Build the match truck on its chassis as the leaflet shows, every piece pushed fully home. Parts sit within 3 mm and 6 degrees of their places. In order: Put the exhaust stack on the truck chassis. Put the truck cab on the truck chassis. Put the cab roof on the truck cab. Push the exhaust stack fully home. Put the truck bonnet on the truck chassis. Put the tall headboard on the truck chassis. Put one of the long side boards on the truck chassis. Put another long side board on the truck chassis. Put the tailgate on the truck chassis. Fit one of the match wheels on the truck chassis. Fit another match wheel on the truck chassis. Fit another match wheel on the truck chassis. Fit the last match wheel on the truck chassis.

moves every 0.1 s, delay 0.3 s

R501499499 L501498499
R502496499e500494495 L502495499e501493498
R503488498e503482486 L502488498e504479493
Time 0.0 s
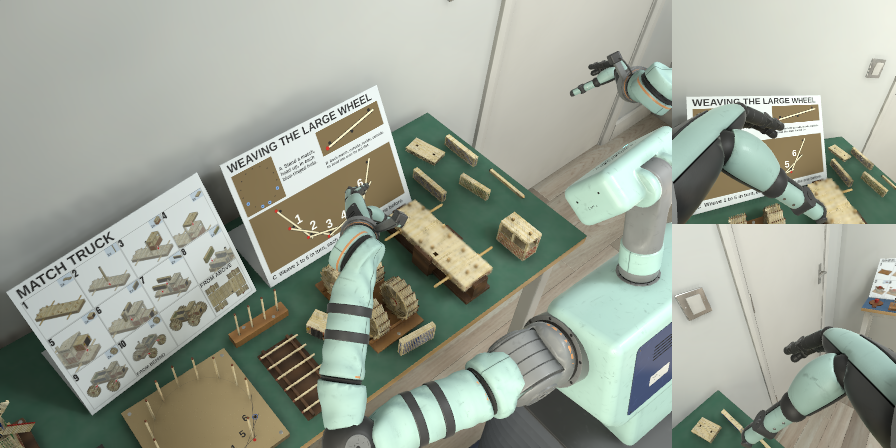C550 R621723531435564542558505581081t513490603i518589604m503590605e709703498 L518743465559558556563511423081t513510603i518411604m503411605e505759359

R503479496501500501500e503469478 L503480497501500501500e506466490
R503474496e502462475 L503474496e507460490
R503471498e500461474 L502471497e506457492
R502474500e498464478 L501474499e505461495
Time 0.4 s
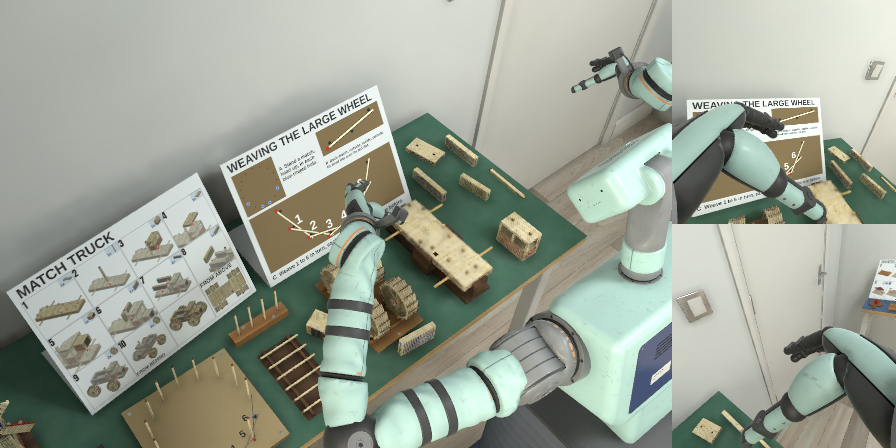C550 R621720531435564542558505582081t513490603i518589604m503590605e709699495 L519739465559558556563511423081t513510603i518411604m503411605e505754357

R501479501e498468483 L500479501e505467496
R500481501e497470486 L500481501e504470496
R501481501e496470486 L500481500e504472497
R501480500e496469485 L500480500e503472498
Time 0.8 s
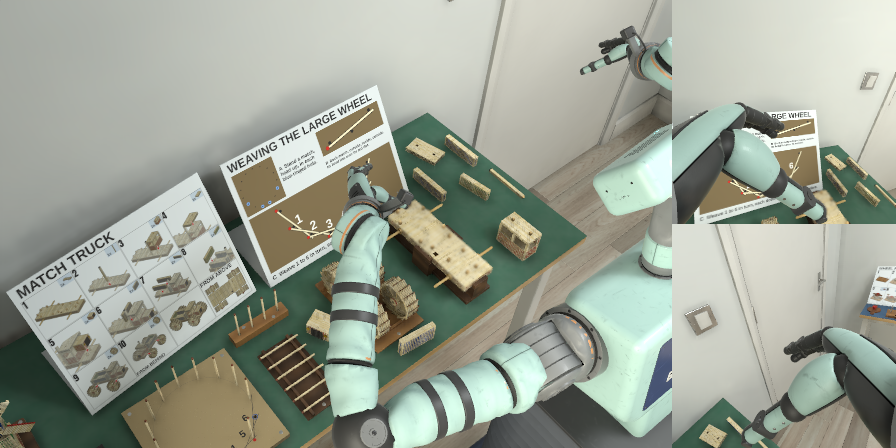C550 R622707530435563542558505581081t513490603i518589604m503590605e710679482 L519727464558558556563512423081t513510603i518411604m503411605e509733353

R501482500500500500500e494470487 L500481500e502474499
R500487501e495474494 L500487500499500500500e502479500
Re496485500 Le501488500
L500499501
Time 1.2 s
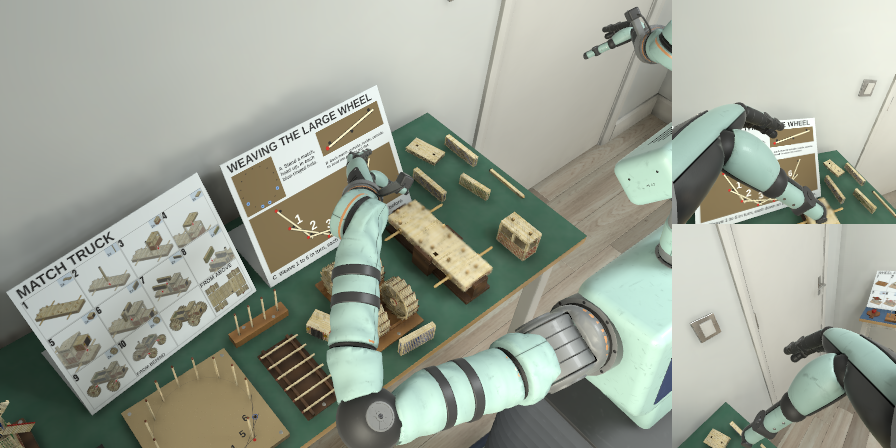C550 R621700530435563542558505581081t513490603i518589604m503590605e709669477 L519720465558558556563512423081t513510603i518411604m503411605e510723352

R501500501499500500500
hold
L502497499
hold
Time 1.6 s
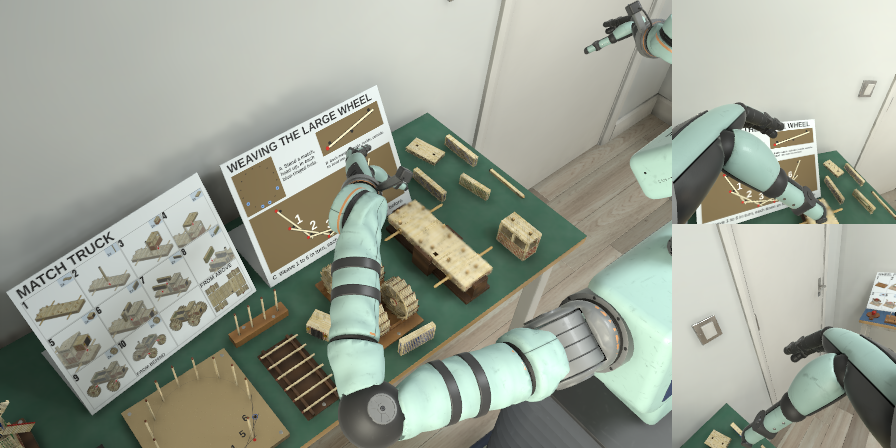C550 R621698531435564542558505581081t513490603i518589604m503590605e707662476 L518718465559559556563511423081t513510603i518411604m503411605e510718352

R502499498
R501501498497500503500
R499504497493500506500e503503504
R498506496489499509500e505504505
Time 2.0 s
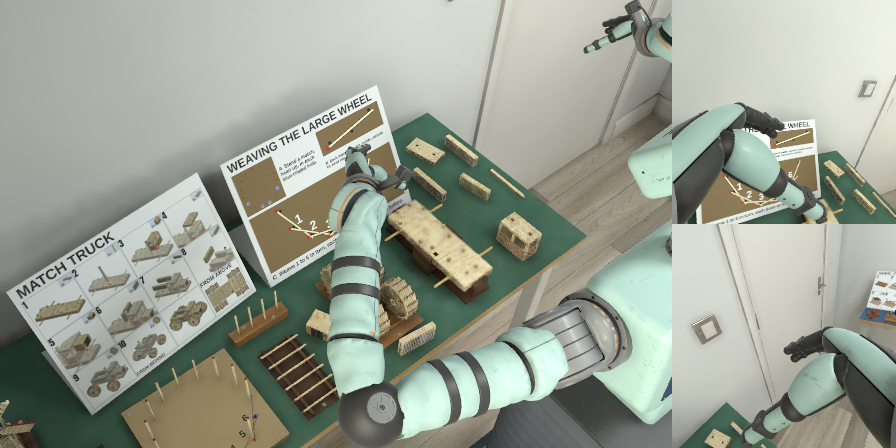C550 R621698531435564542558506581081t513490603i518589604m503590605e707662476 L518718465559559556563511423081t513510603i518411604m503411605e511718352

R496507493484499513500e508507508
R494508490480500517500e510509510
R492507488476500521500e512512512
R490504486472501525500e514515513
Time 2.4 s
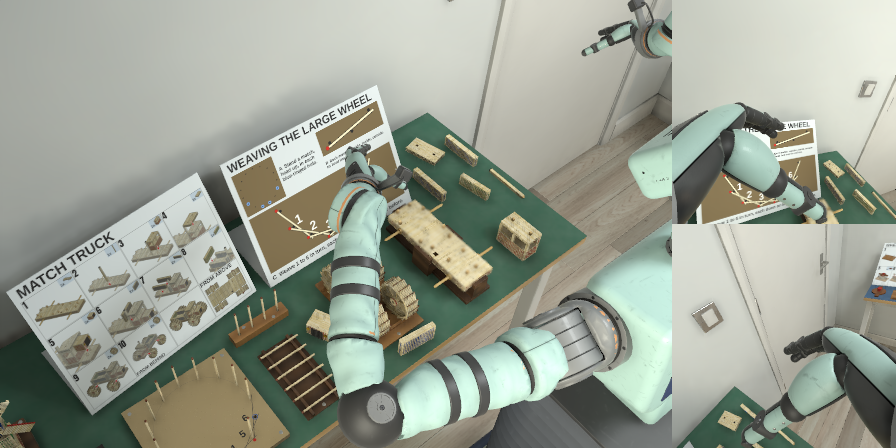C550 R619701529428561533556523580081t513490603i518589604m503590605e709663478 L518718465559559556563511423081t513510603i518411604m503411605e511718352

R488499485468502529500e515518515
R487492484464503532500e516521517
R487484485460504534500e516523517
R489476490457506537500e516526518
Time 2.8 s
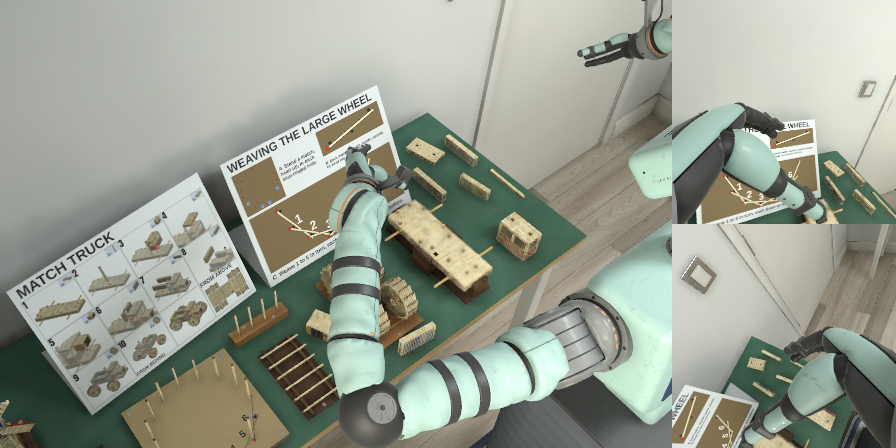C550 R613703522408537512537575556081t513490603i518589604m503590605e715671484 L518718465559559556563511423081t513510603i518411604m503411605e511718352

R493468497453508539500e516530519
R498464506449509539500e515532520
R505462517445510539500e513535520
R513464529441512539500e512538519
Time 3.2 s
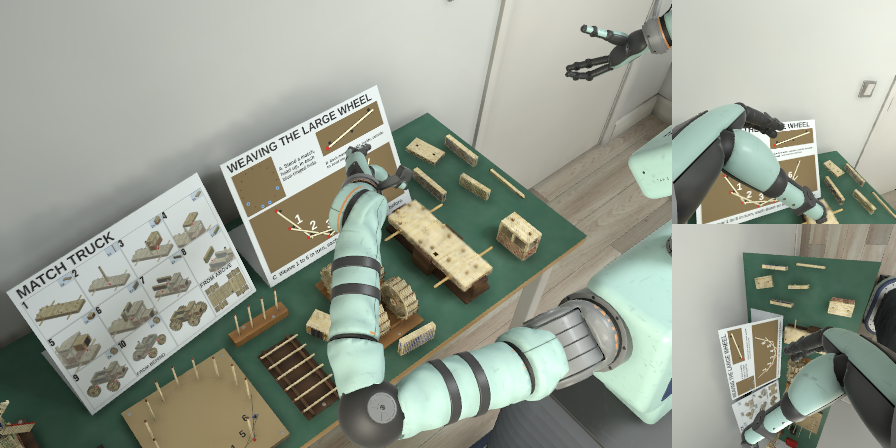C550 R607694518401494511495600503081t513490603i518589604m503590605e721678489 L518718465559559556563511423081t513510603i518411604m503411605e511718352

R519472541438512538500
R524484550436512536500
R527500555434512532500
R526516555433510529500
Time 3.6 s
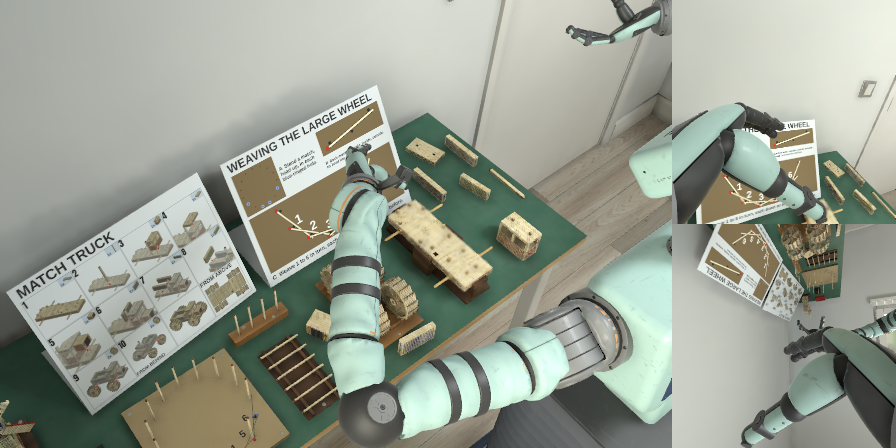C550 R611677529420465549440550438081t513490603i518589604m503590605e727692497 L518718465559559556563511423081t513510603i518411604m503411605e511718352

R523532551433508527500e500544513
R518546543432507523500e498546512
R512557531433504519500e495543510
R506564519437502515500e496540506
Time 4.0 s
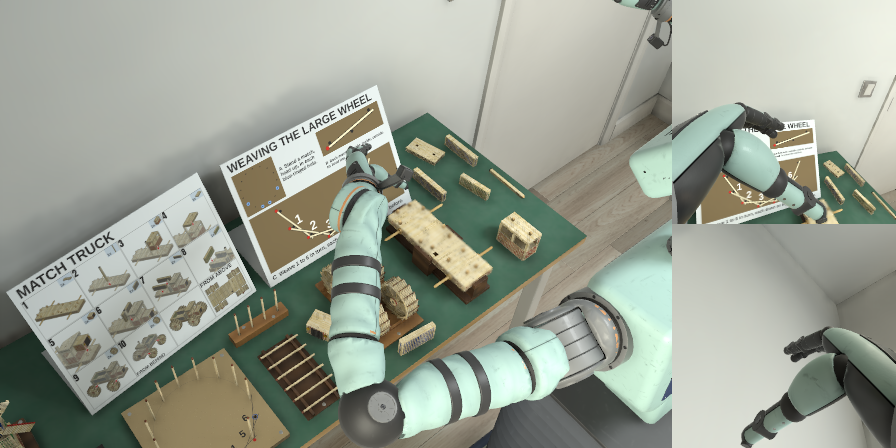C550 R622682555442502581429451450081t513490603i518589604m503590605e729710504 L519718465559559556563511423081t513510603i518411604m503411605e511718352

R503573511444502507500e493540505
R503581502452500498500e494540501
R503584492459496492500e493538499
R503578481464492490500e493534497
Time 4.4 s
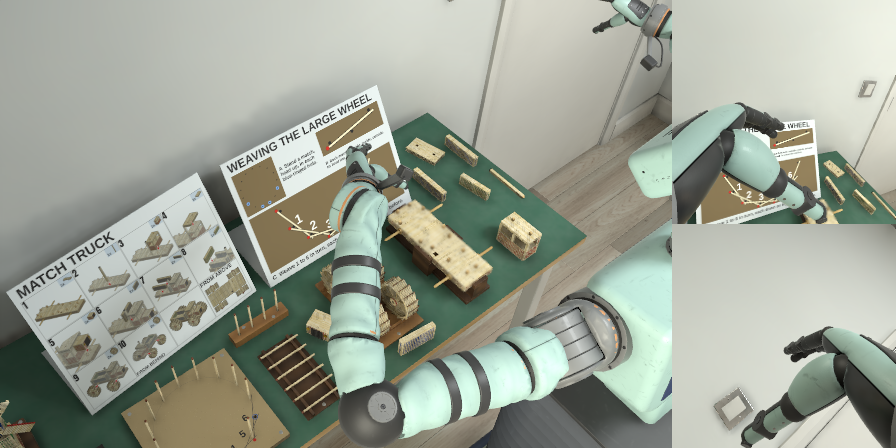C550 R626711567438558552447419526081t513490603i518589604m503590605e728728508 L519718465558559556563511423081t513510603i518411604m503411605e511718352

R502566473469489491500e493530496
R501553469474488493500e493526495
R501541469478487495500e493522495
R502531471482487497500e494517496
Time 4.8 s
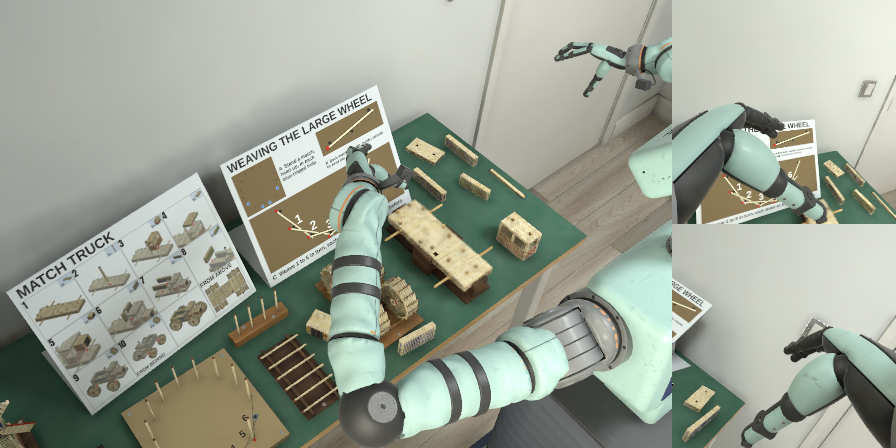C550 R627748560444582503436454561081t513490603i518589604m503590605e725746507 L519718465559559556563511423081t513510603i518411604m503411605e511718352

R502522475486489498500e495514497
R502515481490492499500e495511498
R501508487493494500500
R501503493
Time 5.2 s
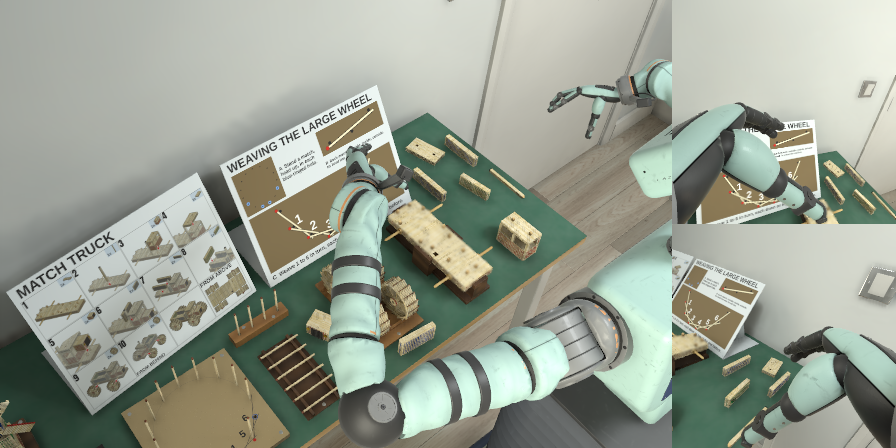C550 R628767544452580464421479558081t513490603i518589604m503590605e722758504 L519718465559559556563511423081t513510603i518411604m503411605e511718352

hold
hold
hold
hold
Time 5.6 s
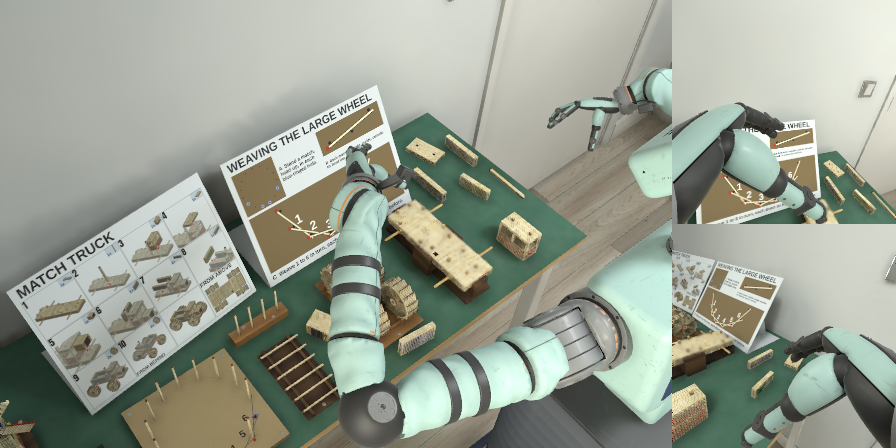C550 R628770541454578456418483555081t513490603i518589604m503590605e722760503 L519718465559559556563511423081t513510603i518411604m503411605e511718352

hold
R501497499
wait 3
B500506500
B499518501
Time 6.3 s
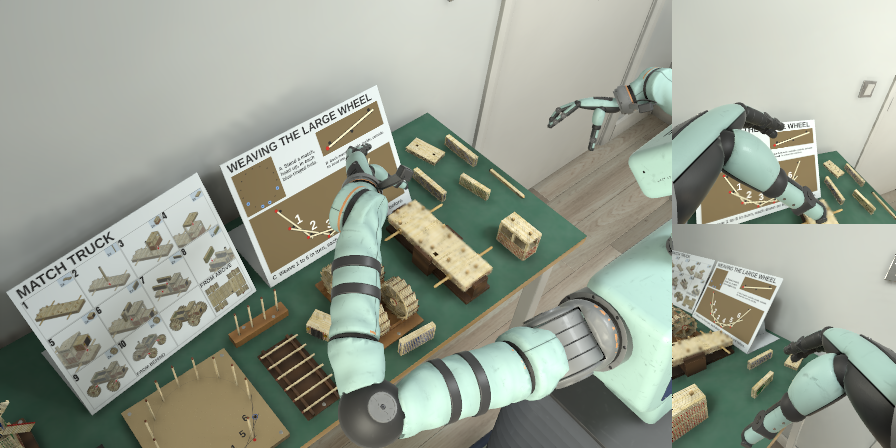C550 R628769541454578457418483555081t513490603i518589604m503590605e722760503 L519718465559559556563511423081t513510603i518411604m503411605e511718352

B498531503
B497543504
B496552504
B496558504
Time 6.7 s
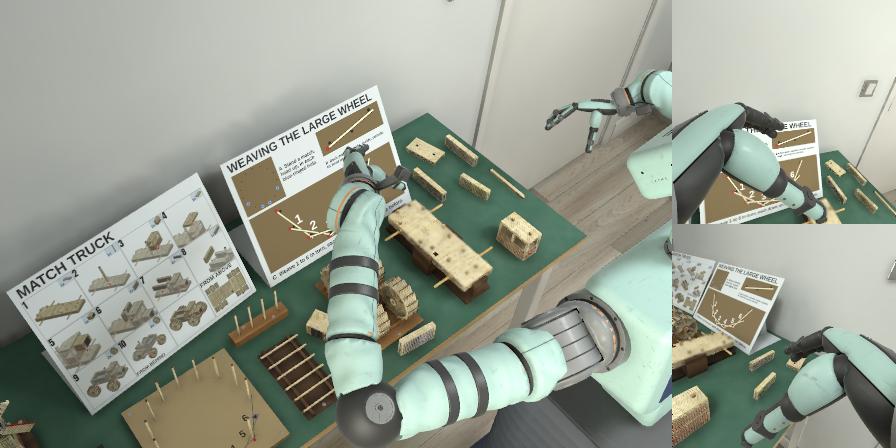C550 R625770539454577456418482555081t513490603i518589604m503590605e719760501 L516717463558560556563511423081t513510603i518411604m503411605e508718349

B496558504
B497555504
L504498501500500500500 B497548504
B497538503
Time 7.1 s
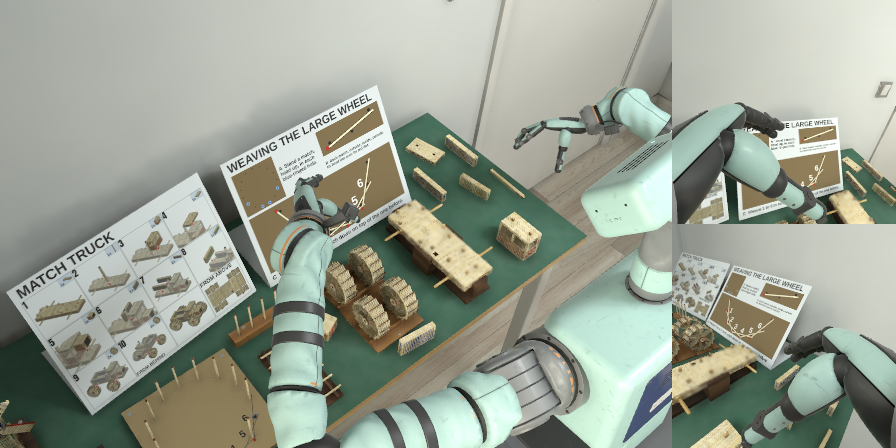C550 R601769519455578456417483553081t513490603i518589604m503590605e696760484 L492718442558559557564511424081t513510603i518411604m503411605e487718329

L505497502 B498525502
B500511501
hold
hold
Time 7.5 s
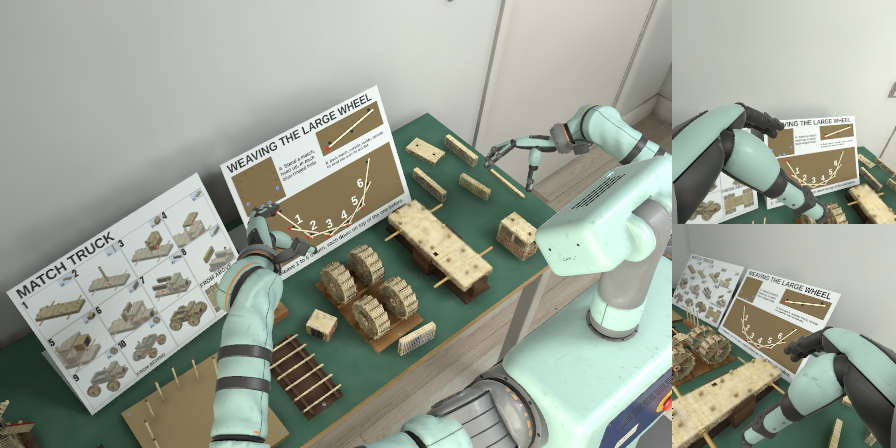C550 R586769507456578456417483552081t513490603i518589604m503590605e682760473 L479718429557558558565511425081t513510603i518411604m503411605e475717316

hold
hold
hold
hold
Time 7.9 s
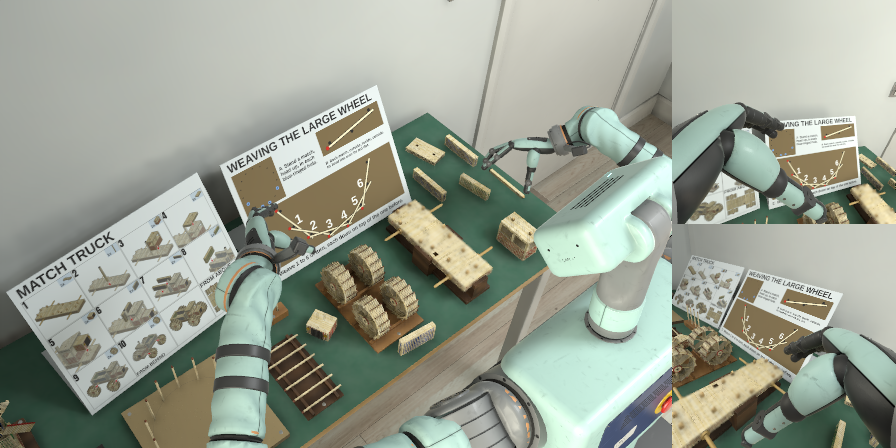C550 R587770509455577455417483553081t513490603i518589604m503590605e681760473 L480718430557559557565511425081t513510603i518411604m503411605e474717316

hold
hold
hold
R502501502500504499500t500502501i500498501m500498500 L500507497500502501500
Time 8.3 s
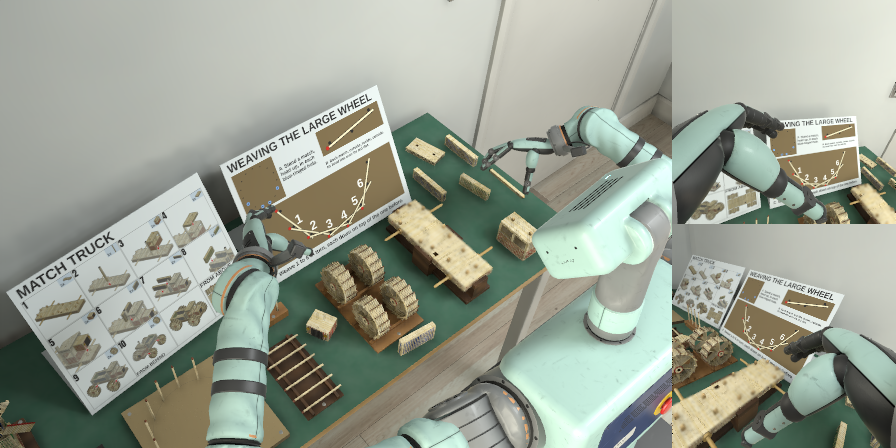C550 R587769508456578455417483552081t513490603i518589604m503590605e681760473 L479718429557558558565511425081t513510603i518411604m503411605e474718316

R502504506499508497500t500507501i500493501m500492500 L497518494499504503500
R503508510499513494500t500511501i500489501m500488500 L495530491499506505500
R505511515499519492500t500512500i500488500m500488500 L494539489498508507500
R506514519498523491500t500512500i500489500m500488500 L494545488498509507500
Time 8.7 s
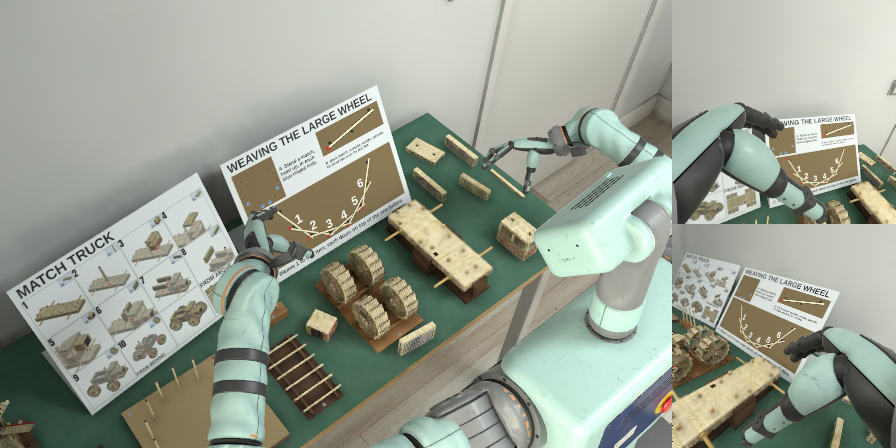C550 R587770509455578457419484556081t513491604i518588605m503589605e682760473 L479721429558559556563511423081t513510603i518411604m503411605e474719316

R507517522498526489500t500512500i500489500m500488500e502490504 L494548488498510507500
R507518523498528488500t500514500i500488500m500488500e497493506 L494548488497510508500
R506518523499528489500t500513500i500488500m500488500 L493548488497510508500
R506517524499528489500t500503500i500498500m500499500 L494546488497510508500
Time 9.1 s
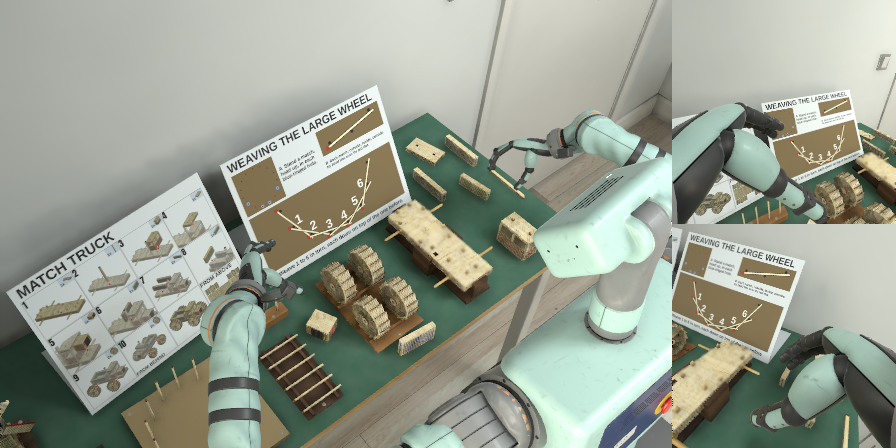C550 R589776517454583468438496578055t513505604i518573605m503573605e685755473 L476739424558566548552515416081t513510603i518411604m503411605e475732314

R506518524498528488500t501516497i500489498m500494499 L495541489498509507500
R506518524498528488500t500502500i500496500m500496500 L496531492498507505500
R506517524499528488500t500502500m500495500 L498520495498504504500
R506517524499528488500t501510498i500493499m500496499 L499508497499502502500
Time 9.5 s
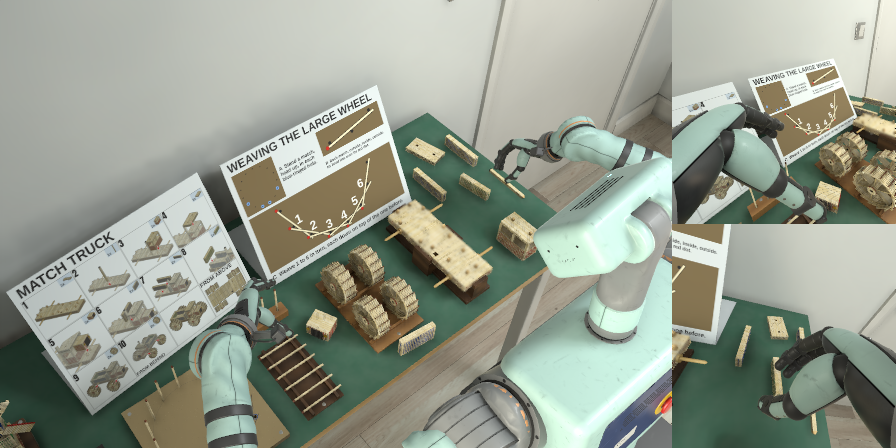C550 R592785528458589483476507597033t513517605i518562606m503563605e682753476 L473761419556575536536517408081t513510603i518411604m503411605e478746313

R506518523498528488500t500499500i500501500m500499500 L500501498
R506518523498528488500i500502500
R505518524498527488500
R505518525498527488500
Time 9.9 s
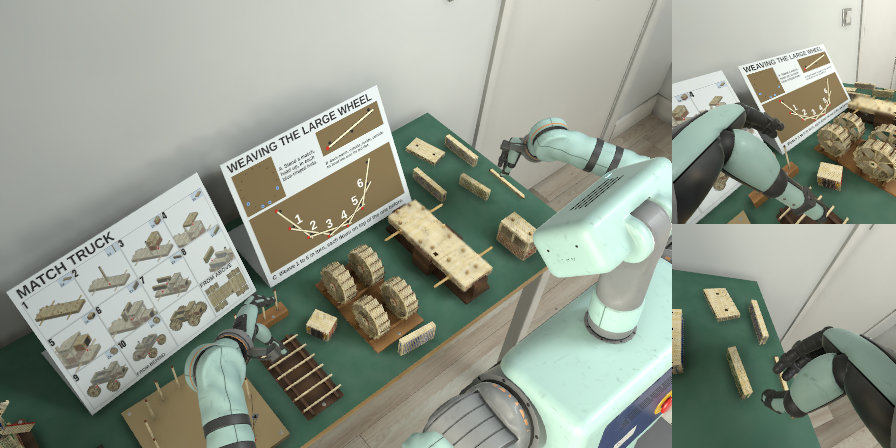C550 R595794540470595495520511597017t513526603i518554605m503557605e671756482 L472769417555577532530517406081t513510603i518411604m503411605e480752314

R505518524498527488500
R504516520499524489500
R503512517499520491500
R503508512500515493500
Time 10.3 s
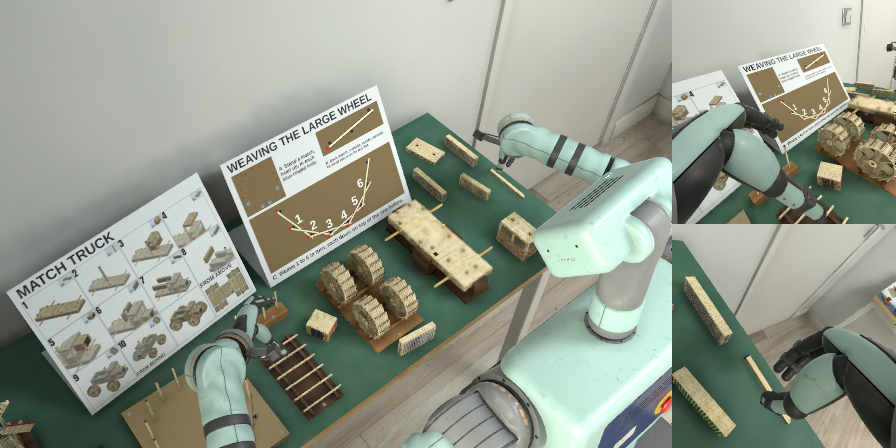C550 R598803551486599500559508580024t513521604i518558605m503558605e654760487 L472769417555577532530517406081t513510603i518411604m503411605e480752314

R502505506500510495500
R501502502
R501499500
hold
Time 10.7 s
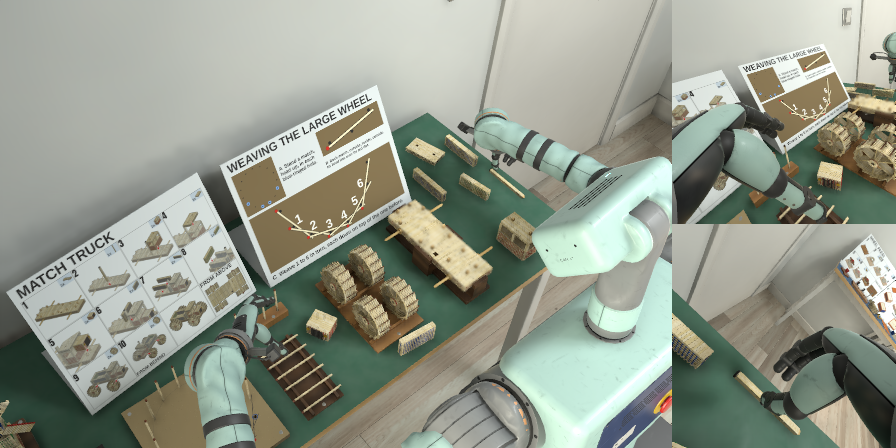C550 R599809558499600500579501561024t513521604i518558605m503558605e636759490 L472769417555577532530517406081t513510603i518411604m503411605e480752314

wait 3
L501498499
L502497499
hold
hold
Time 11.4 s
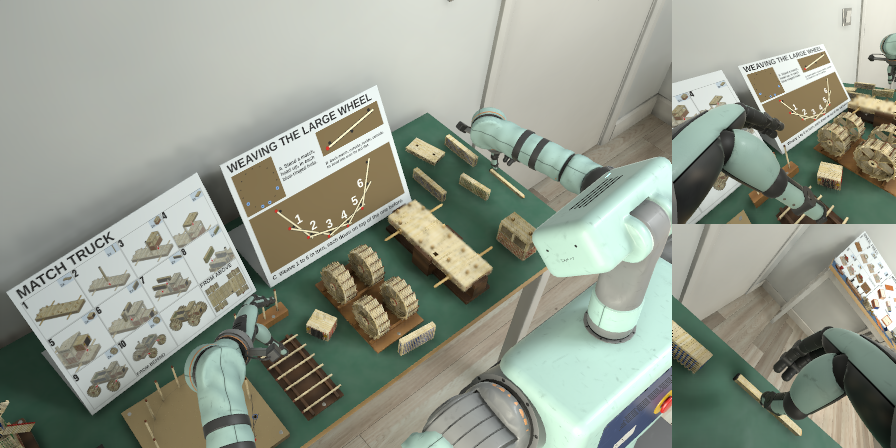C550 R599809559500600500580500559024t513521604i518558605m503558605e633759490 L472769417555577532530517406081t513510603i518411604m503411605e480752314

hold
R500505500
R500512501
R500515501
R501515501t500502500i500498500m500497500
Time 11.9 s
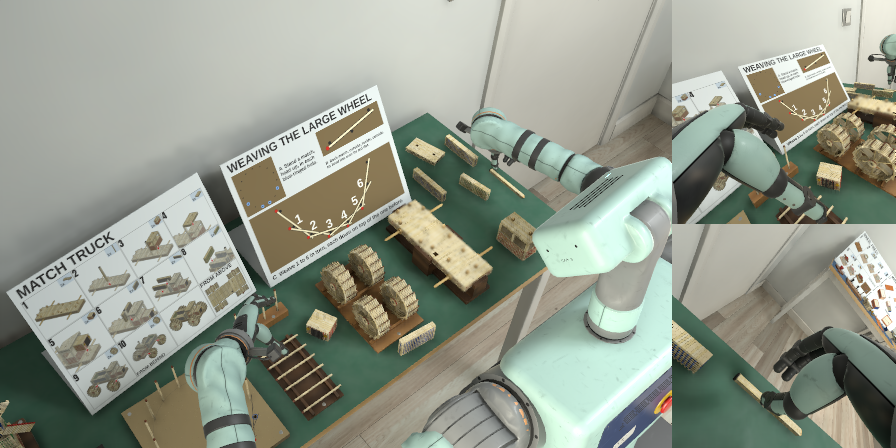C550 R599809559500600500580500559024t513521604i518558605m503558605e633759490 L472769417555577532530517406081t513510603i518411604m503411605e480751314

R501513500t500504500i500496500m500495500
R501511499i500496500m500495500
Rt500503500i500495500m500495500
R501500499t500503500i500495500m500495500
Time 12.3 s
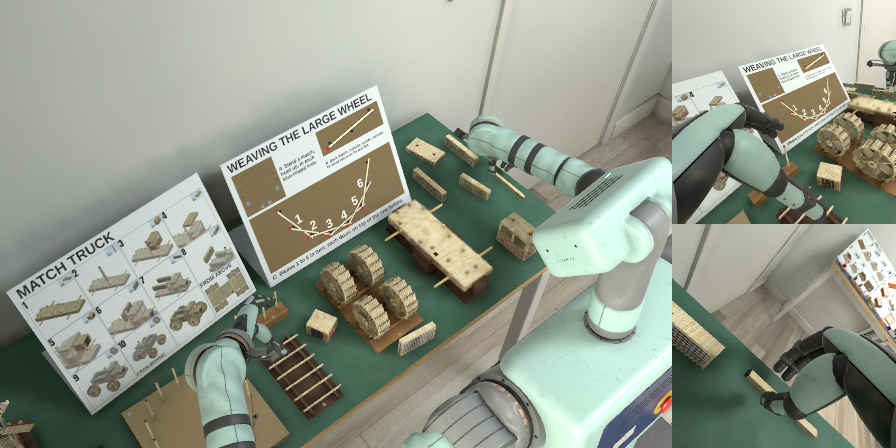C550 R599816560500600500581500559023t513521604i518558605m503557605e629760489 L472769417555577532530517406081t513510603i518411604m503411605e480751314

Ri500495500m500495500
Rt500503500i500495500m500495500
Rt500503501i500495500m500495500
Rt500503501i500494500m500495500
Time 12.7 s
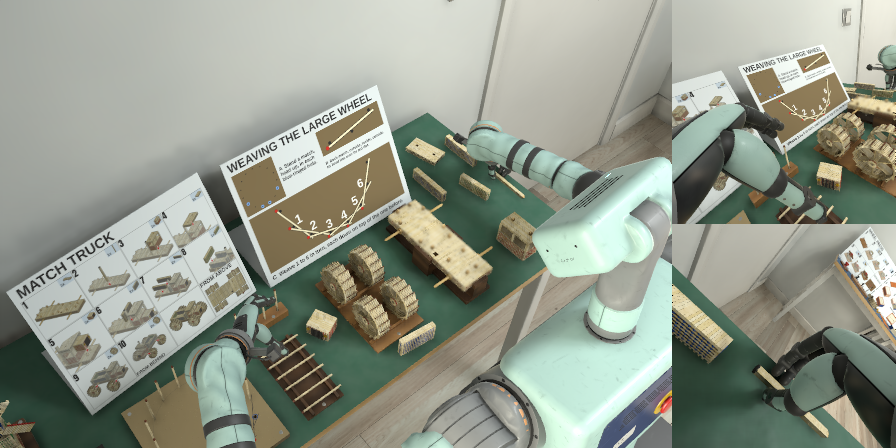C550 R599819560500600500581500559013t513526604i518552605m503551605e628761489 L472769417555577532530517406081t513510603i518411604m503411605e480751314

Rt499504500i500494500m500495500
Rt500503499i500498499m500499499
Rt500507497i499496497m500498498
R501499499t501512496i499493496m500497498
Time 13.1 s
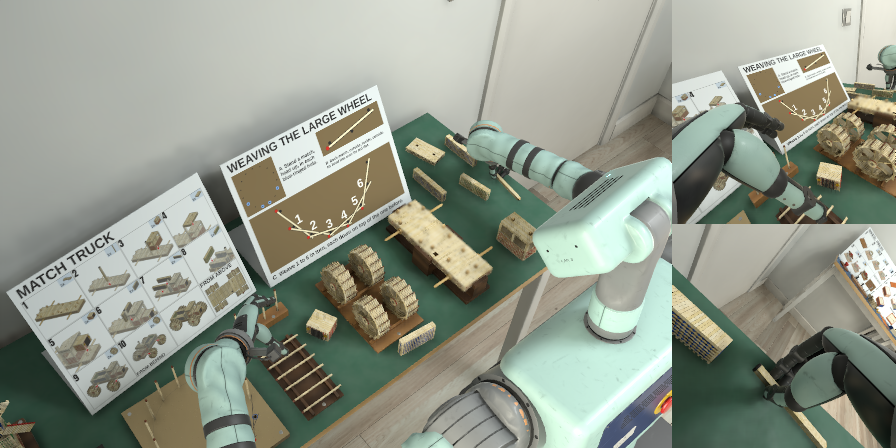C550 R599819560500600500580500559006t513528605i518547606m503545606e628761489 L472769417555577532530517406081t513510603i518411604m503411605e480751314

R501494499t501512496
R501488499t501512496i500493497m500496498
R501482499 L501498499
R501478499m501495498
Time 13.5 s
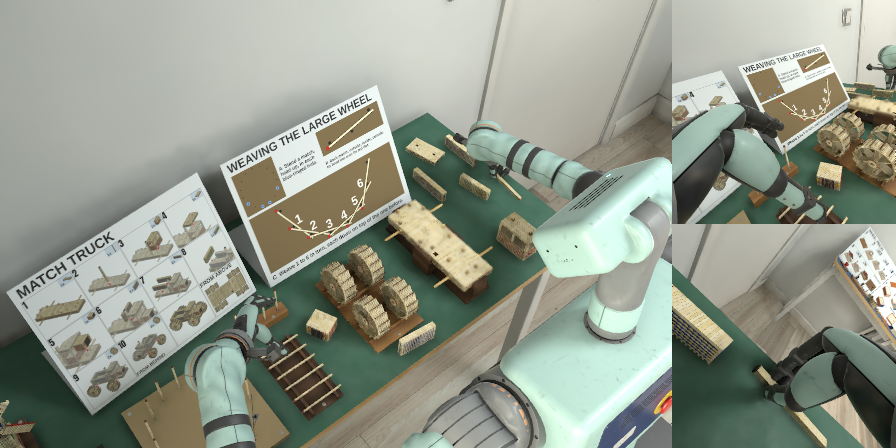C550 R599819560500600500580500559004t513529604i517546606m503545605e628761489 L472769417555577532530517406081t513510603i518411604m503411605e480752314

R501479499
R501483499
R501490499
hold
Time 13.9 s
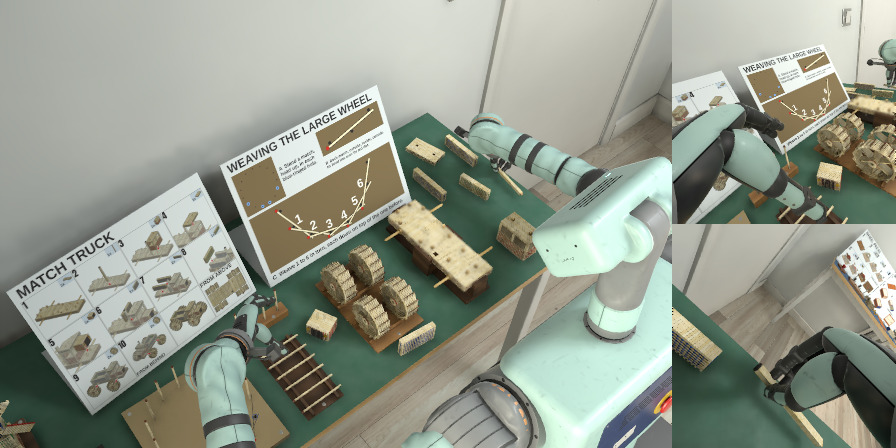C550 R599812560500600500580500559003t513529604i518546605m503545605e631760490 L472769417555577532530517406081t513510603i518411604m503411605e480751314

hold
R498492495500498503500
R495483489501495506500
R493473482502491510500e530502499
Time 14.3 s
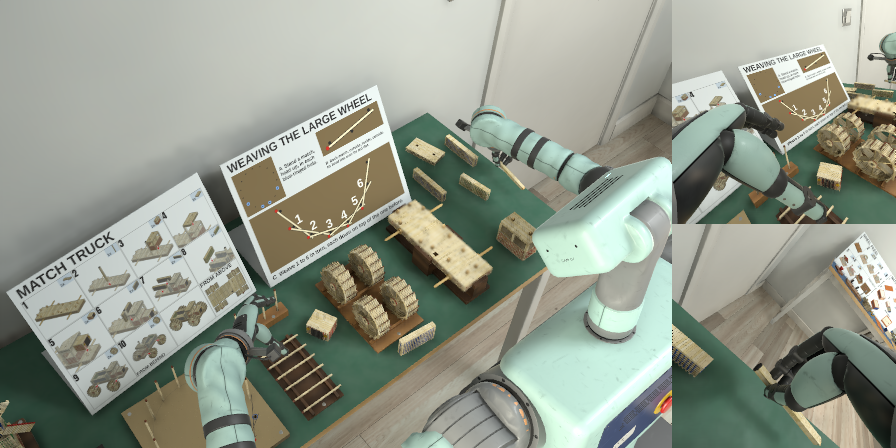C550 R599808559500600500580500559003t513529604i518546605m504545606e632759490 L472769417555577532530517406081t513510603i518411604m503411605e480751314

R490465477502488514500e536500498
R488461474502487517500e533498497
R486459473502486518500
R486459473502485518500
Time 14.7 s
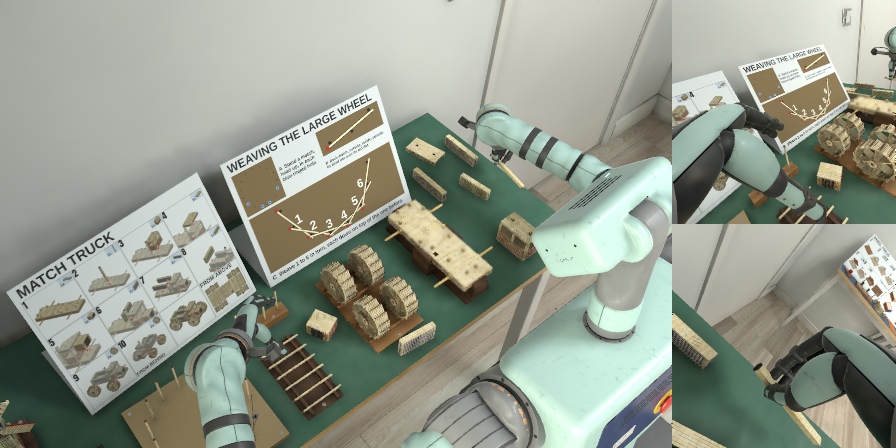C550 R596802555491600502575506566003t513530604i518546605m504545606e640760490 L472769417555577532530517406081t513510603i518411604m503411605e480752314

R485462472502484519500
R483472469502483521500
R481483466502481523500
R480492464503480524500
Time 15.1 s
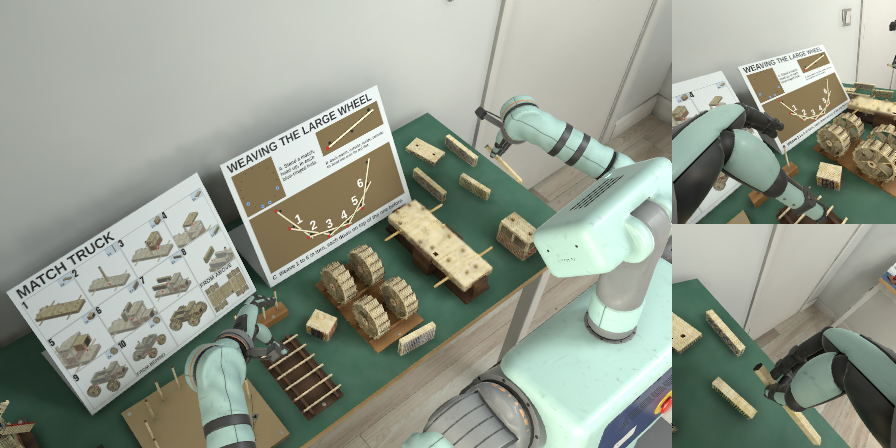C550 R588782542462592501553521582003t513530604i518546605m504545606e657759487 L472769417555577532530517406081t513510603i518411604m503411605e480752314

R480498464504480524500e513534471
R480500465504480524500e508537468
R479501465503480525500
R479502465503480525500
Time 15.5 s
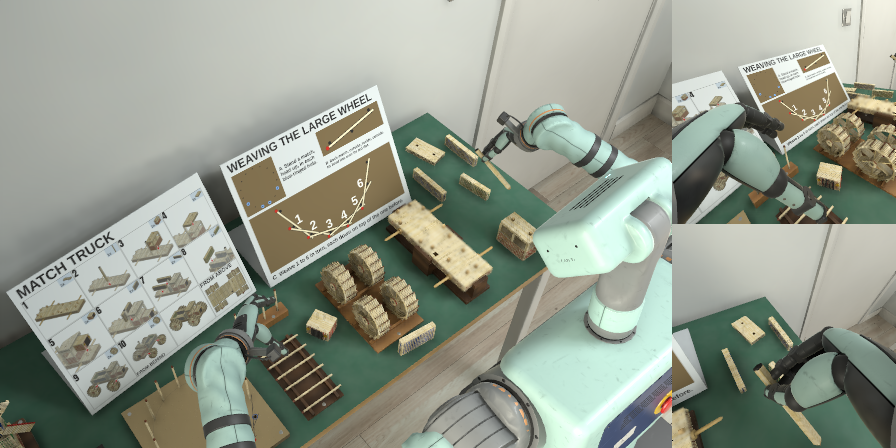C550 R580776529437577492523528593003t513530604i518546605m504545606e664765481 L472769417555577532530517406081t513510603i518411604m503411605e480752314

R479502466504481525500
R479501466504480525500
R478501466503480525500e488523473
R478502467503481524500e482522475
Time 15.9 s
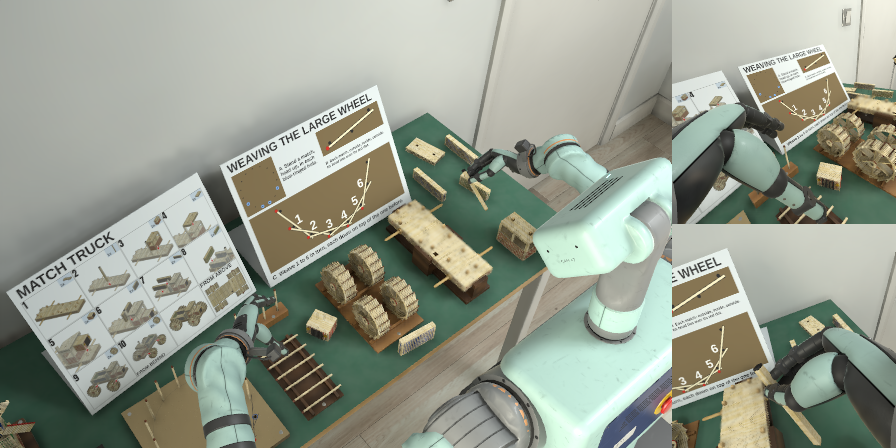C550 R569776513419552474484524596003t513530604i518546605m504545606e667780467 L472769417555577532530517406081t513510603i518411604m503411605e480752314

R480502469503483523500e479520479
R484506475503486519500e478517482
R488509482502489513500
R494512489501494507500t502511497m500494497
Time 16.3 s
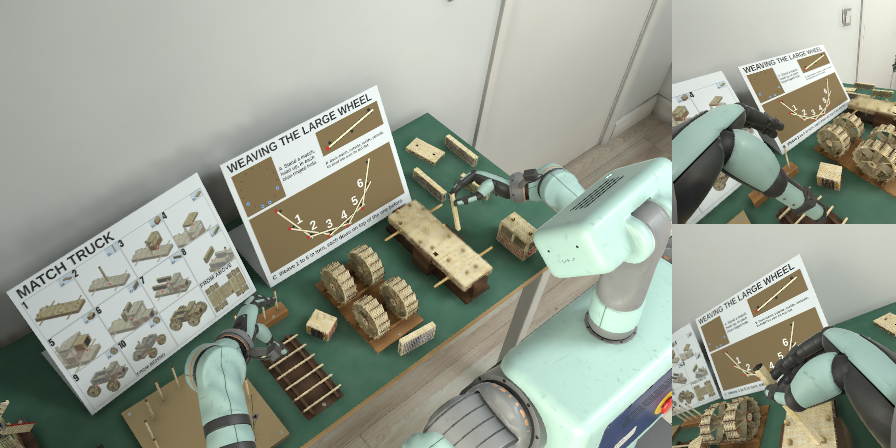C550 R559776497416524451451507587003t513530604i518546605m504545606e662790455 L472769417555577532530517406081t513510603i518411604m503411605e480751314

R499514496
R501509499
R501502500500500500500
hold
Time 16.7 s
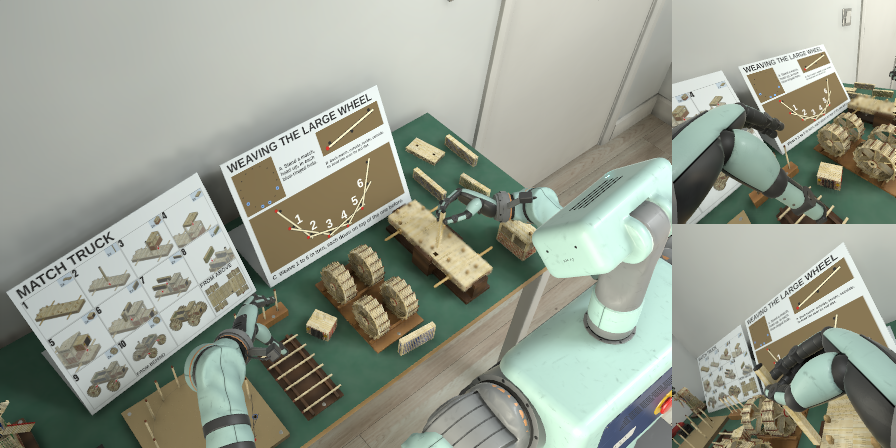C550 R554780488422508438437492578003t514529604i518546605m504545606e654796447 L472769417555577532530517406081t513510603i518411604m503411605e480752314

hold
R501501499501500503500
R502504499502501506500
R502506499502501505500
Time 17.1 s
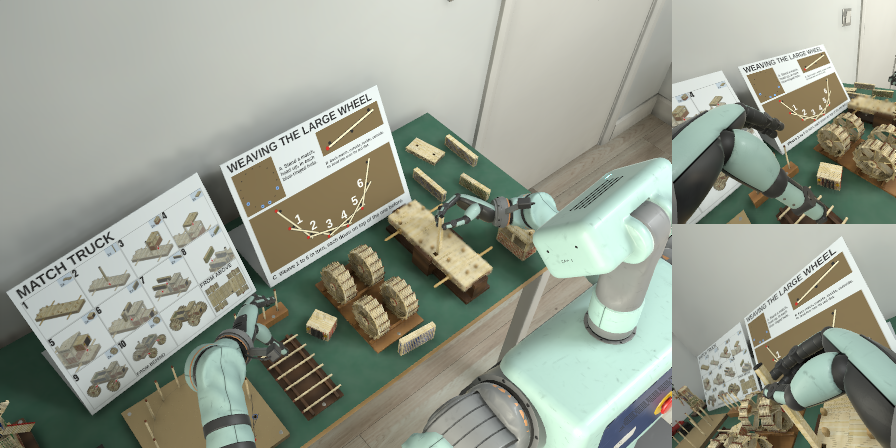C550 R554782488422508438437492578003t514529605i518546605m504544605e653796447 L472769417555577532530517406081t513510603i518411604m503411605e480752314

R502507499502500503500
R501507500
R501506500
R501506500
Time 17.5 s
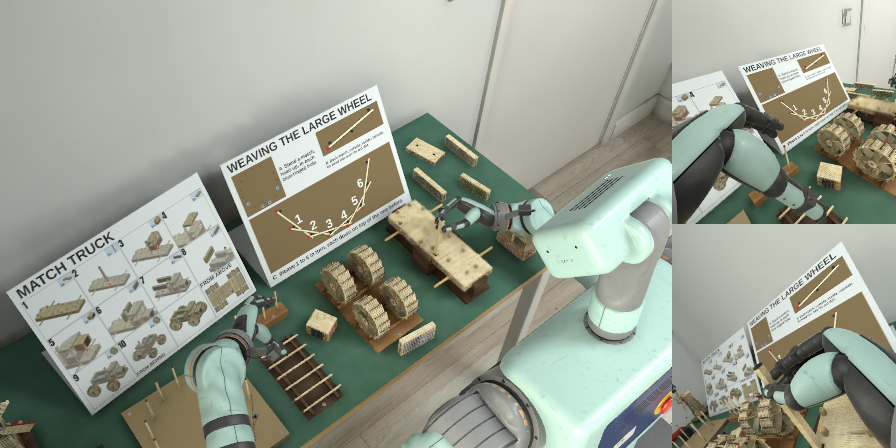C550 R554784488421505439439486578003t514529605i518546605m504544605e651798444 L472769417555577532530517406081t513510603i518411604m503411605e480752314

R501506500
hold
R501501499t499511496
hold
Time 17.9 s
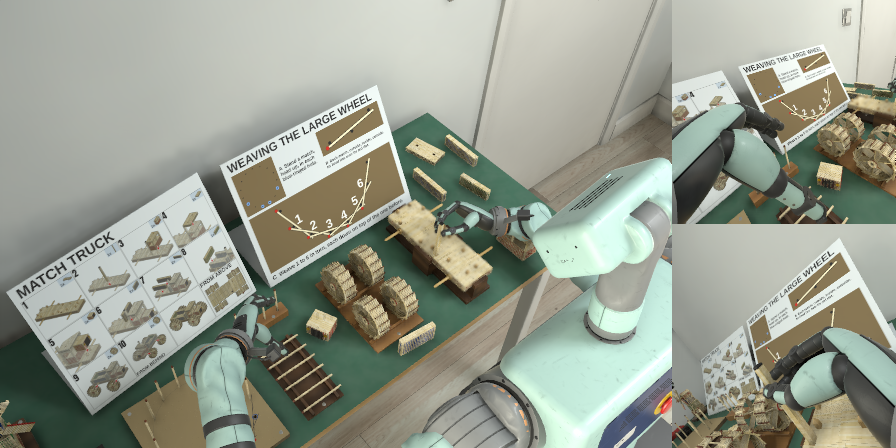C550 R554788488421505439439485577003t515529605i518546605m504544605e650798442 L472769417555577532530517406081t513510603i518411604m503411605e480752314

hold
R501499500t498508497i499495498m500496498
R501498500t499503499i500498499m500499499
R501497500t500499500i500501500m500501500
Ri500501500m500501500
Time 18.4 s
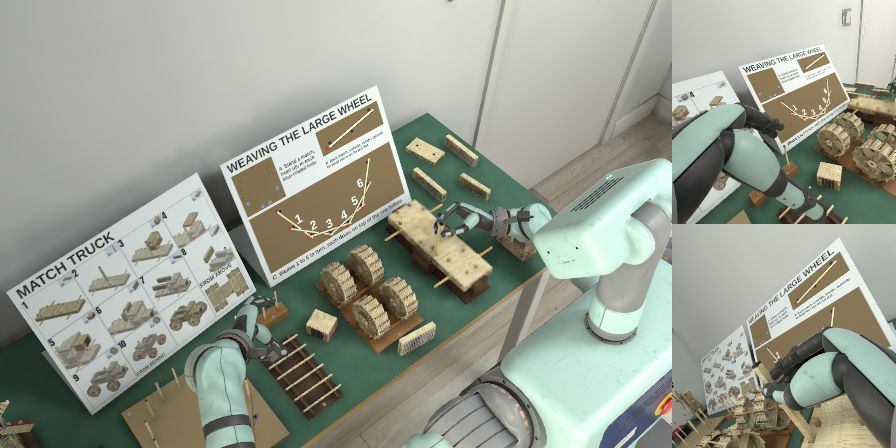C550 R554788488421505439439485578003t515529604i518546605m504544605e650799442 L472769417555577532530517406081t513510603i518411604m503411605e479752314

Rt500498500i500502500m500502500
R503498500t500498500i500502500m500503500
R508496505t500494500i500507500m500507500
R514494509500501500500t499498500i500503500m500505500
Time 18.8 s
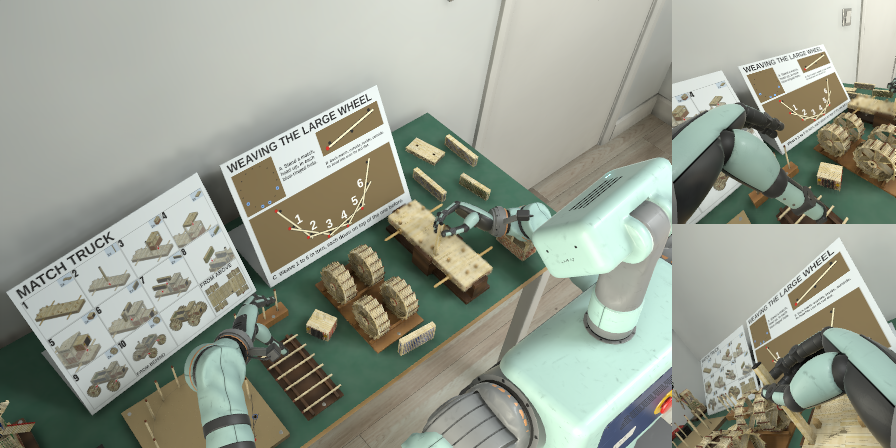C550 R554788488421505439439485577006t515528605i518547605m503545605e650799442 L472769417555577532530517406081t513510603i518411604m503411605e479752314

R520495511499503495500t498494500i500507500m500509500
R524497510497506489500t498490500i500511500m500512500
R526499506496509484500t499485500i499516500m500516500
R526501503495512479500t499483500i499518500m500517500e540482506
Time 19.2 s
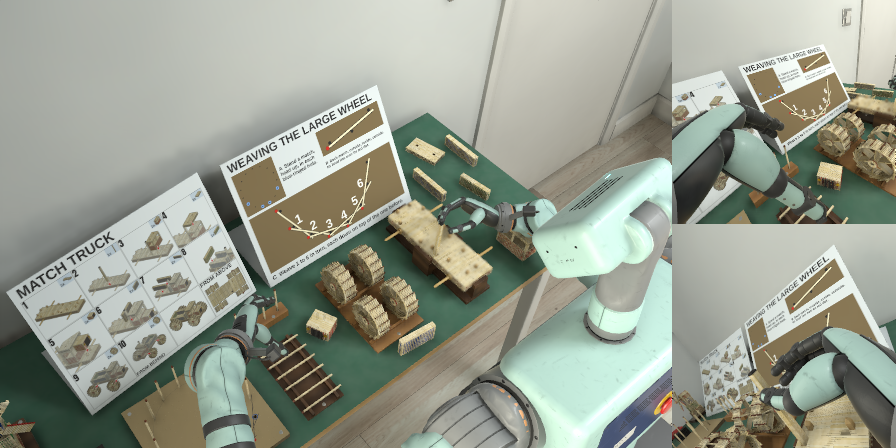C550 R558786491421506440439486578016t515524605i518552605m503551605e652798443 L472769417555577532530517406081t513510603i518411604m503411605e480752314

R527503502494513476500t500484500i500515500m500516500e538479508
R527503502494513475500t500491500e533478510
R527503502494514474500e525480510
R527504503494517475500
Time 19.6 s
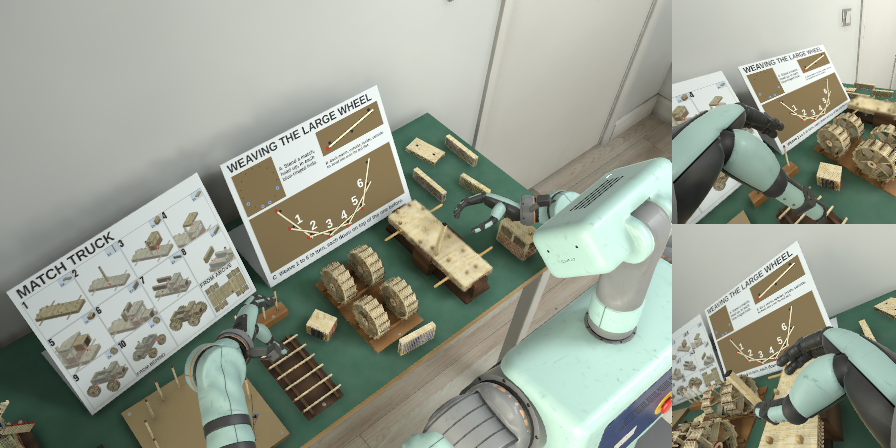C550 R569788494417525451451508587050t513508605i518571606m503570606e668792446 L472769417555577532530517406081t513510603i518411604m503411605e480752314

R528505502497521481500
R528505501502525486500
R526505500506528492500
R523505499509529498500
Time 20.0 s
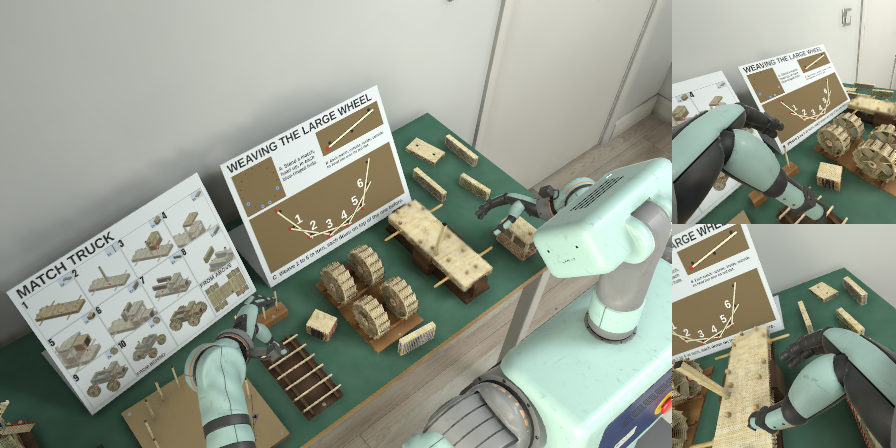C550 R581791496421552468481529594064t513501605i518577606m503578605e680783449 L472769417555577532530517406081t513510603i518411604m503411605e479752314

R521505498510529500500
R521506499510529499500
R521507499510530499500
R520507499510529500500e468513452
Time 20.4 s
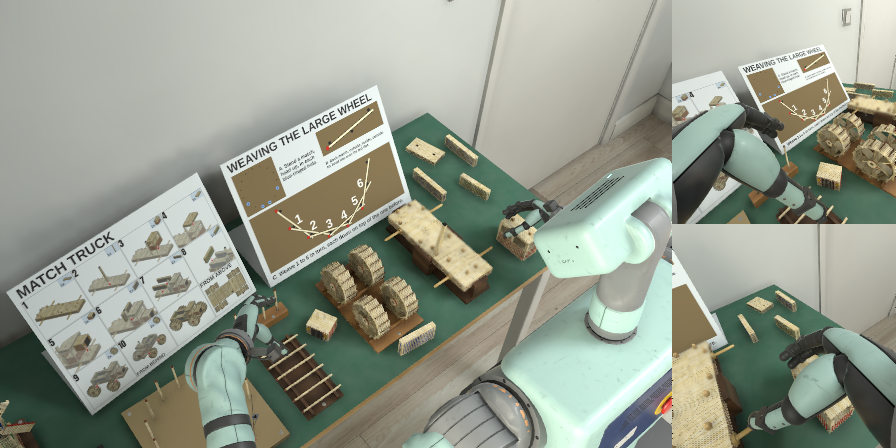C550 R592793497421561508524520595064t513501605i518577606m503578605e680789435 L472769417555577532530517406081t513510603i518411604m503411605e479752314

R518506499509526500500e479506469
R515506499507522499500e487503485
R511505500505516499500e492502493
R507504500504511500500e494502497
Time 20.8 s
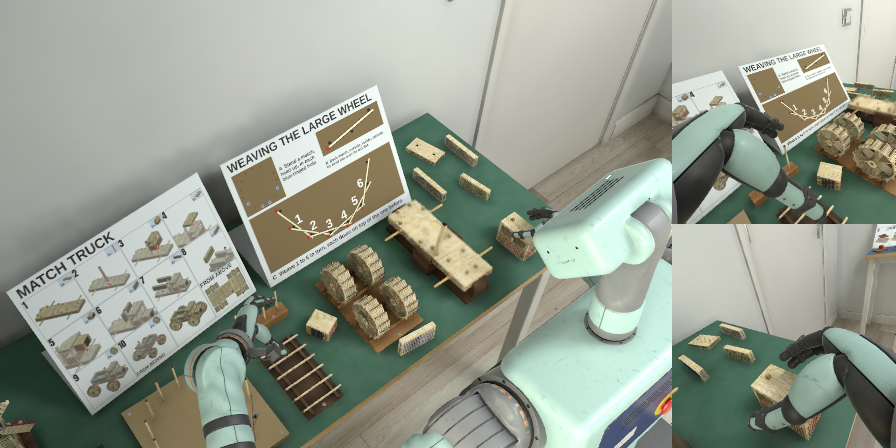C550 R602796498434557549563506578064t513501605i518577606m503578605e668797412 L472769417555577532530517406081t513510603i518411604m503411605e479752314

hold
hold
hold
hold
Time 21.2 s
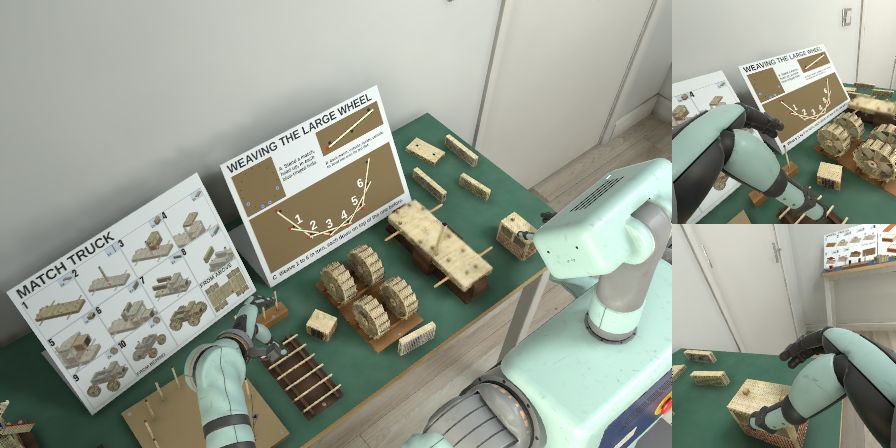C550 R606798499447553567578500562064t513501605i518577606m503578605e664798408 L472769417555577532530517406081t513510603i518411604m503411605e479752314

hold
R501500500
hold
R502499500
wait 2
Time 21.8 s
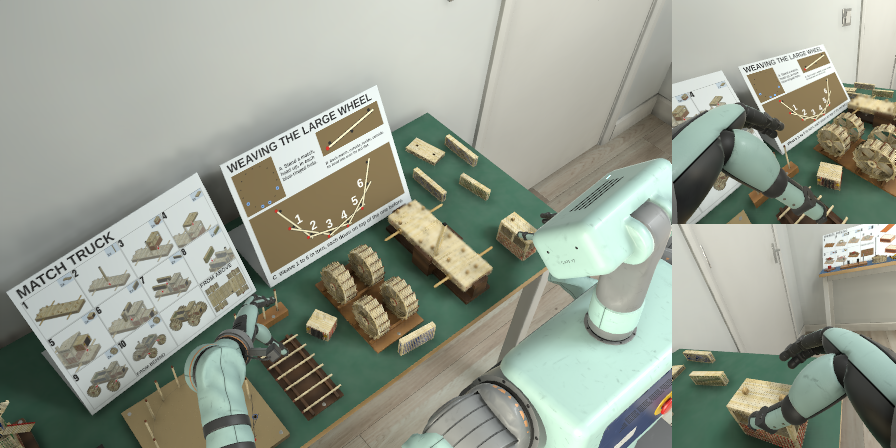C550 R606798499447553566578500562064t513501605i518577606m503578605e664798408 L472769417555577532530517406081t513510603i518411604m503411605e479752314

R498505503500501500500
R495511507
R495514508
R495513508t500501500i500498500m500497500
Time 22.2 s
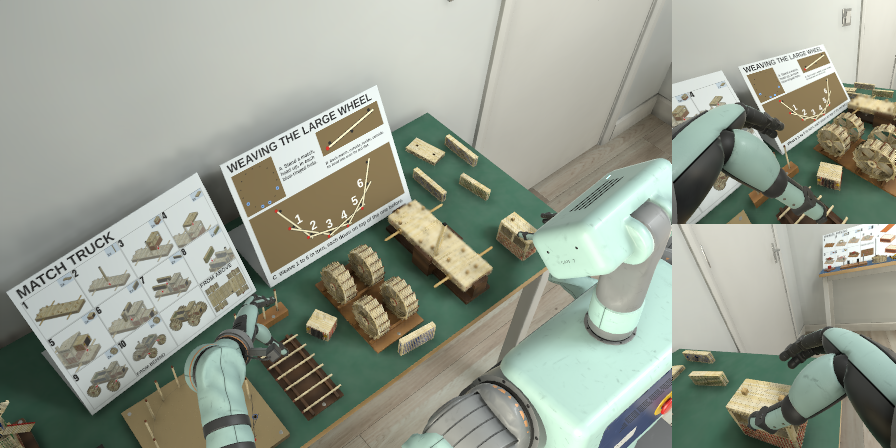C550 R606798499447553567578500562064t513501605i518577606m503578605e664798408 L472769417555577532530517406081t513510603i518411604m503411605e479752314

R496511507t500503500i500496500m500495500e497501508
R496510506m500495500e498501508
R498505504t500503500i500496500m500495500
Rt500503500i500496500m500495500
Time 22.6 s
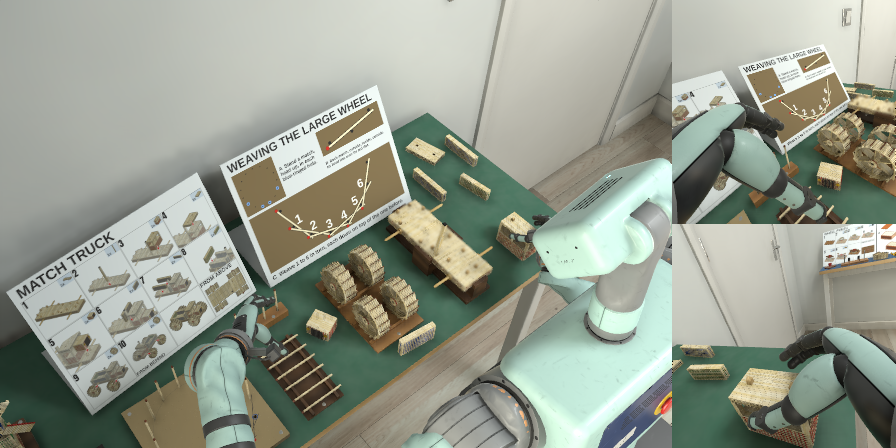C550 R603804503448553567579500562062t513501605i518576606m503576605e661799410 L472769417555577532530517406081t513510603i518411604m503411605e479752314

Rt500503500i500496500m500495500
R502499499t499503500i500496500m500495500
Rt499503500i500495500m500495500
Rt500503500i500495500m500495500
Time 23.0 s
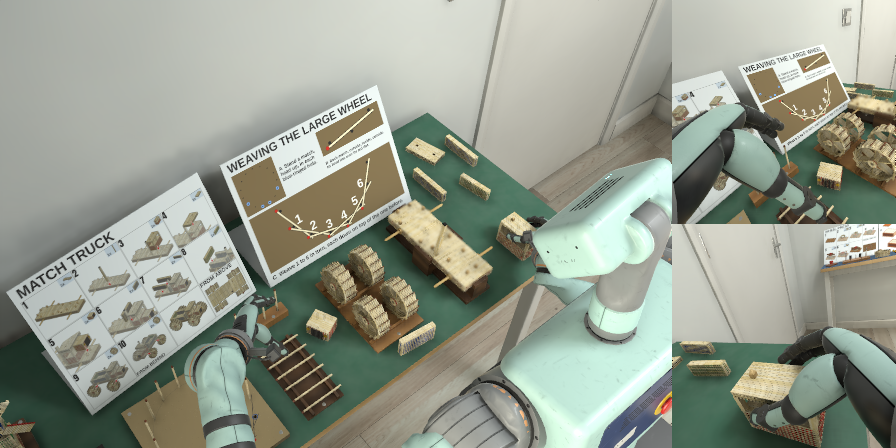C550 R602807504448553567579500562053t513505605i518571606m503570605e661799412 L472769417555577532530517406081t513510603i518411604m503411605e479752314

Rt500504500i500495500m500495500
Ri500494500m500499500
Rt500499500i500497500
Rt500504499i500497499m500498499
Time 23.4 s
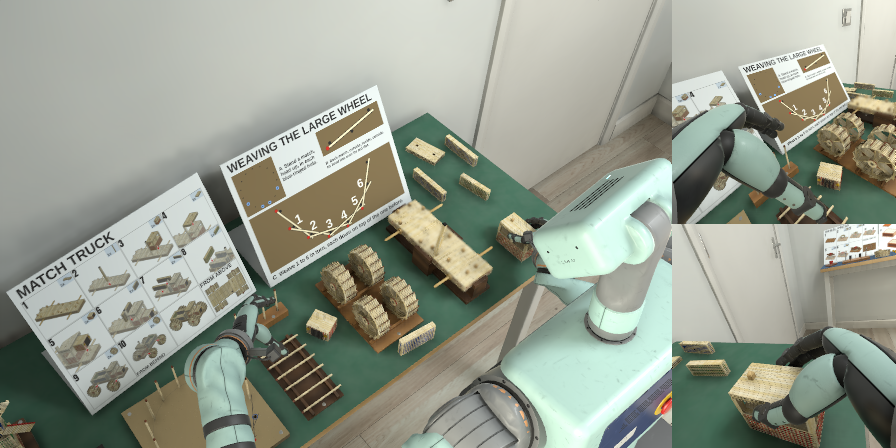C550 R602807504448553567579500562045t513508605i518565606m503565606e661799412 L472769417555577532530517406081t513510603i518411604m503411605e479752314

Rt501511499i499494499m500496499
R501498500t501516498i499492498m500494498
R501493500t501514499m500495499
R501487500t501515499i500490499m500493499
R501482499
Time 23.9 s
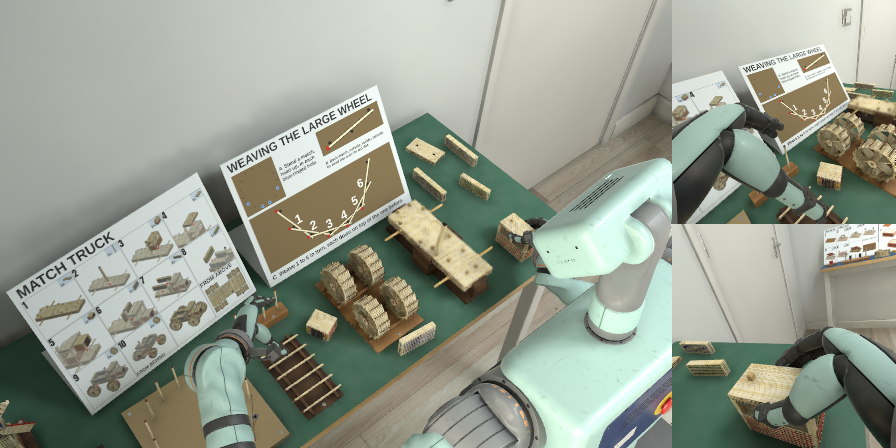C550 R602807504448553567579500562042t513509604i518563605m503563605e661799412 L472769417555577532530517406081t513510603i518411604m503411605e479752314

R501479499i500490498
R501480500e495502505
R501484500t500515498i500493499m501489498e496501506
R501490500
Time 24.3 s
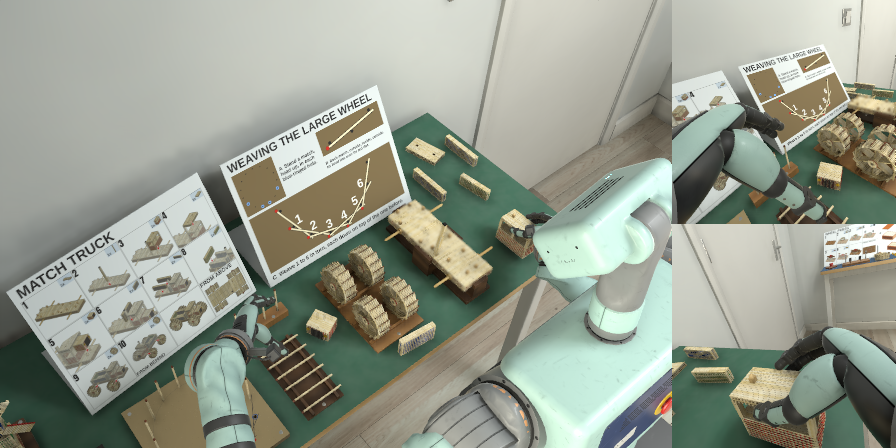C550 R602800504448553567579500562037t513511605i518557605m503564606e659800412 L472769417555577532530517406081t513510603i518411604m503411605e479752314

Rt499512498i500498500m501487497
hold
hold
R501504499502501498500
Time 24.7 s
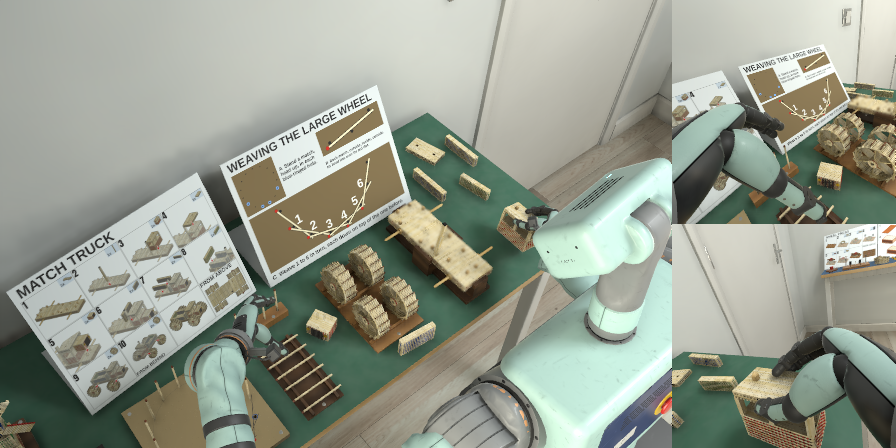C550 R602795504448553567579500562033t514513605i518551604m503565607e658800414 L472769417555577532530517406081t513510603i518411604m503411605e479752314

R500509499504501495500
R498512498506500494500
R498514497507499493500
R499512497506499495500
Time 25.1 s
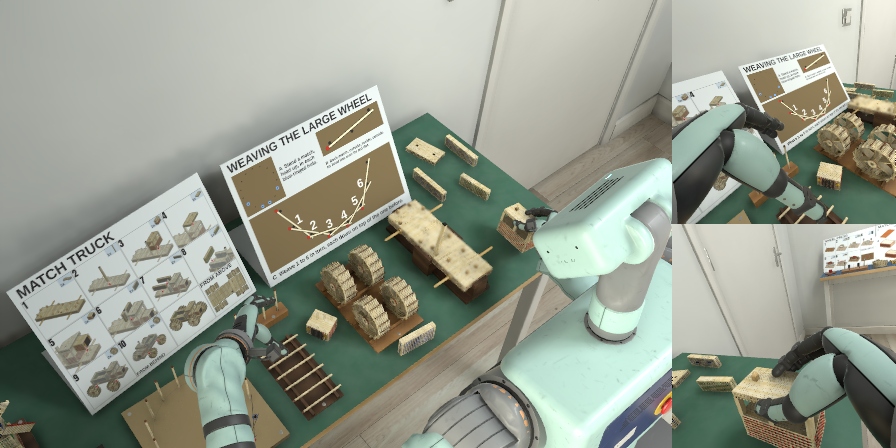C550 R602798504450553569579495561033t513513605i518550604m503565607e658800413 L472769417555577532530517406081t513510603i518411604m503411605e479752314

R500509498503500497500
R501508499
R501506500t499509499m500490497e503499503
R501503500500500500500t500503500m500496499
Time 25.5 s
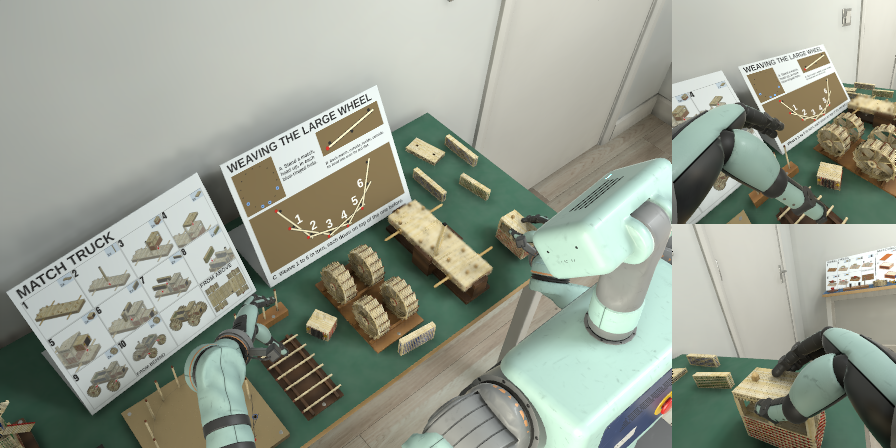C550 R601803503454551573578484560033t513513605i518550604m503565607e661799412 L472769417555577532530517406081t513510603i518411604m503411605e479752314

Rt500499500m500501500
Rt500499500i500502500m500502500
R501499500t500498500i500503500m500502500
Rt500498500i500504500m500502500
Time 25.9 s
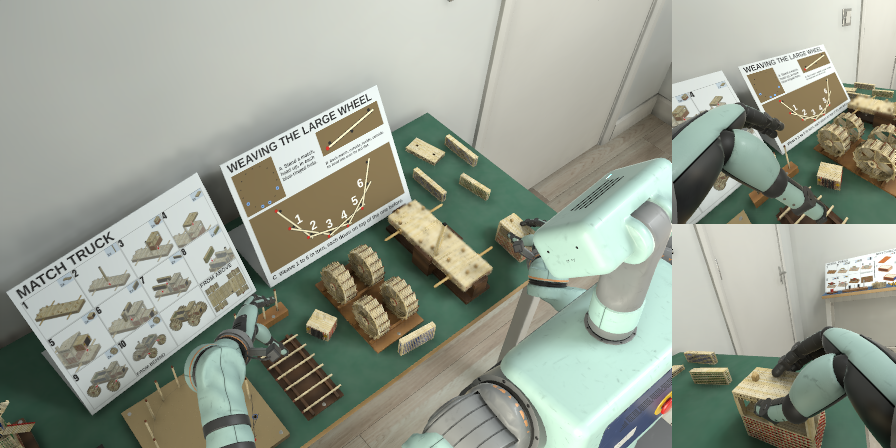C550 R601805503455551573578483560035t514511605i518551604m503567607e661799413 L472769417555577532530517406081t513510603i518411604m503411605e480752314

Rt500495500i500508501m500505500
Rt499491500i500519502m500508499
Rt499488500i500522502m500510499
Rt499493500
Rt500498499i500508499
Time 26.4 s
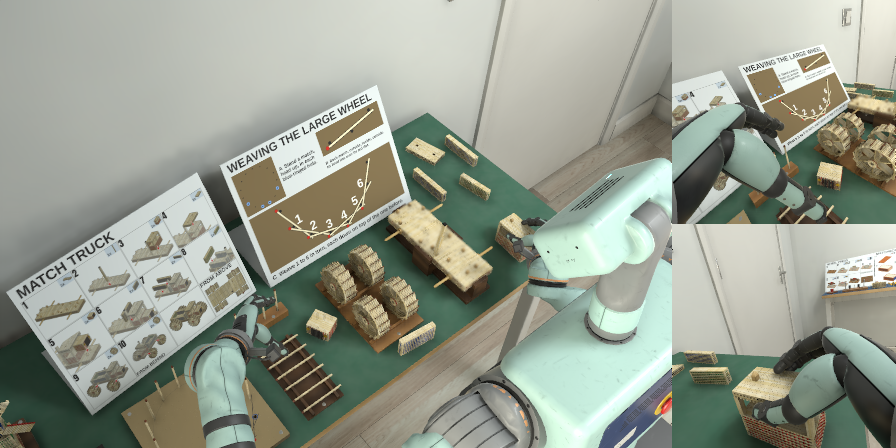C550 R601805503455551573578483560044t514508605i518557604m503570607e661799413 L472769417555577532530517406081t513510603i518411604m503411605e480752314

Ri500503499
Rt500501500
Ri500501500
hold
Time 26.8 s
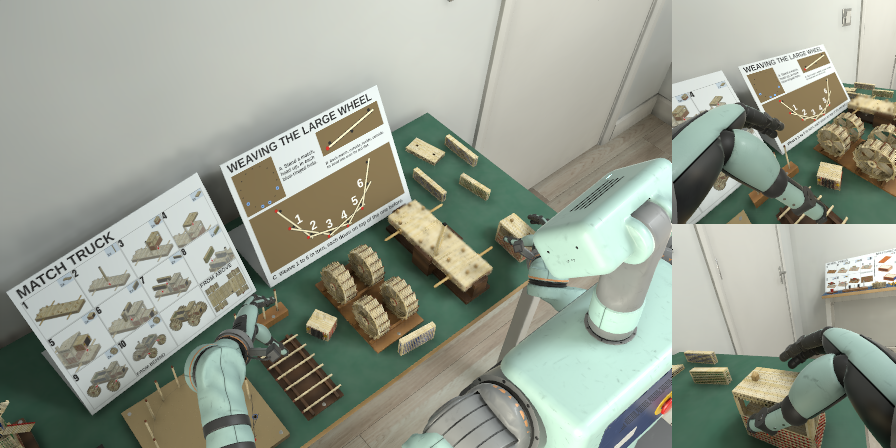C550 R601805503455551573578483560066t513500604i518578605m503579606e661799413 L472769417555577532530517406081t513510603i518411604m503411605e479752314

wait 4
R501499500497501499500
R501499501494501498500
R501499501490502498500
R501499501487503497500
R501499502486503496500e480505508
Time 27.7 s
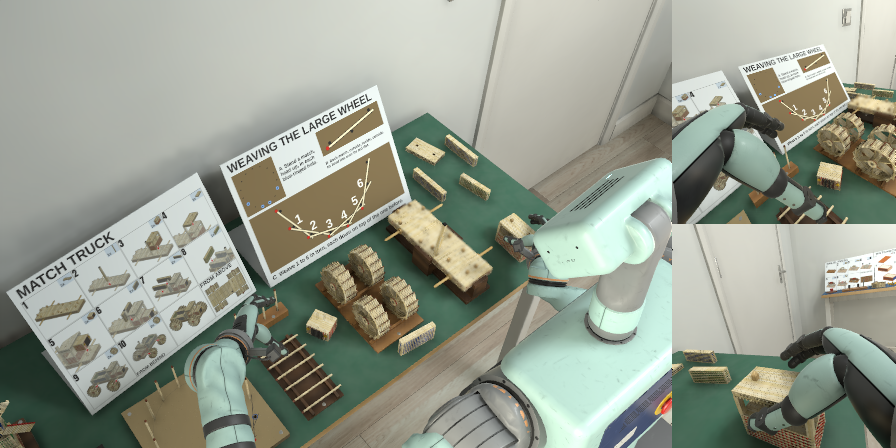C550 R601805503455553572578484560066t513500605i518578605m503579606e660799413 L472769417555577532530517406081t513510603i518411604m503411605e479752314

R500499502486503496500e483504514
R501499502486503496500e482504515
R501499502486502497500e481503514
R501499501489502498500e484502511
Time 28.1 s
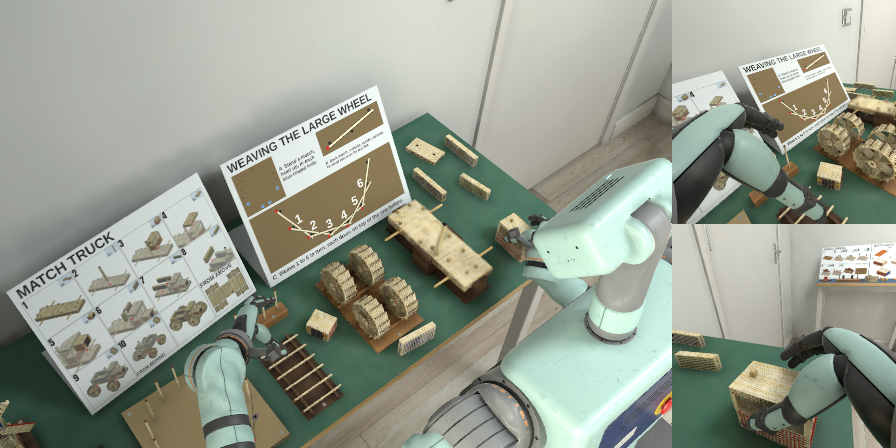C550 R601806504461569561580492559066t513500605i518578605m503579606e651801416 L472769417555577532530517406081t513510603i518411604m503411605e480752314

R501499500493501498500
R501499500496501498500
hold
hold
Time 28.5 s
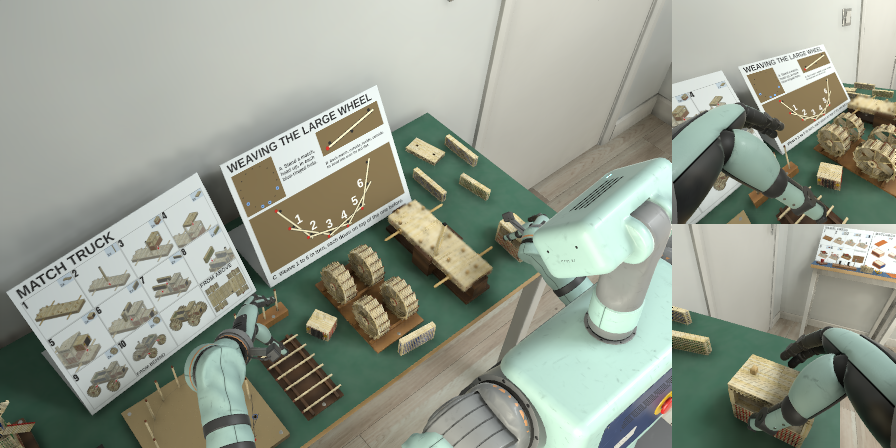C550 R601807504466580549582499558066t513500605i518578605m503579606e645802420 L472769417555577532530517406081t513510603i518411604m503411605e480752314

hold
R502499499500499501500t500504500i500494500m500496499e507500504
R502499498e510499505
Rt500504500i500494500m500495500e505499503
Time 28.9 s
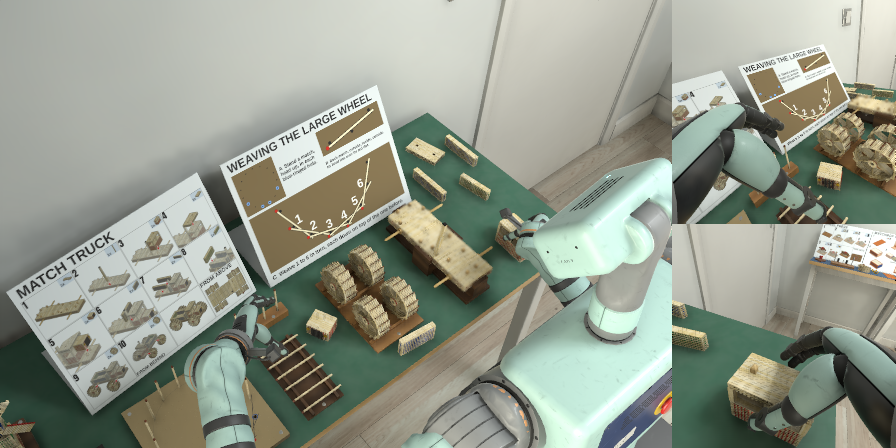C550 R601807504468582547582499557066t513500605i518578605m503579606e643802420 L472769417555577532530517406081t513510603i518411604m503411605e480752314

Rt500504500i500495500m500495500
Rt500504500i500494500m500495500
Rt500504500i500495500m500495500
Rt500504500i500495500m500495500
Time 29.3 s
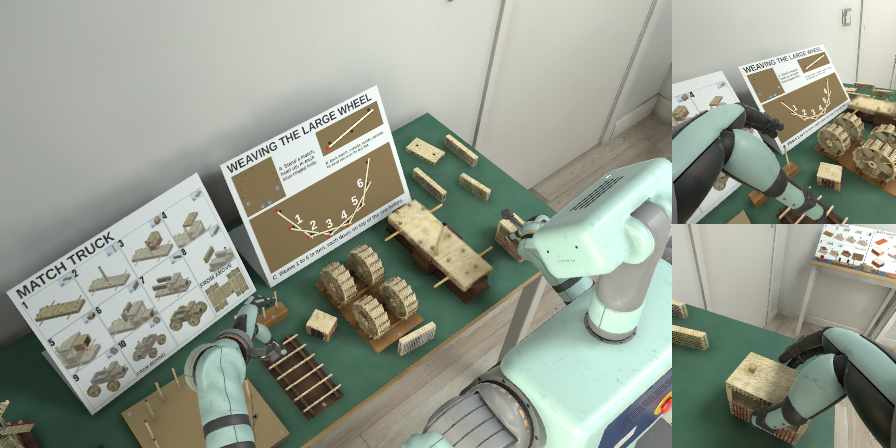C550 R602807503467582547582500558058t513504605i518573605m503575605e646802422 L472769417555577532530517406081t513510603i518411604m503411605e480751314

Rt500504500i500495500m500495500
Rt500504500i500495500m500495500
Rt500499500i500501500m500495500
Ri500501500m500495500
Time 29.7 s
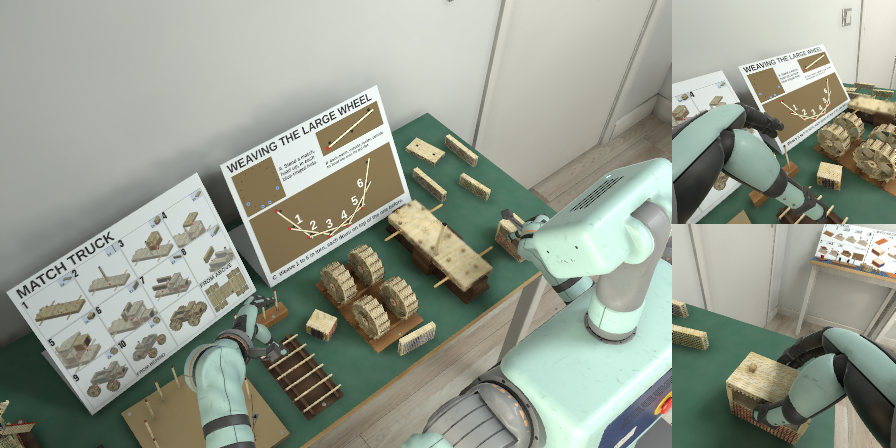C550 R601807503467582547582500558047t513508605i518566605m503569605e646802422 L472769417555577532530517406081t513510603i518411604m503411605e480752314

R501498499t500504500i500497500m501500500
R501493499t500511499i500493499m500499499
R501488500t501516499i500491499m500498499e498500506
R501482500m500496499e495501508
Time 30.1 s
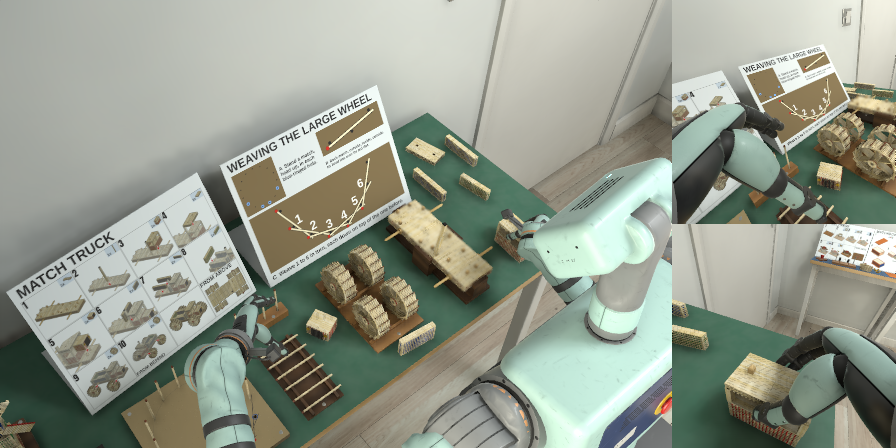C550 R602806503467582547582500558045t513507605i518565605m503564606e646802422 L472769417555577532530517406081t513510603i518411604m503411605e480752314

R502478500t501515498i500490498m500494499
R502480500
R501484500
R501490500
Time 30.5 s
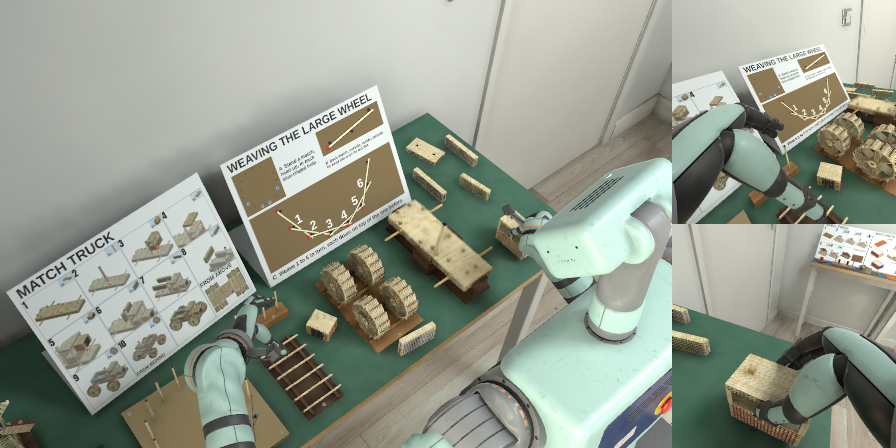C550 R601802503466582547581500558042t513510605i518564605m503565605e644802423 L472769417555577532530517406081t513510603i518411604m503411605e480752314

hold
hold
R501497499502496501500e516499506
R501495499505491501500
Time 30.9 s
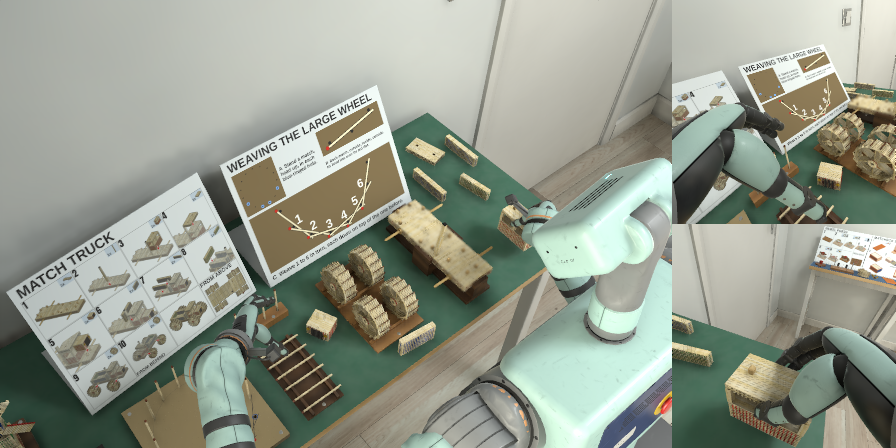C550 R601795503466582547581500558041t513510605i518563605m503564605e639803424 L472769417555577532530517406081t513510603i518411604m503411605e479752314

R498492499508484502500
R494490498510479502500
R491489496511474503500e561481519
R489488495512471503500e567471524
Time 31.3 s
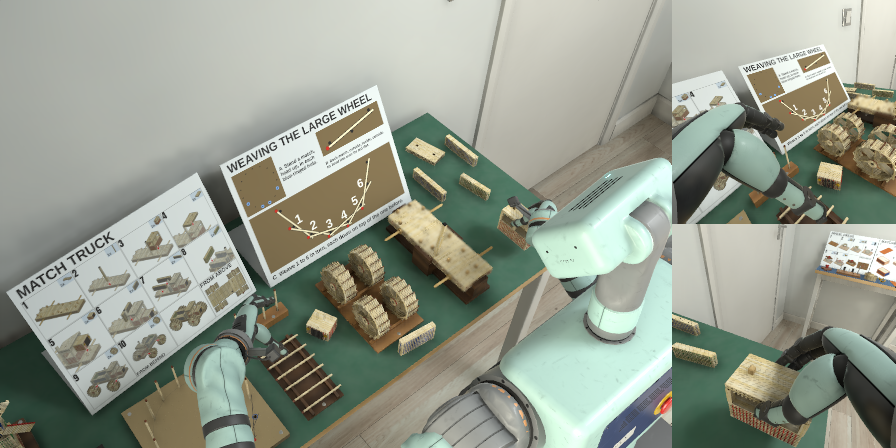C550 R601794503461579548575498566041t513510605i518563605m503564605e651801427 L472769417555577532530517406081t513510603i518411604m503411605e480752314

R487488495512470503500e562463526
R486487495511468502500e554457529
R485485495508467500500e545453536
R484483496504467498500e534446544
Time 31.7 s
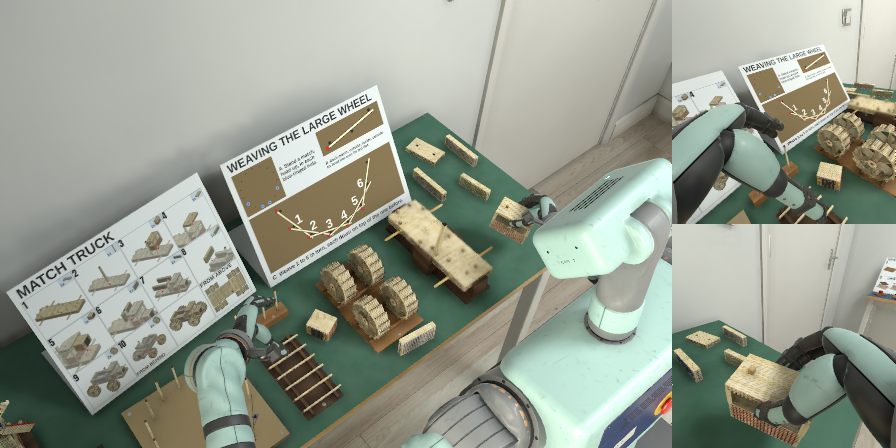C550 R596790502444571543549487586041t512510605i518563605m503564605e671794434 L472769417555577532530517406081t513510603i518411604m503411605e480752314

R482483496499468495500e523437553
R481482496495469492500e510427558
R479483495493470489500t502515498
R476484493492472487500
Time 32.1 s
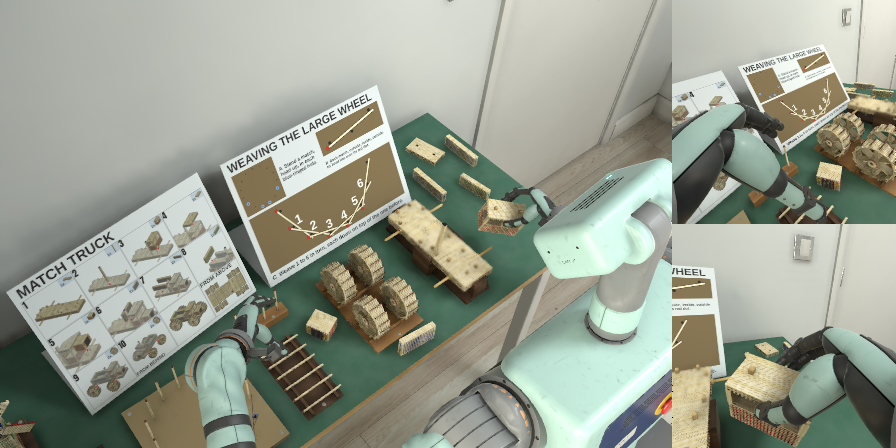C550 R589784499429568519504477597041t512510605i518563605m503564605e690774449 L472769417555577532530517406081t513510603i518411604m503411605e479752314

R471489487492476489500
R466495480493481491500
R467504477496487494500
R473511480498493497500
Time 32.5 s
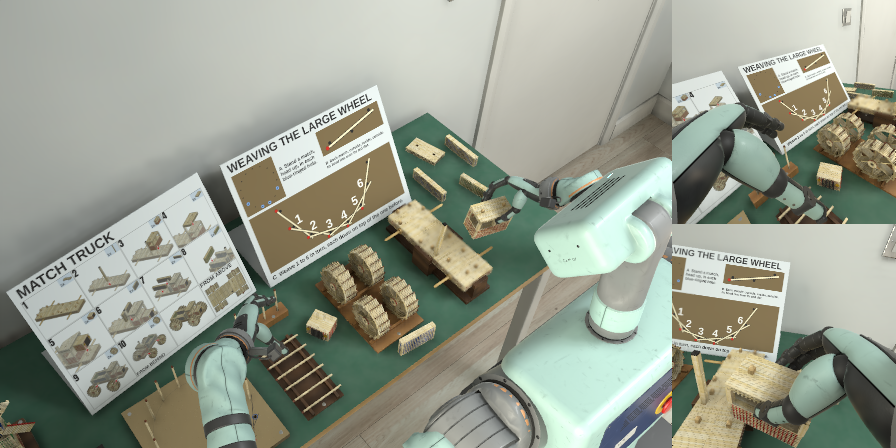C550 R579779495441578481458490590041t513510605i518563605m503564605e689744474 L472769417555577532530517406081t513510603i518411604m503411605e480752314

R485515489
R494514497
R499509500
hold
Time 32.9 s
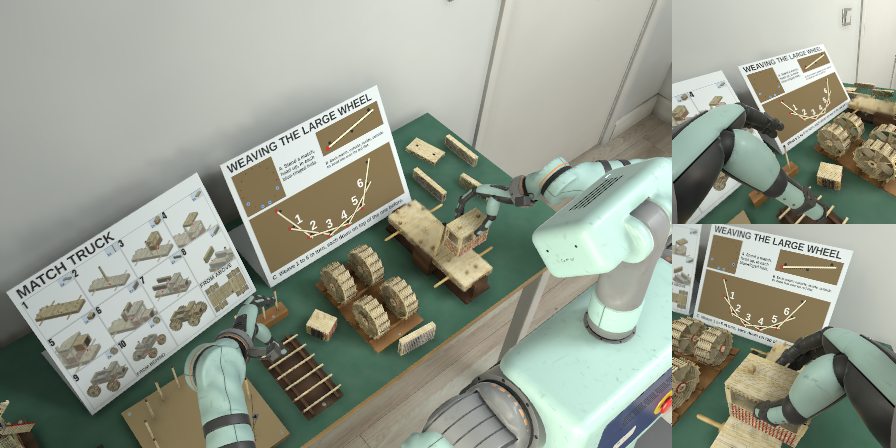C550 R565781486454582465440501580041t513510605i518563605m503564605e675747484 L472769417555577532530517406081t513510603i518411604m503411605e480751314

hold
R501498499
R501499499500499500500
R500502500500498501500
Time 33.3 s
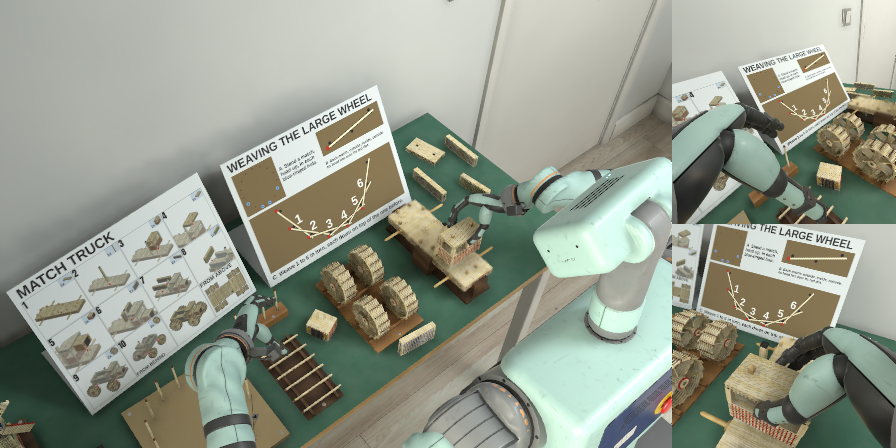C550 R564786486454581465440501580041t513510605i518563605m503564605e673751483 L472769417555577532530517406081t513510603i518411604m503411605e480751314

R500505500500498501500
R500507500
R500507500
R501507499
R501506499
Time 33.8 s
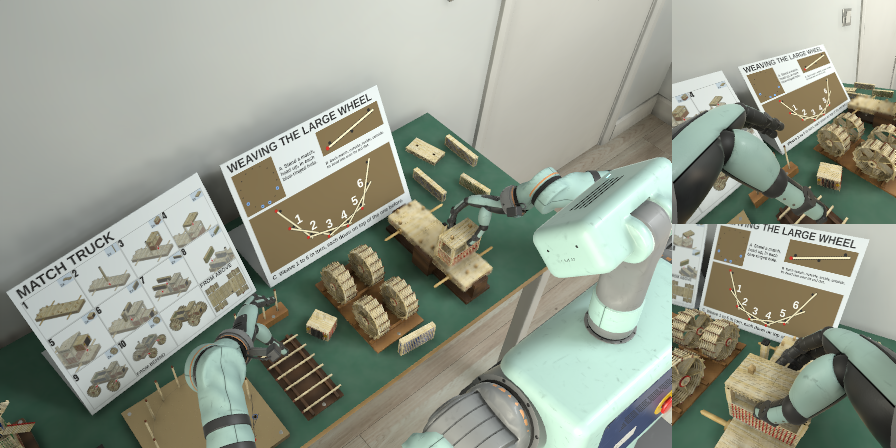C550 R563788486454581464438500579041t513510605i518563605m503564605e672752483 L472769417555577532530517406081t513510603i518411604m503411605e480751314

R501503499
hold
R501500500
hold
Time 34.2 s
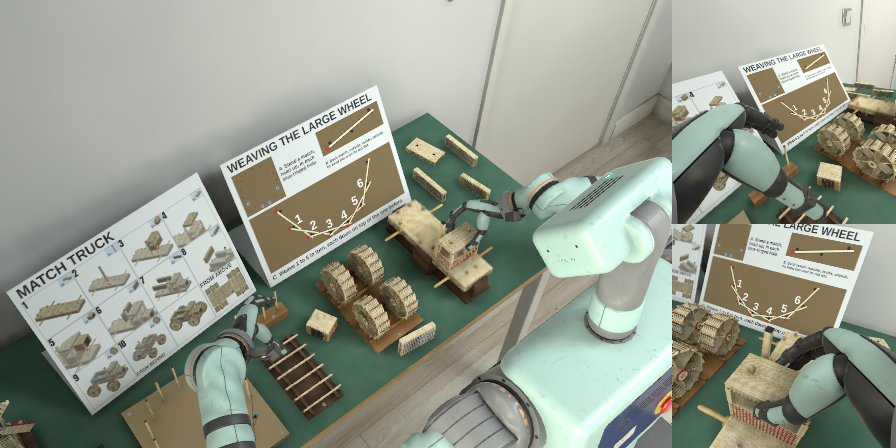C550 R563791486454581464438500578041t513510605i518563605m503564605e672754482 L472769417555577532530517406081t513510603i518411604m503411605e480751314

Rt500511499i499493499m500496499
R501498500t500504500i500498500m500499500
R501497500t500499500i500501500m500501500
Rt500499500i500501500m500501500
Rt500499500i500502500m500502500
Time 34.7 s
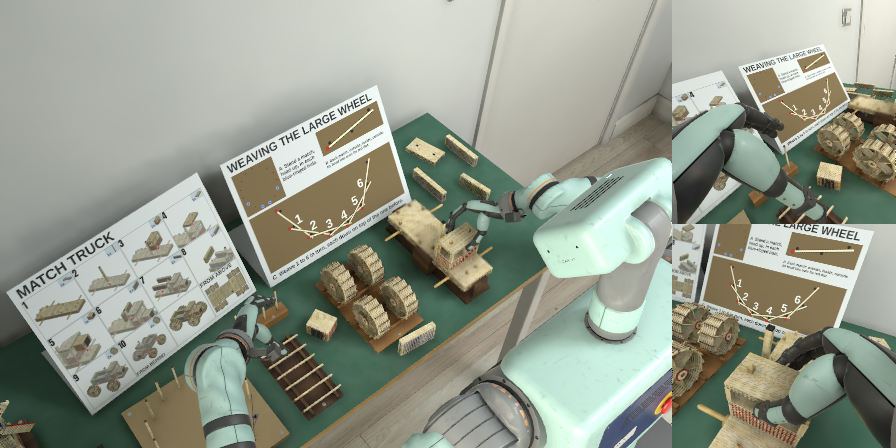C550 R563791486454581464438500578042t514509605i518563605m503564605e673754482 L472769417555577532530517406081t513510603i518411604m503411605e480752314

R501498499t500498500i500502500m500503500
R501497499t500495500i500507500m500507500
R503491501t500494500i500509500m500509500
R505483503t499497500
R506476504
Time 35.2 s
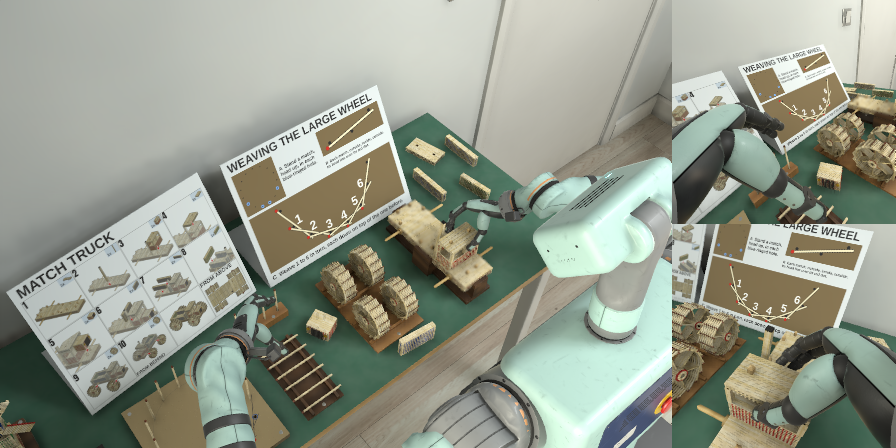C550 R563791486454581464438500579046t513507605i518566605m503566605e673754482 L472769417555577532530517406081t513510603i518411604m503411605e480751314

R506471503
R504466501t500501500i499501500
R502463500500499500500
R500469500
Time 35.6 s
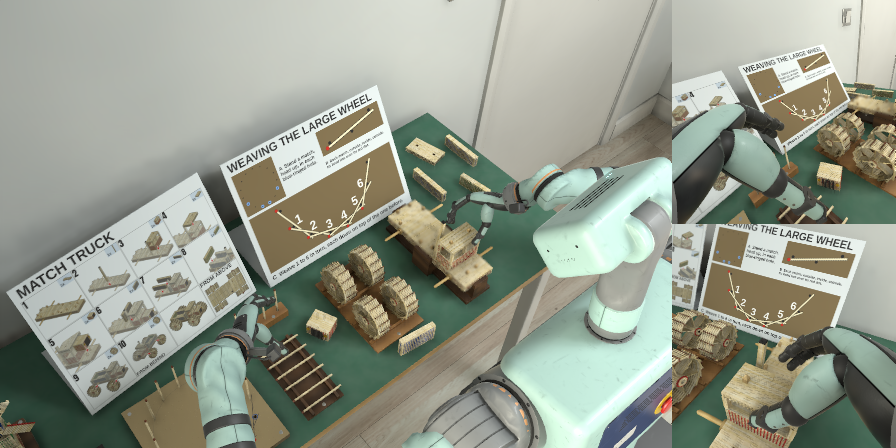C550 R565784487454581464438500579059t513503605i518574605m503575605e674748484 L472769417555577532530517406081t513510603i518411604m503411605e480751314

R500479499
R501488499
hold
hold
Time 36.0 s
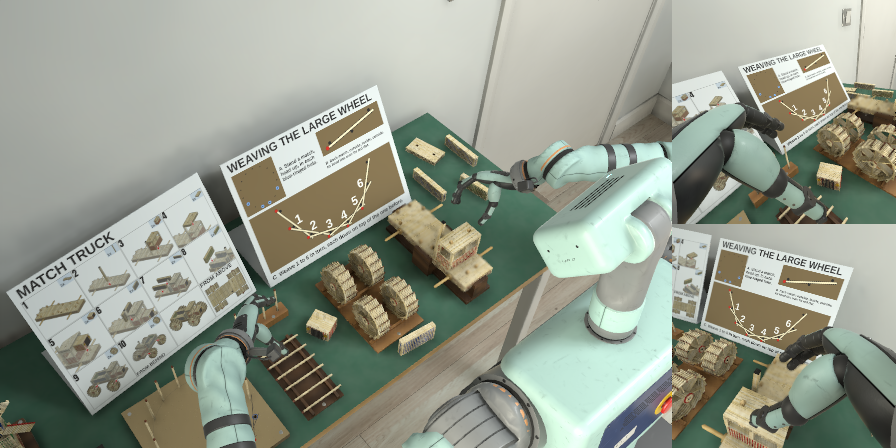C550 R566770488455581464438500578059t513503605i518575605m503575605e675738486 L472769417555577532530517406081t513510603i518411604m503411605e480751314

hold
B502501504
B507505516
B513510532
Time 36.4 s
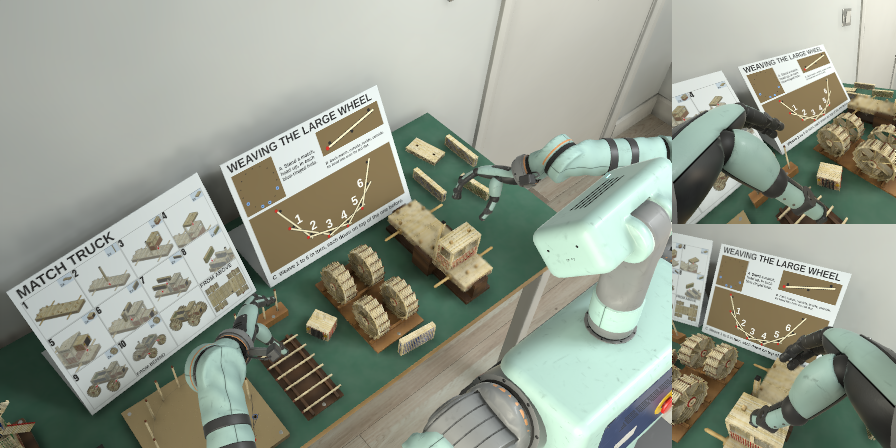C550 R566768488455581463438500578059t513503605i517575605m503575605e675736486 L472769417555577532530517406081t513510603i518411604m503411605e480751314

L497501500500500500500 B519514546
L496501499 B524517557
B527520564
B528520566
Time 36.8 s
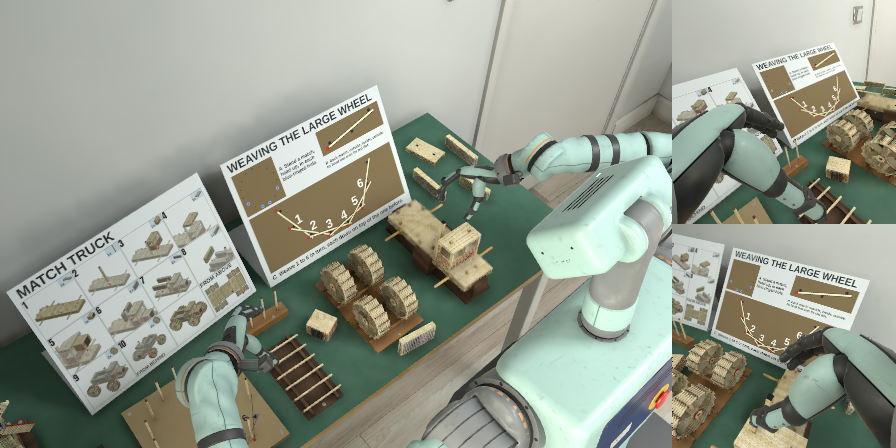C550 R554768487457581460432500574059t513503605i517575605m503575605e665736491 L465768410552578535537517409081t513510603i518411604m503411605e479752309

B526519563
B523517555
B518513543
B511508528
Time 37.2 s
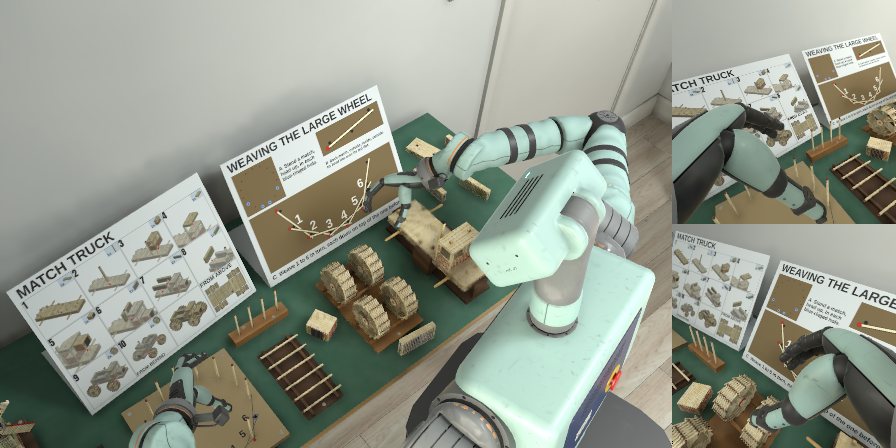C550 R517768479466581453419501559059t513503605i517575605m503575605e628736505 L445769386544578545554517417081t513510603i518411604m503411605e480751291

B505504512
hold
hold
hold
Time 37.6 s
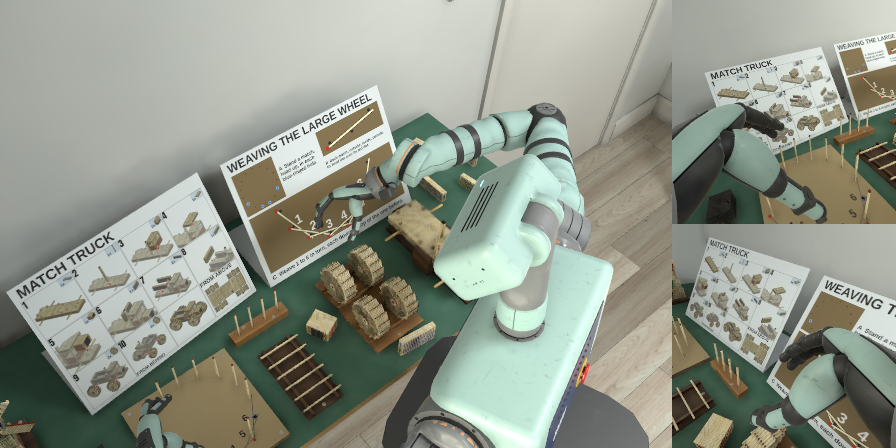C550 R497768471472581449413501549059t513503605i517575605m503575605e601736510 L436769370539577550563517424081t513510603i518411604m503411605e483751278

hold
hold
hold
hold
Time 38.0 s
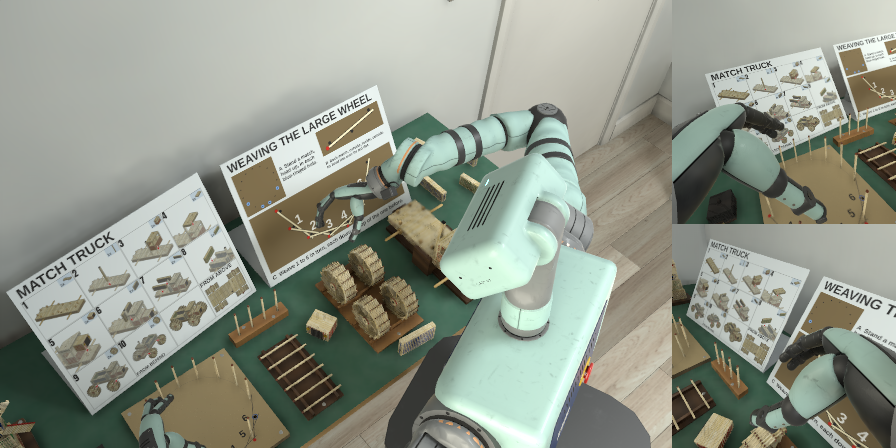C550 R498768471471581449413500549059t513503605i517575605m503575605e600736510 L437769371539578550563517424081t513510603i518411604m503411605e483751278

hold
R506499508500504499500t500496500i500504500m500505500
R511500517501508497500
R517503525501511495500
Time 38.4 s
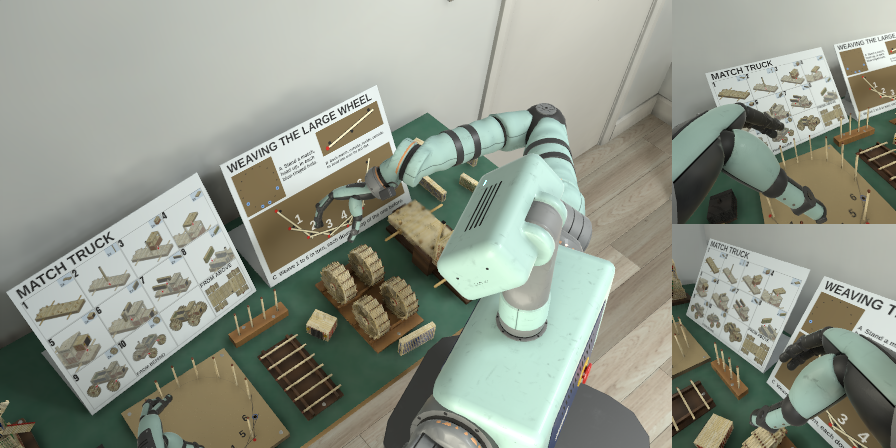C550 R498768471472581449413500549059t513503605i517575605m503575605e600736510 L437769371539578550563517424081t513510603i518411604m503411605e482751278

R522507531501514494500
R524508534502516493500t500499500i500501500
R524509535502517493500
R524509535502517493500
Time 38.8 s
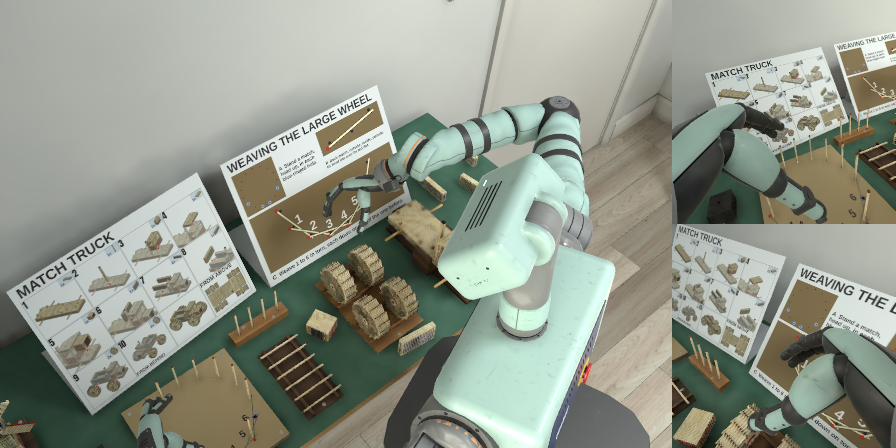C550 R503769480469583454421505561067t513500605i518579605m503580605e605731510 L437769371539578550563517424081t513510603i518411604m503411605e482751278

R524509535502517493500
R524509535502516493500
R525509535502516492500
R525509537502517492500
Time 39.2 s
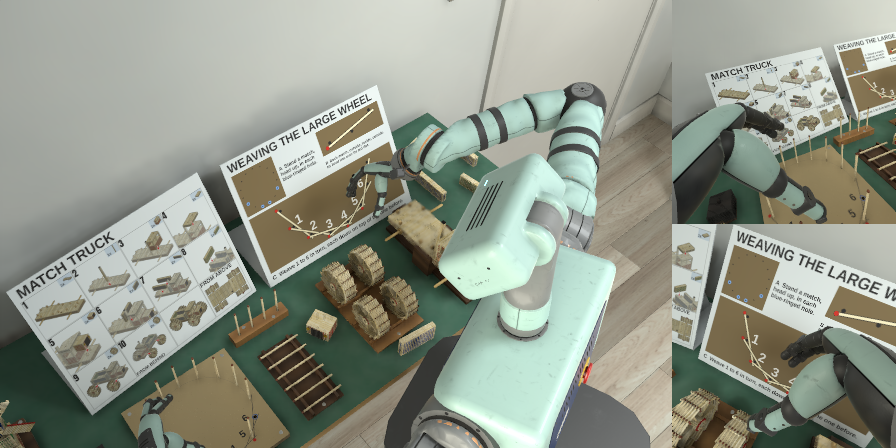C550 R515774498467588465442511581068t513499605i518580605m503580605e615717506 L437769371539578550563517424081t513510603i518411604m503411605e482751278

R525510538502517493500
R526512540502516493500
R526514542502516493500
R526514542502517493500
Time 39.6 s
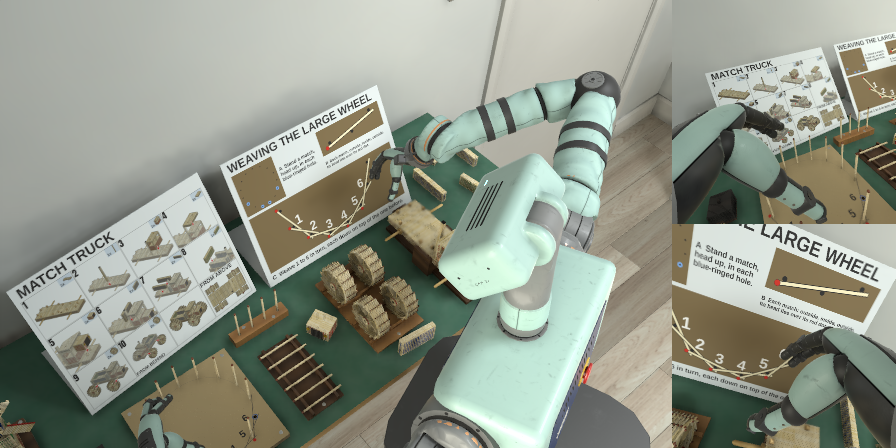C550 R524779513470592474463514592068t513499605i518580605m503580605e617711504 L437769371539578550563517424081t513510603i518411604m503411605e482751278

R526515542502517493500
R526515543502517493500
R526515543502517493500
R525515543502516493500
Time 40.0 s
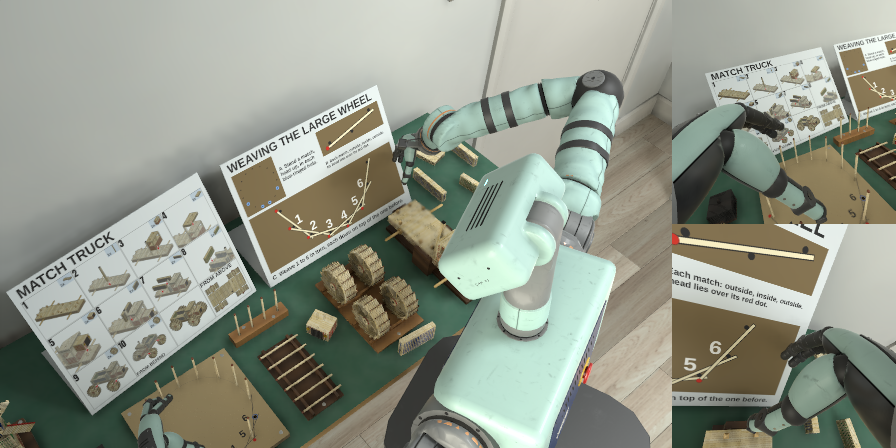C550 R536785532474595483489515598068t513499605i518580605m503580605e618710504 L437769371539578550563517424081t513510603i518411604m503411605e482751278

R525515542502516492500
R525515542502517492500
R524515542502517493500
R520515540502516493500
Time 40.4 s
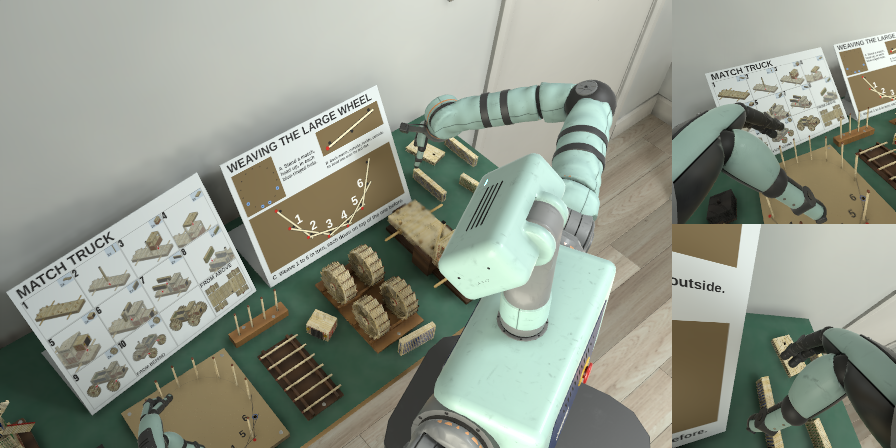C550 R547792552481598490515513598068t513499605i518580605m503580605e617717505 L437769371539578550563517424081t513510603i518411604m503411605e482751278

R515517536502516493500
R504520529503516493500
R494521522503516493500
R490517515502513494500
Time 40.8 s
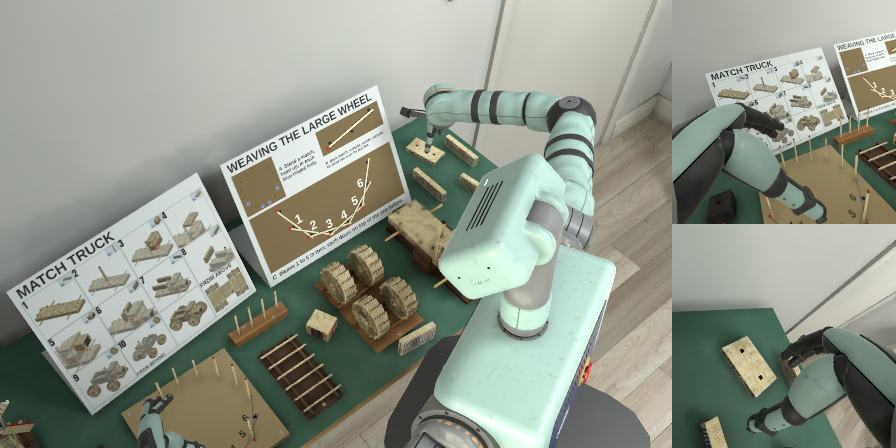C550 R558800570490599496541508591068t513499605i518580605m503580605e612729508 L437769371539578550563517424081t513510603i518411604m503411605e482751278

R491512509502509495500
R494506504
R497501499501501499500
hold
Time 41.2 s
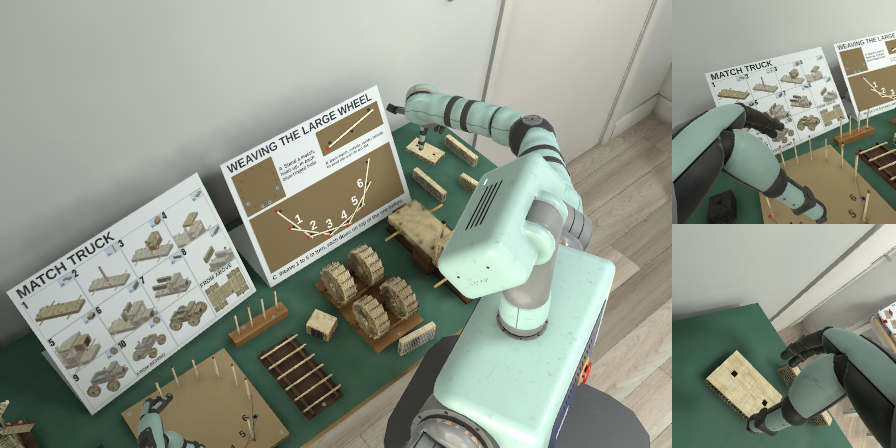C550 R556809581499600499561501579068t513499605i518580605m503580605e593745510 L437769371539578550563517424081t513510603i518411604m503411605e482751278

hold
hold
hold
hold
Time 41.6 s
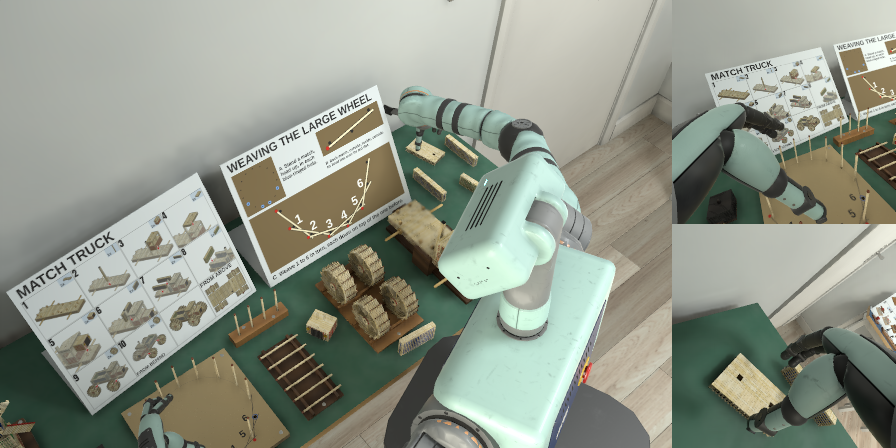C550 R555809581500600500562500579068t513499605i518580605m503580605e591745509 L437769371539578550563517424081t513510603i518411604m503411605e482751278

R499498498
hold
R500498499
hold
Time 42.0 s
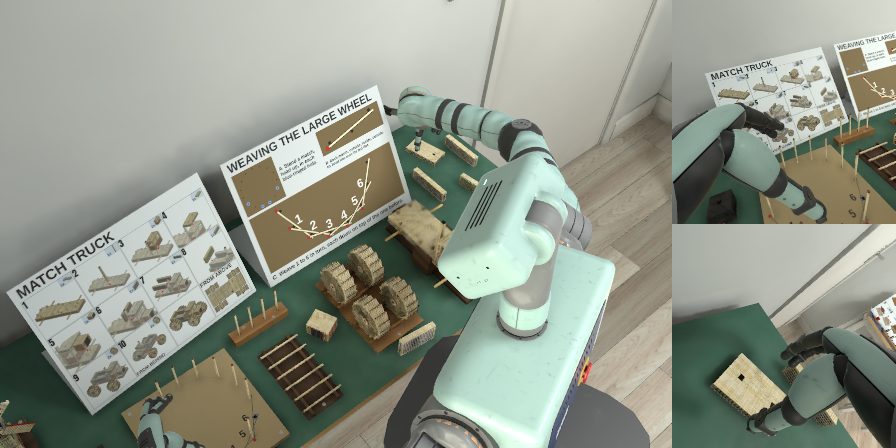C550 R555809581500600500562500579068t513499605i518580605m503580605e591745509 L437769371539578550563517424081t513510603i518411604m503411605e482751278

hold
R501505499
R502512499
R502515500
R501515500t500502500i500497500m500497500
R501513499t500504500i500495500m500495500
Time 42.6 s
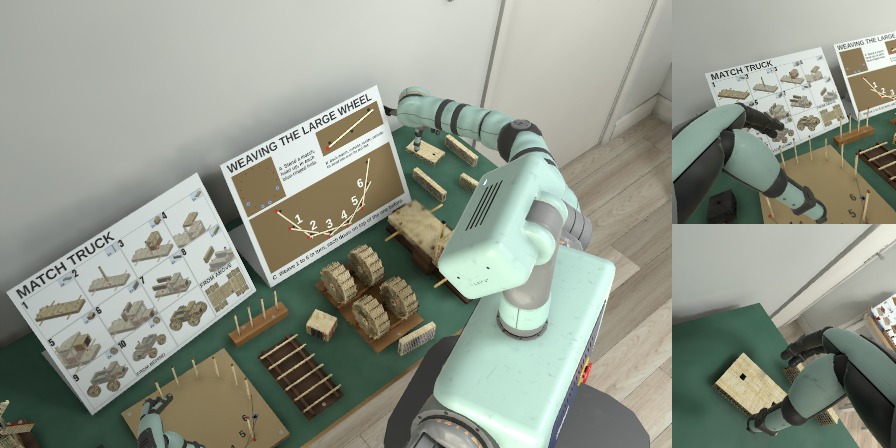C550 R555810581500600500562500579068t513499605i518580605m503580605e590746509 L437769371539578550563517424081t513510603i518411604m503411605e482751278

R501510499t500504500i500495500
R501505499t500504500i500495500m500495500
R501500499t500504500i500495500m500495500
Rt500504500i500495500m500495500
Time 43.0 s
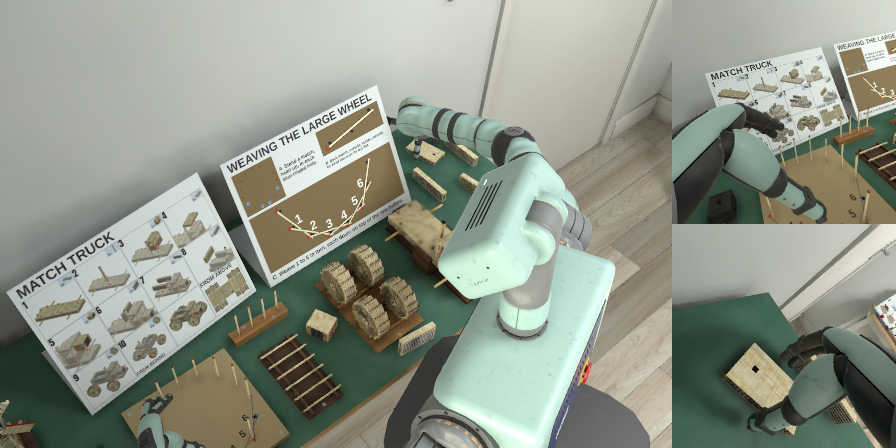C550 R555818581500600500562500579064t513501605i517577605m503578605e588750508 L437769371539578550563517424081t513510603i518411604m503411605e482751278

Rt500504500i500495500m500495500
Rt500504500i500495500m500495500
Rt500504500i500495500m500495500
Rt500499500i501500500m500495500
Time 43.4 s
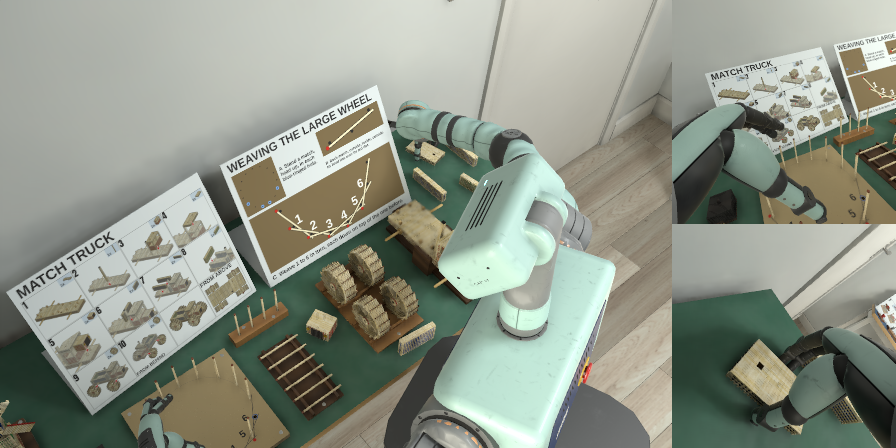C550 R555819581500600500562500579054t513505605i517571605m503572605e587751508 L437769371539578550563517424081t513510603i518411604m503411605e482751278

Ri500501500m500495500
Rt500504500i500498500m500499500
Rt500511499i500494499
Rt500516499i500490499m500498499
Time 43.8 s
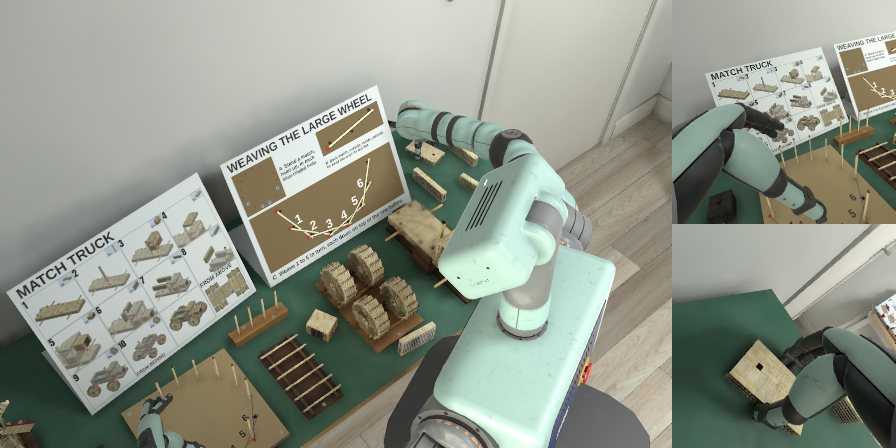C550 R555819581500600500562500579048t513507605i518567605m503568605e587751508 L437769371539578550563517424081t513510603i518411604m503411605e482751278

Rm500497499
Rt501515499i499490499m500494499
R501498500
R501493500
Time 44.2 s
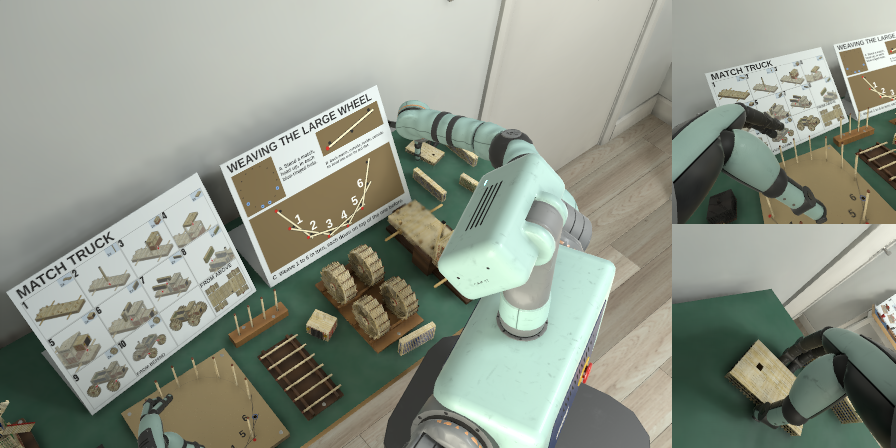C550 R555819581500600500562500579046t513508604i518567605m503567605e587751508 L437769371539578550563517424081t513510603i518411604m503411605e482751278

R501487499
R501481499
R500478499
R501479499
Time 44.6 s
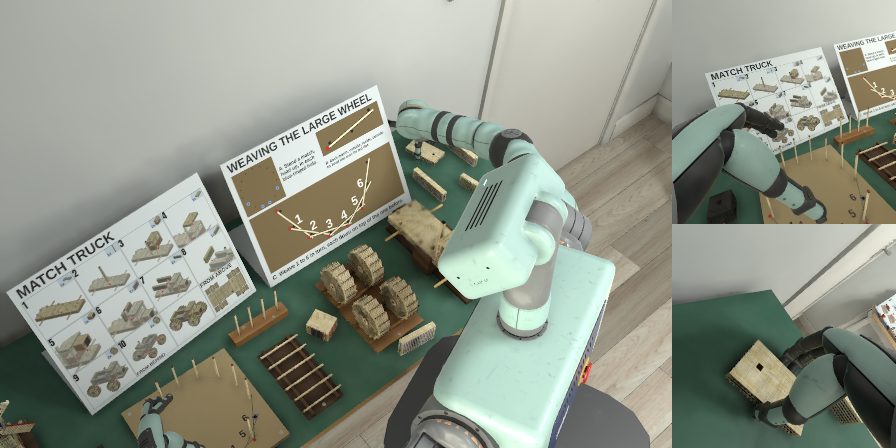C550 R555818581500600500562500579045t513509605i517566605m503567605e587750508 L437769371539578550563517424081t513510603i518411604m503411605e482751278

R501483499
R501489499
R500496499
hold
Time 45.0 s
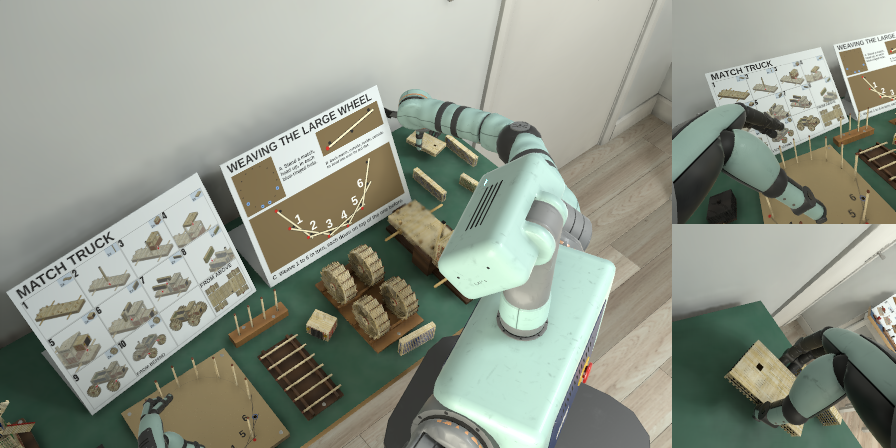C550 R555810581500600500562500579045t513508605i517566605m503567605e591746509 L437769371539578550563517424081t513510603i518411604m503411605e482751278

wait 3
R501498499
R502498499
hold
hold
R501490499
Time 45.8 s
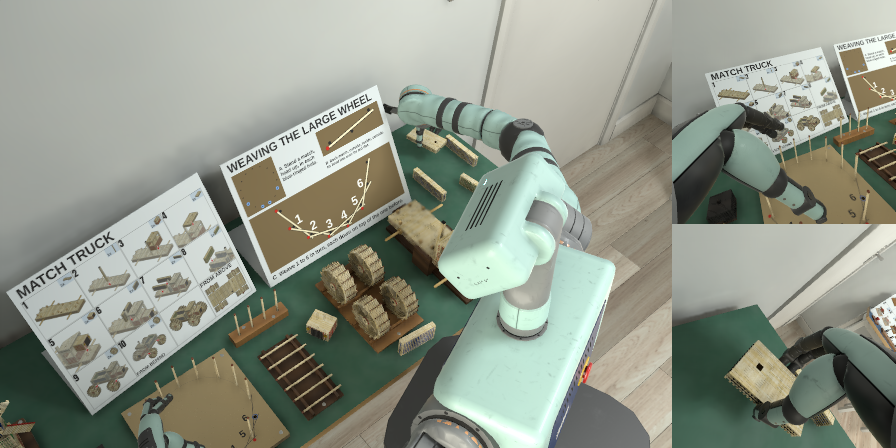C550 R555808581500600500562500579045t513508605i517566605m503567605e592745509 L437769371539578550563517424081t513510603i518411604m503411605e482751278

R501483499
R501481499
R501483499
R500489500
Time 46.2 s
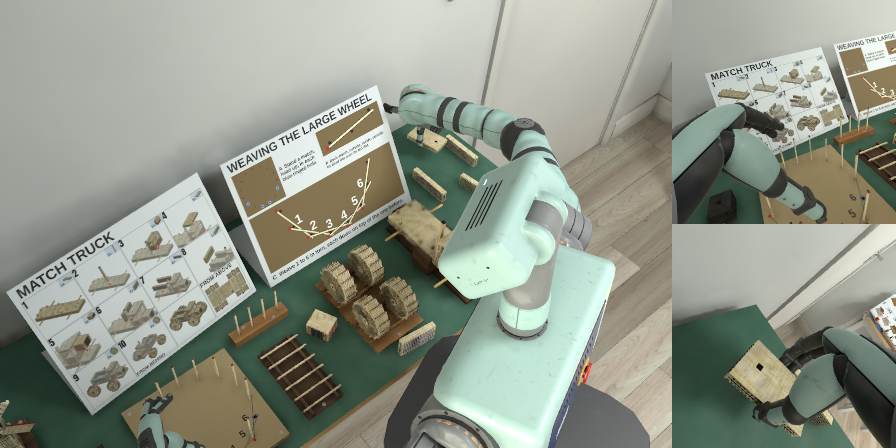C550 R556806581500600500562500579045t513508605i517566605m503567605e593743510 L437769371539578550563517424081t513510603i518411604m503411605e482751278

hold
hold
R501499499
B500501499
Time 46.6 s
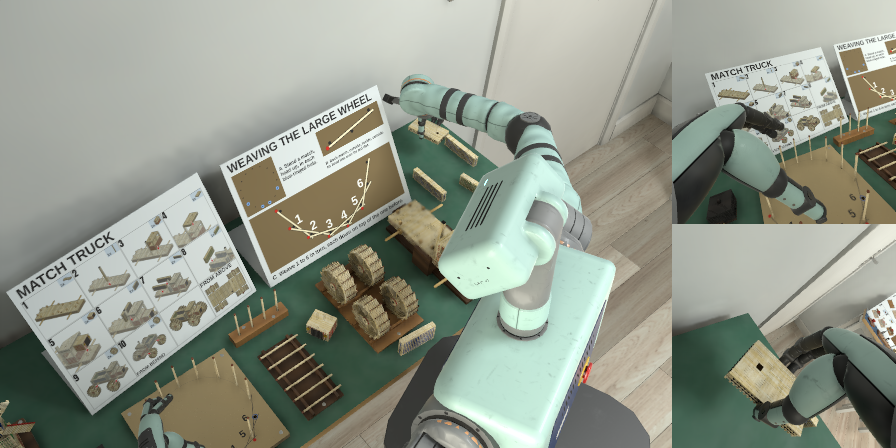C550 R556800581500600500562500579045t513508605i517566605m503567605e594741510 L437769371539578550563517424081t513510603i518411604m503411605e482751278

B497507492
B491518479
B485530465
B480540452
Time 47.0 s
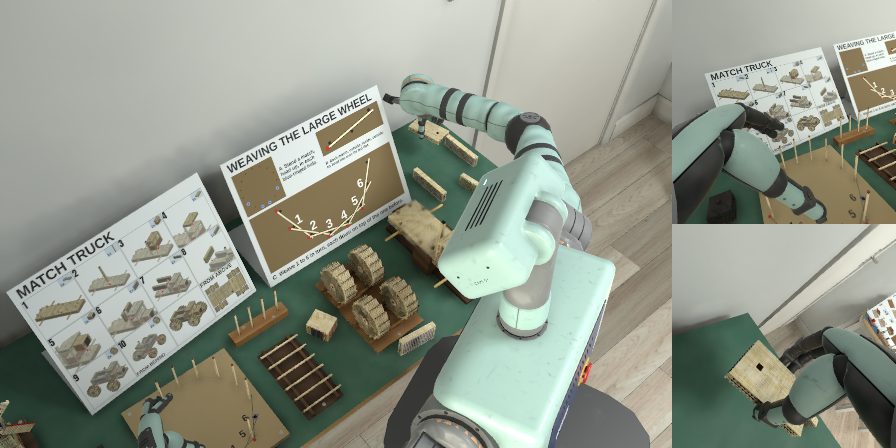C550 R556801581500600500562500578045t513508605i517566605m503567605e594741510 L437769371539578549562517424081t513510603i518411604m503411605e482751278

R500492493501500501500 B477547443
R500496496 B475552439
B475553438
B477550441
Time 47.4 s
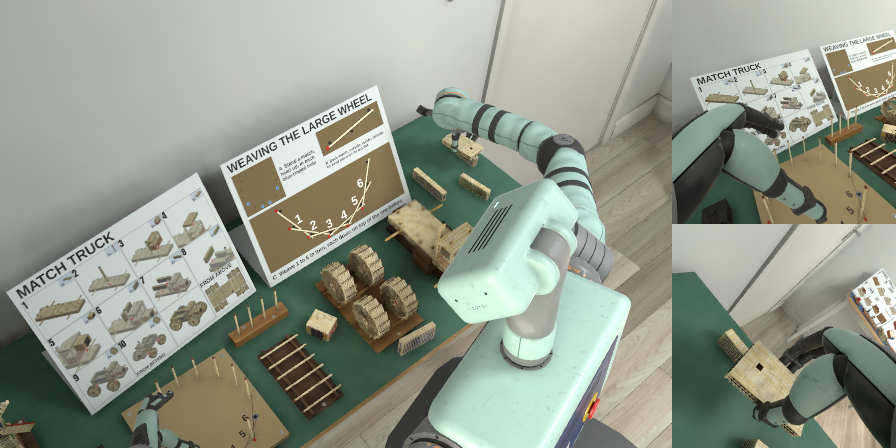C550 R580801564500600500571500570045t513508605i517566605m503567605e607741493 L436769371545578544553517417081t513510603i518411604m503411605e472751273

B479544448
B483535458
B489523471
B495511487
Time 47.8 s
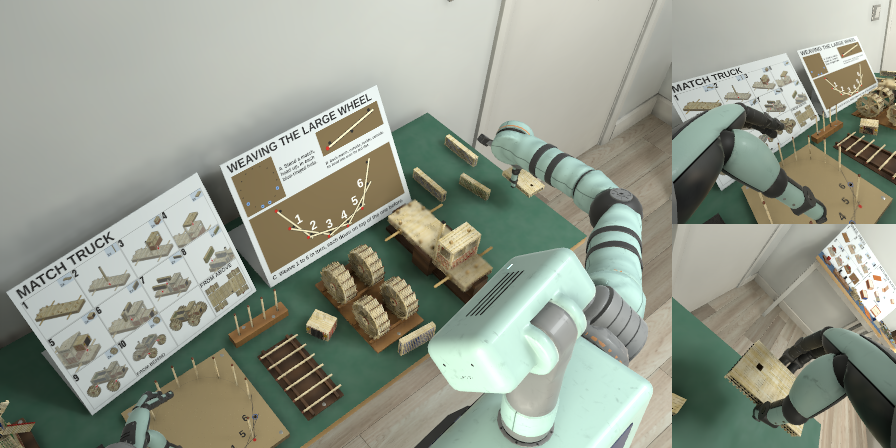C550 R611800534499600500583500556045t513508605i517566605m503567605e624741459 L433769371552578535537517409081t513510603i518411604m503411605e450751269

hold
hold
hold
Rt500515498i500490499m501495499
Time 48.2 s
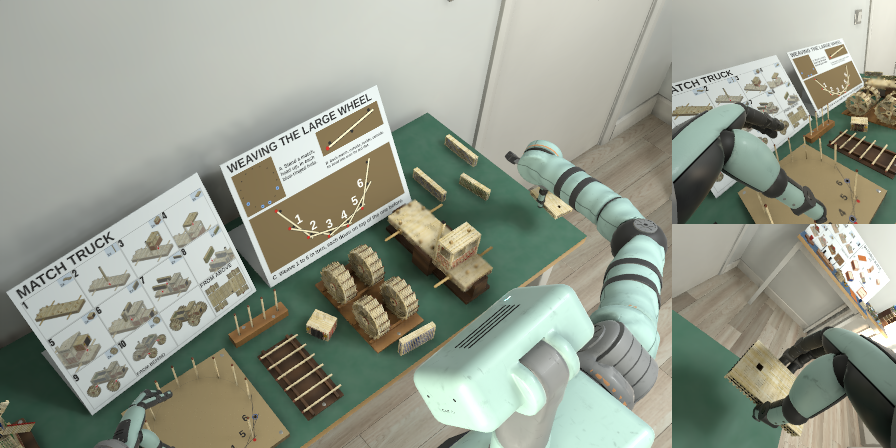C550 R621800521500600501587500550045t513508605i517566605m503567605e630742442 L432769371555577532530517406081t513510603i518411604m503411605e440751269

hold
hold
hold
hold
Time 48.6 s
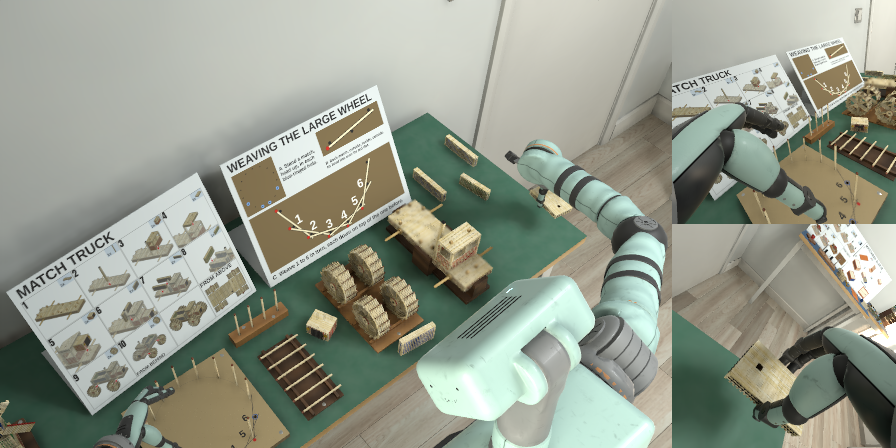C550 R621801522499600500587500550045t513509605i517566605m503567605e631741442 L433769372554578532530517406081t513510603i518411604m503411605e440751268

hold
R496491495500496500500
R491481491500491500500
R485471487500486500500
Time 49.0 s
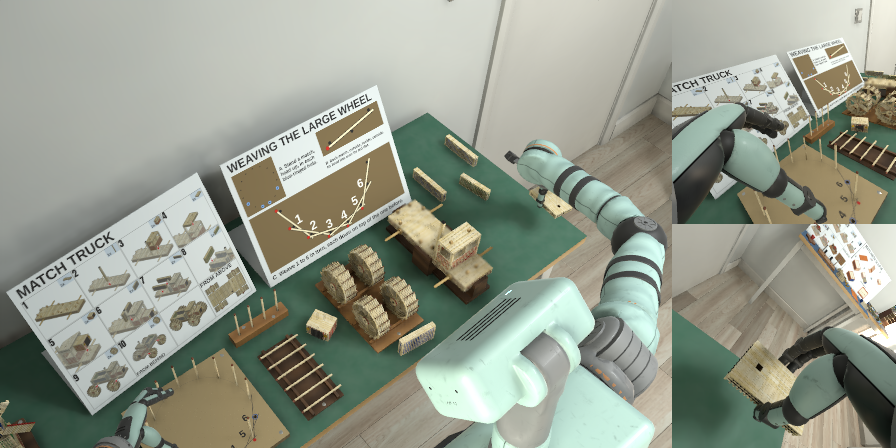C550 R621801522499600500587500550045t512508604i518566606m504567605e630741442 L433769372555578532530517406081t513510603i518411604m503411605e440751268

R479463484500482500500
R476458482500480500500
R475457481499478501500
R472462478499475501500
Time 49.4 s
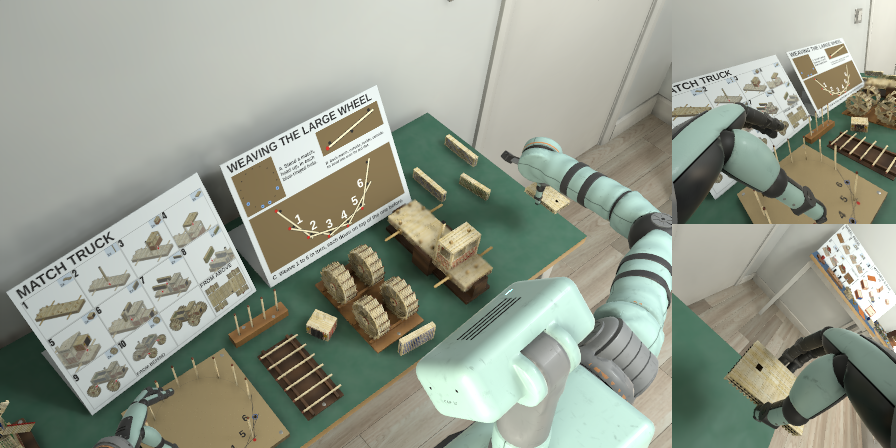C550 R615792518500600501577500564045t512508604i518566606m504567605e636736440 L433769372555578532530517406081t513510603i518411604m503411605e440751268

R469470476499472500500
R466482475499470500500
R465492474499469501500
R465497473499468501500t502515498m500495499
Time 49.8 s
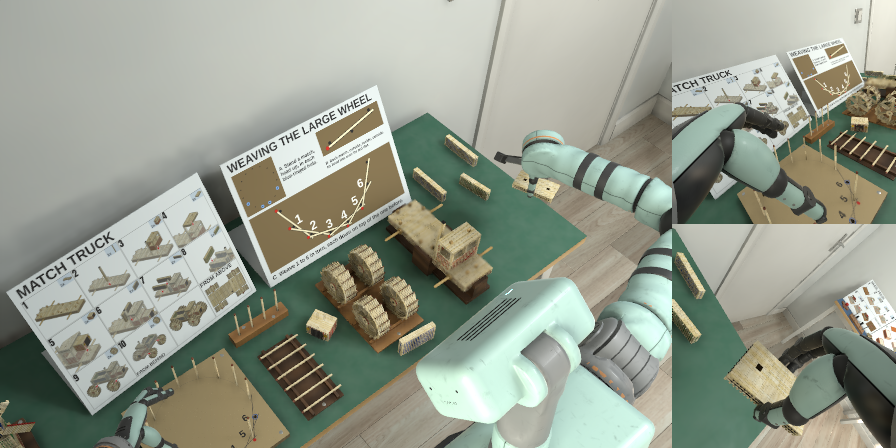C550 R601774508500600500545499589045t512508604i518566606m504567605e645721434 L433769372555578532530517406081t513510603i518411604m503411605e440751268

R464499473499468501500
R464501473499468501500
R464503473499468501500
R465504474500468501500
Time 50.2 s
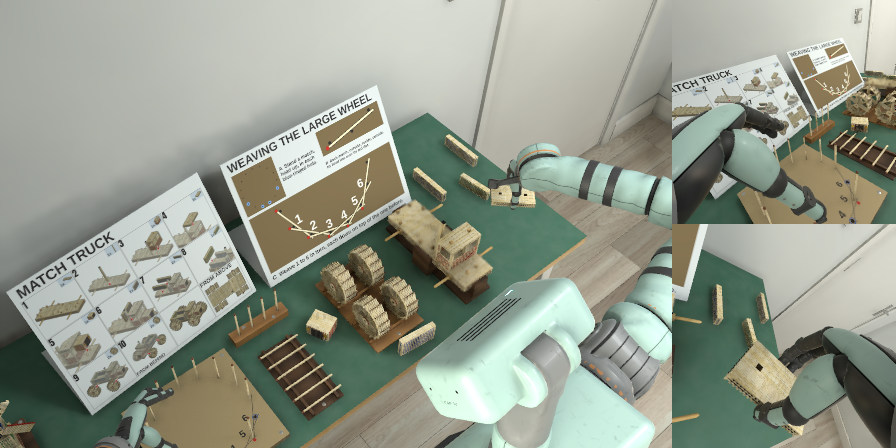C550 R588772498500600500504500600045t513508604i518566606m504567605e647717432 L433769372555578532530517406081t513510603i518411604m503411605e440751268

R467506476500470501500
R472509480499476501500
R479512487500482501500
R488515494500490501500
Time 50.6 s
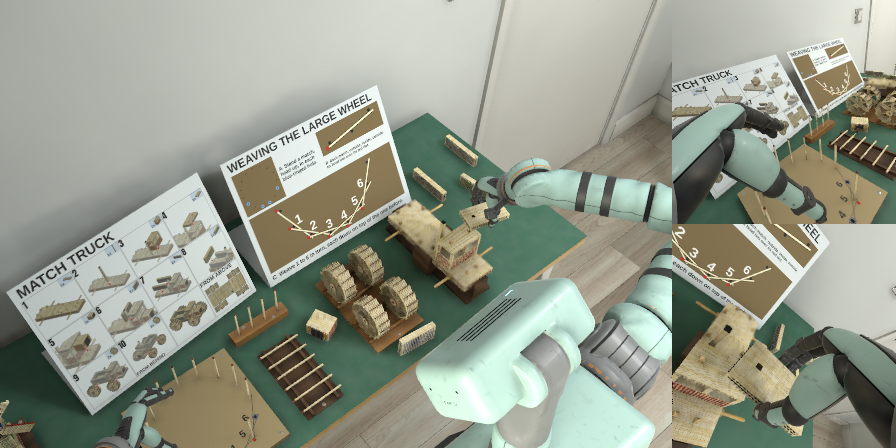C550 R570775486501600500453501588045t513509604i518566606m504567605e647720432 L433769372555578532530517406081t513510603i518411604m503411605e440751268

R495515499
R499508501
hold
R501499499
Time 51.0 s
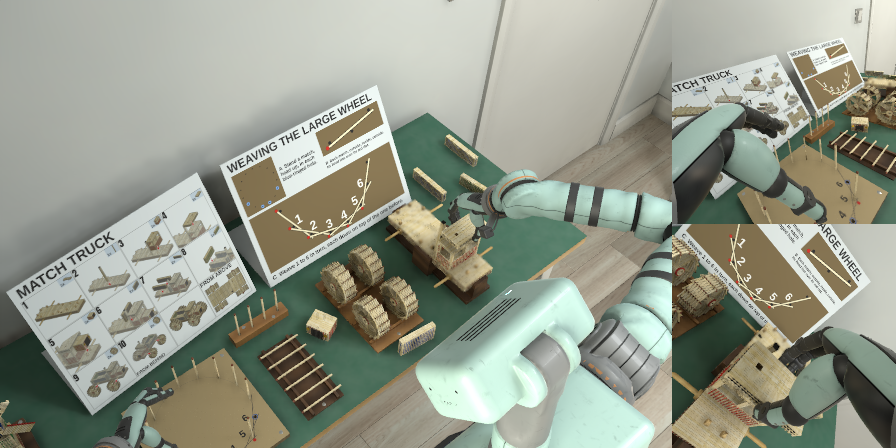C550 R564781483500600499439501579045t513509604i518566606m504567605e646725434 L432769372555578532530517406081t513510603i518411604m503411605e440751268

hold
hold
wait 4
R500500502
R499503505499499501500
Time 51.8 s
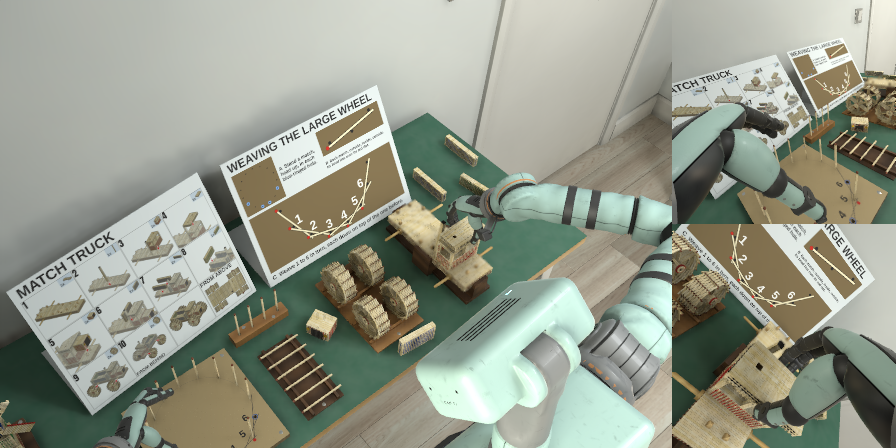C550 R563782483500600499439500579045t513509604i518566606m504567605e645728434 L433769372555578532530517406081t513510603i518411604m503411605e440751268

R499505504
R500505502500500501500
R501505500
R501505499
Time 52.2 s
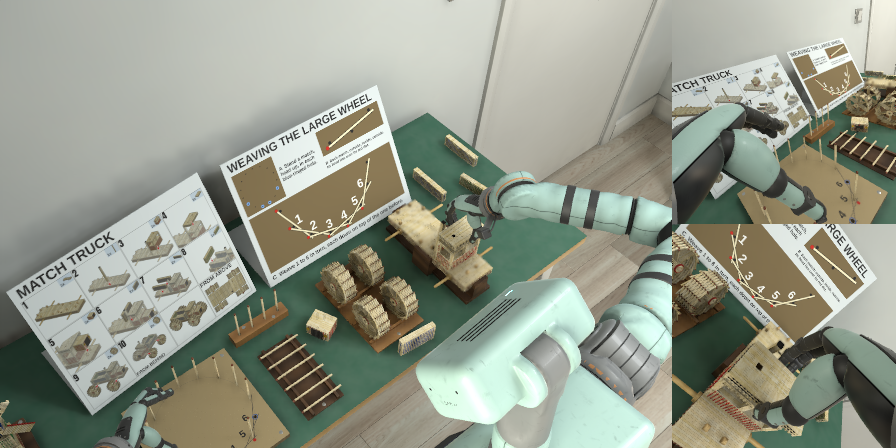C550 R563783484499600498438501578045t513509604i518566606m504567605e645729435 L433769372555578532530517406081t513510603i518411604m503411605e440751268

R500506499
R500505499
R501502499
R501501499
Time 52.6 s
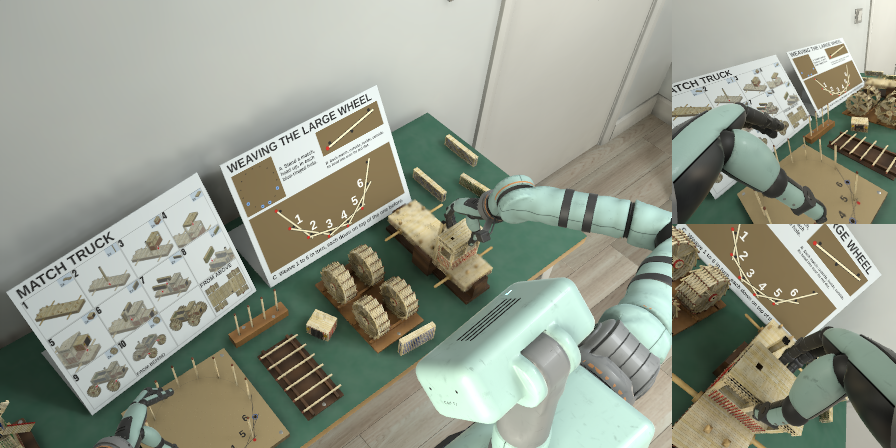C550 R563787485498600498438500579045t513509604i518566606m504567605e644731435 L433769372555578532530517406081t513510603i518411604m503411605e440751268

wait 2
R501499499t500507500i500495500m500498500
R501498499t499500500i500499500m500499500
R501498499t500499500i500501500m500501500
Rt500499500i500502500m500502500
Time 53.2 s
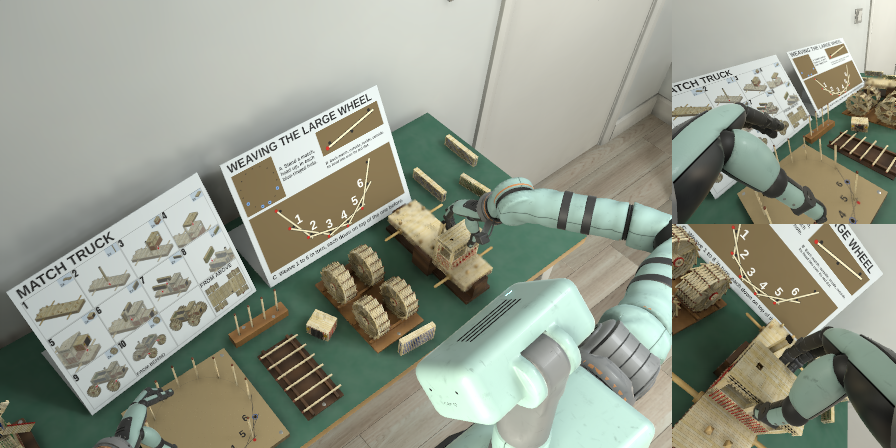C550 R563787485498600499438500579045t513509604i518566606m504567605e644732435 L433769371555578532530517406081t513510603i518411604m503411605e440751268

Rt500498500i500502500m500502500
R501497499t500497500i500503500m500503500
R501490499t500493500i500509500m500508500
R500483499t500504500i500498500m500497500
R499479500499500502500i500497499
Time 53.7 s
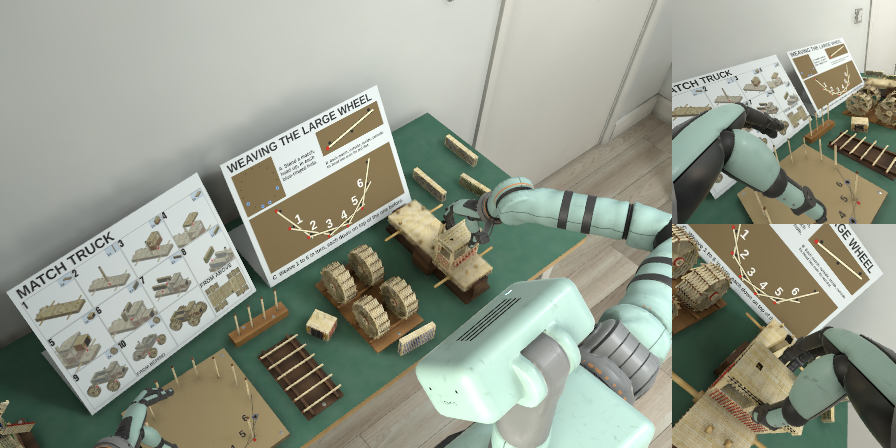C550 R563787485498600499438500579051t513506604i518569606m503570605e644732435 L433769372555578532530517406081t513510603i518411604m503411605e440751268

R499478501496500505500t500506500i500492499m500495500
R497484503493500508500t500505500i500496500m500497500
R495491505491500511500t500502500i500499500m500499500
R494495505490500513500t500506500i500497500m500497500
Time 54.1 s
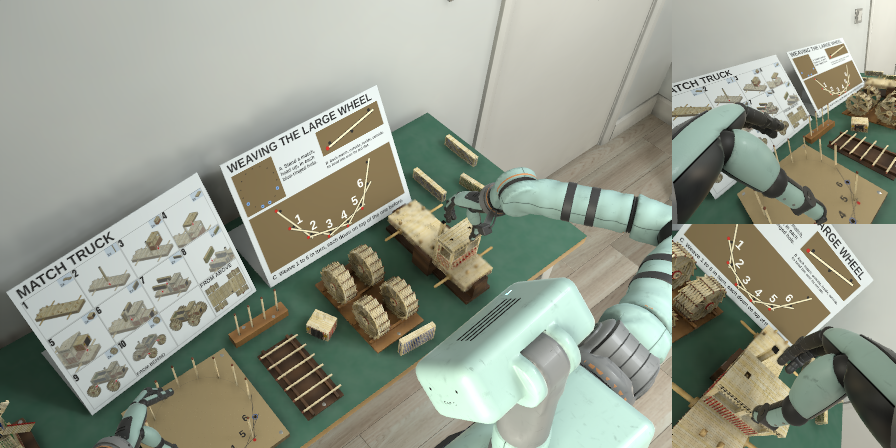C550 R562780485496600497438500579048t513508604i518569605m503568605e645728435 L433769372555578532530517406081t513510603i518411604m503411605e440751268

R495495505490500513500t499500500i500499500m500499500
R495495505491500513500t500504500i500497500m500498500
R494496504491500513500t500502500m500498500
R494498502492500511500t500501500i500499500m500499500
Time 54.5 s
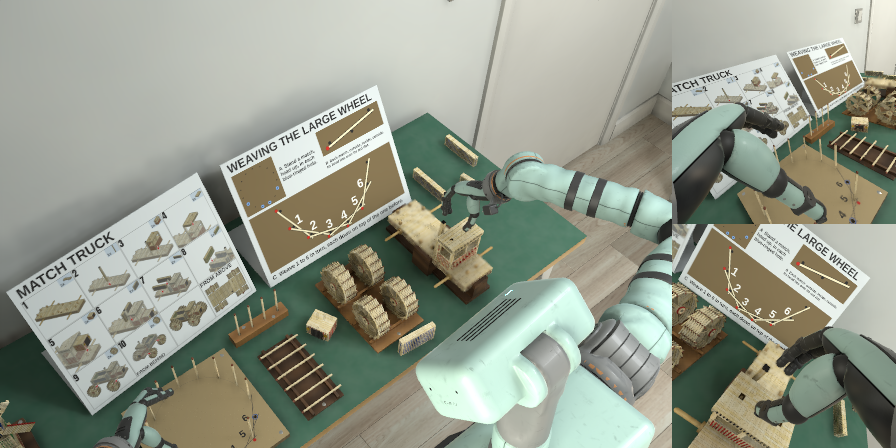C550 R559777487479596483438501579041t513512604i518565605m503566605e644728435 L433769372555578532530517406081t513510603i518411604m503411605e440751268

R495502501494501508500t500505500i500496500m500498500
R496508499496501505500t499500500i500499500m500499500
R497512497t500504500i500497500m500498500
R497513496t500501500i500501500
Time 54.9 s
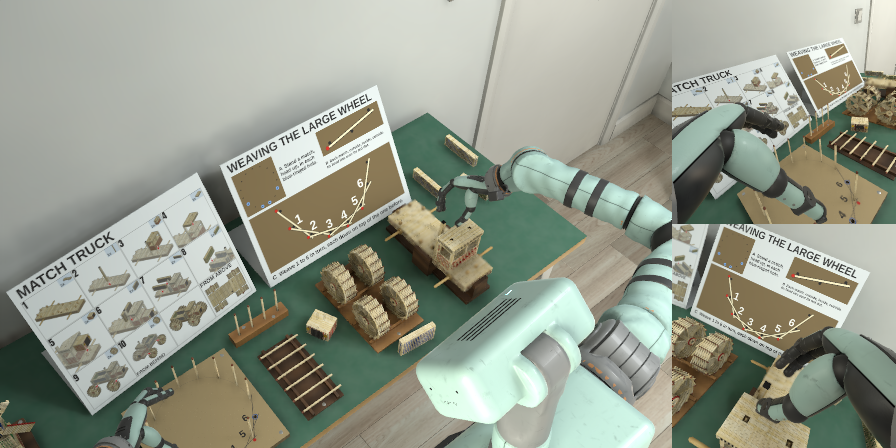C550 R556776488463588471438500579037t513514604i518564605m504564605e643734435 L433769372554578532530517406081t513510603i518411604m503411605e440751268

R498511496t500504500i500497500
R499505498t500501500i500501500
Rt500499500
Rt500499500
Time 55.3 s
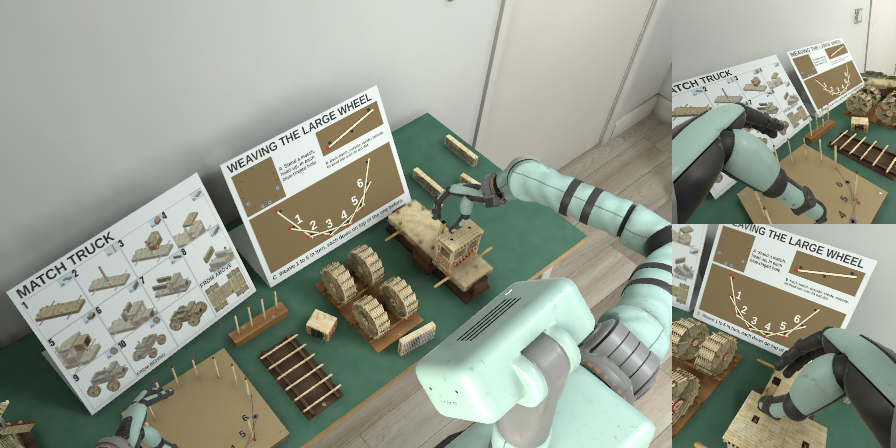C550 R554782487460586469439500579032t513517605i518561605m504562605e642739435 L433769372555578532530517406081t513510603i518411604m503411605e440751268

Rt500503500i500497500m500497500
Rt500505500i500495500m500495500
Rt500505500i500495500m500495500
Rt500505500i500495500m500495500
Rt500504500i500495500m500495500
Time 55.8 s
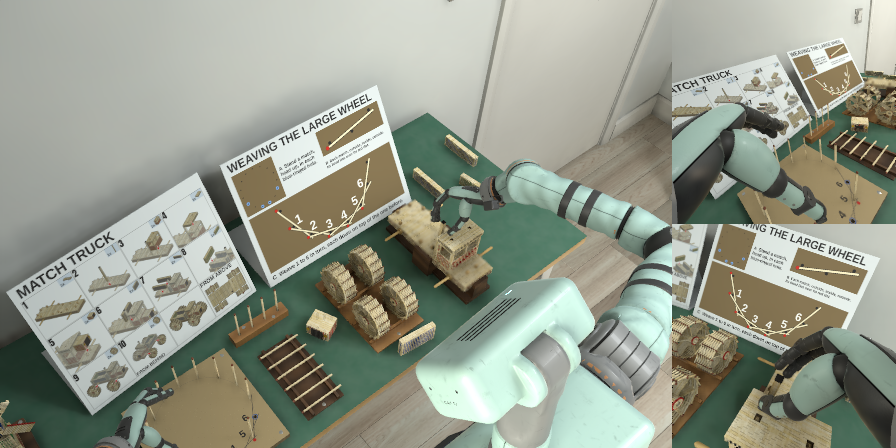C550 R554782487460586469439500579031t513518605i518561605m504561605e642740435 L433769372554578532530517406081t513510603i518411604m503411605e440751268

Rt500504500i500495500m500495500
Rt500504500i500495500m500495500
Rt500505500i500495500m500495500
Rt500505500i500495500m500495500
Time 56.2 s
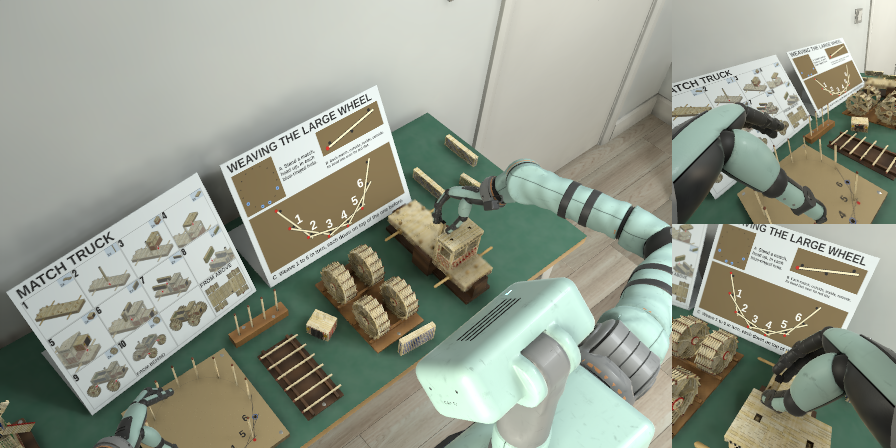C550 R554782487460586469439500579019t513524605i518555605m504555605e642740435 L433769372555578532530517406081t513510603i518411604m503411605e440751268

Rt500505500i500494500m500495500
Rt500505500i500494500m500495500
Rt500502499m500499499
Rt500506497i500497498m500498498
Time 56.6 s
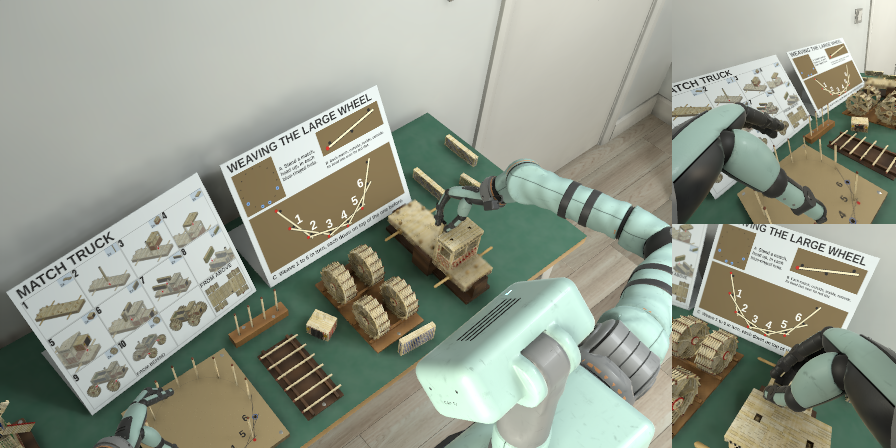C550 R554782487460586469439500579006t513529605i518548606m504548606e642740435 L433769372555578532530517406081t513510603i518411604m503411605e440751268

Rt501510496i499496497m500497498
Rt501511496
Rt501508498i500498499
Rt501507498
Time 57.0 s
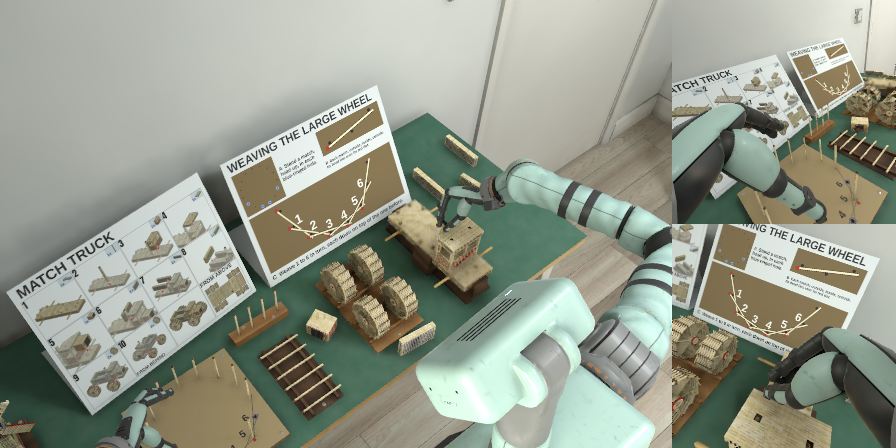C550 R554782487460586469439500579003t513530604i518545605m503547605e642740435 L433769372555578532530517406081t513510603i518411604m503411605e440751268

Ri500497499
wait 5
R499499498
R498499498
R498499498
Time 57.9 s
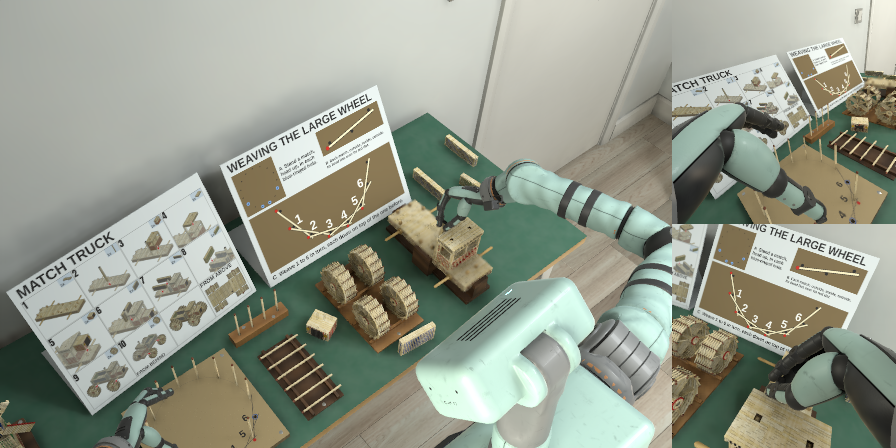C550 R554782487460586469439500579003t512531604i518545605m503548606e642740435 L433769372555578532530517406081t513510603i518411604m503411605e440751268

R498499498
R499499498
Rt501505498i500498499
Rt500502500i500499500m500499500
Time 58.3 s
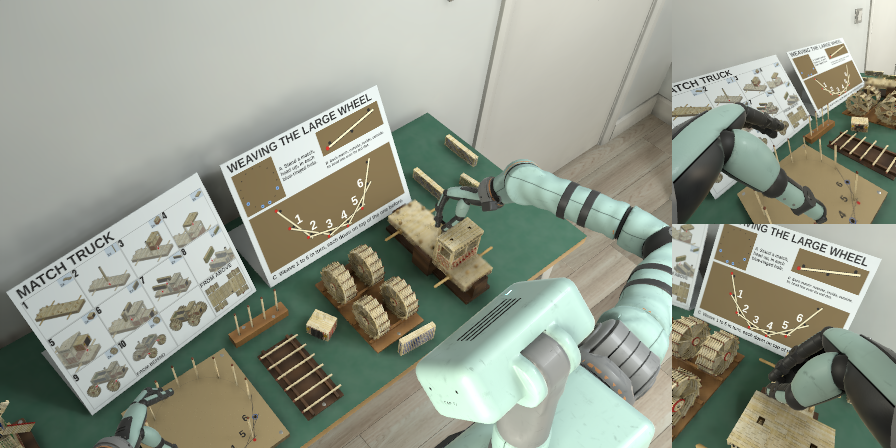C550 R553782487460586469439500579002t513531604i518545605m503548606e642740435 L433769372555578532530517406081t513510603i518411604m503411605e440751268

Rt500499500i500501500m500501500
Rt500499500i500502500m500502500
Rt500498500i500502500m500502500
Rt500497500i500503500m500503500
Rt500494500i500507500m500506500
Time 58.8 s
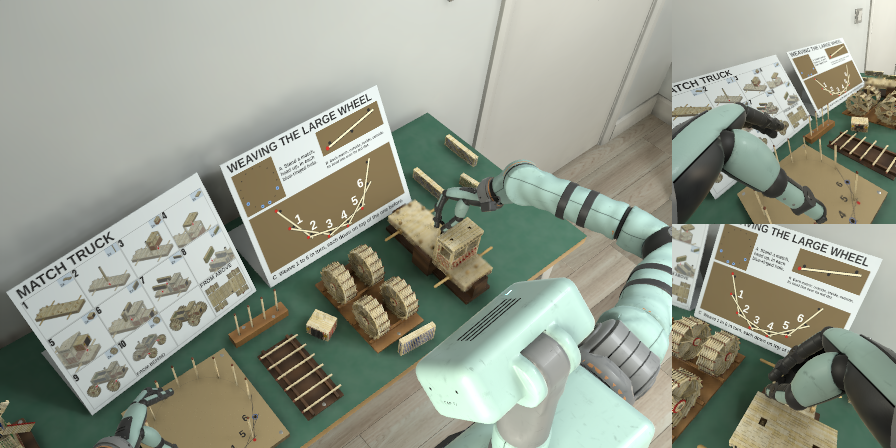C550 R553782487460586469439500579004t512531604i518545605m503548606e642740435 L433769372555578532530517406081t513510603i518411604m503411605e440751268

Rt500489500i500512500m500510499
Rt500490500i500512500m500510499
hold
Rm500503500
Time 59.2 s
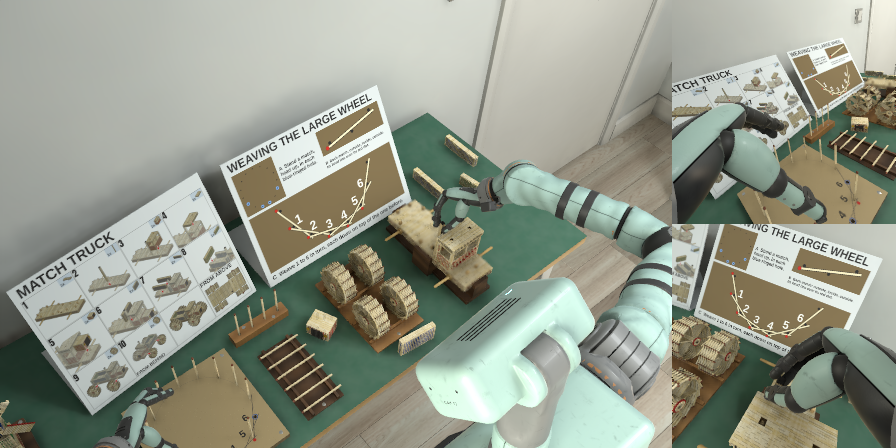C550 R553782487460586469439500579011t512527604i518549605m503552606e642740435 L433769372555578532530517406081t513510603i518411604m503411605e440751268

hold
hold
hold
hold
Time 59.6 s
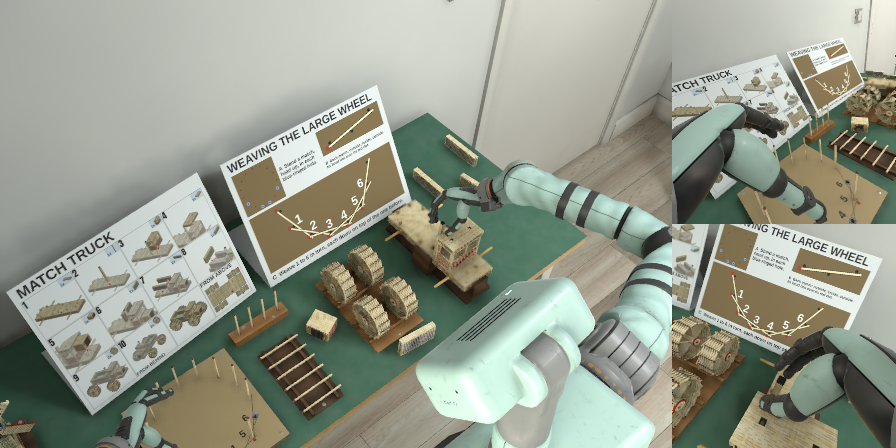C550 R553782487460586469439500579032t512517604i518561605m503562605e642740435 L433769372555578532530517406081t513510603i518411604m503411605e440751268

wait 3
R501497499
R502492500
R504485502
R505480503
R505478503
R505480502
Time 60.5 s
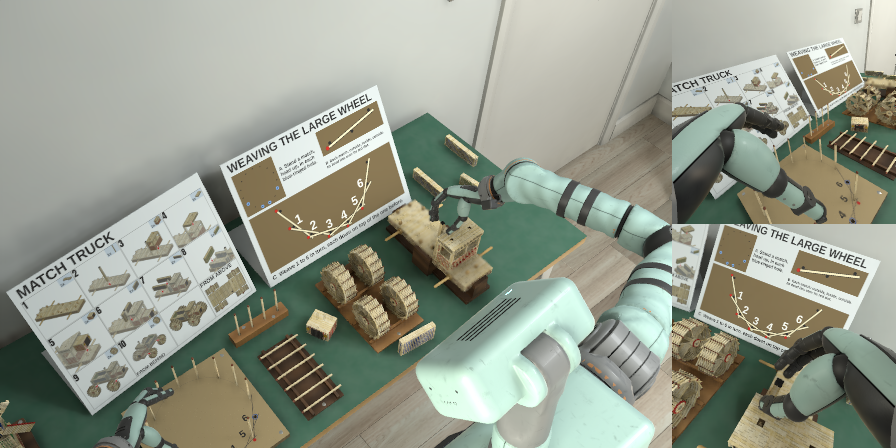C550 R553780487460586469439500579032t512517604i518561605m503562605e642739435 L433769372555578532530517406081t513510603i518411604m503411605e440751268

R504484502
R502490501
hold
hold
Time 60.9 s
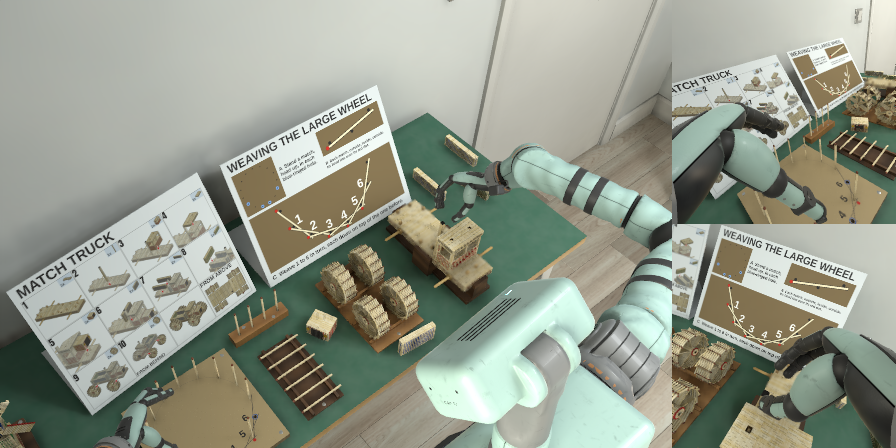C550 R555772488460586469439500579032t512517604i518561605m503562605e643734436 L433769372555578532530517406081t513510603i518411604m503411605e440751268

R501499499
Ri500501500
Rt500497501i499505502m500496499
Rt500488502i498514502m501486490
Rt500479500i496521500m501476473
Rt501477498i496521497m502480465
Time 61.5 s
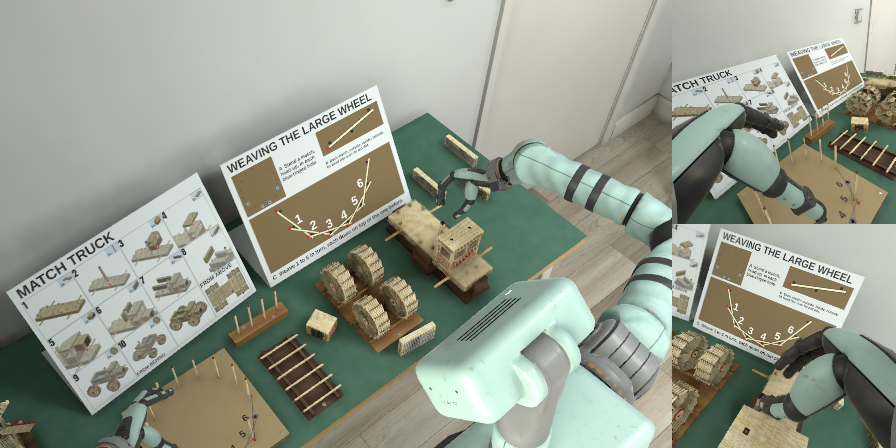C550 R555771489460586469439500579032t512517604i518562605m503562605e643733436 L433769372555578532530517406081t513510603i518411604m503411605e440751268

Rt501483497i497514497m501490470
hold
hold
Rm500500498
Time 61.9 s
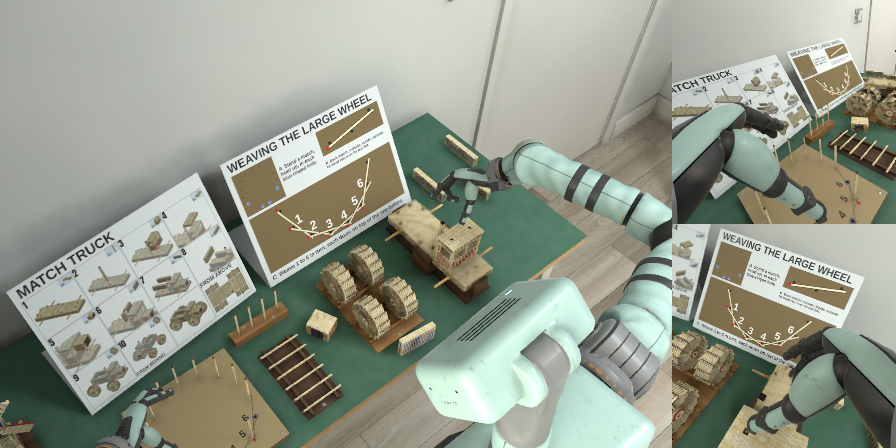C550 R555771489460586469439500579056t513493604i514587605m505537569e643733436 L433769372555578532530517406081t513510603i518411604m503411605e440751268

R501499499t500508501i500498501m500500499
R501503499t500514501i500492501
R500508499t500516501i500489501
R500510498501499500500t500514500i500489500
R500510498t500514500i500488500
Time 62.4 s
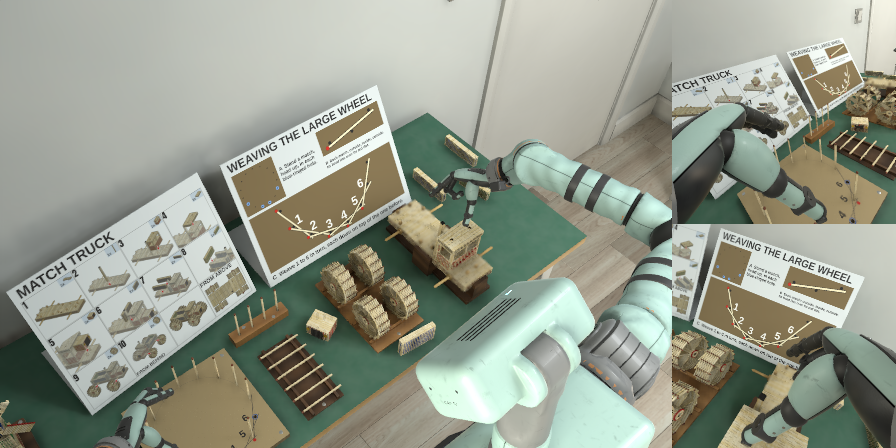C550 R556771489460586469439500579059t513491603i513589604m505537563e643733436 L433769372555578532530517406081t513510603i518411604m503411605e440751268

R500509498500500500500t500514500i500487500
R499509498t500506500i500487500
R499509498t500503500i500489500
R499508497t500501500i500495500
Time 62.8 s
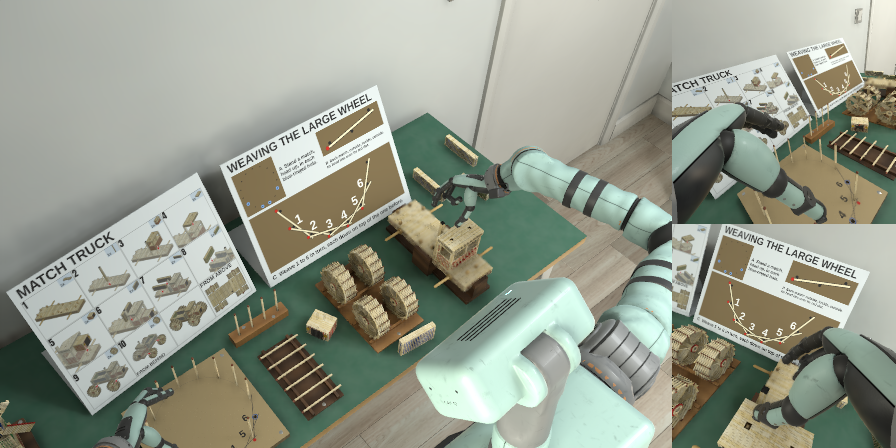C550 R555776489461587469438499578033t513510604i513574605m505536563e643736435 L433769372555578532530517406081t513510603i518411604m503411605e440751268

R499508497t500502500i500496500
R498507498t500501500i499500500
Rt500503499i500496499m500500499
Rt500501500i500499500
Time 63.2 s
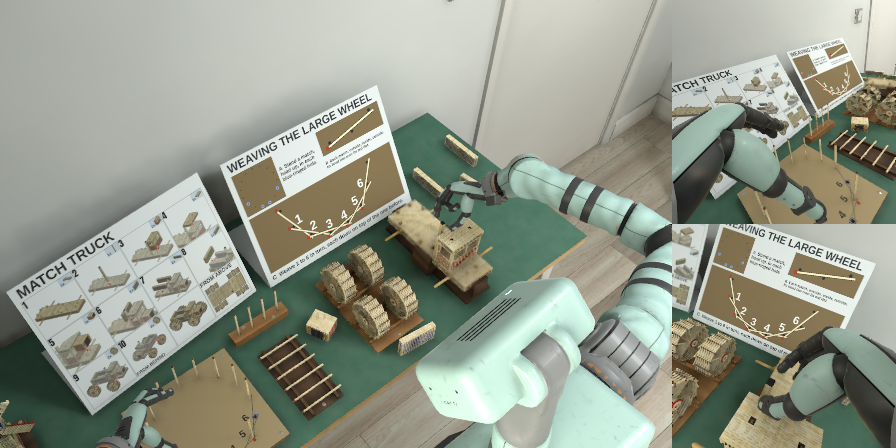C550 R555780488461587469438500579019t513517604i513560605m505536563e642739435 L433769372555578532530517406081t513510603i518411604m503411605e440751268

Rt500502500i500498500
Rt500503500i500497500m500500498
R501499499t500503500i500497500m500500501
Rt500504500i500496500
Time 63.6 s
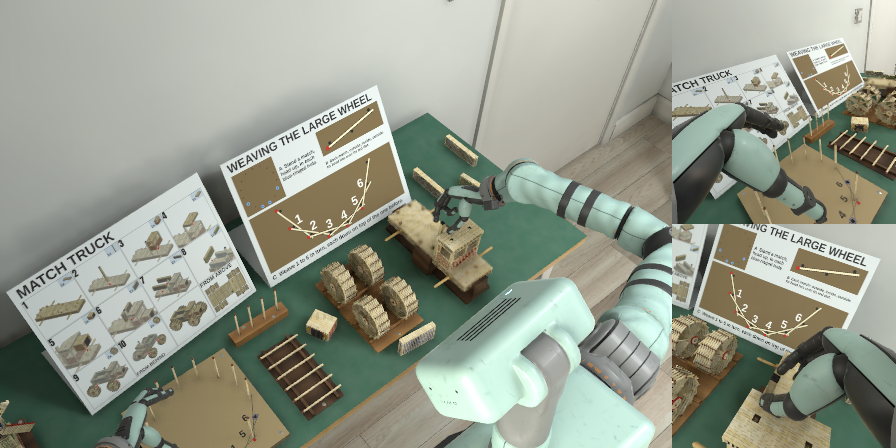C550 R554782488461587469438500579015t513519604i513558605m505536562e642740435 L433769372555578532530517406081t513510603i518411604m503411605e440751268

Ri500497500
Rt500503500i500496500
Rt500503500i500496500
Rt499503500i500496500
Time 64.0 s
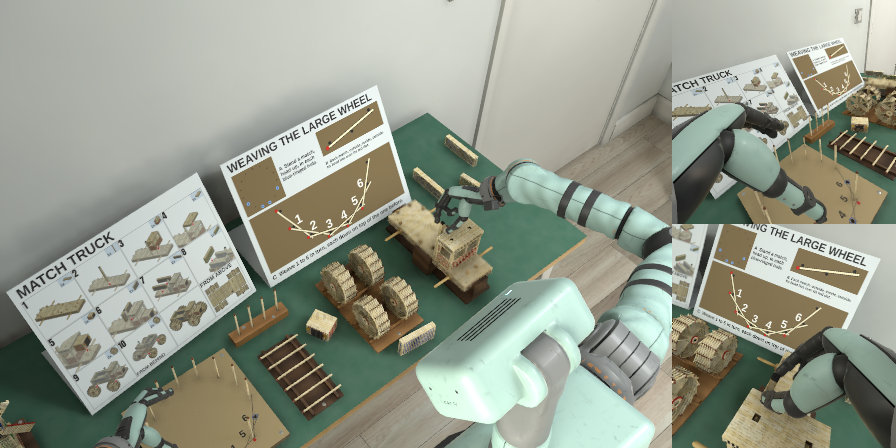C550 R554782488461587469438500579010t513523604i513555605m505536562e642740435 L433769372555578532530517406081t513510603i518411604m503411605e440751268

Rt499503500i500496500
Rt499503500i500496500
Rt500504500i500496500
Rt500504500i500495500
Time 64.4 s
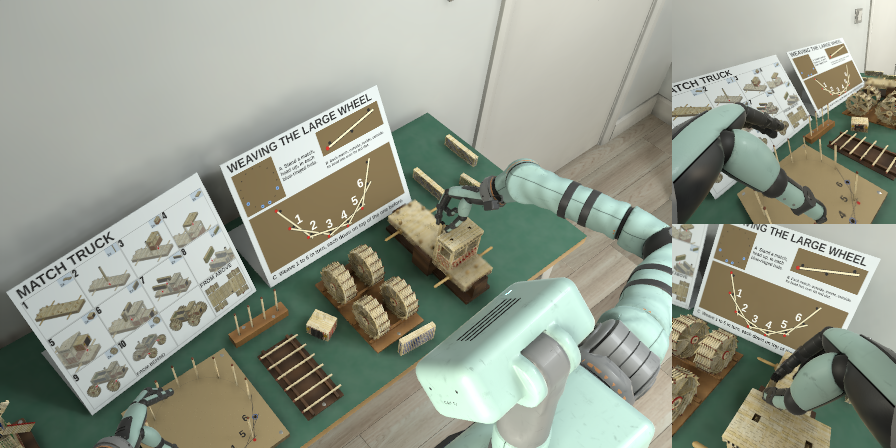C550 R554782488461587469438500579004t513526604i513550605m505536563e642740435 L433769372555578532530517406081t513510603i518411604m503411605e440751268

Rt500502500
Rt501503499i501496498m500500499
Rt501505498i501495497m500500497
Rt501507498i501495498
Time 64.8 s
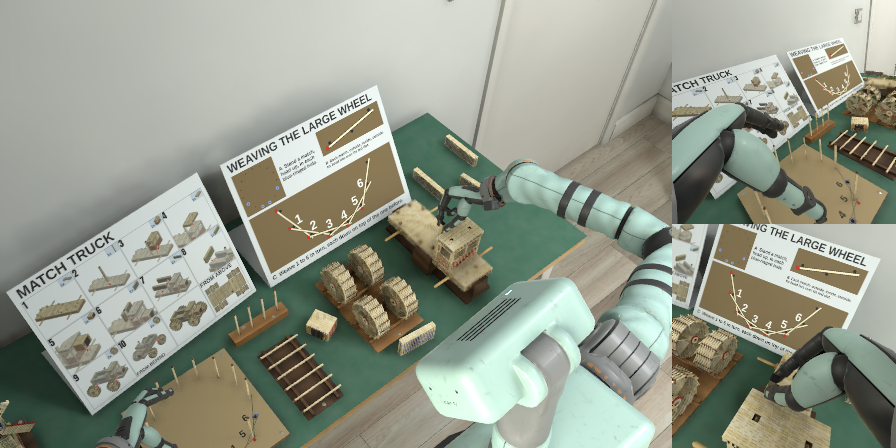C550 R554782488461587469438500579000t512529605i513547606m505536563e642740435 L433769372555578532530517406081t513510603i518411604m503411605e440751268

Ri501494499m500500497
Rm500500497
Ri501493498
R500498498
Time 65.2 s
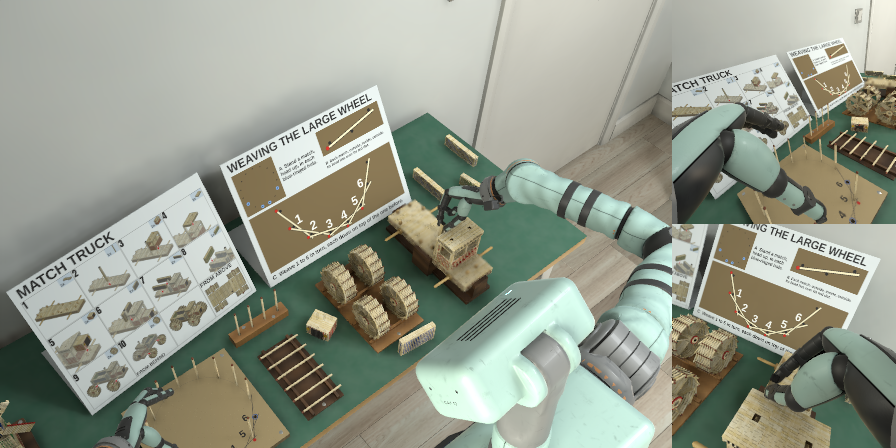C550 R554782488461587469438500579000t513530604i514547606m505536560e642740435 L433769372555578532530517406081t513510603i518411604m503411605e440751268

R499498498m500500498
R499499498
R499499497
R499499497
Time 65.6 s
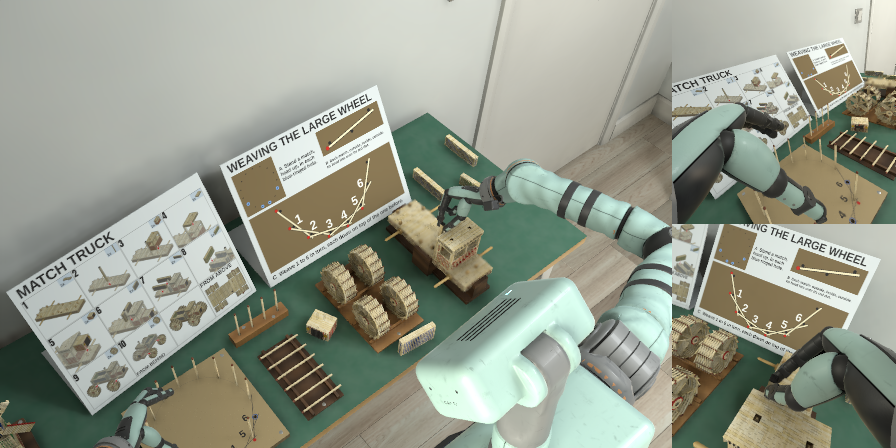C550 R554782487461587469438500579000t513529604i514546606m505537557e642740435 L433769372555578532530517406081t513510603i518411604m503411605e440751268

hold
hold
hold
R500498500
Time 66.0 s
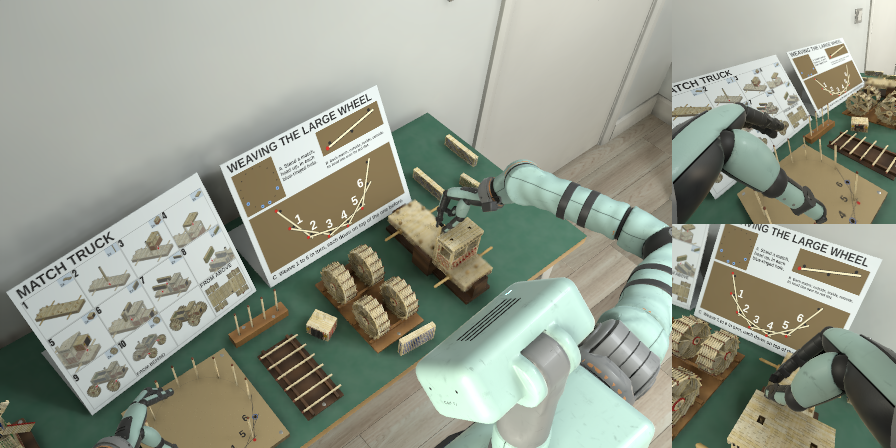C550 R553782487461587469438500579000t513529604i514546606m505537556e642740435 L433769372555578532530517406081t513510603i518411604m503411605e440751268

R500498501
hold
R501499500t500505499i500496499
Rt500502500i500499500
Rt500499500i500501500
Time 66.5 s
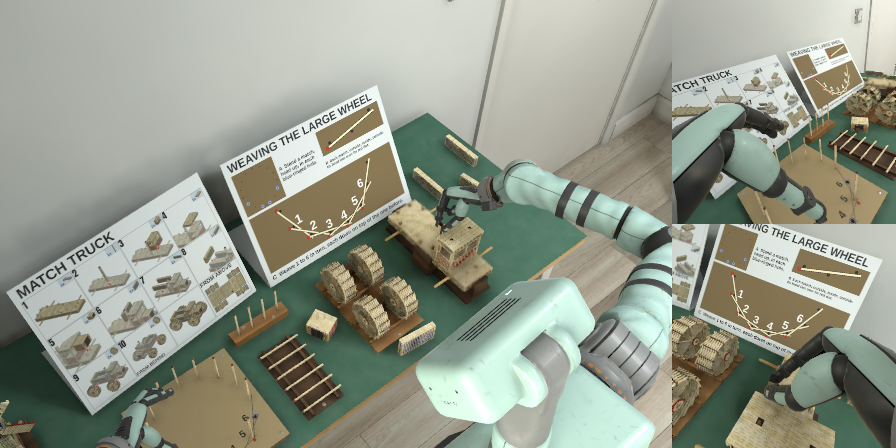C550 R553782487461587469438500579000t513529604i514546606m505537556e642740436 L433769372555578532530517406081t513510603i518411604m503411605e440751268

Rt500498500
Rt500498500i500502500
Rt500497500
Rt500495500i499507500m500500501
Rt500492500i499511500m500500502
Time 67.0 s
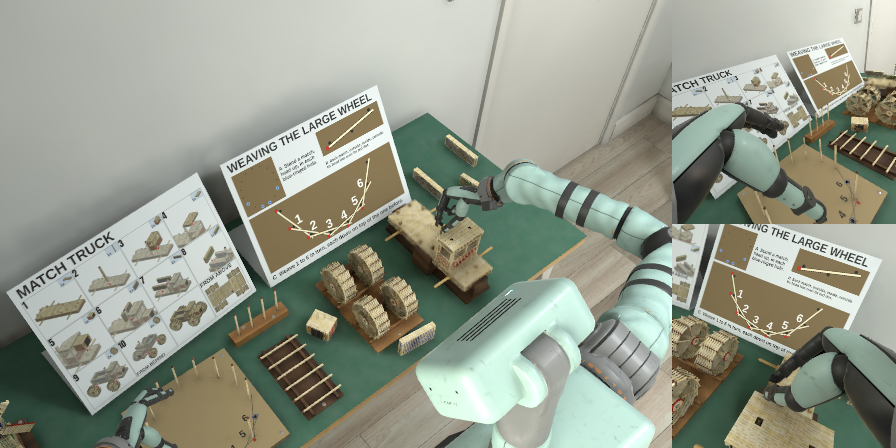C550 R553782487461587469438500579002t512528605i513547606m505537556e641740436 L433769372555578532530517406081t513510603i518411604m503411605e440751268

Rt500494500
Rm500500502
Rt500499500m500500502
Rm500500502
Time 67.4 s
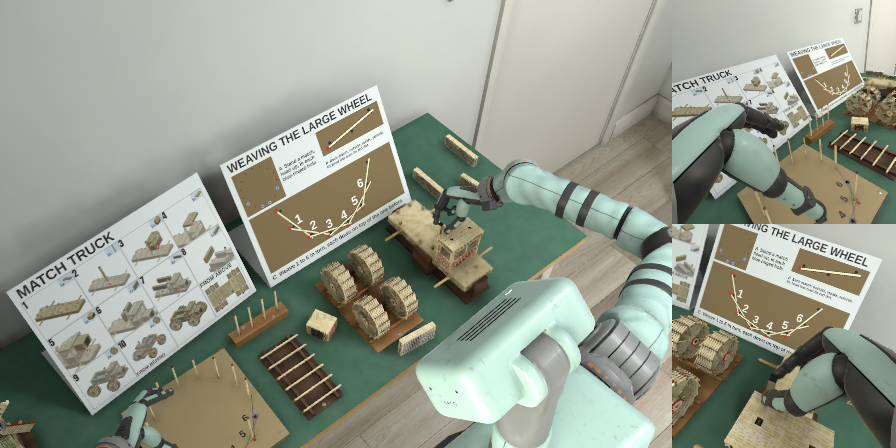C550 R553783487461587469438500579012t512522605i513555606m505536557e641740436 L433769372555578532530517406081t513510603i518411604m503411605e440751268

Ri500500499m500500502
Rm500500502
Rm500500502
Rm500500502
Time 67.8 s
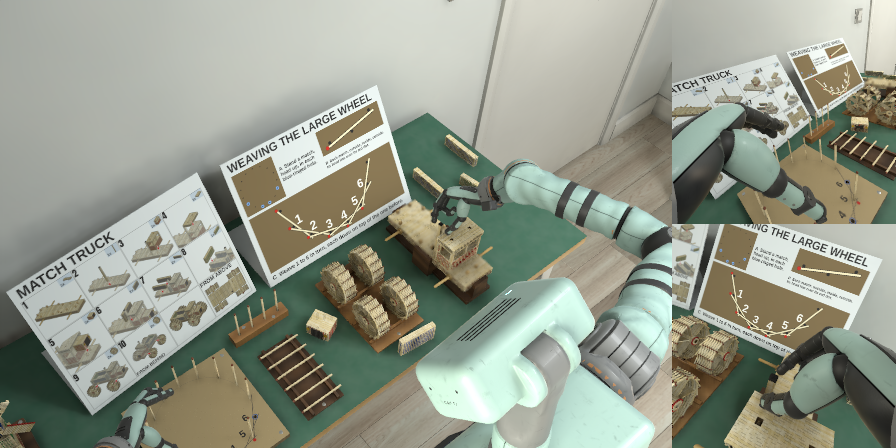C550 R553783487461587469438500579016t512520605i513559606m505536560e641740436 L433769372555578532530517406081t513510603i518411604m503411605e440751268

hold
hold
hold
hold
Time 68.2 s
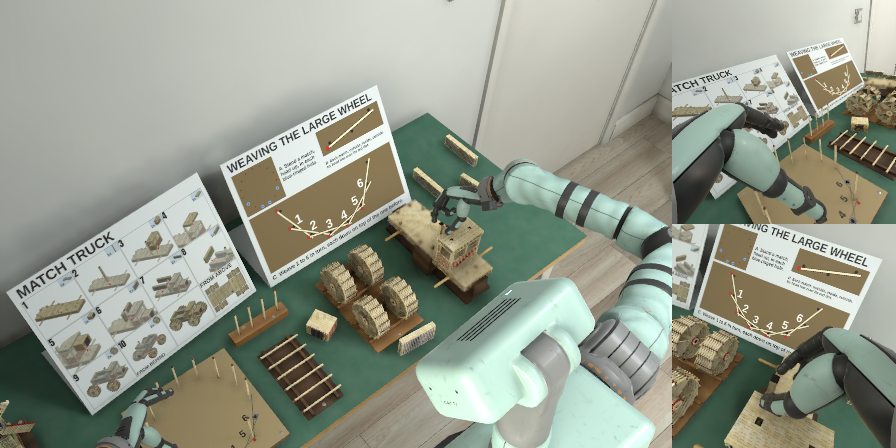C550 R553782487461587469438500579016t512520605i513559605m505536562e641740436 L433769372555578532530517406081t513510603i518411604m503411605e440751268

hold
hold
hold
hold
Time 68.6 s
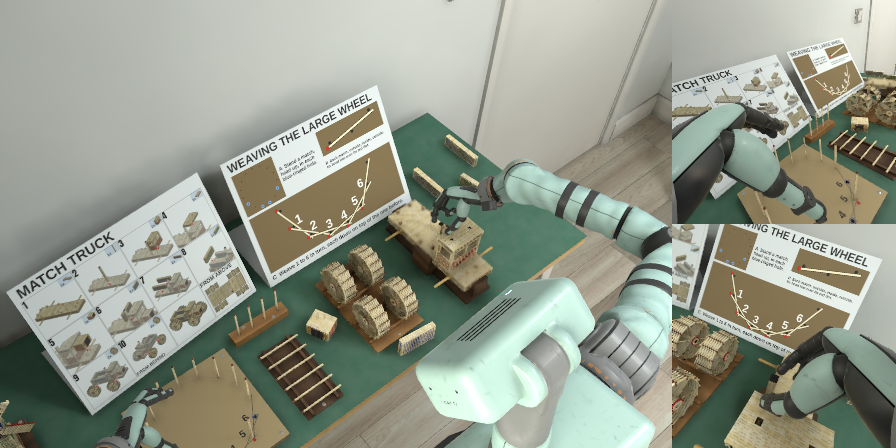C550 R553782487461587469438500579016t512520605i513559605m505536562e641740436 L433769372555578532530517406081t513510603i518411604m503411605e440751268

hold
R502493500
R503487501
R503483501
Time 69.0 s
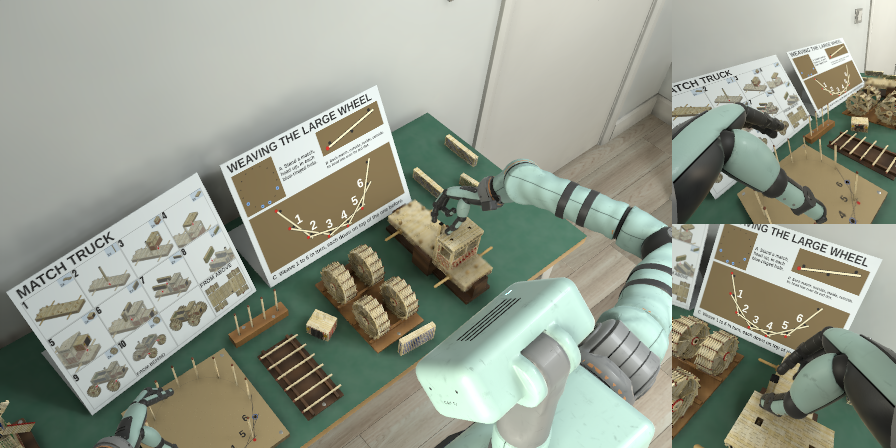C550 R553782487461587469438500579016t512520605i513559605m505536562e641740436 L433769372555578532530517406081t513510603i518411604m503411605e440751268

R503481501
R502477500
R501475499
R500478499
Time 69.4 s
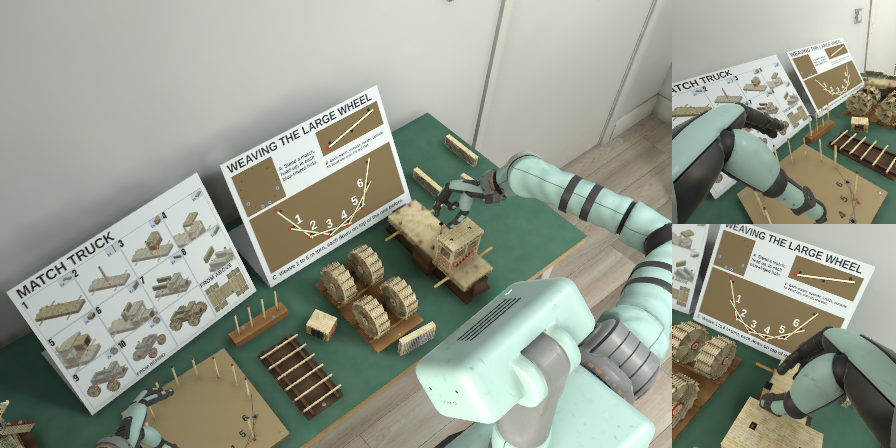C550 R554777488461587469438500579016t512520605i513559605m505536562e642738436 L433769372555578532530517406081t513510603i518411604m503411605e440751268

R500484499
R501491499
hold
hold
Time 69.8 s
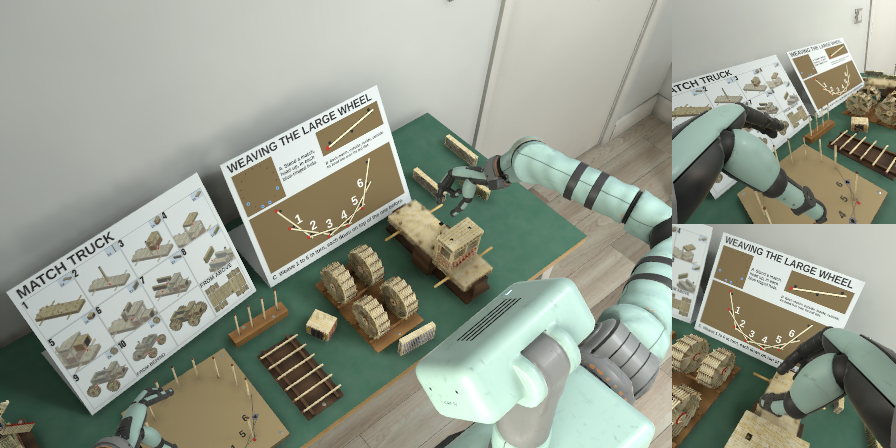C550 R554768488461587469438500579016t512520605i513559605m505536562e643732436 L433769372555578532530517406081t513510603i518411604m503411605e440751268

hold
Rt500497500i500504501m500500503
Rt500488501i500514502m499505519
Rt500478500i502521501m498524537
Rt501474499i504524498m497544538
Rt501481497i505517497m499547522
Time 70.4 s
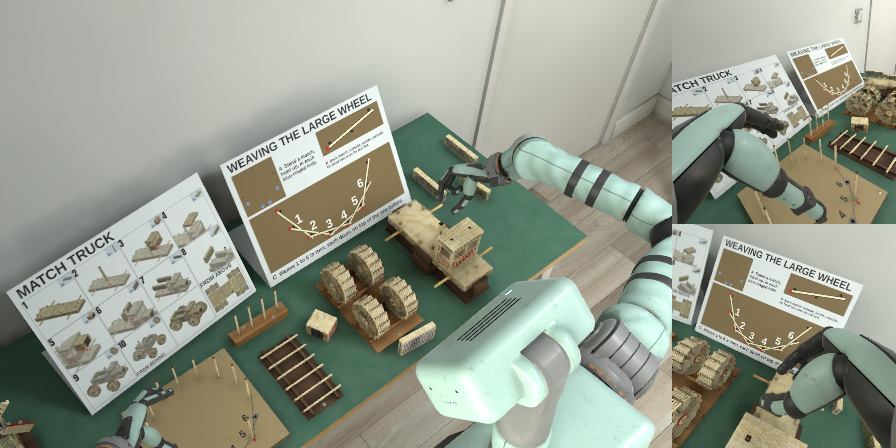C550 R554767488461587469438500579016t512519605i513560605m505536563e643732436 L433769372555578532530517406081t513510603i518411604m503411605e440751268

Rm501530506
Rm501515500
Rt500498500
hold
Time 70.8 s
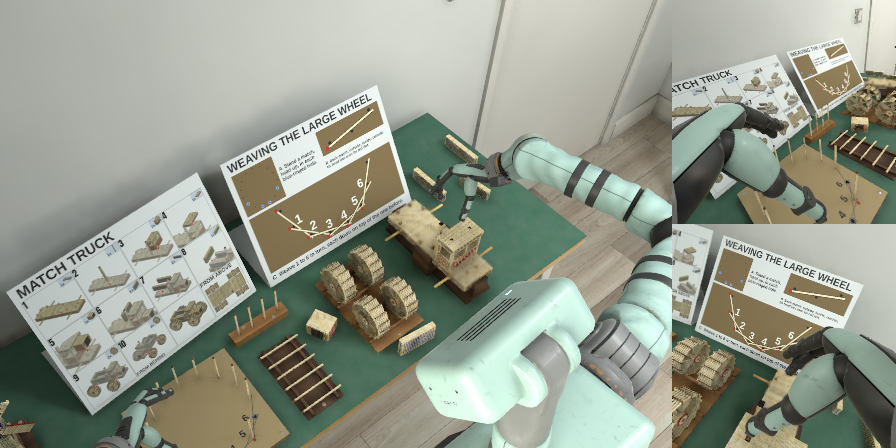C550 R554767488461587469438500579079t513492604i517588605m503580606e643732436 L433769372555578532530517406081t513510603i518411604m503411605e440751268

hold
R493498494503499498500t500508502i500497501m500498500
R484497488506497496500t500505501i500495501m500495499
R475498481509495493500t500504501m500496500
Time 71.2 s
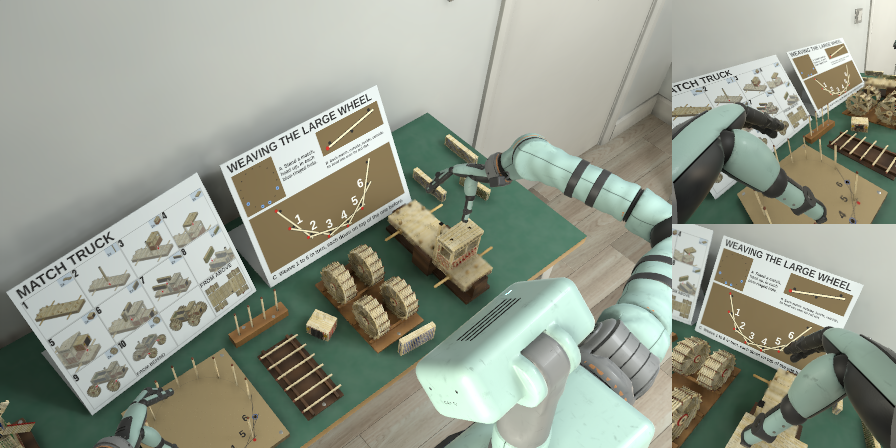C550 R554767488461587469438500579081t513489603i518589604m504589606e643732436 L433769372555578532530517406081t513510603i518411604m503411605e440751268

R469498476511494491500t500504500i500495500m500495500
R465497474512494490500t500503500i500499500m500499500
R465497474513494490500t500506501i500497501m500498500
R465498474513494490500t499500500i500499500m499500500
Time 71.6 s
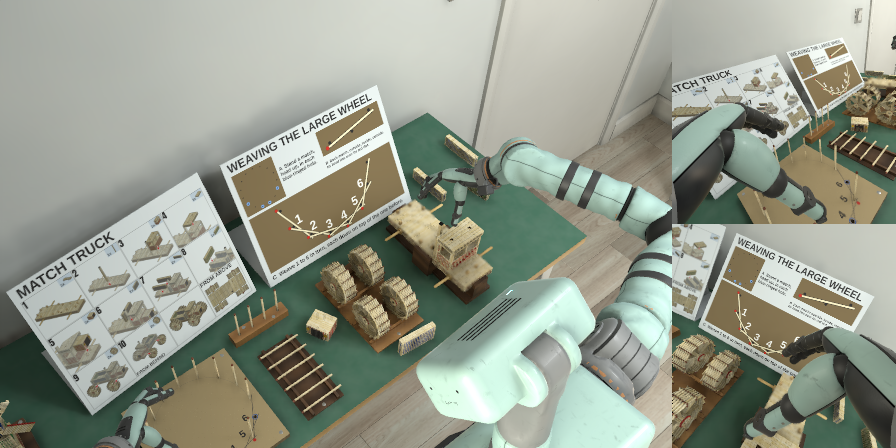C550 R548767484468591475435497576078t513495604i518584605m504585605e640731438 L433769372554578532530517406081t513510603i518411604m503411605e440751268

R465498474513494490500t500503500i500496500m500498500
R465497474513494491500t500499500i500500499m500498500
R465498474512493491500t500501500i500500501
R465499473512493490500t500498500i500501500
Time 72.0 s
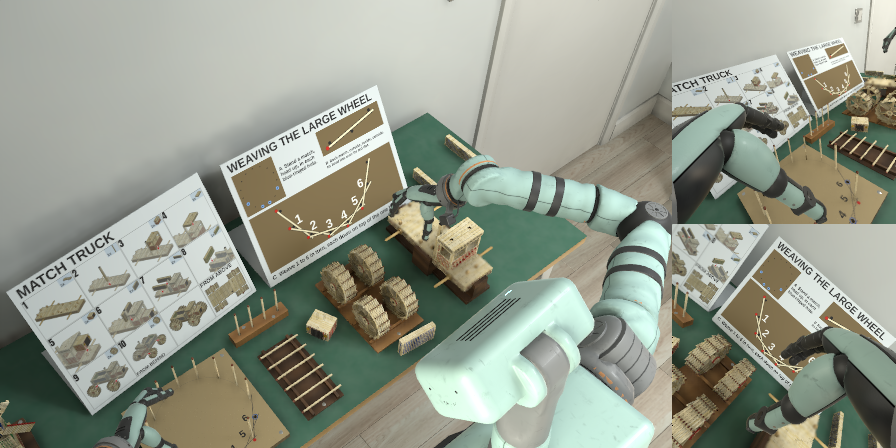C550 R530767472487599494426494568071t513499605i518581606m503583605e624734446 L433769372554578532530517406081t513510603i518411604m503411605e440751268

R466502474513494490500m500499500
R467512475512494491500
R469524477511494491500
R474534480510495492500
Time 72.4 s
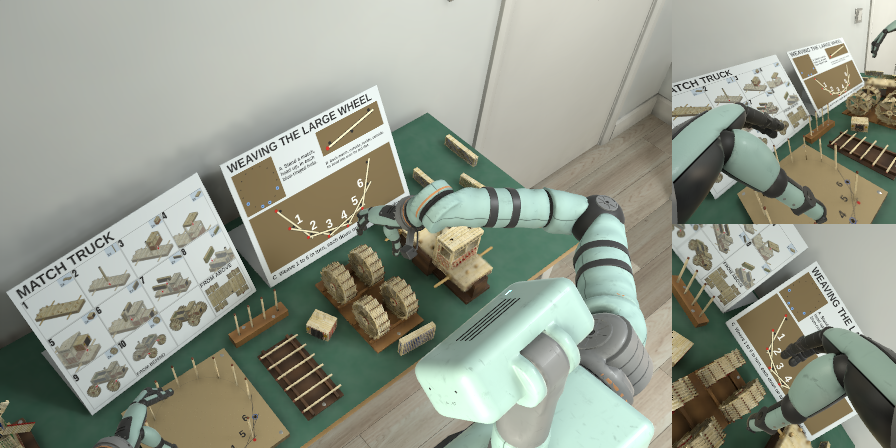C550 R517767463500600510420494560069t513499605i518581606m503581605e609736450 L432769372554578532530517406081t513510603i518411604m503411605e440751268

R478540482509496494500
R479543483508496494500
R480543483508496494500
R481541484507496495500
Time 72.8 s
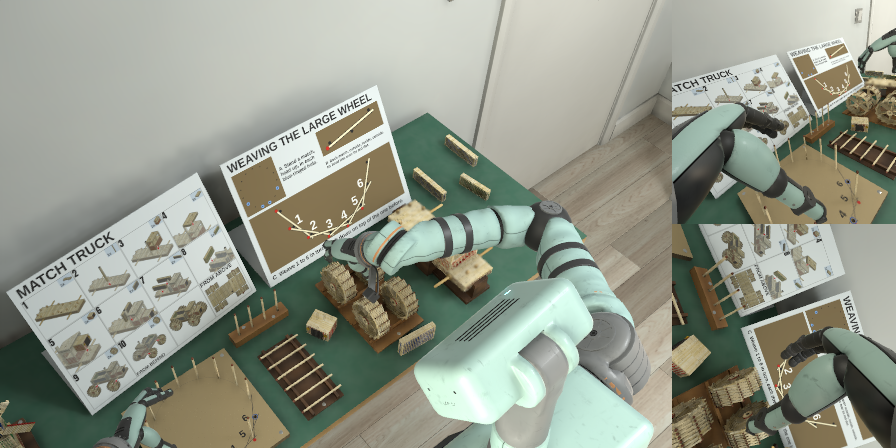C550 R503777453512595527415496552070t513498605i518580605m503581605e589742450 L432769371555578532530517406081t513510603i518411604m503411605e440751268

R483537486506496495500
R487529490505497496500
R492519493503498498500
R498508496
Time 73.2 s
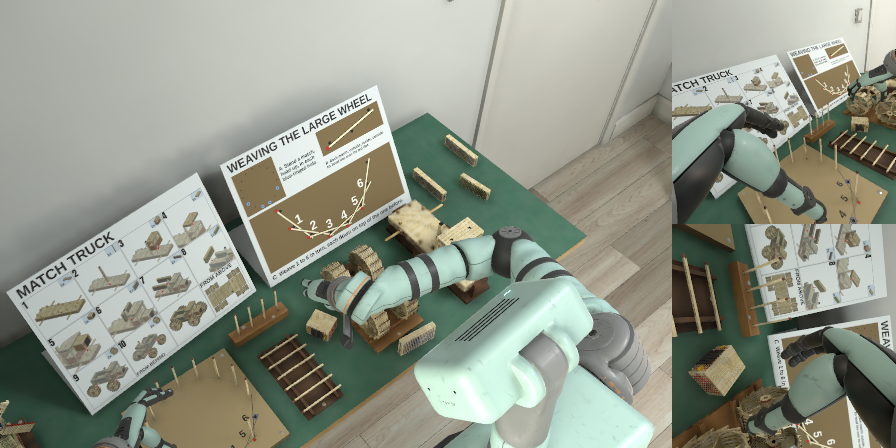C550 R493796446519590540411498546070t513498605i518580605m503581605e576753444 L432769371555578532530517406081t513510603i518411604m503411605e440751268

R501501499
hold
R502499500500500500500
hold
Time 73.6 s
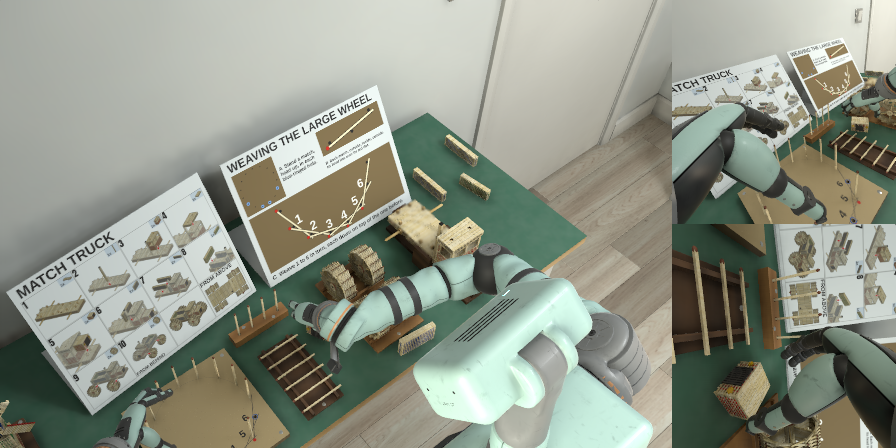C550 R489805443522587545410500544070t513498605i518580605m503581605e570758440 L432769371555578532530517406081t513510603i518411604m503411605e440751268

R501500500
R502506503
R503513505
R504515506
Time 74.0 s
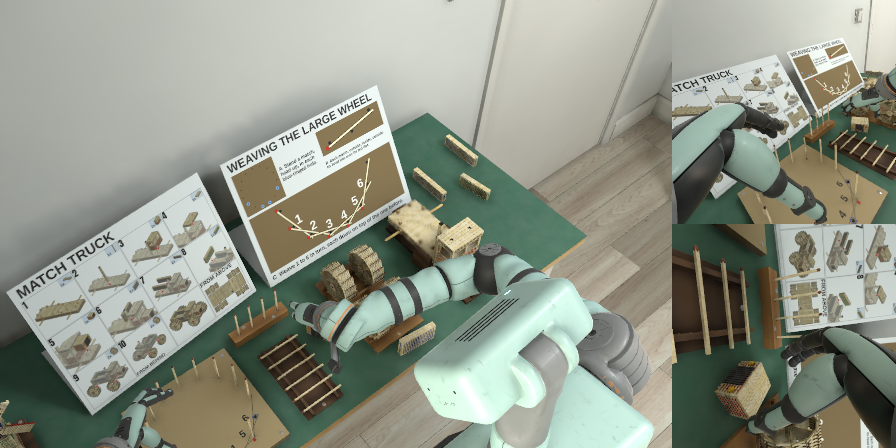C550 R489806443522587545410500543070t513498605i518580605m503581605e570758440 L432769371555578532530517406081t513510603i518411604m503411605e440751268

R504516506t500501500i500498500m500497500e501503499
R503514505t500503500i500495500m500495500e500502499
R503511504m500495500e500503498
R503506502t500503500i500496500m500495500e500502499
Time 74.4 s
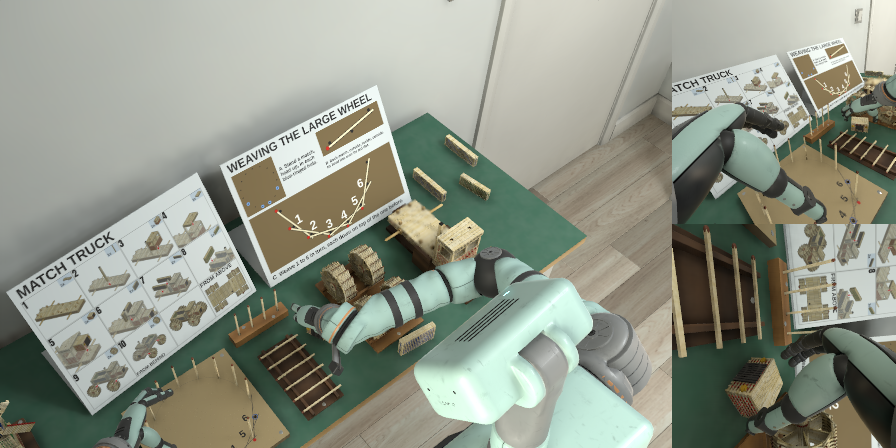C550 R489812446522587545410500544070t513498605i518580605m503581605e571759439 L432769371555578532530517406081t513510603i518411604m503411605e440751268

Rt500503500i500495500m500495500
Rm500495500
Rt500502500i500495500m500495500
Rt500502500i500495500m500495500
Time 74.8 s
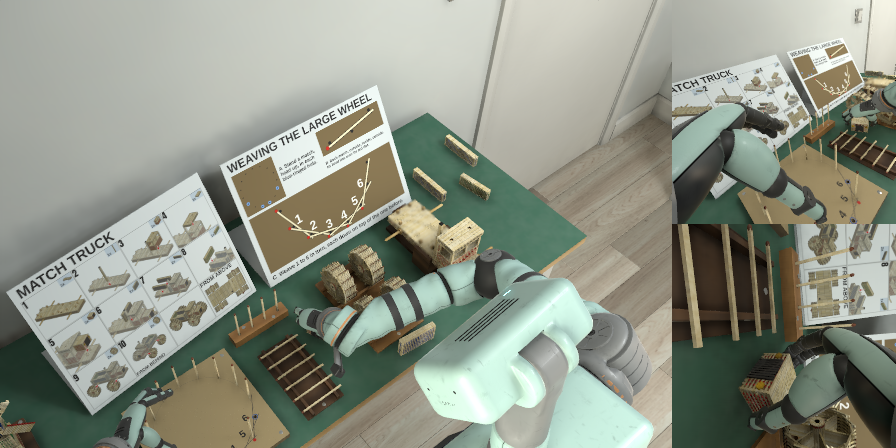C550 R490816447522587545410500544061t513501605i518575605m503574605e571760439 L432769371555578532530517406081t513510603i518411604m503411605e440751268

Ri500495500m500495500
Rt500502500i500495500m500495500
Rt500502500i500495500m500495500
Rt500498500i500498500m500500499
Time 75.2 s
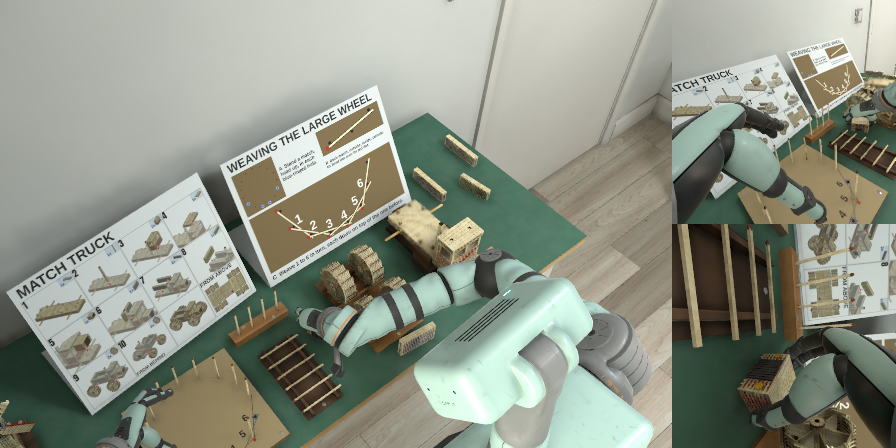C550 R490816447522587545410500544051t513504605i518568605m503568605e571760439 L432769371555578532530517406081t513510603i518411604m503411605e440751268

Rt500504500i500498500m500499500
Rt500511500i500495499m500498499
R501497499t500515499i500493498m500496499
R501493499i500493499
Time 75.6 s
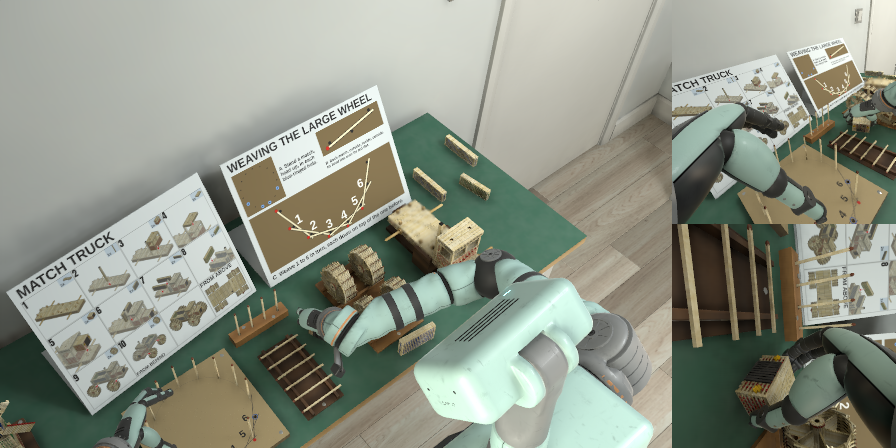C550 R490816447522587545410500544051t513502605i518565606m503566605e571760439 L432769371555578532530517406081t513510603i518411604m503411605e440751268

R501487500t501514499i500491499m500494499
R501482500
R501478499
R501479500
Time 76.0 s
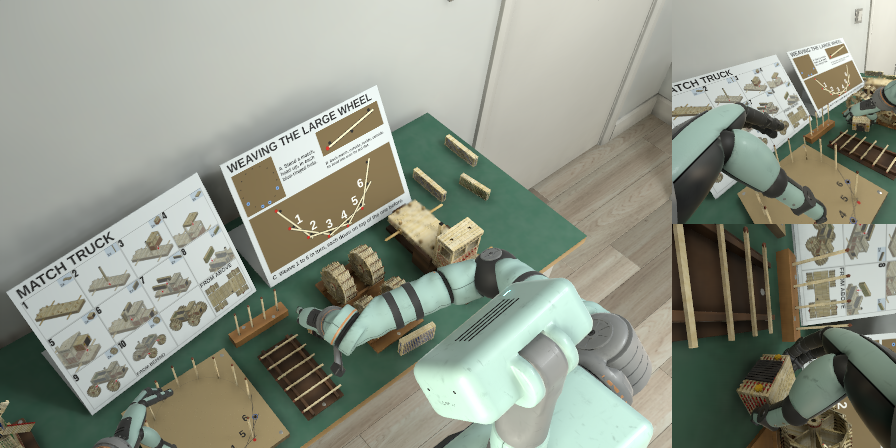C550 R490815447522587545410500544048t513505605i518565605m503566605e571760439 L432769371555578532530517406081t513510603i518411604m503411605e440751268

R502484500501501500500
R502490500
hold
hold
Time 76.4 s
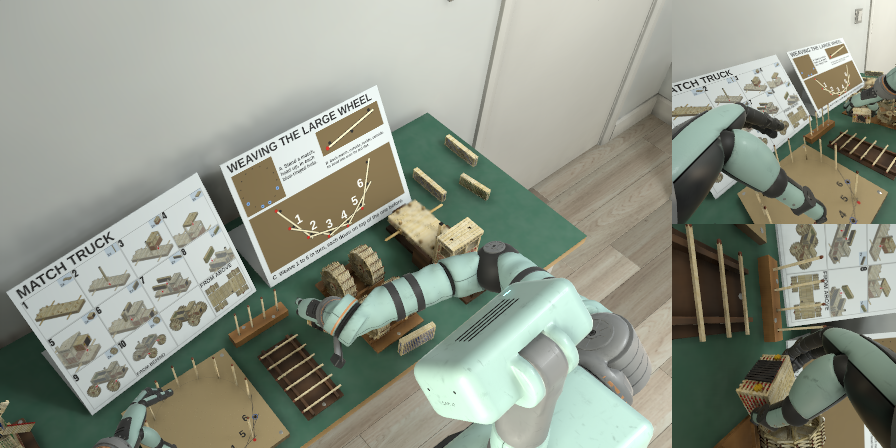C550 R490806447522587545410500544047t513505605i518565605m503565605e572757441 L432769371555578532530517406081t513510603i518411604m503411605e440751268

hold
R505491501499499500500
R510482503498498500500e509487509
R516471506496496499500
R521464509495495498500
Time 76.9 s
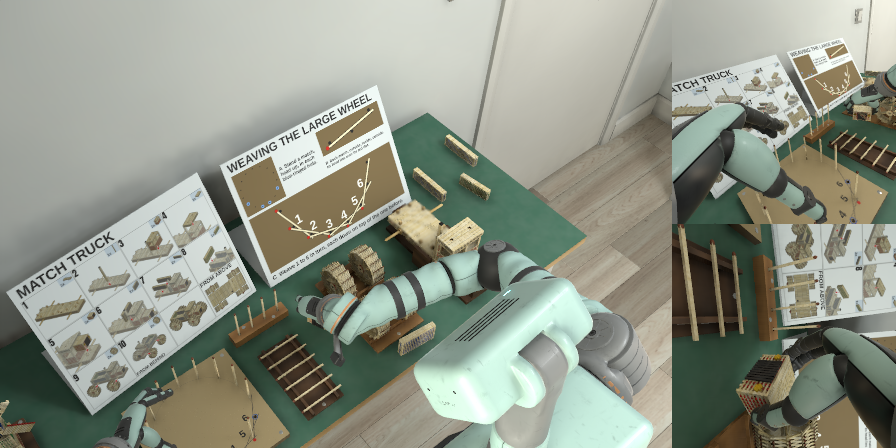C550 R490805447522586546410500544047t513505605i518565605m503565605e572757441 L432769371555578532530517406081t513510603i518411604m503411605e440751268

R526467510493493497500
R529473508490490496500
R530482506489489495500
R529490505488488495500
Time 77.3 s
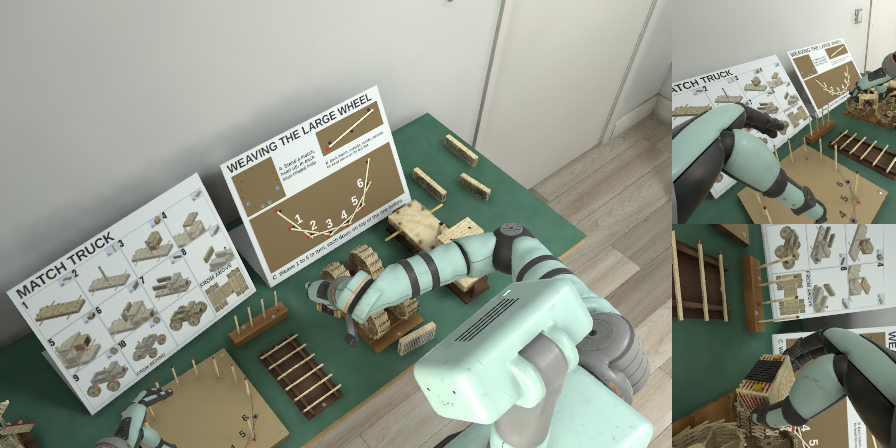C550 R498792450521589541407504538047t513505605i518565605m503565605e583746448 L432769371555578532530517406081t513510603i518411604m503411605e440751268

R528495504488488495500
R528496504488488495500
R528496504488488496500
R529495504488487496500
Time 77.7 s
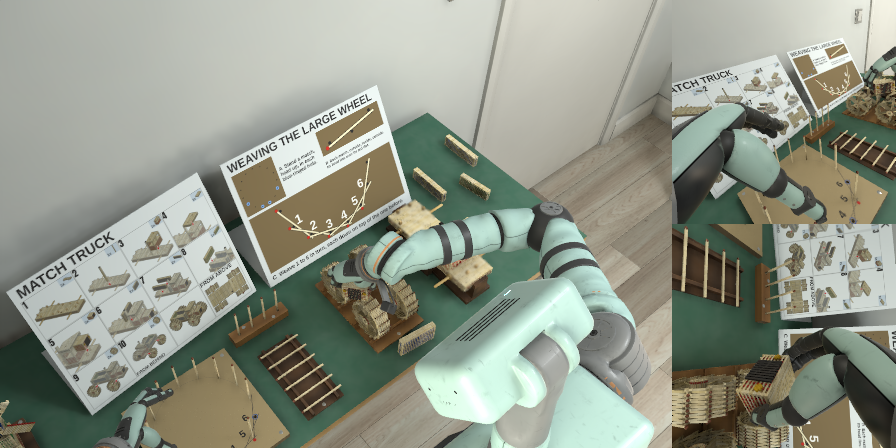C550 R509786452520593531403514522047t513505605i518565605m503565605e594741451 L432769371555578532530517406081t513510603i518411604m503411605e440751268

R533495505490486497500
R537496506494485500500
R540498507499485503500
R542499508502486506500
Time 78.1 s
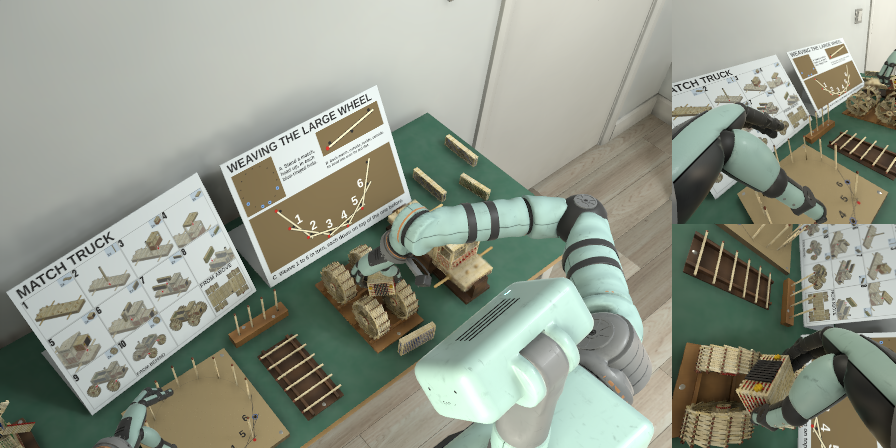C550 R523785454522596518403523496047t513505605i518565605m503565605e611735450 L432769372555578532530517406081t513510603i518411604m503411605e440751268

R542499508504486507500
R541499508505486508500
R540499508505486508500
R540499508506486508500
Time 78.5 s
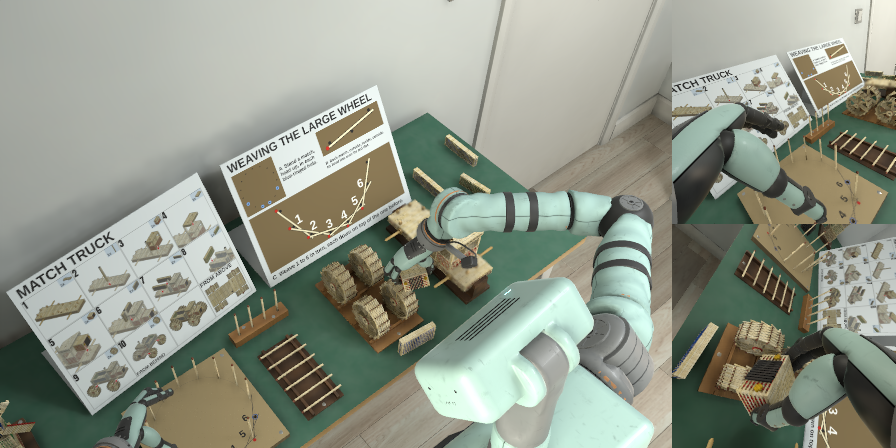C550 R537784456513597520404518477047t513505605i518565605m503565605e626732446 L432769372555578532530517406081t513510603i518411604m503411605e440751268

R539501509506486508500
R537503512506486508500
R534507516507487509500
R530511519507488509500
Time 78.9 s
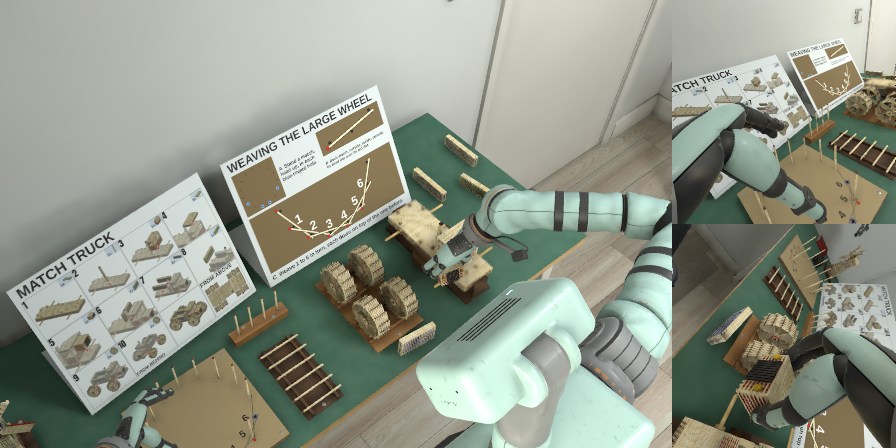C550 R555784460495595530410508458047t513505605i518565605m503565605e644723435 L433769372555578532530517406081t513510603i518411604m503411605e440751268

R523515519506490508500
R515518516505492506500
R506518511503495503500
R499515506
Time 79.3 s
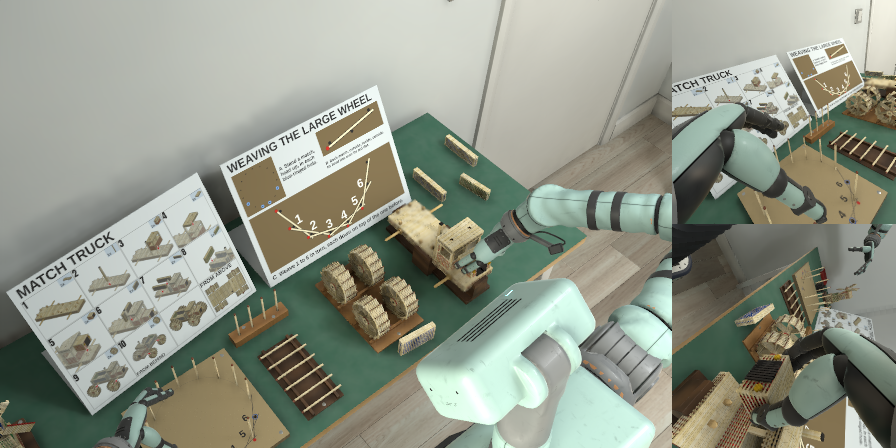C550 R569787467476590536419501441047t513505605i518565605m503565605e651718428 L433769371555578532530517406081t513510603i518411604m503411605e440751268

R498507501
hold
hold
R500499499
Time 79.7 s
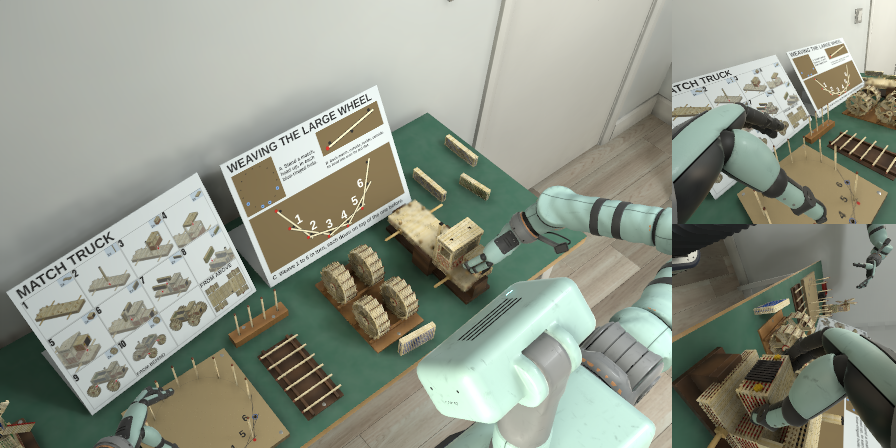C550 R572796473467587537424499435047t513505605i518565605m503565605e652728428 L433769372554578532530517406081t513510603i518411604m503411605e440751268

hold
R498500502501501500500
R497502503
R497504502
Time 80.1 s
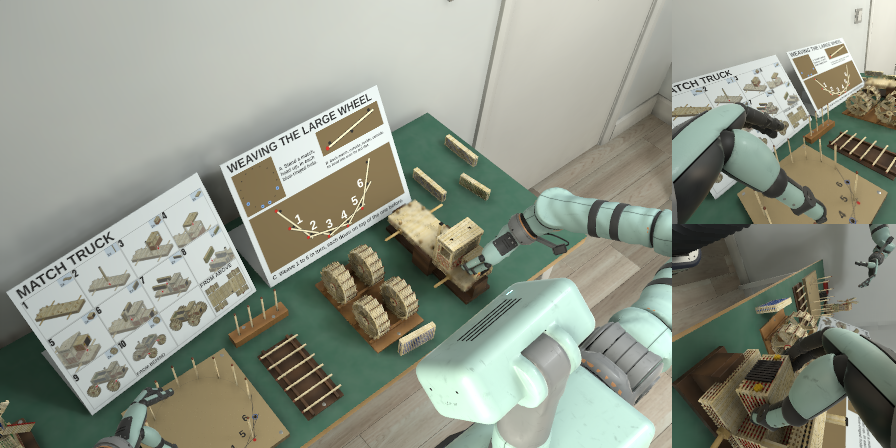C550 R572796473468587538424500435047t513505605i518565605m503565605e651729429 L433769372554578532530517406081t513510603i518411604m503411605e440751268

R498505500501500500500
R500505499
R501505499
R502506499
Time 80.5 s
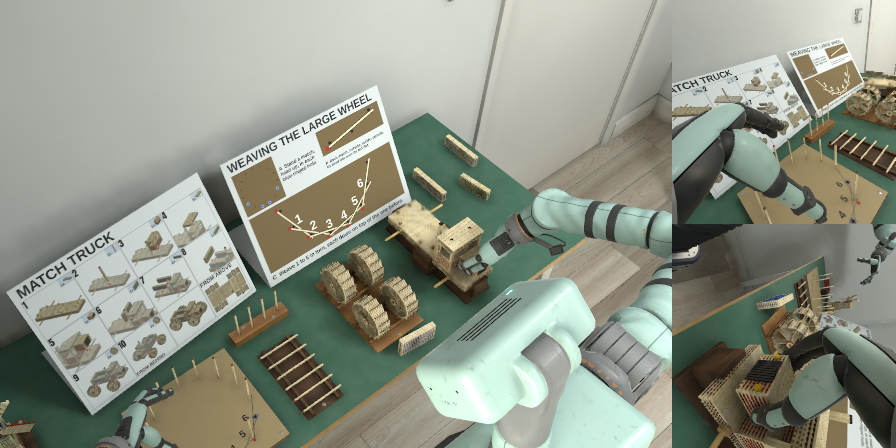C550 R571798474468587538423500436047t513505605i518565605m503565605e651731429 L433769372555578532530517406081t513510603i518411604m503411605e440751268

R501505500
R501502500
hold
hold
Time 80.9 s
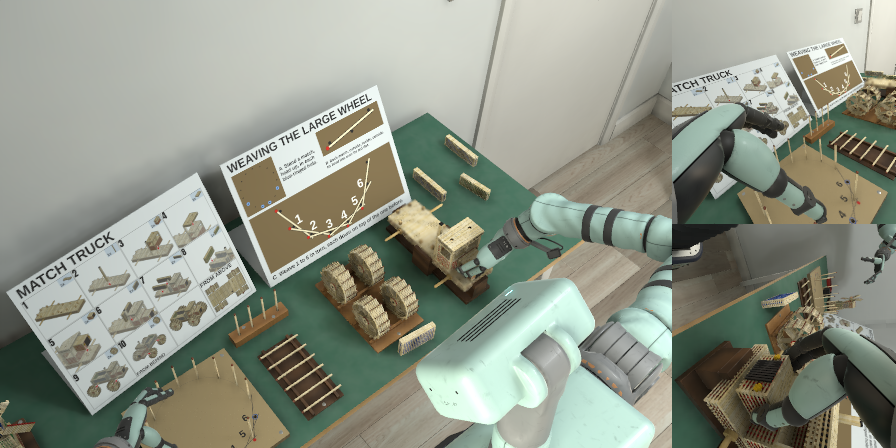C550 R570801474468586539423501436047t513505605i518565605m503565605e650733429 L433769372555578532530517406081t513510603i518411604m503411605e440751268

R501499500t500510500i499493499m501496499
R501498500t500503500i500498500m500498500
Rt500499500i500501500m500501500
Rt500499500i500501500
Rt500498500i500502500m500502500
R501497499t500498500i500502500m500502500
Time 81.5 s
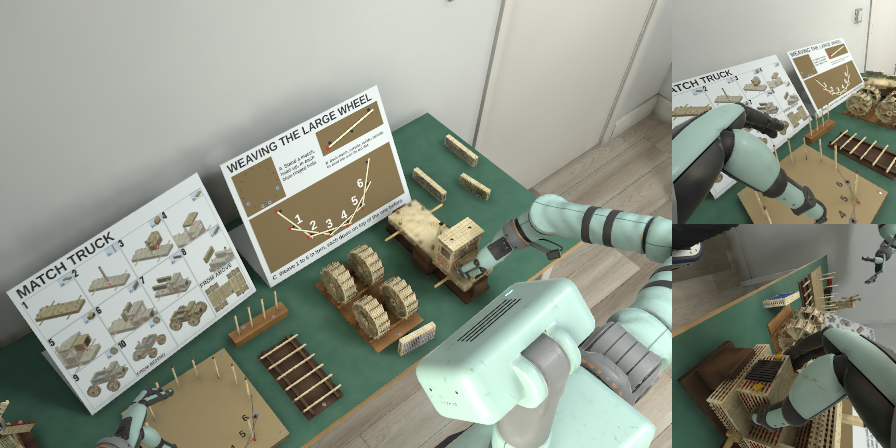C550 R570801474468586539423501436049t513504605i518566605m503566605e650734429 L432769372555578532530517406081t513510603i518411604m503411605e440751268

R503490497t500495500i500507500m500507500
R504482495t500504500i500497500m500497500
R503475494498501500500t500510500m500495500
R502473493494504501500t500512500i500495500m500495500e505483496
R498479492488508503500t499511500i500495500m500495500e503498497
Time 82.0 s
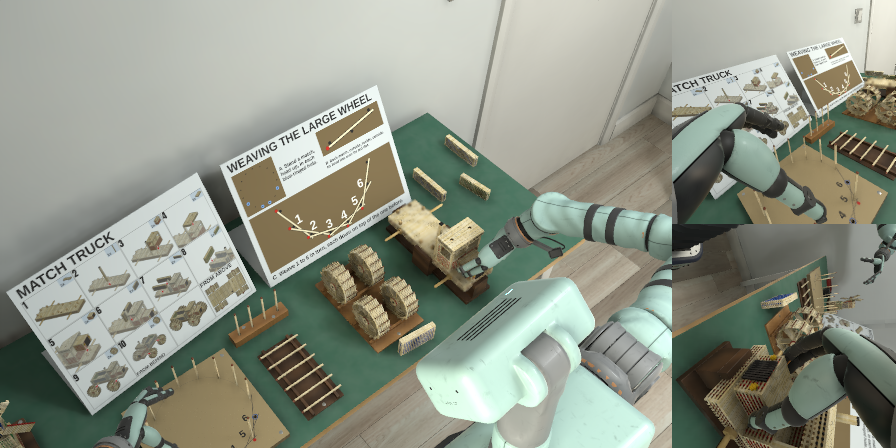C550 R571798474468586539423501436058t513501605i518571605m503571605e651732429 L433769372555578532530517406081t513510603i518411604m503411605e440751268

R494488492481511503500t500502500m500498500e501513499
R493494492477514504500t500505499i500493499m500495499e500523499
R493498491475516504500t500503500i500498500m500498500e501527497
R493499490475516504500t500504500i500498500e501527496
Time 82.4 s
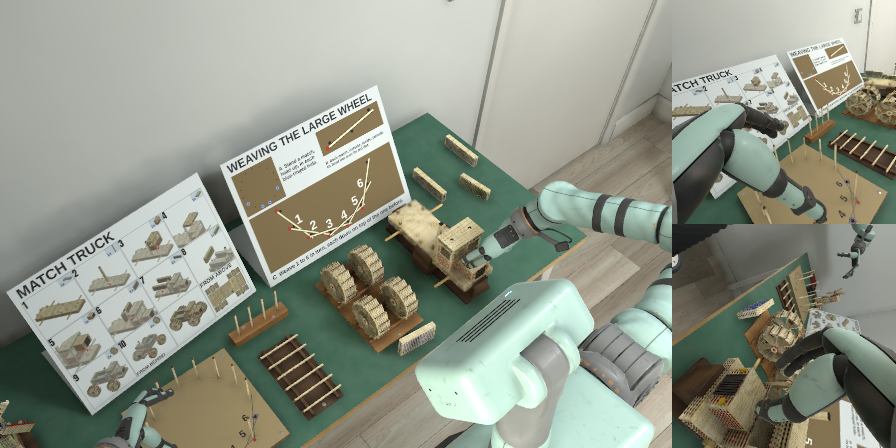C550 R571789471469590530418491444038t513513605i518564605m503564605e653725427 L433769371555578532530517406081t513510603i518411604m503411605e440752268

R493499490475517505500t500508499i500496500m500498500e501529494
R493499490474517505500t500501500i500501500m500501500e501531491
R493500490474516505500t500499500m500501500e499531491
R493500490474516504500e500529489
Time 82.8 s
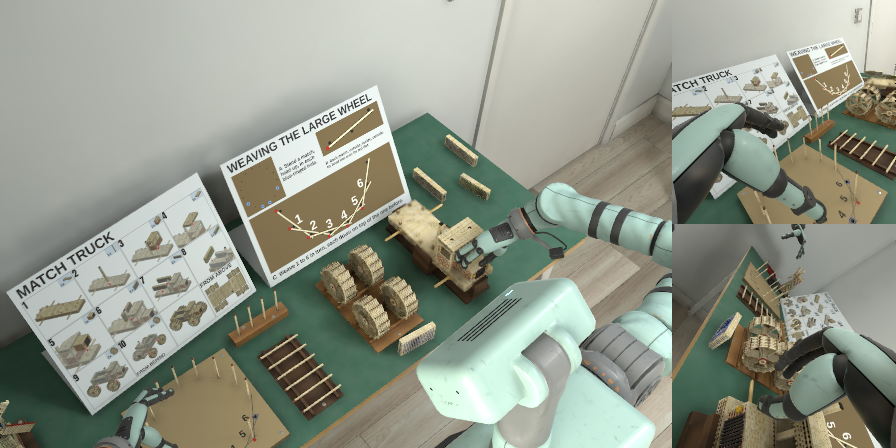C550 R567789466468595502409469473031t513517605i517560605m503561605e653736426 L433769372555578532530517406081t513510603i518411604m503411605e440752268

R493500490475517504500e500528487
R493500489475517504500e501524486
R493500489474516505500e502518487
R493501489474516505500e502516486
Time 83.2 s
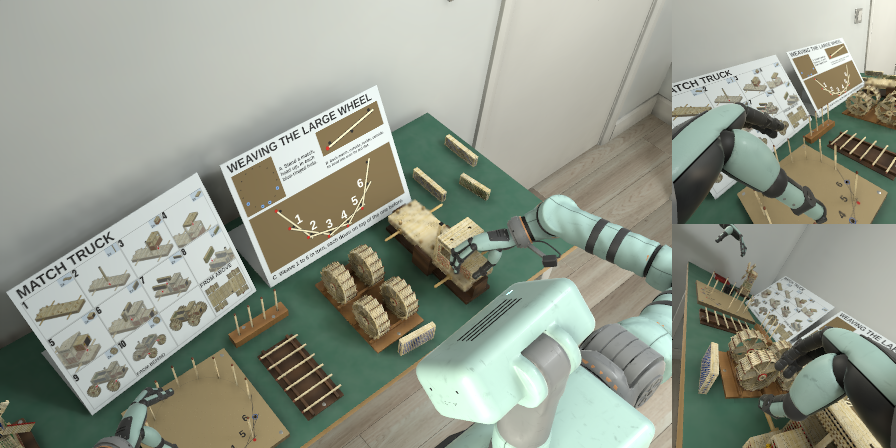C550 R563789460457585471410460517031t513518604i518561605m503562605e654752420 L433769372555578532530517406081t513510603i518411604m503411605e440751268

R493501489475517504500e503515485
R494502489475517504500
R494503488474516505500
R494507487475516505500
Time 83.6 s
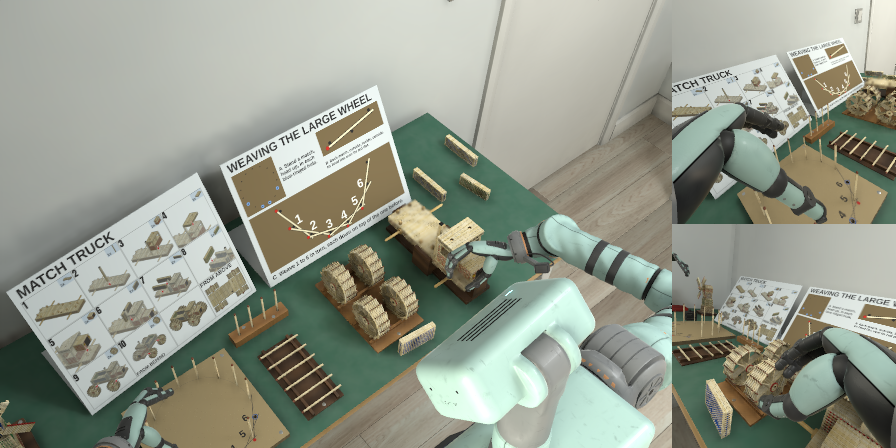C550 R560789456443569455420466549032t513517604i518561605m503562605e654757416 L433769372554578532530517406081t513510603i518411604m503411605e440751268

R494513488476516504500e502513484
R496525491481512503500
R497534494488508502500
R498530496494505501500
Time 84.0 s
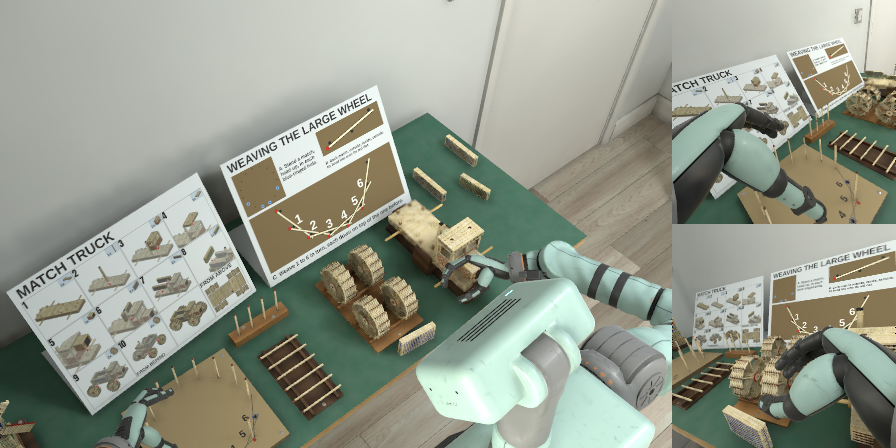C550 R556791451427545449438487577032t513517604i518561605m503562605e657761410 L433769372555578532530517406081t513510603i518411604m503411605e440751268

R500520498498502500500
R501509499
R501502499500500500500
hold
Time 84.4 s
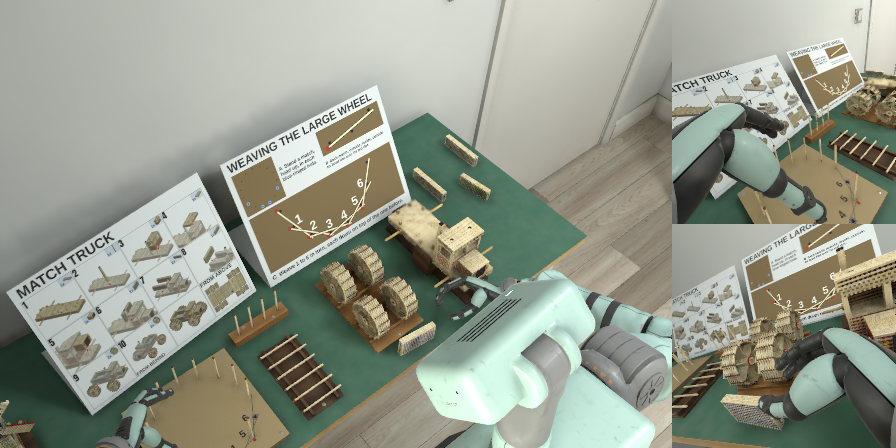C550 R554805449420534451447499585032t513517604i518561605m503562605e653772402 L432769372555578532530517406081t513510603i518411604m503411605e440751268

hold
R496503496
R492509493500501500500
R491511492
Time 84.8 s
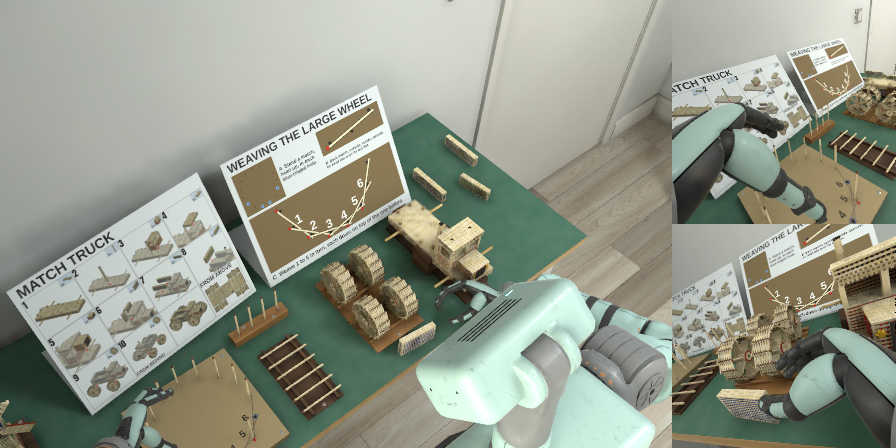C550 R555806448420534451447499585032t513517604i518561605m503562605e653772402 L433769372555578532530517406081t513510603i518411604m503411605e440751268

R490510492t500503500i500497500m500497500
R491510493t500505500i500495500m500495500
R493508495i500495500m500495500
R496504497t500504500i500495500m500495500
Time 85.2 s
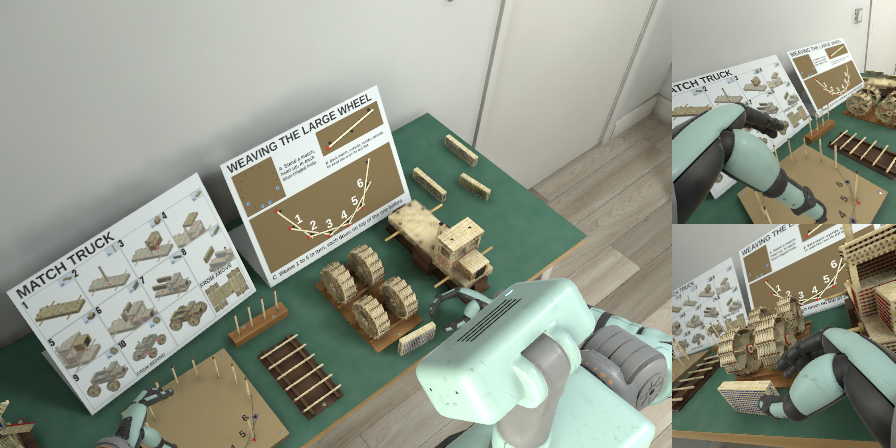C550 R551810446420534451448500585032t513517604i518561605m503562605e651775401 L433769372555578532530517406081t513510603i518411604m503411605e440751268

Rt500504500i500495500m500495500
Ri500495500m500495500
Rt500504500i500495500m500495500
Rt500504500i500495500m500495500
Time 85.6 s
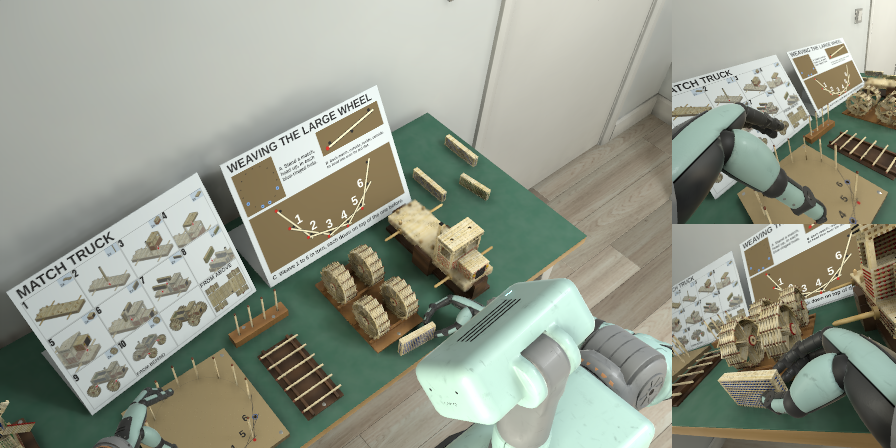C550 R548813444420534451448500585020t513523604i518555605m503556605e648778400 L432769372555578532530517406081t513510603i518411604m503411605e440751268

Rt500504500i500495500m500495500
Rt500501500i500499500m500499500
Rt500505499i500497499m500499499
Rt500510497i500495498m500498498
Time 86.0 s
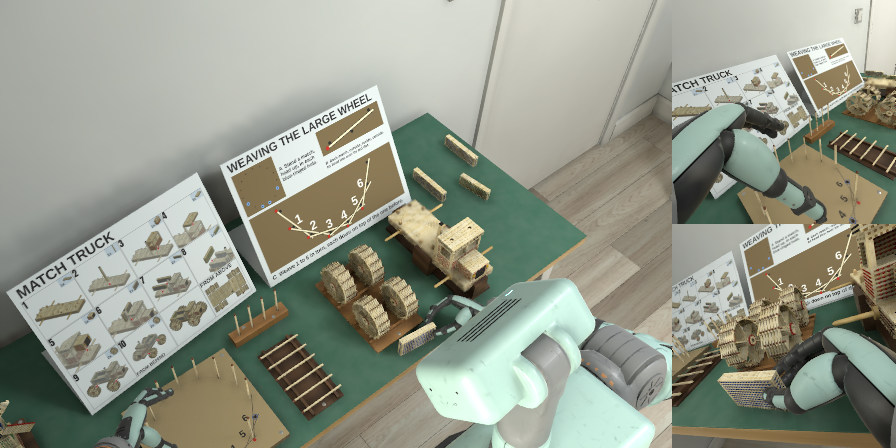C550 R548813444420534451448500585012t513526605i518550606m503550606e648778400 L432769372555578532530517406081t513510603i518411604m503411605e440751268

Rt501512496i500493497m500497498
hold
R500498499i499492497m500495498
R501493499t501511497
R501487499
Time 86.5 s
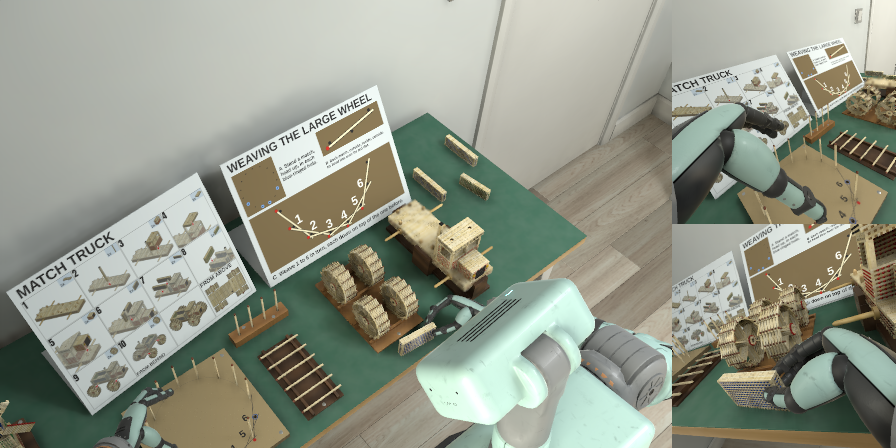C550 R548813444420534451448500585010t513527604i518549605m503550605e648778400 L432769372555578532530517406081t513510603i518411604m503411605e440751268

R501482499
R501479499
R500480500
R500484500
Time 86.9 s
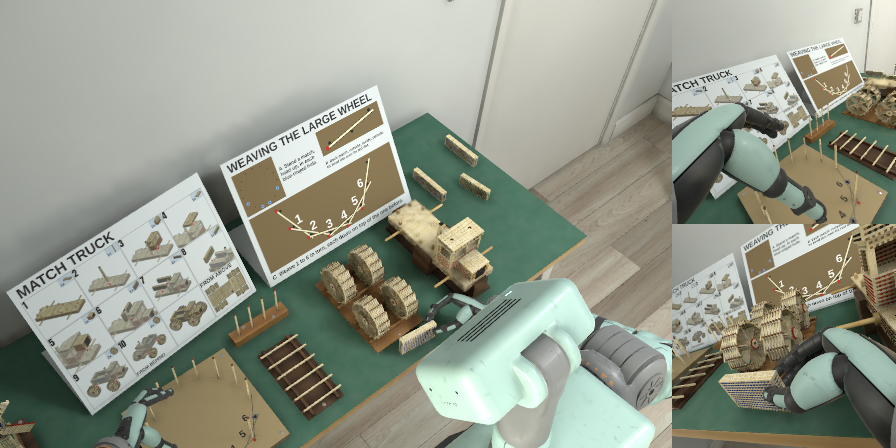C550 R548810444420534451448500586010t513527604i517549605m503549605e650776401 L432769372555578532530517406081t513510603i518411604m503411605e440751268

R501490499
hold
hold
hold
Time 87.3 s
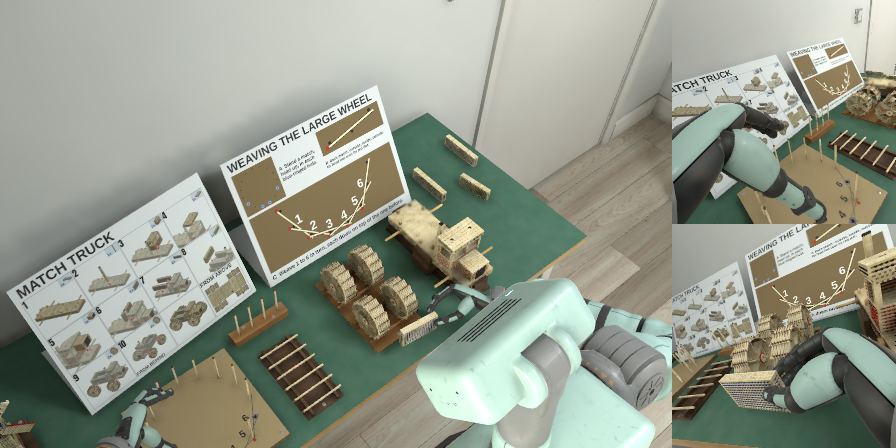C550 R548802444420535451448500585010t513527604i517549605m503549605e653770404 L432769372555578532530517406081t513510603i518411604m503411605e440751268

R505499494
R511499487
R518498478
R522498470e518492472
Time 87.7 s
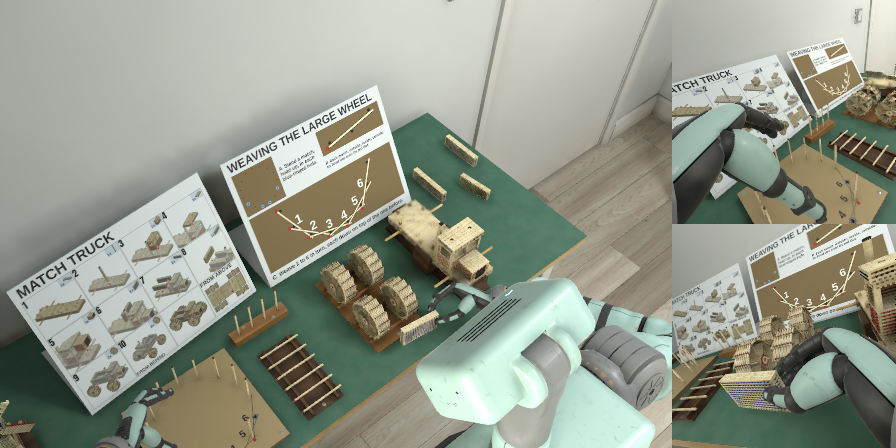C550 R549802443420534451448500585010t513527604i517549605m503549605e654770403 L432769372555578532530517406081t513510603i518411604m503411605e440751268

R524499468e518491469
R523499470e515493467
R518499477
R512499485
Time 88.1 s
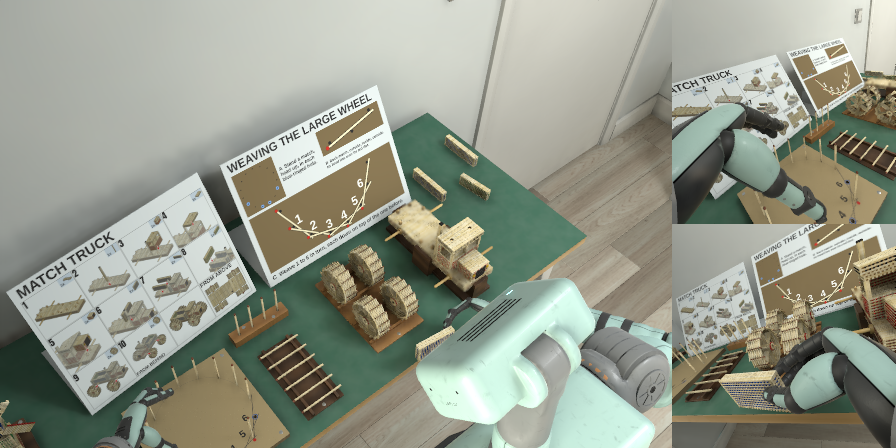C550 R558802431420535452448500586010t513527604i517549605m503549605e661767391 L433769371555578532530517406081t513510603i518411604m503411605e440751268

R506499493
R502499498
hold
hold
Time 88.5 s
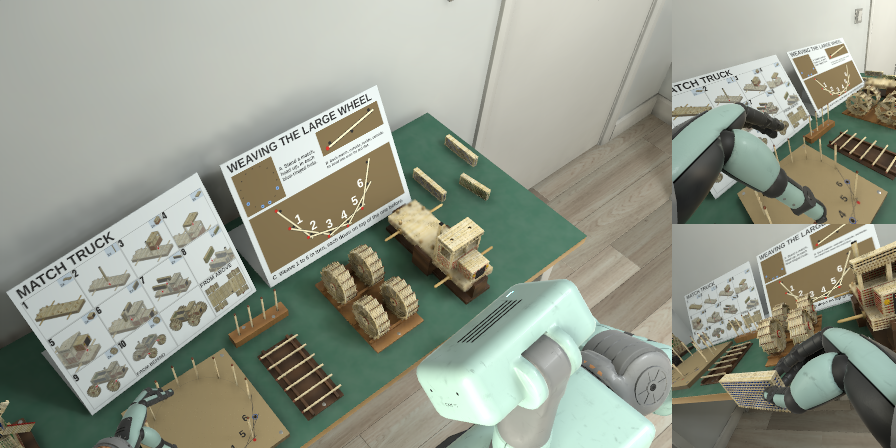C550 R563802424420535452448499586010t513527604i517549605m503549605e665765382 L432769371555578532530517406081t513510603i518411604m503411605e440752268

B500498501
B499492503
B498484507
B498476511
Rt500512496m501497499 B497467515
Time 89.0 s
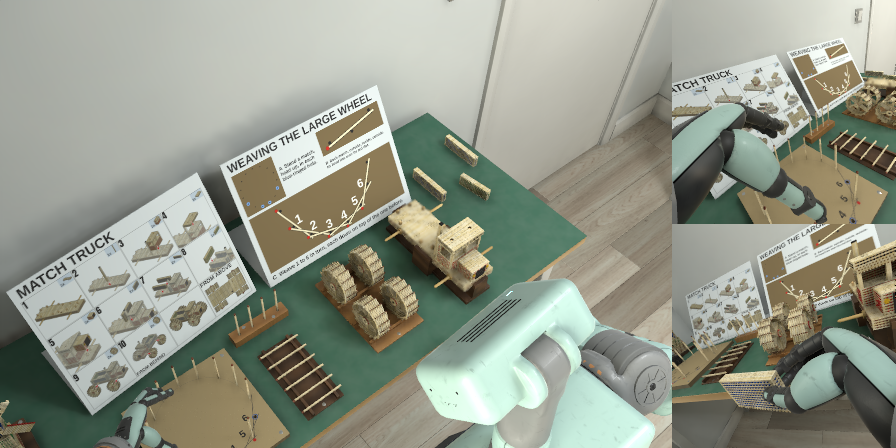C550 R563802425420535451448500585010t513527604i517549605m503549605e666765384 L433769371555577532530517406081t513510603i518411604m503411605e441752269

B496459518
B496453520
B496448523
B495442526
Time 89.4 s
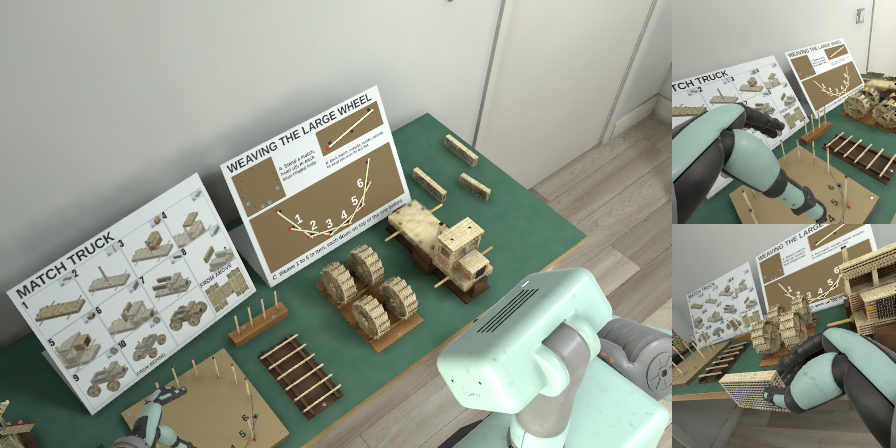C550 R570802431422535448445500583010t513527604i517549605m503549605e675765396 L442769373553578534534517407081t513510603i518411604m503411605e456751271

B495438527
B495435528
B495433530
B495432530
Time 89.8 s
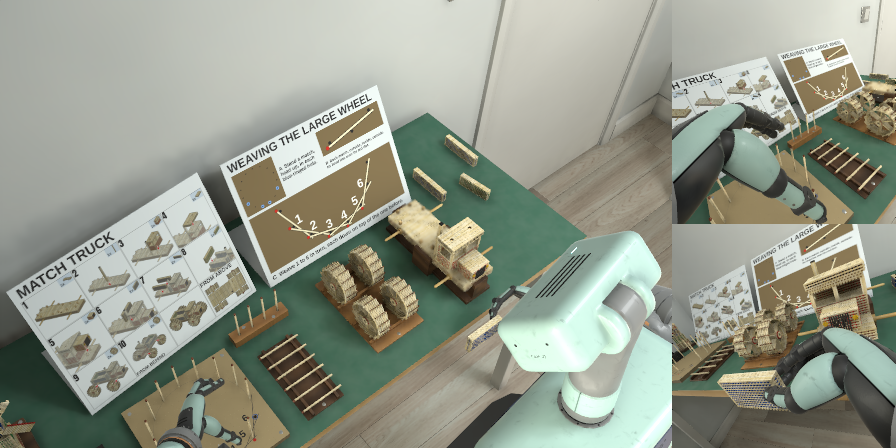C550 R583802445426535443439500579010t512527604i517549605m504550605e690765419 L459769378551577538541517410081t513510603i518411604m503411605e482752278

B495432530
B495433529
B495435528
B495439527
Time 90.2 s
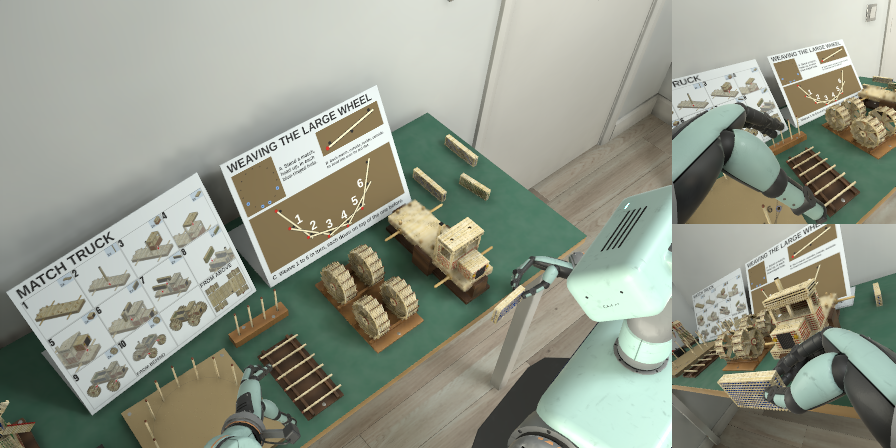C550 R595802462431534437432499574010t512527604i517549605m504550605e702765440 L477769385547578542548517414081t513510603i518411604m503411605e504752285

B495444525
B496449522
B497455519
Rt502512497m500496499 B497463517
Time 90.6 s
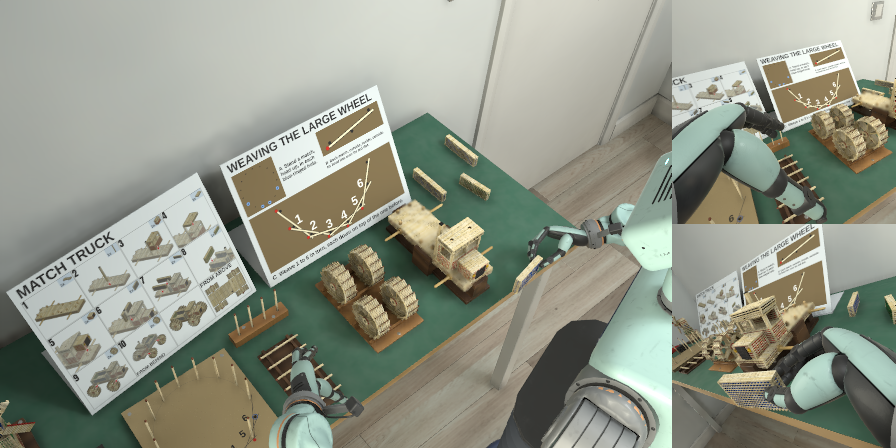C550 R607802481436534431426500568010t512527604i517549605m504550605e716765469 L497769394543578546555517418081t513510603i518411604m503411605e532752297

B497470514
B498478510
B499487506
B499495502
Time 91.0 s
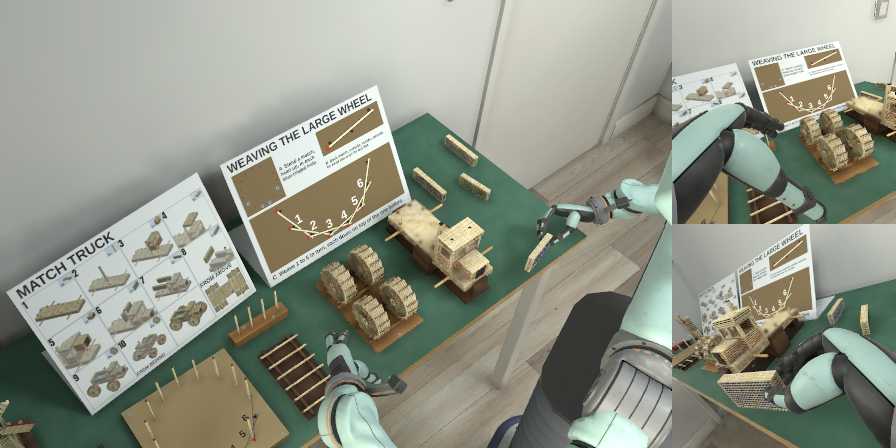C550 R615802497441534427422500562010t513527604i517549605m504550606e725765493 L510768402540578548560517422081t513510603i518411604m503411605e554752308

hold
hold
hold
hold
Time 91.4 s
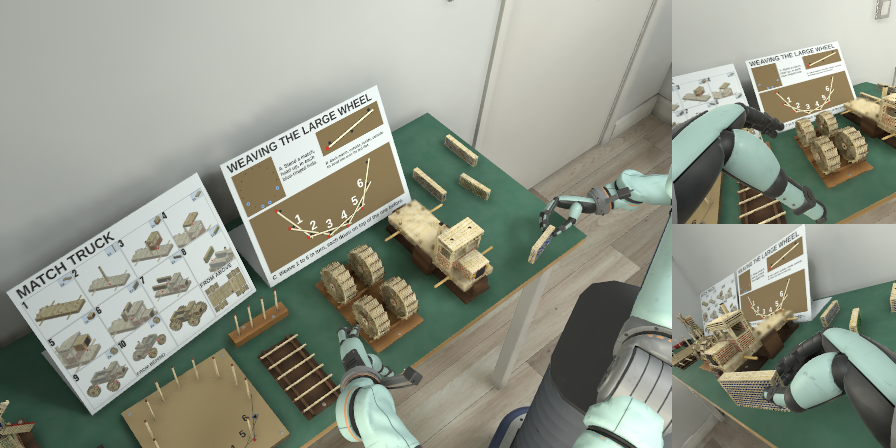C550 R617802500442534426421500561010t513527605i517549605m504549606e726765497 L514769404539578549562517423081t513510603i518411604m503411605e557752310

hold
R501489500
R500477499
R499464500
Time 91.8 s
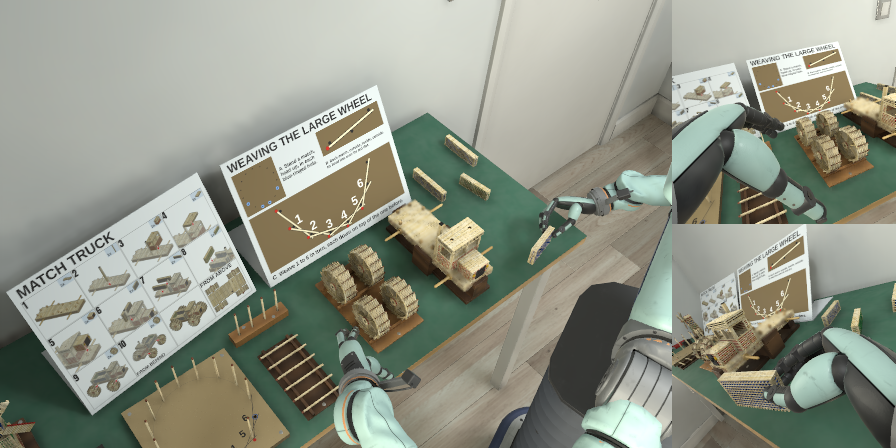C550 R616802500442534426421500561010t513527605i517549605m504549606e726765497 L513769403540578549562517423081t513510603i518411604m503411605e557752310

R499454500
R499448500
R497446500500501501500
R487450500499502501500
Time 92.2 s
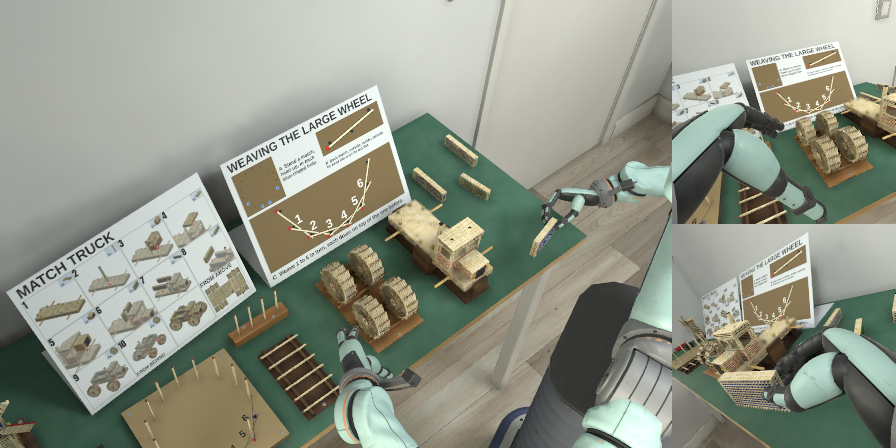C550 R616793500442535426421500561009t513527605i517549605m504549606e728759501 L513769403540578549562517423081t513510603i518411604m503411605e557752310

R476458501499503501500
R462475502499504502500
R452491504499505502500
R452497506500506501500e443481542 Le500500500
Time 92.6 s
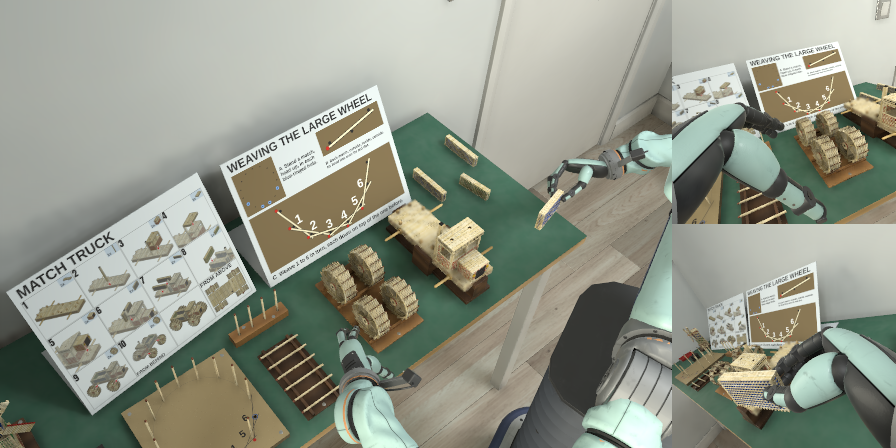C550 R612769500441535427422500563009t513527605i517549605m504549606e725735515 L513769403540578549562517423081t513510603i518411604m503411605e557752310

R457498507500507501500e450490530 Le500500500
R459498506500507501500e454501523 Le500500500
R456498506501507501500
R453501506501506500500e449512517
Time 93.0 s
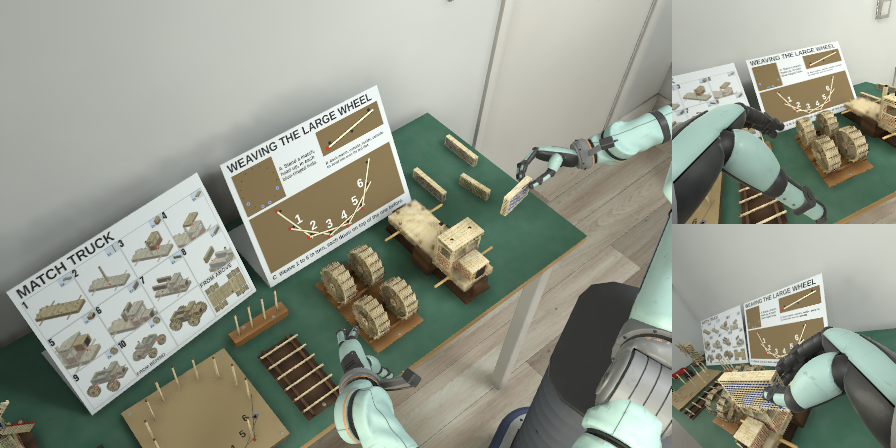C550 R594765502437533430426499567009t513527605i517549605m504549606e707729530 L513769404540578549562517423081t513510603i518411604m503411605e557751310

R453510505500506499500e448514513
R461523503500505500500e453519507
R478538501501503500500
R492547499
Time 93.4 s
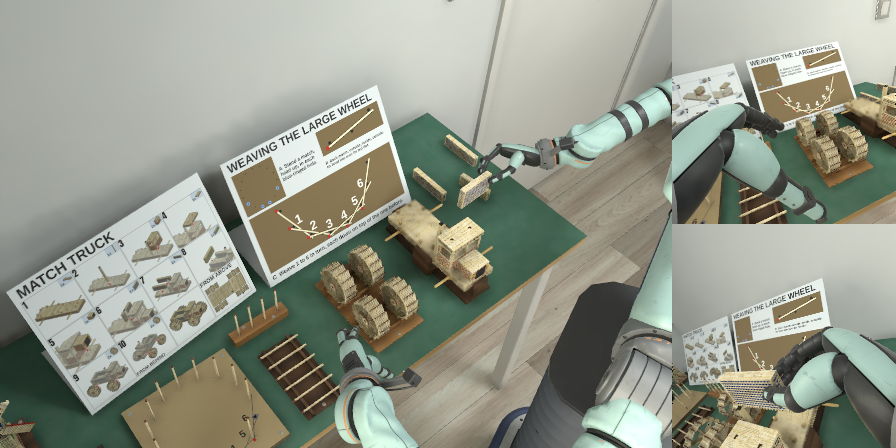C550 R574765505430532437433498574009t513527605i517549605m504549606e686732539 L513769403539578549562517423081t513510603i518411604m503411605e557751310

R500545497
R504536495
R507523492
R507512491
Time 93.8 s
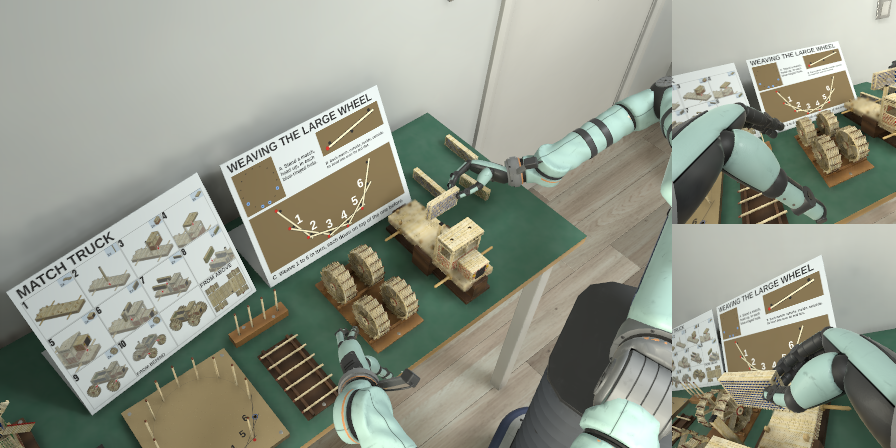C550 R562781506427532440436499577009t513527605i517549605m504549606e674745539 L513769403540578549562517423081t513510603i518411604m503411605e557751310

R504503494
hold
hold
R501499500
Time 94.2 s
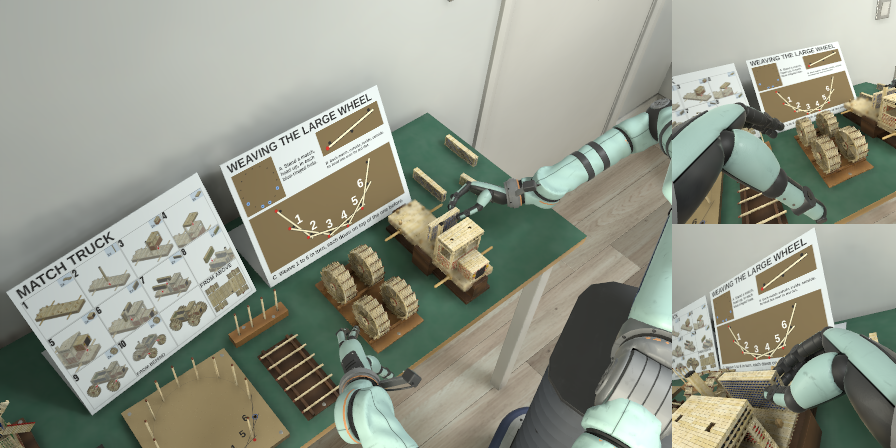C550 R564792503427532440436498577009t513527605i517549605m504549606e675755536 L513769403540578549562517423081t513510603i518411604m503411605e557751310

hold
hold
R502499500
Rt500512496i500493498m500495498
R501499500
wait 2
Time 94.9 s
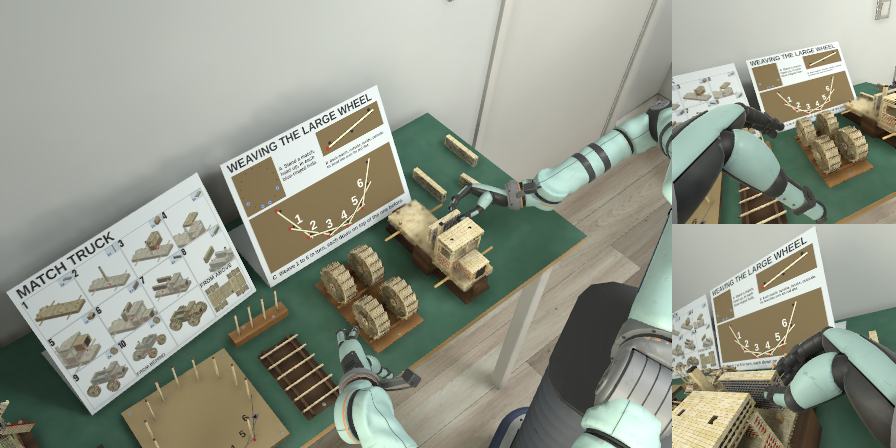C550 R564793503427532440436499577009t513527605i517549605m504549606e675755536 L513769403540578549562517423081t513510603i518411604m503411605e557751310

R500500496500501500500
R499502493
R500504494500501500500
R500505497
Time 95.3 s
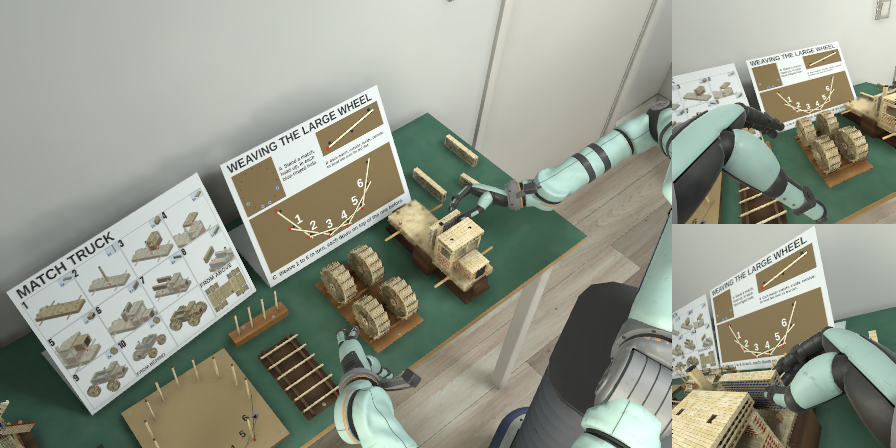C550 R564793503427532440436499577009t513527605i518549606m503549606e675755536 L513769403540578549562517423081t513510603i518411604m503411605e557751310

R501506499
R501506500
R501506500
R501505499
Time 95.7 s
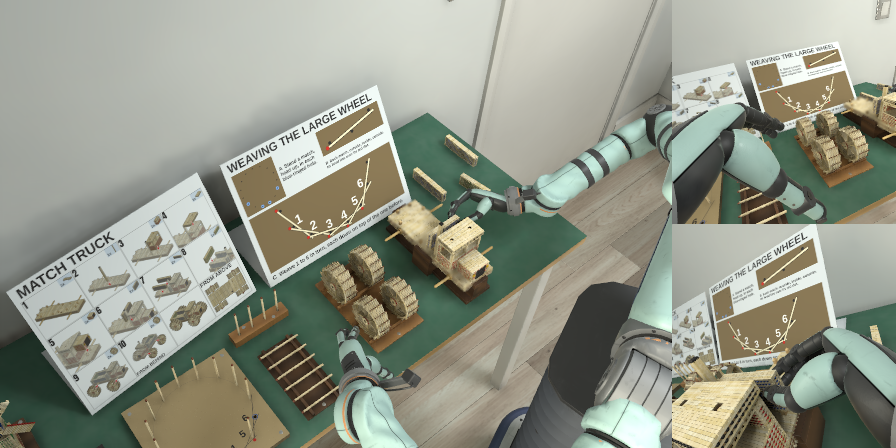C550 R563795501426533441437499578009t513527605i518549606m503549606e674757535 L513769403540578549562517423081t513510603i518411604m503411605e557751310

R501502499
R501501500
R501501500500500499500
hold
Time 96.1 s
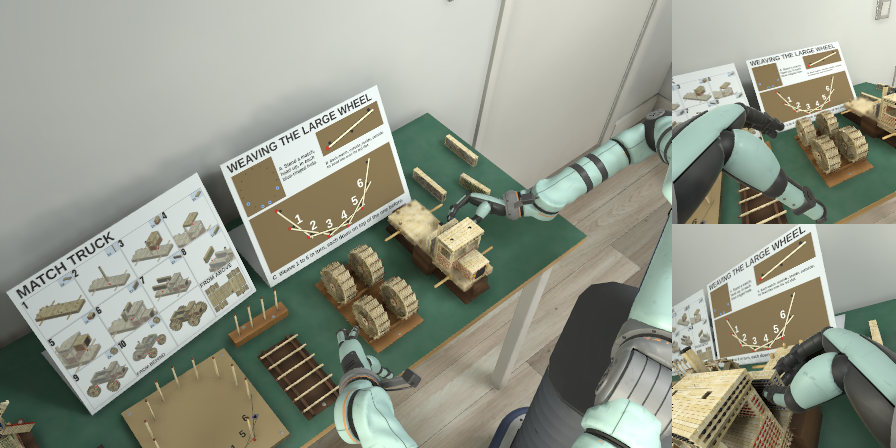C550 R564798501426532441438498578009t513527605i518549606m503549606e674760534 L513769403540578549562517423081t513510603i518411604m503411605e557751310

hold
R501499500t499509497i500494498m500497498
R501497500t500503499i500498499m500499499
Rt500499500i500501500m500501500
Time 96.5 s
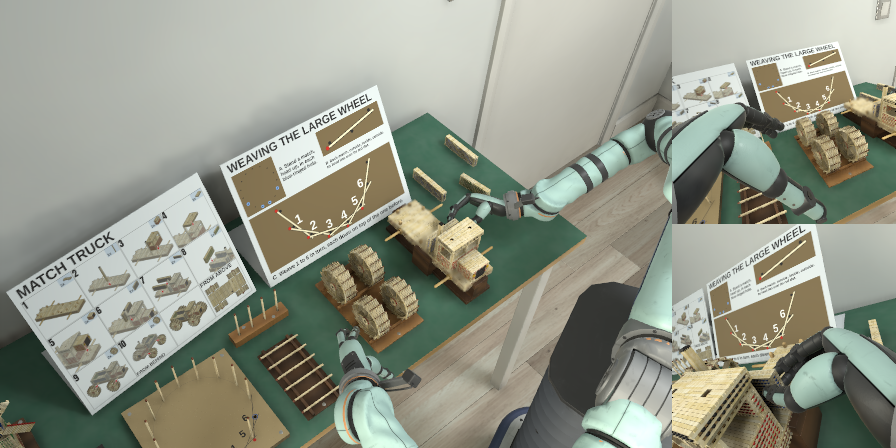C550 R564798501426533441437499578009t514527605i518549606m503549606e674760534 L513769403540578549562517423081t513510603i518411604m503411605e557751310

Rt500499500i500502500m500501500
Rt500498500i500502500m500502500
R502498500t500498500i500502500m500503500
R507496505t500496500i500504500m500504500
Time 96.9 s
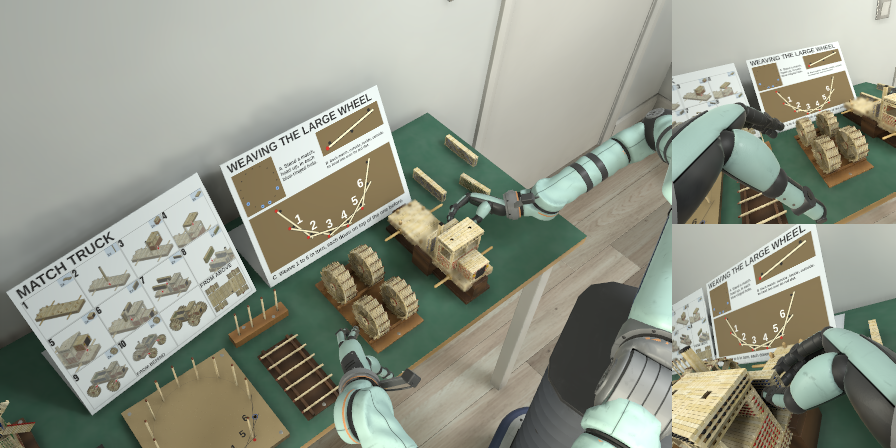C550 R564798501426533441437499578012t514526605i518551606m503550606e674759534 L513769403540578549562517423081t513510603i518411604m503411605e557751310

R513493510501500500500t500498500
R514493515505496500500t499494500i500508500m500507500
R510494519510492499500t499494500i500507500m500508500
R503498520515489498500m500506500
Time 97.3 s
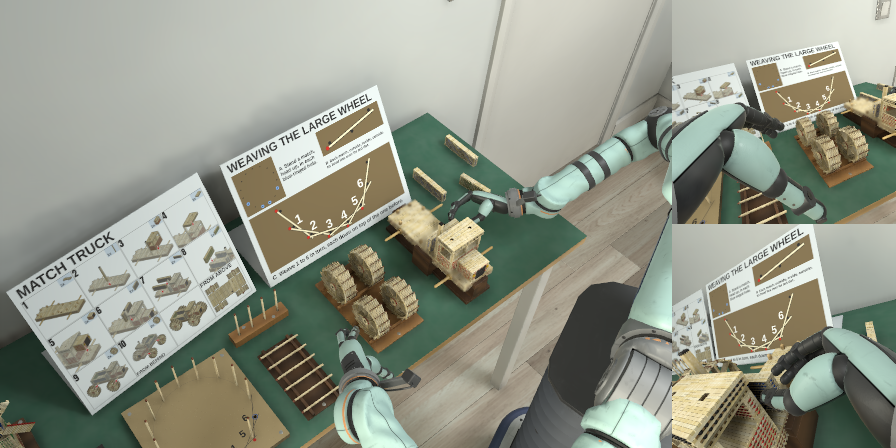C550 R566797502426533441437499578018t514523605i518554606m503554606e675758534 L513769403540578549562517423081t513510603i518411604m503411605e557751310

R496500520520485498500
R493501521523483498500
R492502521524482497500
R493502522525481496500
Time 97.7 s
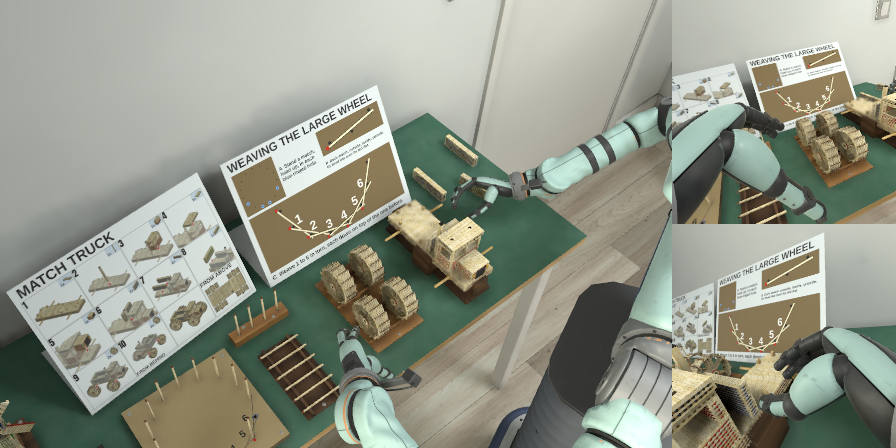C550 R568796510435546439427487567031t513517605i518561606m503561606e679752536 L513769403540578549562517423081t513510603i518411604m503411605e557751310

R493502521525481497500e486508499
R492502520525482497500e481503501
R492502520525482497500e479499502
R493503520525481497500
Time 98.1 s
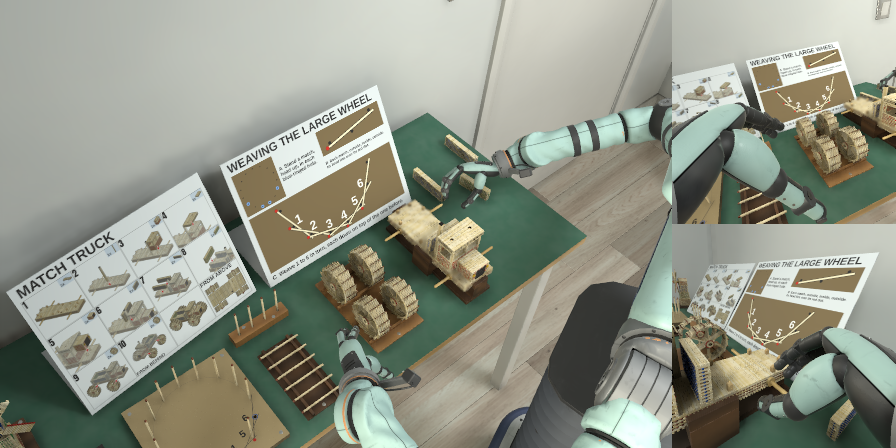C550 R565799522457573447410470531032t513517605i518561606m503562606e675755536 L513769403540578549562517423081t513510603i518411604m503411605e557751310

R493503519525481497500
R493503519525482497500
R493503519525482496500
R493503519526482496500
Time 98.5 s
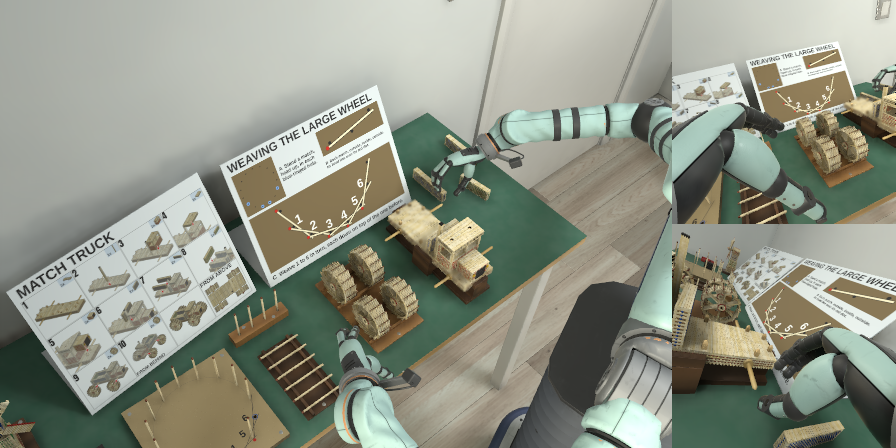C550 R562801531473591469405469491032t513517605i518561606m503562606e666754537 L513769403540578549562517423081t513510603i518411604m503411605e557751310

R493503518525482497500
R494503517522484497500
R495502514519486498500
R497501511515490498500
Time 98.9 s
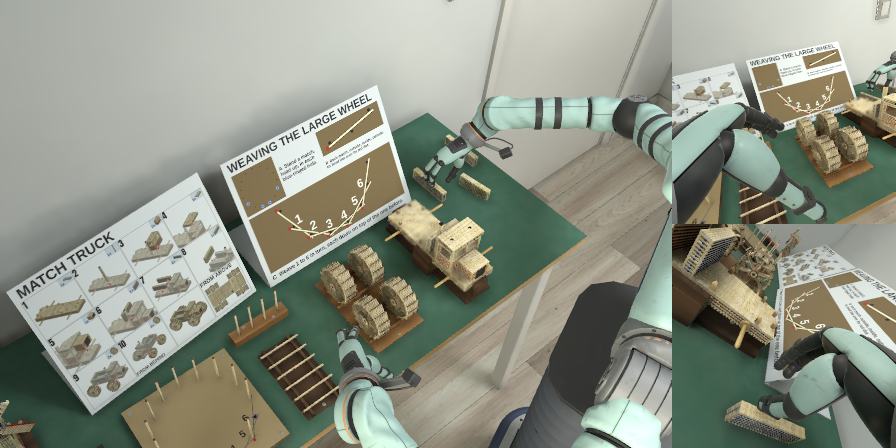C550 R559804540482598496410482459032t513517605i518561606m503562606e658753537 L513769403540578549562517423081t513510603i518411604m503411605e557751310

R499500507510494499500
hold
R501499500501499500500
hold
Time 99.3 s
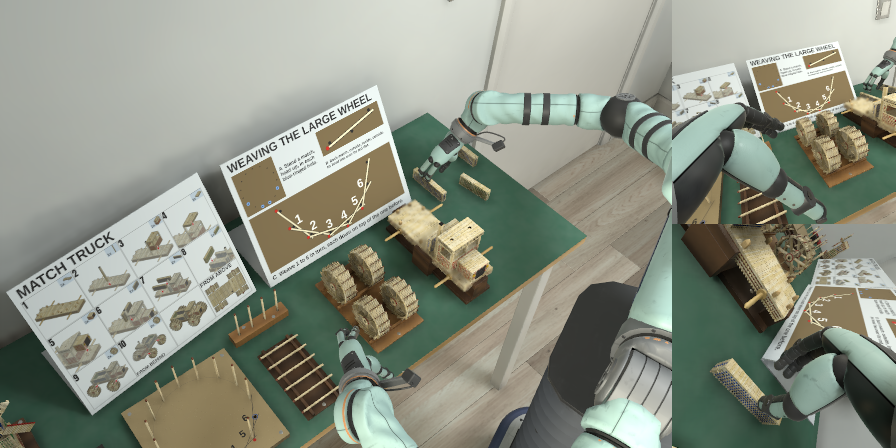C550 R557805547484597520420499440032t513517605i518561606m503562606e651751537 L513769403540578549562517423081t513510603i518411604m503411605e557751309

hold
R500505500
R499513501
R499517502
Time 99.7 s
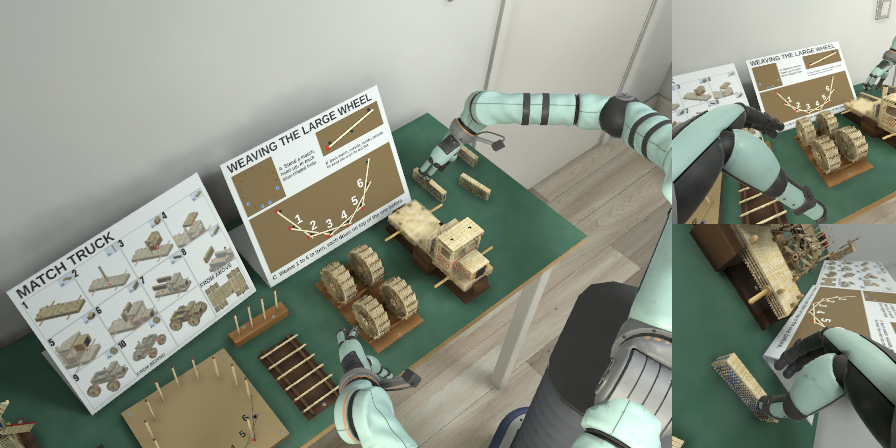C550 R557805547484597521421500439032t513517605i518561606m503562606e650751537 L513769403540578549562517423081t513510603i518411604m503411605e557751309

R499517502t500504500i500496500m500496500
R499514502t500506500i500494500m500494500
R500512501t500506500i500494500m500494500
R501506500t500506500i500493500m500494500
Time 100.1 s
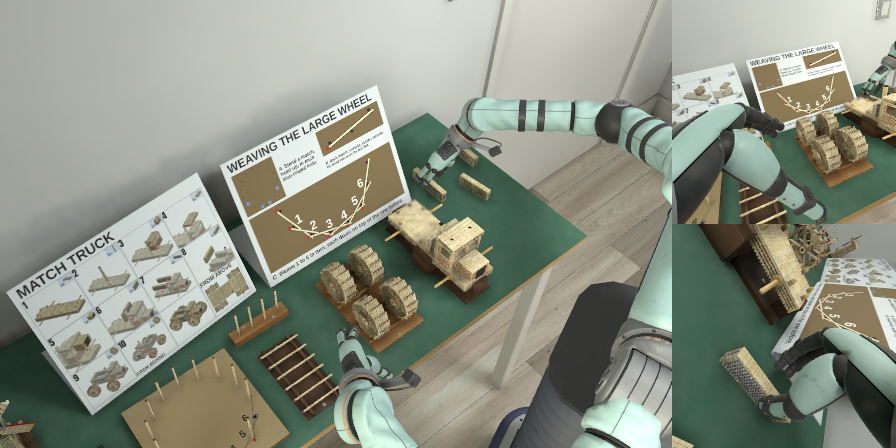C550 R556812548484597520421500439032t513517605i518561606m503562606e649754535 L513769403540578549562517423081t513510603i518411604m503411605e557751309

Rt500505500i500493500m500494500
Rt500504500i500493500m500494500
Rt500505500i500493500m500494500
Rt500501499i500497499m500494499
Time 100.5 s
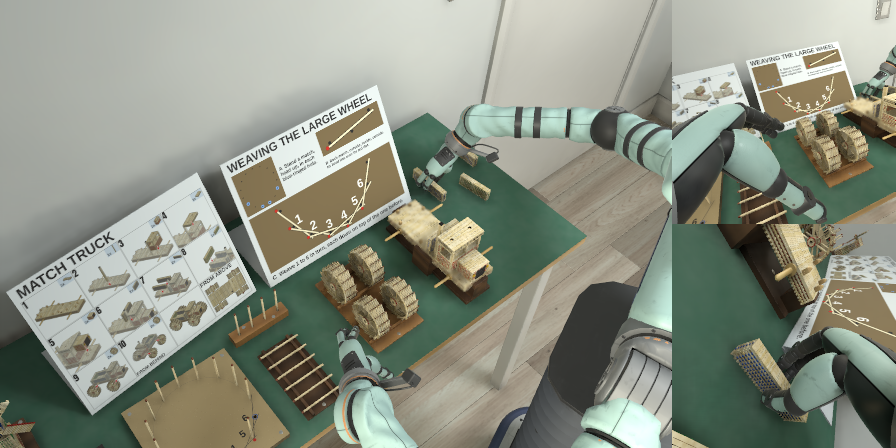C550 R555816548484597520421500439017t513524605i518553606m503554606e647757533 L513769403540578549562517423081t513510603i518411604m503411605e557751309

Rt500503499i499496499m500498499
R501499500t500508498i499495498
Rt501513497i499493498m500498499
Rt501514496i499492497m500497498
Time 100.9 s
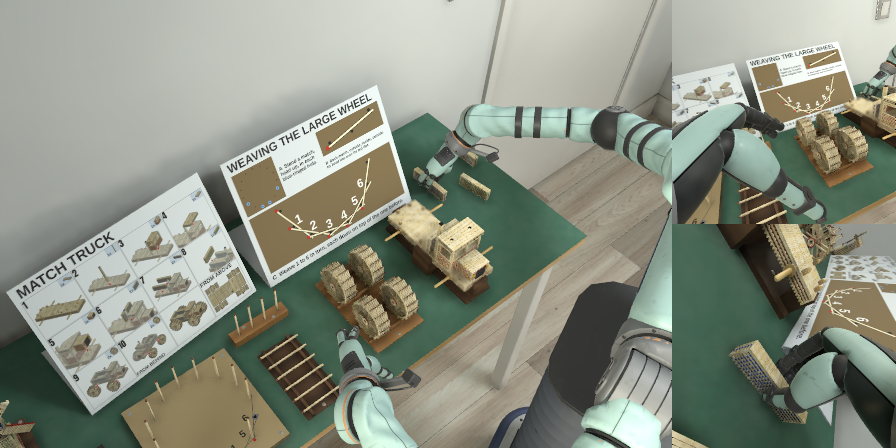C550 R556816548484597521421500439011t513524605i518548606m503548606e647757533 L513769403540578549562517423081t513510603i518411604m503411605e557751309

hold
Rt501512496m501496498
Ri500491497
R501493499
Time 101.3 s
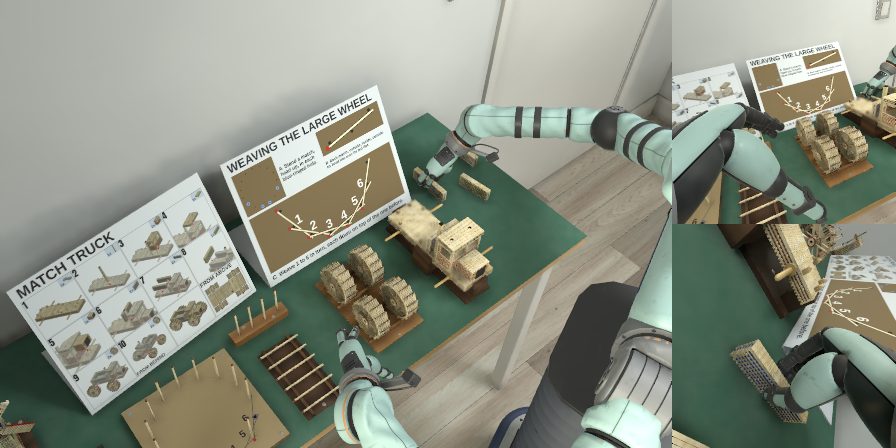C550 R556816548484597521421500439010t513527605i517548606m503549605e647757533 L513769403540578549562517423081t513510603i518411604m503411605e557751309

R501486499
R501481500
R501479500
R501480500e500488505
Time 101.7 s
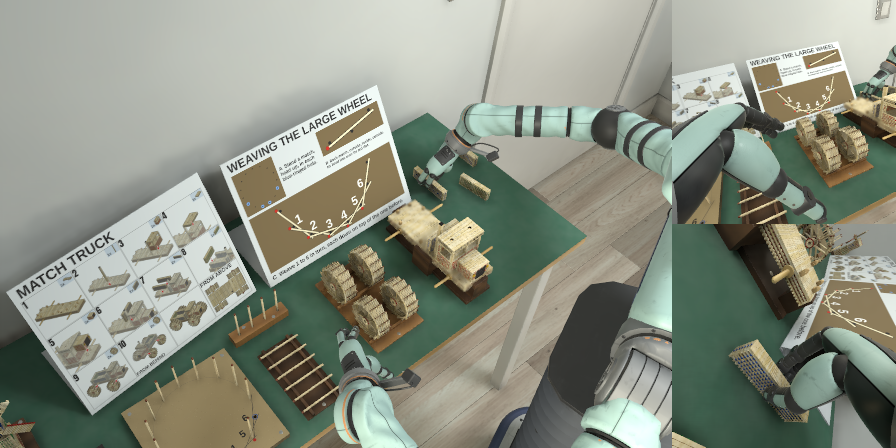C550 R555814548484597521421500439010t513527604i518548606m504549605e647756534 L513769403540578549562517423081t513510603i518411604m503411605e557751309

R500483499
R501489500
hold
hold
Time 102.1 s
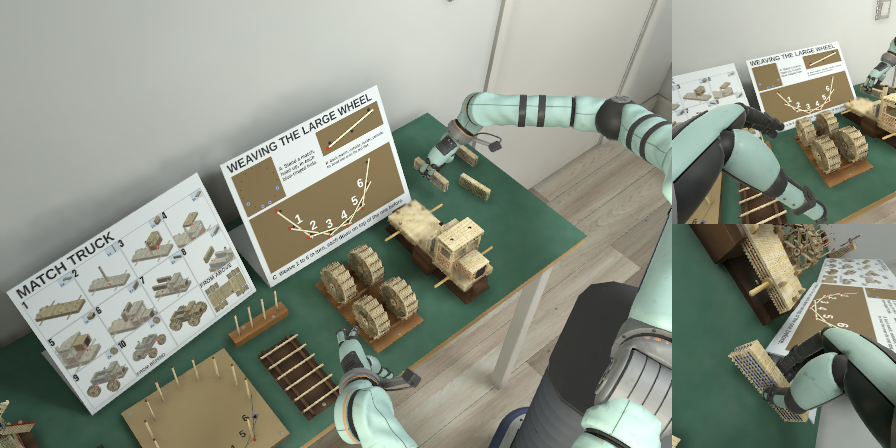C550 R555806548484596521421500439010t513527604i518548606m504549605e648752536 L513769403540578549562517423081t513510603i518411604m503411605e557751309

R501499500
R501498499
R499492494
R496485488
R493475480
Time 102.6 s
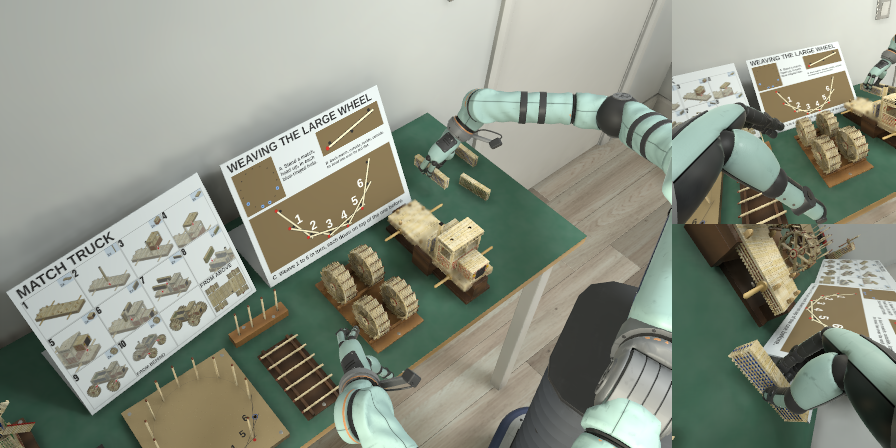C550 R555805548484597520421500439010t513527604i518548606m504549605e649751536 L513769403540578549562517423081t513510603i518411604m503411605e557751309

R490469472499500500500
R488471465
R486476459
R484485455499501500500
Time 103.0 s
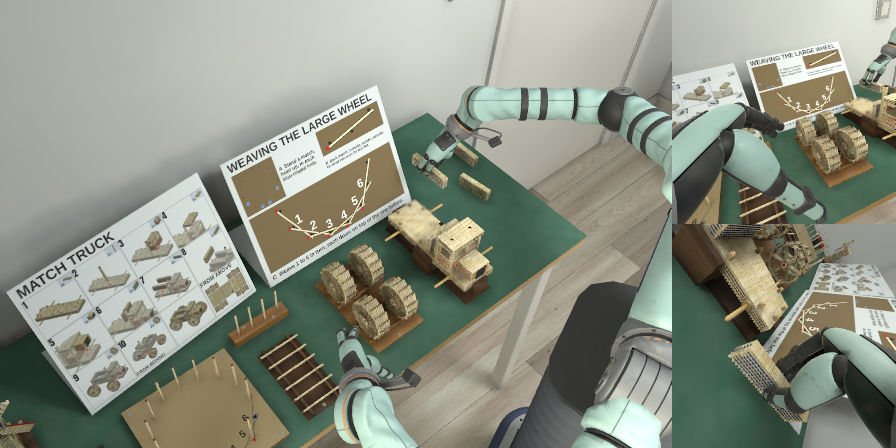C550 R553797542484597521421500439010t513527604i518548606m504549605e648748537 L513769404540578549562517423081t513510603i518411604m503411605e557751309

R483494453
R483498452499500500500
R484499453499500500500
R488503461
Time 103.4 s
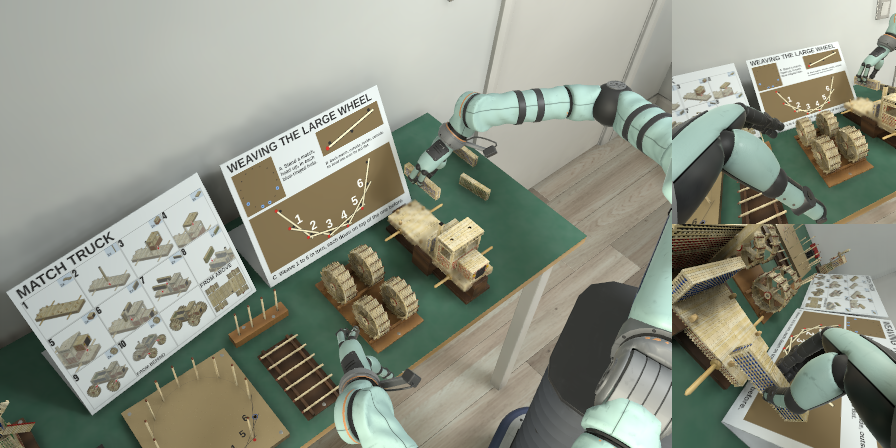C550 R546789523485597520420500440010t513527604i518548606m504549605e643744537 L513769403540578549562517423081t513510603i518411604m503411605e557751310

R493508471
R499512483499500500500
R503513492
R503508498
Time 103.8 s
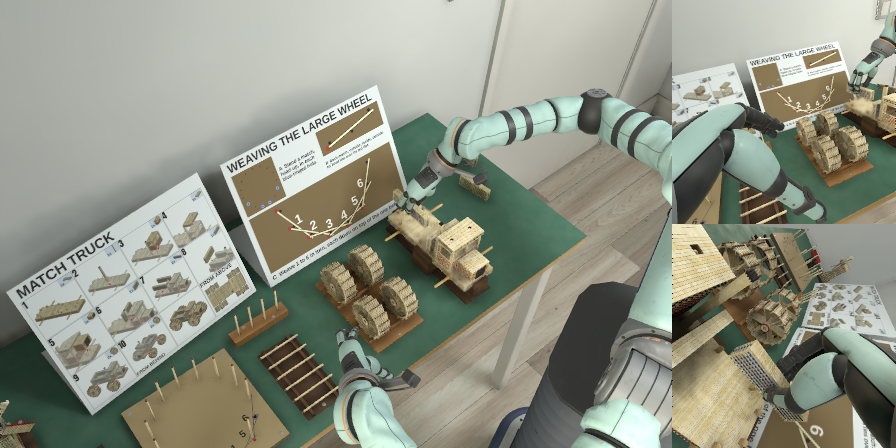C550 R539791504485597519420500440010t513527604i518548606m504549605e633745533 L513769403540578549562517423081t513510603i518411604m503411605e557751310

hold
hold
hold
R503501498500501501500t502512497
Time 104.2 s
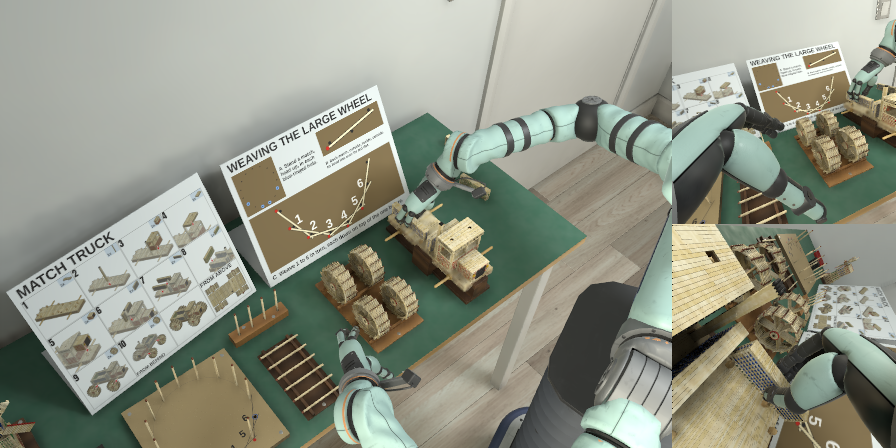C550 R539796501485597519420499440010t513527604i518548606m504549605e632749531 L513769403540578549562517423081t513510603i518411604m503411605e557751309

R504504497
R503506498500500501500
R502506499
R501505500
R501505500
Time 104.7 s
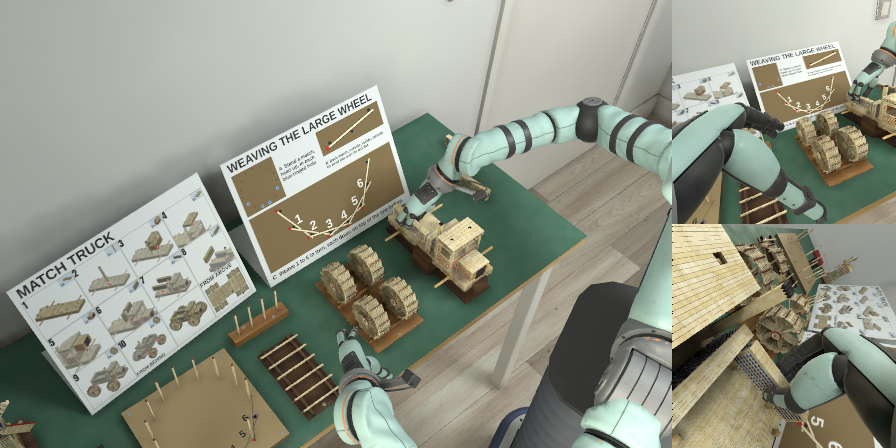C550 R539797500485597519419499441010t513527605i518548606m504549605e633750531 L513769403540578549562517423081t513510603i518411604m503411605e557751309

R501505500
R501505501
hold
R502501500
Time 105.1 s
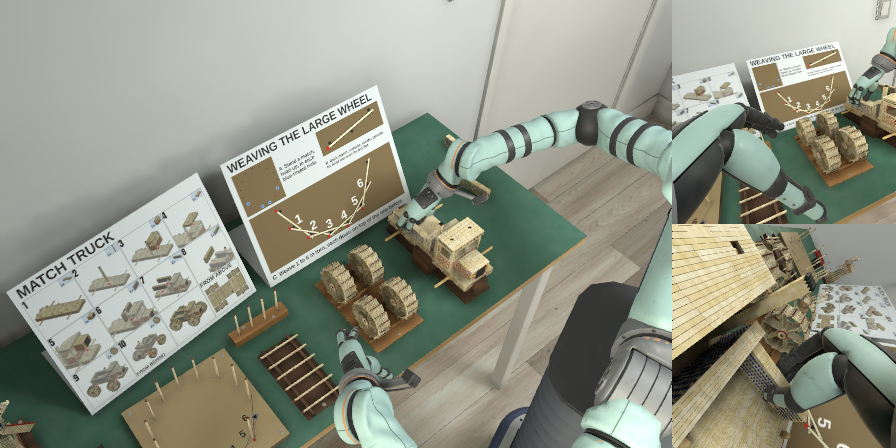C550 R539800500484597519420498441010t513527605i518548606m504549605e633752531 L513769403540578549562517423081t513510603i518411604m503411605e557751309

hold
R501501501t503512496m499497499
Rt502509497i499493497m500498499
R501499501t500503499i500498499m500499500
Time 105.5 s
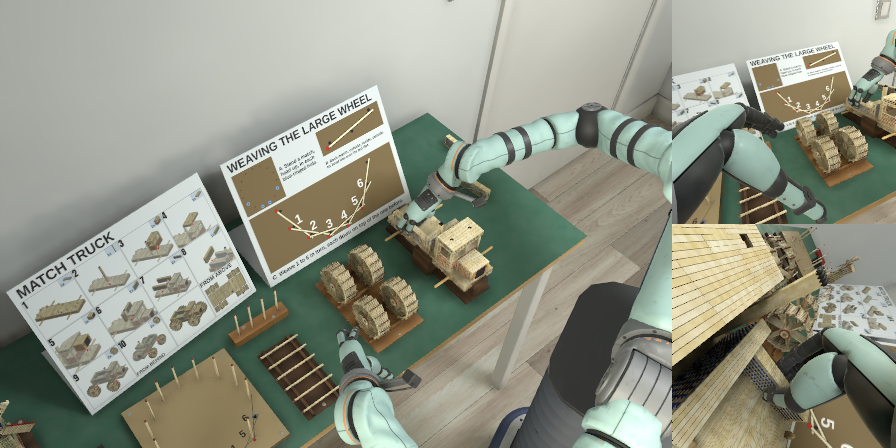C550 R539801500484597519420498441009t513527605i518548606m504549605e633752530 L513769403540578549562517423081t513510603i518411604m503411605e557751310

R501498501t500499500i500501500m501500500
Rt500499500i500501500m500501500
Rt500498500i500502500m500502500
R502498500t500498500i500502500m500503500
R502497500t500495500i500507500m500506500
R502489499t500494500i500510500m500508500
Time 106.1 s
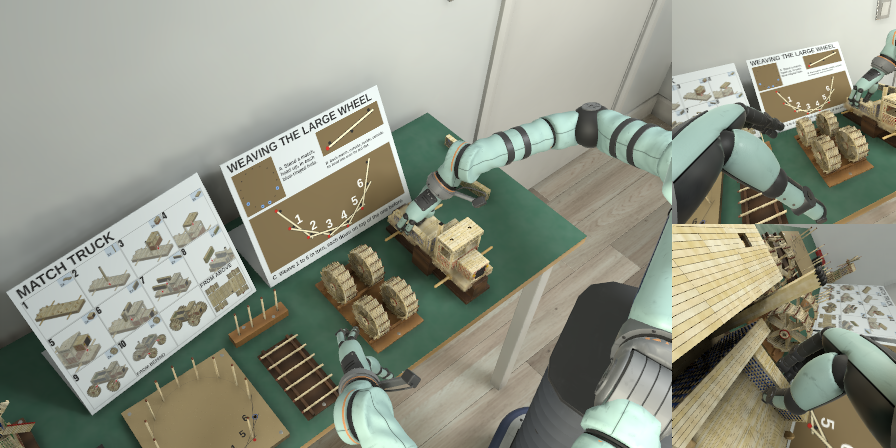C550 R539801500484597519420498441013t513524605i518550606m504550605e633752530 L513769403540578549562517423081t513510603i518411604m503411605e557751310

R504481499t500501500i500503500m500502500
R508478506t500498500i500505500m500505500
R512479515501500501500t500497500i500504500m500505500
R518484528503500502500
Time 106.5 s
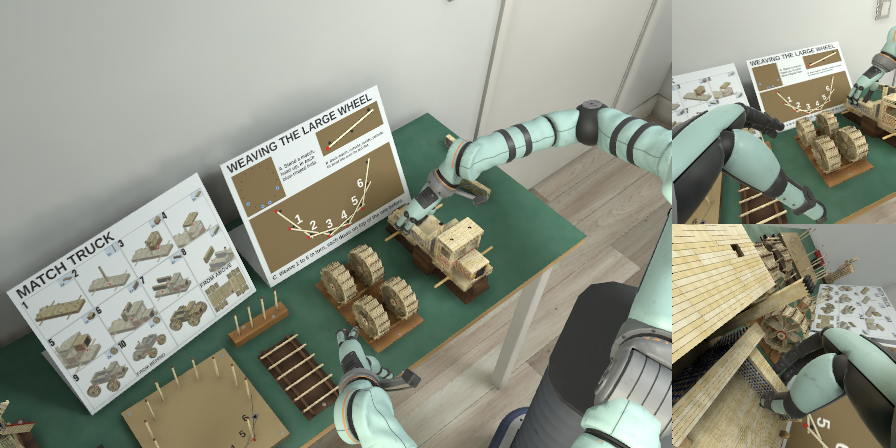C550 R540798500484597519420498441025t513520605i518557606m504557605e633751531 L513769403540578549562517423081t513510603i518411604m503411605e557751309

R523489540504500502500m500502500
R525492545504499503500
R526494547504499503500
R527496547504500502500
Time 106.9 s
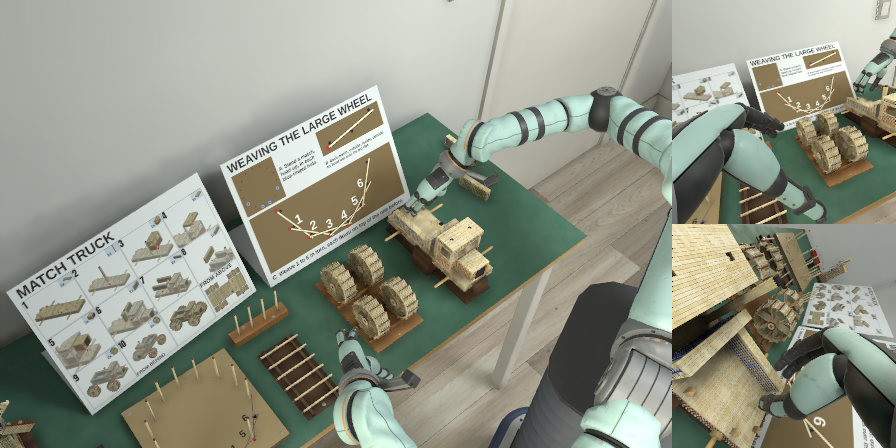C550 R547790512482596523420499441032t512517605i518561606m504562605e643745537 L513769403540578549562517423081t513510603i518411604m503411605e557751309

R527498547504500502500
R526499547504500503500
R526500547504500503500
R526504546504499502500
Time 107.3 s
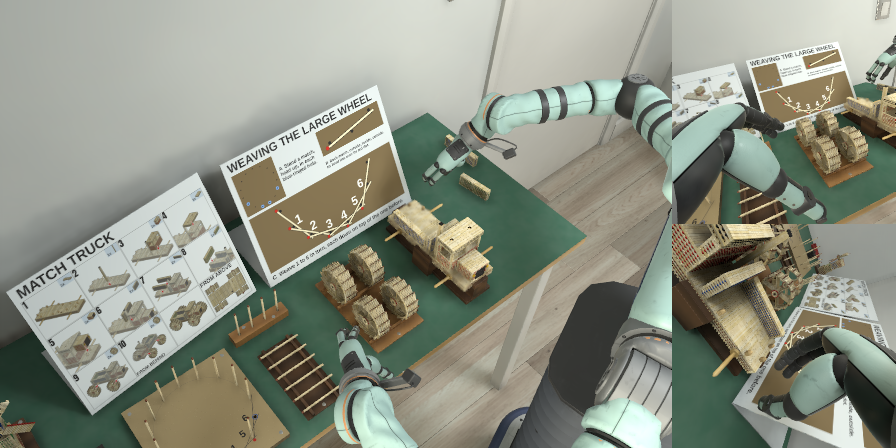C550 R557789530478594528420499440032t512517605i518562606m504562605e655741540 L513769403540578549562517423081t513510603i518411604m503411605e557751309

R525510545505500502500
R524518542505500503500
R522524540504500503500
R521527537503500502500
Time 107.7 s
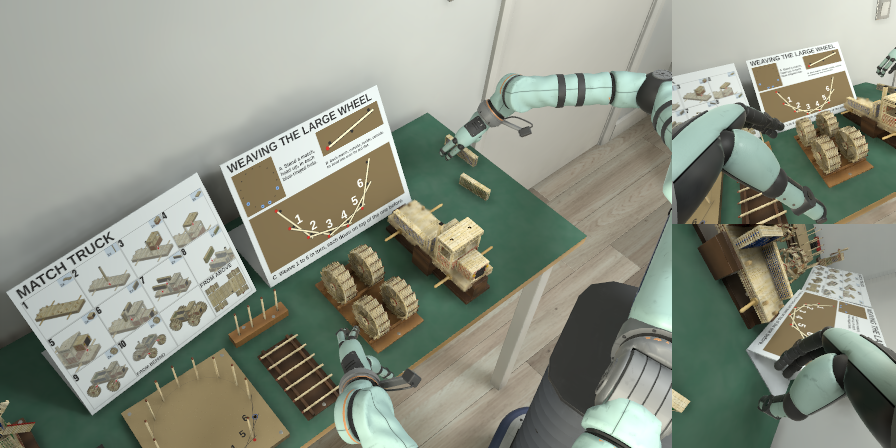C550 R570791554473590534421499439032t512517605i518562606m504562605e669740541 L513769403540578549562517423081t513510603i518411604m503411605e557751310

R519525533504500502500e502516496
R514519525e499512497
R510512516502500501500
R505505507
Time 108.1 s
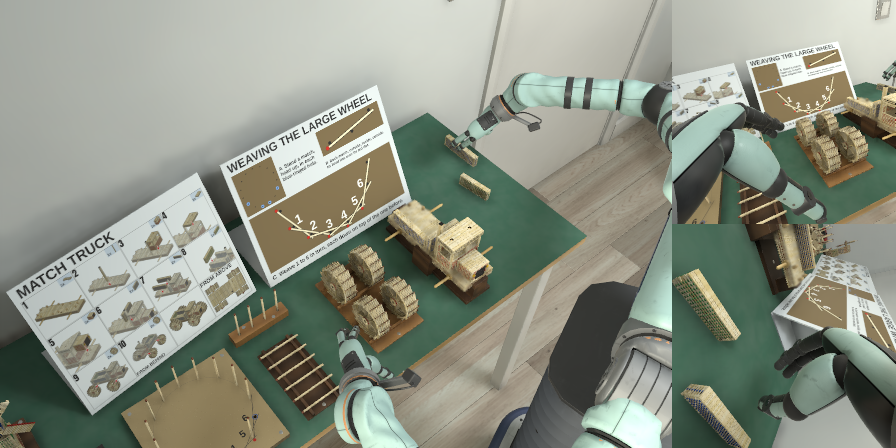C550 R578801569470588537421499439032t512517605i518562606m504562605e672746539 L513769404540578549562517423081t513510603i518411604m503411605e557751310

R502500501
hold
hold
hold
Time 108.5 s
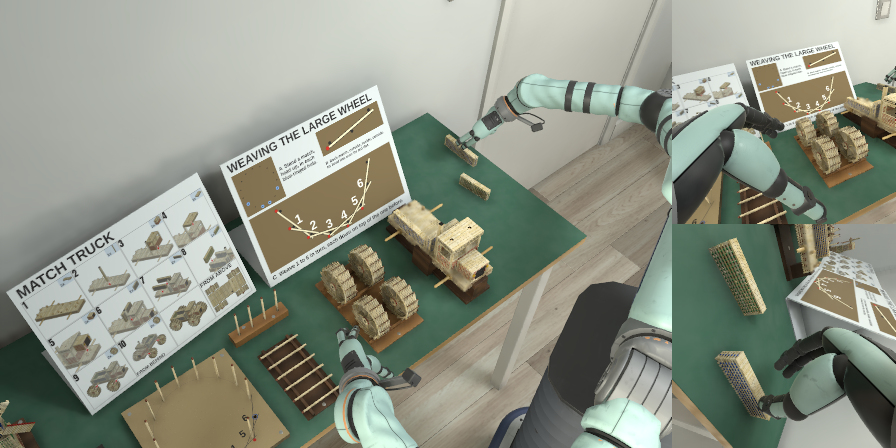C550 R581806575469587539421499439032t512517605i518562606m504562605e672750538 L513769404540578549562517423081t513510603i518411604m503411605e557751310

hold
hold
R500497499
hold
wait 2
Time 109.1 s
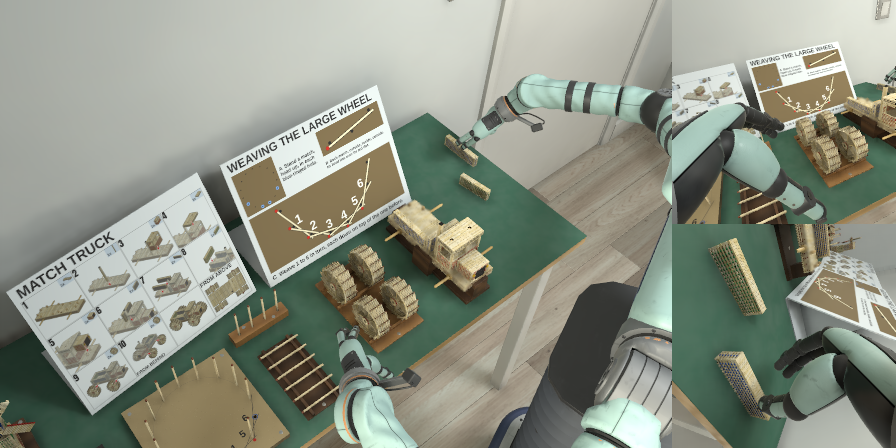C550 R581806575469586539421499439032t512517605i518562606m504562605e672750538 L513769404540578549562517423081t513510603i518411604m503411605e557751310

R499506502
R498514504
R497516504500499499500
R497516504t500504500i500495500m500497500
R497514504501500500500t500507500i500493500m500495500
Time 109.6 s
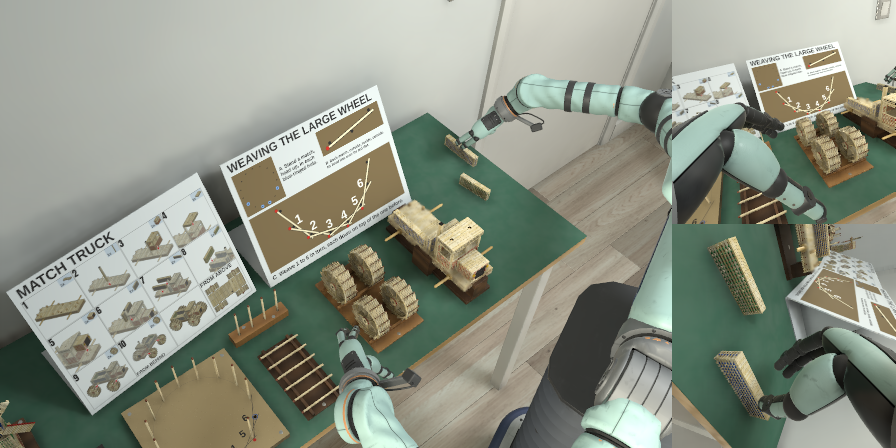C550 R581807576469587539421499439032t512517605i518562606m504562605e671750538 L513769403540578549562517423081t513510603i518411604m503411605e557751310

R498511503i500493500m500495500
R500505501t500506500i500492500m500495500
Rt500505500i500492500m500495500
Rt500505500i500492499m500495500
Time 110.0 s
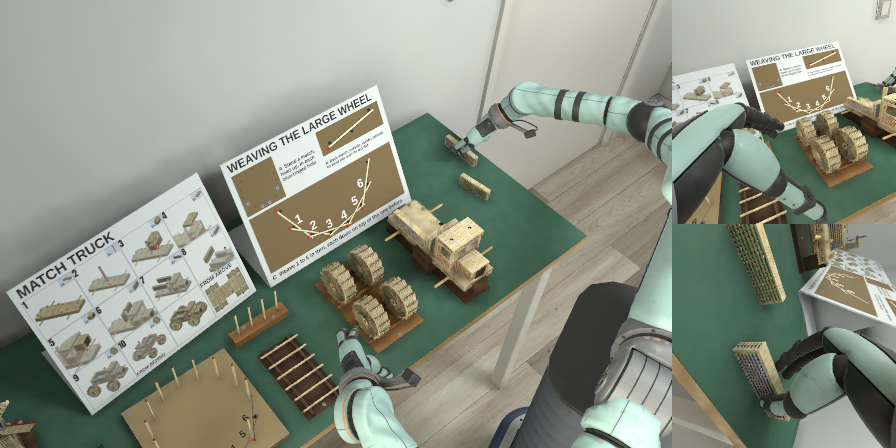C550 R579815578469587539422500438026t513520605i518558606m504559605e666756536 L513769404540578549562517423081t513510603i518411604m503411605e557751310

Rt500505500i500492499m500494500
Rt500501500i500498499m500494500
Rm500494500
Rt501506498i499495498m500499499
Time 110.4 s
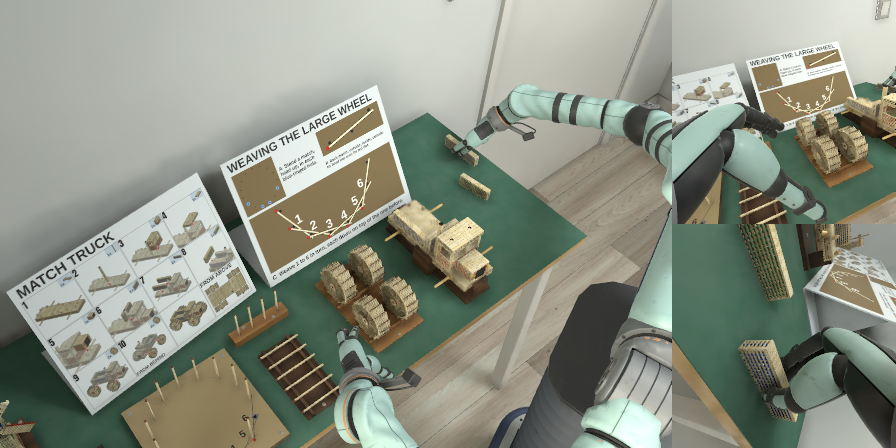C550 R579817578469587540422500438013t512526605i518549606m504552606e665757536 L513769403540578549562517423081t513510603i518411604m503411605e557751309

Rt501511497i499493498
Rt501515496i499491498m500498498
Rt501516496i499490497m500496498
Rt502514496i499489496
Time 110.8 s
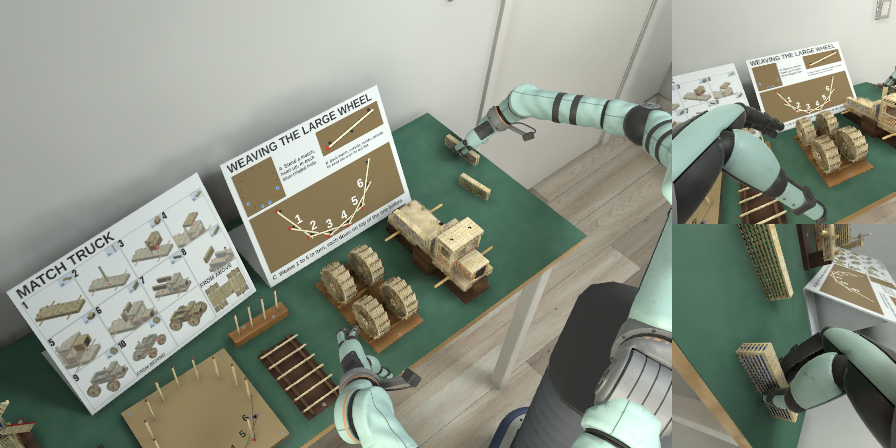C550 R579817578469587540421500438011t512525605i518548606m504549606e665757536 L513769403540578549562517423081t513510603i518411604m503411605e557751310

R500498500
R500493500
R501487499
R501482499
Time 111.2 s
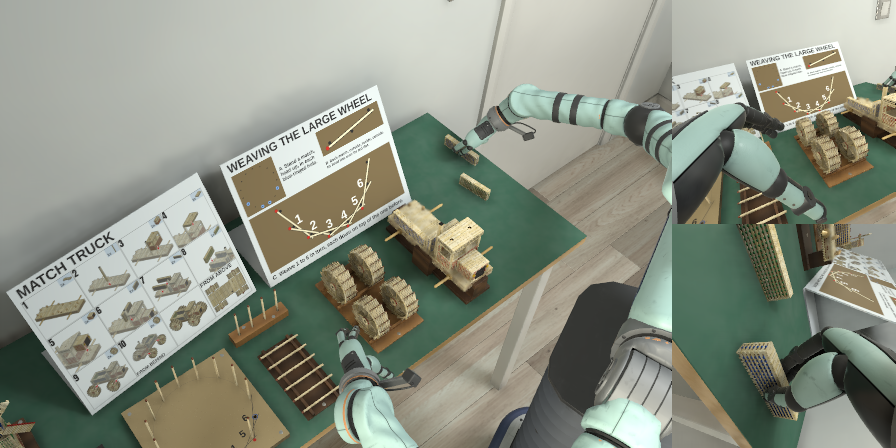C550 R579817578469587540421500438010t512527605i518548606m504550605e665757536 L513769403540578549562517423081t513510603i518411604m503411605e557751310

R501478500
R501479499
R501483499
R501490500
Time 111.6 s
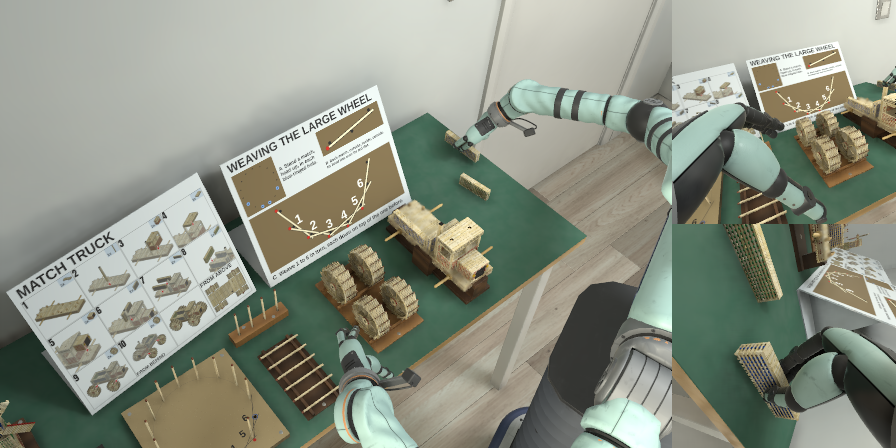C550 R579812578469586540421501438010t512527605i518547606m504550605e667754537 L513769404540578549562517423081t513510603i518411604m503411605e557751310

R501496500
hold
hold
R497496490
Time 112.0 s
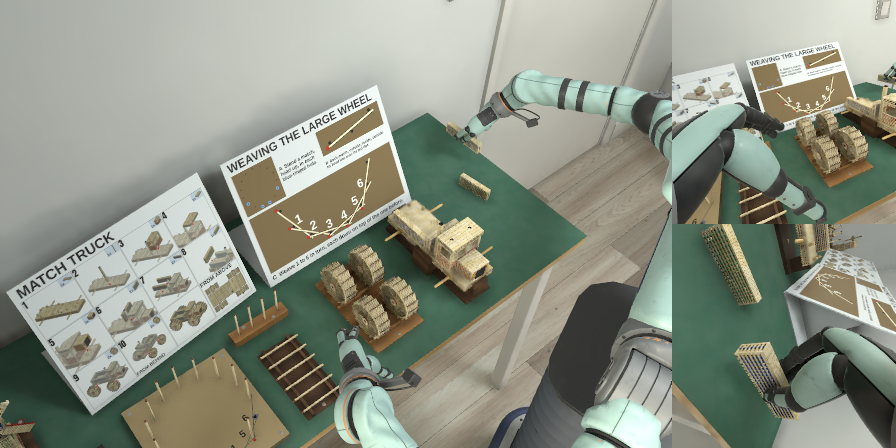C550 R579806578469586540421500438010t512527605i518547606m504550605e668751538 L513769403540578549562517423081t513510603i518411604m503411605e557751310

R493494480499501500500e502492502
R488491469
R484488459
R481487453499501499500
R480486451
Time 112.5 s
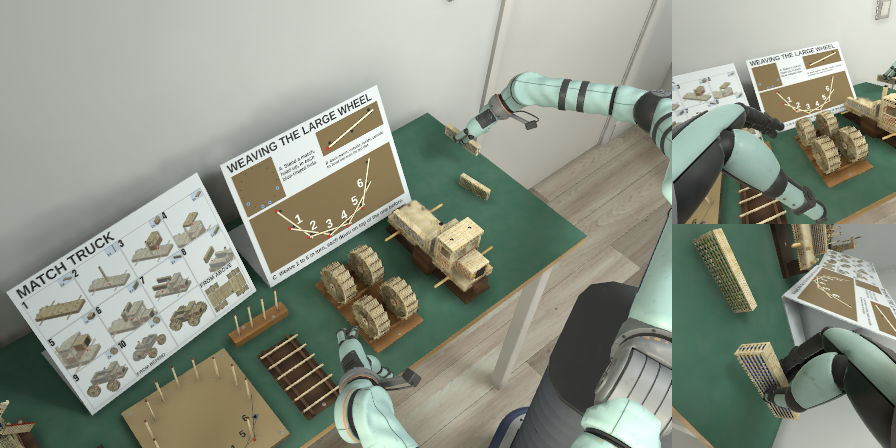C550 R576804572470587539421500439010t512526605i518547606m504550605e670748539 L513769404540578549562517423081t513510603i518411604m503411605e557751310

R480486450499501500500
R481486450498501500500
R481486450
R480486451498501500500
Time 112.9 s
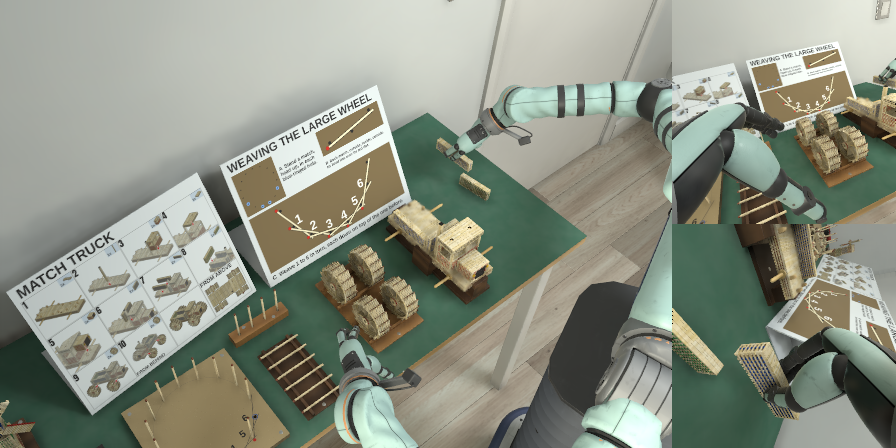C550 R567799552471587540420501440010t512526605i518547606m504550605e667743540 L513769403540578549562517423081t513510603i518411604m503411605e557751310

R480487451
R481488452499501499500
R485492458499501499500
R490499466
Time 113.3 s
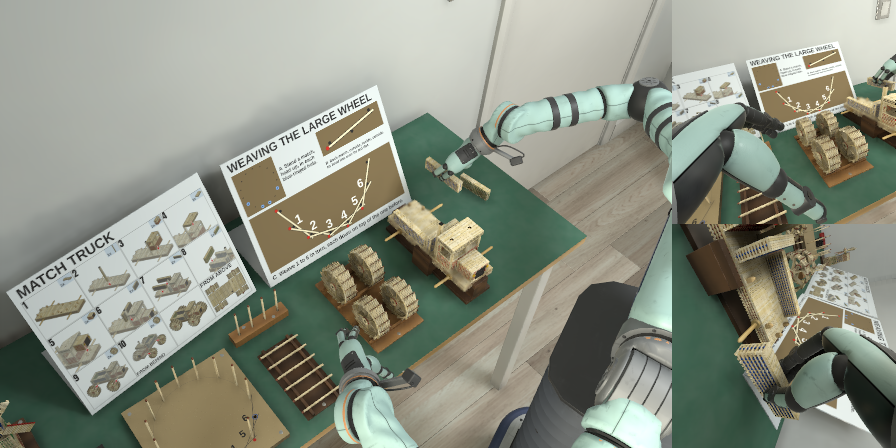C550 R558794530472588538419500441010t512526605i518547606m504550605e658745540 L513769403540578549562517423081t513510603i518411604m503411605e557751310

R497508479499500500500
R502513491
R503508498
hold
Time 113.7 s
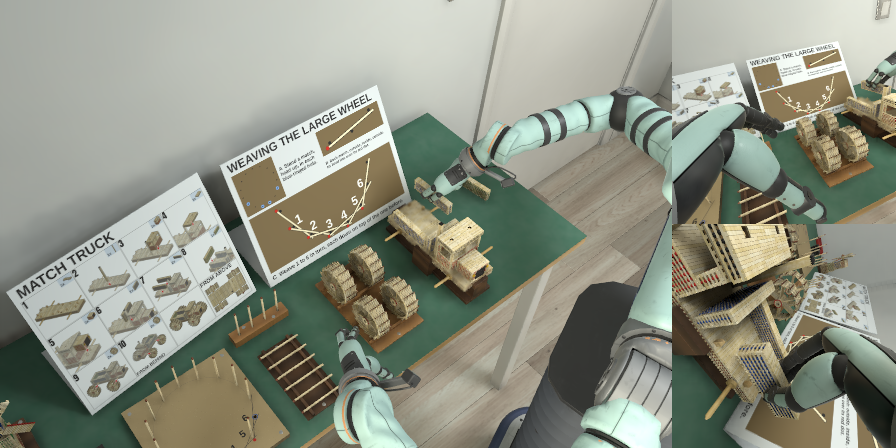C550 R552792514473589538418500442010t512526605i518547606m504550605e650748537 L513769403540578549562517423081t513510603i518411604m503411605e557751310

hold
hold
hold
hold
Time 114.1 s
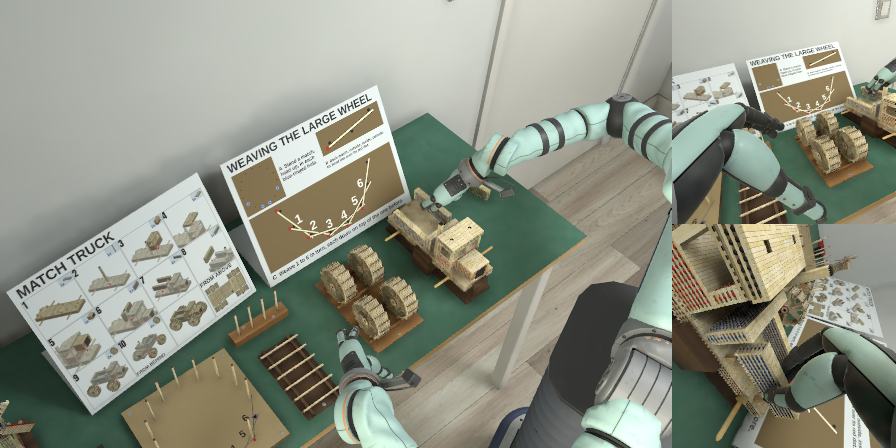C550 R552796512473589537418500442010t512526605i518547606m504550605e650751536 L513769403540578549562517423081t513510603i518411604m503411605e557751310

R502499500
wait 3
R503501498501501501500
R504504497501502502500
R504505498501502501500
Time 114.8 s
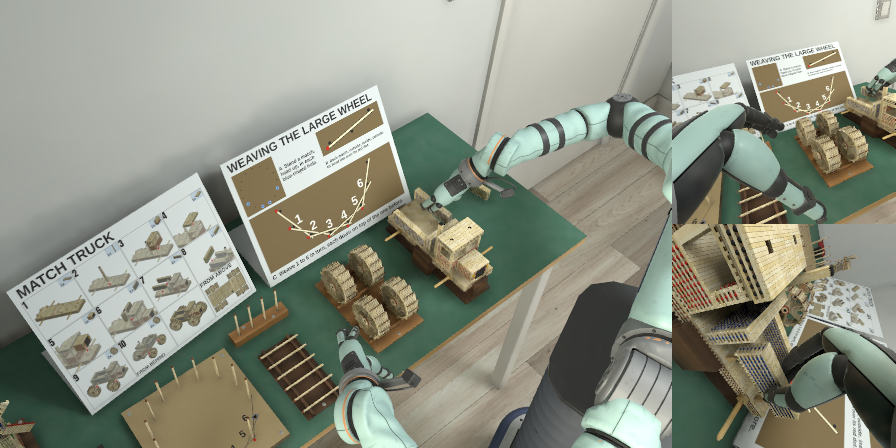C550 R552796512473589537418500442010t512526605i518547606m504550605e650751536 L513769403540578549562517423081t513510603i518411604m503411605e557751310

R503506499
R502506499
R501506500
R501506500
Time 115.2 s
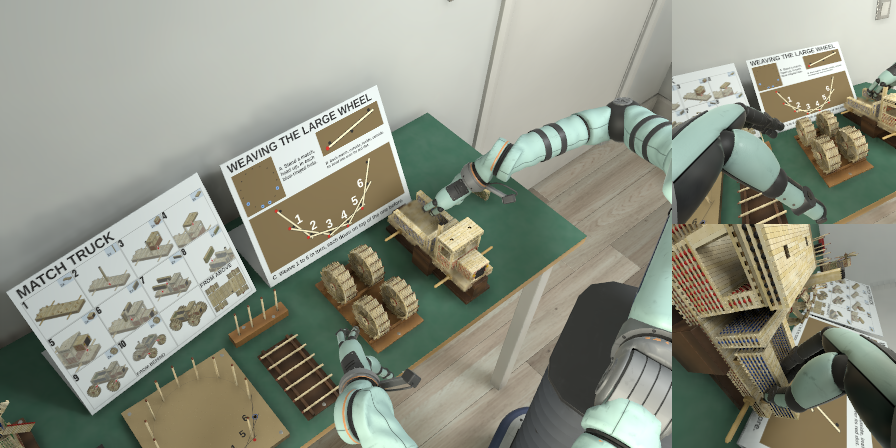C550 R553799511473588539417500444010t512527605i518547606m504550605e651754536 L513769403540578549562517423081t513510603i518411604m503411605e557751310

R501505500
hold
hold
hold
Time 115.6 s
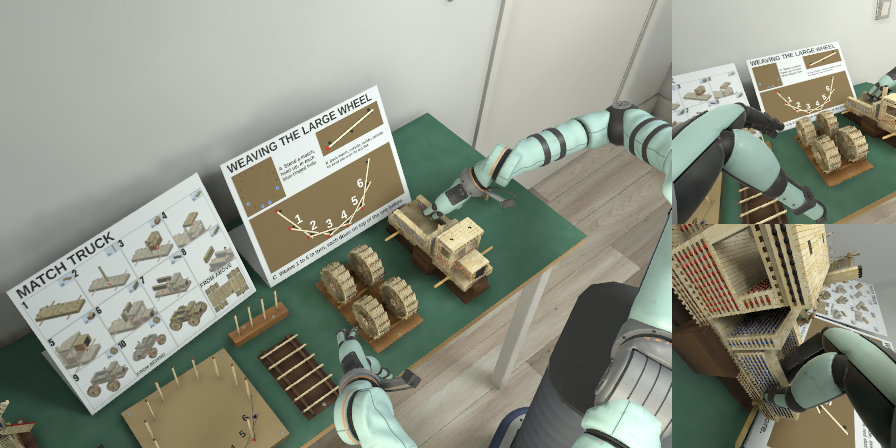C550 R553801510473588539417500444009t512526605i518547606m504549605e651756535 L513769403540578549562517423081t513510603i518411604m503411605e557751310

R501499501t501508498i500495498m500498499
R501498501t500501500i500500501m500500501
Rt500499500i500501500m500501500
R501498500t500498500i500501500m500502500
Rt500498499i500503499m500502499
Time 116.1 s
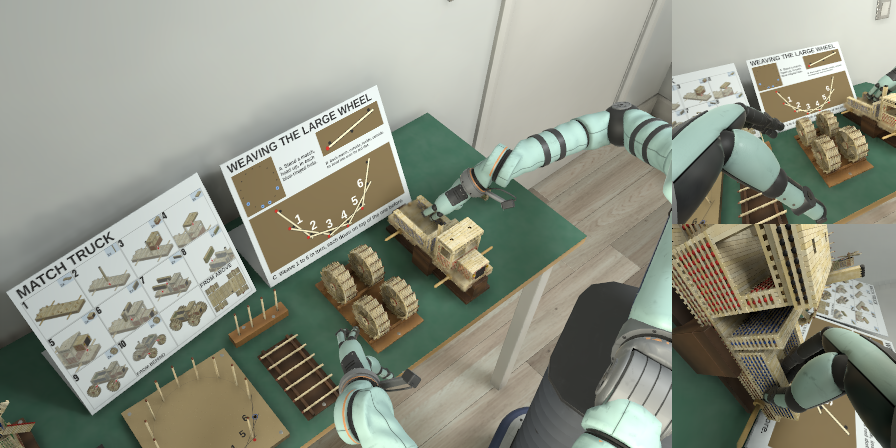C550 R553801510473588539417500444010t512526605i518548606m503549605e651756535 L513769403540578549562517423081t513510603i518411604m503411605e557751310

R501497500t500497500i500503499m500503500
R503490498t500493499i500514498m500508500
R505482497499501501500t501501500i500508499m500501500
R507479499497506502500t501498500i500507499m500504500
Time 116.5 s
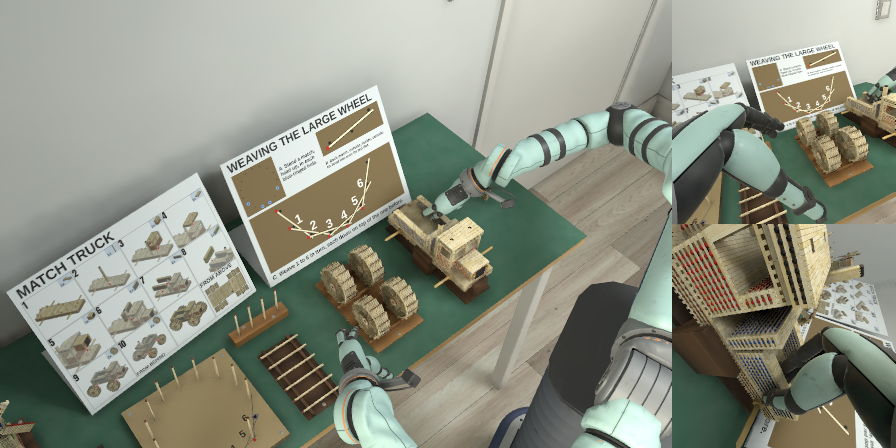C550 R553801511473588539417500444015t512523605i518550607m503552605e651755535 L513769403540578549562517423081t513510603i518411604m503411605e557751310

R508481503494511503500t501496500i500505500m500506500
R510486507491516505500i500504499m500506500
R511491510489520506500t500497500
R512493513488523507500
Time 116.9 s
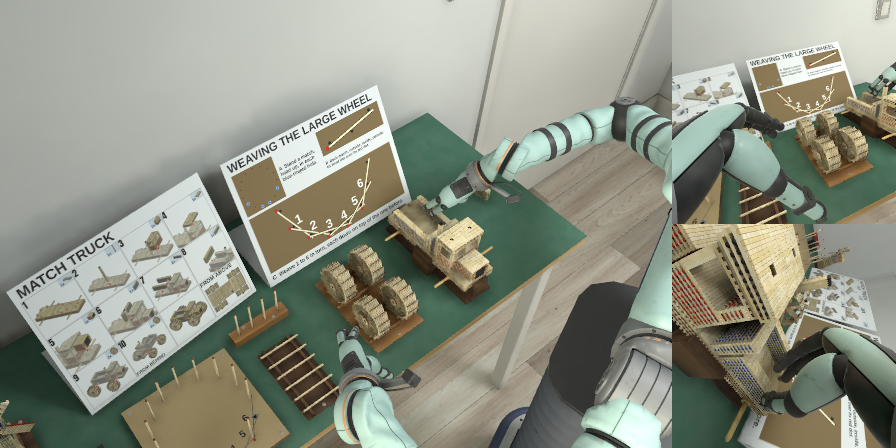C550 R555794510474589538414496450024t512521605i518558606m503556605e653753536 L513769403540578549562517423081t513510603i518411604m503411605e557751310

R513493515487526508500
R514494515486527508500
R514495515486527508500
R513496515487527508500
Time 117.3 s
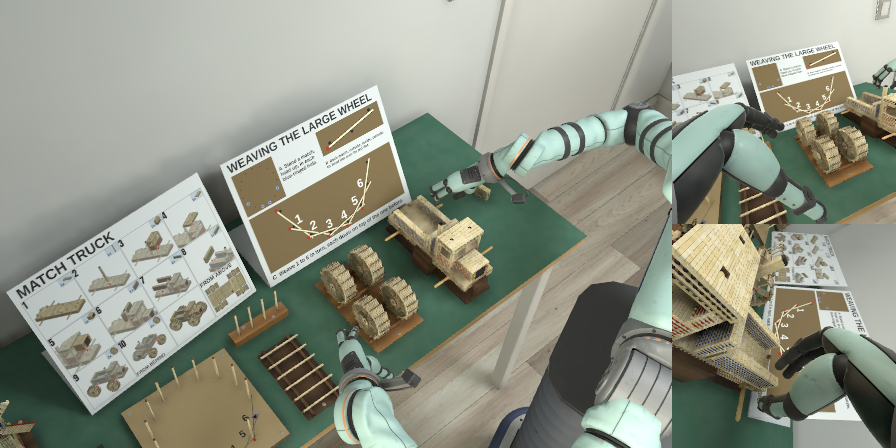C550 R561790516476593529403479487032t512517605i518562605m503561605e662758535 L513769403540578549562517423081t513510603i518411604m503411605e557751310

R513498515487527508500
R514499515487527509500
R514499514487527509500
R513499513489527509500
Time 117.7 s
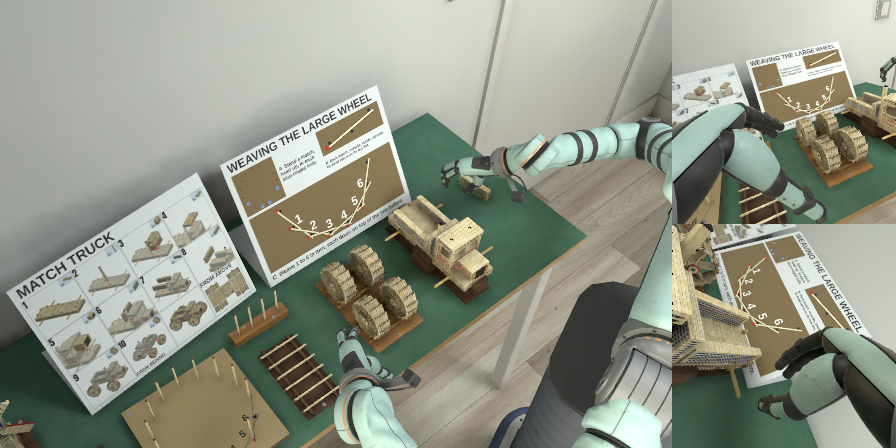C550 R566789521475595519408470527032t512517605i518562605m503561605e667764532 L513769403540578549562517423081t513510603i518411604m503411605e557751310

R512500512490528510500
R512500511492529510500e496527477
R512501511493529510500
R511502511493529510500
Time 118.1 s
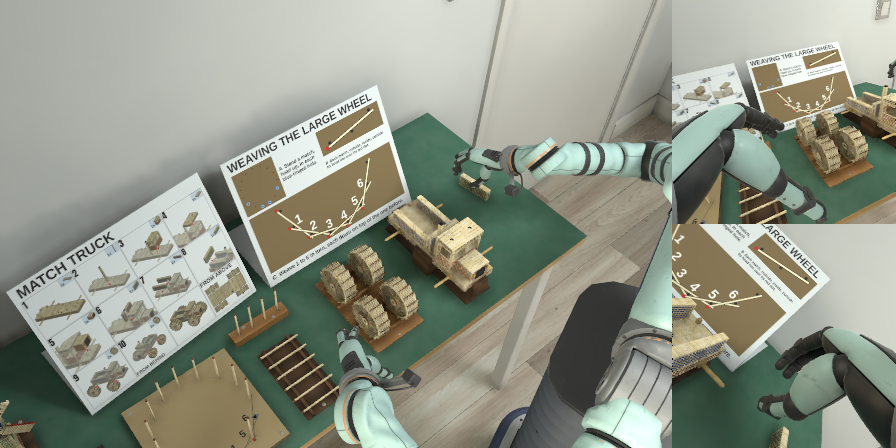C550 R571789527468594513433468567032t512517605i518562605m503561605e671774525 L513769403540578549562517423081t513510603i518411604m503411605e557751310

R511504510493529510500
R511508510494529509500
R511513510494529509500e486520468
R511516509494529510500e486516470
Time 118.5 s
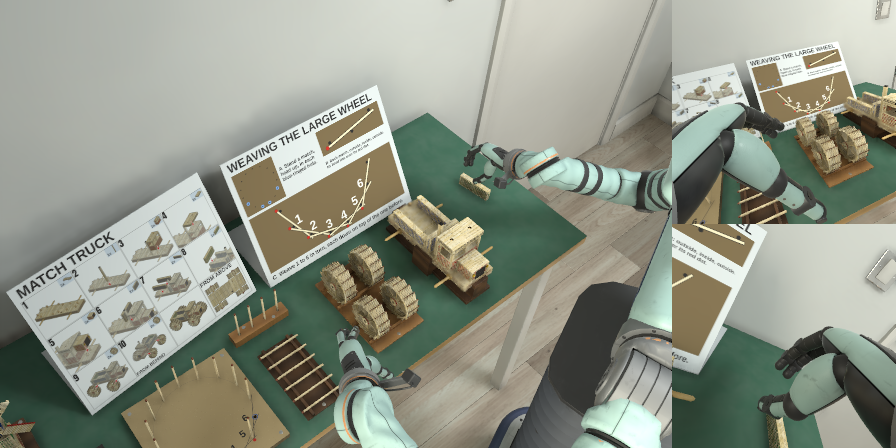C550 R576789533459590518474470592032t512517605i518562605m503561605e669786514 L513769403540578549562517423081t513510603i518411604m503411605e557751310

R510518510494529510500e484514469
R510519510493529510500e481512469
R510518509493528509500
R509516508494525508500
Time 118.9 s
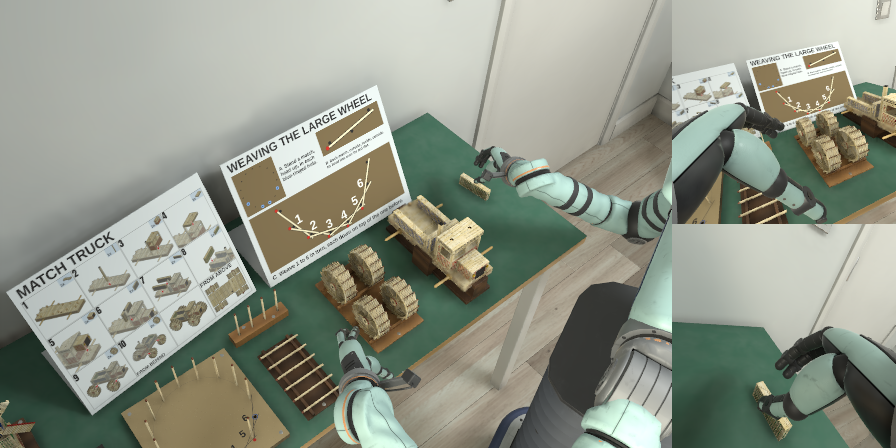C550 R581796538456585528521480596032t512517605i518562605m503561605e664795499 L513769403540578549562517423081t513510603i518411604m503411605e557751310

R507514507495522507500
R505510505497516505500
R503506503498510504500
R502502502499505502500
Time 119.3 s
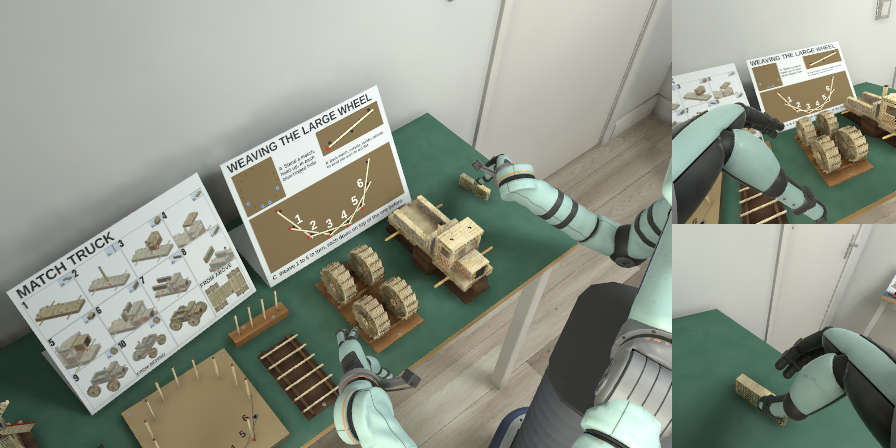C550 R585803543457582537559495580032t512517605i518562605m503561605e656799487 L513769403540578549562517423081t513510603i518411604m503411605e557751310

hold
hold
R499506502e501499506
R497513504499500500500e502498508
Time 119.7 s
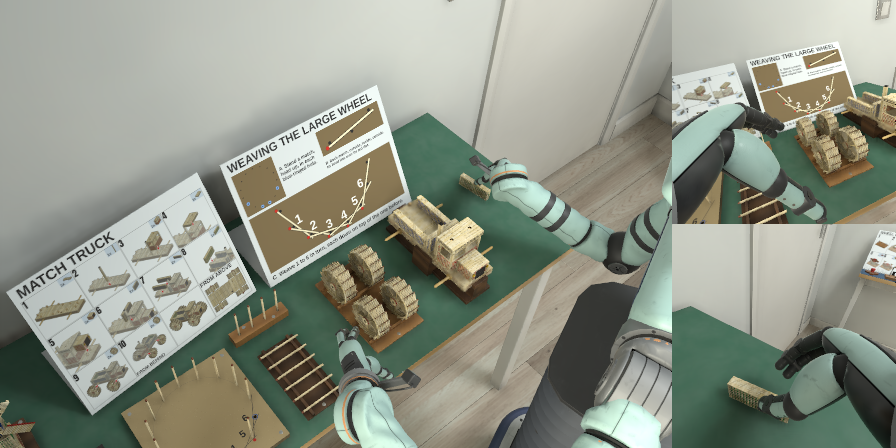C550 R586806544459582540570500572032t512517605i518562605m503561605e651799482 L513769403540578549562517423081t513510603i518411604m503411605e557751310

R496516505
R496516505t500505499i500498500m500497500
R497514504500499500500t500507499i500496500m500495500
R498511503t500506500m500495500
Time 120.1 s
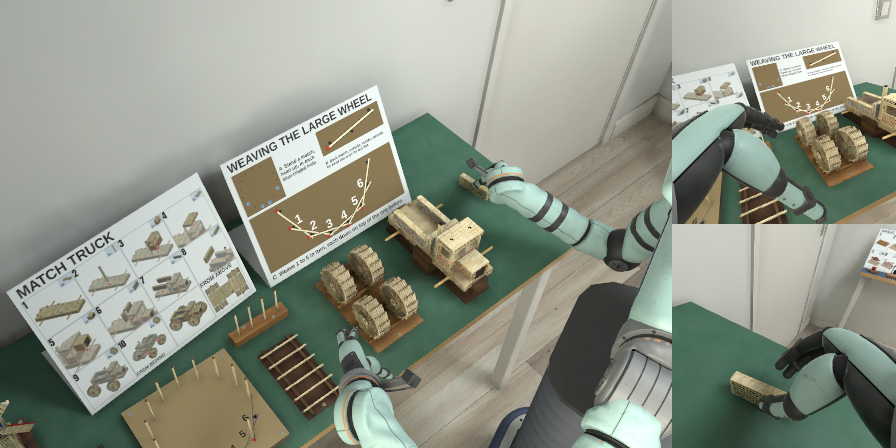C550 R585811545459582540570500572032t512517605i518562605m503561605e652799484 L513769403540578549562517423081t513510603i518411604m503411605e557751310

R499506502t500504500i500496500m500495500
Rt500503500i500496500m500495500
Rt500504500i500496500m500495500
Ri500496500m500495500
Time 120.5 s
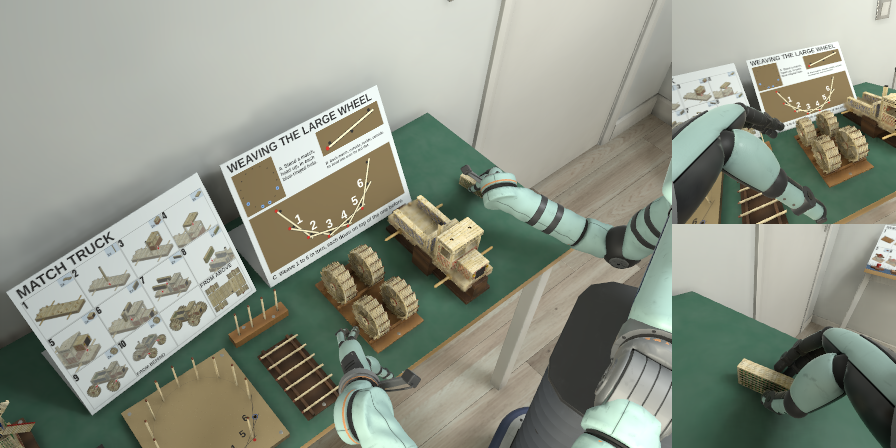C550 R583816547459582540569500572022t513523604i518558605m503557605e652799485 L513769403540578549562517423081t513510603i518411604m503411605e557751310

Rt500504500i500496500m500495500
Rt500504500i500496500m500495500
Rt500499500i500496500m500500499
Ri500496500
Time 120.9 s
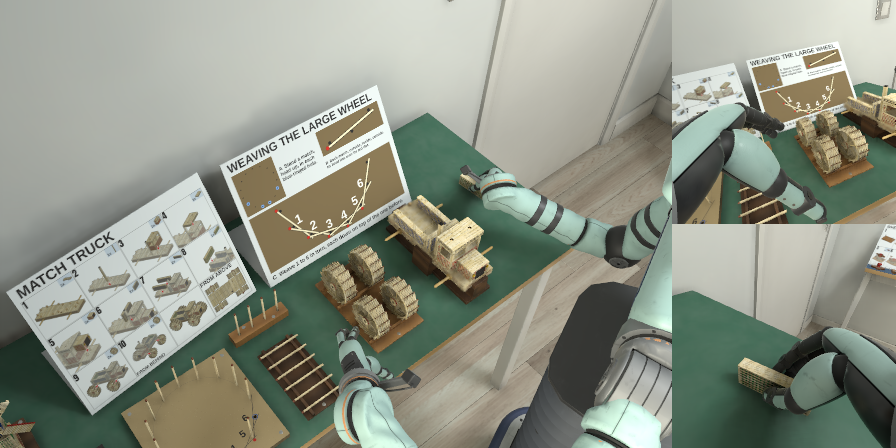C550 R583817547459582540569500572014t513526605i518553605m503551606e652798486 L513769403540578549562517423081t513510603i518411604m503411605e557751310

Rt500504499i500499500m500497499
Rt501510498i500498499m500495499
Rt501514496i500496498m500495499
R501498500t501513496i500494498m500495498
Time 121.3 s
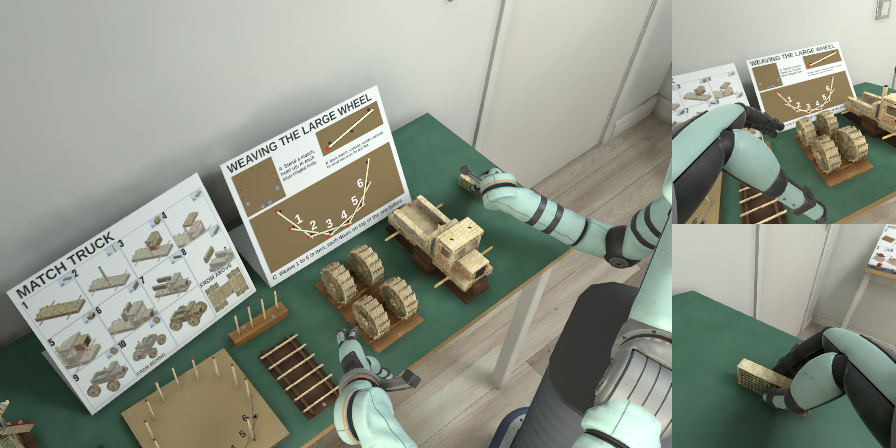C550 R583816547459582540569500572012t513525605i518550605m503550605e652798486 L513769403540578549562517423081t513510603i518411604m503411605e557751310

R501493500
R501487501m501494498
R501482501t500511497
R501479500e493498501
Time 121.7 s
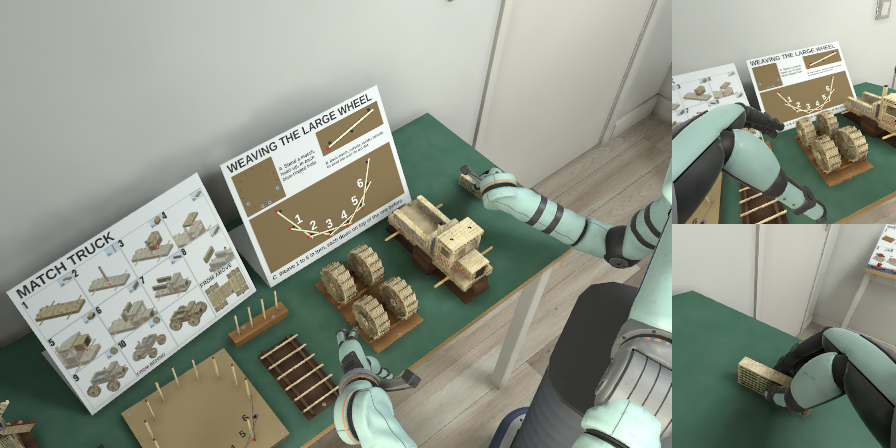C550 R583816547459582540569500572009t513528604i518551605m503549606e652799485 L513769403540578549562517423081t513510603i518411604m503411605e557751310

R502480500e493498502
R502484500e494499501
R501490500
hold
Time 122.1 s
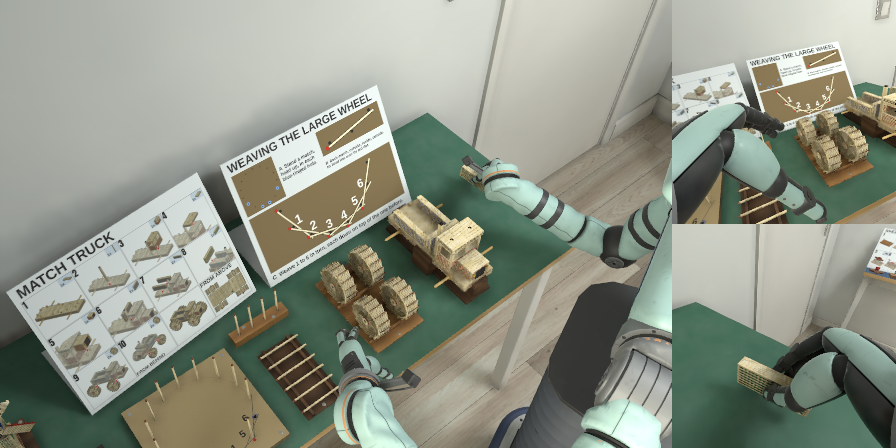C550 R583808547459582540569500572010t513528605i518550605m504549606e650798485 L513769403540578549562517423081t513510603i518411604m503411605e557751310

hold
hold
R497494498500496500500
R492488496500491500500
R485481492500486499500
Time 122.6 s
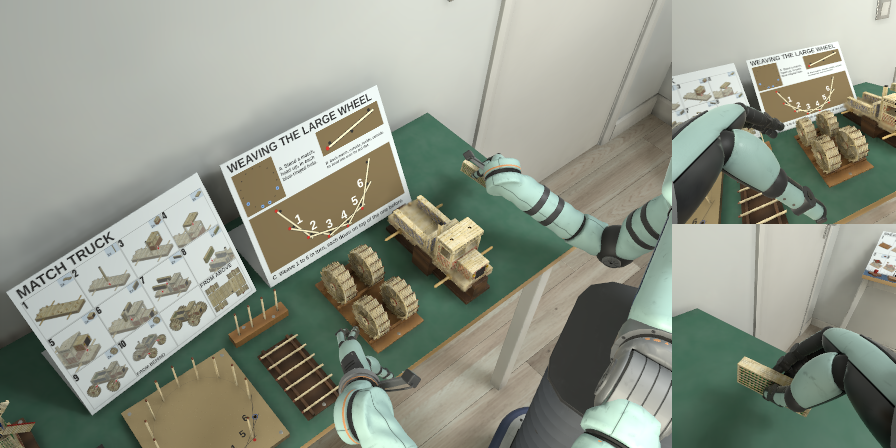C550 R583805547459582540569500572010t513528605i518550605m504549606e648798485 L513769403540578549562517423081t513510603i518411604m503411605e557751310

R479474489500480499500
R474471487500475500500e496493519
R471473486500473500500e496491523
R469482485500471499500m500493497e498489524
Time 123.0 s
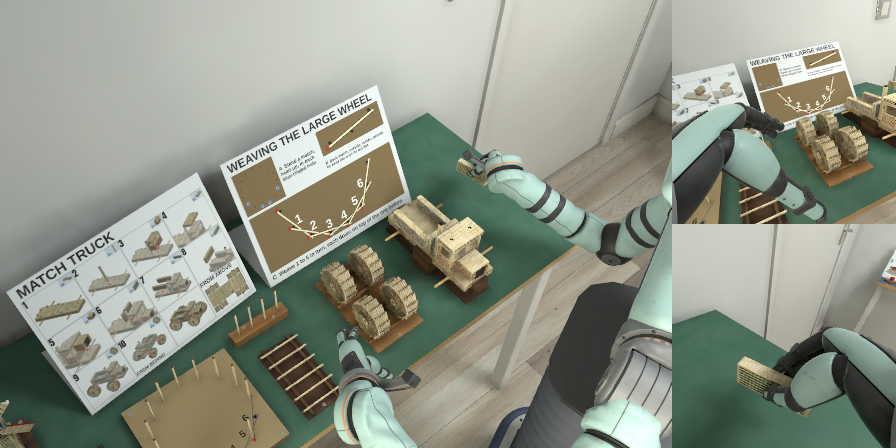C550 R579800544455582534559499580009t513528605i518550605m504549606e648797487 L513769403540578549562517423081t513510603i518411604m503411605e557751310

R468491484500470499500e502488525
R469495484499470500500e502487526
R469498485499470500500e500486527
R468499485499470500500e497484526
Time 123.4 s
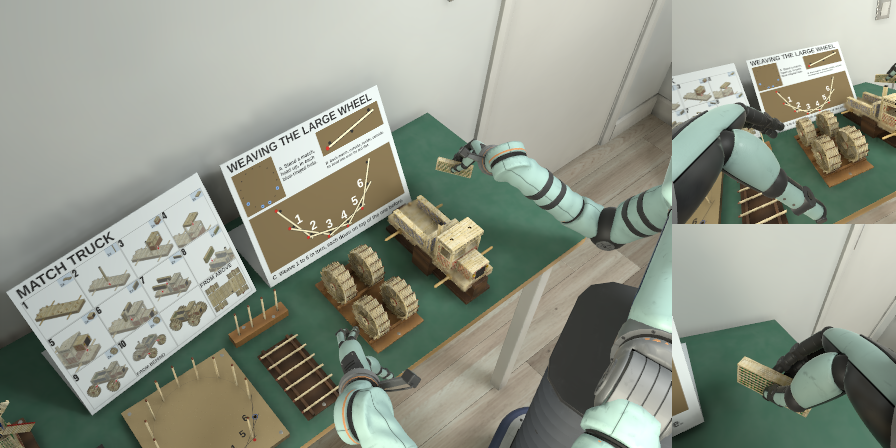C550 R563790537446583511517498598009t513528605i518550605m504549606e646792498 L513769403540578549562517423081t513510603i518411604m503411605e557751310

R467498485499470500500e493482524
R468498485499471500500e490480521
R471499486499473500500
R479503488500479500500
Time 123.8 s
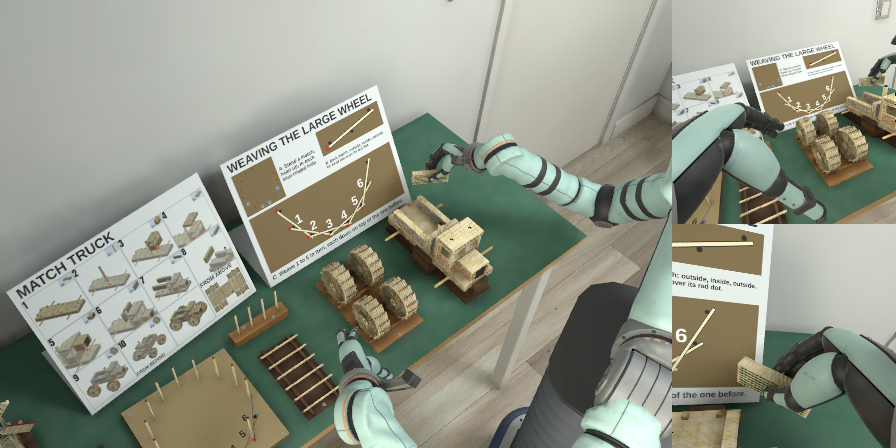C550 R548790529448584486472499596009t513528605i518550605m504549606e644785509 L513769403540578549562517423081t513510603i518411604m503411605e557751310

R487508490500485501500
R495512493499492501500
R501513497499497500500
R503508498
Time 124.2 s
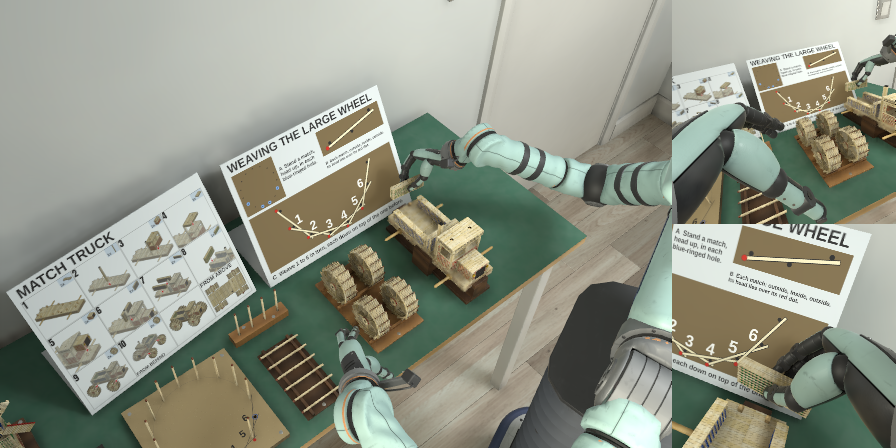C550 R537791522456585470442499582009t513528605i518550605m504549606e641780514 L513769403540578549562517423081t513510603i518411604m503411605e557751310

hold
hold
hold
R503501499
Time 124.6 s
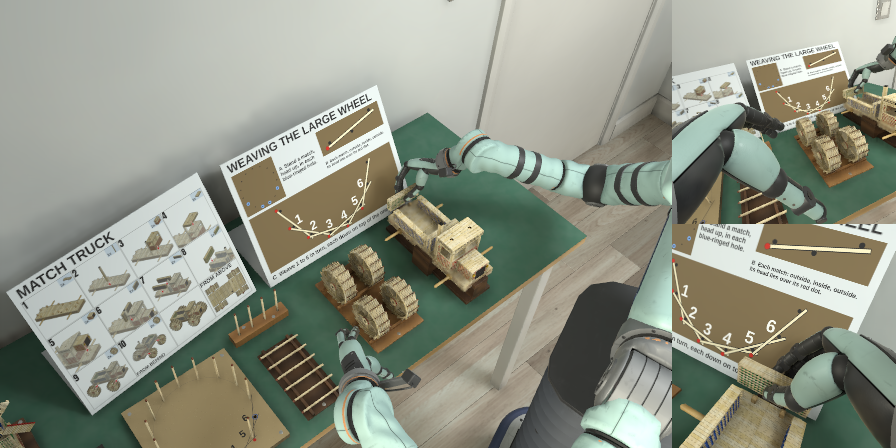C550 R536796520459584466436500577009t513528605i518550605m504549606e641781513 L513769403540578549562517423081t513510603i518411604m503411605e557751309

R505504497500499501500
R504505498
R502505499
R501505499
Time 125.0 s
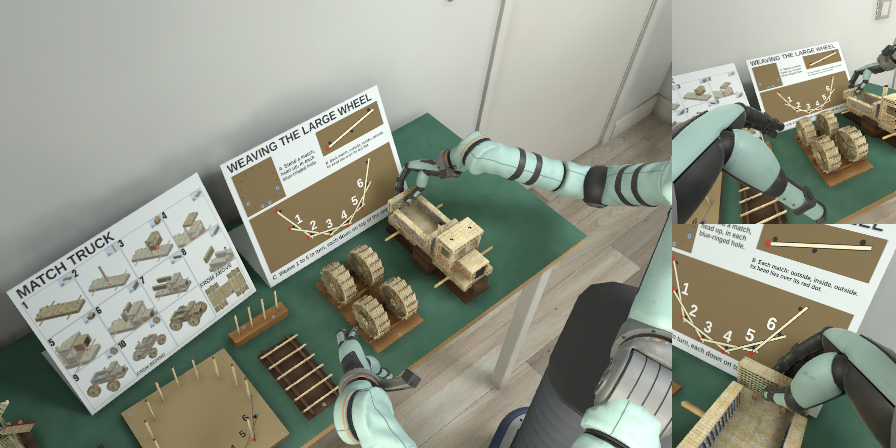C550 R537797519459584466435499576009t513528605i518550605m504549606e642781513 L513769403540578549562517423081t513510603i518411604m503411605e557751310

R501505500
R502506500
R502505500t501511496i499495498m500493496
R501502500
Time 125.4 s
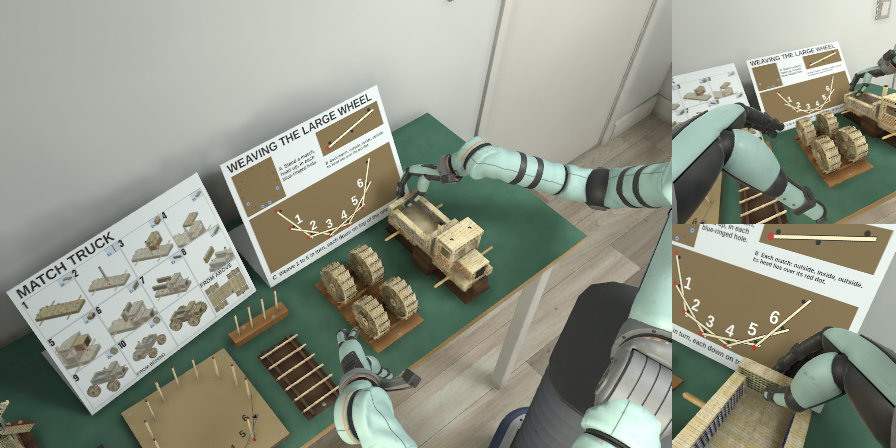C550 R537800519458584465435499576009t513528605i518550605m504549606e643782512 L513769403540578549562517423081t513510603i518411604m503411605e557751310

hold
hold
hold
R501499500t500506499i500498500m500496499
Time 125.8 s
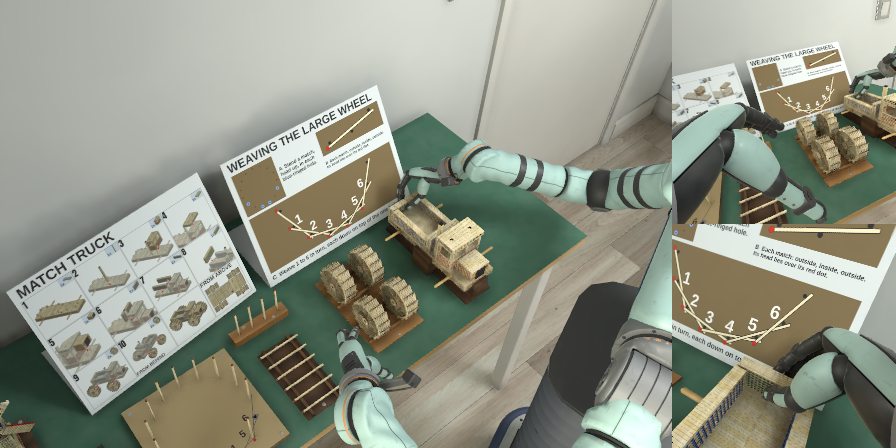C550 R537801519458584466435499576009t513527604i518550605m504549605e643783512 L513769403540578549562517423081t513510603i518411604m503411605e557751310

R501497500t500501500i500501500m500500501
Rt500499500m500501500
Rt500499500i500502500m500502500
Rt500498500i500502500m500502499
R502497501t500497500i500503500m500503500
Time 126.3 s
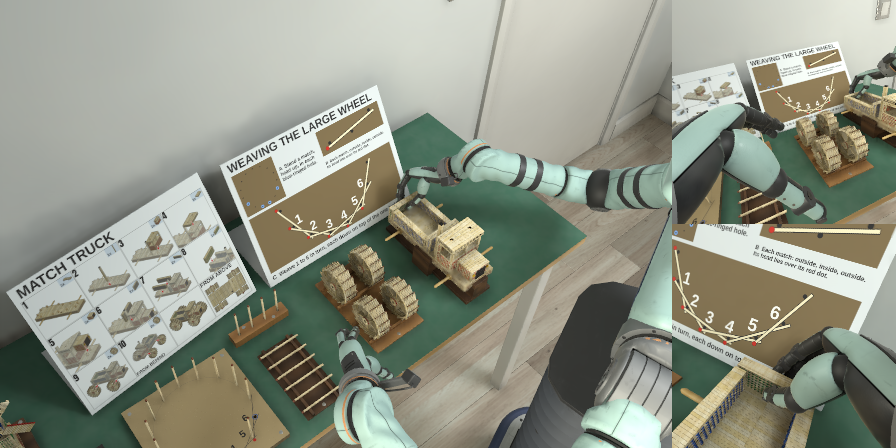C550 R537801519458584465435499576011t513526605i517551605m503550606e643783512 L513769403540578549562517423081t513510603i518411604m503411605e557751310

R504490502t500494500i500506500m500508500
R507482504i500506500
R512477506500498501500
R519475506500496502500
R532476507500493503500
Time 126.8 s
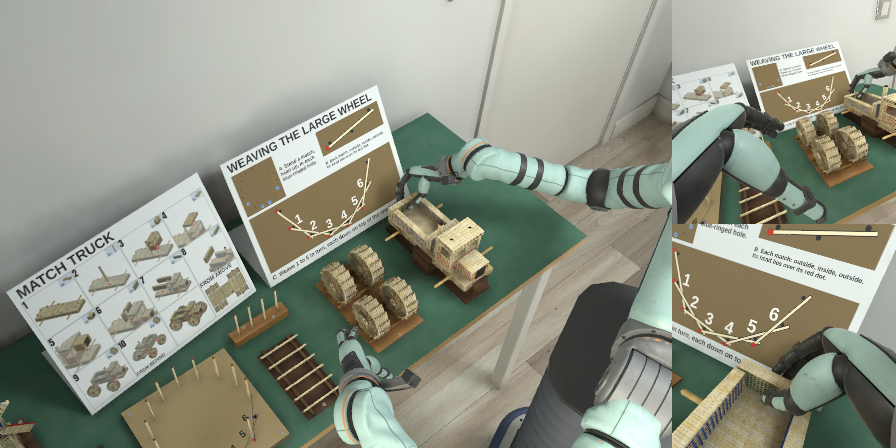C550 R538799519458584465435499576019t513523605i517554605m503554605e643782512 L513769403540578549562517423081t513510603i518411604m503411605e557751310

R542477507500489504500
R547477508501488505500
R549477509501487506500
R549476508500487506500
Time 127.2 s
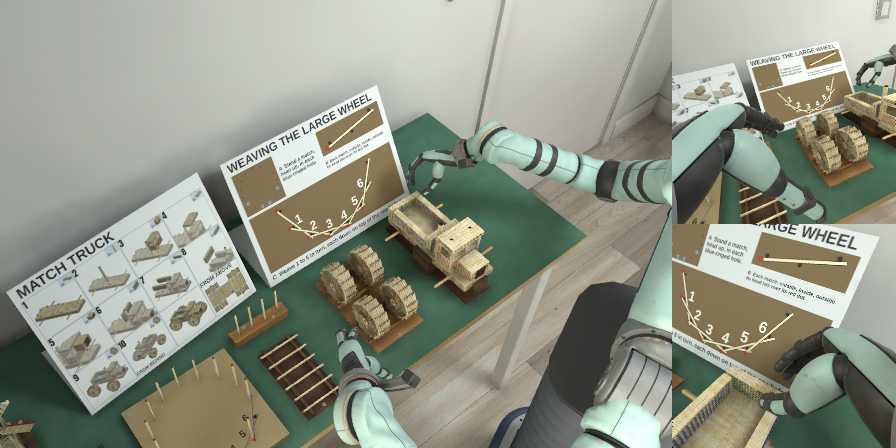C550 R549788522458583463429496571027t513519605i518559605m503559606e656779520 L513769403540578549562517423081t513510603i518411604m503411605e557751310

R549476508500487505500
R547478508500487505500e544484504
R543479507500488505500e537487500
R533483505500491503500e526490499
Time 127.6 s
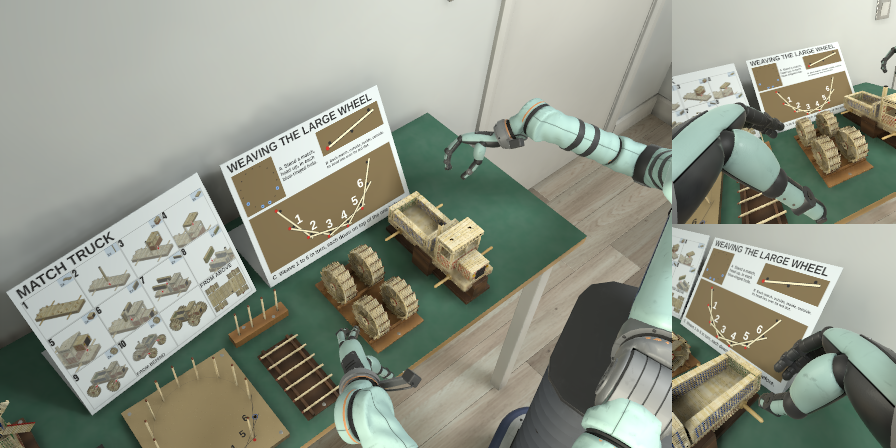C550 R570778526459580456418488556027t513519605i517559605m503559606e679772525 L513769403540578549562517423081t513510603i518411604m503411605e557751310

R522489504500494502500e516493499
R511494502
hold
hold
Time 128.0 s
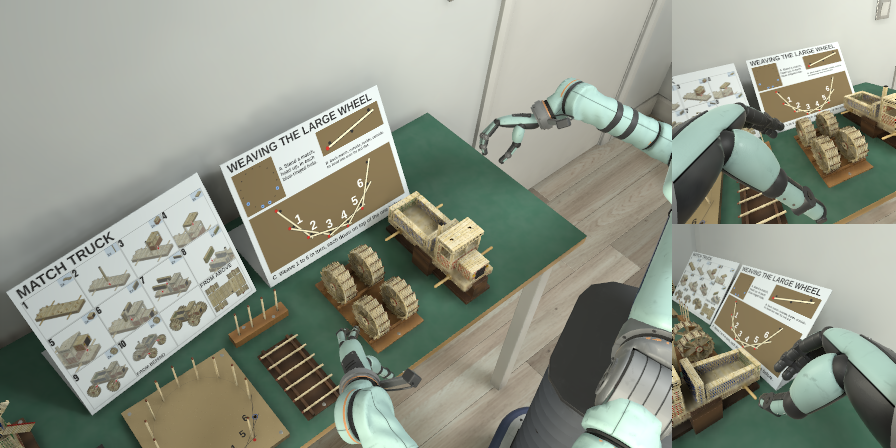C550 R586770528461578451411483543027t513519605i517559605m503559606e691768524 L513769403540578549562517423081t513510603i518411604m503411605e557751310

hold
B500499499
B497493491
B491481476
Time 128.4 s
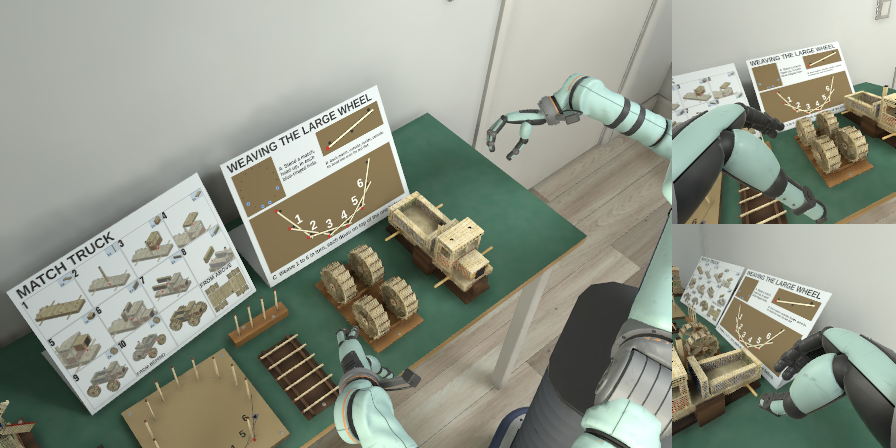C550 R588770528461578450411482542027t513519605i517559605m503559606e692768524 L513769404540578549562517423081t513510603i518411604m503411605e557751310

B485469460
B480459448
B476452439
B475449435
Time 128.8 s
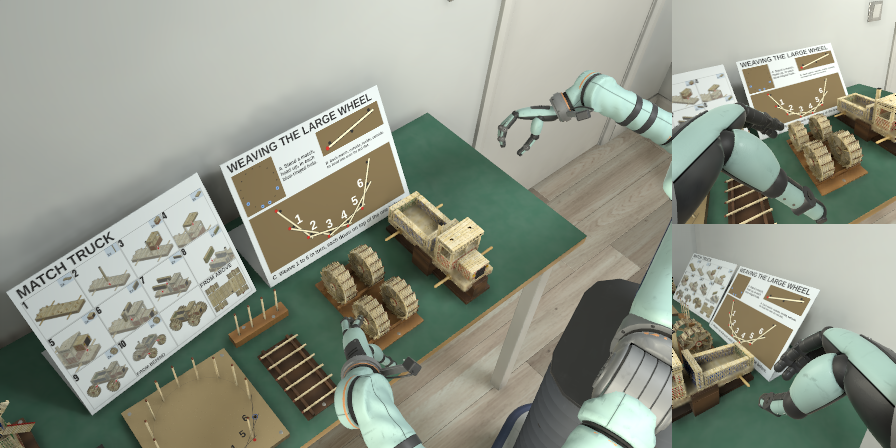C550 R602769536458578454414483548027t513519605i517559605m503559606e708768525 L519770417544577546556517419081t513510603i518411604m503411605e558751321

B476451437
B478456443
B482464454
B488476468
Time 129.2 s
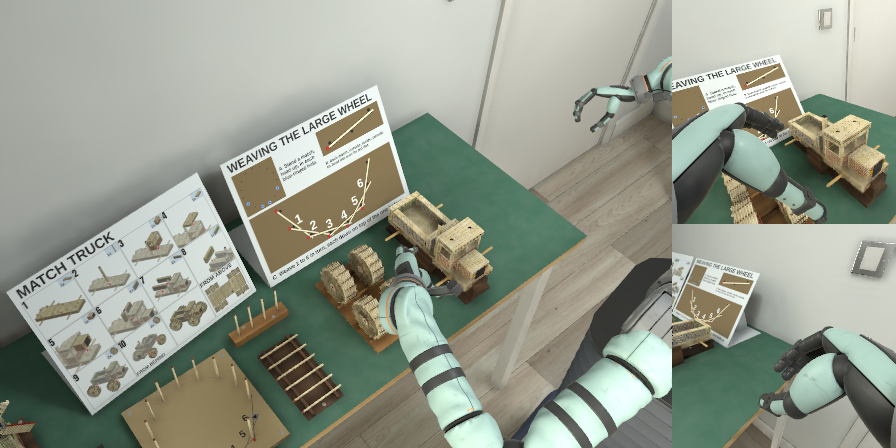C550 R651770556449577462425482564027t513519605i517559605m503559606e750768524 L547768455551578537539517410081t513510603i518411604m503411605e564751352

B495489485
hold
hold
hold
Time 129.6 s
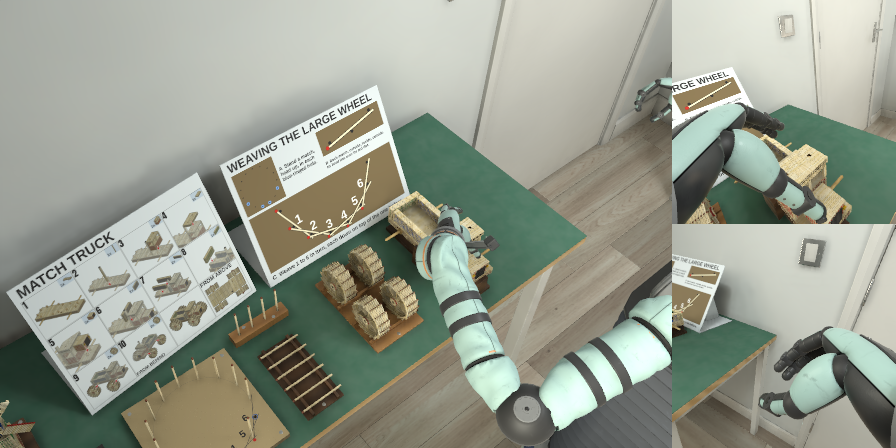C550 R677770561445577467432482571027t513519605i517559605m503559606e770768520 L563768471554578531530517406081t513510603i518411604m503411605e569752366

hold
hold
hold
hold
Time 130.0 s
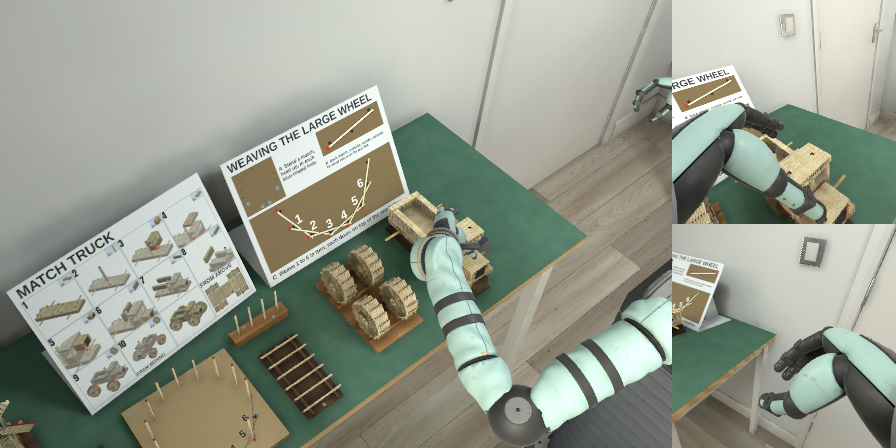C550 R675770561446578467432483571027t513519605i517559605m503559606e771768520 L560769471555577532530517406081t513510603i518411604m503411605e569752367

R499499499
hold
Lt500499501i500501501m500502500
L499498499501502503500t500493501i500507501m500507500
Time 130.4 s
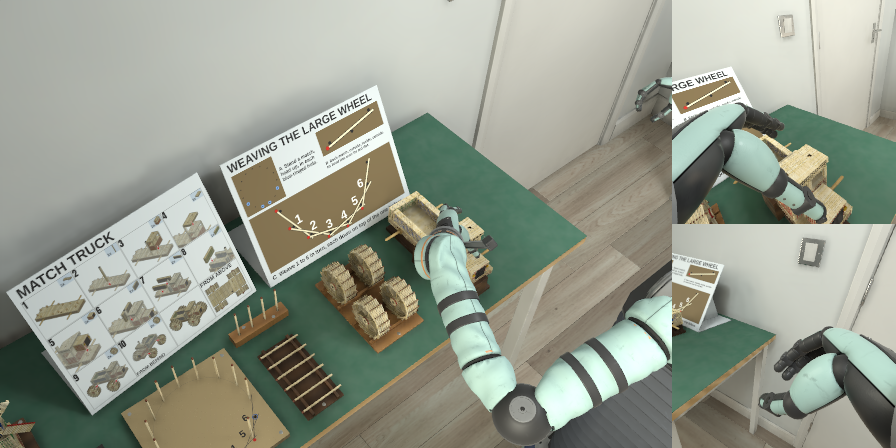C550 R676770561446578467432482571027t513519605i517559605m503559606e772768520 L561769471554578532530517406081t513510603i518411604m503411605e569751367

L496498499501504507500t500489501i500512501m500512500
L491498500502508512500t500486501i500510500m500512500
L486497500503511517500t500493500i500506499m500510500
L482498499504513521500t500495500i500500499m500505500
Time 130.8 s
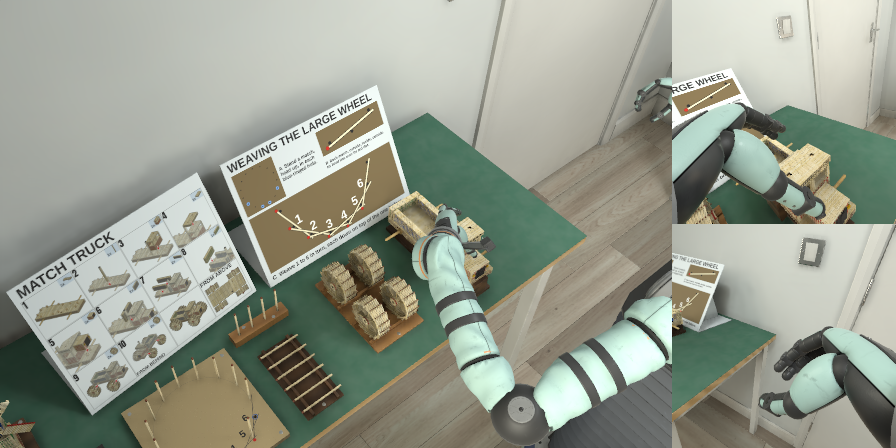C550 R676770561446578467432482571027t513519605i517559605m503559606e772768520 L560769470551580531526519405073t513504604i518419607m503417605e569752368

L480498499505515524500t500497500i500503500m500503500
L479497499505517526500t500491500i500504500m500502500
L479497499505517526500t500499500i500500499m500501500
L480498498505516526500t500497500i500501500m500502500
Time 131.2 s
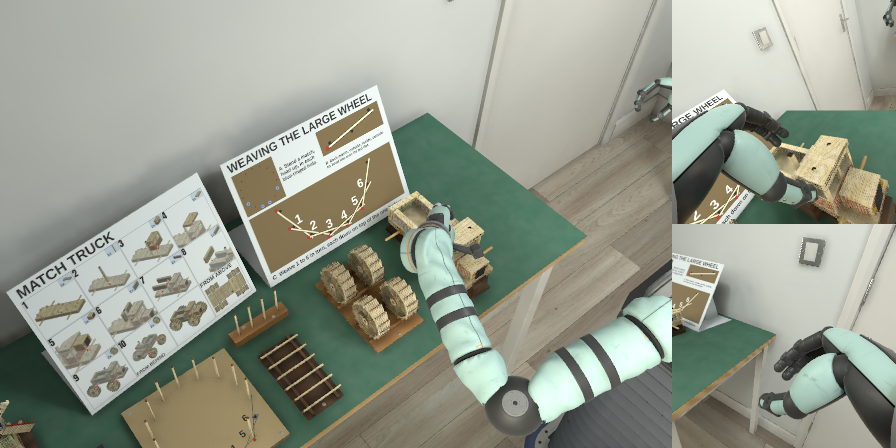C550 R676770561446578467432482571027t513519605i517559605m503559606e771768520 L553769470534590528504529404058t513496605i518424606m504426605e567753371

L479499498505516526500t500503500m500501500
L479502498505516526500t500502500
L480508498505516526500m500499500
L480522498504516525500
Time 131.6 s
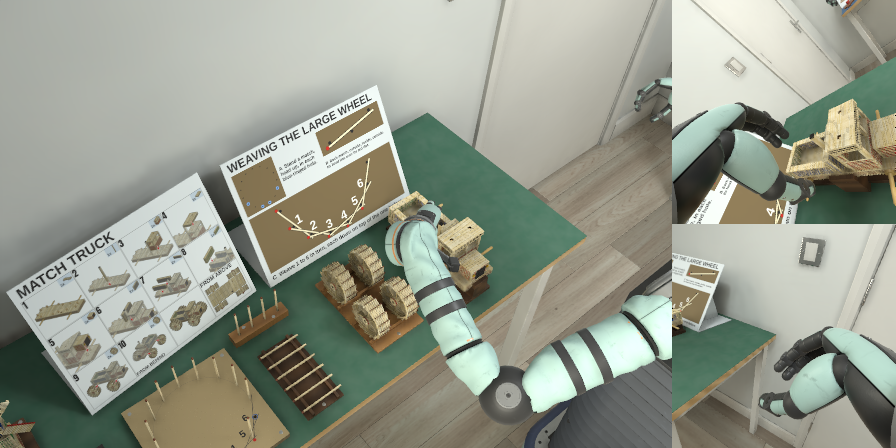C550 R676770561446578467432482571027t513519605i517559605m503559606e772768520 L542769470504595531467530411052t513492605i518427605m504428605e566755377

L480537498504515524500
L482542498504513522500
L484539498504512520500
L488530498503509516500
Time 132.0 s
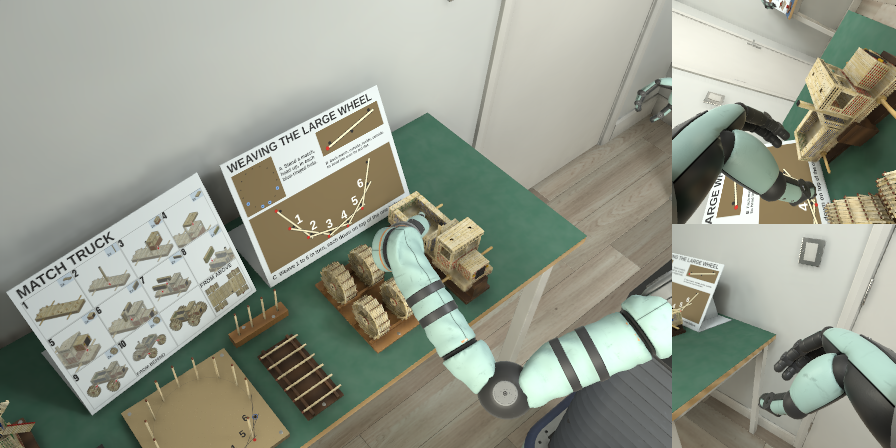C550 R676770561446578467432482571027t513519605i517559605m503559606e772768520 L532776470477589540436518425053t513493605i518428606m504428605e567760382

L493519499501506511500
L497509499500503506500
hold
hold
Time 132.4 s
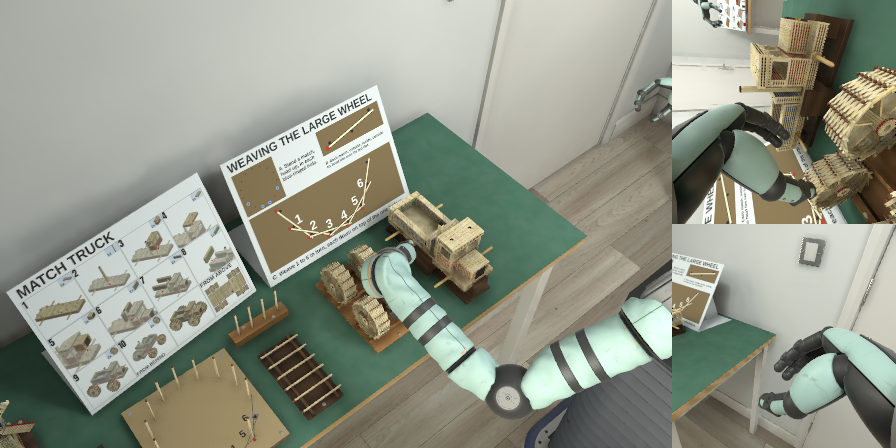C550 R676770561446578467432482571027t513519605i517559605m503559606e772768520 L524792470463578550422503438053t513493605i518428606m504428605e572770386

L497504502500499500500
L494509505
L493510507500499501500
L494511507t500498500i500502500m500503500
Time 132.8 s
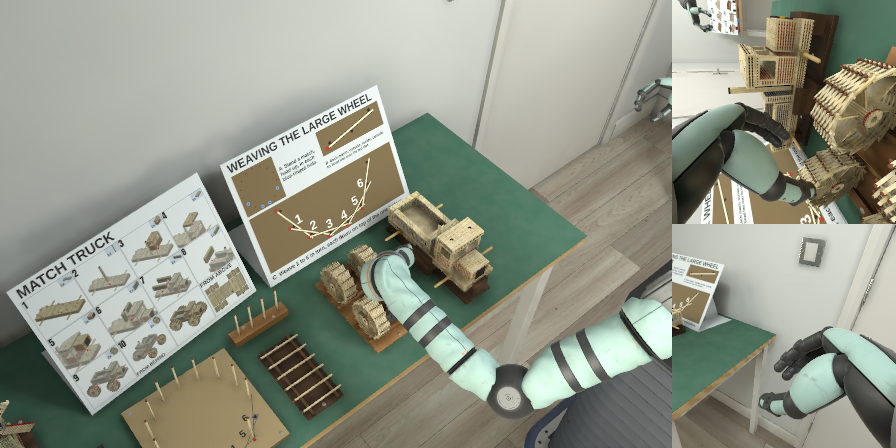C550 R676770561446578467432482571027t513519605i517559605m503559606e772768520 L523794470461577551421500439053t513493605i518428606m504428605e572772388

L495509507t500496500i500504500m500505500
L496507506t500496500m500505500
L498504503t500496500i500504500m500505500
Lt500496500i500505500m500505500
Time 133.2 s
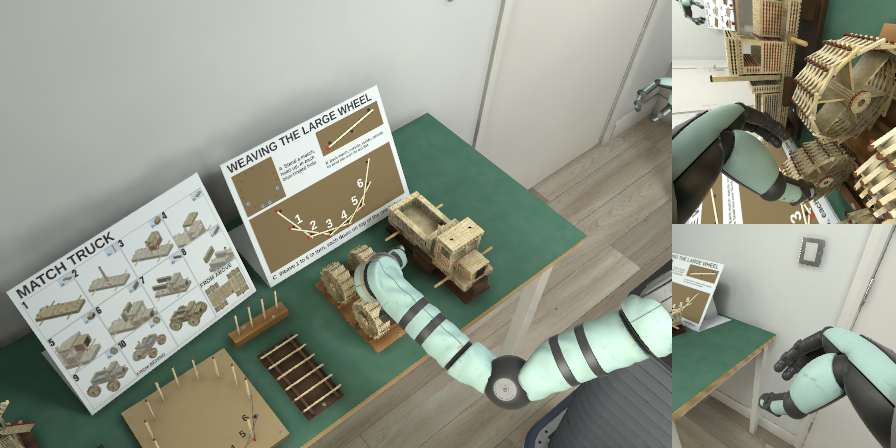C550 R676770561446578467432482571027t513519605i517559605m503559606e772768520 L520799473460577550421500438051t513493605i518429606m504429605e572773391

Lt500496500i500505500m500505500
Lt500496500i500505500m500505500
Lt500496500i500506500m500505500
Lt500496500i500506500m500505500
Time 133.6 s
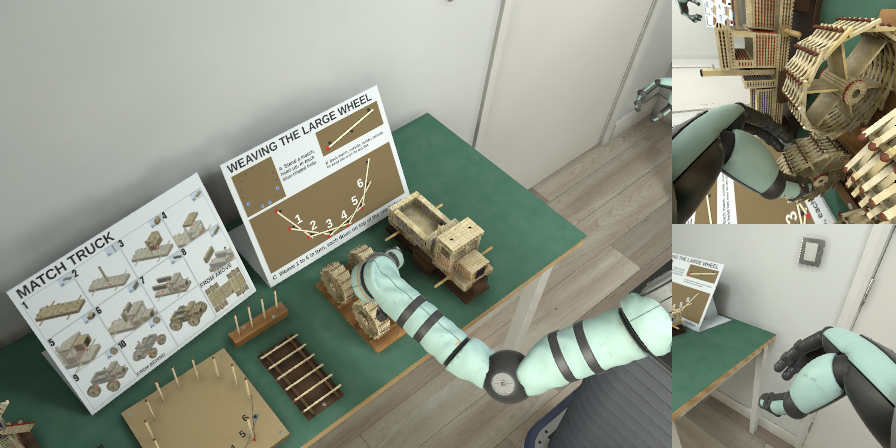C550 R676770561446578467432482571027t513519605i517559605m503559606e772768520 L519801475460577550421500438041t513488605i518434606m504435605e572773394

Lt499500500i500506500m500501500
Lt500497499i500502499m500501499
Lt500492499i500504499m500502499
Lt501487498i500505498m500503499
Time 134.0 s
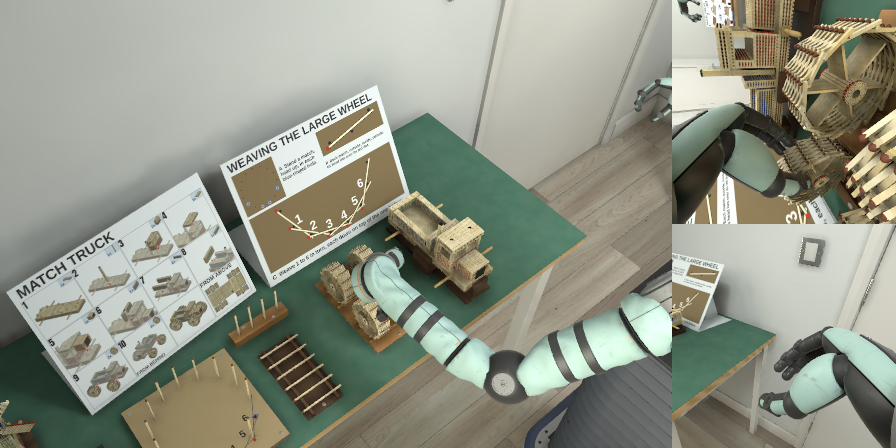C550 R676770561446578467432482571027t513519605i517559605m503559606e772768520 L519801475460577550421499438034t513486605i518440606m504440606e572773394

L501498499i500506499
L501497499t501488498i500507499m500505499
L501493499
L500488499i500508498
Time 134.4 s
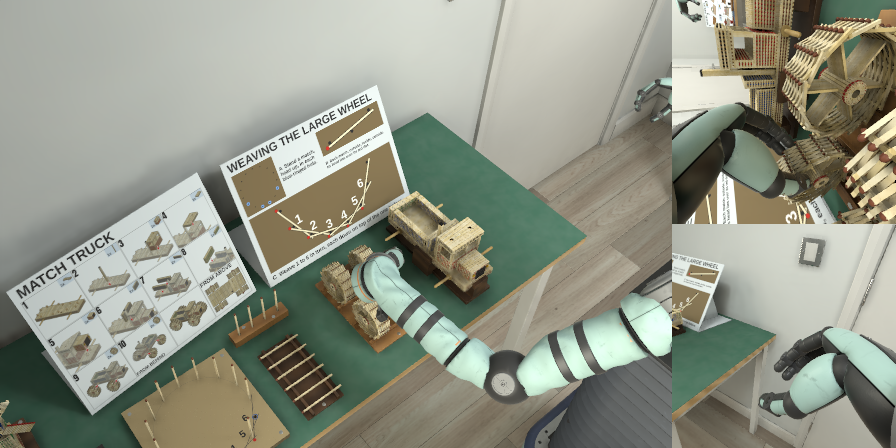C550 R676770561446578467432482571027t513519605i517559605m503559606e772768520 L519801475460577550421499438032t513485605i518440605m504440605e572773394

L500484499
L501481499
L501477499
L500474499
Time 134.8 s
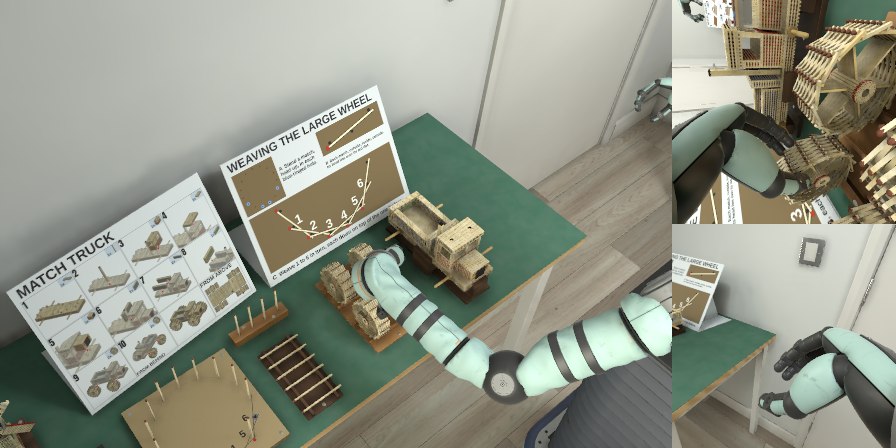C550 R676770561446578467432482571027t513519605i517559605m503559606e772768520 L519798475460577550422499438032t513485605i518441605m504440605e572772394

L501478500
L501484500
L501491500501500500500
hold
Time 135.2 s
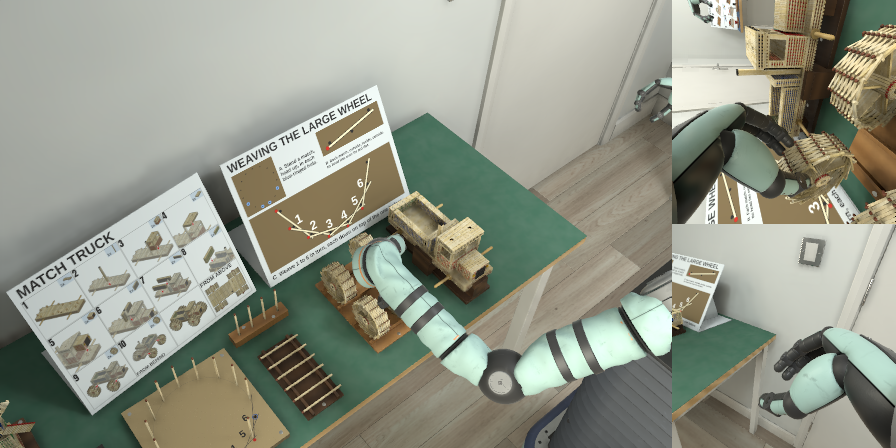C550 R676770561446578467432482571027t513519605i517559605m503559606e772768520 L519788475460577550422499438032t513485605i518441605m504440605e569768392

hold
L500498500500496498500
L501498501500492496500e502504501
L501498502499486494500
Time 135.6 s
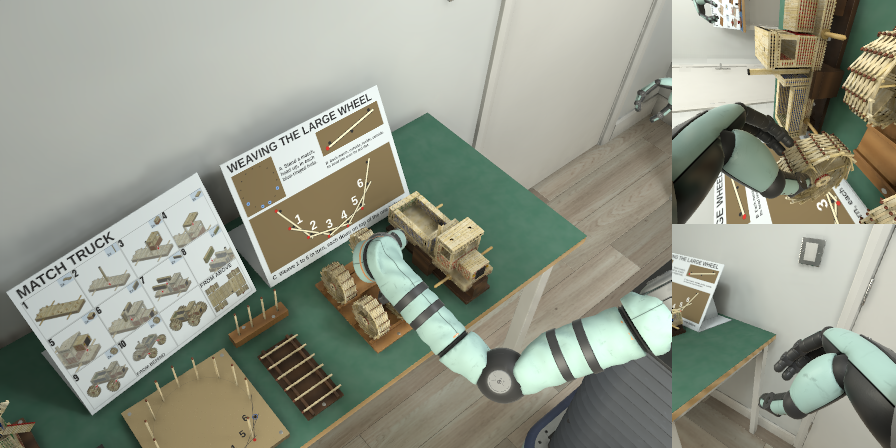C550 R676770561446578467432482571027t513519605i517559605m503559606e772768520 L519786475460576551422500438032t513485605i518441605m504440605e568767392

L501498504499481491500
L502498505500476489500
L501498506499473488500
L501497506499473488500e501502501
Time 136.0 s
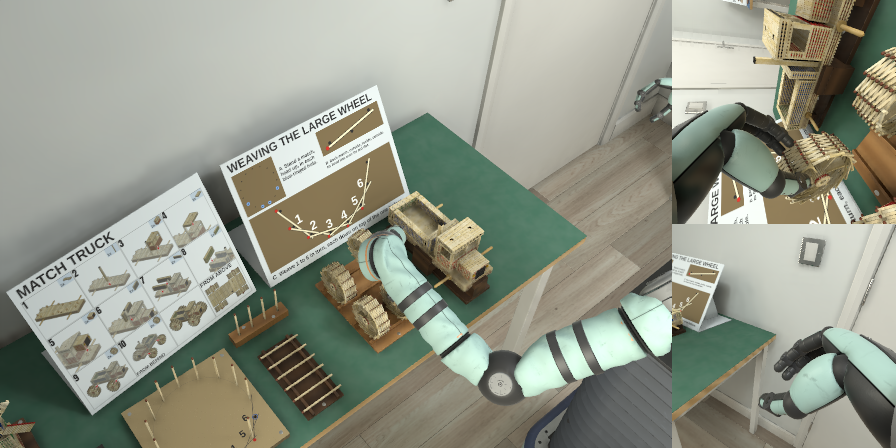C550 R676770561446578467432482571027t513519605i517559605m503559606e772768520 L519786476458580543433505426032t513485605i518441605m504440605e569768391

L501497506499473488500e501502504
L501498506499472488500e500500506
L501498506500472488500e499500508
L500497505501472488500e499501510
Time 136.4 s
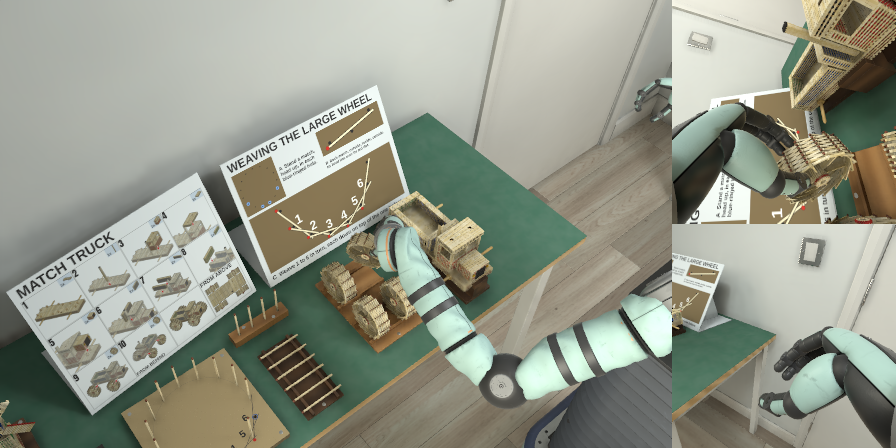C550 R676770561446578467432482571027t513519605i517559605m503559606e772768520 L520786478460588524470512405032t513485605i518441605m504440605e570769390

L500498505501472488500e499501513
L500497505502472489500e500502514
L500498505503472490500t502488498i499507499e501505515
L500498504504471491500e503506517
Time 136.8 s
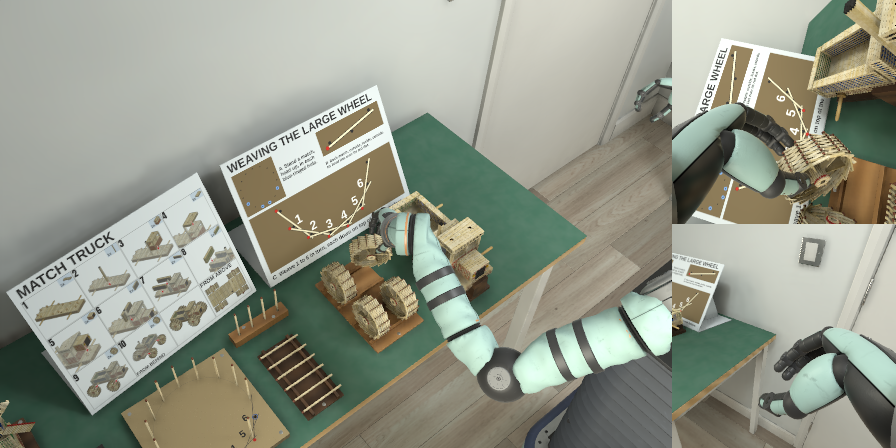C550 R676770561446578467432482571027t513519605i517559605m503559606e772768520 L520785480471595509515513402032t513485605i518441605m504440605e569769393

L501498504504471492500
L501498504505471493500
L501499503507471494500
L501498503507471495500
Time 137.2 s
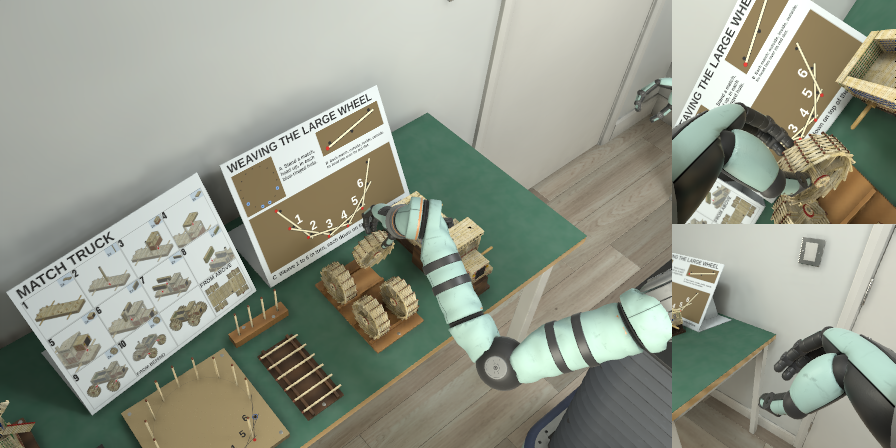C550 R676770561446578467432482571027t513519605i517559605m503559606e772768520 L520785482483599503557512419032t514485605i517441606m503440605e570771399

L501498503507471496500
L501499503508471497500
L501499504508470497500
L501500503507470497500
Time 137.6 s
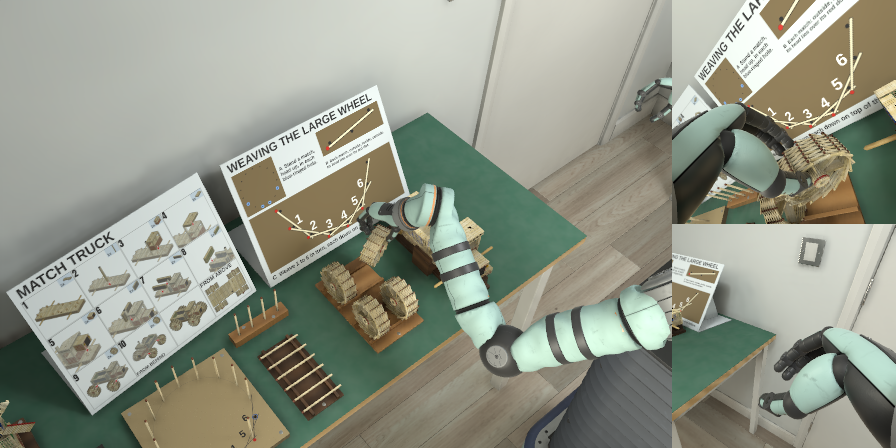C550 R676770561446578467432482571027t513519605i517559605m503559606e772768520 L520785484491599508590511459032t514485605i517441606m503441605e574775410

L501501503507471498500
L502502503508471498500
L502504503508471497500t499488498
L501509503507471497500
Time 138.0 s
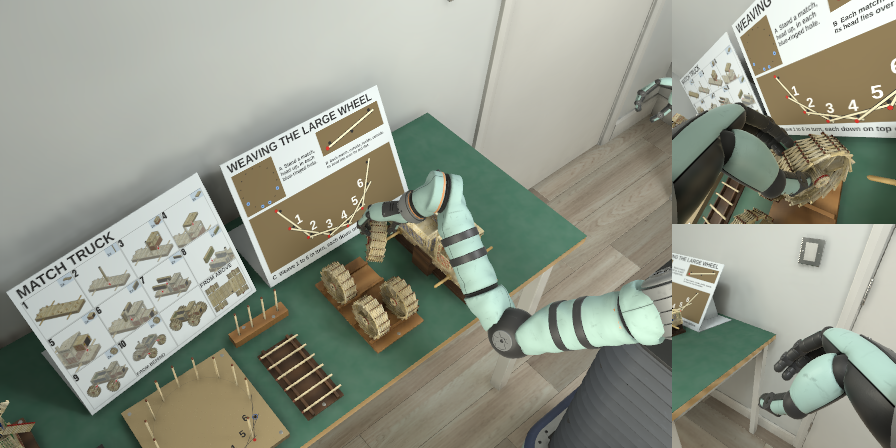C550 R676770561446578467432482571027t513519605i517559605m503559606e772768520 L520786486491598515600510498032t514485605i517441606m503441605e579778419

L501513503507473497500e512497524
L502515503506477498500e509498518
L503516503504482499500e508499514
L504516503502490499500e506500507
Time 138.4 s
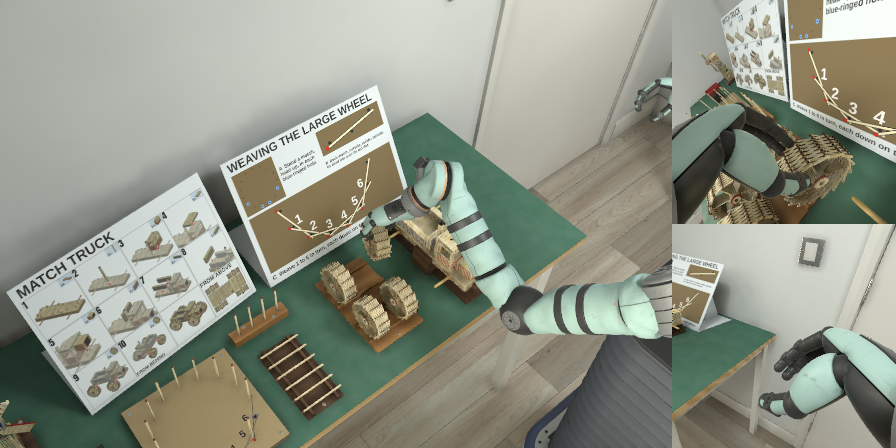C550 R676770561446578467432482571027t513519605i517559605m503559606e772768519 L520789488487597522591503542032t513485605i517441606m503440605e586779432

L505514503
L503508501501499500500
L501502499
L500499498500500500500
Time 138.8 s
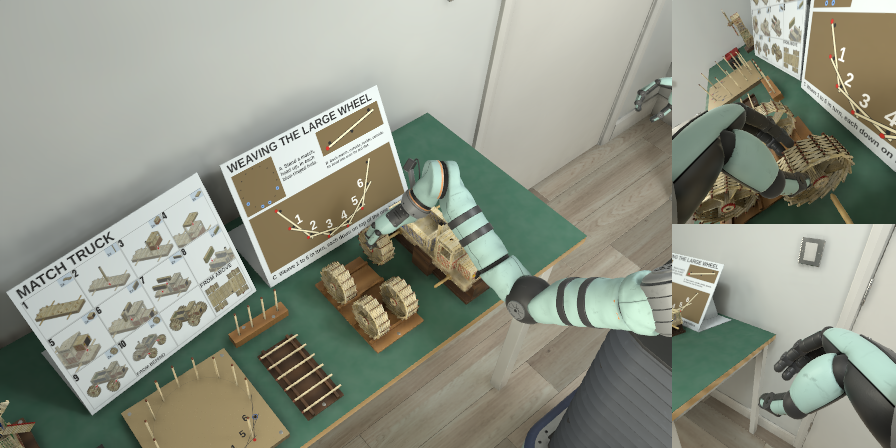C550 R676770561446578467432482571027t513519605i517559605m503559606e772768520 L522797490484596524579498561032t513485605i517441606m503440605e591779437

hold
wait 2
L502499500502501502500
L503499500503501503500
L504498501503501503500
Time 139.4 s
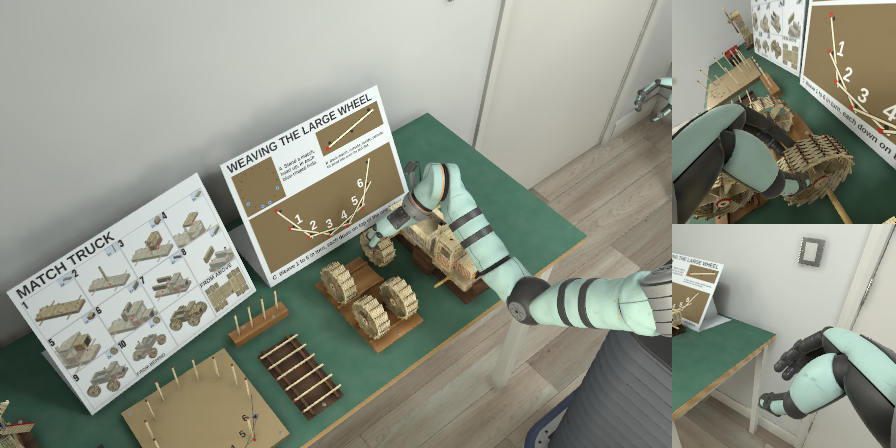C550 R676770561446578467432482571027t513519605i517559605m503559606e772768520 L522798490484596524579498562032t513485605i517441606m503440605e591780437

L504498502502501502500
L504499502501500501500
L504499502
L503499501
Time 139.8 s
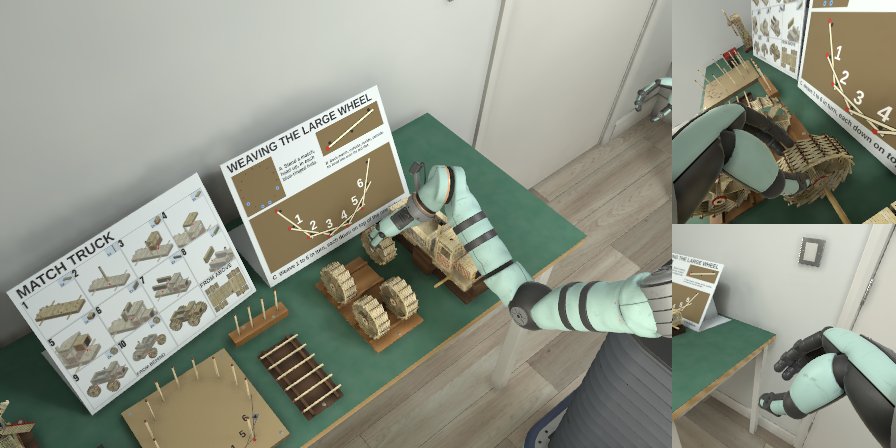C550 R676770561446578467432482571027t513519605i517559605m503559606e772768520 L523798491480594527580499560032t513485605i517441606m503440605e592781436

hold
hold
hold
L504499501
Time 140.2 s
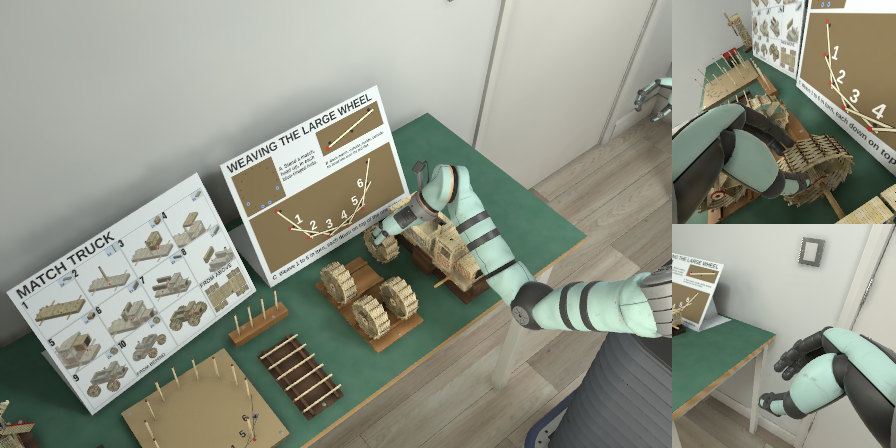C550 R676770561446578467432482571027t513519605i517559605m503559606e772768520 L525798492480594528580499561032t513485605i517441606m503440605e593782436

L507498504
L508498505
L508499505
L507499504
L505499503t500491499i500506499m500503499
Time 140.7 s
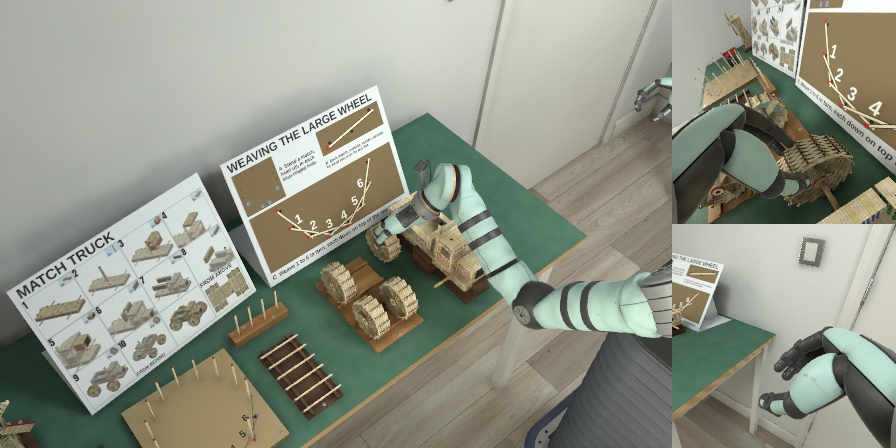C550 R676770561446578467432482571027t513519605i517559605m503559606e772768520 L527798494480594528580499560032t513485605i517441606m503440605e595782437

L504499502t500497500i500502500m500501500
L503499501t500501500i500499500m500499500
L502498500t500501500i500499500m500499500
L501498499501500499500t500502500i500498500m500498500
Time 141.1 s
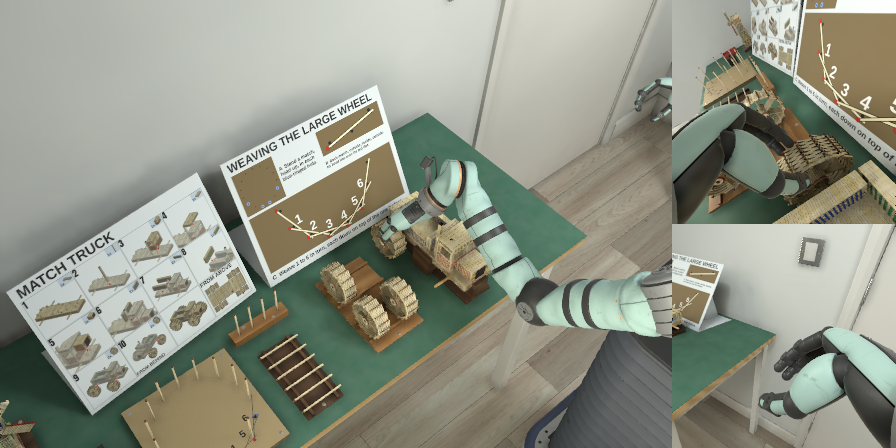C550 R676770561446578467432482571027t513519605i517559605m503559606e772768520 L529798496480594528580499561032t513485605i517441606m503440605e596782439

L499499498505503494500t500502500i500497500m500497500
L497500497508505490500i500498500m500498500e493499495
L497500497510505488500t500504500i500494500m500494500e489498492
L497500497510506487500t500501500i500497500m500497500e488498491
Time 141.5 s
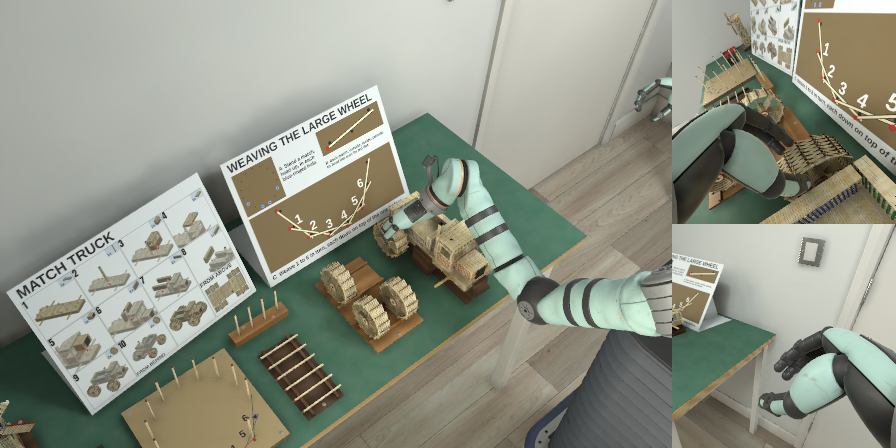C550 R676770561446578467432482571027t513519605i517559605m503559606e772768520 L530798497482594530580497560036t513487605i518439606m503438606e596782439

L497500497510506487500t500502500i500495500m500495500
L497500497510506488500t500500499m500498500
L498500498510506488500t500503500i500496500m500496500
L498501498510506487500t500501500m500498500
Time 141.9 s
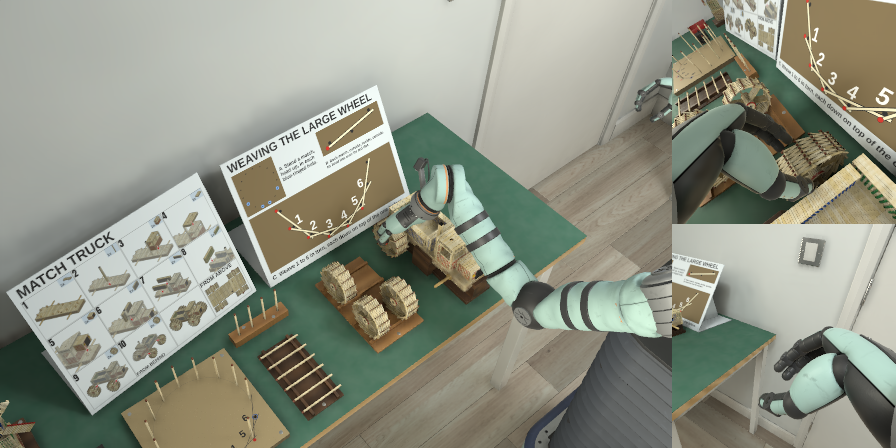C550 R676770561446578467432482571027t513519605i517559605m503559606e772768520 L530799496499591542582476552043t513490605i518434606m503434606e593782436

L498501498510506488500t500505500i500495499m500495499
L497501498510506488500t500503500i500497500m500497500
L497501498510506488500t500507500i500493500m500493500e489493497
L498501498509505488500t500506500i500495500
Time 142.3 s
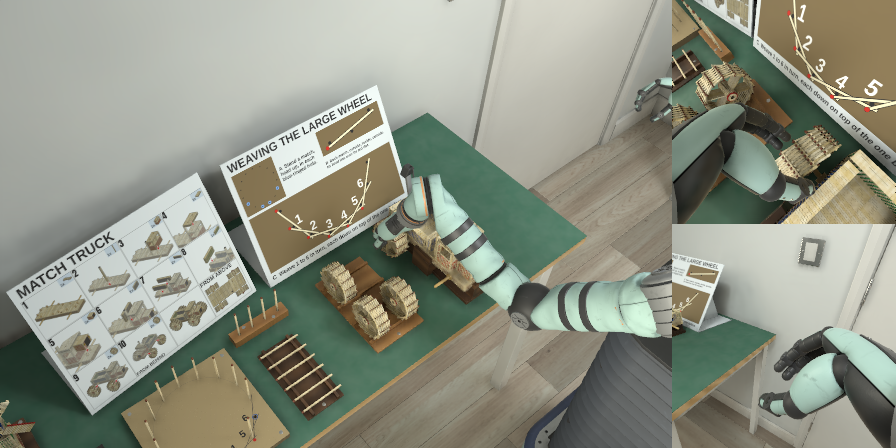C550 R676770561446578467432482571027t513519605i517559605m503559606e772768520 L529799496521581554579454539049t513491605i518430606m503430606e591781435

L502501500505503493500
L505499503502501498500
L507498504
L508498504
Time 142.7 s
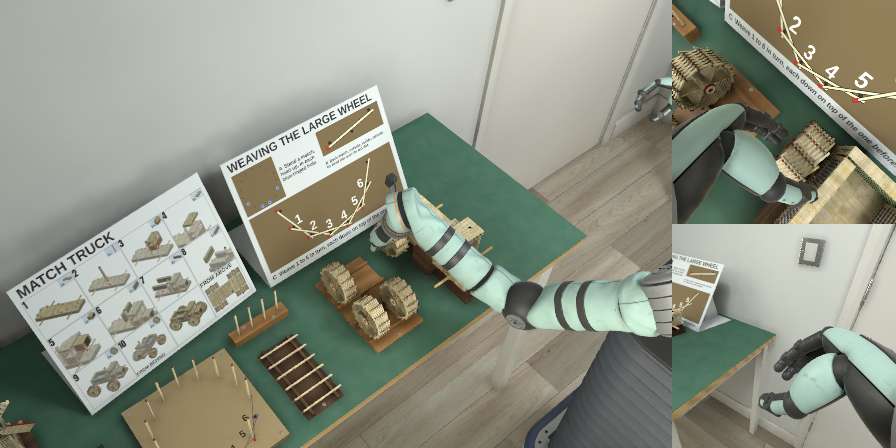C550 R676770561446578467432482571027t513519605i517559605m503559606e772768520 L529800496540567562572435524061t513497605i518423606m503424606e587779434

L507499504
L505499503
hold
L503499501
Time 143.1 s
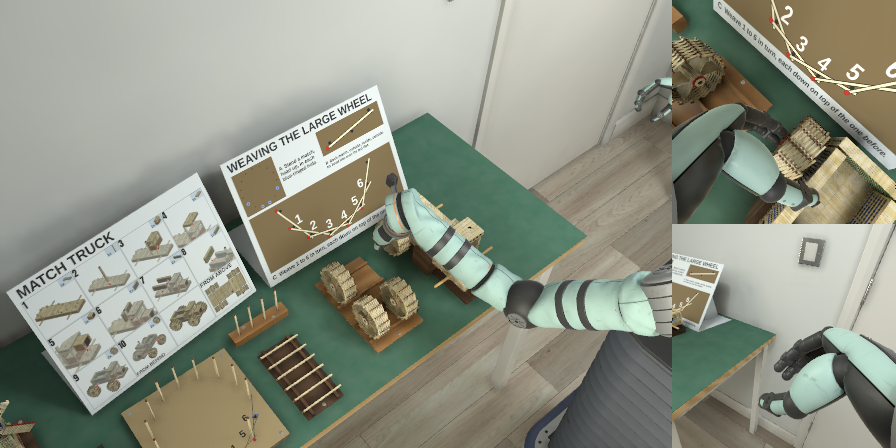C550 R676770561446578467432482571027t513519605i517559605m503559606e772768520 L531800498542565563571433522064t513499605i518422606m503422605e589779435

hold
Li500502500
L501499499
L497497495i500503500m500502500
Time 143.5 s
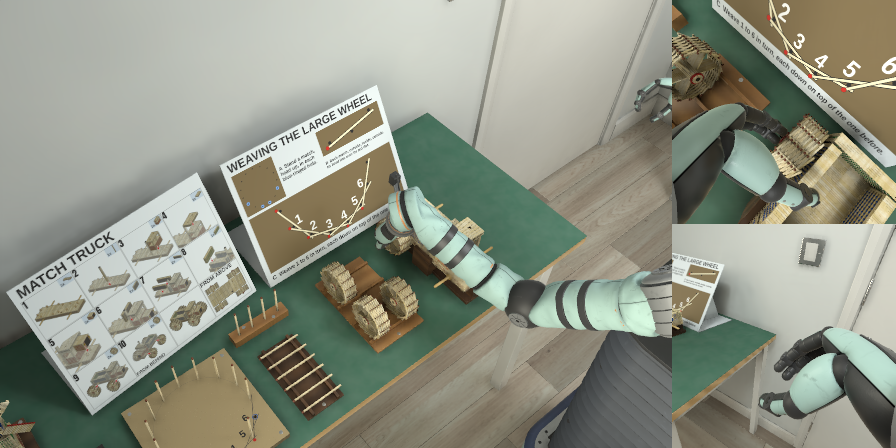C550 R676770561446578467432482571027t513519605i517559605m503559606e772768520 L532800499541565563571433523066t513499605i518421605m503421605e589779436

L491495490500501500500m500502500
L487490485500504503500i500501500
L487487482501507505500t500497500i500504500m500503500
L490490485501510508500t500495500i500505500m500505500
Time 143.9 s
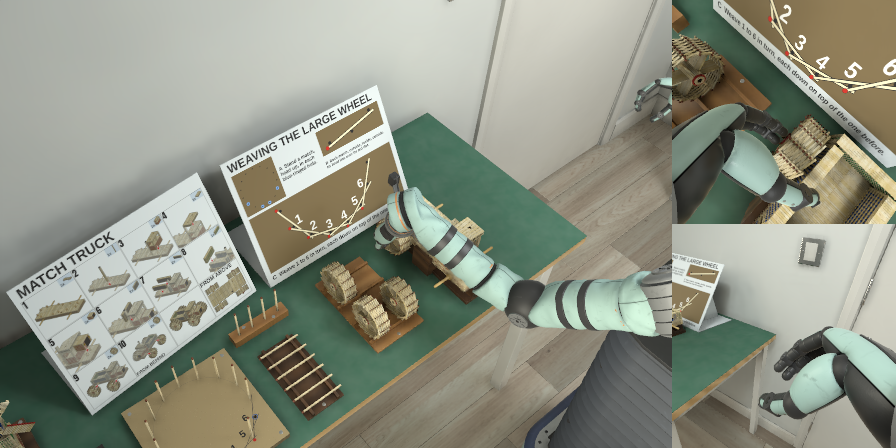C550 R676770561446578467432482571027t513519605i517559605m503559606e772768520 L531799498542565563571433523064t513499605i518423605m503422605e589779436

L493494489501513510500
L495495491501516513500m500501500
L496496492501519515500t500493500i500505500m500502500
L496497491501522516500t500499500i500501500m500501500
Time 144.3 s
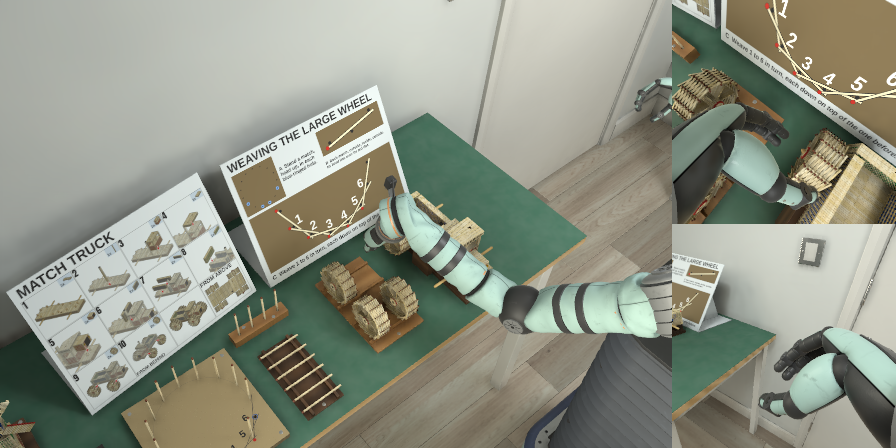C550 R676770561446578467432482571027t513519605i517559605m503559606e772768519 L526796492543569558579440512057t513496605i518427605m503426605e585779432

L496497491502523517500i500499500
L496497491502524519500t500502500
L496498491502524519500
L496497491502524518500
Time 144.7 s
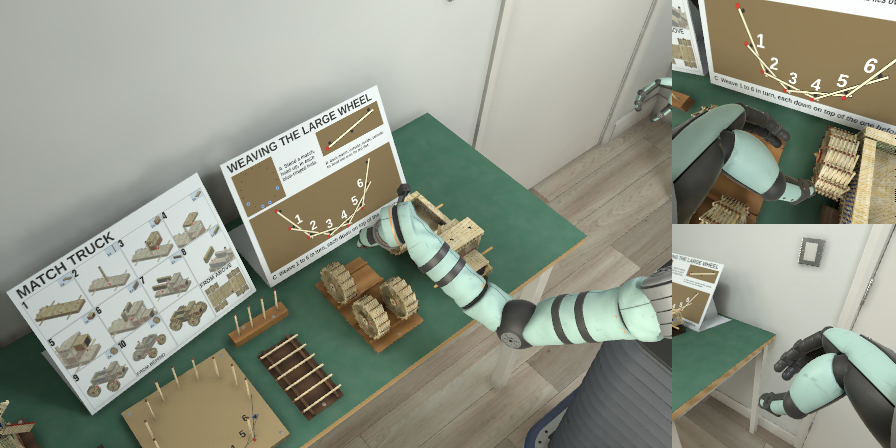C550 R676770561446578467432482571027t513519605i517559605m503559606e772768520 L524795487541580544591464481052t513493605i518429605m503428605e583781423

L496497491501524518500
L497498491501524518500
L497498490502525518500
L497497490502525519500
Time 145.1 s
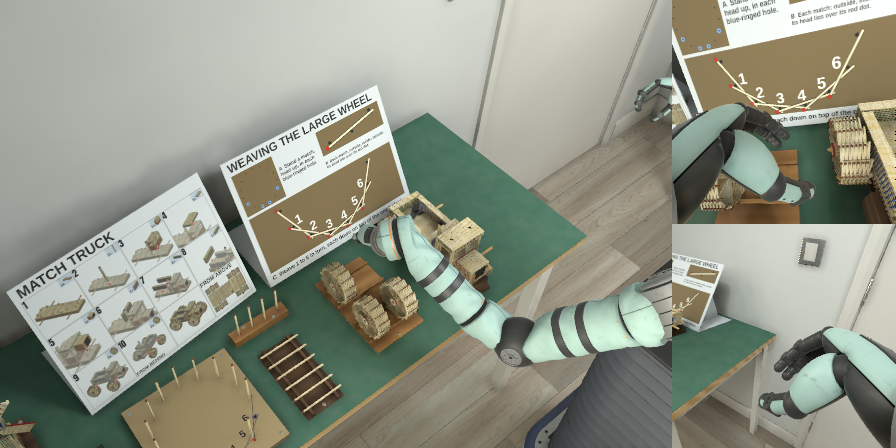C550 R676770561446578467432482571027t513519605i517559605m503559606e772768520 L521795483530590532584491447053t513494605i518428605m503428605e581782415

L497498490502524519500
L497498490502524518500
L497498490501524518500
L497498489501524519500e498498495
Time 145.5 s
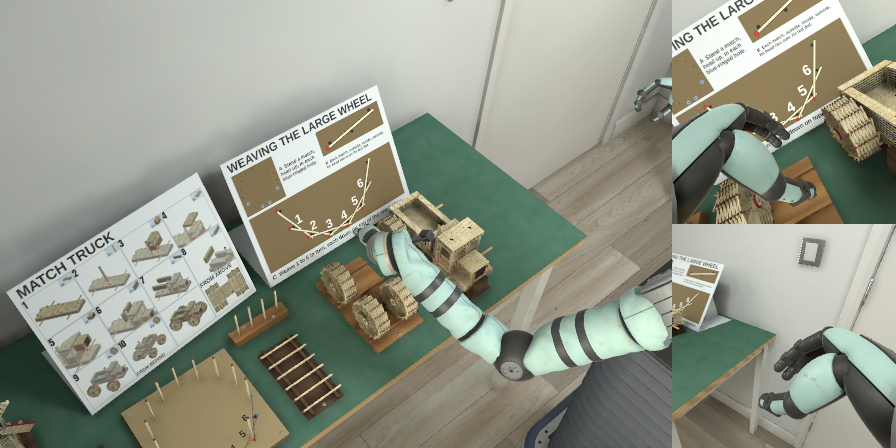C550 R676770561446578467432482571027t513519605i517559605m503559606e772768520 L519795479514595526558514419053t513494605i518428605m503428605e580782408

L497498488501524519500e498498497
L496498487501524519500
L495498486500524519500
L495498485500524519500
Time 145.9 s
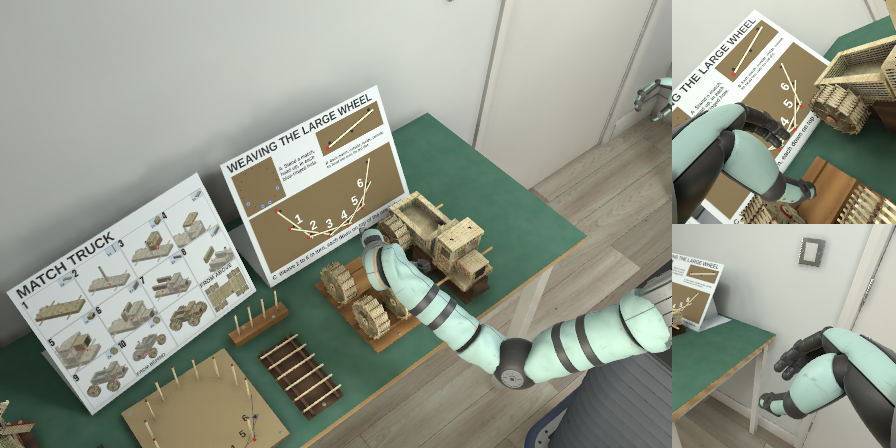C550 R676770561446578467432482571027t513519605i517559605m503559606e772768520 L517794475498597526523525406053t513494605i518428605m503428605e579781405

L494499485500524519500
L494499484500523520500
L494498484500523520500
L494498484500524519500
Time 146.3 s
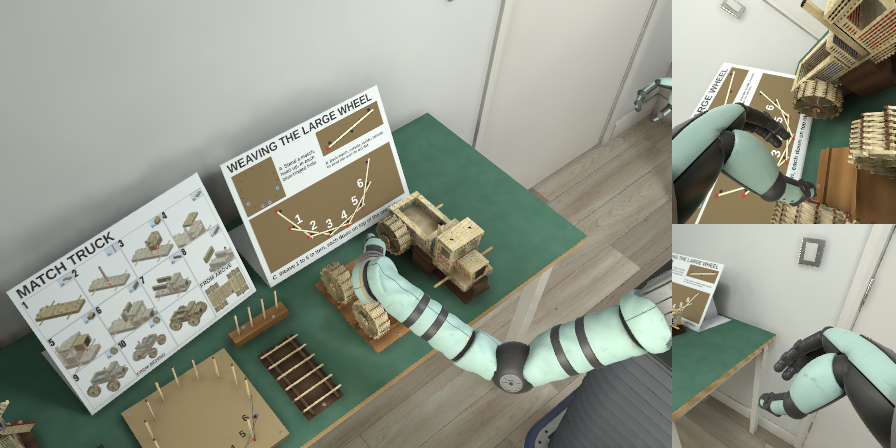C550 R676770561446578467432482571027t513519605i517559605m503559606e772768520 L514794470480593531480527406053t513494605i518428605m503428605e577779402

L494499484500523518500
L494498485500520517500e494493501
L496498488500518515500
L497499492500513511500
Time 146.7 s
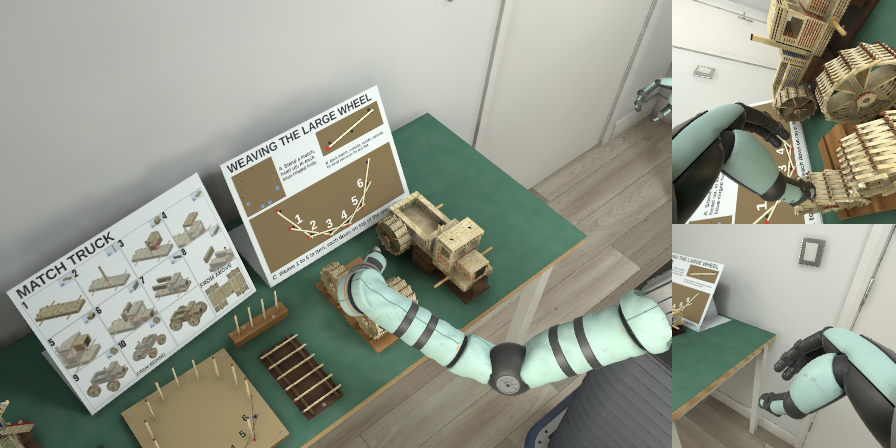C550 R676770561446578467432482571027t513519605i517559605m503559606e772768520 L510794462465583543437513423053t513494605i518428605m503428605e573775399

L498499494500508507500
hold
hold
L501498499499500500500
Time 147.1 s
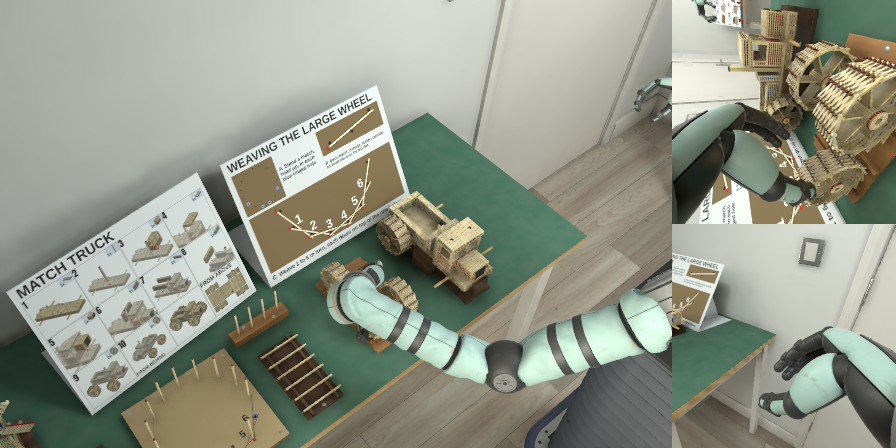C550 R676770561446578467432482571027t513519605i517559605m503559606e772768520 L509794459461577551422502437053t513494605i518428605m503428605e572773399

hold
L500499500
L498504503
L496508505500499501500
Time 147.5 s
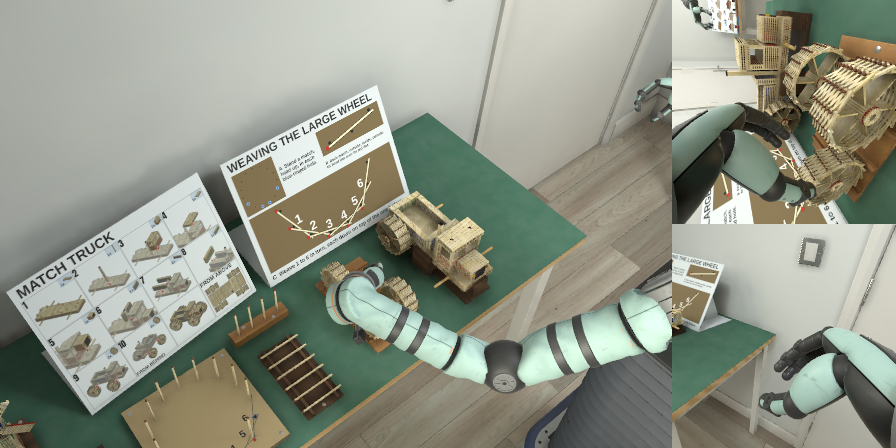C550 R676770561446578467432482571027t513519605i517559605m503559606e772768520 L508794458461577551421500439053t513494605i518428605m503428605e572773399

L495510507
L495511507t500497500i500503500m500503500
L495509507499500500500t500495500i500505500m500505500
L496507505i500505500m500505500
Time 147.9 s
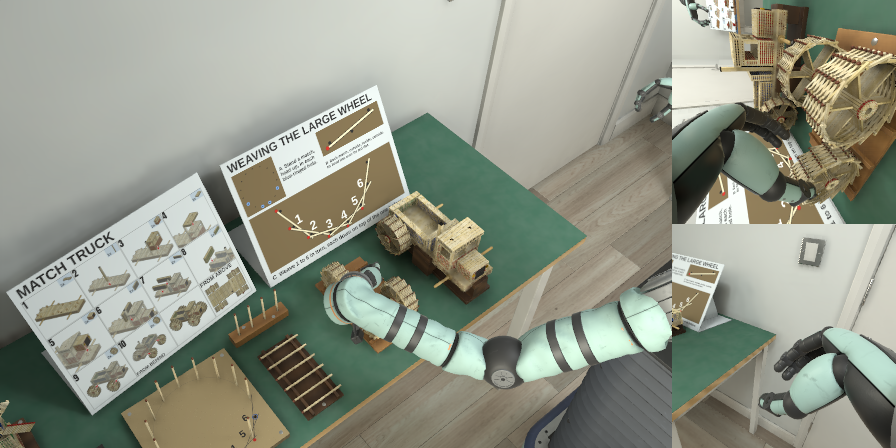C550 R676770561446578467432482571027t513519605i517559605m503559606e772768520 L507797461460576551421500438053t513494605i518428605m503428605e571772402

L498503502t500496500i500505500m500505500
L500499500t500496500i500505500m500505500
Lt500496500i500505500m500505500
Lt500496500i500505500m500505500
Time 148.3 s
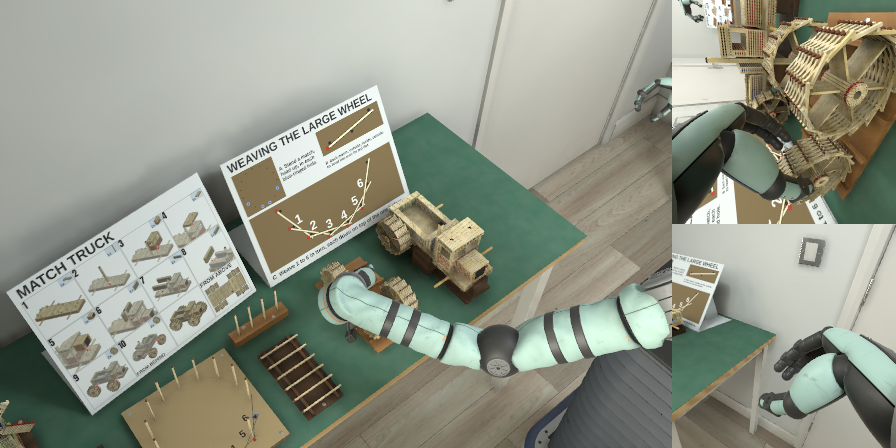C550 R676770561446578467432482571027t513519605i517559605m503559606e772768520 L504801463460577550421499438043t513489605i518433605m503433605e570770406

Lt500496500i500505500m500505500
Lt500496500i500505500m500505500
Lt500498500i500501500m500501500
Lt500493499i500502499m500501499
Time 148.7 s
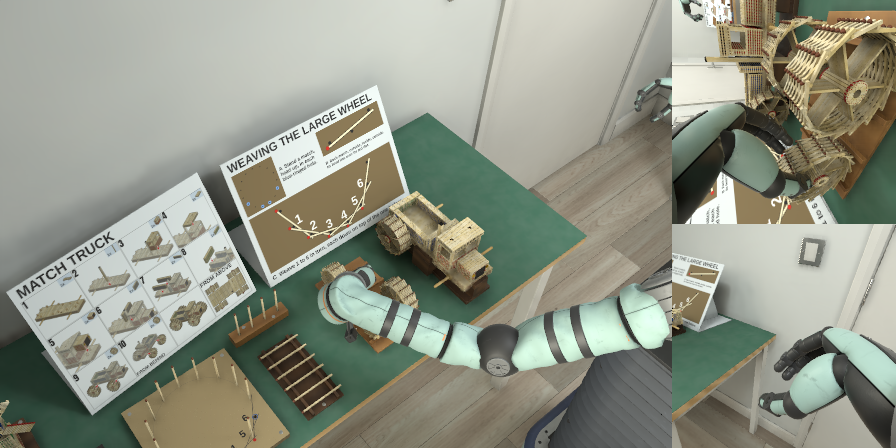C550 R676770561446578467432482571027t513519605i517559605m503559606e772768520 L504801463460577550421499438034t513486605i518439605m503439605e570770406

Lt501488498i500505499m500502499
hold
Lt501488498i499508499m500505499
hold
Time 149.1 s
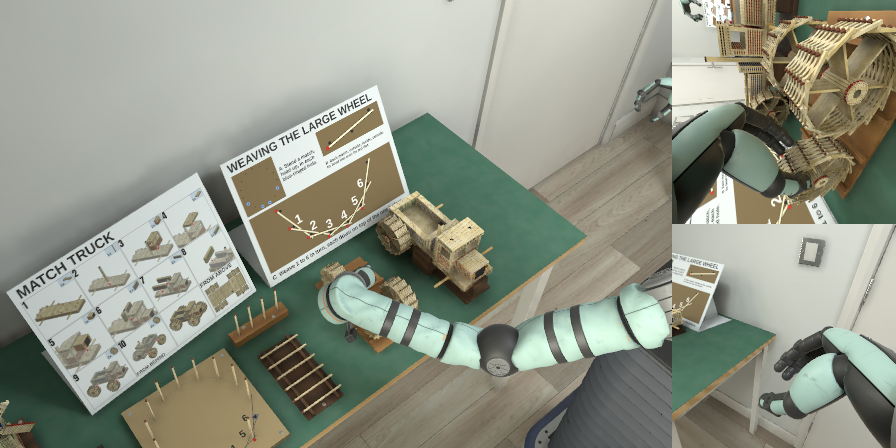C550 R676770561446578467432482571027t513519605i517559605m503559606e772768520 L504801463460577550421499438033t513485605i518440605m503439605e570770406

L501494499
L501488499
L501484500
L501480500
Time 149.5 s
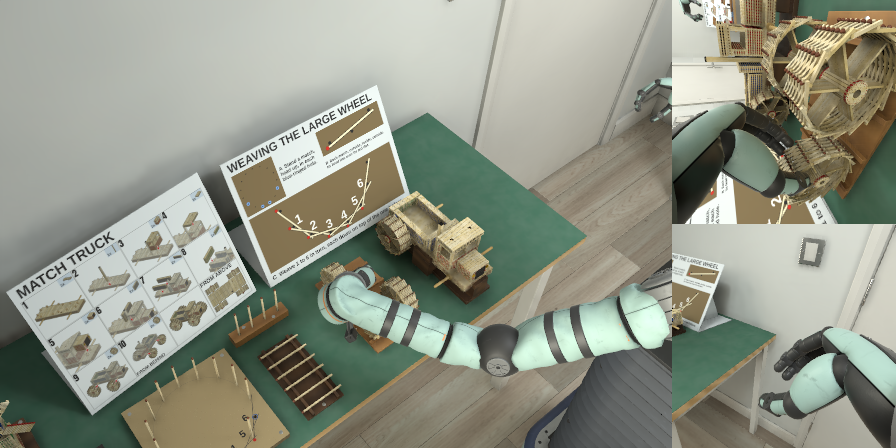C550 R676770561446578467432482571027t513519605i517559605m503559606e772768520 L504801463460577550421499438032t513484605i517440606m503440605e570770406

L501476499
L501474499
L501478499
L501484500
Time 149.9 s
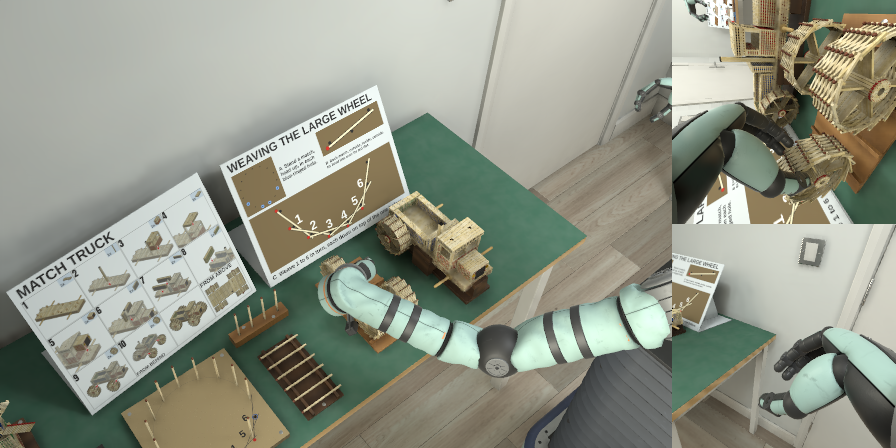C550 R676770561446578467432482571027t513519605i517559605m503559606e772768520 L504794463460577550421499438032t513484605i517440606m503440606e569769405

L501491500
hold
hold
L506496500500496499500
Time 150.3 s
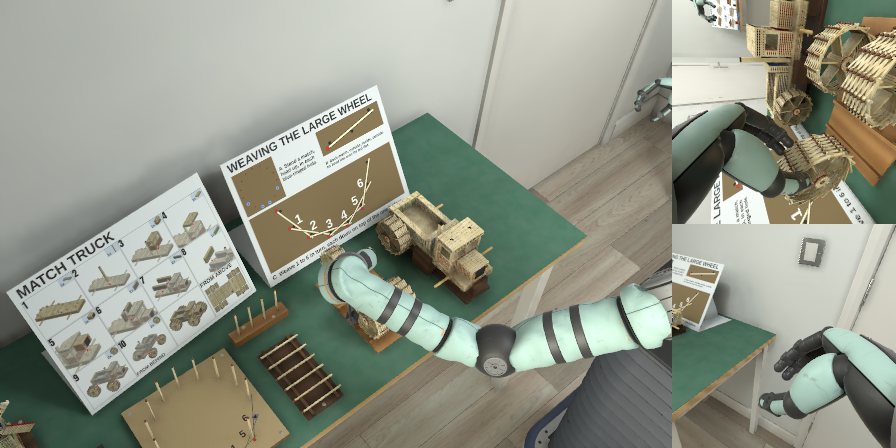C550 R676770561446578467432482571027t513519605i517559605m503559606e772768520 L505786463460577550421499438032t513484605i517440606m503440606e567767403

L513493501500490497500
L519490502500484495500e515521490
L524487501499479494500t499488498e517522488
L525485500499474492500e517519486
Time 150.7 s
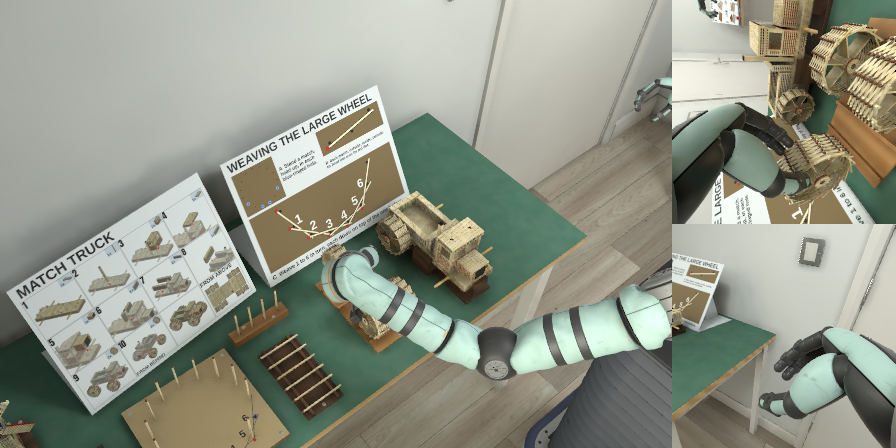C550 R676770561446578467432482571027t513519605i517559605m503559606e772768520 L506785463459578548424500435032t513484605i517440606m503440606e568768403

L525484500499471491500e514514487
L524484499499470491500e510510489
L523484499499470491500e506506492
L523484499499470491500e502501495
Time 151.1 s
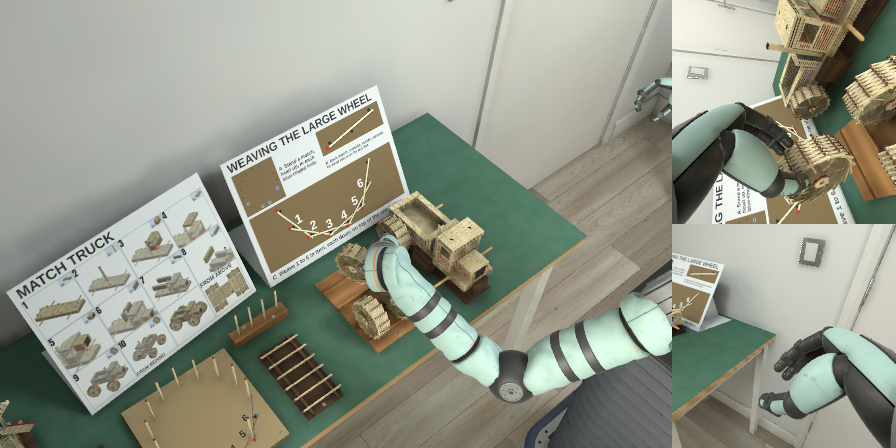C550 R676770561446578467432482571027t513519605i517559605m503559606e772768520 L516780463453583530453505412032t512484605i517440606m503440606e575777396

L523484498500470491500e499498498
L522486498501470490500e498498501
L521489498503470490500t502488498i500507498e498498504
L518492497507471491500e502503505
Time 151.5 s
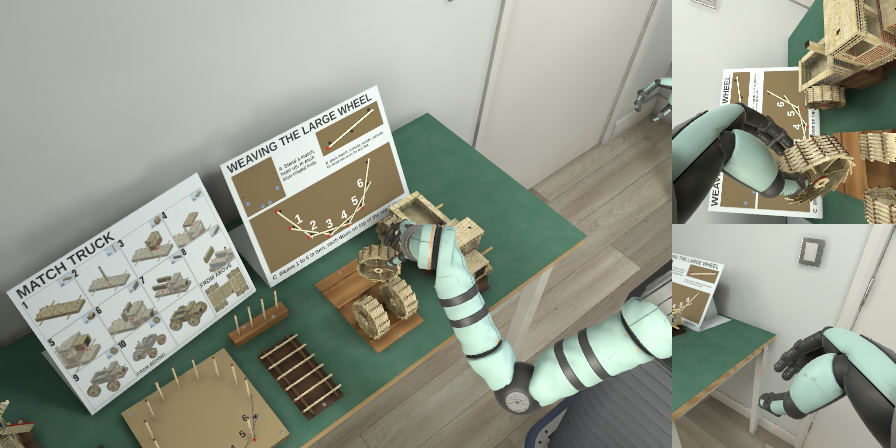C550 R676770561446578467432482571027t513519605i517559605m503559606e772768520 L526773462455589506498506400032t512484605i517440606m503439606e578779392

L516495496510471492500e506508507
L514499496511471493500e510511508
L513501496512471493500e514513510
L513502495514472494500e518516511
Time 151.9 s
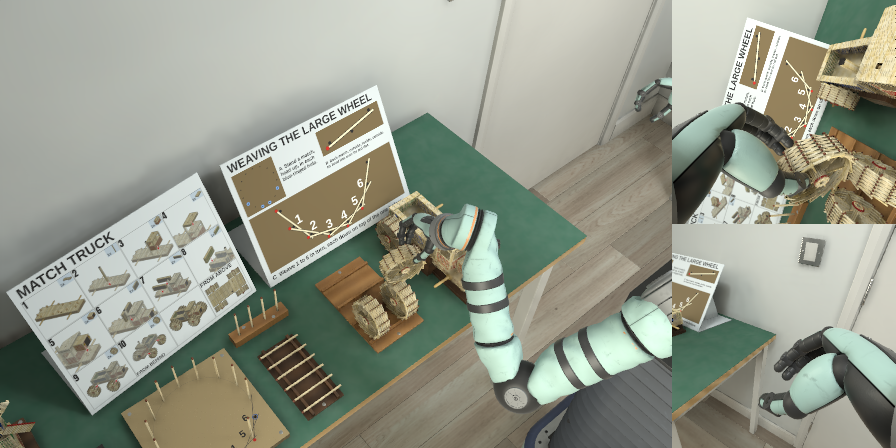C550 R676770561446578467432482571027t513519605i517559605m503559606e771768520 L535770461468595495544510411032t513484605i517440605m503440606e578780393

L512503495515473495500
L512504495515473495500
L512505495514472495500
L512505495515472495500
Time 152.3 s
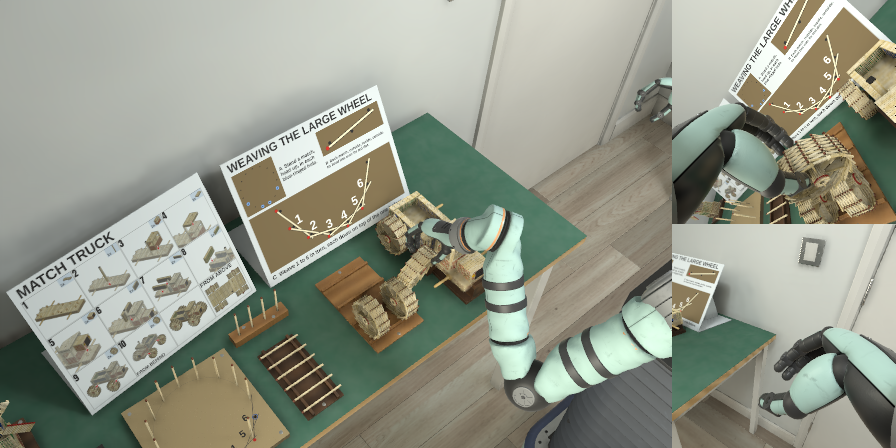C550 R676770561446578467432482571027t513519605i517559605m503559606e772768520 L542771459479598505582520446032t513484605i517440605m503440606e587788398

L511505495515473495500
L511506495514473495500
L511507496514473495500e527509518
L510510496515472496500
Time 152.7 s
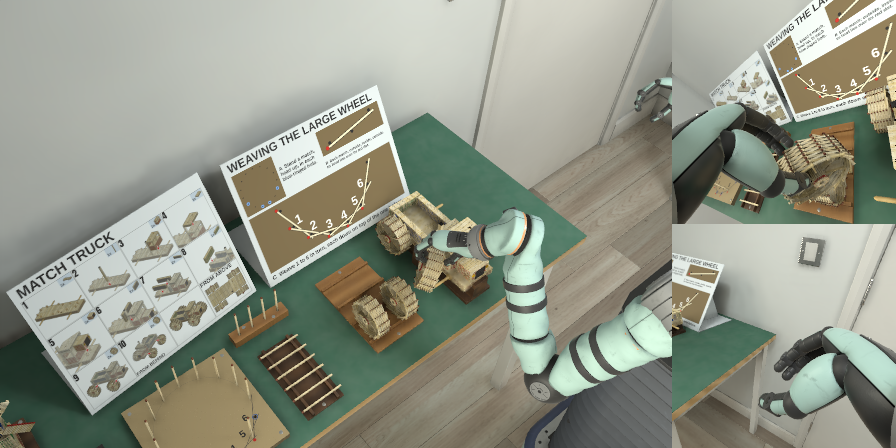C550 R676770561446578467432482571027t513519605i517559605m503559606e772768520 L547773458482597519597521485032t513484605i517440605m503440606e596794405

L507514495515473496500
L501523496514475496500
L494531498512478496500e514506490
L490535499509483498500e501504478
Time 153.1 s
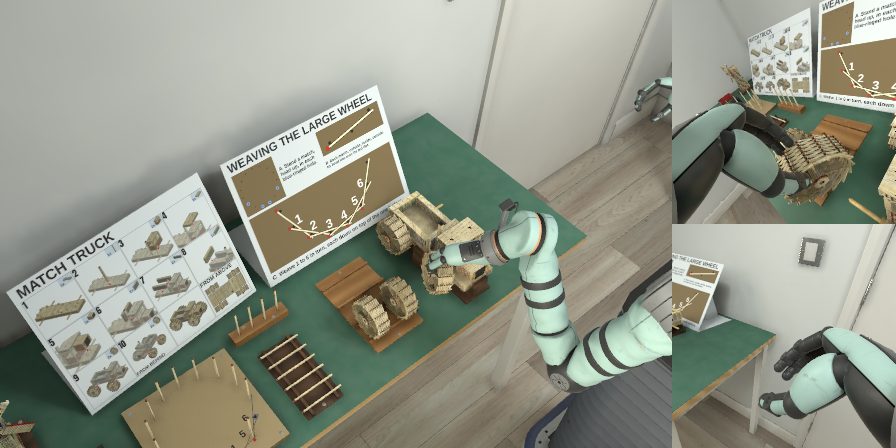C550 R676770561446578467432482571027t513519605i517559605m503559606e771768520 L551778456477591534593510535032t513484605i517440605m503440606e612799413

L490535500506489499500e493501471
L496528501503495499500e492499474
L502518501e496499483
L503508501
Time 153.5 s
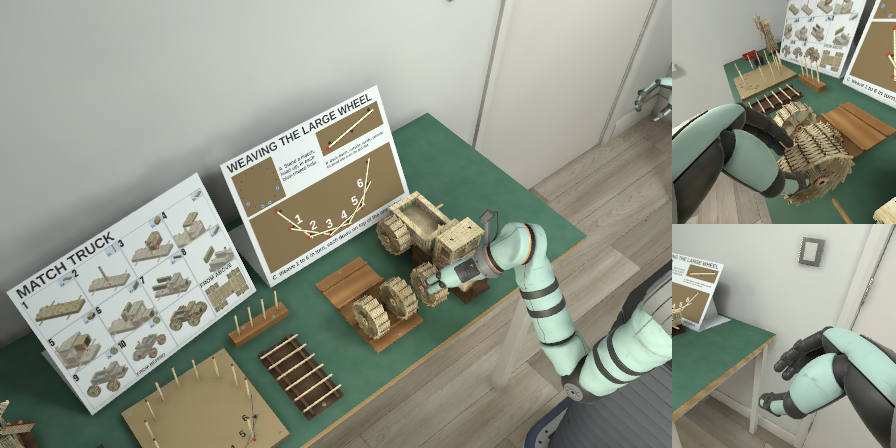C550 R676770561446578467432482571027t513519605i517559605m503559606e772768520 L548793457470587540581500559032t513484605i517440605m503440606e615801405

hold
hold
hold
L502499500502499500500
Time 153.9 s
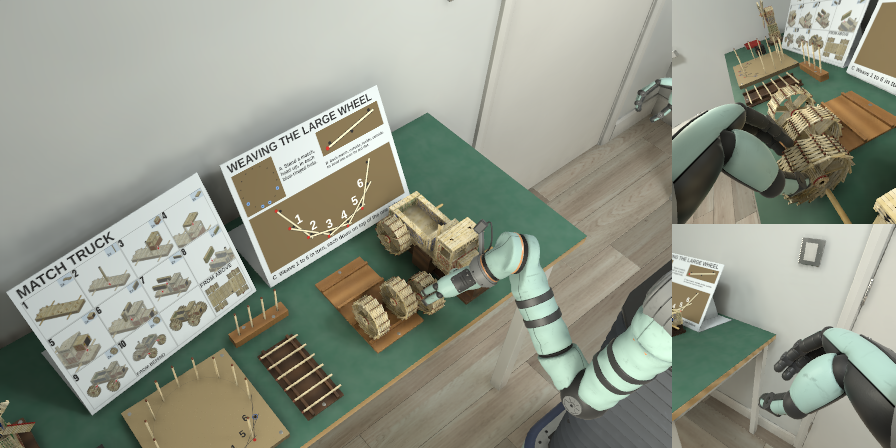C550 R676770561446578467432482571027t513519605i517559605m503559606e771768520 L548799457470587540580500560032t513484605i517440605m503440606e614800400

L505499502e499500498
L506499503502499500500e496499497
L505499503e497499498
L503499501500500500500
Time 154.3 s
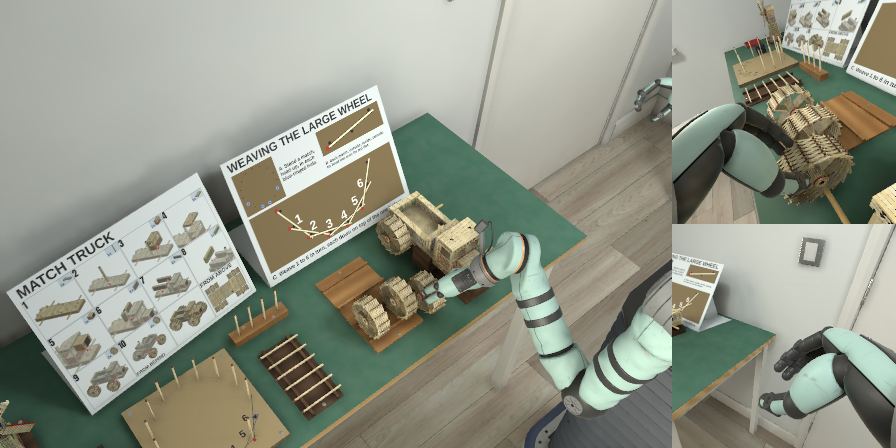C550 R676770561446578467432482571027t513519605i517559605m503559606e771768520 L549799458470586541579499561032t513484605i517440605m503440606e614801400

hold
hold
L505499503
L511499508
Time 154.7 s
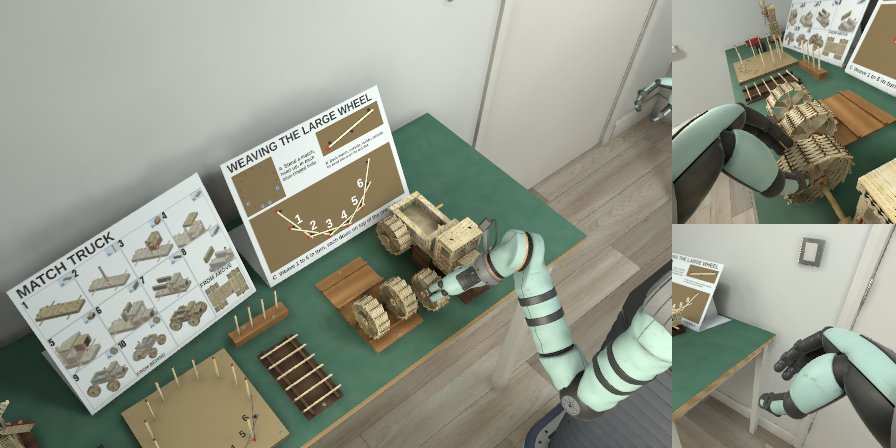C550 R676770561446578467432482571027t513519605i517559605m503559606e771768520 L551799459470586541579498561032t513484605i517440605m503440606e613800399

L513498510
L513498510
L512499508
L509499505
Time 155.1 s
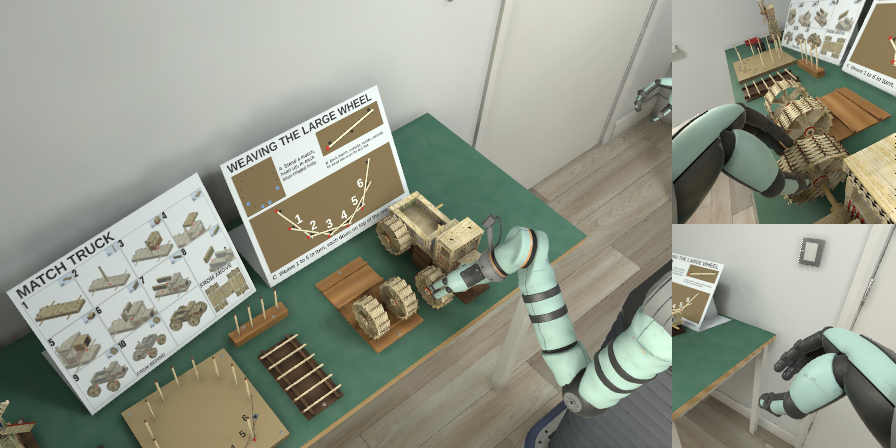C550 R676770561446578467432482571027t513519605i517559605m503559606e771768520 L554799462470586541579498561032t513484605i517440605m503440606e616801402

L504499502
L501499500
hold
hold
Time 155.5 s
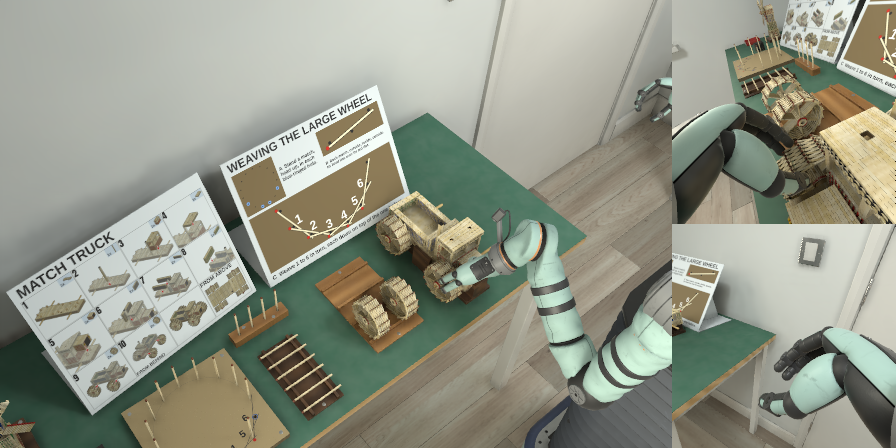C550 R676770561446578467432482571027t513519605i517559605m503559606e771768520 L558799465469586541579498561032t513484605i517440605m503440606e618801405

Lt500491499i500506499m500504499
Lt500497500i500502500m500501500
Lt500501500i500499500m500499500
Lt500501500i500499500m500499500
Lt500502500i500498500m500498500
Lt500502500i500498500m500498500
Lt500504500i500496500m500495500
Lt500502500
hold
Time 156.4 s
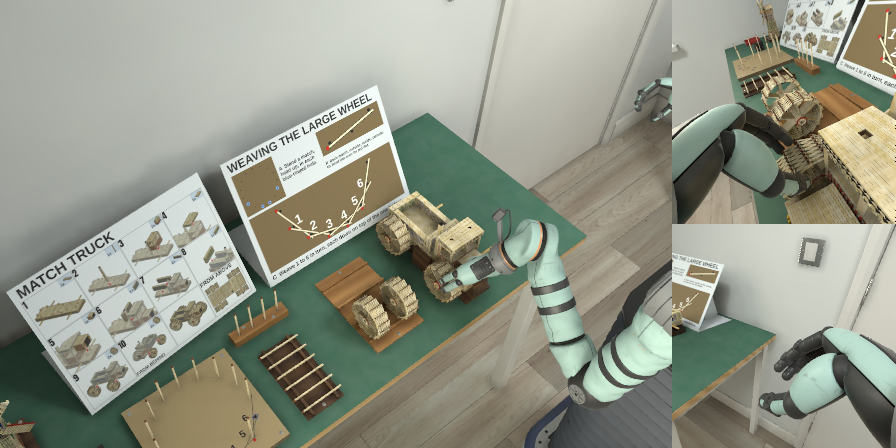C550 R676770561446578467432482571027t513519605i517559605m503559606e771768520 L558799465470586541579498561035t513486605i518438605m503438606e618801405

hold
Li500499500
Lm500501500
hold
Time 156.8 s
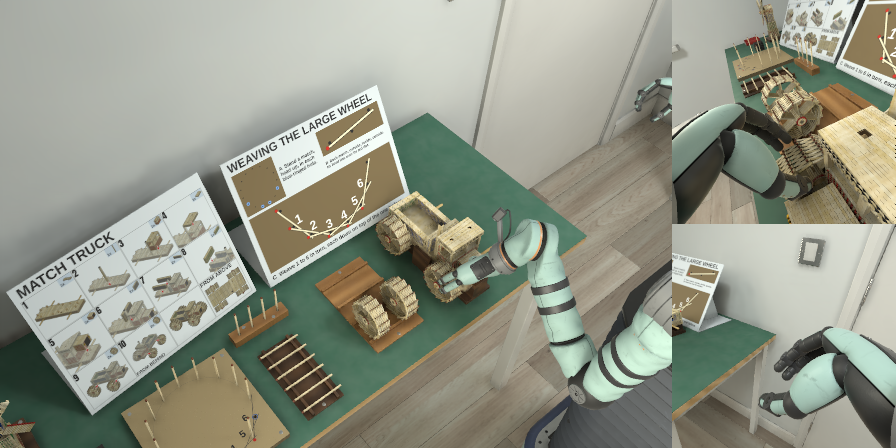C550 R676770561446578467432482571027t513519605i517559605m503559606e771768520 L558799465470586541579498561043t512488605i518434605m503433606e618801405

hold
L501498498
L503491495e499500500
L504485492500502500500e499500501
L502485492497508500500
L500487493495514500500t500502500i500498500m500497500
L498490494494516500500t500505500i500494500m500494500
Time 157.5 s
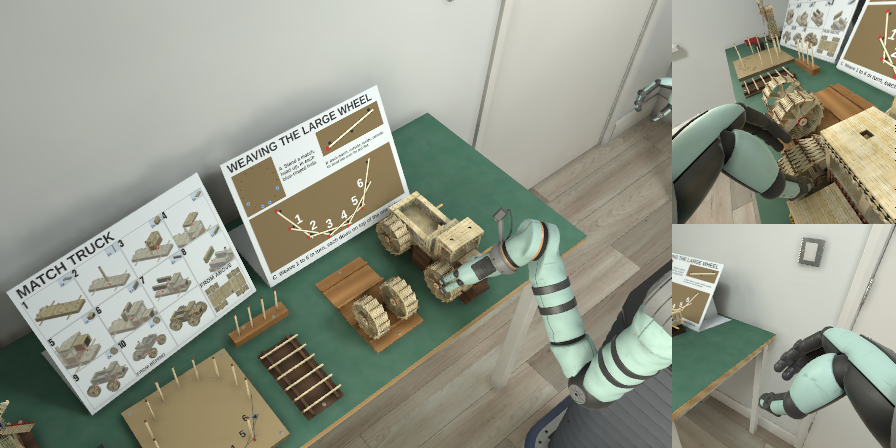C550 R676770561446578467432482571027t513519605i517559605m503559606e771768520 L559797465470586541579498561042t512488605i518433605m503434606e618801405

L496493495494517500500i500495500
L495494496493521500500e477494479
L494494497491524500500e472490476
L494494497490527500500e471488476
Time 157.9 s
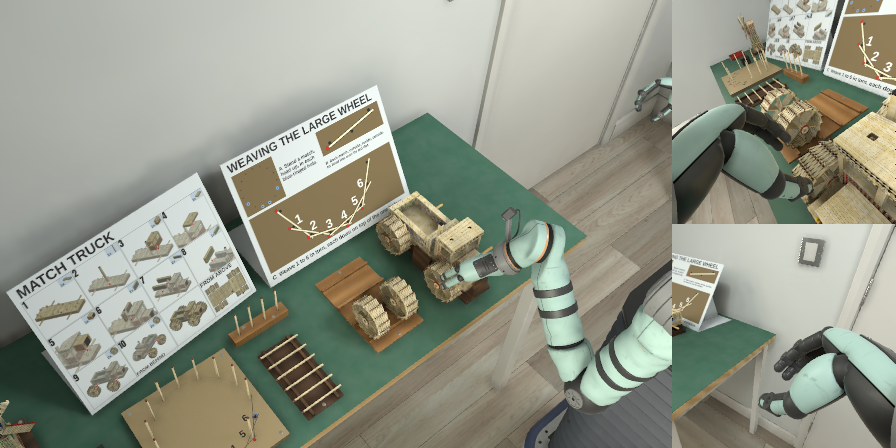C550 R676770561446578467432482571027t513519605i517559605m503559606e771768520 L559792462478589540590502543049t512491605i518430605m503430606e614800401

L493494497490529500500e470485475
L493494496490529500500e470483476
L493494497490529499500e471480478
L494494497490529499500e473479482
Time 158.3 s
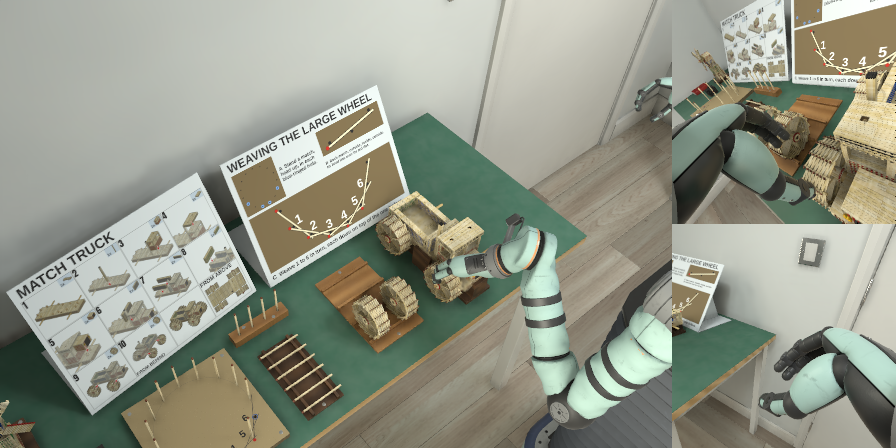C550 R676770561446577467432482571027t513519605i517559605m503559606e771768520 L557790461492594532600506505053t512493605i518428605m503428606e601795390

L494494497490529500500
L493496498490529500500
L494497498490529499500
L494497498490529499500e482483498
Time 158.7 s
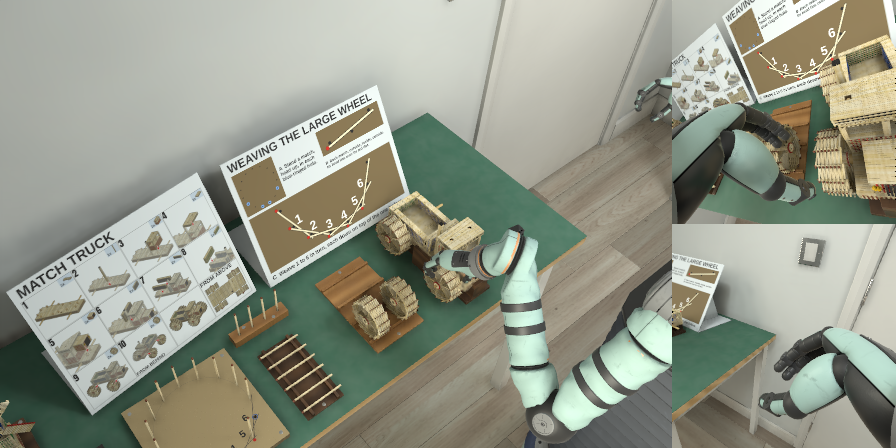C550 R676770561446578467432482571027t513519605i517559605m503559606e771768520 L555788459503598519594504466053t512493605i518428605m503428606e591788383

L494497498490529500500e484485502
L495498498490529501500e485486503
L495499497491530501500e487488504
L495498497493530502500e490491505
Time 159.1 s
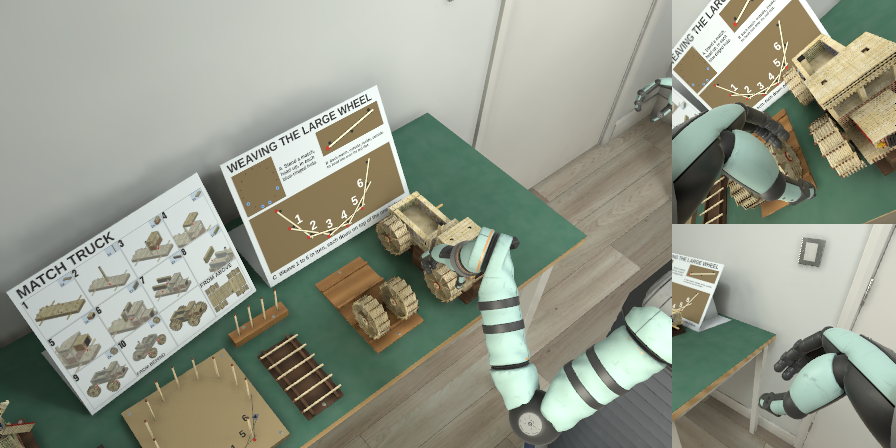C550 R676770561446578467432482571027t513519605i517559605m503559606e771768520 L552788458508600498565493424053t512493605i518428605m503428606e580778380

L495498496495530504500e494495504
L494499495500529507500e501502502
L493499494504529508500e507508501
L493499493507528509500e511512500
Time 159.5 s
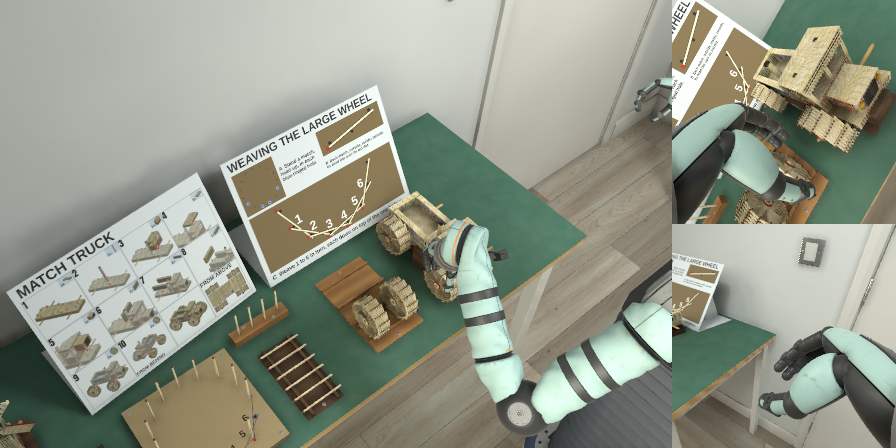C550 R676770561446578467432482571027t513519605i517559605m503559606e771768520 L549787457501599484530484406053t512493605i518428605m503428606e576774381

L493500493509527510500e513514500
L492502492509528510500e512513501
L492504492509528510500
L492504492510528511500
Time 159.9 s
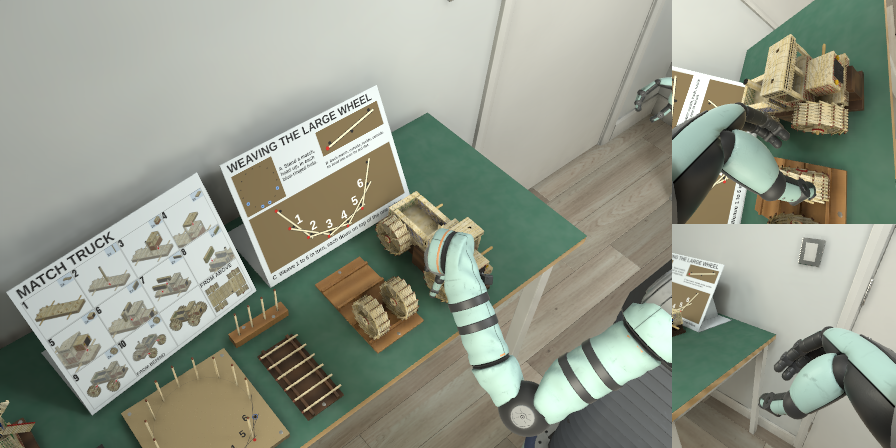C550 R676770561446578467432482571027t513519605i517559605m503559606e772768520 L546787455484598492488490401053t512493605i518428605m503428606e579777381

L492504492510527510500
L492504493508524509500e502504505
L493504494507520508500
L495502496505515506500
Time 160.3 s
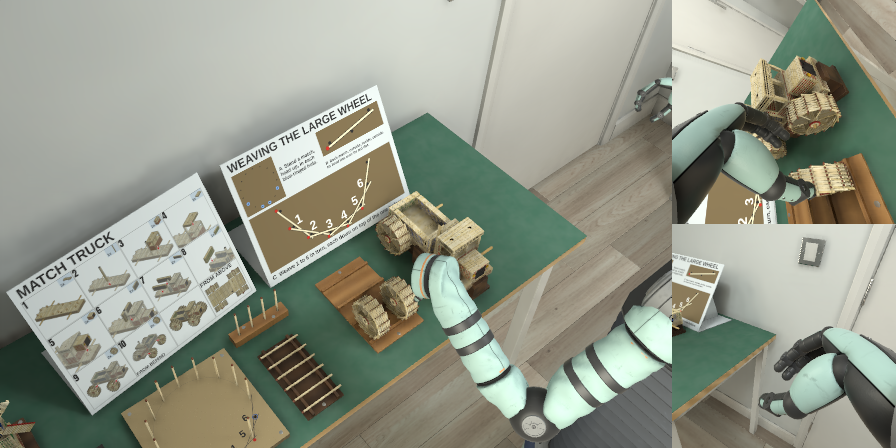C550 R676770561446578467432482571027t513519605i517559605m503559606e772768520 L542789453470594517448499415053t512493605i518428605m503428606e584782381

L497501497503510504500
hold
L500498499500501501500
hold
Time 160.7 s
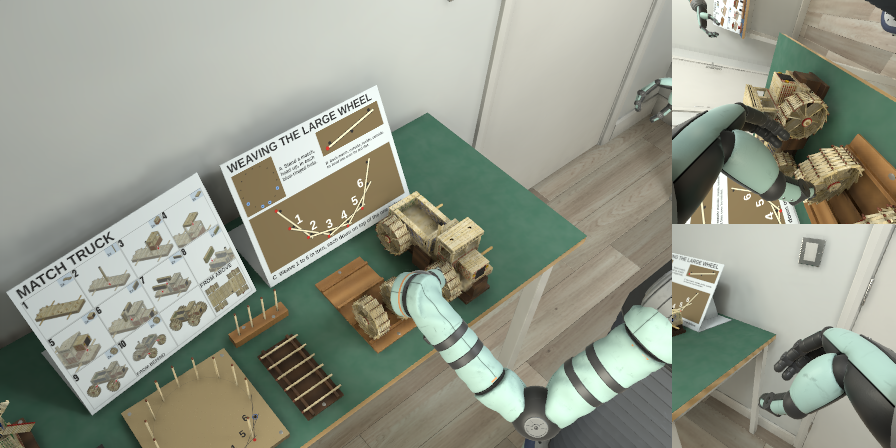C550 R676770561446578467432482571027t513519605i517559605m503559606e772768520 L538791451469587537424501435053t512493605i518428605m503428606e584783383

L501499499
L501500500
L499504502
L497509504
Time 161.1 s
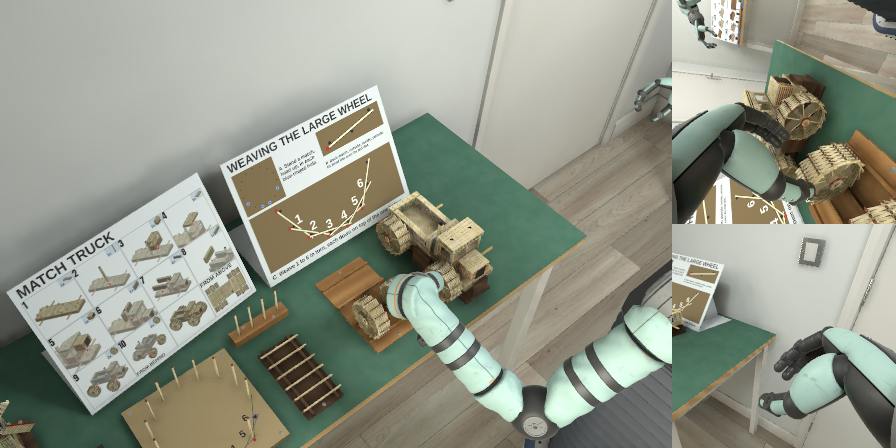C550 R676770561446578467432482571027t513519605i517559605m503559606e772768520 L538791451469586540421500438053t512493605i518428605m503428606e584783383

L497512506
L497513506499500500500t500498500i500503500m500503500
L496512505t500496500i500505500m500505500
L497509504500500500500m500506500e503504511
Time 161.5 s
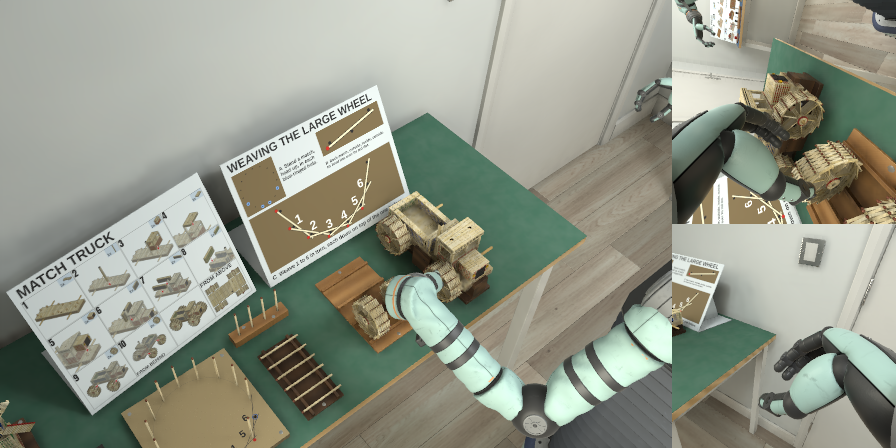C550 R676770561446578467432482571027t513519605i517559605m503559606e772768520 L537794452469586540421500438053t512493605i518428605m503428606e584783384

L499504502t500497500i500505500m500506500
Lt500497500i500505500m500506500
L501499499t500497500i500505500m500506500
Lt500496500i500505500m500506500
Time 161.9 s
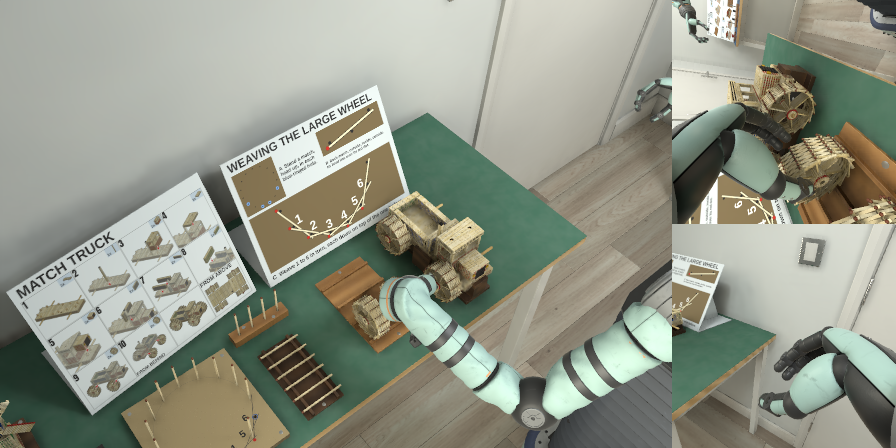C550 R676770561446578467432482571027t513519605i517559605m503559606e772768520 L535800455469587539421500438046t513490605i518432605m503432606e585785389

Lt500495500i500505500m500506500
Li500505500m500507500
Lt500500499i500506500m500501499
Lt500495499i500502499m500502498
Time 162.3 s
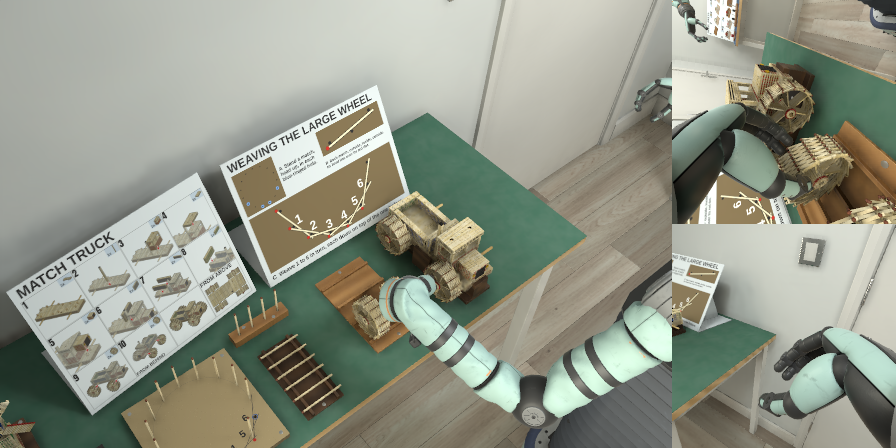C550 R676770561446578467432482571027t513519605i517559605m503559606e772768520 L535800455469587539421500438035t513487605i518439605m503440606e586785389

Lt501489498i500503499m501503498
Lt501485498i500505499m501504499
Lt501487498i500506499
Li500507498m500506498
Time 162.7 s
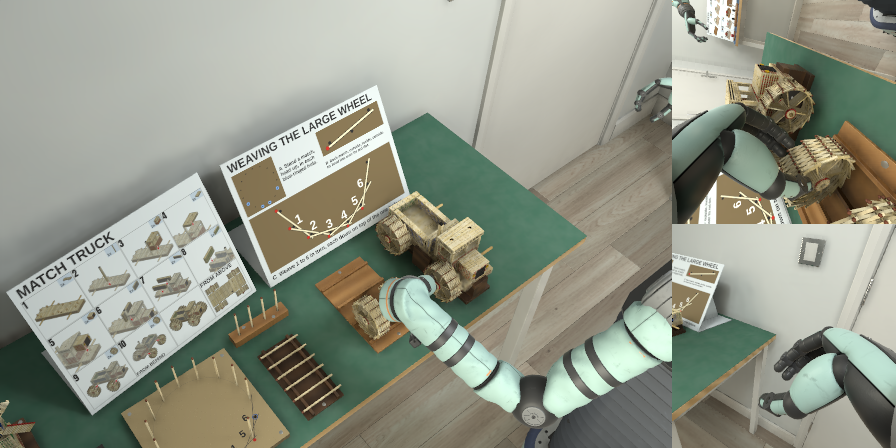C550 R676770561446578467432482571027t513519605i517559605m503559606e772768520 L535800455469587539421500438033t513488605i518442606m503442605e586785389

L501494499m500506498
L500488499
L500484499
L500481499
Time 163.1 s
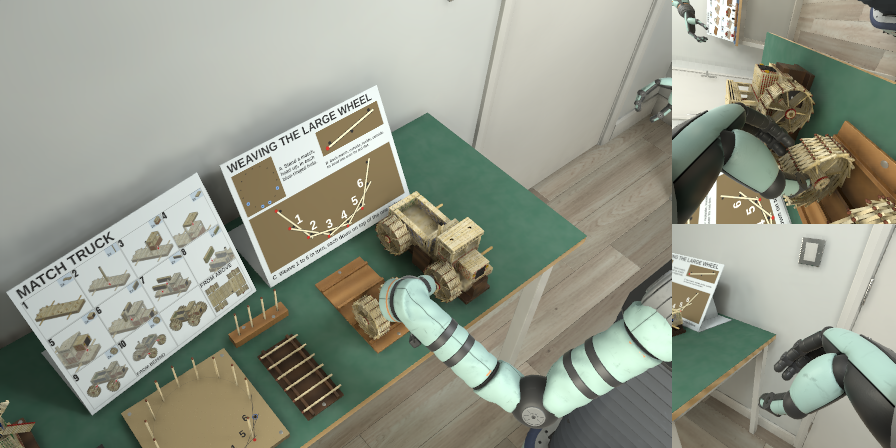C550 R676770561446578467432482571027t513519605i517559605m503559606e772768520 L535800455469587539421500438032t513485604i518441605m504441606e586785389

L501476500
L501474500
L501478499e491491499
L500484499
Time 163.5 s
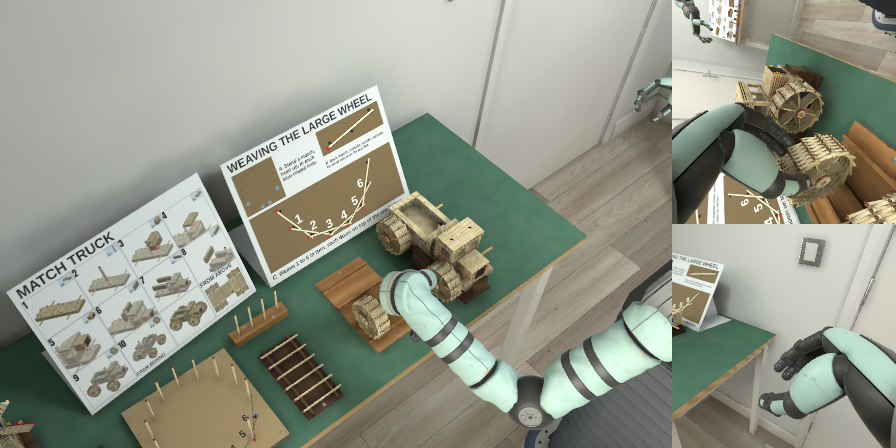C550 R676770561446578467432482571027t513519605i517559605m503559606e772768520 L535794455469587539421500438031t513485604i518441605m504441605e583783387

L500491500
hold
hold
hold
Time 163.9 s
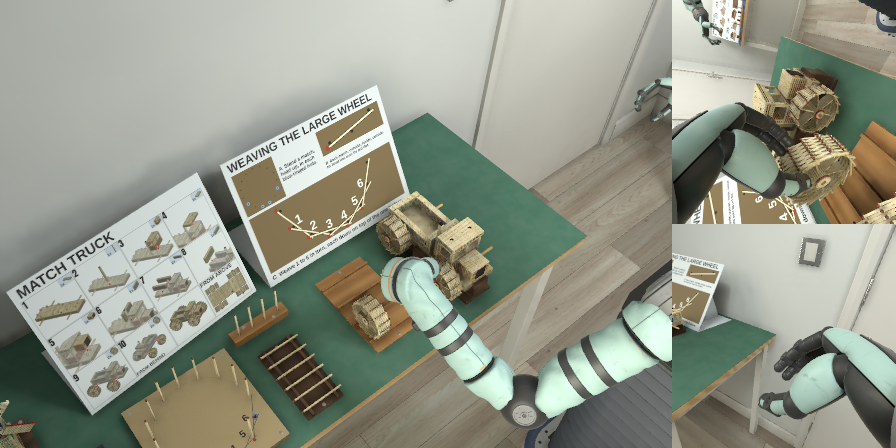C550 R676770561446578467432482571027t513519605i517559605m503559606e772768520 L535785455469587539421499438031t513485604i518441605m504441605e579779386

L505491498
L510482497
L516472498499500499500
L522464502498500498500
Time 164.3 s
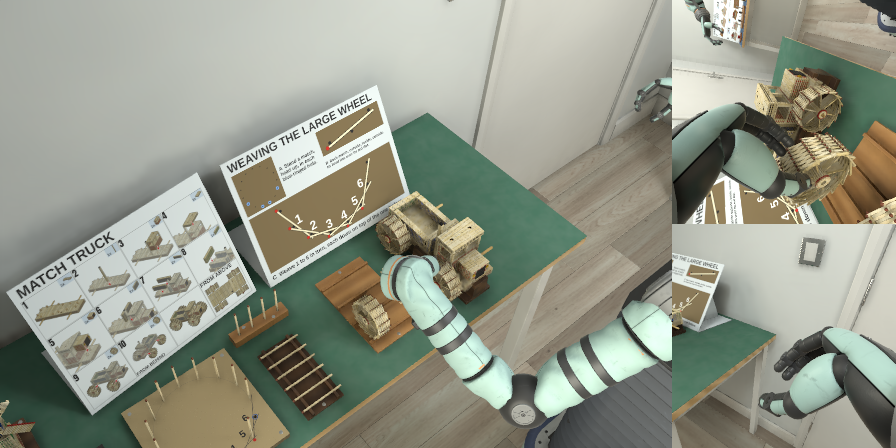C550 R676770561446578467432482571027t513519605i517559605m503559606e772768520 L536783455469587539421500438031t513485604i518441605m504441605e578778385

L527463512497501498500e484480500
L529465523497501497500e481480511
L529468530496501496500e480477517
L529470533496501496500e480475523
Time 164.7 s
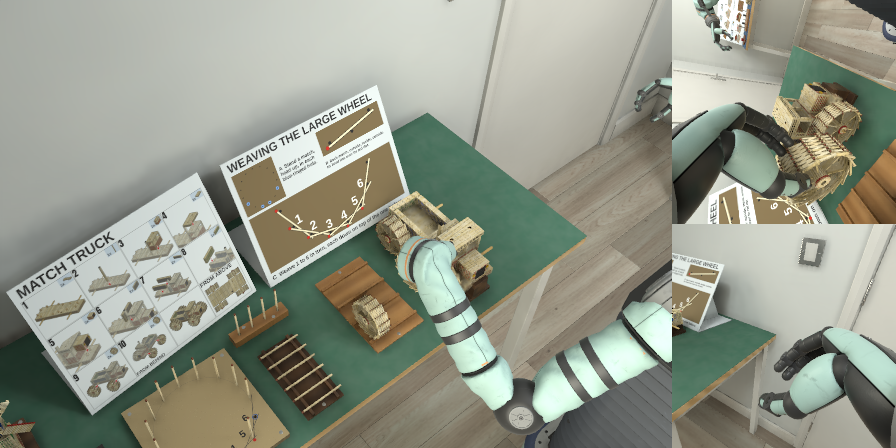C550 R676770560446578467432482571027t513519605i517559605m503559606e772768520 L543771455470588537422499438031t513485604i518441605m504441605e575772381

L529471533496501496500e481476528
L528474534496501496500e483478533
L524486539497500496500e490486539
L519499544498500497500e497497544
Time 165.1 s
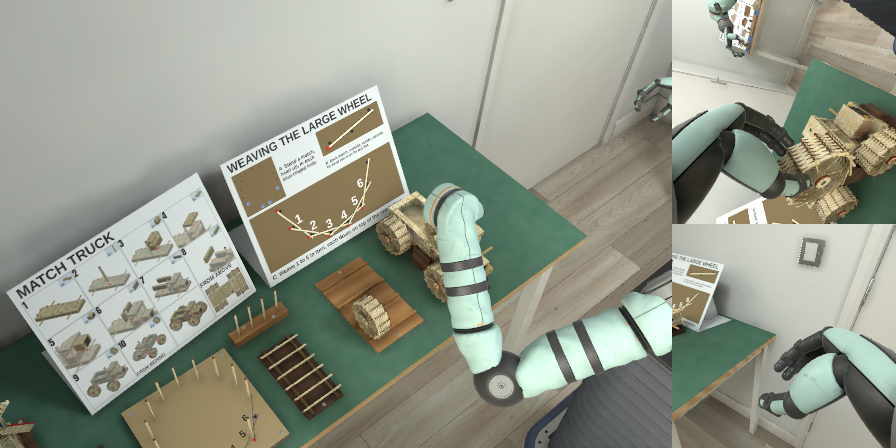C550 R676770561446578467432482571027t513519605i517559605m503559606e771768520 L556758469475592531421498439031t513485604i518441605m504441605e566762388

L514510547498501498500e504505546
L511517547498501498500e509509545
L511518546499500498500e512510544
L511519546499500499500e514509543
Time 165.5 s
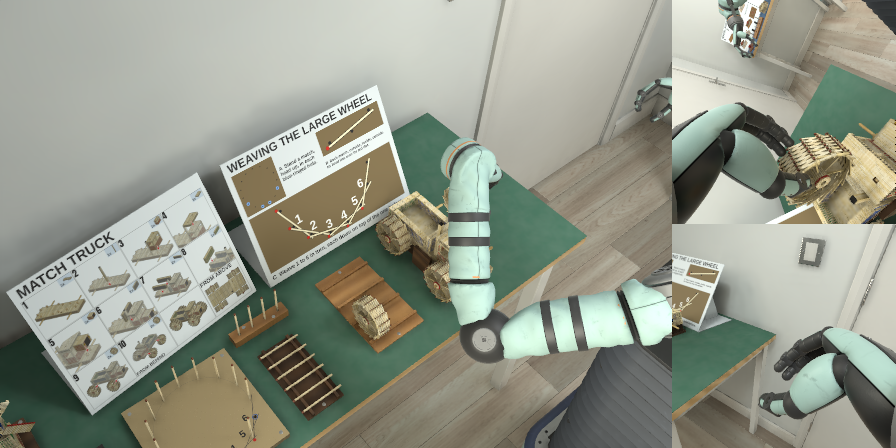C550 R676770561446578467432482571027t513519605i517559605m503559606e772768520 L566756489480595524420499440031t513485604i518441605m504441605e562756409

L510519546499500499500e517506543
L510519546499500499500e519504543
L508523543498500499500e521503539
L504529538498500499500
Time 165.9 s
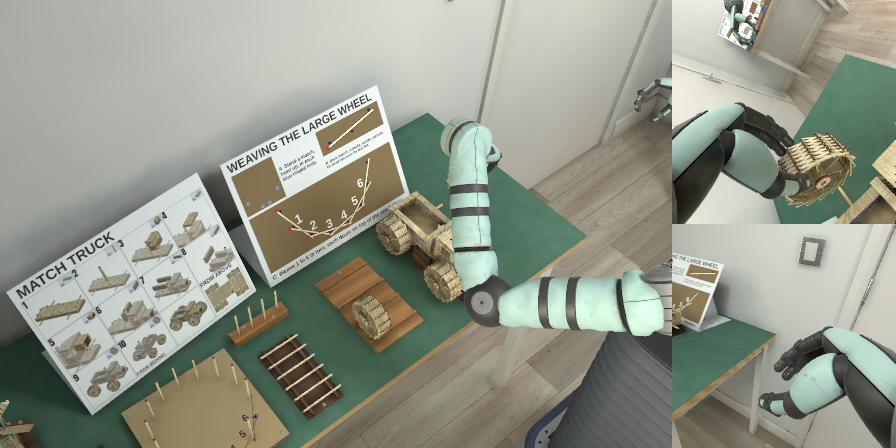C550 R676770561446578467432482571027t513519605i517559605m503559606e772768520 L570764507483596521420499440031t513485604i518441605m504441605e566759423

L498537526
L492543513500500500500
L490542504
L491535500500500500500
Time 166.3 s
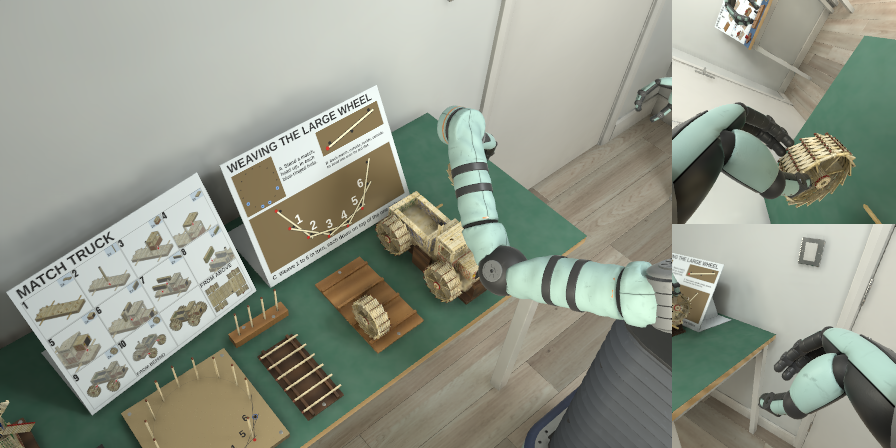C550 R676770561446578467432482571027t513519605i517559605m503559606e772768520 L573776526486597518420499441031t513485604i518441605m504441605e575759440

L493526497
L495517496
L497508497
hold
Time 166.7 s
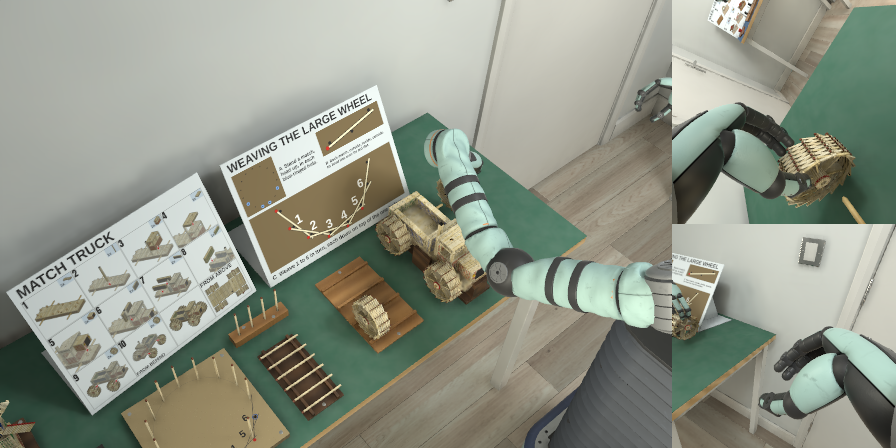C550 R676770561446578467432482571027t513519605i517559605m503559606e772768519 L568795528487598517420499441031t513485604i518441605m504441605e580765442

hold
hold
L497499497
L495499495499500500500
L494499494
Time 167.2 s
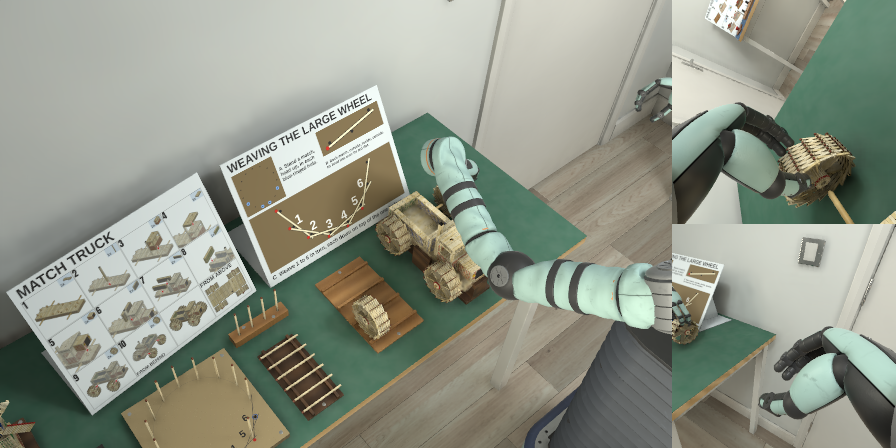C550 R676770561446578467432482571027t513519605i517559605m503559606e772768519 L567797527486598517420499441031t513485604i518441605m504441605e580766442

L495498494
L497498496
hold
hold
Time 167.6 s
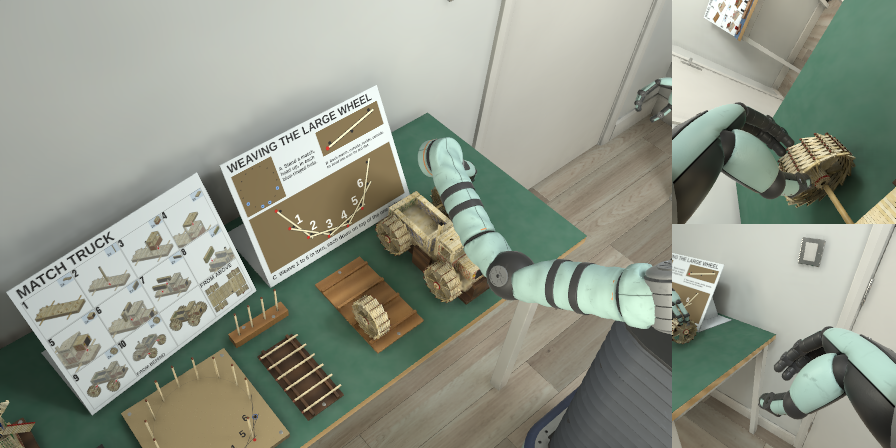C550 R676770561446578467432482571027t513519605i517559605m503559606e772768519 L566798526486598516420498441031t513485604i518441605m504441605e579765441

hold
hold
hold
hold
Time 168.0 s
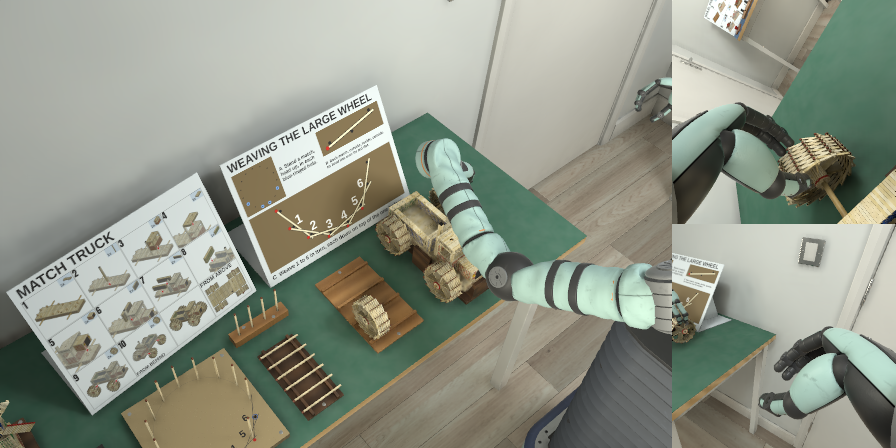C550 R676770561446578467432482571027t513519605i517559605m503559606e772768519 L565798525486598516420498441031t513485604i518441605m504441605e579765441

hold
hold
hold
hold
hold
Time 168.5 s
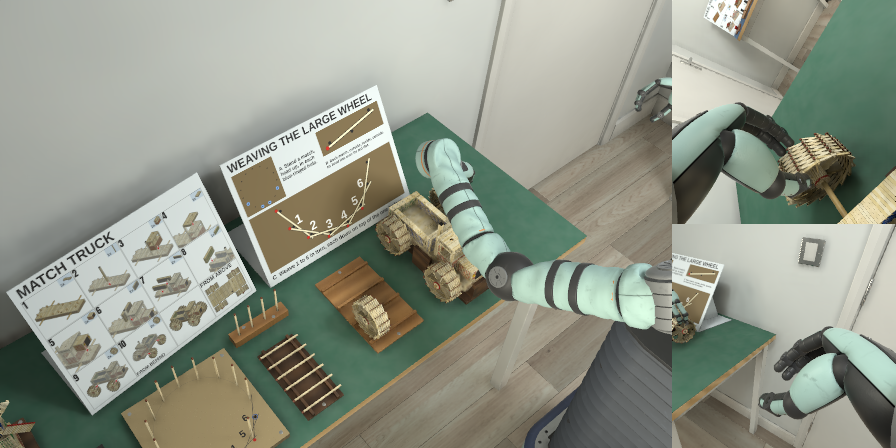C550 R676770561446578467432482571027t513519605i517559605m503559606e772768519 L565798525486598516420498441031t513485604i518441605m504441605e579765441

hold
hold
hold
hold
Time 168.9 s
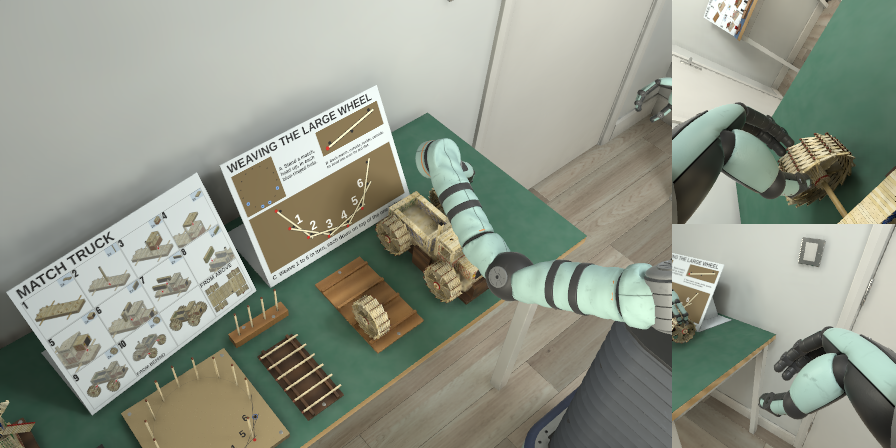C550 R676770561446578467432482571027t513519605i517559605m503559606e772768519 L565798525486598516420498441031t513485604i518441605m504441605e579765441

hold
L500499498
L497499495
L493498493
L491498492
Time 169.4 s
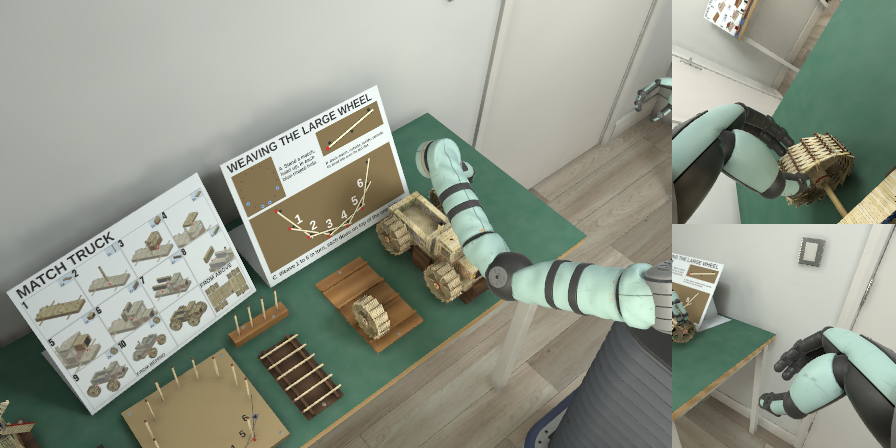C550 R676770561446578467432482571027t513519605i517559605m503559606e772768519 L565798525486598516420498441031t513485604i518441605m504441605e579765441

L491498492
L493498493
L495499494t500491499i500505499m500504499
L497499496t500497500i500502500m500501500
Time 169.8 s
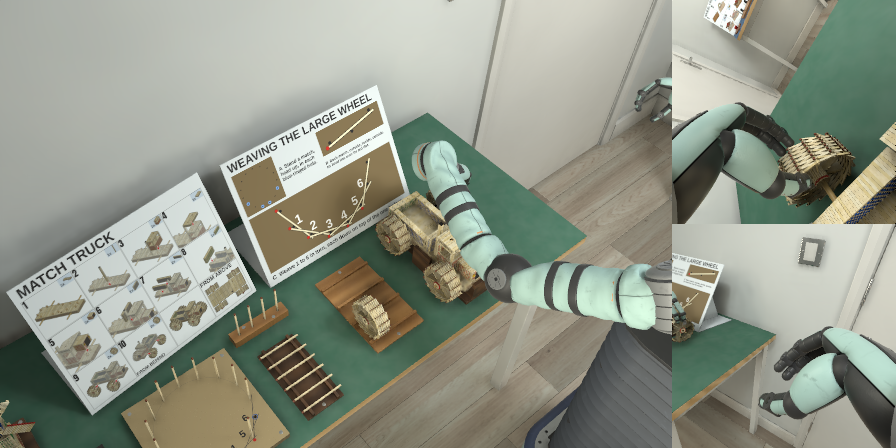C550 R676770561446578467432482571027t513519605i517559605m503559606e772768519 L562798523486598516420498440031t513485604i518441605m504441605e578765440

L498498497t500501500i500499500m500499500
Lt500501500i500499500m500499500
L500498498499500501500t500502500i500498500m500498500
L501499499496499506500t500502500i500497500m500497500
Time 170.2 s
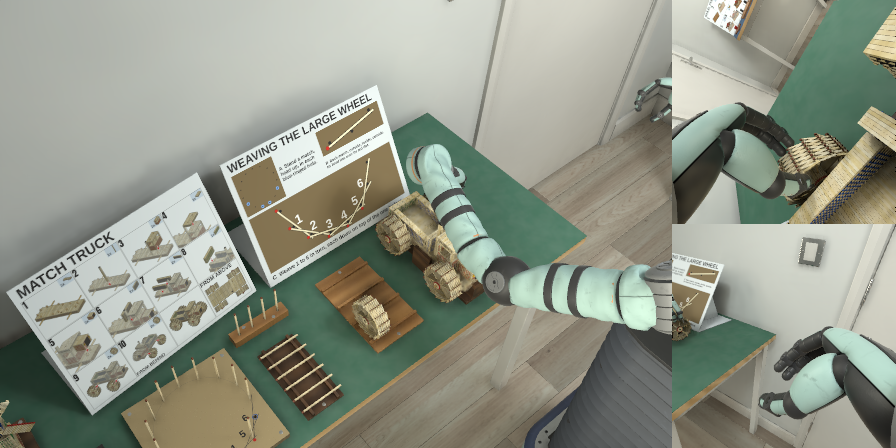C550 R676770561446578467432482571027t513519605i517559605m503559606e772768519 L560798521486598516420498441033t513486605i518441605m504441606e577765438

L502499501492497511500i500498500
L503499501490496513500t500503500i500495500m500493500
L503500501490496513500t500499500i500497500m500496500
L503500501490497512500t500501500i500495500m500495500
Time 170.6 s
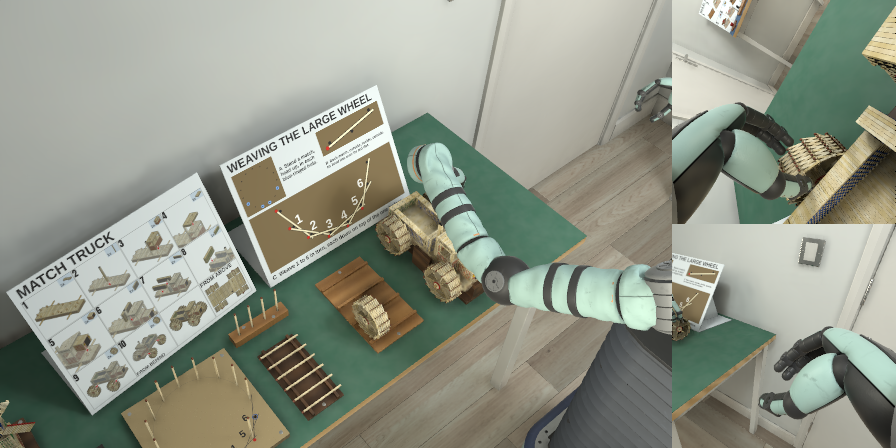C550 R676770561446578467432482571027t513519605i517559605m503559606e772768519 L559798521480597511421490440038t513488605i518438605m504438606e577764439

L502501500490497512500
L502500501490496513500t500503500i500495500m500496500
L502501501490496513500t500501500i500498500m500498500
L502501501490497513500t500505500i500495500m500495500
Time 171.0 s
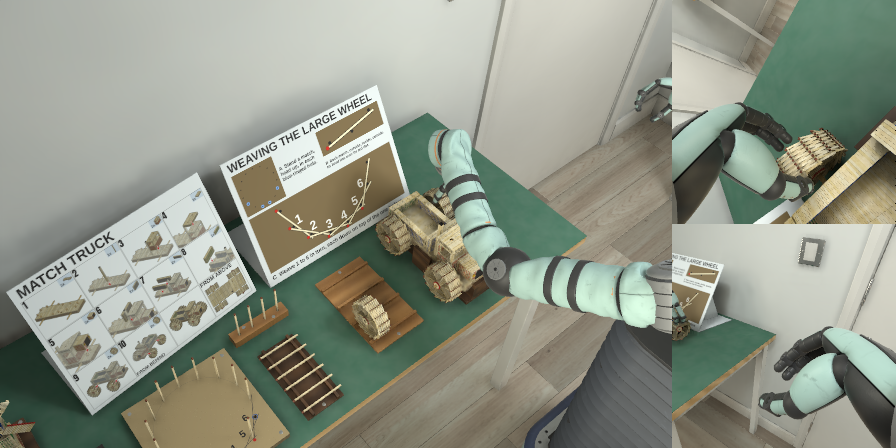C550 R676770561446578467432482571027t513519605i517559605m503559606e772768519 L560798521463593497427469439043t513489605i518434605m503433606e577762442

L502501500490497513500t500502500i499498500m500498500
L503501500490496513500t500507500i499493500m500493500
L501501500491497512500t500506500i500494500
L498500498494498507500
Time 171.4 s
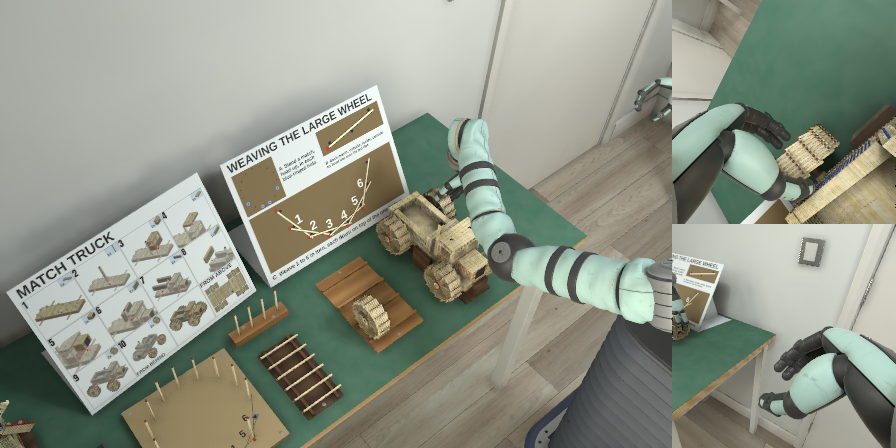C550 R676770561446578467432482571027t513519605i517559605m503559606e772768519 L560799522446582480439446442049t513492605i518430605m503429606e580759448

L495499495498499503500
L494499493
L493498492
L494498493
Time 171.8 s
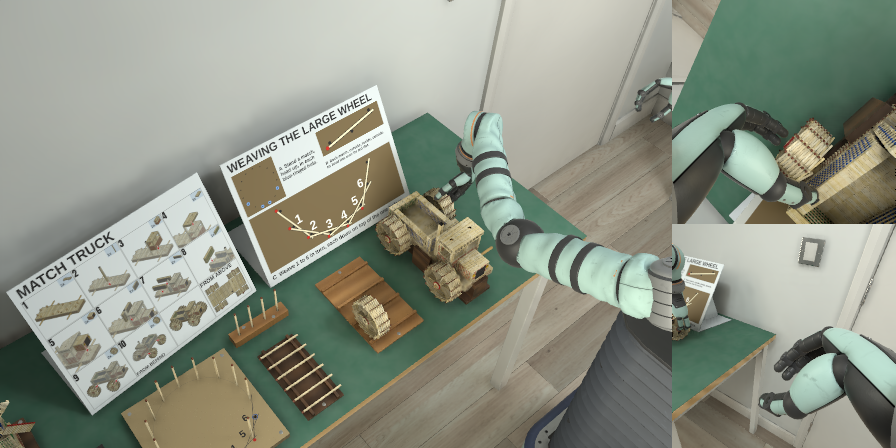C550 R676770561446577467432482571027t513519605i517559605m503559606e772768519 L559800521435568467453429448063t513498605i518423605m503423606e584756453

L495498494
hold
Lm500501499
hold
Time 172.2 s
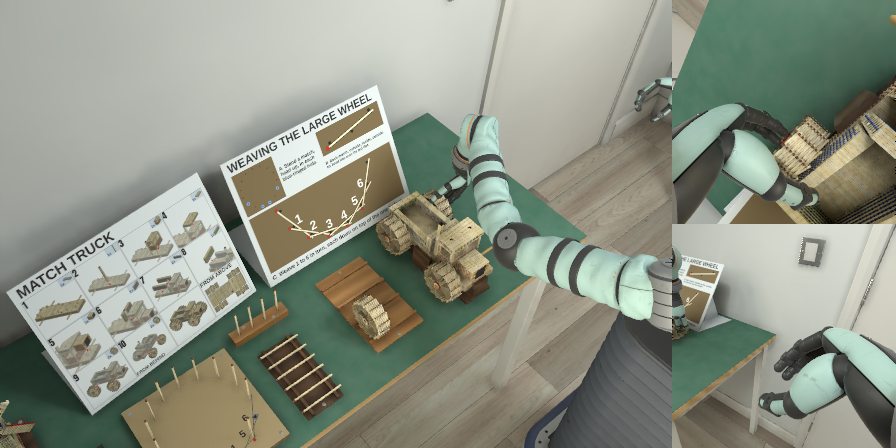C550 R676770561446578467432482571027t513519605i517559605m503559606e772768519 L557800519434568467453429447064t513499605i518422605m503422606e582757452

hold
L505497502
L512493506t500498500i500504500
L516483505501501499500t500496500i500506500
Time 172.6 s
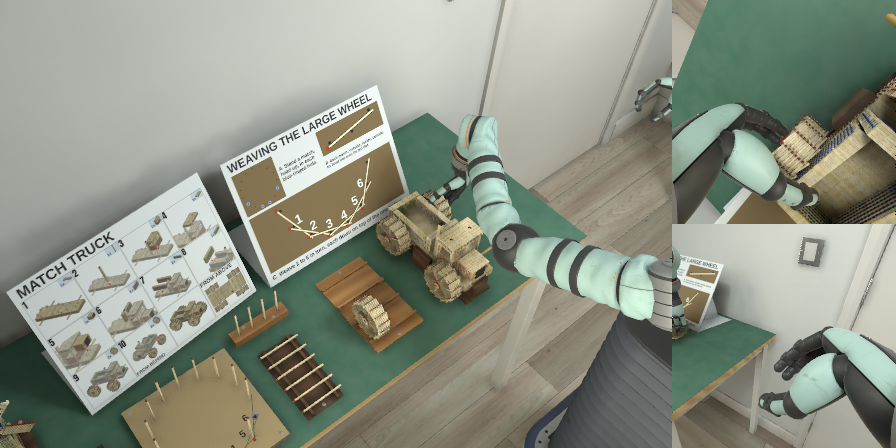C550 R676770561446577467432482571027t513519605i517559605m503559606e772768519 L556800519434568467453429447065t513499605i518421605m503421605e582757451

L514473500503501498500
L502467485505501497500t500496500
L490463470507502496500i500502500m500503500
L484460464508503495500t500499500i500501500e475502467
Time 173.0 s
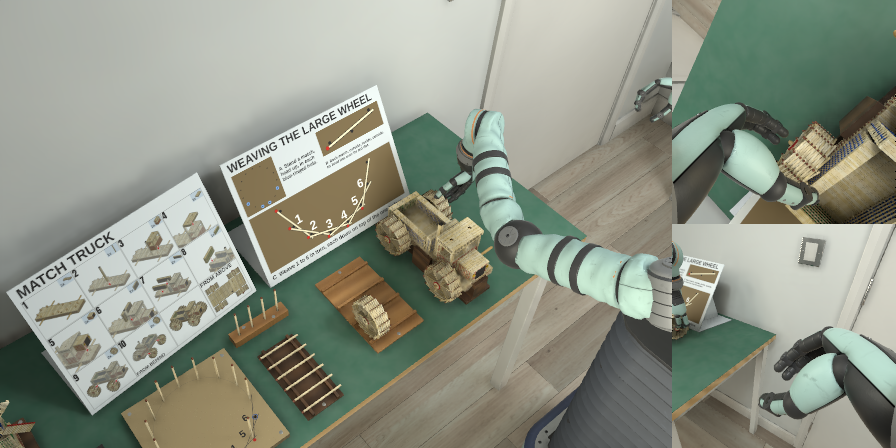C550 R676770561446577467432482571027t513519605i517559605m503559606e772768519 L561795521435569469451431447060t513497605i518426605m503422605e582756452

L482460463508503495500i500501500m500501501
L482462462507502495500t500495500i500504500m500501500
L482465461508503495500t500501500i500501500
L480475456509503494500t500496500i500502500m500503500
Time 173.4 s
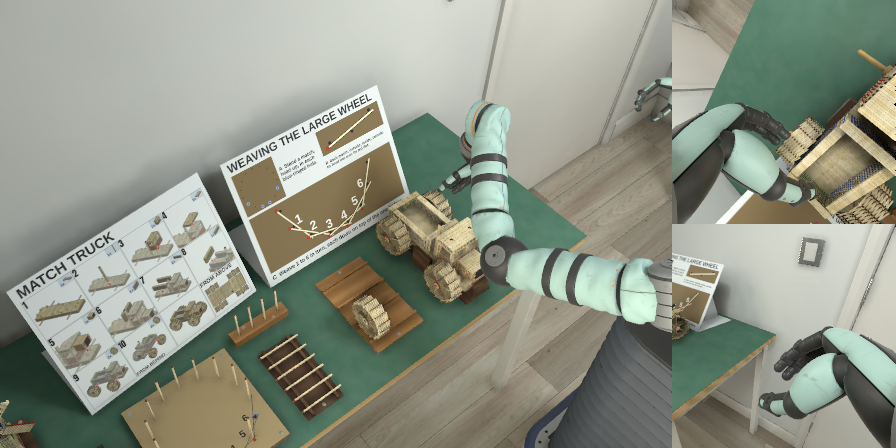C550 R676770561446577467432482571027t513519605i517559605m503559606e772768519 L558781511438575478446439442055t513494605i518428605m503424605e574757441

L477486451510503493500t500501500i500498500e490509452
L475494449511504493500e498516451
L475498448511504493500i500498500m500501500e502516452
L476500448511504493500e506515455
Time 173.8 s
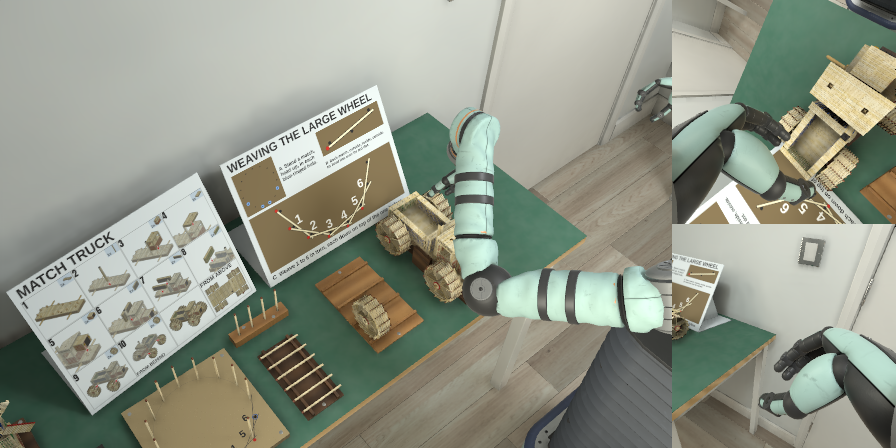C550 R676770561446577467432482571027t513519605i517559605m503559606e772768520 L550767495443582492439451438052t513493605i518430605m503426605e564755423

L477504450511504494500e509516459
L478513453510503494500e514520467
L479524456509503494500t500501500e518524474
L480531459508503495500e520523480
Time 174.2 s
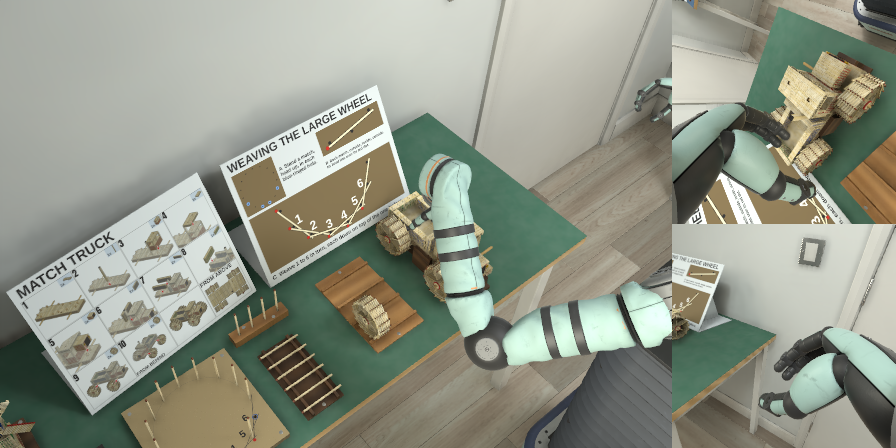C550 R676770561446578467432482571027t513519605i517559605m503559606e772768519 L540766473452587511430470435052t513493605i518428605m503427605e565762401

L482534461508503495500e520521485
L483533464508503496500e517517489
L485531467507502496500e513513493
L489523474505502497500
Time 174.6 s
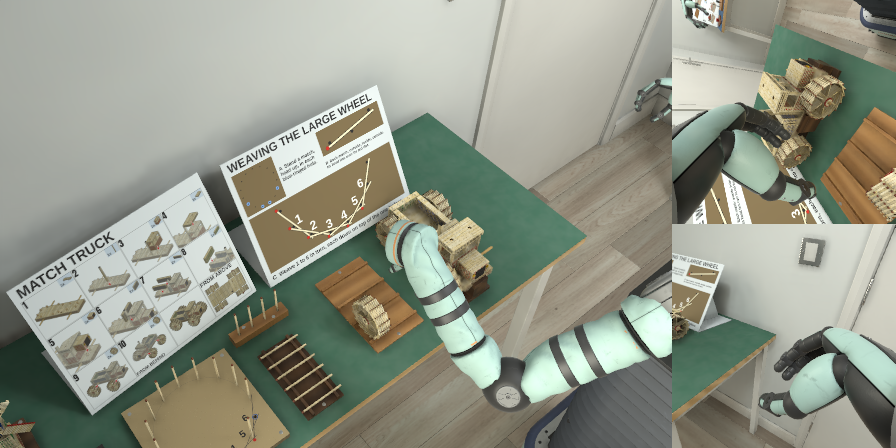C550 R676770561446578467432482571027t513519605i517559605m503559606e772768520 L530778452462588529424488436053t513493605i518428605m503427605e575774387

L493515483503501499500
L497507491501500500500
hold
hold
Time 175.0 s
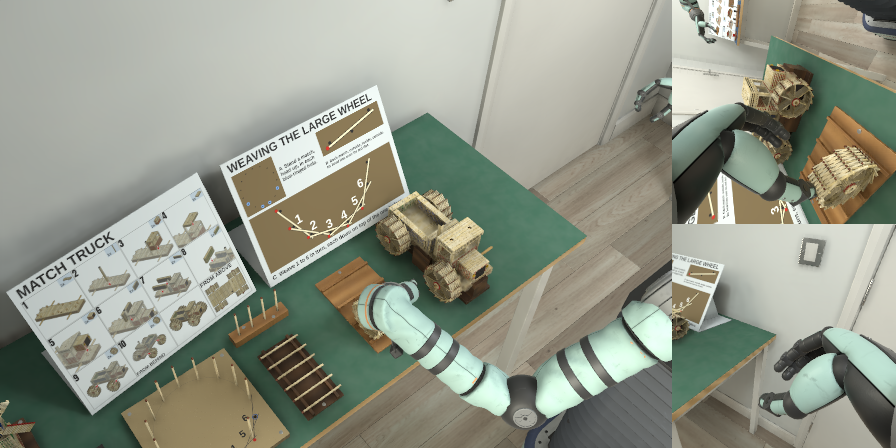C550 R676770560446578467432482571027t513519605i517559605m503559606e772768520 L524790440468586539421499438053t513493605i518428605m503427605e578778385

hold
L498505502
L496511505500500499500
L496513506
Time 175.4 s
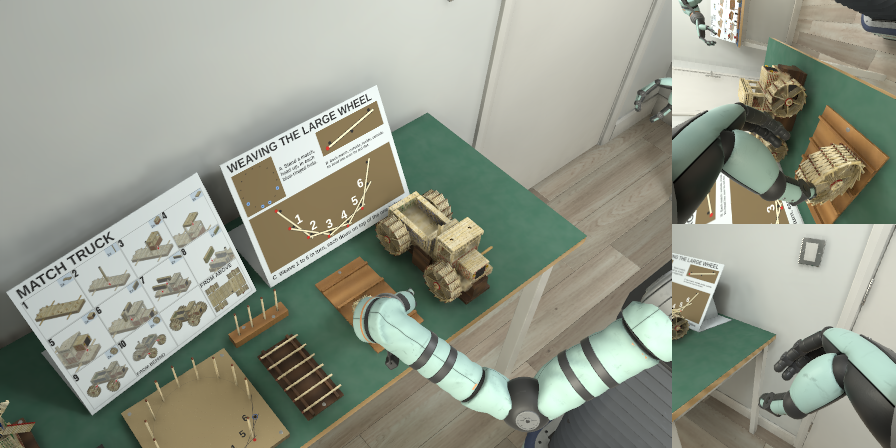C550 R676770561446578467432482571027t513519605i517559605m503559606e772768520 L523791439468586539421499438053t513493605i518428605m503427605e579778384

L496512506t500498500i500503500m500503500
L496511505t500496500i500505500m500505500
L497509504i500505500m500505500
L499504502t500496500i500505500m500505500
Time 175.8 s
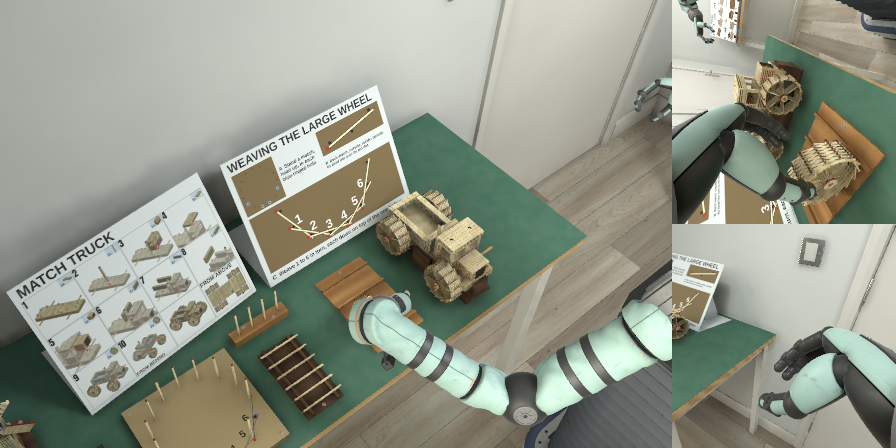C550 R676770561446578467432482571027t513519605i517559605m503559606e772768520 L522795441470587539421500438053t513493605i518428605m503427605e579779388

Lt500496500i500505500m500505500
Lt500496500i500505500m500505500
Lt500496500i500505500m500505500
Lt500496500i500505500m500505500
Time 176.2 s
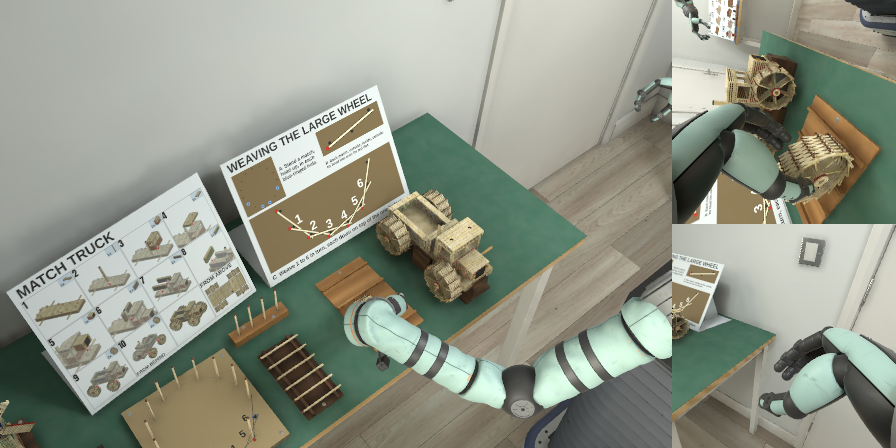C550 R676770561446578467432482571027t513519605i517559605m503559606e772768520 L520800443469587539421500438044t513490605i518434605m503433605e579780391

Lt500495500i500505500m500505500
Lt500499500i500501500m500501500
Lt500494499i500502499
Lt500490498i500505499m500502499
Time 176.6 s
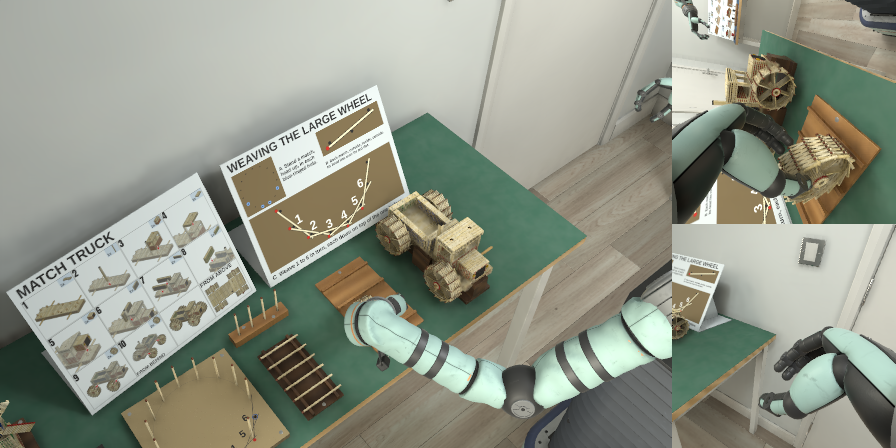C550 R676770561446578467432482571027t513519605i517559605m503559606e772768520 L520800443469587539421500438034t513486605i518440605m503439605e579780391

Lt501488498i499507499m500503499
Lm500504499
Lt501489498i499509498m500505499
L501494500
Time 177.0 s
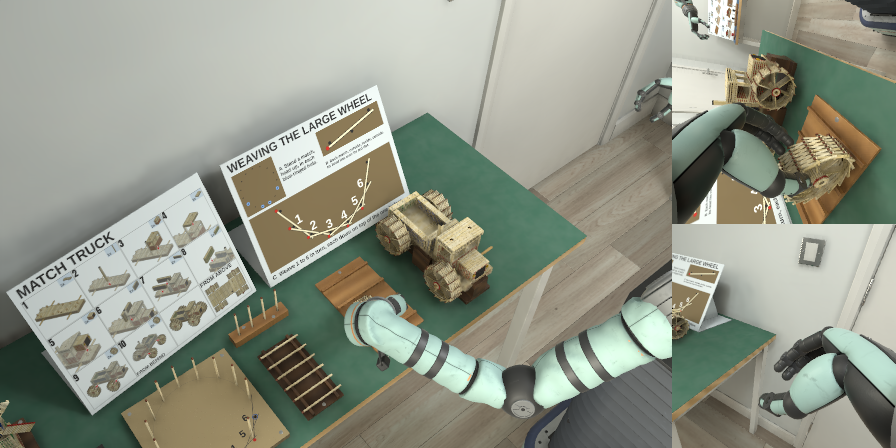C550 R676770561446578467432482571027t513519605i517559605m503559606e772768520 L520800443469587539421500438032t513484605i518440605m503439605e579780391

L501488500i500508498
L501484499e495495499
L501481499e494494499
L500477499e492491496
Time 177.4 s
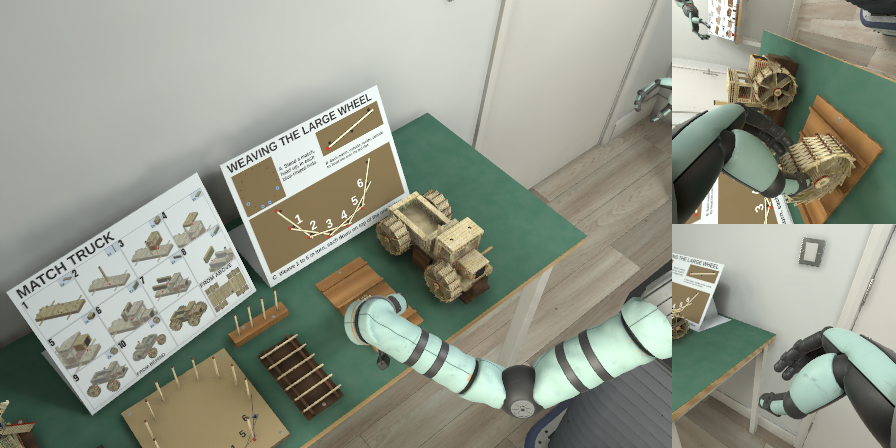C550 R676770561446578467432482571027t513519605i517559605m503559606e772768520 L520798443469587539421500438032t513484605i517441605m503440605e579780391

L500473500e491488494
L501478500e493490496
L501485499500500500500
L501491499
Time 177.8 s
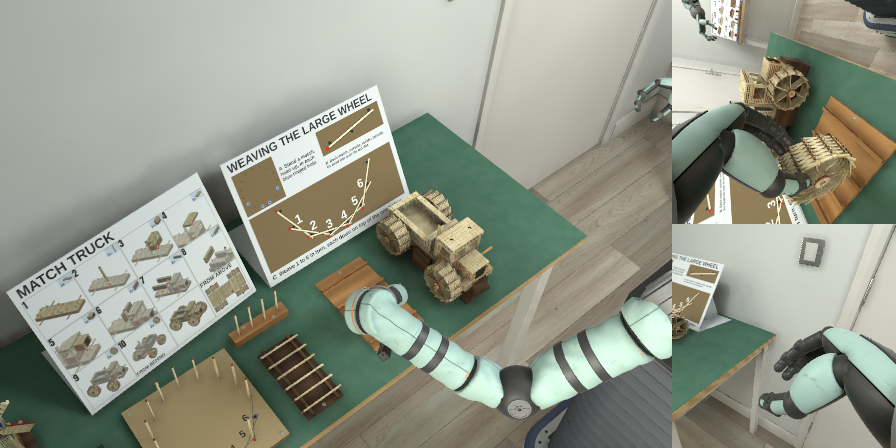C550 R676770561446578467432482571027t513519605i517559605m503559606e772768520 L520790443469587539421500438032t513485605i518441605m503440605e576777389

hold
hold
hold
L507492502
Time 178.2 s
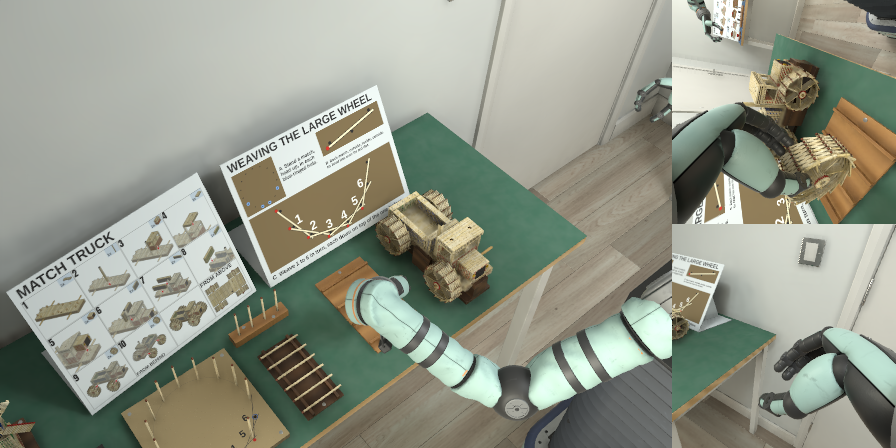C550 R676770561446578467432482571027t513519605i517559605m503559606e772768520 L520784443469587539421500438032t513485605i518441605m503440605e574773387

L514486506499500499500
L525481511
L536477516499500499500t500488498
L542476519499500498500e502501495
L544475520499500498500e500499499
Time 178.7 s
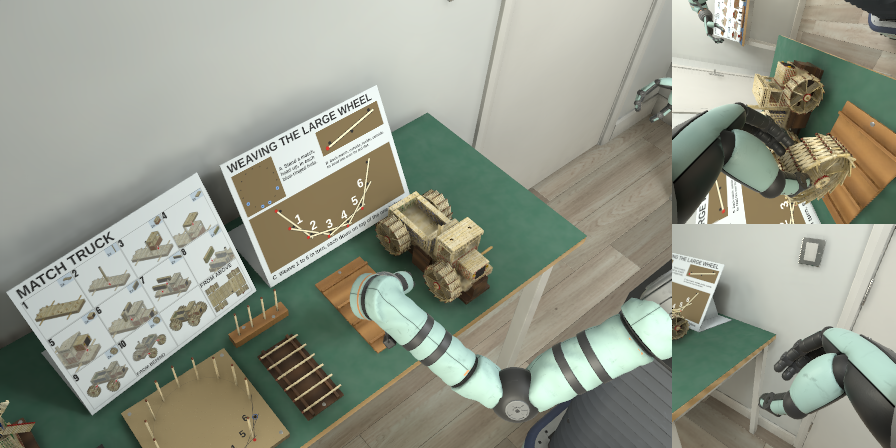C550 R676770561446578467432482571027t513519605i517559605m503559606e772768520 L523782445469587538422500438032t513485605i518441605m503440605e574773386

L545474521499500498500e496495500
L545474521499500498500e493492502
L545475521499501498500e491491505
L546477521499501498500e490490509
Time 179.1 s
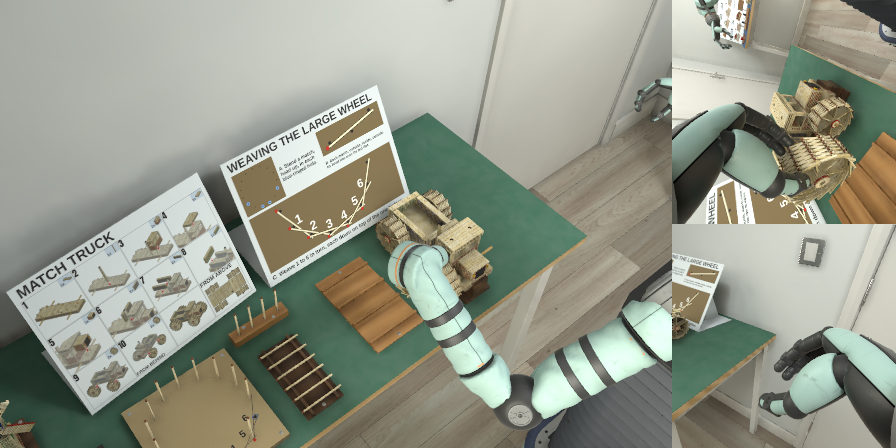C550 R676770561446578467432482571027t513519605i517559605m503559606e772768520 L540772453470589536422499437032t513485605i518441605m503440605e575773383

L547485521499500498500e493494513
L548492522499500498500e495498517
L549496522e496501521
L550499523500500498500e496502525
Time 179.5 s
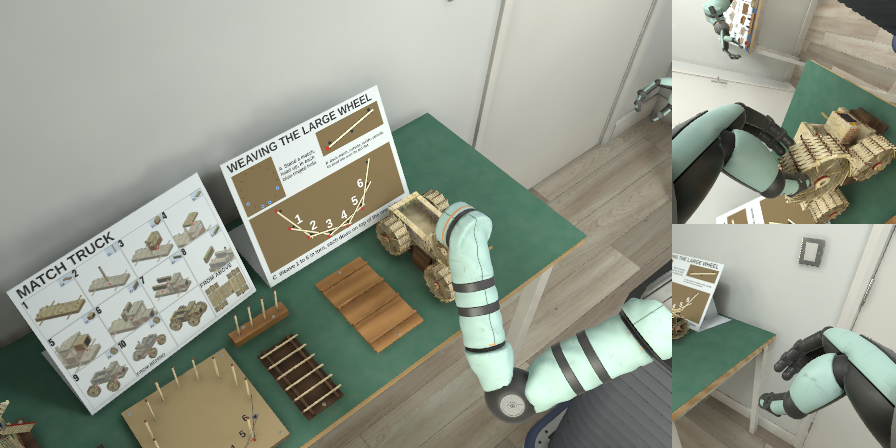C550 R676770561446578467432482571027t513519605i517559605m503559606e771768520 L563761463472590533422498437032t513485605i518441605m503440605e570768386

L550500523499500497500e496500530
L549500523e498500534
L545506524499500498500e503505537
L537514525499500498500e511513534
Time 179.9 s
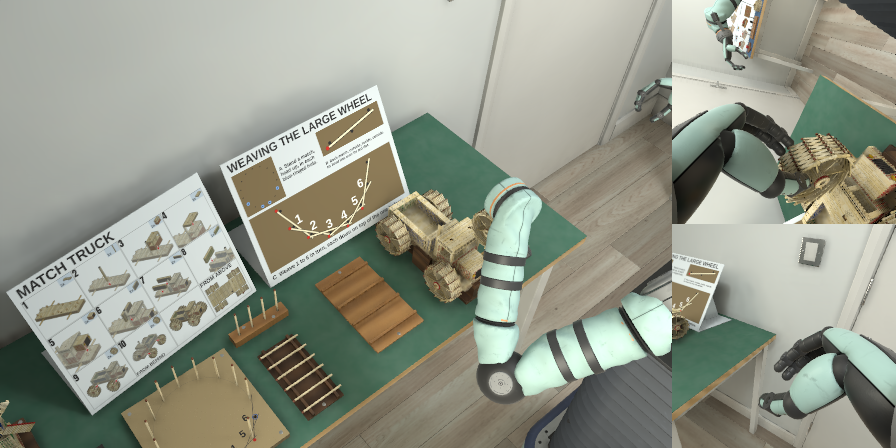C550 R676770561446578467432482571027t513519605i517559605m503559606e772768520 L585760473473591530423498437032t513485605i518441605m503440605e568768397

L517528523e522527519
L497541520e531537504
L487547518e534537498
L484547517500500500500e533531497
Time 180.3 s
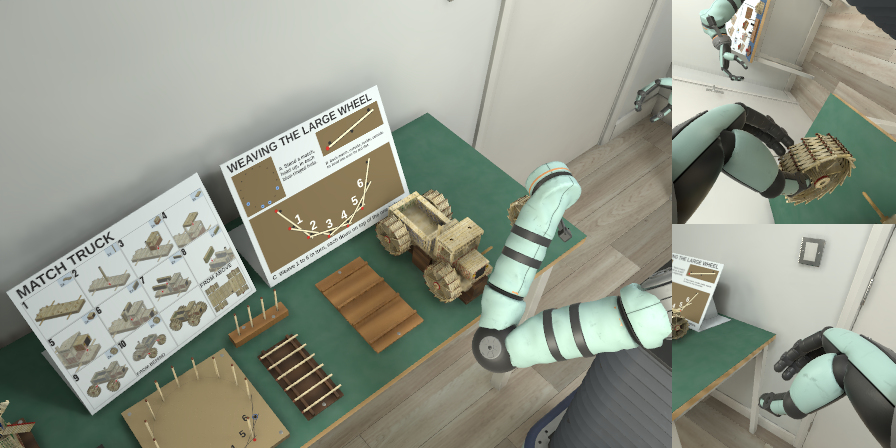C550 R676770561446578467432482571027t513519605i517559605m503559606e772768520 L601764483475593528423498436032t513485605i518441605m503440605e570770408

L485543514500500500500e529524498
L487537510e524518498
L491528503e518513496
L494519498
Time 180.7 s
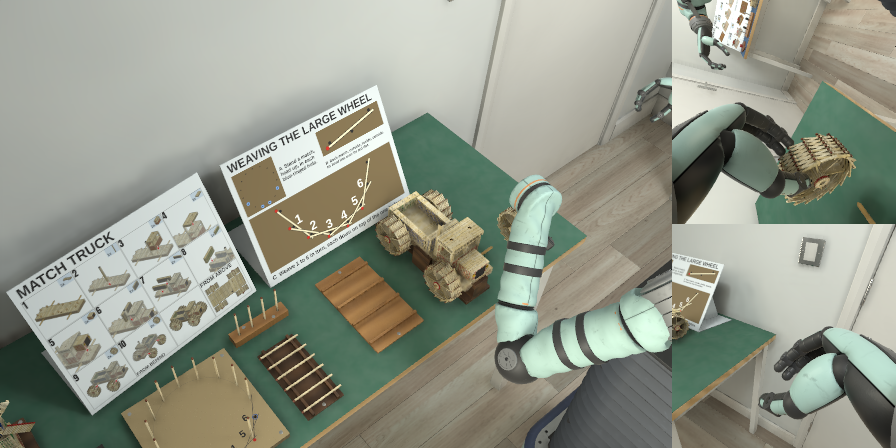C550 R676770561446578467432482571027t513519605i517559605m503559606e772768520 L597786493477593528422499437032t513485605i518441605m503440605e586787408

L496509497
hold
hold
L500499499
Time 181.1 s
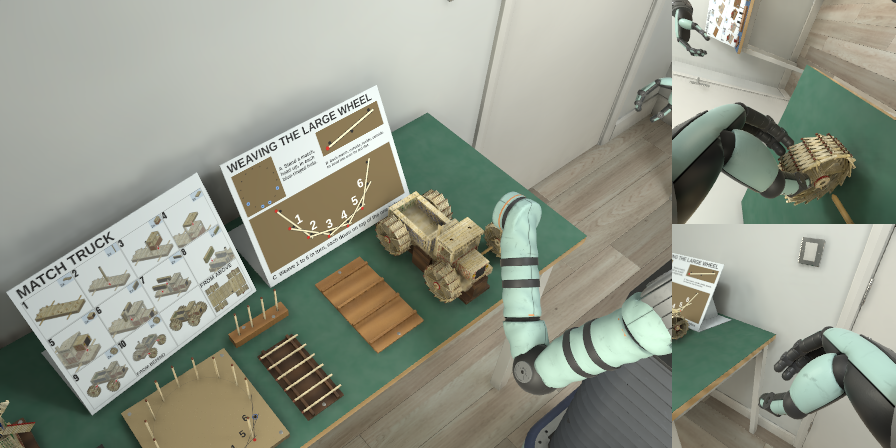C550 R676770561446578467432482571027t513519605i517559605m503559606e772768520 L594797494477593528422499437032t513485605i518441605m503440605e591790407

hold
L497499497
L493499495500499500500
L493499494
L494499494
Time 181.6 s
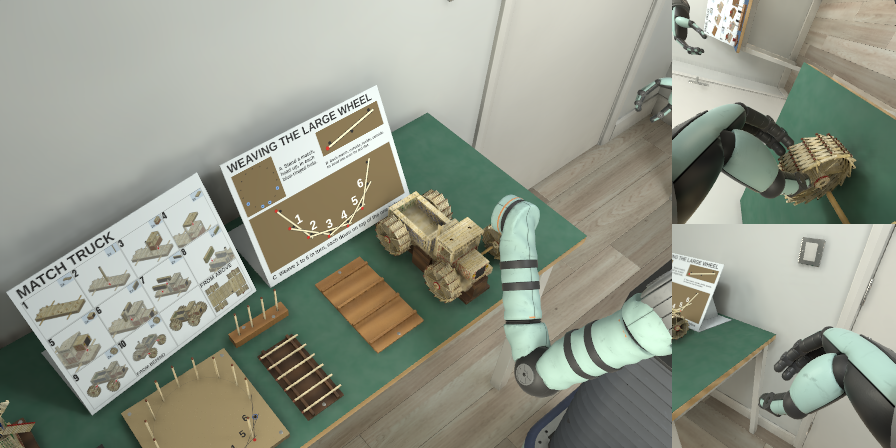C550 R676770561446578467432482571027t513519605i517559605m503559606e772768520 L593798494476593528423499437032t513485605i518441605m503440605e591791406

hold
hold
hold
L495498495
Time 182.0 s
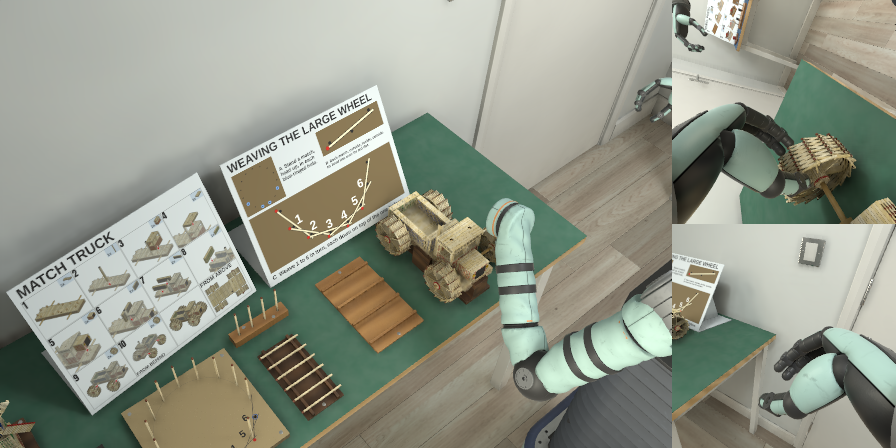C550 R676770561446578467432482571027t513519605i517559605m503559606e772768520 L590798492476593528423499436032t513485605i518441605m503440605e590790404

L490498490
L487499488
L487499488e499499492
L489499490
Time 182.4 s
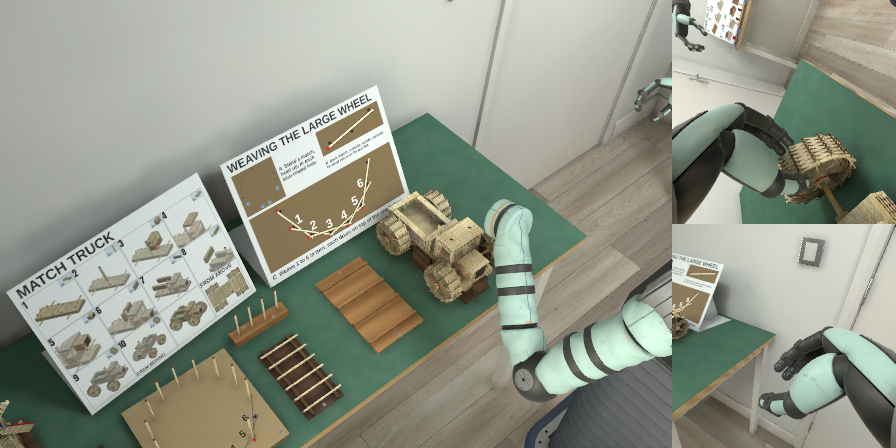C550 R676770561446577467432482571027t513519605i517559605m503559606e772768520 L588798490476593528423499436032t513485605i518441605m503440605e589790402

L492499493
L496498496
L499498498
hold
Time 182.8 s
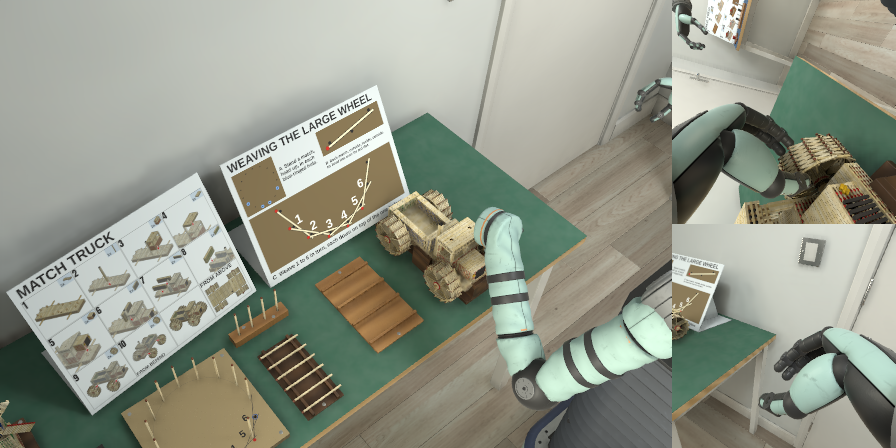C550 R676770561446578467432482571027t513519605i517559605m503559606e772768520 L583798487476593528423499436032t513485605i518441605m503440605e589789399

hold
hold
hold
hold
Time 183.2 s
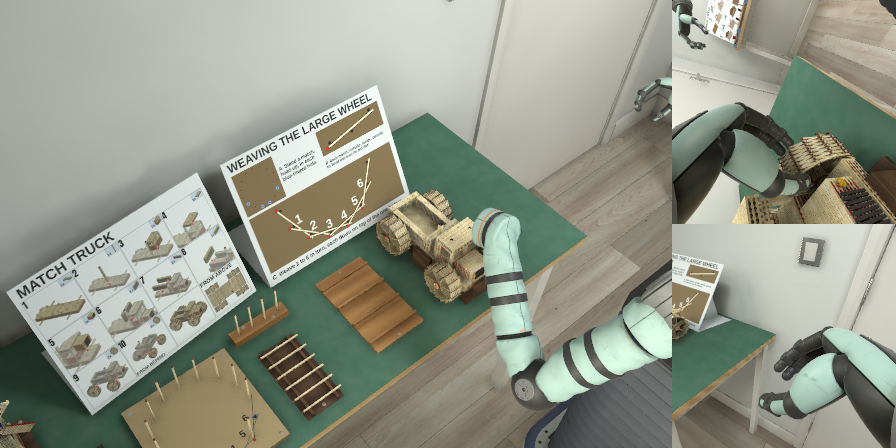C550 R676770561446578467432482571027t513519605i517559605m503559606e772768520 L583798486476593528423499436032t513485605i518441605m503440605e588789398

hold
hold
Lt500493499i500504499m500503499
L499499498t500499500i500501500m500501500
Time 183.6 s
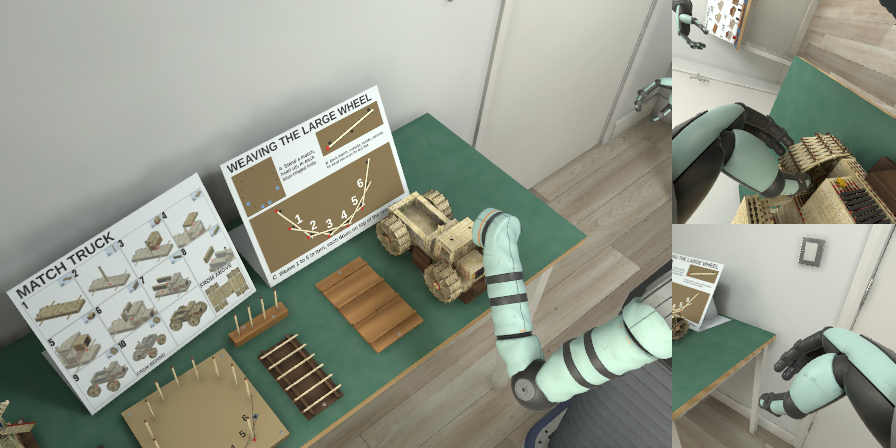C550 R676770561446578467432482571027t513519605i517559605m503559606e772768520 L583798486476593528423499436032t513485605i518441605m503440605e588789398

Lt500501500i500499500m500499500
Lt500502500i500499500m500499500
Lt500502500i500498500m500498500
Lt500503500i500498500m500497500
Lt500503500i500496500m500496500
Li500497500
Li500497500m500497500
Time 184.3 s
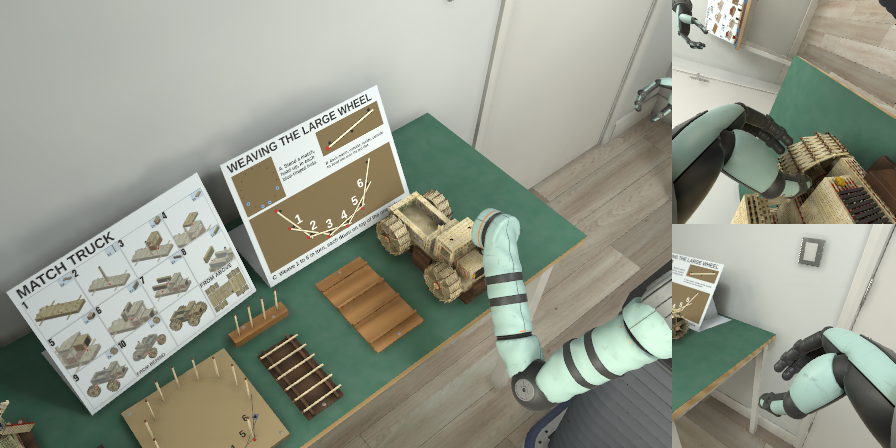C550 R676770561446578467432482571027t513519605i517559605m503559606e772768520 L583798486476593528423499436037t513487605i518438605m503437606e588789398

Lt500499500
Lt500499500m500499500
hold
hold
hold
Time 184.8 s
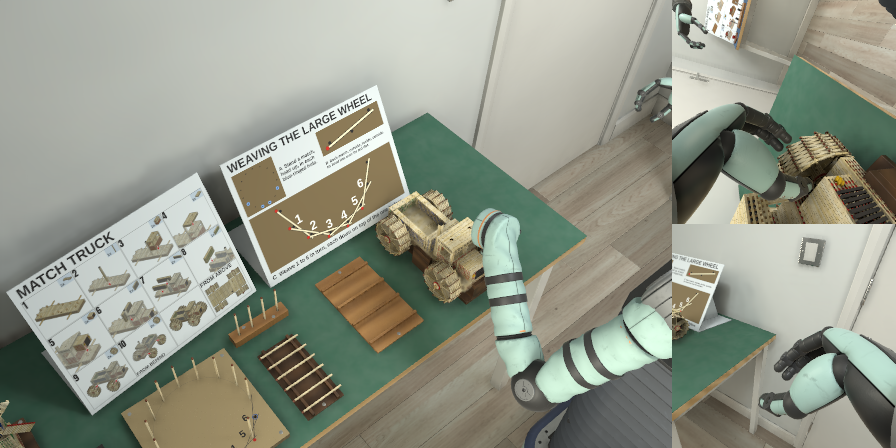C550 R676770561446578467432482571027t513519605i517559605m503559606e772768520 L583798486476593528423499436043t513488605i518434605m503433606e588789398

L501496498
L503488496
L505481493
L508476490
L511471486e487489494
L514466480e485486491
L517463477
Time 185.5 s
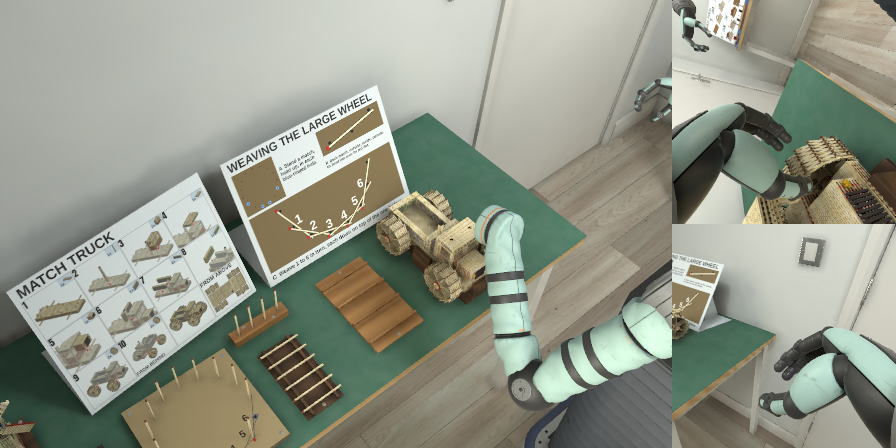C550 R676770561446578467432482571027t513519605i517559605m503559606e772768520 L584793484476593528423499436042t513488605i518434605m503433606e584786396

L517463477
L515467480
L511476485
L507485490
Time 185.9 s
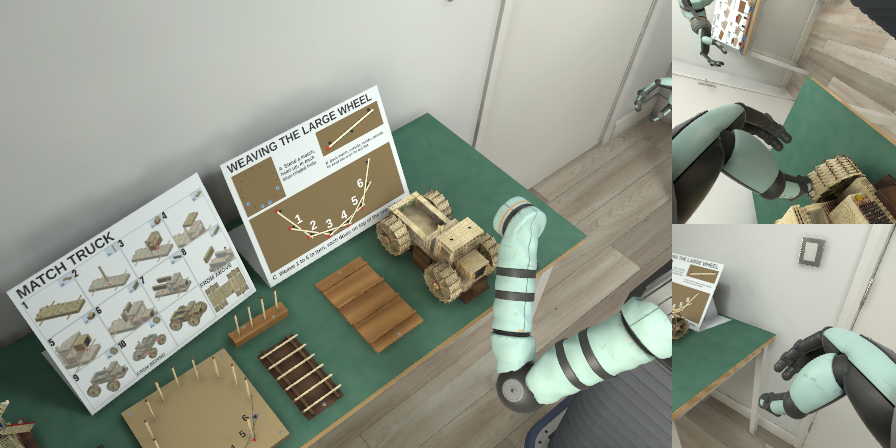C550 R676770561446577467432482571027t513519605i517559605m503559606e772768520 L591778475475593528423499436043t513488605i518434605m503433606e576777392

hold
L501497499
hold
hold
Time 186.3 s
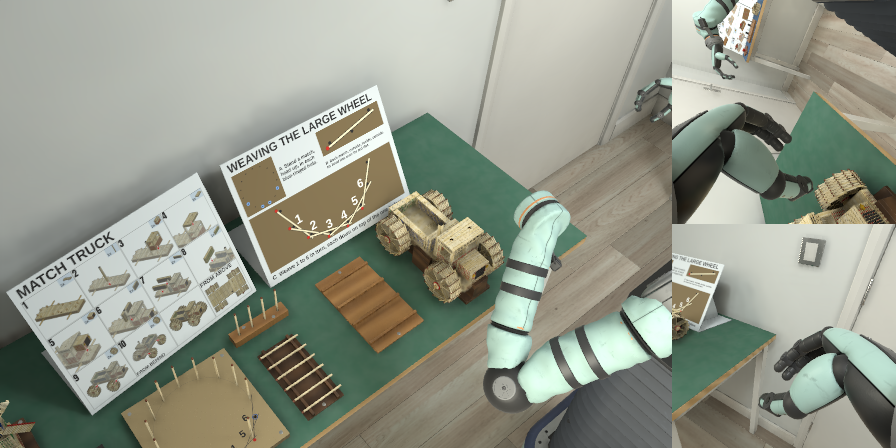C550 R676770561446578467432482571027t513519605i517559605m503559606e771768520 L595769470476593528423499436043t513488605i518434605m503433606e572771389

hold
hold
hold
hold
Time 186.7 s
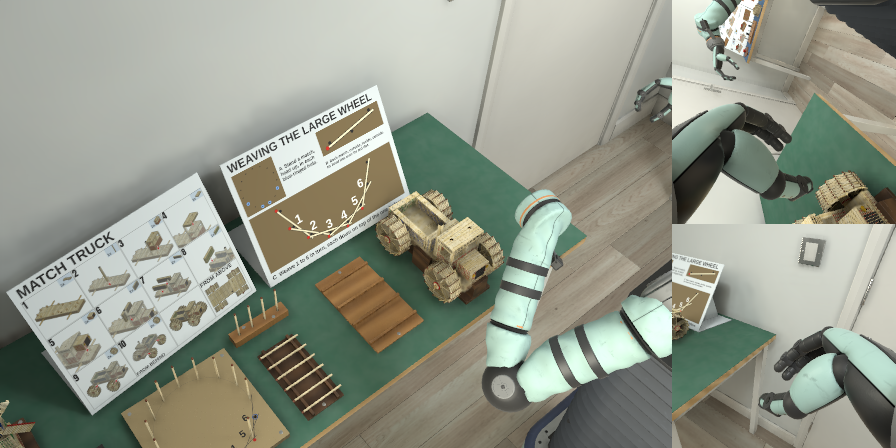C550 R676770561446578467432482571027t513519605i517559605m503559606e771768520 L595769470476593528423499436043t513488605i518434605m503433606e571771390

hold
hold
hold
hold
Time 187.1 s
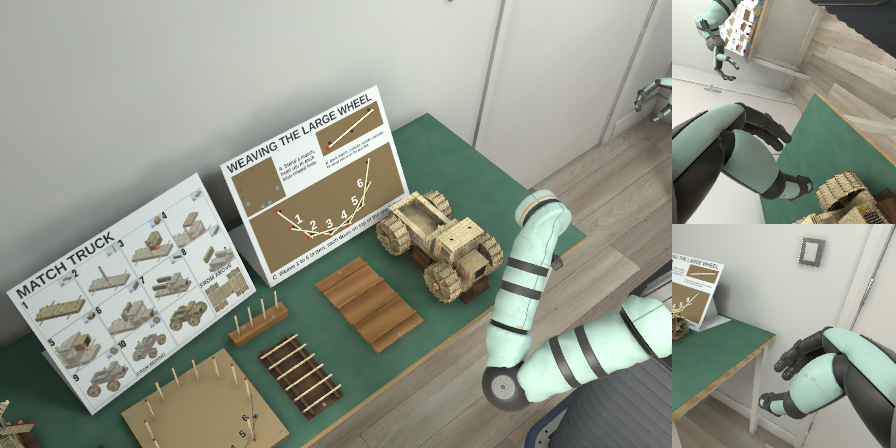C550 R676770561446578467432482571027t513519605i517559605m503559606e771768520 L595769470476593528423499436043t513488605i518434605m503433606e571771390

hold
hold
hold
hold
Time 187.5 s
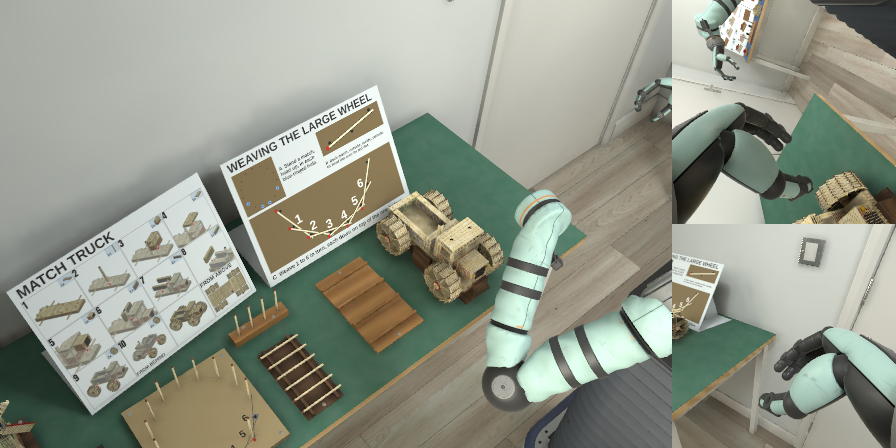C550 R676770561446578467432482571027t513519605i517559605m503559606e771768520 L595769470476593528423499436043t513488605i518434605m503433606e571771390

done
